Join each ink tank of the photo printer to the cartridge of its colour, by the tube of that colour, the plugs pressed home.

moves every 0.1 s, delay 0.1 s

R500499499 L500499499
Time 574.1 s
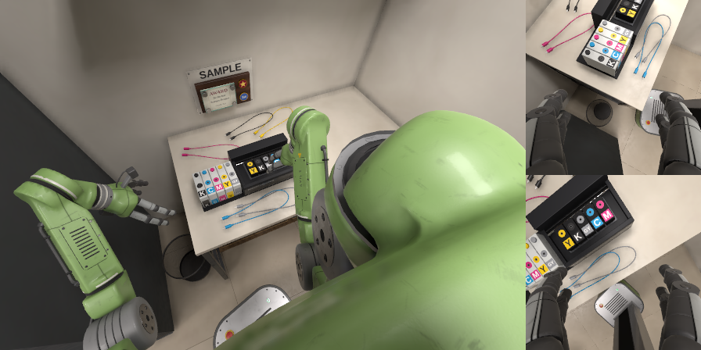C556 R524647354498597523599506487126t518426647i518574647m482574647r482426647e532626274 L418646322532587537575500434126t518574647i518426647m482426647r482574647e434630243 E462556

hold
L500499499
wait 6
R500500501501500500500 L499499498500500501500
R494500510504498500500t500506500i500494500m500494500r500506500e499502506 L491496496502500505500
R486499522507495501500t500512500i500489500m500489500r500511500e498505511 L482493494503501511500
R476497536512492501500t500511500i500489500m500489500r500511500 L473490491505501519500
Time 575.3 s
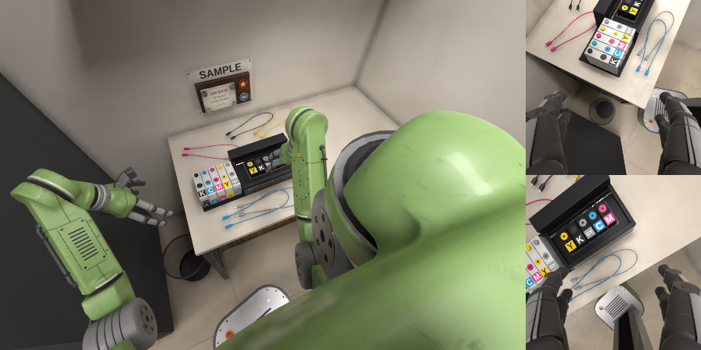C556 R521647359497596527599506490120t518432647i518568647m482568647r482432647e531627277 L414645321526589538575507434126t518574647i518426647m482426647r482574647e433630242 E462556

R468495547517489501500t500509499i500489499m500489499r500511499 L467488489506502525500
R463492552519488501500t500506500i500489500m500489500r500511500 L462486488506502528500
R460490552518489502500t500505500i500489500m500489500r500511500 L457485487505502529500
R458488549517489502500t500505500i500488500m500488500r500512500 L455485486505502529500
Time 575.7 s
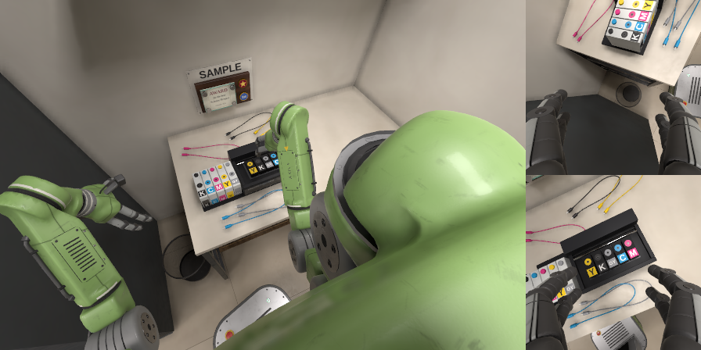C556 R509645377491589545600508505098t518442647i518556647m482556647r482444647e529631285 L400640318497589545566535433126t518574647i518426647m482426647r482574647e435631239 E462556

R456486547517489502500t500507500i500489499m500489499r500511499 L454485485504502529500
R454483544518489502500t500508500i500489494m500489494r500511494 L454486485504501529500
R453481542519489502500t500508500i500488488m500488488r500512488 L456486486504501530500
R451479538521487502500t500509498i500487485m500487485r500513485 L460488487503501530500
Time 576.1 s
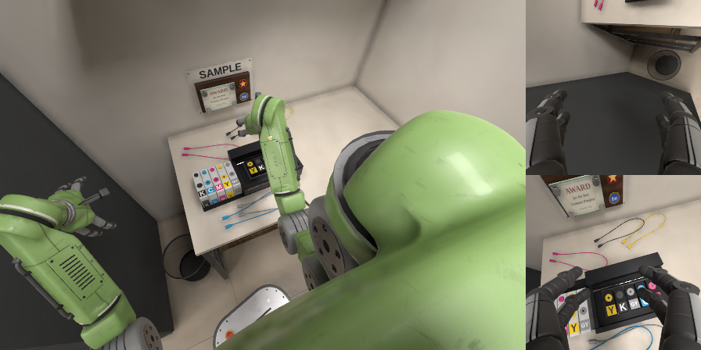C556 R488638399480574564597506524072t518451647i518539642m482539642r482461642e523632297 L378633311460576550540564435126t518574647i518426647m482426647r482574647e438635232 E462556

R452477533522486502500t500509495i500489489m500489489r500511489 L465489489502501529500
R462480523519488502500t500509491i500491494m500491494r500509494 L473492491501501522500
R474484514514492502500t500509488i500497498m500497498r500503498 L480494494501500515500
R486491505t500511489i500497500m500497500r500503500 L489496496501500508500
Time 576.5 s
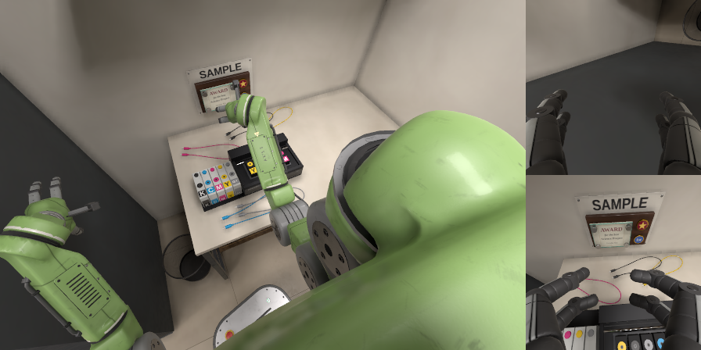C556 R471630410467557576592500539049t518463638i518528631m482528631r482472631e519633301 L365629308439559552517574435126t518574647i518426647m482426647r482574647e441639227 E462556

R495496501503498501500t500510492
Rt500506498i500499500m500499500r500501500
Rt500504501i500487495m500487495r500513495
Rt500502500i500499500m500499500r500501500
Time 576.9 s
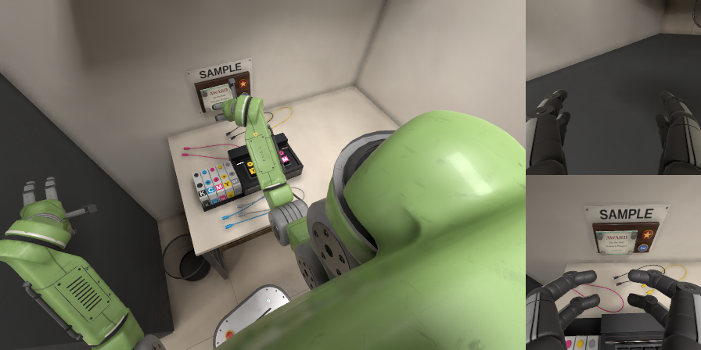C556 R470629410466554576591500541038t518472631i518526631m482526631r482474631e519633301 L364629308437557553515575436126t518574647i518426647m482426647r482574647e442640226 E462556

hold
R501499498i500506502m500506502r500494502
Rt500500499 L501500498
hold
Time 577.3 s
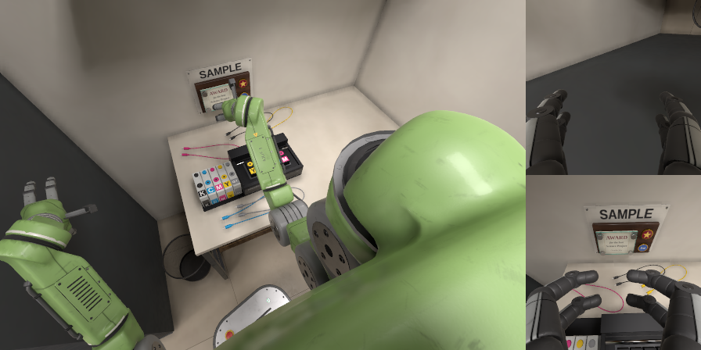C556 R470629410465554576591500541035t518474631i518525630m482525630r482475630e519633301 L364629307437557553515575436126t518574647i518426647m482426647r482574647e442640226 E462556

hold
hold
hold
B501495505
B502487514
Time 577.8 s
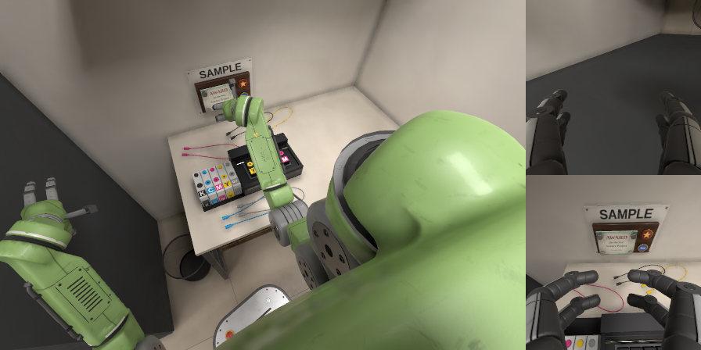C556 R470629410465554577591500541036t518474631i518526630m482526630r482474630e519633301 L364629307437557553515575436126t518574647i518426647m482426647r482574647e442640226 E462556

B504476526
B506467535
B509457544
B510450552
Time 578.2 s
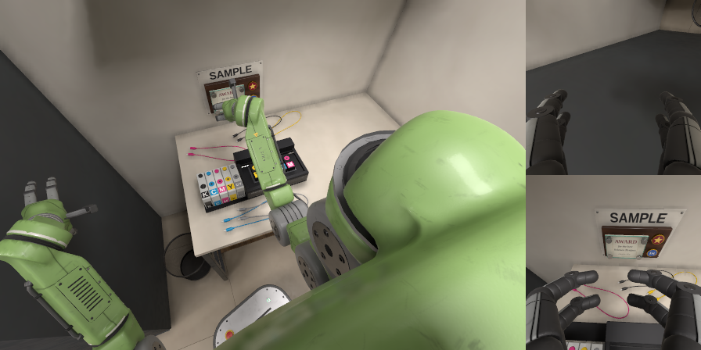C556 R470628411466554577591500541036t518474631i518526630m482526630r482474630e520633301 L365629308437557553515575436126t518574647i518426647m482426647r482574647e441640227 E462556

B512444559
B513441563
B514438567
B514437569
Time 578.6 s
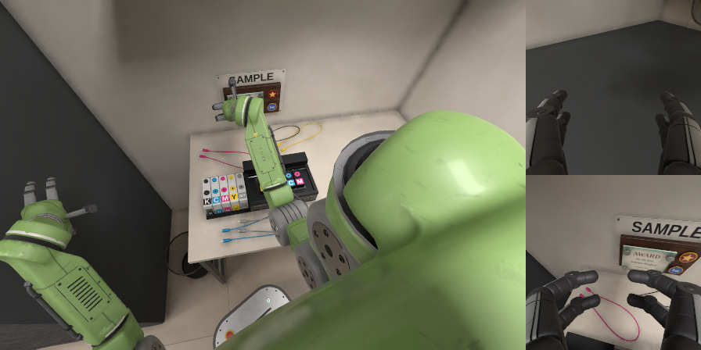C556 R469629410465554577591500541036t518474631i518526630m482526630r482474630e518633299 L364629308437557553515575436126t518574647i518426647m482426647r482574647e439640226 E462556

B514437568
B514439566
B513441562
B511447556
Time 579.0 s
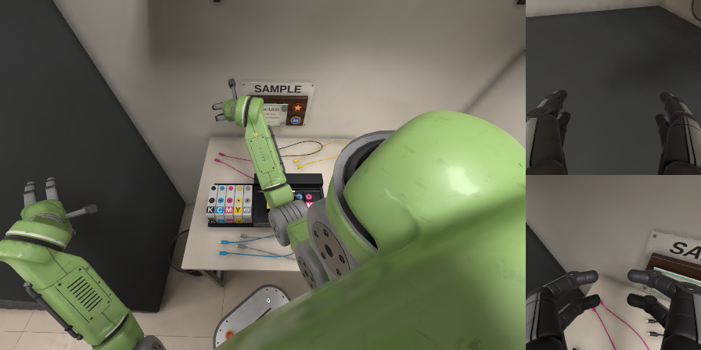C556 R469629410465554576591500541036t518474631i518526630m482526630r482474630e518633301 L364629307437557553515575436126t518574647i518426647m482426647r482574647e441640226 E462556

B509453550
B508461542
B506470533
B504479522
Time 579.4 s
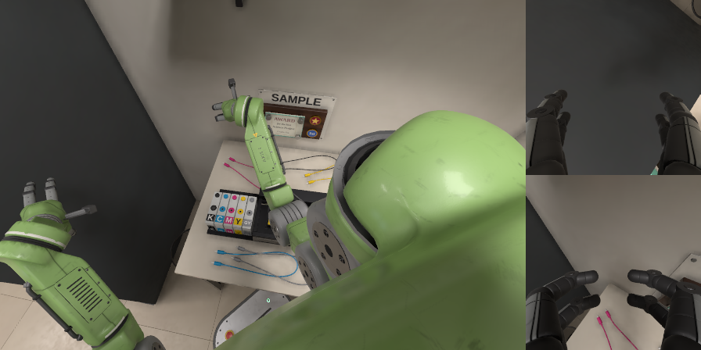C556 R469629410465554576591500541036t518474631i518526630m482526630r482474630e517633299 L364629307437557552515575436126t518574647i518426647m482426647r482574647e440640225 E462556

B502489512
hold
hold
hold
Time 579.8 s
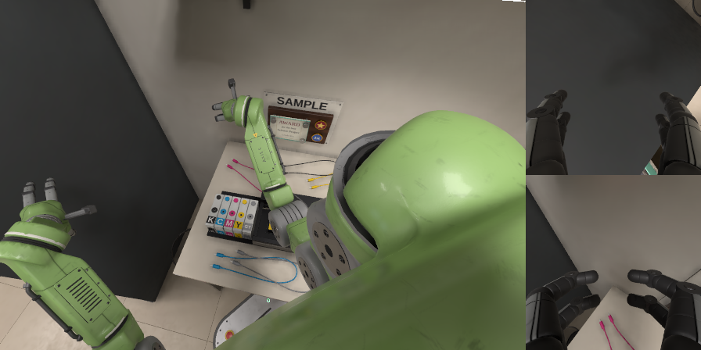C556 R470629410465554576591500541036t518474631i518526630m482526630r482474630e518633300 L364629307437557553515575436126t518574647i518426647m482426647r482574647e441640225 E462556

hold
hold
hold
R501503500 L501502500
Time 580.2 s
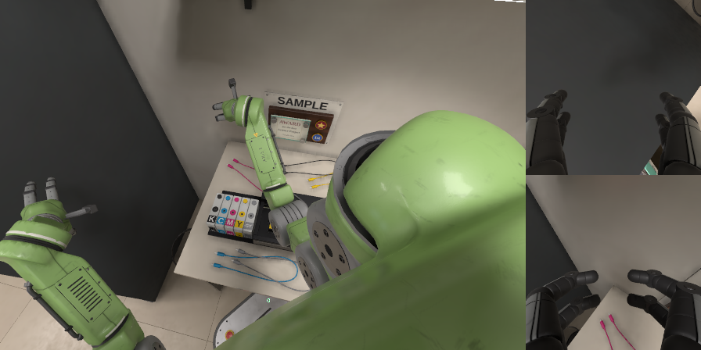C556 R470629410465554577591500541036t518474631i518526630m482526630r482474630e519633301 L364629307437557553515575436126t518574647i518426647m482426647r482574647e442640226 E462556

R500509499e500509500 L501509499e500509500
R500517498e500518500 L500518498e500518500
R500522498e500523500 L500523498e500523500
R500522499e500522500 L500523499e500522500
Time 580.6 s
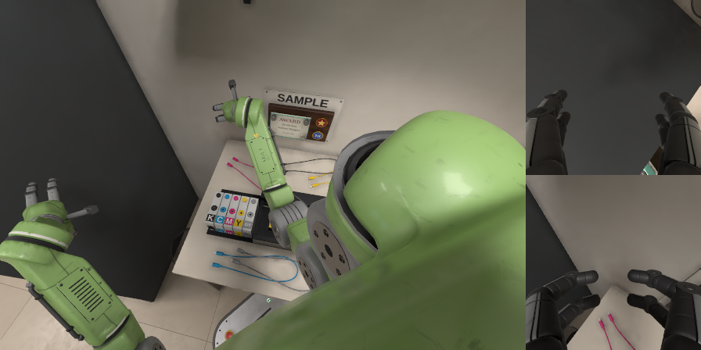C556 R470630410465554576591500541036t518474631i518526630m482526630r482474630e519633301 L364630307437557553515575436126t518574647i518426647m482426647r482574647e442640226 E462556

R501520499e499521501 L500520499e499521501
R501512499e499516502 L500512499e498516503
hold
hold
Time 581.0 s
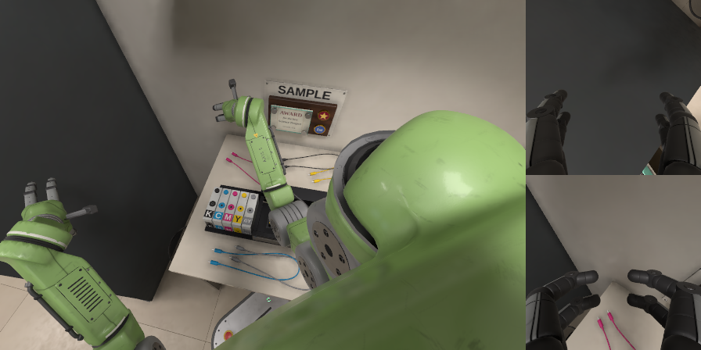C556 R470629410465554577591500541036t518474631i518526630m482526630r482474630e519633301 L364629307437557553515575436126t518574647i518426647m482426647r482574647e442639226 E462556

hold
hold
L501500499
E508501
E532504
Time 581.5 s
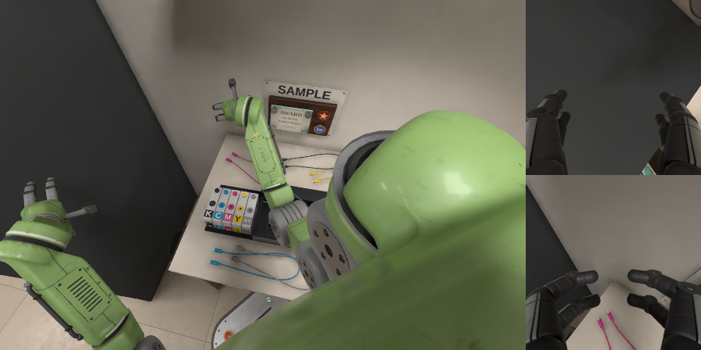C556 R470629410465554577591500541036t518474631i518526630m482526630r482474630e519633301 L364629307437557553515575436126t518574647i518426647m482426647r482574647e442640226 E462556

E565507
E597511
E615513
E613513
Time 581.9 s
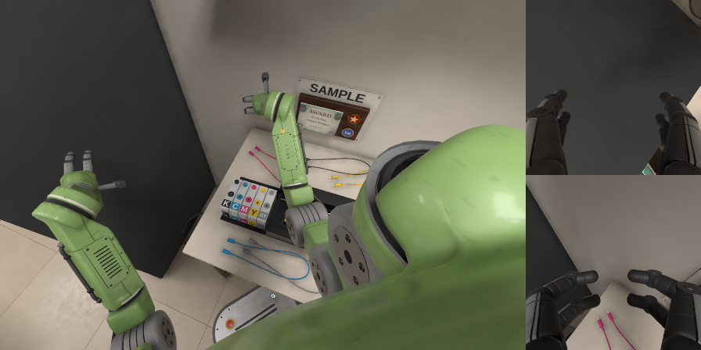C558 R518628412487554583599500516036t518474631i518526630m482526630r482474630e537632294 L389628341453557567497575434126t518574647i518426647m482426647r482574647e442639242 E478557

E592510
E558506
hold
hold
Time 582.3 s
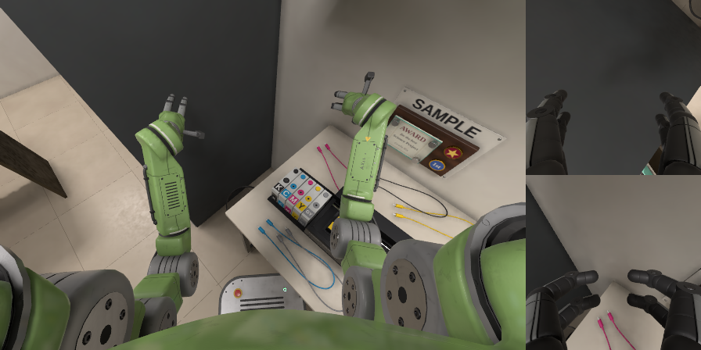C560 R582628395518554582598500479036t518474631i518526630m482526630r482474630e557632278 L436628375481557580474575440126t518574647i518426647m482426647r482574647e450638263 E499560

hold
hold
hold
hold
R502503494499505503500
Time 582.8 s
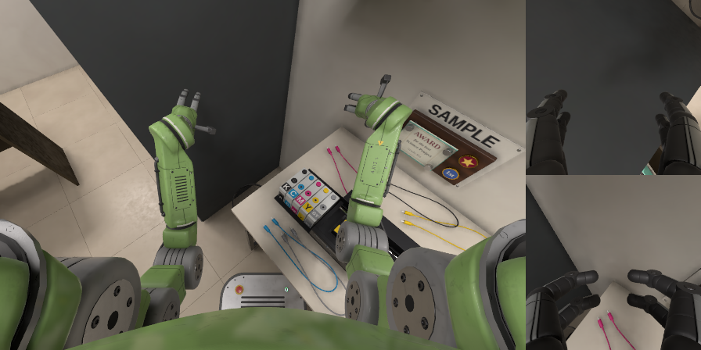C561 R586628393519554582597500477036t518474631i518526630m482526630r482474630e558631277 L439628376482557580473575440126t518574647i518426647m482426647r482574647e451638264 E500560

R505507488497510506500
R507510484496516510500
R508511482495521513500
R509512481494524515500
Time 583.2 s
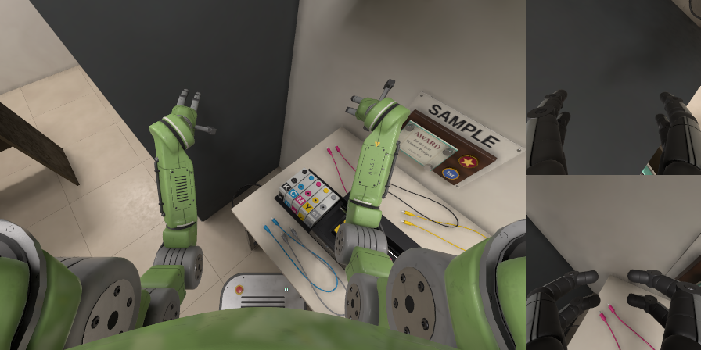C561 R588631388526560576592509461036t518474631i518526630m482526630r482474630e557632276 L439628376482557580473575440126t518574647i518426647m482426647r482574647e451638264 E500560

R509513481493524515500
R510514481493524515500
R511516479493524515500
R512517478493524515500
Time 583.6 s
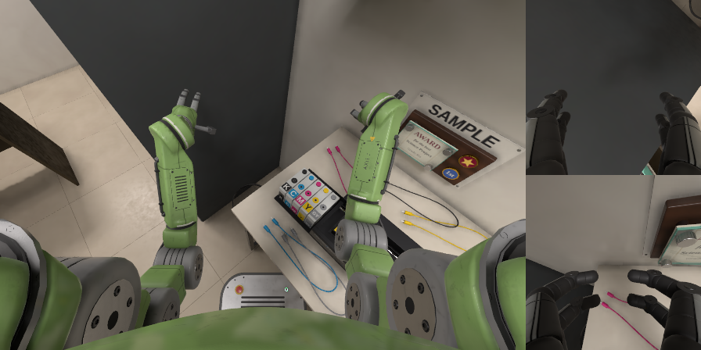C561 R593638379535575556566523428036t518474631i518526630m482526630r482474630e557630278 L439628376482557580473575440126t518574647i518426647m482426647r482574647e451638264 E500560

R512517477493524515500
R512518477493524515500
R513520477493524515500
R513520477493524515500
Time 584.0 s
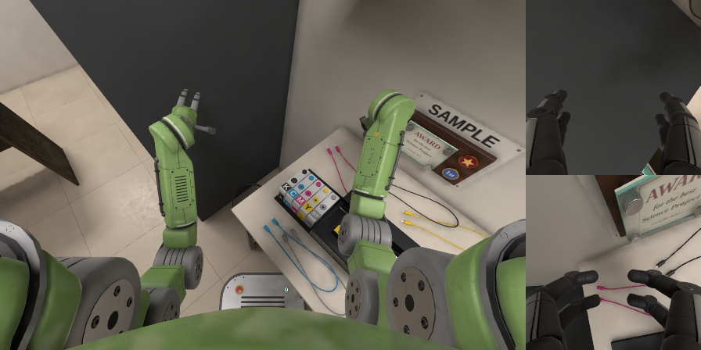C561 R598647369534587536532526409036t518474631i518526630m482526630r482474630e560628280 L439628376482557580473575440126t518574647i518426647m482426647r482574647e451638264 E500560

R513520478493524515500
R513520478493524515500
R512521479493524515500
R512521480493524515500
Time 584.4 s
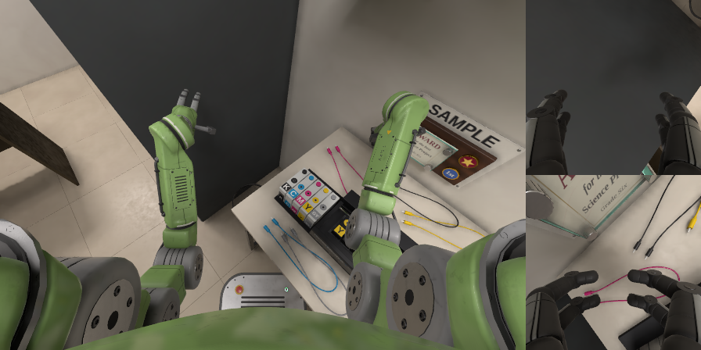C561 R604656360523596517494519402036t518474631i518526630m482526630r482474630e564625283 L439628376482557580473575440126t518574647i518426647m482426647r482574647e451638264 E500560

R511522481493524515500
R511524482493523515500
R510526483494522514500
R508526486496516510500
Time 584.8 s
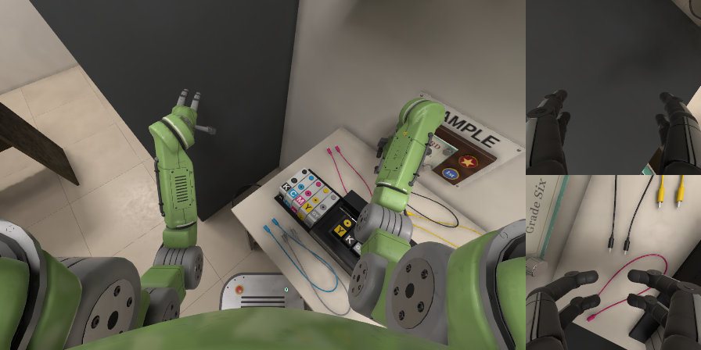C561 R607665353507600504463506407036t518474631i518526630m482526630r482474630e569624284 L439628376482557580473575440126t518574647i518426647m482426647r482574647e451638264 E500560

R504523491498509505500
R501514495499503502500
hold
hold
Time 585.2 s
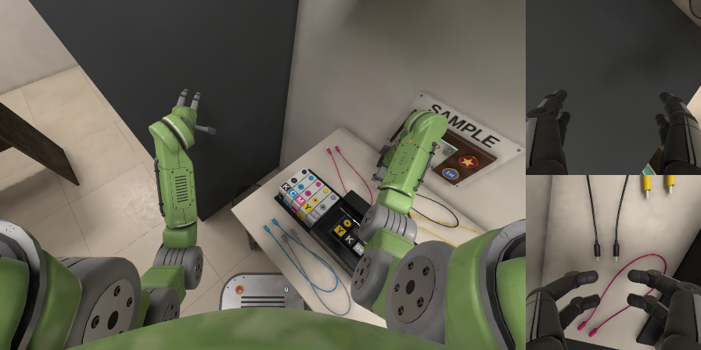C561 R609673350500600500451500413036t518474631i518526630m482526630r482474630e572626284 L439628376482557580473575440126t518574647i518426647m482426647r482574647e451638264 E500560

hold
hold
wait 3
R503503496t500505500i500495500m500495500r500505500
R508507492t500509497i500489496m500489496r500511496
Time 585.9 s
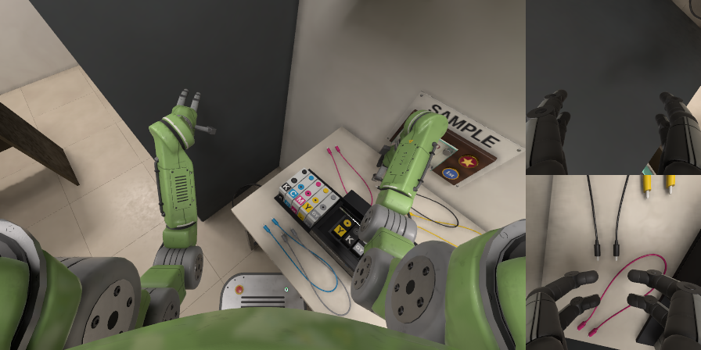C561 R609673350500600500452500412036t518474630i518526630m482526630r482474630e572626284 L439628376482557580473575440126t518574647i518426647m482426647r482574647e451638264 E500560

R513512488t500503500i500498500m500498500r500502500
R516515487t500502499i500495498m500495498r500505498
R516517486500501500500t500510495i500484492m500484492r500516492
R515518487t500498500i500499500m500499500r500501500
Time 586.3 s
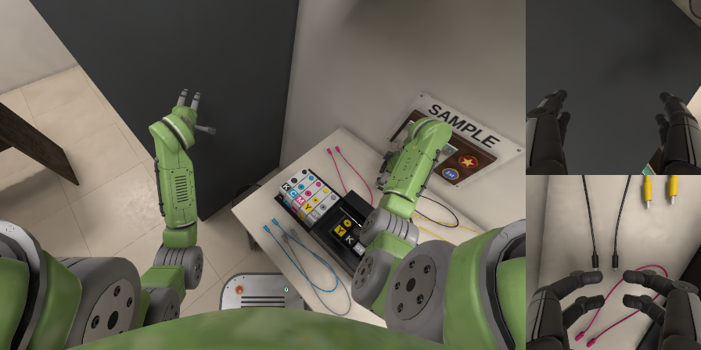C561 R615679346500600500452500412024t518480629i518519629m482519629r482481629e574628281 L439628376482557580473575440126t518574647i518426647m482426647r482574647e451638264 E500560

R513520489t500497502i500504503m500504503r500496503
R511521491500501499500
R506519494t500498502i500506503m500506503r500494503
R502516497
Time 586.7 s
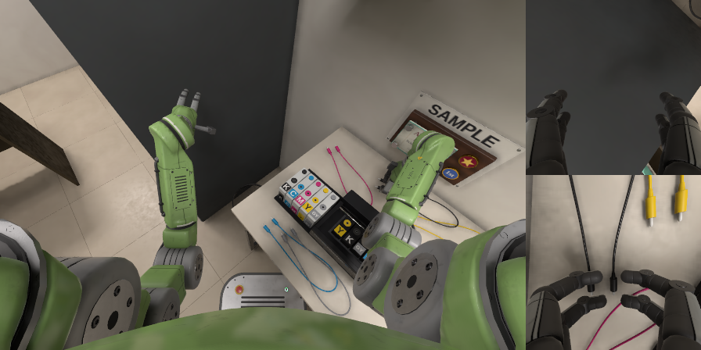C561 R620687342500600500450500413024t518479630i518519630m482519630r482481630e575630279 L439628376482557580473575440126t518574647i518426647m482426647r482574647e451638264 E500560

R500510499
R499506499
R498502497501497500500
R496501494500494500500
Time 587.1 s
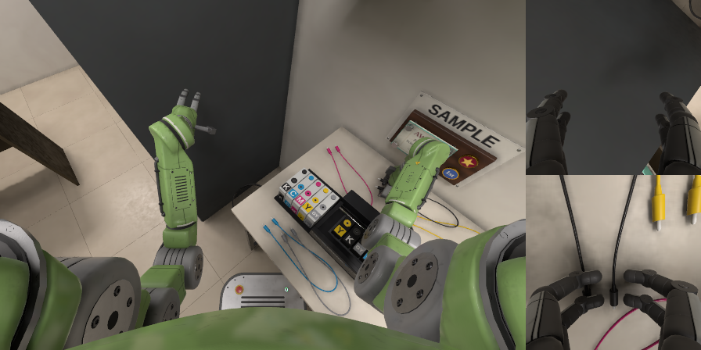C561 R620692342500600500450500413026t518479631i518521631m482521631r482479631e575631279 L439628376482557580473575440126t518574647i518426647m482426647r482574647e451638264 E500560

R495500493500492500500
R495499493500491500500
R496499494500491500500
R497500494500492500500
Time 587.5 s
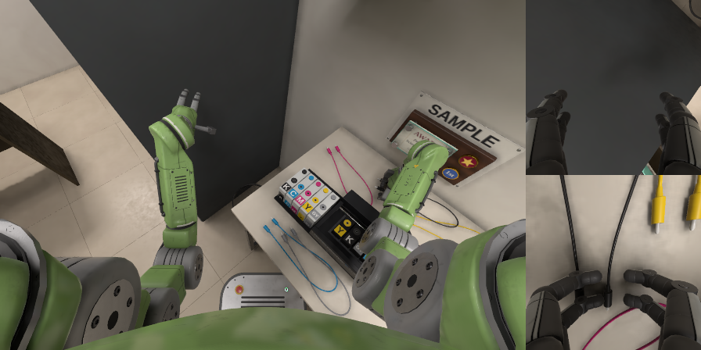C561 R619692340500600500459500409026t518479631i518521631m482521631r482479631e574632277 L439628376482557580473575440126t518574647i518426647m482426647r482574647e451638264 E500560

R498502497
R499505499500500500500
hold
hold
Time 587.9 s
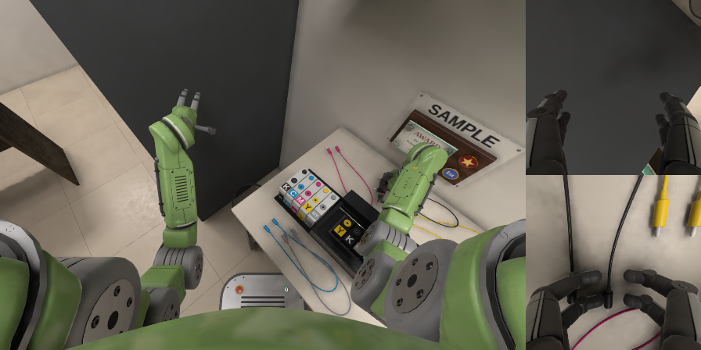C561 R618693338500600500466500406026t518479631i518521631m482521631r482479631e573632276 L439628376482557580473575440126t518574647i518426647m482426647r482574647e451638264 E500560

hold
Rt500506500i500495500m500495500r500505500
hold
Ri500495500m500495500r500505500
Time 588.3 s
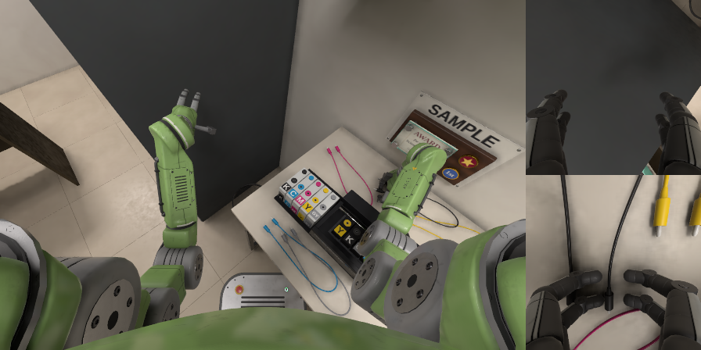C561 R618693338500600500465500406024t518480631i518520631m482520631r482480631e573632276 L439628376482557580473575440126t518574647i518426647m482426647r482574647e451638264 E500560

Rt500503500i500495500m500495500r500505500
Rt500502500i500495500m500495500r500505500
Rt500502500i500495500m500495500r500505500
Rt500503500i500495500m500495500r500505500
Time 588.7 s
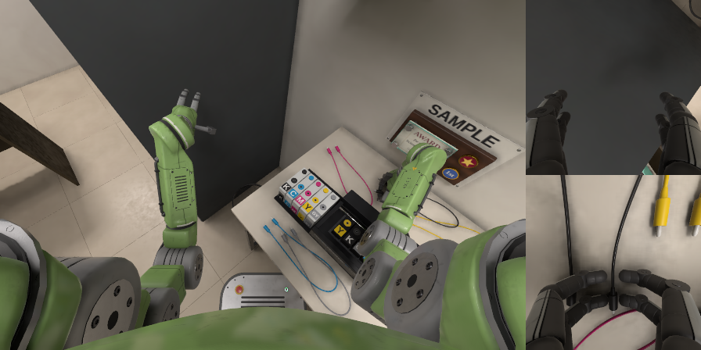C561 R618693338500600500465500406012t518486631i518514631m482514631r482486631e573632276 L439628376482557580473575440126t518574647i518426647m482426647r482574647e451638264 E500560

Rt500504500i500495500m500500499r500500499
Rt500504500i500495500m500500499r500499500
Rt500504500i500495500r500499499
Rt500504500i500495500
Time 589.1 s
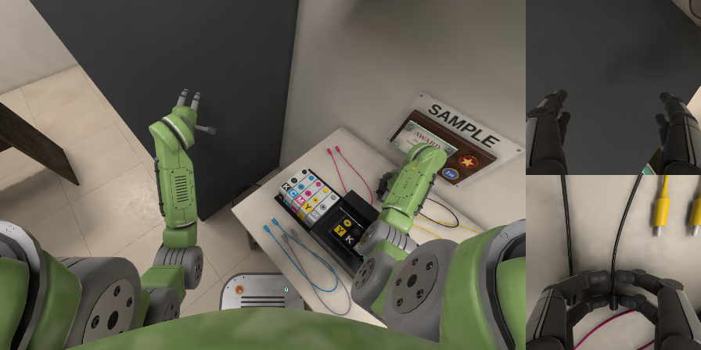C561 R618693338500600500465500406002t518490631i518508631m482513631r482486631e573632276 L439628376482557580473575440126t518574647i518426647m482426647r482574647e451638264 E500560

Rt500504500i500495500
Rt500505499i500494499
Rt500505496i500492494m500493496r500507496
Rt500515488i500477481m500477485r500523485
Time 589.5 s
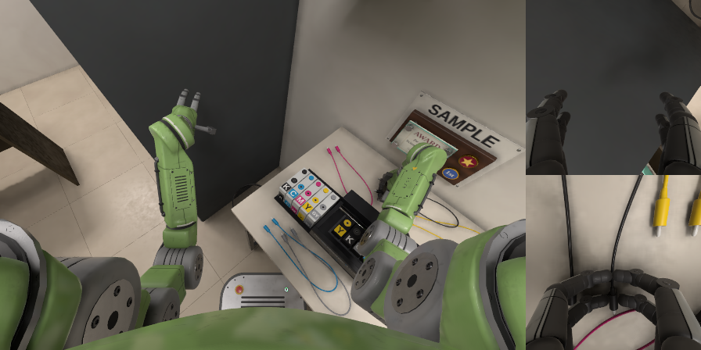C561 R618693339500600500465500406000t518491632i518506632m482513631r482486631e573632276 L439628376482557580473575440126t518574647i518426647m482426647r482574647e451638264 E500560

Rt500524478i500467466m500467472r500533472
Rt500525476i500465462m500466468r500535468
Rt500524478m500467469r500534469
Ri500467466r500534470
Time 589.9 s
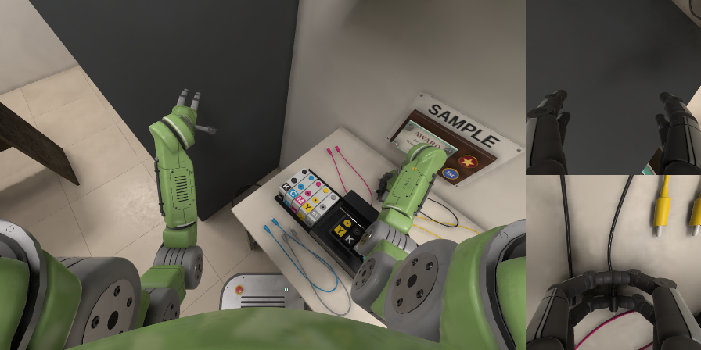C561 R618694338500600500465500406000t518495629i518503629m482510628r482489628e573632276 L439628376482557580473575440126t518574647i518426647m482426647r482574647e451638264 E500560

Rt500523480m500466470
hold
hold
hold
Ri500466465
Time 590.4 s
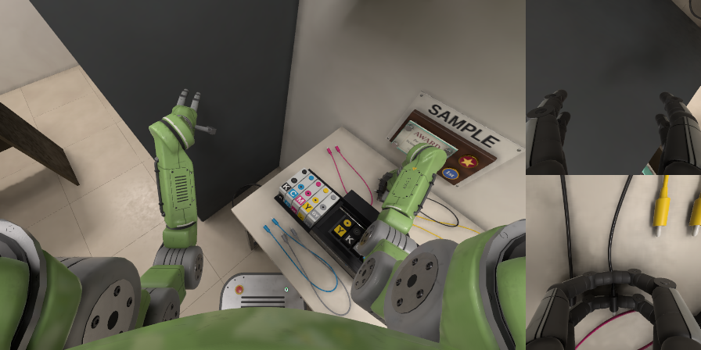C561 R618693338500600500465500406000t518495629i518504629m482511628r482489628e573632276 L439628376482557580473575440126t518574647i518426647m482426647r482574647e451638264 E500560

hold
hold
hold
hold
hold
hold
hold
hold
Ri500466464
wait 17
R498489501
R495477505500500499500
R486460512501498497500
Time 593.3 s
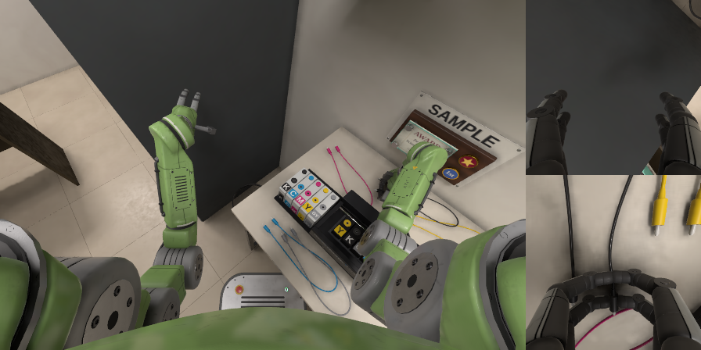C561 R618691339500600500465500406000t518495629i518504630m482511628r482489628e573632276 L439628376482557580473575440126t518574647i518426647m482426647r482574647e451638264 E500560

R477449518503495493500
R469445521505491488500
R464448520507487483500
R460453518508485480500
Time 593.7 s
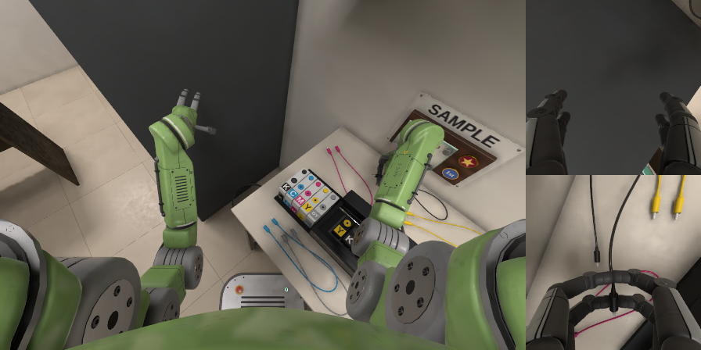C561 R607669348516598508477512403000t518495629i518504630m482511628r482489628e565630276 L439628376482557580473575440126t518574647i518426647m482426647r482574647e451638264 E500560

R458457516509483478500
R455461513510483477500
R452465510510483477500
R449471507510483477500
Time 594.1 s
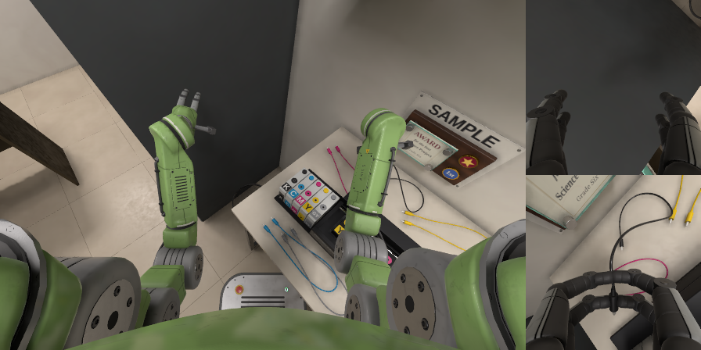C561 R590652354542587528507528404000t518495629i518504630m482511628r482489628e554633269 L439628376482557580473575440126t518574647i518426647m482426647r482574647e451638264 E500560

R448477504509483477500
R447483500509483477500
R446488496510483477500
R446494493510482477500
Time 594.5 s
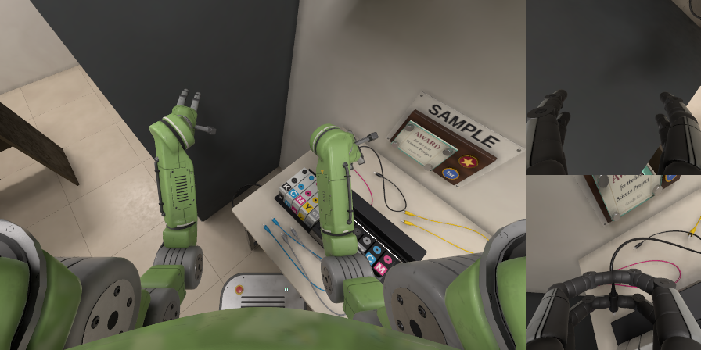C561 R568644355558565550539532414000t518495629i518504630m482511628r482489628e548637256 L439628376482557580473575440126t518574647i518426647m482426647r482574647e451638264 E500560

R447499490510482477500
R449505487510482477500
R451510485510483477500
R454515485510483477500
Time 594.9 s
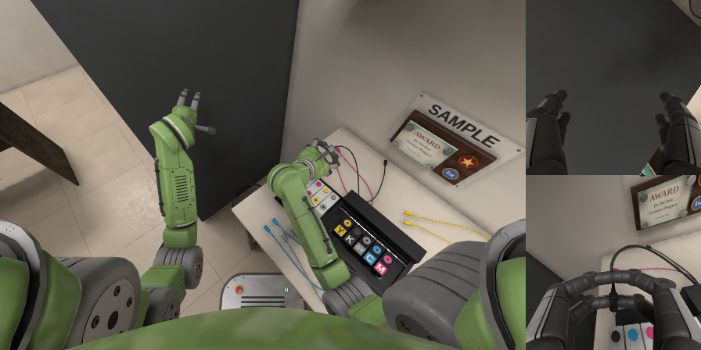C561 R547644351559537572567526431000t518495629i518504630m482511628r482489628e551640244 L439628376482557580473575440126t518574647i518426647m482426647r482574647e451638265 E500560

R457519484510482477500
R461522485510482477500
R466525486509483477500
R476525493507486483500
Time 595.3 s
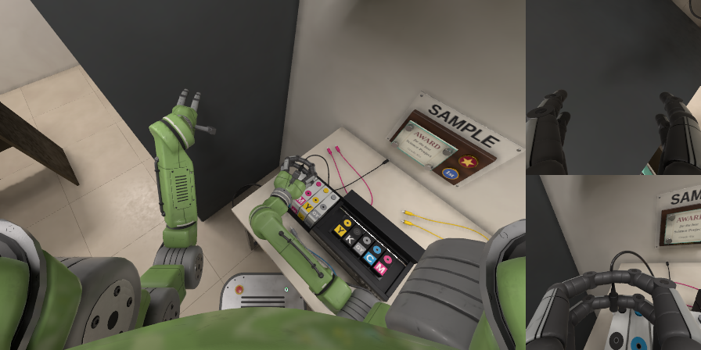C561 R531651345548508588587508452000t518495629i518504630m482511628r482489628e557642238 L439628376482557580473575440126t518574647i518426647m482426647r482574647e451638265 E500560

R486522499504491489500
R494513501502495495500
R498505500
hold
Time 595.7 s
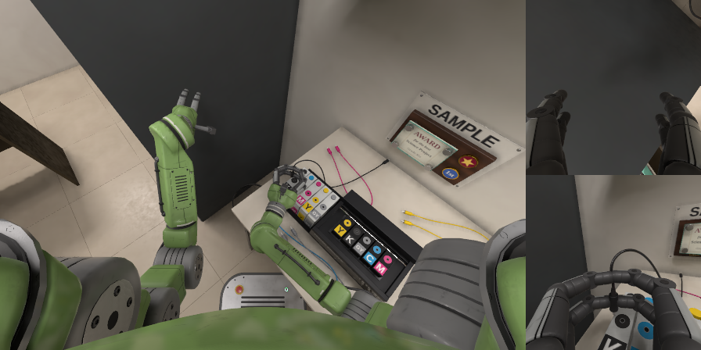C561 R527657345540500592592501460000t518495629i518504630m482511628r482489628e558643238 L439628376482557580473575440126t518574647i518426647m482426647r482574647e451638265 E500560

R501500499
hold
hold
Rt501524478i500465463
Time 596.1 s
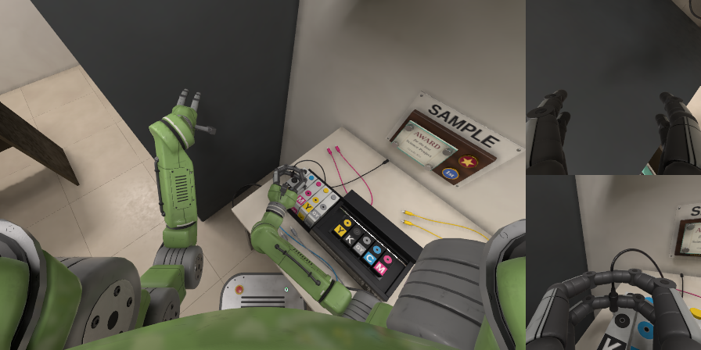C560 R527657346540500592592501460000t518494630i518504630m482510628r482489628e558643238 L439628376482557580473575440126t518574647i518426647m482426647r482574647e451638265 E500560

hold
R501500499
R503501498
R505502497
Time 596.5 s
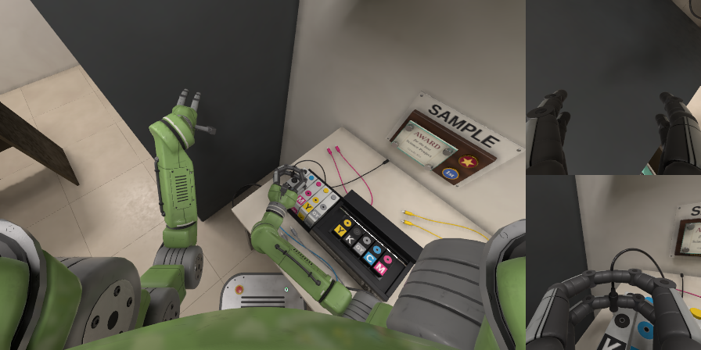C561 R527657345540500592592501460000t519494630i518504630m482510628r482489628e558643237 L439628376482557580473575440126t518574647i518426647m482426647r482574647e451638265 E500560

R505502497
R505502497
R504503497
R503504498
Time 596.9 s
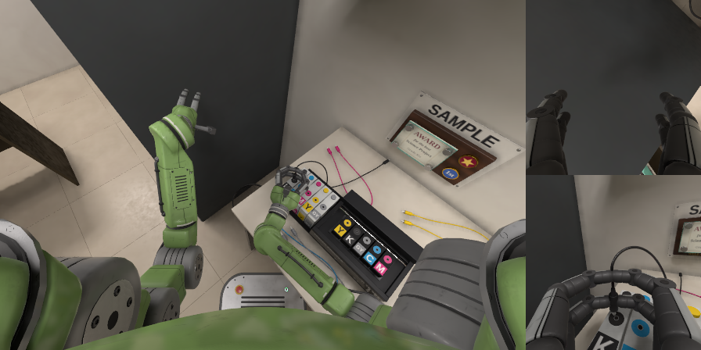C561 R529659345540500592592501460000t519494630i518504630m482510628r482489628e559642236 L439628376482557580473575440126t518574647i518426647m482426647r482574647e451638265 E500560

R501505499
R500504499i500465462
R500503498
R500503498
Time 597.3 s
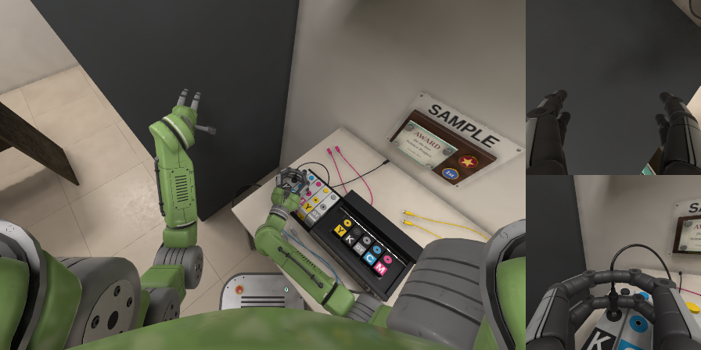C561 R530660344540500592592501460000t519494630i518504630m482510628r482489628e559643236 L439628376482557580473575440126t518574647i518426647m482426647r482574647e451638265 E500560

R500504499m500466469
R501506499
R502507498
R502508498
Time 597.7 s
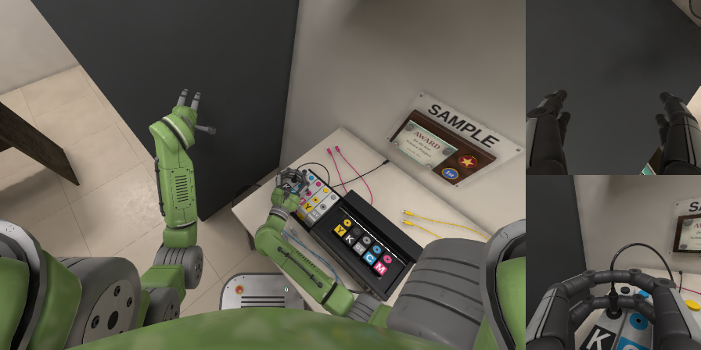C560 R530662345540500592592502460000t519494630i518504630m482510628r482489628e559643237 L439628377482557580473575440126t518574647i518426647m482426647r482574647e451638265 E500560

R502509497
R503510497
R504512497
R504514497499501499500
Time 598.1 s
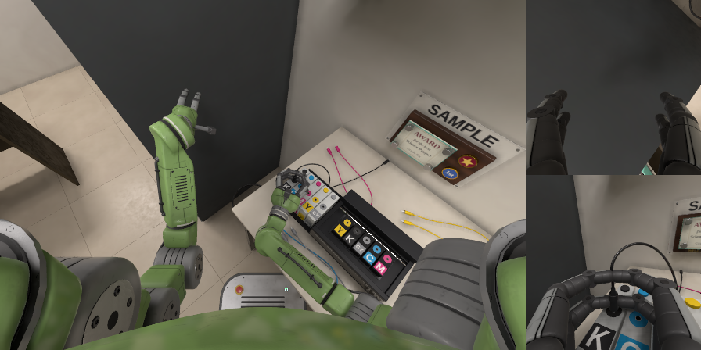C560 R530662345540499592592502460000t519494630i518504630m482510628r482489628e559643237 L439628377482557580473575440126t518574647i518426647m482426647r482574647e451638265 E500560

R504513497
R505514496
R506516496
R507518496
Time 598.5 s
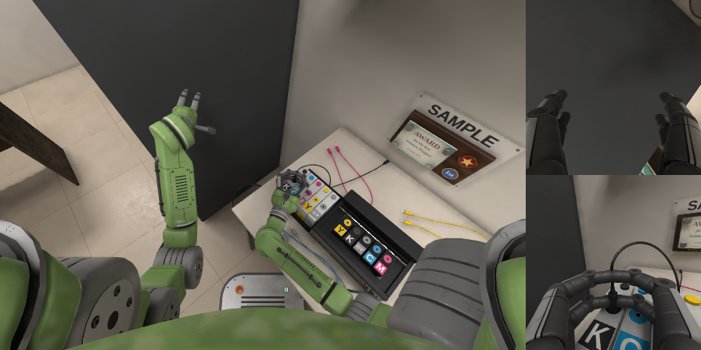C560 R530663345540499591591502460000t519494630i518504630m482510629r482489629e559643238 L439628377482557580473575440126t518574647i518426647m482426647r482574647e452638266 E500560

R507520496
R501501501500500500500r500535469
R502500500499500500500
hold
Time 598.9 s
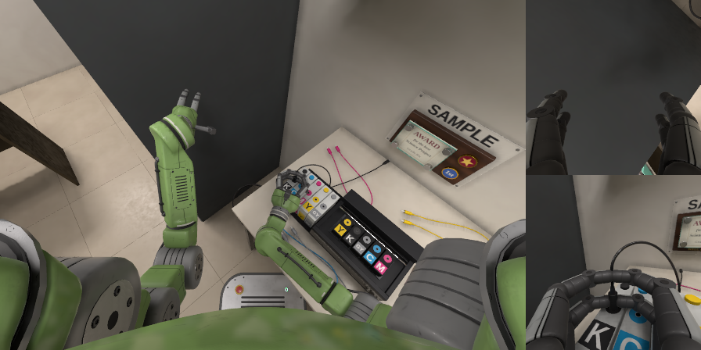C560 R530663345540499592592502460000t519494630i518504630m482510629r482489629e559643237 L439628377482557580473575440126t518574647i518426647m482426647r482574647e451638265 E500560

R502501499500500499500 L501499500
hold
hold
R501499499500500500500
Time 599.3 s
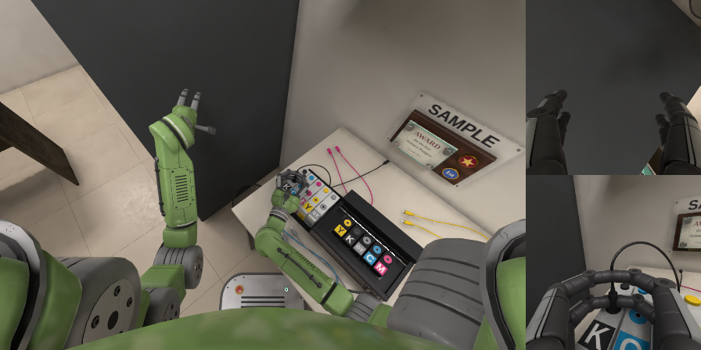C560 R530663344540499592592502460000t519494630i518504630m482510629r482489629e559643237 L439628377482557580473575440126t518574647i518426647m482426647r482574647e451638265 E500560

hold
hold
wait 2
R500499499
hold
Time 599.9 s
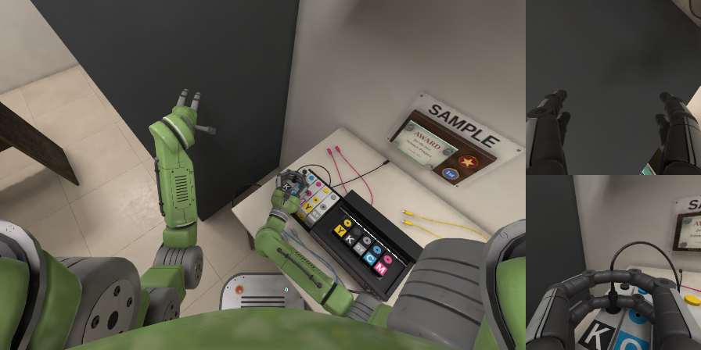C561 R530663344540500591591502460000t519494630i518504630m482510629r482489629e559643236 L439628376482557580473575440126t518574647i518426647m482426647r482574647e451638265 E500560

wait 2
Rt500523479i500466464m500467470r500533470
Rt500514488i500477479m500476483r500524483
Rt500498498i500499495m500496497r500505497
Rt500488501i500514500m500508502r500493502
Rt499488501i500515500m500510502r500491502
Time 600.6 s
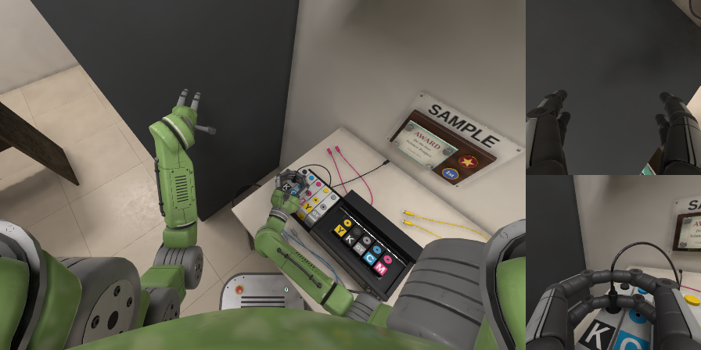C560 R530663344540499592592502460000t519491630i518506630m482511629r482488629e559643237 L439628376482557580473575440126t518574647i518426647m482426647r482574647e451638265 E500560

Rt499488501i500516501m500510501r500491501
Rt500496501i500507501m500505501r500495501
Rm500501500r500499500
R500500497i500499500m500499500r500501500
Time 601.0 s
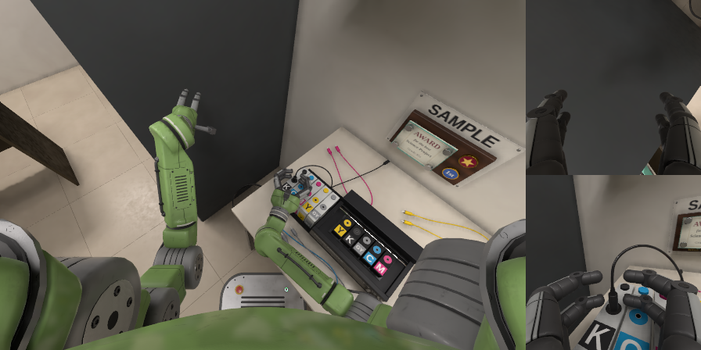C561 R530663344540499592592502460025t518480631i518520630m482520631r482480631e559643236 L439628376482557580473575440126t518574647i518426647m482426647r482574647e451638265 E500560

R499501493t500501500
R497501488i500499500
R494500482499500499500
R492492479
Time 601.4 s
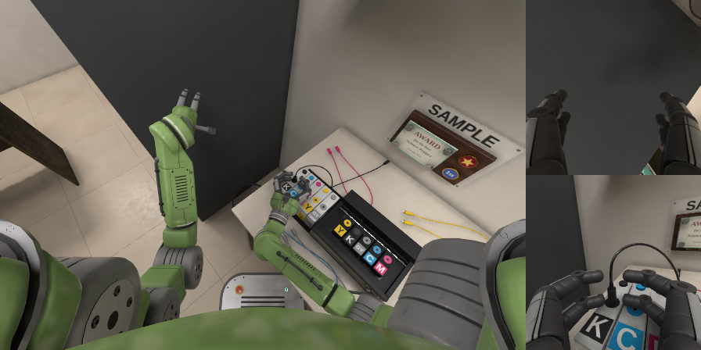C561 R529663341540500592592502460023t519481631i518520630m482519631r482480631e560643236 L439628376482557580473575440126t518574647i518426647m482426647r482574647e451638265 E500560

R494473482500500500500
R500456490
R511446503501501501500
R522446515501504504500
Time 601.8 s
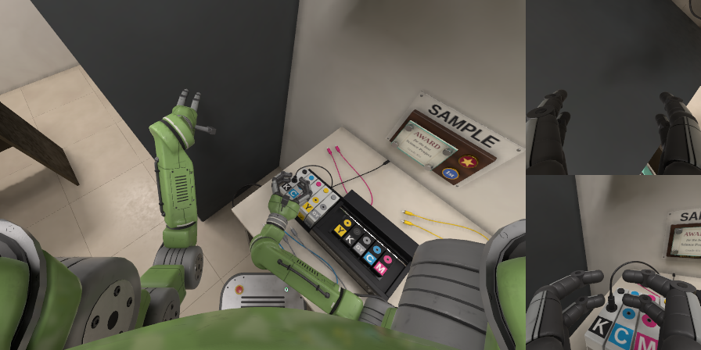C560 R529648336540500592592501460022t519481631i518519630m482519631r482481631e565640234 L439628376482557580473575440126t518574647i518426647m482426647r482574647e451638265 E500560

R531454526501509511500
R534466530501514518500t500496500i500504500m500504500r500496500
R532477528502517522500t500493500i500507500m500507500r500493500
R528485524502519523500m500506500r500494500
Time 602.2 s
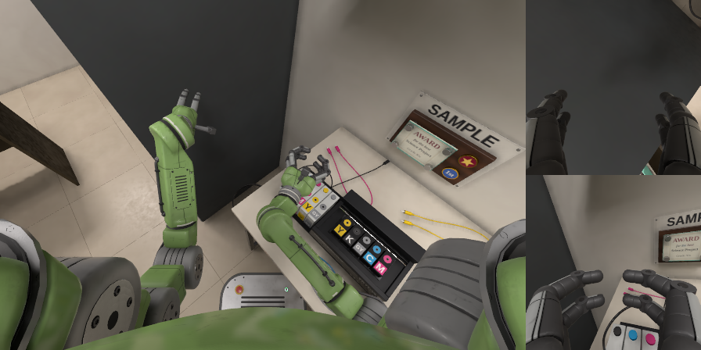C560 R542633347554510584581521445028t519477631i518522630m482522631r482478631e557640237 L439628376482557580473575440126t518574647i518426647m482426647r482574647e451638265 E500560

R525492521503519523500
R524494518504520523500
R524497517505520523500
R524498516506520522500
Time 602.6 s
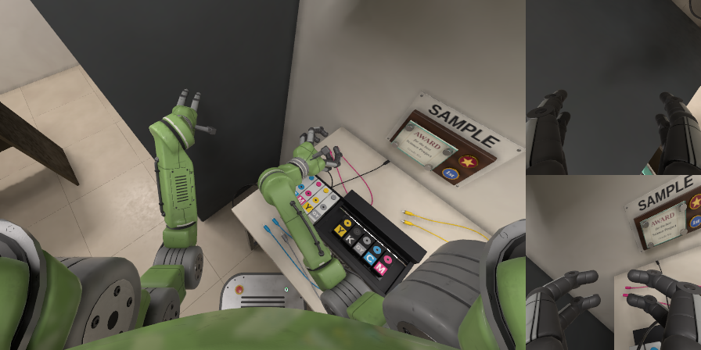C561 R553631355569527567552547428036t519474631i518526630m482526631r482474631e547639250 L439628376482557580473575440126t518574647i518426647m482426647r482574647e451638265 E500560

R524500516506521521500
R524501515507521520500
R524503514507522520500
R524505512508522519500
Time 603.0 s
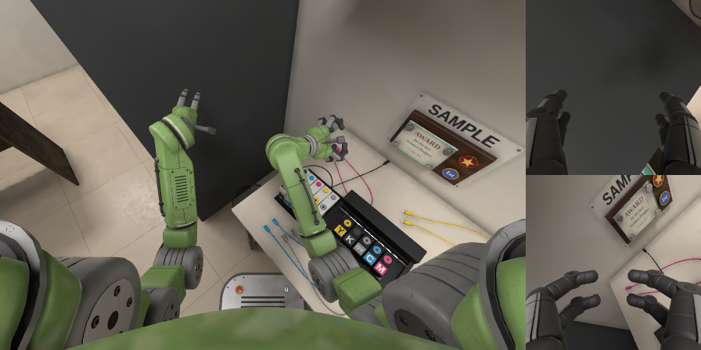C561 R563633361577543548512563424036t519474631i518526630m482526631r482474631e542636265 L439628376482557580473575440126t518574647i518426647m482426647r482574647e451638264 E500560

R524505511508522519500
R524507510509522518500
R524508510509523517500
R524510509509523517500
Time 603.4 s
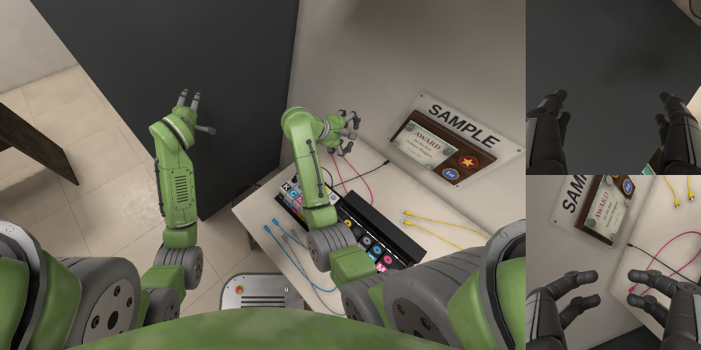C561 R573636366576558529471570435036t519474631i518526630m482526631r482474631e542631279 L439628376482557580473575440126t518574647i518426647m482426647r482574647e451638264 E500560

R523511507509523517500
R523512505509523516500
R522514504509524515500
R522515503509524514500
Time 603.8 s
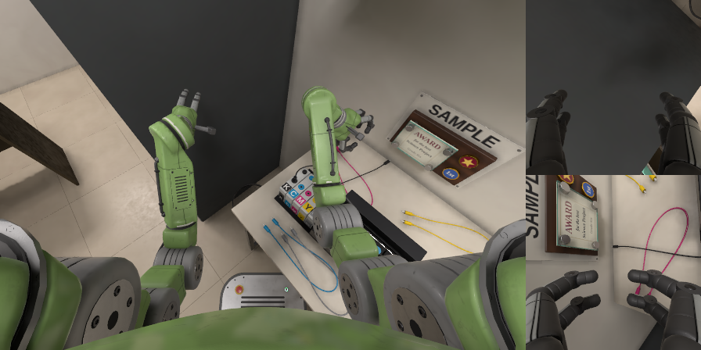C561 R582642368568572512437566460036t519474631i518526630m482526631r482474631e546626289 L439628376482557580473575440126t518574647i518426647m482426647r482574647e451638264 E500560

R521515502510525514500
R520516501510525514500
R519517499509525513500
R519518498509525513500
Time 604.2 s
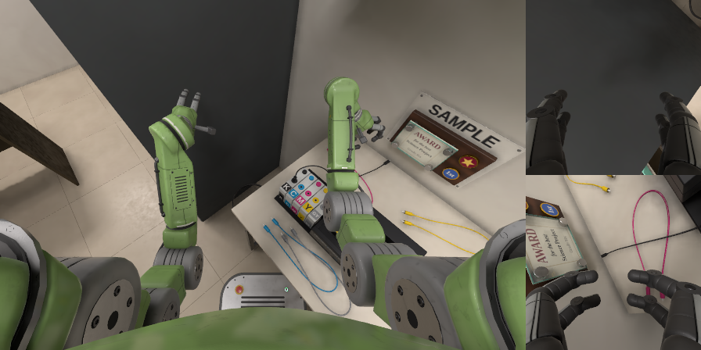C561 R590650369555584500417555495036t519474631i518526630m482526631r482474631e552623296 L439628376482557580473575440126t518574647i518426647m482426647r482574647e451638264 E500560

R519518497509525513500
R518518497509525512500
R517519496508525512500
R516519495508526512500
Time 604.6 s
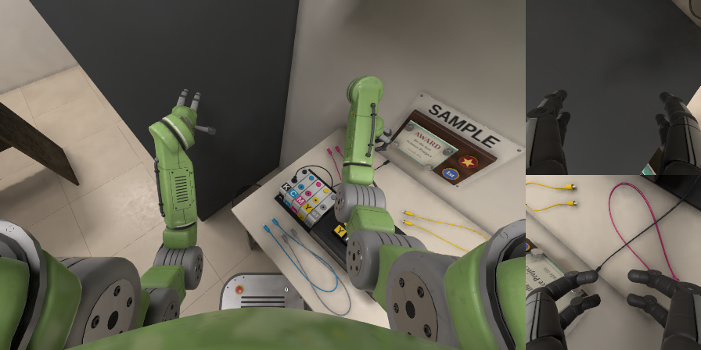C561 R597658368538592493413538532036t519474631i518526630m482526631r482474631e560622299 L439628376482557580473575440126t518574647i518426647m482426647r482574647e451638264 E500560

R515519494509526512500
R514519493508526512500
R514519492508526512500
R513522491508527512500
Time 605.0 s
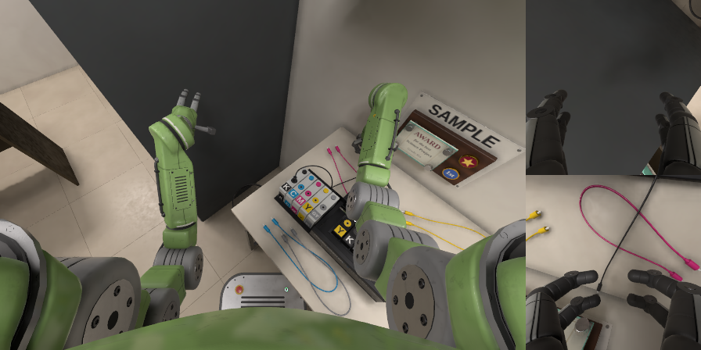C561 R602666366521598493425521563036t519474631i518526630m482526631r482474631e565622298 L439628376482557580473575440126t518574647i518426647m482426647r482574647e451638264 E500560

R513526490507527511500
R512529489506524511500
R509527491505517508500
R505521494503510504500
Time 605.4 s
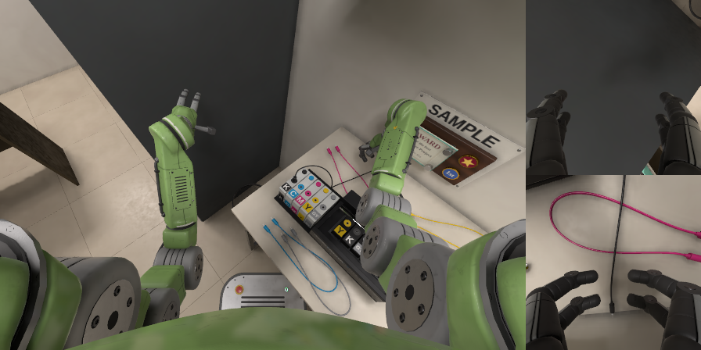C561 R606677362503600497450504587036t519474631i518526630m482526631r482474631e572625295 L439628376482557580473575440126t518574647i518426647m482426647r482574647e451638264 E500560

R501511497502505501500
hold
R499499499
hold
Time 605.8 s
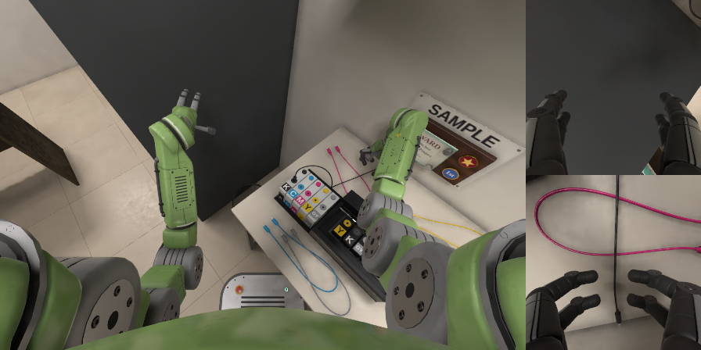C561 R607682362501600500456501590036t519474631i518526630m482526631r482474631e573626293 L439628376482557580473575440126t518574647i518426647m482426647r482574647e451638264 E500560

R499500499t500507500i500496500m500496500r500504500
R499504499i500495500m500495500r500505500
R499509500500499501500m500495500r500505500
R498514501i500495500m500496500r500504500
R498516501t500502498i500494497m500493497r500507497
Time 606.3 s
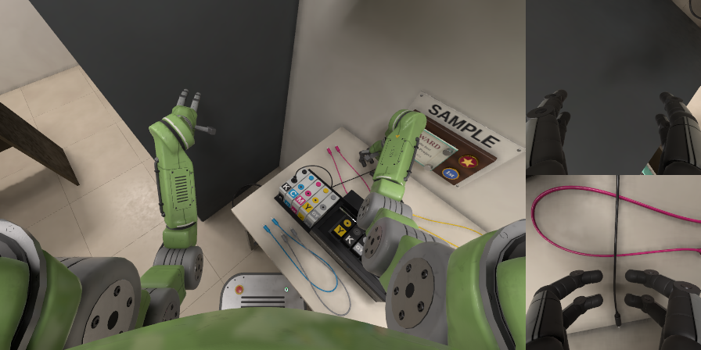C561 R607684362500600499455500589025t519480631i518522630m482521631r482479631e573626293 L439628376482557580473575440126t518574647i518426647m482426647r482574647e451638264 E500560

R498518501t500497500i500499500m500499500r500501500
R498516501t500499499i500498499m500498499r500503499
R498513501t500507496i500488495m500488494r500512494
R498508500501500500500t500501500i500500501m500500501r500500501
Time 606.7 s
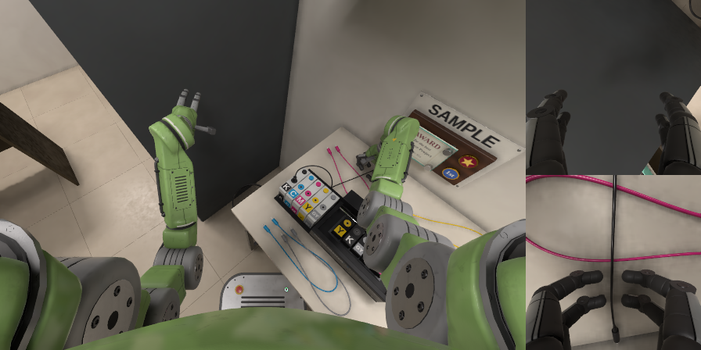C561 R606691363500600499455501589023t519479630i518519629m482518630r482482630e573626293 L439628376482557580473575440126t518574647i518426647m482426647r482574647e451638264 E500560

Rt500500501m500503502r500497502
hold
hold
Rt500504500i500496500m500496500r500504500
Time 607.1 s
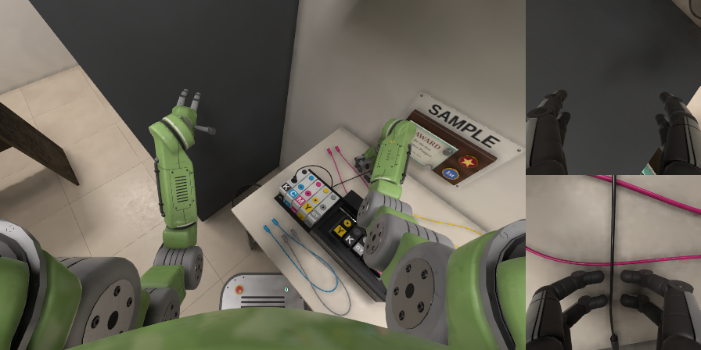C561 R606693363500600500455500589020t519481630i518518630m482518630r482482630e573626293 L439628376482557580473575440126t518574647i518426647m482426647r482574647e451638264 E500560

Rt500506500i500495500m500495500
Rr500505500
Rt500504500i500496500m500495500r500505500
Ri500495500m500495500r500505500
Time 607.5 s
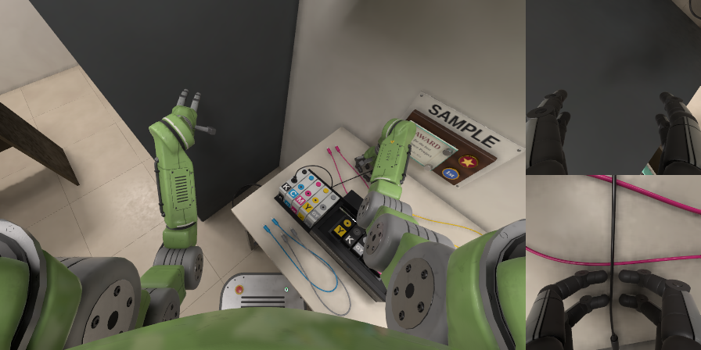C561 R606693363500600500455500589011t519487630i518514630m482514630r482487630e573626293 L439628376482557580473575440126t518574647i518426647m482426647r482574647e451638264 E500560

Rt500503500m500495500r500505500
Rt500503500i500495500m500495500r500505500
Rt500504500i500495500m500495500r500505500
Rt500504500i500495500m500495500r500505500
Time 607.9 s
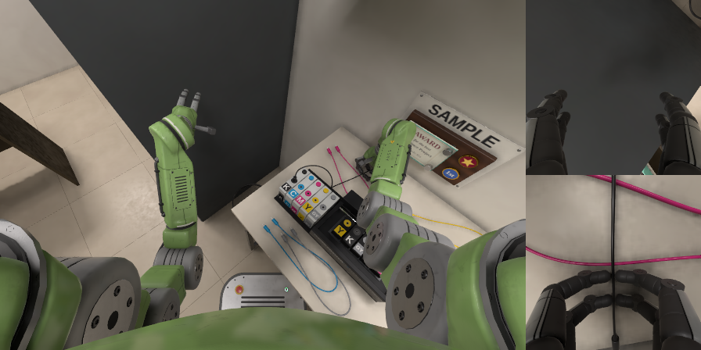C561 R606693363500600500455500589003t519490630i518509630m482509631r482491631e573626293 L439628376482557580473575440126t518574647i518426647m482426647r482574647e451638264 E500560

Rt500504500i500495500m500494500r500506500
Rt500505500i500494500m500494499r500506499
Rt500505499i500498499m500498498r500502498
Rt500509494i500487491m500486491r500514491
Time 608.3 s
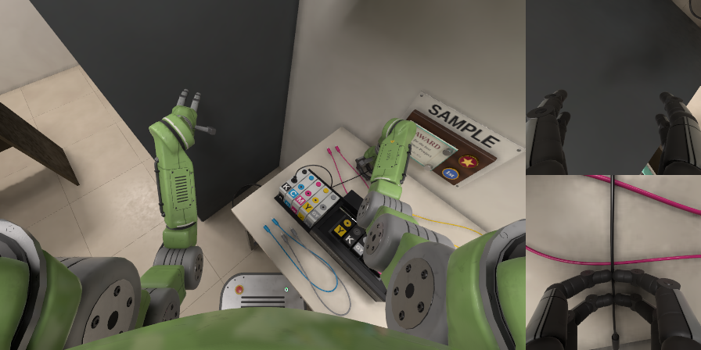C561 R606693363500600500455500589000t519492632i518507632m482508633r482492633e573626293 L439628376482557580473575440126t518574647i518426647m482426647r482574647e451638264 E500560

Rt500518484i500473476m500472476r500528476
R500501499t500525475i500464461m500464461r500536461
Rt500525476i500463461m500464461r500537461
Rt500524478i500465464m500466465r500535464
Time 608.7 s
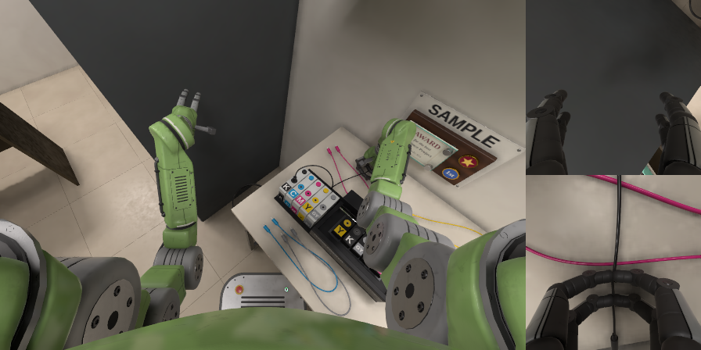C561 R606694363500600500455500589000t519496628i518504629m482504629r482496629e573626293 L439628376482557580473575440126t518574647i518426647m482426647r482574647e451638264 E500560

Rt499523481i500466468r500533466
Ri500466467
Rt499523480r500534465
Rt500524478i500466465
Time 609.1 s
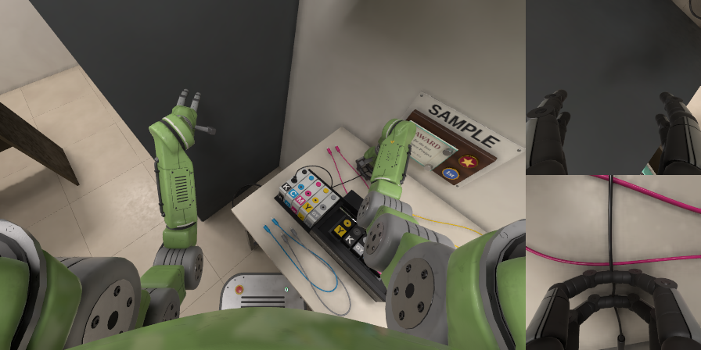C561 R606694363500600500455500589000t519495630i518505629m482504629r482496629e573626293 L439628376482557580473575440126t518574647i518426647m482426647r482574647e451638264 E500560

hold
R499499499
hold
Rt500524477
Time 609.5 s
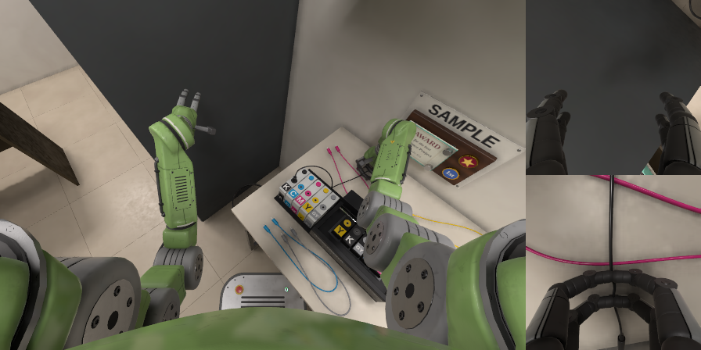C561 R606694363500600500455500589000t519495630i518505630m482504629r482496629e573626293 L439628376482557580473575440126t518574647i518426647m482426647r482574647e451638264 E500560

Ri500465464
R499498499
R499494497500501500500
R498490495500504500500
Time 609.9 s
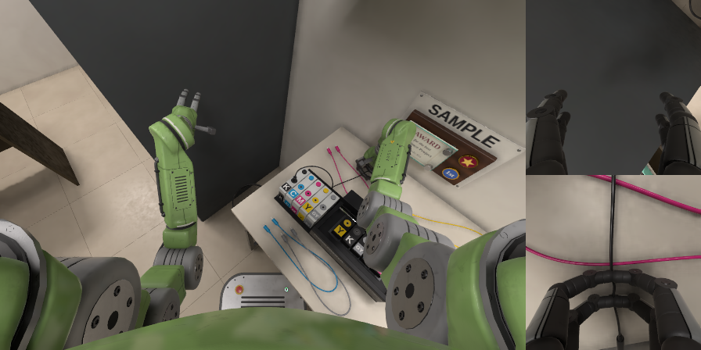C561 R606693363500600500455500589000t519495630i518505630m482504629r482496629e573627293 L439628376482557580473575440126t518574647i518426647m482426647r482574647e451638264 E500560

R497490489500511500500
R495492484500517500500
R494495480500520500500
R493495480500520500500
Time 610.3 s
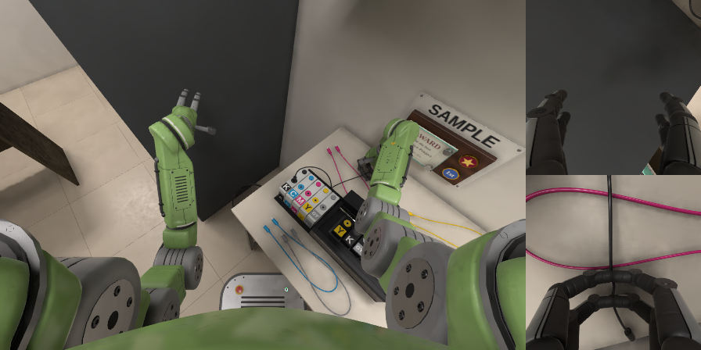C561 R605690358499600500471500596000t519495630i518505630m482504629r482496629e571631288 L439628376482557580473575440126t518574647i518426647m482426647r482574647e451638264 E500560

R493497480500520500500
R494498480500520500500
R494499481500520500500
R493500481499519500500
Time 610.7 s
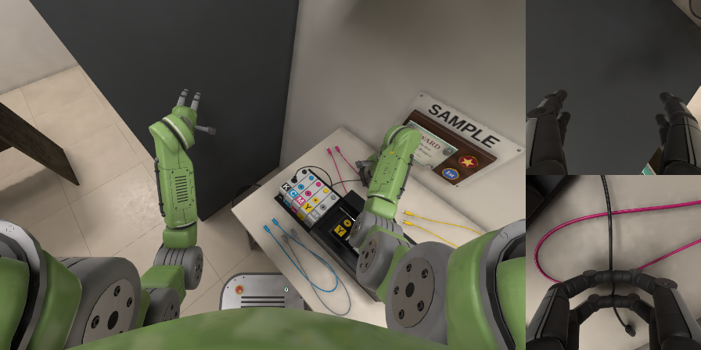C561 R602689350500600501500499600000t519495630i518505630m482504629r482496630e568636280 L439628376482557580473575440126t518574647i518426647m482426647r482574647e451638264 E500560

R493502481499519500500
R494503482500519500500
R495505485500515500500
R496506490500510500500
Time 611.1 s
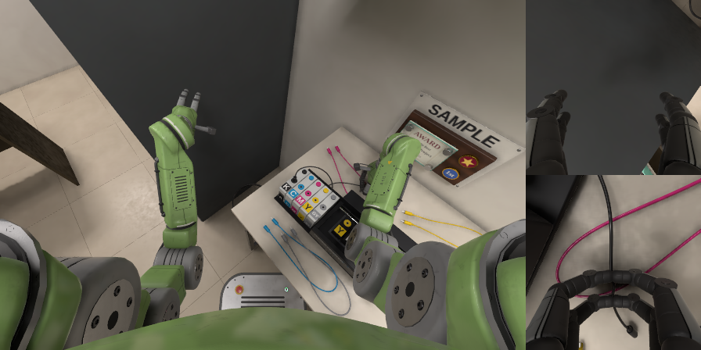C561 R600690343500600500527500596000t519495630i518505630m482504629r482496630e565639274 L439628376482557580473575440126t518574647i518426647m482426647r482574647e451638264 E500560

R498504495
hold
hold
hold
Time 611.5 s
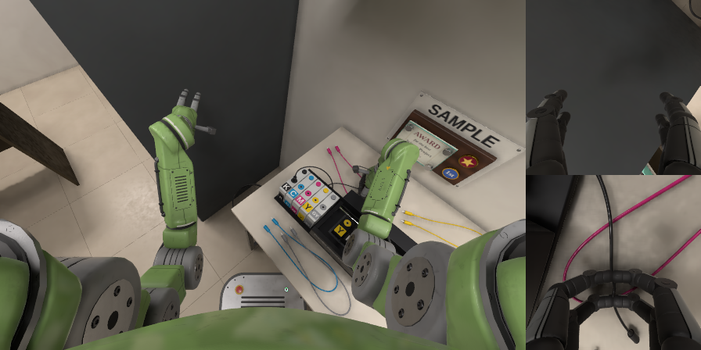C561 R599692341500600500533500595000t519495630i518505630m482504629r482496630e565639273 L439628376482557580473575440126t518574647i518426647m482426647r482574647e451638264 E500560

R500499498500501500500
R502497495500504500500
R505496491500508500500
R508497486500513500500
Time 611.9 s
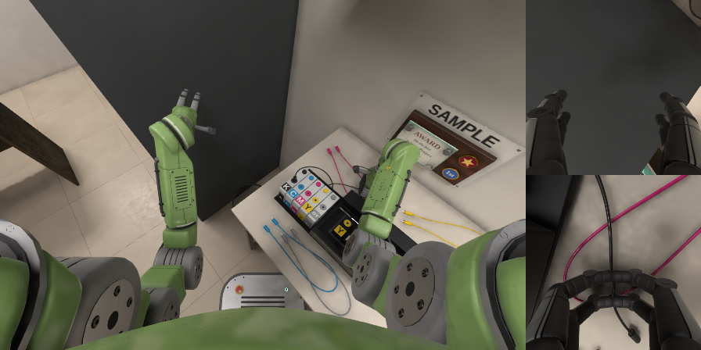C561 R600691340500600500536500593000t519495630i518505630m482504629r482496630e565640272 L439628376482557580473575440126t518574647i518426647m482426647r482574647e451638264 E500560

R509499482500515500500
R508501483500514500500
R507503487500511500500i500466465m500466466r500534465
R503502493t500516485i500474477m500474478r500526477
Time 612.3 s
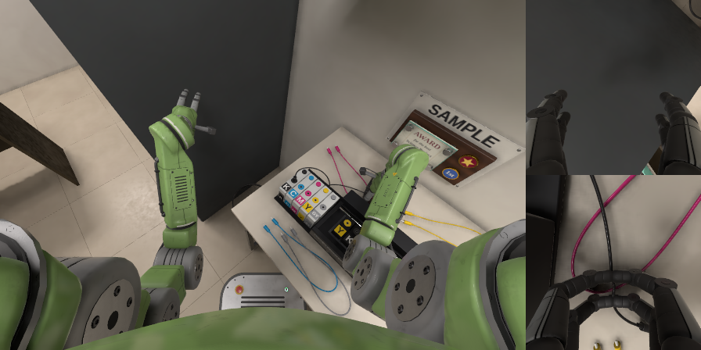C561 R603691335500600500552500585000t519495630i518505630m482504629r482496630e565641269 L439628376482557580473575440126t518574647i518426647m482426647r482574647e451638264 E500560

R501500497t500500495i500495493m500495494r500505493
Rt500488500i500512500m500512501r500488500
Rt500486501i500516501m500515501r500485501
Rt499487502i500517502m500517502r500483502
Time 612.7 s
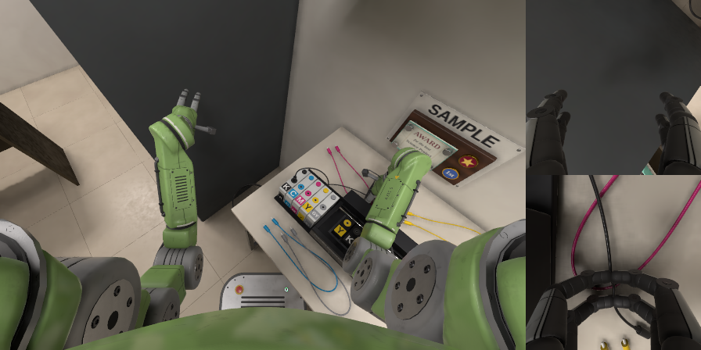C561 R604692333500600500556500583004t519488629i518509628m482508628r482491628e565641268 L439628376482557580473575440126t518574647i518426647m482426647r482574647e451638264 E500560

Rt499494502i500509502m500510502r500491502
R499500499500501500500t500500501i500502501m500503501r500497501
R500498499t500501500i500500501m500501500
R502490499500499500500t500495500i500505500m500505500r500495500
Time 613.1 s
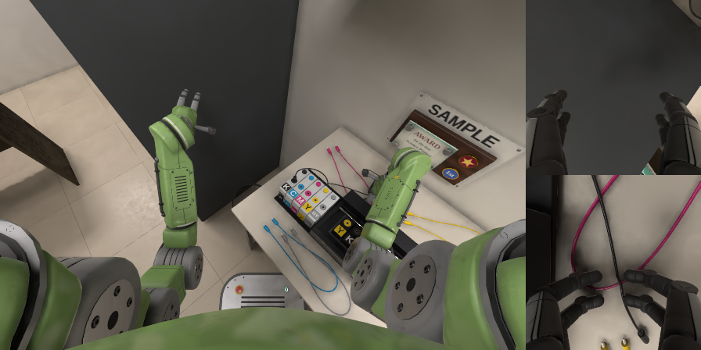C561 R604692333500600500557500582025t518480631i518520631m482521631r482479631e565641268 L439628376482557580473575440126t518574647i518426647m482426647r482574647e451638264 E500560

R505482499500497500500
R508480498500490500500t500495500
R513482498500484500500
R517486498500481500500
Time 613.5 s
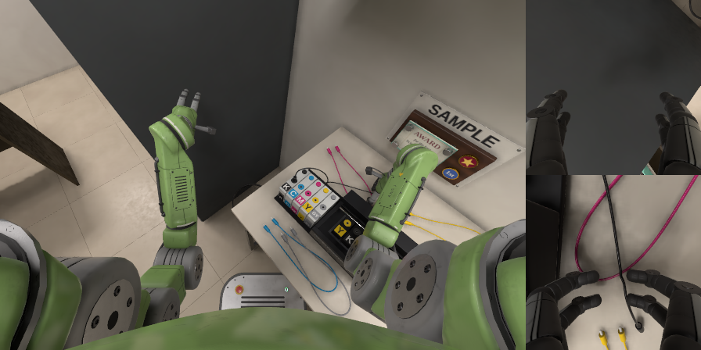C561 R606686333500600500551500586034t518475631i518525631m482525631r482475631e566640269 L439628376482557580473575440126t518574647i518426647m482426647r482574647e451638264 E500560

R521490498500480500500
R525493497500480500500
R528495496500481500500
R526497497500487500500
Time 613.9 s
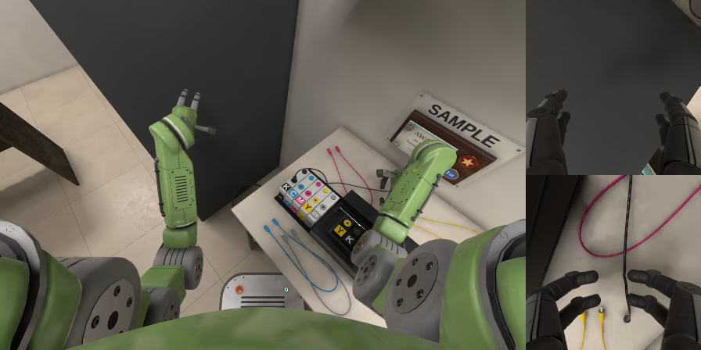C561 R615682332499600500526500597035t518474631i518526631m482526631r482474631e571638272 L439628376482557580473575440126t518574647i518426647m482426647r482574647e451638264 E500560

R520499497500493499500
R511499498
hold
R500498499500500500500
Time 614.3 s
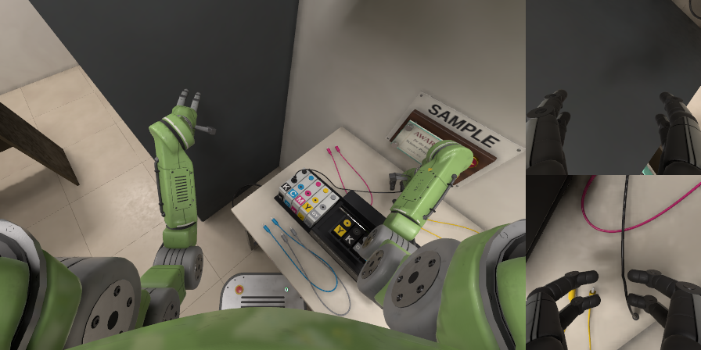C561 R624682332500600500513500599035t518474631i518526631m482526631r482474631e575635274 L439628376482557580473575440126t518574647i518426647m482426647r482574647e451638264 E500560

hold
hold
hold
R492501499
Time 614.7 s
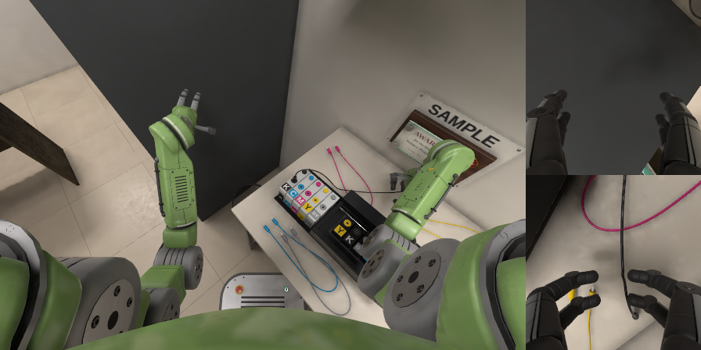C561 R624682332499600500513500599035t518474631i518526631m482526631r482474631e575635274 L439628376482557580473575440126t518574647i518426647m482426647r482574647e451638264 E500560

R485502499
R476504500
R469506501
R467507502
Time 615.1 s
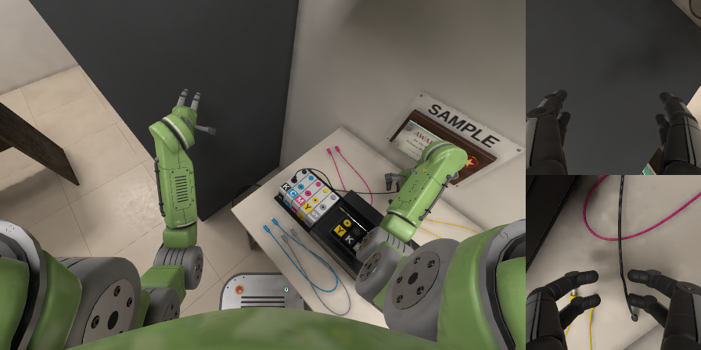C561 R617683332500600500513500599035t518474631i518526631m482526631r482474631e570638272 L439628376482557580473575440126t518574647i518426647m482426647r482574647e451638264 E500560

R468507504
R476506507
R485504509t500498500i500502500m500502500r500498500
R494502506t500493502i500508502m500507502r500492502
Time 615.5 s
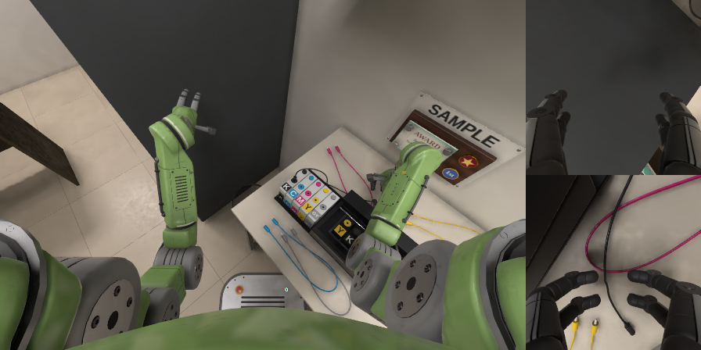C561 R606686334500600500513500599036t518474631i518526631m482526631r482474631e566639271 L439628376482557580473575440126t518574647i518426647m482426647r482574647e451638264 E500560

R498500502501500500500t500491504i500510505m500509505r500490505
Ri500508504m500508504r500492504
hold
hold
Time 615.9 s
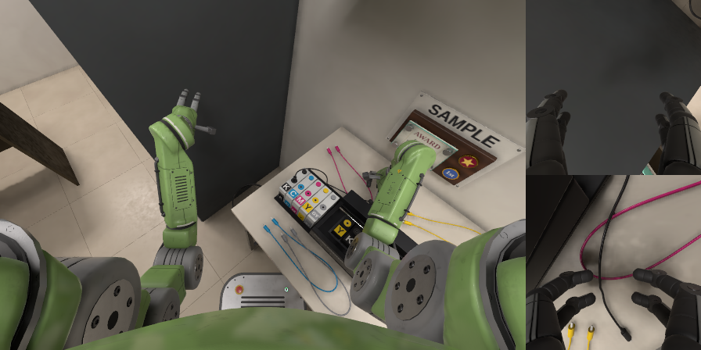C561 R605687335500600500513500599052t518466634i518534635m482534635r482466635e566639270 L439628376482557580473575440126t518574647i518426647m482426647r482574647e451638264 E500560

hold
hold
R507499499500499500500t500507496i500494496m500494496r500506496
R515498499500497500500t500513496i500489496m500489496r500511496
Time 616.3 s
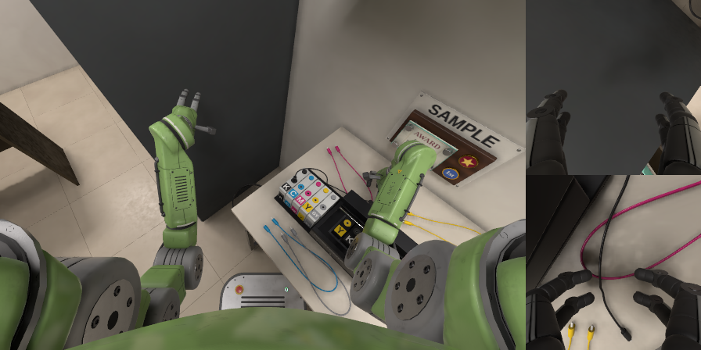C561 R605686335500600501513500599054t518465635i518535635m482535635r482465635e566639270 L439628376482557580473575440126t518574647i518426647m482426647r482574647e451638264 E500560

R522498499500495500500i500488496m500488496r500512496
R526498499500494499500t500506498i500491498m500491498r500509498
R529498499500493499500t500501499i500494499m500494499r500506499
R529498499500492500500t500504500i500495500m500495500r500505500
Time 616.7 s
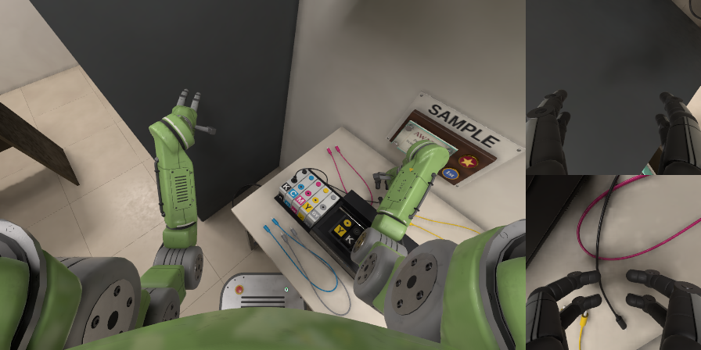C561 R615686335500600500506500600030t518477630i518523631m482523631r482477631e570638273 L439628376482557580473575440126t518574647i518426647m482426647r482574647e451638264 E500560

R528499499500491500500t500509498i500494497m500494497r500506497
R528500499500489500500t500500501i500498500m500498500r500502500
R526503499500486499500t500500499i500496498m500495498r500505498
R522505499500484499500t500507496i500484492m500483492r500517492
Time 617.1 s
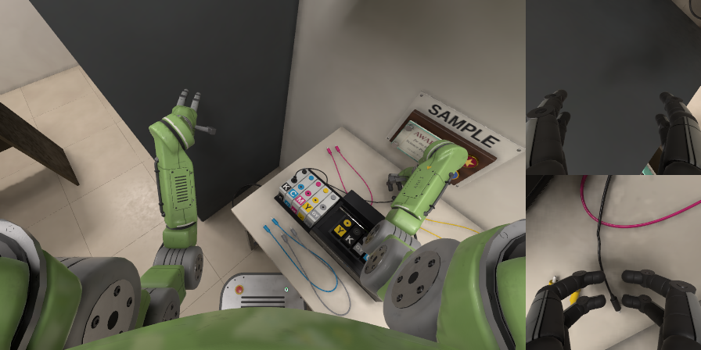C561 R628687335500600500488500599022t518480630i518518629m482518630r482482630e578633277 L439628376482557580473575440126t518574647i518426647m482426647r482574647e451638264 E500560

R515508499500483499500t500501500i500501501m500501501r500499501
R508509499500483500500
R503509499500486500500m500510505
R500508499500489500500
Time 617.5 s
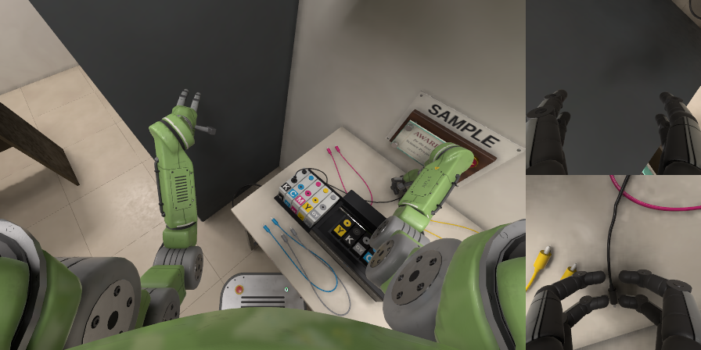C561 R633690335500600500468500595018t518482630i518516629m482516630r482484630e581632279 L439628376482557580473575440126t518574647i518426647m482426647r482574647e451638264 E500560

R499507499
R499506500
R499503500
hold
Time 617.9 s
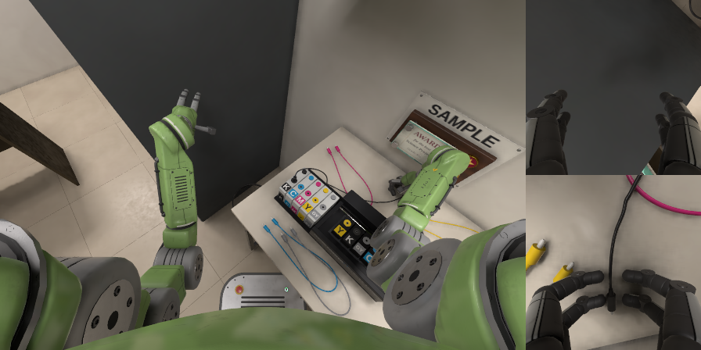C561 R633693336500600499461500592022t518481630i518519630m482519630r482481630e581632279 L439628376482557580473575440126t518574647i518426647m482426647r482574647e451638264 E500560

hold
Rt500503500i500498500m500498500r500503500
Rt500506500i500495500m500495500r500505500
hold
Ri500495500m500495500r500505500
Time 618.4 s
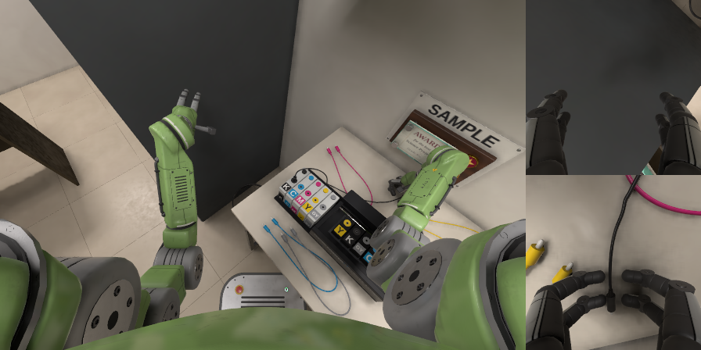C561 R633693336500600500461500592015t518485630i518516630m482516630r482484630e581632279 L439628376482557580473575440126t518574647i518426647m482426647r482574647e451638264 E500560

Rt500502500i500495500m500495500r500505500
Rt500502500i500495500m500495500r500505500
Rt500503500i500495500m500501500r500499500
R499500499t500503500i500495500m500501500r500499500
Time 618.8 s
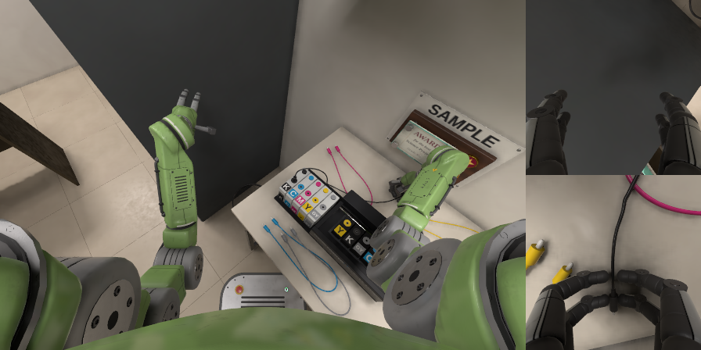C561 R633693336500600500461500592007t518488630i518511630m482513631r482487631e581632279 L439628376482557580473575440126t518574647i518426647m482426647r482574647e451638264 E500560

Rt500504500i500495500
Rt500504500i500495500
Rt500504500i500495500
Rt500504500i500494500
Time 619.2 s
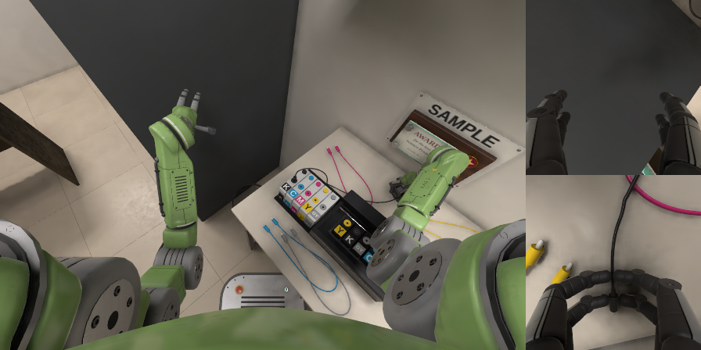C561 R633693336500600500461500592000t518491631i518507631m482514631r482486631e581632279 L439628376482557580473575440126t518574647i518426647m482426647r482574647e451638264 E500560

Rt500500499i500498499m500499499r500502499
Rt500511492i500483488m500483490r500517490
Rt500520483i500471473m500470477r500530477
Rt500526476i500465462m500465467r500535466
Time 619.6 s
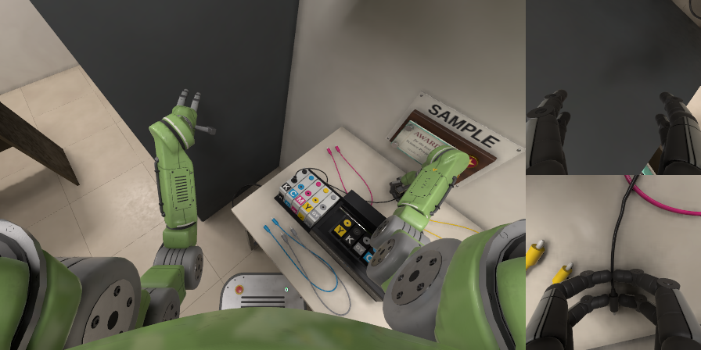C561 R633693336500600499461500592000t518492631i518506631m482511629r482488630e581632279 L439628376482557580473575440126t518574647i518426647m482426647r482574647e451638264 E500560

Rm500466468r500534467
Rt501524479i500465464m500467470r500534469
Rt501522482i500468468r500533470
hold
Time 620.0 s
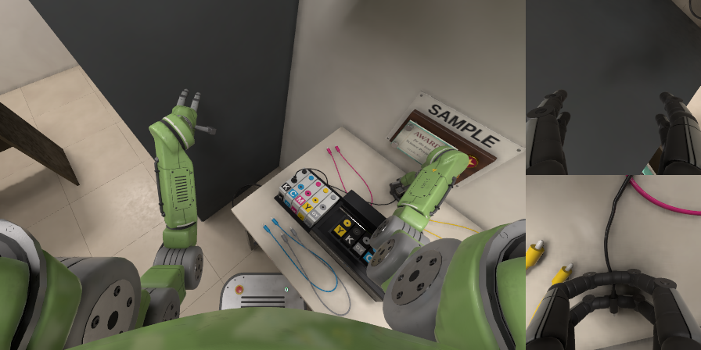C561 R632694336500600499461500592000t518495628i518503628m482511628r482489628e581632279 L439628376482557580473575440126t518574647i518426647m482426647r482574647e451638264 E500560

Rt500522481
hold
R499496499501499499500t501522480i500467466m500466470r500534470
R497487499501498498500
R492476499501495497500
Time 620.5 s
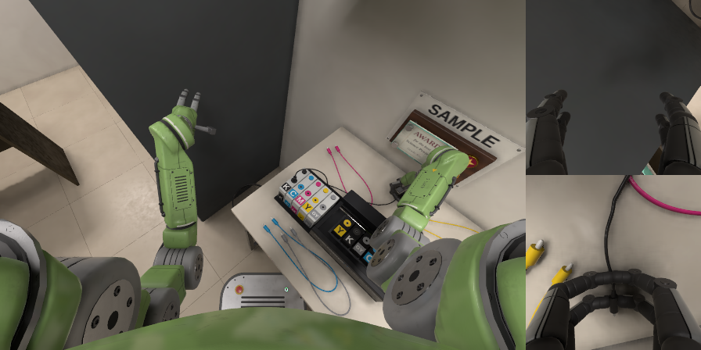C561 R632693336500600500461500592000t518495629i518504629m482511628r482489628e581632278 L439628376482557580473575440126t518574647i518426647m482426647r482574647e451638264 E500560

R482463500502487493500
R474455502503480488500
R470456504503476485500t499523480
R469461506503474485500
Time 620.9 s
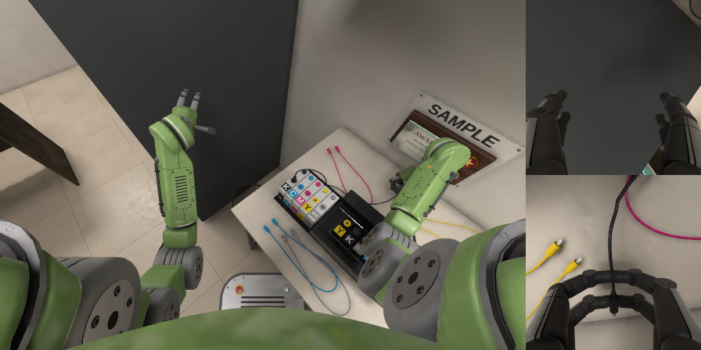C561 R625677336513599505443503582000t519495629i518504629m482511628r482489628e571636273 L439628376482557580473575440126t518574647i518426647m482426647r482574647e451638264 E500560

R469465509503474485500
R469466512503474485500t500523479e479508489
R469467515504474485500t500524478e482506492
R469467518504474485500i500466464e484504494
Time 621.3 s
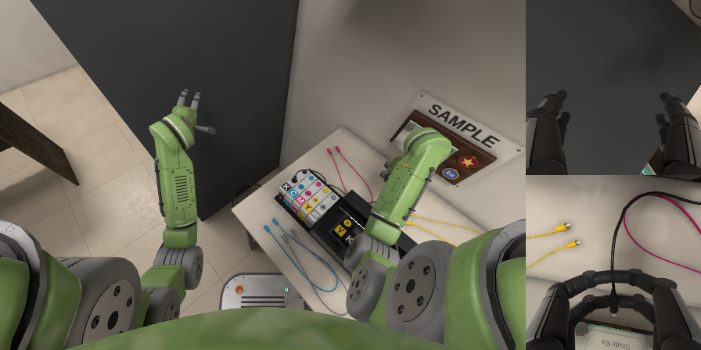C561 R615664340528595516421513560000t518494630i518505630m482511628r482489628e564638269 L439628376482557580473575440126t518574647i518426647m482426647r482574647e451638265 E500560

R470468522504475485500t500524477r500534469e487501496
R471470524504475485500e489501499
R473471527504474485500e491501503 Le500500501
R475472530504474485500
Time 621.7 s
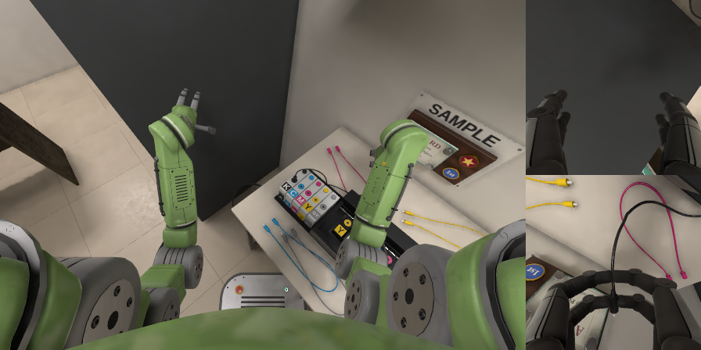C561 R602649351540584536409532525000t518494630i518505630m482511628r482489628e557639268 L439627376482557580473575440126t518574647i518426647m482426647r482574647e451638265 E500560

R478474533504474485500
R480476535505474485500
R482478536505474485500
R485480536505475485500
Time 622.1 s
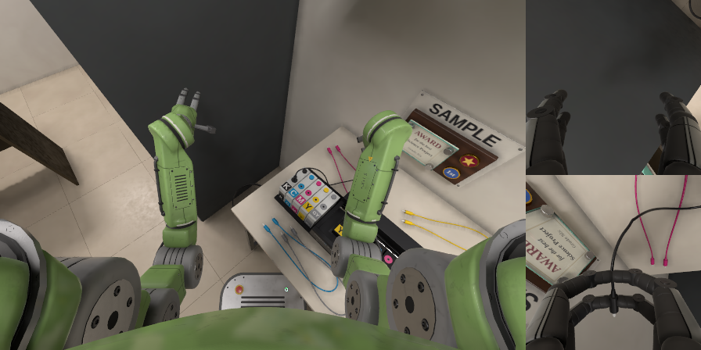C561 R594639364540574553413549498000t518494630i518505630m482511628r482489628e555638270 L439627376482557580473575440126t518574647i518426647m482426647r482574647e451638265 E500560

R488482535504475485500
R490484535504474485500
R492486537505474485500
R495488536505475486500
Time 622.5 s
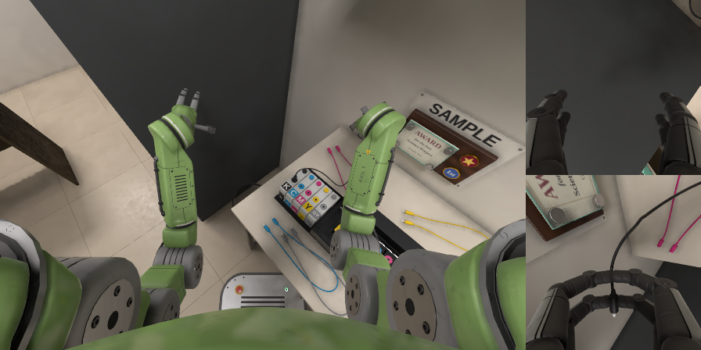C561 R588631380533563570431567472000t518494630i518505630m482511628r482489628e556637274 L439627376482557580473575440126t518574647i518426647m482426647r482574647e451638265 E500560

R498490529504481490500
R500493521503487493500
R500497510
R500499502
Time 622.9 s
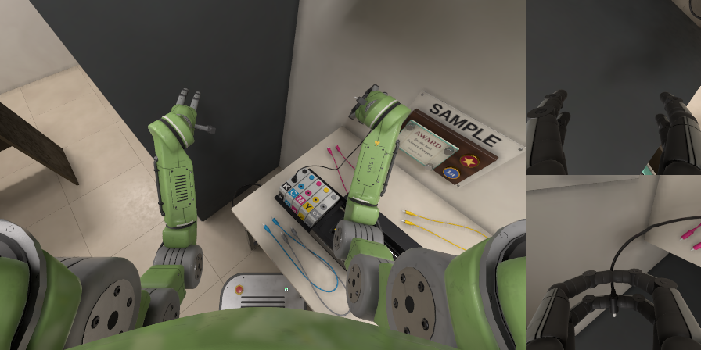C561 R585627393520555581453578459000t518494630i518505630m482511628r482489628e558635280 L439627376482557580473575440126t518574647i518426647m482426647r482574647e451638264 E500560

R500499499500500500500
hold
hold
hold
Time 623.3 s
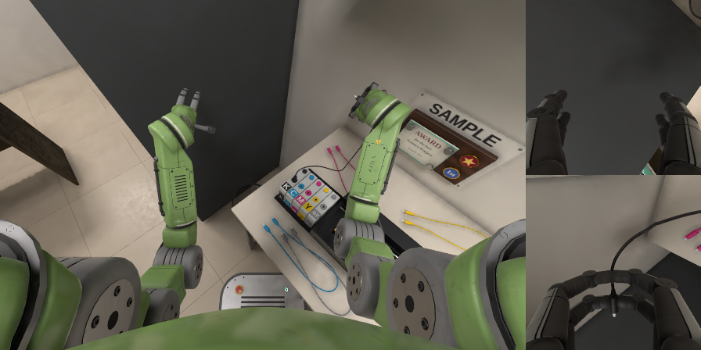C561 R585627394520555581454578459000t518494630i518505630m482511628r482489628e558635280 L439627376482557580473575440126t518574647i518426647m482426647r482574647e451638265 E500560

hold
hold
R501499498
hold
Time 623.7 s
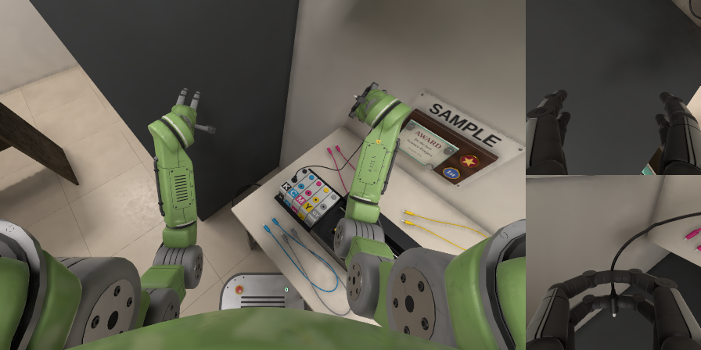C561 R585627394520555581454578459000t518494630i518505630m482511628r482489628e558635280 L439627376482557580473575440126t518574647i518426647m482426647r482574647e451638264 E500560

hold
hold
hold
hold
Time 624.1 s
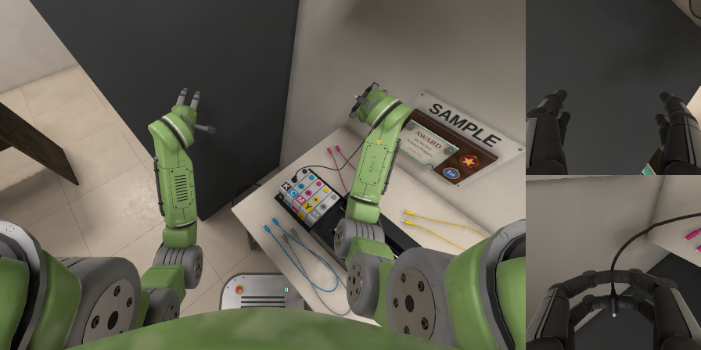C561 R586627393520555581454578459000t518494630i518505630m482511628r482489628e558635280 L439627376482557580473575440126t518574647i518426647m482426647r482574647e451638265 E500560

B500501498
B499504492
B498510482
B498517471
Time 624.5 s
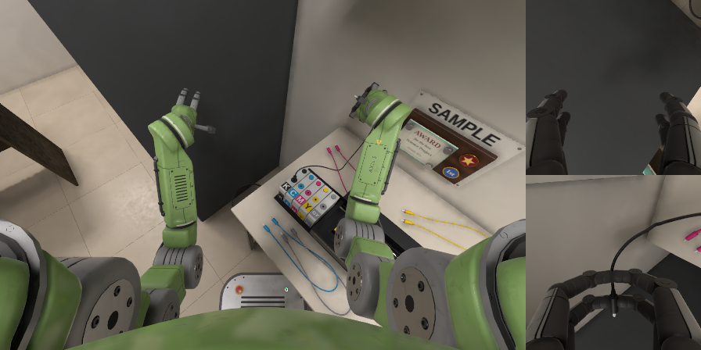C561 R586627393520555581454578459000t518494630i518505630m482511628r482489628e558635280 L439627376482557580473575440126t518574647i518426647m482426647r482574647e451638264 E500560

B497523460
R496498499 B497529450
B496534441
B496538434
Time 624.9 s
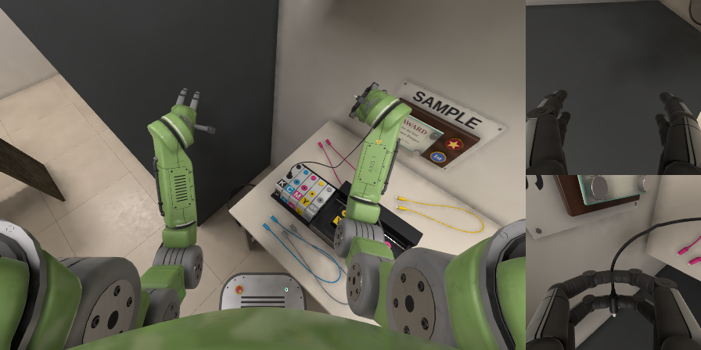C561 R585627393520555581454578459000t518494630i518505630m482511628r482489628e558635280 L439627376482557580473575440126t518574647i518426647m482426647r482574647e450638264 E500560

B496541428
B496544423
B496546419
B495547417
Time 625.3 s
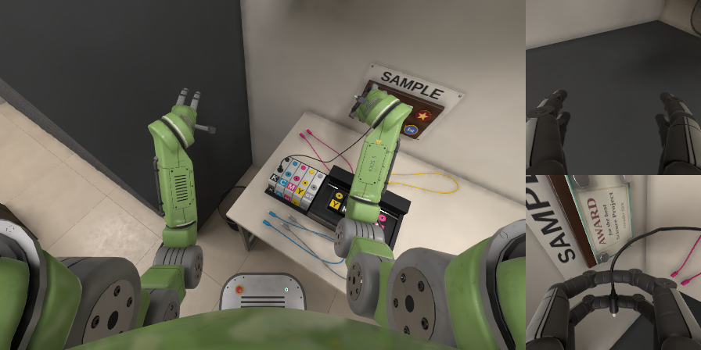C561 R586627394520555581453578459000t518494630i518505630m482511628r482489628e557635278 L439627376482557580473575440126t518574647i518426647m482426647r482574647e449638266 E500560

B496547417
B496547417
B496546420
B495543424
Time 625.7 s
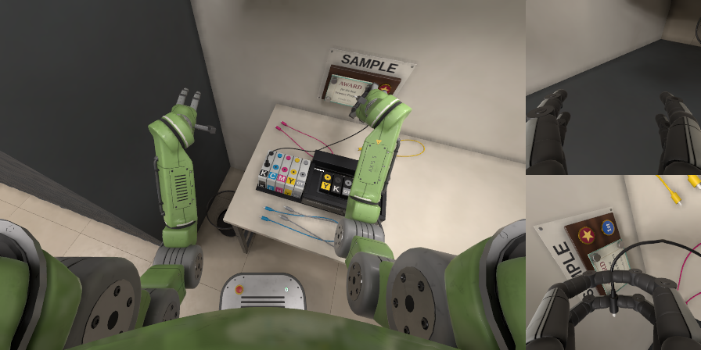C560 R586627394520555581454578459000t518494630i518505630m482511628r482489628e558635278 L439627376482557580473575440126t518574647i518426647m482426647r482574647e450638266 E500560

B496540430
B496536437
B497531445
B497526453
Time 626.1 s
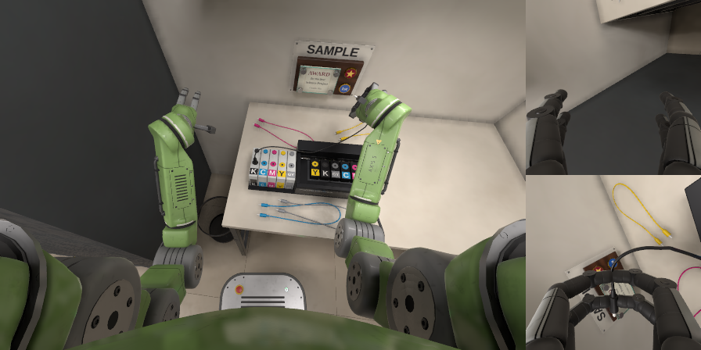C560 R586627394520555581454578459000t518494630i518505630m482511628r482489628e559635280 L439627376482557580473575440126t518574647i518426647m482426647r482574647e451638265 E500560

B497520464
B498515475
B499508486
hold
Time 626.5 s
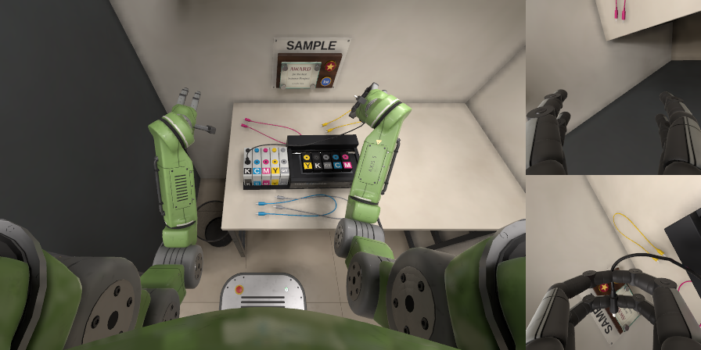C561 R586627394520555581454578459000t518494630i518505630m482511628r482489628e559635280 L439627376482557580473575440126t518574647i518426647m482426647r482574647e451638265 E500560

hold
hold
hold
hold
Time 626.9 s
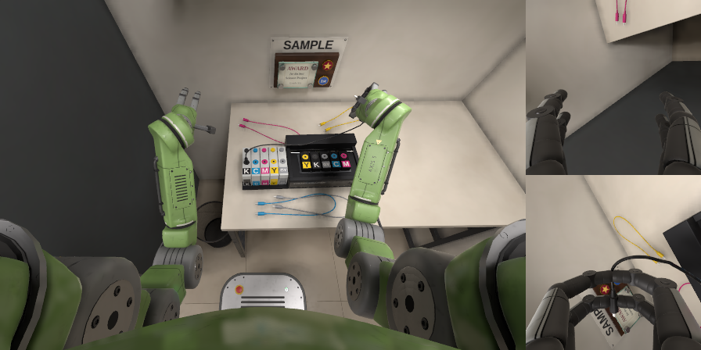C561 R586627394520555581454578459000t518494630i518505630m482511628r482489628e558635280 L439627376482557580473575440126t518574647i518426647m482426647r482574647e451638264 E500560

hold
hold
hold
hold
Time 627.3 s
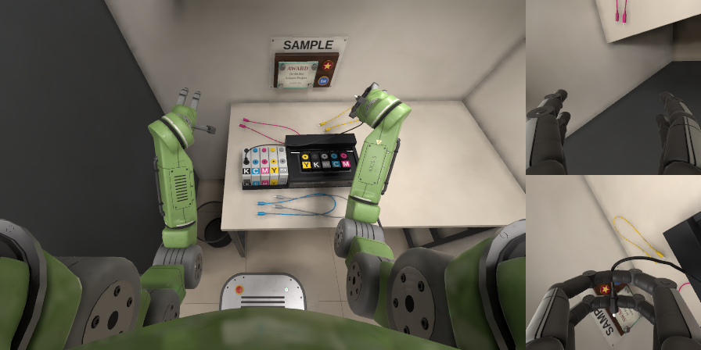C561 R586627394520555581454578459000t518494630i518505630m482511628r482489628e559635280 L439627376482557580473575440126t518574647i518426647m482426647r482574647e451638265 E500560

hold
hold
hold
hold
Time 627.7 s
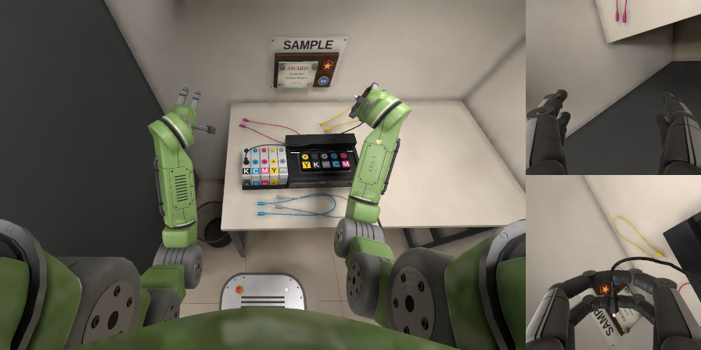C561 R586627394520555581454578459000t518494630i518505630m482511628r482489628e558635280 L439627376482557580473575440126t518574647i518426647m482426647r482574647e451638265 E500560

hold
hold
hold
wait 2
R494502494499502495500
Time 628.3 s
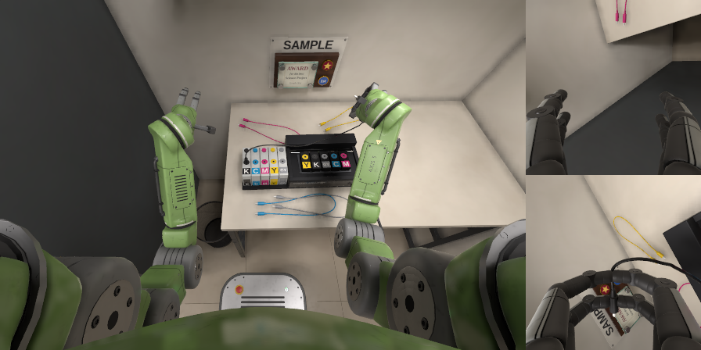C561 R586627394520555581454578459000t518494630i518505630m482511628r482489628e558635280 L439627376482557580473575440126t518574647i518426647m482426647r482574647e451638265 E500560

R487506488498503488500
R482509484498504480500
R480509483497505474500
R478511482496504471500
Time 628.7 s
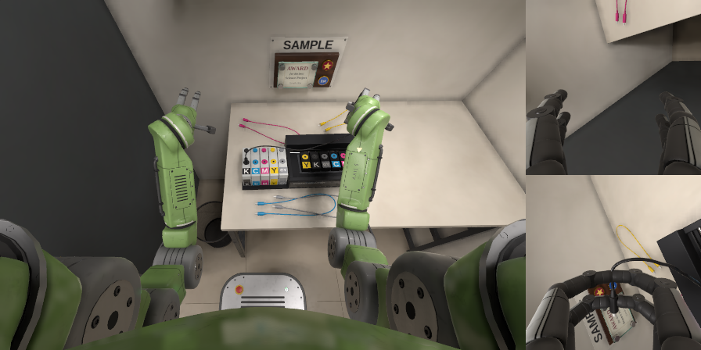C561 R580631388538550578472586458000t518494630i518505630m482511628r482489628e552639273 L439627376482557580473575440126t518574647i518426647m482426647r482574647e451638265 E500560

R478511482496501470500
R479513482496499470500
R479514482497497470500
R479515481497495471500
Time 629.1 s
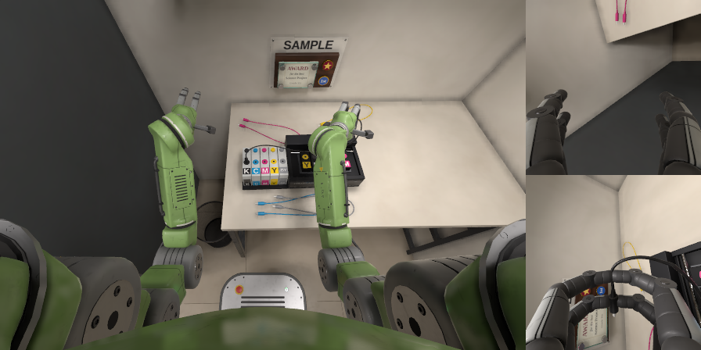C561 R572635381555534576510588454000t518494630i518505630m482511628r482489628e548642262 L439627376482557580473575440126t518574647i518426647m482426647r482574647e451638265 E500560

R479516481496494471500
R480515482496492471500
R481515483495491472500
R482515485495489473500
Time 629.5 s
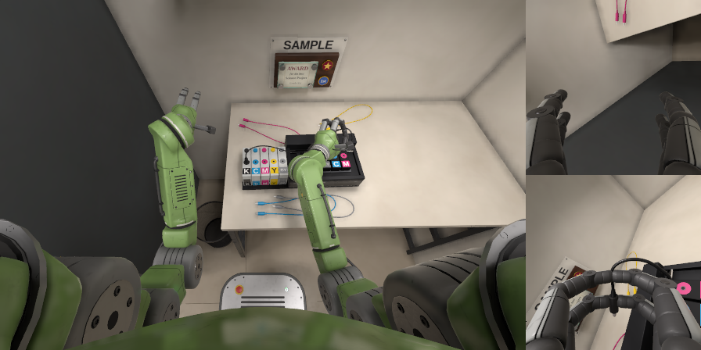C561 R563641374557515581550572452000t518494630i518505630m482511628r482489628e549645250 L439627376482557580473575440126t518574647i518426647m482426647r482574647e451638265 E500560

R483515486495488473500
R484515487495487473500
R486514489495486474500
R488513491494485475500
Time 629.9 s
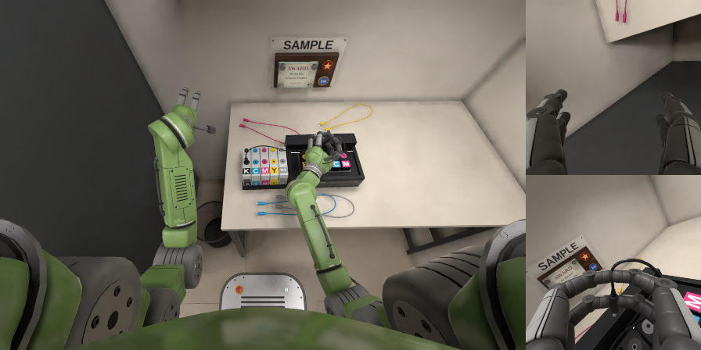C561 R557646369546503589577548458000t518494630i518505630m482511628r482489628e551645242 L439627376482557580473575440126t518574647i518426647m482426647r482574647e451638265 E500560

R489513493493484476500
R490514496493483476500
R491515499494484478500
R494516505495488484500
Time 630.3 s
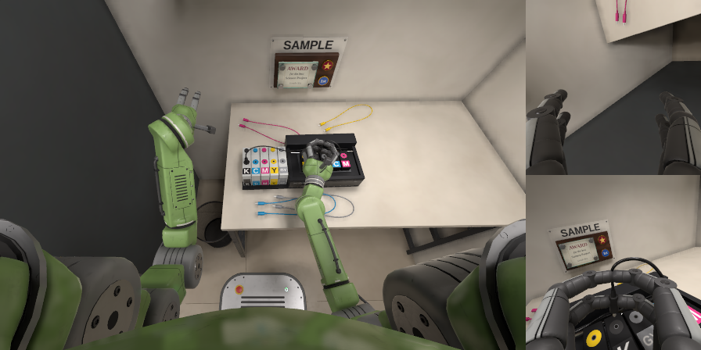C560 R551653368522499597597510478000t518494630i518505630m482511628r482489628e553645232 L439627376482557580473575440126t518574647i518426647m482426647r482574647e451638265 E500560

R496514510497493491500
R498508508499497496500
hold
hold
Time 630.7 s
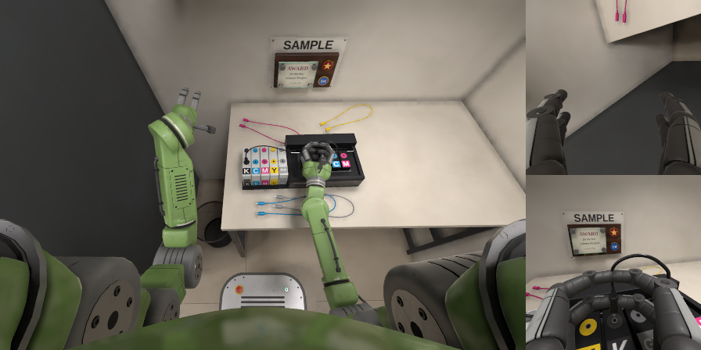C561 R550657371516500599599501484000t518494630i518505630m482511628r482489628e552645234 L439627376482557580473575440126t518574647i518426647m482426647r482574647e451638265 E500560

R501499499
hold
hold
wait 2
R499500497
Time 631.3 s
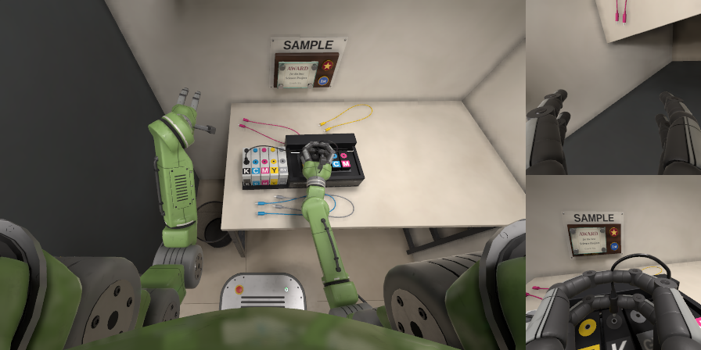C561 R550657371516500599599501484000t518494630i518505630m482511628r482489628e552645234 L439627376482557580473575440126t518574647i518426647m482426647r482574647e451638265 E500560

R499501495
R499503496
R500504498
R500504499
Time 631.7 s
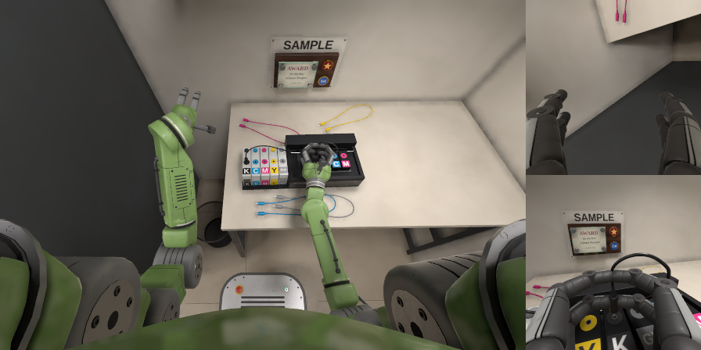C561 R550658370516500599599501484000t518494630i518505630m482511628r482489628e552645233 L439627376482557580473575440126t518574647i518426647m482426647r482574647e451638265 E500560

R500504499
R500503499
R500504498
R500506498
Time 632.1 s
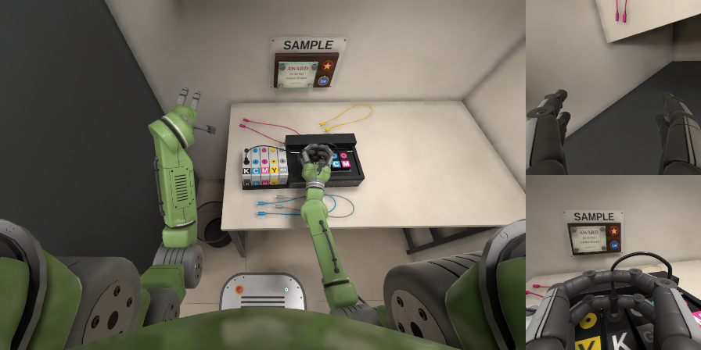C560 R550659370516500599599501484000t518494630i518505630m482511628r482489628e552645234 L439627376482557580473575440126t518574647i518426647m482426647r482574647e451638265 E500560

R500508498
R501510497
R501510496
R501511496
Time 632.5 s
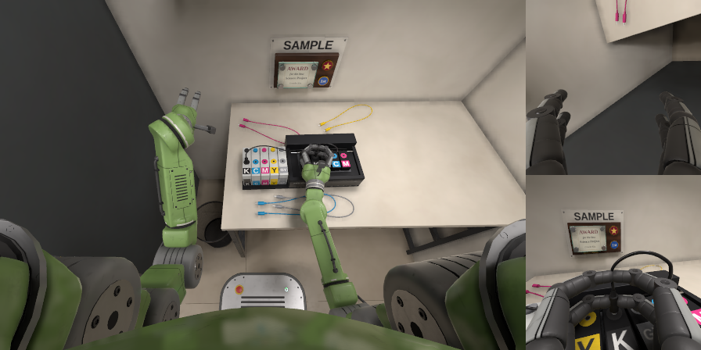C560 R550660370516499599599501484000t518494630i518505630m482511628r482489628e552645234 L439627377482557580473575440126t518574647i518426647m482426647r482574647e451638265 E500560

R501513496
R501515495
R501517495
R501518495m500466469
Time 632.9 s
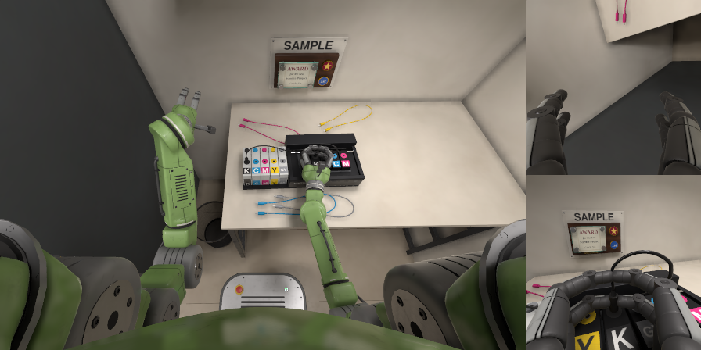C560 R550661370516498599599501484000t518494630i518505630m482511629r482489629e552646235 L439627377482557580473575440126t518574647i518426647m482426647r482574647e452638266 E500560

R501518495
R501518494i500465463m500465468r500535468
R501521493
R502523493
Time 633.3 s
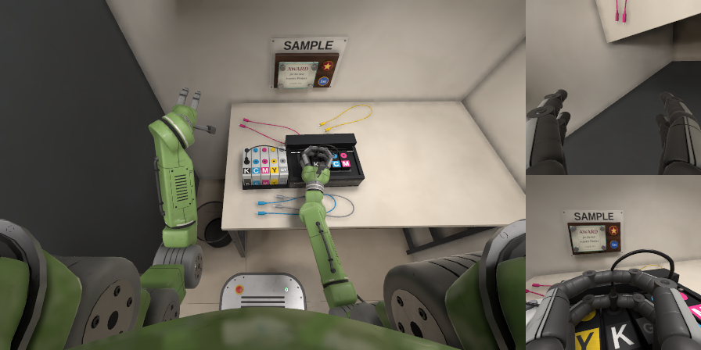C560 R551662371516497599599502484000t518494631i518505630m482510629r482489629e552646235 L439627377482557580473575440126t518574647i518426647m482426647r482574647e452638266 E500560

R502525493t500525476r500535467
R501501500498500500500
Rm500465467
R501501500
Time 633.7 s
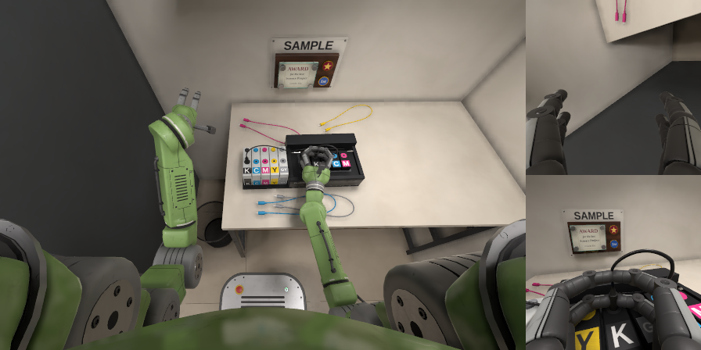C560 R550661370516499599599502484000t518494631i518505630m482510629r482489629e552645234 L439627377482557580473575440126t518574647i518426647m482426647r482574647e451638265 E500560

hold
hold
hold
R500499499
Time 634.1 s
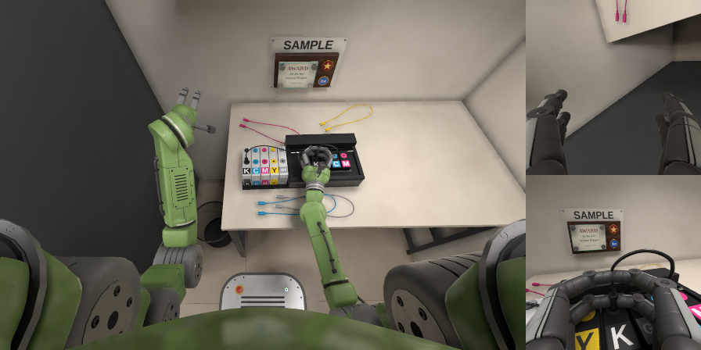C560 R550662370516499599599502484000t518494631i518505630m482510629r482489629e552645234 L439627377482557580473575440126t518574647i518426647m482426647r482574647e451638266 E500560

hold
hold
hold
hold
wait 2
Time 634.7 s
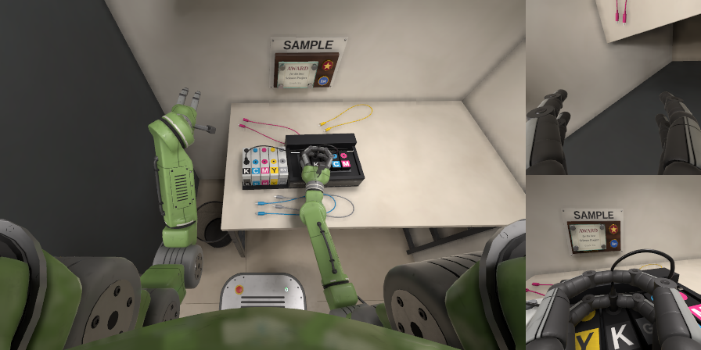C561 R550662370516499599599501484000t518494631i518505630m482510629r482489629e552645234 L439627376482557580473575440126t518574647i518426647m482426647r482574647e451638265 E500560

hold
Rt500525477i500466464m500466468r500535468
Rt500517484i500474475m500473478r500528478
Rt500501495i500495493m500491494r500509494
Rt500488500i500512500m500507501r500494501
Rt500487501i500516501m500509501r500491501
Rt500487501i500517501m500510501r500491501
Rt500495501i500509501
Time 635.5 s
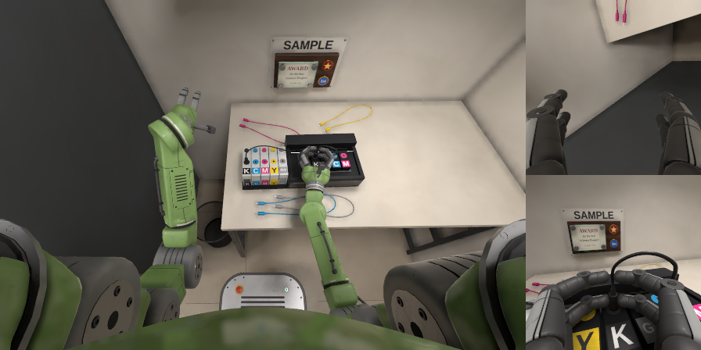C561 R550661370516499599599501484016t518483630i518515630m482516630r482483630e552645234 L439627376482557580473575440126t518574647i518426647m482426647r482574647e451638265 E500560

Ri500502500m500502500r500498500
R500499498t500502500m500499500r500501500
R499500493499500500500
R499500488
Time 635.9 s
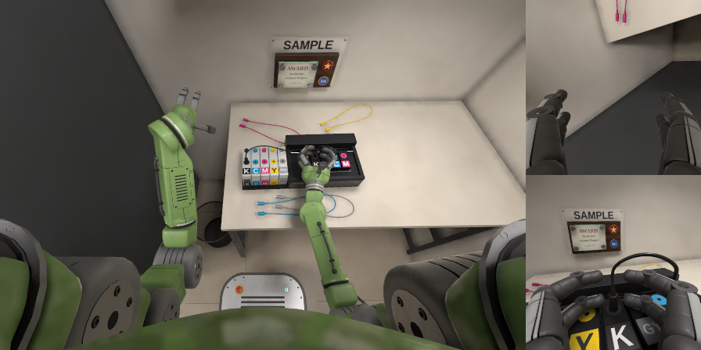C561 R550661369516499599599501484023t518480631i518520630m482520630r482480631e552645233 L439627376482557580473575440126t518574647i518426647m482426647r482574647e451638265 E500560

R498498482
R496494477
R493480473
R489467471
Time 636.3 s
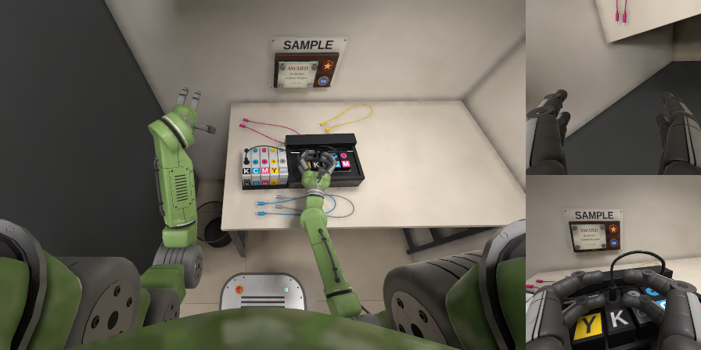C561 R549661363516500599599501484022t518481630i518519630m482519630r482481630e554644227 L439627376482557580473575440126t518574647i518426647m482426647r482574647e451638265 E500560

R480461466
R472465462500500500500
R467476463497504505500
R466489469493509511500t500496500i500503500m500503500r500497500
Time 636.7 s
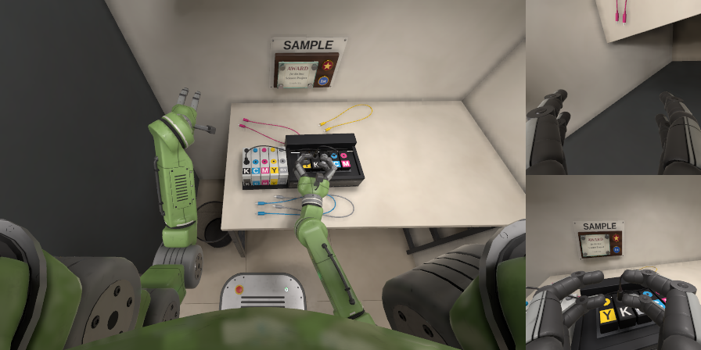C560 R540646347517501599599502483022t518481630i518519630m482519630r482481630e566639218 L439627376482557580473575440126t518574647i518426647m482426647r482574647e451638265 E500560

R471497478489514515500t500493500i500507500m500507500r500493500
R478501485486516518500
R481503488485517519500
R483504489485517519500
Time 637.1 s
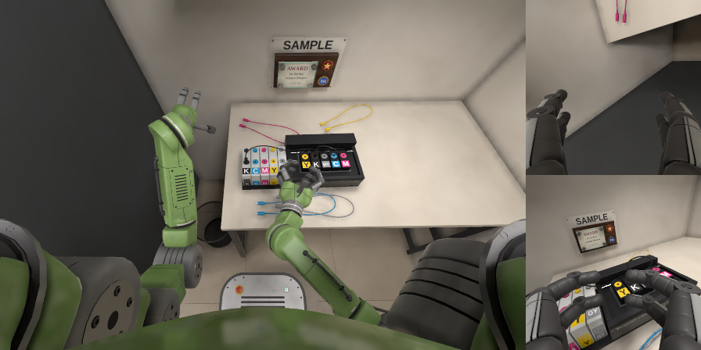C561 R530645338532523592591518463034t518475630i518525630m482525630r482475631e565642232 L439627376482557580473575440126t518574647i518426647m482426647r482574647e451638265 E500560

R484504490485517519500
R485505490485518520500
R485507491485518520500
R486508492485517520500
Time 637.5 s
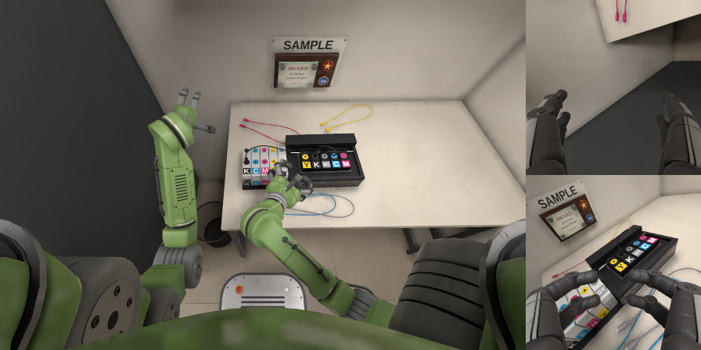C560 R524649334542551575573530438036t518474630i518526630m482526630r482474631e552642243 L439627376482557580473575440126t518574647i518426647m482426647r482574647e451638265 E500560

R487510492485517519500
R487511492485517519500
R488513492485517520500
R488514492485517520500
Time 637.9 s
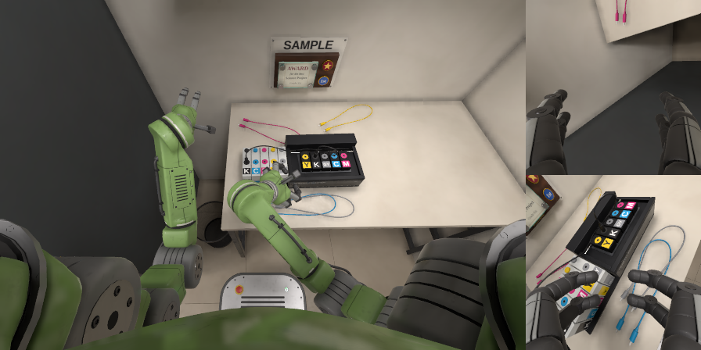C561 R519653330541573554550531419036t518474630i518526630m482526630r482474631e544641250 L439627376482557580473575440126t518574647i518426647m482426647r482574647e451638265 E500560

R490516493485517519500
R491517494485517519500
R492520494485516520500
R493523494485516520500
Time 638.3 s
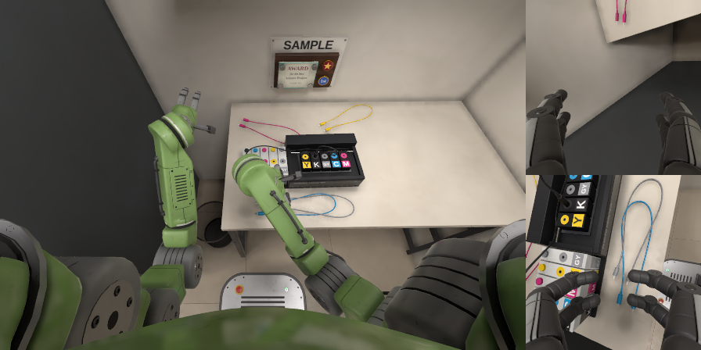C561 R514660327529592528521522405036t518474630i518526630m482526630r482474631e540636256 L439627376482557580473575440126t518574647i518426647m482426647r482574647e451638265 E500560

R494530494486516519500e505502506
R495536495487515518500e506510505 Le500500501
R497535496491511513500e505512501 Le500499501
R498527498496506507500e504509498 Le500498500
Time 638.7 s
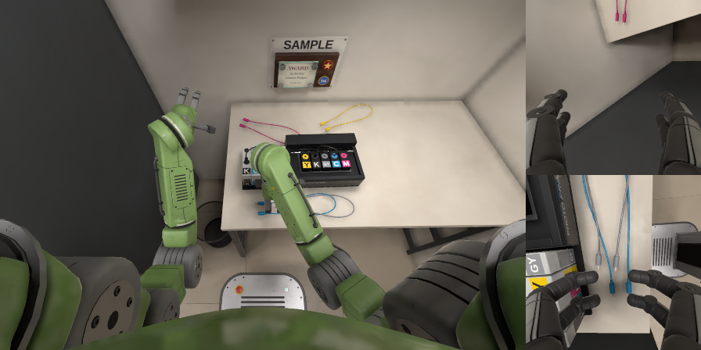C561 R510672324507600503495504400036t518474630i518526630m482526630r482474631e542636259 L439626376482557580473575440126t518574647i518426647m482426647r482574647e451637265 E500560

R499515498
R500505498500500501500
hold
hold
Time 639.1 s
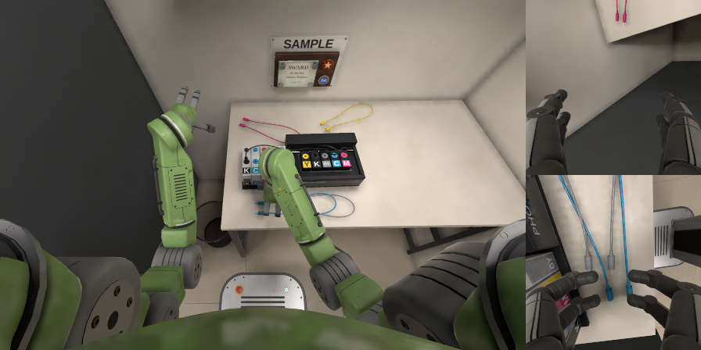C561 R510679324500600499489499401036t518474630i518526630m482526630r482474631e543638258 L439626376482557580473575440126t518574647i518426647m482426647r482574647e451637265 E500560

R506500499t500504500i500498500m500497500r500503500
R512502499t500505500i500495500m500495500r500505500
R519504498
R522507498500501500500t500501499i500497499m500497499r500503499
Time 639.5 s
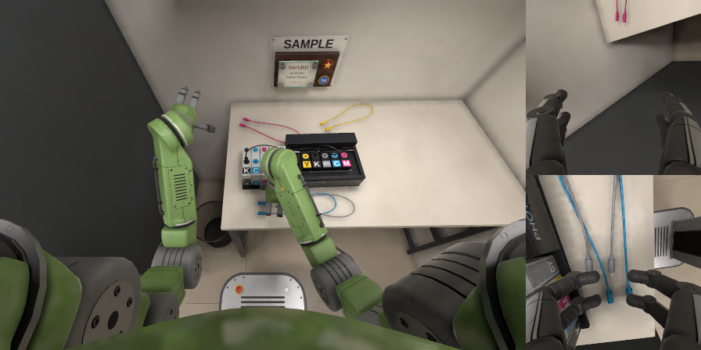C561 R513680324500600499490499401030t518478630i518524630m482523630r482477631e545638257 L439626376482557580473575440126t518574647i518426647m482426647r482574647e451637265 E500560

R519512498501501500500t500508496i500486494m500486493r500514493
R515516498501501500500t500499500i500499500m500499500r500501500
R509517498t500505498i500490496m500490496r500511496
R503514499501501500500t500496503i500506504m500506504r500494504
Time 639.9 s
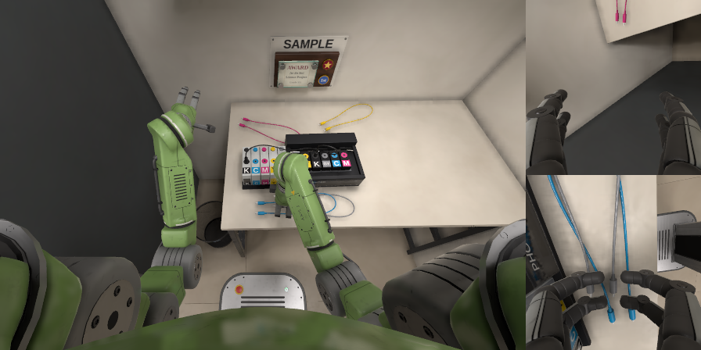C561 R520685323500600500488500401019t518481629i518516628m482516628r482485628e547640253 L439626376482557580473575440126t518574647i518426647m482426647r482574647e451637265 E500560

R500510499t500498502
R500506499i500506503m500507503
R500503497500497500500i500503501r500496501
R500501495500494500500
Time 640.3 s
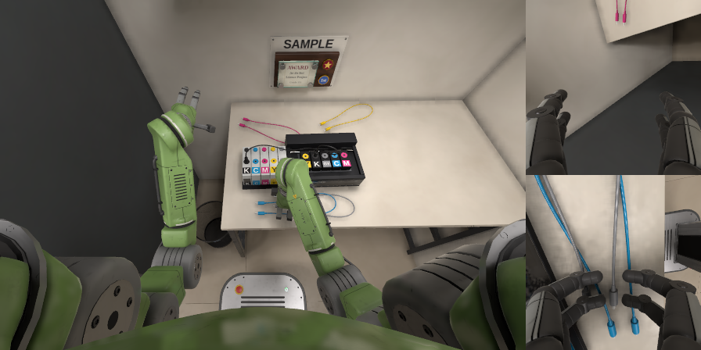C561 R520689323500600500488500401025t518479631i518520631m482520630r482480631e547641252 L439626376482557580473575440126t518574647i518426647m482426647r482574647e451637265 E500560

R499500493500492500500
R499499492500492500500
R499499492500492500500
R499500494500492500500
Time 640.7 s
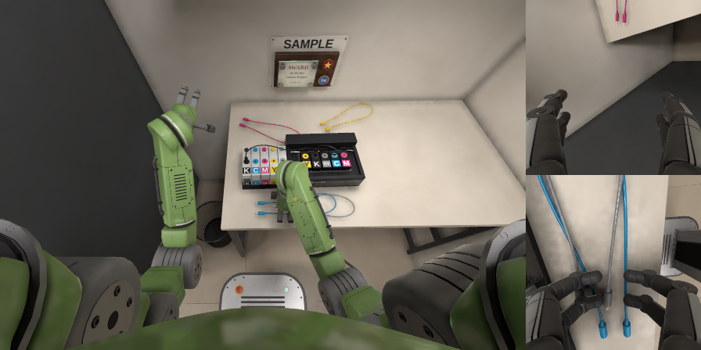C561 R520690321500600500499500400026t518479631i518521631m482521630r482479631e548641250 L439626376482557580473575440126t518574647i518426647m482426647r482574647e451637265 E500560

R500503496
R500505499500500500500
R500504500
hold
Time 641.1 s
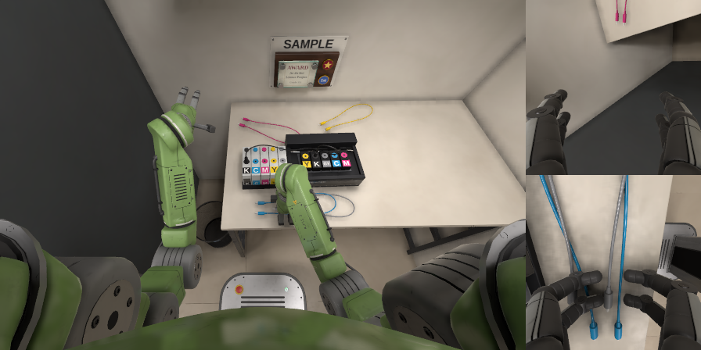C561 R520691320500600500504500400026t518479631i518521631m482521630r482479631e548641249 L439626376482557580473575440126t518574647i518426647m482426647r482574647e451637265 E500560

hold
Rt500505500i500497500m500497500r500503500
R501500499t500507500i500495500m500495500r500505500
Ri500495500r500505500
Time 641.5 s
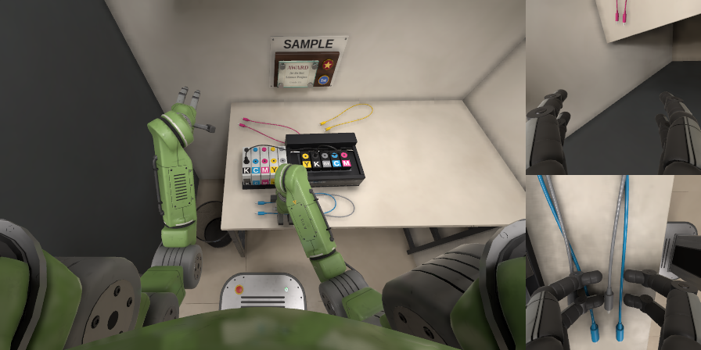C561 R519691320500600500503500400023t518481631i518520631m482520630r482480631e548641249 L439626376482557580473575440126t518574647i518426647m482426647r482574647e451637265 E500560

Ri500495500m500495500r500505500
Rt500502500i500495500m500495500r500505500
Rt500502500i500495500m500495500r500505500
Rt500503500i500495500m500495500r500505500
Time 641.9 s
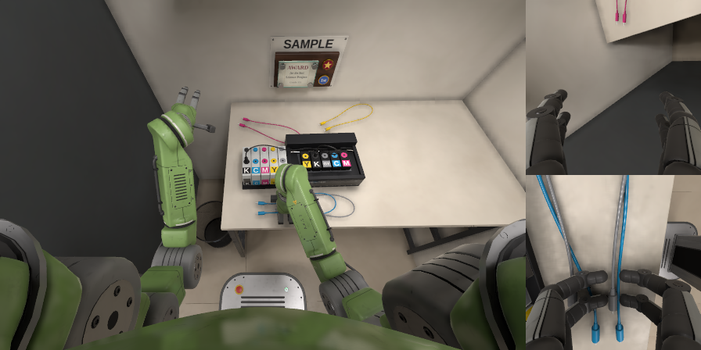C561 R520691320500600500503500400012t518486631i518514631m482514631r482486631e548641249 L439626376482557580473575440126t518574647i518426647m482426647r482574647e451637265 E500560

Rt500503500i500495500m500495500r500500499
Rt500504500i500495500m500494500
R500500499t500504500i500495500m500494499r500499499
Rt500504500i500494500m500498499
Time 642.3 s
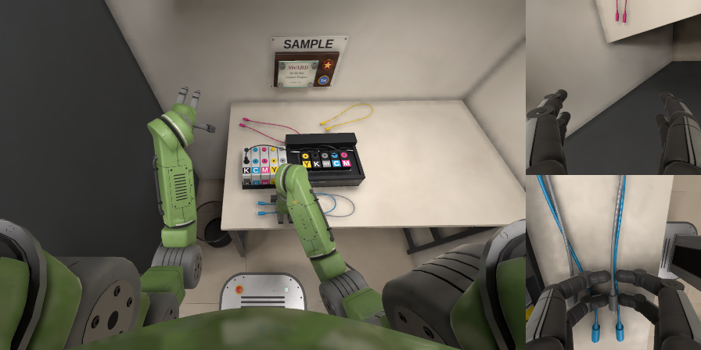C560 R520691320500600500503500400003t518490631i518509631m482512632r482485631e548641250 L439626376482557580473575440126t518574647i518426647m482426647r482574647e451637265 E500560

Rt500504500i500494500
Rt500505499i500496499r500501500
Rt500505496i500491494m500491495r500508496
Rt500515488i500476481m500476483r500523485
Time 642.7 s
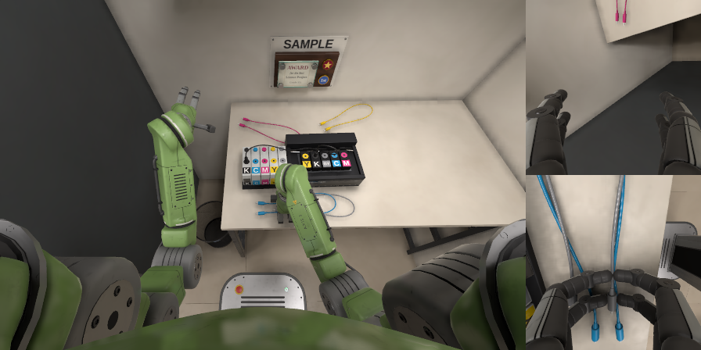C560 R520691320500600500503500400000t518492632i518508632m482511631r482484631e548641250 L439626376482557580473575440126t518574647i518426647m482426647r482574647e451637265 E500560

Rt500523478i500466465m500466468r500534471
Rt501525476i500464461m500464463r500535468
Rm500465464r500534471
Rt501525477i500464462m500465465r500533472
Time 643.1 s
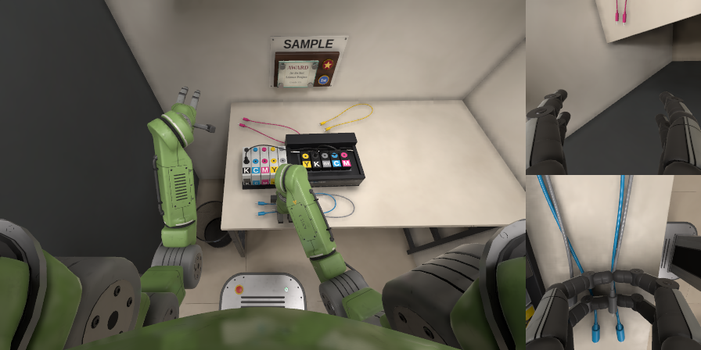C561 R520691320500600500503500400000t518493630i518506630m482509630r482488627e548641249 L439626376482557580473575440126t518574647i518426647m482426647r482574647e451637265 E500560

Rt499525478i500465463m500465466r500534473
Ri500465464
hold
Ri500465463
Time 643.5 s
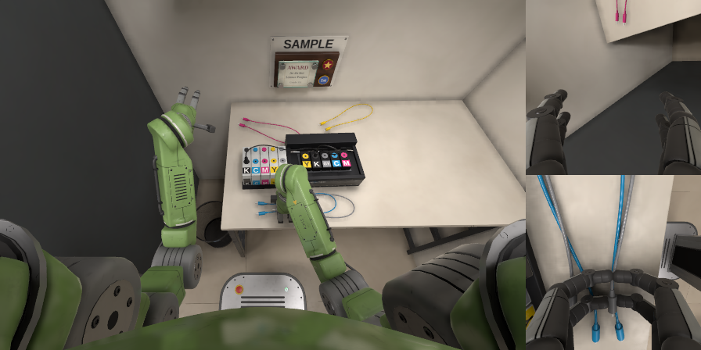C561 R520691320500600500503500400000t519493630i518506630m482509630r482488627e548641249 L439626376482557580473575440126t518574647i518426647m482426647r482574647e451637265 E500560

R500496500
R499487501t500524477
R498473504i500464462
R494456512500500499500
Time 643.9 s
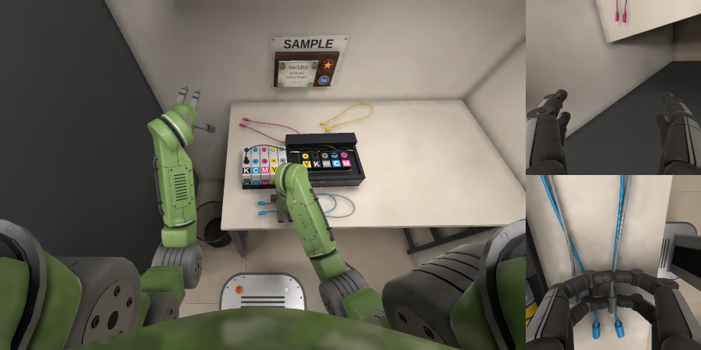C561 R519688320500600500503500400000t519494630i518507631m482509630r482488627e548640251 L439626376482557580473575440126t518574647i518426647m482426647r482574647e451637265 E500560

R491445520503499497500
R490443526509499493500r500534472e487470523 Le500501500
R492449527515498488500e488469513 Le500502501
R496459523519497483500
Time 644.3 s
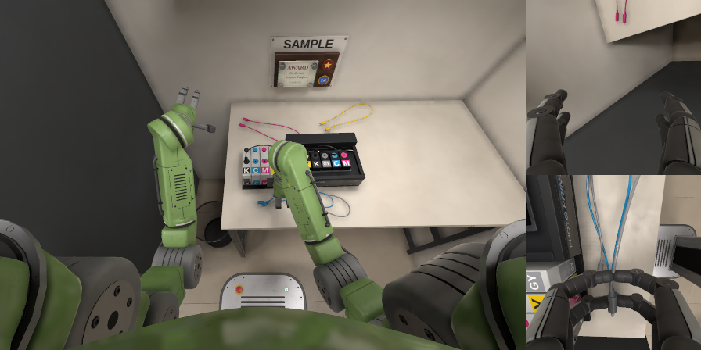C561 R516668329507599509505508400000t519494631i518507631m482509630r482488627e543631259 L439627376482557580473575440126t518574647i518426647m482426647r482574647e451638265 E500560

R499470518522496481500
R501477516523495480500
R503480515523493480500
R506482515522492480500
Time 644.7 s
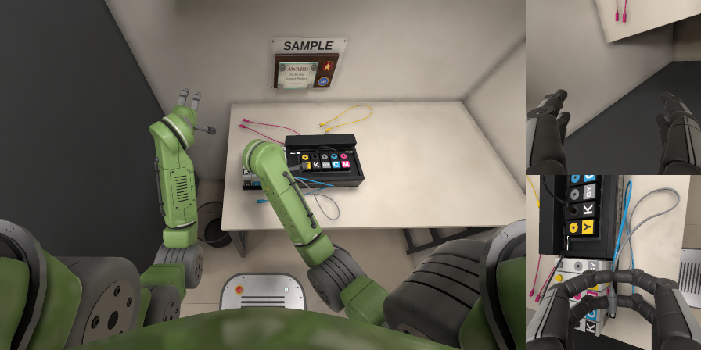C561 R517656338531587539517535408000t519494631i518507631m482509630r482488627e540631257 L439628376482557580473575440126t518574647i518426647m482426647r482574647e451639265 E500560

R508484514521492480500
R511486514521490480500
R513488513520489480500
R517491513519487480500
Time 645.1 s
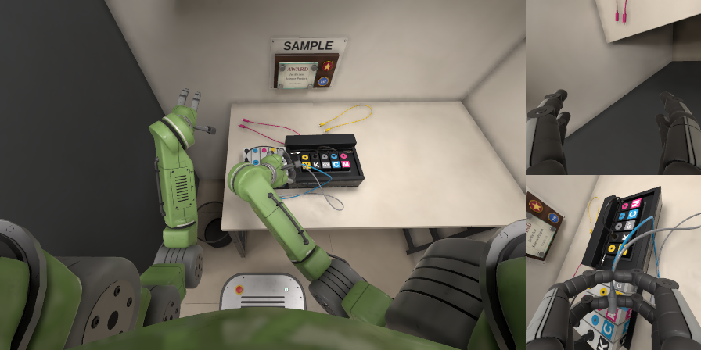C561 R520649346544560566541553425000t519494631i518507631m482509630r482488627e544636250 L439628376482557580473575440126t518574647i518426647m482426647r482574647e451639265 E500560

R520492513518486479500
R522494512517484480500
R525496511516483480500
R527499510515481481500
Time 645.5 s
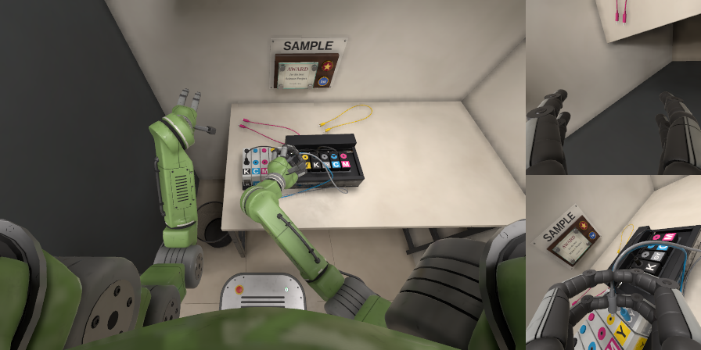C561 R528645352541528587569553450000t519494631i518507631m482509630r482488627e555639239 L439628376482557580473575440126t518574647i518426647m482426647r482574647e451639265 E500560

R529501510514480481500
R531503509512479481500
R529505507509480483500
R521505504505485488500
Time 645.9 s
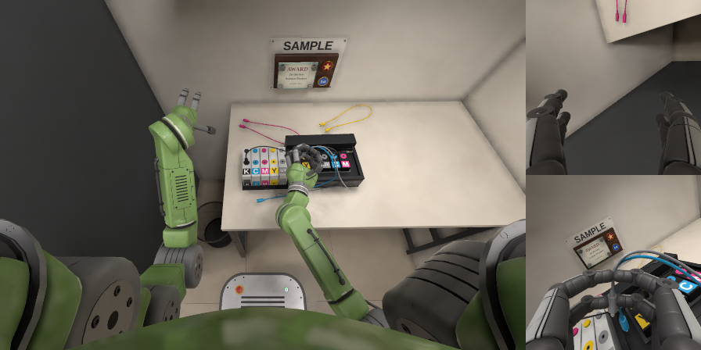C561 R538644357522505597589540478000t519494631i518507631m482509630r482488627e559639227 L439628376482557580473575440126t518574647i518426647m482426647r482574647e451639265 E500560

R513504502503490493500
R509502502502493495500
R508501501502493495500
R508500502502493495500
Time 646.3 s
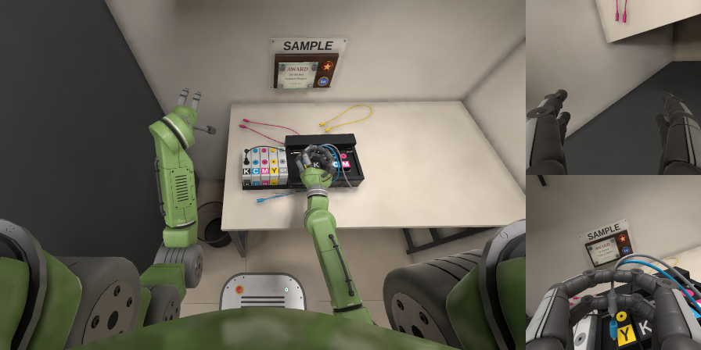C560 R544646359504498600596528496000t519494631i518507631m482509630r482488627e554639220 L439628376482557580473575440126t518574647i518426647m482426647r482574647e451639265 E500560

R509505501501494496500
R509505501501494496500
R513503504502490493500e485509508 Le500500500
R519506506503483490500e480505520
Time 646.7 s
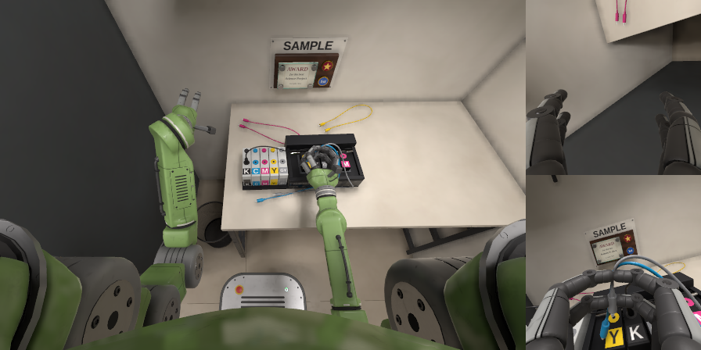C560 R547646360494497600597522506000t519494631i518507631m482509630r482488627e549643221 L439626376482557580473575440126t518574647i518426647m482426647r482574647e451638266 E500560

R525504510504478487500e485504537
R528518513501475486500
R524521518499477487500
R514520519498485492500
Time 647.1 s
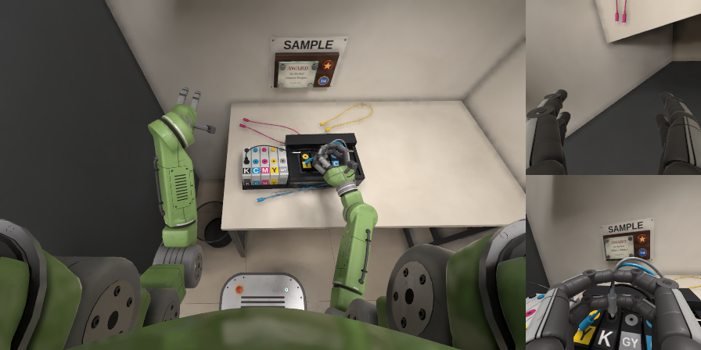C560 R557651365464496593593504536000t519494631i518507631m482509630r482488627e548646240 L439627376482557580473575440126t518574647i518426647m482426647r482574647e451638266 E500560

R503515516498493496500
R498507508
hold
Ri500463461
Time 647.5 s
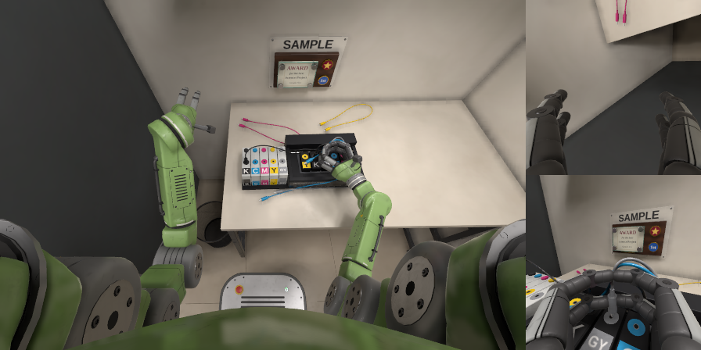C561 R558657370455500589589499545000t519494631i518507631m482509630r482488627e551646246 L439627376482557580473575440126t518574647i518426647m482426647r482574647e451638265 E500560

hold
hold
hold
Rm500464465
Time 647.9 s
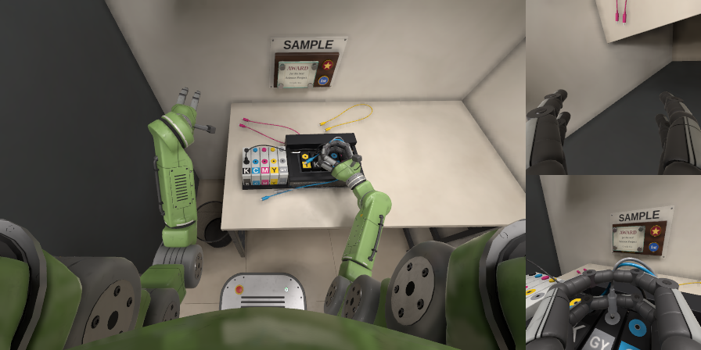C561 R558657370455500589589499545000t519494631i518507631m482509630r482488627e551646246 L439627376482557580473575440126t518574647i518426647m482426647r482574647e451638265 E500560

hold
hold
R497493495
R494482491501501500500
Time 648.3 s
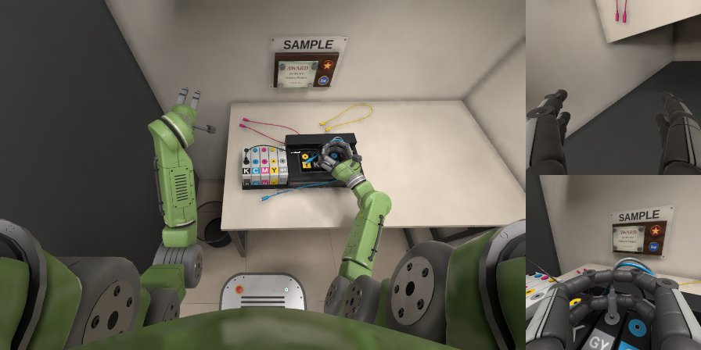C561 R558656370455500589589500545000t519494631i518507631m482509630r482488627e551646246 L439626376482557580473575440126t518574647i518426647m482426647r482574647e451638265 E500560

R488468490502506504500
R481458494504514510500
R479457498506520514500
R484464500505522515500
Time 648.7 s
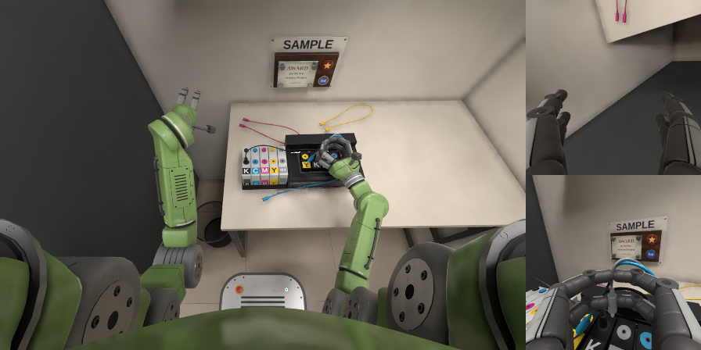C561 R553643367468494594594507533000t519494631i518507631m482509630r482488627e547645234 L439626376482557580473575440126t518574647i518426647m482426647r482574647e451638265 E500560

R491475501503521515500
R495484500502518514500
R496487499502516512500
R496487498501517513500
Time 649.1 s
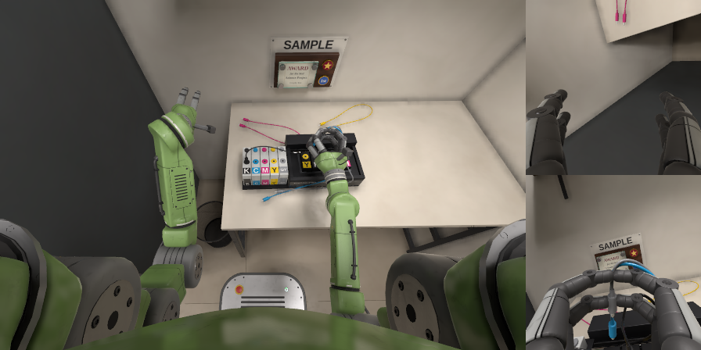C561 R550634368497487599597525507000t519494631i518507631m482509630r482488627e550642229 L439627376482557580473575440126t518574647i518426647m482426647r482574647e451638265 E500560

R496489495498519515500
R495494492496521518500e510482511 Le500501500
R495501490494522519500
R496506488492521520500
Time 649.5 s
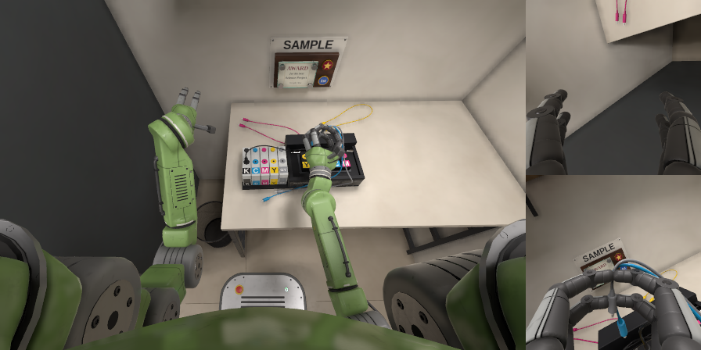C560 R548631367522492597589542484000t519494631i518507631m482509630r482488627e554637231 L439627376482557580473575440126t518574647i518426647m482426647r482574647e451638265 E500560

R496511485490520520500
R496514482489518521500
R496518480487517521500
R496521478486516521500
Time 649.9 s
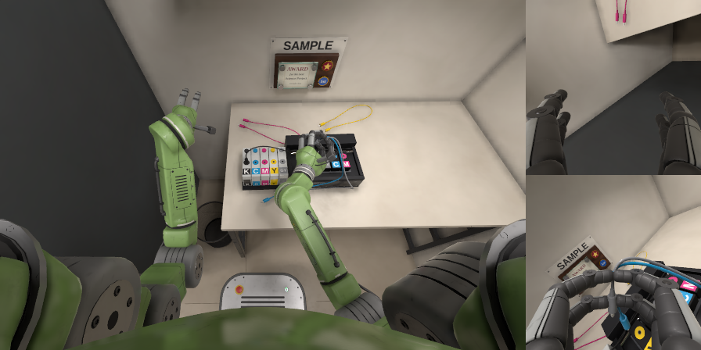C561 R547638359548518586563561452000t519494631i518507631m482509630r482488627e553635239 L439627376482557580473575440126t518574647i518426647m482426647r482574647e451639265 E500560

R496523476484515521500
R496525474483514521500
R496526473482512522500
R495526473482511522500
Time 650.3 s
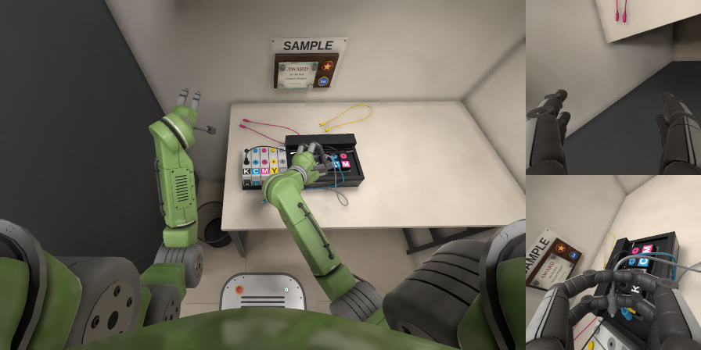C561 R545649349554551567533561428000t519494631i518507631m482509630r482488627e551633243 L439627376482557580473575440126t518574647i518426647m482426647r482574647e451639265 E500560

R495524472482509521500
R495524471481508521500
R494522470480507522500
R492520470479506522500
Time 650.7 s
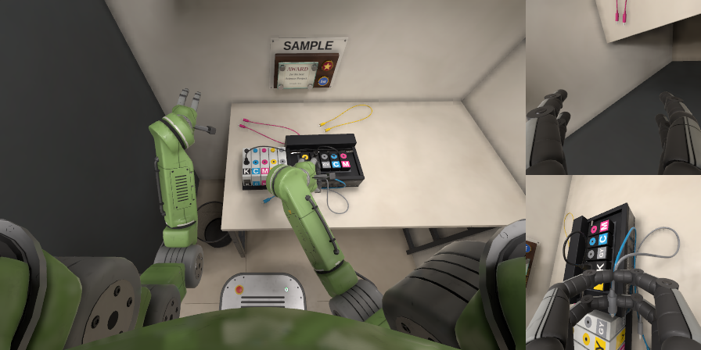C561 R542660336541580544507546411000t519494631i518507631m482509630r482488627e551630243 L439627376482557580473575440126t518574647i518426647m482426647r482574647e451639265 E500560

R492518470479505521500
R493518469480504521500
R495518467480503521500
R498518468482502518500
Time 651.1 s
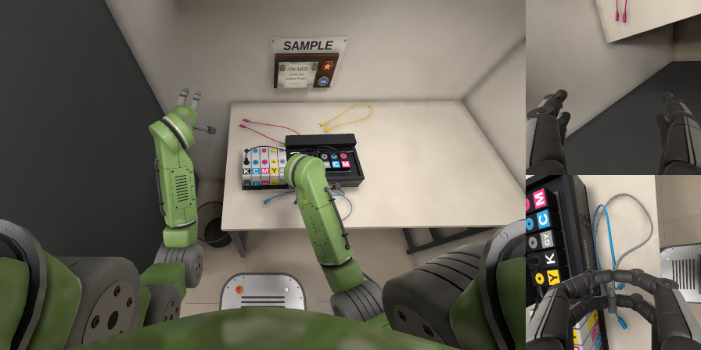C561 R538668323515597516491518402000t519494631i518507631m482509630r482488627e551629242 L439627376482557580473575440126t518574647i518426647m482426647r482574647e451639265 E500560

R501518476488501513500
R503515485494501507500
R503508493
hold
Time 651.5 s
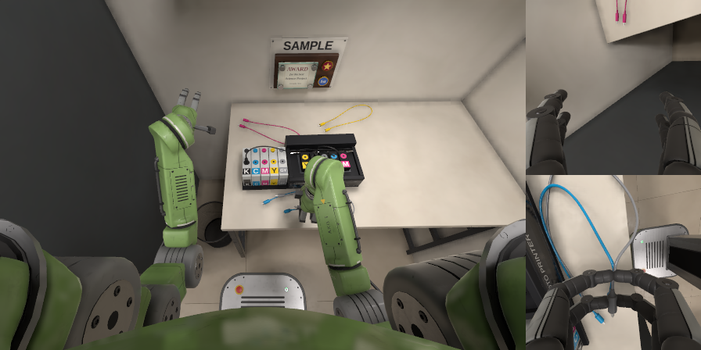C561 R537675314500600501488501401000t519494631i518507631m482509630r482488627e551629239 L439627376482557580473575440126t518574647i518426647m482426647r482574647e451639265 E500560

hold
hold
hold
hold
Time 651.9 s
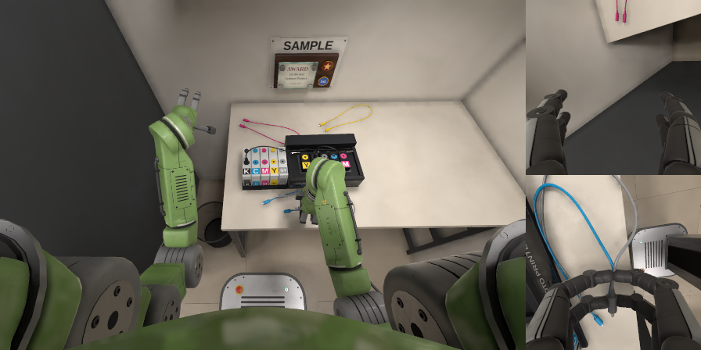C561 R538675314500600501488501401000t519494631i518507631m482509630r482488627e551629239 L439627376482557580473575440126t518574647i518426647m482426647r482574647e451639265 E500560

R501498506500499500500
R502498513
R505502519500498500500
R509507521500497500500
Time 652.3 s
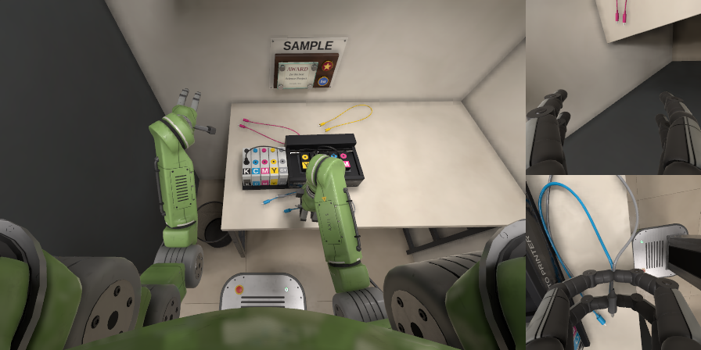C560 R538675318500600501489501401000t519494631i518507631m482509630r482488627e550629244 L439627376482557580473575440126t518574647i518426647m482426647r482574647e451639266 E500560

R512514516500497500500t500524476
R514519508500497500500
R515522498500497500500
R514521492500497499500t499525477
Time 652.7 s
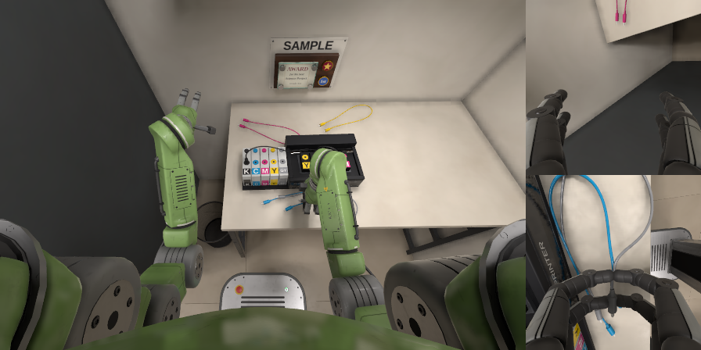C561 R543682323500600500494500400000t519494630i518506631m482509630r482488627e550631247 L439627376482557580473575440126t518574647i518426647m482426647r482574647e451639265 E500560

R513521487500497499500
R510520486501497500500
R507516487501498500500
R504511491t500524476m500465466
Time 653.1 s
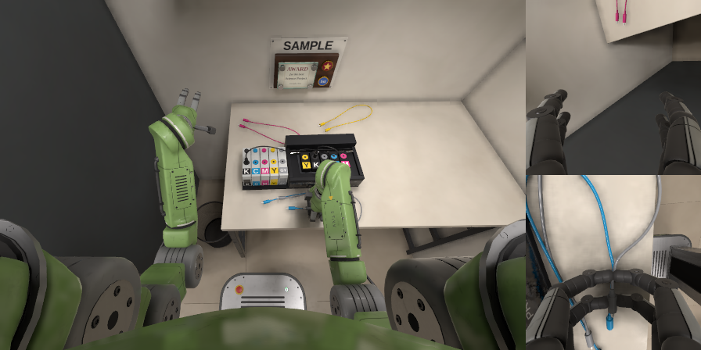C561 R548691319500600500498500400000t519494631i518506632m482509630r482488627e550633242 L439627376482557580473575440126t518574647i518426647m482426647r482574647e451639265 E500560

R502505496500499500500t500516485i500473474m500474478r500526483
R501502498t499497495i500497492m500496494r500505497
Rt499482500i500517499m500515501r500489503
Rt499480501i500522500m500518500r500485503
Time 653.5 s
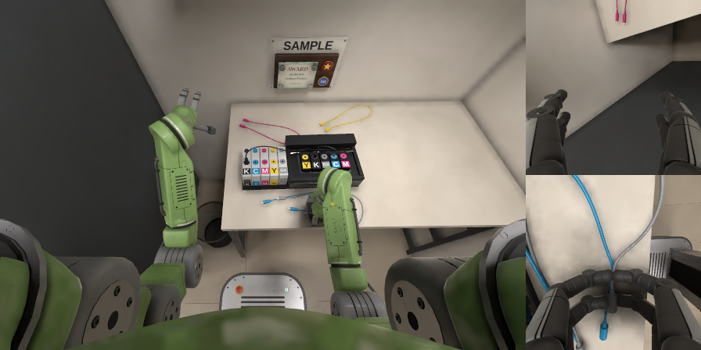C561 R549693317500600500499500400000t519492629i518506629m482510630r482487628e550634241 L439627376482557580473575440126t518574647i518426647m482426647r482574647e451639265 E500560

Rt500480503i500523502m500519501r500484503
Rt500493500i500514501m500510500r500486502
Rt500499500i500503500m500502500r500489502
Rt500502500r500491502
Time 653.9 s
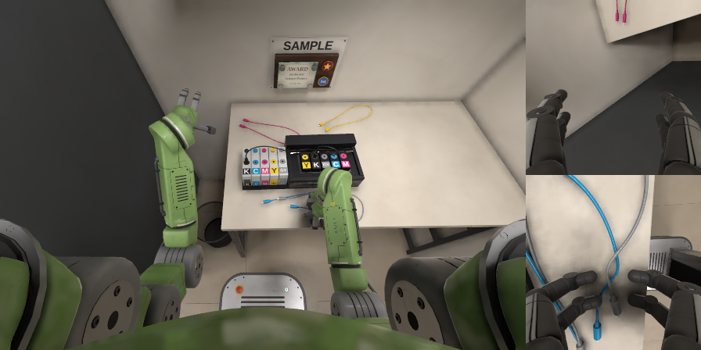C560 R549692317500600500499500400041t518472631i518529630m482528630r482474629e550634241 L439627376482557580473575440126t518574647i518426647m482426647r482574647e451639266 E500560

Ri500497500
R500500499t500498500i500501500m500501500r500492502
R500495499t500497500i500503500m500503500r500491502
R500490499t500496500r500491502
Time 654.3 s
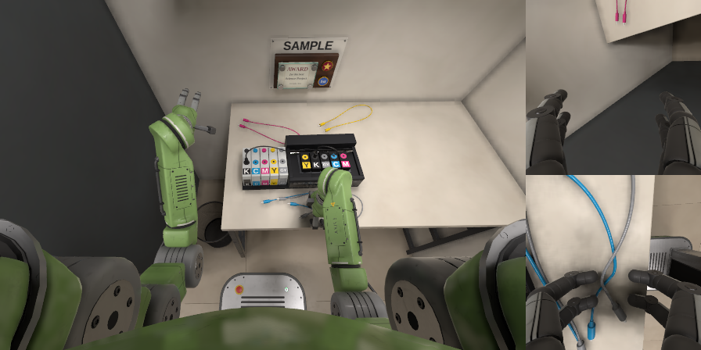C560 R549692317500600500499500400038t518473631i518527630m482527630r482470630e550634241 L439627376482557580473575440126t518574647i518426647m482426647r482574647e451639266 E500560

R500492500t500494503i500507504m500507504r500493504
R500496499r500500503
Rm500505504r500503503
Rr500504501
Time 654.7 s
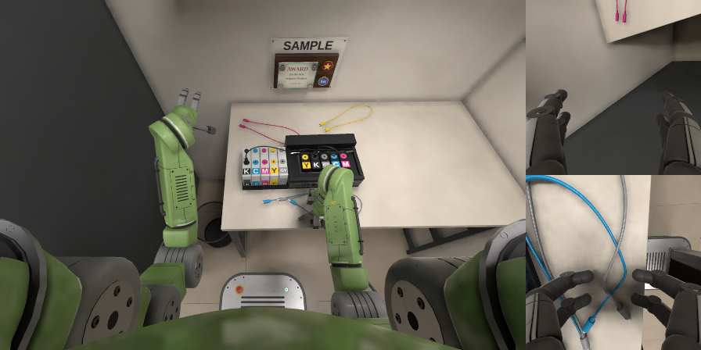C561 R549690317500600500499500400051t518466633i518534634m482534634r482462634e550633241 L439627376482557580473575440126t518574647i518426647m482426647r482574647e451639265 E500560

hold
Rt500499501
hold
hold
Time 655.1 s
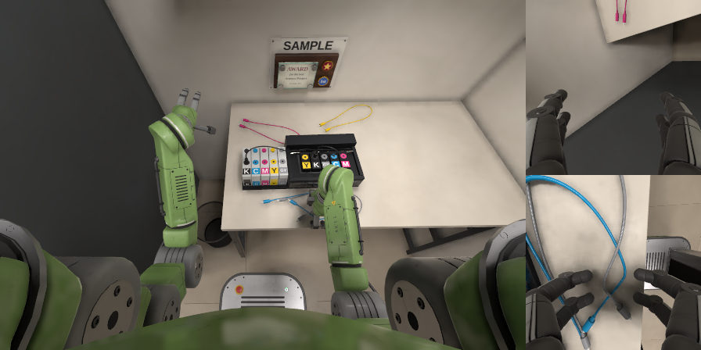C561 R549690317500600500499500400053t518466634i518535634m482535635r482465635e550633241 L439627376482557580473575440126t518574647i518426647m482426647r482574647e451639265 E500560

hold
R494496499500496499500t500501499i500499499m500499499r500502499
R488492498501490498500t500507496i500493497m500493496r500507496
R484490498501485497500t500512496i500488497m500488496r500512496
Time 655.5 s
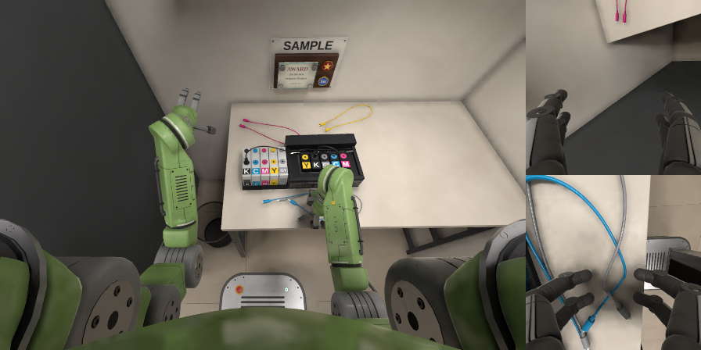C561 R548689317500600500501500400053t518465635i518535634m482535635r482465635e550633241 L439627376482557580473575440126t518574647i518426647m482426647r482574647e451639265 E500560

R484492498501482497500m500489497r500511497
R487496498501481497500m500494499r500506499
R491501498501480497500i500494499m500494499r500506499
R494506498501480497500t500503500i500499499m500499500r500501500
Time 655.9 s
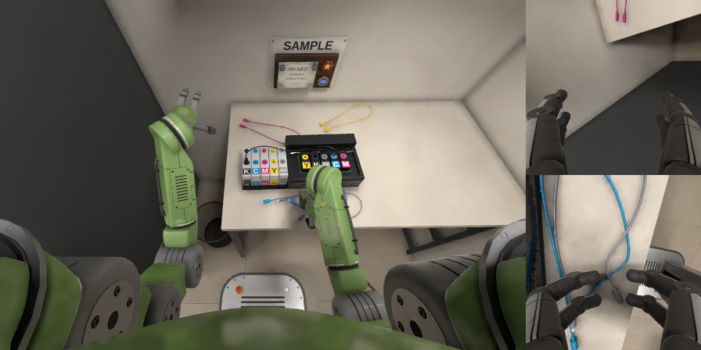C561 R542686317505600502528501404030t518477631i518523631m482524631r482476631e551631240 L439627376482557580473575440126t518574647i518426647m482426647r482574647e451639265 E500560

R497510498501481497500t500509497i500489495m500489495r500511495
R499510499501484498500t500499500i500498500m500498500r500502500
R500509499500488499500t500499499i500497499m500497499r500503499
R500508499500493499500t500508496i500486493m500485493r500514493
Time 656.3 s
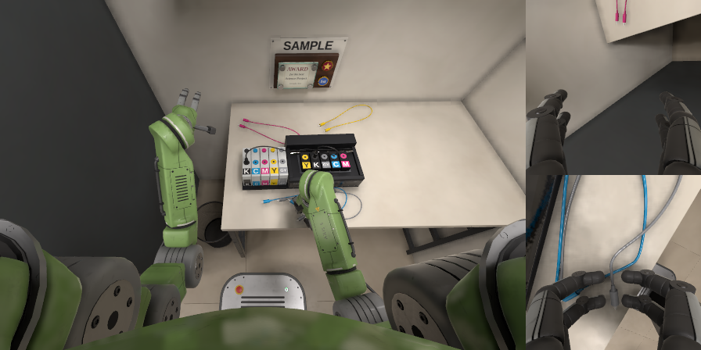C561 R541690317508600505551500414020t518481629i518517629m482517629r482483629e551632238 L439627376482557580473575440126t518574647i518426647m482426647r482574647e451639265 E500560

R500506499t500501501i500502501m500501501r500499501
R500503499t500504499i500495498m500494498r500506498
Rt500496503i500509505m500508504r500493504
R500500499m500506503
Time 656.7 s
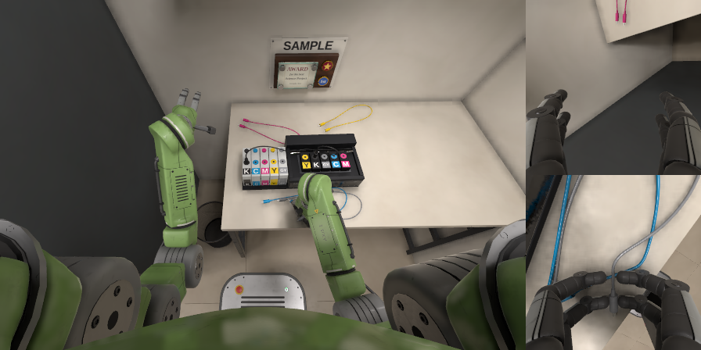C561 R541692316509599505555499416014t518483629i518513628m482514628r482486628e552632238 L439627376482557580473575440126t518574647i518426647m482426647r482574647e451639265 E500560

Rt500501502i500500503m500503503r500497503
Rt500506501i500496501m500501501r500499501
hold
Rt500505500i500495500
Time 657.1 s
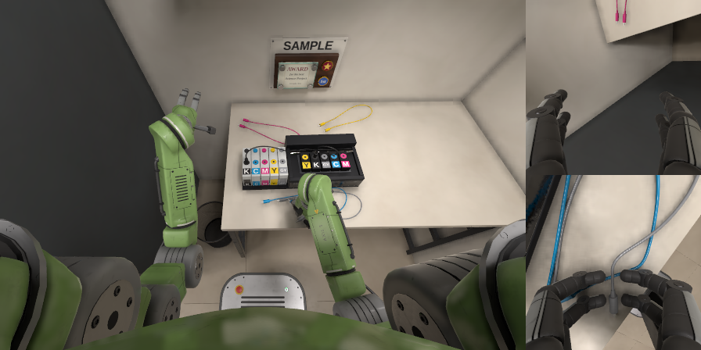C561 R540692316509599505555500416015t518484631i518515631m482518631r482482631e552632238 L439627376482557580473575440126t518574647i518426647m482426647r482574647e451639265 E500560

Rt500504500i500495500
Ri500495500
Rt500503500i500495500
Rt500503500i500495500
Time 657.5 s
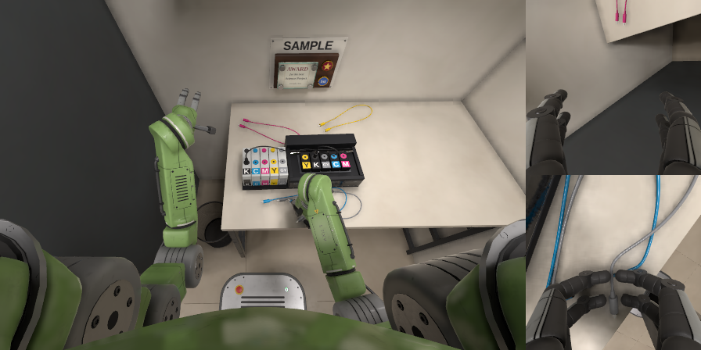C561 R541692316509599505555500416003t518490631i518510631m482518631r482482631e552632238 L439627376482557580473575440126t518574647i518426647m482426647r482574647e451639265 E500560

Rt500503500i500495500
Rt500504499i500494499
Ri500498499
Rt500504496i500491495m500493497r500507497
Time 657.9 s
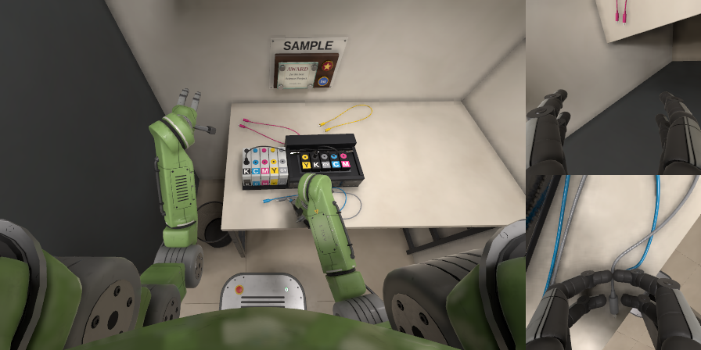C560 R541692316509599505555500416000t518492632i518507632m482518631r482482631e552632238 L439627376482557580473575440126t518574647i518426647m482426647r482574647e451639265 E500560

Rt500515488i500476481m500477486r500523486
Rt500523479i500466466m500467473r500533473
Rt500526475i500464460m500468471r500532472
Rt501526476i500464461m500469473
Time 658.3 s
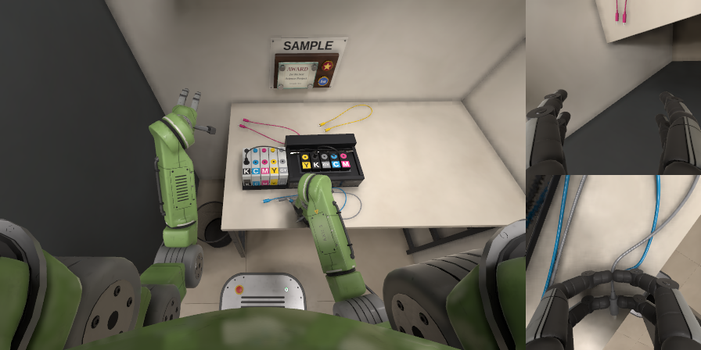C561 R541692316509599505555500416000t518493631i518506631m482511627r482489628e552632238 L439627376482557580473575440126t518574647i518426647m482426647r482574647e451639265 E500560

Ri500464462m500469474r500531474
Rt501525478
hold
Rr500531473
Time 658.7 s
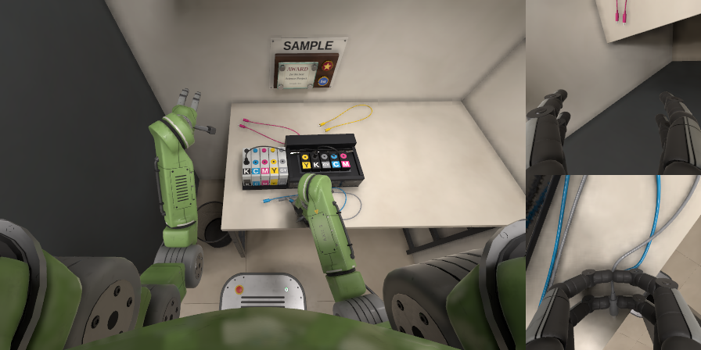C561 R541692316509599505555500416000t519493630i518506630m482510627r482489627e552632238 L439627376482557580473575440126t518574647i518426647m482426647r482574647e451639265 E500560

Rt500525477
Rm500469473
Rt499525476i500463461r500532473
hold
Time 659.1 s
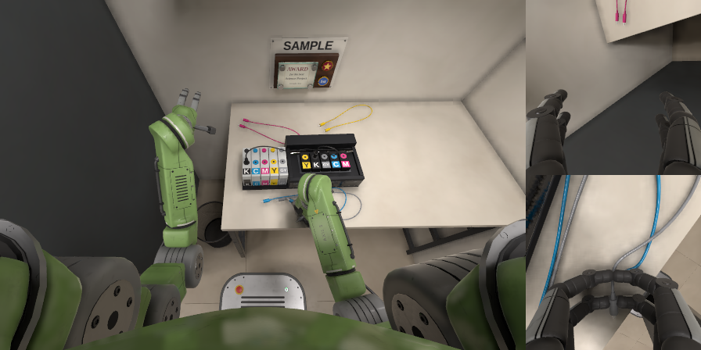C561 R541692316509599505555500416000t519494631i518506631m482510627r482489627e552632238 L439627376482557580473575440126t518574647i518426647m482426647r482574647e451639265 E500560

hold
hold
Rt501525477i500464462
R500498499
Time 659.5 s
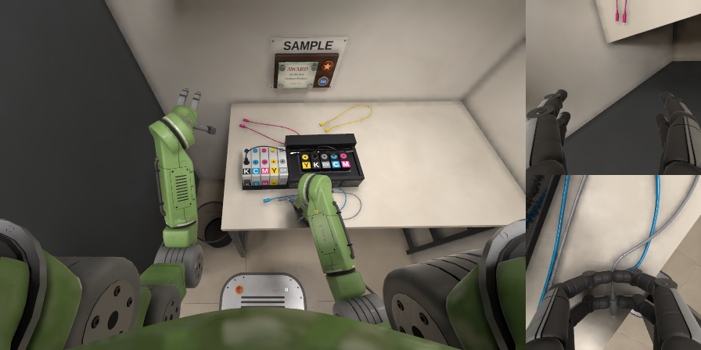C561 R541692316509599505555500416000t518494630i518505630m482511627r482489628e552632238 L439627376482557580473575440126t518574647i518426647m482426647r482574647e451639265 E500560

R500493499
R500488499
R500481500
R500481499
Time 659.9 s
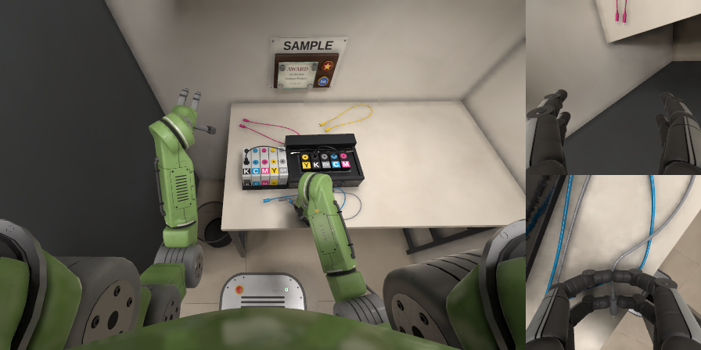C561 R540690316509599505555500416000t519494631i518505631m482511628r482489628e552632238 L439627376482557580473575440126t518574647i518426647m482426647r482574647e451639265 E500560

R500487500
hold
hold
hold
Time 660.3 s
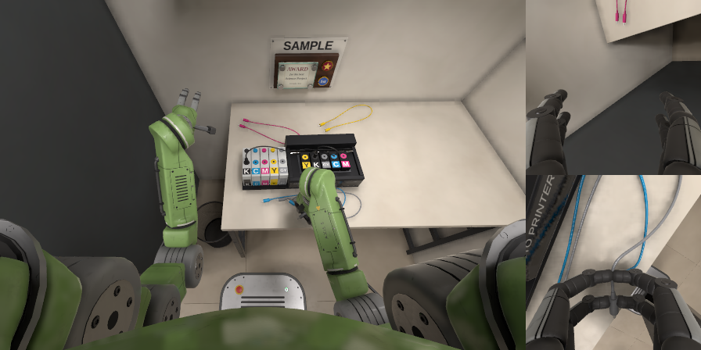C560 R541685317509599505555500416000t519494631i518505631m482511628r482489628e552630238 L439627376482557580473575440126t518574647i518426647m482426647r482574647e451639265 E500560

hold
hold
hold
hold
hold
hold
hold
hold
Rt499525476
hold
hold
Rt499525476i500464461r500532472
Rt499525475m500468472
Ri500463460
hold
Rt500526476i500464461
hold
hold
hold
Rt500526475
Ri500464460
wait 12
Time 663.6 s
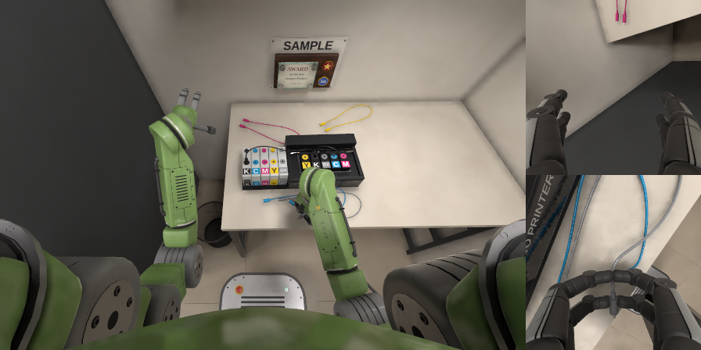C561 R540685316509599505555500416000t518494632i518505631m482511628r482489628e551630238 L439627376482557580473575440126t518574647i518426647m482426647r482574647e451639265 E500560

hold
hold
hold
hold
hold
hold
hold
hold
hold
hold
hold
hold
hold
hold
hold
hold
hold
hold
hold
hold
hold
hold
hold
hold
hold
hold
hold
hold
Rt500526474
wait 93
R499487503
R498474510501500499500
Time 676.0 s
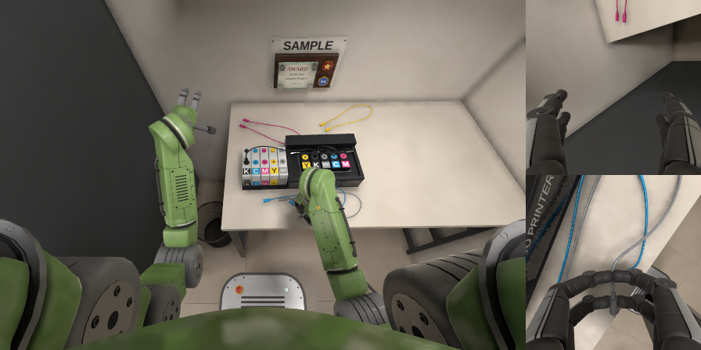C561 R540683317509599505555500416000t518494631i518505631m482511628r482489628e551630239 L439627376482557580473575440126t518574647i518426647m482426647r482574647e451639265 E500560

R496461523505500496500
R494456534510501491500
R494458538516501485500
R495466535520500482500e494494512 Le500501500
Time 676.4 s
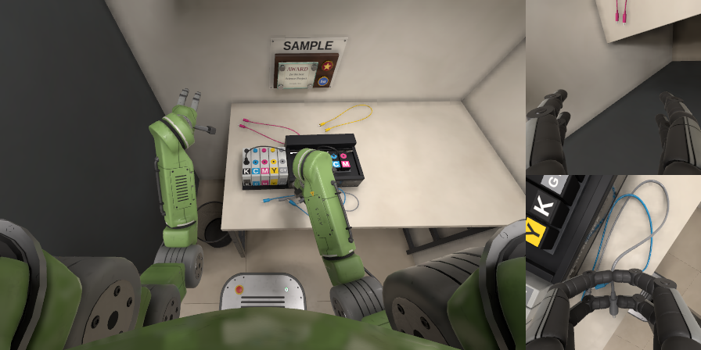C561 R539667330521596518554504416000t518494631i518505631m482511628r482489628e549627248 L439627376482557580473575440126t518574647i518426647m482426647r482574647e451639265 E500560

R497472531523499481500
R498476528524498481500
R500479527524496481500
R503481527524495481500
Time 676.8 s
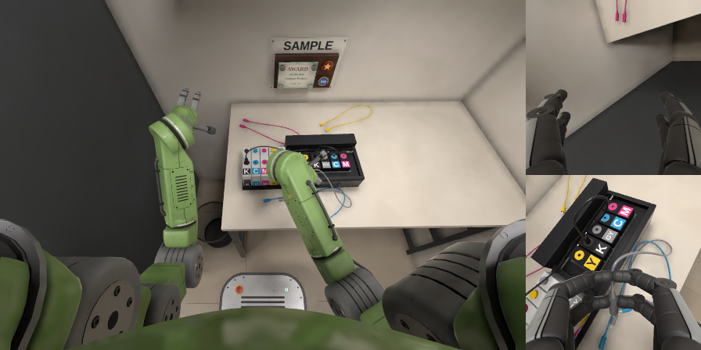C561 R538657342541580544558514420000t518494631i518505631m482511628r482489628e548627249 L439627376482557580473575440126t518574647i518426647m482426647r482574647e451639265 E500560

R505484526524493482500
R507486524523490483500
R509488521523487484500
R512490519522485484500
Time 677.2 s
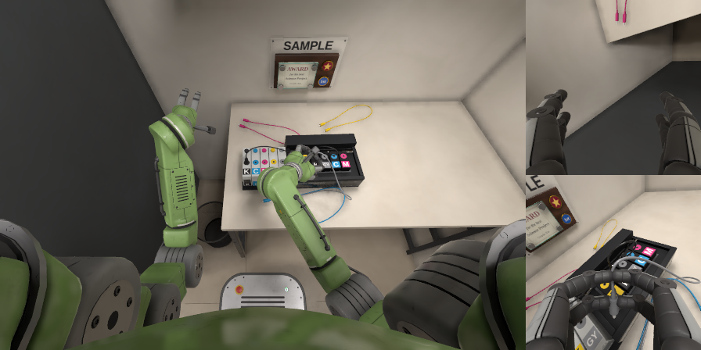C561 R541649355550545574573524436000t518494631i518505631m482511628r482489628e551632244 L439628376482557580473575440126t518574647i518426647m482426647r482574647e451639265 E500560

R514494517521483485500
R517496514520481486500
R519499511517478487500
R519502508515477488500
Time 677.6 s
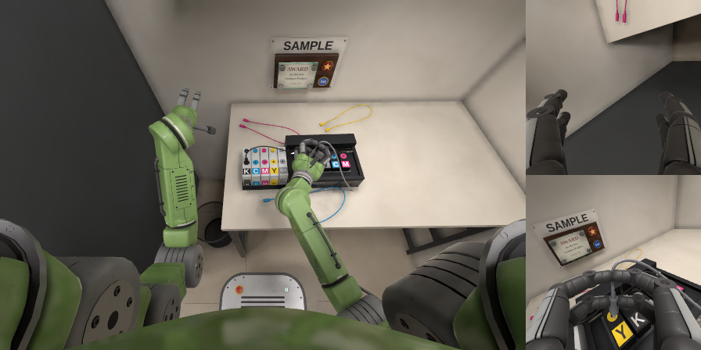C561 R547646362533513593591521464000t518494631i518505631m482511628r482489628e555636233 L439627376482557580473575440126t518574647i518426647m482426647r482574647e451639265 E500560

R516504504510480491500
R513505501506484494500
R512503500505486496500
R511504500504487496500
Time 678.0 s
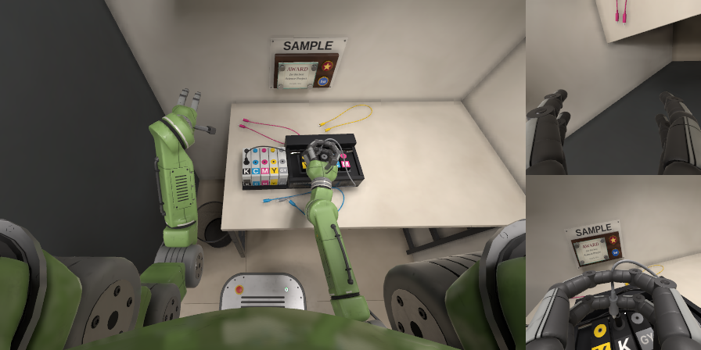C560 R552647364510499600598515490000t518494631i518505631m482510628r482489628e552638226 L439627376482557580473575440126t518574647i518426647m482426647r482574647e451639266 E500560

R511506501503485495500
R512507502502481494500
R514507502502478494500
R515512502501475494500
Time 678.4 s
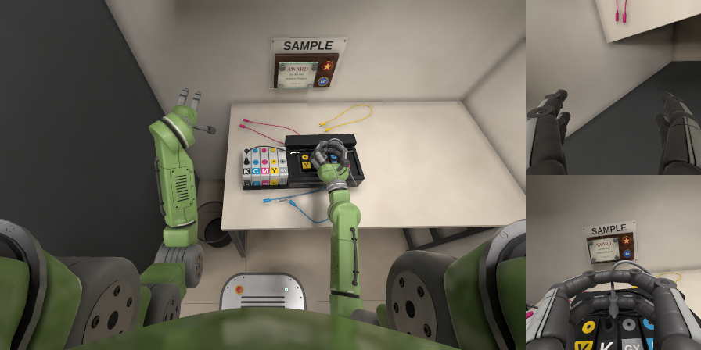C561 R555648365489496599599508511000t518494631i518505631m482510628r482489628e547644227 L439628376482557580473575440126t518574647i518426647m482426647r482574647e451639266 E500560

R513516504499473494500
R508518508498478495500
R502517511497486497500
R497511508
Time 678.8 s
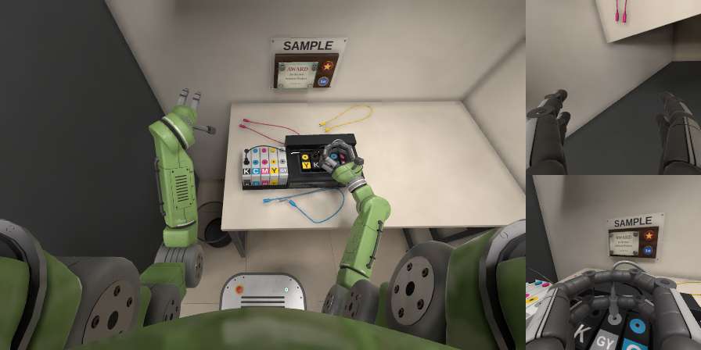C561 R559656368457499590590502543000t518494631i518505631m482510628r482489628e550646244 L439627376482557580473575440126t518574647i518426647m482426647r482574647e451639265 E500560

R497504502499498499500
R498500498
hold
hold
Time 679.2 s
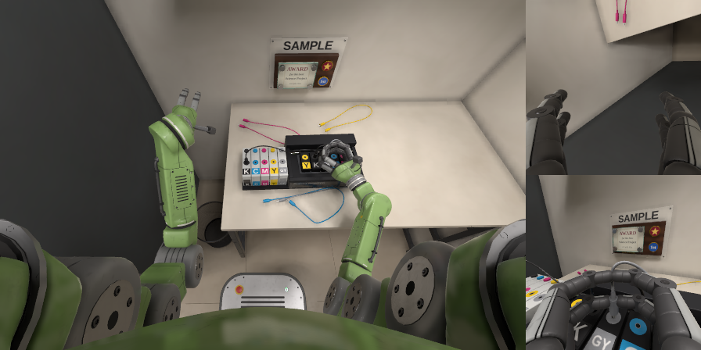C561 R558657369455500589589501545000t518494631i518505631m482510628r482489628e551646246 L439627376482557580473575440126t518574647i518426647m482426647r482574647e451639265 E500560

hold
hold
hold
hold
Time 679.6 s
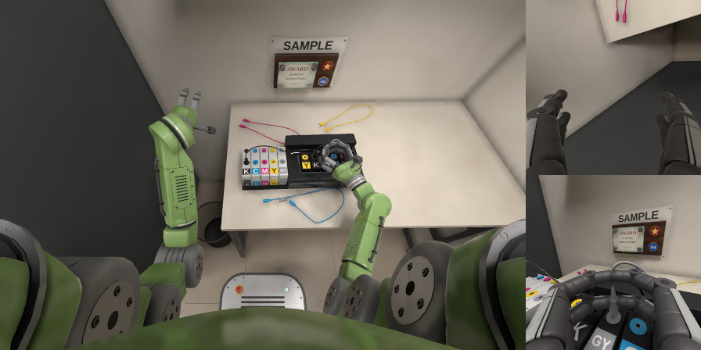C561 R558657369455500589589501545000t518494631i518505631m482510628r482489628e551646246 L439627376482557580473575440126t518574647i518426647m482426647r482574647e451639265 E500560

hold
hold
hold
hold
hold
hold
hold
hold
Ri500464461
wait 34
R499500500
R498501502
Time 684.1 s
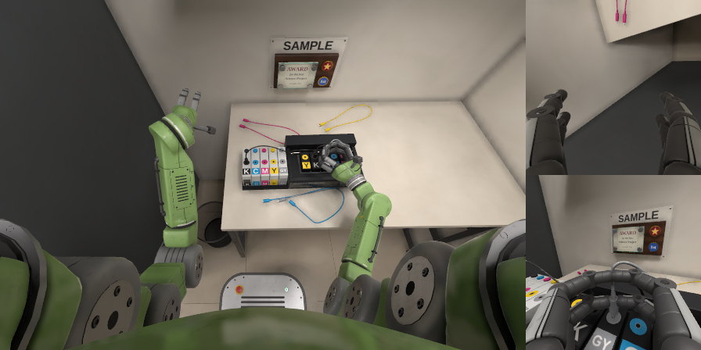C561 R558657369455500589589501545000t518494631i518505631m482510628r482489628e551646246 L439627376482557580473575440126t518574647i518426647m482426647r482574647e451639265 E500560

R497501503
R497502503
R498504501
R499504499
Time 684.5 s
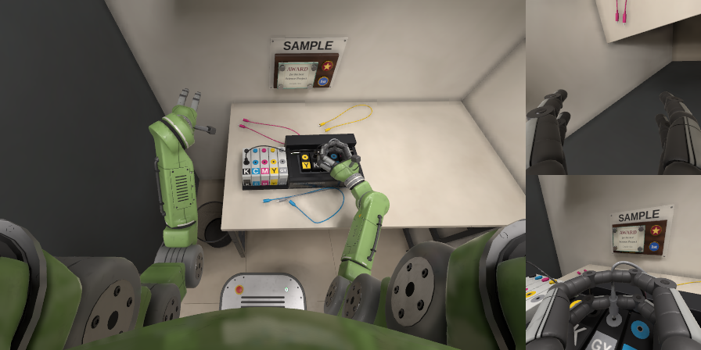C561 R557658370455500589589501545000t518494631i518505631m482510628r482489628e551646246 L439627376482557580473575440126t518574647i518426647m482426647r482574647e451639265 E500560

R500503498
R500503498
R500504499
R500505499
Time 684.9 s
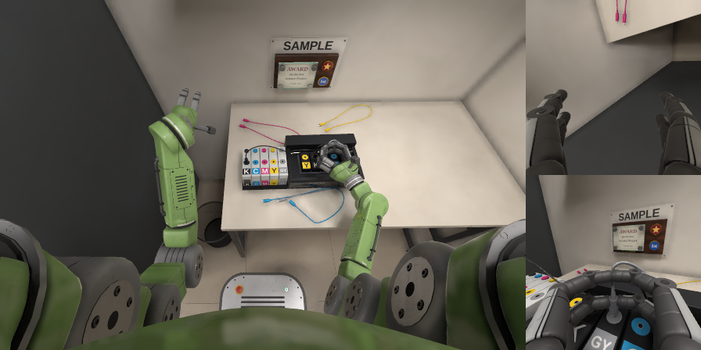C560 R557659370455500589589501545000t518494631i518505631m482511628r482489628e551646247 L439627376482557580473575440126t518574647i518426647m482426647r482574647e451639265 E500560

R500507498
R499508497
R499509497
R499510497
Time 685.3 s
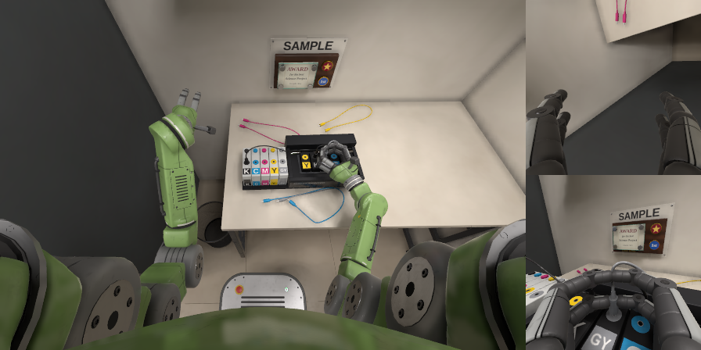C560 R558660371455499589589501545000t518494631i518505631m482511628r482489628e551646247 L439627376482557580473575440126t518574647i518426647m482426647r482574647e451639266 E500560

R499512496
R499514496
R499514496
R498514496m500468471r500532471
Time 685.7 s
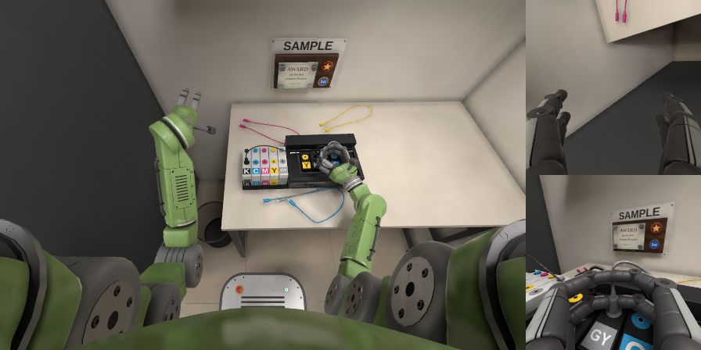C560 R558661371455499589589500545000t518494631i518505631m482511628r482489628e552646248 L439628377482557580473575440126t518574647i518426647m482426647r482574647e451639266 E500560

R498516495
R498518494
R498520494
R498522494
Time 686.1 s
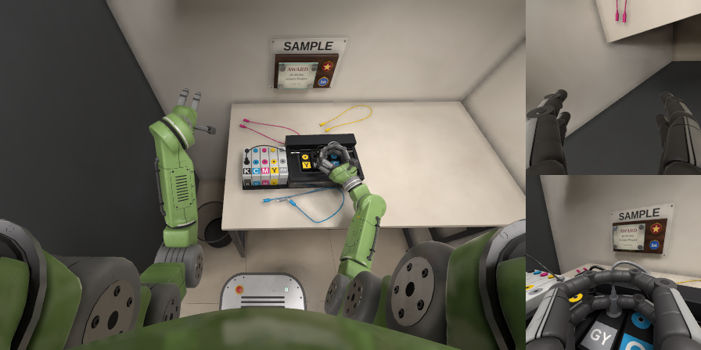C560 R558661371455498590590500545000t518494631i518505631m482511628r482489628e552646249 L439627377482557580473575440126t518574647i518426647m482426647r482574647e452639266 E500560

R501501501499500500500
R500500500
hold
R500501499500500501500
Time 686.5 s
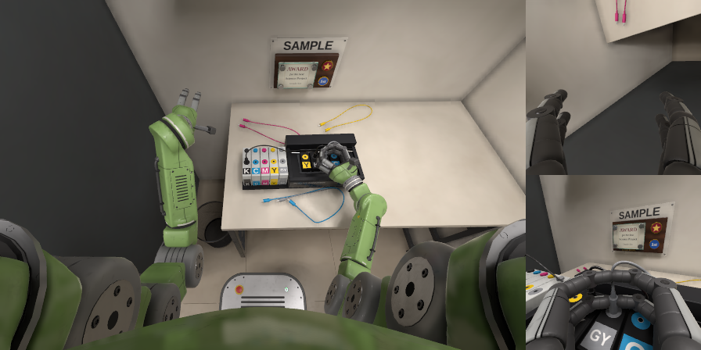C561 R557661370455499589589500545000t518494631i518505631m482510628r482489628e551646247 L439627376482557580473575440126t518574647i518426647m482426647r482574647e451639265 E500560

hold
hold
R500501499499500500500t501526476i500464462m500468472r500532472
R500501498t501518483i500472474m500475481r500525481
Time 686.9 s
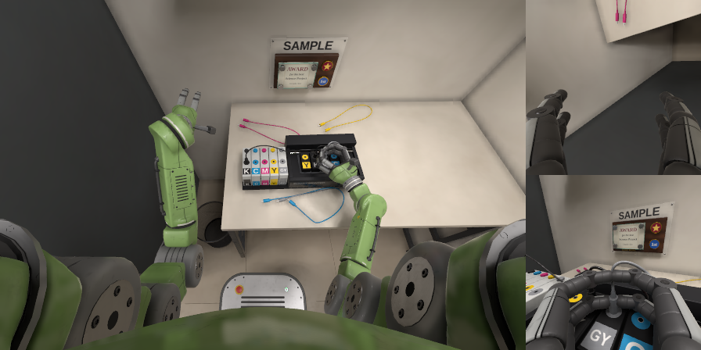C560 R557661370455499589589501545000t518494632i518505631m482510628r482489628e551646247 L439627376482557580473575440126t518574647i518426647m482426647r482574647e451639266 E500560

Rt500502494i500494492m500492495r500508495
Rt500489499i500512499m500507502r500494502 L500500499
Rt500488498i500515499m500509502r500491502
Rt500487500i500517501m500510502r500491502
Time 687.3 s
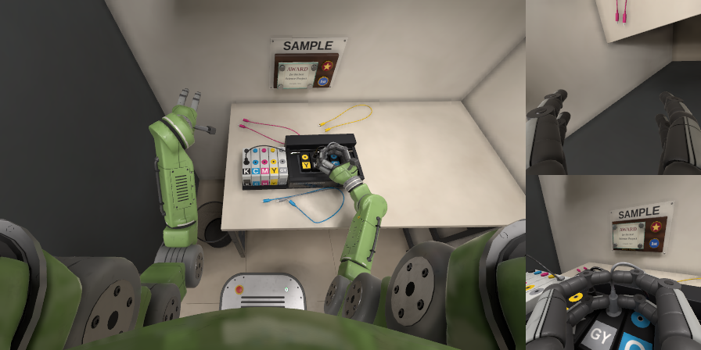C560 R557662370455500589589501545010t518485630i518511629m482515629r482485629e551646247 L439627376482557580473575440126t518574647i518426647m482426647r482574647e451639266 E500560

Rt500494500i500514501
Rt500499501i500509501m500502501r500498501
Rt500502501m500499500r500501500
R503499495
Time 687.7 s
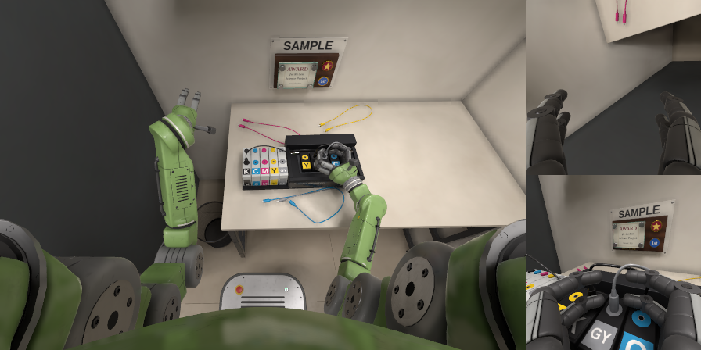C561 R557662370455500589589501545028t518480630i518524630m482521631r482480631e551646246 L439628376482557580473575440126t518574647i518426647m482426647r482574647e451639265 E500560

R505498490i500500501
R508497484i500499501
R509494481500501501500i500495500
R507478485501505504500i500495500
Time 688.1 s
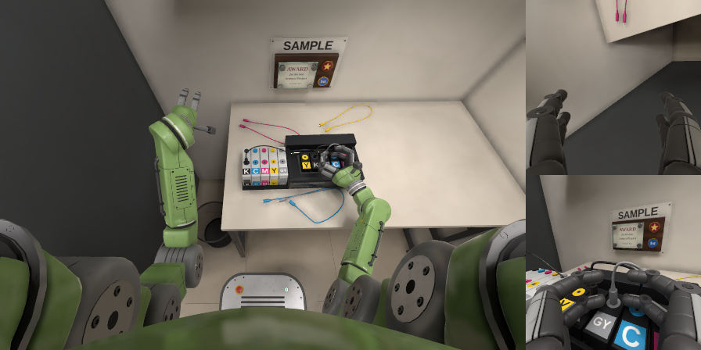C561 R560661364456500590590502544026t518481631i518523631m482519630r482481631e549646243 L439628376482557580473575440126t518574647i518426647m482426647r482574647e451639265 E500560

R503460493502511508500
R499454502503517513500
R497458507503521516500i500499500
R497465509502523518500
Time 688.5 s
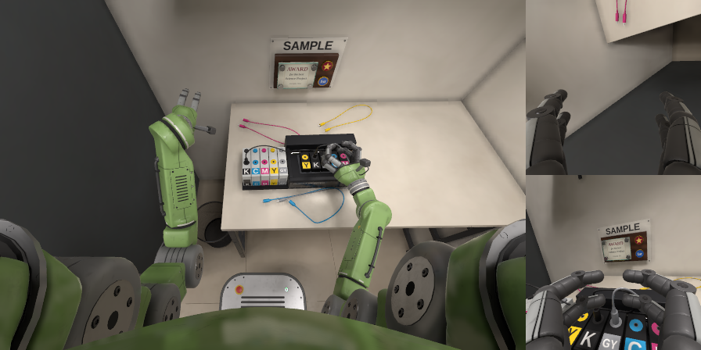C560 R561644365477492597596516524022t518481631i518520631m482519630r482481631e545645234 L439627376482557580473575440126t518574647i518426647m482426647r482574647e451639265 E500560

R498471508502522519500t500497500i500503500m500503500r500497500
R499480505502518515500t500493500i500507500m500507500r500493500
R499488502501512511500i500506500
R499492501500509508500
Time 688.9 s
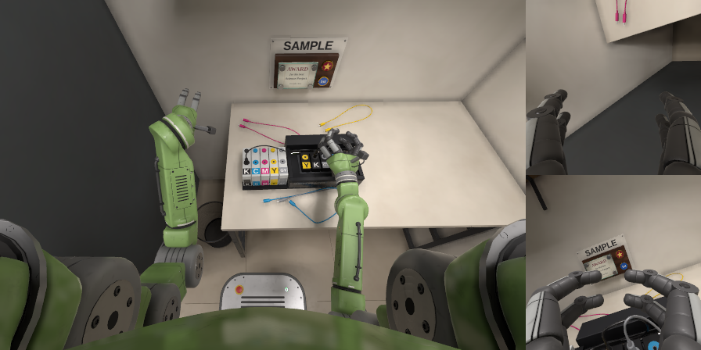C561 R562636367502489599594535502030t518477631i518523631m482523631r482477631e547644229 L439628376482557580473575440126t518574647i518426647m482426647r482574647e451639265 E500560

R498491500500508507500
R497490500501508507500
R497488501501510510500
R496488501500515515500
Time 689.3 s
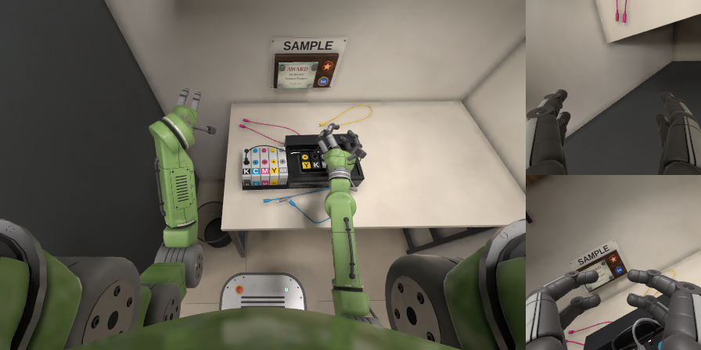C560 R561632368517490598588547490035t518474631i518526631m482526631r482474631e550635230 L439627376482557580473575440126t518574647i518426647m482426647r482574647e451639266 E500560

R495490499498519520500
R493493496496520522500
R492498493495520523500
R491502491494520523500e498488523 Le500501500
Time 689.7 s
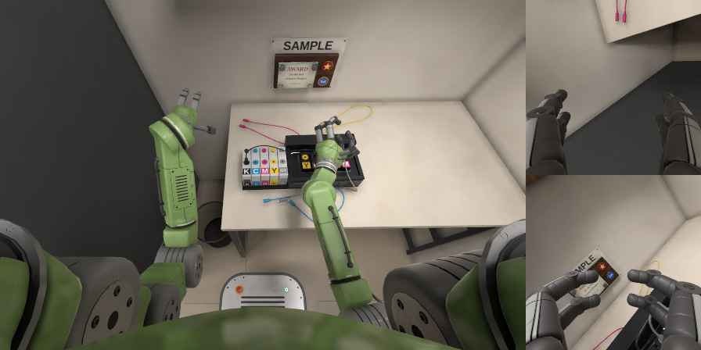C561 R560630367540501591568566469035t518474631i518526631m482526631r482474631e552628234 L439628376482557580473575440126t518574647i518426647m482426647r482574647e451639265 E500560

R490505489493519523500
R489509487492518524500
R488512485492517524500
R487514483491517524500
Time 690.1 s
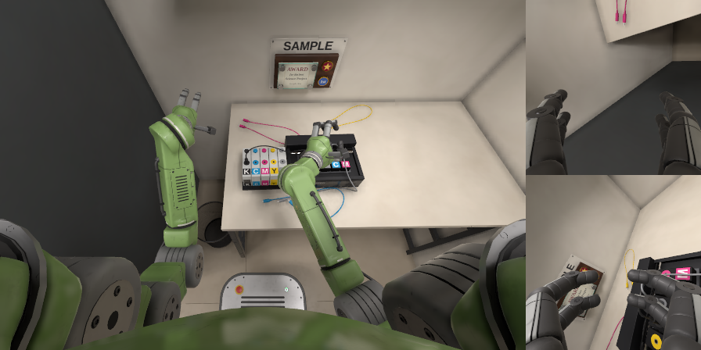C561 R555635361559530575528579446035t518474631i518526631m482526631r482474631e550623244 L439628376482557580473575440126t518574647i518426647m482426647r482574647e451639265 E500560

R486517482490516525500
R486519480489515525500
R485520479488515525500
R484520478487514524500
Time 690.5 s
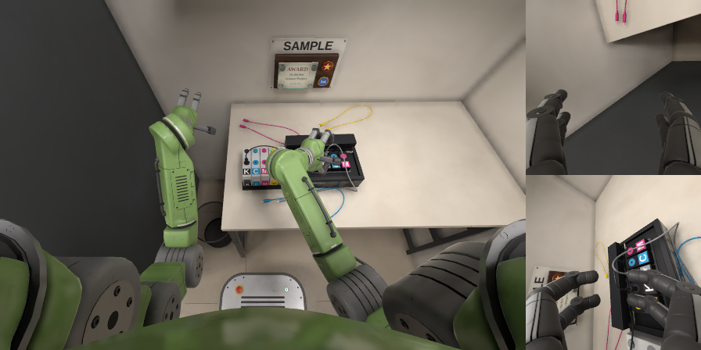C561 R550643354558557558493574434035t518474631i518526631m482526631r482474631e548621249 L439628376482557580473575440126t518574647i518426647m482426647r482574647e451639265 E500560

R483520477487513524500
R483521475486512525500
R482521474485511525500
R481520474485511524500e500499506
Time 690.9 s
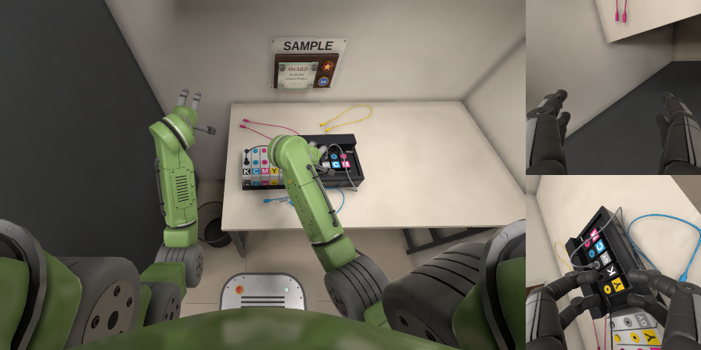C561 R541654342539586532455548425035t518474631i518526631m482526631r482474631e546617253 L439628376482557580473575440126t518574647i518426647m482426647r482574647e451639265 E500560

R481521473484510524500e501501505
R483523472484509524500
R487531471485508522500
R494544471487507518500
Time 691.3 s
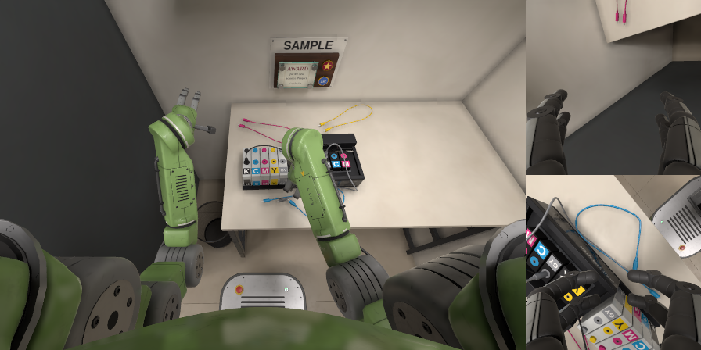C561 R532664330511599508435513425035t518474631i518526631m482526631r482474631e547618253 L439627376482557580473575440126t518574647i518426647m482426647r482574647e451639266 E500560

R499547476491504512500
R502539487496502506500
R503525495
R502511498
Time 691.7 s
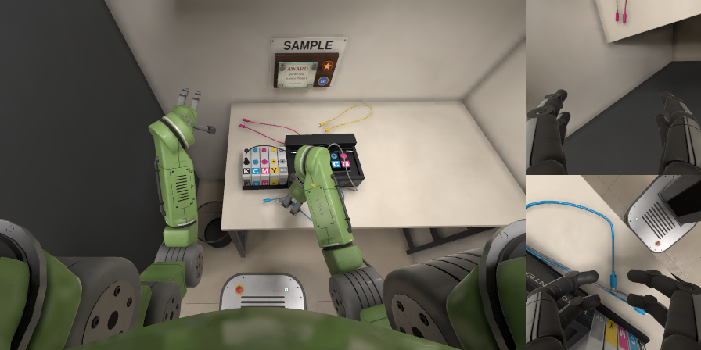C561 R532679324500600499431499427035t518474631i518526631m482526631r482474631e549624250 L439627376482557580473575440126t518574647i518426647m482426647r482574647e451639266 E500560

hold
hold
R499505500t500503500i500497500m500498500r500502500
R498512501t500506500i500495500m500495500r500505500
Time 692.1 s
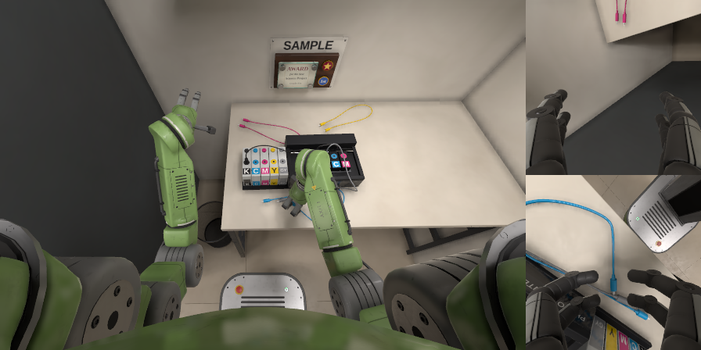C561 R532681324500600499431499427035t518475631i518525631m482526631r482474631e549626249 L439627376482557580473575440126t518574647i518426647m482426647r482574647e451639266 E500560

R498519501i500495500
R499521500i500495500m500495500r500505500
R499519499t500502500
R500515499501500500500t500499499i500496498m500496498r500504498
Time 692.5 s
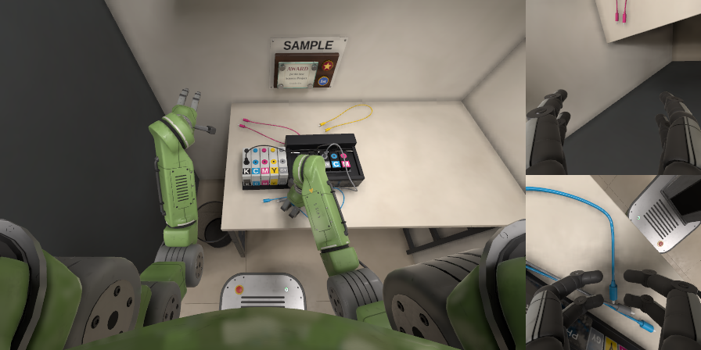C561 R531689324500600499431499427023t518480631i518520631m482520631r482480631e549628250 L439627376482557580473575440126t518574647i518426647m482426647r482574647e451639266 E500560

R500511499t500507496i500486493m500486493r500514493
R500507499t500500499i500498499m500498499r500502499
R500503499t500506498i500491497m500491497r500509497
Rt500497502i500507504m500507504r500493504
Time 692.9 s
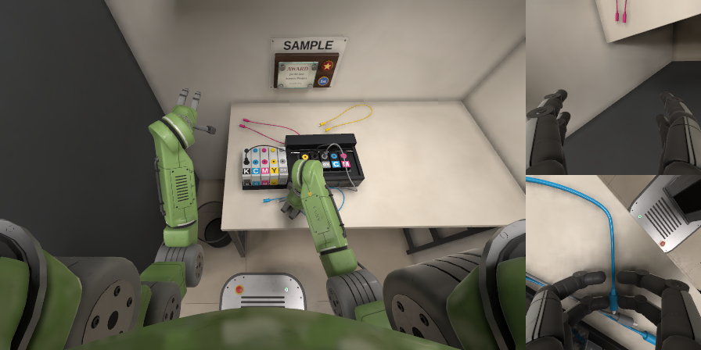C561 R531693324500600500431500427013t518483629i518512627m482513627r482487627e549630249 L439627376482557580473575440126t518574647i518426647m482426647r482574647e451639266 E500560

Rt500498502
Rt500500502i500501503m500504503r500496503
Rt500506501i500496501m500501501r500499501
hold
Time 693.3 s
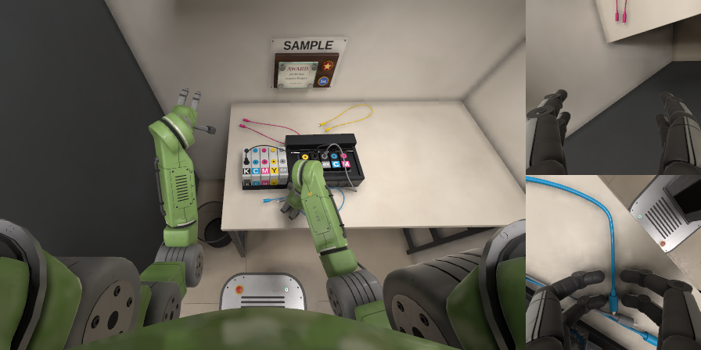C561 R531693324500600500431500427014t518484630i518514631m482518630r482483630e549630249 L439627376482557580473575440126t518574647i518426647m482426647r482574647e451639266 E500560

Rt500506500i500495500m500501500r500499500
Rt500504500i500495500
Ri500495500
Rt500503500i500495500
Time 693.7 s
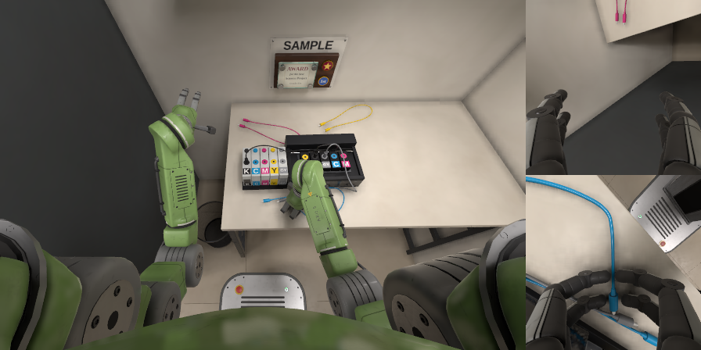C561 R531693324500600500431500427002t518490631i518509631m482518630r482482630e549630249 L439627376482557580473575440126t518574647i518426647m482426647r482574647e451639266 E500560

Rt500503500i500495500
Rt500503500i500495500
Rt500503500i500494500
Rt500500499i500498499
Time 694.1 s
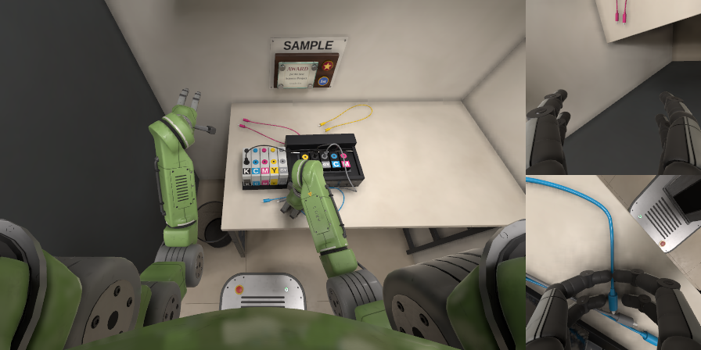C560 R531693324500600500431500427000t518491632i518507632m482518630r482482630e549630250 L439627376482557580473575440126t518574647i518426647m482426647r482574647e451639266 E500560

Rt500510492i500483488m500484492r500516492
Rt500520483i500471473m500471479r500529479
R501501500t500526476i500465461m500465469r500535469
Rt500525478i500466463m500470474r500531473
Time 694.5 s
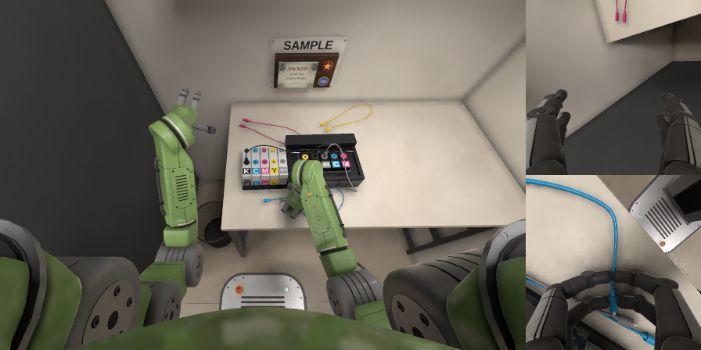C561 R532693324500600500431500427000t518495628i518503629m482511627r482489627e549630249 L439627376482557580473575440126t518574647i518426647m482426647r482574647e451639266 E500560

Rt500523480i500467466m500470475r500531475
hold
hold
hold
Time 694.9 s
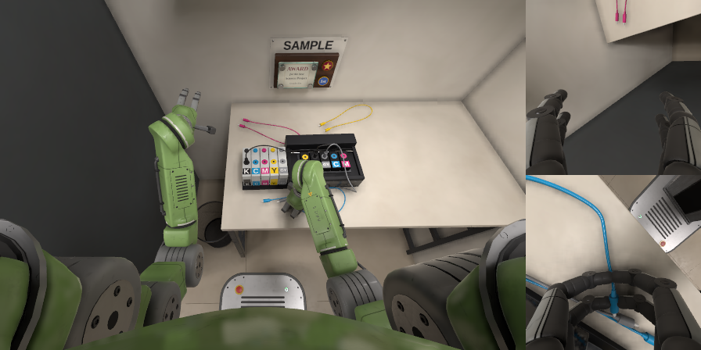C561 R532693324500600500431500427000t518494629i518504629m482511627r482490627e549630249 L439627376482557580473575440126t518574647i518426647m482426647r482574647e451639266 E500560

hold
hold
hold
hold
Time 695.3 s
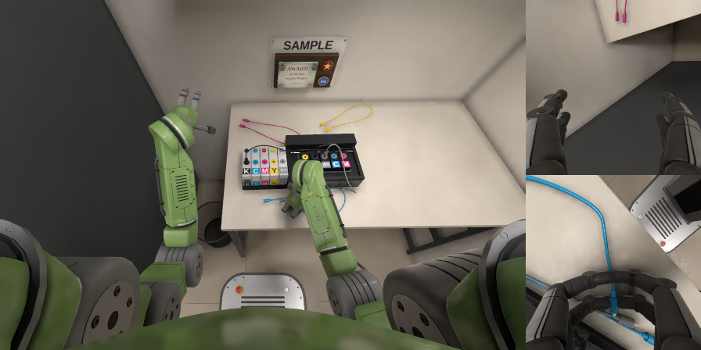C561 R532693324500600500431500427000t518494629i518504629m482511627r482490627e549630249 L439627376482557580473575440126t518574647i518426647m482426647r482574647e451639266 E500560

hold
hold
hold
hold
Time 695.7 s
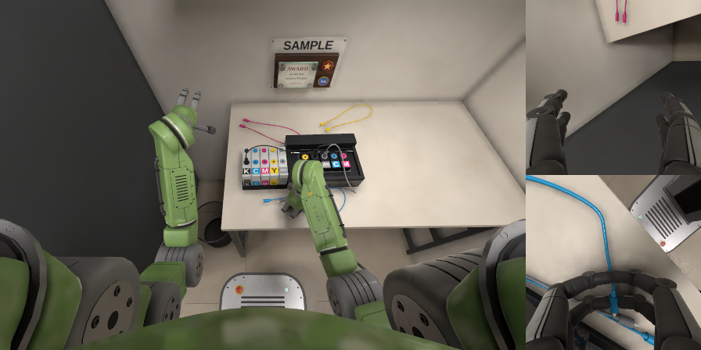C561 R532693324500600500431500427000t518494629i518504629m482511627r482490627e549630249 L439627376482557580473575440126t518574647i518426647m482426647r482574647e451639266 E500560

hold
hold
hold
hold
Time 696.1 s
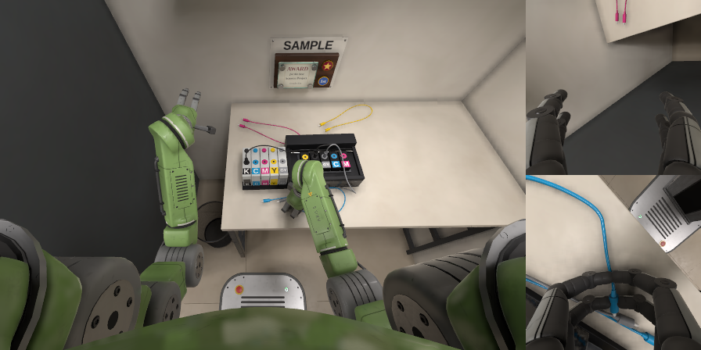C561 R532693324500600500431500427000t518494629i518504629m482511627r482490627e549630249 L439627376482557580473575440126t518574647i518426647m482426647r482574647e451639266 E500560

hold
hold
hold
hold
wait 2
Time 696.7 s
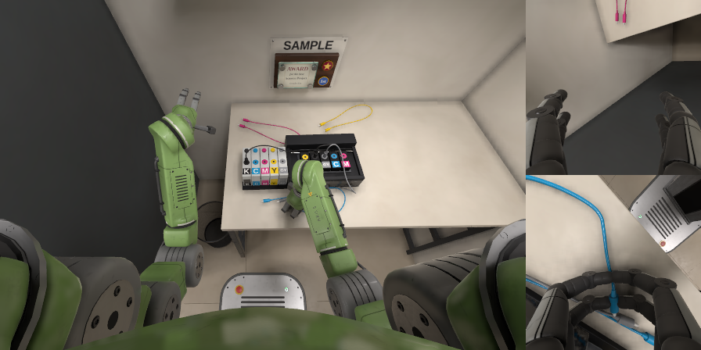C561 R532693324500600500431500427000t518494629i518504629m482511627r482490627e549630249 L439627376482557580473575440126t518574647i518426647m482426647r482574647e451639266 E500560

hold
hold
hold
hold
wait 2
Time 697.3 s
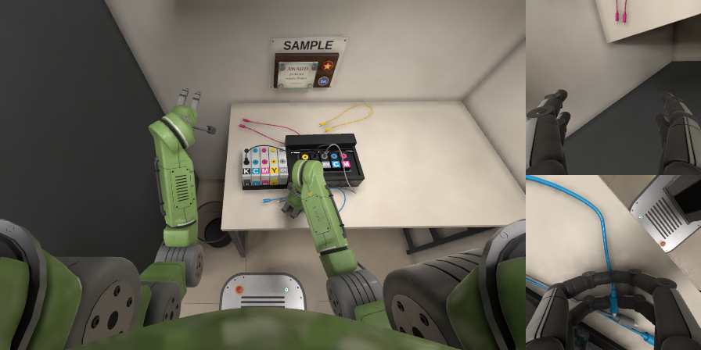C561 R532693324500600500431500427000t518494629i518504629m482511627r482490627e549630249 L439627376482557580473575440126t518574647i518426647m482426647r482574647e451639266 E500560

hold
hold
hold
hold
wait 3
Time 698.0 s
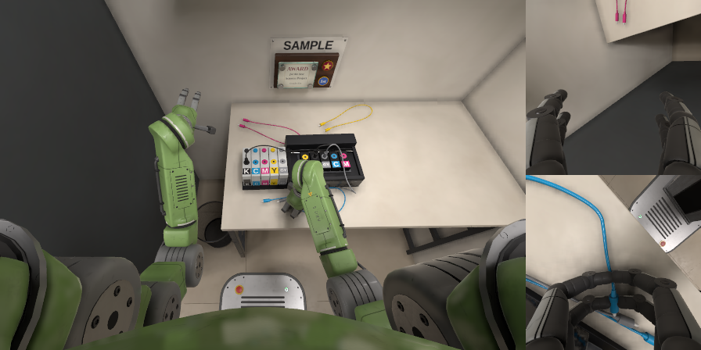C561 R532693324500600500431500427000t518494629i518504629m482511627r482490627e549630249 L439627376482557580473575440126t518574647i518426647m482426647r482574647e451639266 E500560

hold
hold
hold
hold
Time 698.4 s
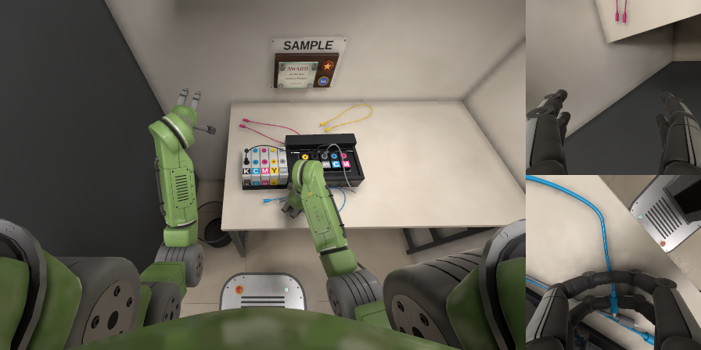C561 R532693324500600500431500427000t518494629i518504629m482511627r482490627e549630249 L439627376482557580473575440126t518574647i518426647m482426647r482574647e451639266 E500560

hold
hold
hold
hold
hold
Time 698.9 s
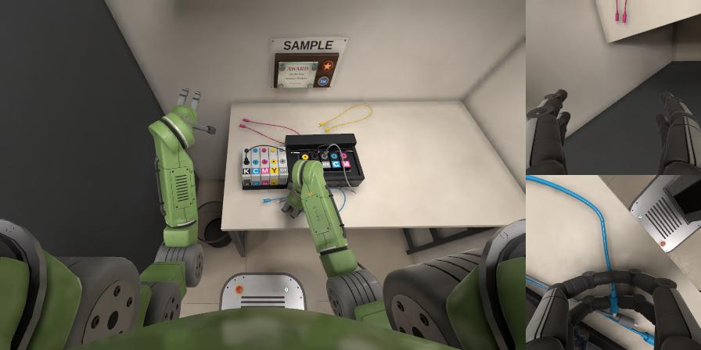C561 R532693324500600500431500427000t518494629i518504629m482511627r482490627e549630249 L439627376482557580473575440126t518574647i518426647m482426647r482574647e451639266 E500560

hold
hold
hold
R502489499
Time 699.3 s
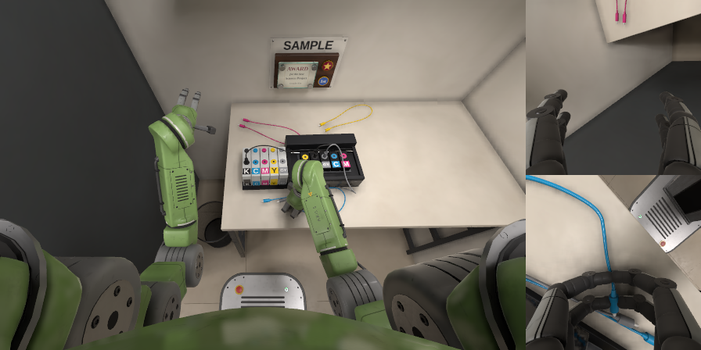C561 R532693324500600500431500427000t518494629i518504629m482511627r482490627e549630249 L439627376482557580473575440126t518574647i518426647m482426647r482574647e451639266 E500560

R506477500500501500500
R516462503501503496500
R528454504502505491500
R536457505504510484500
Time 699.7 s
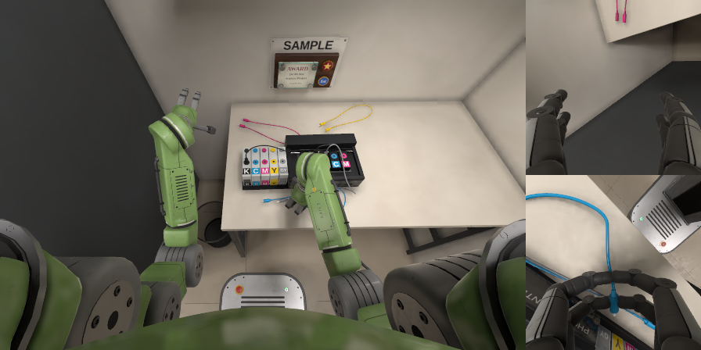C561 R538679325506600502429505430000t518494629i518504629m482511627r482490627e549625249 L439627376482557580473575440126t518574647i518426647m482426647r482574647e451639266 E500560

R540467505505513478500
R540475505506515475500
R539477504507515473500m500469474
R538478502508514473500
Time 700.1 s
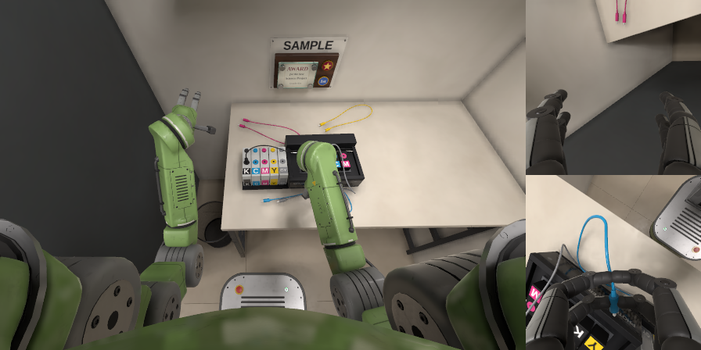C561 R555668328538593506423535447000t518494629i518504629m482511627r482489627e549622250 L439627376482557580473575440126t518574647i518426647m482426647r482574647e451639266 E500560

R536478501508513472500e498494502
R534477500508512472500e498494503 Le500498498
R533474500509511472500i500466465
R532473499509510472500
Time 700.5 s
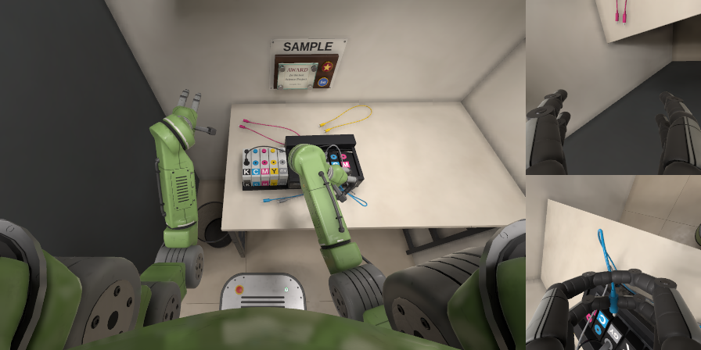C561 R569660329567574506432564463000t517494629i518504629m482511627r482489627e548621251 L439628376482557580473575440126t518574647i518426647m482426647r482574647e451640265 E500560

R529471500508508471500
R527470499508507471500
R526469499509506471500
R523468499509505470500
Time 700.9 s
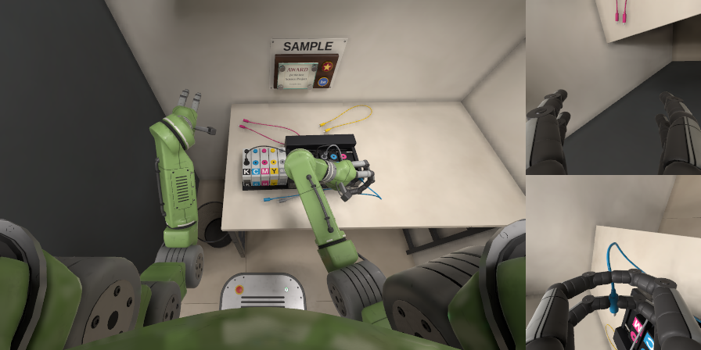C561 R583645329593537504464591481000t517494629i518504629m482511627r482489627e548621252 L439628376482557580473575440126t518574647i518426647m482426647r482574647e451640265 E500560

R520467500508503470500
R517467501507501470500
R514468501506500470500
R511468502505498470500r500531474
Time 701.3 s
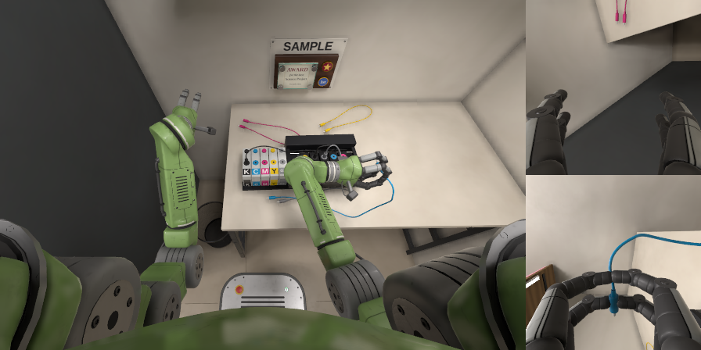C561 R590631329600496504505600492000t517494629i518504629m482511627r482489627e548624253 L439628376482557580473575440126t518574647i518426647m482426647r482574647e451640265 E500560

R508469504504496470500
R504471505503494470500
R502473506502493470500e503504499 Le500501500
R499476508500492470500
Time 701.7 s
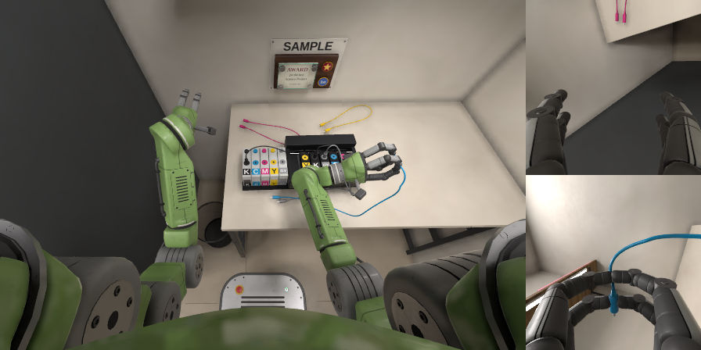C561 R592619331591460508541591498000t517494629i518504629m482511627r482489627e548626253 L439628376482557580473575440126t518574647i518426647m482426647r482574647e451640265 E500560

R497479510498491471500t501524478
R494483511496489472500
R491487512495488473500
R489491514493487473500i500465464
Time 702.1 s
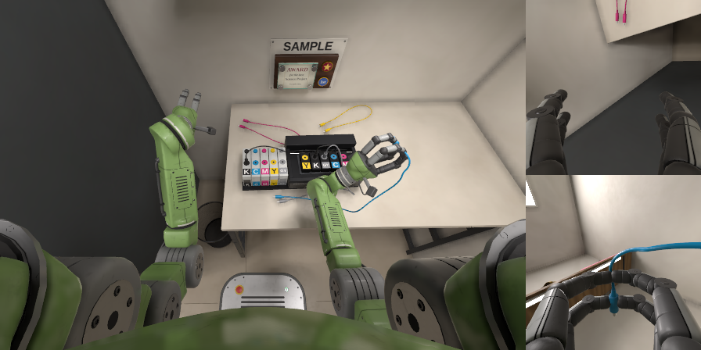C561 R589609337562425523576564505000t518494630i518504630m482511627r482489627e550628251 L439628376482557580473575440126t518574647i518426647m482426647r482574647e451640265 E500560

R487494515491487474500t501525478
R486500516488487475500t501525477m500468473r500531473
R486505516486486477500i500465463
R486510517485486478500r500532473
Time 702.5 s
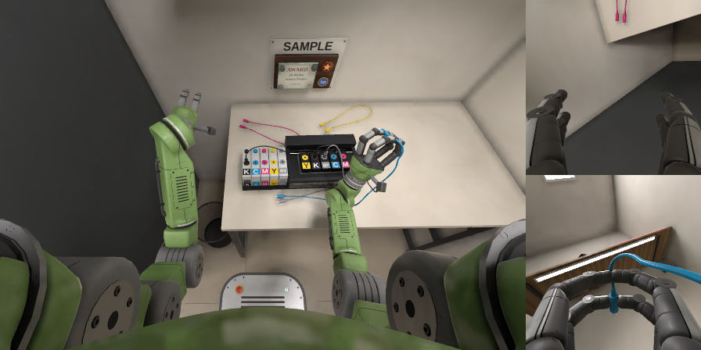C561 R583608344531414541591538513000t518494630i518504630m482511627r482489627e551629250 L439628376482557580473575440126t518574647i518426647m482426647r482574647e451640265 E500560

R485514516483486479500
R485518516481487480500
R486523516480487481500r500532472
R487527515479488482500i500464463
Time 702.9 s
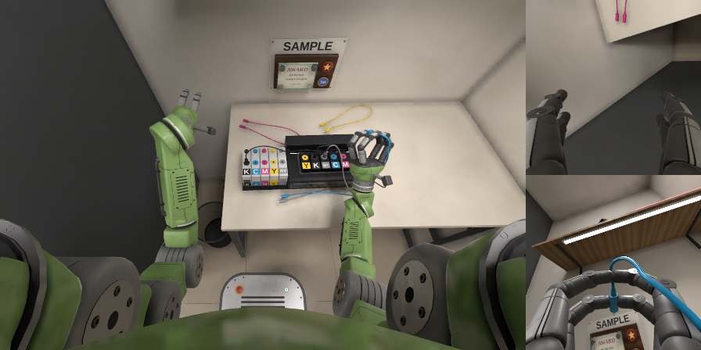C561 R576615352496423564596516524000t518494630i518504630m482511628r482489628e551629248 L439628376482557580473575440126t518574647i518426647m482426647r482574647e451640265 E500560

R488530514477489483500e502492500 Le500501500
R490534512475490484500e502490500 Le500502501
R491537510475491485500
R493541509474492485500
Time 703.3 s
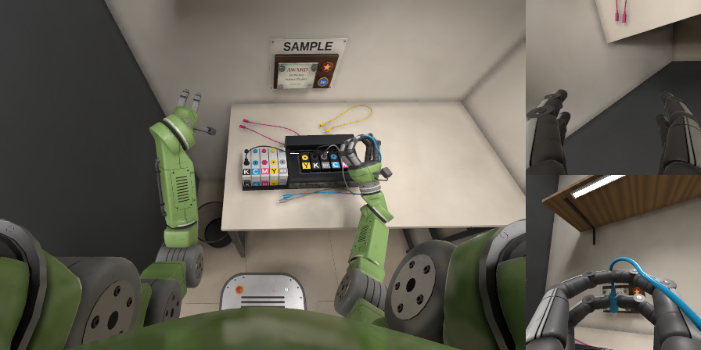C561 R570632359468456584593503537000t518494631i518504630m482511628r482489628e552626248 L439628376482557580473575440126t518574647i518426647m482426647r482574647e451640266 E500560

R495543509474493486500
R496547513474495487500
R496549517476496489500
R496538519485498493500
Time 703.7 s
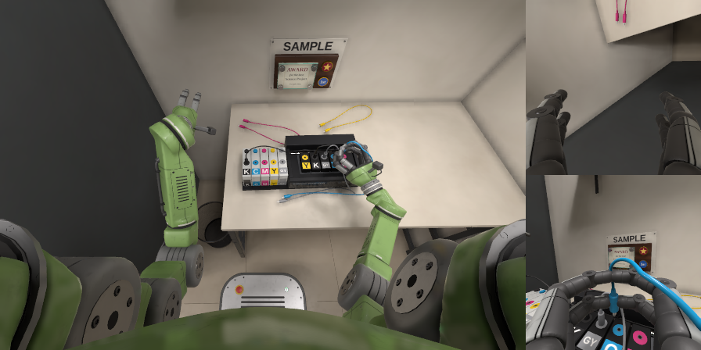C560 R568652365456494590590501544000t518494631i518504630m482511628r482489628e555624252 L439628376482557580473575440126t518574647i518426647m482426647r482574647e451640266 E500560

R495523518493499497500
R496510511
hold
hold
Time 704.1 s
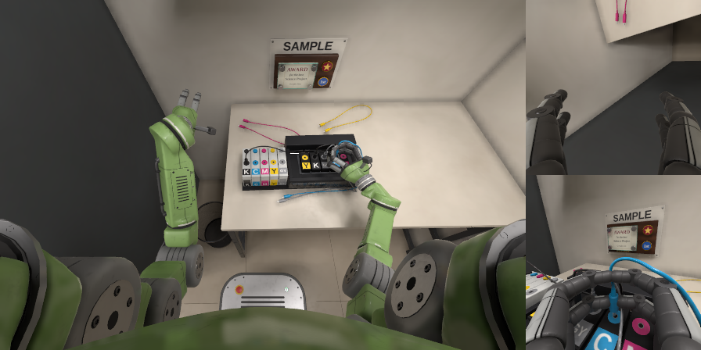C561 R566659370455500589589501545000t518494631i518504630m482511628r482489628e557625255 L439628376482557580473575440126t518574647i518426647m482426647r482574647e451640265 E500560

hold
R500499499
hold
hold
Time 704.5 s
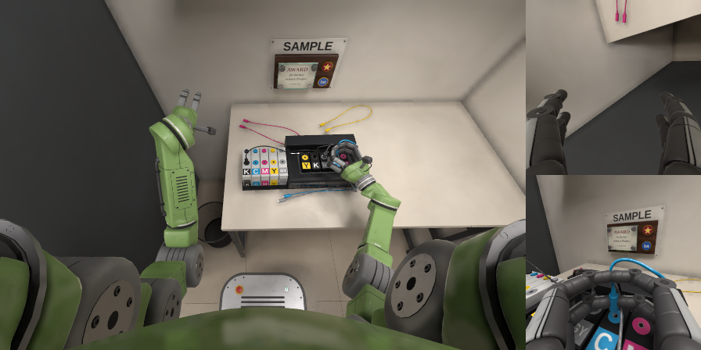C561 R567659370455500589589501545000t518494631i518504630m482511628r482489628e557625256 L439628376482557580473575440126t518574647i518426647m482426647r482574647e451640266 E500560

hold
hold
hold
hold
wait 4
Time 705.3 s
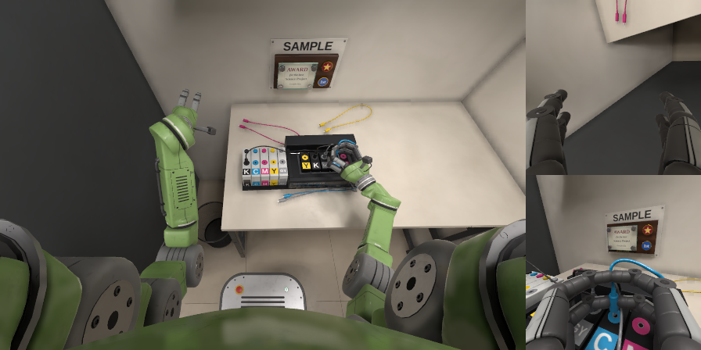C561 R567659370455500589589501545000t518494630i518504630m482511628r482489628e557625256 L439628376482557580473575440126t518574647i518426647m482426647r482574647e451640266 E500560

hold
hold
hold
hold
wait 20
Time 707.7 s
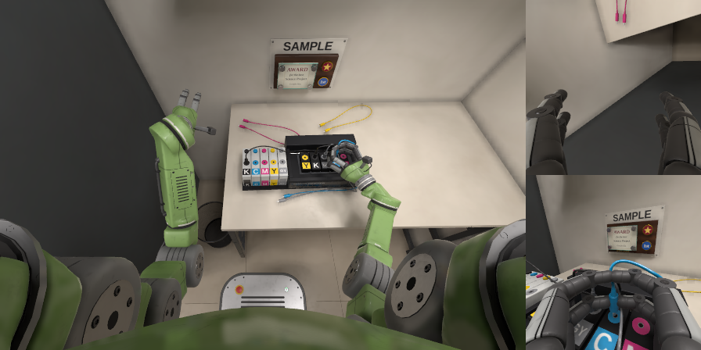C561 R567659370455500589589501545000t518494630i518504630m482511628r482489628e557625256 L439628376482557580473575440126t518574647i518426647m482426647r482574647e451640266 E500560

hold
hold
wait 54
R499500500
R499501502
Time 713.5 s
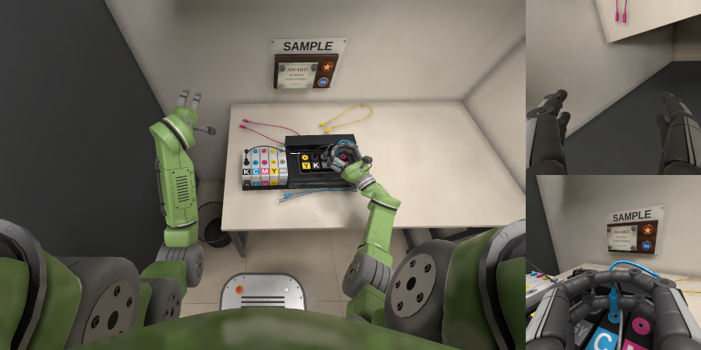C561 R567659370455500589589501545000t518494630i518504630m482511628r482489628e557625256 L439628376482557580473575440126t518574647i518426647m482426647r482574647e451640266 E500560

R500503502
R500504501
R500504500
R500503499
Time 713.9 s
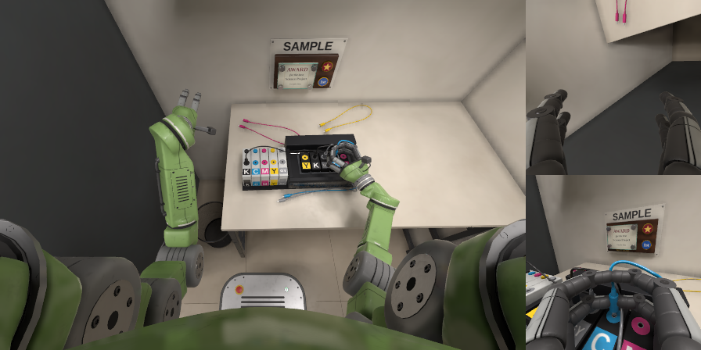C561 R567660371455500589589501545000t518494630i518504630m482511628r482489628e558625257 L439628376482557580473575440126t518574647i518426647m482426647r482574647e451640266 E500560

R500503499
R499504498
R499506498
R499508498
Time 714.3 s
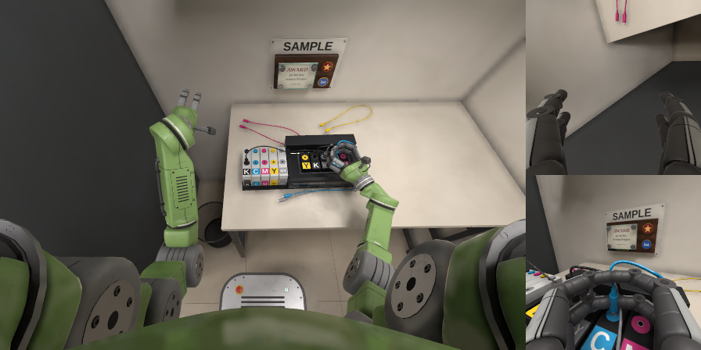C560 R567661371455500589589501545000t518494630i518504630m482511628r482489628e558625257 L439628376482557580473575440126t518574647i518426647m482426647r482574647e451640266 E500560

R500509498
R500510498
R499511497
R499513497
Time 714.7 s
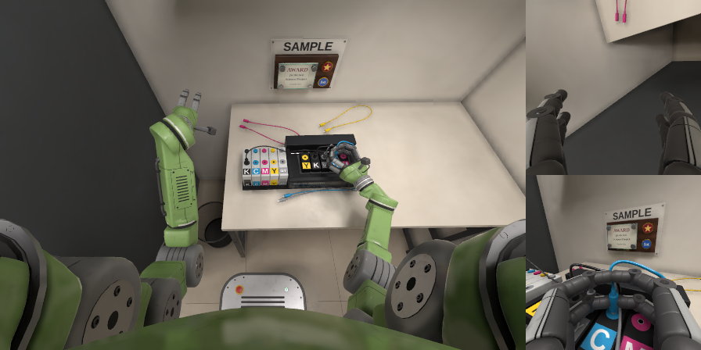C560 R567662371455499589589500545000t518494630i518504630m482511628r482489628e559626258 L439628377482557580473575440126t518574647i518426647m482426647r482574647e451640266 E500560

R499515497m500468472
R499516497499500500500
R499518496
R499519496
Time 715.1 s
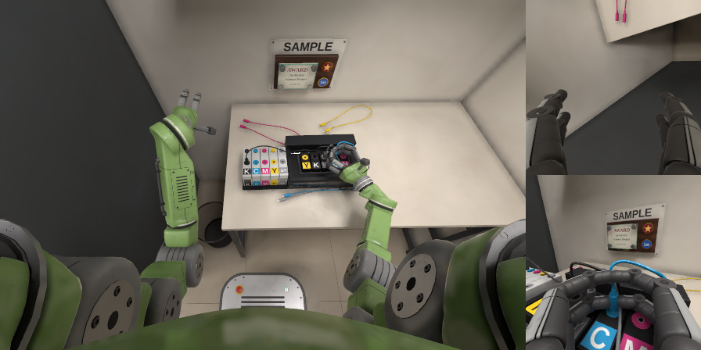C560 R567663372455499589589500545000t518494630i518504630m482511628r482490628e559626259 L439628377482557580473575440126t518574647i518426647m482426647r482574647e452640267 E500560

R499518496t500526476
R499520495r500532471
R499522495i500464462
R499524495
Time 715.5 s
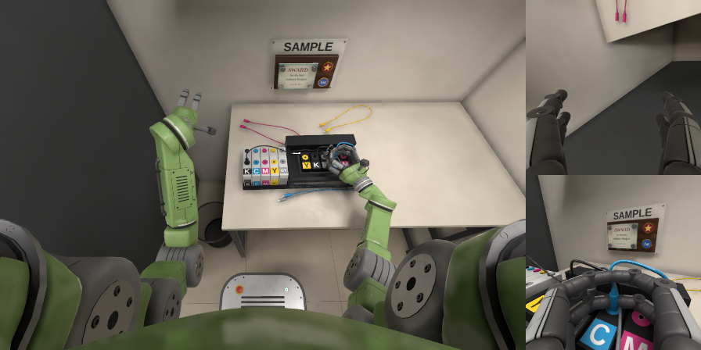C560 R568663372455498589589499545000t518494630i518504630m482511628r482489628e560627260 L440628377482557580473576440126t518574647i518426647m482426647r482574647e452640267 E500560

R502502502500500500500
hold
hold
hold
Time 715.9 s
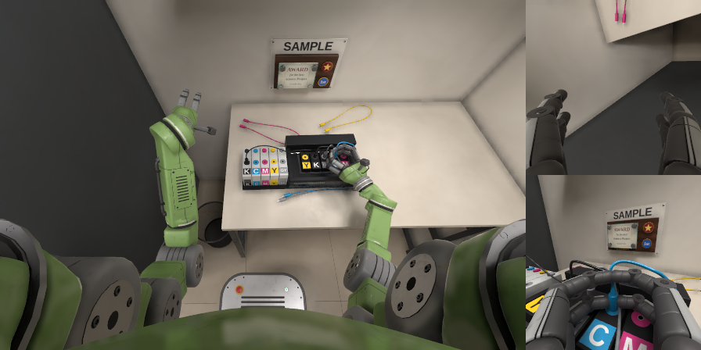C560 R567663371455499589589500545000t518494630i518504630m482510628r482489628e559627259 L439628377482557580473575440126t518574647i518426647m482426647r482574647e451640266 E500560

hold
hold
R501502500
R501502499t501525477i500465463r500532472
Rt501518484i500473475m500476481r500526481
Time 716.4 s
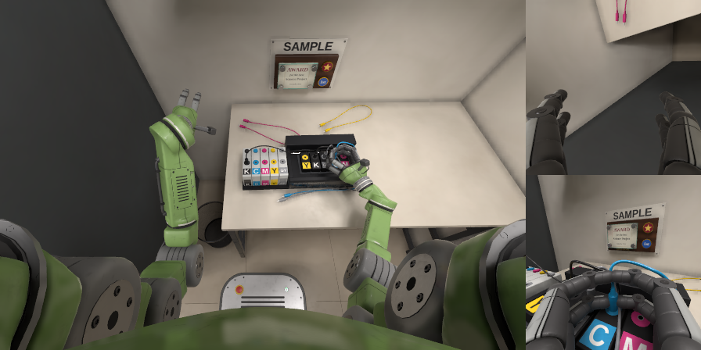C560 R567663371455499589589500545000t518494630i518504630m482510628r482489628e559627259 L439628377482557580473575440126t518574647i518426647m482426647r482574647e451640266 E500560

Rt500501495i500494492m500493495r500508495
Rt500489500i500513500m500507502r500494502
Rt500487500i500516501m500509503r500492503
Rt500487501i500517501m500511503r500492502
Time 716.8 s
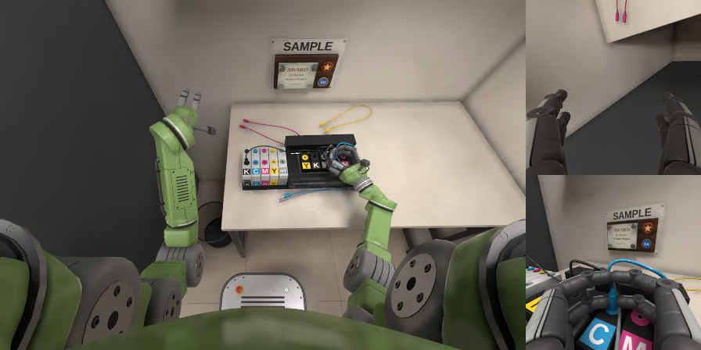C560 R567663371455499589589499545004t518489629i518508629m482512628r482486629e559627259 L439628377482557580473575440126t518574647i518426647m482426647r482574647e451640266 E500560

Rt500494501i500509502m500509503
R500499499t500499500i500502500m500507502r500498500
R500499498t500502500m500505502
R502499495m500504501r500501500
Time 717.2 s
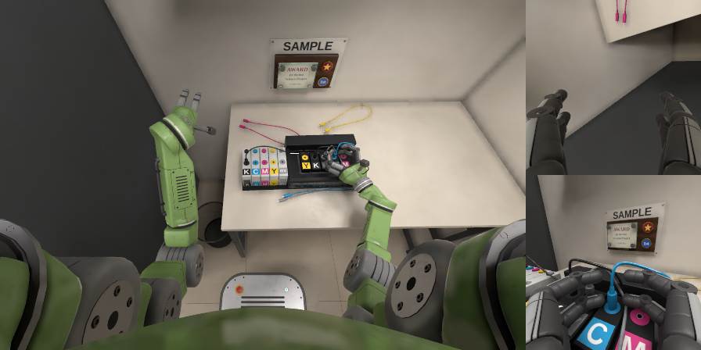C561 R567664371455499589589499545025t518479631i518521631m482520631r482480631e559627258 L439628376482557580473575440126t518574647i518426647m482426647r482574647e451640266 E500560

R504499491i500499500m500499500
R508498484m500496499
R510493480
R514477481504504497500
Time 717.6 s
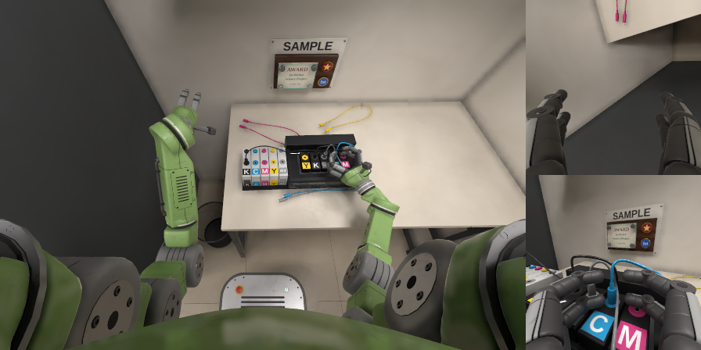C561 R569663366455499589589499545022t518481630i518519630m482521631r482481631e558626255 L439628376482557580473575440126t518574647i518426647m482426647r482574647e451640265 E500560

R518460487508508494500
R521451498512513490500
R524451509515517487500
R525456519516521486500
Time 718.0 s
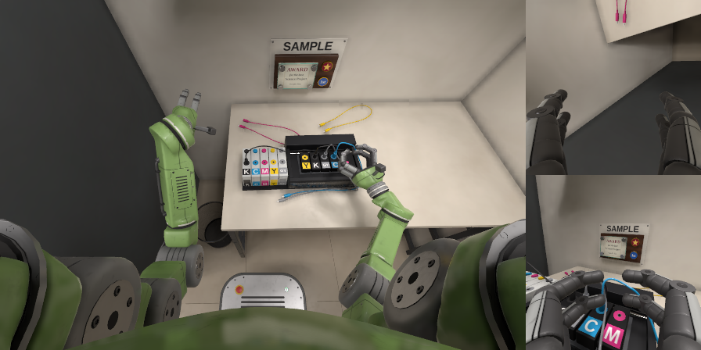C560 R578647364467492594594485532022t518481630i518519630m482519631r482481631e553623249 L439628376482557580473575440126t518574647i518426647m482426647r482574647e451640266 E500560

R527460526514524487500t500497500i500503500m500503500r500497500
R527462532511526490500t500493500i500507500m500507500r500493500
R525462534509527492500
R516465530505524498500
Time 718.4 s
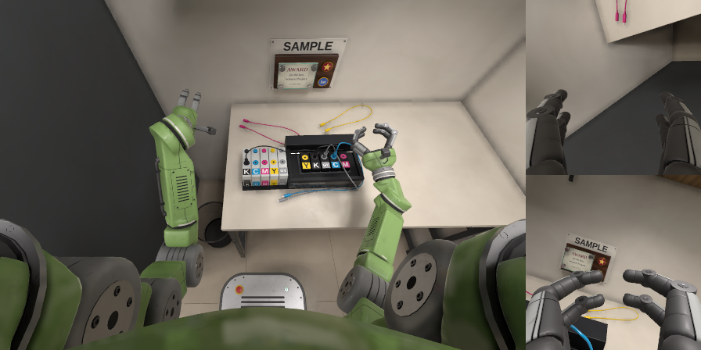C561 R590630375497477597594466495030t518477630i518523631m482523631r482477631e554625251 L439628376482557580473575440126t518574647i518426647m482426647r482574647e451640266 E500560

R508468524503518504500
R504469521503515506500
R501474516503512507500e500521511 Le500499500
R497484510502507507500e499522507 Le500498500
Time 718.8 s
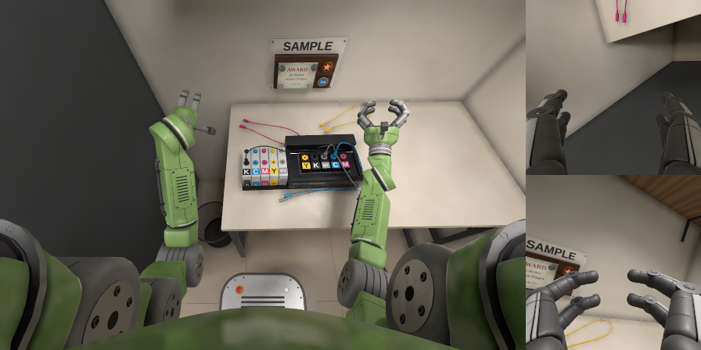C561 R594616385522472593590470470036t518474630i518526631m482526631r482474631e554629255 L439628376482557580473575440126t518574647i518426647m482426647r482574647e451640266 E500560

R495489505503504507500
R495489503504503508500
R496490502504504508500e499489505
R497491501503504507500e499485505 Le500500500
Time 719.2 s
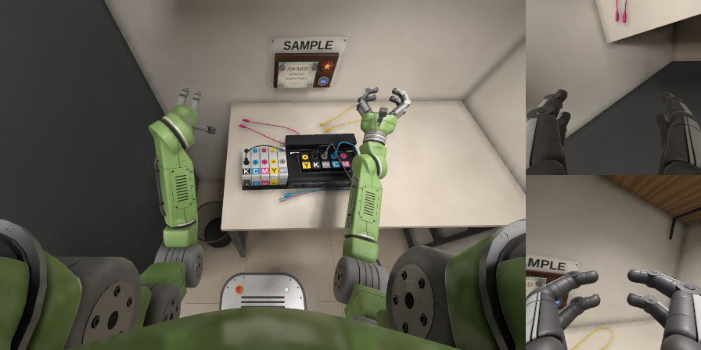C561 R593611388530471591591480464036t518474630i518526631m482526631r482474631e553631256 L439627376482557580473575440126t518574647i518426647m482426647r482574647e451639265 E500560

R497491501504504508500
R495491500505507513500
R494490497506512520500
R494496493504515524500
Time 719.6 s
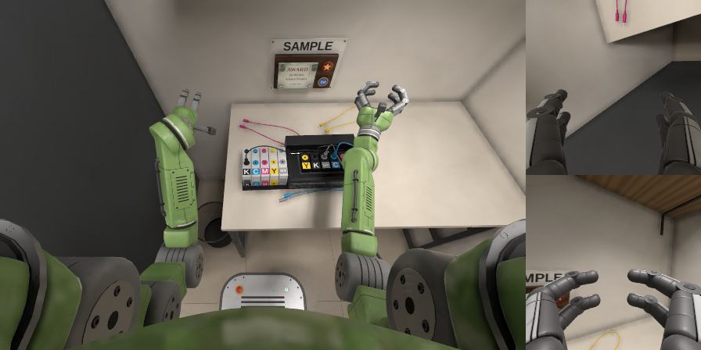C561 R591608388543471586589498455036t518474630i518526631m482526631r482474631e552621259 L439628376482557580473575440126t518574647i518426647m482426647r482574647e451640265 E500560

R494504490501516526500e493480507
R492512488497515526500e493490507
R490517487493514526500e493496507
R488522486489513525500e494496508
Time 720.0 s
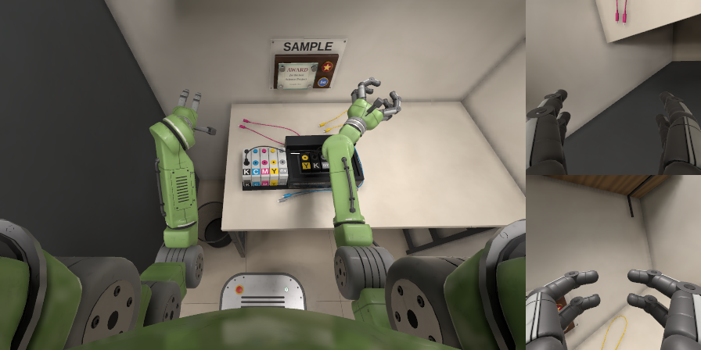C561 R589611384567492574573528437036t518474630i518526631m482526631r482474631e549616261 L439628376482557580473575440126t518574647i518426647m482426647r482574647e451640265 E500560

R485524485487512525500e494499510 Le500499501
R481525483486510525500e495498510
R477527482484507525500e495498510
R474526481482505524500e496493510
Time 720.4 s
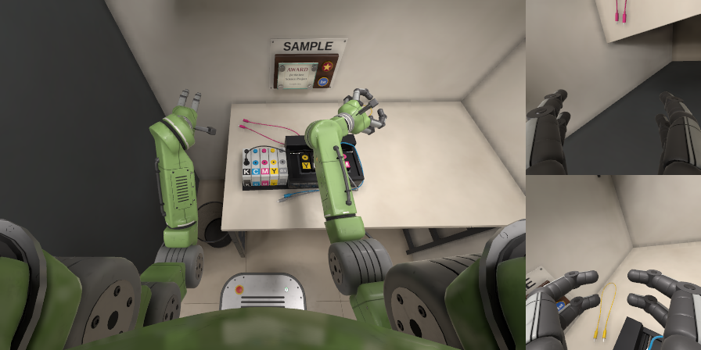C561 R582623378573530561550536422036t518474630i518526631m482526631r482474631e547615264 L439628376482557580473575440126t518574647i518426647m482426647r482574647e451640265 E500560

R472525480481504524500e496494511
R470523479480502523500e497495513 Le500499501
R468524478480500523500e498495512
R466521476480499523500e498492511
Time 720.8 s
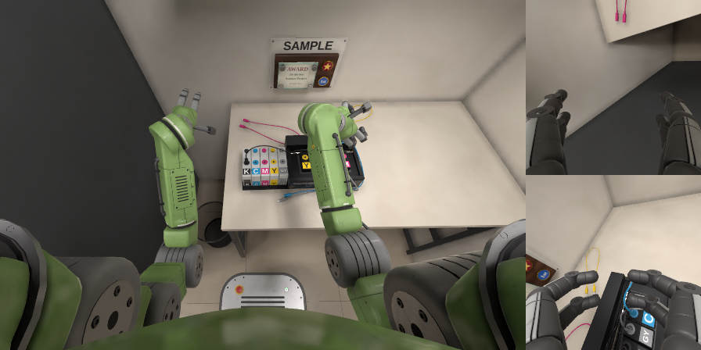C561 R569634369559566545537527411036t518474630i518526631m482526631r482474631e546612268 L439628376482557580473575440126t518574647i518426647m482426647r482574647e451639265 E500560

R463520474479497523500e499493510
R460518472479495522500e499497509
R458517471480494522500e500496508
R456517469481492521500e500495504
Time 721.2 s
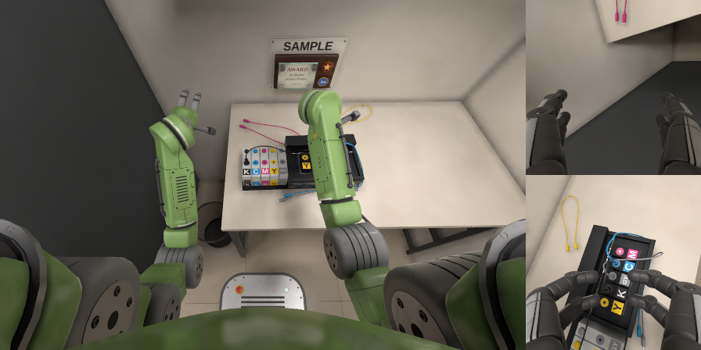C561 R552643358532591525537512408036t518474630i518526631m482526631r482474631e545611271 L439628376482557580473575440126t518574647i518426647m482426647r482574647e451639265 E500560

R455516467482491520500e500496500 Le500501501
R454520465485492517500
R454526465489493514500
R458533466493496508500
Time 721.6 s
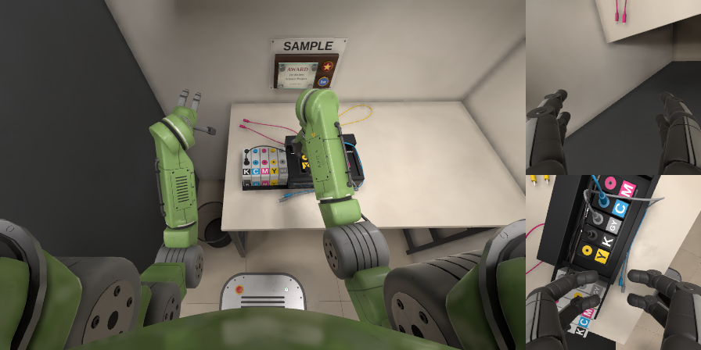C561 R532651344505600505546502411036t518474630i518526631m482526631r482474631e544611268 L439628376482557580473575440126t518574647i518426647m482426647r482574647e451639265 E500560

R462541468
R468550472499500501500
R475555477
R485549484
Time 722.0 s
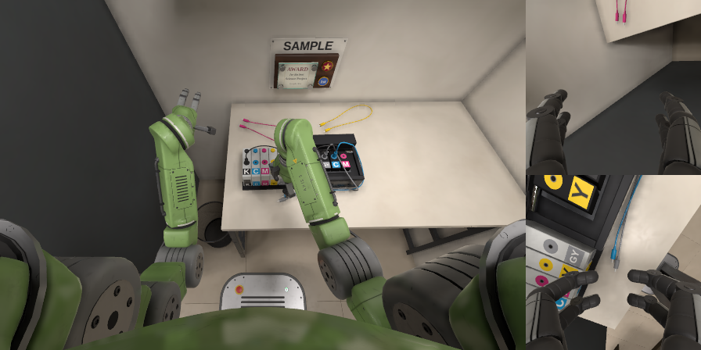C561 R518666333501600500549500413036t518474630i518526631m482526631r482474631e544619262 L439628376482557580473575440126t518574647i518426647m482426647r482574647e451640265 E500560

R494535492
R499519498
hold
hold
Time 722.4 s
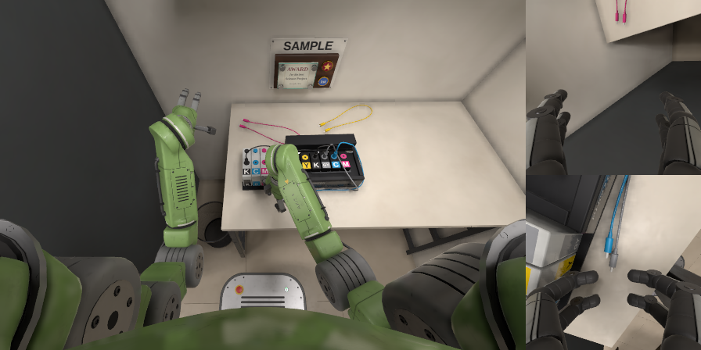C561 R513681328500600500549500413036t518474630i518526631m482526631r482474631e544627258 L439628376482557580473575440126t518574647i518426647m482426647r482574647e451640265 E500560

hold
R500504499t500503500i500498500m500498500r500502500
R500509499t500506500i500495500m500495500r500505500
R501513499m500495500
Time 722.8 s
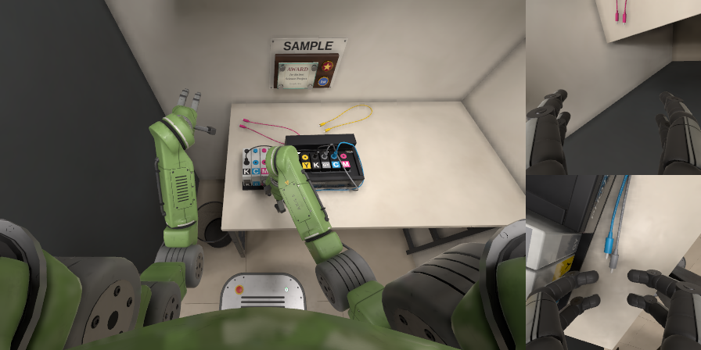C561 R513684329500600500549500413032t518477630i518524631m482525631r482475631e544628258 L439628376482557580473575440126t518574647i518426647m482426647r482574647e451640265 E500560

R501516499i500495500m500495500r500505500
R500518499i500495500m500495500r500505500
R500517499500501500500t500501500m500495500r500505500
R500513499t500502500i500497500m500497500r500503500
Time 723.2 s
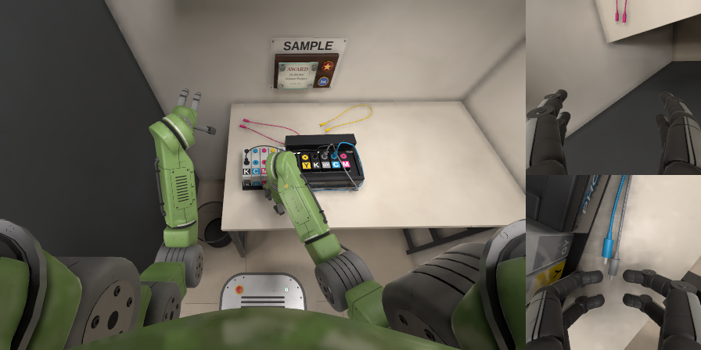C561 R513691328500600500548500412022t518480630i518519631m482519631r482481631e544630258 L439628376482557580473575440126t518574647i518426647m482426647r482574647e451640265 E500560

R500509499500500500500t500501500i500499500m500499500r500501500
Rt500501499i500496498m500496498r500504498
R500502499t500501500i500499500m500499500r500501500
Rt500501500i500497499m500497499r500503499
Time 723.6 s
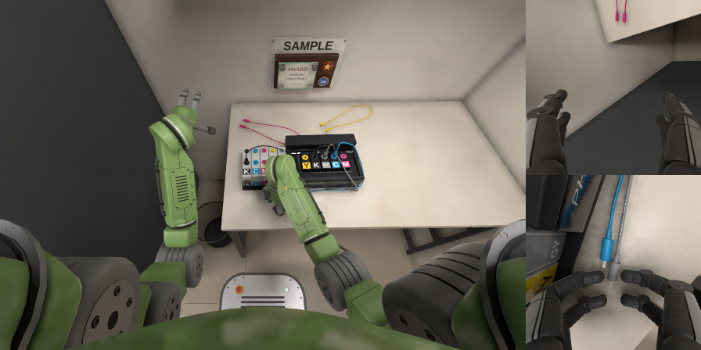C561 R513693328500600500548500412018t518482630i518516630m482516630r482484630e544631258 L439628376482557580473575440126t518574647i518426647m482426647r482574647e451640265 E500560

Rt500504499i500494498m500494498r500506498
Rt500504501i500496501m500496501r500504501
Rt500504501i500497501m500496501r500504501
Rt500499501i500502502m500497502r500503502
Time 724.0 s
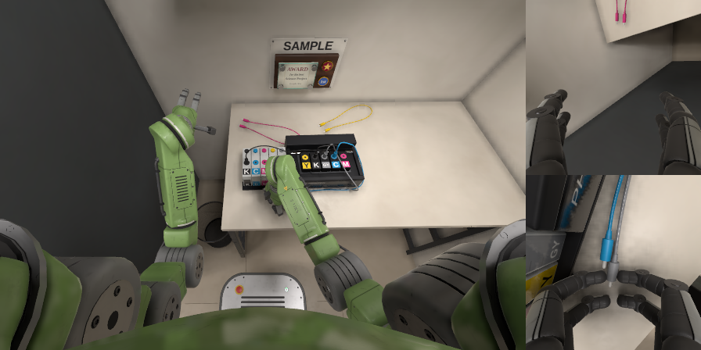C561 R513693328500600500548500412011t518485630i518512630m482512630r482488630e544631258 L439628376482557580473575440126t518574647i518426647m482426647r482574647e451640265 E500560

Rm500495500r500504500
Rm500495500r500505500
Rm500495500r500505500
Rt500503499i500497499m500498499r500502499
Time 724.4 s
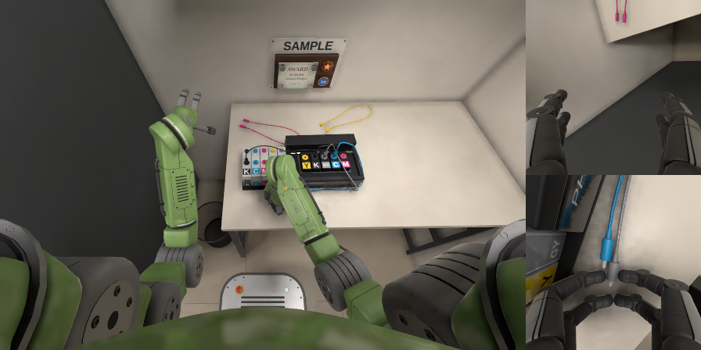C561 R513693329500600500548500412014t518484631i518514631m482507631r482493631e544631258 L439628376482557580473575440126t518574647i518426647m482426647r482574647e451640265 E500560

Rt500507497i500492496m500494496r500506496
Rt500510495i500487493m500489492r500510492
Rt500509496i500487493m500489493r500511493
Ri500488494
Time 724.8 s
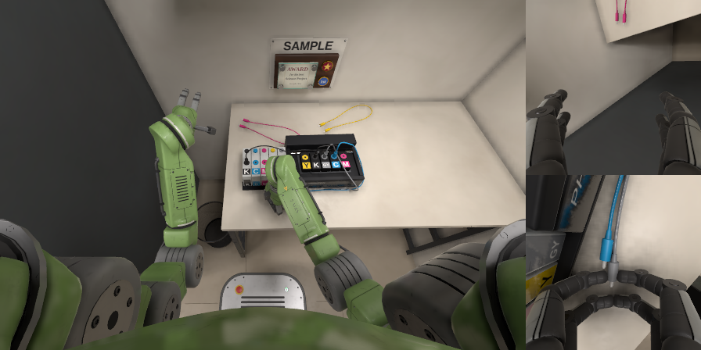C561 R513693328500600500548500412007t518487630i518511629m482506629r482494629e544631258 L439628376482557580473575440126t518574647i518426647m482426647r482574647e451640265 E500560

Rm500489494r500511494
hold
Rt500508496
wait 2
R502498494
R503497489
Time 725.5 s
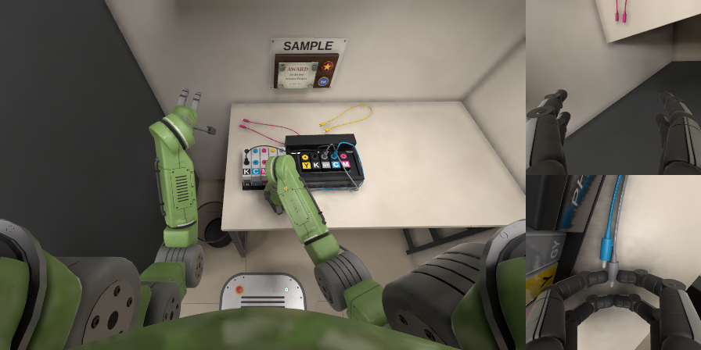C561 R513693328500600500548500412007t518488630i518511630m482506630r482494630e544631257 L439628376482557580473575440126t518574647i518426647m482426647r482574647e451640265 E500560

R505496481500498500500
R507496476500495500500
R509498473500493500500
R511499473500492500500
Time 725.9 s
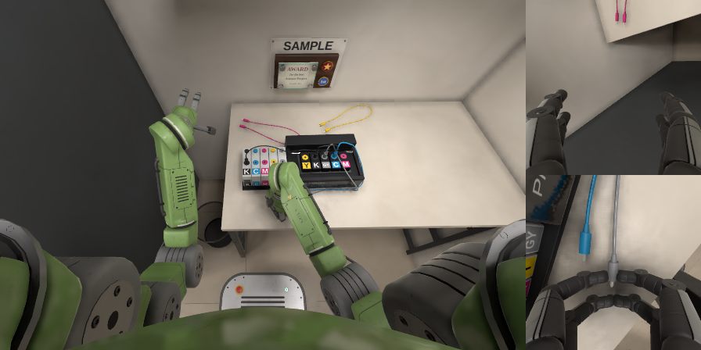C561 R515692320500600500552500415007t518488630i518511630m482506630r482494630e547631252 L439628376482557580473575440126t518574647i518426647m482426647r482574647e451640265 E500560

R512500474500491500500
R512502476499492500500
R510503481499495500500
R507503487500497500500t500506496i500491496m500492495r500508495
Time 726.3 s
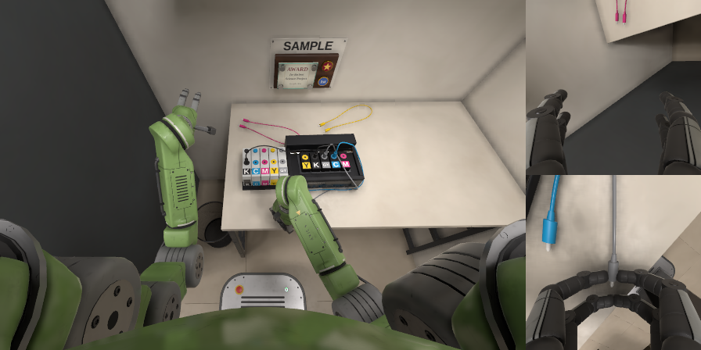C560 R521693310500600500562500422007t518488630i518511630m482506630r482494630e552630240 L439628376482557580473575440126t518574647i518426647m482426647r482574647e451640266 E500560

R504502493t500502499i500497499m500497499r500503499
Rt500499500i500501500m500501500r500499500
Rt500499500
Rt500498500i500502500m500502500r500498500
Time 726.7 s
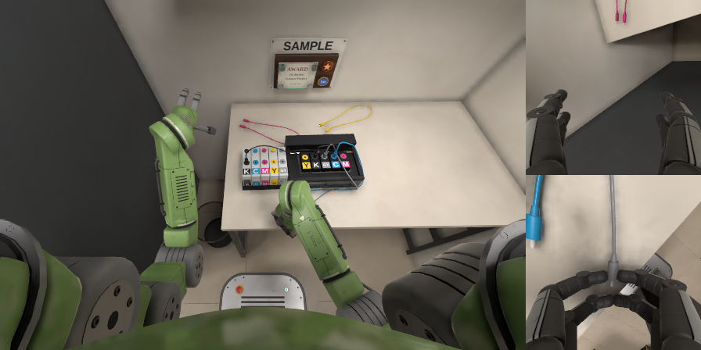C561 R522693308500600500563500422010t518486631i518513630m482507630r482493630e553630238 L439628376482557580473575440126t518574647i518426647m482426647r482574647e451640266 E500560

Rt500498500i500502500m500502500r500498500
Rt500494500i500506500m500507500r500493500
Rt500494500i500507500m500511500r500490500
Rt500496500i500505500r500491500
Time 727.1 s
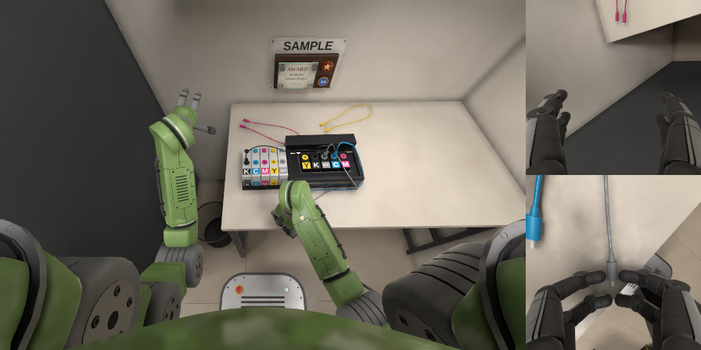C561 R522693308500600500563500422020t518481631i518517630m482512630r482487630e553630238 L439628376482557580473575440126t518574647i518426647m482426647r482574647e451640266 E500560

Rt500499500i500502500
hold
Rt500501500
R500498499r500499500
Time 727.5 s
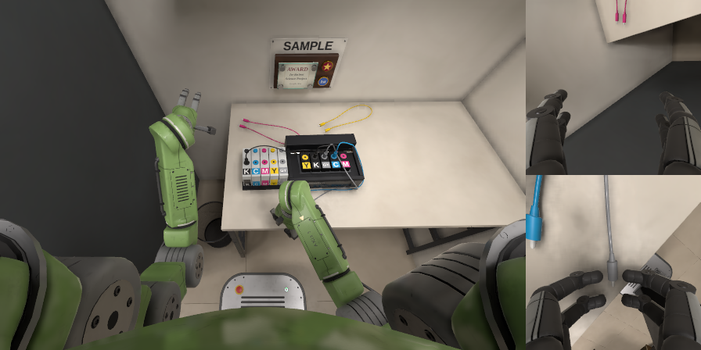C561 R522693308500600500563500422023t518480631i518519630m482519630r482482630e553630238 L439628376482557580473575440126t518574647i518426647m482426647r482574647e451640266 E500560

R500493499
R500488500500501500500
R501481506500507500500
R501477512500516500500t500497500i500503500m500503500r500497500
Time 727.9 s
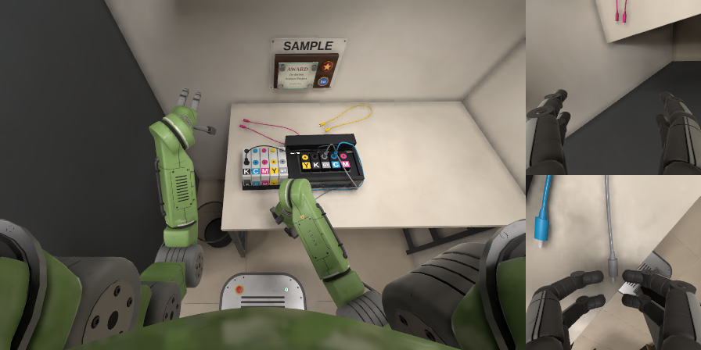C561 R522690309500600500562500421023t518481631i518519630m482519630r482481630e553629238 L439628376482557580473575440126t518574647i518426647m482426647r482574647e451640266 E500560

R501480516500530500500t500496500i500504500m500504500r500496500
R501487516500543500500m500504500
R501492515500549500500
R500494515500550500500
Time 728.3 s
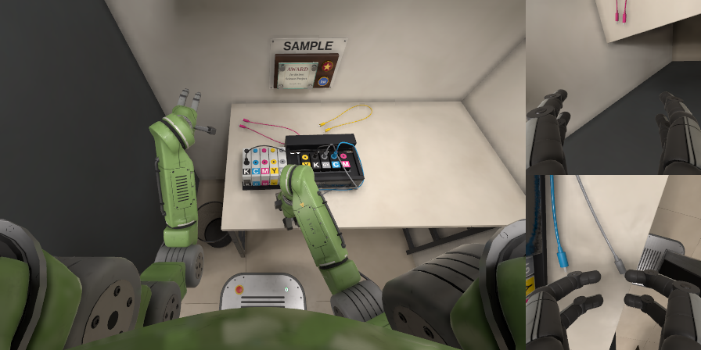C561 R522683316500600500510500401030t518477631i518523630m482523630r482477630e550629245 L439628376482557580473575440126t518574647i518426647m482426647r482574647e451640265 E500560

R500496516500550500500
R501497516500549500500
R501497515500549500500
R501498514500550500500
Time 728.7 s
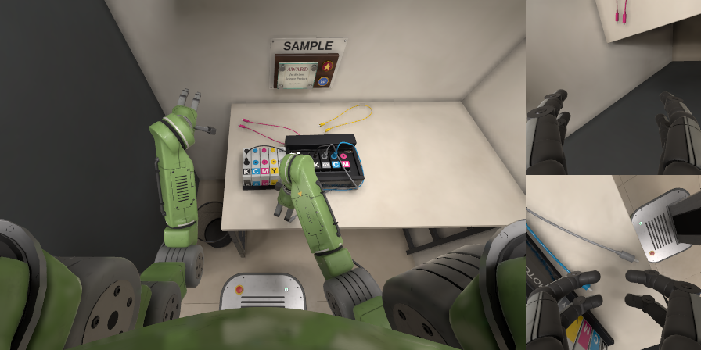C561 R522681323500600500443500418030t518477631i518523630m482523631r482477630e548632251 L439628376482557580473575440126t518574647i518426647m482426647r482574647e451640265 E500560

R501499513500550500500
R501499511500549500500
R500500509500542500500
R500500506500532500500
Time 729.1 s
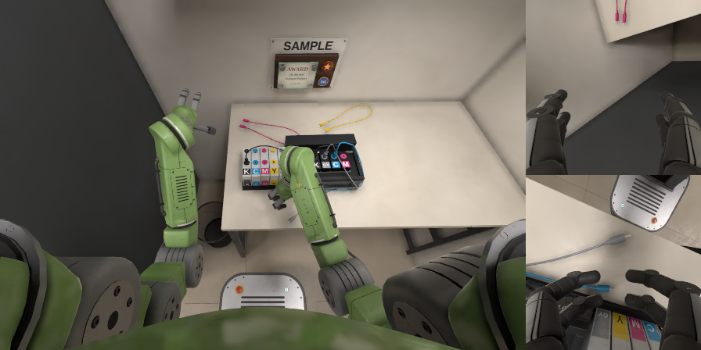C561 R522681327500600500406500466030t518477631i518523630m482523631r482477630e547633255 L439628376482557580473575440126t518574647i518426647m482426647r482574647e451640265 E500560

R501500503500518500500
R501500500500507500500
R500500499
hold
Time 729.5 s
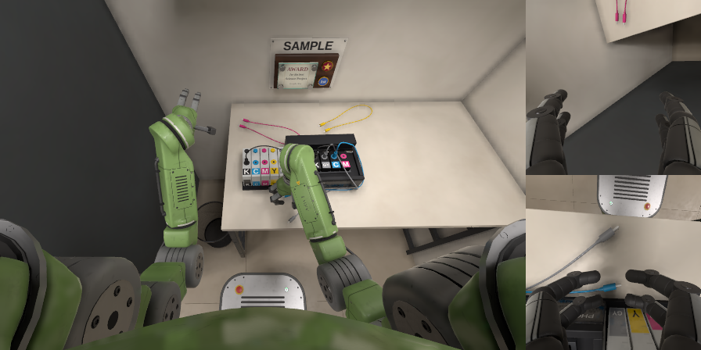C561 R522681329500600499401500489030t518477631i518523630m482523631r482477630e546634257 L439628376482557580473575440126t518574647i518426647m482426647r482574647e451640265 E500560

Rt500504500i500497500m500497500r500503500
R500501503501501500500t500506500i500492500m500492500r500505500
R501503507501504500500t500506500i500490500m500495500
R502507511501507500500i500495500m500495500r500505500
R502510512500509500500t500502500i500496500m500495500r500505500
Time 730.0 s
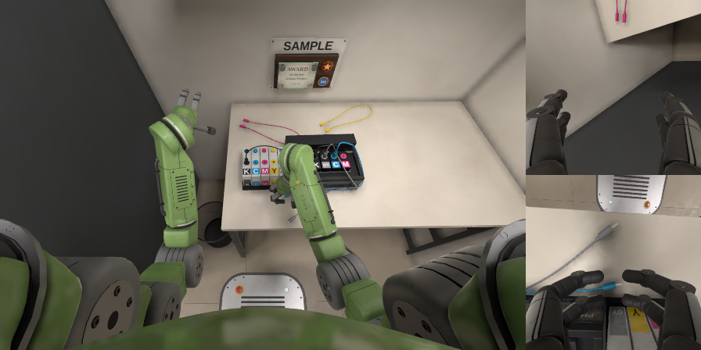C561 R523682331500600500400500492017t518482631i518516631m482517631r482481630e545635259 L439628376482557580473575440126t518574647i518426647m482426647r482574647e451640265 E500560

R501513510500508500500t500502500i500498500r500505500
R501515507t500503500
R501516504t500499500m500499500r500501500
R501516502501500500500t500502499i500495498m500496498r500504498
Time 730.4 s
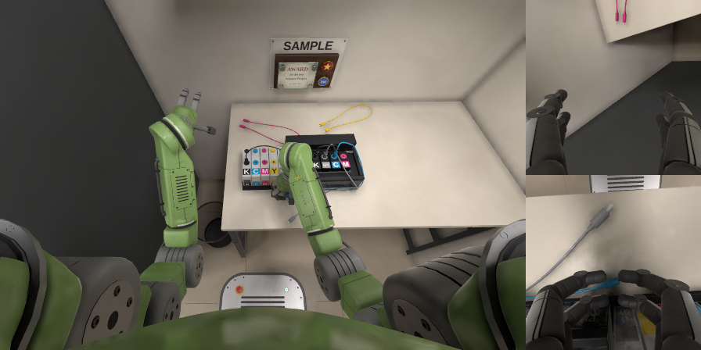C561 R523687335500600500400500501013t518485631i518514631m482513631r482486630e545636262 L439628376482557580473575440126t518574647i518426647m482426647r482574647e451639265 E500560

R500512501t500502500i500499500m500499500r500501500
R500507499t500503499i500497499m500497499r500503499
R500503496500501500500t500501500i500502501m500502501r500499501
R500500493
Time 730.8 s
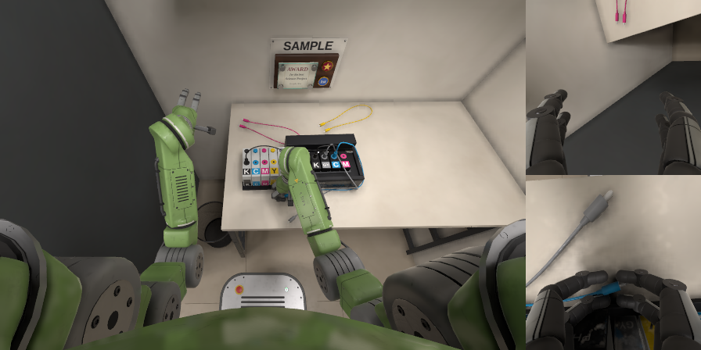C561 R523693335500600500400500501008t518487630i518511630m482511630r482488630e545637261 L439628376482557580473575440126t518574647i518426647m482426647r482574647e451640265 E500560

R500500488500502500500t500500501
R500500484
R500499482501502500500
R500499483500502500500
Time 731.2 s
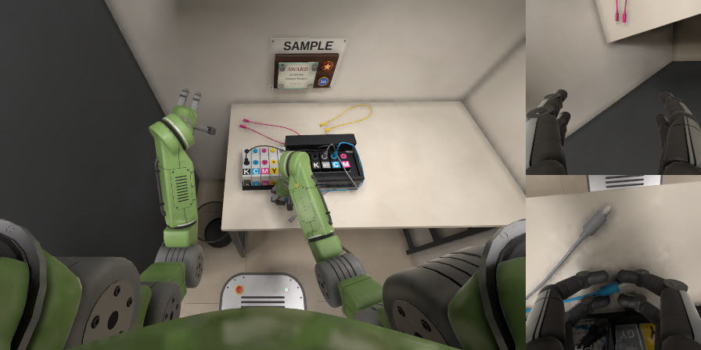C561 R523693330500600500400500503010t518487631i518513630m482513631r482487630e546638256 L439628376482557580473575440126t518574647i518426647m482426647r482574647e451640265 E500560

R500500486500502500500
R500499490500502500500
R500494495
R500487500500499500500t500498500i500503500m500502500r500497500
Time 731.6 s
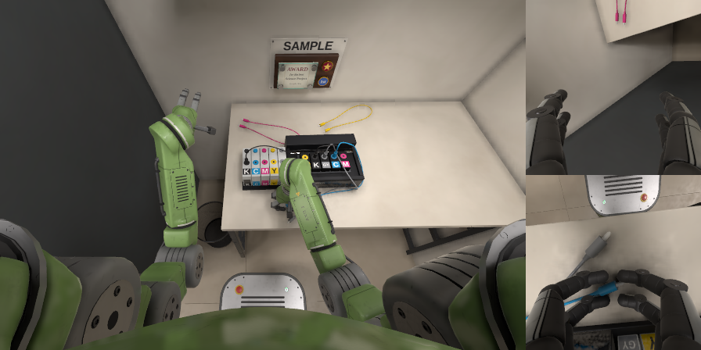C561 R523693326500600501400500506010t518487631i518513631m482513631r482487630e547639253 L439628376482557580473575440126t518574647i518426647m482426647r482574647e451640265 E500560

R498480500500493500500t500492500i500508500m500508500r500492500
R495477498500486500500t500487500i500513500m500513500r500487500
R494481497500473500500m500511500
R494489497499461500500
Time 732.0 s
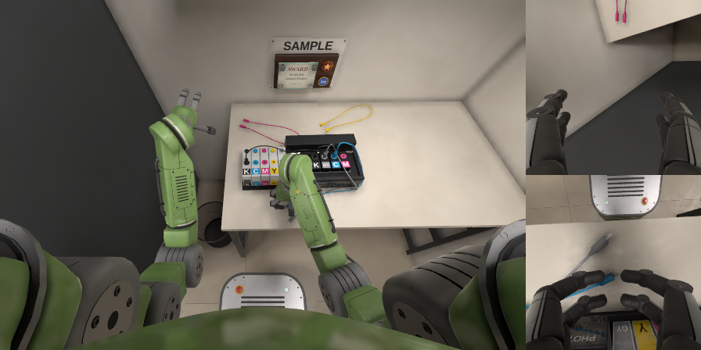C561 R522686326500600501400500496023t518480631i518519631m482519631r482481630e547637253 L439628376482557580473575440126t518574647i518426647m482426647r482574647e451640265 E500560

R495493497499456499500
R495495497500454499500
R495496497500454500500
R496497497500454500500e500490499 Le499500500
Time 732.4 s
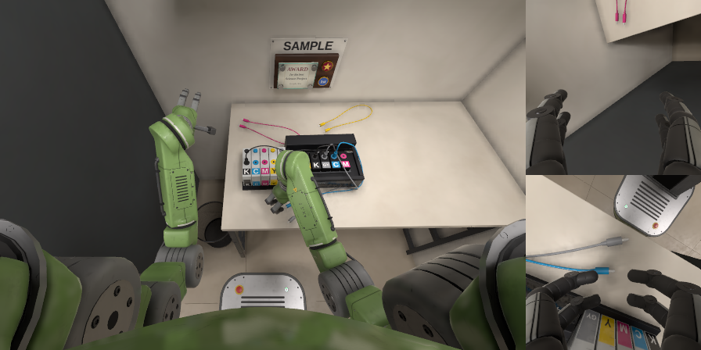C561 R519682325500600501424501435036t518474631i518526631m482526631r482474631e547633254 L439628376482557580473575440126t518574647i518426647m482426647r482574647e451640265 E500560

R496497498500454500500
R496498498500456500500
R497499498500462500500
R499500498500470500500
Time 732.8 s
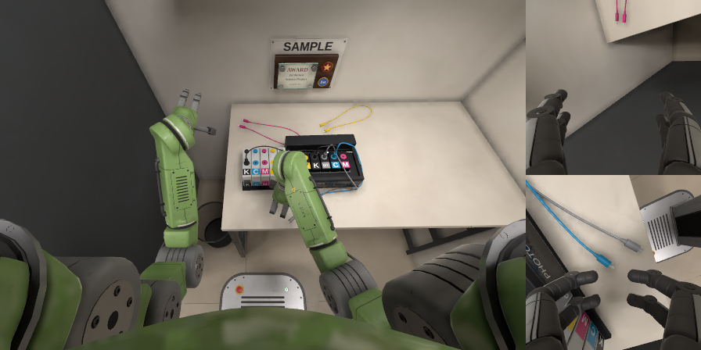C561 R518682324500600500478500402036t518474631i518526631m482526631r482474631e546631253 L439628376482557580473575440126t518574647i518426647m482426647r482574647e451640265 E500560

R500500499500483500500
hold
R500499499
hold
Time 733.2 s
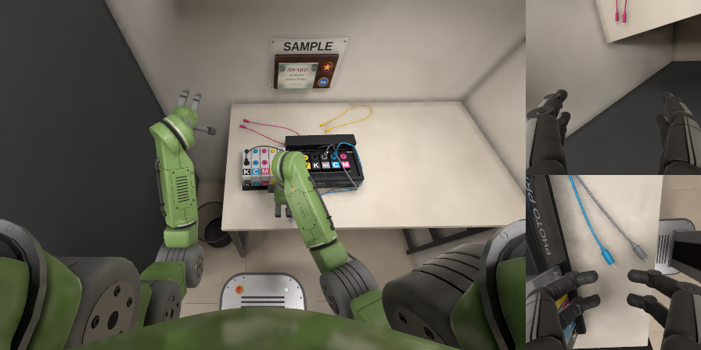C561 R517682324500600500499500400036t518474631i518526631m482526631r482474631e547630253 L439628376482557580473575440126t518574647i518426647m482426647r482574647e451640265 E500560

R501499499500500500500t500505500i500497500m500497500r500503500
R507500499500499500500t500507500i500495500m500495500r500505500
R513501500500496500500i500495500m500495500
R519502500500491500500i500495500m500495500r500505500
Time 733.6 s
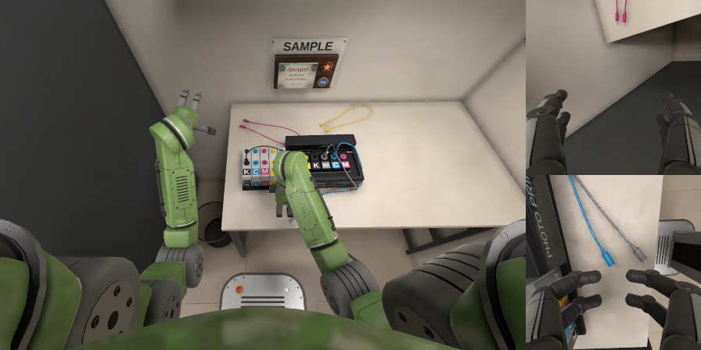C561 R520682324500600500501500400027t518480631i518522631m482522631r482478630e547630253 L439628376482557580473575440126t518574647i518426647m482426647r482574647e451640265 E500560

R521503501500486500500i500495500m500495500r500505500
R519505501500483500500t500501500
R515505502500482500500t500499500i500499500m500499500r500501500
R511506502500482499500t500504497i500492496m500492496r500508496
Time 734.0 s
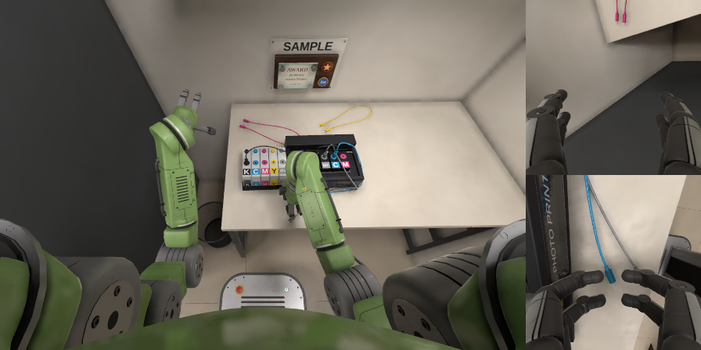C561 R527684325499600500524500403021t518481631i518518631m482518631r482482630e548630251 L439628376482557580473575440126t518574647i518426647m482426647r482574647e451640265 E500560

R508508503500484499500t500501500i500499500m500499500r500501500
R505511503500489500500t500504498i500494497m500494497r500506497
R503513503t500500501i500503502m500503502r500497502
R502514502501499500500
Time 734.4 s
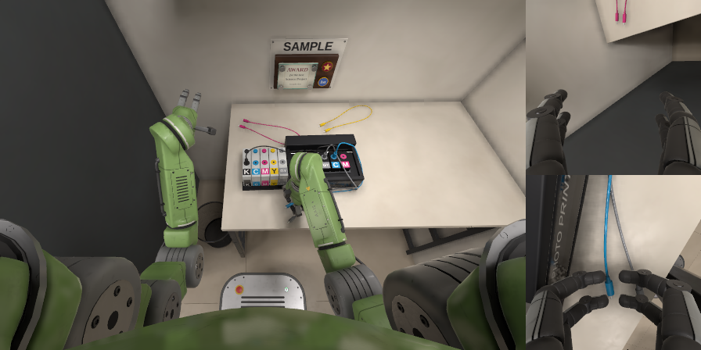C561 R530688326500600499539500408014t518484629i518514629m482514629r482486628e548630252 L439628376482557580473575440126t518574647i518426647m482426647r482574647e451640265 E500560

R502514502m500504502
R501511502t500498501
R500508501
R500504501
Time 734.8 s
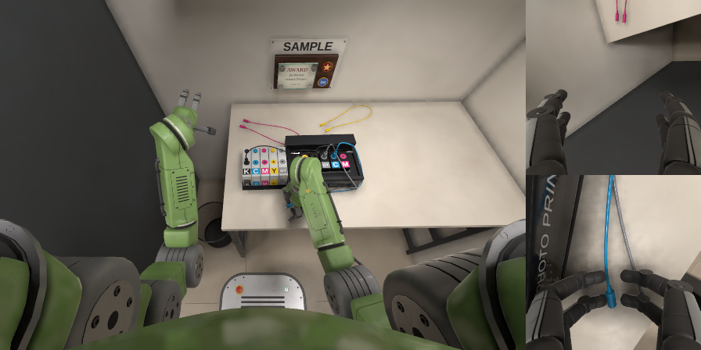C560 R530693327500600501539501408017t518484630i518517631m482517630r482483630e548632252 L439628376482557580473575440126t518574647i518426647m482426647r482574647e451640266 E500560

Rt500498501
hold
R500501500t500503500i500497500m500498500r500503500
Rt500506499i500495500m500496500r500505500
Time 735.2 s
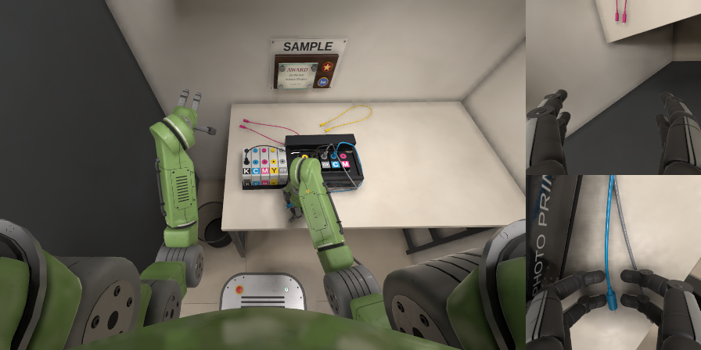C560 R530694327500600501539501408018t518483631i518517631m482517630r482483630e548632252 L439628376482557580473575440126t518574647i518426647m482426647r482574647e451640266 E500560

hold
Rt500504500i500495500m500496500r500505500
Rt500503500i500495500m500498500r500505500
Ri500495500m500501500r500499500
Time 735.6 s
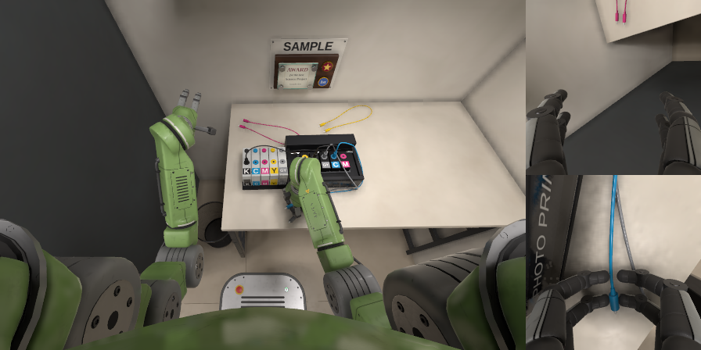C561 R530694327500600500539500408006t518489631i518511631m482514631r482488631e548632252 L439628376482557580473575440126t518574647i518426647m482426647r482574647e451640265 E500560

Rt500503500i500495500r500499500
Rt500504500i500495500
Rt500504500i500495500
Rt500504500i500494500
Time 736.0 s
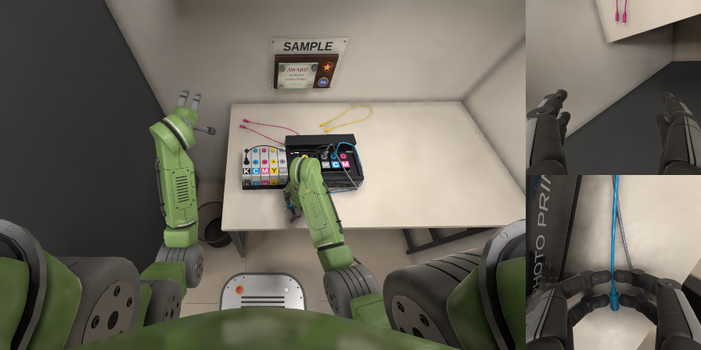C561 R530694327500600500539500408000t518491631i518508631m482515631r482487631e548632252 L439628376482557580473575440126t518574647i518426647m482426647r482574647e451640265 E500560

Rt500505499i500494499
Rt500506496i500490494m500491496r500509496
Rt500516486i500475479m500476484r500524483
Rt500524477i500466464m500466471r500534469
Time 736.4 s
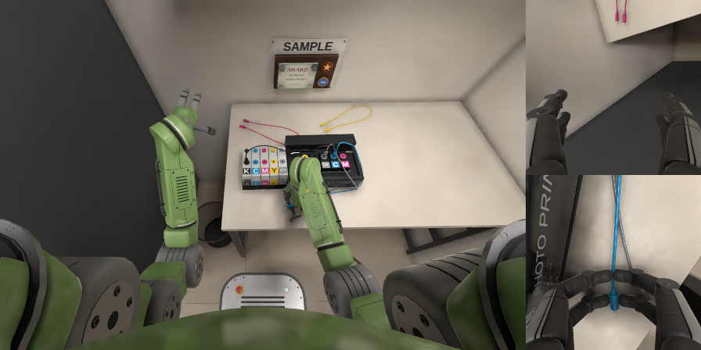C561 R530694327500600500539500408000t518493631i518506631m482512629r482489630e548632252 L439628376482557580473575440126t518574647i518426647m482426647r482574647e451640266 E500560

Rt500525476i500464461m500466468r500535466
Ri500466464m500466469r500534468
Rt501523479i500466465r500534469
Rm500466470
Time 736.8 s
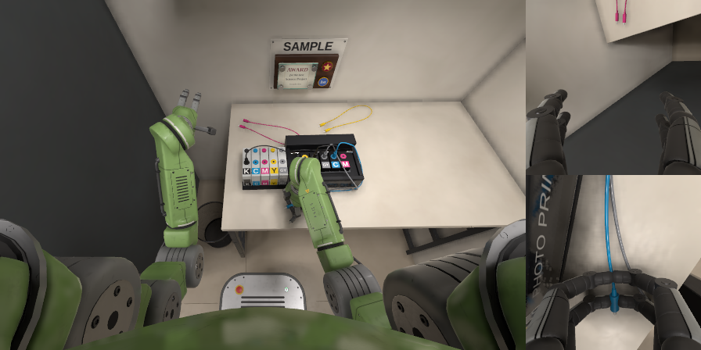C561 R530694327500600500539500408000t518494629i518504629m482512629r482490629e548632252 L439628376482557580473575440126t518574647i518426647m482426647r482574647e451640265 E500560

hold
hold
hold
hold
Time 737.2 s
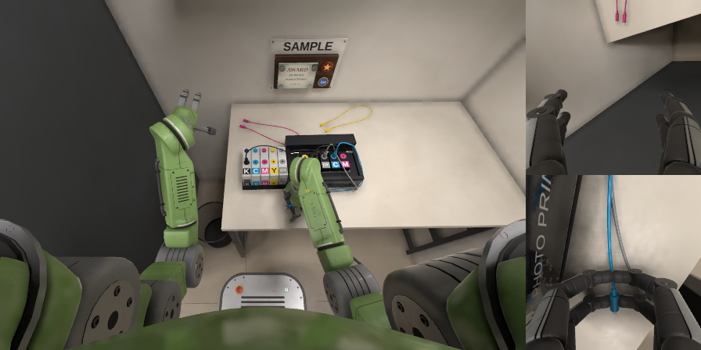C561 R530694327500600500539500408000t519494629i518505629m482511629r482490629e548632252 L439628376482557580473575440126t518574647i518426647m482426647r482574647e451640265 E500560

hold
hold
hold
hold
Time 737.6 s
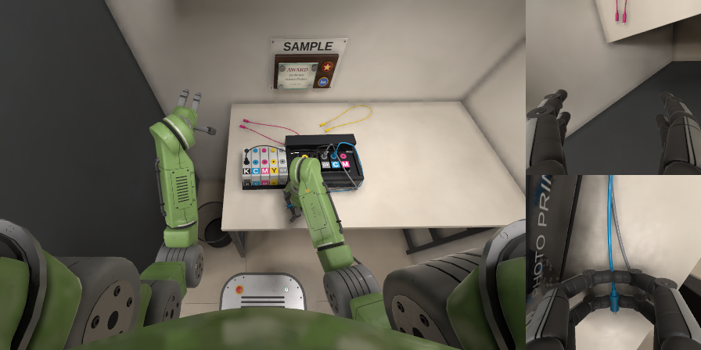C561 R530694327500600500539500408000t519494629i518505629m482511629r482490629e548632252 L439628376482557580473575440126t518574647i518426647m482426647r482574647e451640265 E500560

hold
hold
hold
hold
hold
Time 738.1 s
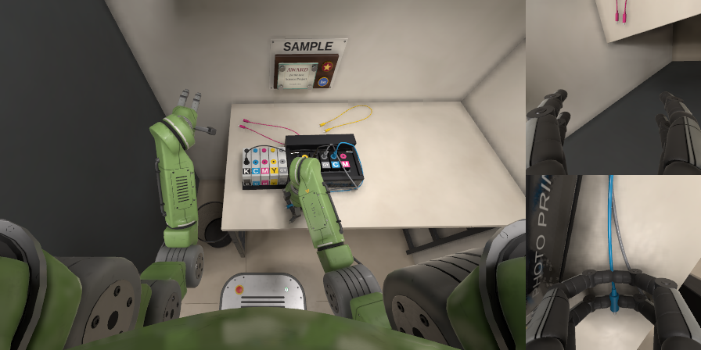C561 R530694327500600500539500408000t519494629i518505629m482511629r482490629e548632252 L439628376482557580473575440126t518574647i518426647m482426647r482574647e451640265 E500560

hold
hold
hold
hold
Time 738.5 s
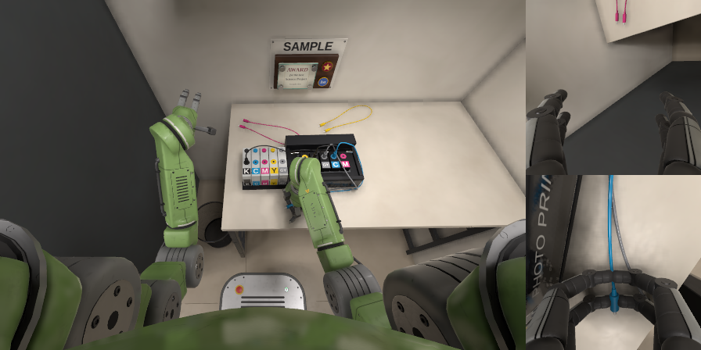C561 R530694327500600500539500408000t519494629i518505629m482511629r482490629e548632252 L439628376482557580473575440126t518574647i518426647m482426647r482574647e451640265 E500560

hold
hold
hold
hold
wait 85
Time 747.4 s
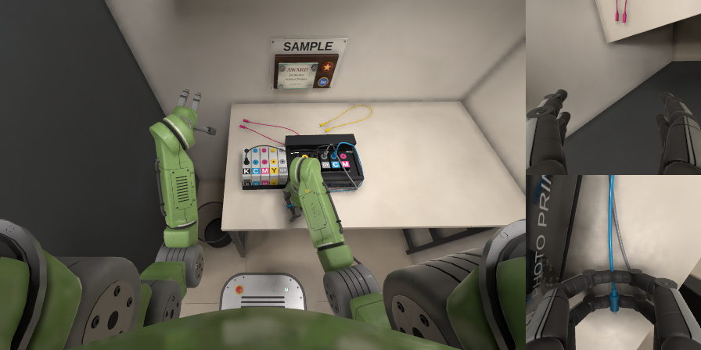C561 R530694327500600500539500408000t519494629i518505629m482511629r482490629e548632252 L439628376482557580473575440126t518574647i518426647m482426647r482574647e451640265 E500560

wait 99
R499490497
R497478495
R492460491504497499500
R488448487507494497500
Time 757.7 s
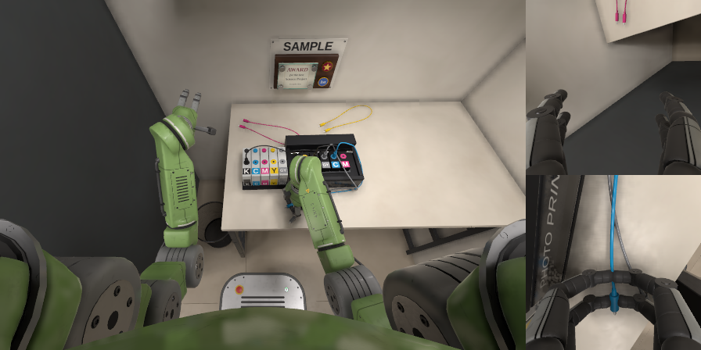C561 R529688326500600501539501408000t519494629i518505629m482511629r482490629e549630250 L439628376482557580473575440126t518574647i518426647m482426647r482574647e451640265 E500560

R486441487511491495500
R486442489515489494500
R487444494518486493500
R489446500520484492500
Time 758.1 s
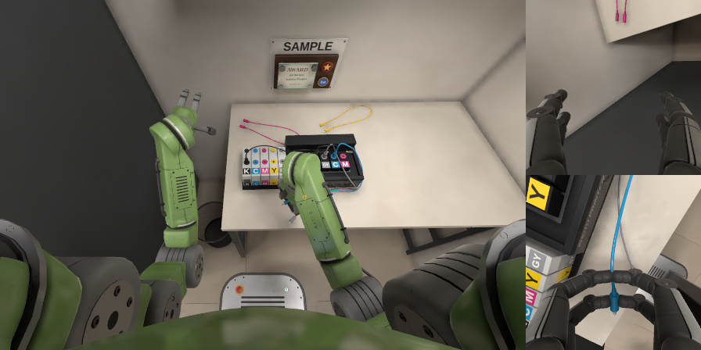C560 R524664322505598520552514416000t519494629i518505629m482511629r482490629e552625242 L439628376482557580473575440126t518574647i518426647m482426647r482574647e451640266 E500560

R490448505521483492500
R491451508521483492500
R491456509521483491500
R490460509522483491500
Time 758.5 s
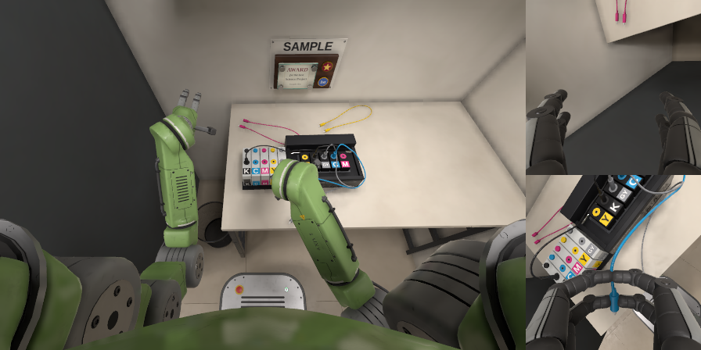C561 R520643325508587549572529437000t519494629i518505629m482511629r482490629e555623238 L439628376482557580473575440126t518574647i518426647m482426647r482574647e451640266 E500560

R490468508522483492500e512510491 Le500499500
R490476507522483492500
R490485503522483492500
R489493499522484492500
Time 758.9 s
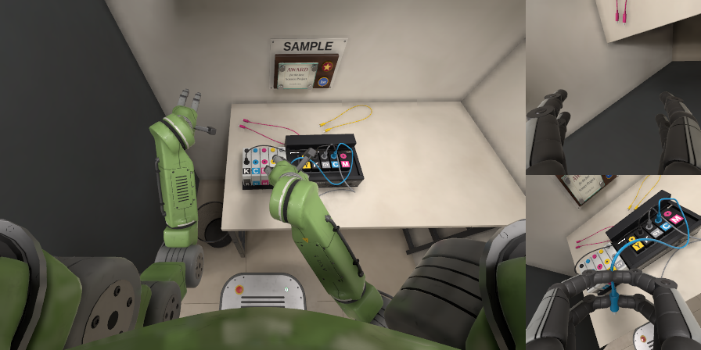C560 R516630330502566575588535467000t519494629i518505629m482511629r482490629e562626233 L439628376482557580473575440126t518574647i518426647m482426647r482574647e451640266 E500560

R488503496522484492500t499524479e531513480 Le500499500
R486511494522483492500
R486520492522483492500
R487527492522483492500t500524478
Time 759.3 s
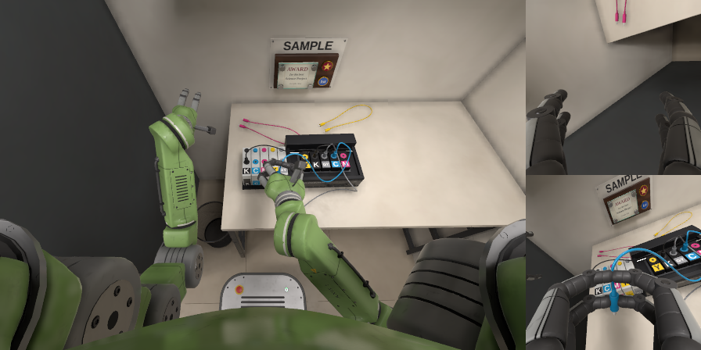C560 R511630329490544589595530495000t519494630i518505630m482511629r482490629e571629227 L439628376482557580473575440126t518574647i518426647m482426647r482574647e451639265 E500560

R487534496522483492500
R487537500522483492500t500524477i500465463
R488535506519485493500
R489530512516487494500
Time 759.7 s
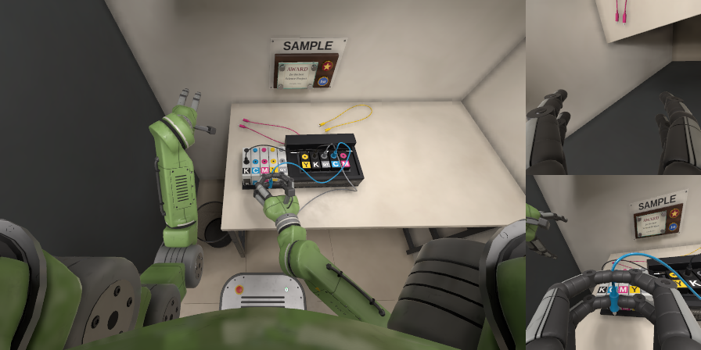C560 R504644328470515594595514528000t519494630i518505630m482511629r482490629e579632217 L439628376482557580473575440126t518574647i518426647m482426647r482574647e451639266 E500560

R489526518513489495500
R486520533510491496500
R484514548506494497500
R485509555503497498500
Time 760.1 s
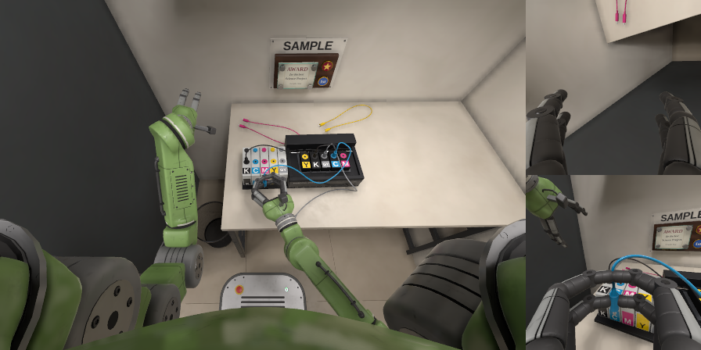C560 R498653339457501591590502543000t519494630i518505630m482511629r482490629e565641221 L439627377482557580473575440126t518574647i518426647m482426647r482574647e451639266 E500560

R487508554
R490507542
R494507528
R497507516
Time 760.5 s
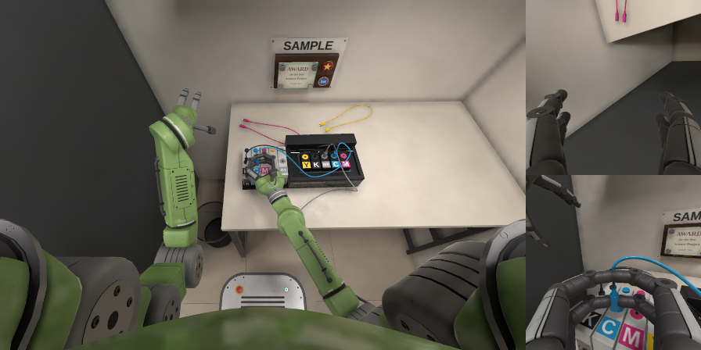C561 R493656358456500590590500544000t519494630i518505630m482511629r482490629e555646235 L439628376482557580473575440126t518574647i518426647m482426647r482574647e451639265 E500560

R499504508
hold
hold
hold
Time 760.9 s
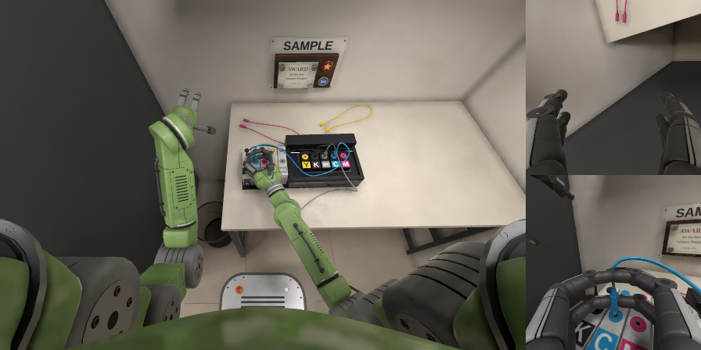C561 R492657362456501590590500544000t519494630i518505630m482511629r482490629e554646238 L439628376482557580473575440126t518574647i518426647m482426647r482574647e451639265 E500560

hold
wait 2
R500500499
hold
hold
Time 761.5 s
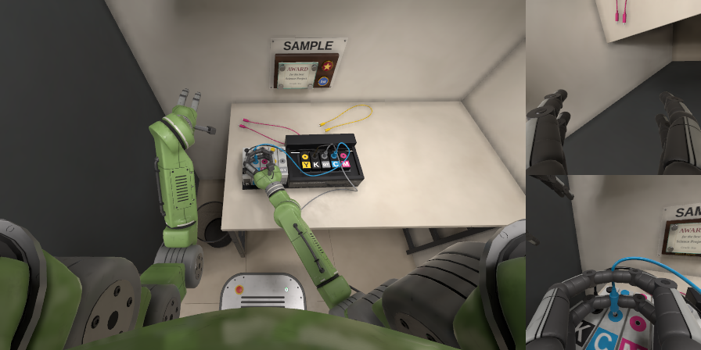C561 R492657362457501590590500543000t519494630i518505630m482511629r482490629e554646238 L439628376482557580473575440126t518574647i518426647m482426647r482574647e451639265 E500560

hold
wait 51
R500501501m500466469
R500503503e498500504 Le500500500
R500504504
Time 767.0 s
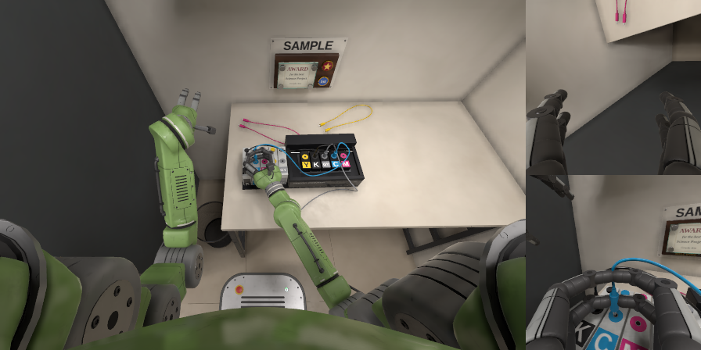C560 R492656363456500590590500544000t519495630i518505630m482511629r482490629e553646238 L439626376482557580473575440126t518574647i518426647m482426647r482574647e451638266 E500560

R498504502
R498511499
R500504499
R501503499
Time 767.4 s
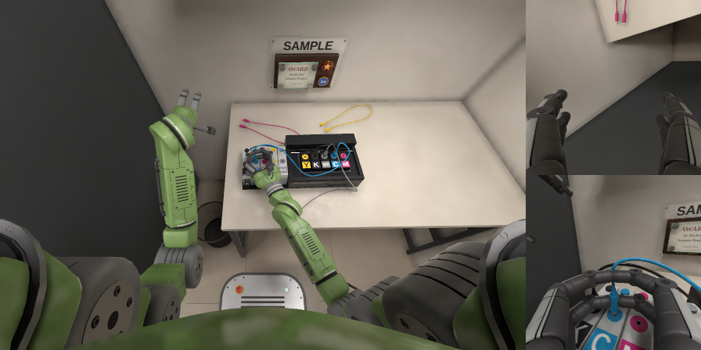C561 R492660363456500590590500544000t519495630i518505630m482511629r482490629e553646239 L439628376482557580473575440126t518574647i518426647m482426647r482574647e451639265 E500560

R501504499
R501505499
R501506498
R501508498
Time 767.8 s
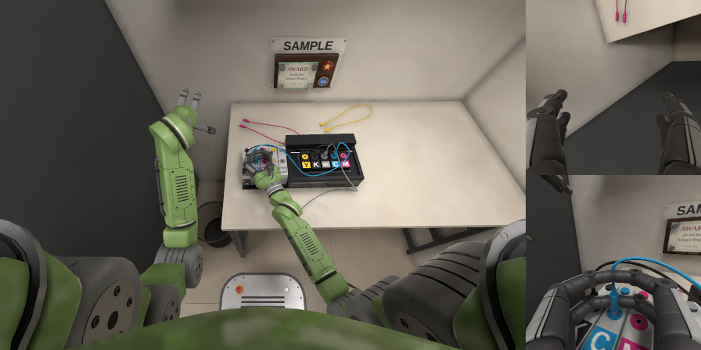C560 R492660364456499590590500544000t519495630i518505630m482511629r482490629e553646240 L439628376482557580473575440126t518574647i518426647m482426647r482574647e451639265 E500560

R501510497
R501510497
R501512496
R502513496
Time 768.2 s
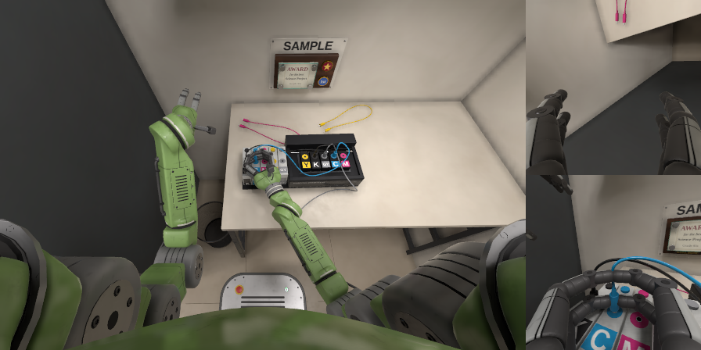C560 R492661364456499590590500544000t519495630i518505630m482511629r482490629e553646240 L439628377482557580473575440126t518574647i518426647m482426647r482574647e451639266 E500560

R502515496r500534468
R502517495
R502519495
R502521495
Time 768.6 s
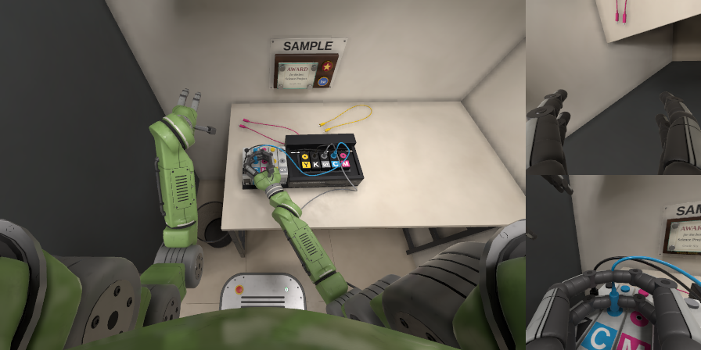C560 R492662364456498590590500544000t519495630i518505630m482512629r482490629e552646241 L439628377482557580473575440126t518574647i518426647m482426647r482574647e451639266 E500560

R503519494t500525476m500465468
R503521494r500534467
R503523493
R503526493
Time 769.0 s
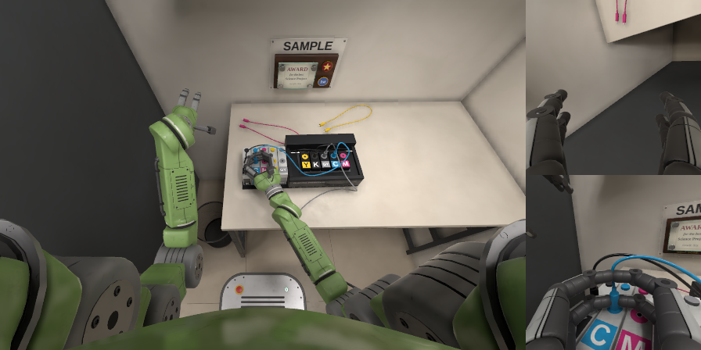C560 R492663364456497590590500544000t519494630i518505630m482512629r482491629e552646241 L439628377482557580473575440126t518574647i518426647m482426647r482574647e451639266 E500560

R503528492
R503529492
R500500502500500500500
hold
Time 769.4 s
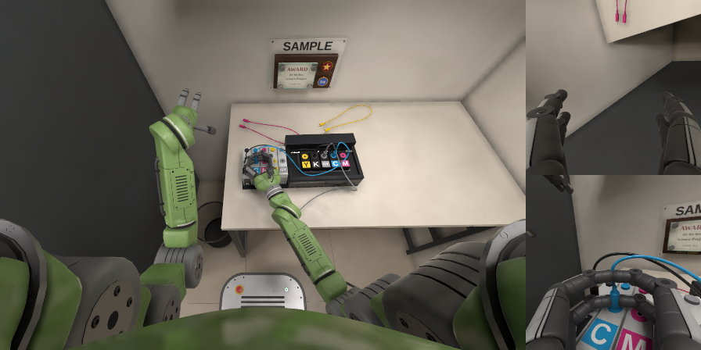C560 R492663364456496590590500544000t519494630i518505630m482512629r482491629e552646242 L439627377482557580473575440126t518574647i518426647m482426647r482574647e451639266 E500560

hold
Rr500534468
Rm500465469
hold
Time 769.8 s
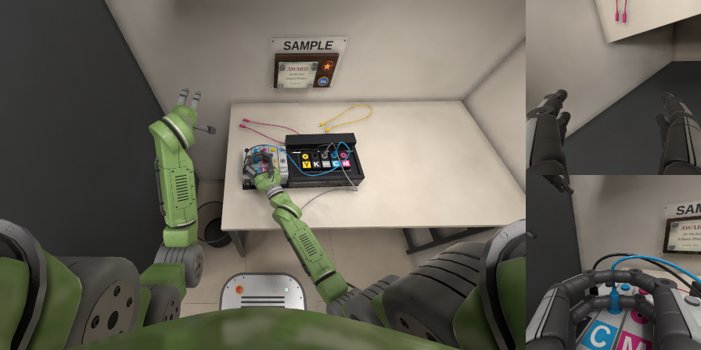C560 R492663363456497590590500544000t519494630i518505630m482512629r482491629e552646240 L439627377482557580473575440126t518574647i518426647m482426647r482574647e451639266 E500560

hold
hold
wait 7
R500500500500500500500
hold
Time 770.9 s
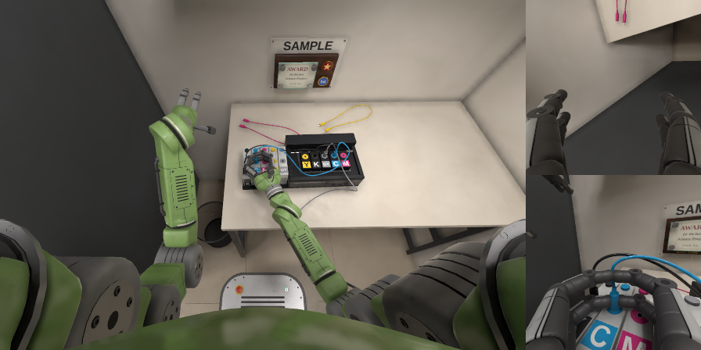C560 R492663364456497590590500544000t519494630i518505630m482512629r482491629e552646240 L439627377482557580473575440126t518574647i518426647m482426647r482574647e451639266 E500560

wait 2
Rt499524478i500466465m500466471r500533470 Lt500496500i500504500m500504500r500496500
Rt499515486i500477479m500475482r500524482 Lt500490500i500510500m500510500r500490500
Rt500498497i500499495m500494497r500504497 Lt500488500i500512500m500512500r500488500
Rt500487501i500513500m500506502r500491502 Lt500490500i500511500m500511500r500489500
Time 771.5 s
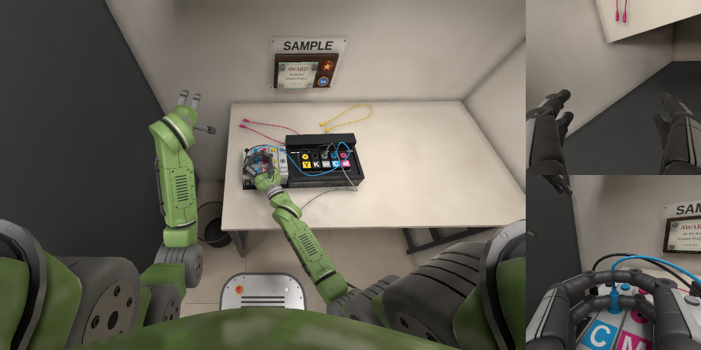C560 R492663363456497590590501544000t518494630i518505631m482512629r482490629e552646240 L439628377482557580473575440118t518567647i518433647m482433647r482567647e451639266 E500560

Rt500487501i500514500m500508502r500490502 Lt500493500i500511500m500511500r500489500
R499500500t500487502i500516502m500509502r500490502 Lt500494500i500511500m500511500r500489500
Rt500496500i500507501m500506501r500494501 Lt500495500i500511500m500511500r500489500
Rr500499500 Lt500494500i500511500m500511500r500489500
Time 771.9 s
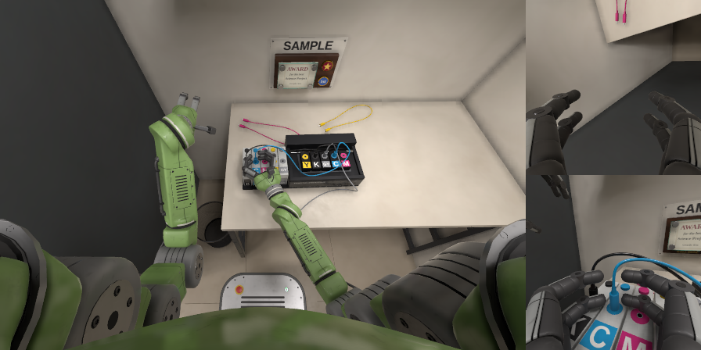C561 R492663363456497590590500544026t518479631i518521631m482520631r482480631e553646240 L439628376482557580473575440092t518556647i518448647m482448647r482552647e451639265 E500560

Rt500502500i500498500 Lt500493500i500511496m500511496r500489496
Rt500501500 Lt500492499i500511491m500511491r500489491
Rm500499500 Lt500492500i500512486m500512486r500488486
Rm500498500 Lt500491496i500511487m500511487r500489487
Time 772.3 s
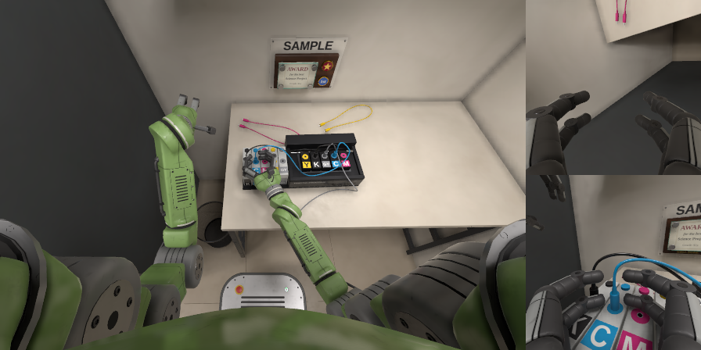C561 R492663363456497590590500544022t518481631i518519631m482521631r482481631e552646240 L439628376482557580473575440068t518547646i518463639m482463639r482537639e451639265 E500560

Lt500491493i500511492m500511492r500489492
Lt500491489i500504496m500504496r500496496
Lt500489487i500503499m500503499r500497499
Lt500489491i500502500m500502500r500498500
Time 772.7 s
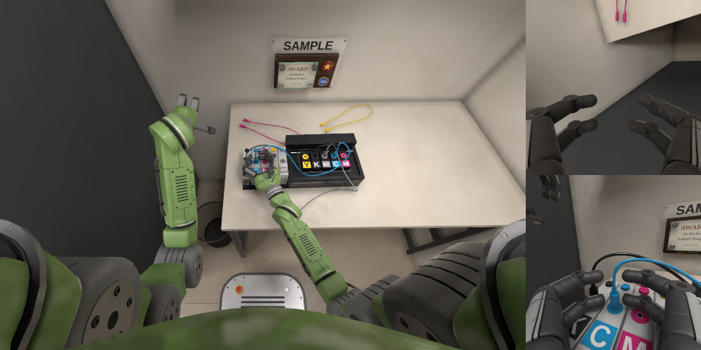C561 R492663363456497590590500544022t518481631i518519631m482519631r482481631e553646240 L439628376482557580473575440047t518535636i518472631m482472631r482528631e451639265 E500560

Lt500491495i500501500m500501500r500499500
Lt500495502i500514494m500514494r500486494
Lt500506503i500501500m500501500r500499500
Lt500500499
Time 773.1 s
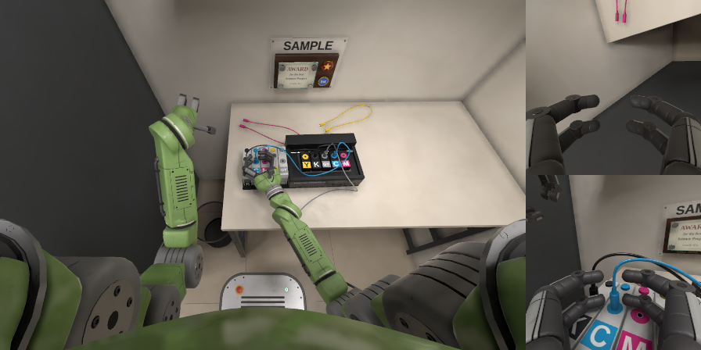C561 R492663363456497590590500544022t518481631i518519631m482519631r482481631e553646240 L439628376482557580473575440032t518528633i518480628m482480628r482520628e451639265 E500560

R501499498 Lt500498497
R503500494
R506500489 Lt500498499
R509499482
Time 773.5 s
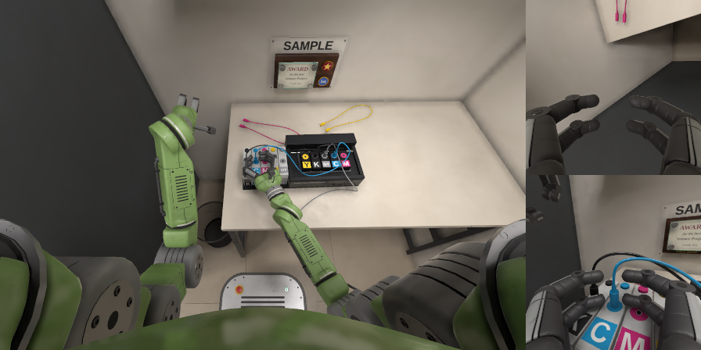C561 R493663361456497590590500544022t518481631i518519631m482519631r482481631e554646238 L439628376482557580473575440036t518526630i518474631m482474631r482526631e451639265 E500560

R511492478
R514478478500501500500
R520465481498502500500
R529460486495505500500
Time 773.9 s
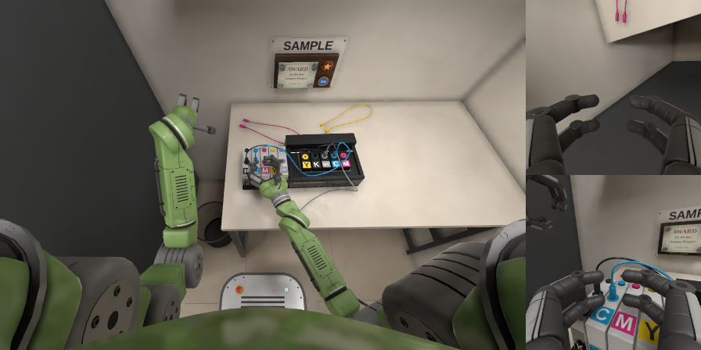C561 R499655353457499590590501543022t518481631i518519631m482519631r482481631e558644227 L439628376482557580473575440036t518526630i518474631m482474631r482526631e451639265 E500560

R538460490493508499500
R546463496491510499500
R551468503489512499500t500496500i500504500m500504500r500496500
R553473510488512499500t500493500i500507500m500507500r500493500
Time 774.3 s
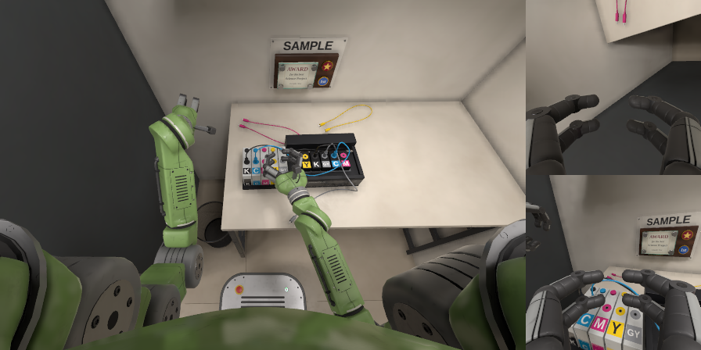C560 R517641351469511594595504531023t518480631i518519631m482520631r482480631e558642219 L439628376482557580473575440036t518526630i518474631m482474631r482526631e451639265 E500560

R554478515487513498500r500494500
R554481520487513498500
R553484525487514498500
R551486530486515498500
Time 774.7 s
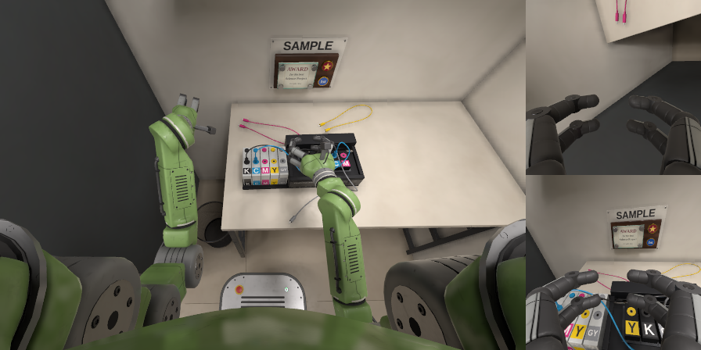C560 R539633359486529595599506513036t518474631i518526631m482526631r482474631e551644229 L439628376482557580473575440036t518526630i518474631m482474631r482526631e451639265 E500560

R548487533484516498500
R543488535482518498500
R535490533482518498500
R523491526486515498500
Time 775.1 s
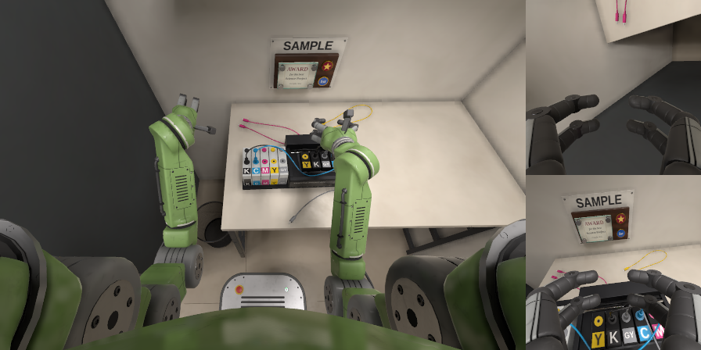C561 R556630373508550586599503489036t518474631i518526631m482526631r482474631e550643256 L439628376482557580473575440036t518526630i518474631m482474631r482526631e451639265 E500560

R512494517491510498500
R505496508495505499500
hold
hold
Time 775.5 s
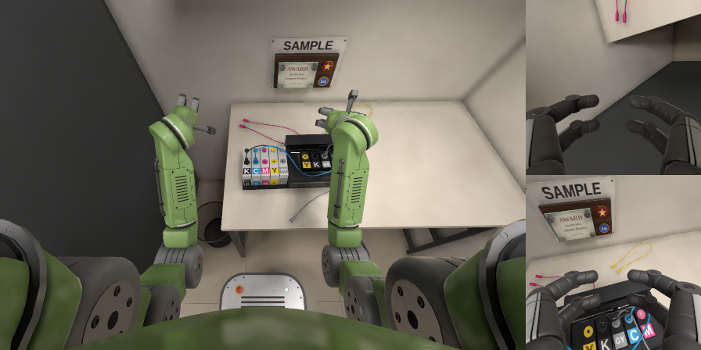C561 R560628377516557580598501480036t518474631i518526631m482526631r482474631e550641267 L439628376482557580473575440036t518526630i518474631m482474631r482526631e451639265 E500560

hold
B500498498
B501489486
B501474469
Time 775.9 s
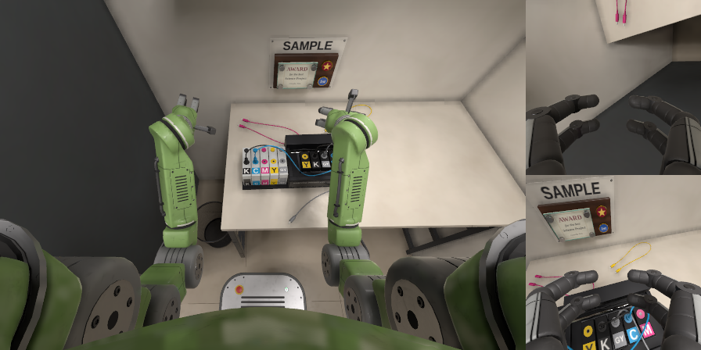C561 R560628377516557580598500480036t518474631i518526631m482526631r482474631e550641267 L440628376482557580473575440036t518526630i518474631m482474631r482526631e451639265 E500560

B500459452
B500452444
B500454446
B501464457
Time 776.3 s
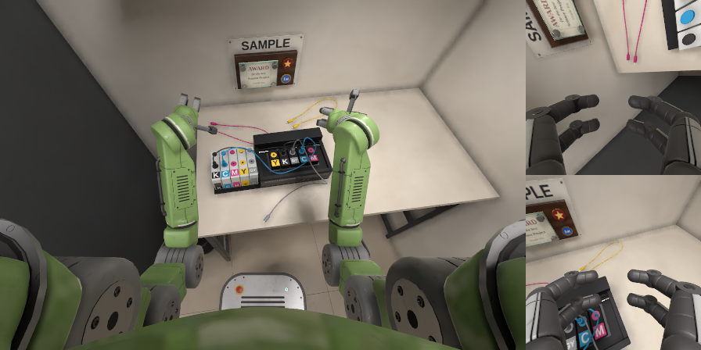C561 R560629377516558580598501480036t518474631i518526631m482526631r482474631e549641266 L440627376482557580472575440036t518526630i518474631m482474631r482526631e450639264 E500560

B501480476
B503493490
B511499493
B524497486
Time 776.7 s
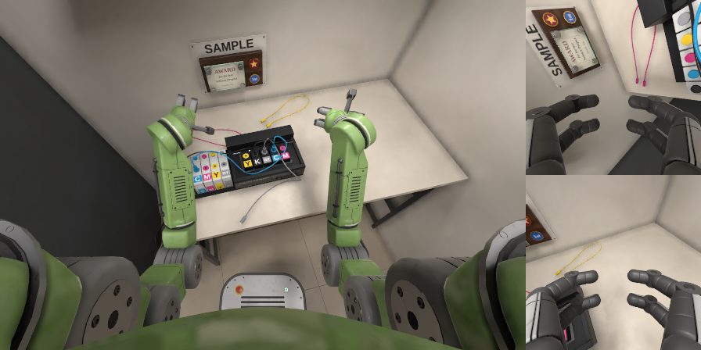C560 R558628377516557581598501480036t518474631i518526631m482526631r482474631e547641267 L437627376482557580473575440036t518526630i518474631m482474631r482526631e448639265 E500560

B536492477
B545487470
B550485466
B553484464
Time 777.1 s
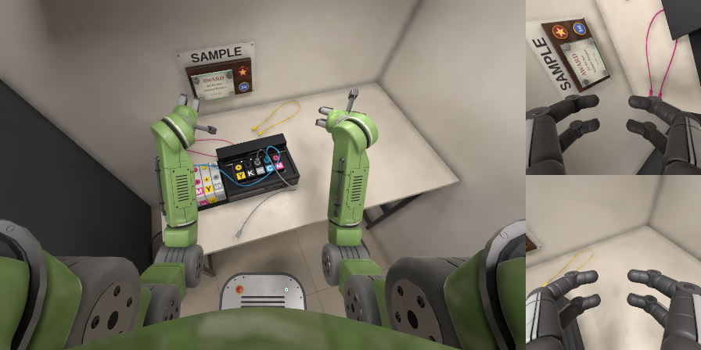C560 R561628378516557580598500480036t518474631i518526631m482526631r482474631e550641266 L440628377483557580473575440036t518526630i518474631m482474631r482526631e451639263 E500560

B552485465
B548487468
B540490473
B531493479
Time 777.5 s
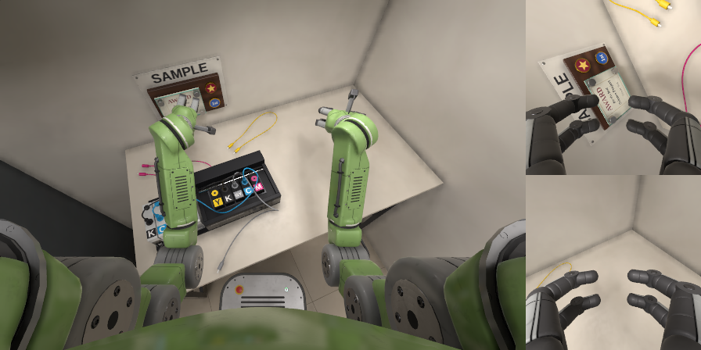C561 R560628376516558580598501480036t518474631i518526631m482526631r482474631e550640265 L439628375482557580473575440036t518526630i518474631m482474631r482526631e451639263 E500560

B520495487
hold
hold
hold
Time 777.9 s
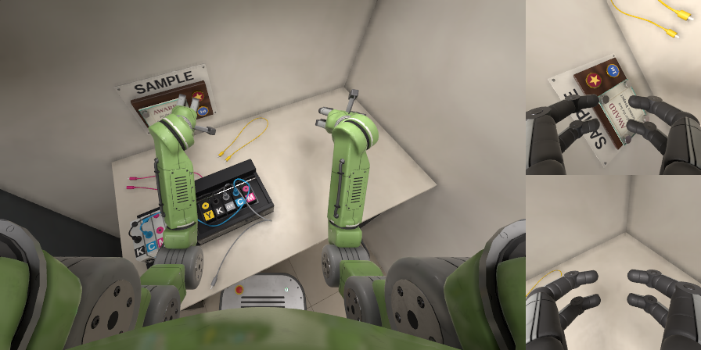C561 R560628376516558580598501480036t518474631i518526631m482526631r482474631e549640265 L439628375482557580473575440036t518526630i518474631m482474631r482526631e450639263 E500560

hold
hold
hold
hold
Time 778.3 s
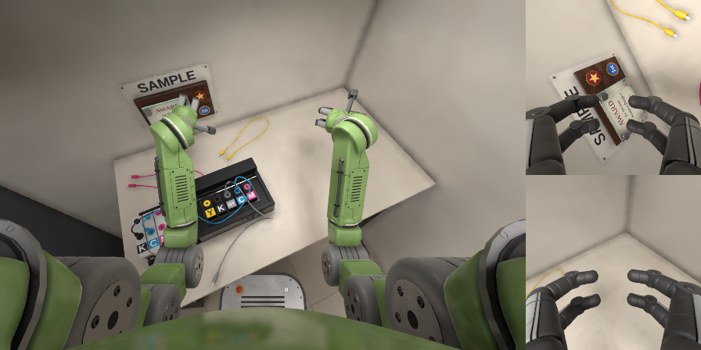C561 R560628378516557580598500480036t518474631i518526631m482526631r482474631e550640267 L439628376482557580473575440036t518526630i518474631m482474631r482526631e451639265 E500560

hold
hold
hold
L498500498
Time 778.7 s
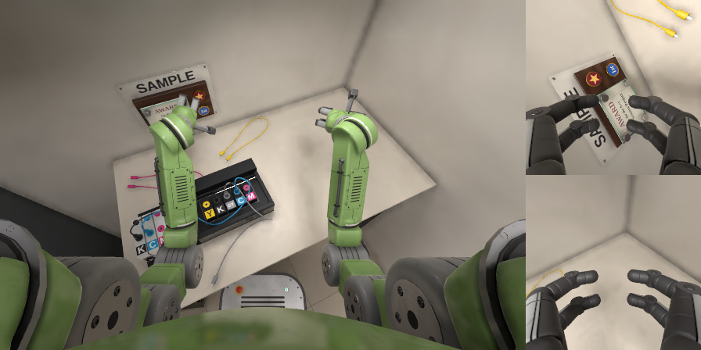C561 R560628377516557580598501480036t518474631i518526631m482526631r482474631e550641267 L439627376482557580473575440036t518526630i518474631m482474631r482526631e451639265 E500560

L489503496497499499500
L477507491493499498500
L462511485487497496500
L450516480481496494500
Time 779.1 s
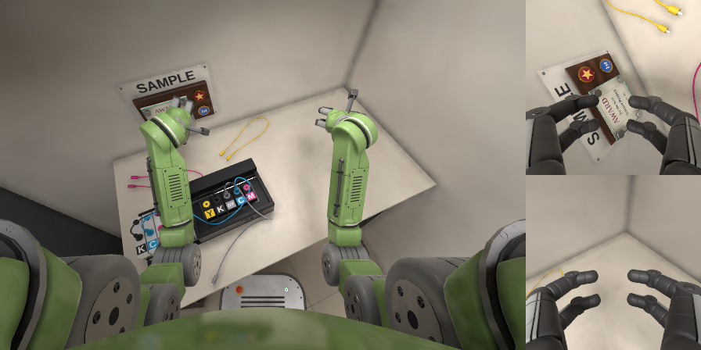C561 R560628377516557580598501480036t518474631i518526631m482526631r482474631e550640267 L433630373483563576475572435036t518526630i518474631m482474631r482526631e450639265 E500560

L445518478479495493500
L445520478480496493500
L446522479482496494500
L447523479483496495500
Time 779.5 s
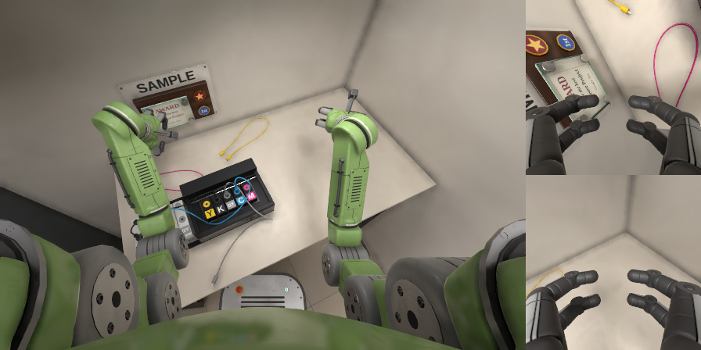C561 R560628377516557580598500480036t518474631i518526631m482526631r482474631e550641267 L408640363487584552486551415036t518526630i518474631m482474631r482526631e440633273 E500560

L448524479483496495500
L449526479483496495500
L450529480483496495500
L451532481483496495500
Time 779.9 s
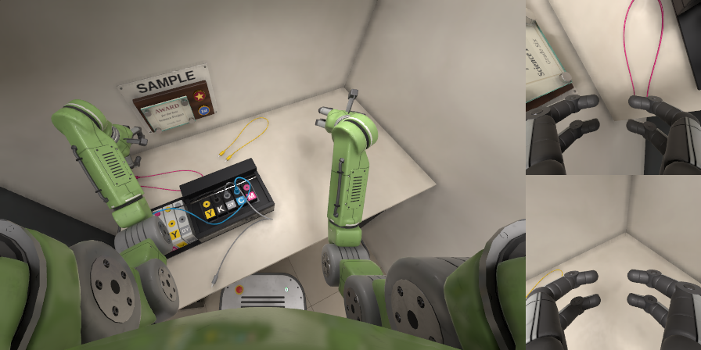C561 R560628377516557580598501480036t518474631i518526631m482526631r482474631e550641267 L387651354492595530494530405036t518526630i518474631m482474631r482526631e429628278 E500560

L454535482482496495500
L457539483482496496500
L463545486485497496500
L470547488489498497500
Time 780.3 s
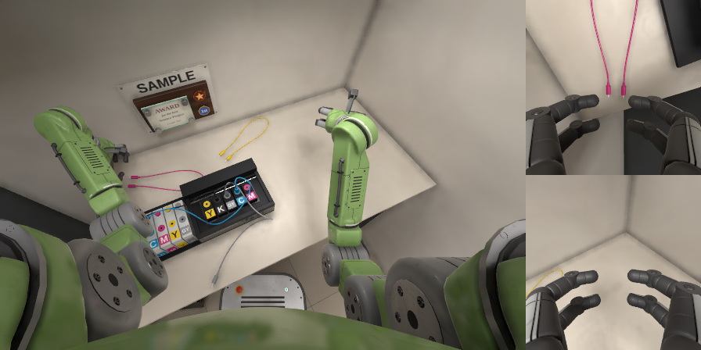C561 R560628377516557580598500480036t518474631i518526631m482526631r482474631e550641267 L369668347499600506501506400036t518526630i518474631m482474631r482526631e418622284 E500560

L482540492494499499500
L492528496498499501500
L499514499
hold
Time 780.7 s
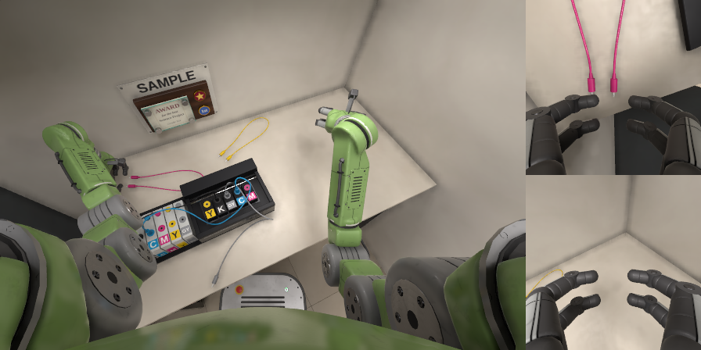C561 R560628377516557580598500480036t518474631i518526631m482526631r482474631e551641267 L364681344501600500502500400036t518526630i518474631m482474631r482526631e415621286 E500560

hold
hold
hold
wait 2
L502498499
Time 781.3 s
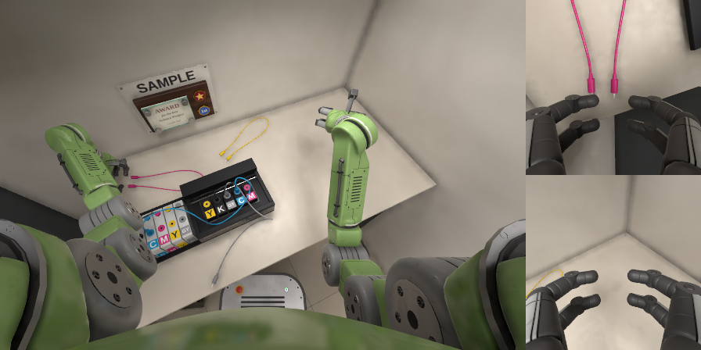C561 R560628377516557580598500480036t518474631i518526631m482526631r482474631e550641267 L364681345500600500502500400036t518526630i518474631m482474631r482526631e415622286 E500560

hold
hold
hold
L507500499t500495500i500505500m500505500r500495500
L514501499t500493498i500511496m500511496r500489496
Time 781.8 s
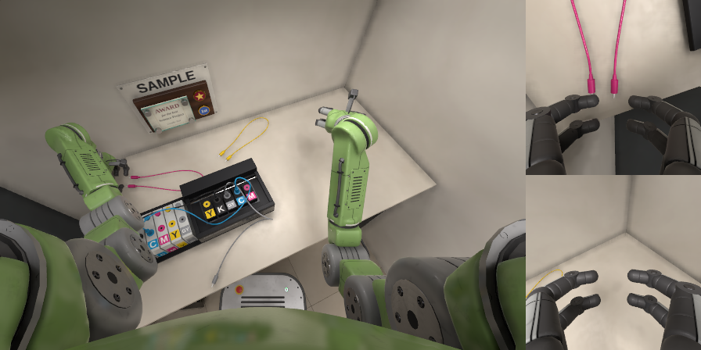C561 R560628377516557580598500480036t518474631i518526631m482526631r482474631e550641267 L365681345500600500502500400035t518525630i518474631m482474631r482525631e415622286 E500560

L520504499t500498500i500502500m500502500r500498500
L523506499t500498499i500506498m500506498r500494498
L521511498500501500500t500489495i500517492m500517492r500483492
L516515498t500501501i500500501m500500501r500500501
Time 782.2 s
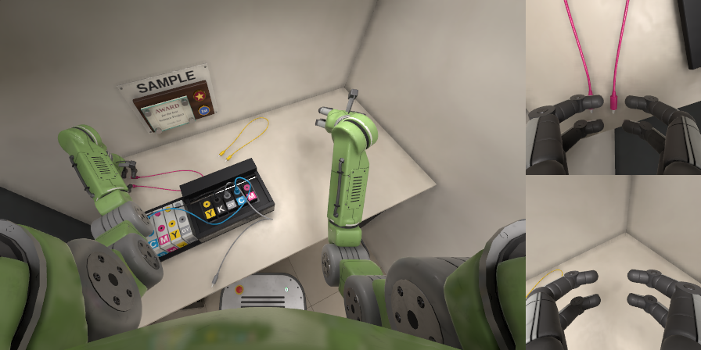C561 R560628377516557580598500480036t518474631i518526631m482526631r482474631e550641267 L373684345500600500502500400019t518519629i518484628m482484628r482516628e421626283 E500560

L509516499t500502502i500495503m500495503r500505503
L504514500
L501510499
L501505499500499500500
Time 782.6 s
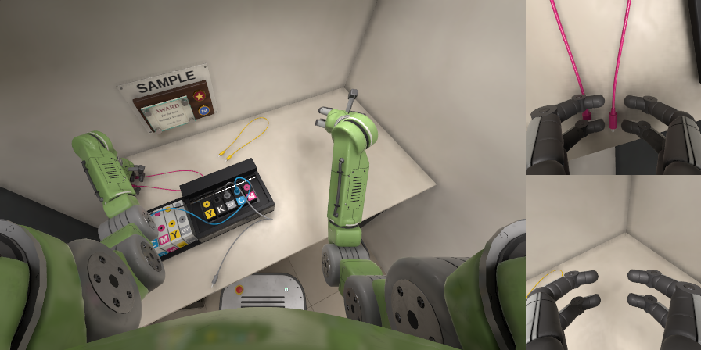C561 R560628377516557580598500480036t518474631i518526631m482526631r482474631e550641267 L376690344500600500501500400024t518521631i518480630m482480630r482520630e422628283 E500560

L501502496500497500500
L501501494500494500500
L501500492500492500500
L500499492500492500500
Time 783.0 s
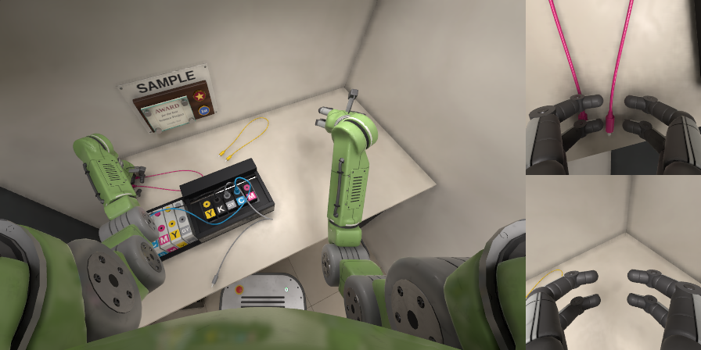C561 R560628377516557580598500480036t518474631i518526631m482526631r482474631e550641267 L376691343500600500507500400026t518521631i518479631m482479631r482521631e422628282 E500560

L500499492500492500500
L500500493500492500500
L501502496
L501504499500499500500
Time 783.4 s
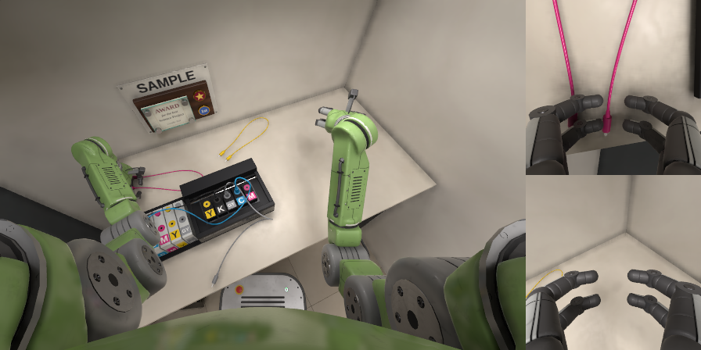C561 R560628377516557580598500480036t518474631i518526631m482526631r482474631e550641267 L375692341500600500518500402026t518521631i518479631m482479631r482521631e423630280 E500560

L501504500500501500500
hold
hold
Lt500496500i500503500m500503500r500497500
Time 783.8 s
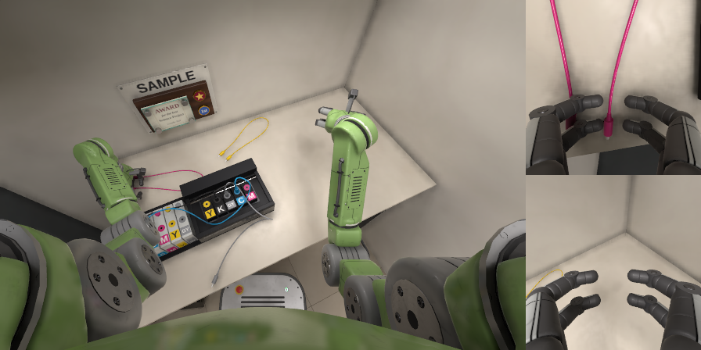C561 R560628377516557580598500480036t518474631i518526631m482526631r482474631e550641267 L375693341500600500518500402026t518521631i518479631m482479631r482521631e423630280 E500560

Lt500494500i500505500m500505500r500495500
hold
Lt500496500i500505500m500505500r500495500
Li500505500m500505500r500495500
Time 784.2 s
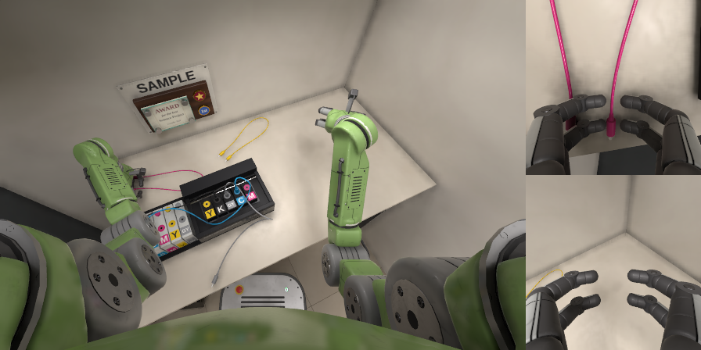C561 R560628377516557580598500480036t518474631i518526631m482526631r482474631e550641267 L375693341500600500518500402016t518515631i518483631m482483630r482517631e423630280 E500560

Lt500498500i500505500m500505500r500495500
Lt500497500i500505500m500505500r500495500
Lt500497500i500505500m500499500r500499500
Lt500496500i500505500m500499500r500501500
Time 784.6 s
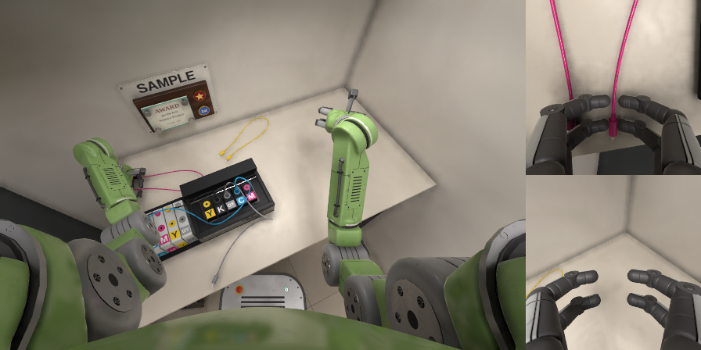C561 R560628377516557580598500480036t518474631i518526631m482526631r482474631e550641267 L375693341500600500517500402006t518512631i518490631m482487631r482513631e423630280 E500560

Lt500496500i500505500
Lt500496500i500505500
Lt500496500i500505500
Lt500495500i500506500
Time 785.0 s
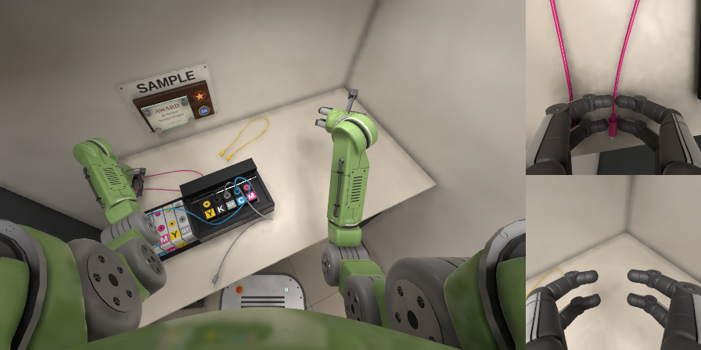C561 R560628377516557580598500480036t518474631i518526631m482526631r482474631e550641267 L375693341500600500517500402000t518509631i518493631m482486631r482514631e423630280 E500560

Lt500495499i500506499r500499500
Lt500490492i500516488m500516491r500484491
Lt500480483i500529473m500529478r500471478
Lt500474474i500536458m500536465r500464465
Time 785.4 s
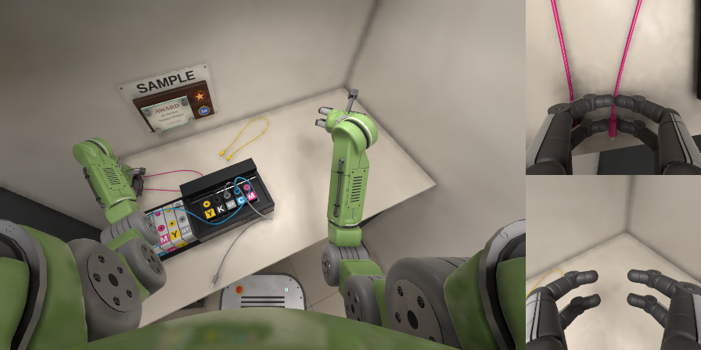C561 R560628377516557580598500480036t518474631i518526631m482526631r482474631e550641267 L375693341500600500518500402000t519507631i518494631m482488630r482511629e423630280 E500560

Li500536461m500535467r500466468
Lt500476477i500535462m500534468r500466469
Lt500476478i500536463m500534470r500466470
hold
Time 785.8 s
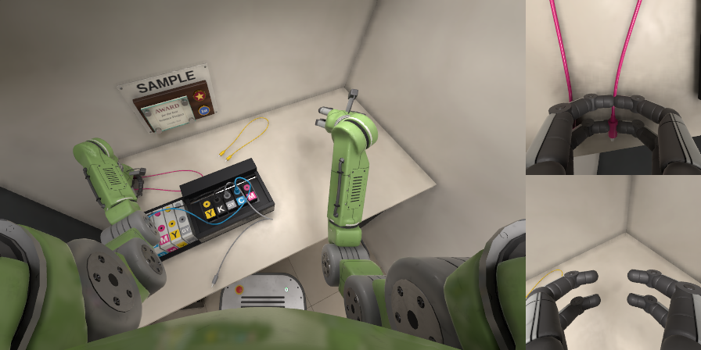C561 R560628377516557580598500480036t518474631i518526631m482526631r482474631e550641267 L376693341500600500518500402000t519506629i518495630m482489628r482510628e423630280 E500560

L501497499
L501488500
L502475501500501501500
L504457503500505503500
L506445504500510506500
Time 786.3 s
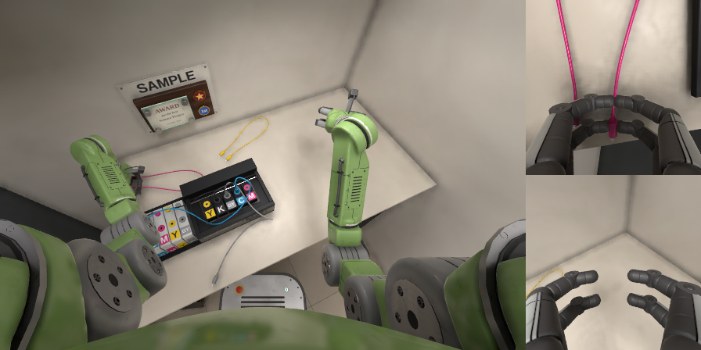C561 R560628377516557580598500480036t518474631i518526631m482526631r482474631e550641267 L376686341499600500516500401000t519506630i518495630m482489628r482510628e424629280 E500560

L507447506500518509500
L508456505499524512500
L508465505499526514500
L507469505499526515500
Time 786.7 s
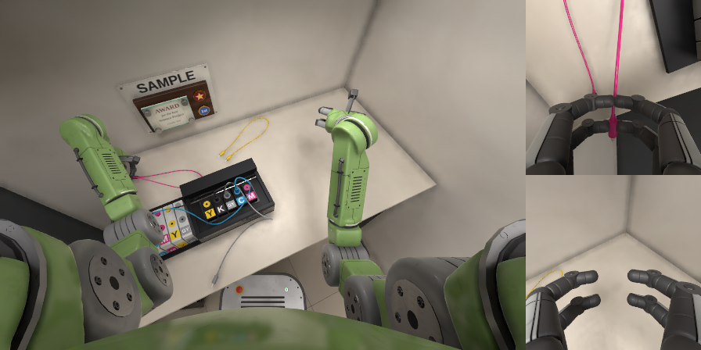C561 R560628377516557580598500480036t518474631i518526631m482526631r482474631e550641267 L378666344485599502489501401000t519506630i518495630m482489628r482510628e428627280 E500560

L507472504499526515500
L507474504499526515500
L508476504499527514500
L507478505499526514500
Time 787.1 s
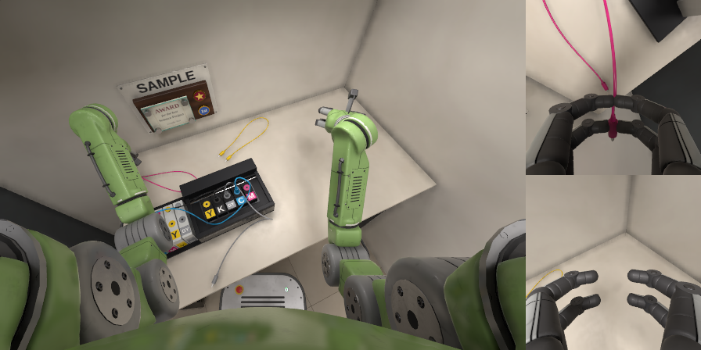C561 R560628377516557580598500480036t518474631i518526631m482526631r482474631e550641267 L380655346466594510454493411000t519506630i518495630m482489628r482510628e434628277 E500560

L507480505500526515500
L507482504500526515500
L506484503500526514500
L506487504500526514500
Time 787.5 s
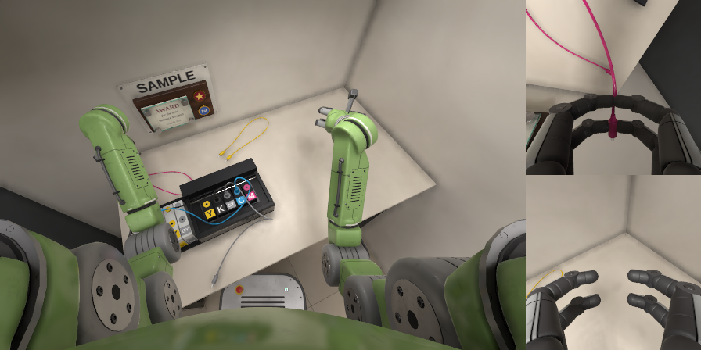C561 R560628377516557580598500480036t518474631i518526631m482526631r482474631e550641267 L382647349454585525427480435000t519506630i518495630m482489628r482510628e439631271 E500560

L506489504500527515500i500535463
L506491504500526515500
L505494503500526514500
L505496503500526514500
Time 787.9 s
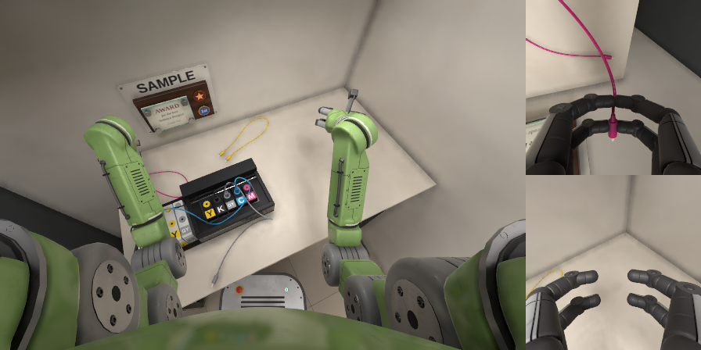C561 R560628377516557580598500480036t518474631i518526631m482526631r482474631e550641267 L384643351450577540415465462000t519506630i518495630m482489628r482510628e442634265 E500560

L505497502500526515500
L505498503500525514500
L504501503500520511500
L504502503500513507500
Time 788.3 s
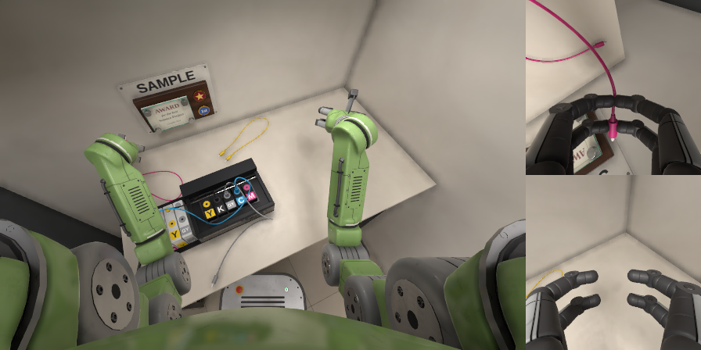C561 R560628377516557580598500480036t518474631i518526631m482526631r482474631e550641267 L386641354455566559416445497000t519506630i518495630m482489628r482510628e445637256 E500560

L502502501500507503500
L501500500501502501500
hold
hold
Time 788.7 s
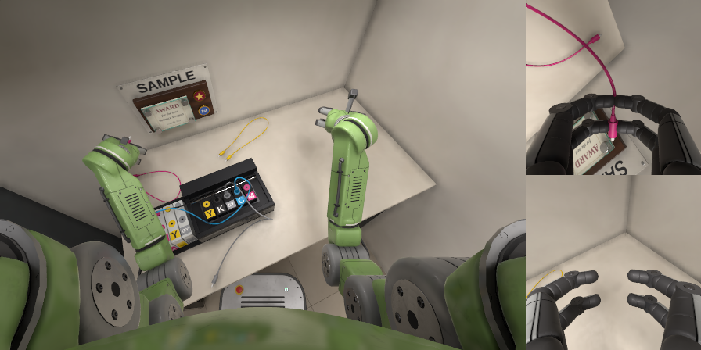C561 R560628377516557580598500480036t518474631i518526631m482526631r482474631e550640267 L387642355457565563419442505000t519506630i518495630m482489628r482510628e446638254 E500560

L500499499500500500500
B499499500
B490496500
B476490500
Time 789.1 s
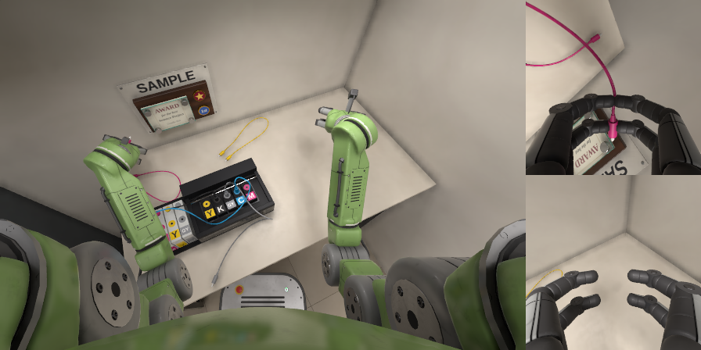C561 R560628377516557580598500480036t518474631i518526631m482526631r482474631e550640267 L387643355457564563419442504000t519506630i518495630m482489628r482510628e446638254 E500560

B461484500
B452481500
B451481500
B457483499
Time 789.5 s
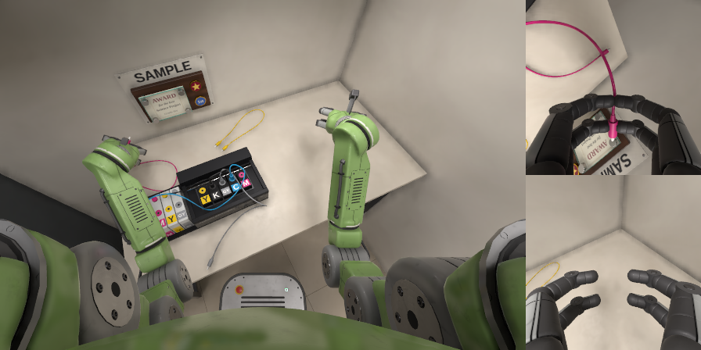C561 R560628376516557580598501480036t518474631i518526631m482526631r482474631e549641268 L388642353457564563419442504000t519506630i518495630m482489628r482510628e445638255 E500560

B470488499
B487494500
hold
hold
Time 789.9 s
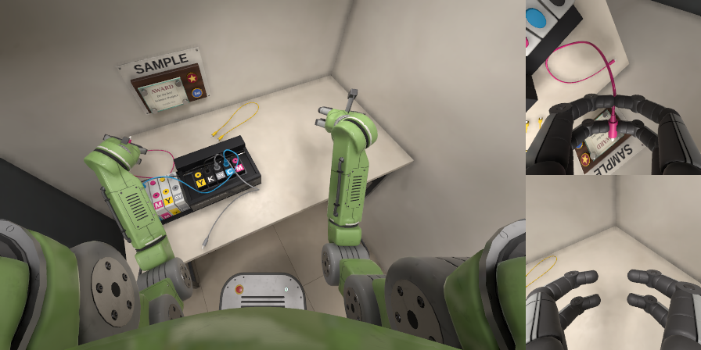C560 R560628379516557581598501480036t518474631i518526631m482526631r482474631e549641270 L387642356457564564419442504000t519506630i518495630m482489628r482510628e445638257 E500560

hold
hold
hold
hold
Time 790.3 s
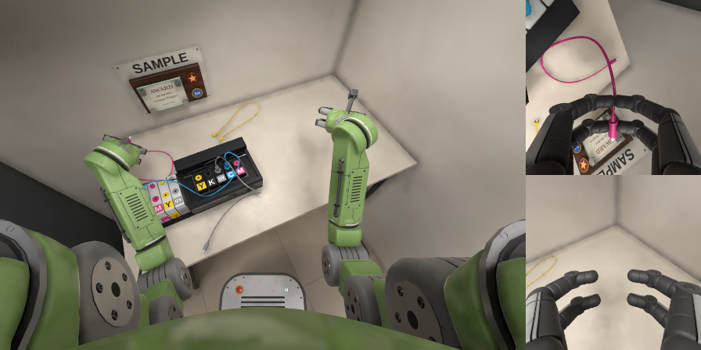C561 R560628377516557580598500480036t518474631i518526631m482526631r482474631e550641266 L387642354457564563419442504000t519506630i518495630m482489628r482510628e446638254 E500560

hold
hold
hold
hold
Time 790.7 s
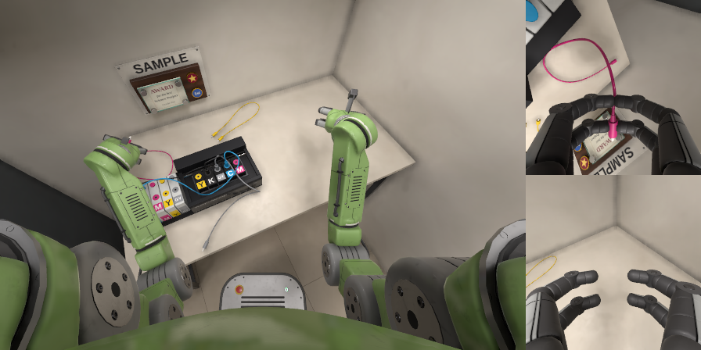C561 R560628378516557580598500480036t518474631i518526631m482526631r482474631e550640267 L387642355457564563419442504000t519506630i518495630m482489628r482510628e446638255 E500560

hold
L505493492497500504500
L509490487492501509500
L511489485487502515500
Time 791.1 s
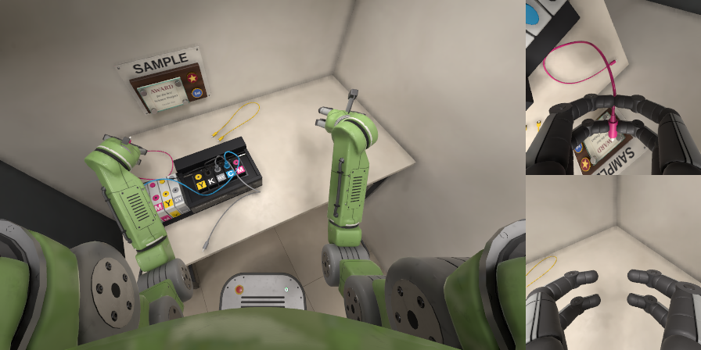C561 R560628377516557580598500480036t518474631i518526631m482526631r482474631e550641267 L389641352454565560422437508000t519506630i518495630m482489628r482510628e447638254 E500560

L511491486483503520500
L512493486481504522500
L512493485481505522500
L512494484482506522500
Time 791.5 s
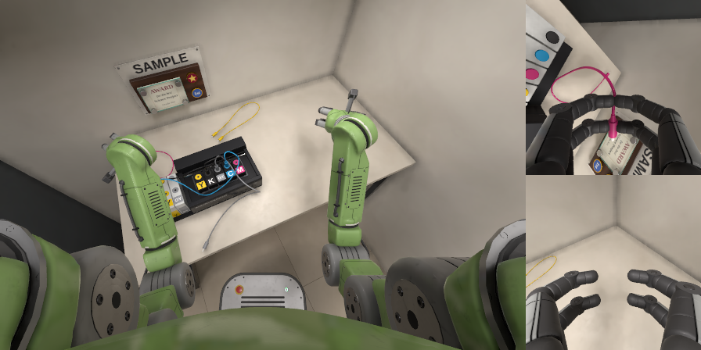C561 R560628377516557580598500480036t518474631i518526631m482526631r482474631e550640267 L393637346438563547444422530000t519506630i518495630m482489628r482510628e449636252 E500560

L511495484483506522500
L511496484483507522500
L512497484483508521500
L512498483483508521500
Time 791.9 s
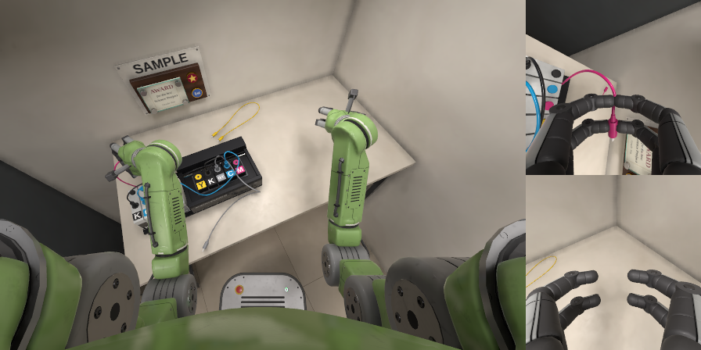C561 R560628377516557580598500480036t518474631i518526631m482526631r482474631e550641267 L397636341426553540470419551000t519506630i518495630m482489628r482510628e451636247 E500560

L511499483483509522500
L511500483483510522500
L511501483484510522500
L511502483485510522500
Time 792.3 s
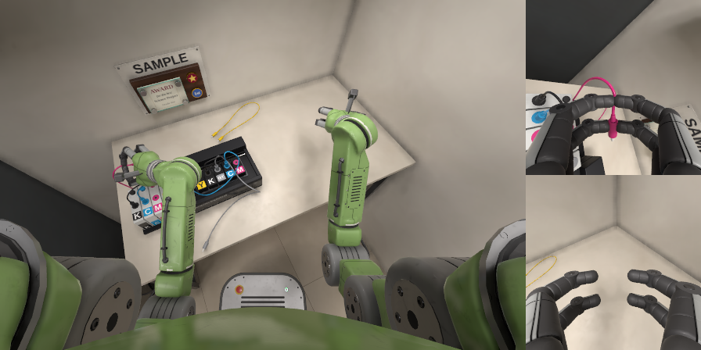C561 R560628377516557580598500480036t518474631i518526631m482526631r482474631e550640267 L402635333416537540506433574000t519506630i518495630m482489628r482510628e451636235 E500560

L511503483485510522500
L511504483485511522500
L511506483485511521500
L510509483486512521500
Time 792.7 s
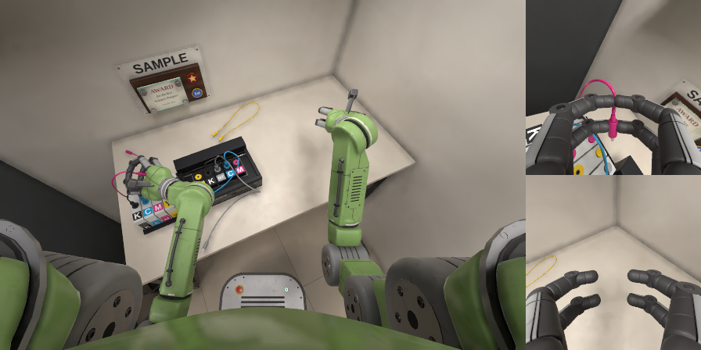C561 R560628378516557580598500480036t518474631i518526631m482526631r482474631e550641267 L407636327414520547536457583000t519506630i518495630m482489628r482510628e448634222 E500560

L509511484486512522500
L508513486487512522500
L506517489487512521500
L502526494490510517500
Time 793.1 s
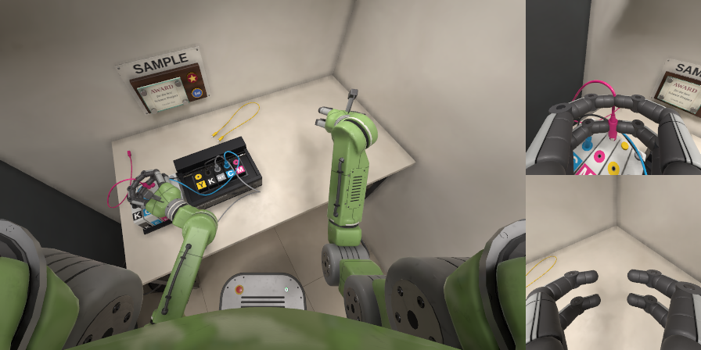C560 R560628378516557580598500480036t518474631i518526631m482526631r482474631e550640268 L410641322420505559559488580000t519506630i518495630m482489628r482510628e444631210 E500560

L498534499493507512500
L494533503497504506500
L493526505
L493517505500500500500
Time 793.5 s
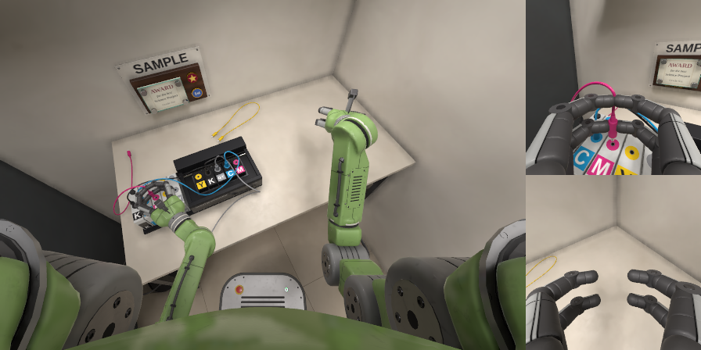C560 R560628378516557580598500480036t518474631i518526631m482526631r482474631e550641268 L409653323424500565565500576000t519506630i518495630m482489628r482510628e446632208 E500560

L494511505
L496505503
L498502500
hold
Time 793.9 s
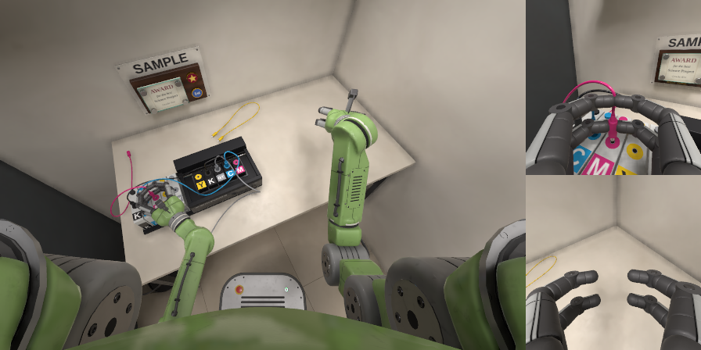C561 R560628378516557580598500480036t518474631i518526631m482526631r482474631e550641267 L407657325424500564564500576000t519506630i518495630m482489628r482510628e448634211 E500560

hold
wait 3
L500499498
hold
hold
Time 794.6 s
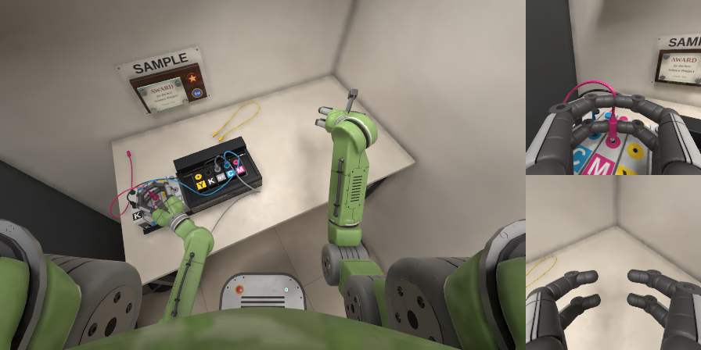C560 R560628378516557580598500480036t518474631i518526631m482526631r482474631e550641267 L407657324424500564564500576000t519506630i518495630m482489628r482510628e449634210 E500560

hold
L500500500
L499502502
L498503503
L498504502
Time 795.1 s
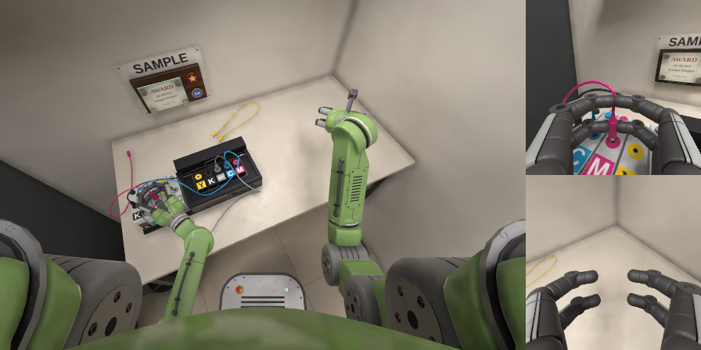C560 R560628378516557580598500480036t518474631i518526631m482526631r482474631e550641268 L406658325423500564564500577000t519506630i518495630m482489628r482510628e449635212 E500560

L499504501
L499504499
L500504499
L500503499
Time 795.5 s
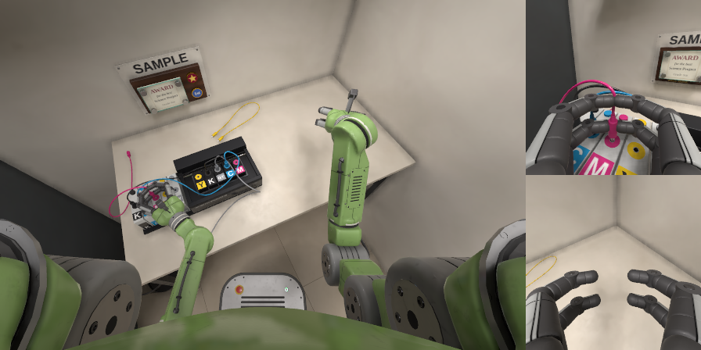C560 R560628378516557580598500480036t518474631i518526631m482526631r482474631e550641267 L406659326424500564564500576000t519506630i518495630m482489628r482510628e449635212 E500560

L500504498
L500505498
L500507498
L499508497
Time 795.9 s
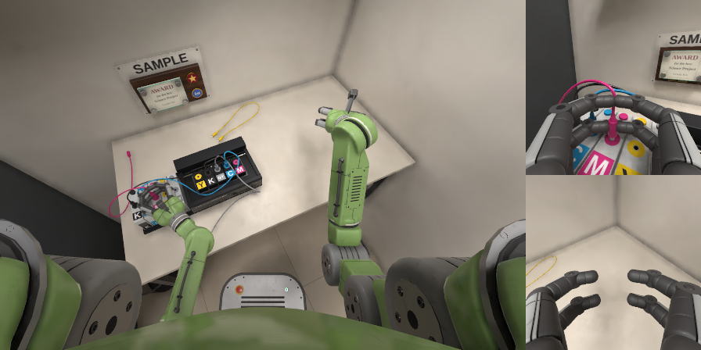C560 R560628378516557580598501480036t518474631i518526631m482526631r482474631e550641268 L406661326424499565565500576000t519506630i518495630m482489629r482510629e449636213 E500560

L499509497m500534469
L499511497
L499512496
L498514495
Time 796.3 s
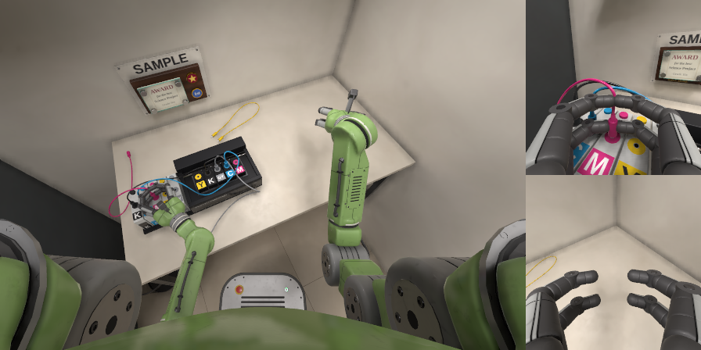C560 R560628378516557580598501480036t518474631i518526631m482526631r482474631e549641268 L406661326424499565565499576000t519506630i518495630m482489629r482510629e449636214 E500560

L498515495
L498515495r500466469
L498516494
L498518494
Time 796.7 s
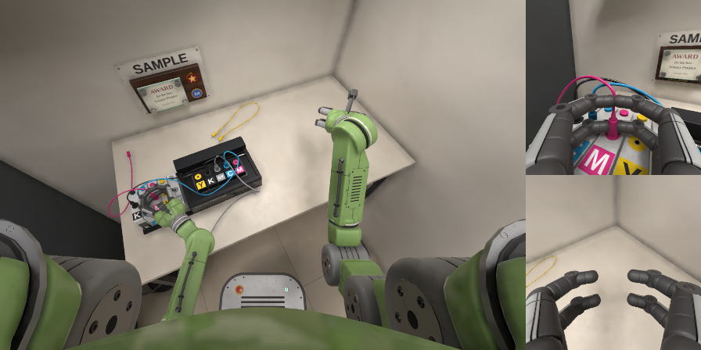C560 R560628378516557580598501480036t518474631i518526631m482526631r482474631e549641268 L405662326424498565565499576000t519506630i518495630m482490629r482511629e449636214 E500560

L497520493
L497522493
L498501501500500500500
hold
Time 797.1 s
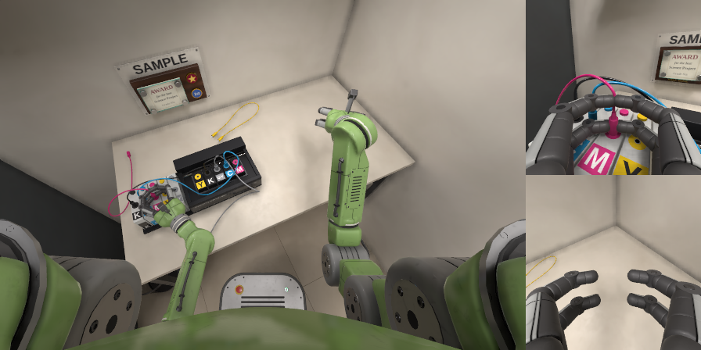C560 R560628378516557580598501480036t518474631i518526631m482526631r482474631e549641268 L405663326424499565565499576000t519506630i518495630m482490629r482511629e449636214 E500560

L498501501500500500500
hold
Lm500534470
hold
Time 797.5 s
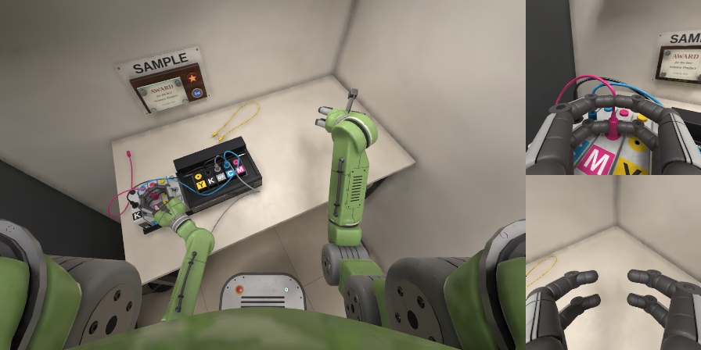C560 R560628378516557580598501480036t518474631i518526631m482526631r482474631e550640268 L406662326424499565565499576000t519506630i518495630m482490628r482511629e449636213 E500560

L499501500
L500500500
L500499500t499477479i500534466m500532472r500467472
Lt499487489i500522481m500522485r500478485
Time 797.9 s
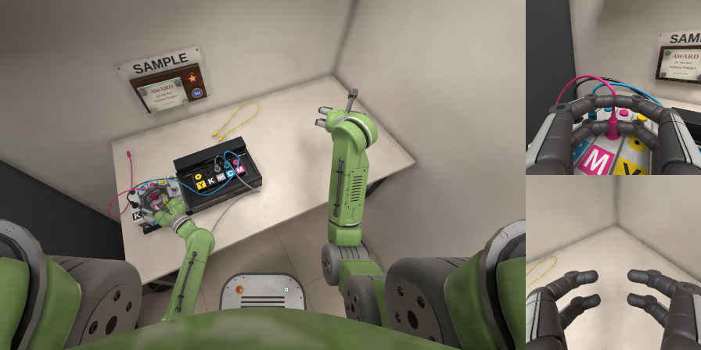C560 R560628378516557580598500480036t518474631i518526631m482526631r482474631e550640268 L406662326424499565565499576000t519506630i518495630m482489629r482511629e449636213 E500560

Lt500504498i500499496m500503498r500497498
L500499500t500513502i500486501m500492502r500508502
Lt500514502i500483501m500491502r500509502
Lt500511502i500483502m500491502r500510502
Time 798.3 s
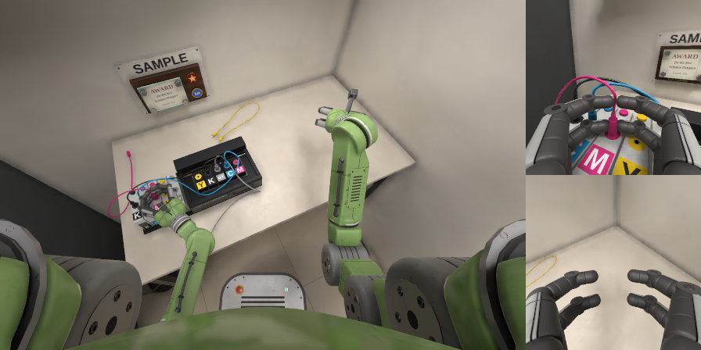C560 R560628378516557580598501480036t518474631i518526631m482526631r482474631e550640268 L406662326424499565565499576014t518516631i518487630m482484630r482516630e449636213 E500560

Lt500503500i500493501m500495501r500505501
Li500499500m500499500r500501500
L502500498
L505500495i500502500m500501500
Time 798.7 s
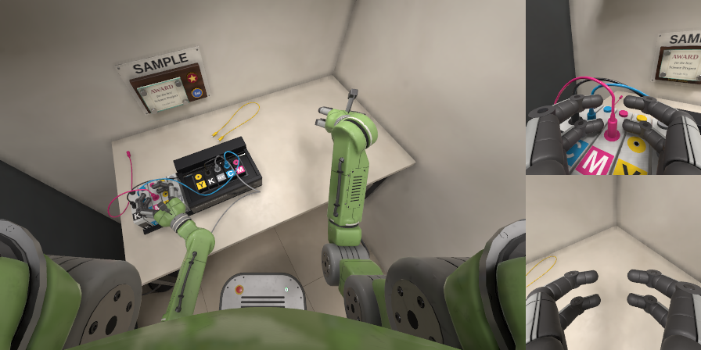C560 R560628378516557580598500480036t518474631i518526631m482526631r482474631e550640267 L406662326424499565565499576024t518520631i518480631m482480631r482520631e449636213 E500560

L509499491r500499500
L514498487
L517491486
L518476488
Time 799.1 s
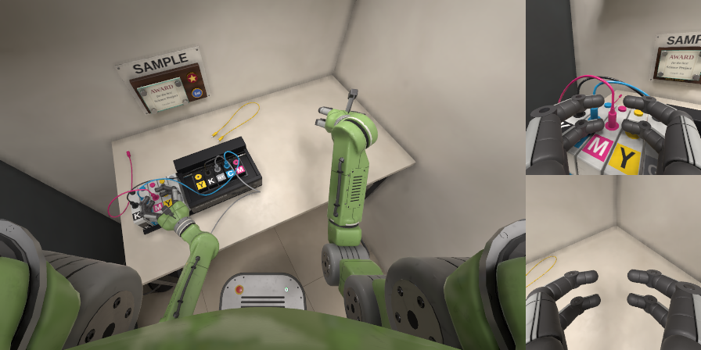C560 R560628378516557580598500480036t518474631i518526631m482526631r482474631e550640267 L410662322424499565565499576023t518519631i518481631m482481631r482519631e446635211 E500560

L518462495500500496500
L519455508500501489500
L519455521500502483500
L516459534500502479500
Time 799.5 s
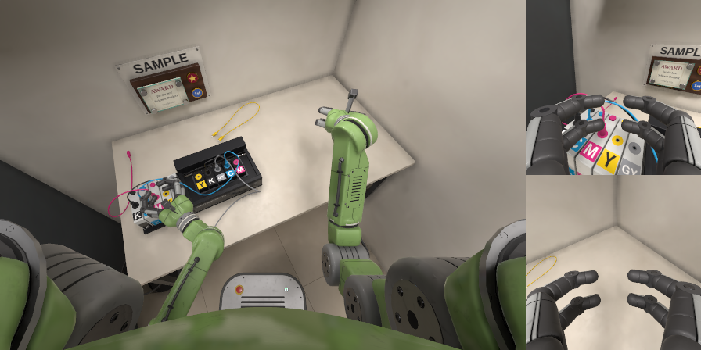C560 R560628378516557580598500480036t518474631i518526631m482526631r482474631e550641268 L418647323425507566565492576022t518519631i518481631m482481631r482519631e439632210 E500560

L513465543500502477500t500505500i500495500m500496500r500505500
L510471549500503476500t500507500i500493500m500493500r500507500
L507477551499503476500m500494500
L505481552500503477500
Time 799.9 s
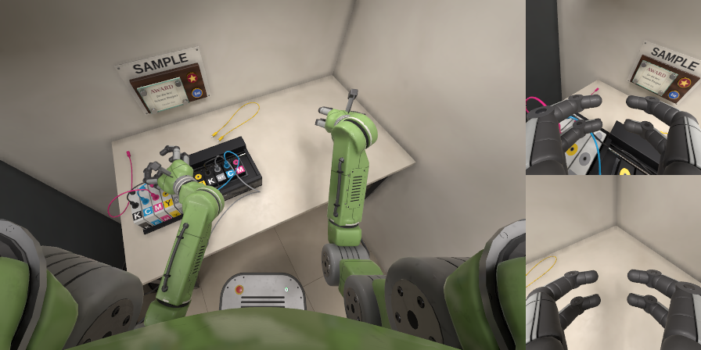C560 R560628378516557580598500480036t518474631i518526631m482526631r482474631e550640267 L423634341433530568561471574032t518524631i518476631m482476631r482524631e445633223 E500560

L503484552500503476500
L501488551500504475500
L500490545500503477500
L499493534499502483500
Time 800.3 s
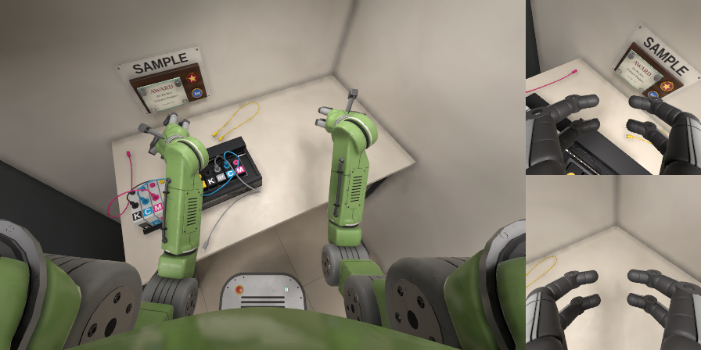C561 R560628377516557580598500480036t518474631i518526631m482526631r482474631e550640267 L425629363450550570552452571036t518526631i518474631m482474631r482526631e452633247 E500560

L499496521499502489500
L499499509500501495500
hold
hold
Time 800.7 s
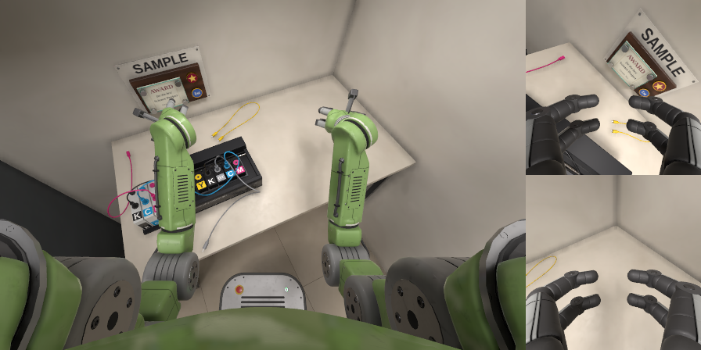C561 R560628377516557580598500480036t518474631i518526631m482526631r482474631e550641267 L425627370458557571546446571036t518526631i518474631m482474631r482526631e451630259 E500560

hold
hold
hold
L499501499
L499502499
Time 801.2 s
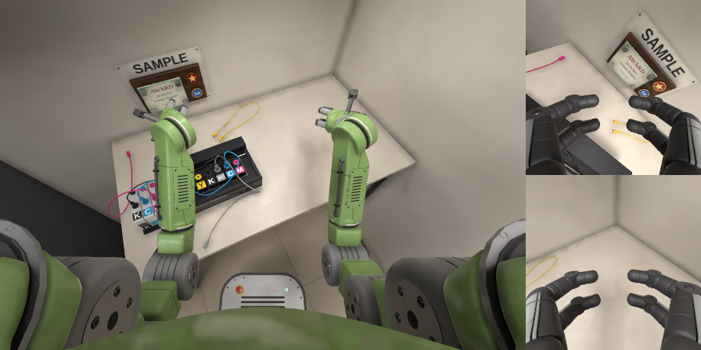C561 R560628377516557580598500480036t518474631i518526631m482526631r482474631e550641267 L425627371458557571546446571036t518526631i518474631m482474631r482526631e451630259 E500560

hold
hold
L500499499
hold
B506503493
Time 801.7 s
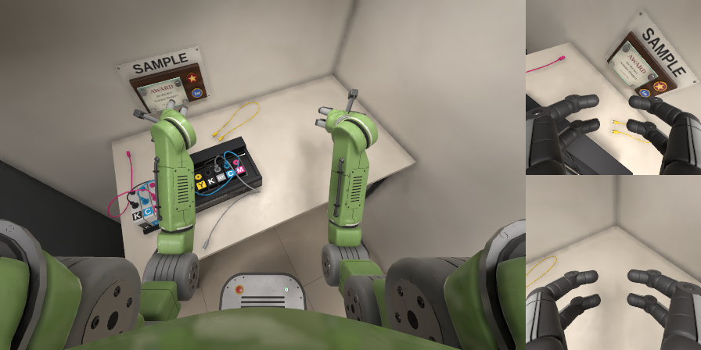C561 R560628377516557580598500480036t518474631i518526631m482526631r482474631e550641267 L425628371458557571546446571036t518526631i518474631m482474631r482526631e451630259 E500560

B518509479
B532516463
B542521452
B546523448
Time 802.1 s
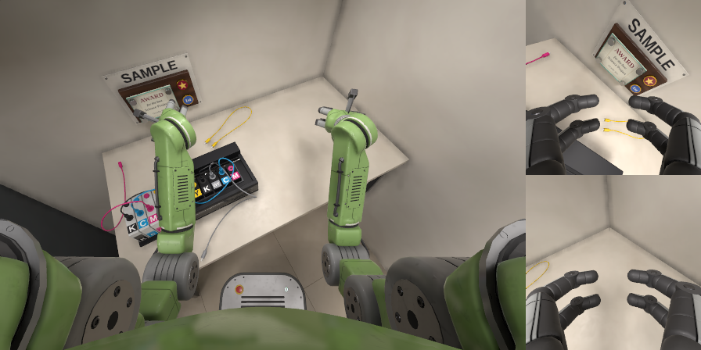C560 R560628379516557581598501480036t518474631i518526631m482526631r482474631e549641269 L424627372458556571546446570036t518526631i518474631m482474631r482526631e451630259 E500560

B544522450
B535518460
B522511474
hold
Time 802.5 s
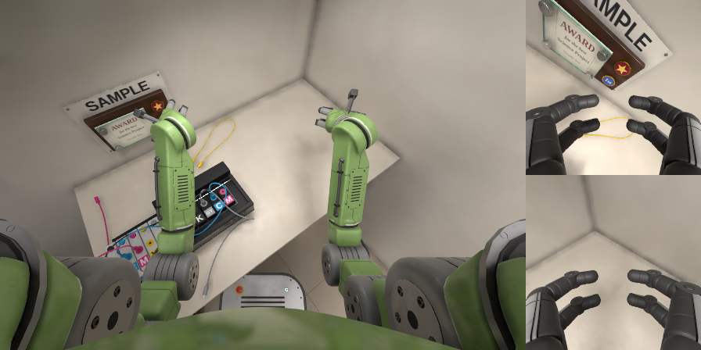C561 R561629376516558580598500480036t518474631i518526631m482526631r482474631e552640263 L425629369458558570546446571036t518526631i518474631m482474631r482526631e453630254 E500560

hold
hold
hold
hold
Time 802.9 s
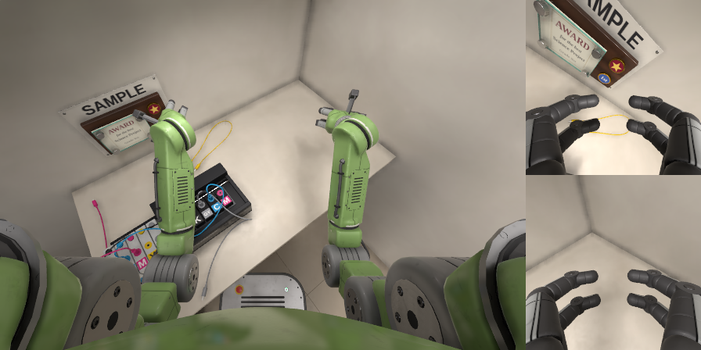C560 R560628378516557581598501480036t518474631i518526631m482526631r482474631e549641269 L424627371458556571546446570036t518526631i518474631m482474631r482526631e450630261 E500560

hold
hold
hold
hold
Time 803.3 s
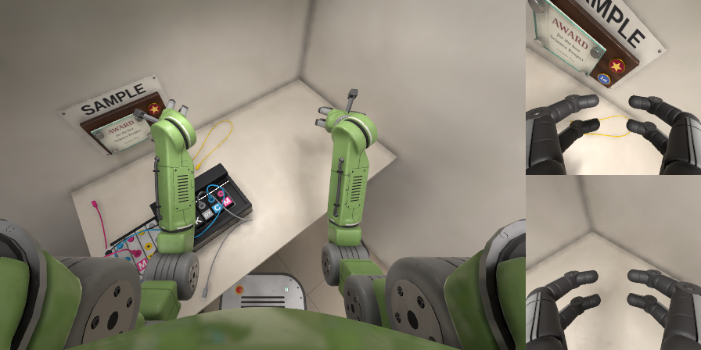C561 R560628377516558580598500480036t518474631i518526631m482526631r482474631e550640266 L425628370458557571546446571036t518526631i518474631m482474631r482526631e452630258 E500560

hold
L493496489
L484494480500499499500
L476495474500492493500
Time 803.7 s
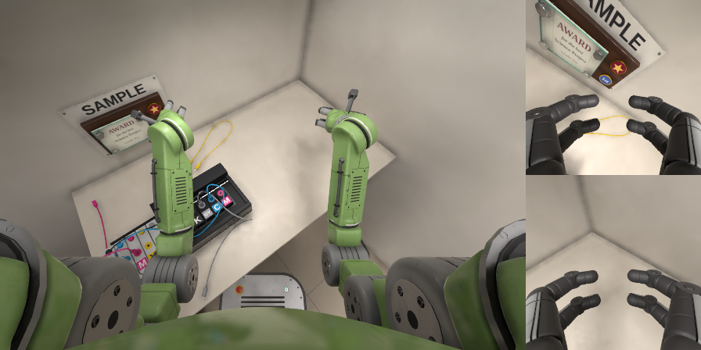C561 R560628377516557580598501480036t518474631i518526631m482526631r482474631e550641267 L423627368458557571546446571036t518526631i518474631m482474631r482526631e451630258 E500560

L472497474499485487500
L473500478499480483500
L477502484499478482500
L479504488500477482500
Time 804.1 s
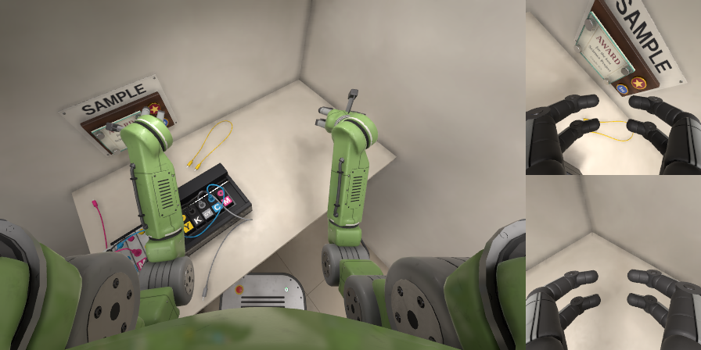C560 R560628377516557580598500480036t518474631i518526631m482526631r482474631e550641267 L412627358456565561519440578036t518526631i518474631m482474631r482526631e450629256 E500560

L480504488500476483500
L479505488500476483500
L477506488500476483500
L476507487500475484500
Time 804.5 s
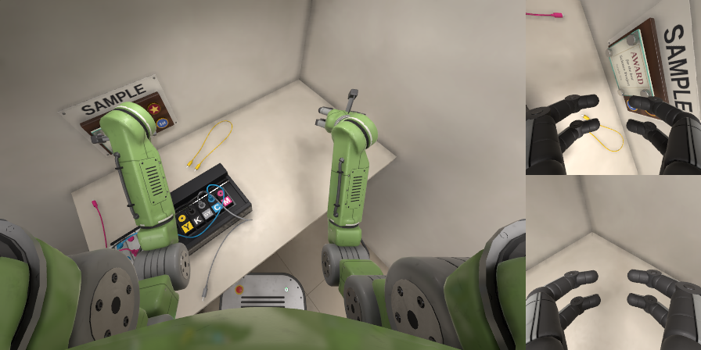C561 R560628377516557580598500480036t518474631i518526631m482526631r482474631e550641267 L402630352456578545472441576036t518526631i518474631m482474631r482526631e446625263 E500560

L475509487500475485500
L474510488501475486500
L474511489501475486500
L473512488501474486500
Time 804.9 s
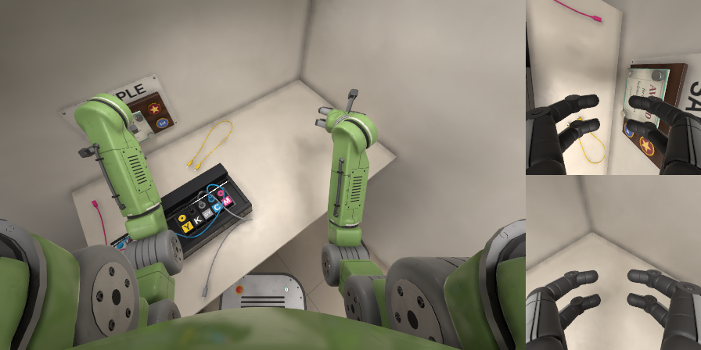C561 R560628377516557580598500480036t518474631i518526631m482526631r482474631e550641267 L392634347460586530436450558036t518526631i518474631m482474631r482526631e441623269 E500560

L473513488501474487500
L472514489501474488500
L471514489500474488500
L471514489500474488500
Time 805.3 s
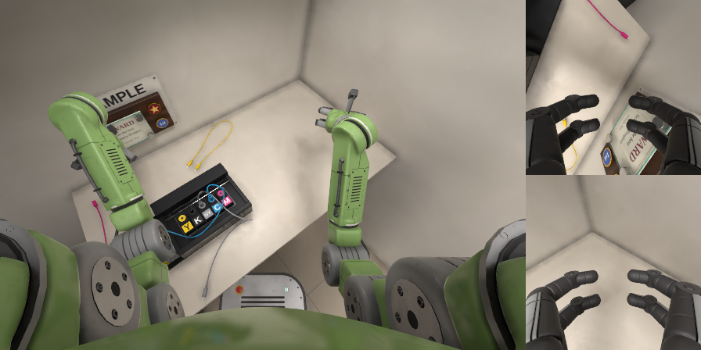C561 R560628377516557580598500480036t518474631i518526631m482526631r482474631e550641267 L380641343468593518411464528036t518526631i518474631m482474631r482526631e434621273 E500560

L471515490501474488500
L472517491501474489500
L472517490500473490500
L472518490500473490500
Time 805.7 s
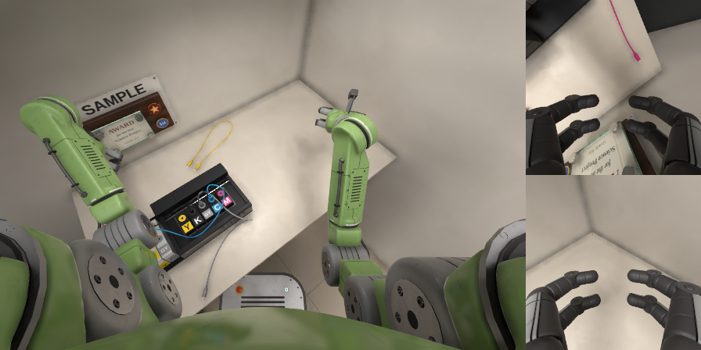C561 R560628377516557580598500480036t518474631i518526631m482526631r482474631e550641267 L369648338479597508402480491036t518526631i518474631m482474631r482526631e425619278 E500560

L472518491500473490500
L472520491500474490500
L471522491500474491500
L466528490500474491500
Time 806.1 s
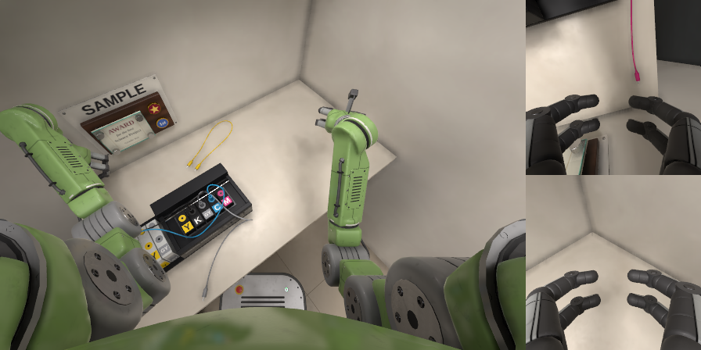C561 R560628377516557580598500480036t518474631i518526631m482526631r482474631e550641267 L359656335491600502409492459036t518526631i518474631m482474631r482526631e417617280 E500560

L461533490499477492500
L459540490500485495500
L462544491500493499500
L474539493501498501500
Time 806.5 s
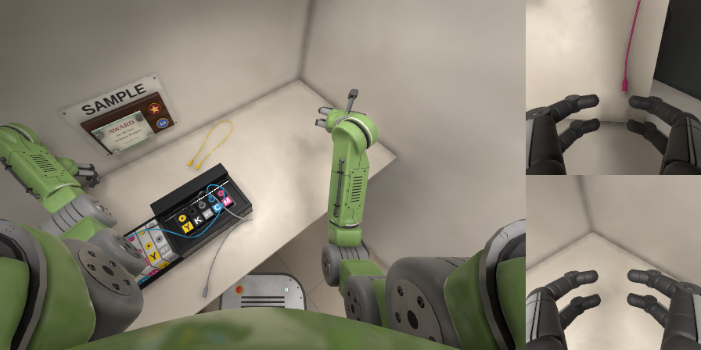C561 R560628377516557580598500480036t518474631i518526631m482526631r482474631e551641267 L341674331501600499424500435036t518526631i518474631m482474631r482526631e401613283 E500560

L487527496
L496514498
hold
hold
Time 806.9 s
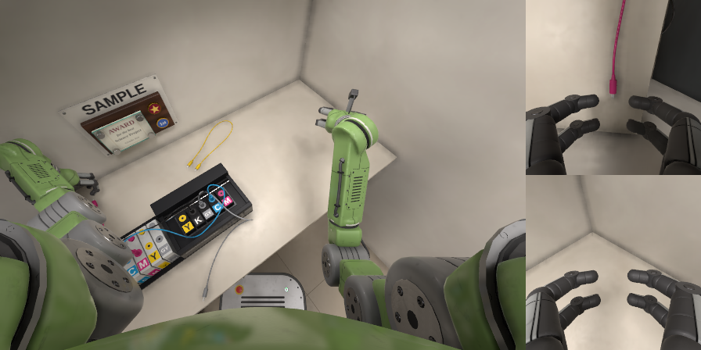C561 R560628377516557580598500480036t518474631i518526631m482526631r482474631e551641267 L337681330501600500424501435036t518526631i518474631m482474631r482526631e399612283 E500560

hold
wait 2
L501498499
L502497499
hold
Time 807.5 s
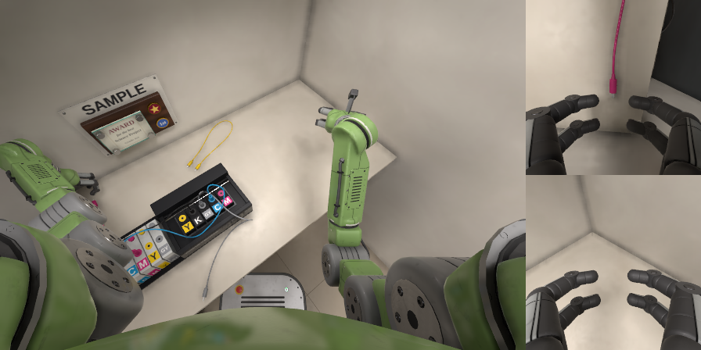C561 R560628377516557580598500480036t518474631i518526631m482526631r482474631e551640267 L337681330500600500424500435036t518526631i518474631m482474631r482526631e399612283 E500560

hold
hold
L505501494t500493500i500505500m500505500r500495500
L509503489
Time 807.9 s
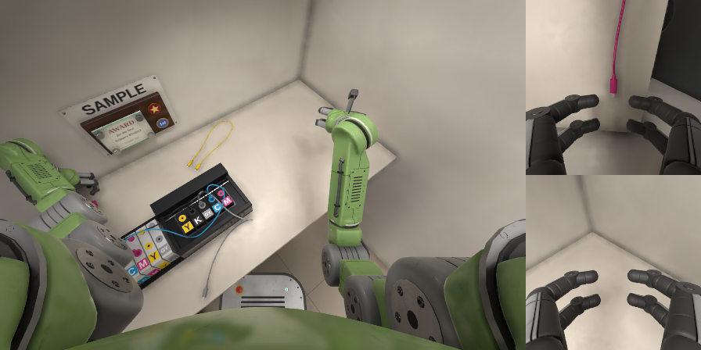C561 R560628377516557580598500480036t518474631i518526631m482526631r482474631e551641267 L338681329500600500424500435035t518525631i518474631m482475631r482526631e400613283 E500560

L513506484i500505500m500505500r500495500
L515508483t500501500i500501500m500501500r500499500
L514514484t500496497i500510495m500511495r500489495
L511517487t500501500i500502500m500502500r500498500
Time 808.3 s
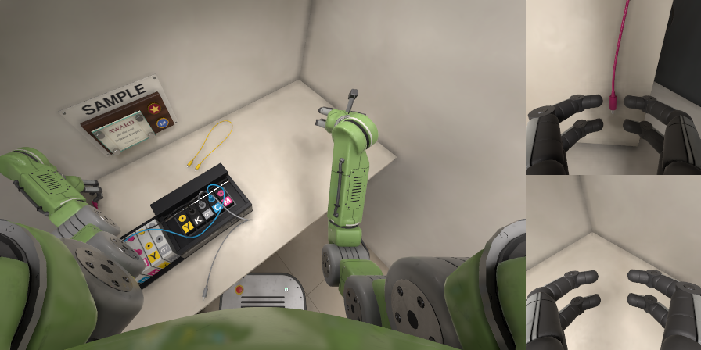C561 R560628377516557580598500480036t518474631i518526631m482526631r482474631e551641267 L343684324500600500424500435026t518521631i518479630m482479631r482521631e404619279 E500560

L506517492t500498499i500506498m500507498r500494498
L503515497500501500500t500490496i500515493m500515493r500485493
L501511499t500500501i500498501m500497501r500502501
L501507499i500495503
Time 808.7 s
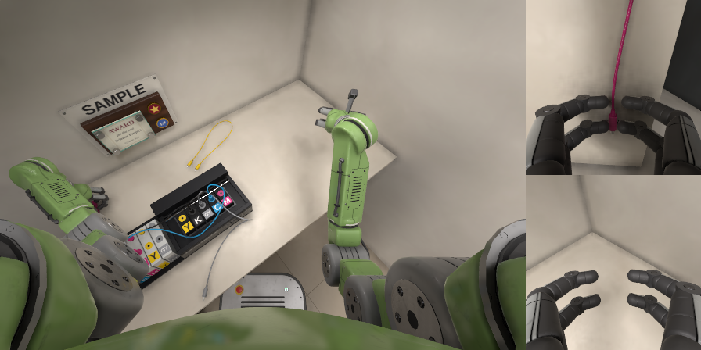C561 R560628377516557580598500480036t518474631i518526631m482526631r482474631e551640267 L344692322500600500423500436006t518513628i518491625m482492625r482509625e407623276 E500560

L502504498i500490505m500488506r500511506
hold
Lm500498501r500502501
Lt500494500i500503500m500503500r500497500
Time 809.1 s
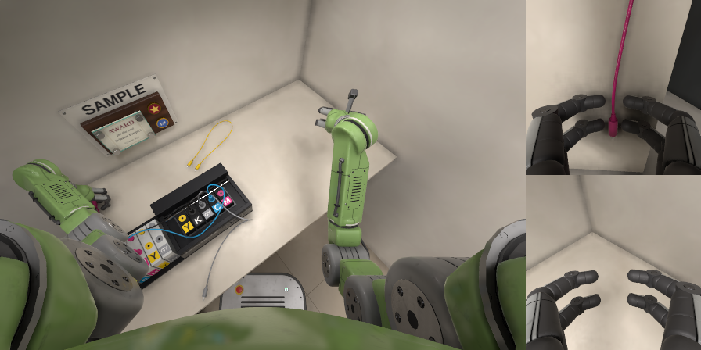C561 R560628377516557580598500480036t518474631i518526631m482526631r482474631e551640267 L345693322500600500423500436022t518519631i518482630m482480631r482519631e407623276 E500560

L501499499t500492500i500505501m500505500r500495500
Lt500494500m500505500r500495500
Lt500497500i500505500m500505500r500495500
Lt500498500i500506500m500505500r500495500
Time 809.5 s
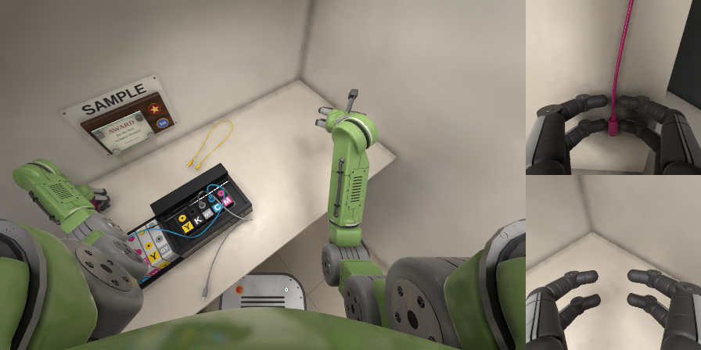C561 R560628377516557580598500480036t518474631i518526631m482526631r482474631e550641267 L345693322500600500423500436011t518512631i518486631m482485631r482515631e407623276 E500560

Lt500498500m500505500r500495500
Lt500497500i500505500m500500499r500500499
Lt500496500i500506500m500500499r500500499
Lt500496500
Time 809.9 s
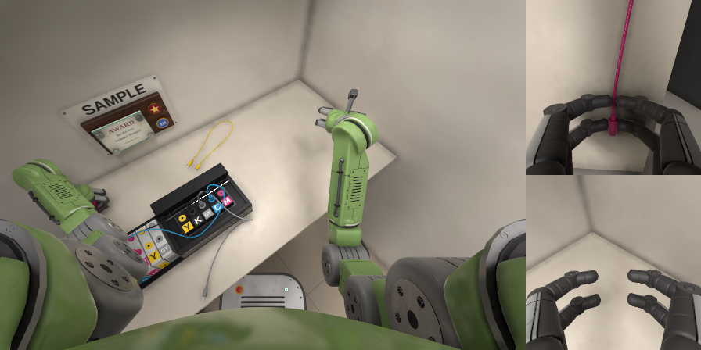C561 R560628377516557580598500480036t518474631i518526631m482526631r482474631e550641267 L345693322500600500423500436002t518509631i518492631m482486631r482513631e407623276 E500560

Lt500496500i500506500
Lt500495499i500506499
Lt500500499i500502499
Lt500489491i500518487m500517490r500483490
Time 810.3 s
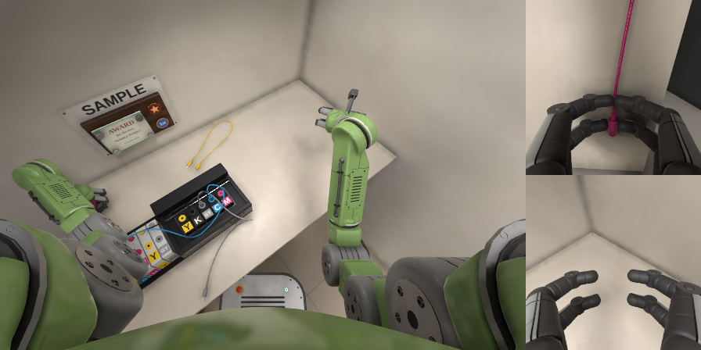C561 R560628377516557580598500480036t518474631i518526631m482526631r482474631e550641267 L344693322500600500423500436000t518508632i518493633m482486631r482513631e407623276 E500560

Lt500480482i500530472m500530477r500471477
Lt500474475i500536460m500536465r500464465
Lt501475477i500535462m500535467r500466468
Lt501477480i500533465m500534468
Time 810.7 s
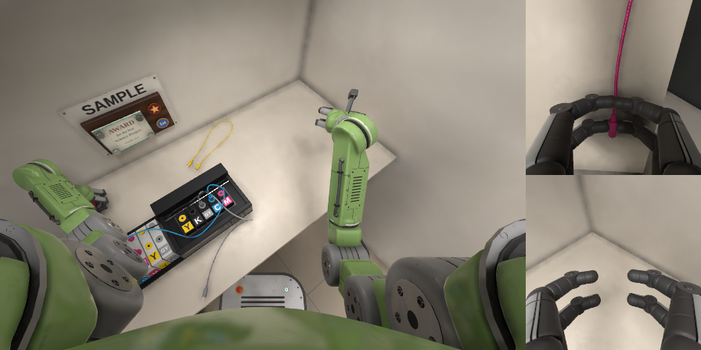C561 R560628377516557580598500480036t518474631i518526631m482526631r482474631e551641267 L345693321500600500423500436000t517505628i518496629m482489628r482511628e407623276 E500560

Lt502477481m500534470r500466470
Lt500477481i500533466
hold
Lt499477479i500534465
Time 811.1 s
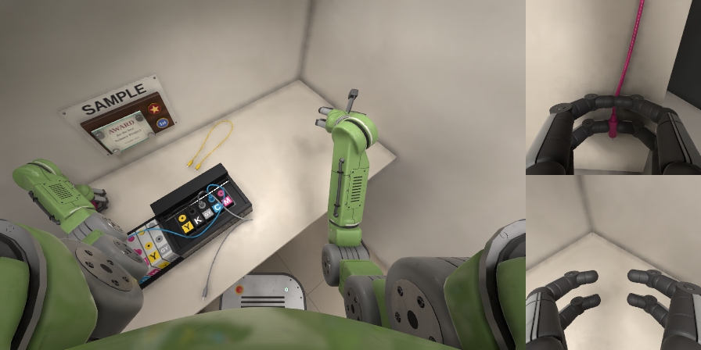C561 R560628377516557580598500480036t518474631i518526631m482526631r482474631e550641267 L345693322500600500423500436000t519505630i518495630m482489629r482511628e407623276 E500560

Lt500477477i500535463m500534469
L501496499
L501487499
L502477500500503501500
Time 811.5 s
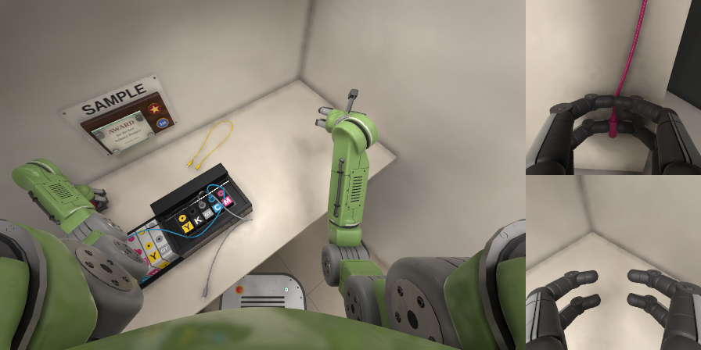C561 R560628377516557580598500480036t518474631i518526631m482526631r482474631e551641267 L345691321500600500423500436000t518505630i518495630m482490629r482511628e407623276 E500560

L505466500499512505500
L508460500498520508500
L511460501498525510500
L512463502498527510500
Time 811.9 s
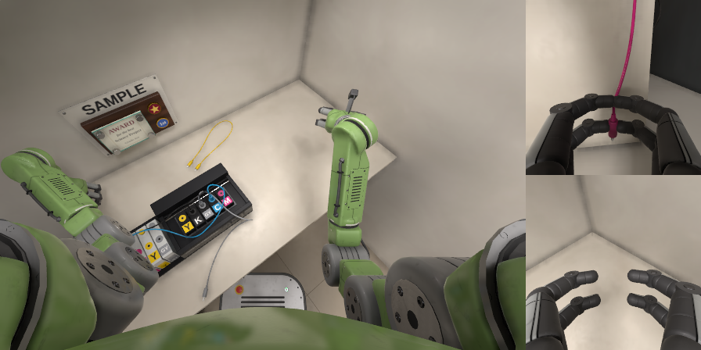C561 R560628377516557580598500480036t518474631i518526631m482526631r482474631e551641267 L347676322490599500411491456000t518505630i518495630m482490629r482511628e413625274 E500560

L514465503497527510500
L515466504497527511500
L517467505496527511500
L519468506496527511500
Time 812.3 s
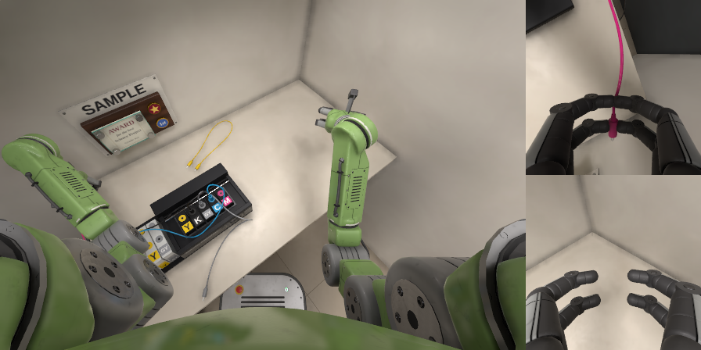C561 R560628377516557580598500480036t518474631i518526631m482526631r482474631e550641267 L351664324477597502403477488000t518505630i518495630m482490629r482511628e419626273 E500560

L521469507496527511500
L522472508496526511500
L523473509496526512500
L524474510496526512500
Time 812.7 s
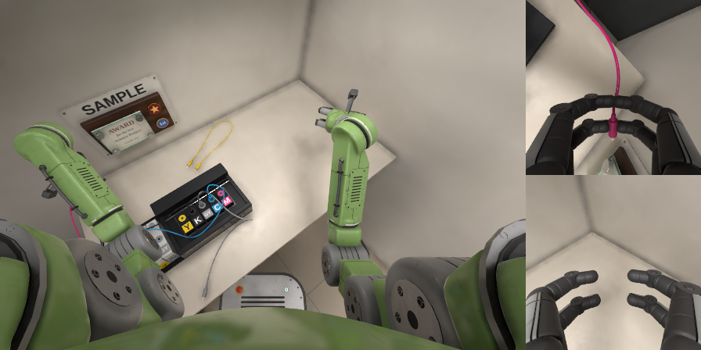C561 R560628377516557580598500480036t518474631i518526631m482526631r482474631e550641267 L359652327463592508411462526000t518505630i518495630m482490629r482511628e427627270 E500560

L526476512495526512500
L526479513495525513500
L527481514495525514500
L528482515495525513500t500476478
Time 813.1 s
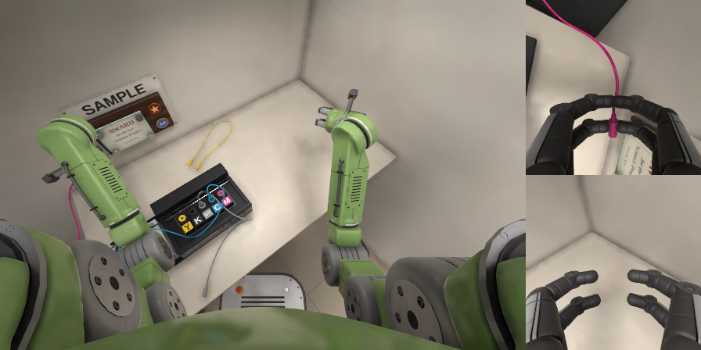C561 R560628377516557580598500480036t518474631i518526631m482526631r482474631e550641267 L371641334450584519440450562000t519505630i518495630m482490629r482511628e437628266 E500560

L528484516495525514500
L528486517495524515500
L528489518496524515500
L528490519496524515500t500476477r500465469
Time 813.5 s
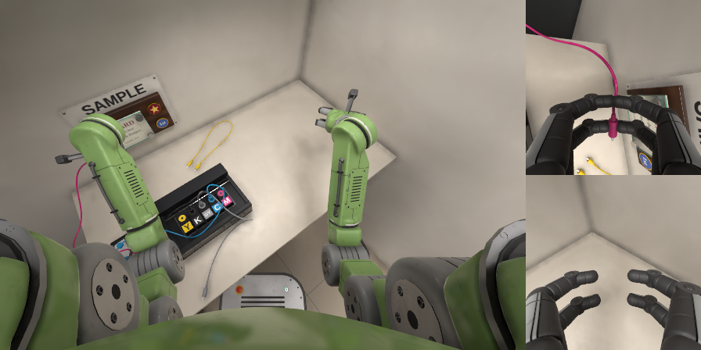C561 R560628377516557580598500480036t518474631i518526631m482526631r482474631e550641267 L380636341443576530471447579000t518505630i518495631m482489629r482511628e442630263 E500560

L528493520495524516500i500536462
L529494521495523517500
L529497523496522517500
L529498524496520516500
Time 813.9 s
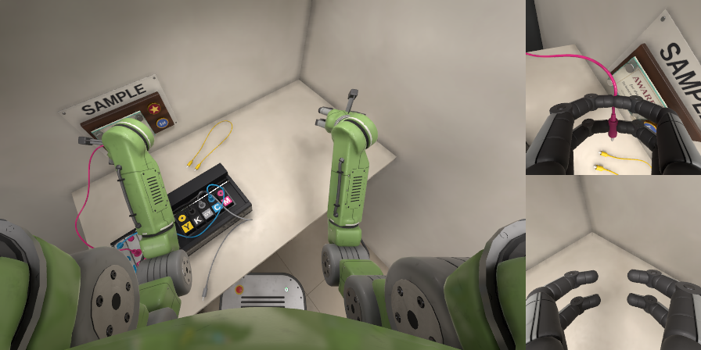C561 R560628377516557580598500480036t518474631i518526631m482526631r482474631e550641267 L393633352439563547516452586000t518504630i518495631m482489629r482511629e448633258 E500560

L525499521497515512500
L519499516499509507500
L511500509500504503500
hold
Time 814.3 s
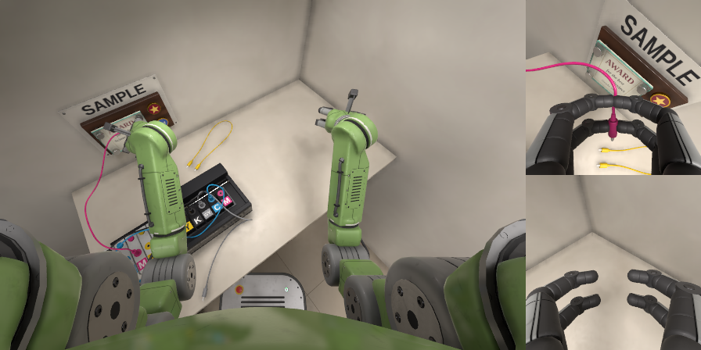C561 R560628377516557580598500480036t518474631i518526631m482526631r482474631e550641267 L401632359439558554535458584000t518504630i518495631m482489629r482511629e449633258 E500560

hold
hold
hold
hold
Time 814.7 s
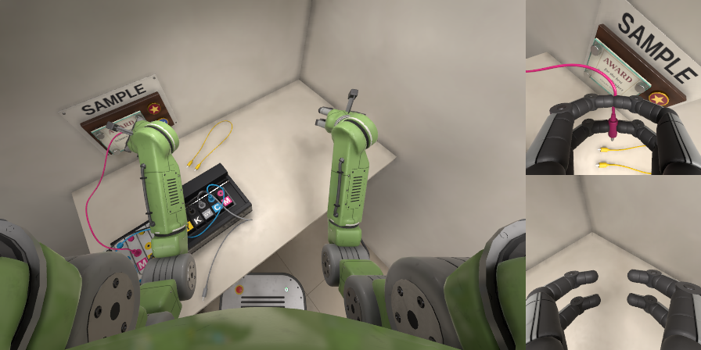C561 R560628377516557580598500480036t518474631i518526631m482526631r482474631e550641267 L402632359439558554535458584000t518505630i518495631m482489629r482511629e449633258 E500560

L499499499i500536461m500535469
hold
hold
Lm500535468
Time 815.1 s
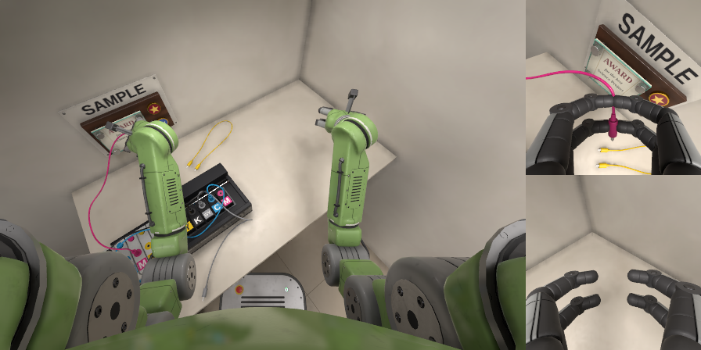C561 R560628377516557580598500480036t518474631i518526631m482526631r482474631e550641267 L401632359439558554535458584000t518505630i518495631m482489629r482511629e449633258 E500560

Lr500465468
hold
B498496500
B495486500
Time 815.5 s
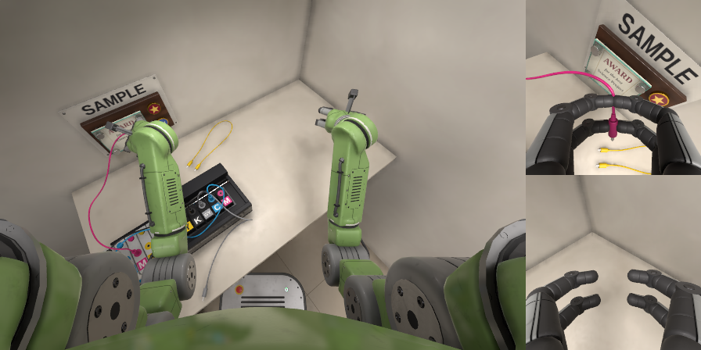C561 R560628377516557580598500480036t518474631i518526631m482526631r482474631e551640267 L401633359439558554535458584000t518505630i518494631m482489629r482511629e450633258 E500560

B490474500
B485462500
B481453500
B478446500
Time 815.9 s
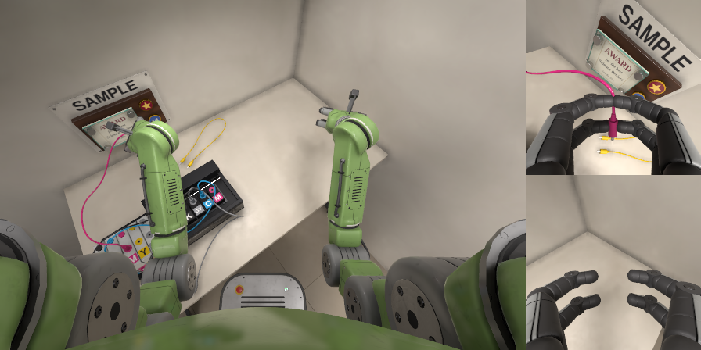C561 R561628377516557580598500480036t518474631i518526631m482526631r482474631e552641266 L403633359439558554535458584000t518505630i518494631m482489629r482511629e451633257 E500560

B476441500
B475438500
B475437500
B476440500
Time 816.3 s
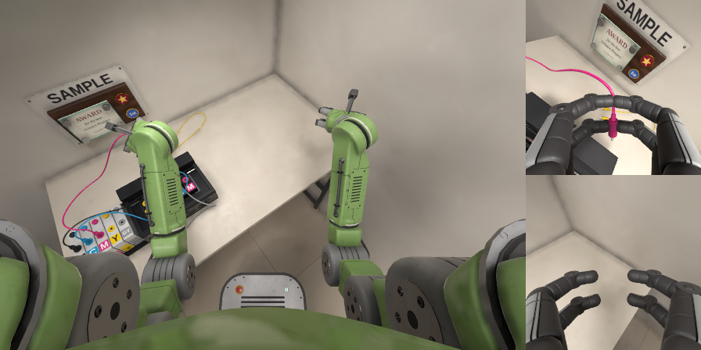C561 R560628377516557580598500480036t518474631i518526631m482526631r482474631e550641267 L401632359439558554535458584000t518505630i518495631m482489629r482511629e449633258 E500560

L501499499 B478446499
B481452499
B484461500
B488471500
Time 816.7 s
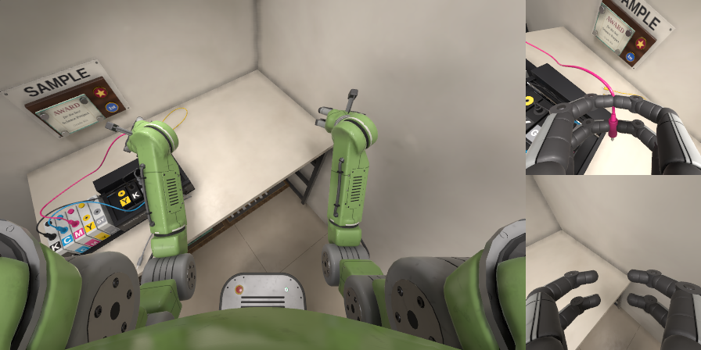C560 R559628378516557580598501480036t518474631i518526631m482526631r482474631e548641268 L401632359439557554535458584000t518505630i518494631m482489629r482511629e448633259 E500560

B493483500
hold
hold
hold
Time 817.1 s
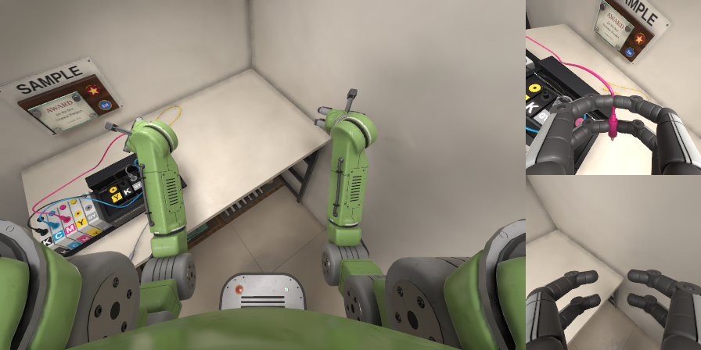C560 R559628378516557580598501480036t518474631i518526631m482526631r482474631e549641268 L400632359439557554535458584000t518505630i518495631m482489629r482511629e448633259 E500560

hold
hold
hold
hold
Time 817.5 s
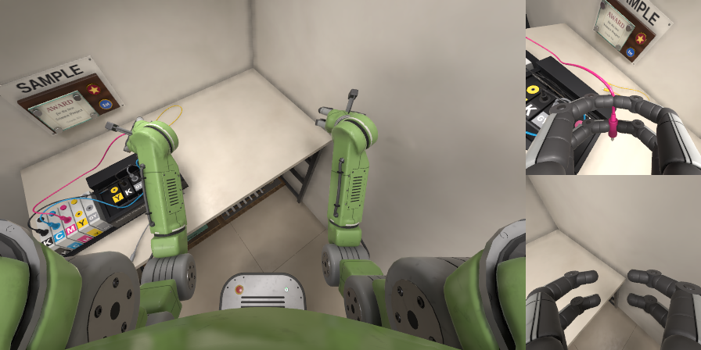C561 R560628377516557580598500480036t518474631i518526631m482526631r482474631e550641267 L401632359439558554535458584000t518505630i518494631m482489629r482511629e449633258 E500560

hold
hold
hold
hold
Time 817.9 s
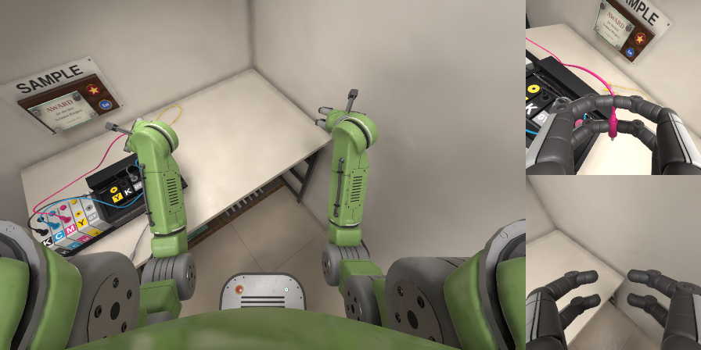C561 R560628377516557580598500480036t518474631i518526631m482526631r482474631e550641267 L401633359439558554535458584000t518505630i518495631m482489629r482511629e449633258 E500560

hold
L499500496500500505500
L496502494499499511500
L493506492498498518500
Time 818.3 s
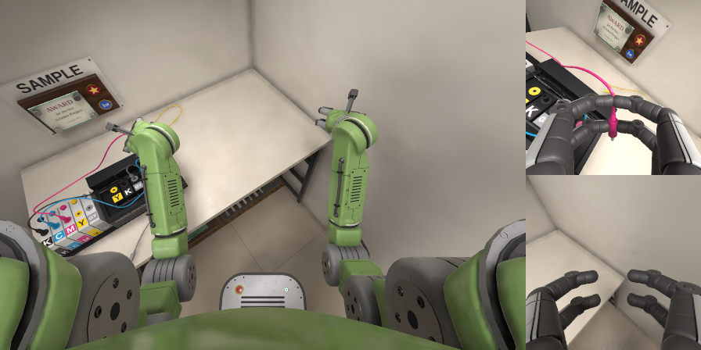C561 R560628377516557580598500480036t518474631i518526631m482526631r482474631e550641267 L400633358435553554537461584000t518505630i518494631m482489629r482511629e450634256 E500560

L491508490498498523500
L492510491498498526500
L493511492498498527500
L495512494498498527500
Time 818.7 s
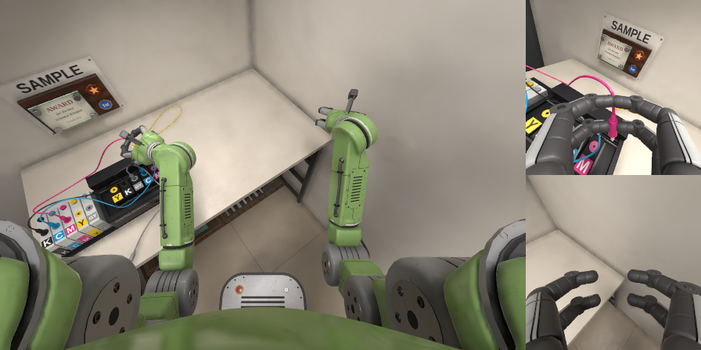C561 R560628377516557580598500480036t518474631i518526631m482526631r482474631e550641267 L397636355420533550544476586000t518505630i518495631m482489629r482511629e451637251 E500560

L496513495498498526500
L498512497498498523500
L499512498498499519500
L500518499499499512500
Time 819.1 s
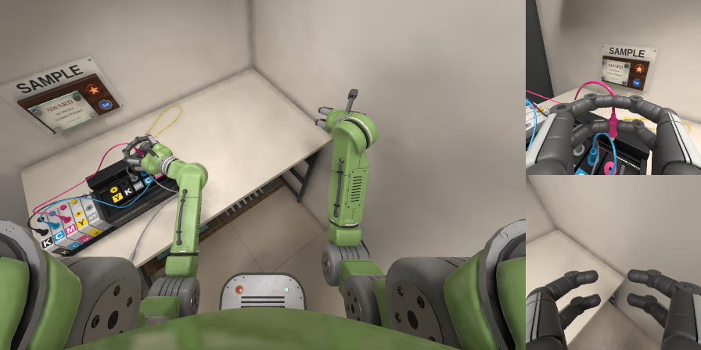C561 R560628377516557580598500480036t518474631i518526631m482526631r482474631e550640267 L395641354412503547547497588000t518505630i518495631m482490629r482511629e451641247 E500560

L500526499
L501529499
L502528499
L503522500
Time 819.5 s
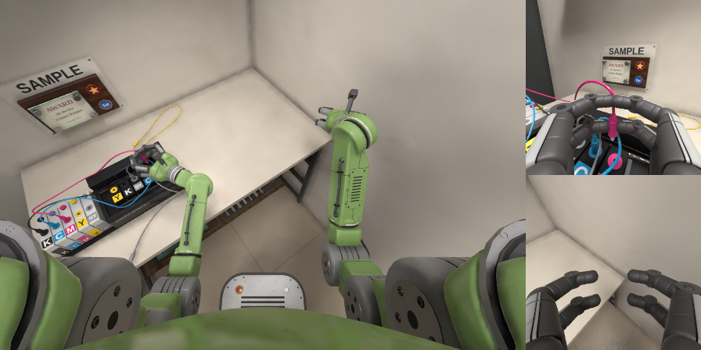C561 R560628377516557580598500480036t518474631i518526631m482526631r482474631e550641267 L396652354412499547547499588000t518505630i518495631m482490629r482511629e451642248 E500560

L504516500
L504510500
L503506499
L502502500
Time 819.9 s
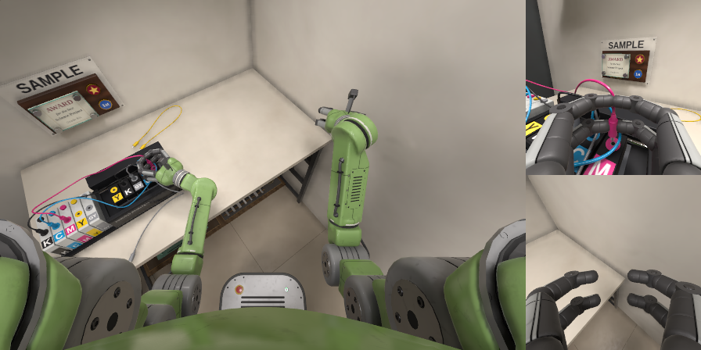C561 R560628377516557580598500480036t518474631i518526631m482526631r482474631e550641267 L397657354412499547547499588000t518505630i518495631m482490629r482511629e451643249 E500560

hold
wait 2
L499501499
L498502499
L497503500
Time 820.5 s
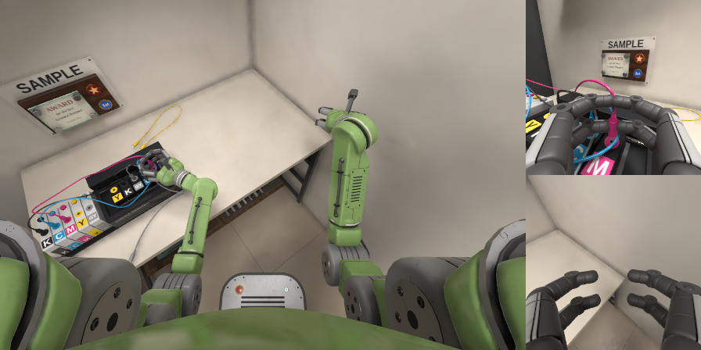C561 R560628377516557580598500480036t518474631i518526631m482526631r482474631e550641267 L397657354412500547547499588000t518505630i518494631m482490629r482511629e451643249 E500560

L497504500
L499505500
L500504499
L501503499
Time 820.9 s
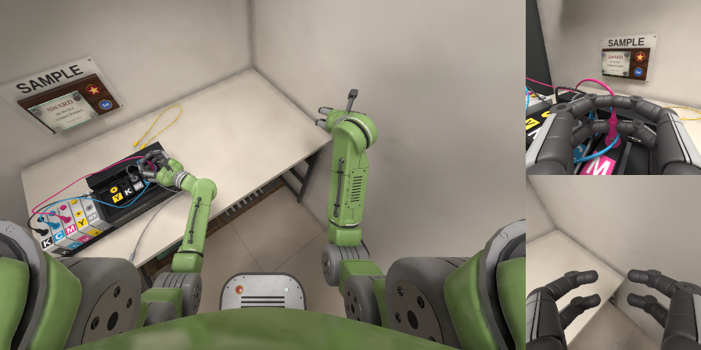C561 R560628377516557580598500480036t518474631i518526631m482526631r482474631e550641267 L396659355412500547547499588000t518504630i518495631m482490629r482511629e451643250 E500560

L500504498
L500505498
L500506498
L500508498
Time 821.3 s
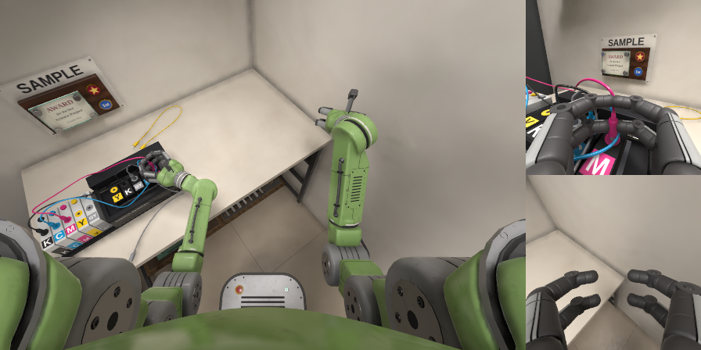C560 R560628378516557580598501480036t518474631i518526631m482526631r482474631e550641267 L396660355412499547547499588000t518504630i518494631m482489629r482511629e451643251 E500560

L500510497
L499510496
L499512496
L499513496
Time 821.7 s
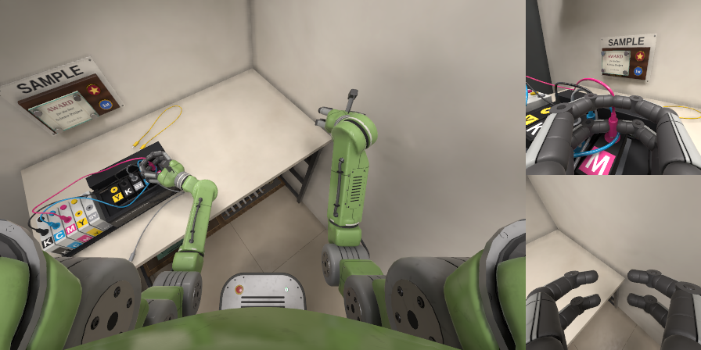C560 R560628378516557580598501480036t518474631i518526631m482526631r482474631e550641268 L396661355412499547547498588000t518504630i518494631m482490629r482511629e451643251 E500560

L499515495
L499517495
L499518494
L498517494r500464467
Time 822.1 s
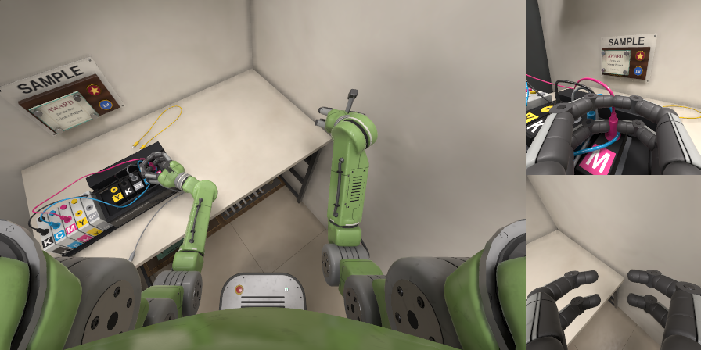C560 R560628378516557580598501480036t518474631i518526631m482526631r482474631e549641268 L396662355412499547547498588000t518505630i518495631m482490629r482511629e451643252 E500560

L498519493
L498521493t500476476
L498523492
L498502501500500500500
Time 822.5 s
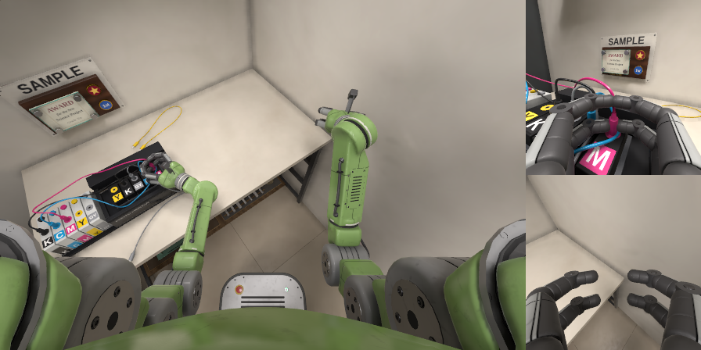C560 R560628378516557580598501480036t518474631i518526631m482526631r482474631e549641268 L395663355412498547547498588000t518505630i518495631m482490629r482511630e450643252 E500560

hold
hold
hold
hold
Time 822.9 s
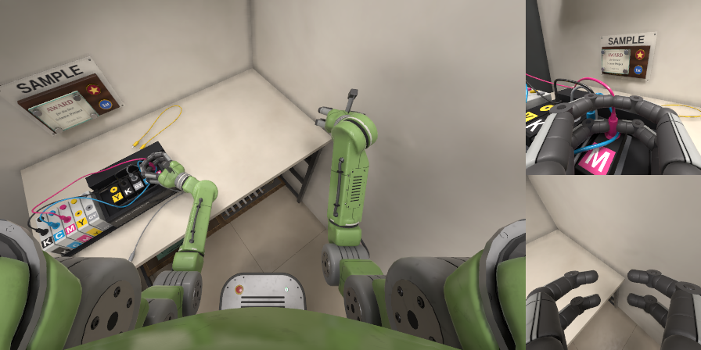C560 R560628378516557580598501480036t518474631i518526631m482526631r482474631e550640268 L396662355412499547547499588000t518505630i518495631m482490629r482511629e451643251 E500560

hold
L499501500
L499499500t500476477i500536462m500535468r500465468
Lt500484484i500528474m500528478r500472478
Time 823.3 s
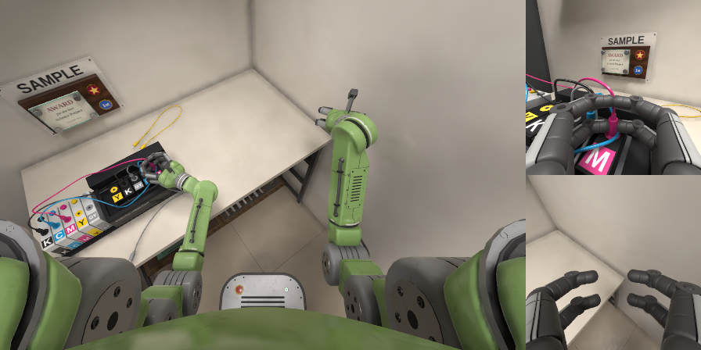C560 R560628378516557580598501480036t518474631i518526631m482526631r482474631e550641268 L396662355412499547547499588000t518505630i518495631m482490629r482511629e451643251 E500560

Lt500500496i500507492m500509494r500491494
Lt500513501i500489499m500494501r500506501
Lt500513500i500485500m500491501r500509501
Lt501513501i500484500m500491501r500510501
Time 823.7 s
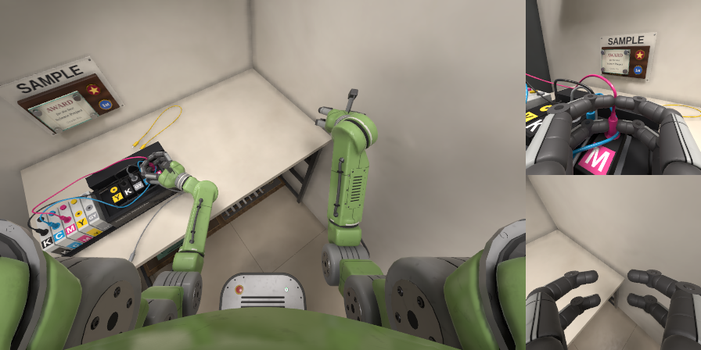C561 R560628378516557580598501480036t518474631i518526631m482526631r482474631e550640267 L396662355412499547547499588004t518512630i518491629m482487630r482512629e451643251 E500560

Lt500505500i500491501m500492501r500510502
Li500498500m500494500r500508502
L501500498t500498500m500496500r500507502
L504500497m500498500
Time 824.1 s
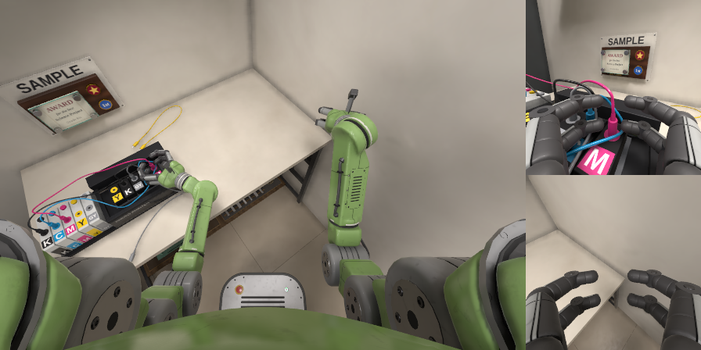C561 R560628377516557580598500480036t518474631i518526631m482526631r482474631e550640267 L396662355412499547547498588024t518520630i518480630m482478630r482520630e451643251 E500560

L508499495r500504502
L515498492m500501500r500498500
L520494489m500502500r500496499
L523479489500501499500m500503500r500496499
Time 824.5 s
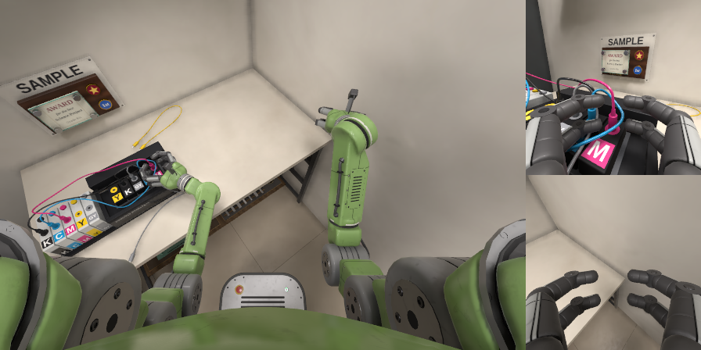C561 R560628377516557580598500480036t518474631i518526631m482526631r482474631e550640267 L401662352412498547547498588022t518519630i518481630m482478630r482523631e452643247 E500560

L525463492499502498500m500503500
L528452498495507494500
L531449505491513490500r500499500
L531453515489517486500
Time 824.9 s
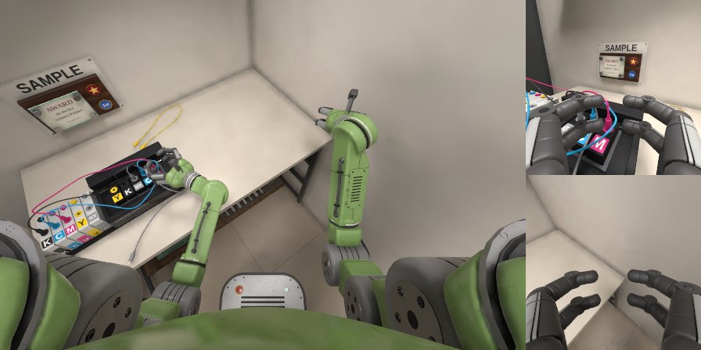C561 R560628377516557580598500480036t518474631i518526631m482526631r482474631e550640267 L412647351416507553553499585022t519519630i518481630m482480631r482520630e451640241 E500560

L528461522488519484500t500504500i500497500m500497500r500503500
L525468528488521484500t500507500i500493500m500493500r500507500
L522474531488521484500
L519481531487521483500t500504500
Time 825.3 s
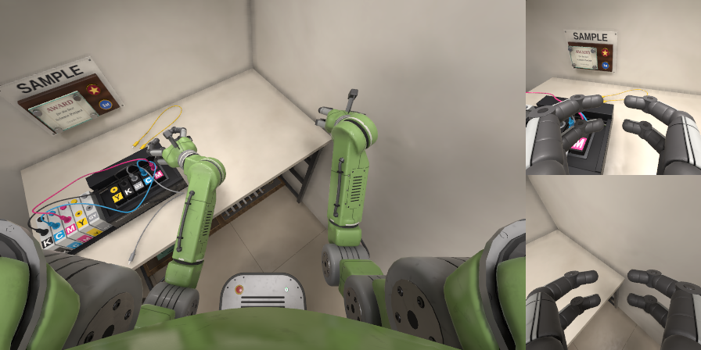C560 R560628378516557580598500480036t518474631i518526631m482526631r482474631e550640267 L424632361437534570574498567031t518523631i518477630m482477631r482523630e452636247 E500560

L515486528487520484500
L510490522490517488500
L506494515494511491500
L502498507497506495500
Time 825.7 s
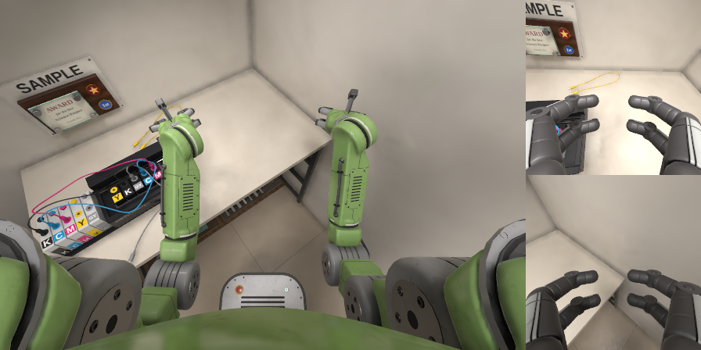C561 R560628377516557580598500480036t518474631i518526631m482526631r482474631e550640267 L430628371462553576587492549036t519526631i518474630m482474631r482526630e452632256 E500560

hold
hold
hold
hold
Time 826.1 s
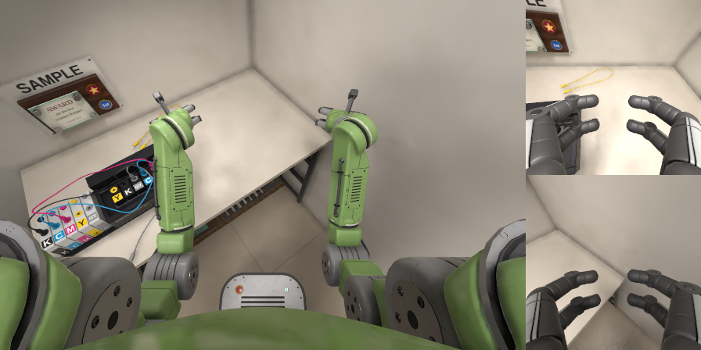C561 R560628377516557580598500480036t518474631i518526631m482526631r482474631e550641267 L431627374469557576589489545036t519526631i518474630m482474631r482526630e451631259 E500560

hold
L500501500
hold
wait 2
B501500502
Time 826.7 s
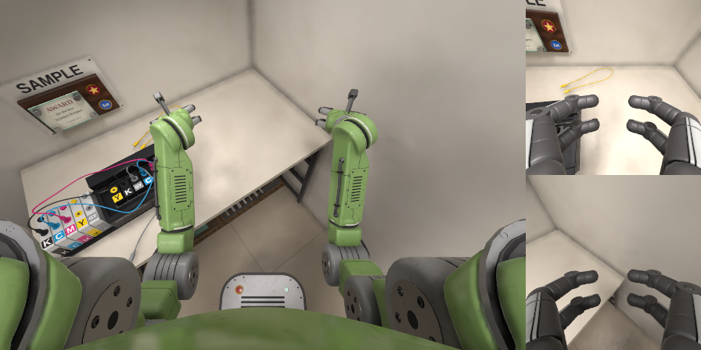C561 R560628377516557580598500480036t518474631i518526631m482526631r482474631e550641267 L431628374469557576589489545036t519526631i518474630m482474631r482526630e451631259 E500560

B502501507
B505503516
B508504525
B510505533
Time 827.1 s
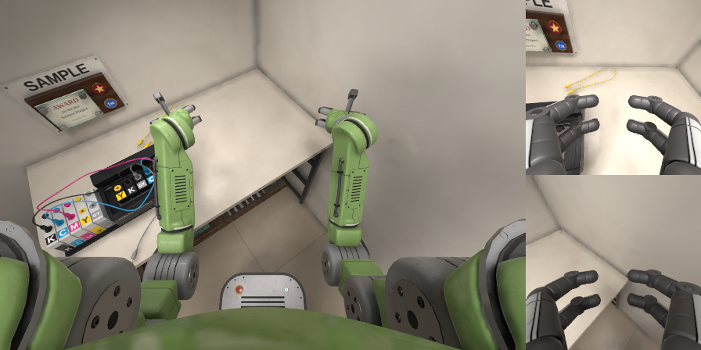C560 R560628378516557580598501480036t518474631i518526631m482526631r482474631e550641267 L430628374468557576589489545036t518526631i518474630m482474631r482526630e451631260 E500560

B512506541
B515508549
B517509556
B519511563
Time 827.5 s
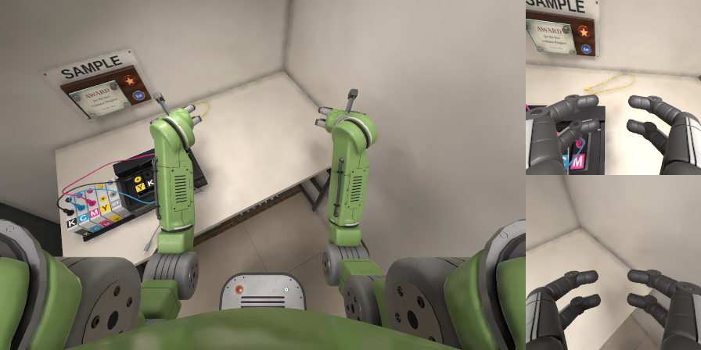C560 R560628378516557580598501480036t518474631i518526631m482526631r482474631e551641265 L431628374469557576589489545036t519526631i518474630m482474631r482526630e452631260 E500560

B520512569
B522512574
B523513578
B524514581
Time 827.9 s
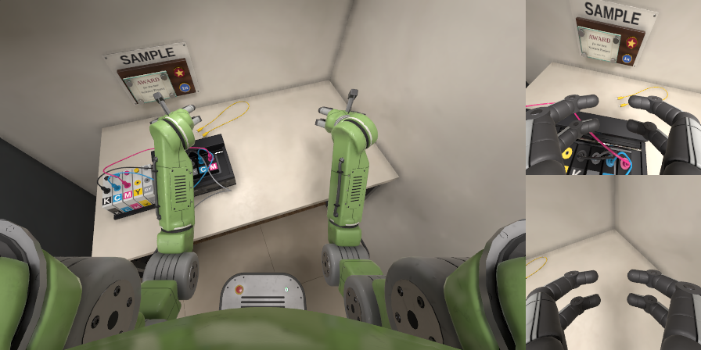C561 R560628377516557580598501480036t518474631i518526631m482526631r482474631e550640267 L431628374469557576589489545036t518526631i518474630m482474631r482526630e451631259 E500560

L500499498 B525515584
B525514586
B526515588
B526515587
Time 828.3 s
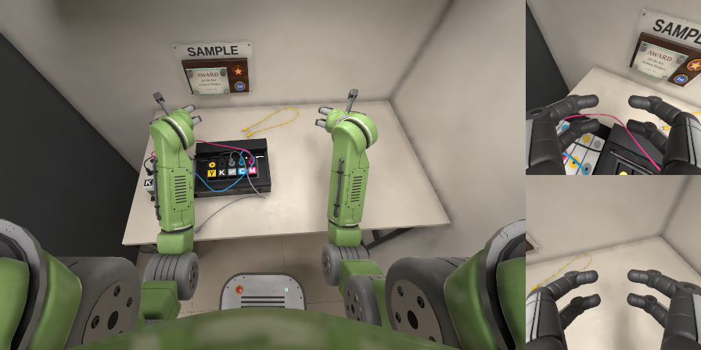C561 R560628377516557580598500480036t518474631i518526631m482526631r482474631e552640264 L431628373469557576589489545036t519526631i518474630m482474631r482526630e453631259 E500560

B526515586
B525514584
B524514583
B523513579
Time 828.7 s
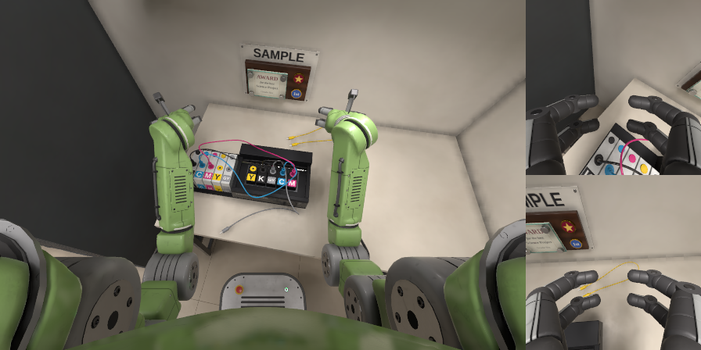C561 R560628377516557580598500480036t518474631i518526631m482526631r482474631e550640267 L431628373469557576589489545036t518526631i518474630m482474631r482526630e451631259 E500560

B522513574
B520512568
B518511563
B517509557
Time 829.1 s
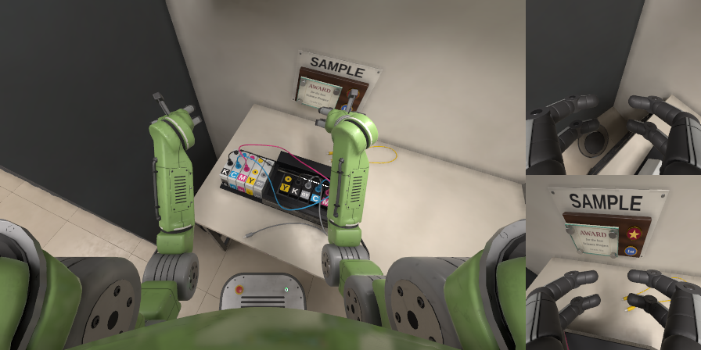C561 R560628377516557580598500480036t518474631i518526631m482526631r482474631e550640266 L431628373469557576589489545036t518526631i518474630m482474631r482526630e451631258 E500560

B515508550
B513506542
B510505534
B508504526
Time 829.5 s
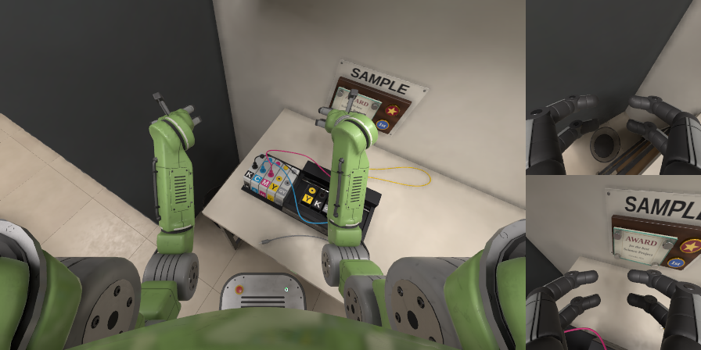C561 R560628377516557580598500480036t518474631i518526631m482526631r482474631e550640267 L431628373469557576589489545036t518526631i518474630m482474631r482526630e452631259 E500560

B505503518
B503501509
hold
hold
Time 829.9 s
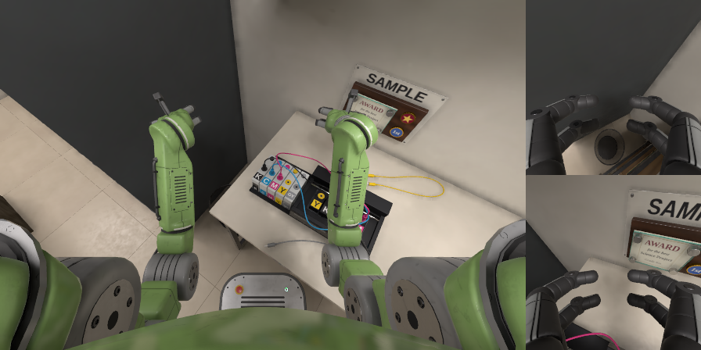C561 R560628377516557580598500480036t518474631i518526631m482526631r482474631e550641267 L431628373469557576589489545036t519526631i518474630m482474631r482526630e452631259 E500560

hold
hold
hold
R500489501502497501500
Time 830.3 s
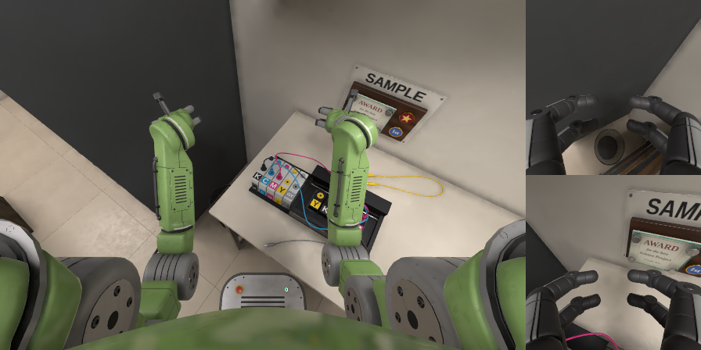C561 R560628377516557580598501480036t518474631i518526631m482526631r482474631e550641267 L431628374469557576589489545036t519526631i518474630m482474631r482526630e451631259 E500560

R500479502505492502500
R497473506510486504500
R494473509515481506500
R493471510519480508500
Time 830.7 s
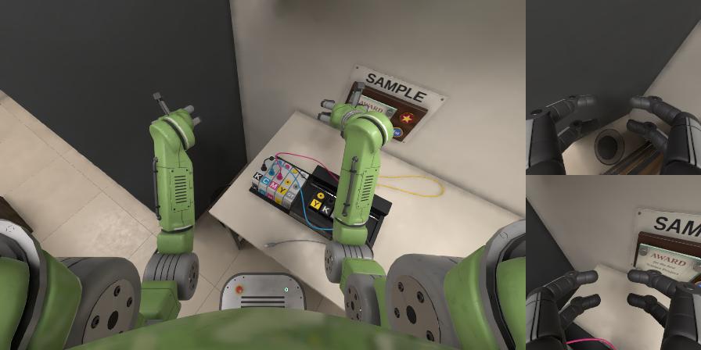C561 R558619380498547588600507499036t518474631i518526631m482526631r482474631e553640268 L431628374469557576589489545036t519526631i518474630m482474631r482526630e451631259 E500560

R494471509522482508500
R497471507524486509500
R500471506526490510500
R505471504527495511500
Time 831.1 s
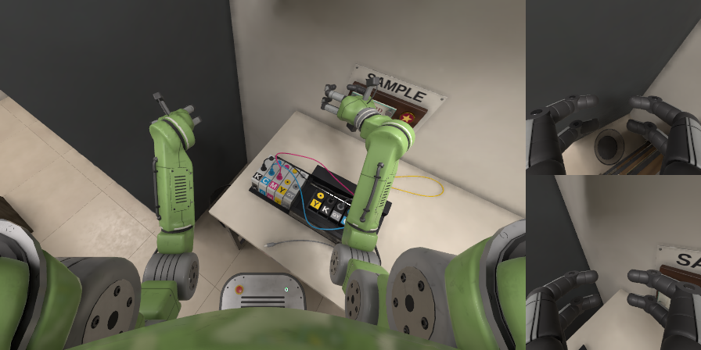C561 R556606384474515596596516523036t518474631i518526631m482526631r482474631e555642264 L431628374469557576589489545036t519526631i518474630m482474631r482526630e451631259 E500560

R511471502528499512500
R517474500527505513500
R522477499525510513500
R525483497521515514500
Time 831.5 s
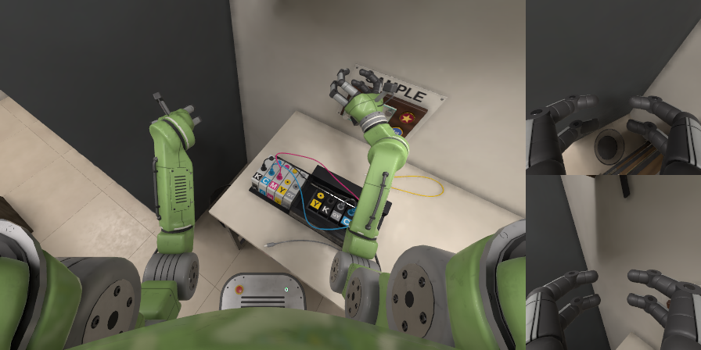C561 R562593385480475595594523526036t518474631i518526631m482526631r482474631e555644260 L431628374469557576589489545036t518526631i518474630m482474631r482526630e451631259 E500560

R528488496517518514500
R526494495512518513500
R522499495508516511500
R519500495506515510500
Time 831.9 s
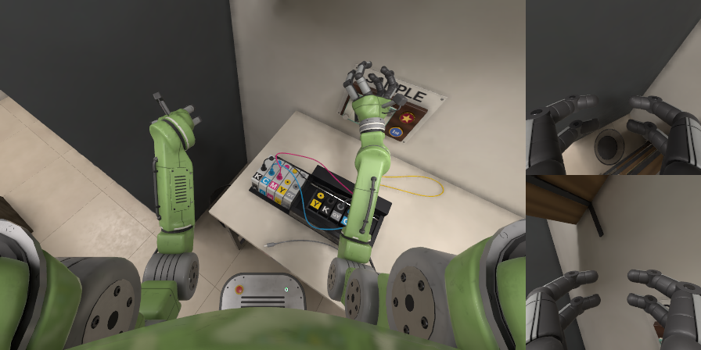C561 R574590384508457590592537509036t518474631i518526631m482526631r482474631e553645257 L431628374469557576589489545036t518526631i518474630m482474631r482526630e451631259 E500560

R519501495504515510500
R519502494502515510500
R519505493500515510500
R522507492500516511500
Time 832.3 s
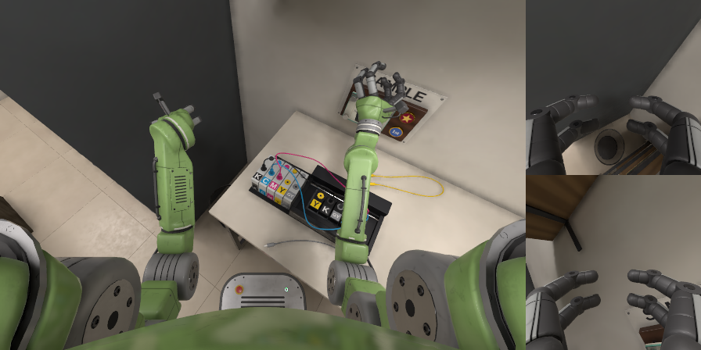C561 R583591382533457584587549492036t518474631i518526631m482526631r482474631e552640256 L431628374469557576589489545036t519526631i518474630m482474631r482526630e451631259 E500560

R526512491498519514500
R529517490495522516500
R529522489491522518500
R527525487489521519500
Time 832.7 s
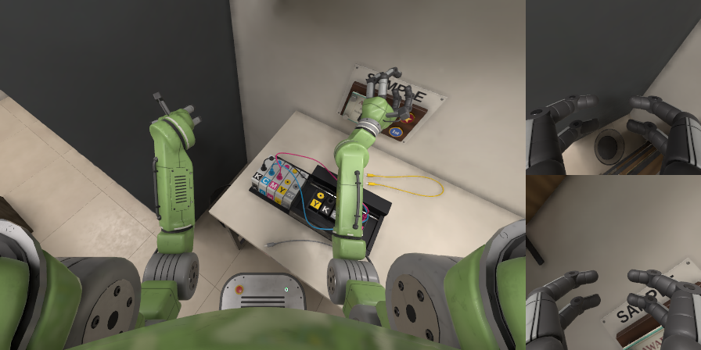C561 R596599378563473573568565465036t518474631i518526631m482526631r482474631e551637258 L431628374469557576589489545036t519526631i518474630m482474631r482526630e451631259 E500560

R524528486487519519500
R521530485485517520500
R518532485483515520500
R515533485482513521500
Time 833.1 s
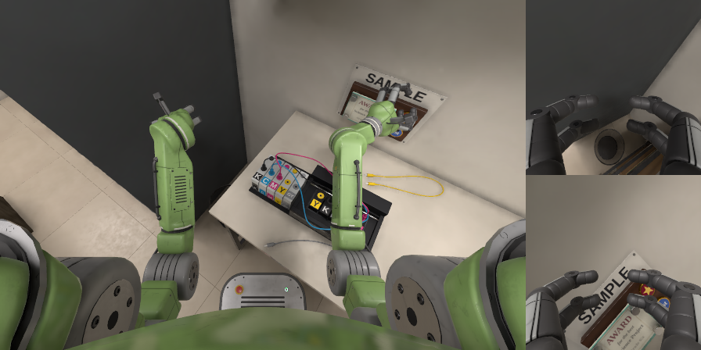C561 R605612372582507557538568438036t518474631i518526631m482526631r482474631e551633263 L431628374469557576589489545036t519526631i518474630m482474631r482526630e451631259 E500560

R512534485482511522500
R509534485482509523500
R506535485482508523500
R504534485482506523500
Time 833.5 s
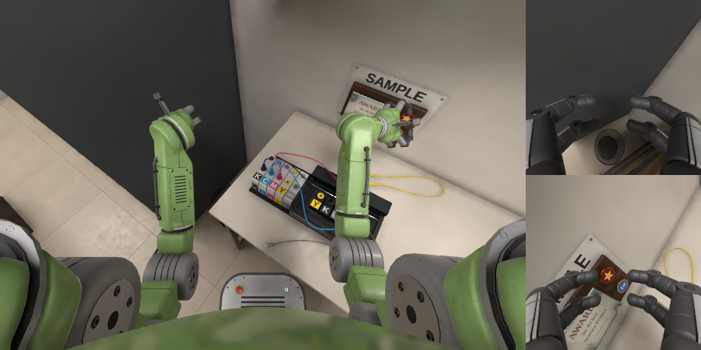C561 R609626366581540542512559420036t518474631i518526631m482526631r482474631e552629268 L431628374469557576589489545036t519526631i518474630m482474631r482526630e451631259 E500560

R502533485483504524500
R500533485483502525500
R497532485484500525500
R494532486485499526500
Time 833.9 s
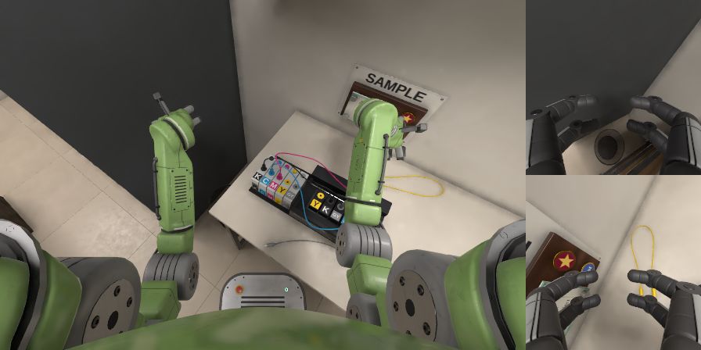C561 R609641360564573524492537408036t518474631i518526631m482526631r482474631e555624274 L431628374469557576589489545036t519526631i518474630m482474631r482526630e451631259 E500560

R493532486486498526500
R492533486487497527500
R491536486489496527500
R492540487491496526500
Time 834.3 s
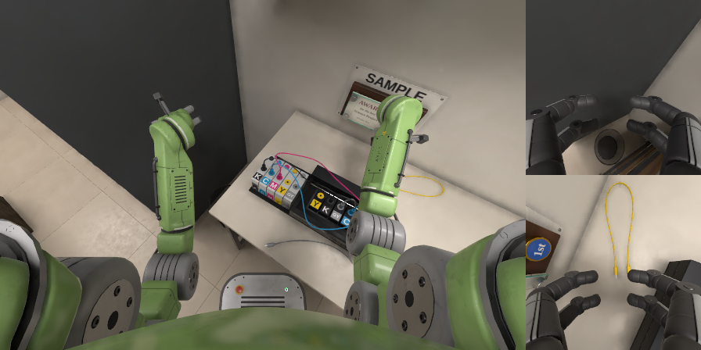C561 R604658354527596507486511402036t518474631i518526631m482526631r482474631e563619279 L431628374469557576589489545036t519526631i518474630m482474631r482526630e451631259 E500560

R494549487493495524500
R496551489495496519500
R498542493498498510500
R499527497
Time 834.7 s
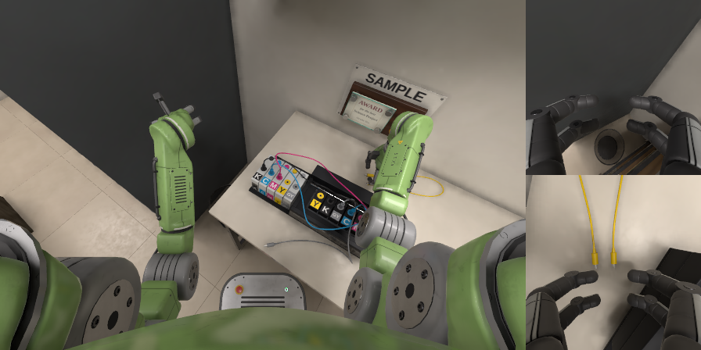C561 R602678350500600500490500401036t518474631i518526631m482526631r482474631e567621281 L431628374469557576589489545036t519526631i518474630m482474631r482526630e451631259 E500560

R499512498
hold
Re501478501
R500499499500500500500
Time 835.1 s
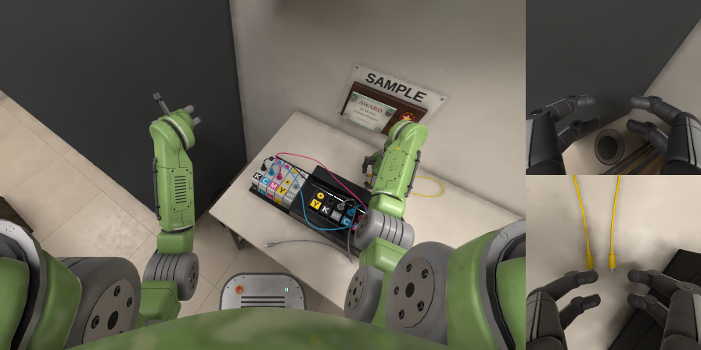C561 R602681349500600500489500401036t518474631i518526631m482526631r482474631e568623280 L431628374469557576589489545036t518526631i518474630m482474631r482526630e451631259 E500560

hold
hold
R506499499t500505500i500496500m500495500r500505500
R513500498t500505499i500495498m500494498r500506498
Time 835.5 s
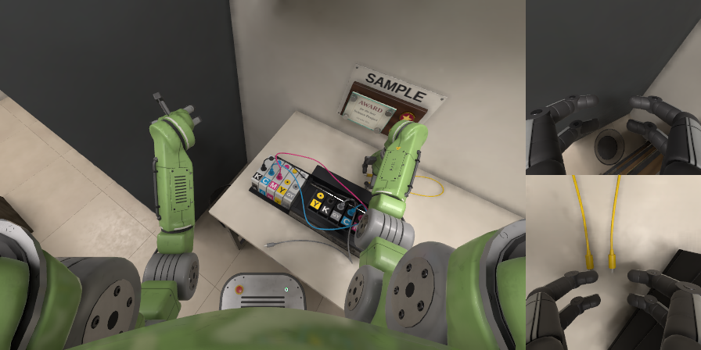C561 R603681349500600500489500401035t518475631i518525631m482526631r482475631e568623280 L431628374469557576589489545036t519526631i518474630m482474631r482526630e451631259 E500560

R519503498t500513494i500481491m500481490r500519490
R521507497t500501500i500499500m500498500r500502500
R520511498t500507497i500488495m500487495r500513495
R515516498t500496503i500507505m500507505r500492505
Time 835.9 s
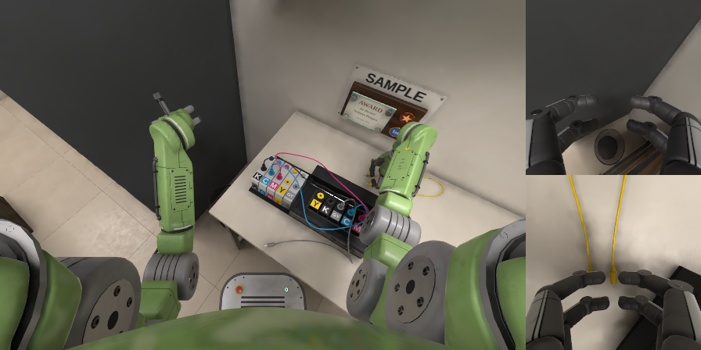C561 R611684349500600500490500401018t518482629i518516628m482515628r482485628e572622282 L431628374469557576589489545036t519526631i518474630m482474631r482526630e451631259 E500560

R508516498t500497502m500506503
R503513498500499499500
R500509499
R499506499
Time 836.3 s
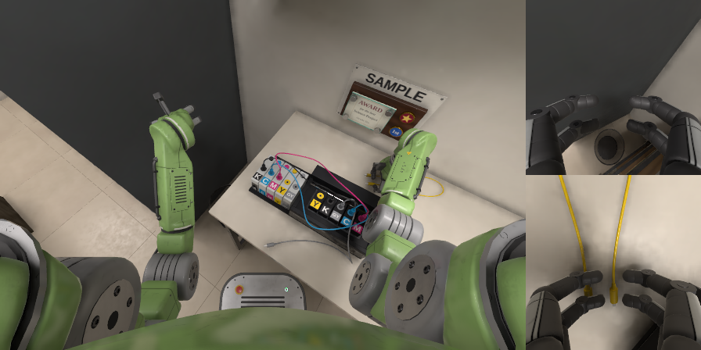C561 R613690349500600499490499400025t518479631i518520631m482520630r482480630e573623283 L431628374469557576589489545036t519526631i518474630m482474631r482526630e451631259 E500560

R499502497501497500500
R499501494500493500500
R499500492500491500500
R498499492500491500500
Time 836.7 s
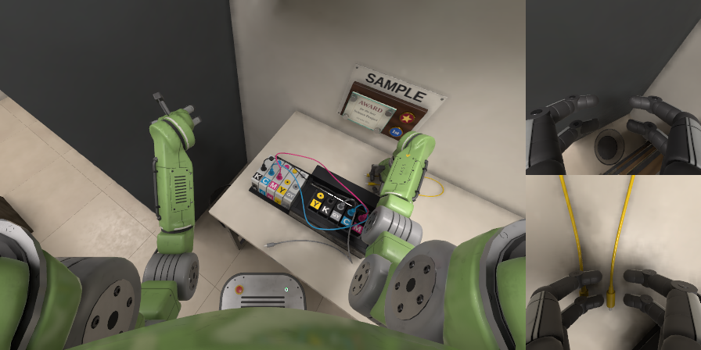C561 R613691347500600500498500400026t518479631i518521631m482521631r482479630e573624281 L431628374469557576589489545036t519526631i518474630m482474631r482526630e451631259 E500560

R498499492500492500500
R499499493500492500500
R499502496
R499505499500499500500
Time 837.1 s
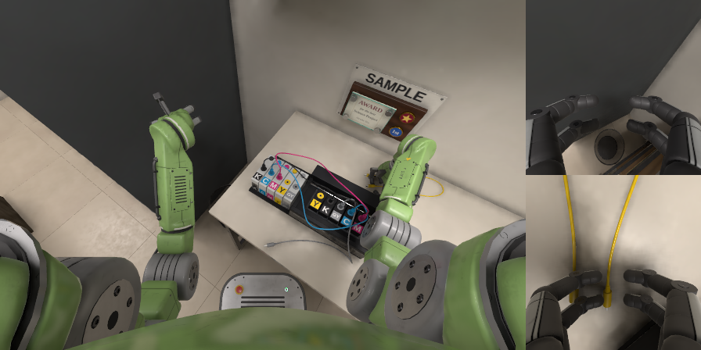C561 R613692345500600500509500400026t518479631i518521631m482521631r482479631e572625280 L431628374469557576589489545036t519526631i518474630m482474631r482526630e451631259 E500560

R499505500500501500500
hold
hold
Rt500504500i500497500m500497500r500503500
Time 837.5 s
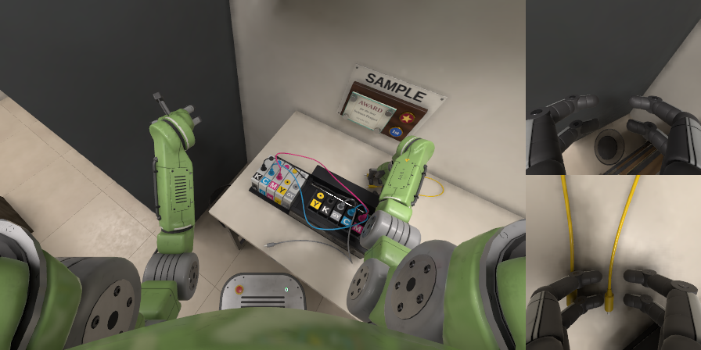C561 R613693345500600500508500400026t518479631i518521631m482521631r482479631e572625280 L431628374469557576589489545036t519526631i518474630m482474631r482526630e451631259 E500560

Rt500506500i500495500m500495500r500505500
Ri500495500
Rt500504500i500495500m500495500r500505500
Ri500495500m500495500r500505500
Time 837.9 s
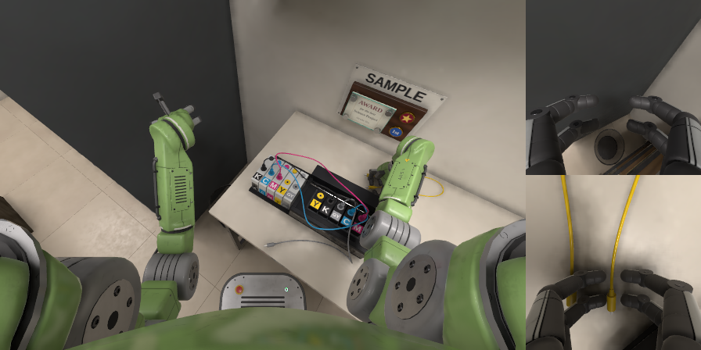C561 R613693345500600500508500400015t518485631i518516631m482516631r482484631e572625280 L431628374469557576589489545036t519526631i518474630m482474631r482526630e451631259 E500560

Rt500502500i500495500m500495500r500505500
Rt500503500i500495500m500495500r500505500
Rt500503500i500495500m500499500r500501500
Rt500504500i500495500m500500499r500499500
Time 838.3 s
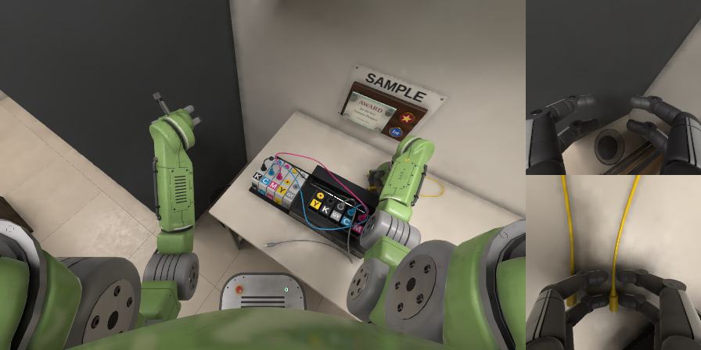C561 R613693345500600500508500400006t519488631i518510631m482513631r482487631e572625280 L431628374469557576589489545036t518526631i518474630m482474631r482526630e451631259 E500560

Rt500504500i500495500
Rt500504500i500495500
Rt500504500i500494500
Rt500505499i500494499
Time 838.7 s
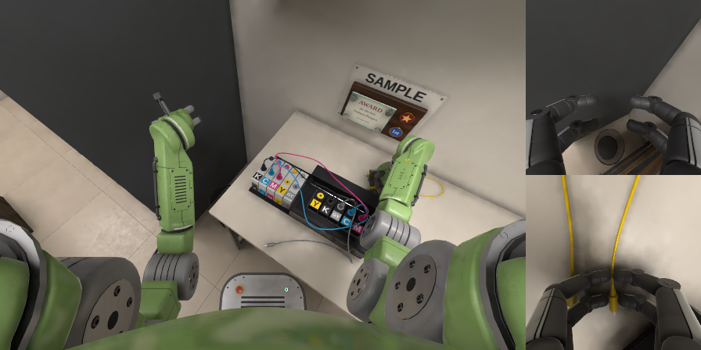C561 R613693345500600500508500400000t519491631i518507632m482513630r482486631e572625280 L431628374469557576589489545036t519526631i518474630m482474631r482526630e451631259 E500560

Rt500505499i500493499
Rt500511492i500483488m500485492r500516491
Rt500520482i500471472m500472478r500530477
Rt500527473i500464457m500465466r500536464
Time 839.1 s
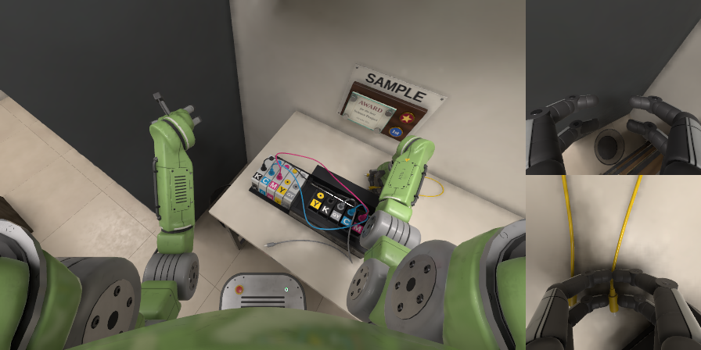C561 R613693345500600500508500400000t519492632i518506632m482510629r482488630e572625280 L431628374469557576589489545036t519526631i518474630m482474631r482526630e451631259 E500560

Rt500526474i500464459m500466468r500535466
Rt500525476i500464461m500466470r500534469
Rt501525477i500463461r500534470
hold
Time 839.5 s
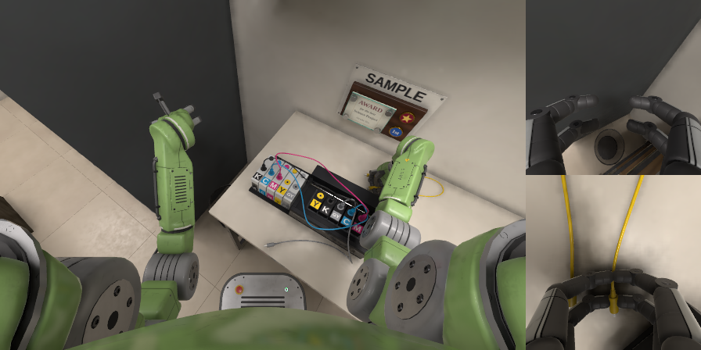C561 R613693345500600500508500400000t518494630i518506631m482510628r482489628e572625280 L431628374469557576589489545036t519526631i518474630m482474631r482526630e451631259 E500560

R499497499r500535469
R499489500t499525477i500465463
R498479501500500498500
R494464502498497492500
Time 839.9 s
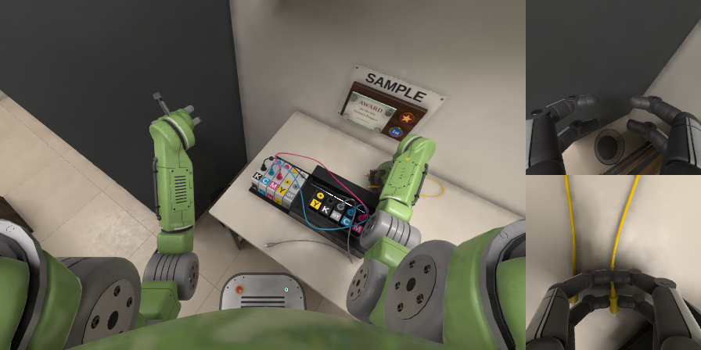C561 R612689345501600500508500400000t519494631i518504630m482510628r482489629e571624279 L431628374469557576589489545036t519526631i518474630m482474631r482526630e451631259 E500560

R490453502496494486500
R487452503496492479500i500465462
R484459503498490475500
R482465502500489474500
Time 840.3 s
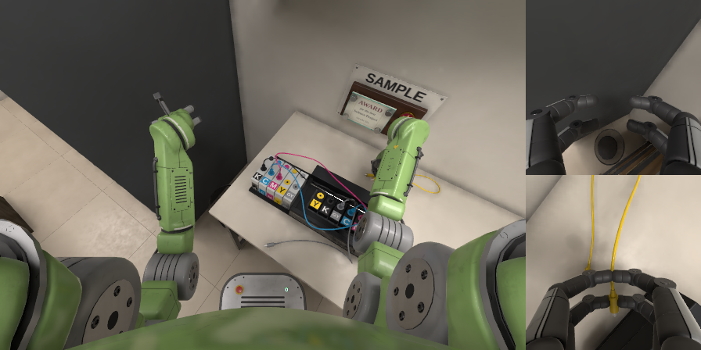C561 R609671347528596498517493402000t519494631i518504631m482510628r482489629e563622277 L431628374468557576589489545036t519526631i518474630m482474631r482526630e451631259 E500560

R480467501502488474500
R478470501505486475500
R475472500507485476500
R473474499510484478500
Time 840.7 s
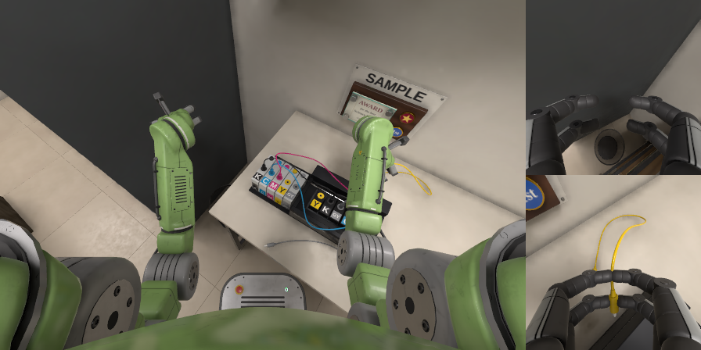C561 R601658348558580513533491406000t519494631i518504631m482510628r482489629e553625265 L431628374469557576589489545036t519526631i518474630m482474631r482526630e451631259 E500560

R471477499512483479500
R470480498513482481500
R468483497513481482500
R467486496515480484500
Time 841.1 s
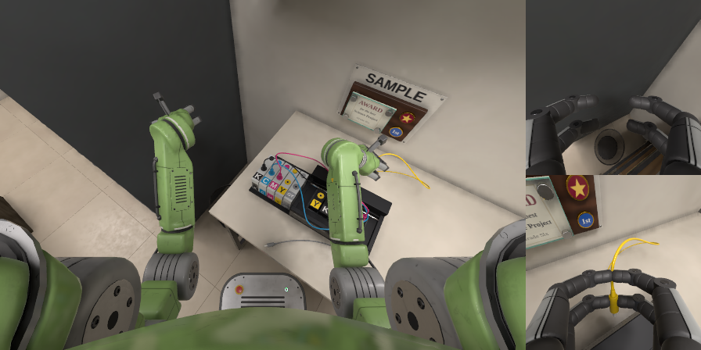C561 R589649348571558541553495416000t519494631i518504631m482510628r482489629e550630247 L431628374469557576589489545036t519526631i518474630m482474631r482526630e451631259 E500560

R466490495515479486500
R465492494516478488500
R465494492516477489500
R465496490516476490500t500526475
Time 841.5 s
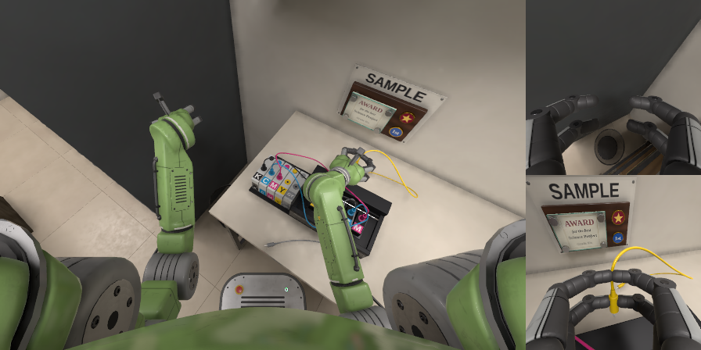C561 R576644347564536568573500432000t519493631i518504631m482510628r482489629e553632233 L431628374469557576589489545036t519526631i518474630m482474631r482526630e451631259 E500560

R466499489515475491500
R467501487515475493500
R465502485514474494500
R461504481513476495500
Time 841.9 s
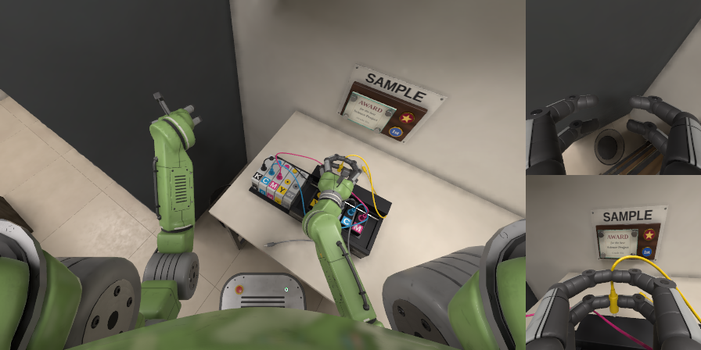C560 R562643343539513591592502460000t519493632i518504631m482510628r482489629e559631215 L431628374469557576589489545036t519526631i518474630m482474631r482526630e451631260 E500560

R456506478510479496500
R451507477507486498500
R449508478
R450511482501498500500
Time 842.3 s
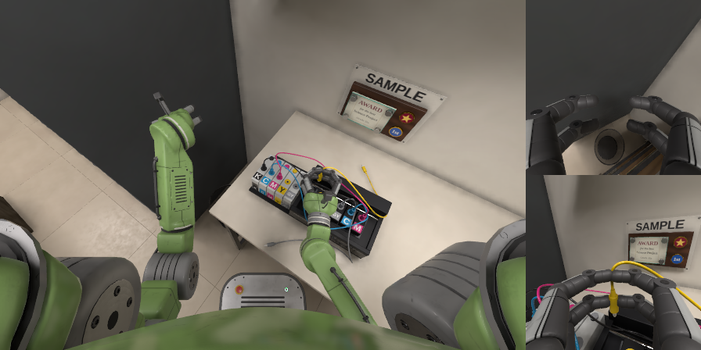C560 R541645334517500599599502483000t519493632i518504631m482510628r482489629e575630211 L431628374469557576589489545036t518526631i518474630m482474631r482526630e451631260 E500560

R454515487
R459521496
R465524504
R476520512
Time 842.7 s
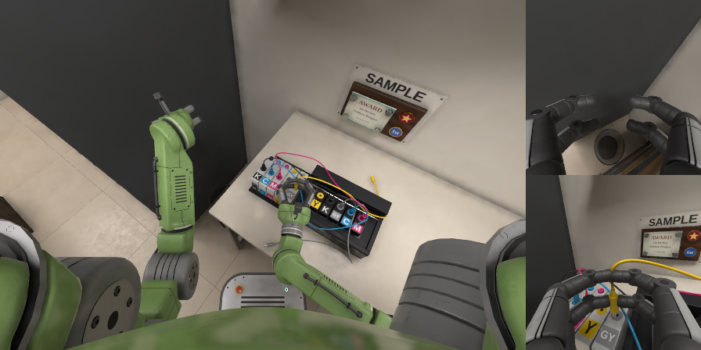C561 R524653331516500599599501484000t519493632i518504631m482510628r482489629e576636227 L431628374469557576589489545036t519526631i518474630m482474631r482526630e451631259 E500560

R488513518
R499507522
R505503523t499526474
R505500515
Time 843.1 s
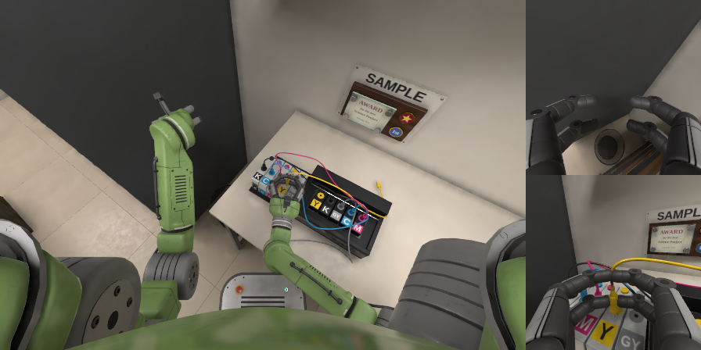C560 R522657339516500599599501484000t519493632i518504631m482510628r482489629e569638230 L431628374469557576589489545036t518526631i518474630m482474631r482526630e451631260 E500560

Rm500465469
Rt500526475
Ri500465463
hold
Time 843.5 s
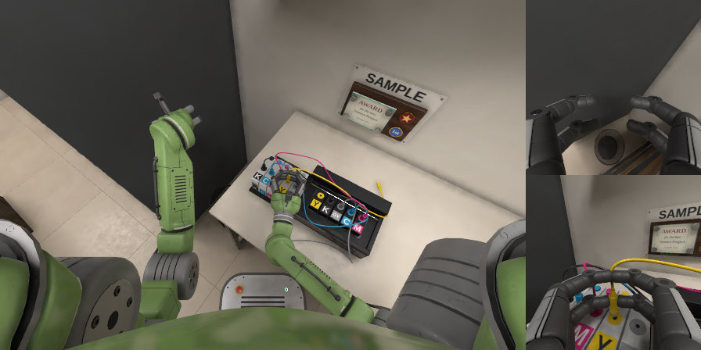C560 R522657342516500599599501484000t519493631i518504630m482510628r482489629e567639229 L431628374469557576589489545036t518526631i518474630m482474631r482526630e451631260 E500560

R500500499
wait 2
Ri500465462
R500500499
R501501501
R501503502
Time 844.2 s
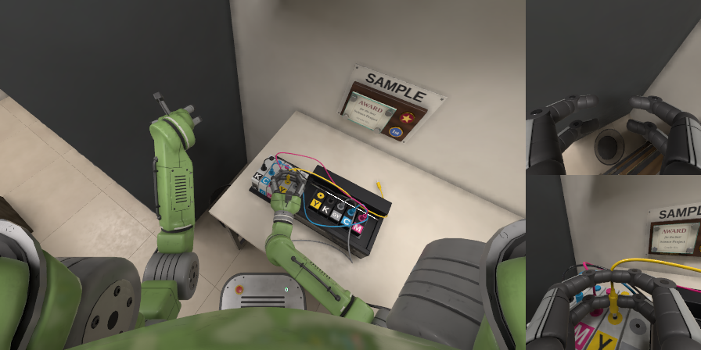C560 R522657342516500599599501484000t519493631i518504630m482510628r482489629e567639229 L431628374469557576589489545036t518526631i518474630m482474631r482526630e451631260 E500560

R501504502
R500505501
R500505500
R500504498
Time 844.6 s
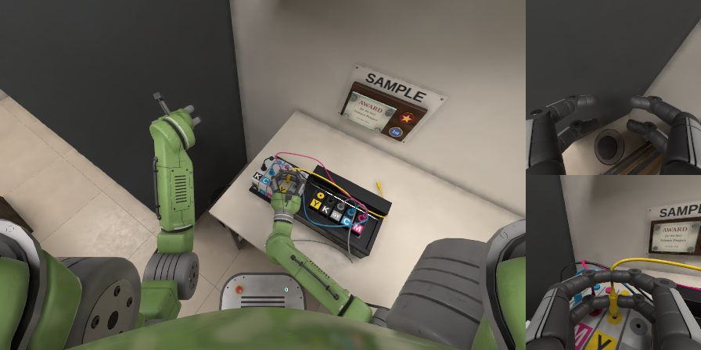C560 R523659343516500599599501484000t519493631i518504630m482510628r482489629e566639230 L431628374469557576589489545036t518526631i518474630m482474631r482526630e451631260 E500560

R501503498
R501504498
R501505498
R502507498
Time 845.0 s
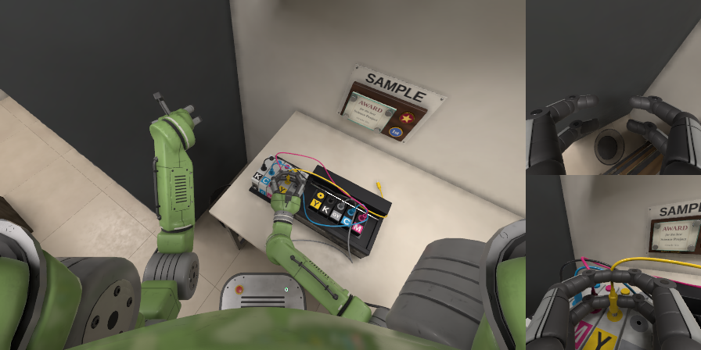C560 R523660343516500599599502484000t519493631i518504630m482510629r482489629e566639230 L431628374469557576589489545036t519526631i518474630m482474631r482526630e451631260 E500560

R502509497
R503510497
R503510497
R504512497
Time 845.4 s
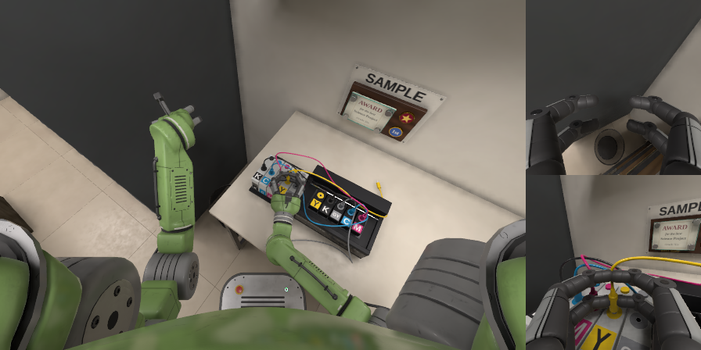C560 R523661343516499599599502484000t519493631i518504630m482510629r482489629e566640230 L431628374469557576589489545036t519526631i518474630m482474631r482526630e451631260 E500560

R504514497
R505515497
R505517497
R505519497
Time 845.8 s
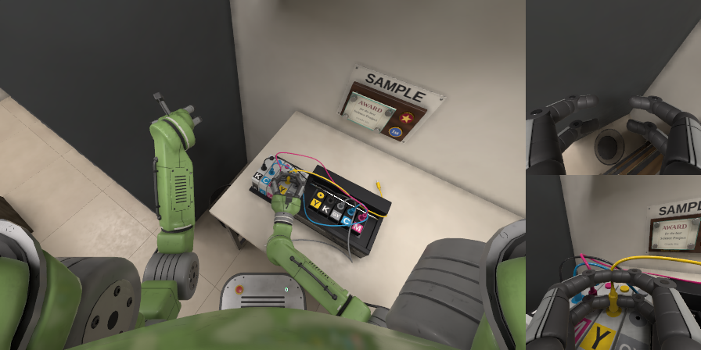C560 R523662343516499599599503484000t519493631i518504630m482510629r482489629e566640231 L431628374469557576589489545036t519526631i518474630m482474631r482526630e451631261 E500560

R505517497r500536467
R506519496
R507521495498500499500
R501500501499500500500m500466467
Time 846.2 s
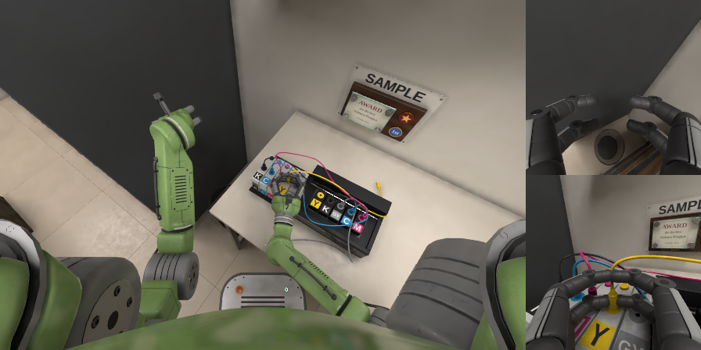C560 R523663343516498599599503484000t519493632i518504630m482510629r482489630e566640231 L431628374469557576589489545036t518526631i518474630m482474631r482526630e452631261 E500560

hold
R501500500500500499500
R501501499m500466468
hold
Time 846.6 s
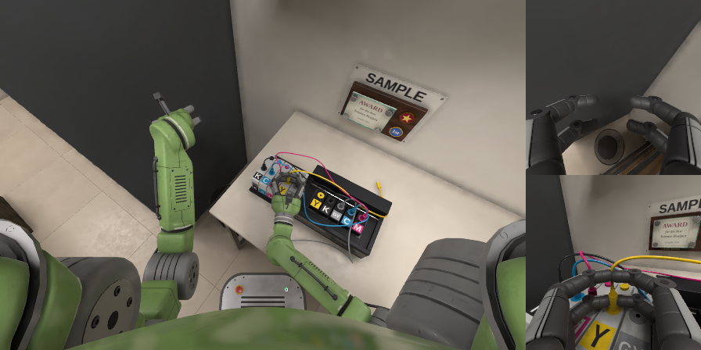C561 R523662342516500599599502484000t519493632i518504630m482510629r482489629e566640229 L431628374469557576589489545036t519526631i518474630m482474631r482526630e451631260 E500560

hold
R500499499
hold
hold
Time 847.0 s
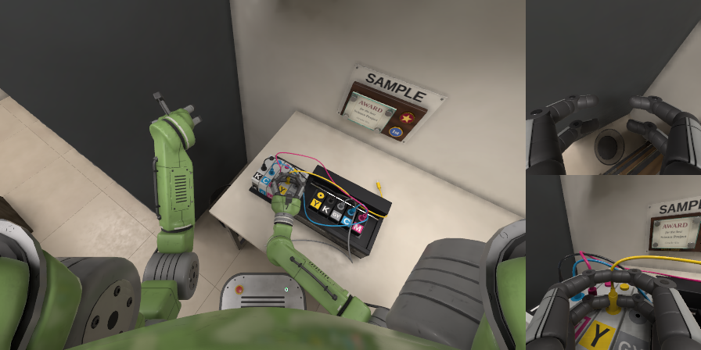C560 R523662342516500599599502484000t519493632i518504630m482510629r482489629e566640230 L431628374469557576589489545036t519526631i518474630m482474631r482526630e451631260 E500560

hold
Rt499526476
Rt499521480i500471471m500471475r500530475
Rt500505492i500490490m500487491r500514491
Rt500491499i500511499m500505500r500496500
Rt500488499i500516500m500509501r500492501
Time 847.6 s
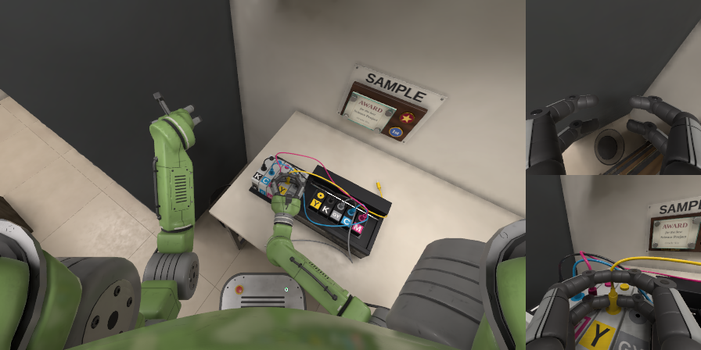C560 R523662342516499599599502484000t519493631i518504630m482510629r482489630e566640230 L431628374469557576589489545036t519526631i518474630m482474631r482526630e451631260 E500560

Rt500487500i500517501m500510501r500491501
Rt500493501i500511502r500492502
Rt500498501i500503501m500503501r500497501
Rt500501500r500501500
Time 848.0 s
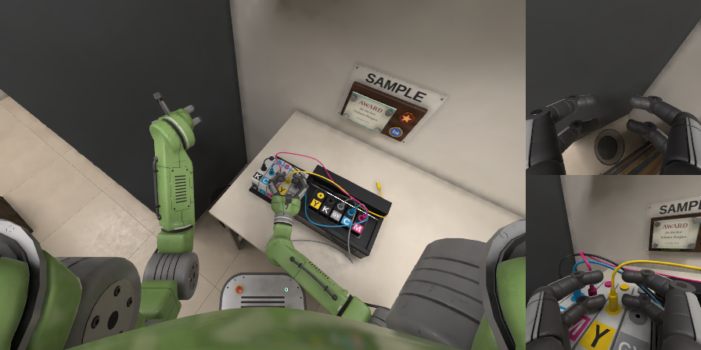C560 R523662342516499599599502484025t519479630i518520630m482520630r482480631e566640230 L431628374469557576589489545036t518526631i518474630m482474631r482526630e451631260 E500560

R500501495m500499500r500502500
R501501490499500500500t500501500m500499500
R499500483
R497496478
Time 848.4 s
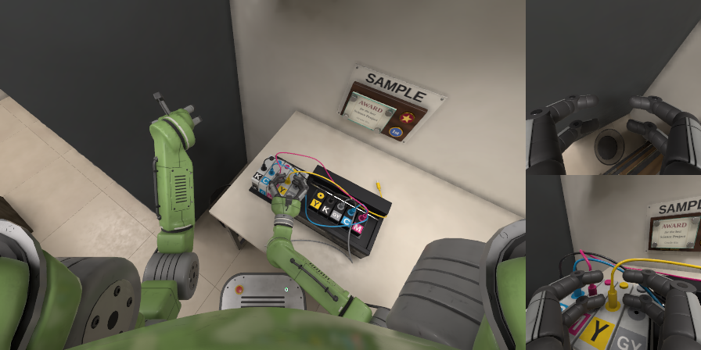C560 R523663340516500599599502484023t519481630i518519631m482519631r482481631e568639229 L431628374469557576589489545036t518526631i518474630m482474631r482526630e451631260 E500560

R496481479500502501500
R496462485501505504500
R499453497501510510500
R503454509502516516500
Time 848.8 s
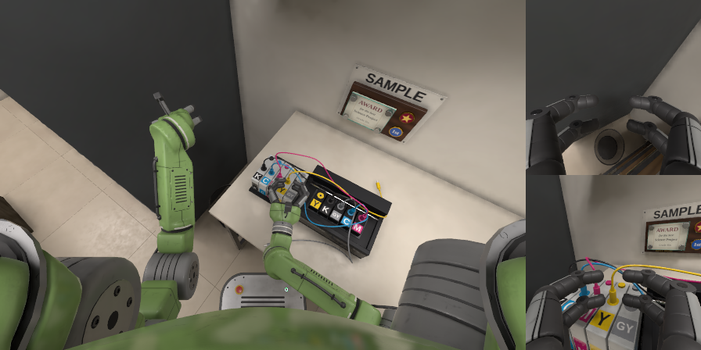C560 R522653333520501598598506480022t519481631i518519631m482519631r482481631e571637231 L431628374469557576589489545036t519526631i518474630m482474631r482526630e451631260 E500560

R508460518502520520500
R512468522502521520500t500498500i500502500m500502500r500498500
R516478523502521520500t500493500i500507500m500507500r500493500
R518485523503521520500
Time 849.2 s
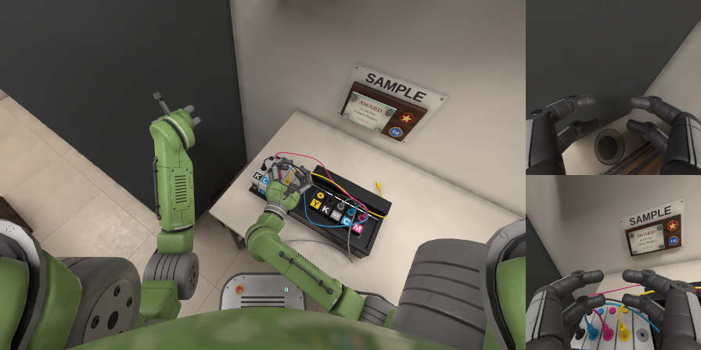C560 R526638340545508589584532455024t519480631i518520631m482520631r482480631e557639239 L431628374469557576589489545036t519526631i518474630m482474631r482526630e451631260 E500560

R520491521502521520500i500505500
R521493520502521520500
R522496519502520520500
R524497518502520520500
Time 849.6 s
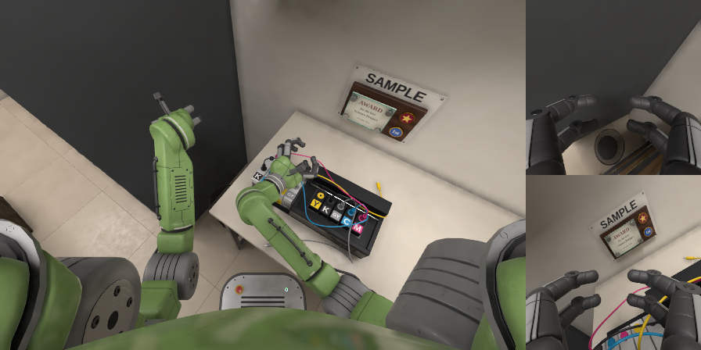C561 R535635349565521573555553436036t519474631i518526631m482526631r482474631e545638250 L431628374469557576589489545036t519526631i518474630m482474631r482526630e451631259 E500560

R527498516502520521500
R528498515502520520500
R531498513502521520500
R532499512502520520500
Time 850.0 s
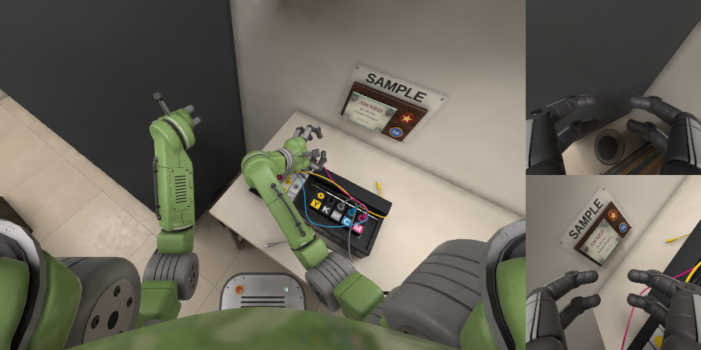C561 R547635356575540553517566427036t519474631i518526631m482526631r482474631e539635263 L431628374469557576589489545036t519526631i518474630m482474631r482526630e451631259 E500560

R534501510502520520500
R536502509502520520500
R538505507502520521500
R539507505502520521500
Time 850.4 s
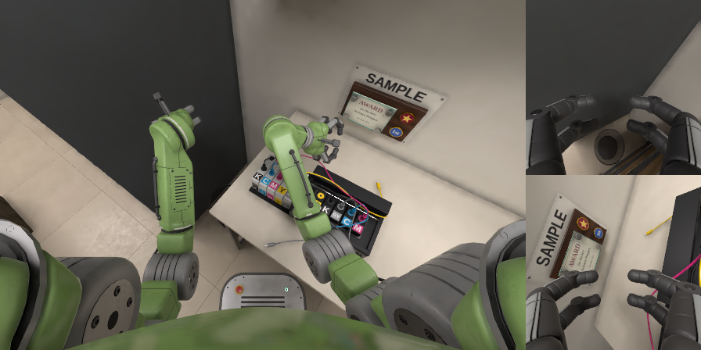C561 R561636360573560533476567430036t519474631i518526631m482526631r482474631e540630275 L431628374469557576589489545036t519526631i518474630m482474631r482526630e451631259 E500560

R540509503502520520500
R540511501502520520500
R540513499502520520500
R540515498502520520500
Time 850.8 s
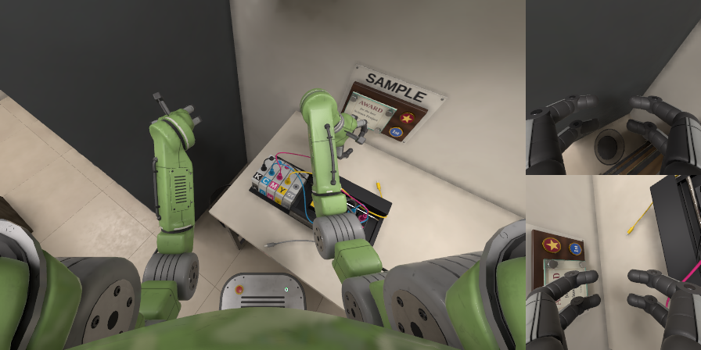C561 R577641361559580515439556444036t519474631i518526631m482526631r482474631e548626284 L431628374469557576589489545036t519526631i518474630m482474631r482526630e451631259 E500560

R540518496502520520500
R540520494502521520500
R539522493502520520500
R538524492502520520500
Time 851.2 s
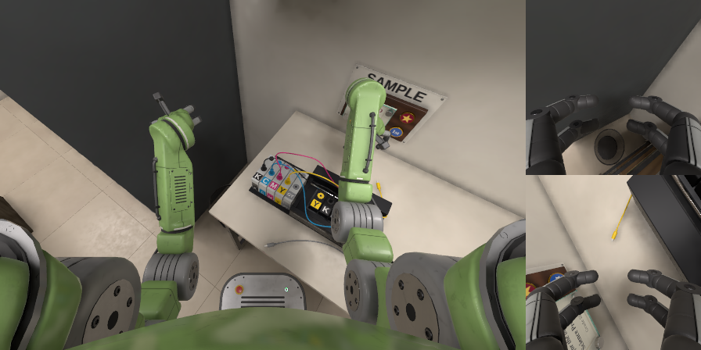C561 R591649359539592504415538464036t519474631i518526631m482526631r482474631e556624288 L431628373469557576589489545036t518526631i518474630m482474631r482526630e451631259 E500560

R539530490502520519500
R540536488502519519500
R537544487502516516500
R532549488502512511500
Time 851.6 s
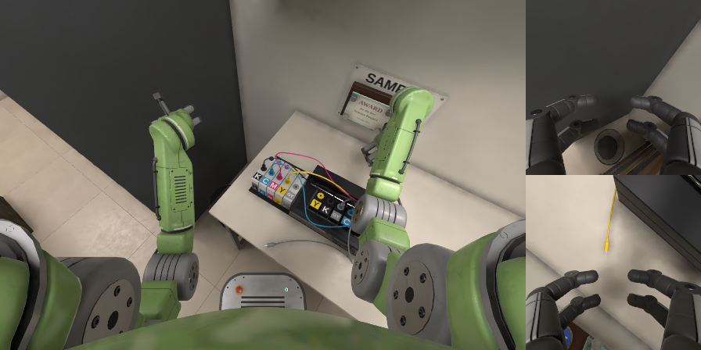C561 R608664355508600498401508494036t519474631i518526631m482526631r482474631e573625290 L431628373469557576589489545036t519526631i518474630m482474631r482526630e451631259 E500560

R521544491502507506500
R509532495
R501517498
hold
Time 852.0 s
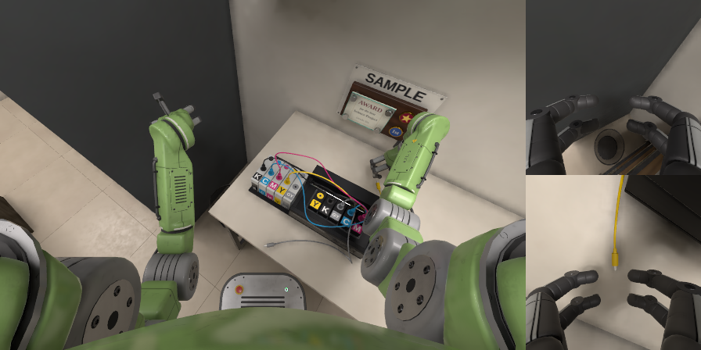C561 R615679353500600499400500503036t519474631i518526631m482526631r482474631e576628288 L431628373469557576589489545036t518526631i518474630m482474631r482526630e450631259 E500560

hold
hold
R499501493500499500500t500503500i500498500m500498500r500502500
R499502487499499500500t500507500i500495500m500495500r500505500
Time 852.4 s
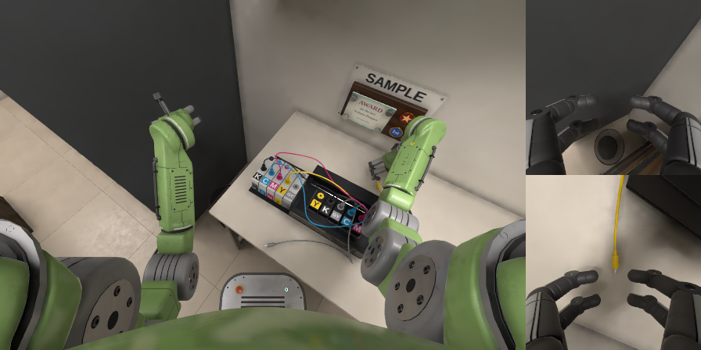C561 R615681353500600499400500503036t519474631i518526631m482526631r482474631e576629287 L431628373469557576589489545036t518526631i518474630m482474631r482526630e451631259 E500560

R498505480498498500500t500506500i500495500r500505500
R498507477498497500500i500495500m500495500r500505500
R497513479497496500500m500496500
R498516484496496500500t500499499i500496498m500496498r500504498
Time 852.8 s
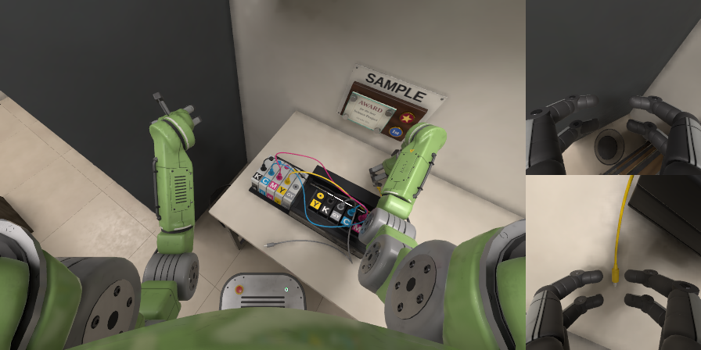C561 R615684345500600497400500500025t519480631i518521631m482521631r482479631e573632281 L431628373469557576589489545036t519526631i518474630m482474631r482526630e451631259 E500560

R498517491496497500500t500507496i500485493m500486493r500515493
R499515496497497500500t500500499i500498499m500498499r500502499
R499510499t500506497i500491496m500491496r500509496
R500507499t500497503i500507504m500507504r500492504
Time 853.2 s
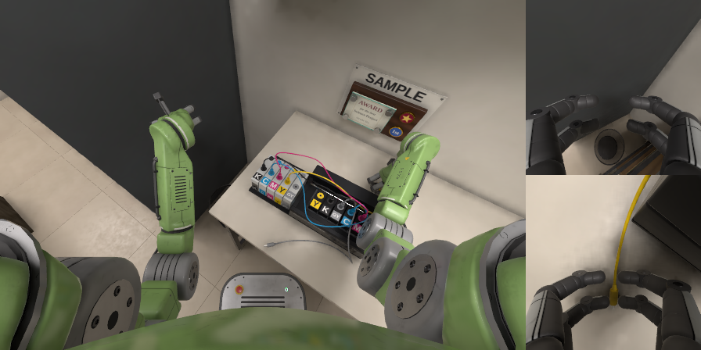C561 R614691341500600492400500495014t519483629i518513627m482513627r482488628e573633281 L431628374469557576589489545036t518526631i518474630m482474631r482526630e451631259 E500560

R499503499t500498502
Rm500508504r500492503
Rm500503501r500497501
Rt500505500i500497500m500497500r500503500
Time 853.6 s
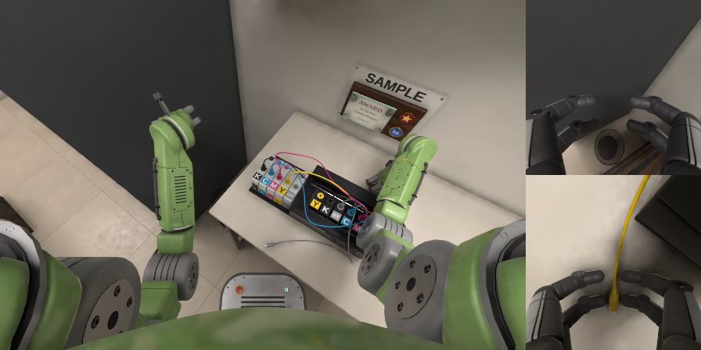C561 R614692341500600492400500495021t519481631i518518630m482519631r482481631e573633281 L431628374469557576589489545036t519526631i518474630m482474631r482526630e451631259 E500560

Rt500507500i500495500m500495500r500505500
Rm500495500r500505500
Rt500504500i500495500m500495500r500505500
Ri500495500m500495500r500505500
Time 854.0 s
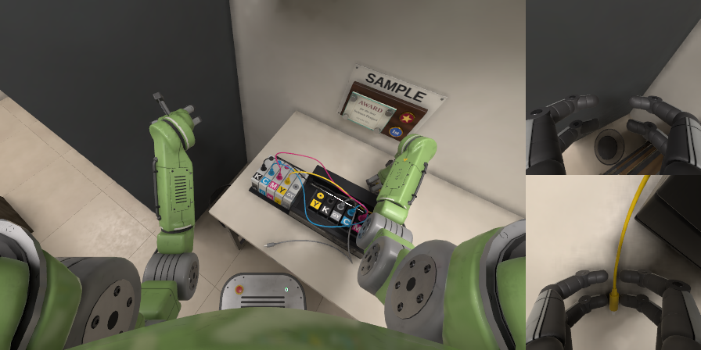C561 R614692341500600492400500495010t519488631i518514631m482515631r482485631e573633281 L431628374469557576589489545036t518526631i518474630m482474631r482526630e451631259 E500560

Rt500502500i500495500m500495500r500505500
Rt500503500i500495500m500500499r500500499
Rt500503500i500495500m500501499r500500499
Rt500504500i500495500
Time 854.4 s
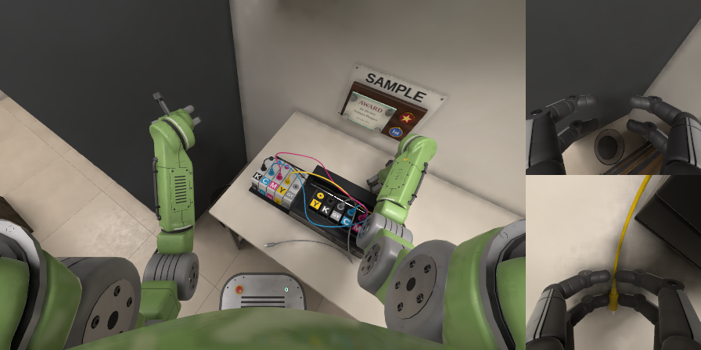C561 R614692341501600492400500495003t519490631i518509631m482513631r482487632e573633281 L431628374469557576589489545036t518526631i518474630m482474631r482526630e451631259 E500560

Rt500504500i500495500
Rt500504500i500495500
Rt500505499i500494499
Rt500506495i500490494m500492496r500508496
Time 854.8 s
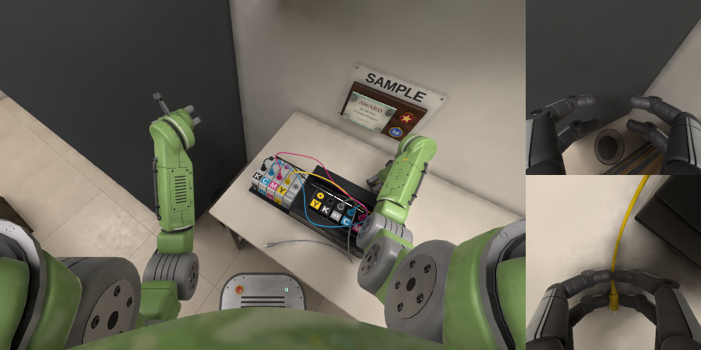C561 R614692341500600492400500495000t519492632i518507632m482514630r482487631e573633281 L431628374469557576589489545036t519526631i518474630m482474631r482526630e451631259 E500560

Rt500517486i500475479m500477484r500524484
Rt500525476i500466463m500466471r500534470
Rt500527473i500464458m500465467r500535466
Ri500464459m500466468r500535467
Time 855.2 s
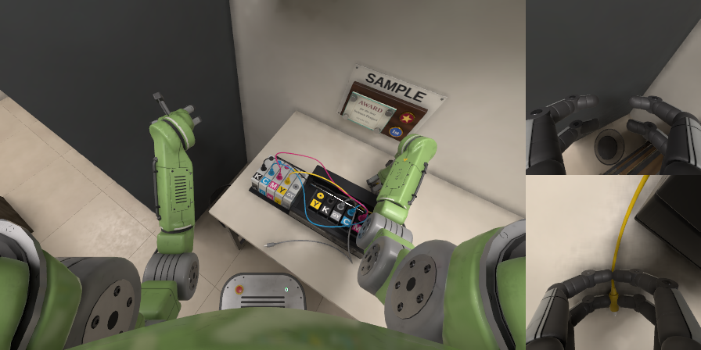C561 R614692341500600492400500495000t519493632i518506632m482511629r482489629e573633281 L431628374469557576589489545036t519526631i518474630m482474631r482526630e451631259 E500560

Rt499526475i500464461m500466469
Rt499526476
hold
hold
R501489499
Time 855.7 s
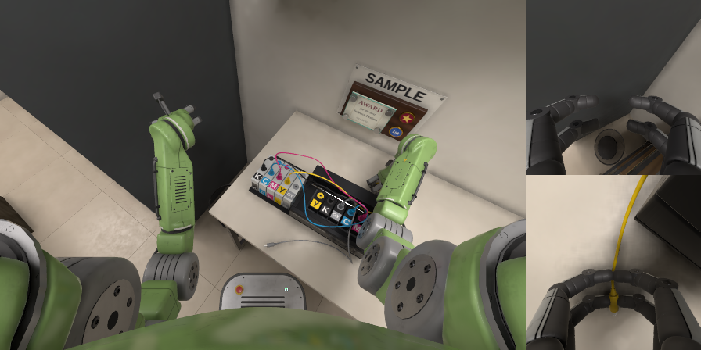C561 R614692341500600492400500495000t519493631i518506631m482511629r482489629e573633281 L431628374469557576589489545036t519526631i518474630m482474631r482526630e451631259 E500560

R502476498500499500500
R503458495501494499500
R503448493503487497500
R502447491504480495500
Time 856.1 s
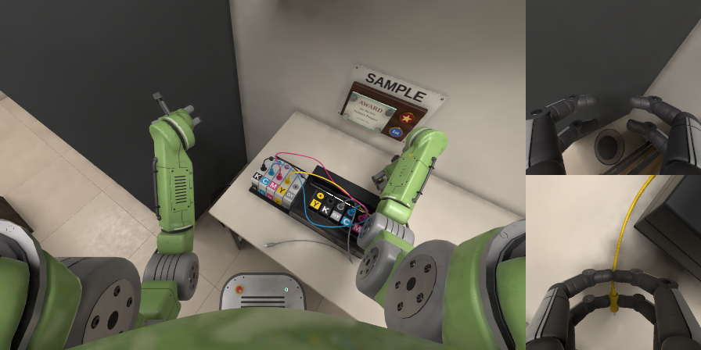C561 R616678340503600495401502486000t520494631i518506631m482511629r482489629e573632280 L431628373469557576589489545036t519526631i518474630m482474631r482526630e451631259 E500560

R500453489504474494500
R498457487504472493500
R496459485505472492500
R493460483505472492500
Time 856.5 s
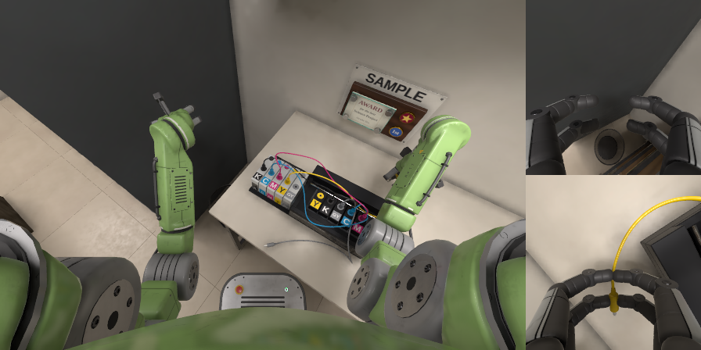C561 R616659336514599505414514451000t520494631i518506631m482511629r482489629e569630274 L431628374469557576589489545036t518526631i518474630m482474631r482526630e451631259 E500560

R490461483504472492500
R487462485504472491500
R483465488504472490500
R479469494504472490500
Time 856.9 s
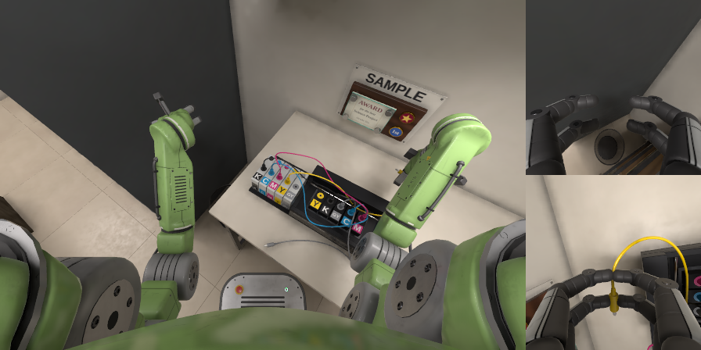C561 R611644330522596519442528423000t520494631i518506631m482511629r482489629e563628266 L431628374469557576589489545036t519526631i518474630m482474631r482526630e451631259 E500560

R476472500504473490500
R472477507504473489500
R469481512505474488500
R467485518505474488500
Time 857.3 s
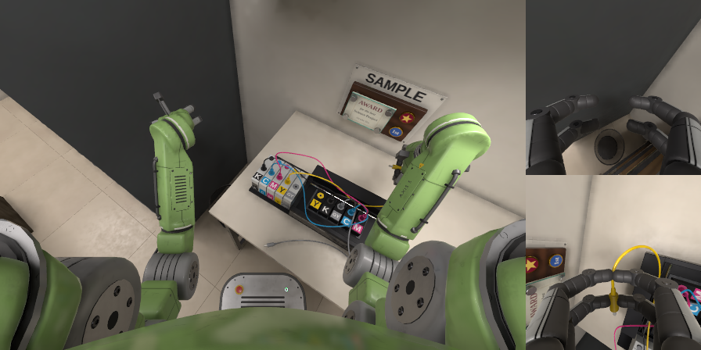C561 R600633333527590535481540410000t520494631i518506631m482511629r482489629e558629261 L431628374469557576589489545036t519526631i518474630m482474631r482526630e451631259 E500560

R465487521505474488500
R465490523505474488500
R465492525506474487500
R466494526506475486500
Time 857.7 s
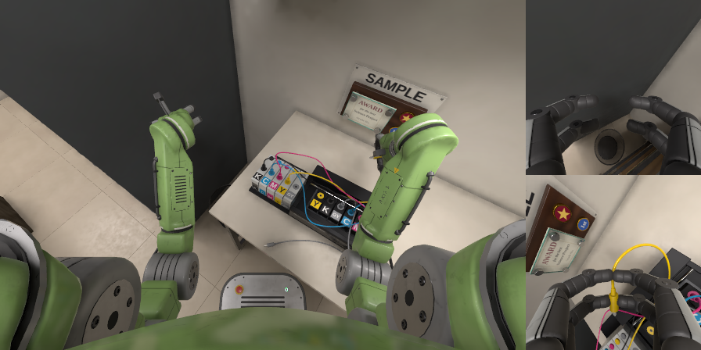C561 R586629343526582551523546414000t520493631i518506631m482511629r482489629e554632260 L431628374469557576589489545036t519526631i518474630m482474631r482526630e451631259 E500560

R467496525507475486500
R467497525507475485500
R469498524508476484500
R468500526508477484500
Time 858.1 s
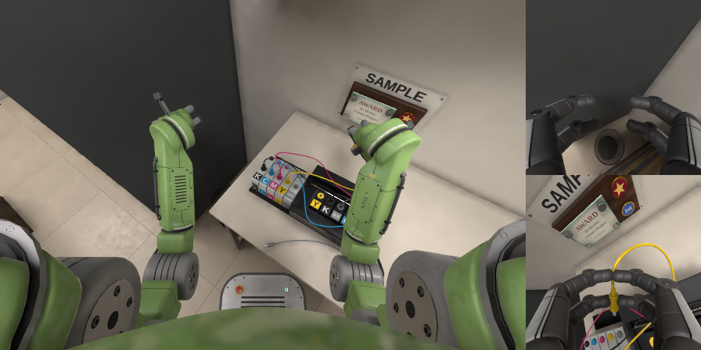C561 R572627355523571567560544433000t520493631i518506631m482511629r482489629e551636257 L431628374469557576589489545036t519526631i518474630m482474631r482526630e451631259 E500560

R469500527508480486500
R473500524506486490500
R479501518504492495500
R489500509502496498500
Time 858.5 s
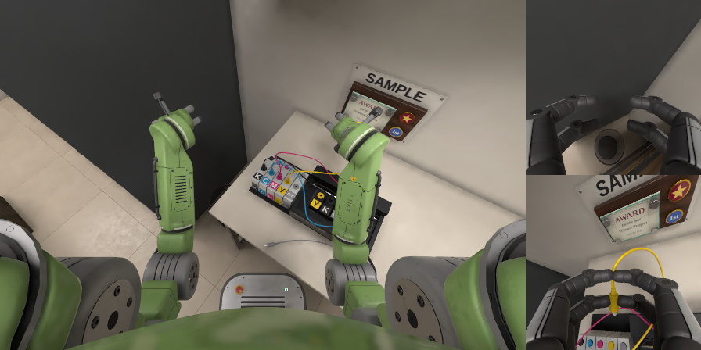C561 R561627364518562576578538450000t520493631i518506631m482511629r482489629e550638257 L431628374469557576589489545036t518526631i518474630m482474631r482526630e451631259 E500560

R496500502
Re500490494
Re500490494
hold
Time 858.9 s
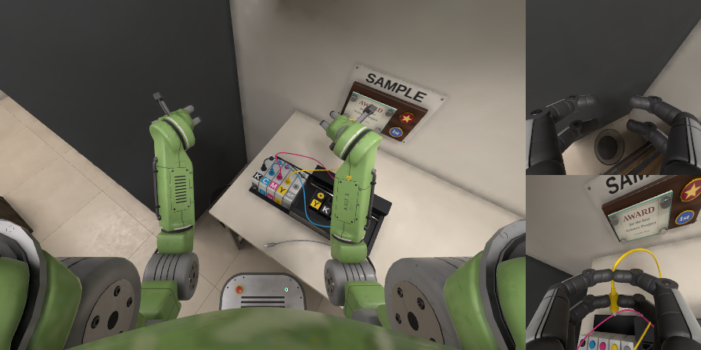C561 R559628366517562577579538452000t520493631i518506631m482511629r482489629e550636257 L431628374469557576589489545036t519526631i518474630m482474631r482526630e451631259 E500560

hold
hold
hold
R500499499
hold
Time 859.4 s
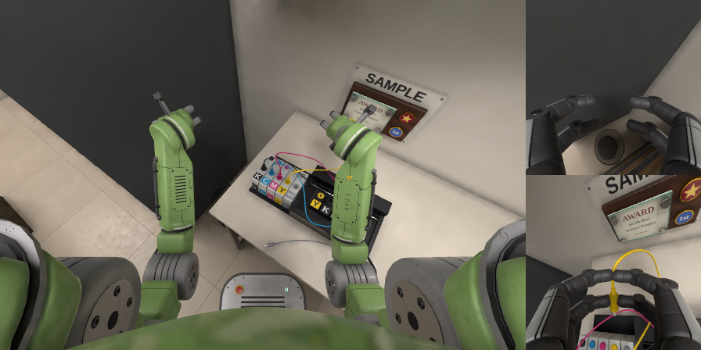C561 R559628366517562577579538452000t520493631i518506631m482511629r482489629e550636257 L431628374469557576589489545036t519526631i518474630m482474631r482526630e451631259 E500560

B498505494
B493516482
B487529467
B482542453
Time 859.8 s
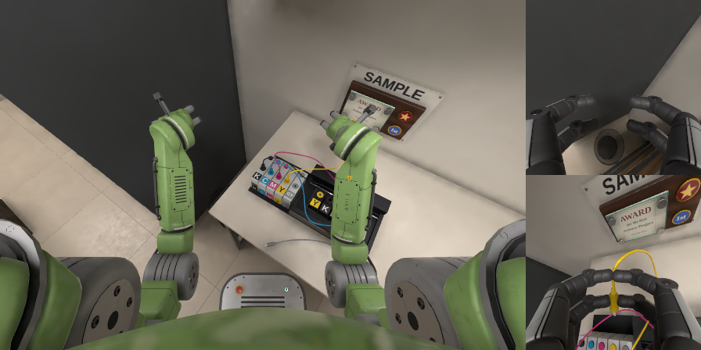C561 R558628365516562577579538452000t520493631i518506631m482511629r482489629e546636254 L430628373468557576589490545036t519526631i518474630m482474631r482526630e448631258 E500560

B479551443
B477558436
B477560433
B477559433
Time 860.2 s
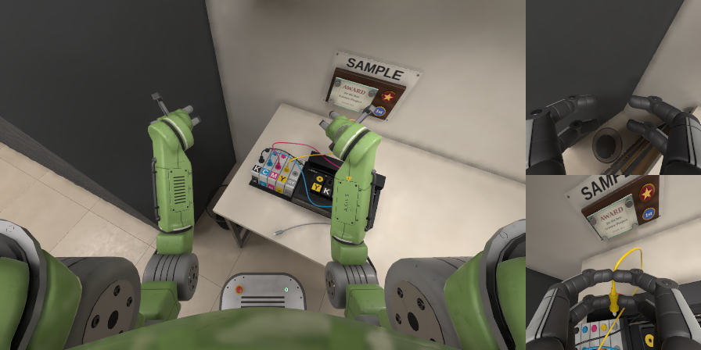C560 R559627366517561577579538453000t520493631i518506631m482511629r482489629e549636257 L430628374469557576589489545036t519526631i518474630m482474631r482526630e451631260 E500560

B479554439
B482546448
B486536459
B490523473
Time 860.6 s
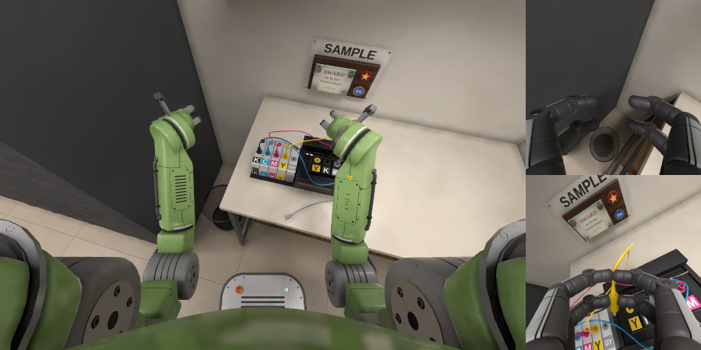C560 R560627366517561577580538453000t520493631i518506631m482511629r482489629e551636258 L431628374469557576589489545036t519526631i518474630m482474631r482526630e452631260 E500560

hold
hold
hold
hold
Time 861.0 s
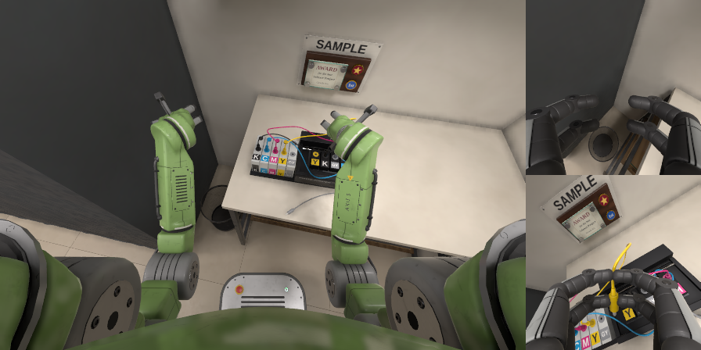C560 R560627366517561577579538452000t520494631i518506631m482511629r482489629e551636257 L432628374469557576589489545036t519526631i518474630m482474631r482526630e452631260 E500560

hold
hold
hold
hold
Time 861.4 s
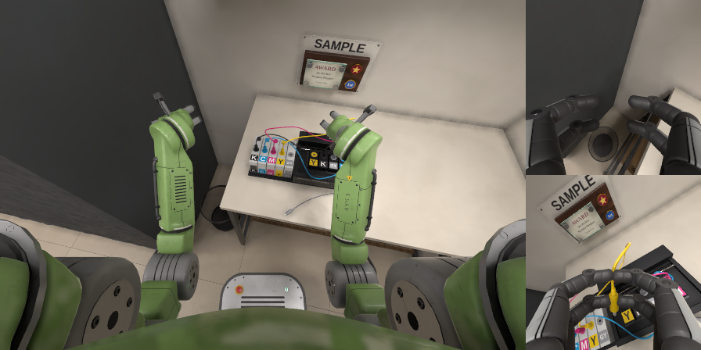C561 R559627366517561577579538453000t520494631i518506631m482511629r482489629e550636257 L431628374469557576589489545036t519526631i518474630m482474631r482526630e451631259 E500560

hold
hold
R497505498502501496500
R492511496505503491500
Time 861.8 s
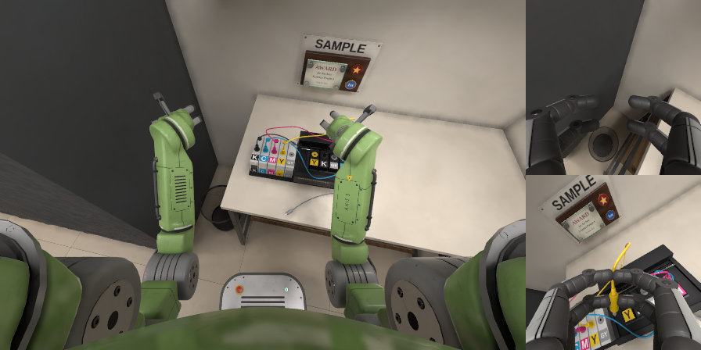C561 R559628366517561577579538452000t520494631i518506631m482511629r482489629e549636256 L431628374469557576589489545036t518526631i518474630m482474631r482526630e451631259 E500560

R487517495509505485500
R484521495512505481500
R483526496513506479500
R484530498513506479500
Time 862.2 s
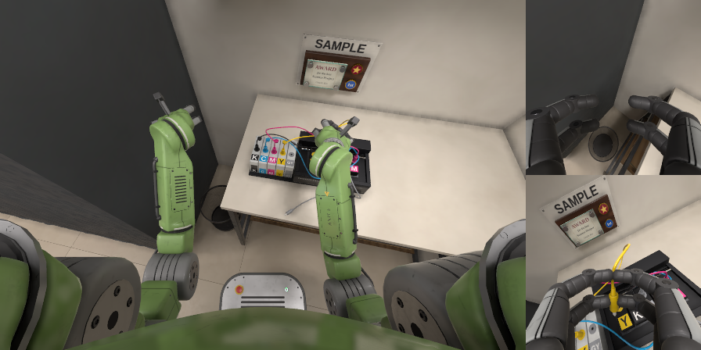C560 R555635365534545582583526451000t520494631i518506631m482511629r482489629e550641245 L431628374469557576589489545036t519526631i518474630m482474631r482526630e451631259 E500560

R485532500513506479500
R488533503513506479500
R493534509513506479500
R498533514512505480500
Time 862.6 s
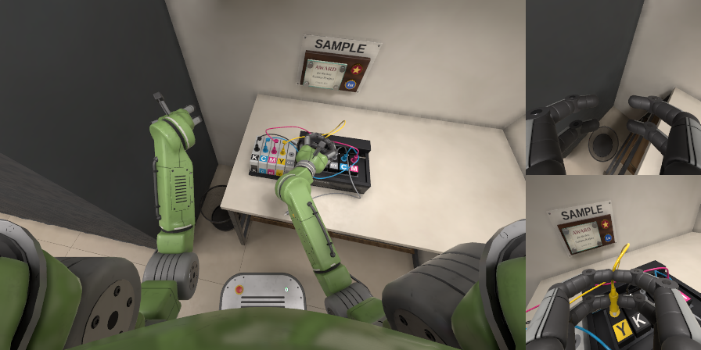C561 R549648365552517584584510447000t520494631i518506631m482511629r482489629e550644245 L431628374469557576589489545036t519526631i518474630m482474631r482526630e451631259 E500560

R502526515508503487500
R506517513504501494500
R506508508
hold
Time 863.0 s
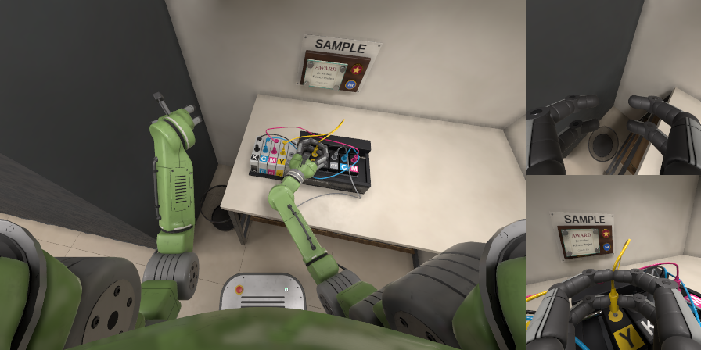C561 R551658371556500583583501444000t520494631i518506631m482511629r482489629e547645251 L431628374469557576589489545036t519526631i518474630m482474631r482526630e451631259 E500560

hold
hold
hold
hold
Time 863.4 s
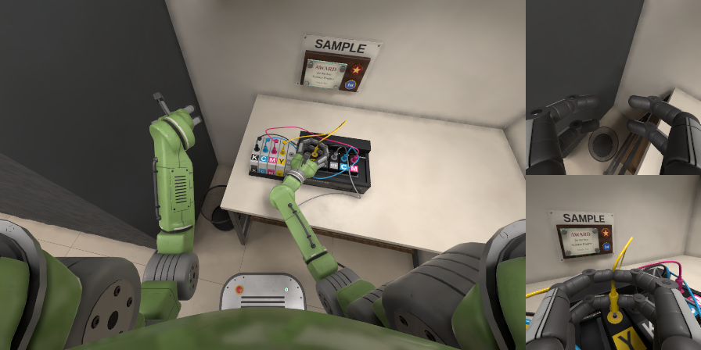C561 R551658372556500583583502444000t520494631i518506631m482511629r482489629e547645251 L431628374469557576589489545036t519526631i518474630m482474631r482526630e451631259 E500560

hold
R502500500
R502502501
R501504500
R500504499
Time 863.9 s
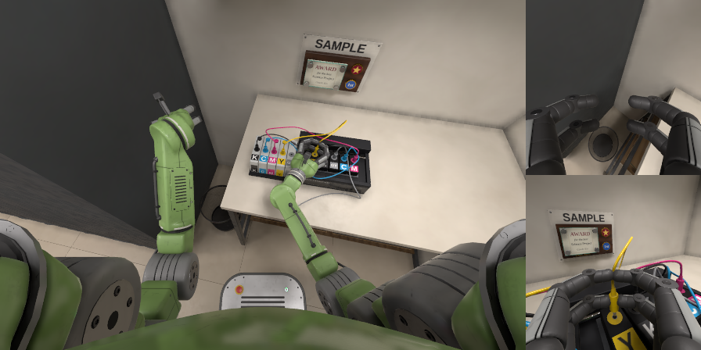C561 R551659372556500583583502444000t520494631i518506631m482511629r482489629e547645251 L431628374469557576589489545036t518526631i518474630m482474631r482526630e451631259 E500560

R500504498
R500504498
R500504498
R500505498
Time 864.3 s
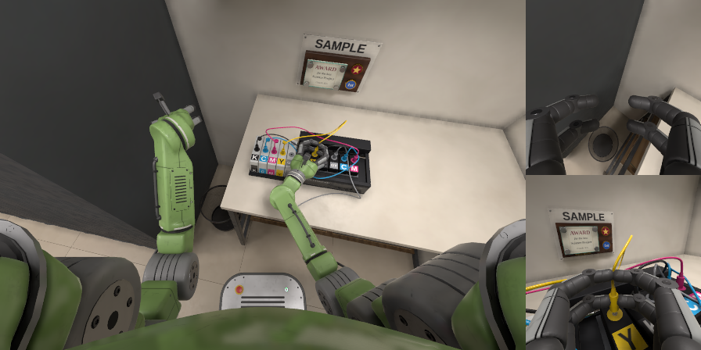C561 R551660372556500583583502444000t520494631i518506631m482511629r482490629e547645252 L431628374469557576589489545036t519526631i518474630m482474631r482526630e451631259 E500560

R501507498
R501508497
R502509497r500534468
R502509497
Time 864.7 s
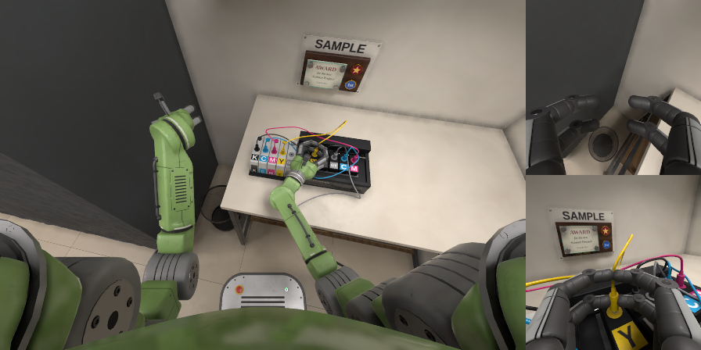C560 R551661372556499583583502444000t520494631i518506631m482511629r482490629e547645252 L431628374469557576589489545036t518526631i518474630m482474631r482526630e451631260 E500560

R502511496
R502512496
R503514495
R503516495m500466468
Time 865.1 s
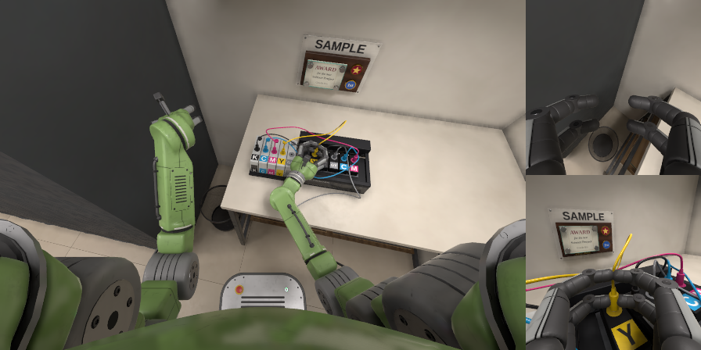C560 R552663372556499583583502444000t520494631i518506631m482511629r482489630e547645253 L431628374469557576589489545036t519526631i518474630m482474631r482526630e452631260 E500560

R503514495
R503516494
R504519494
R504521494
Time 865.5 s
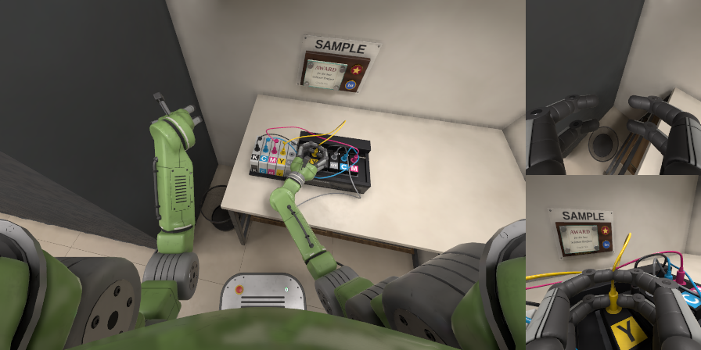C560 R552663373556498583583503444000t520494631i518506631m482511629r482489630e547645253 L431628374469557576589489545036t518526631i518474630m482474631r482526630e452631260 E500560

R505523493r500535467
R505525493
R501501502500500500500
hold
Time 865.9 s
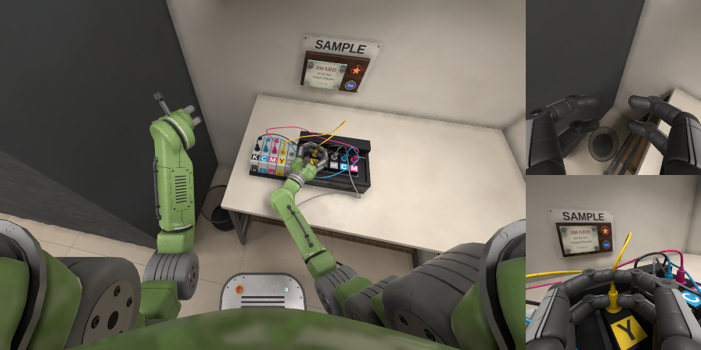C560 R552663373556498583583503444000t520494631i518506631m482511629r482489630e547645254 L431628374469557576589489545036t518526631i518474630m482474631r482526630e452631261 E500560

R501501501500500500500
Rr500534468
hold
hold
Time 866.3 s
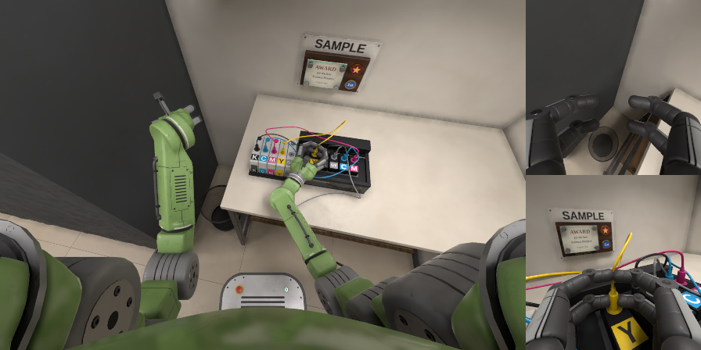C560 R551663373556498583583503444000t520494631i518506631m482511629r482490629e547645252 L431628374469557576589489545036t518526631i518474630m482474631r482526630e451631260 E500560

R500500499
hold
hold
hold
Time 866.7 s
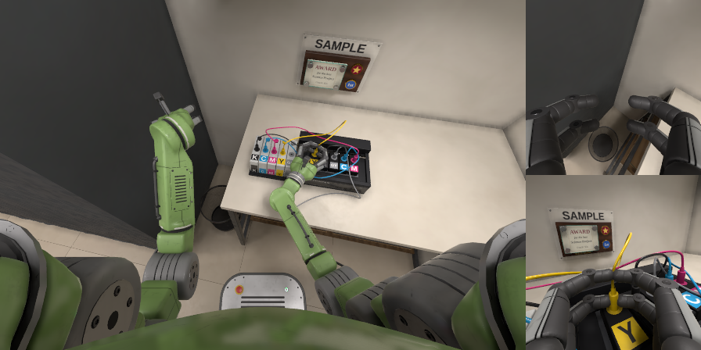C561 R551663372556498583583503444000t520494631i518506631m482511629r482490629e547645252 L431628374469557576589489545036t519526631i518474630m482474631r482526630e451631260 E500560

R500499499
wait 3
Rm500466469
Rt499518483i500472473m500473478r500527478
Rt499502494i500492491m500491494r500509494
Rt499489499i500510499m500506501r500493501
Rt499487500i500514500m500509501r500491501
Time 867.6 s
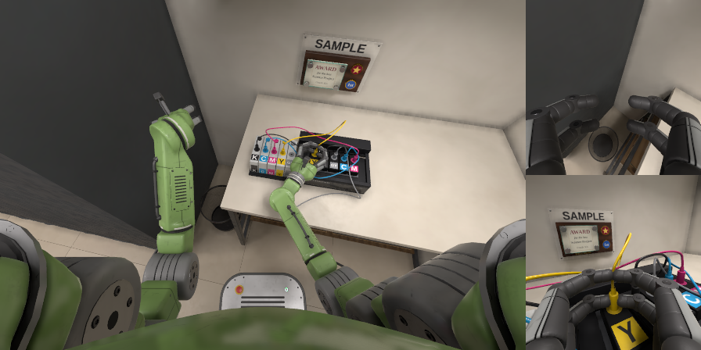C561 R551662372556498583583503444000t519492630i518506630m482511629r482489630e547645252 L431628374469557576589489545036t519526631i518474630m482474631r482526630e451631259 E500560

Rt499487501i500516501m500509501r500490501
Rt500494501i500509501m500507501r500494501
Rt500499500i500502500m500502500r500498500
R500500498t500502500m500499500r500501500
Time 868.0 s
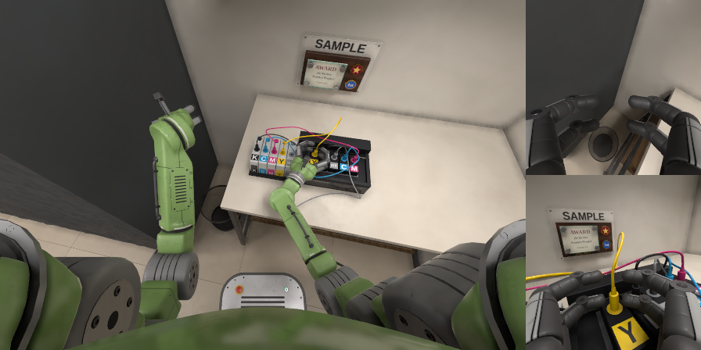C561 R551662372556498583583503444025t518479630i518520630m482520630r482480631e547645252 L431628374469557576589489545036t519526631i518474630m482474631r482526630e451631259 E500560

R499501495
R497501491
R492500485
R488495480
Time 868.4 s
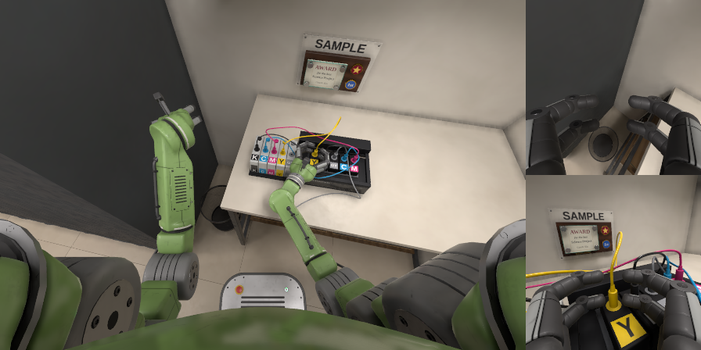C561 R550663370556498583583503444022t518481630i518519630m482519630r482481630e548645250 L431628374469557576589489545036t518526631i518474630m482474631r482526630e451631259 E500560

R485480478
R484464476
R481455471
R479454465500501501500
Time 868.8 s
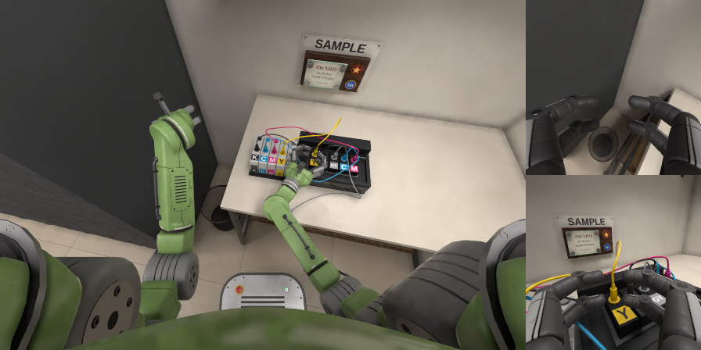C561 R545655362556498583583503444022t518481630i518519630m482519630r482481630e550645245 L431628374469557576589489545036t519526631i518474630m482474631r482526630e451631259 E500560

R478463461495502505500
R479476462489503511500t500497500i500503500m500503500r500496500
R482488468483504516500t500493500i500507500m500507500r500493500
R486496475480505519500
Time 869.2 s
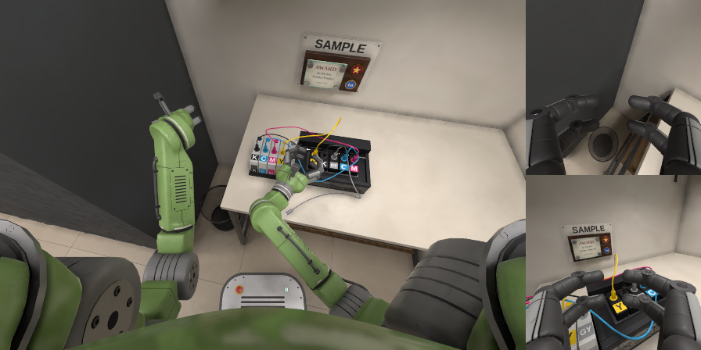C560 R536641347557509582582505443023t518481630i518519630m482519630r482481631e554643241 L431628374469557576589489545036t519526631i518474630m482474631r482526630e451631260 E500560

R488501478479506520500
R489504478479506521500
R489508478479506521500
R490511478478505521500
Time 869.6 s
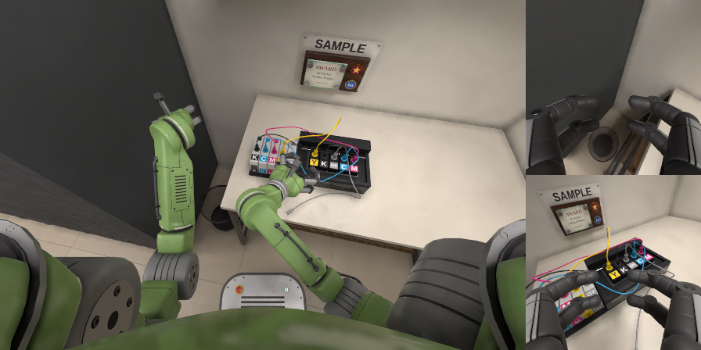C561 R530643336553551568575510434036t518474630i518526630m482526630r482474631e549640246 L431628374469557576589489545036t519526631i518474630m482474631r482526630e451631259 E500560

R490514478478505521500
R490517479479505521500
R490521480479505521500
R492525481478505521500
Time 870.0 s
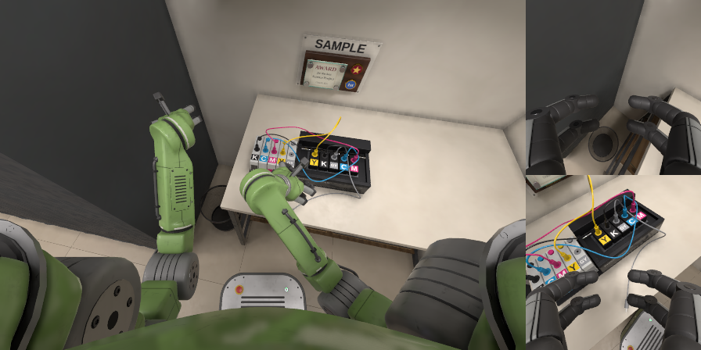C560 R526650327537581545567509427036t518474630i518526630m482526630r482474631e547636249 L431628374469557576589489545036t519526631i518474630m482474631r482526630e451631259 E500560

R493529482478505520500
R494533484479505520500
R495541486481505519500
R496548488483504517500
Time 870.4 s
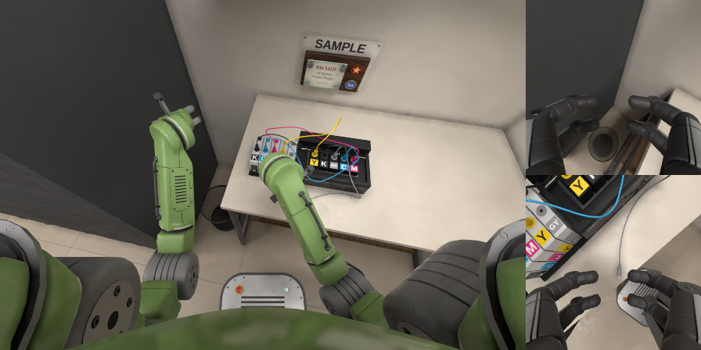C561 R522663319514598515560504420036t518474630i518526630m482526630r482474631e548636249 L431628374469557576589489545036t519526631i518474630m482474631r482526630e451631259 E500560

R498543492489503512500
R499530496495501506500
R499515498
R500505498500500500500
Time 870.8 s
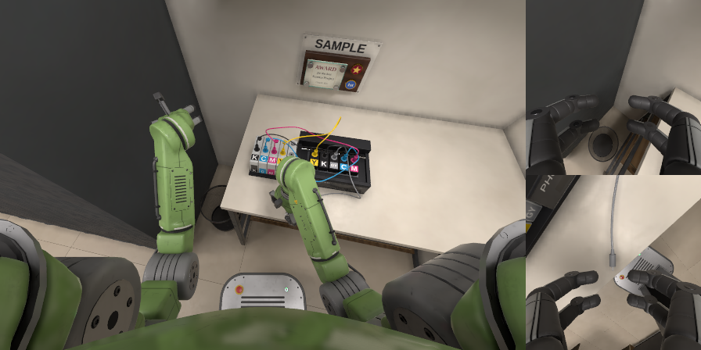C561 R520679316500600500557500418036t518474630i518526630m482526630r482474631e548642248 L431628374469557576589489545036t519526631i518474630m482474631r482526630e451631259 E500560

hold
hold
R505502503t500504500i500497500m500497500r500503500
R511505507t500506500i500495500m500495500r500505500
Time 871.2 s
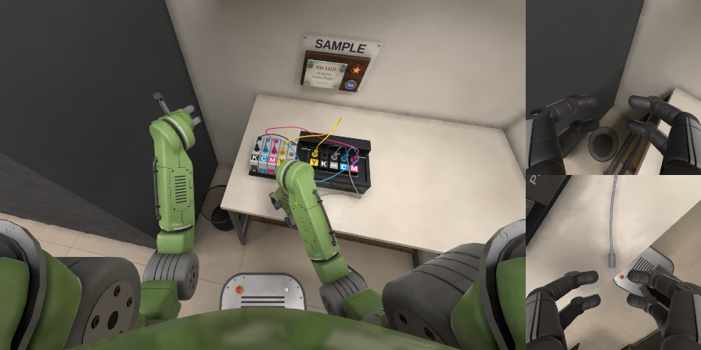C560 R521680316500600500557500418036t518474630i518526630m482526630r482474631e549642249 L431628374469557576589489545036t518526631i518474630m482474631r482526630e451631259 E500560

R516509511
R517512512i500495500m500495500r500505500
R515516511500501500500r500503500
R512519507t500497500i500499500m500499500r500501500
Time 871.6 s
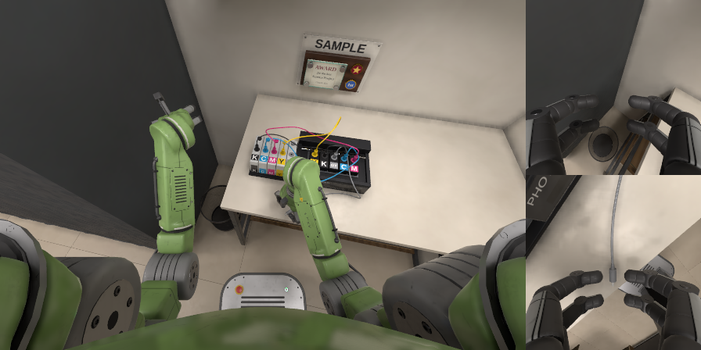C561 R527684320500600500557500418025t518480630i518521630m482520630r482480631e548643250 L431628374469557576589489545036t519526631i518474630m482474631r482526630e451631259 E500560

R507518504t500503498i500491496m500491496r500509496
R503515501t500501500i500499500m500499500r500501500
R501511500t500504499i500495498m500495498r500506498
R501508499t500500501i500504502m500504502r500496502
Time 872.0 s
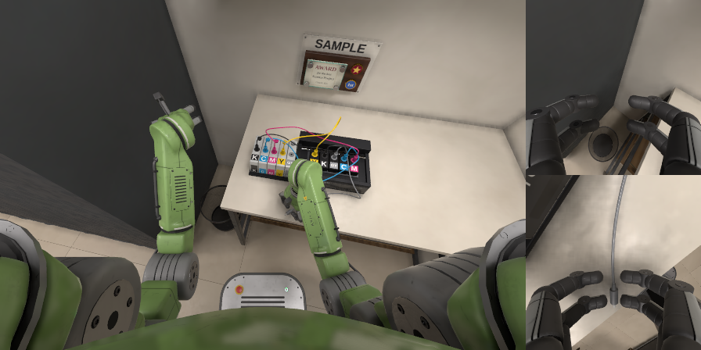C561 R529691322500600500556500417019t518481629i518516629m482516629r482484629e549644250 L431628374469557576589489545036t518526631i518474630m482474631r482526630e451631259 E500560

Rt500500501
hold
hold
Rt500506500i500496500m500496500r500505500
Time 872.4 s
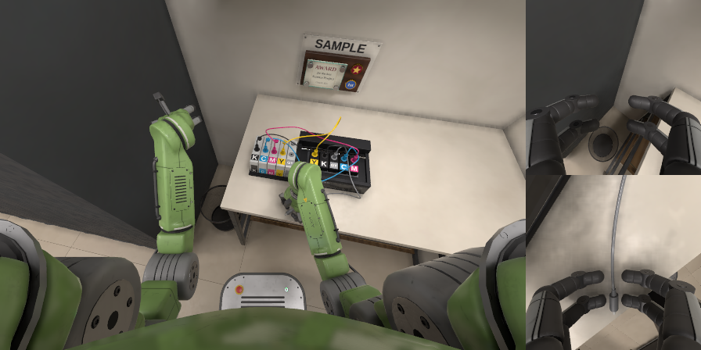C561 R529693322500600500556500417022t518481630i518519630m482519630r482481630e549644249 L431628374469557576589489545036t519526631i518474630m482474631r482526630e451631259 E500560

Rr500505500
R500500499i500495500m500495500r500505500
Rt500503500i500495500m500495500r500505500
Rt500502500i500496500m500496500r500505500
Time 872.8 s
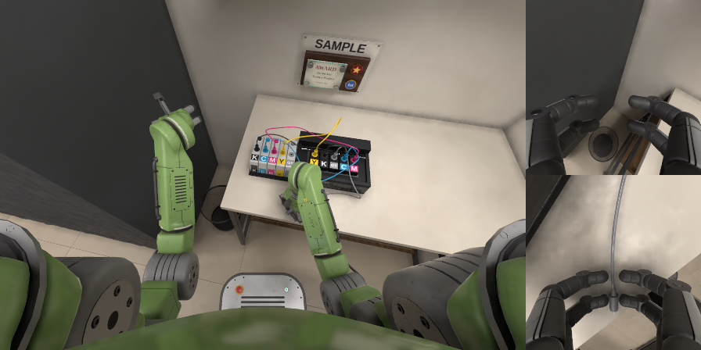C561 R529693322500600500556500417011t518487630i518514630m482514630r482486631e549644249 L431628374469557576589489545036t519526631i518474630m482474631r482526630e451631259 E500560

Rt500502500i500495500m500495500r500502500
Rt500503500i500495500m500501500r500499500
Rt500503500i500495500
Rt500504500i500495500
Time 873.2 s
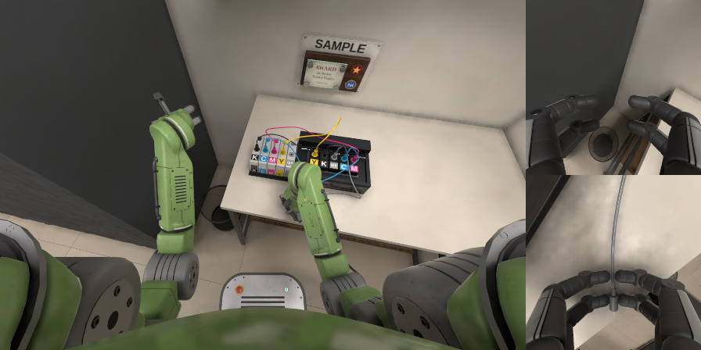C561 R529693322500600500556500417002t518490631i518509630m482514631r482486631e549644249 L431628374469557576589489545036t519526631i518474630m482474631r482526630e451631259 E500560

Rt500504500i500495500
Rt500504500i500495500
Rt500505500i500494500
R500500499t500505496i500491494m500491496r500509496
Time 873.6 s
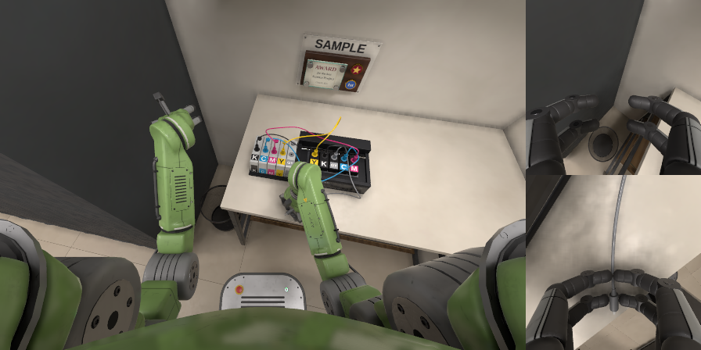C561 R529693322500600500556500417000t518492632i518507632m482514631r482486631e549644249 L431628374469557576589489545036t518526631i518474630m482474631r482526630e451631259 E500560

Rt500516487i500476481m500476484r500524484
Rt500524477i500466465m500466471r500534470
Rt500526475i500464461m500466467r500535466
Rt501525476i500465462m500466468r500534467
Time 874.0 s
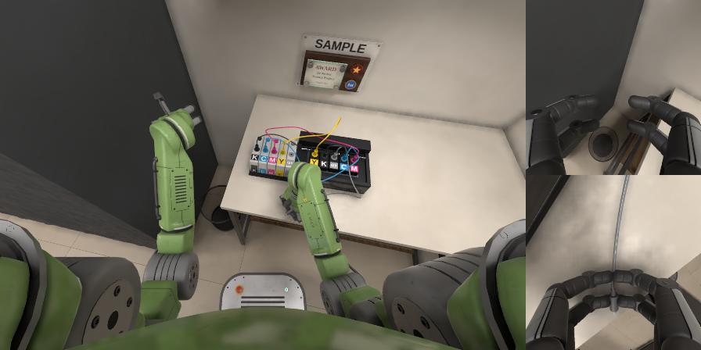C561 R529693322500600500556500417000t518494630i518506630m482511629r482489629e549644249 L431628374469557576589489545036t519526631i518474630m482474631r482526630e451631259 E500560

Rt501524478i500465464r500534468
Ri500466466
Rt499523481i500467467
hold
R500494499
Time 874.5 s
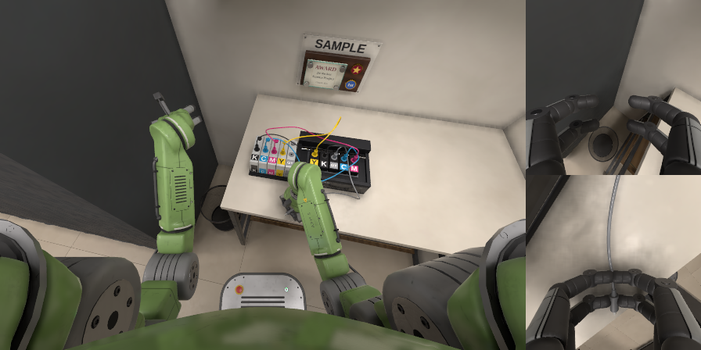C561 R529693322500600500556500417000t518495629i518504629m482511629r482490629e549644249 L431628374469557576589489545036t519526631i518474630m482474631r482526630e451631259 E500560

R499485498t500523479i500466465
R497473497502497497500
R495461498506492492500
R495457500510488488500
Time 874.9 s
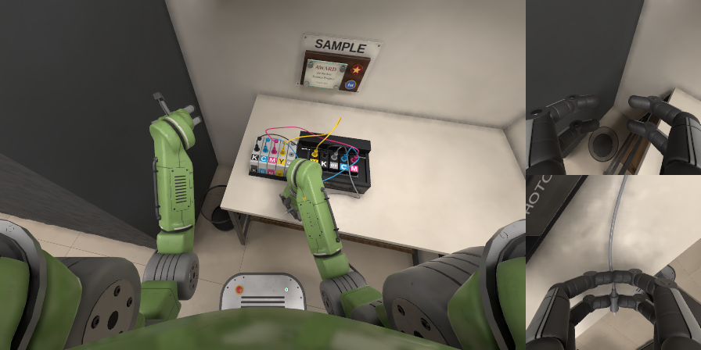C561 R529685322503600502559500419000t518495629i518505629m482511629r482490629e549644249 L431628374469557576589489545036t519526631i518474630m482474631r482526630e451631259 E500560

R495461503513485484500
R495468506516484482500
R496473509518484483500t501523479
R497477511519484484500
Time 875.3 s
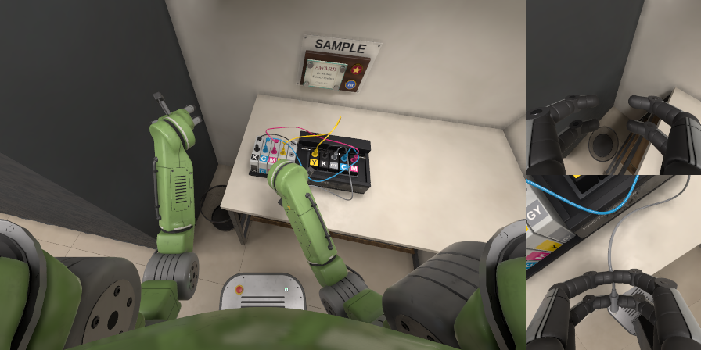C560 R527670324522594525574500433000t518495629i518505629m482511629r482490629e548641248 L431628374469557576589489545036t519526631i518474630m482474631r482526630e451631259 E500560

R498480512520484485500
R499482514521484486500t500523478r500534468
R500485515522484488500
R500488517522484489500
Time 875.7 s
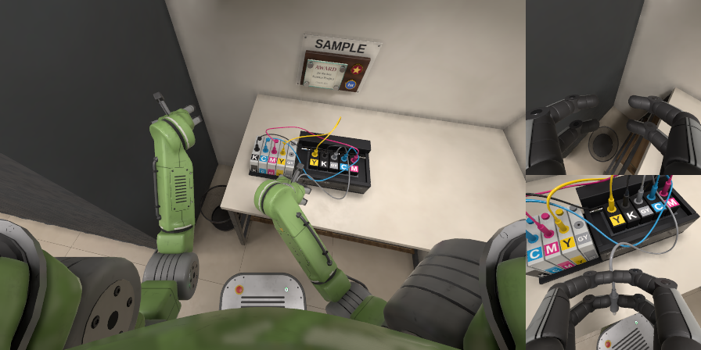C561 R527661332531574560589500454000t517495630i518505630m482511629r482490629e554643240 L431628374469557576589489545036t519526631i518474630m482474631r482526630e451631259 E500560

R500490518523484490500
R501492520524483492500
R502495521524483493500t502524477
R503497523524483495500
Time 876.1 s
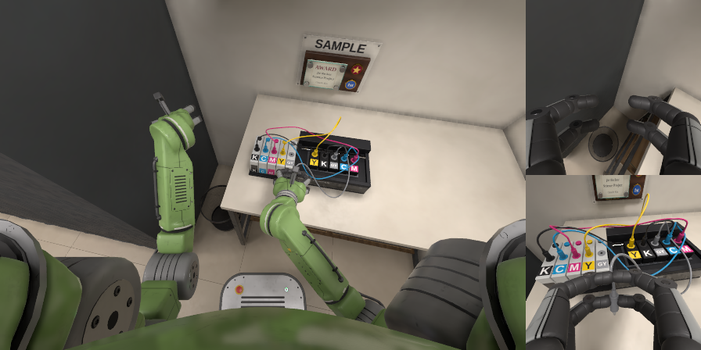C560 R526656342521547586597500476000t517494630i518505630m482511629r482490629e562643231 L431628374469557576589489545036t519526631i518474630m482474631r482526630e451631260 E500560

R503499524525482496500i500466464
R503501526524482498500t500524478
R504502528523482499500i500466465
R504503527520483501500
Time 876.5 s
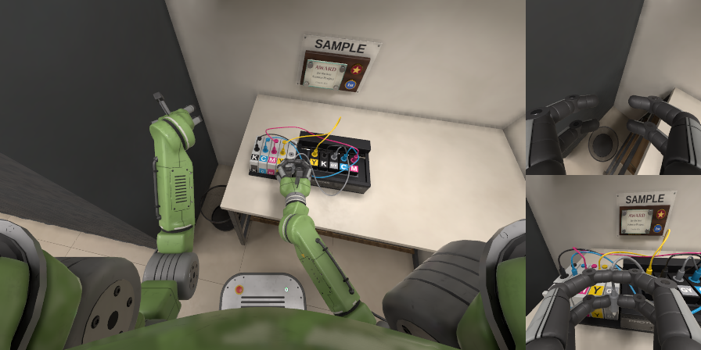C560 R526655352502518598600500498000t520494630i518504629m482511629r482490629e563642224 L431628374469557576589489545036t519526631i518474630m482474631r482526630e451631260 E500560

R503505521512486501500
R502506517505489501500
R502504516502491500500
R503502518503493500500t499524477m500465468
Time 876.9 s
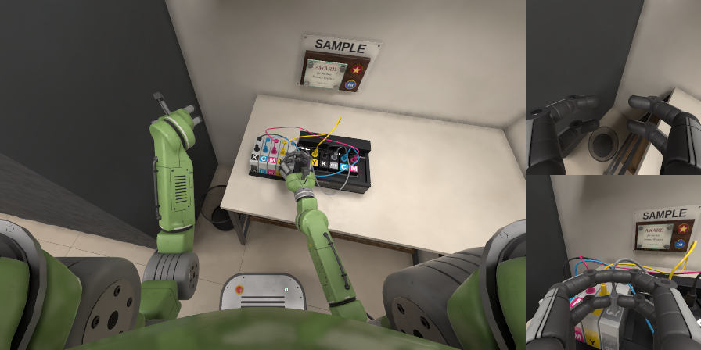C561 R526656361484503599599501516000t519495630i518505630m482511629r482490629e556644224 L431628374469557576589489545036t518526631i518474630m482474631r482526630e451631259 E500560

R503501521503494501500
R502501521502496501500i500465463
R501503518r500535468
R500502511
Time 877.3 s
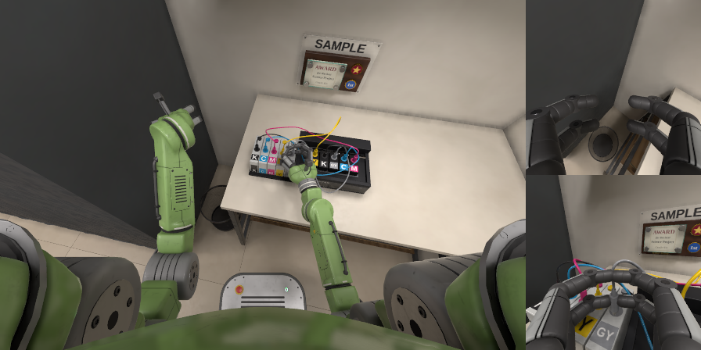C561 R527657370476500597597501524000t519495631i518505630m482511629r482490629e552646233 L431628374469557576589489545036t518526631i518474630m482474631r482526630e451631259 E500560

Rr500535467
Rt499524476
hold
hold
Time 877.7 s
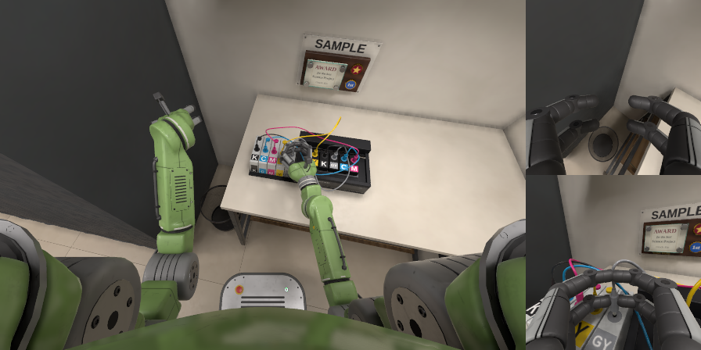C560 R527657371476500597597501524000t519495631i518505630m482511629r482490629e551646235 L431628374469557576589489545036t519526631i518474630m482474631r482526630e451631259 E500560

hold
hold
R500501501
R500502502
R500503503
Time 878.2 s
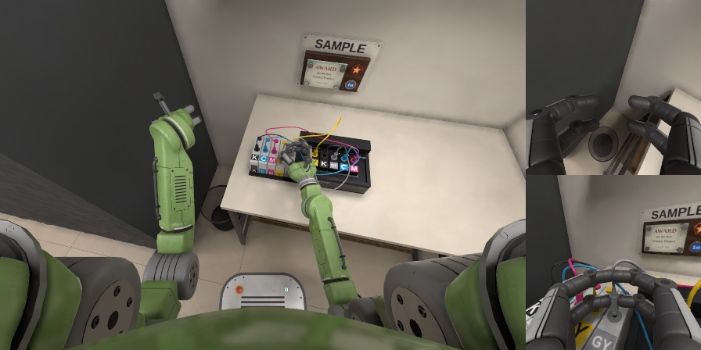C561 R527658372476500597597501524000t519495631i518505631m482511629r482490629e551646235 L431628374469557576589489545036t519526631i518474630m482474631r482526630e451631259 E500560

R500505501
R500505500i500464462
R500504499
R499504498
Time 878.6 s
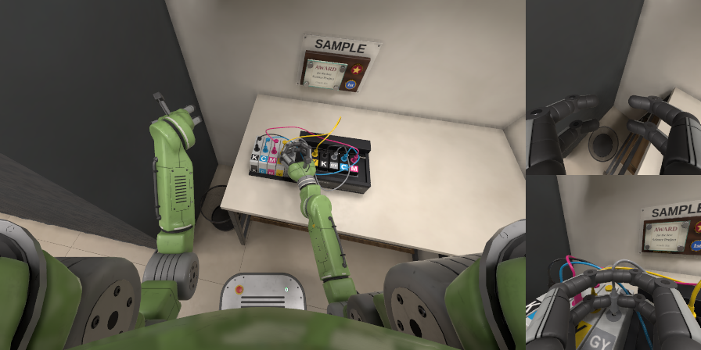C561 R527659373476500597597501524000t519495631i518505631m482511629r482490629e551646236 L431628374469557576589489545036t519526631i518474630m482474631r482526630e451631259 E500560

R499505498
R500506498m500464467
R501506499
R501507498
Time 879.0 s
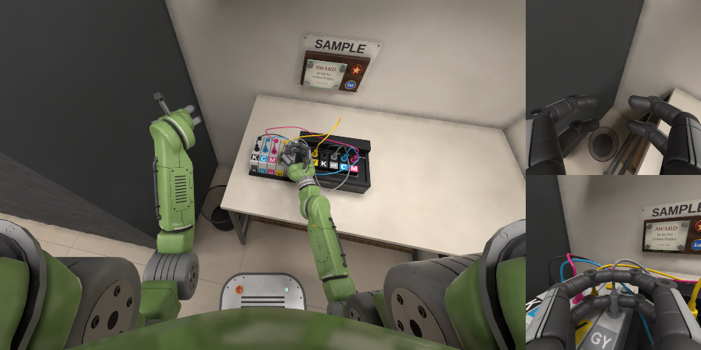C560 R527660373476500597597501524000t519495631i518505631m482511629r482490629e551646237 L431628374469557576589489545036t518526631i518474630m482474631r482526630e451631260 E500560

R502509497t499525476
R502511497
R502512497499500500500
R502514496t499525475i500464461
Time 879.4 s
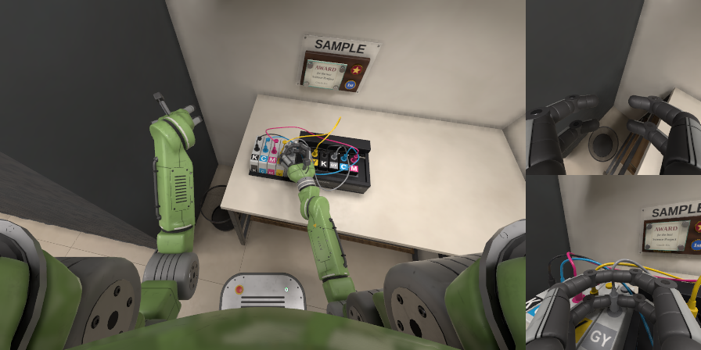C560 R527661373476499597597500524000t519495631i518505631m482511630r482490630e551646238 L431628374469557576589489545036t519526631i518474630m482474631r482526630e451631260 E500560

R502515496r500535466
R503516496m500464466
R503516496
R503518495
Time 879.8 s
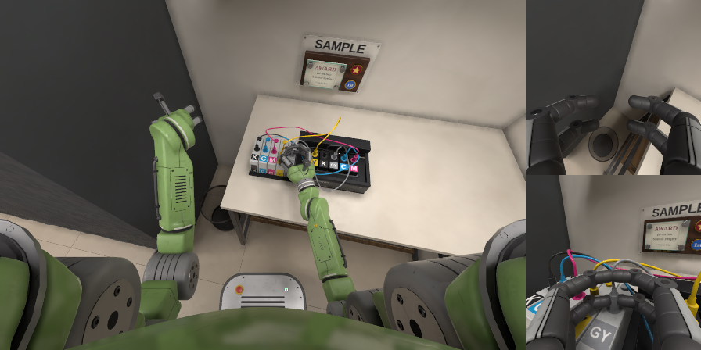C560 R527662373476498597597500524000t519495631i518505631m482511630r482490630e551646238 L431628374469557576589489545036t519526631i518474630m482474631r482526630e451631260 E500560

R503520495
R504522494
R504525494
R504527493
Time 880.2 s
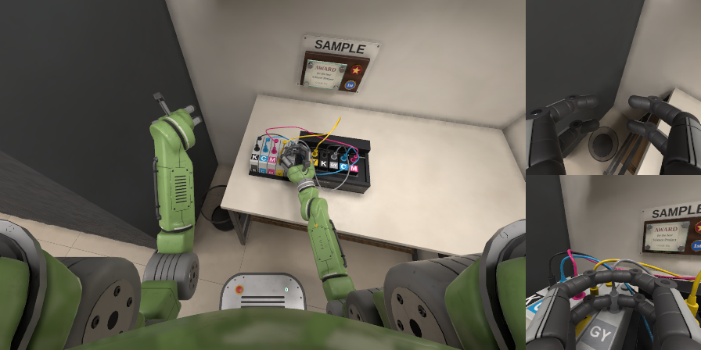C560 R527662373476497597597500524000t519495631i518505631m482511630r482490630e551646239 L431628374469557576589489545036t519526631i518474630m482474631r482526630e451631261 E500560

R500500501499500500500
R500500501497500500500r500535465
hold
R501501500
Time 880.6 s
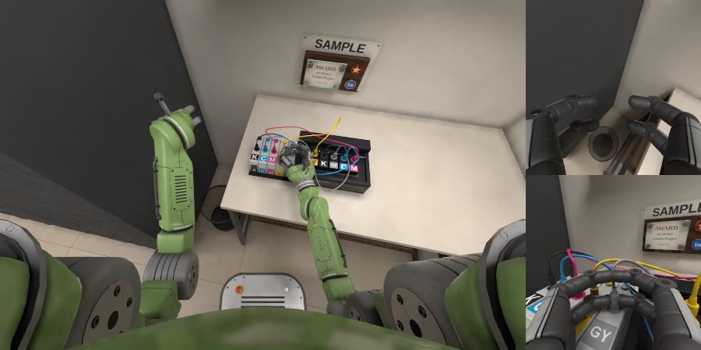C560 R526662372476499597597500524000t519495631i518505631m482512630r482490630e551646237 L431628374469557576589489545036t519526631i518474630m482474631r482526630e451631260 E500560

hold
hold
R500500499
hold
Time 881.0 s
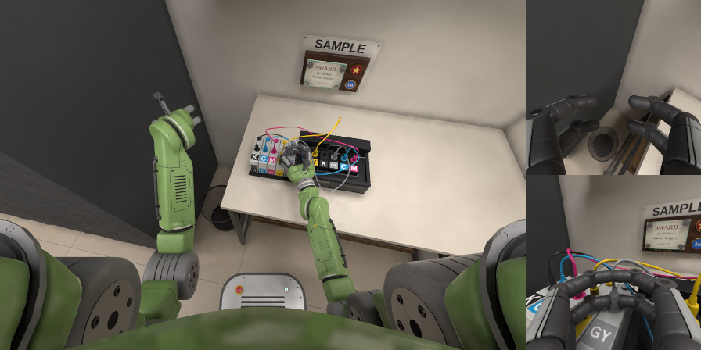C560 R527662372476499597597500524000t519495631i518505631m482512630r482490630e551646237 L431628374469557576589489545036t519526631i518474630m482474631r482526630e451631260 E500560

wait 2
Rt500525477i500464462m500464466r500535466
Rt500518483i500472474m500471477r500527477
Rt500501494i500494492m500489493r500509493
Rt500488499i500512499m500505500r500493500
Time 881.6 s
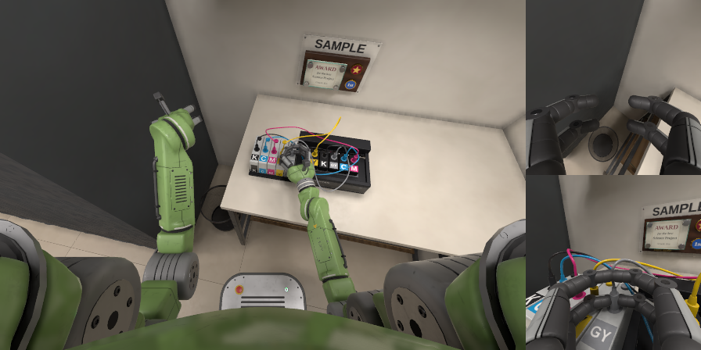C560 R527662372476499597597500524000t519493631i518505630m482512630r482490630e551646237 L431628374469557576589489545036t518526631i518474630m482474631r482526630e451631260 E500560

Rt500486500i500516500m500508501r500490501
R499500500t500487502i500516501m500509501r500489501
Rt500495501i500509501r500493501
Ri500502500m500502500r500498500
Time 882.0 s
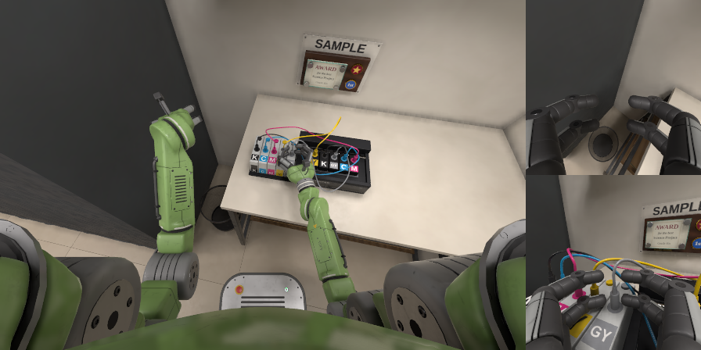C561 R526662372476499597597500524025t519479631i518521630m482520631r482480631e551646236 L431628374469557576589489545036t518526631i518474630m482474631r482526630e451631259 E500560

R501499498i500499500m500499500r500501500
R503499494t500501500
R505499489499500500500
R506498482 L500500499
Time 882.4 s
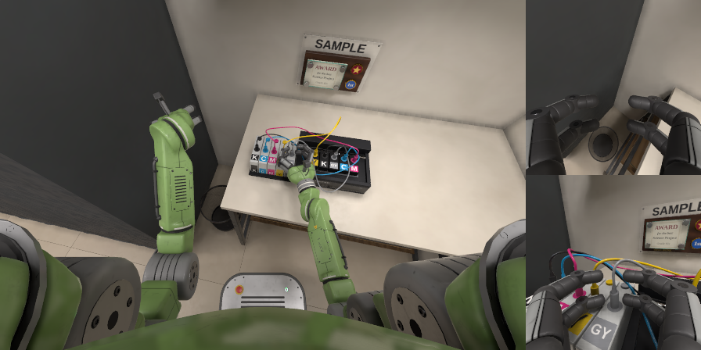C561 R527662370476500597597500524023t519481631i518520630m482519631r482481631e551646234 L431628374469557576589489545036t519526631i518474630m482474631r482526630e451631259 E500560

R507495476
R505484469500502500500
R503475465499503499500
R501479472498505499500
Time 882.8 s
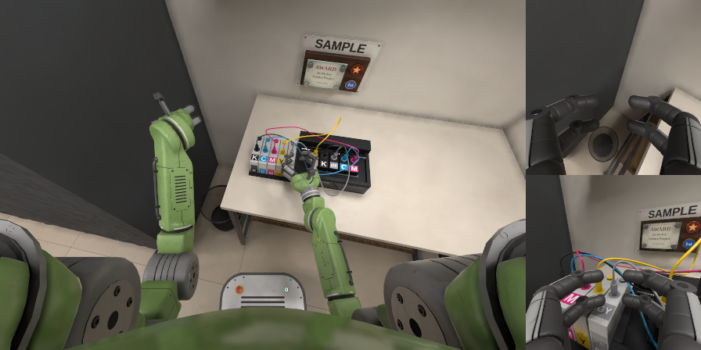C561 R529657358478501598598500522023t519481631i518520630m482519631r482481630e553643222 L431628374469557576589489545036t519526631i518474630m482474631r482526630e451631259 E500560

R500486484496505499500
R498490492495505498500
R498490494495506498500 Le500503502
R498494492495506498500
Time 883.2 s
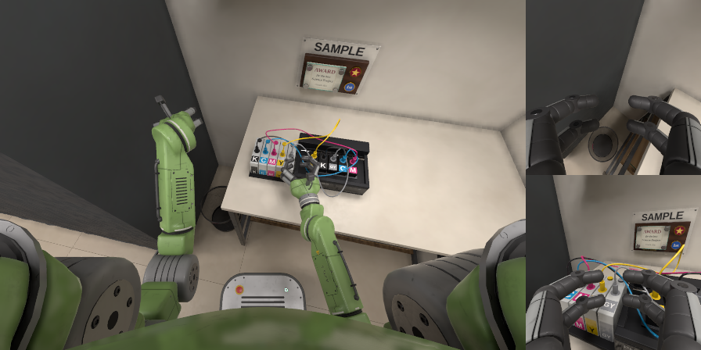C560 R529656353486508599599499514023t519481631i518520630m482519631r482481630e557641218 L431631374469557576589489545036t518526631i518474630m482474631r482526630e451633259 E500560

R498493492495506498500
R497493490494506498500
R493482486489505499500
R486470480481503498500
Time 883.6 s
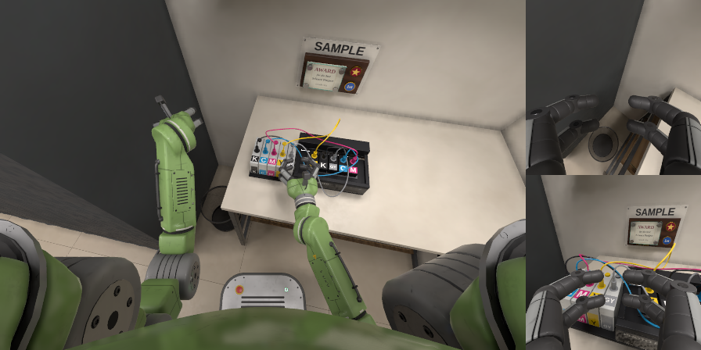C561 R528651349495518598600497506023t519481631i518520630m482519631r482481630e562640217 L431630374469557576589489545036t518526631i518474630m482474631r482526630e451633259 E500560

R479462477475498498500t500494500i500506500m500506500r500494500
R476459478473492499500t500493500m500507500r500493500
R478462481476489500500
R483469486482489500500
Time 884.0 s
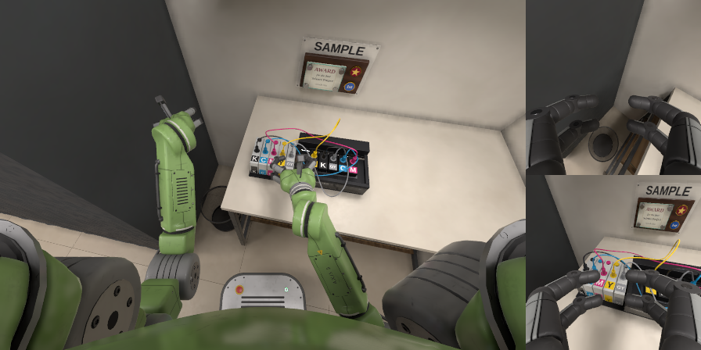C560 R519637340488550586599498515034t519474631i518525630m482525631r482475631e560640227 L431630374469557576589489545036t519526631i518474630m482474631r482526630e451633260 E500560

R490481492490493501500
R496491497496497501500
hold
hold
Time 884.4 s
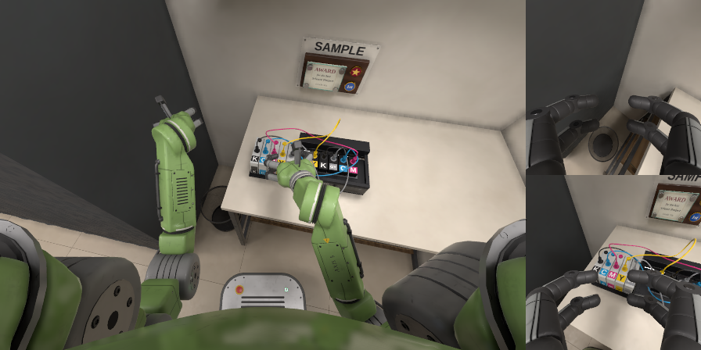C561 R516632338482558580598501522036t519474631i518525630m482526631r482474631e557639232 L431630374469557576589489545036t519526631i518474630m482474631r482526630e451633259 E500560

hold
R501500499
hold
R501500499
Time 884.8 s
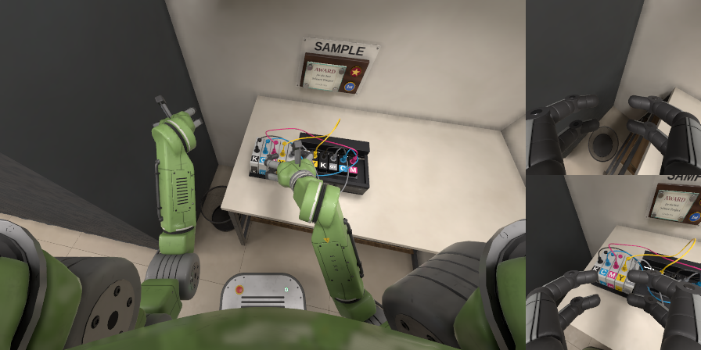C560 R516632338482558580598501521036t519474631i518525630m482526631r482474631e557639232 L431630374469557576589489545036t519526631i518474630m482474631r482526630e451633260 E500560

R501500499
hold
hold
hold
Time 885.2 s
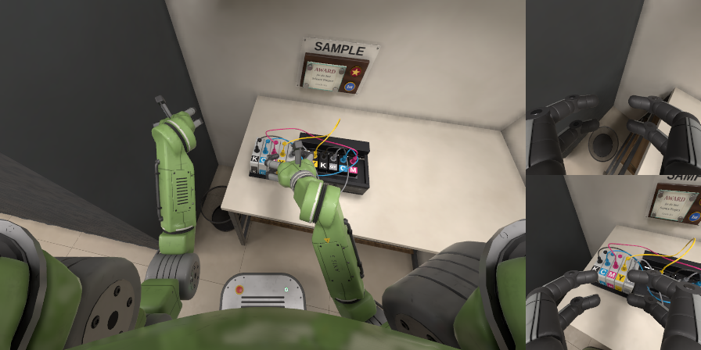C560 R516632338482558580598501521036t519474631i518525630m482526631r482474631e557639232 L431630374469557576589489545036t519526631i518474630m482474631r482526630e451633260 E500560

done
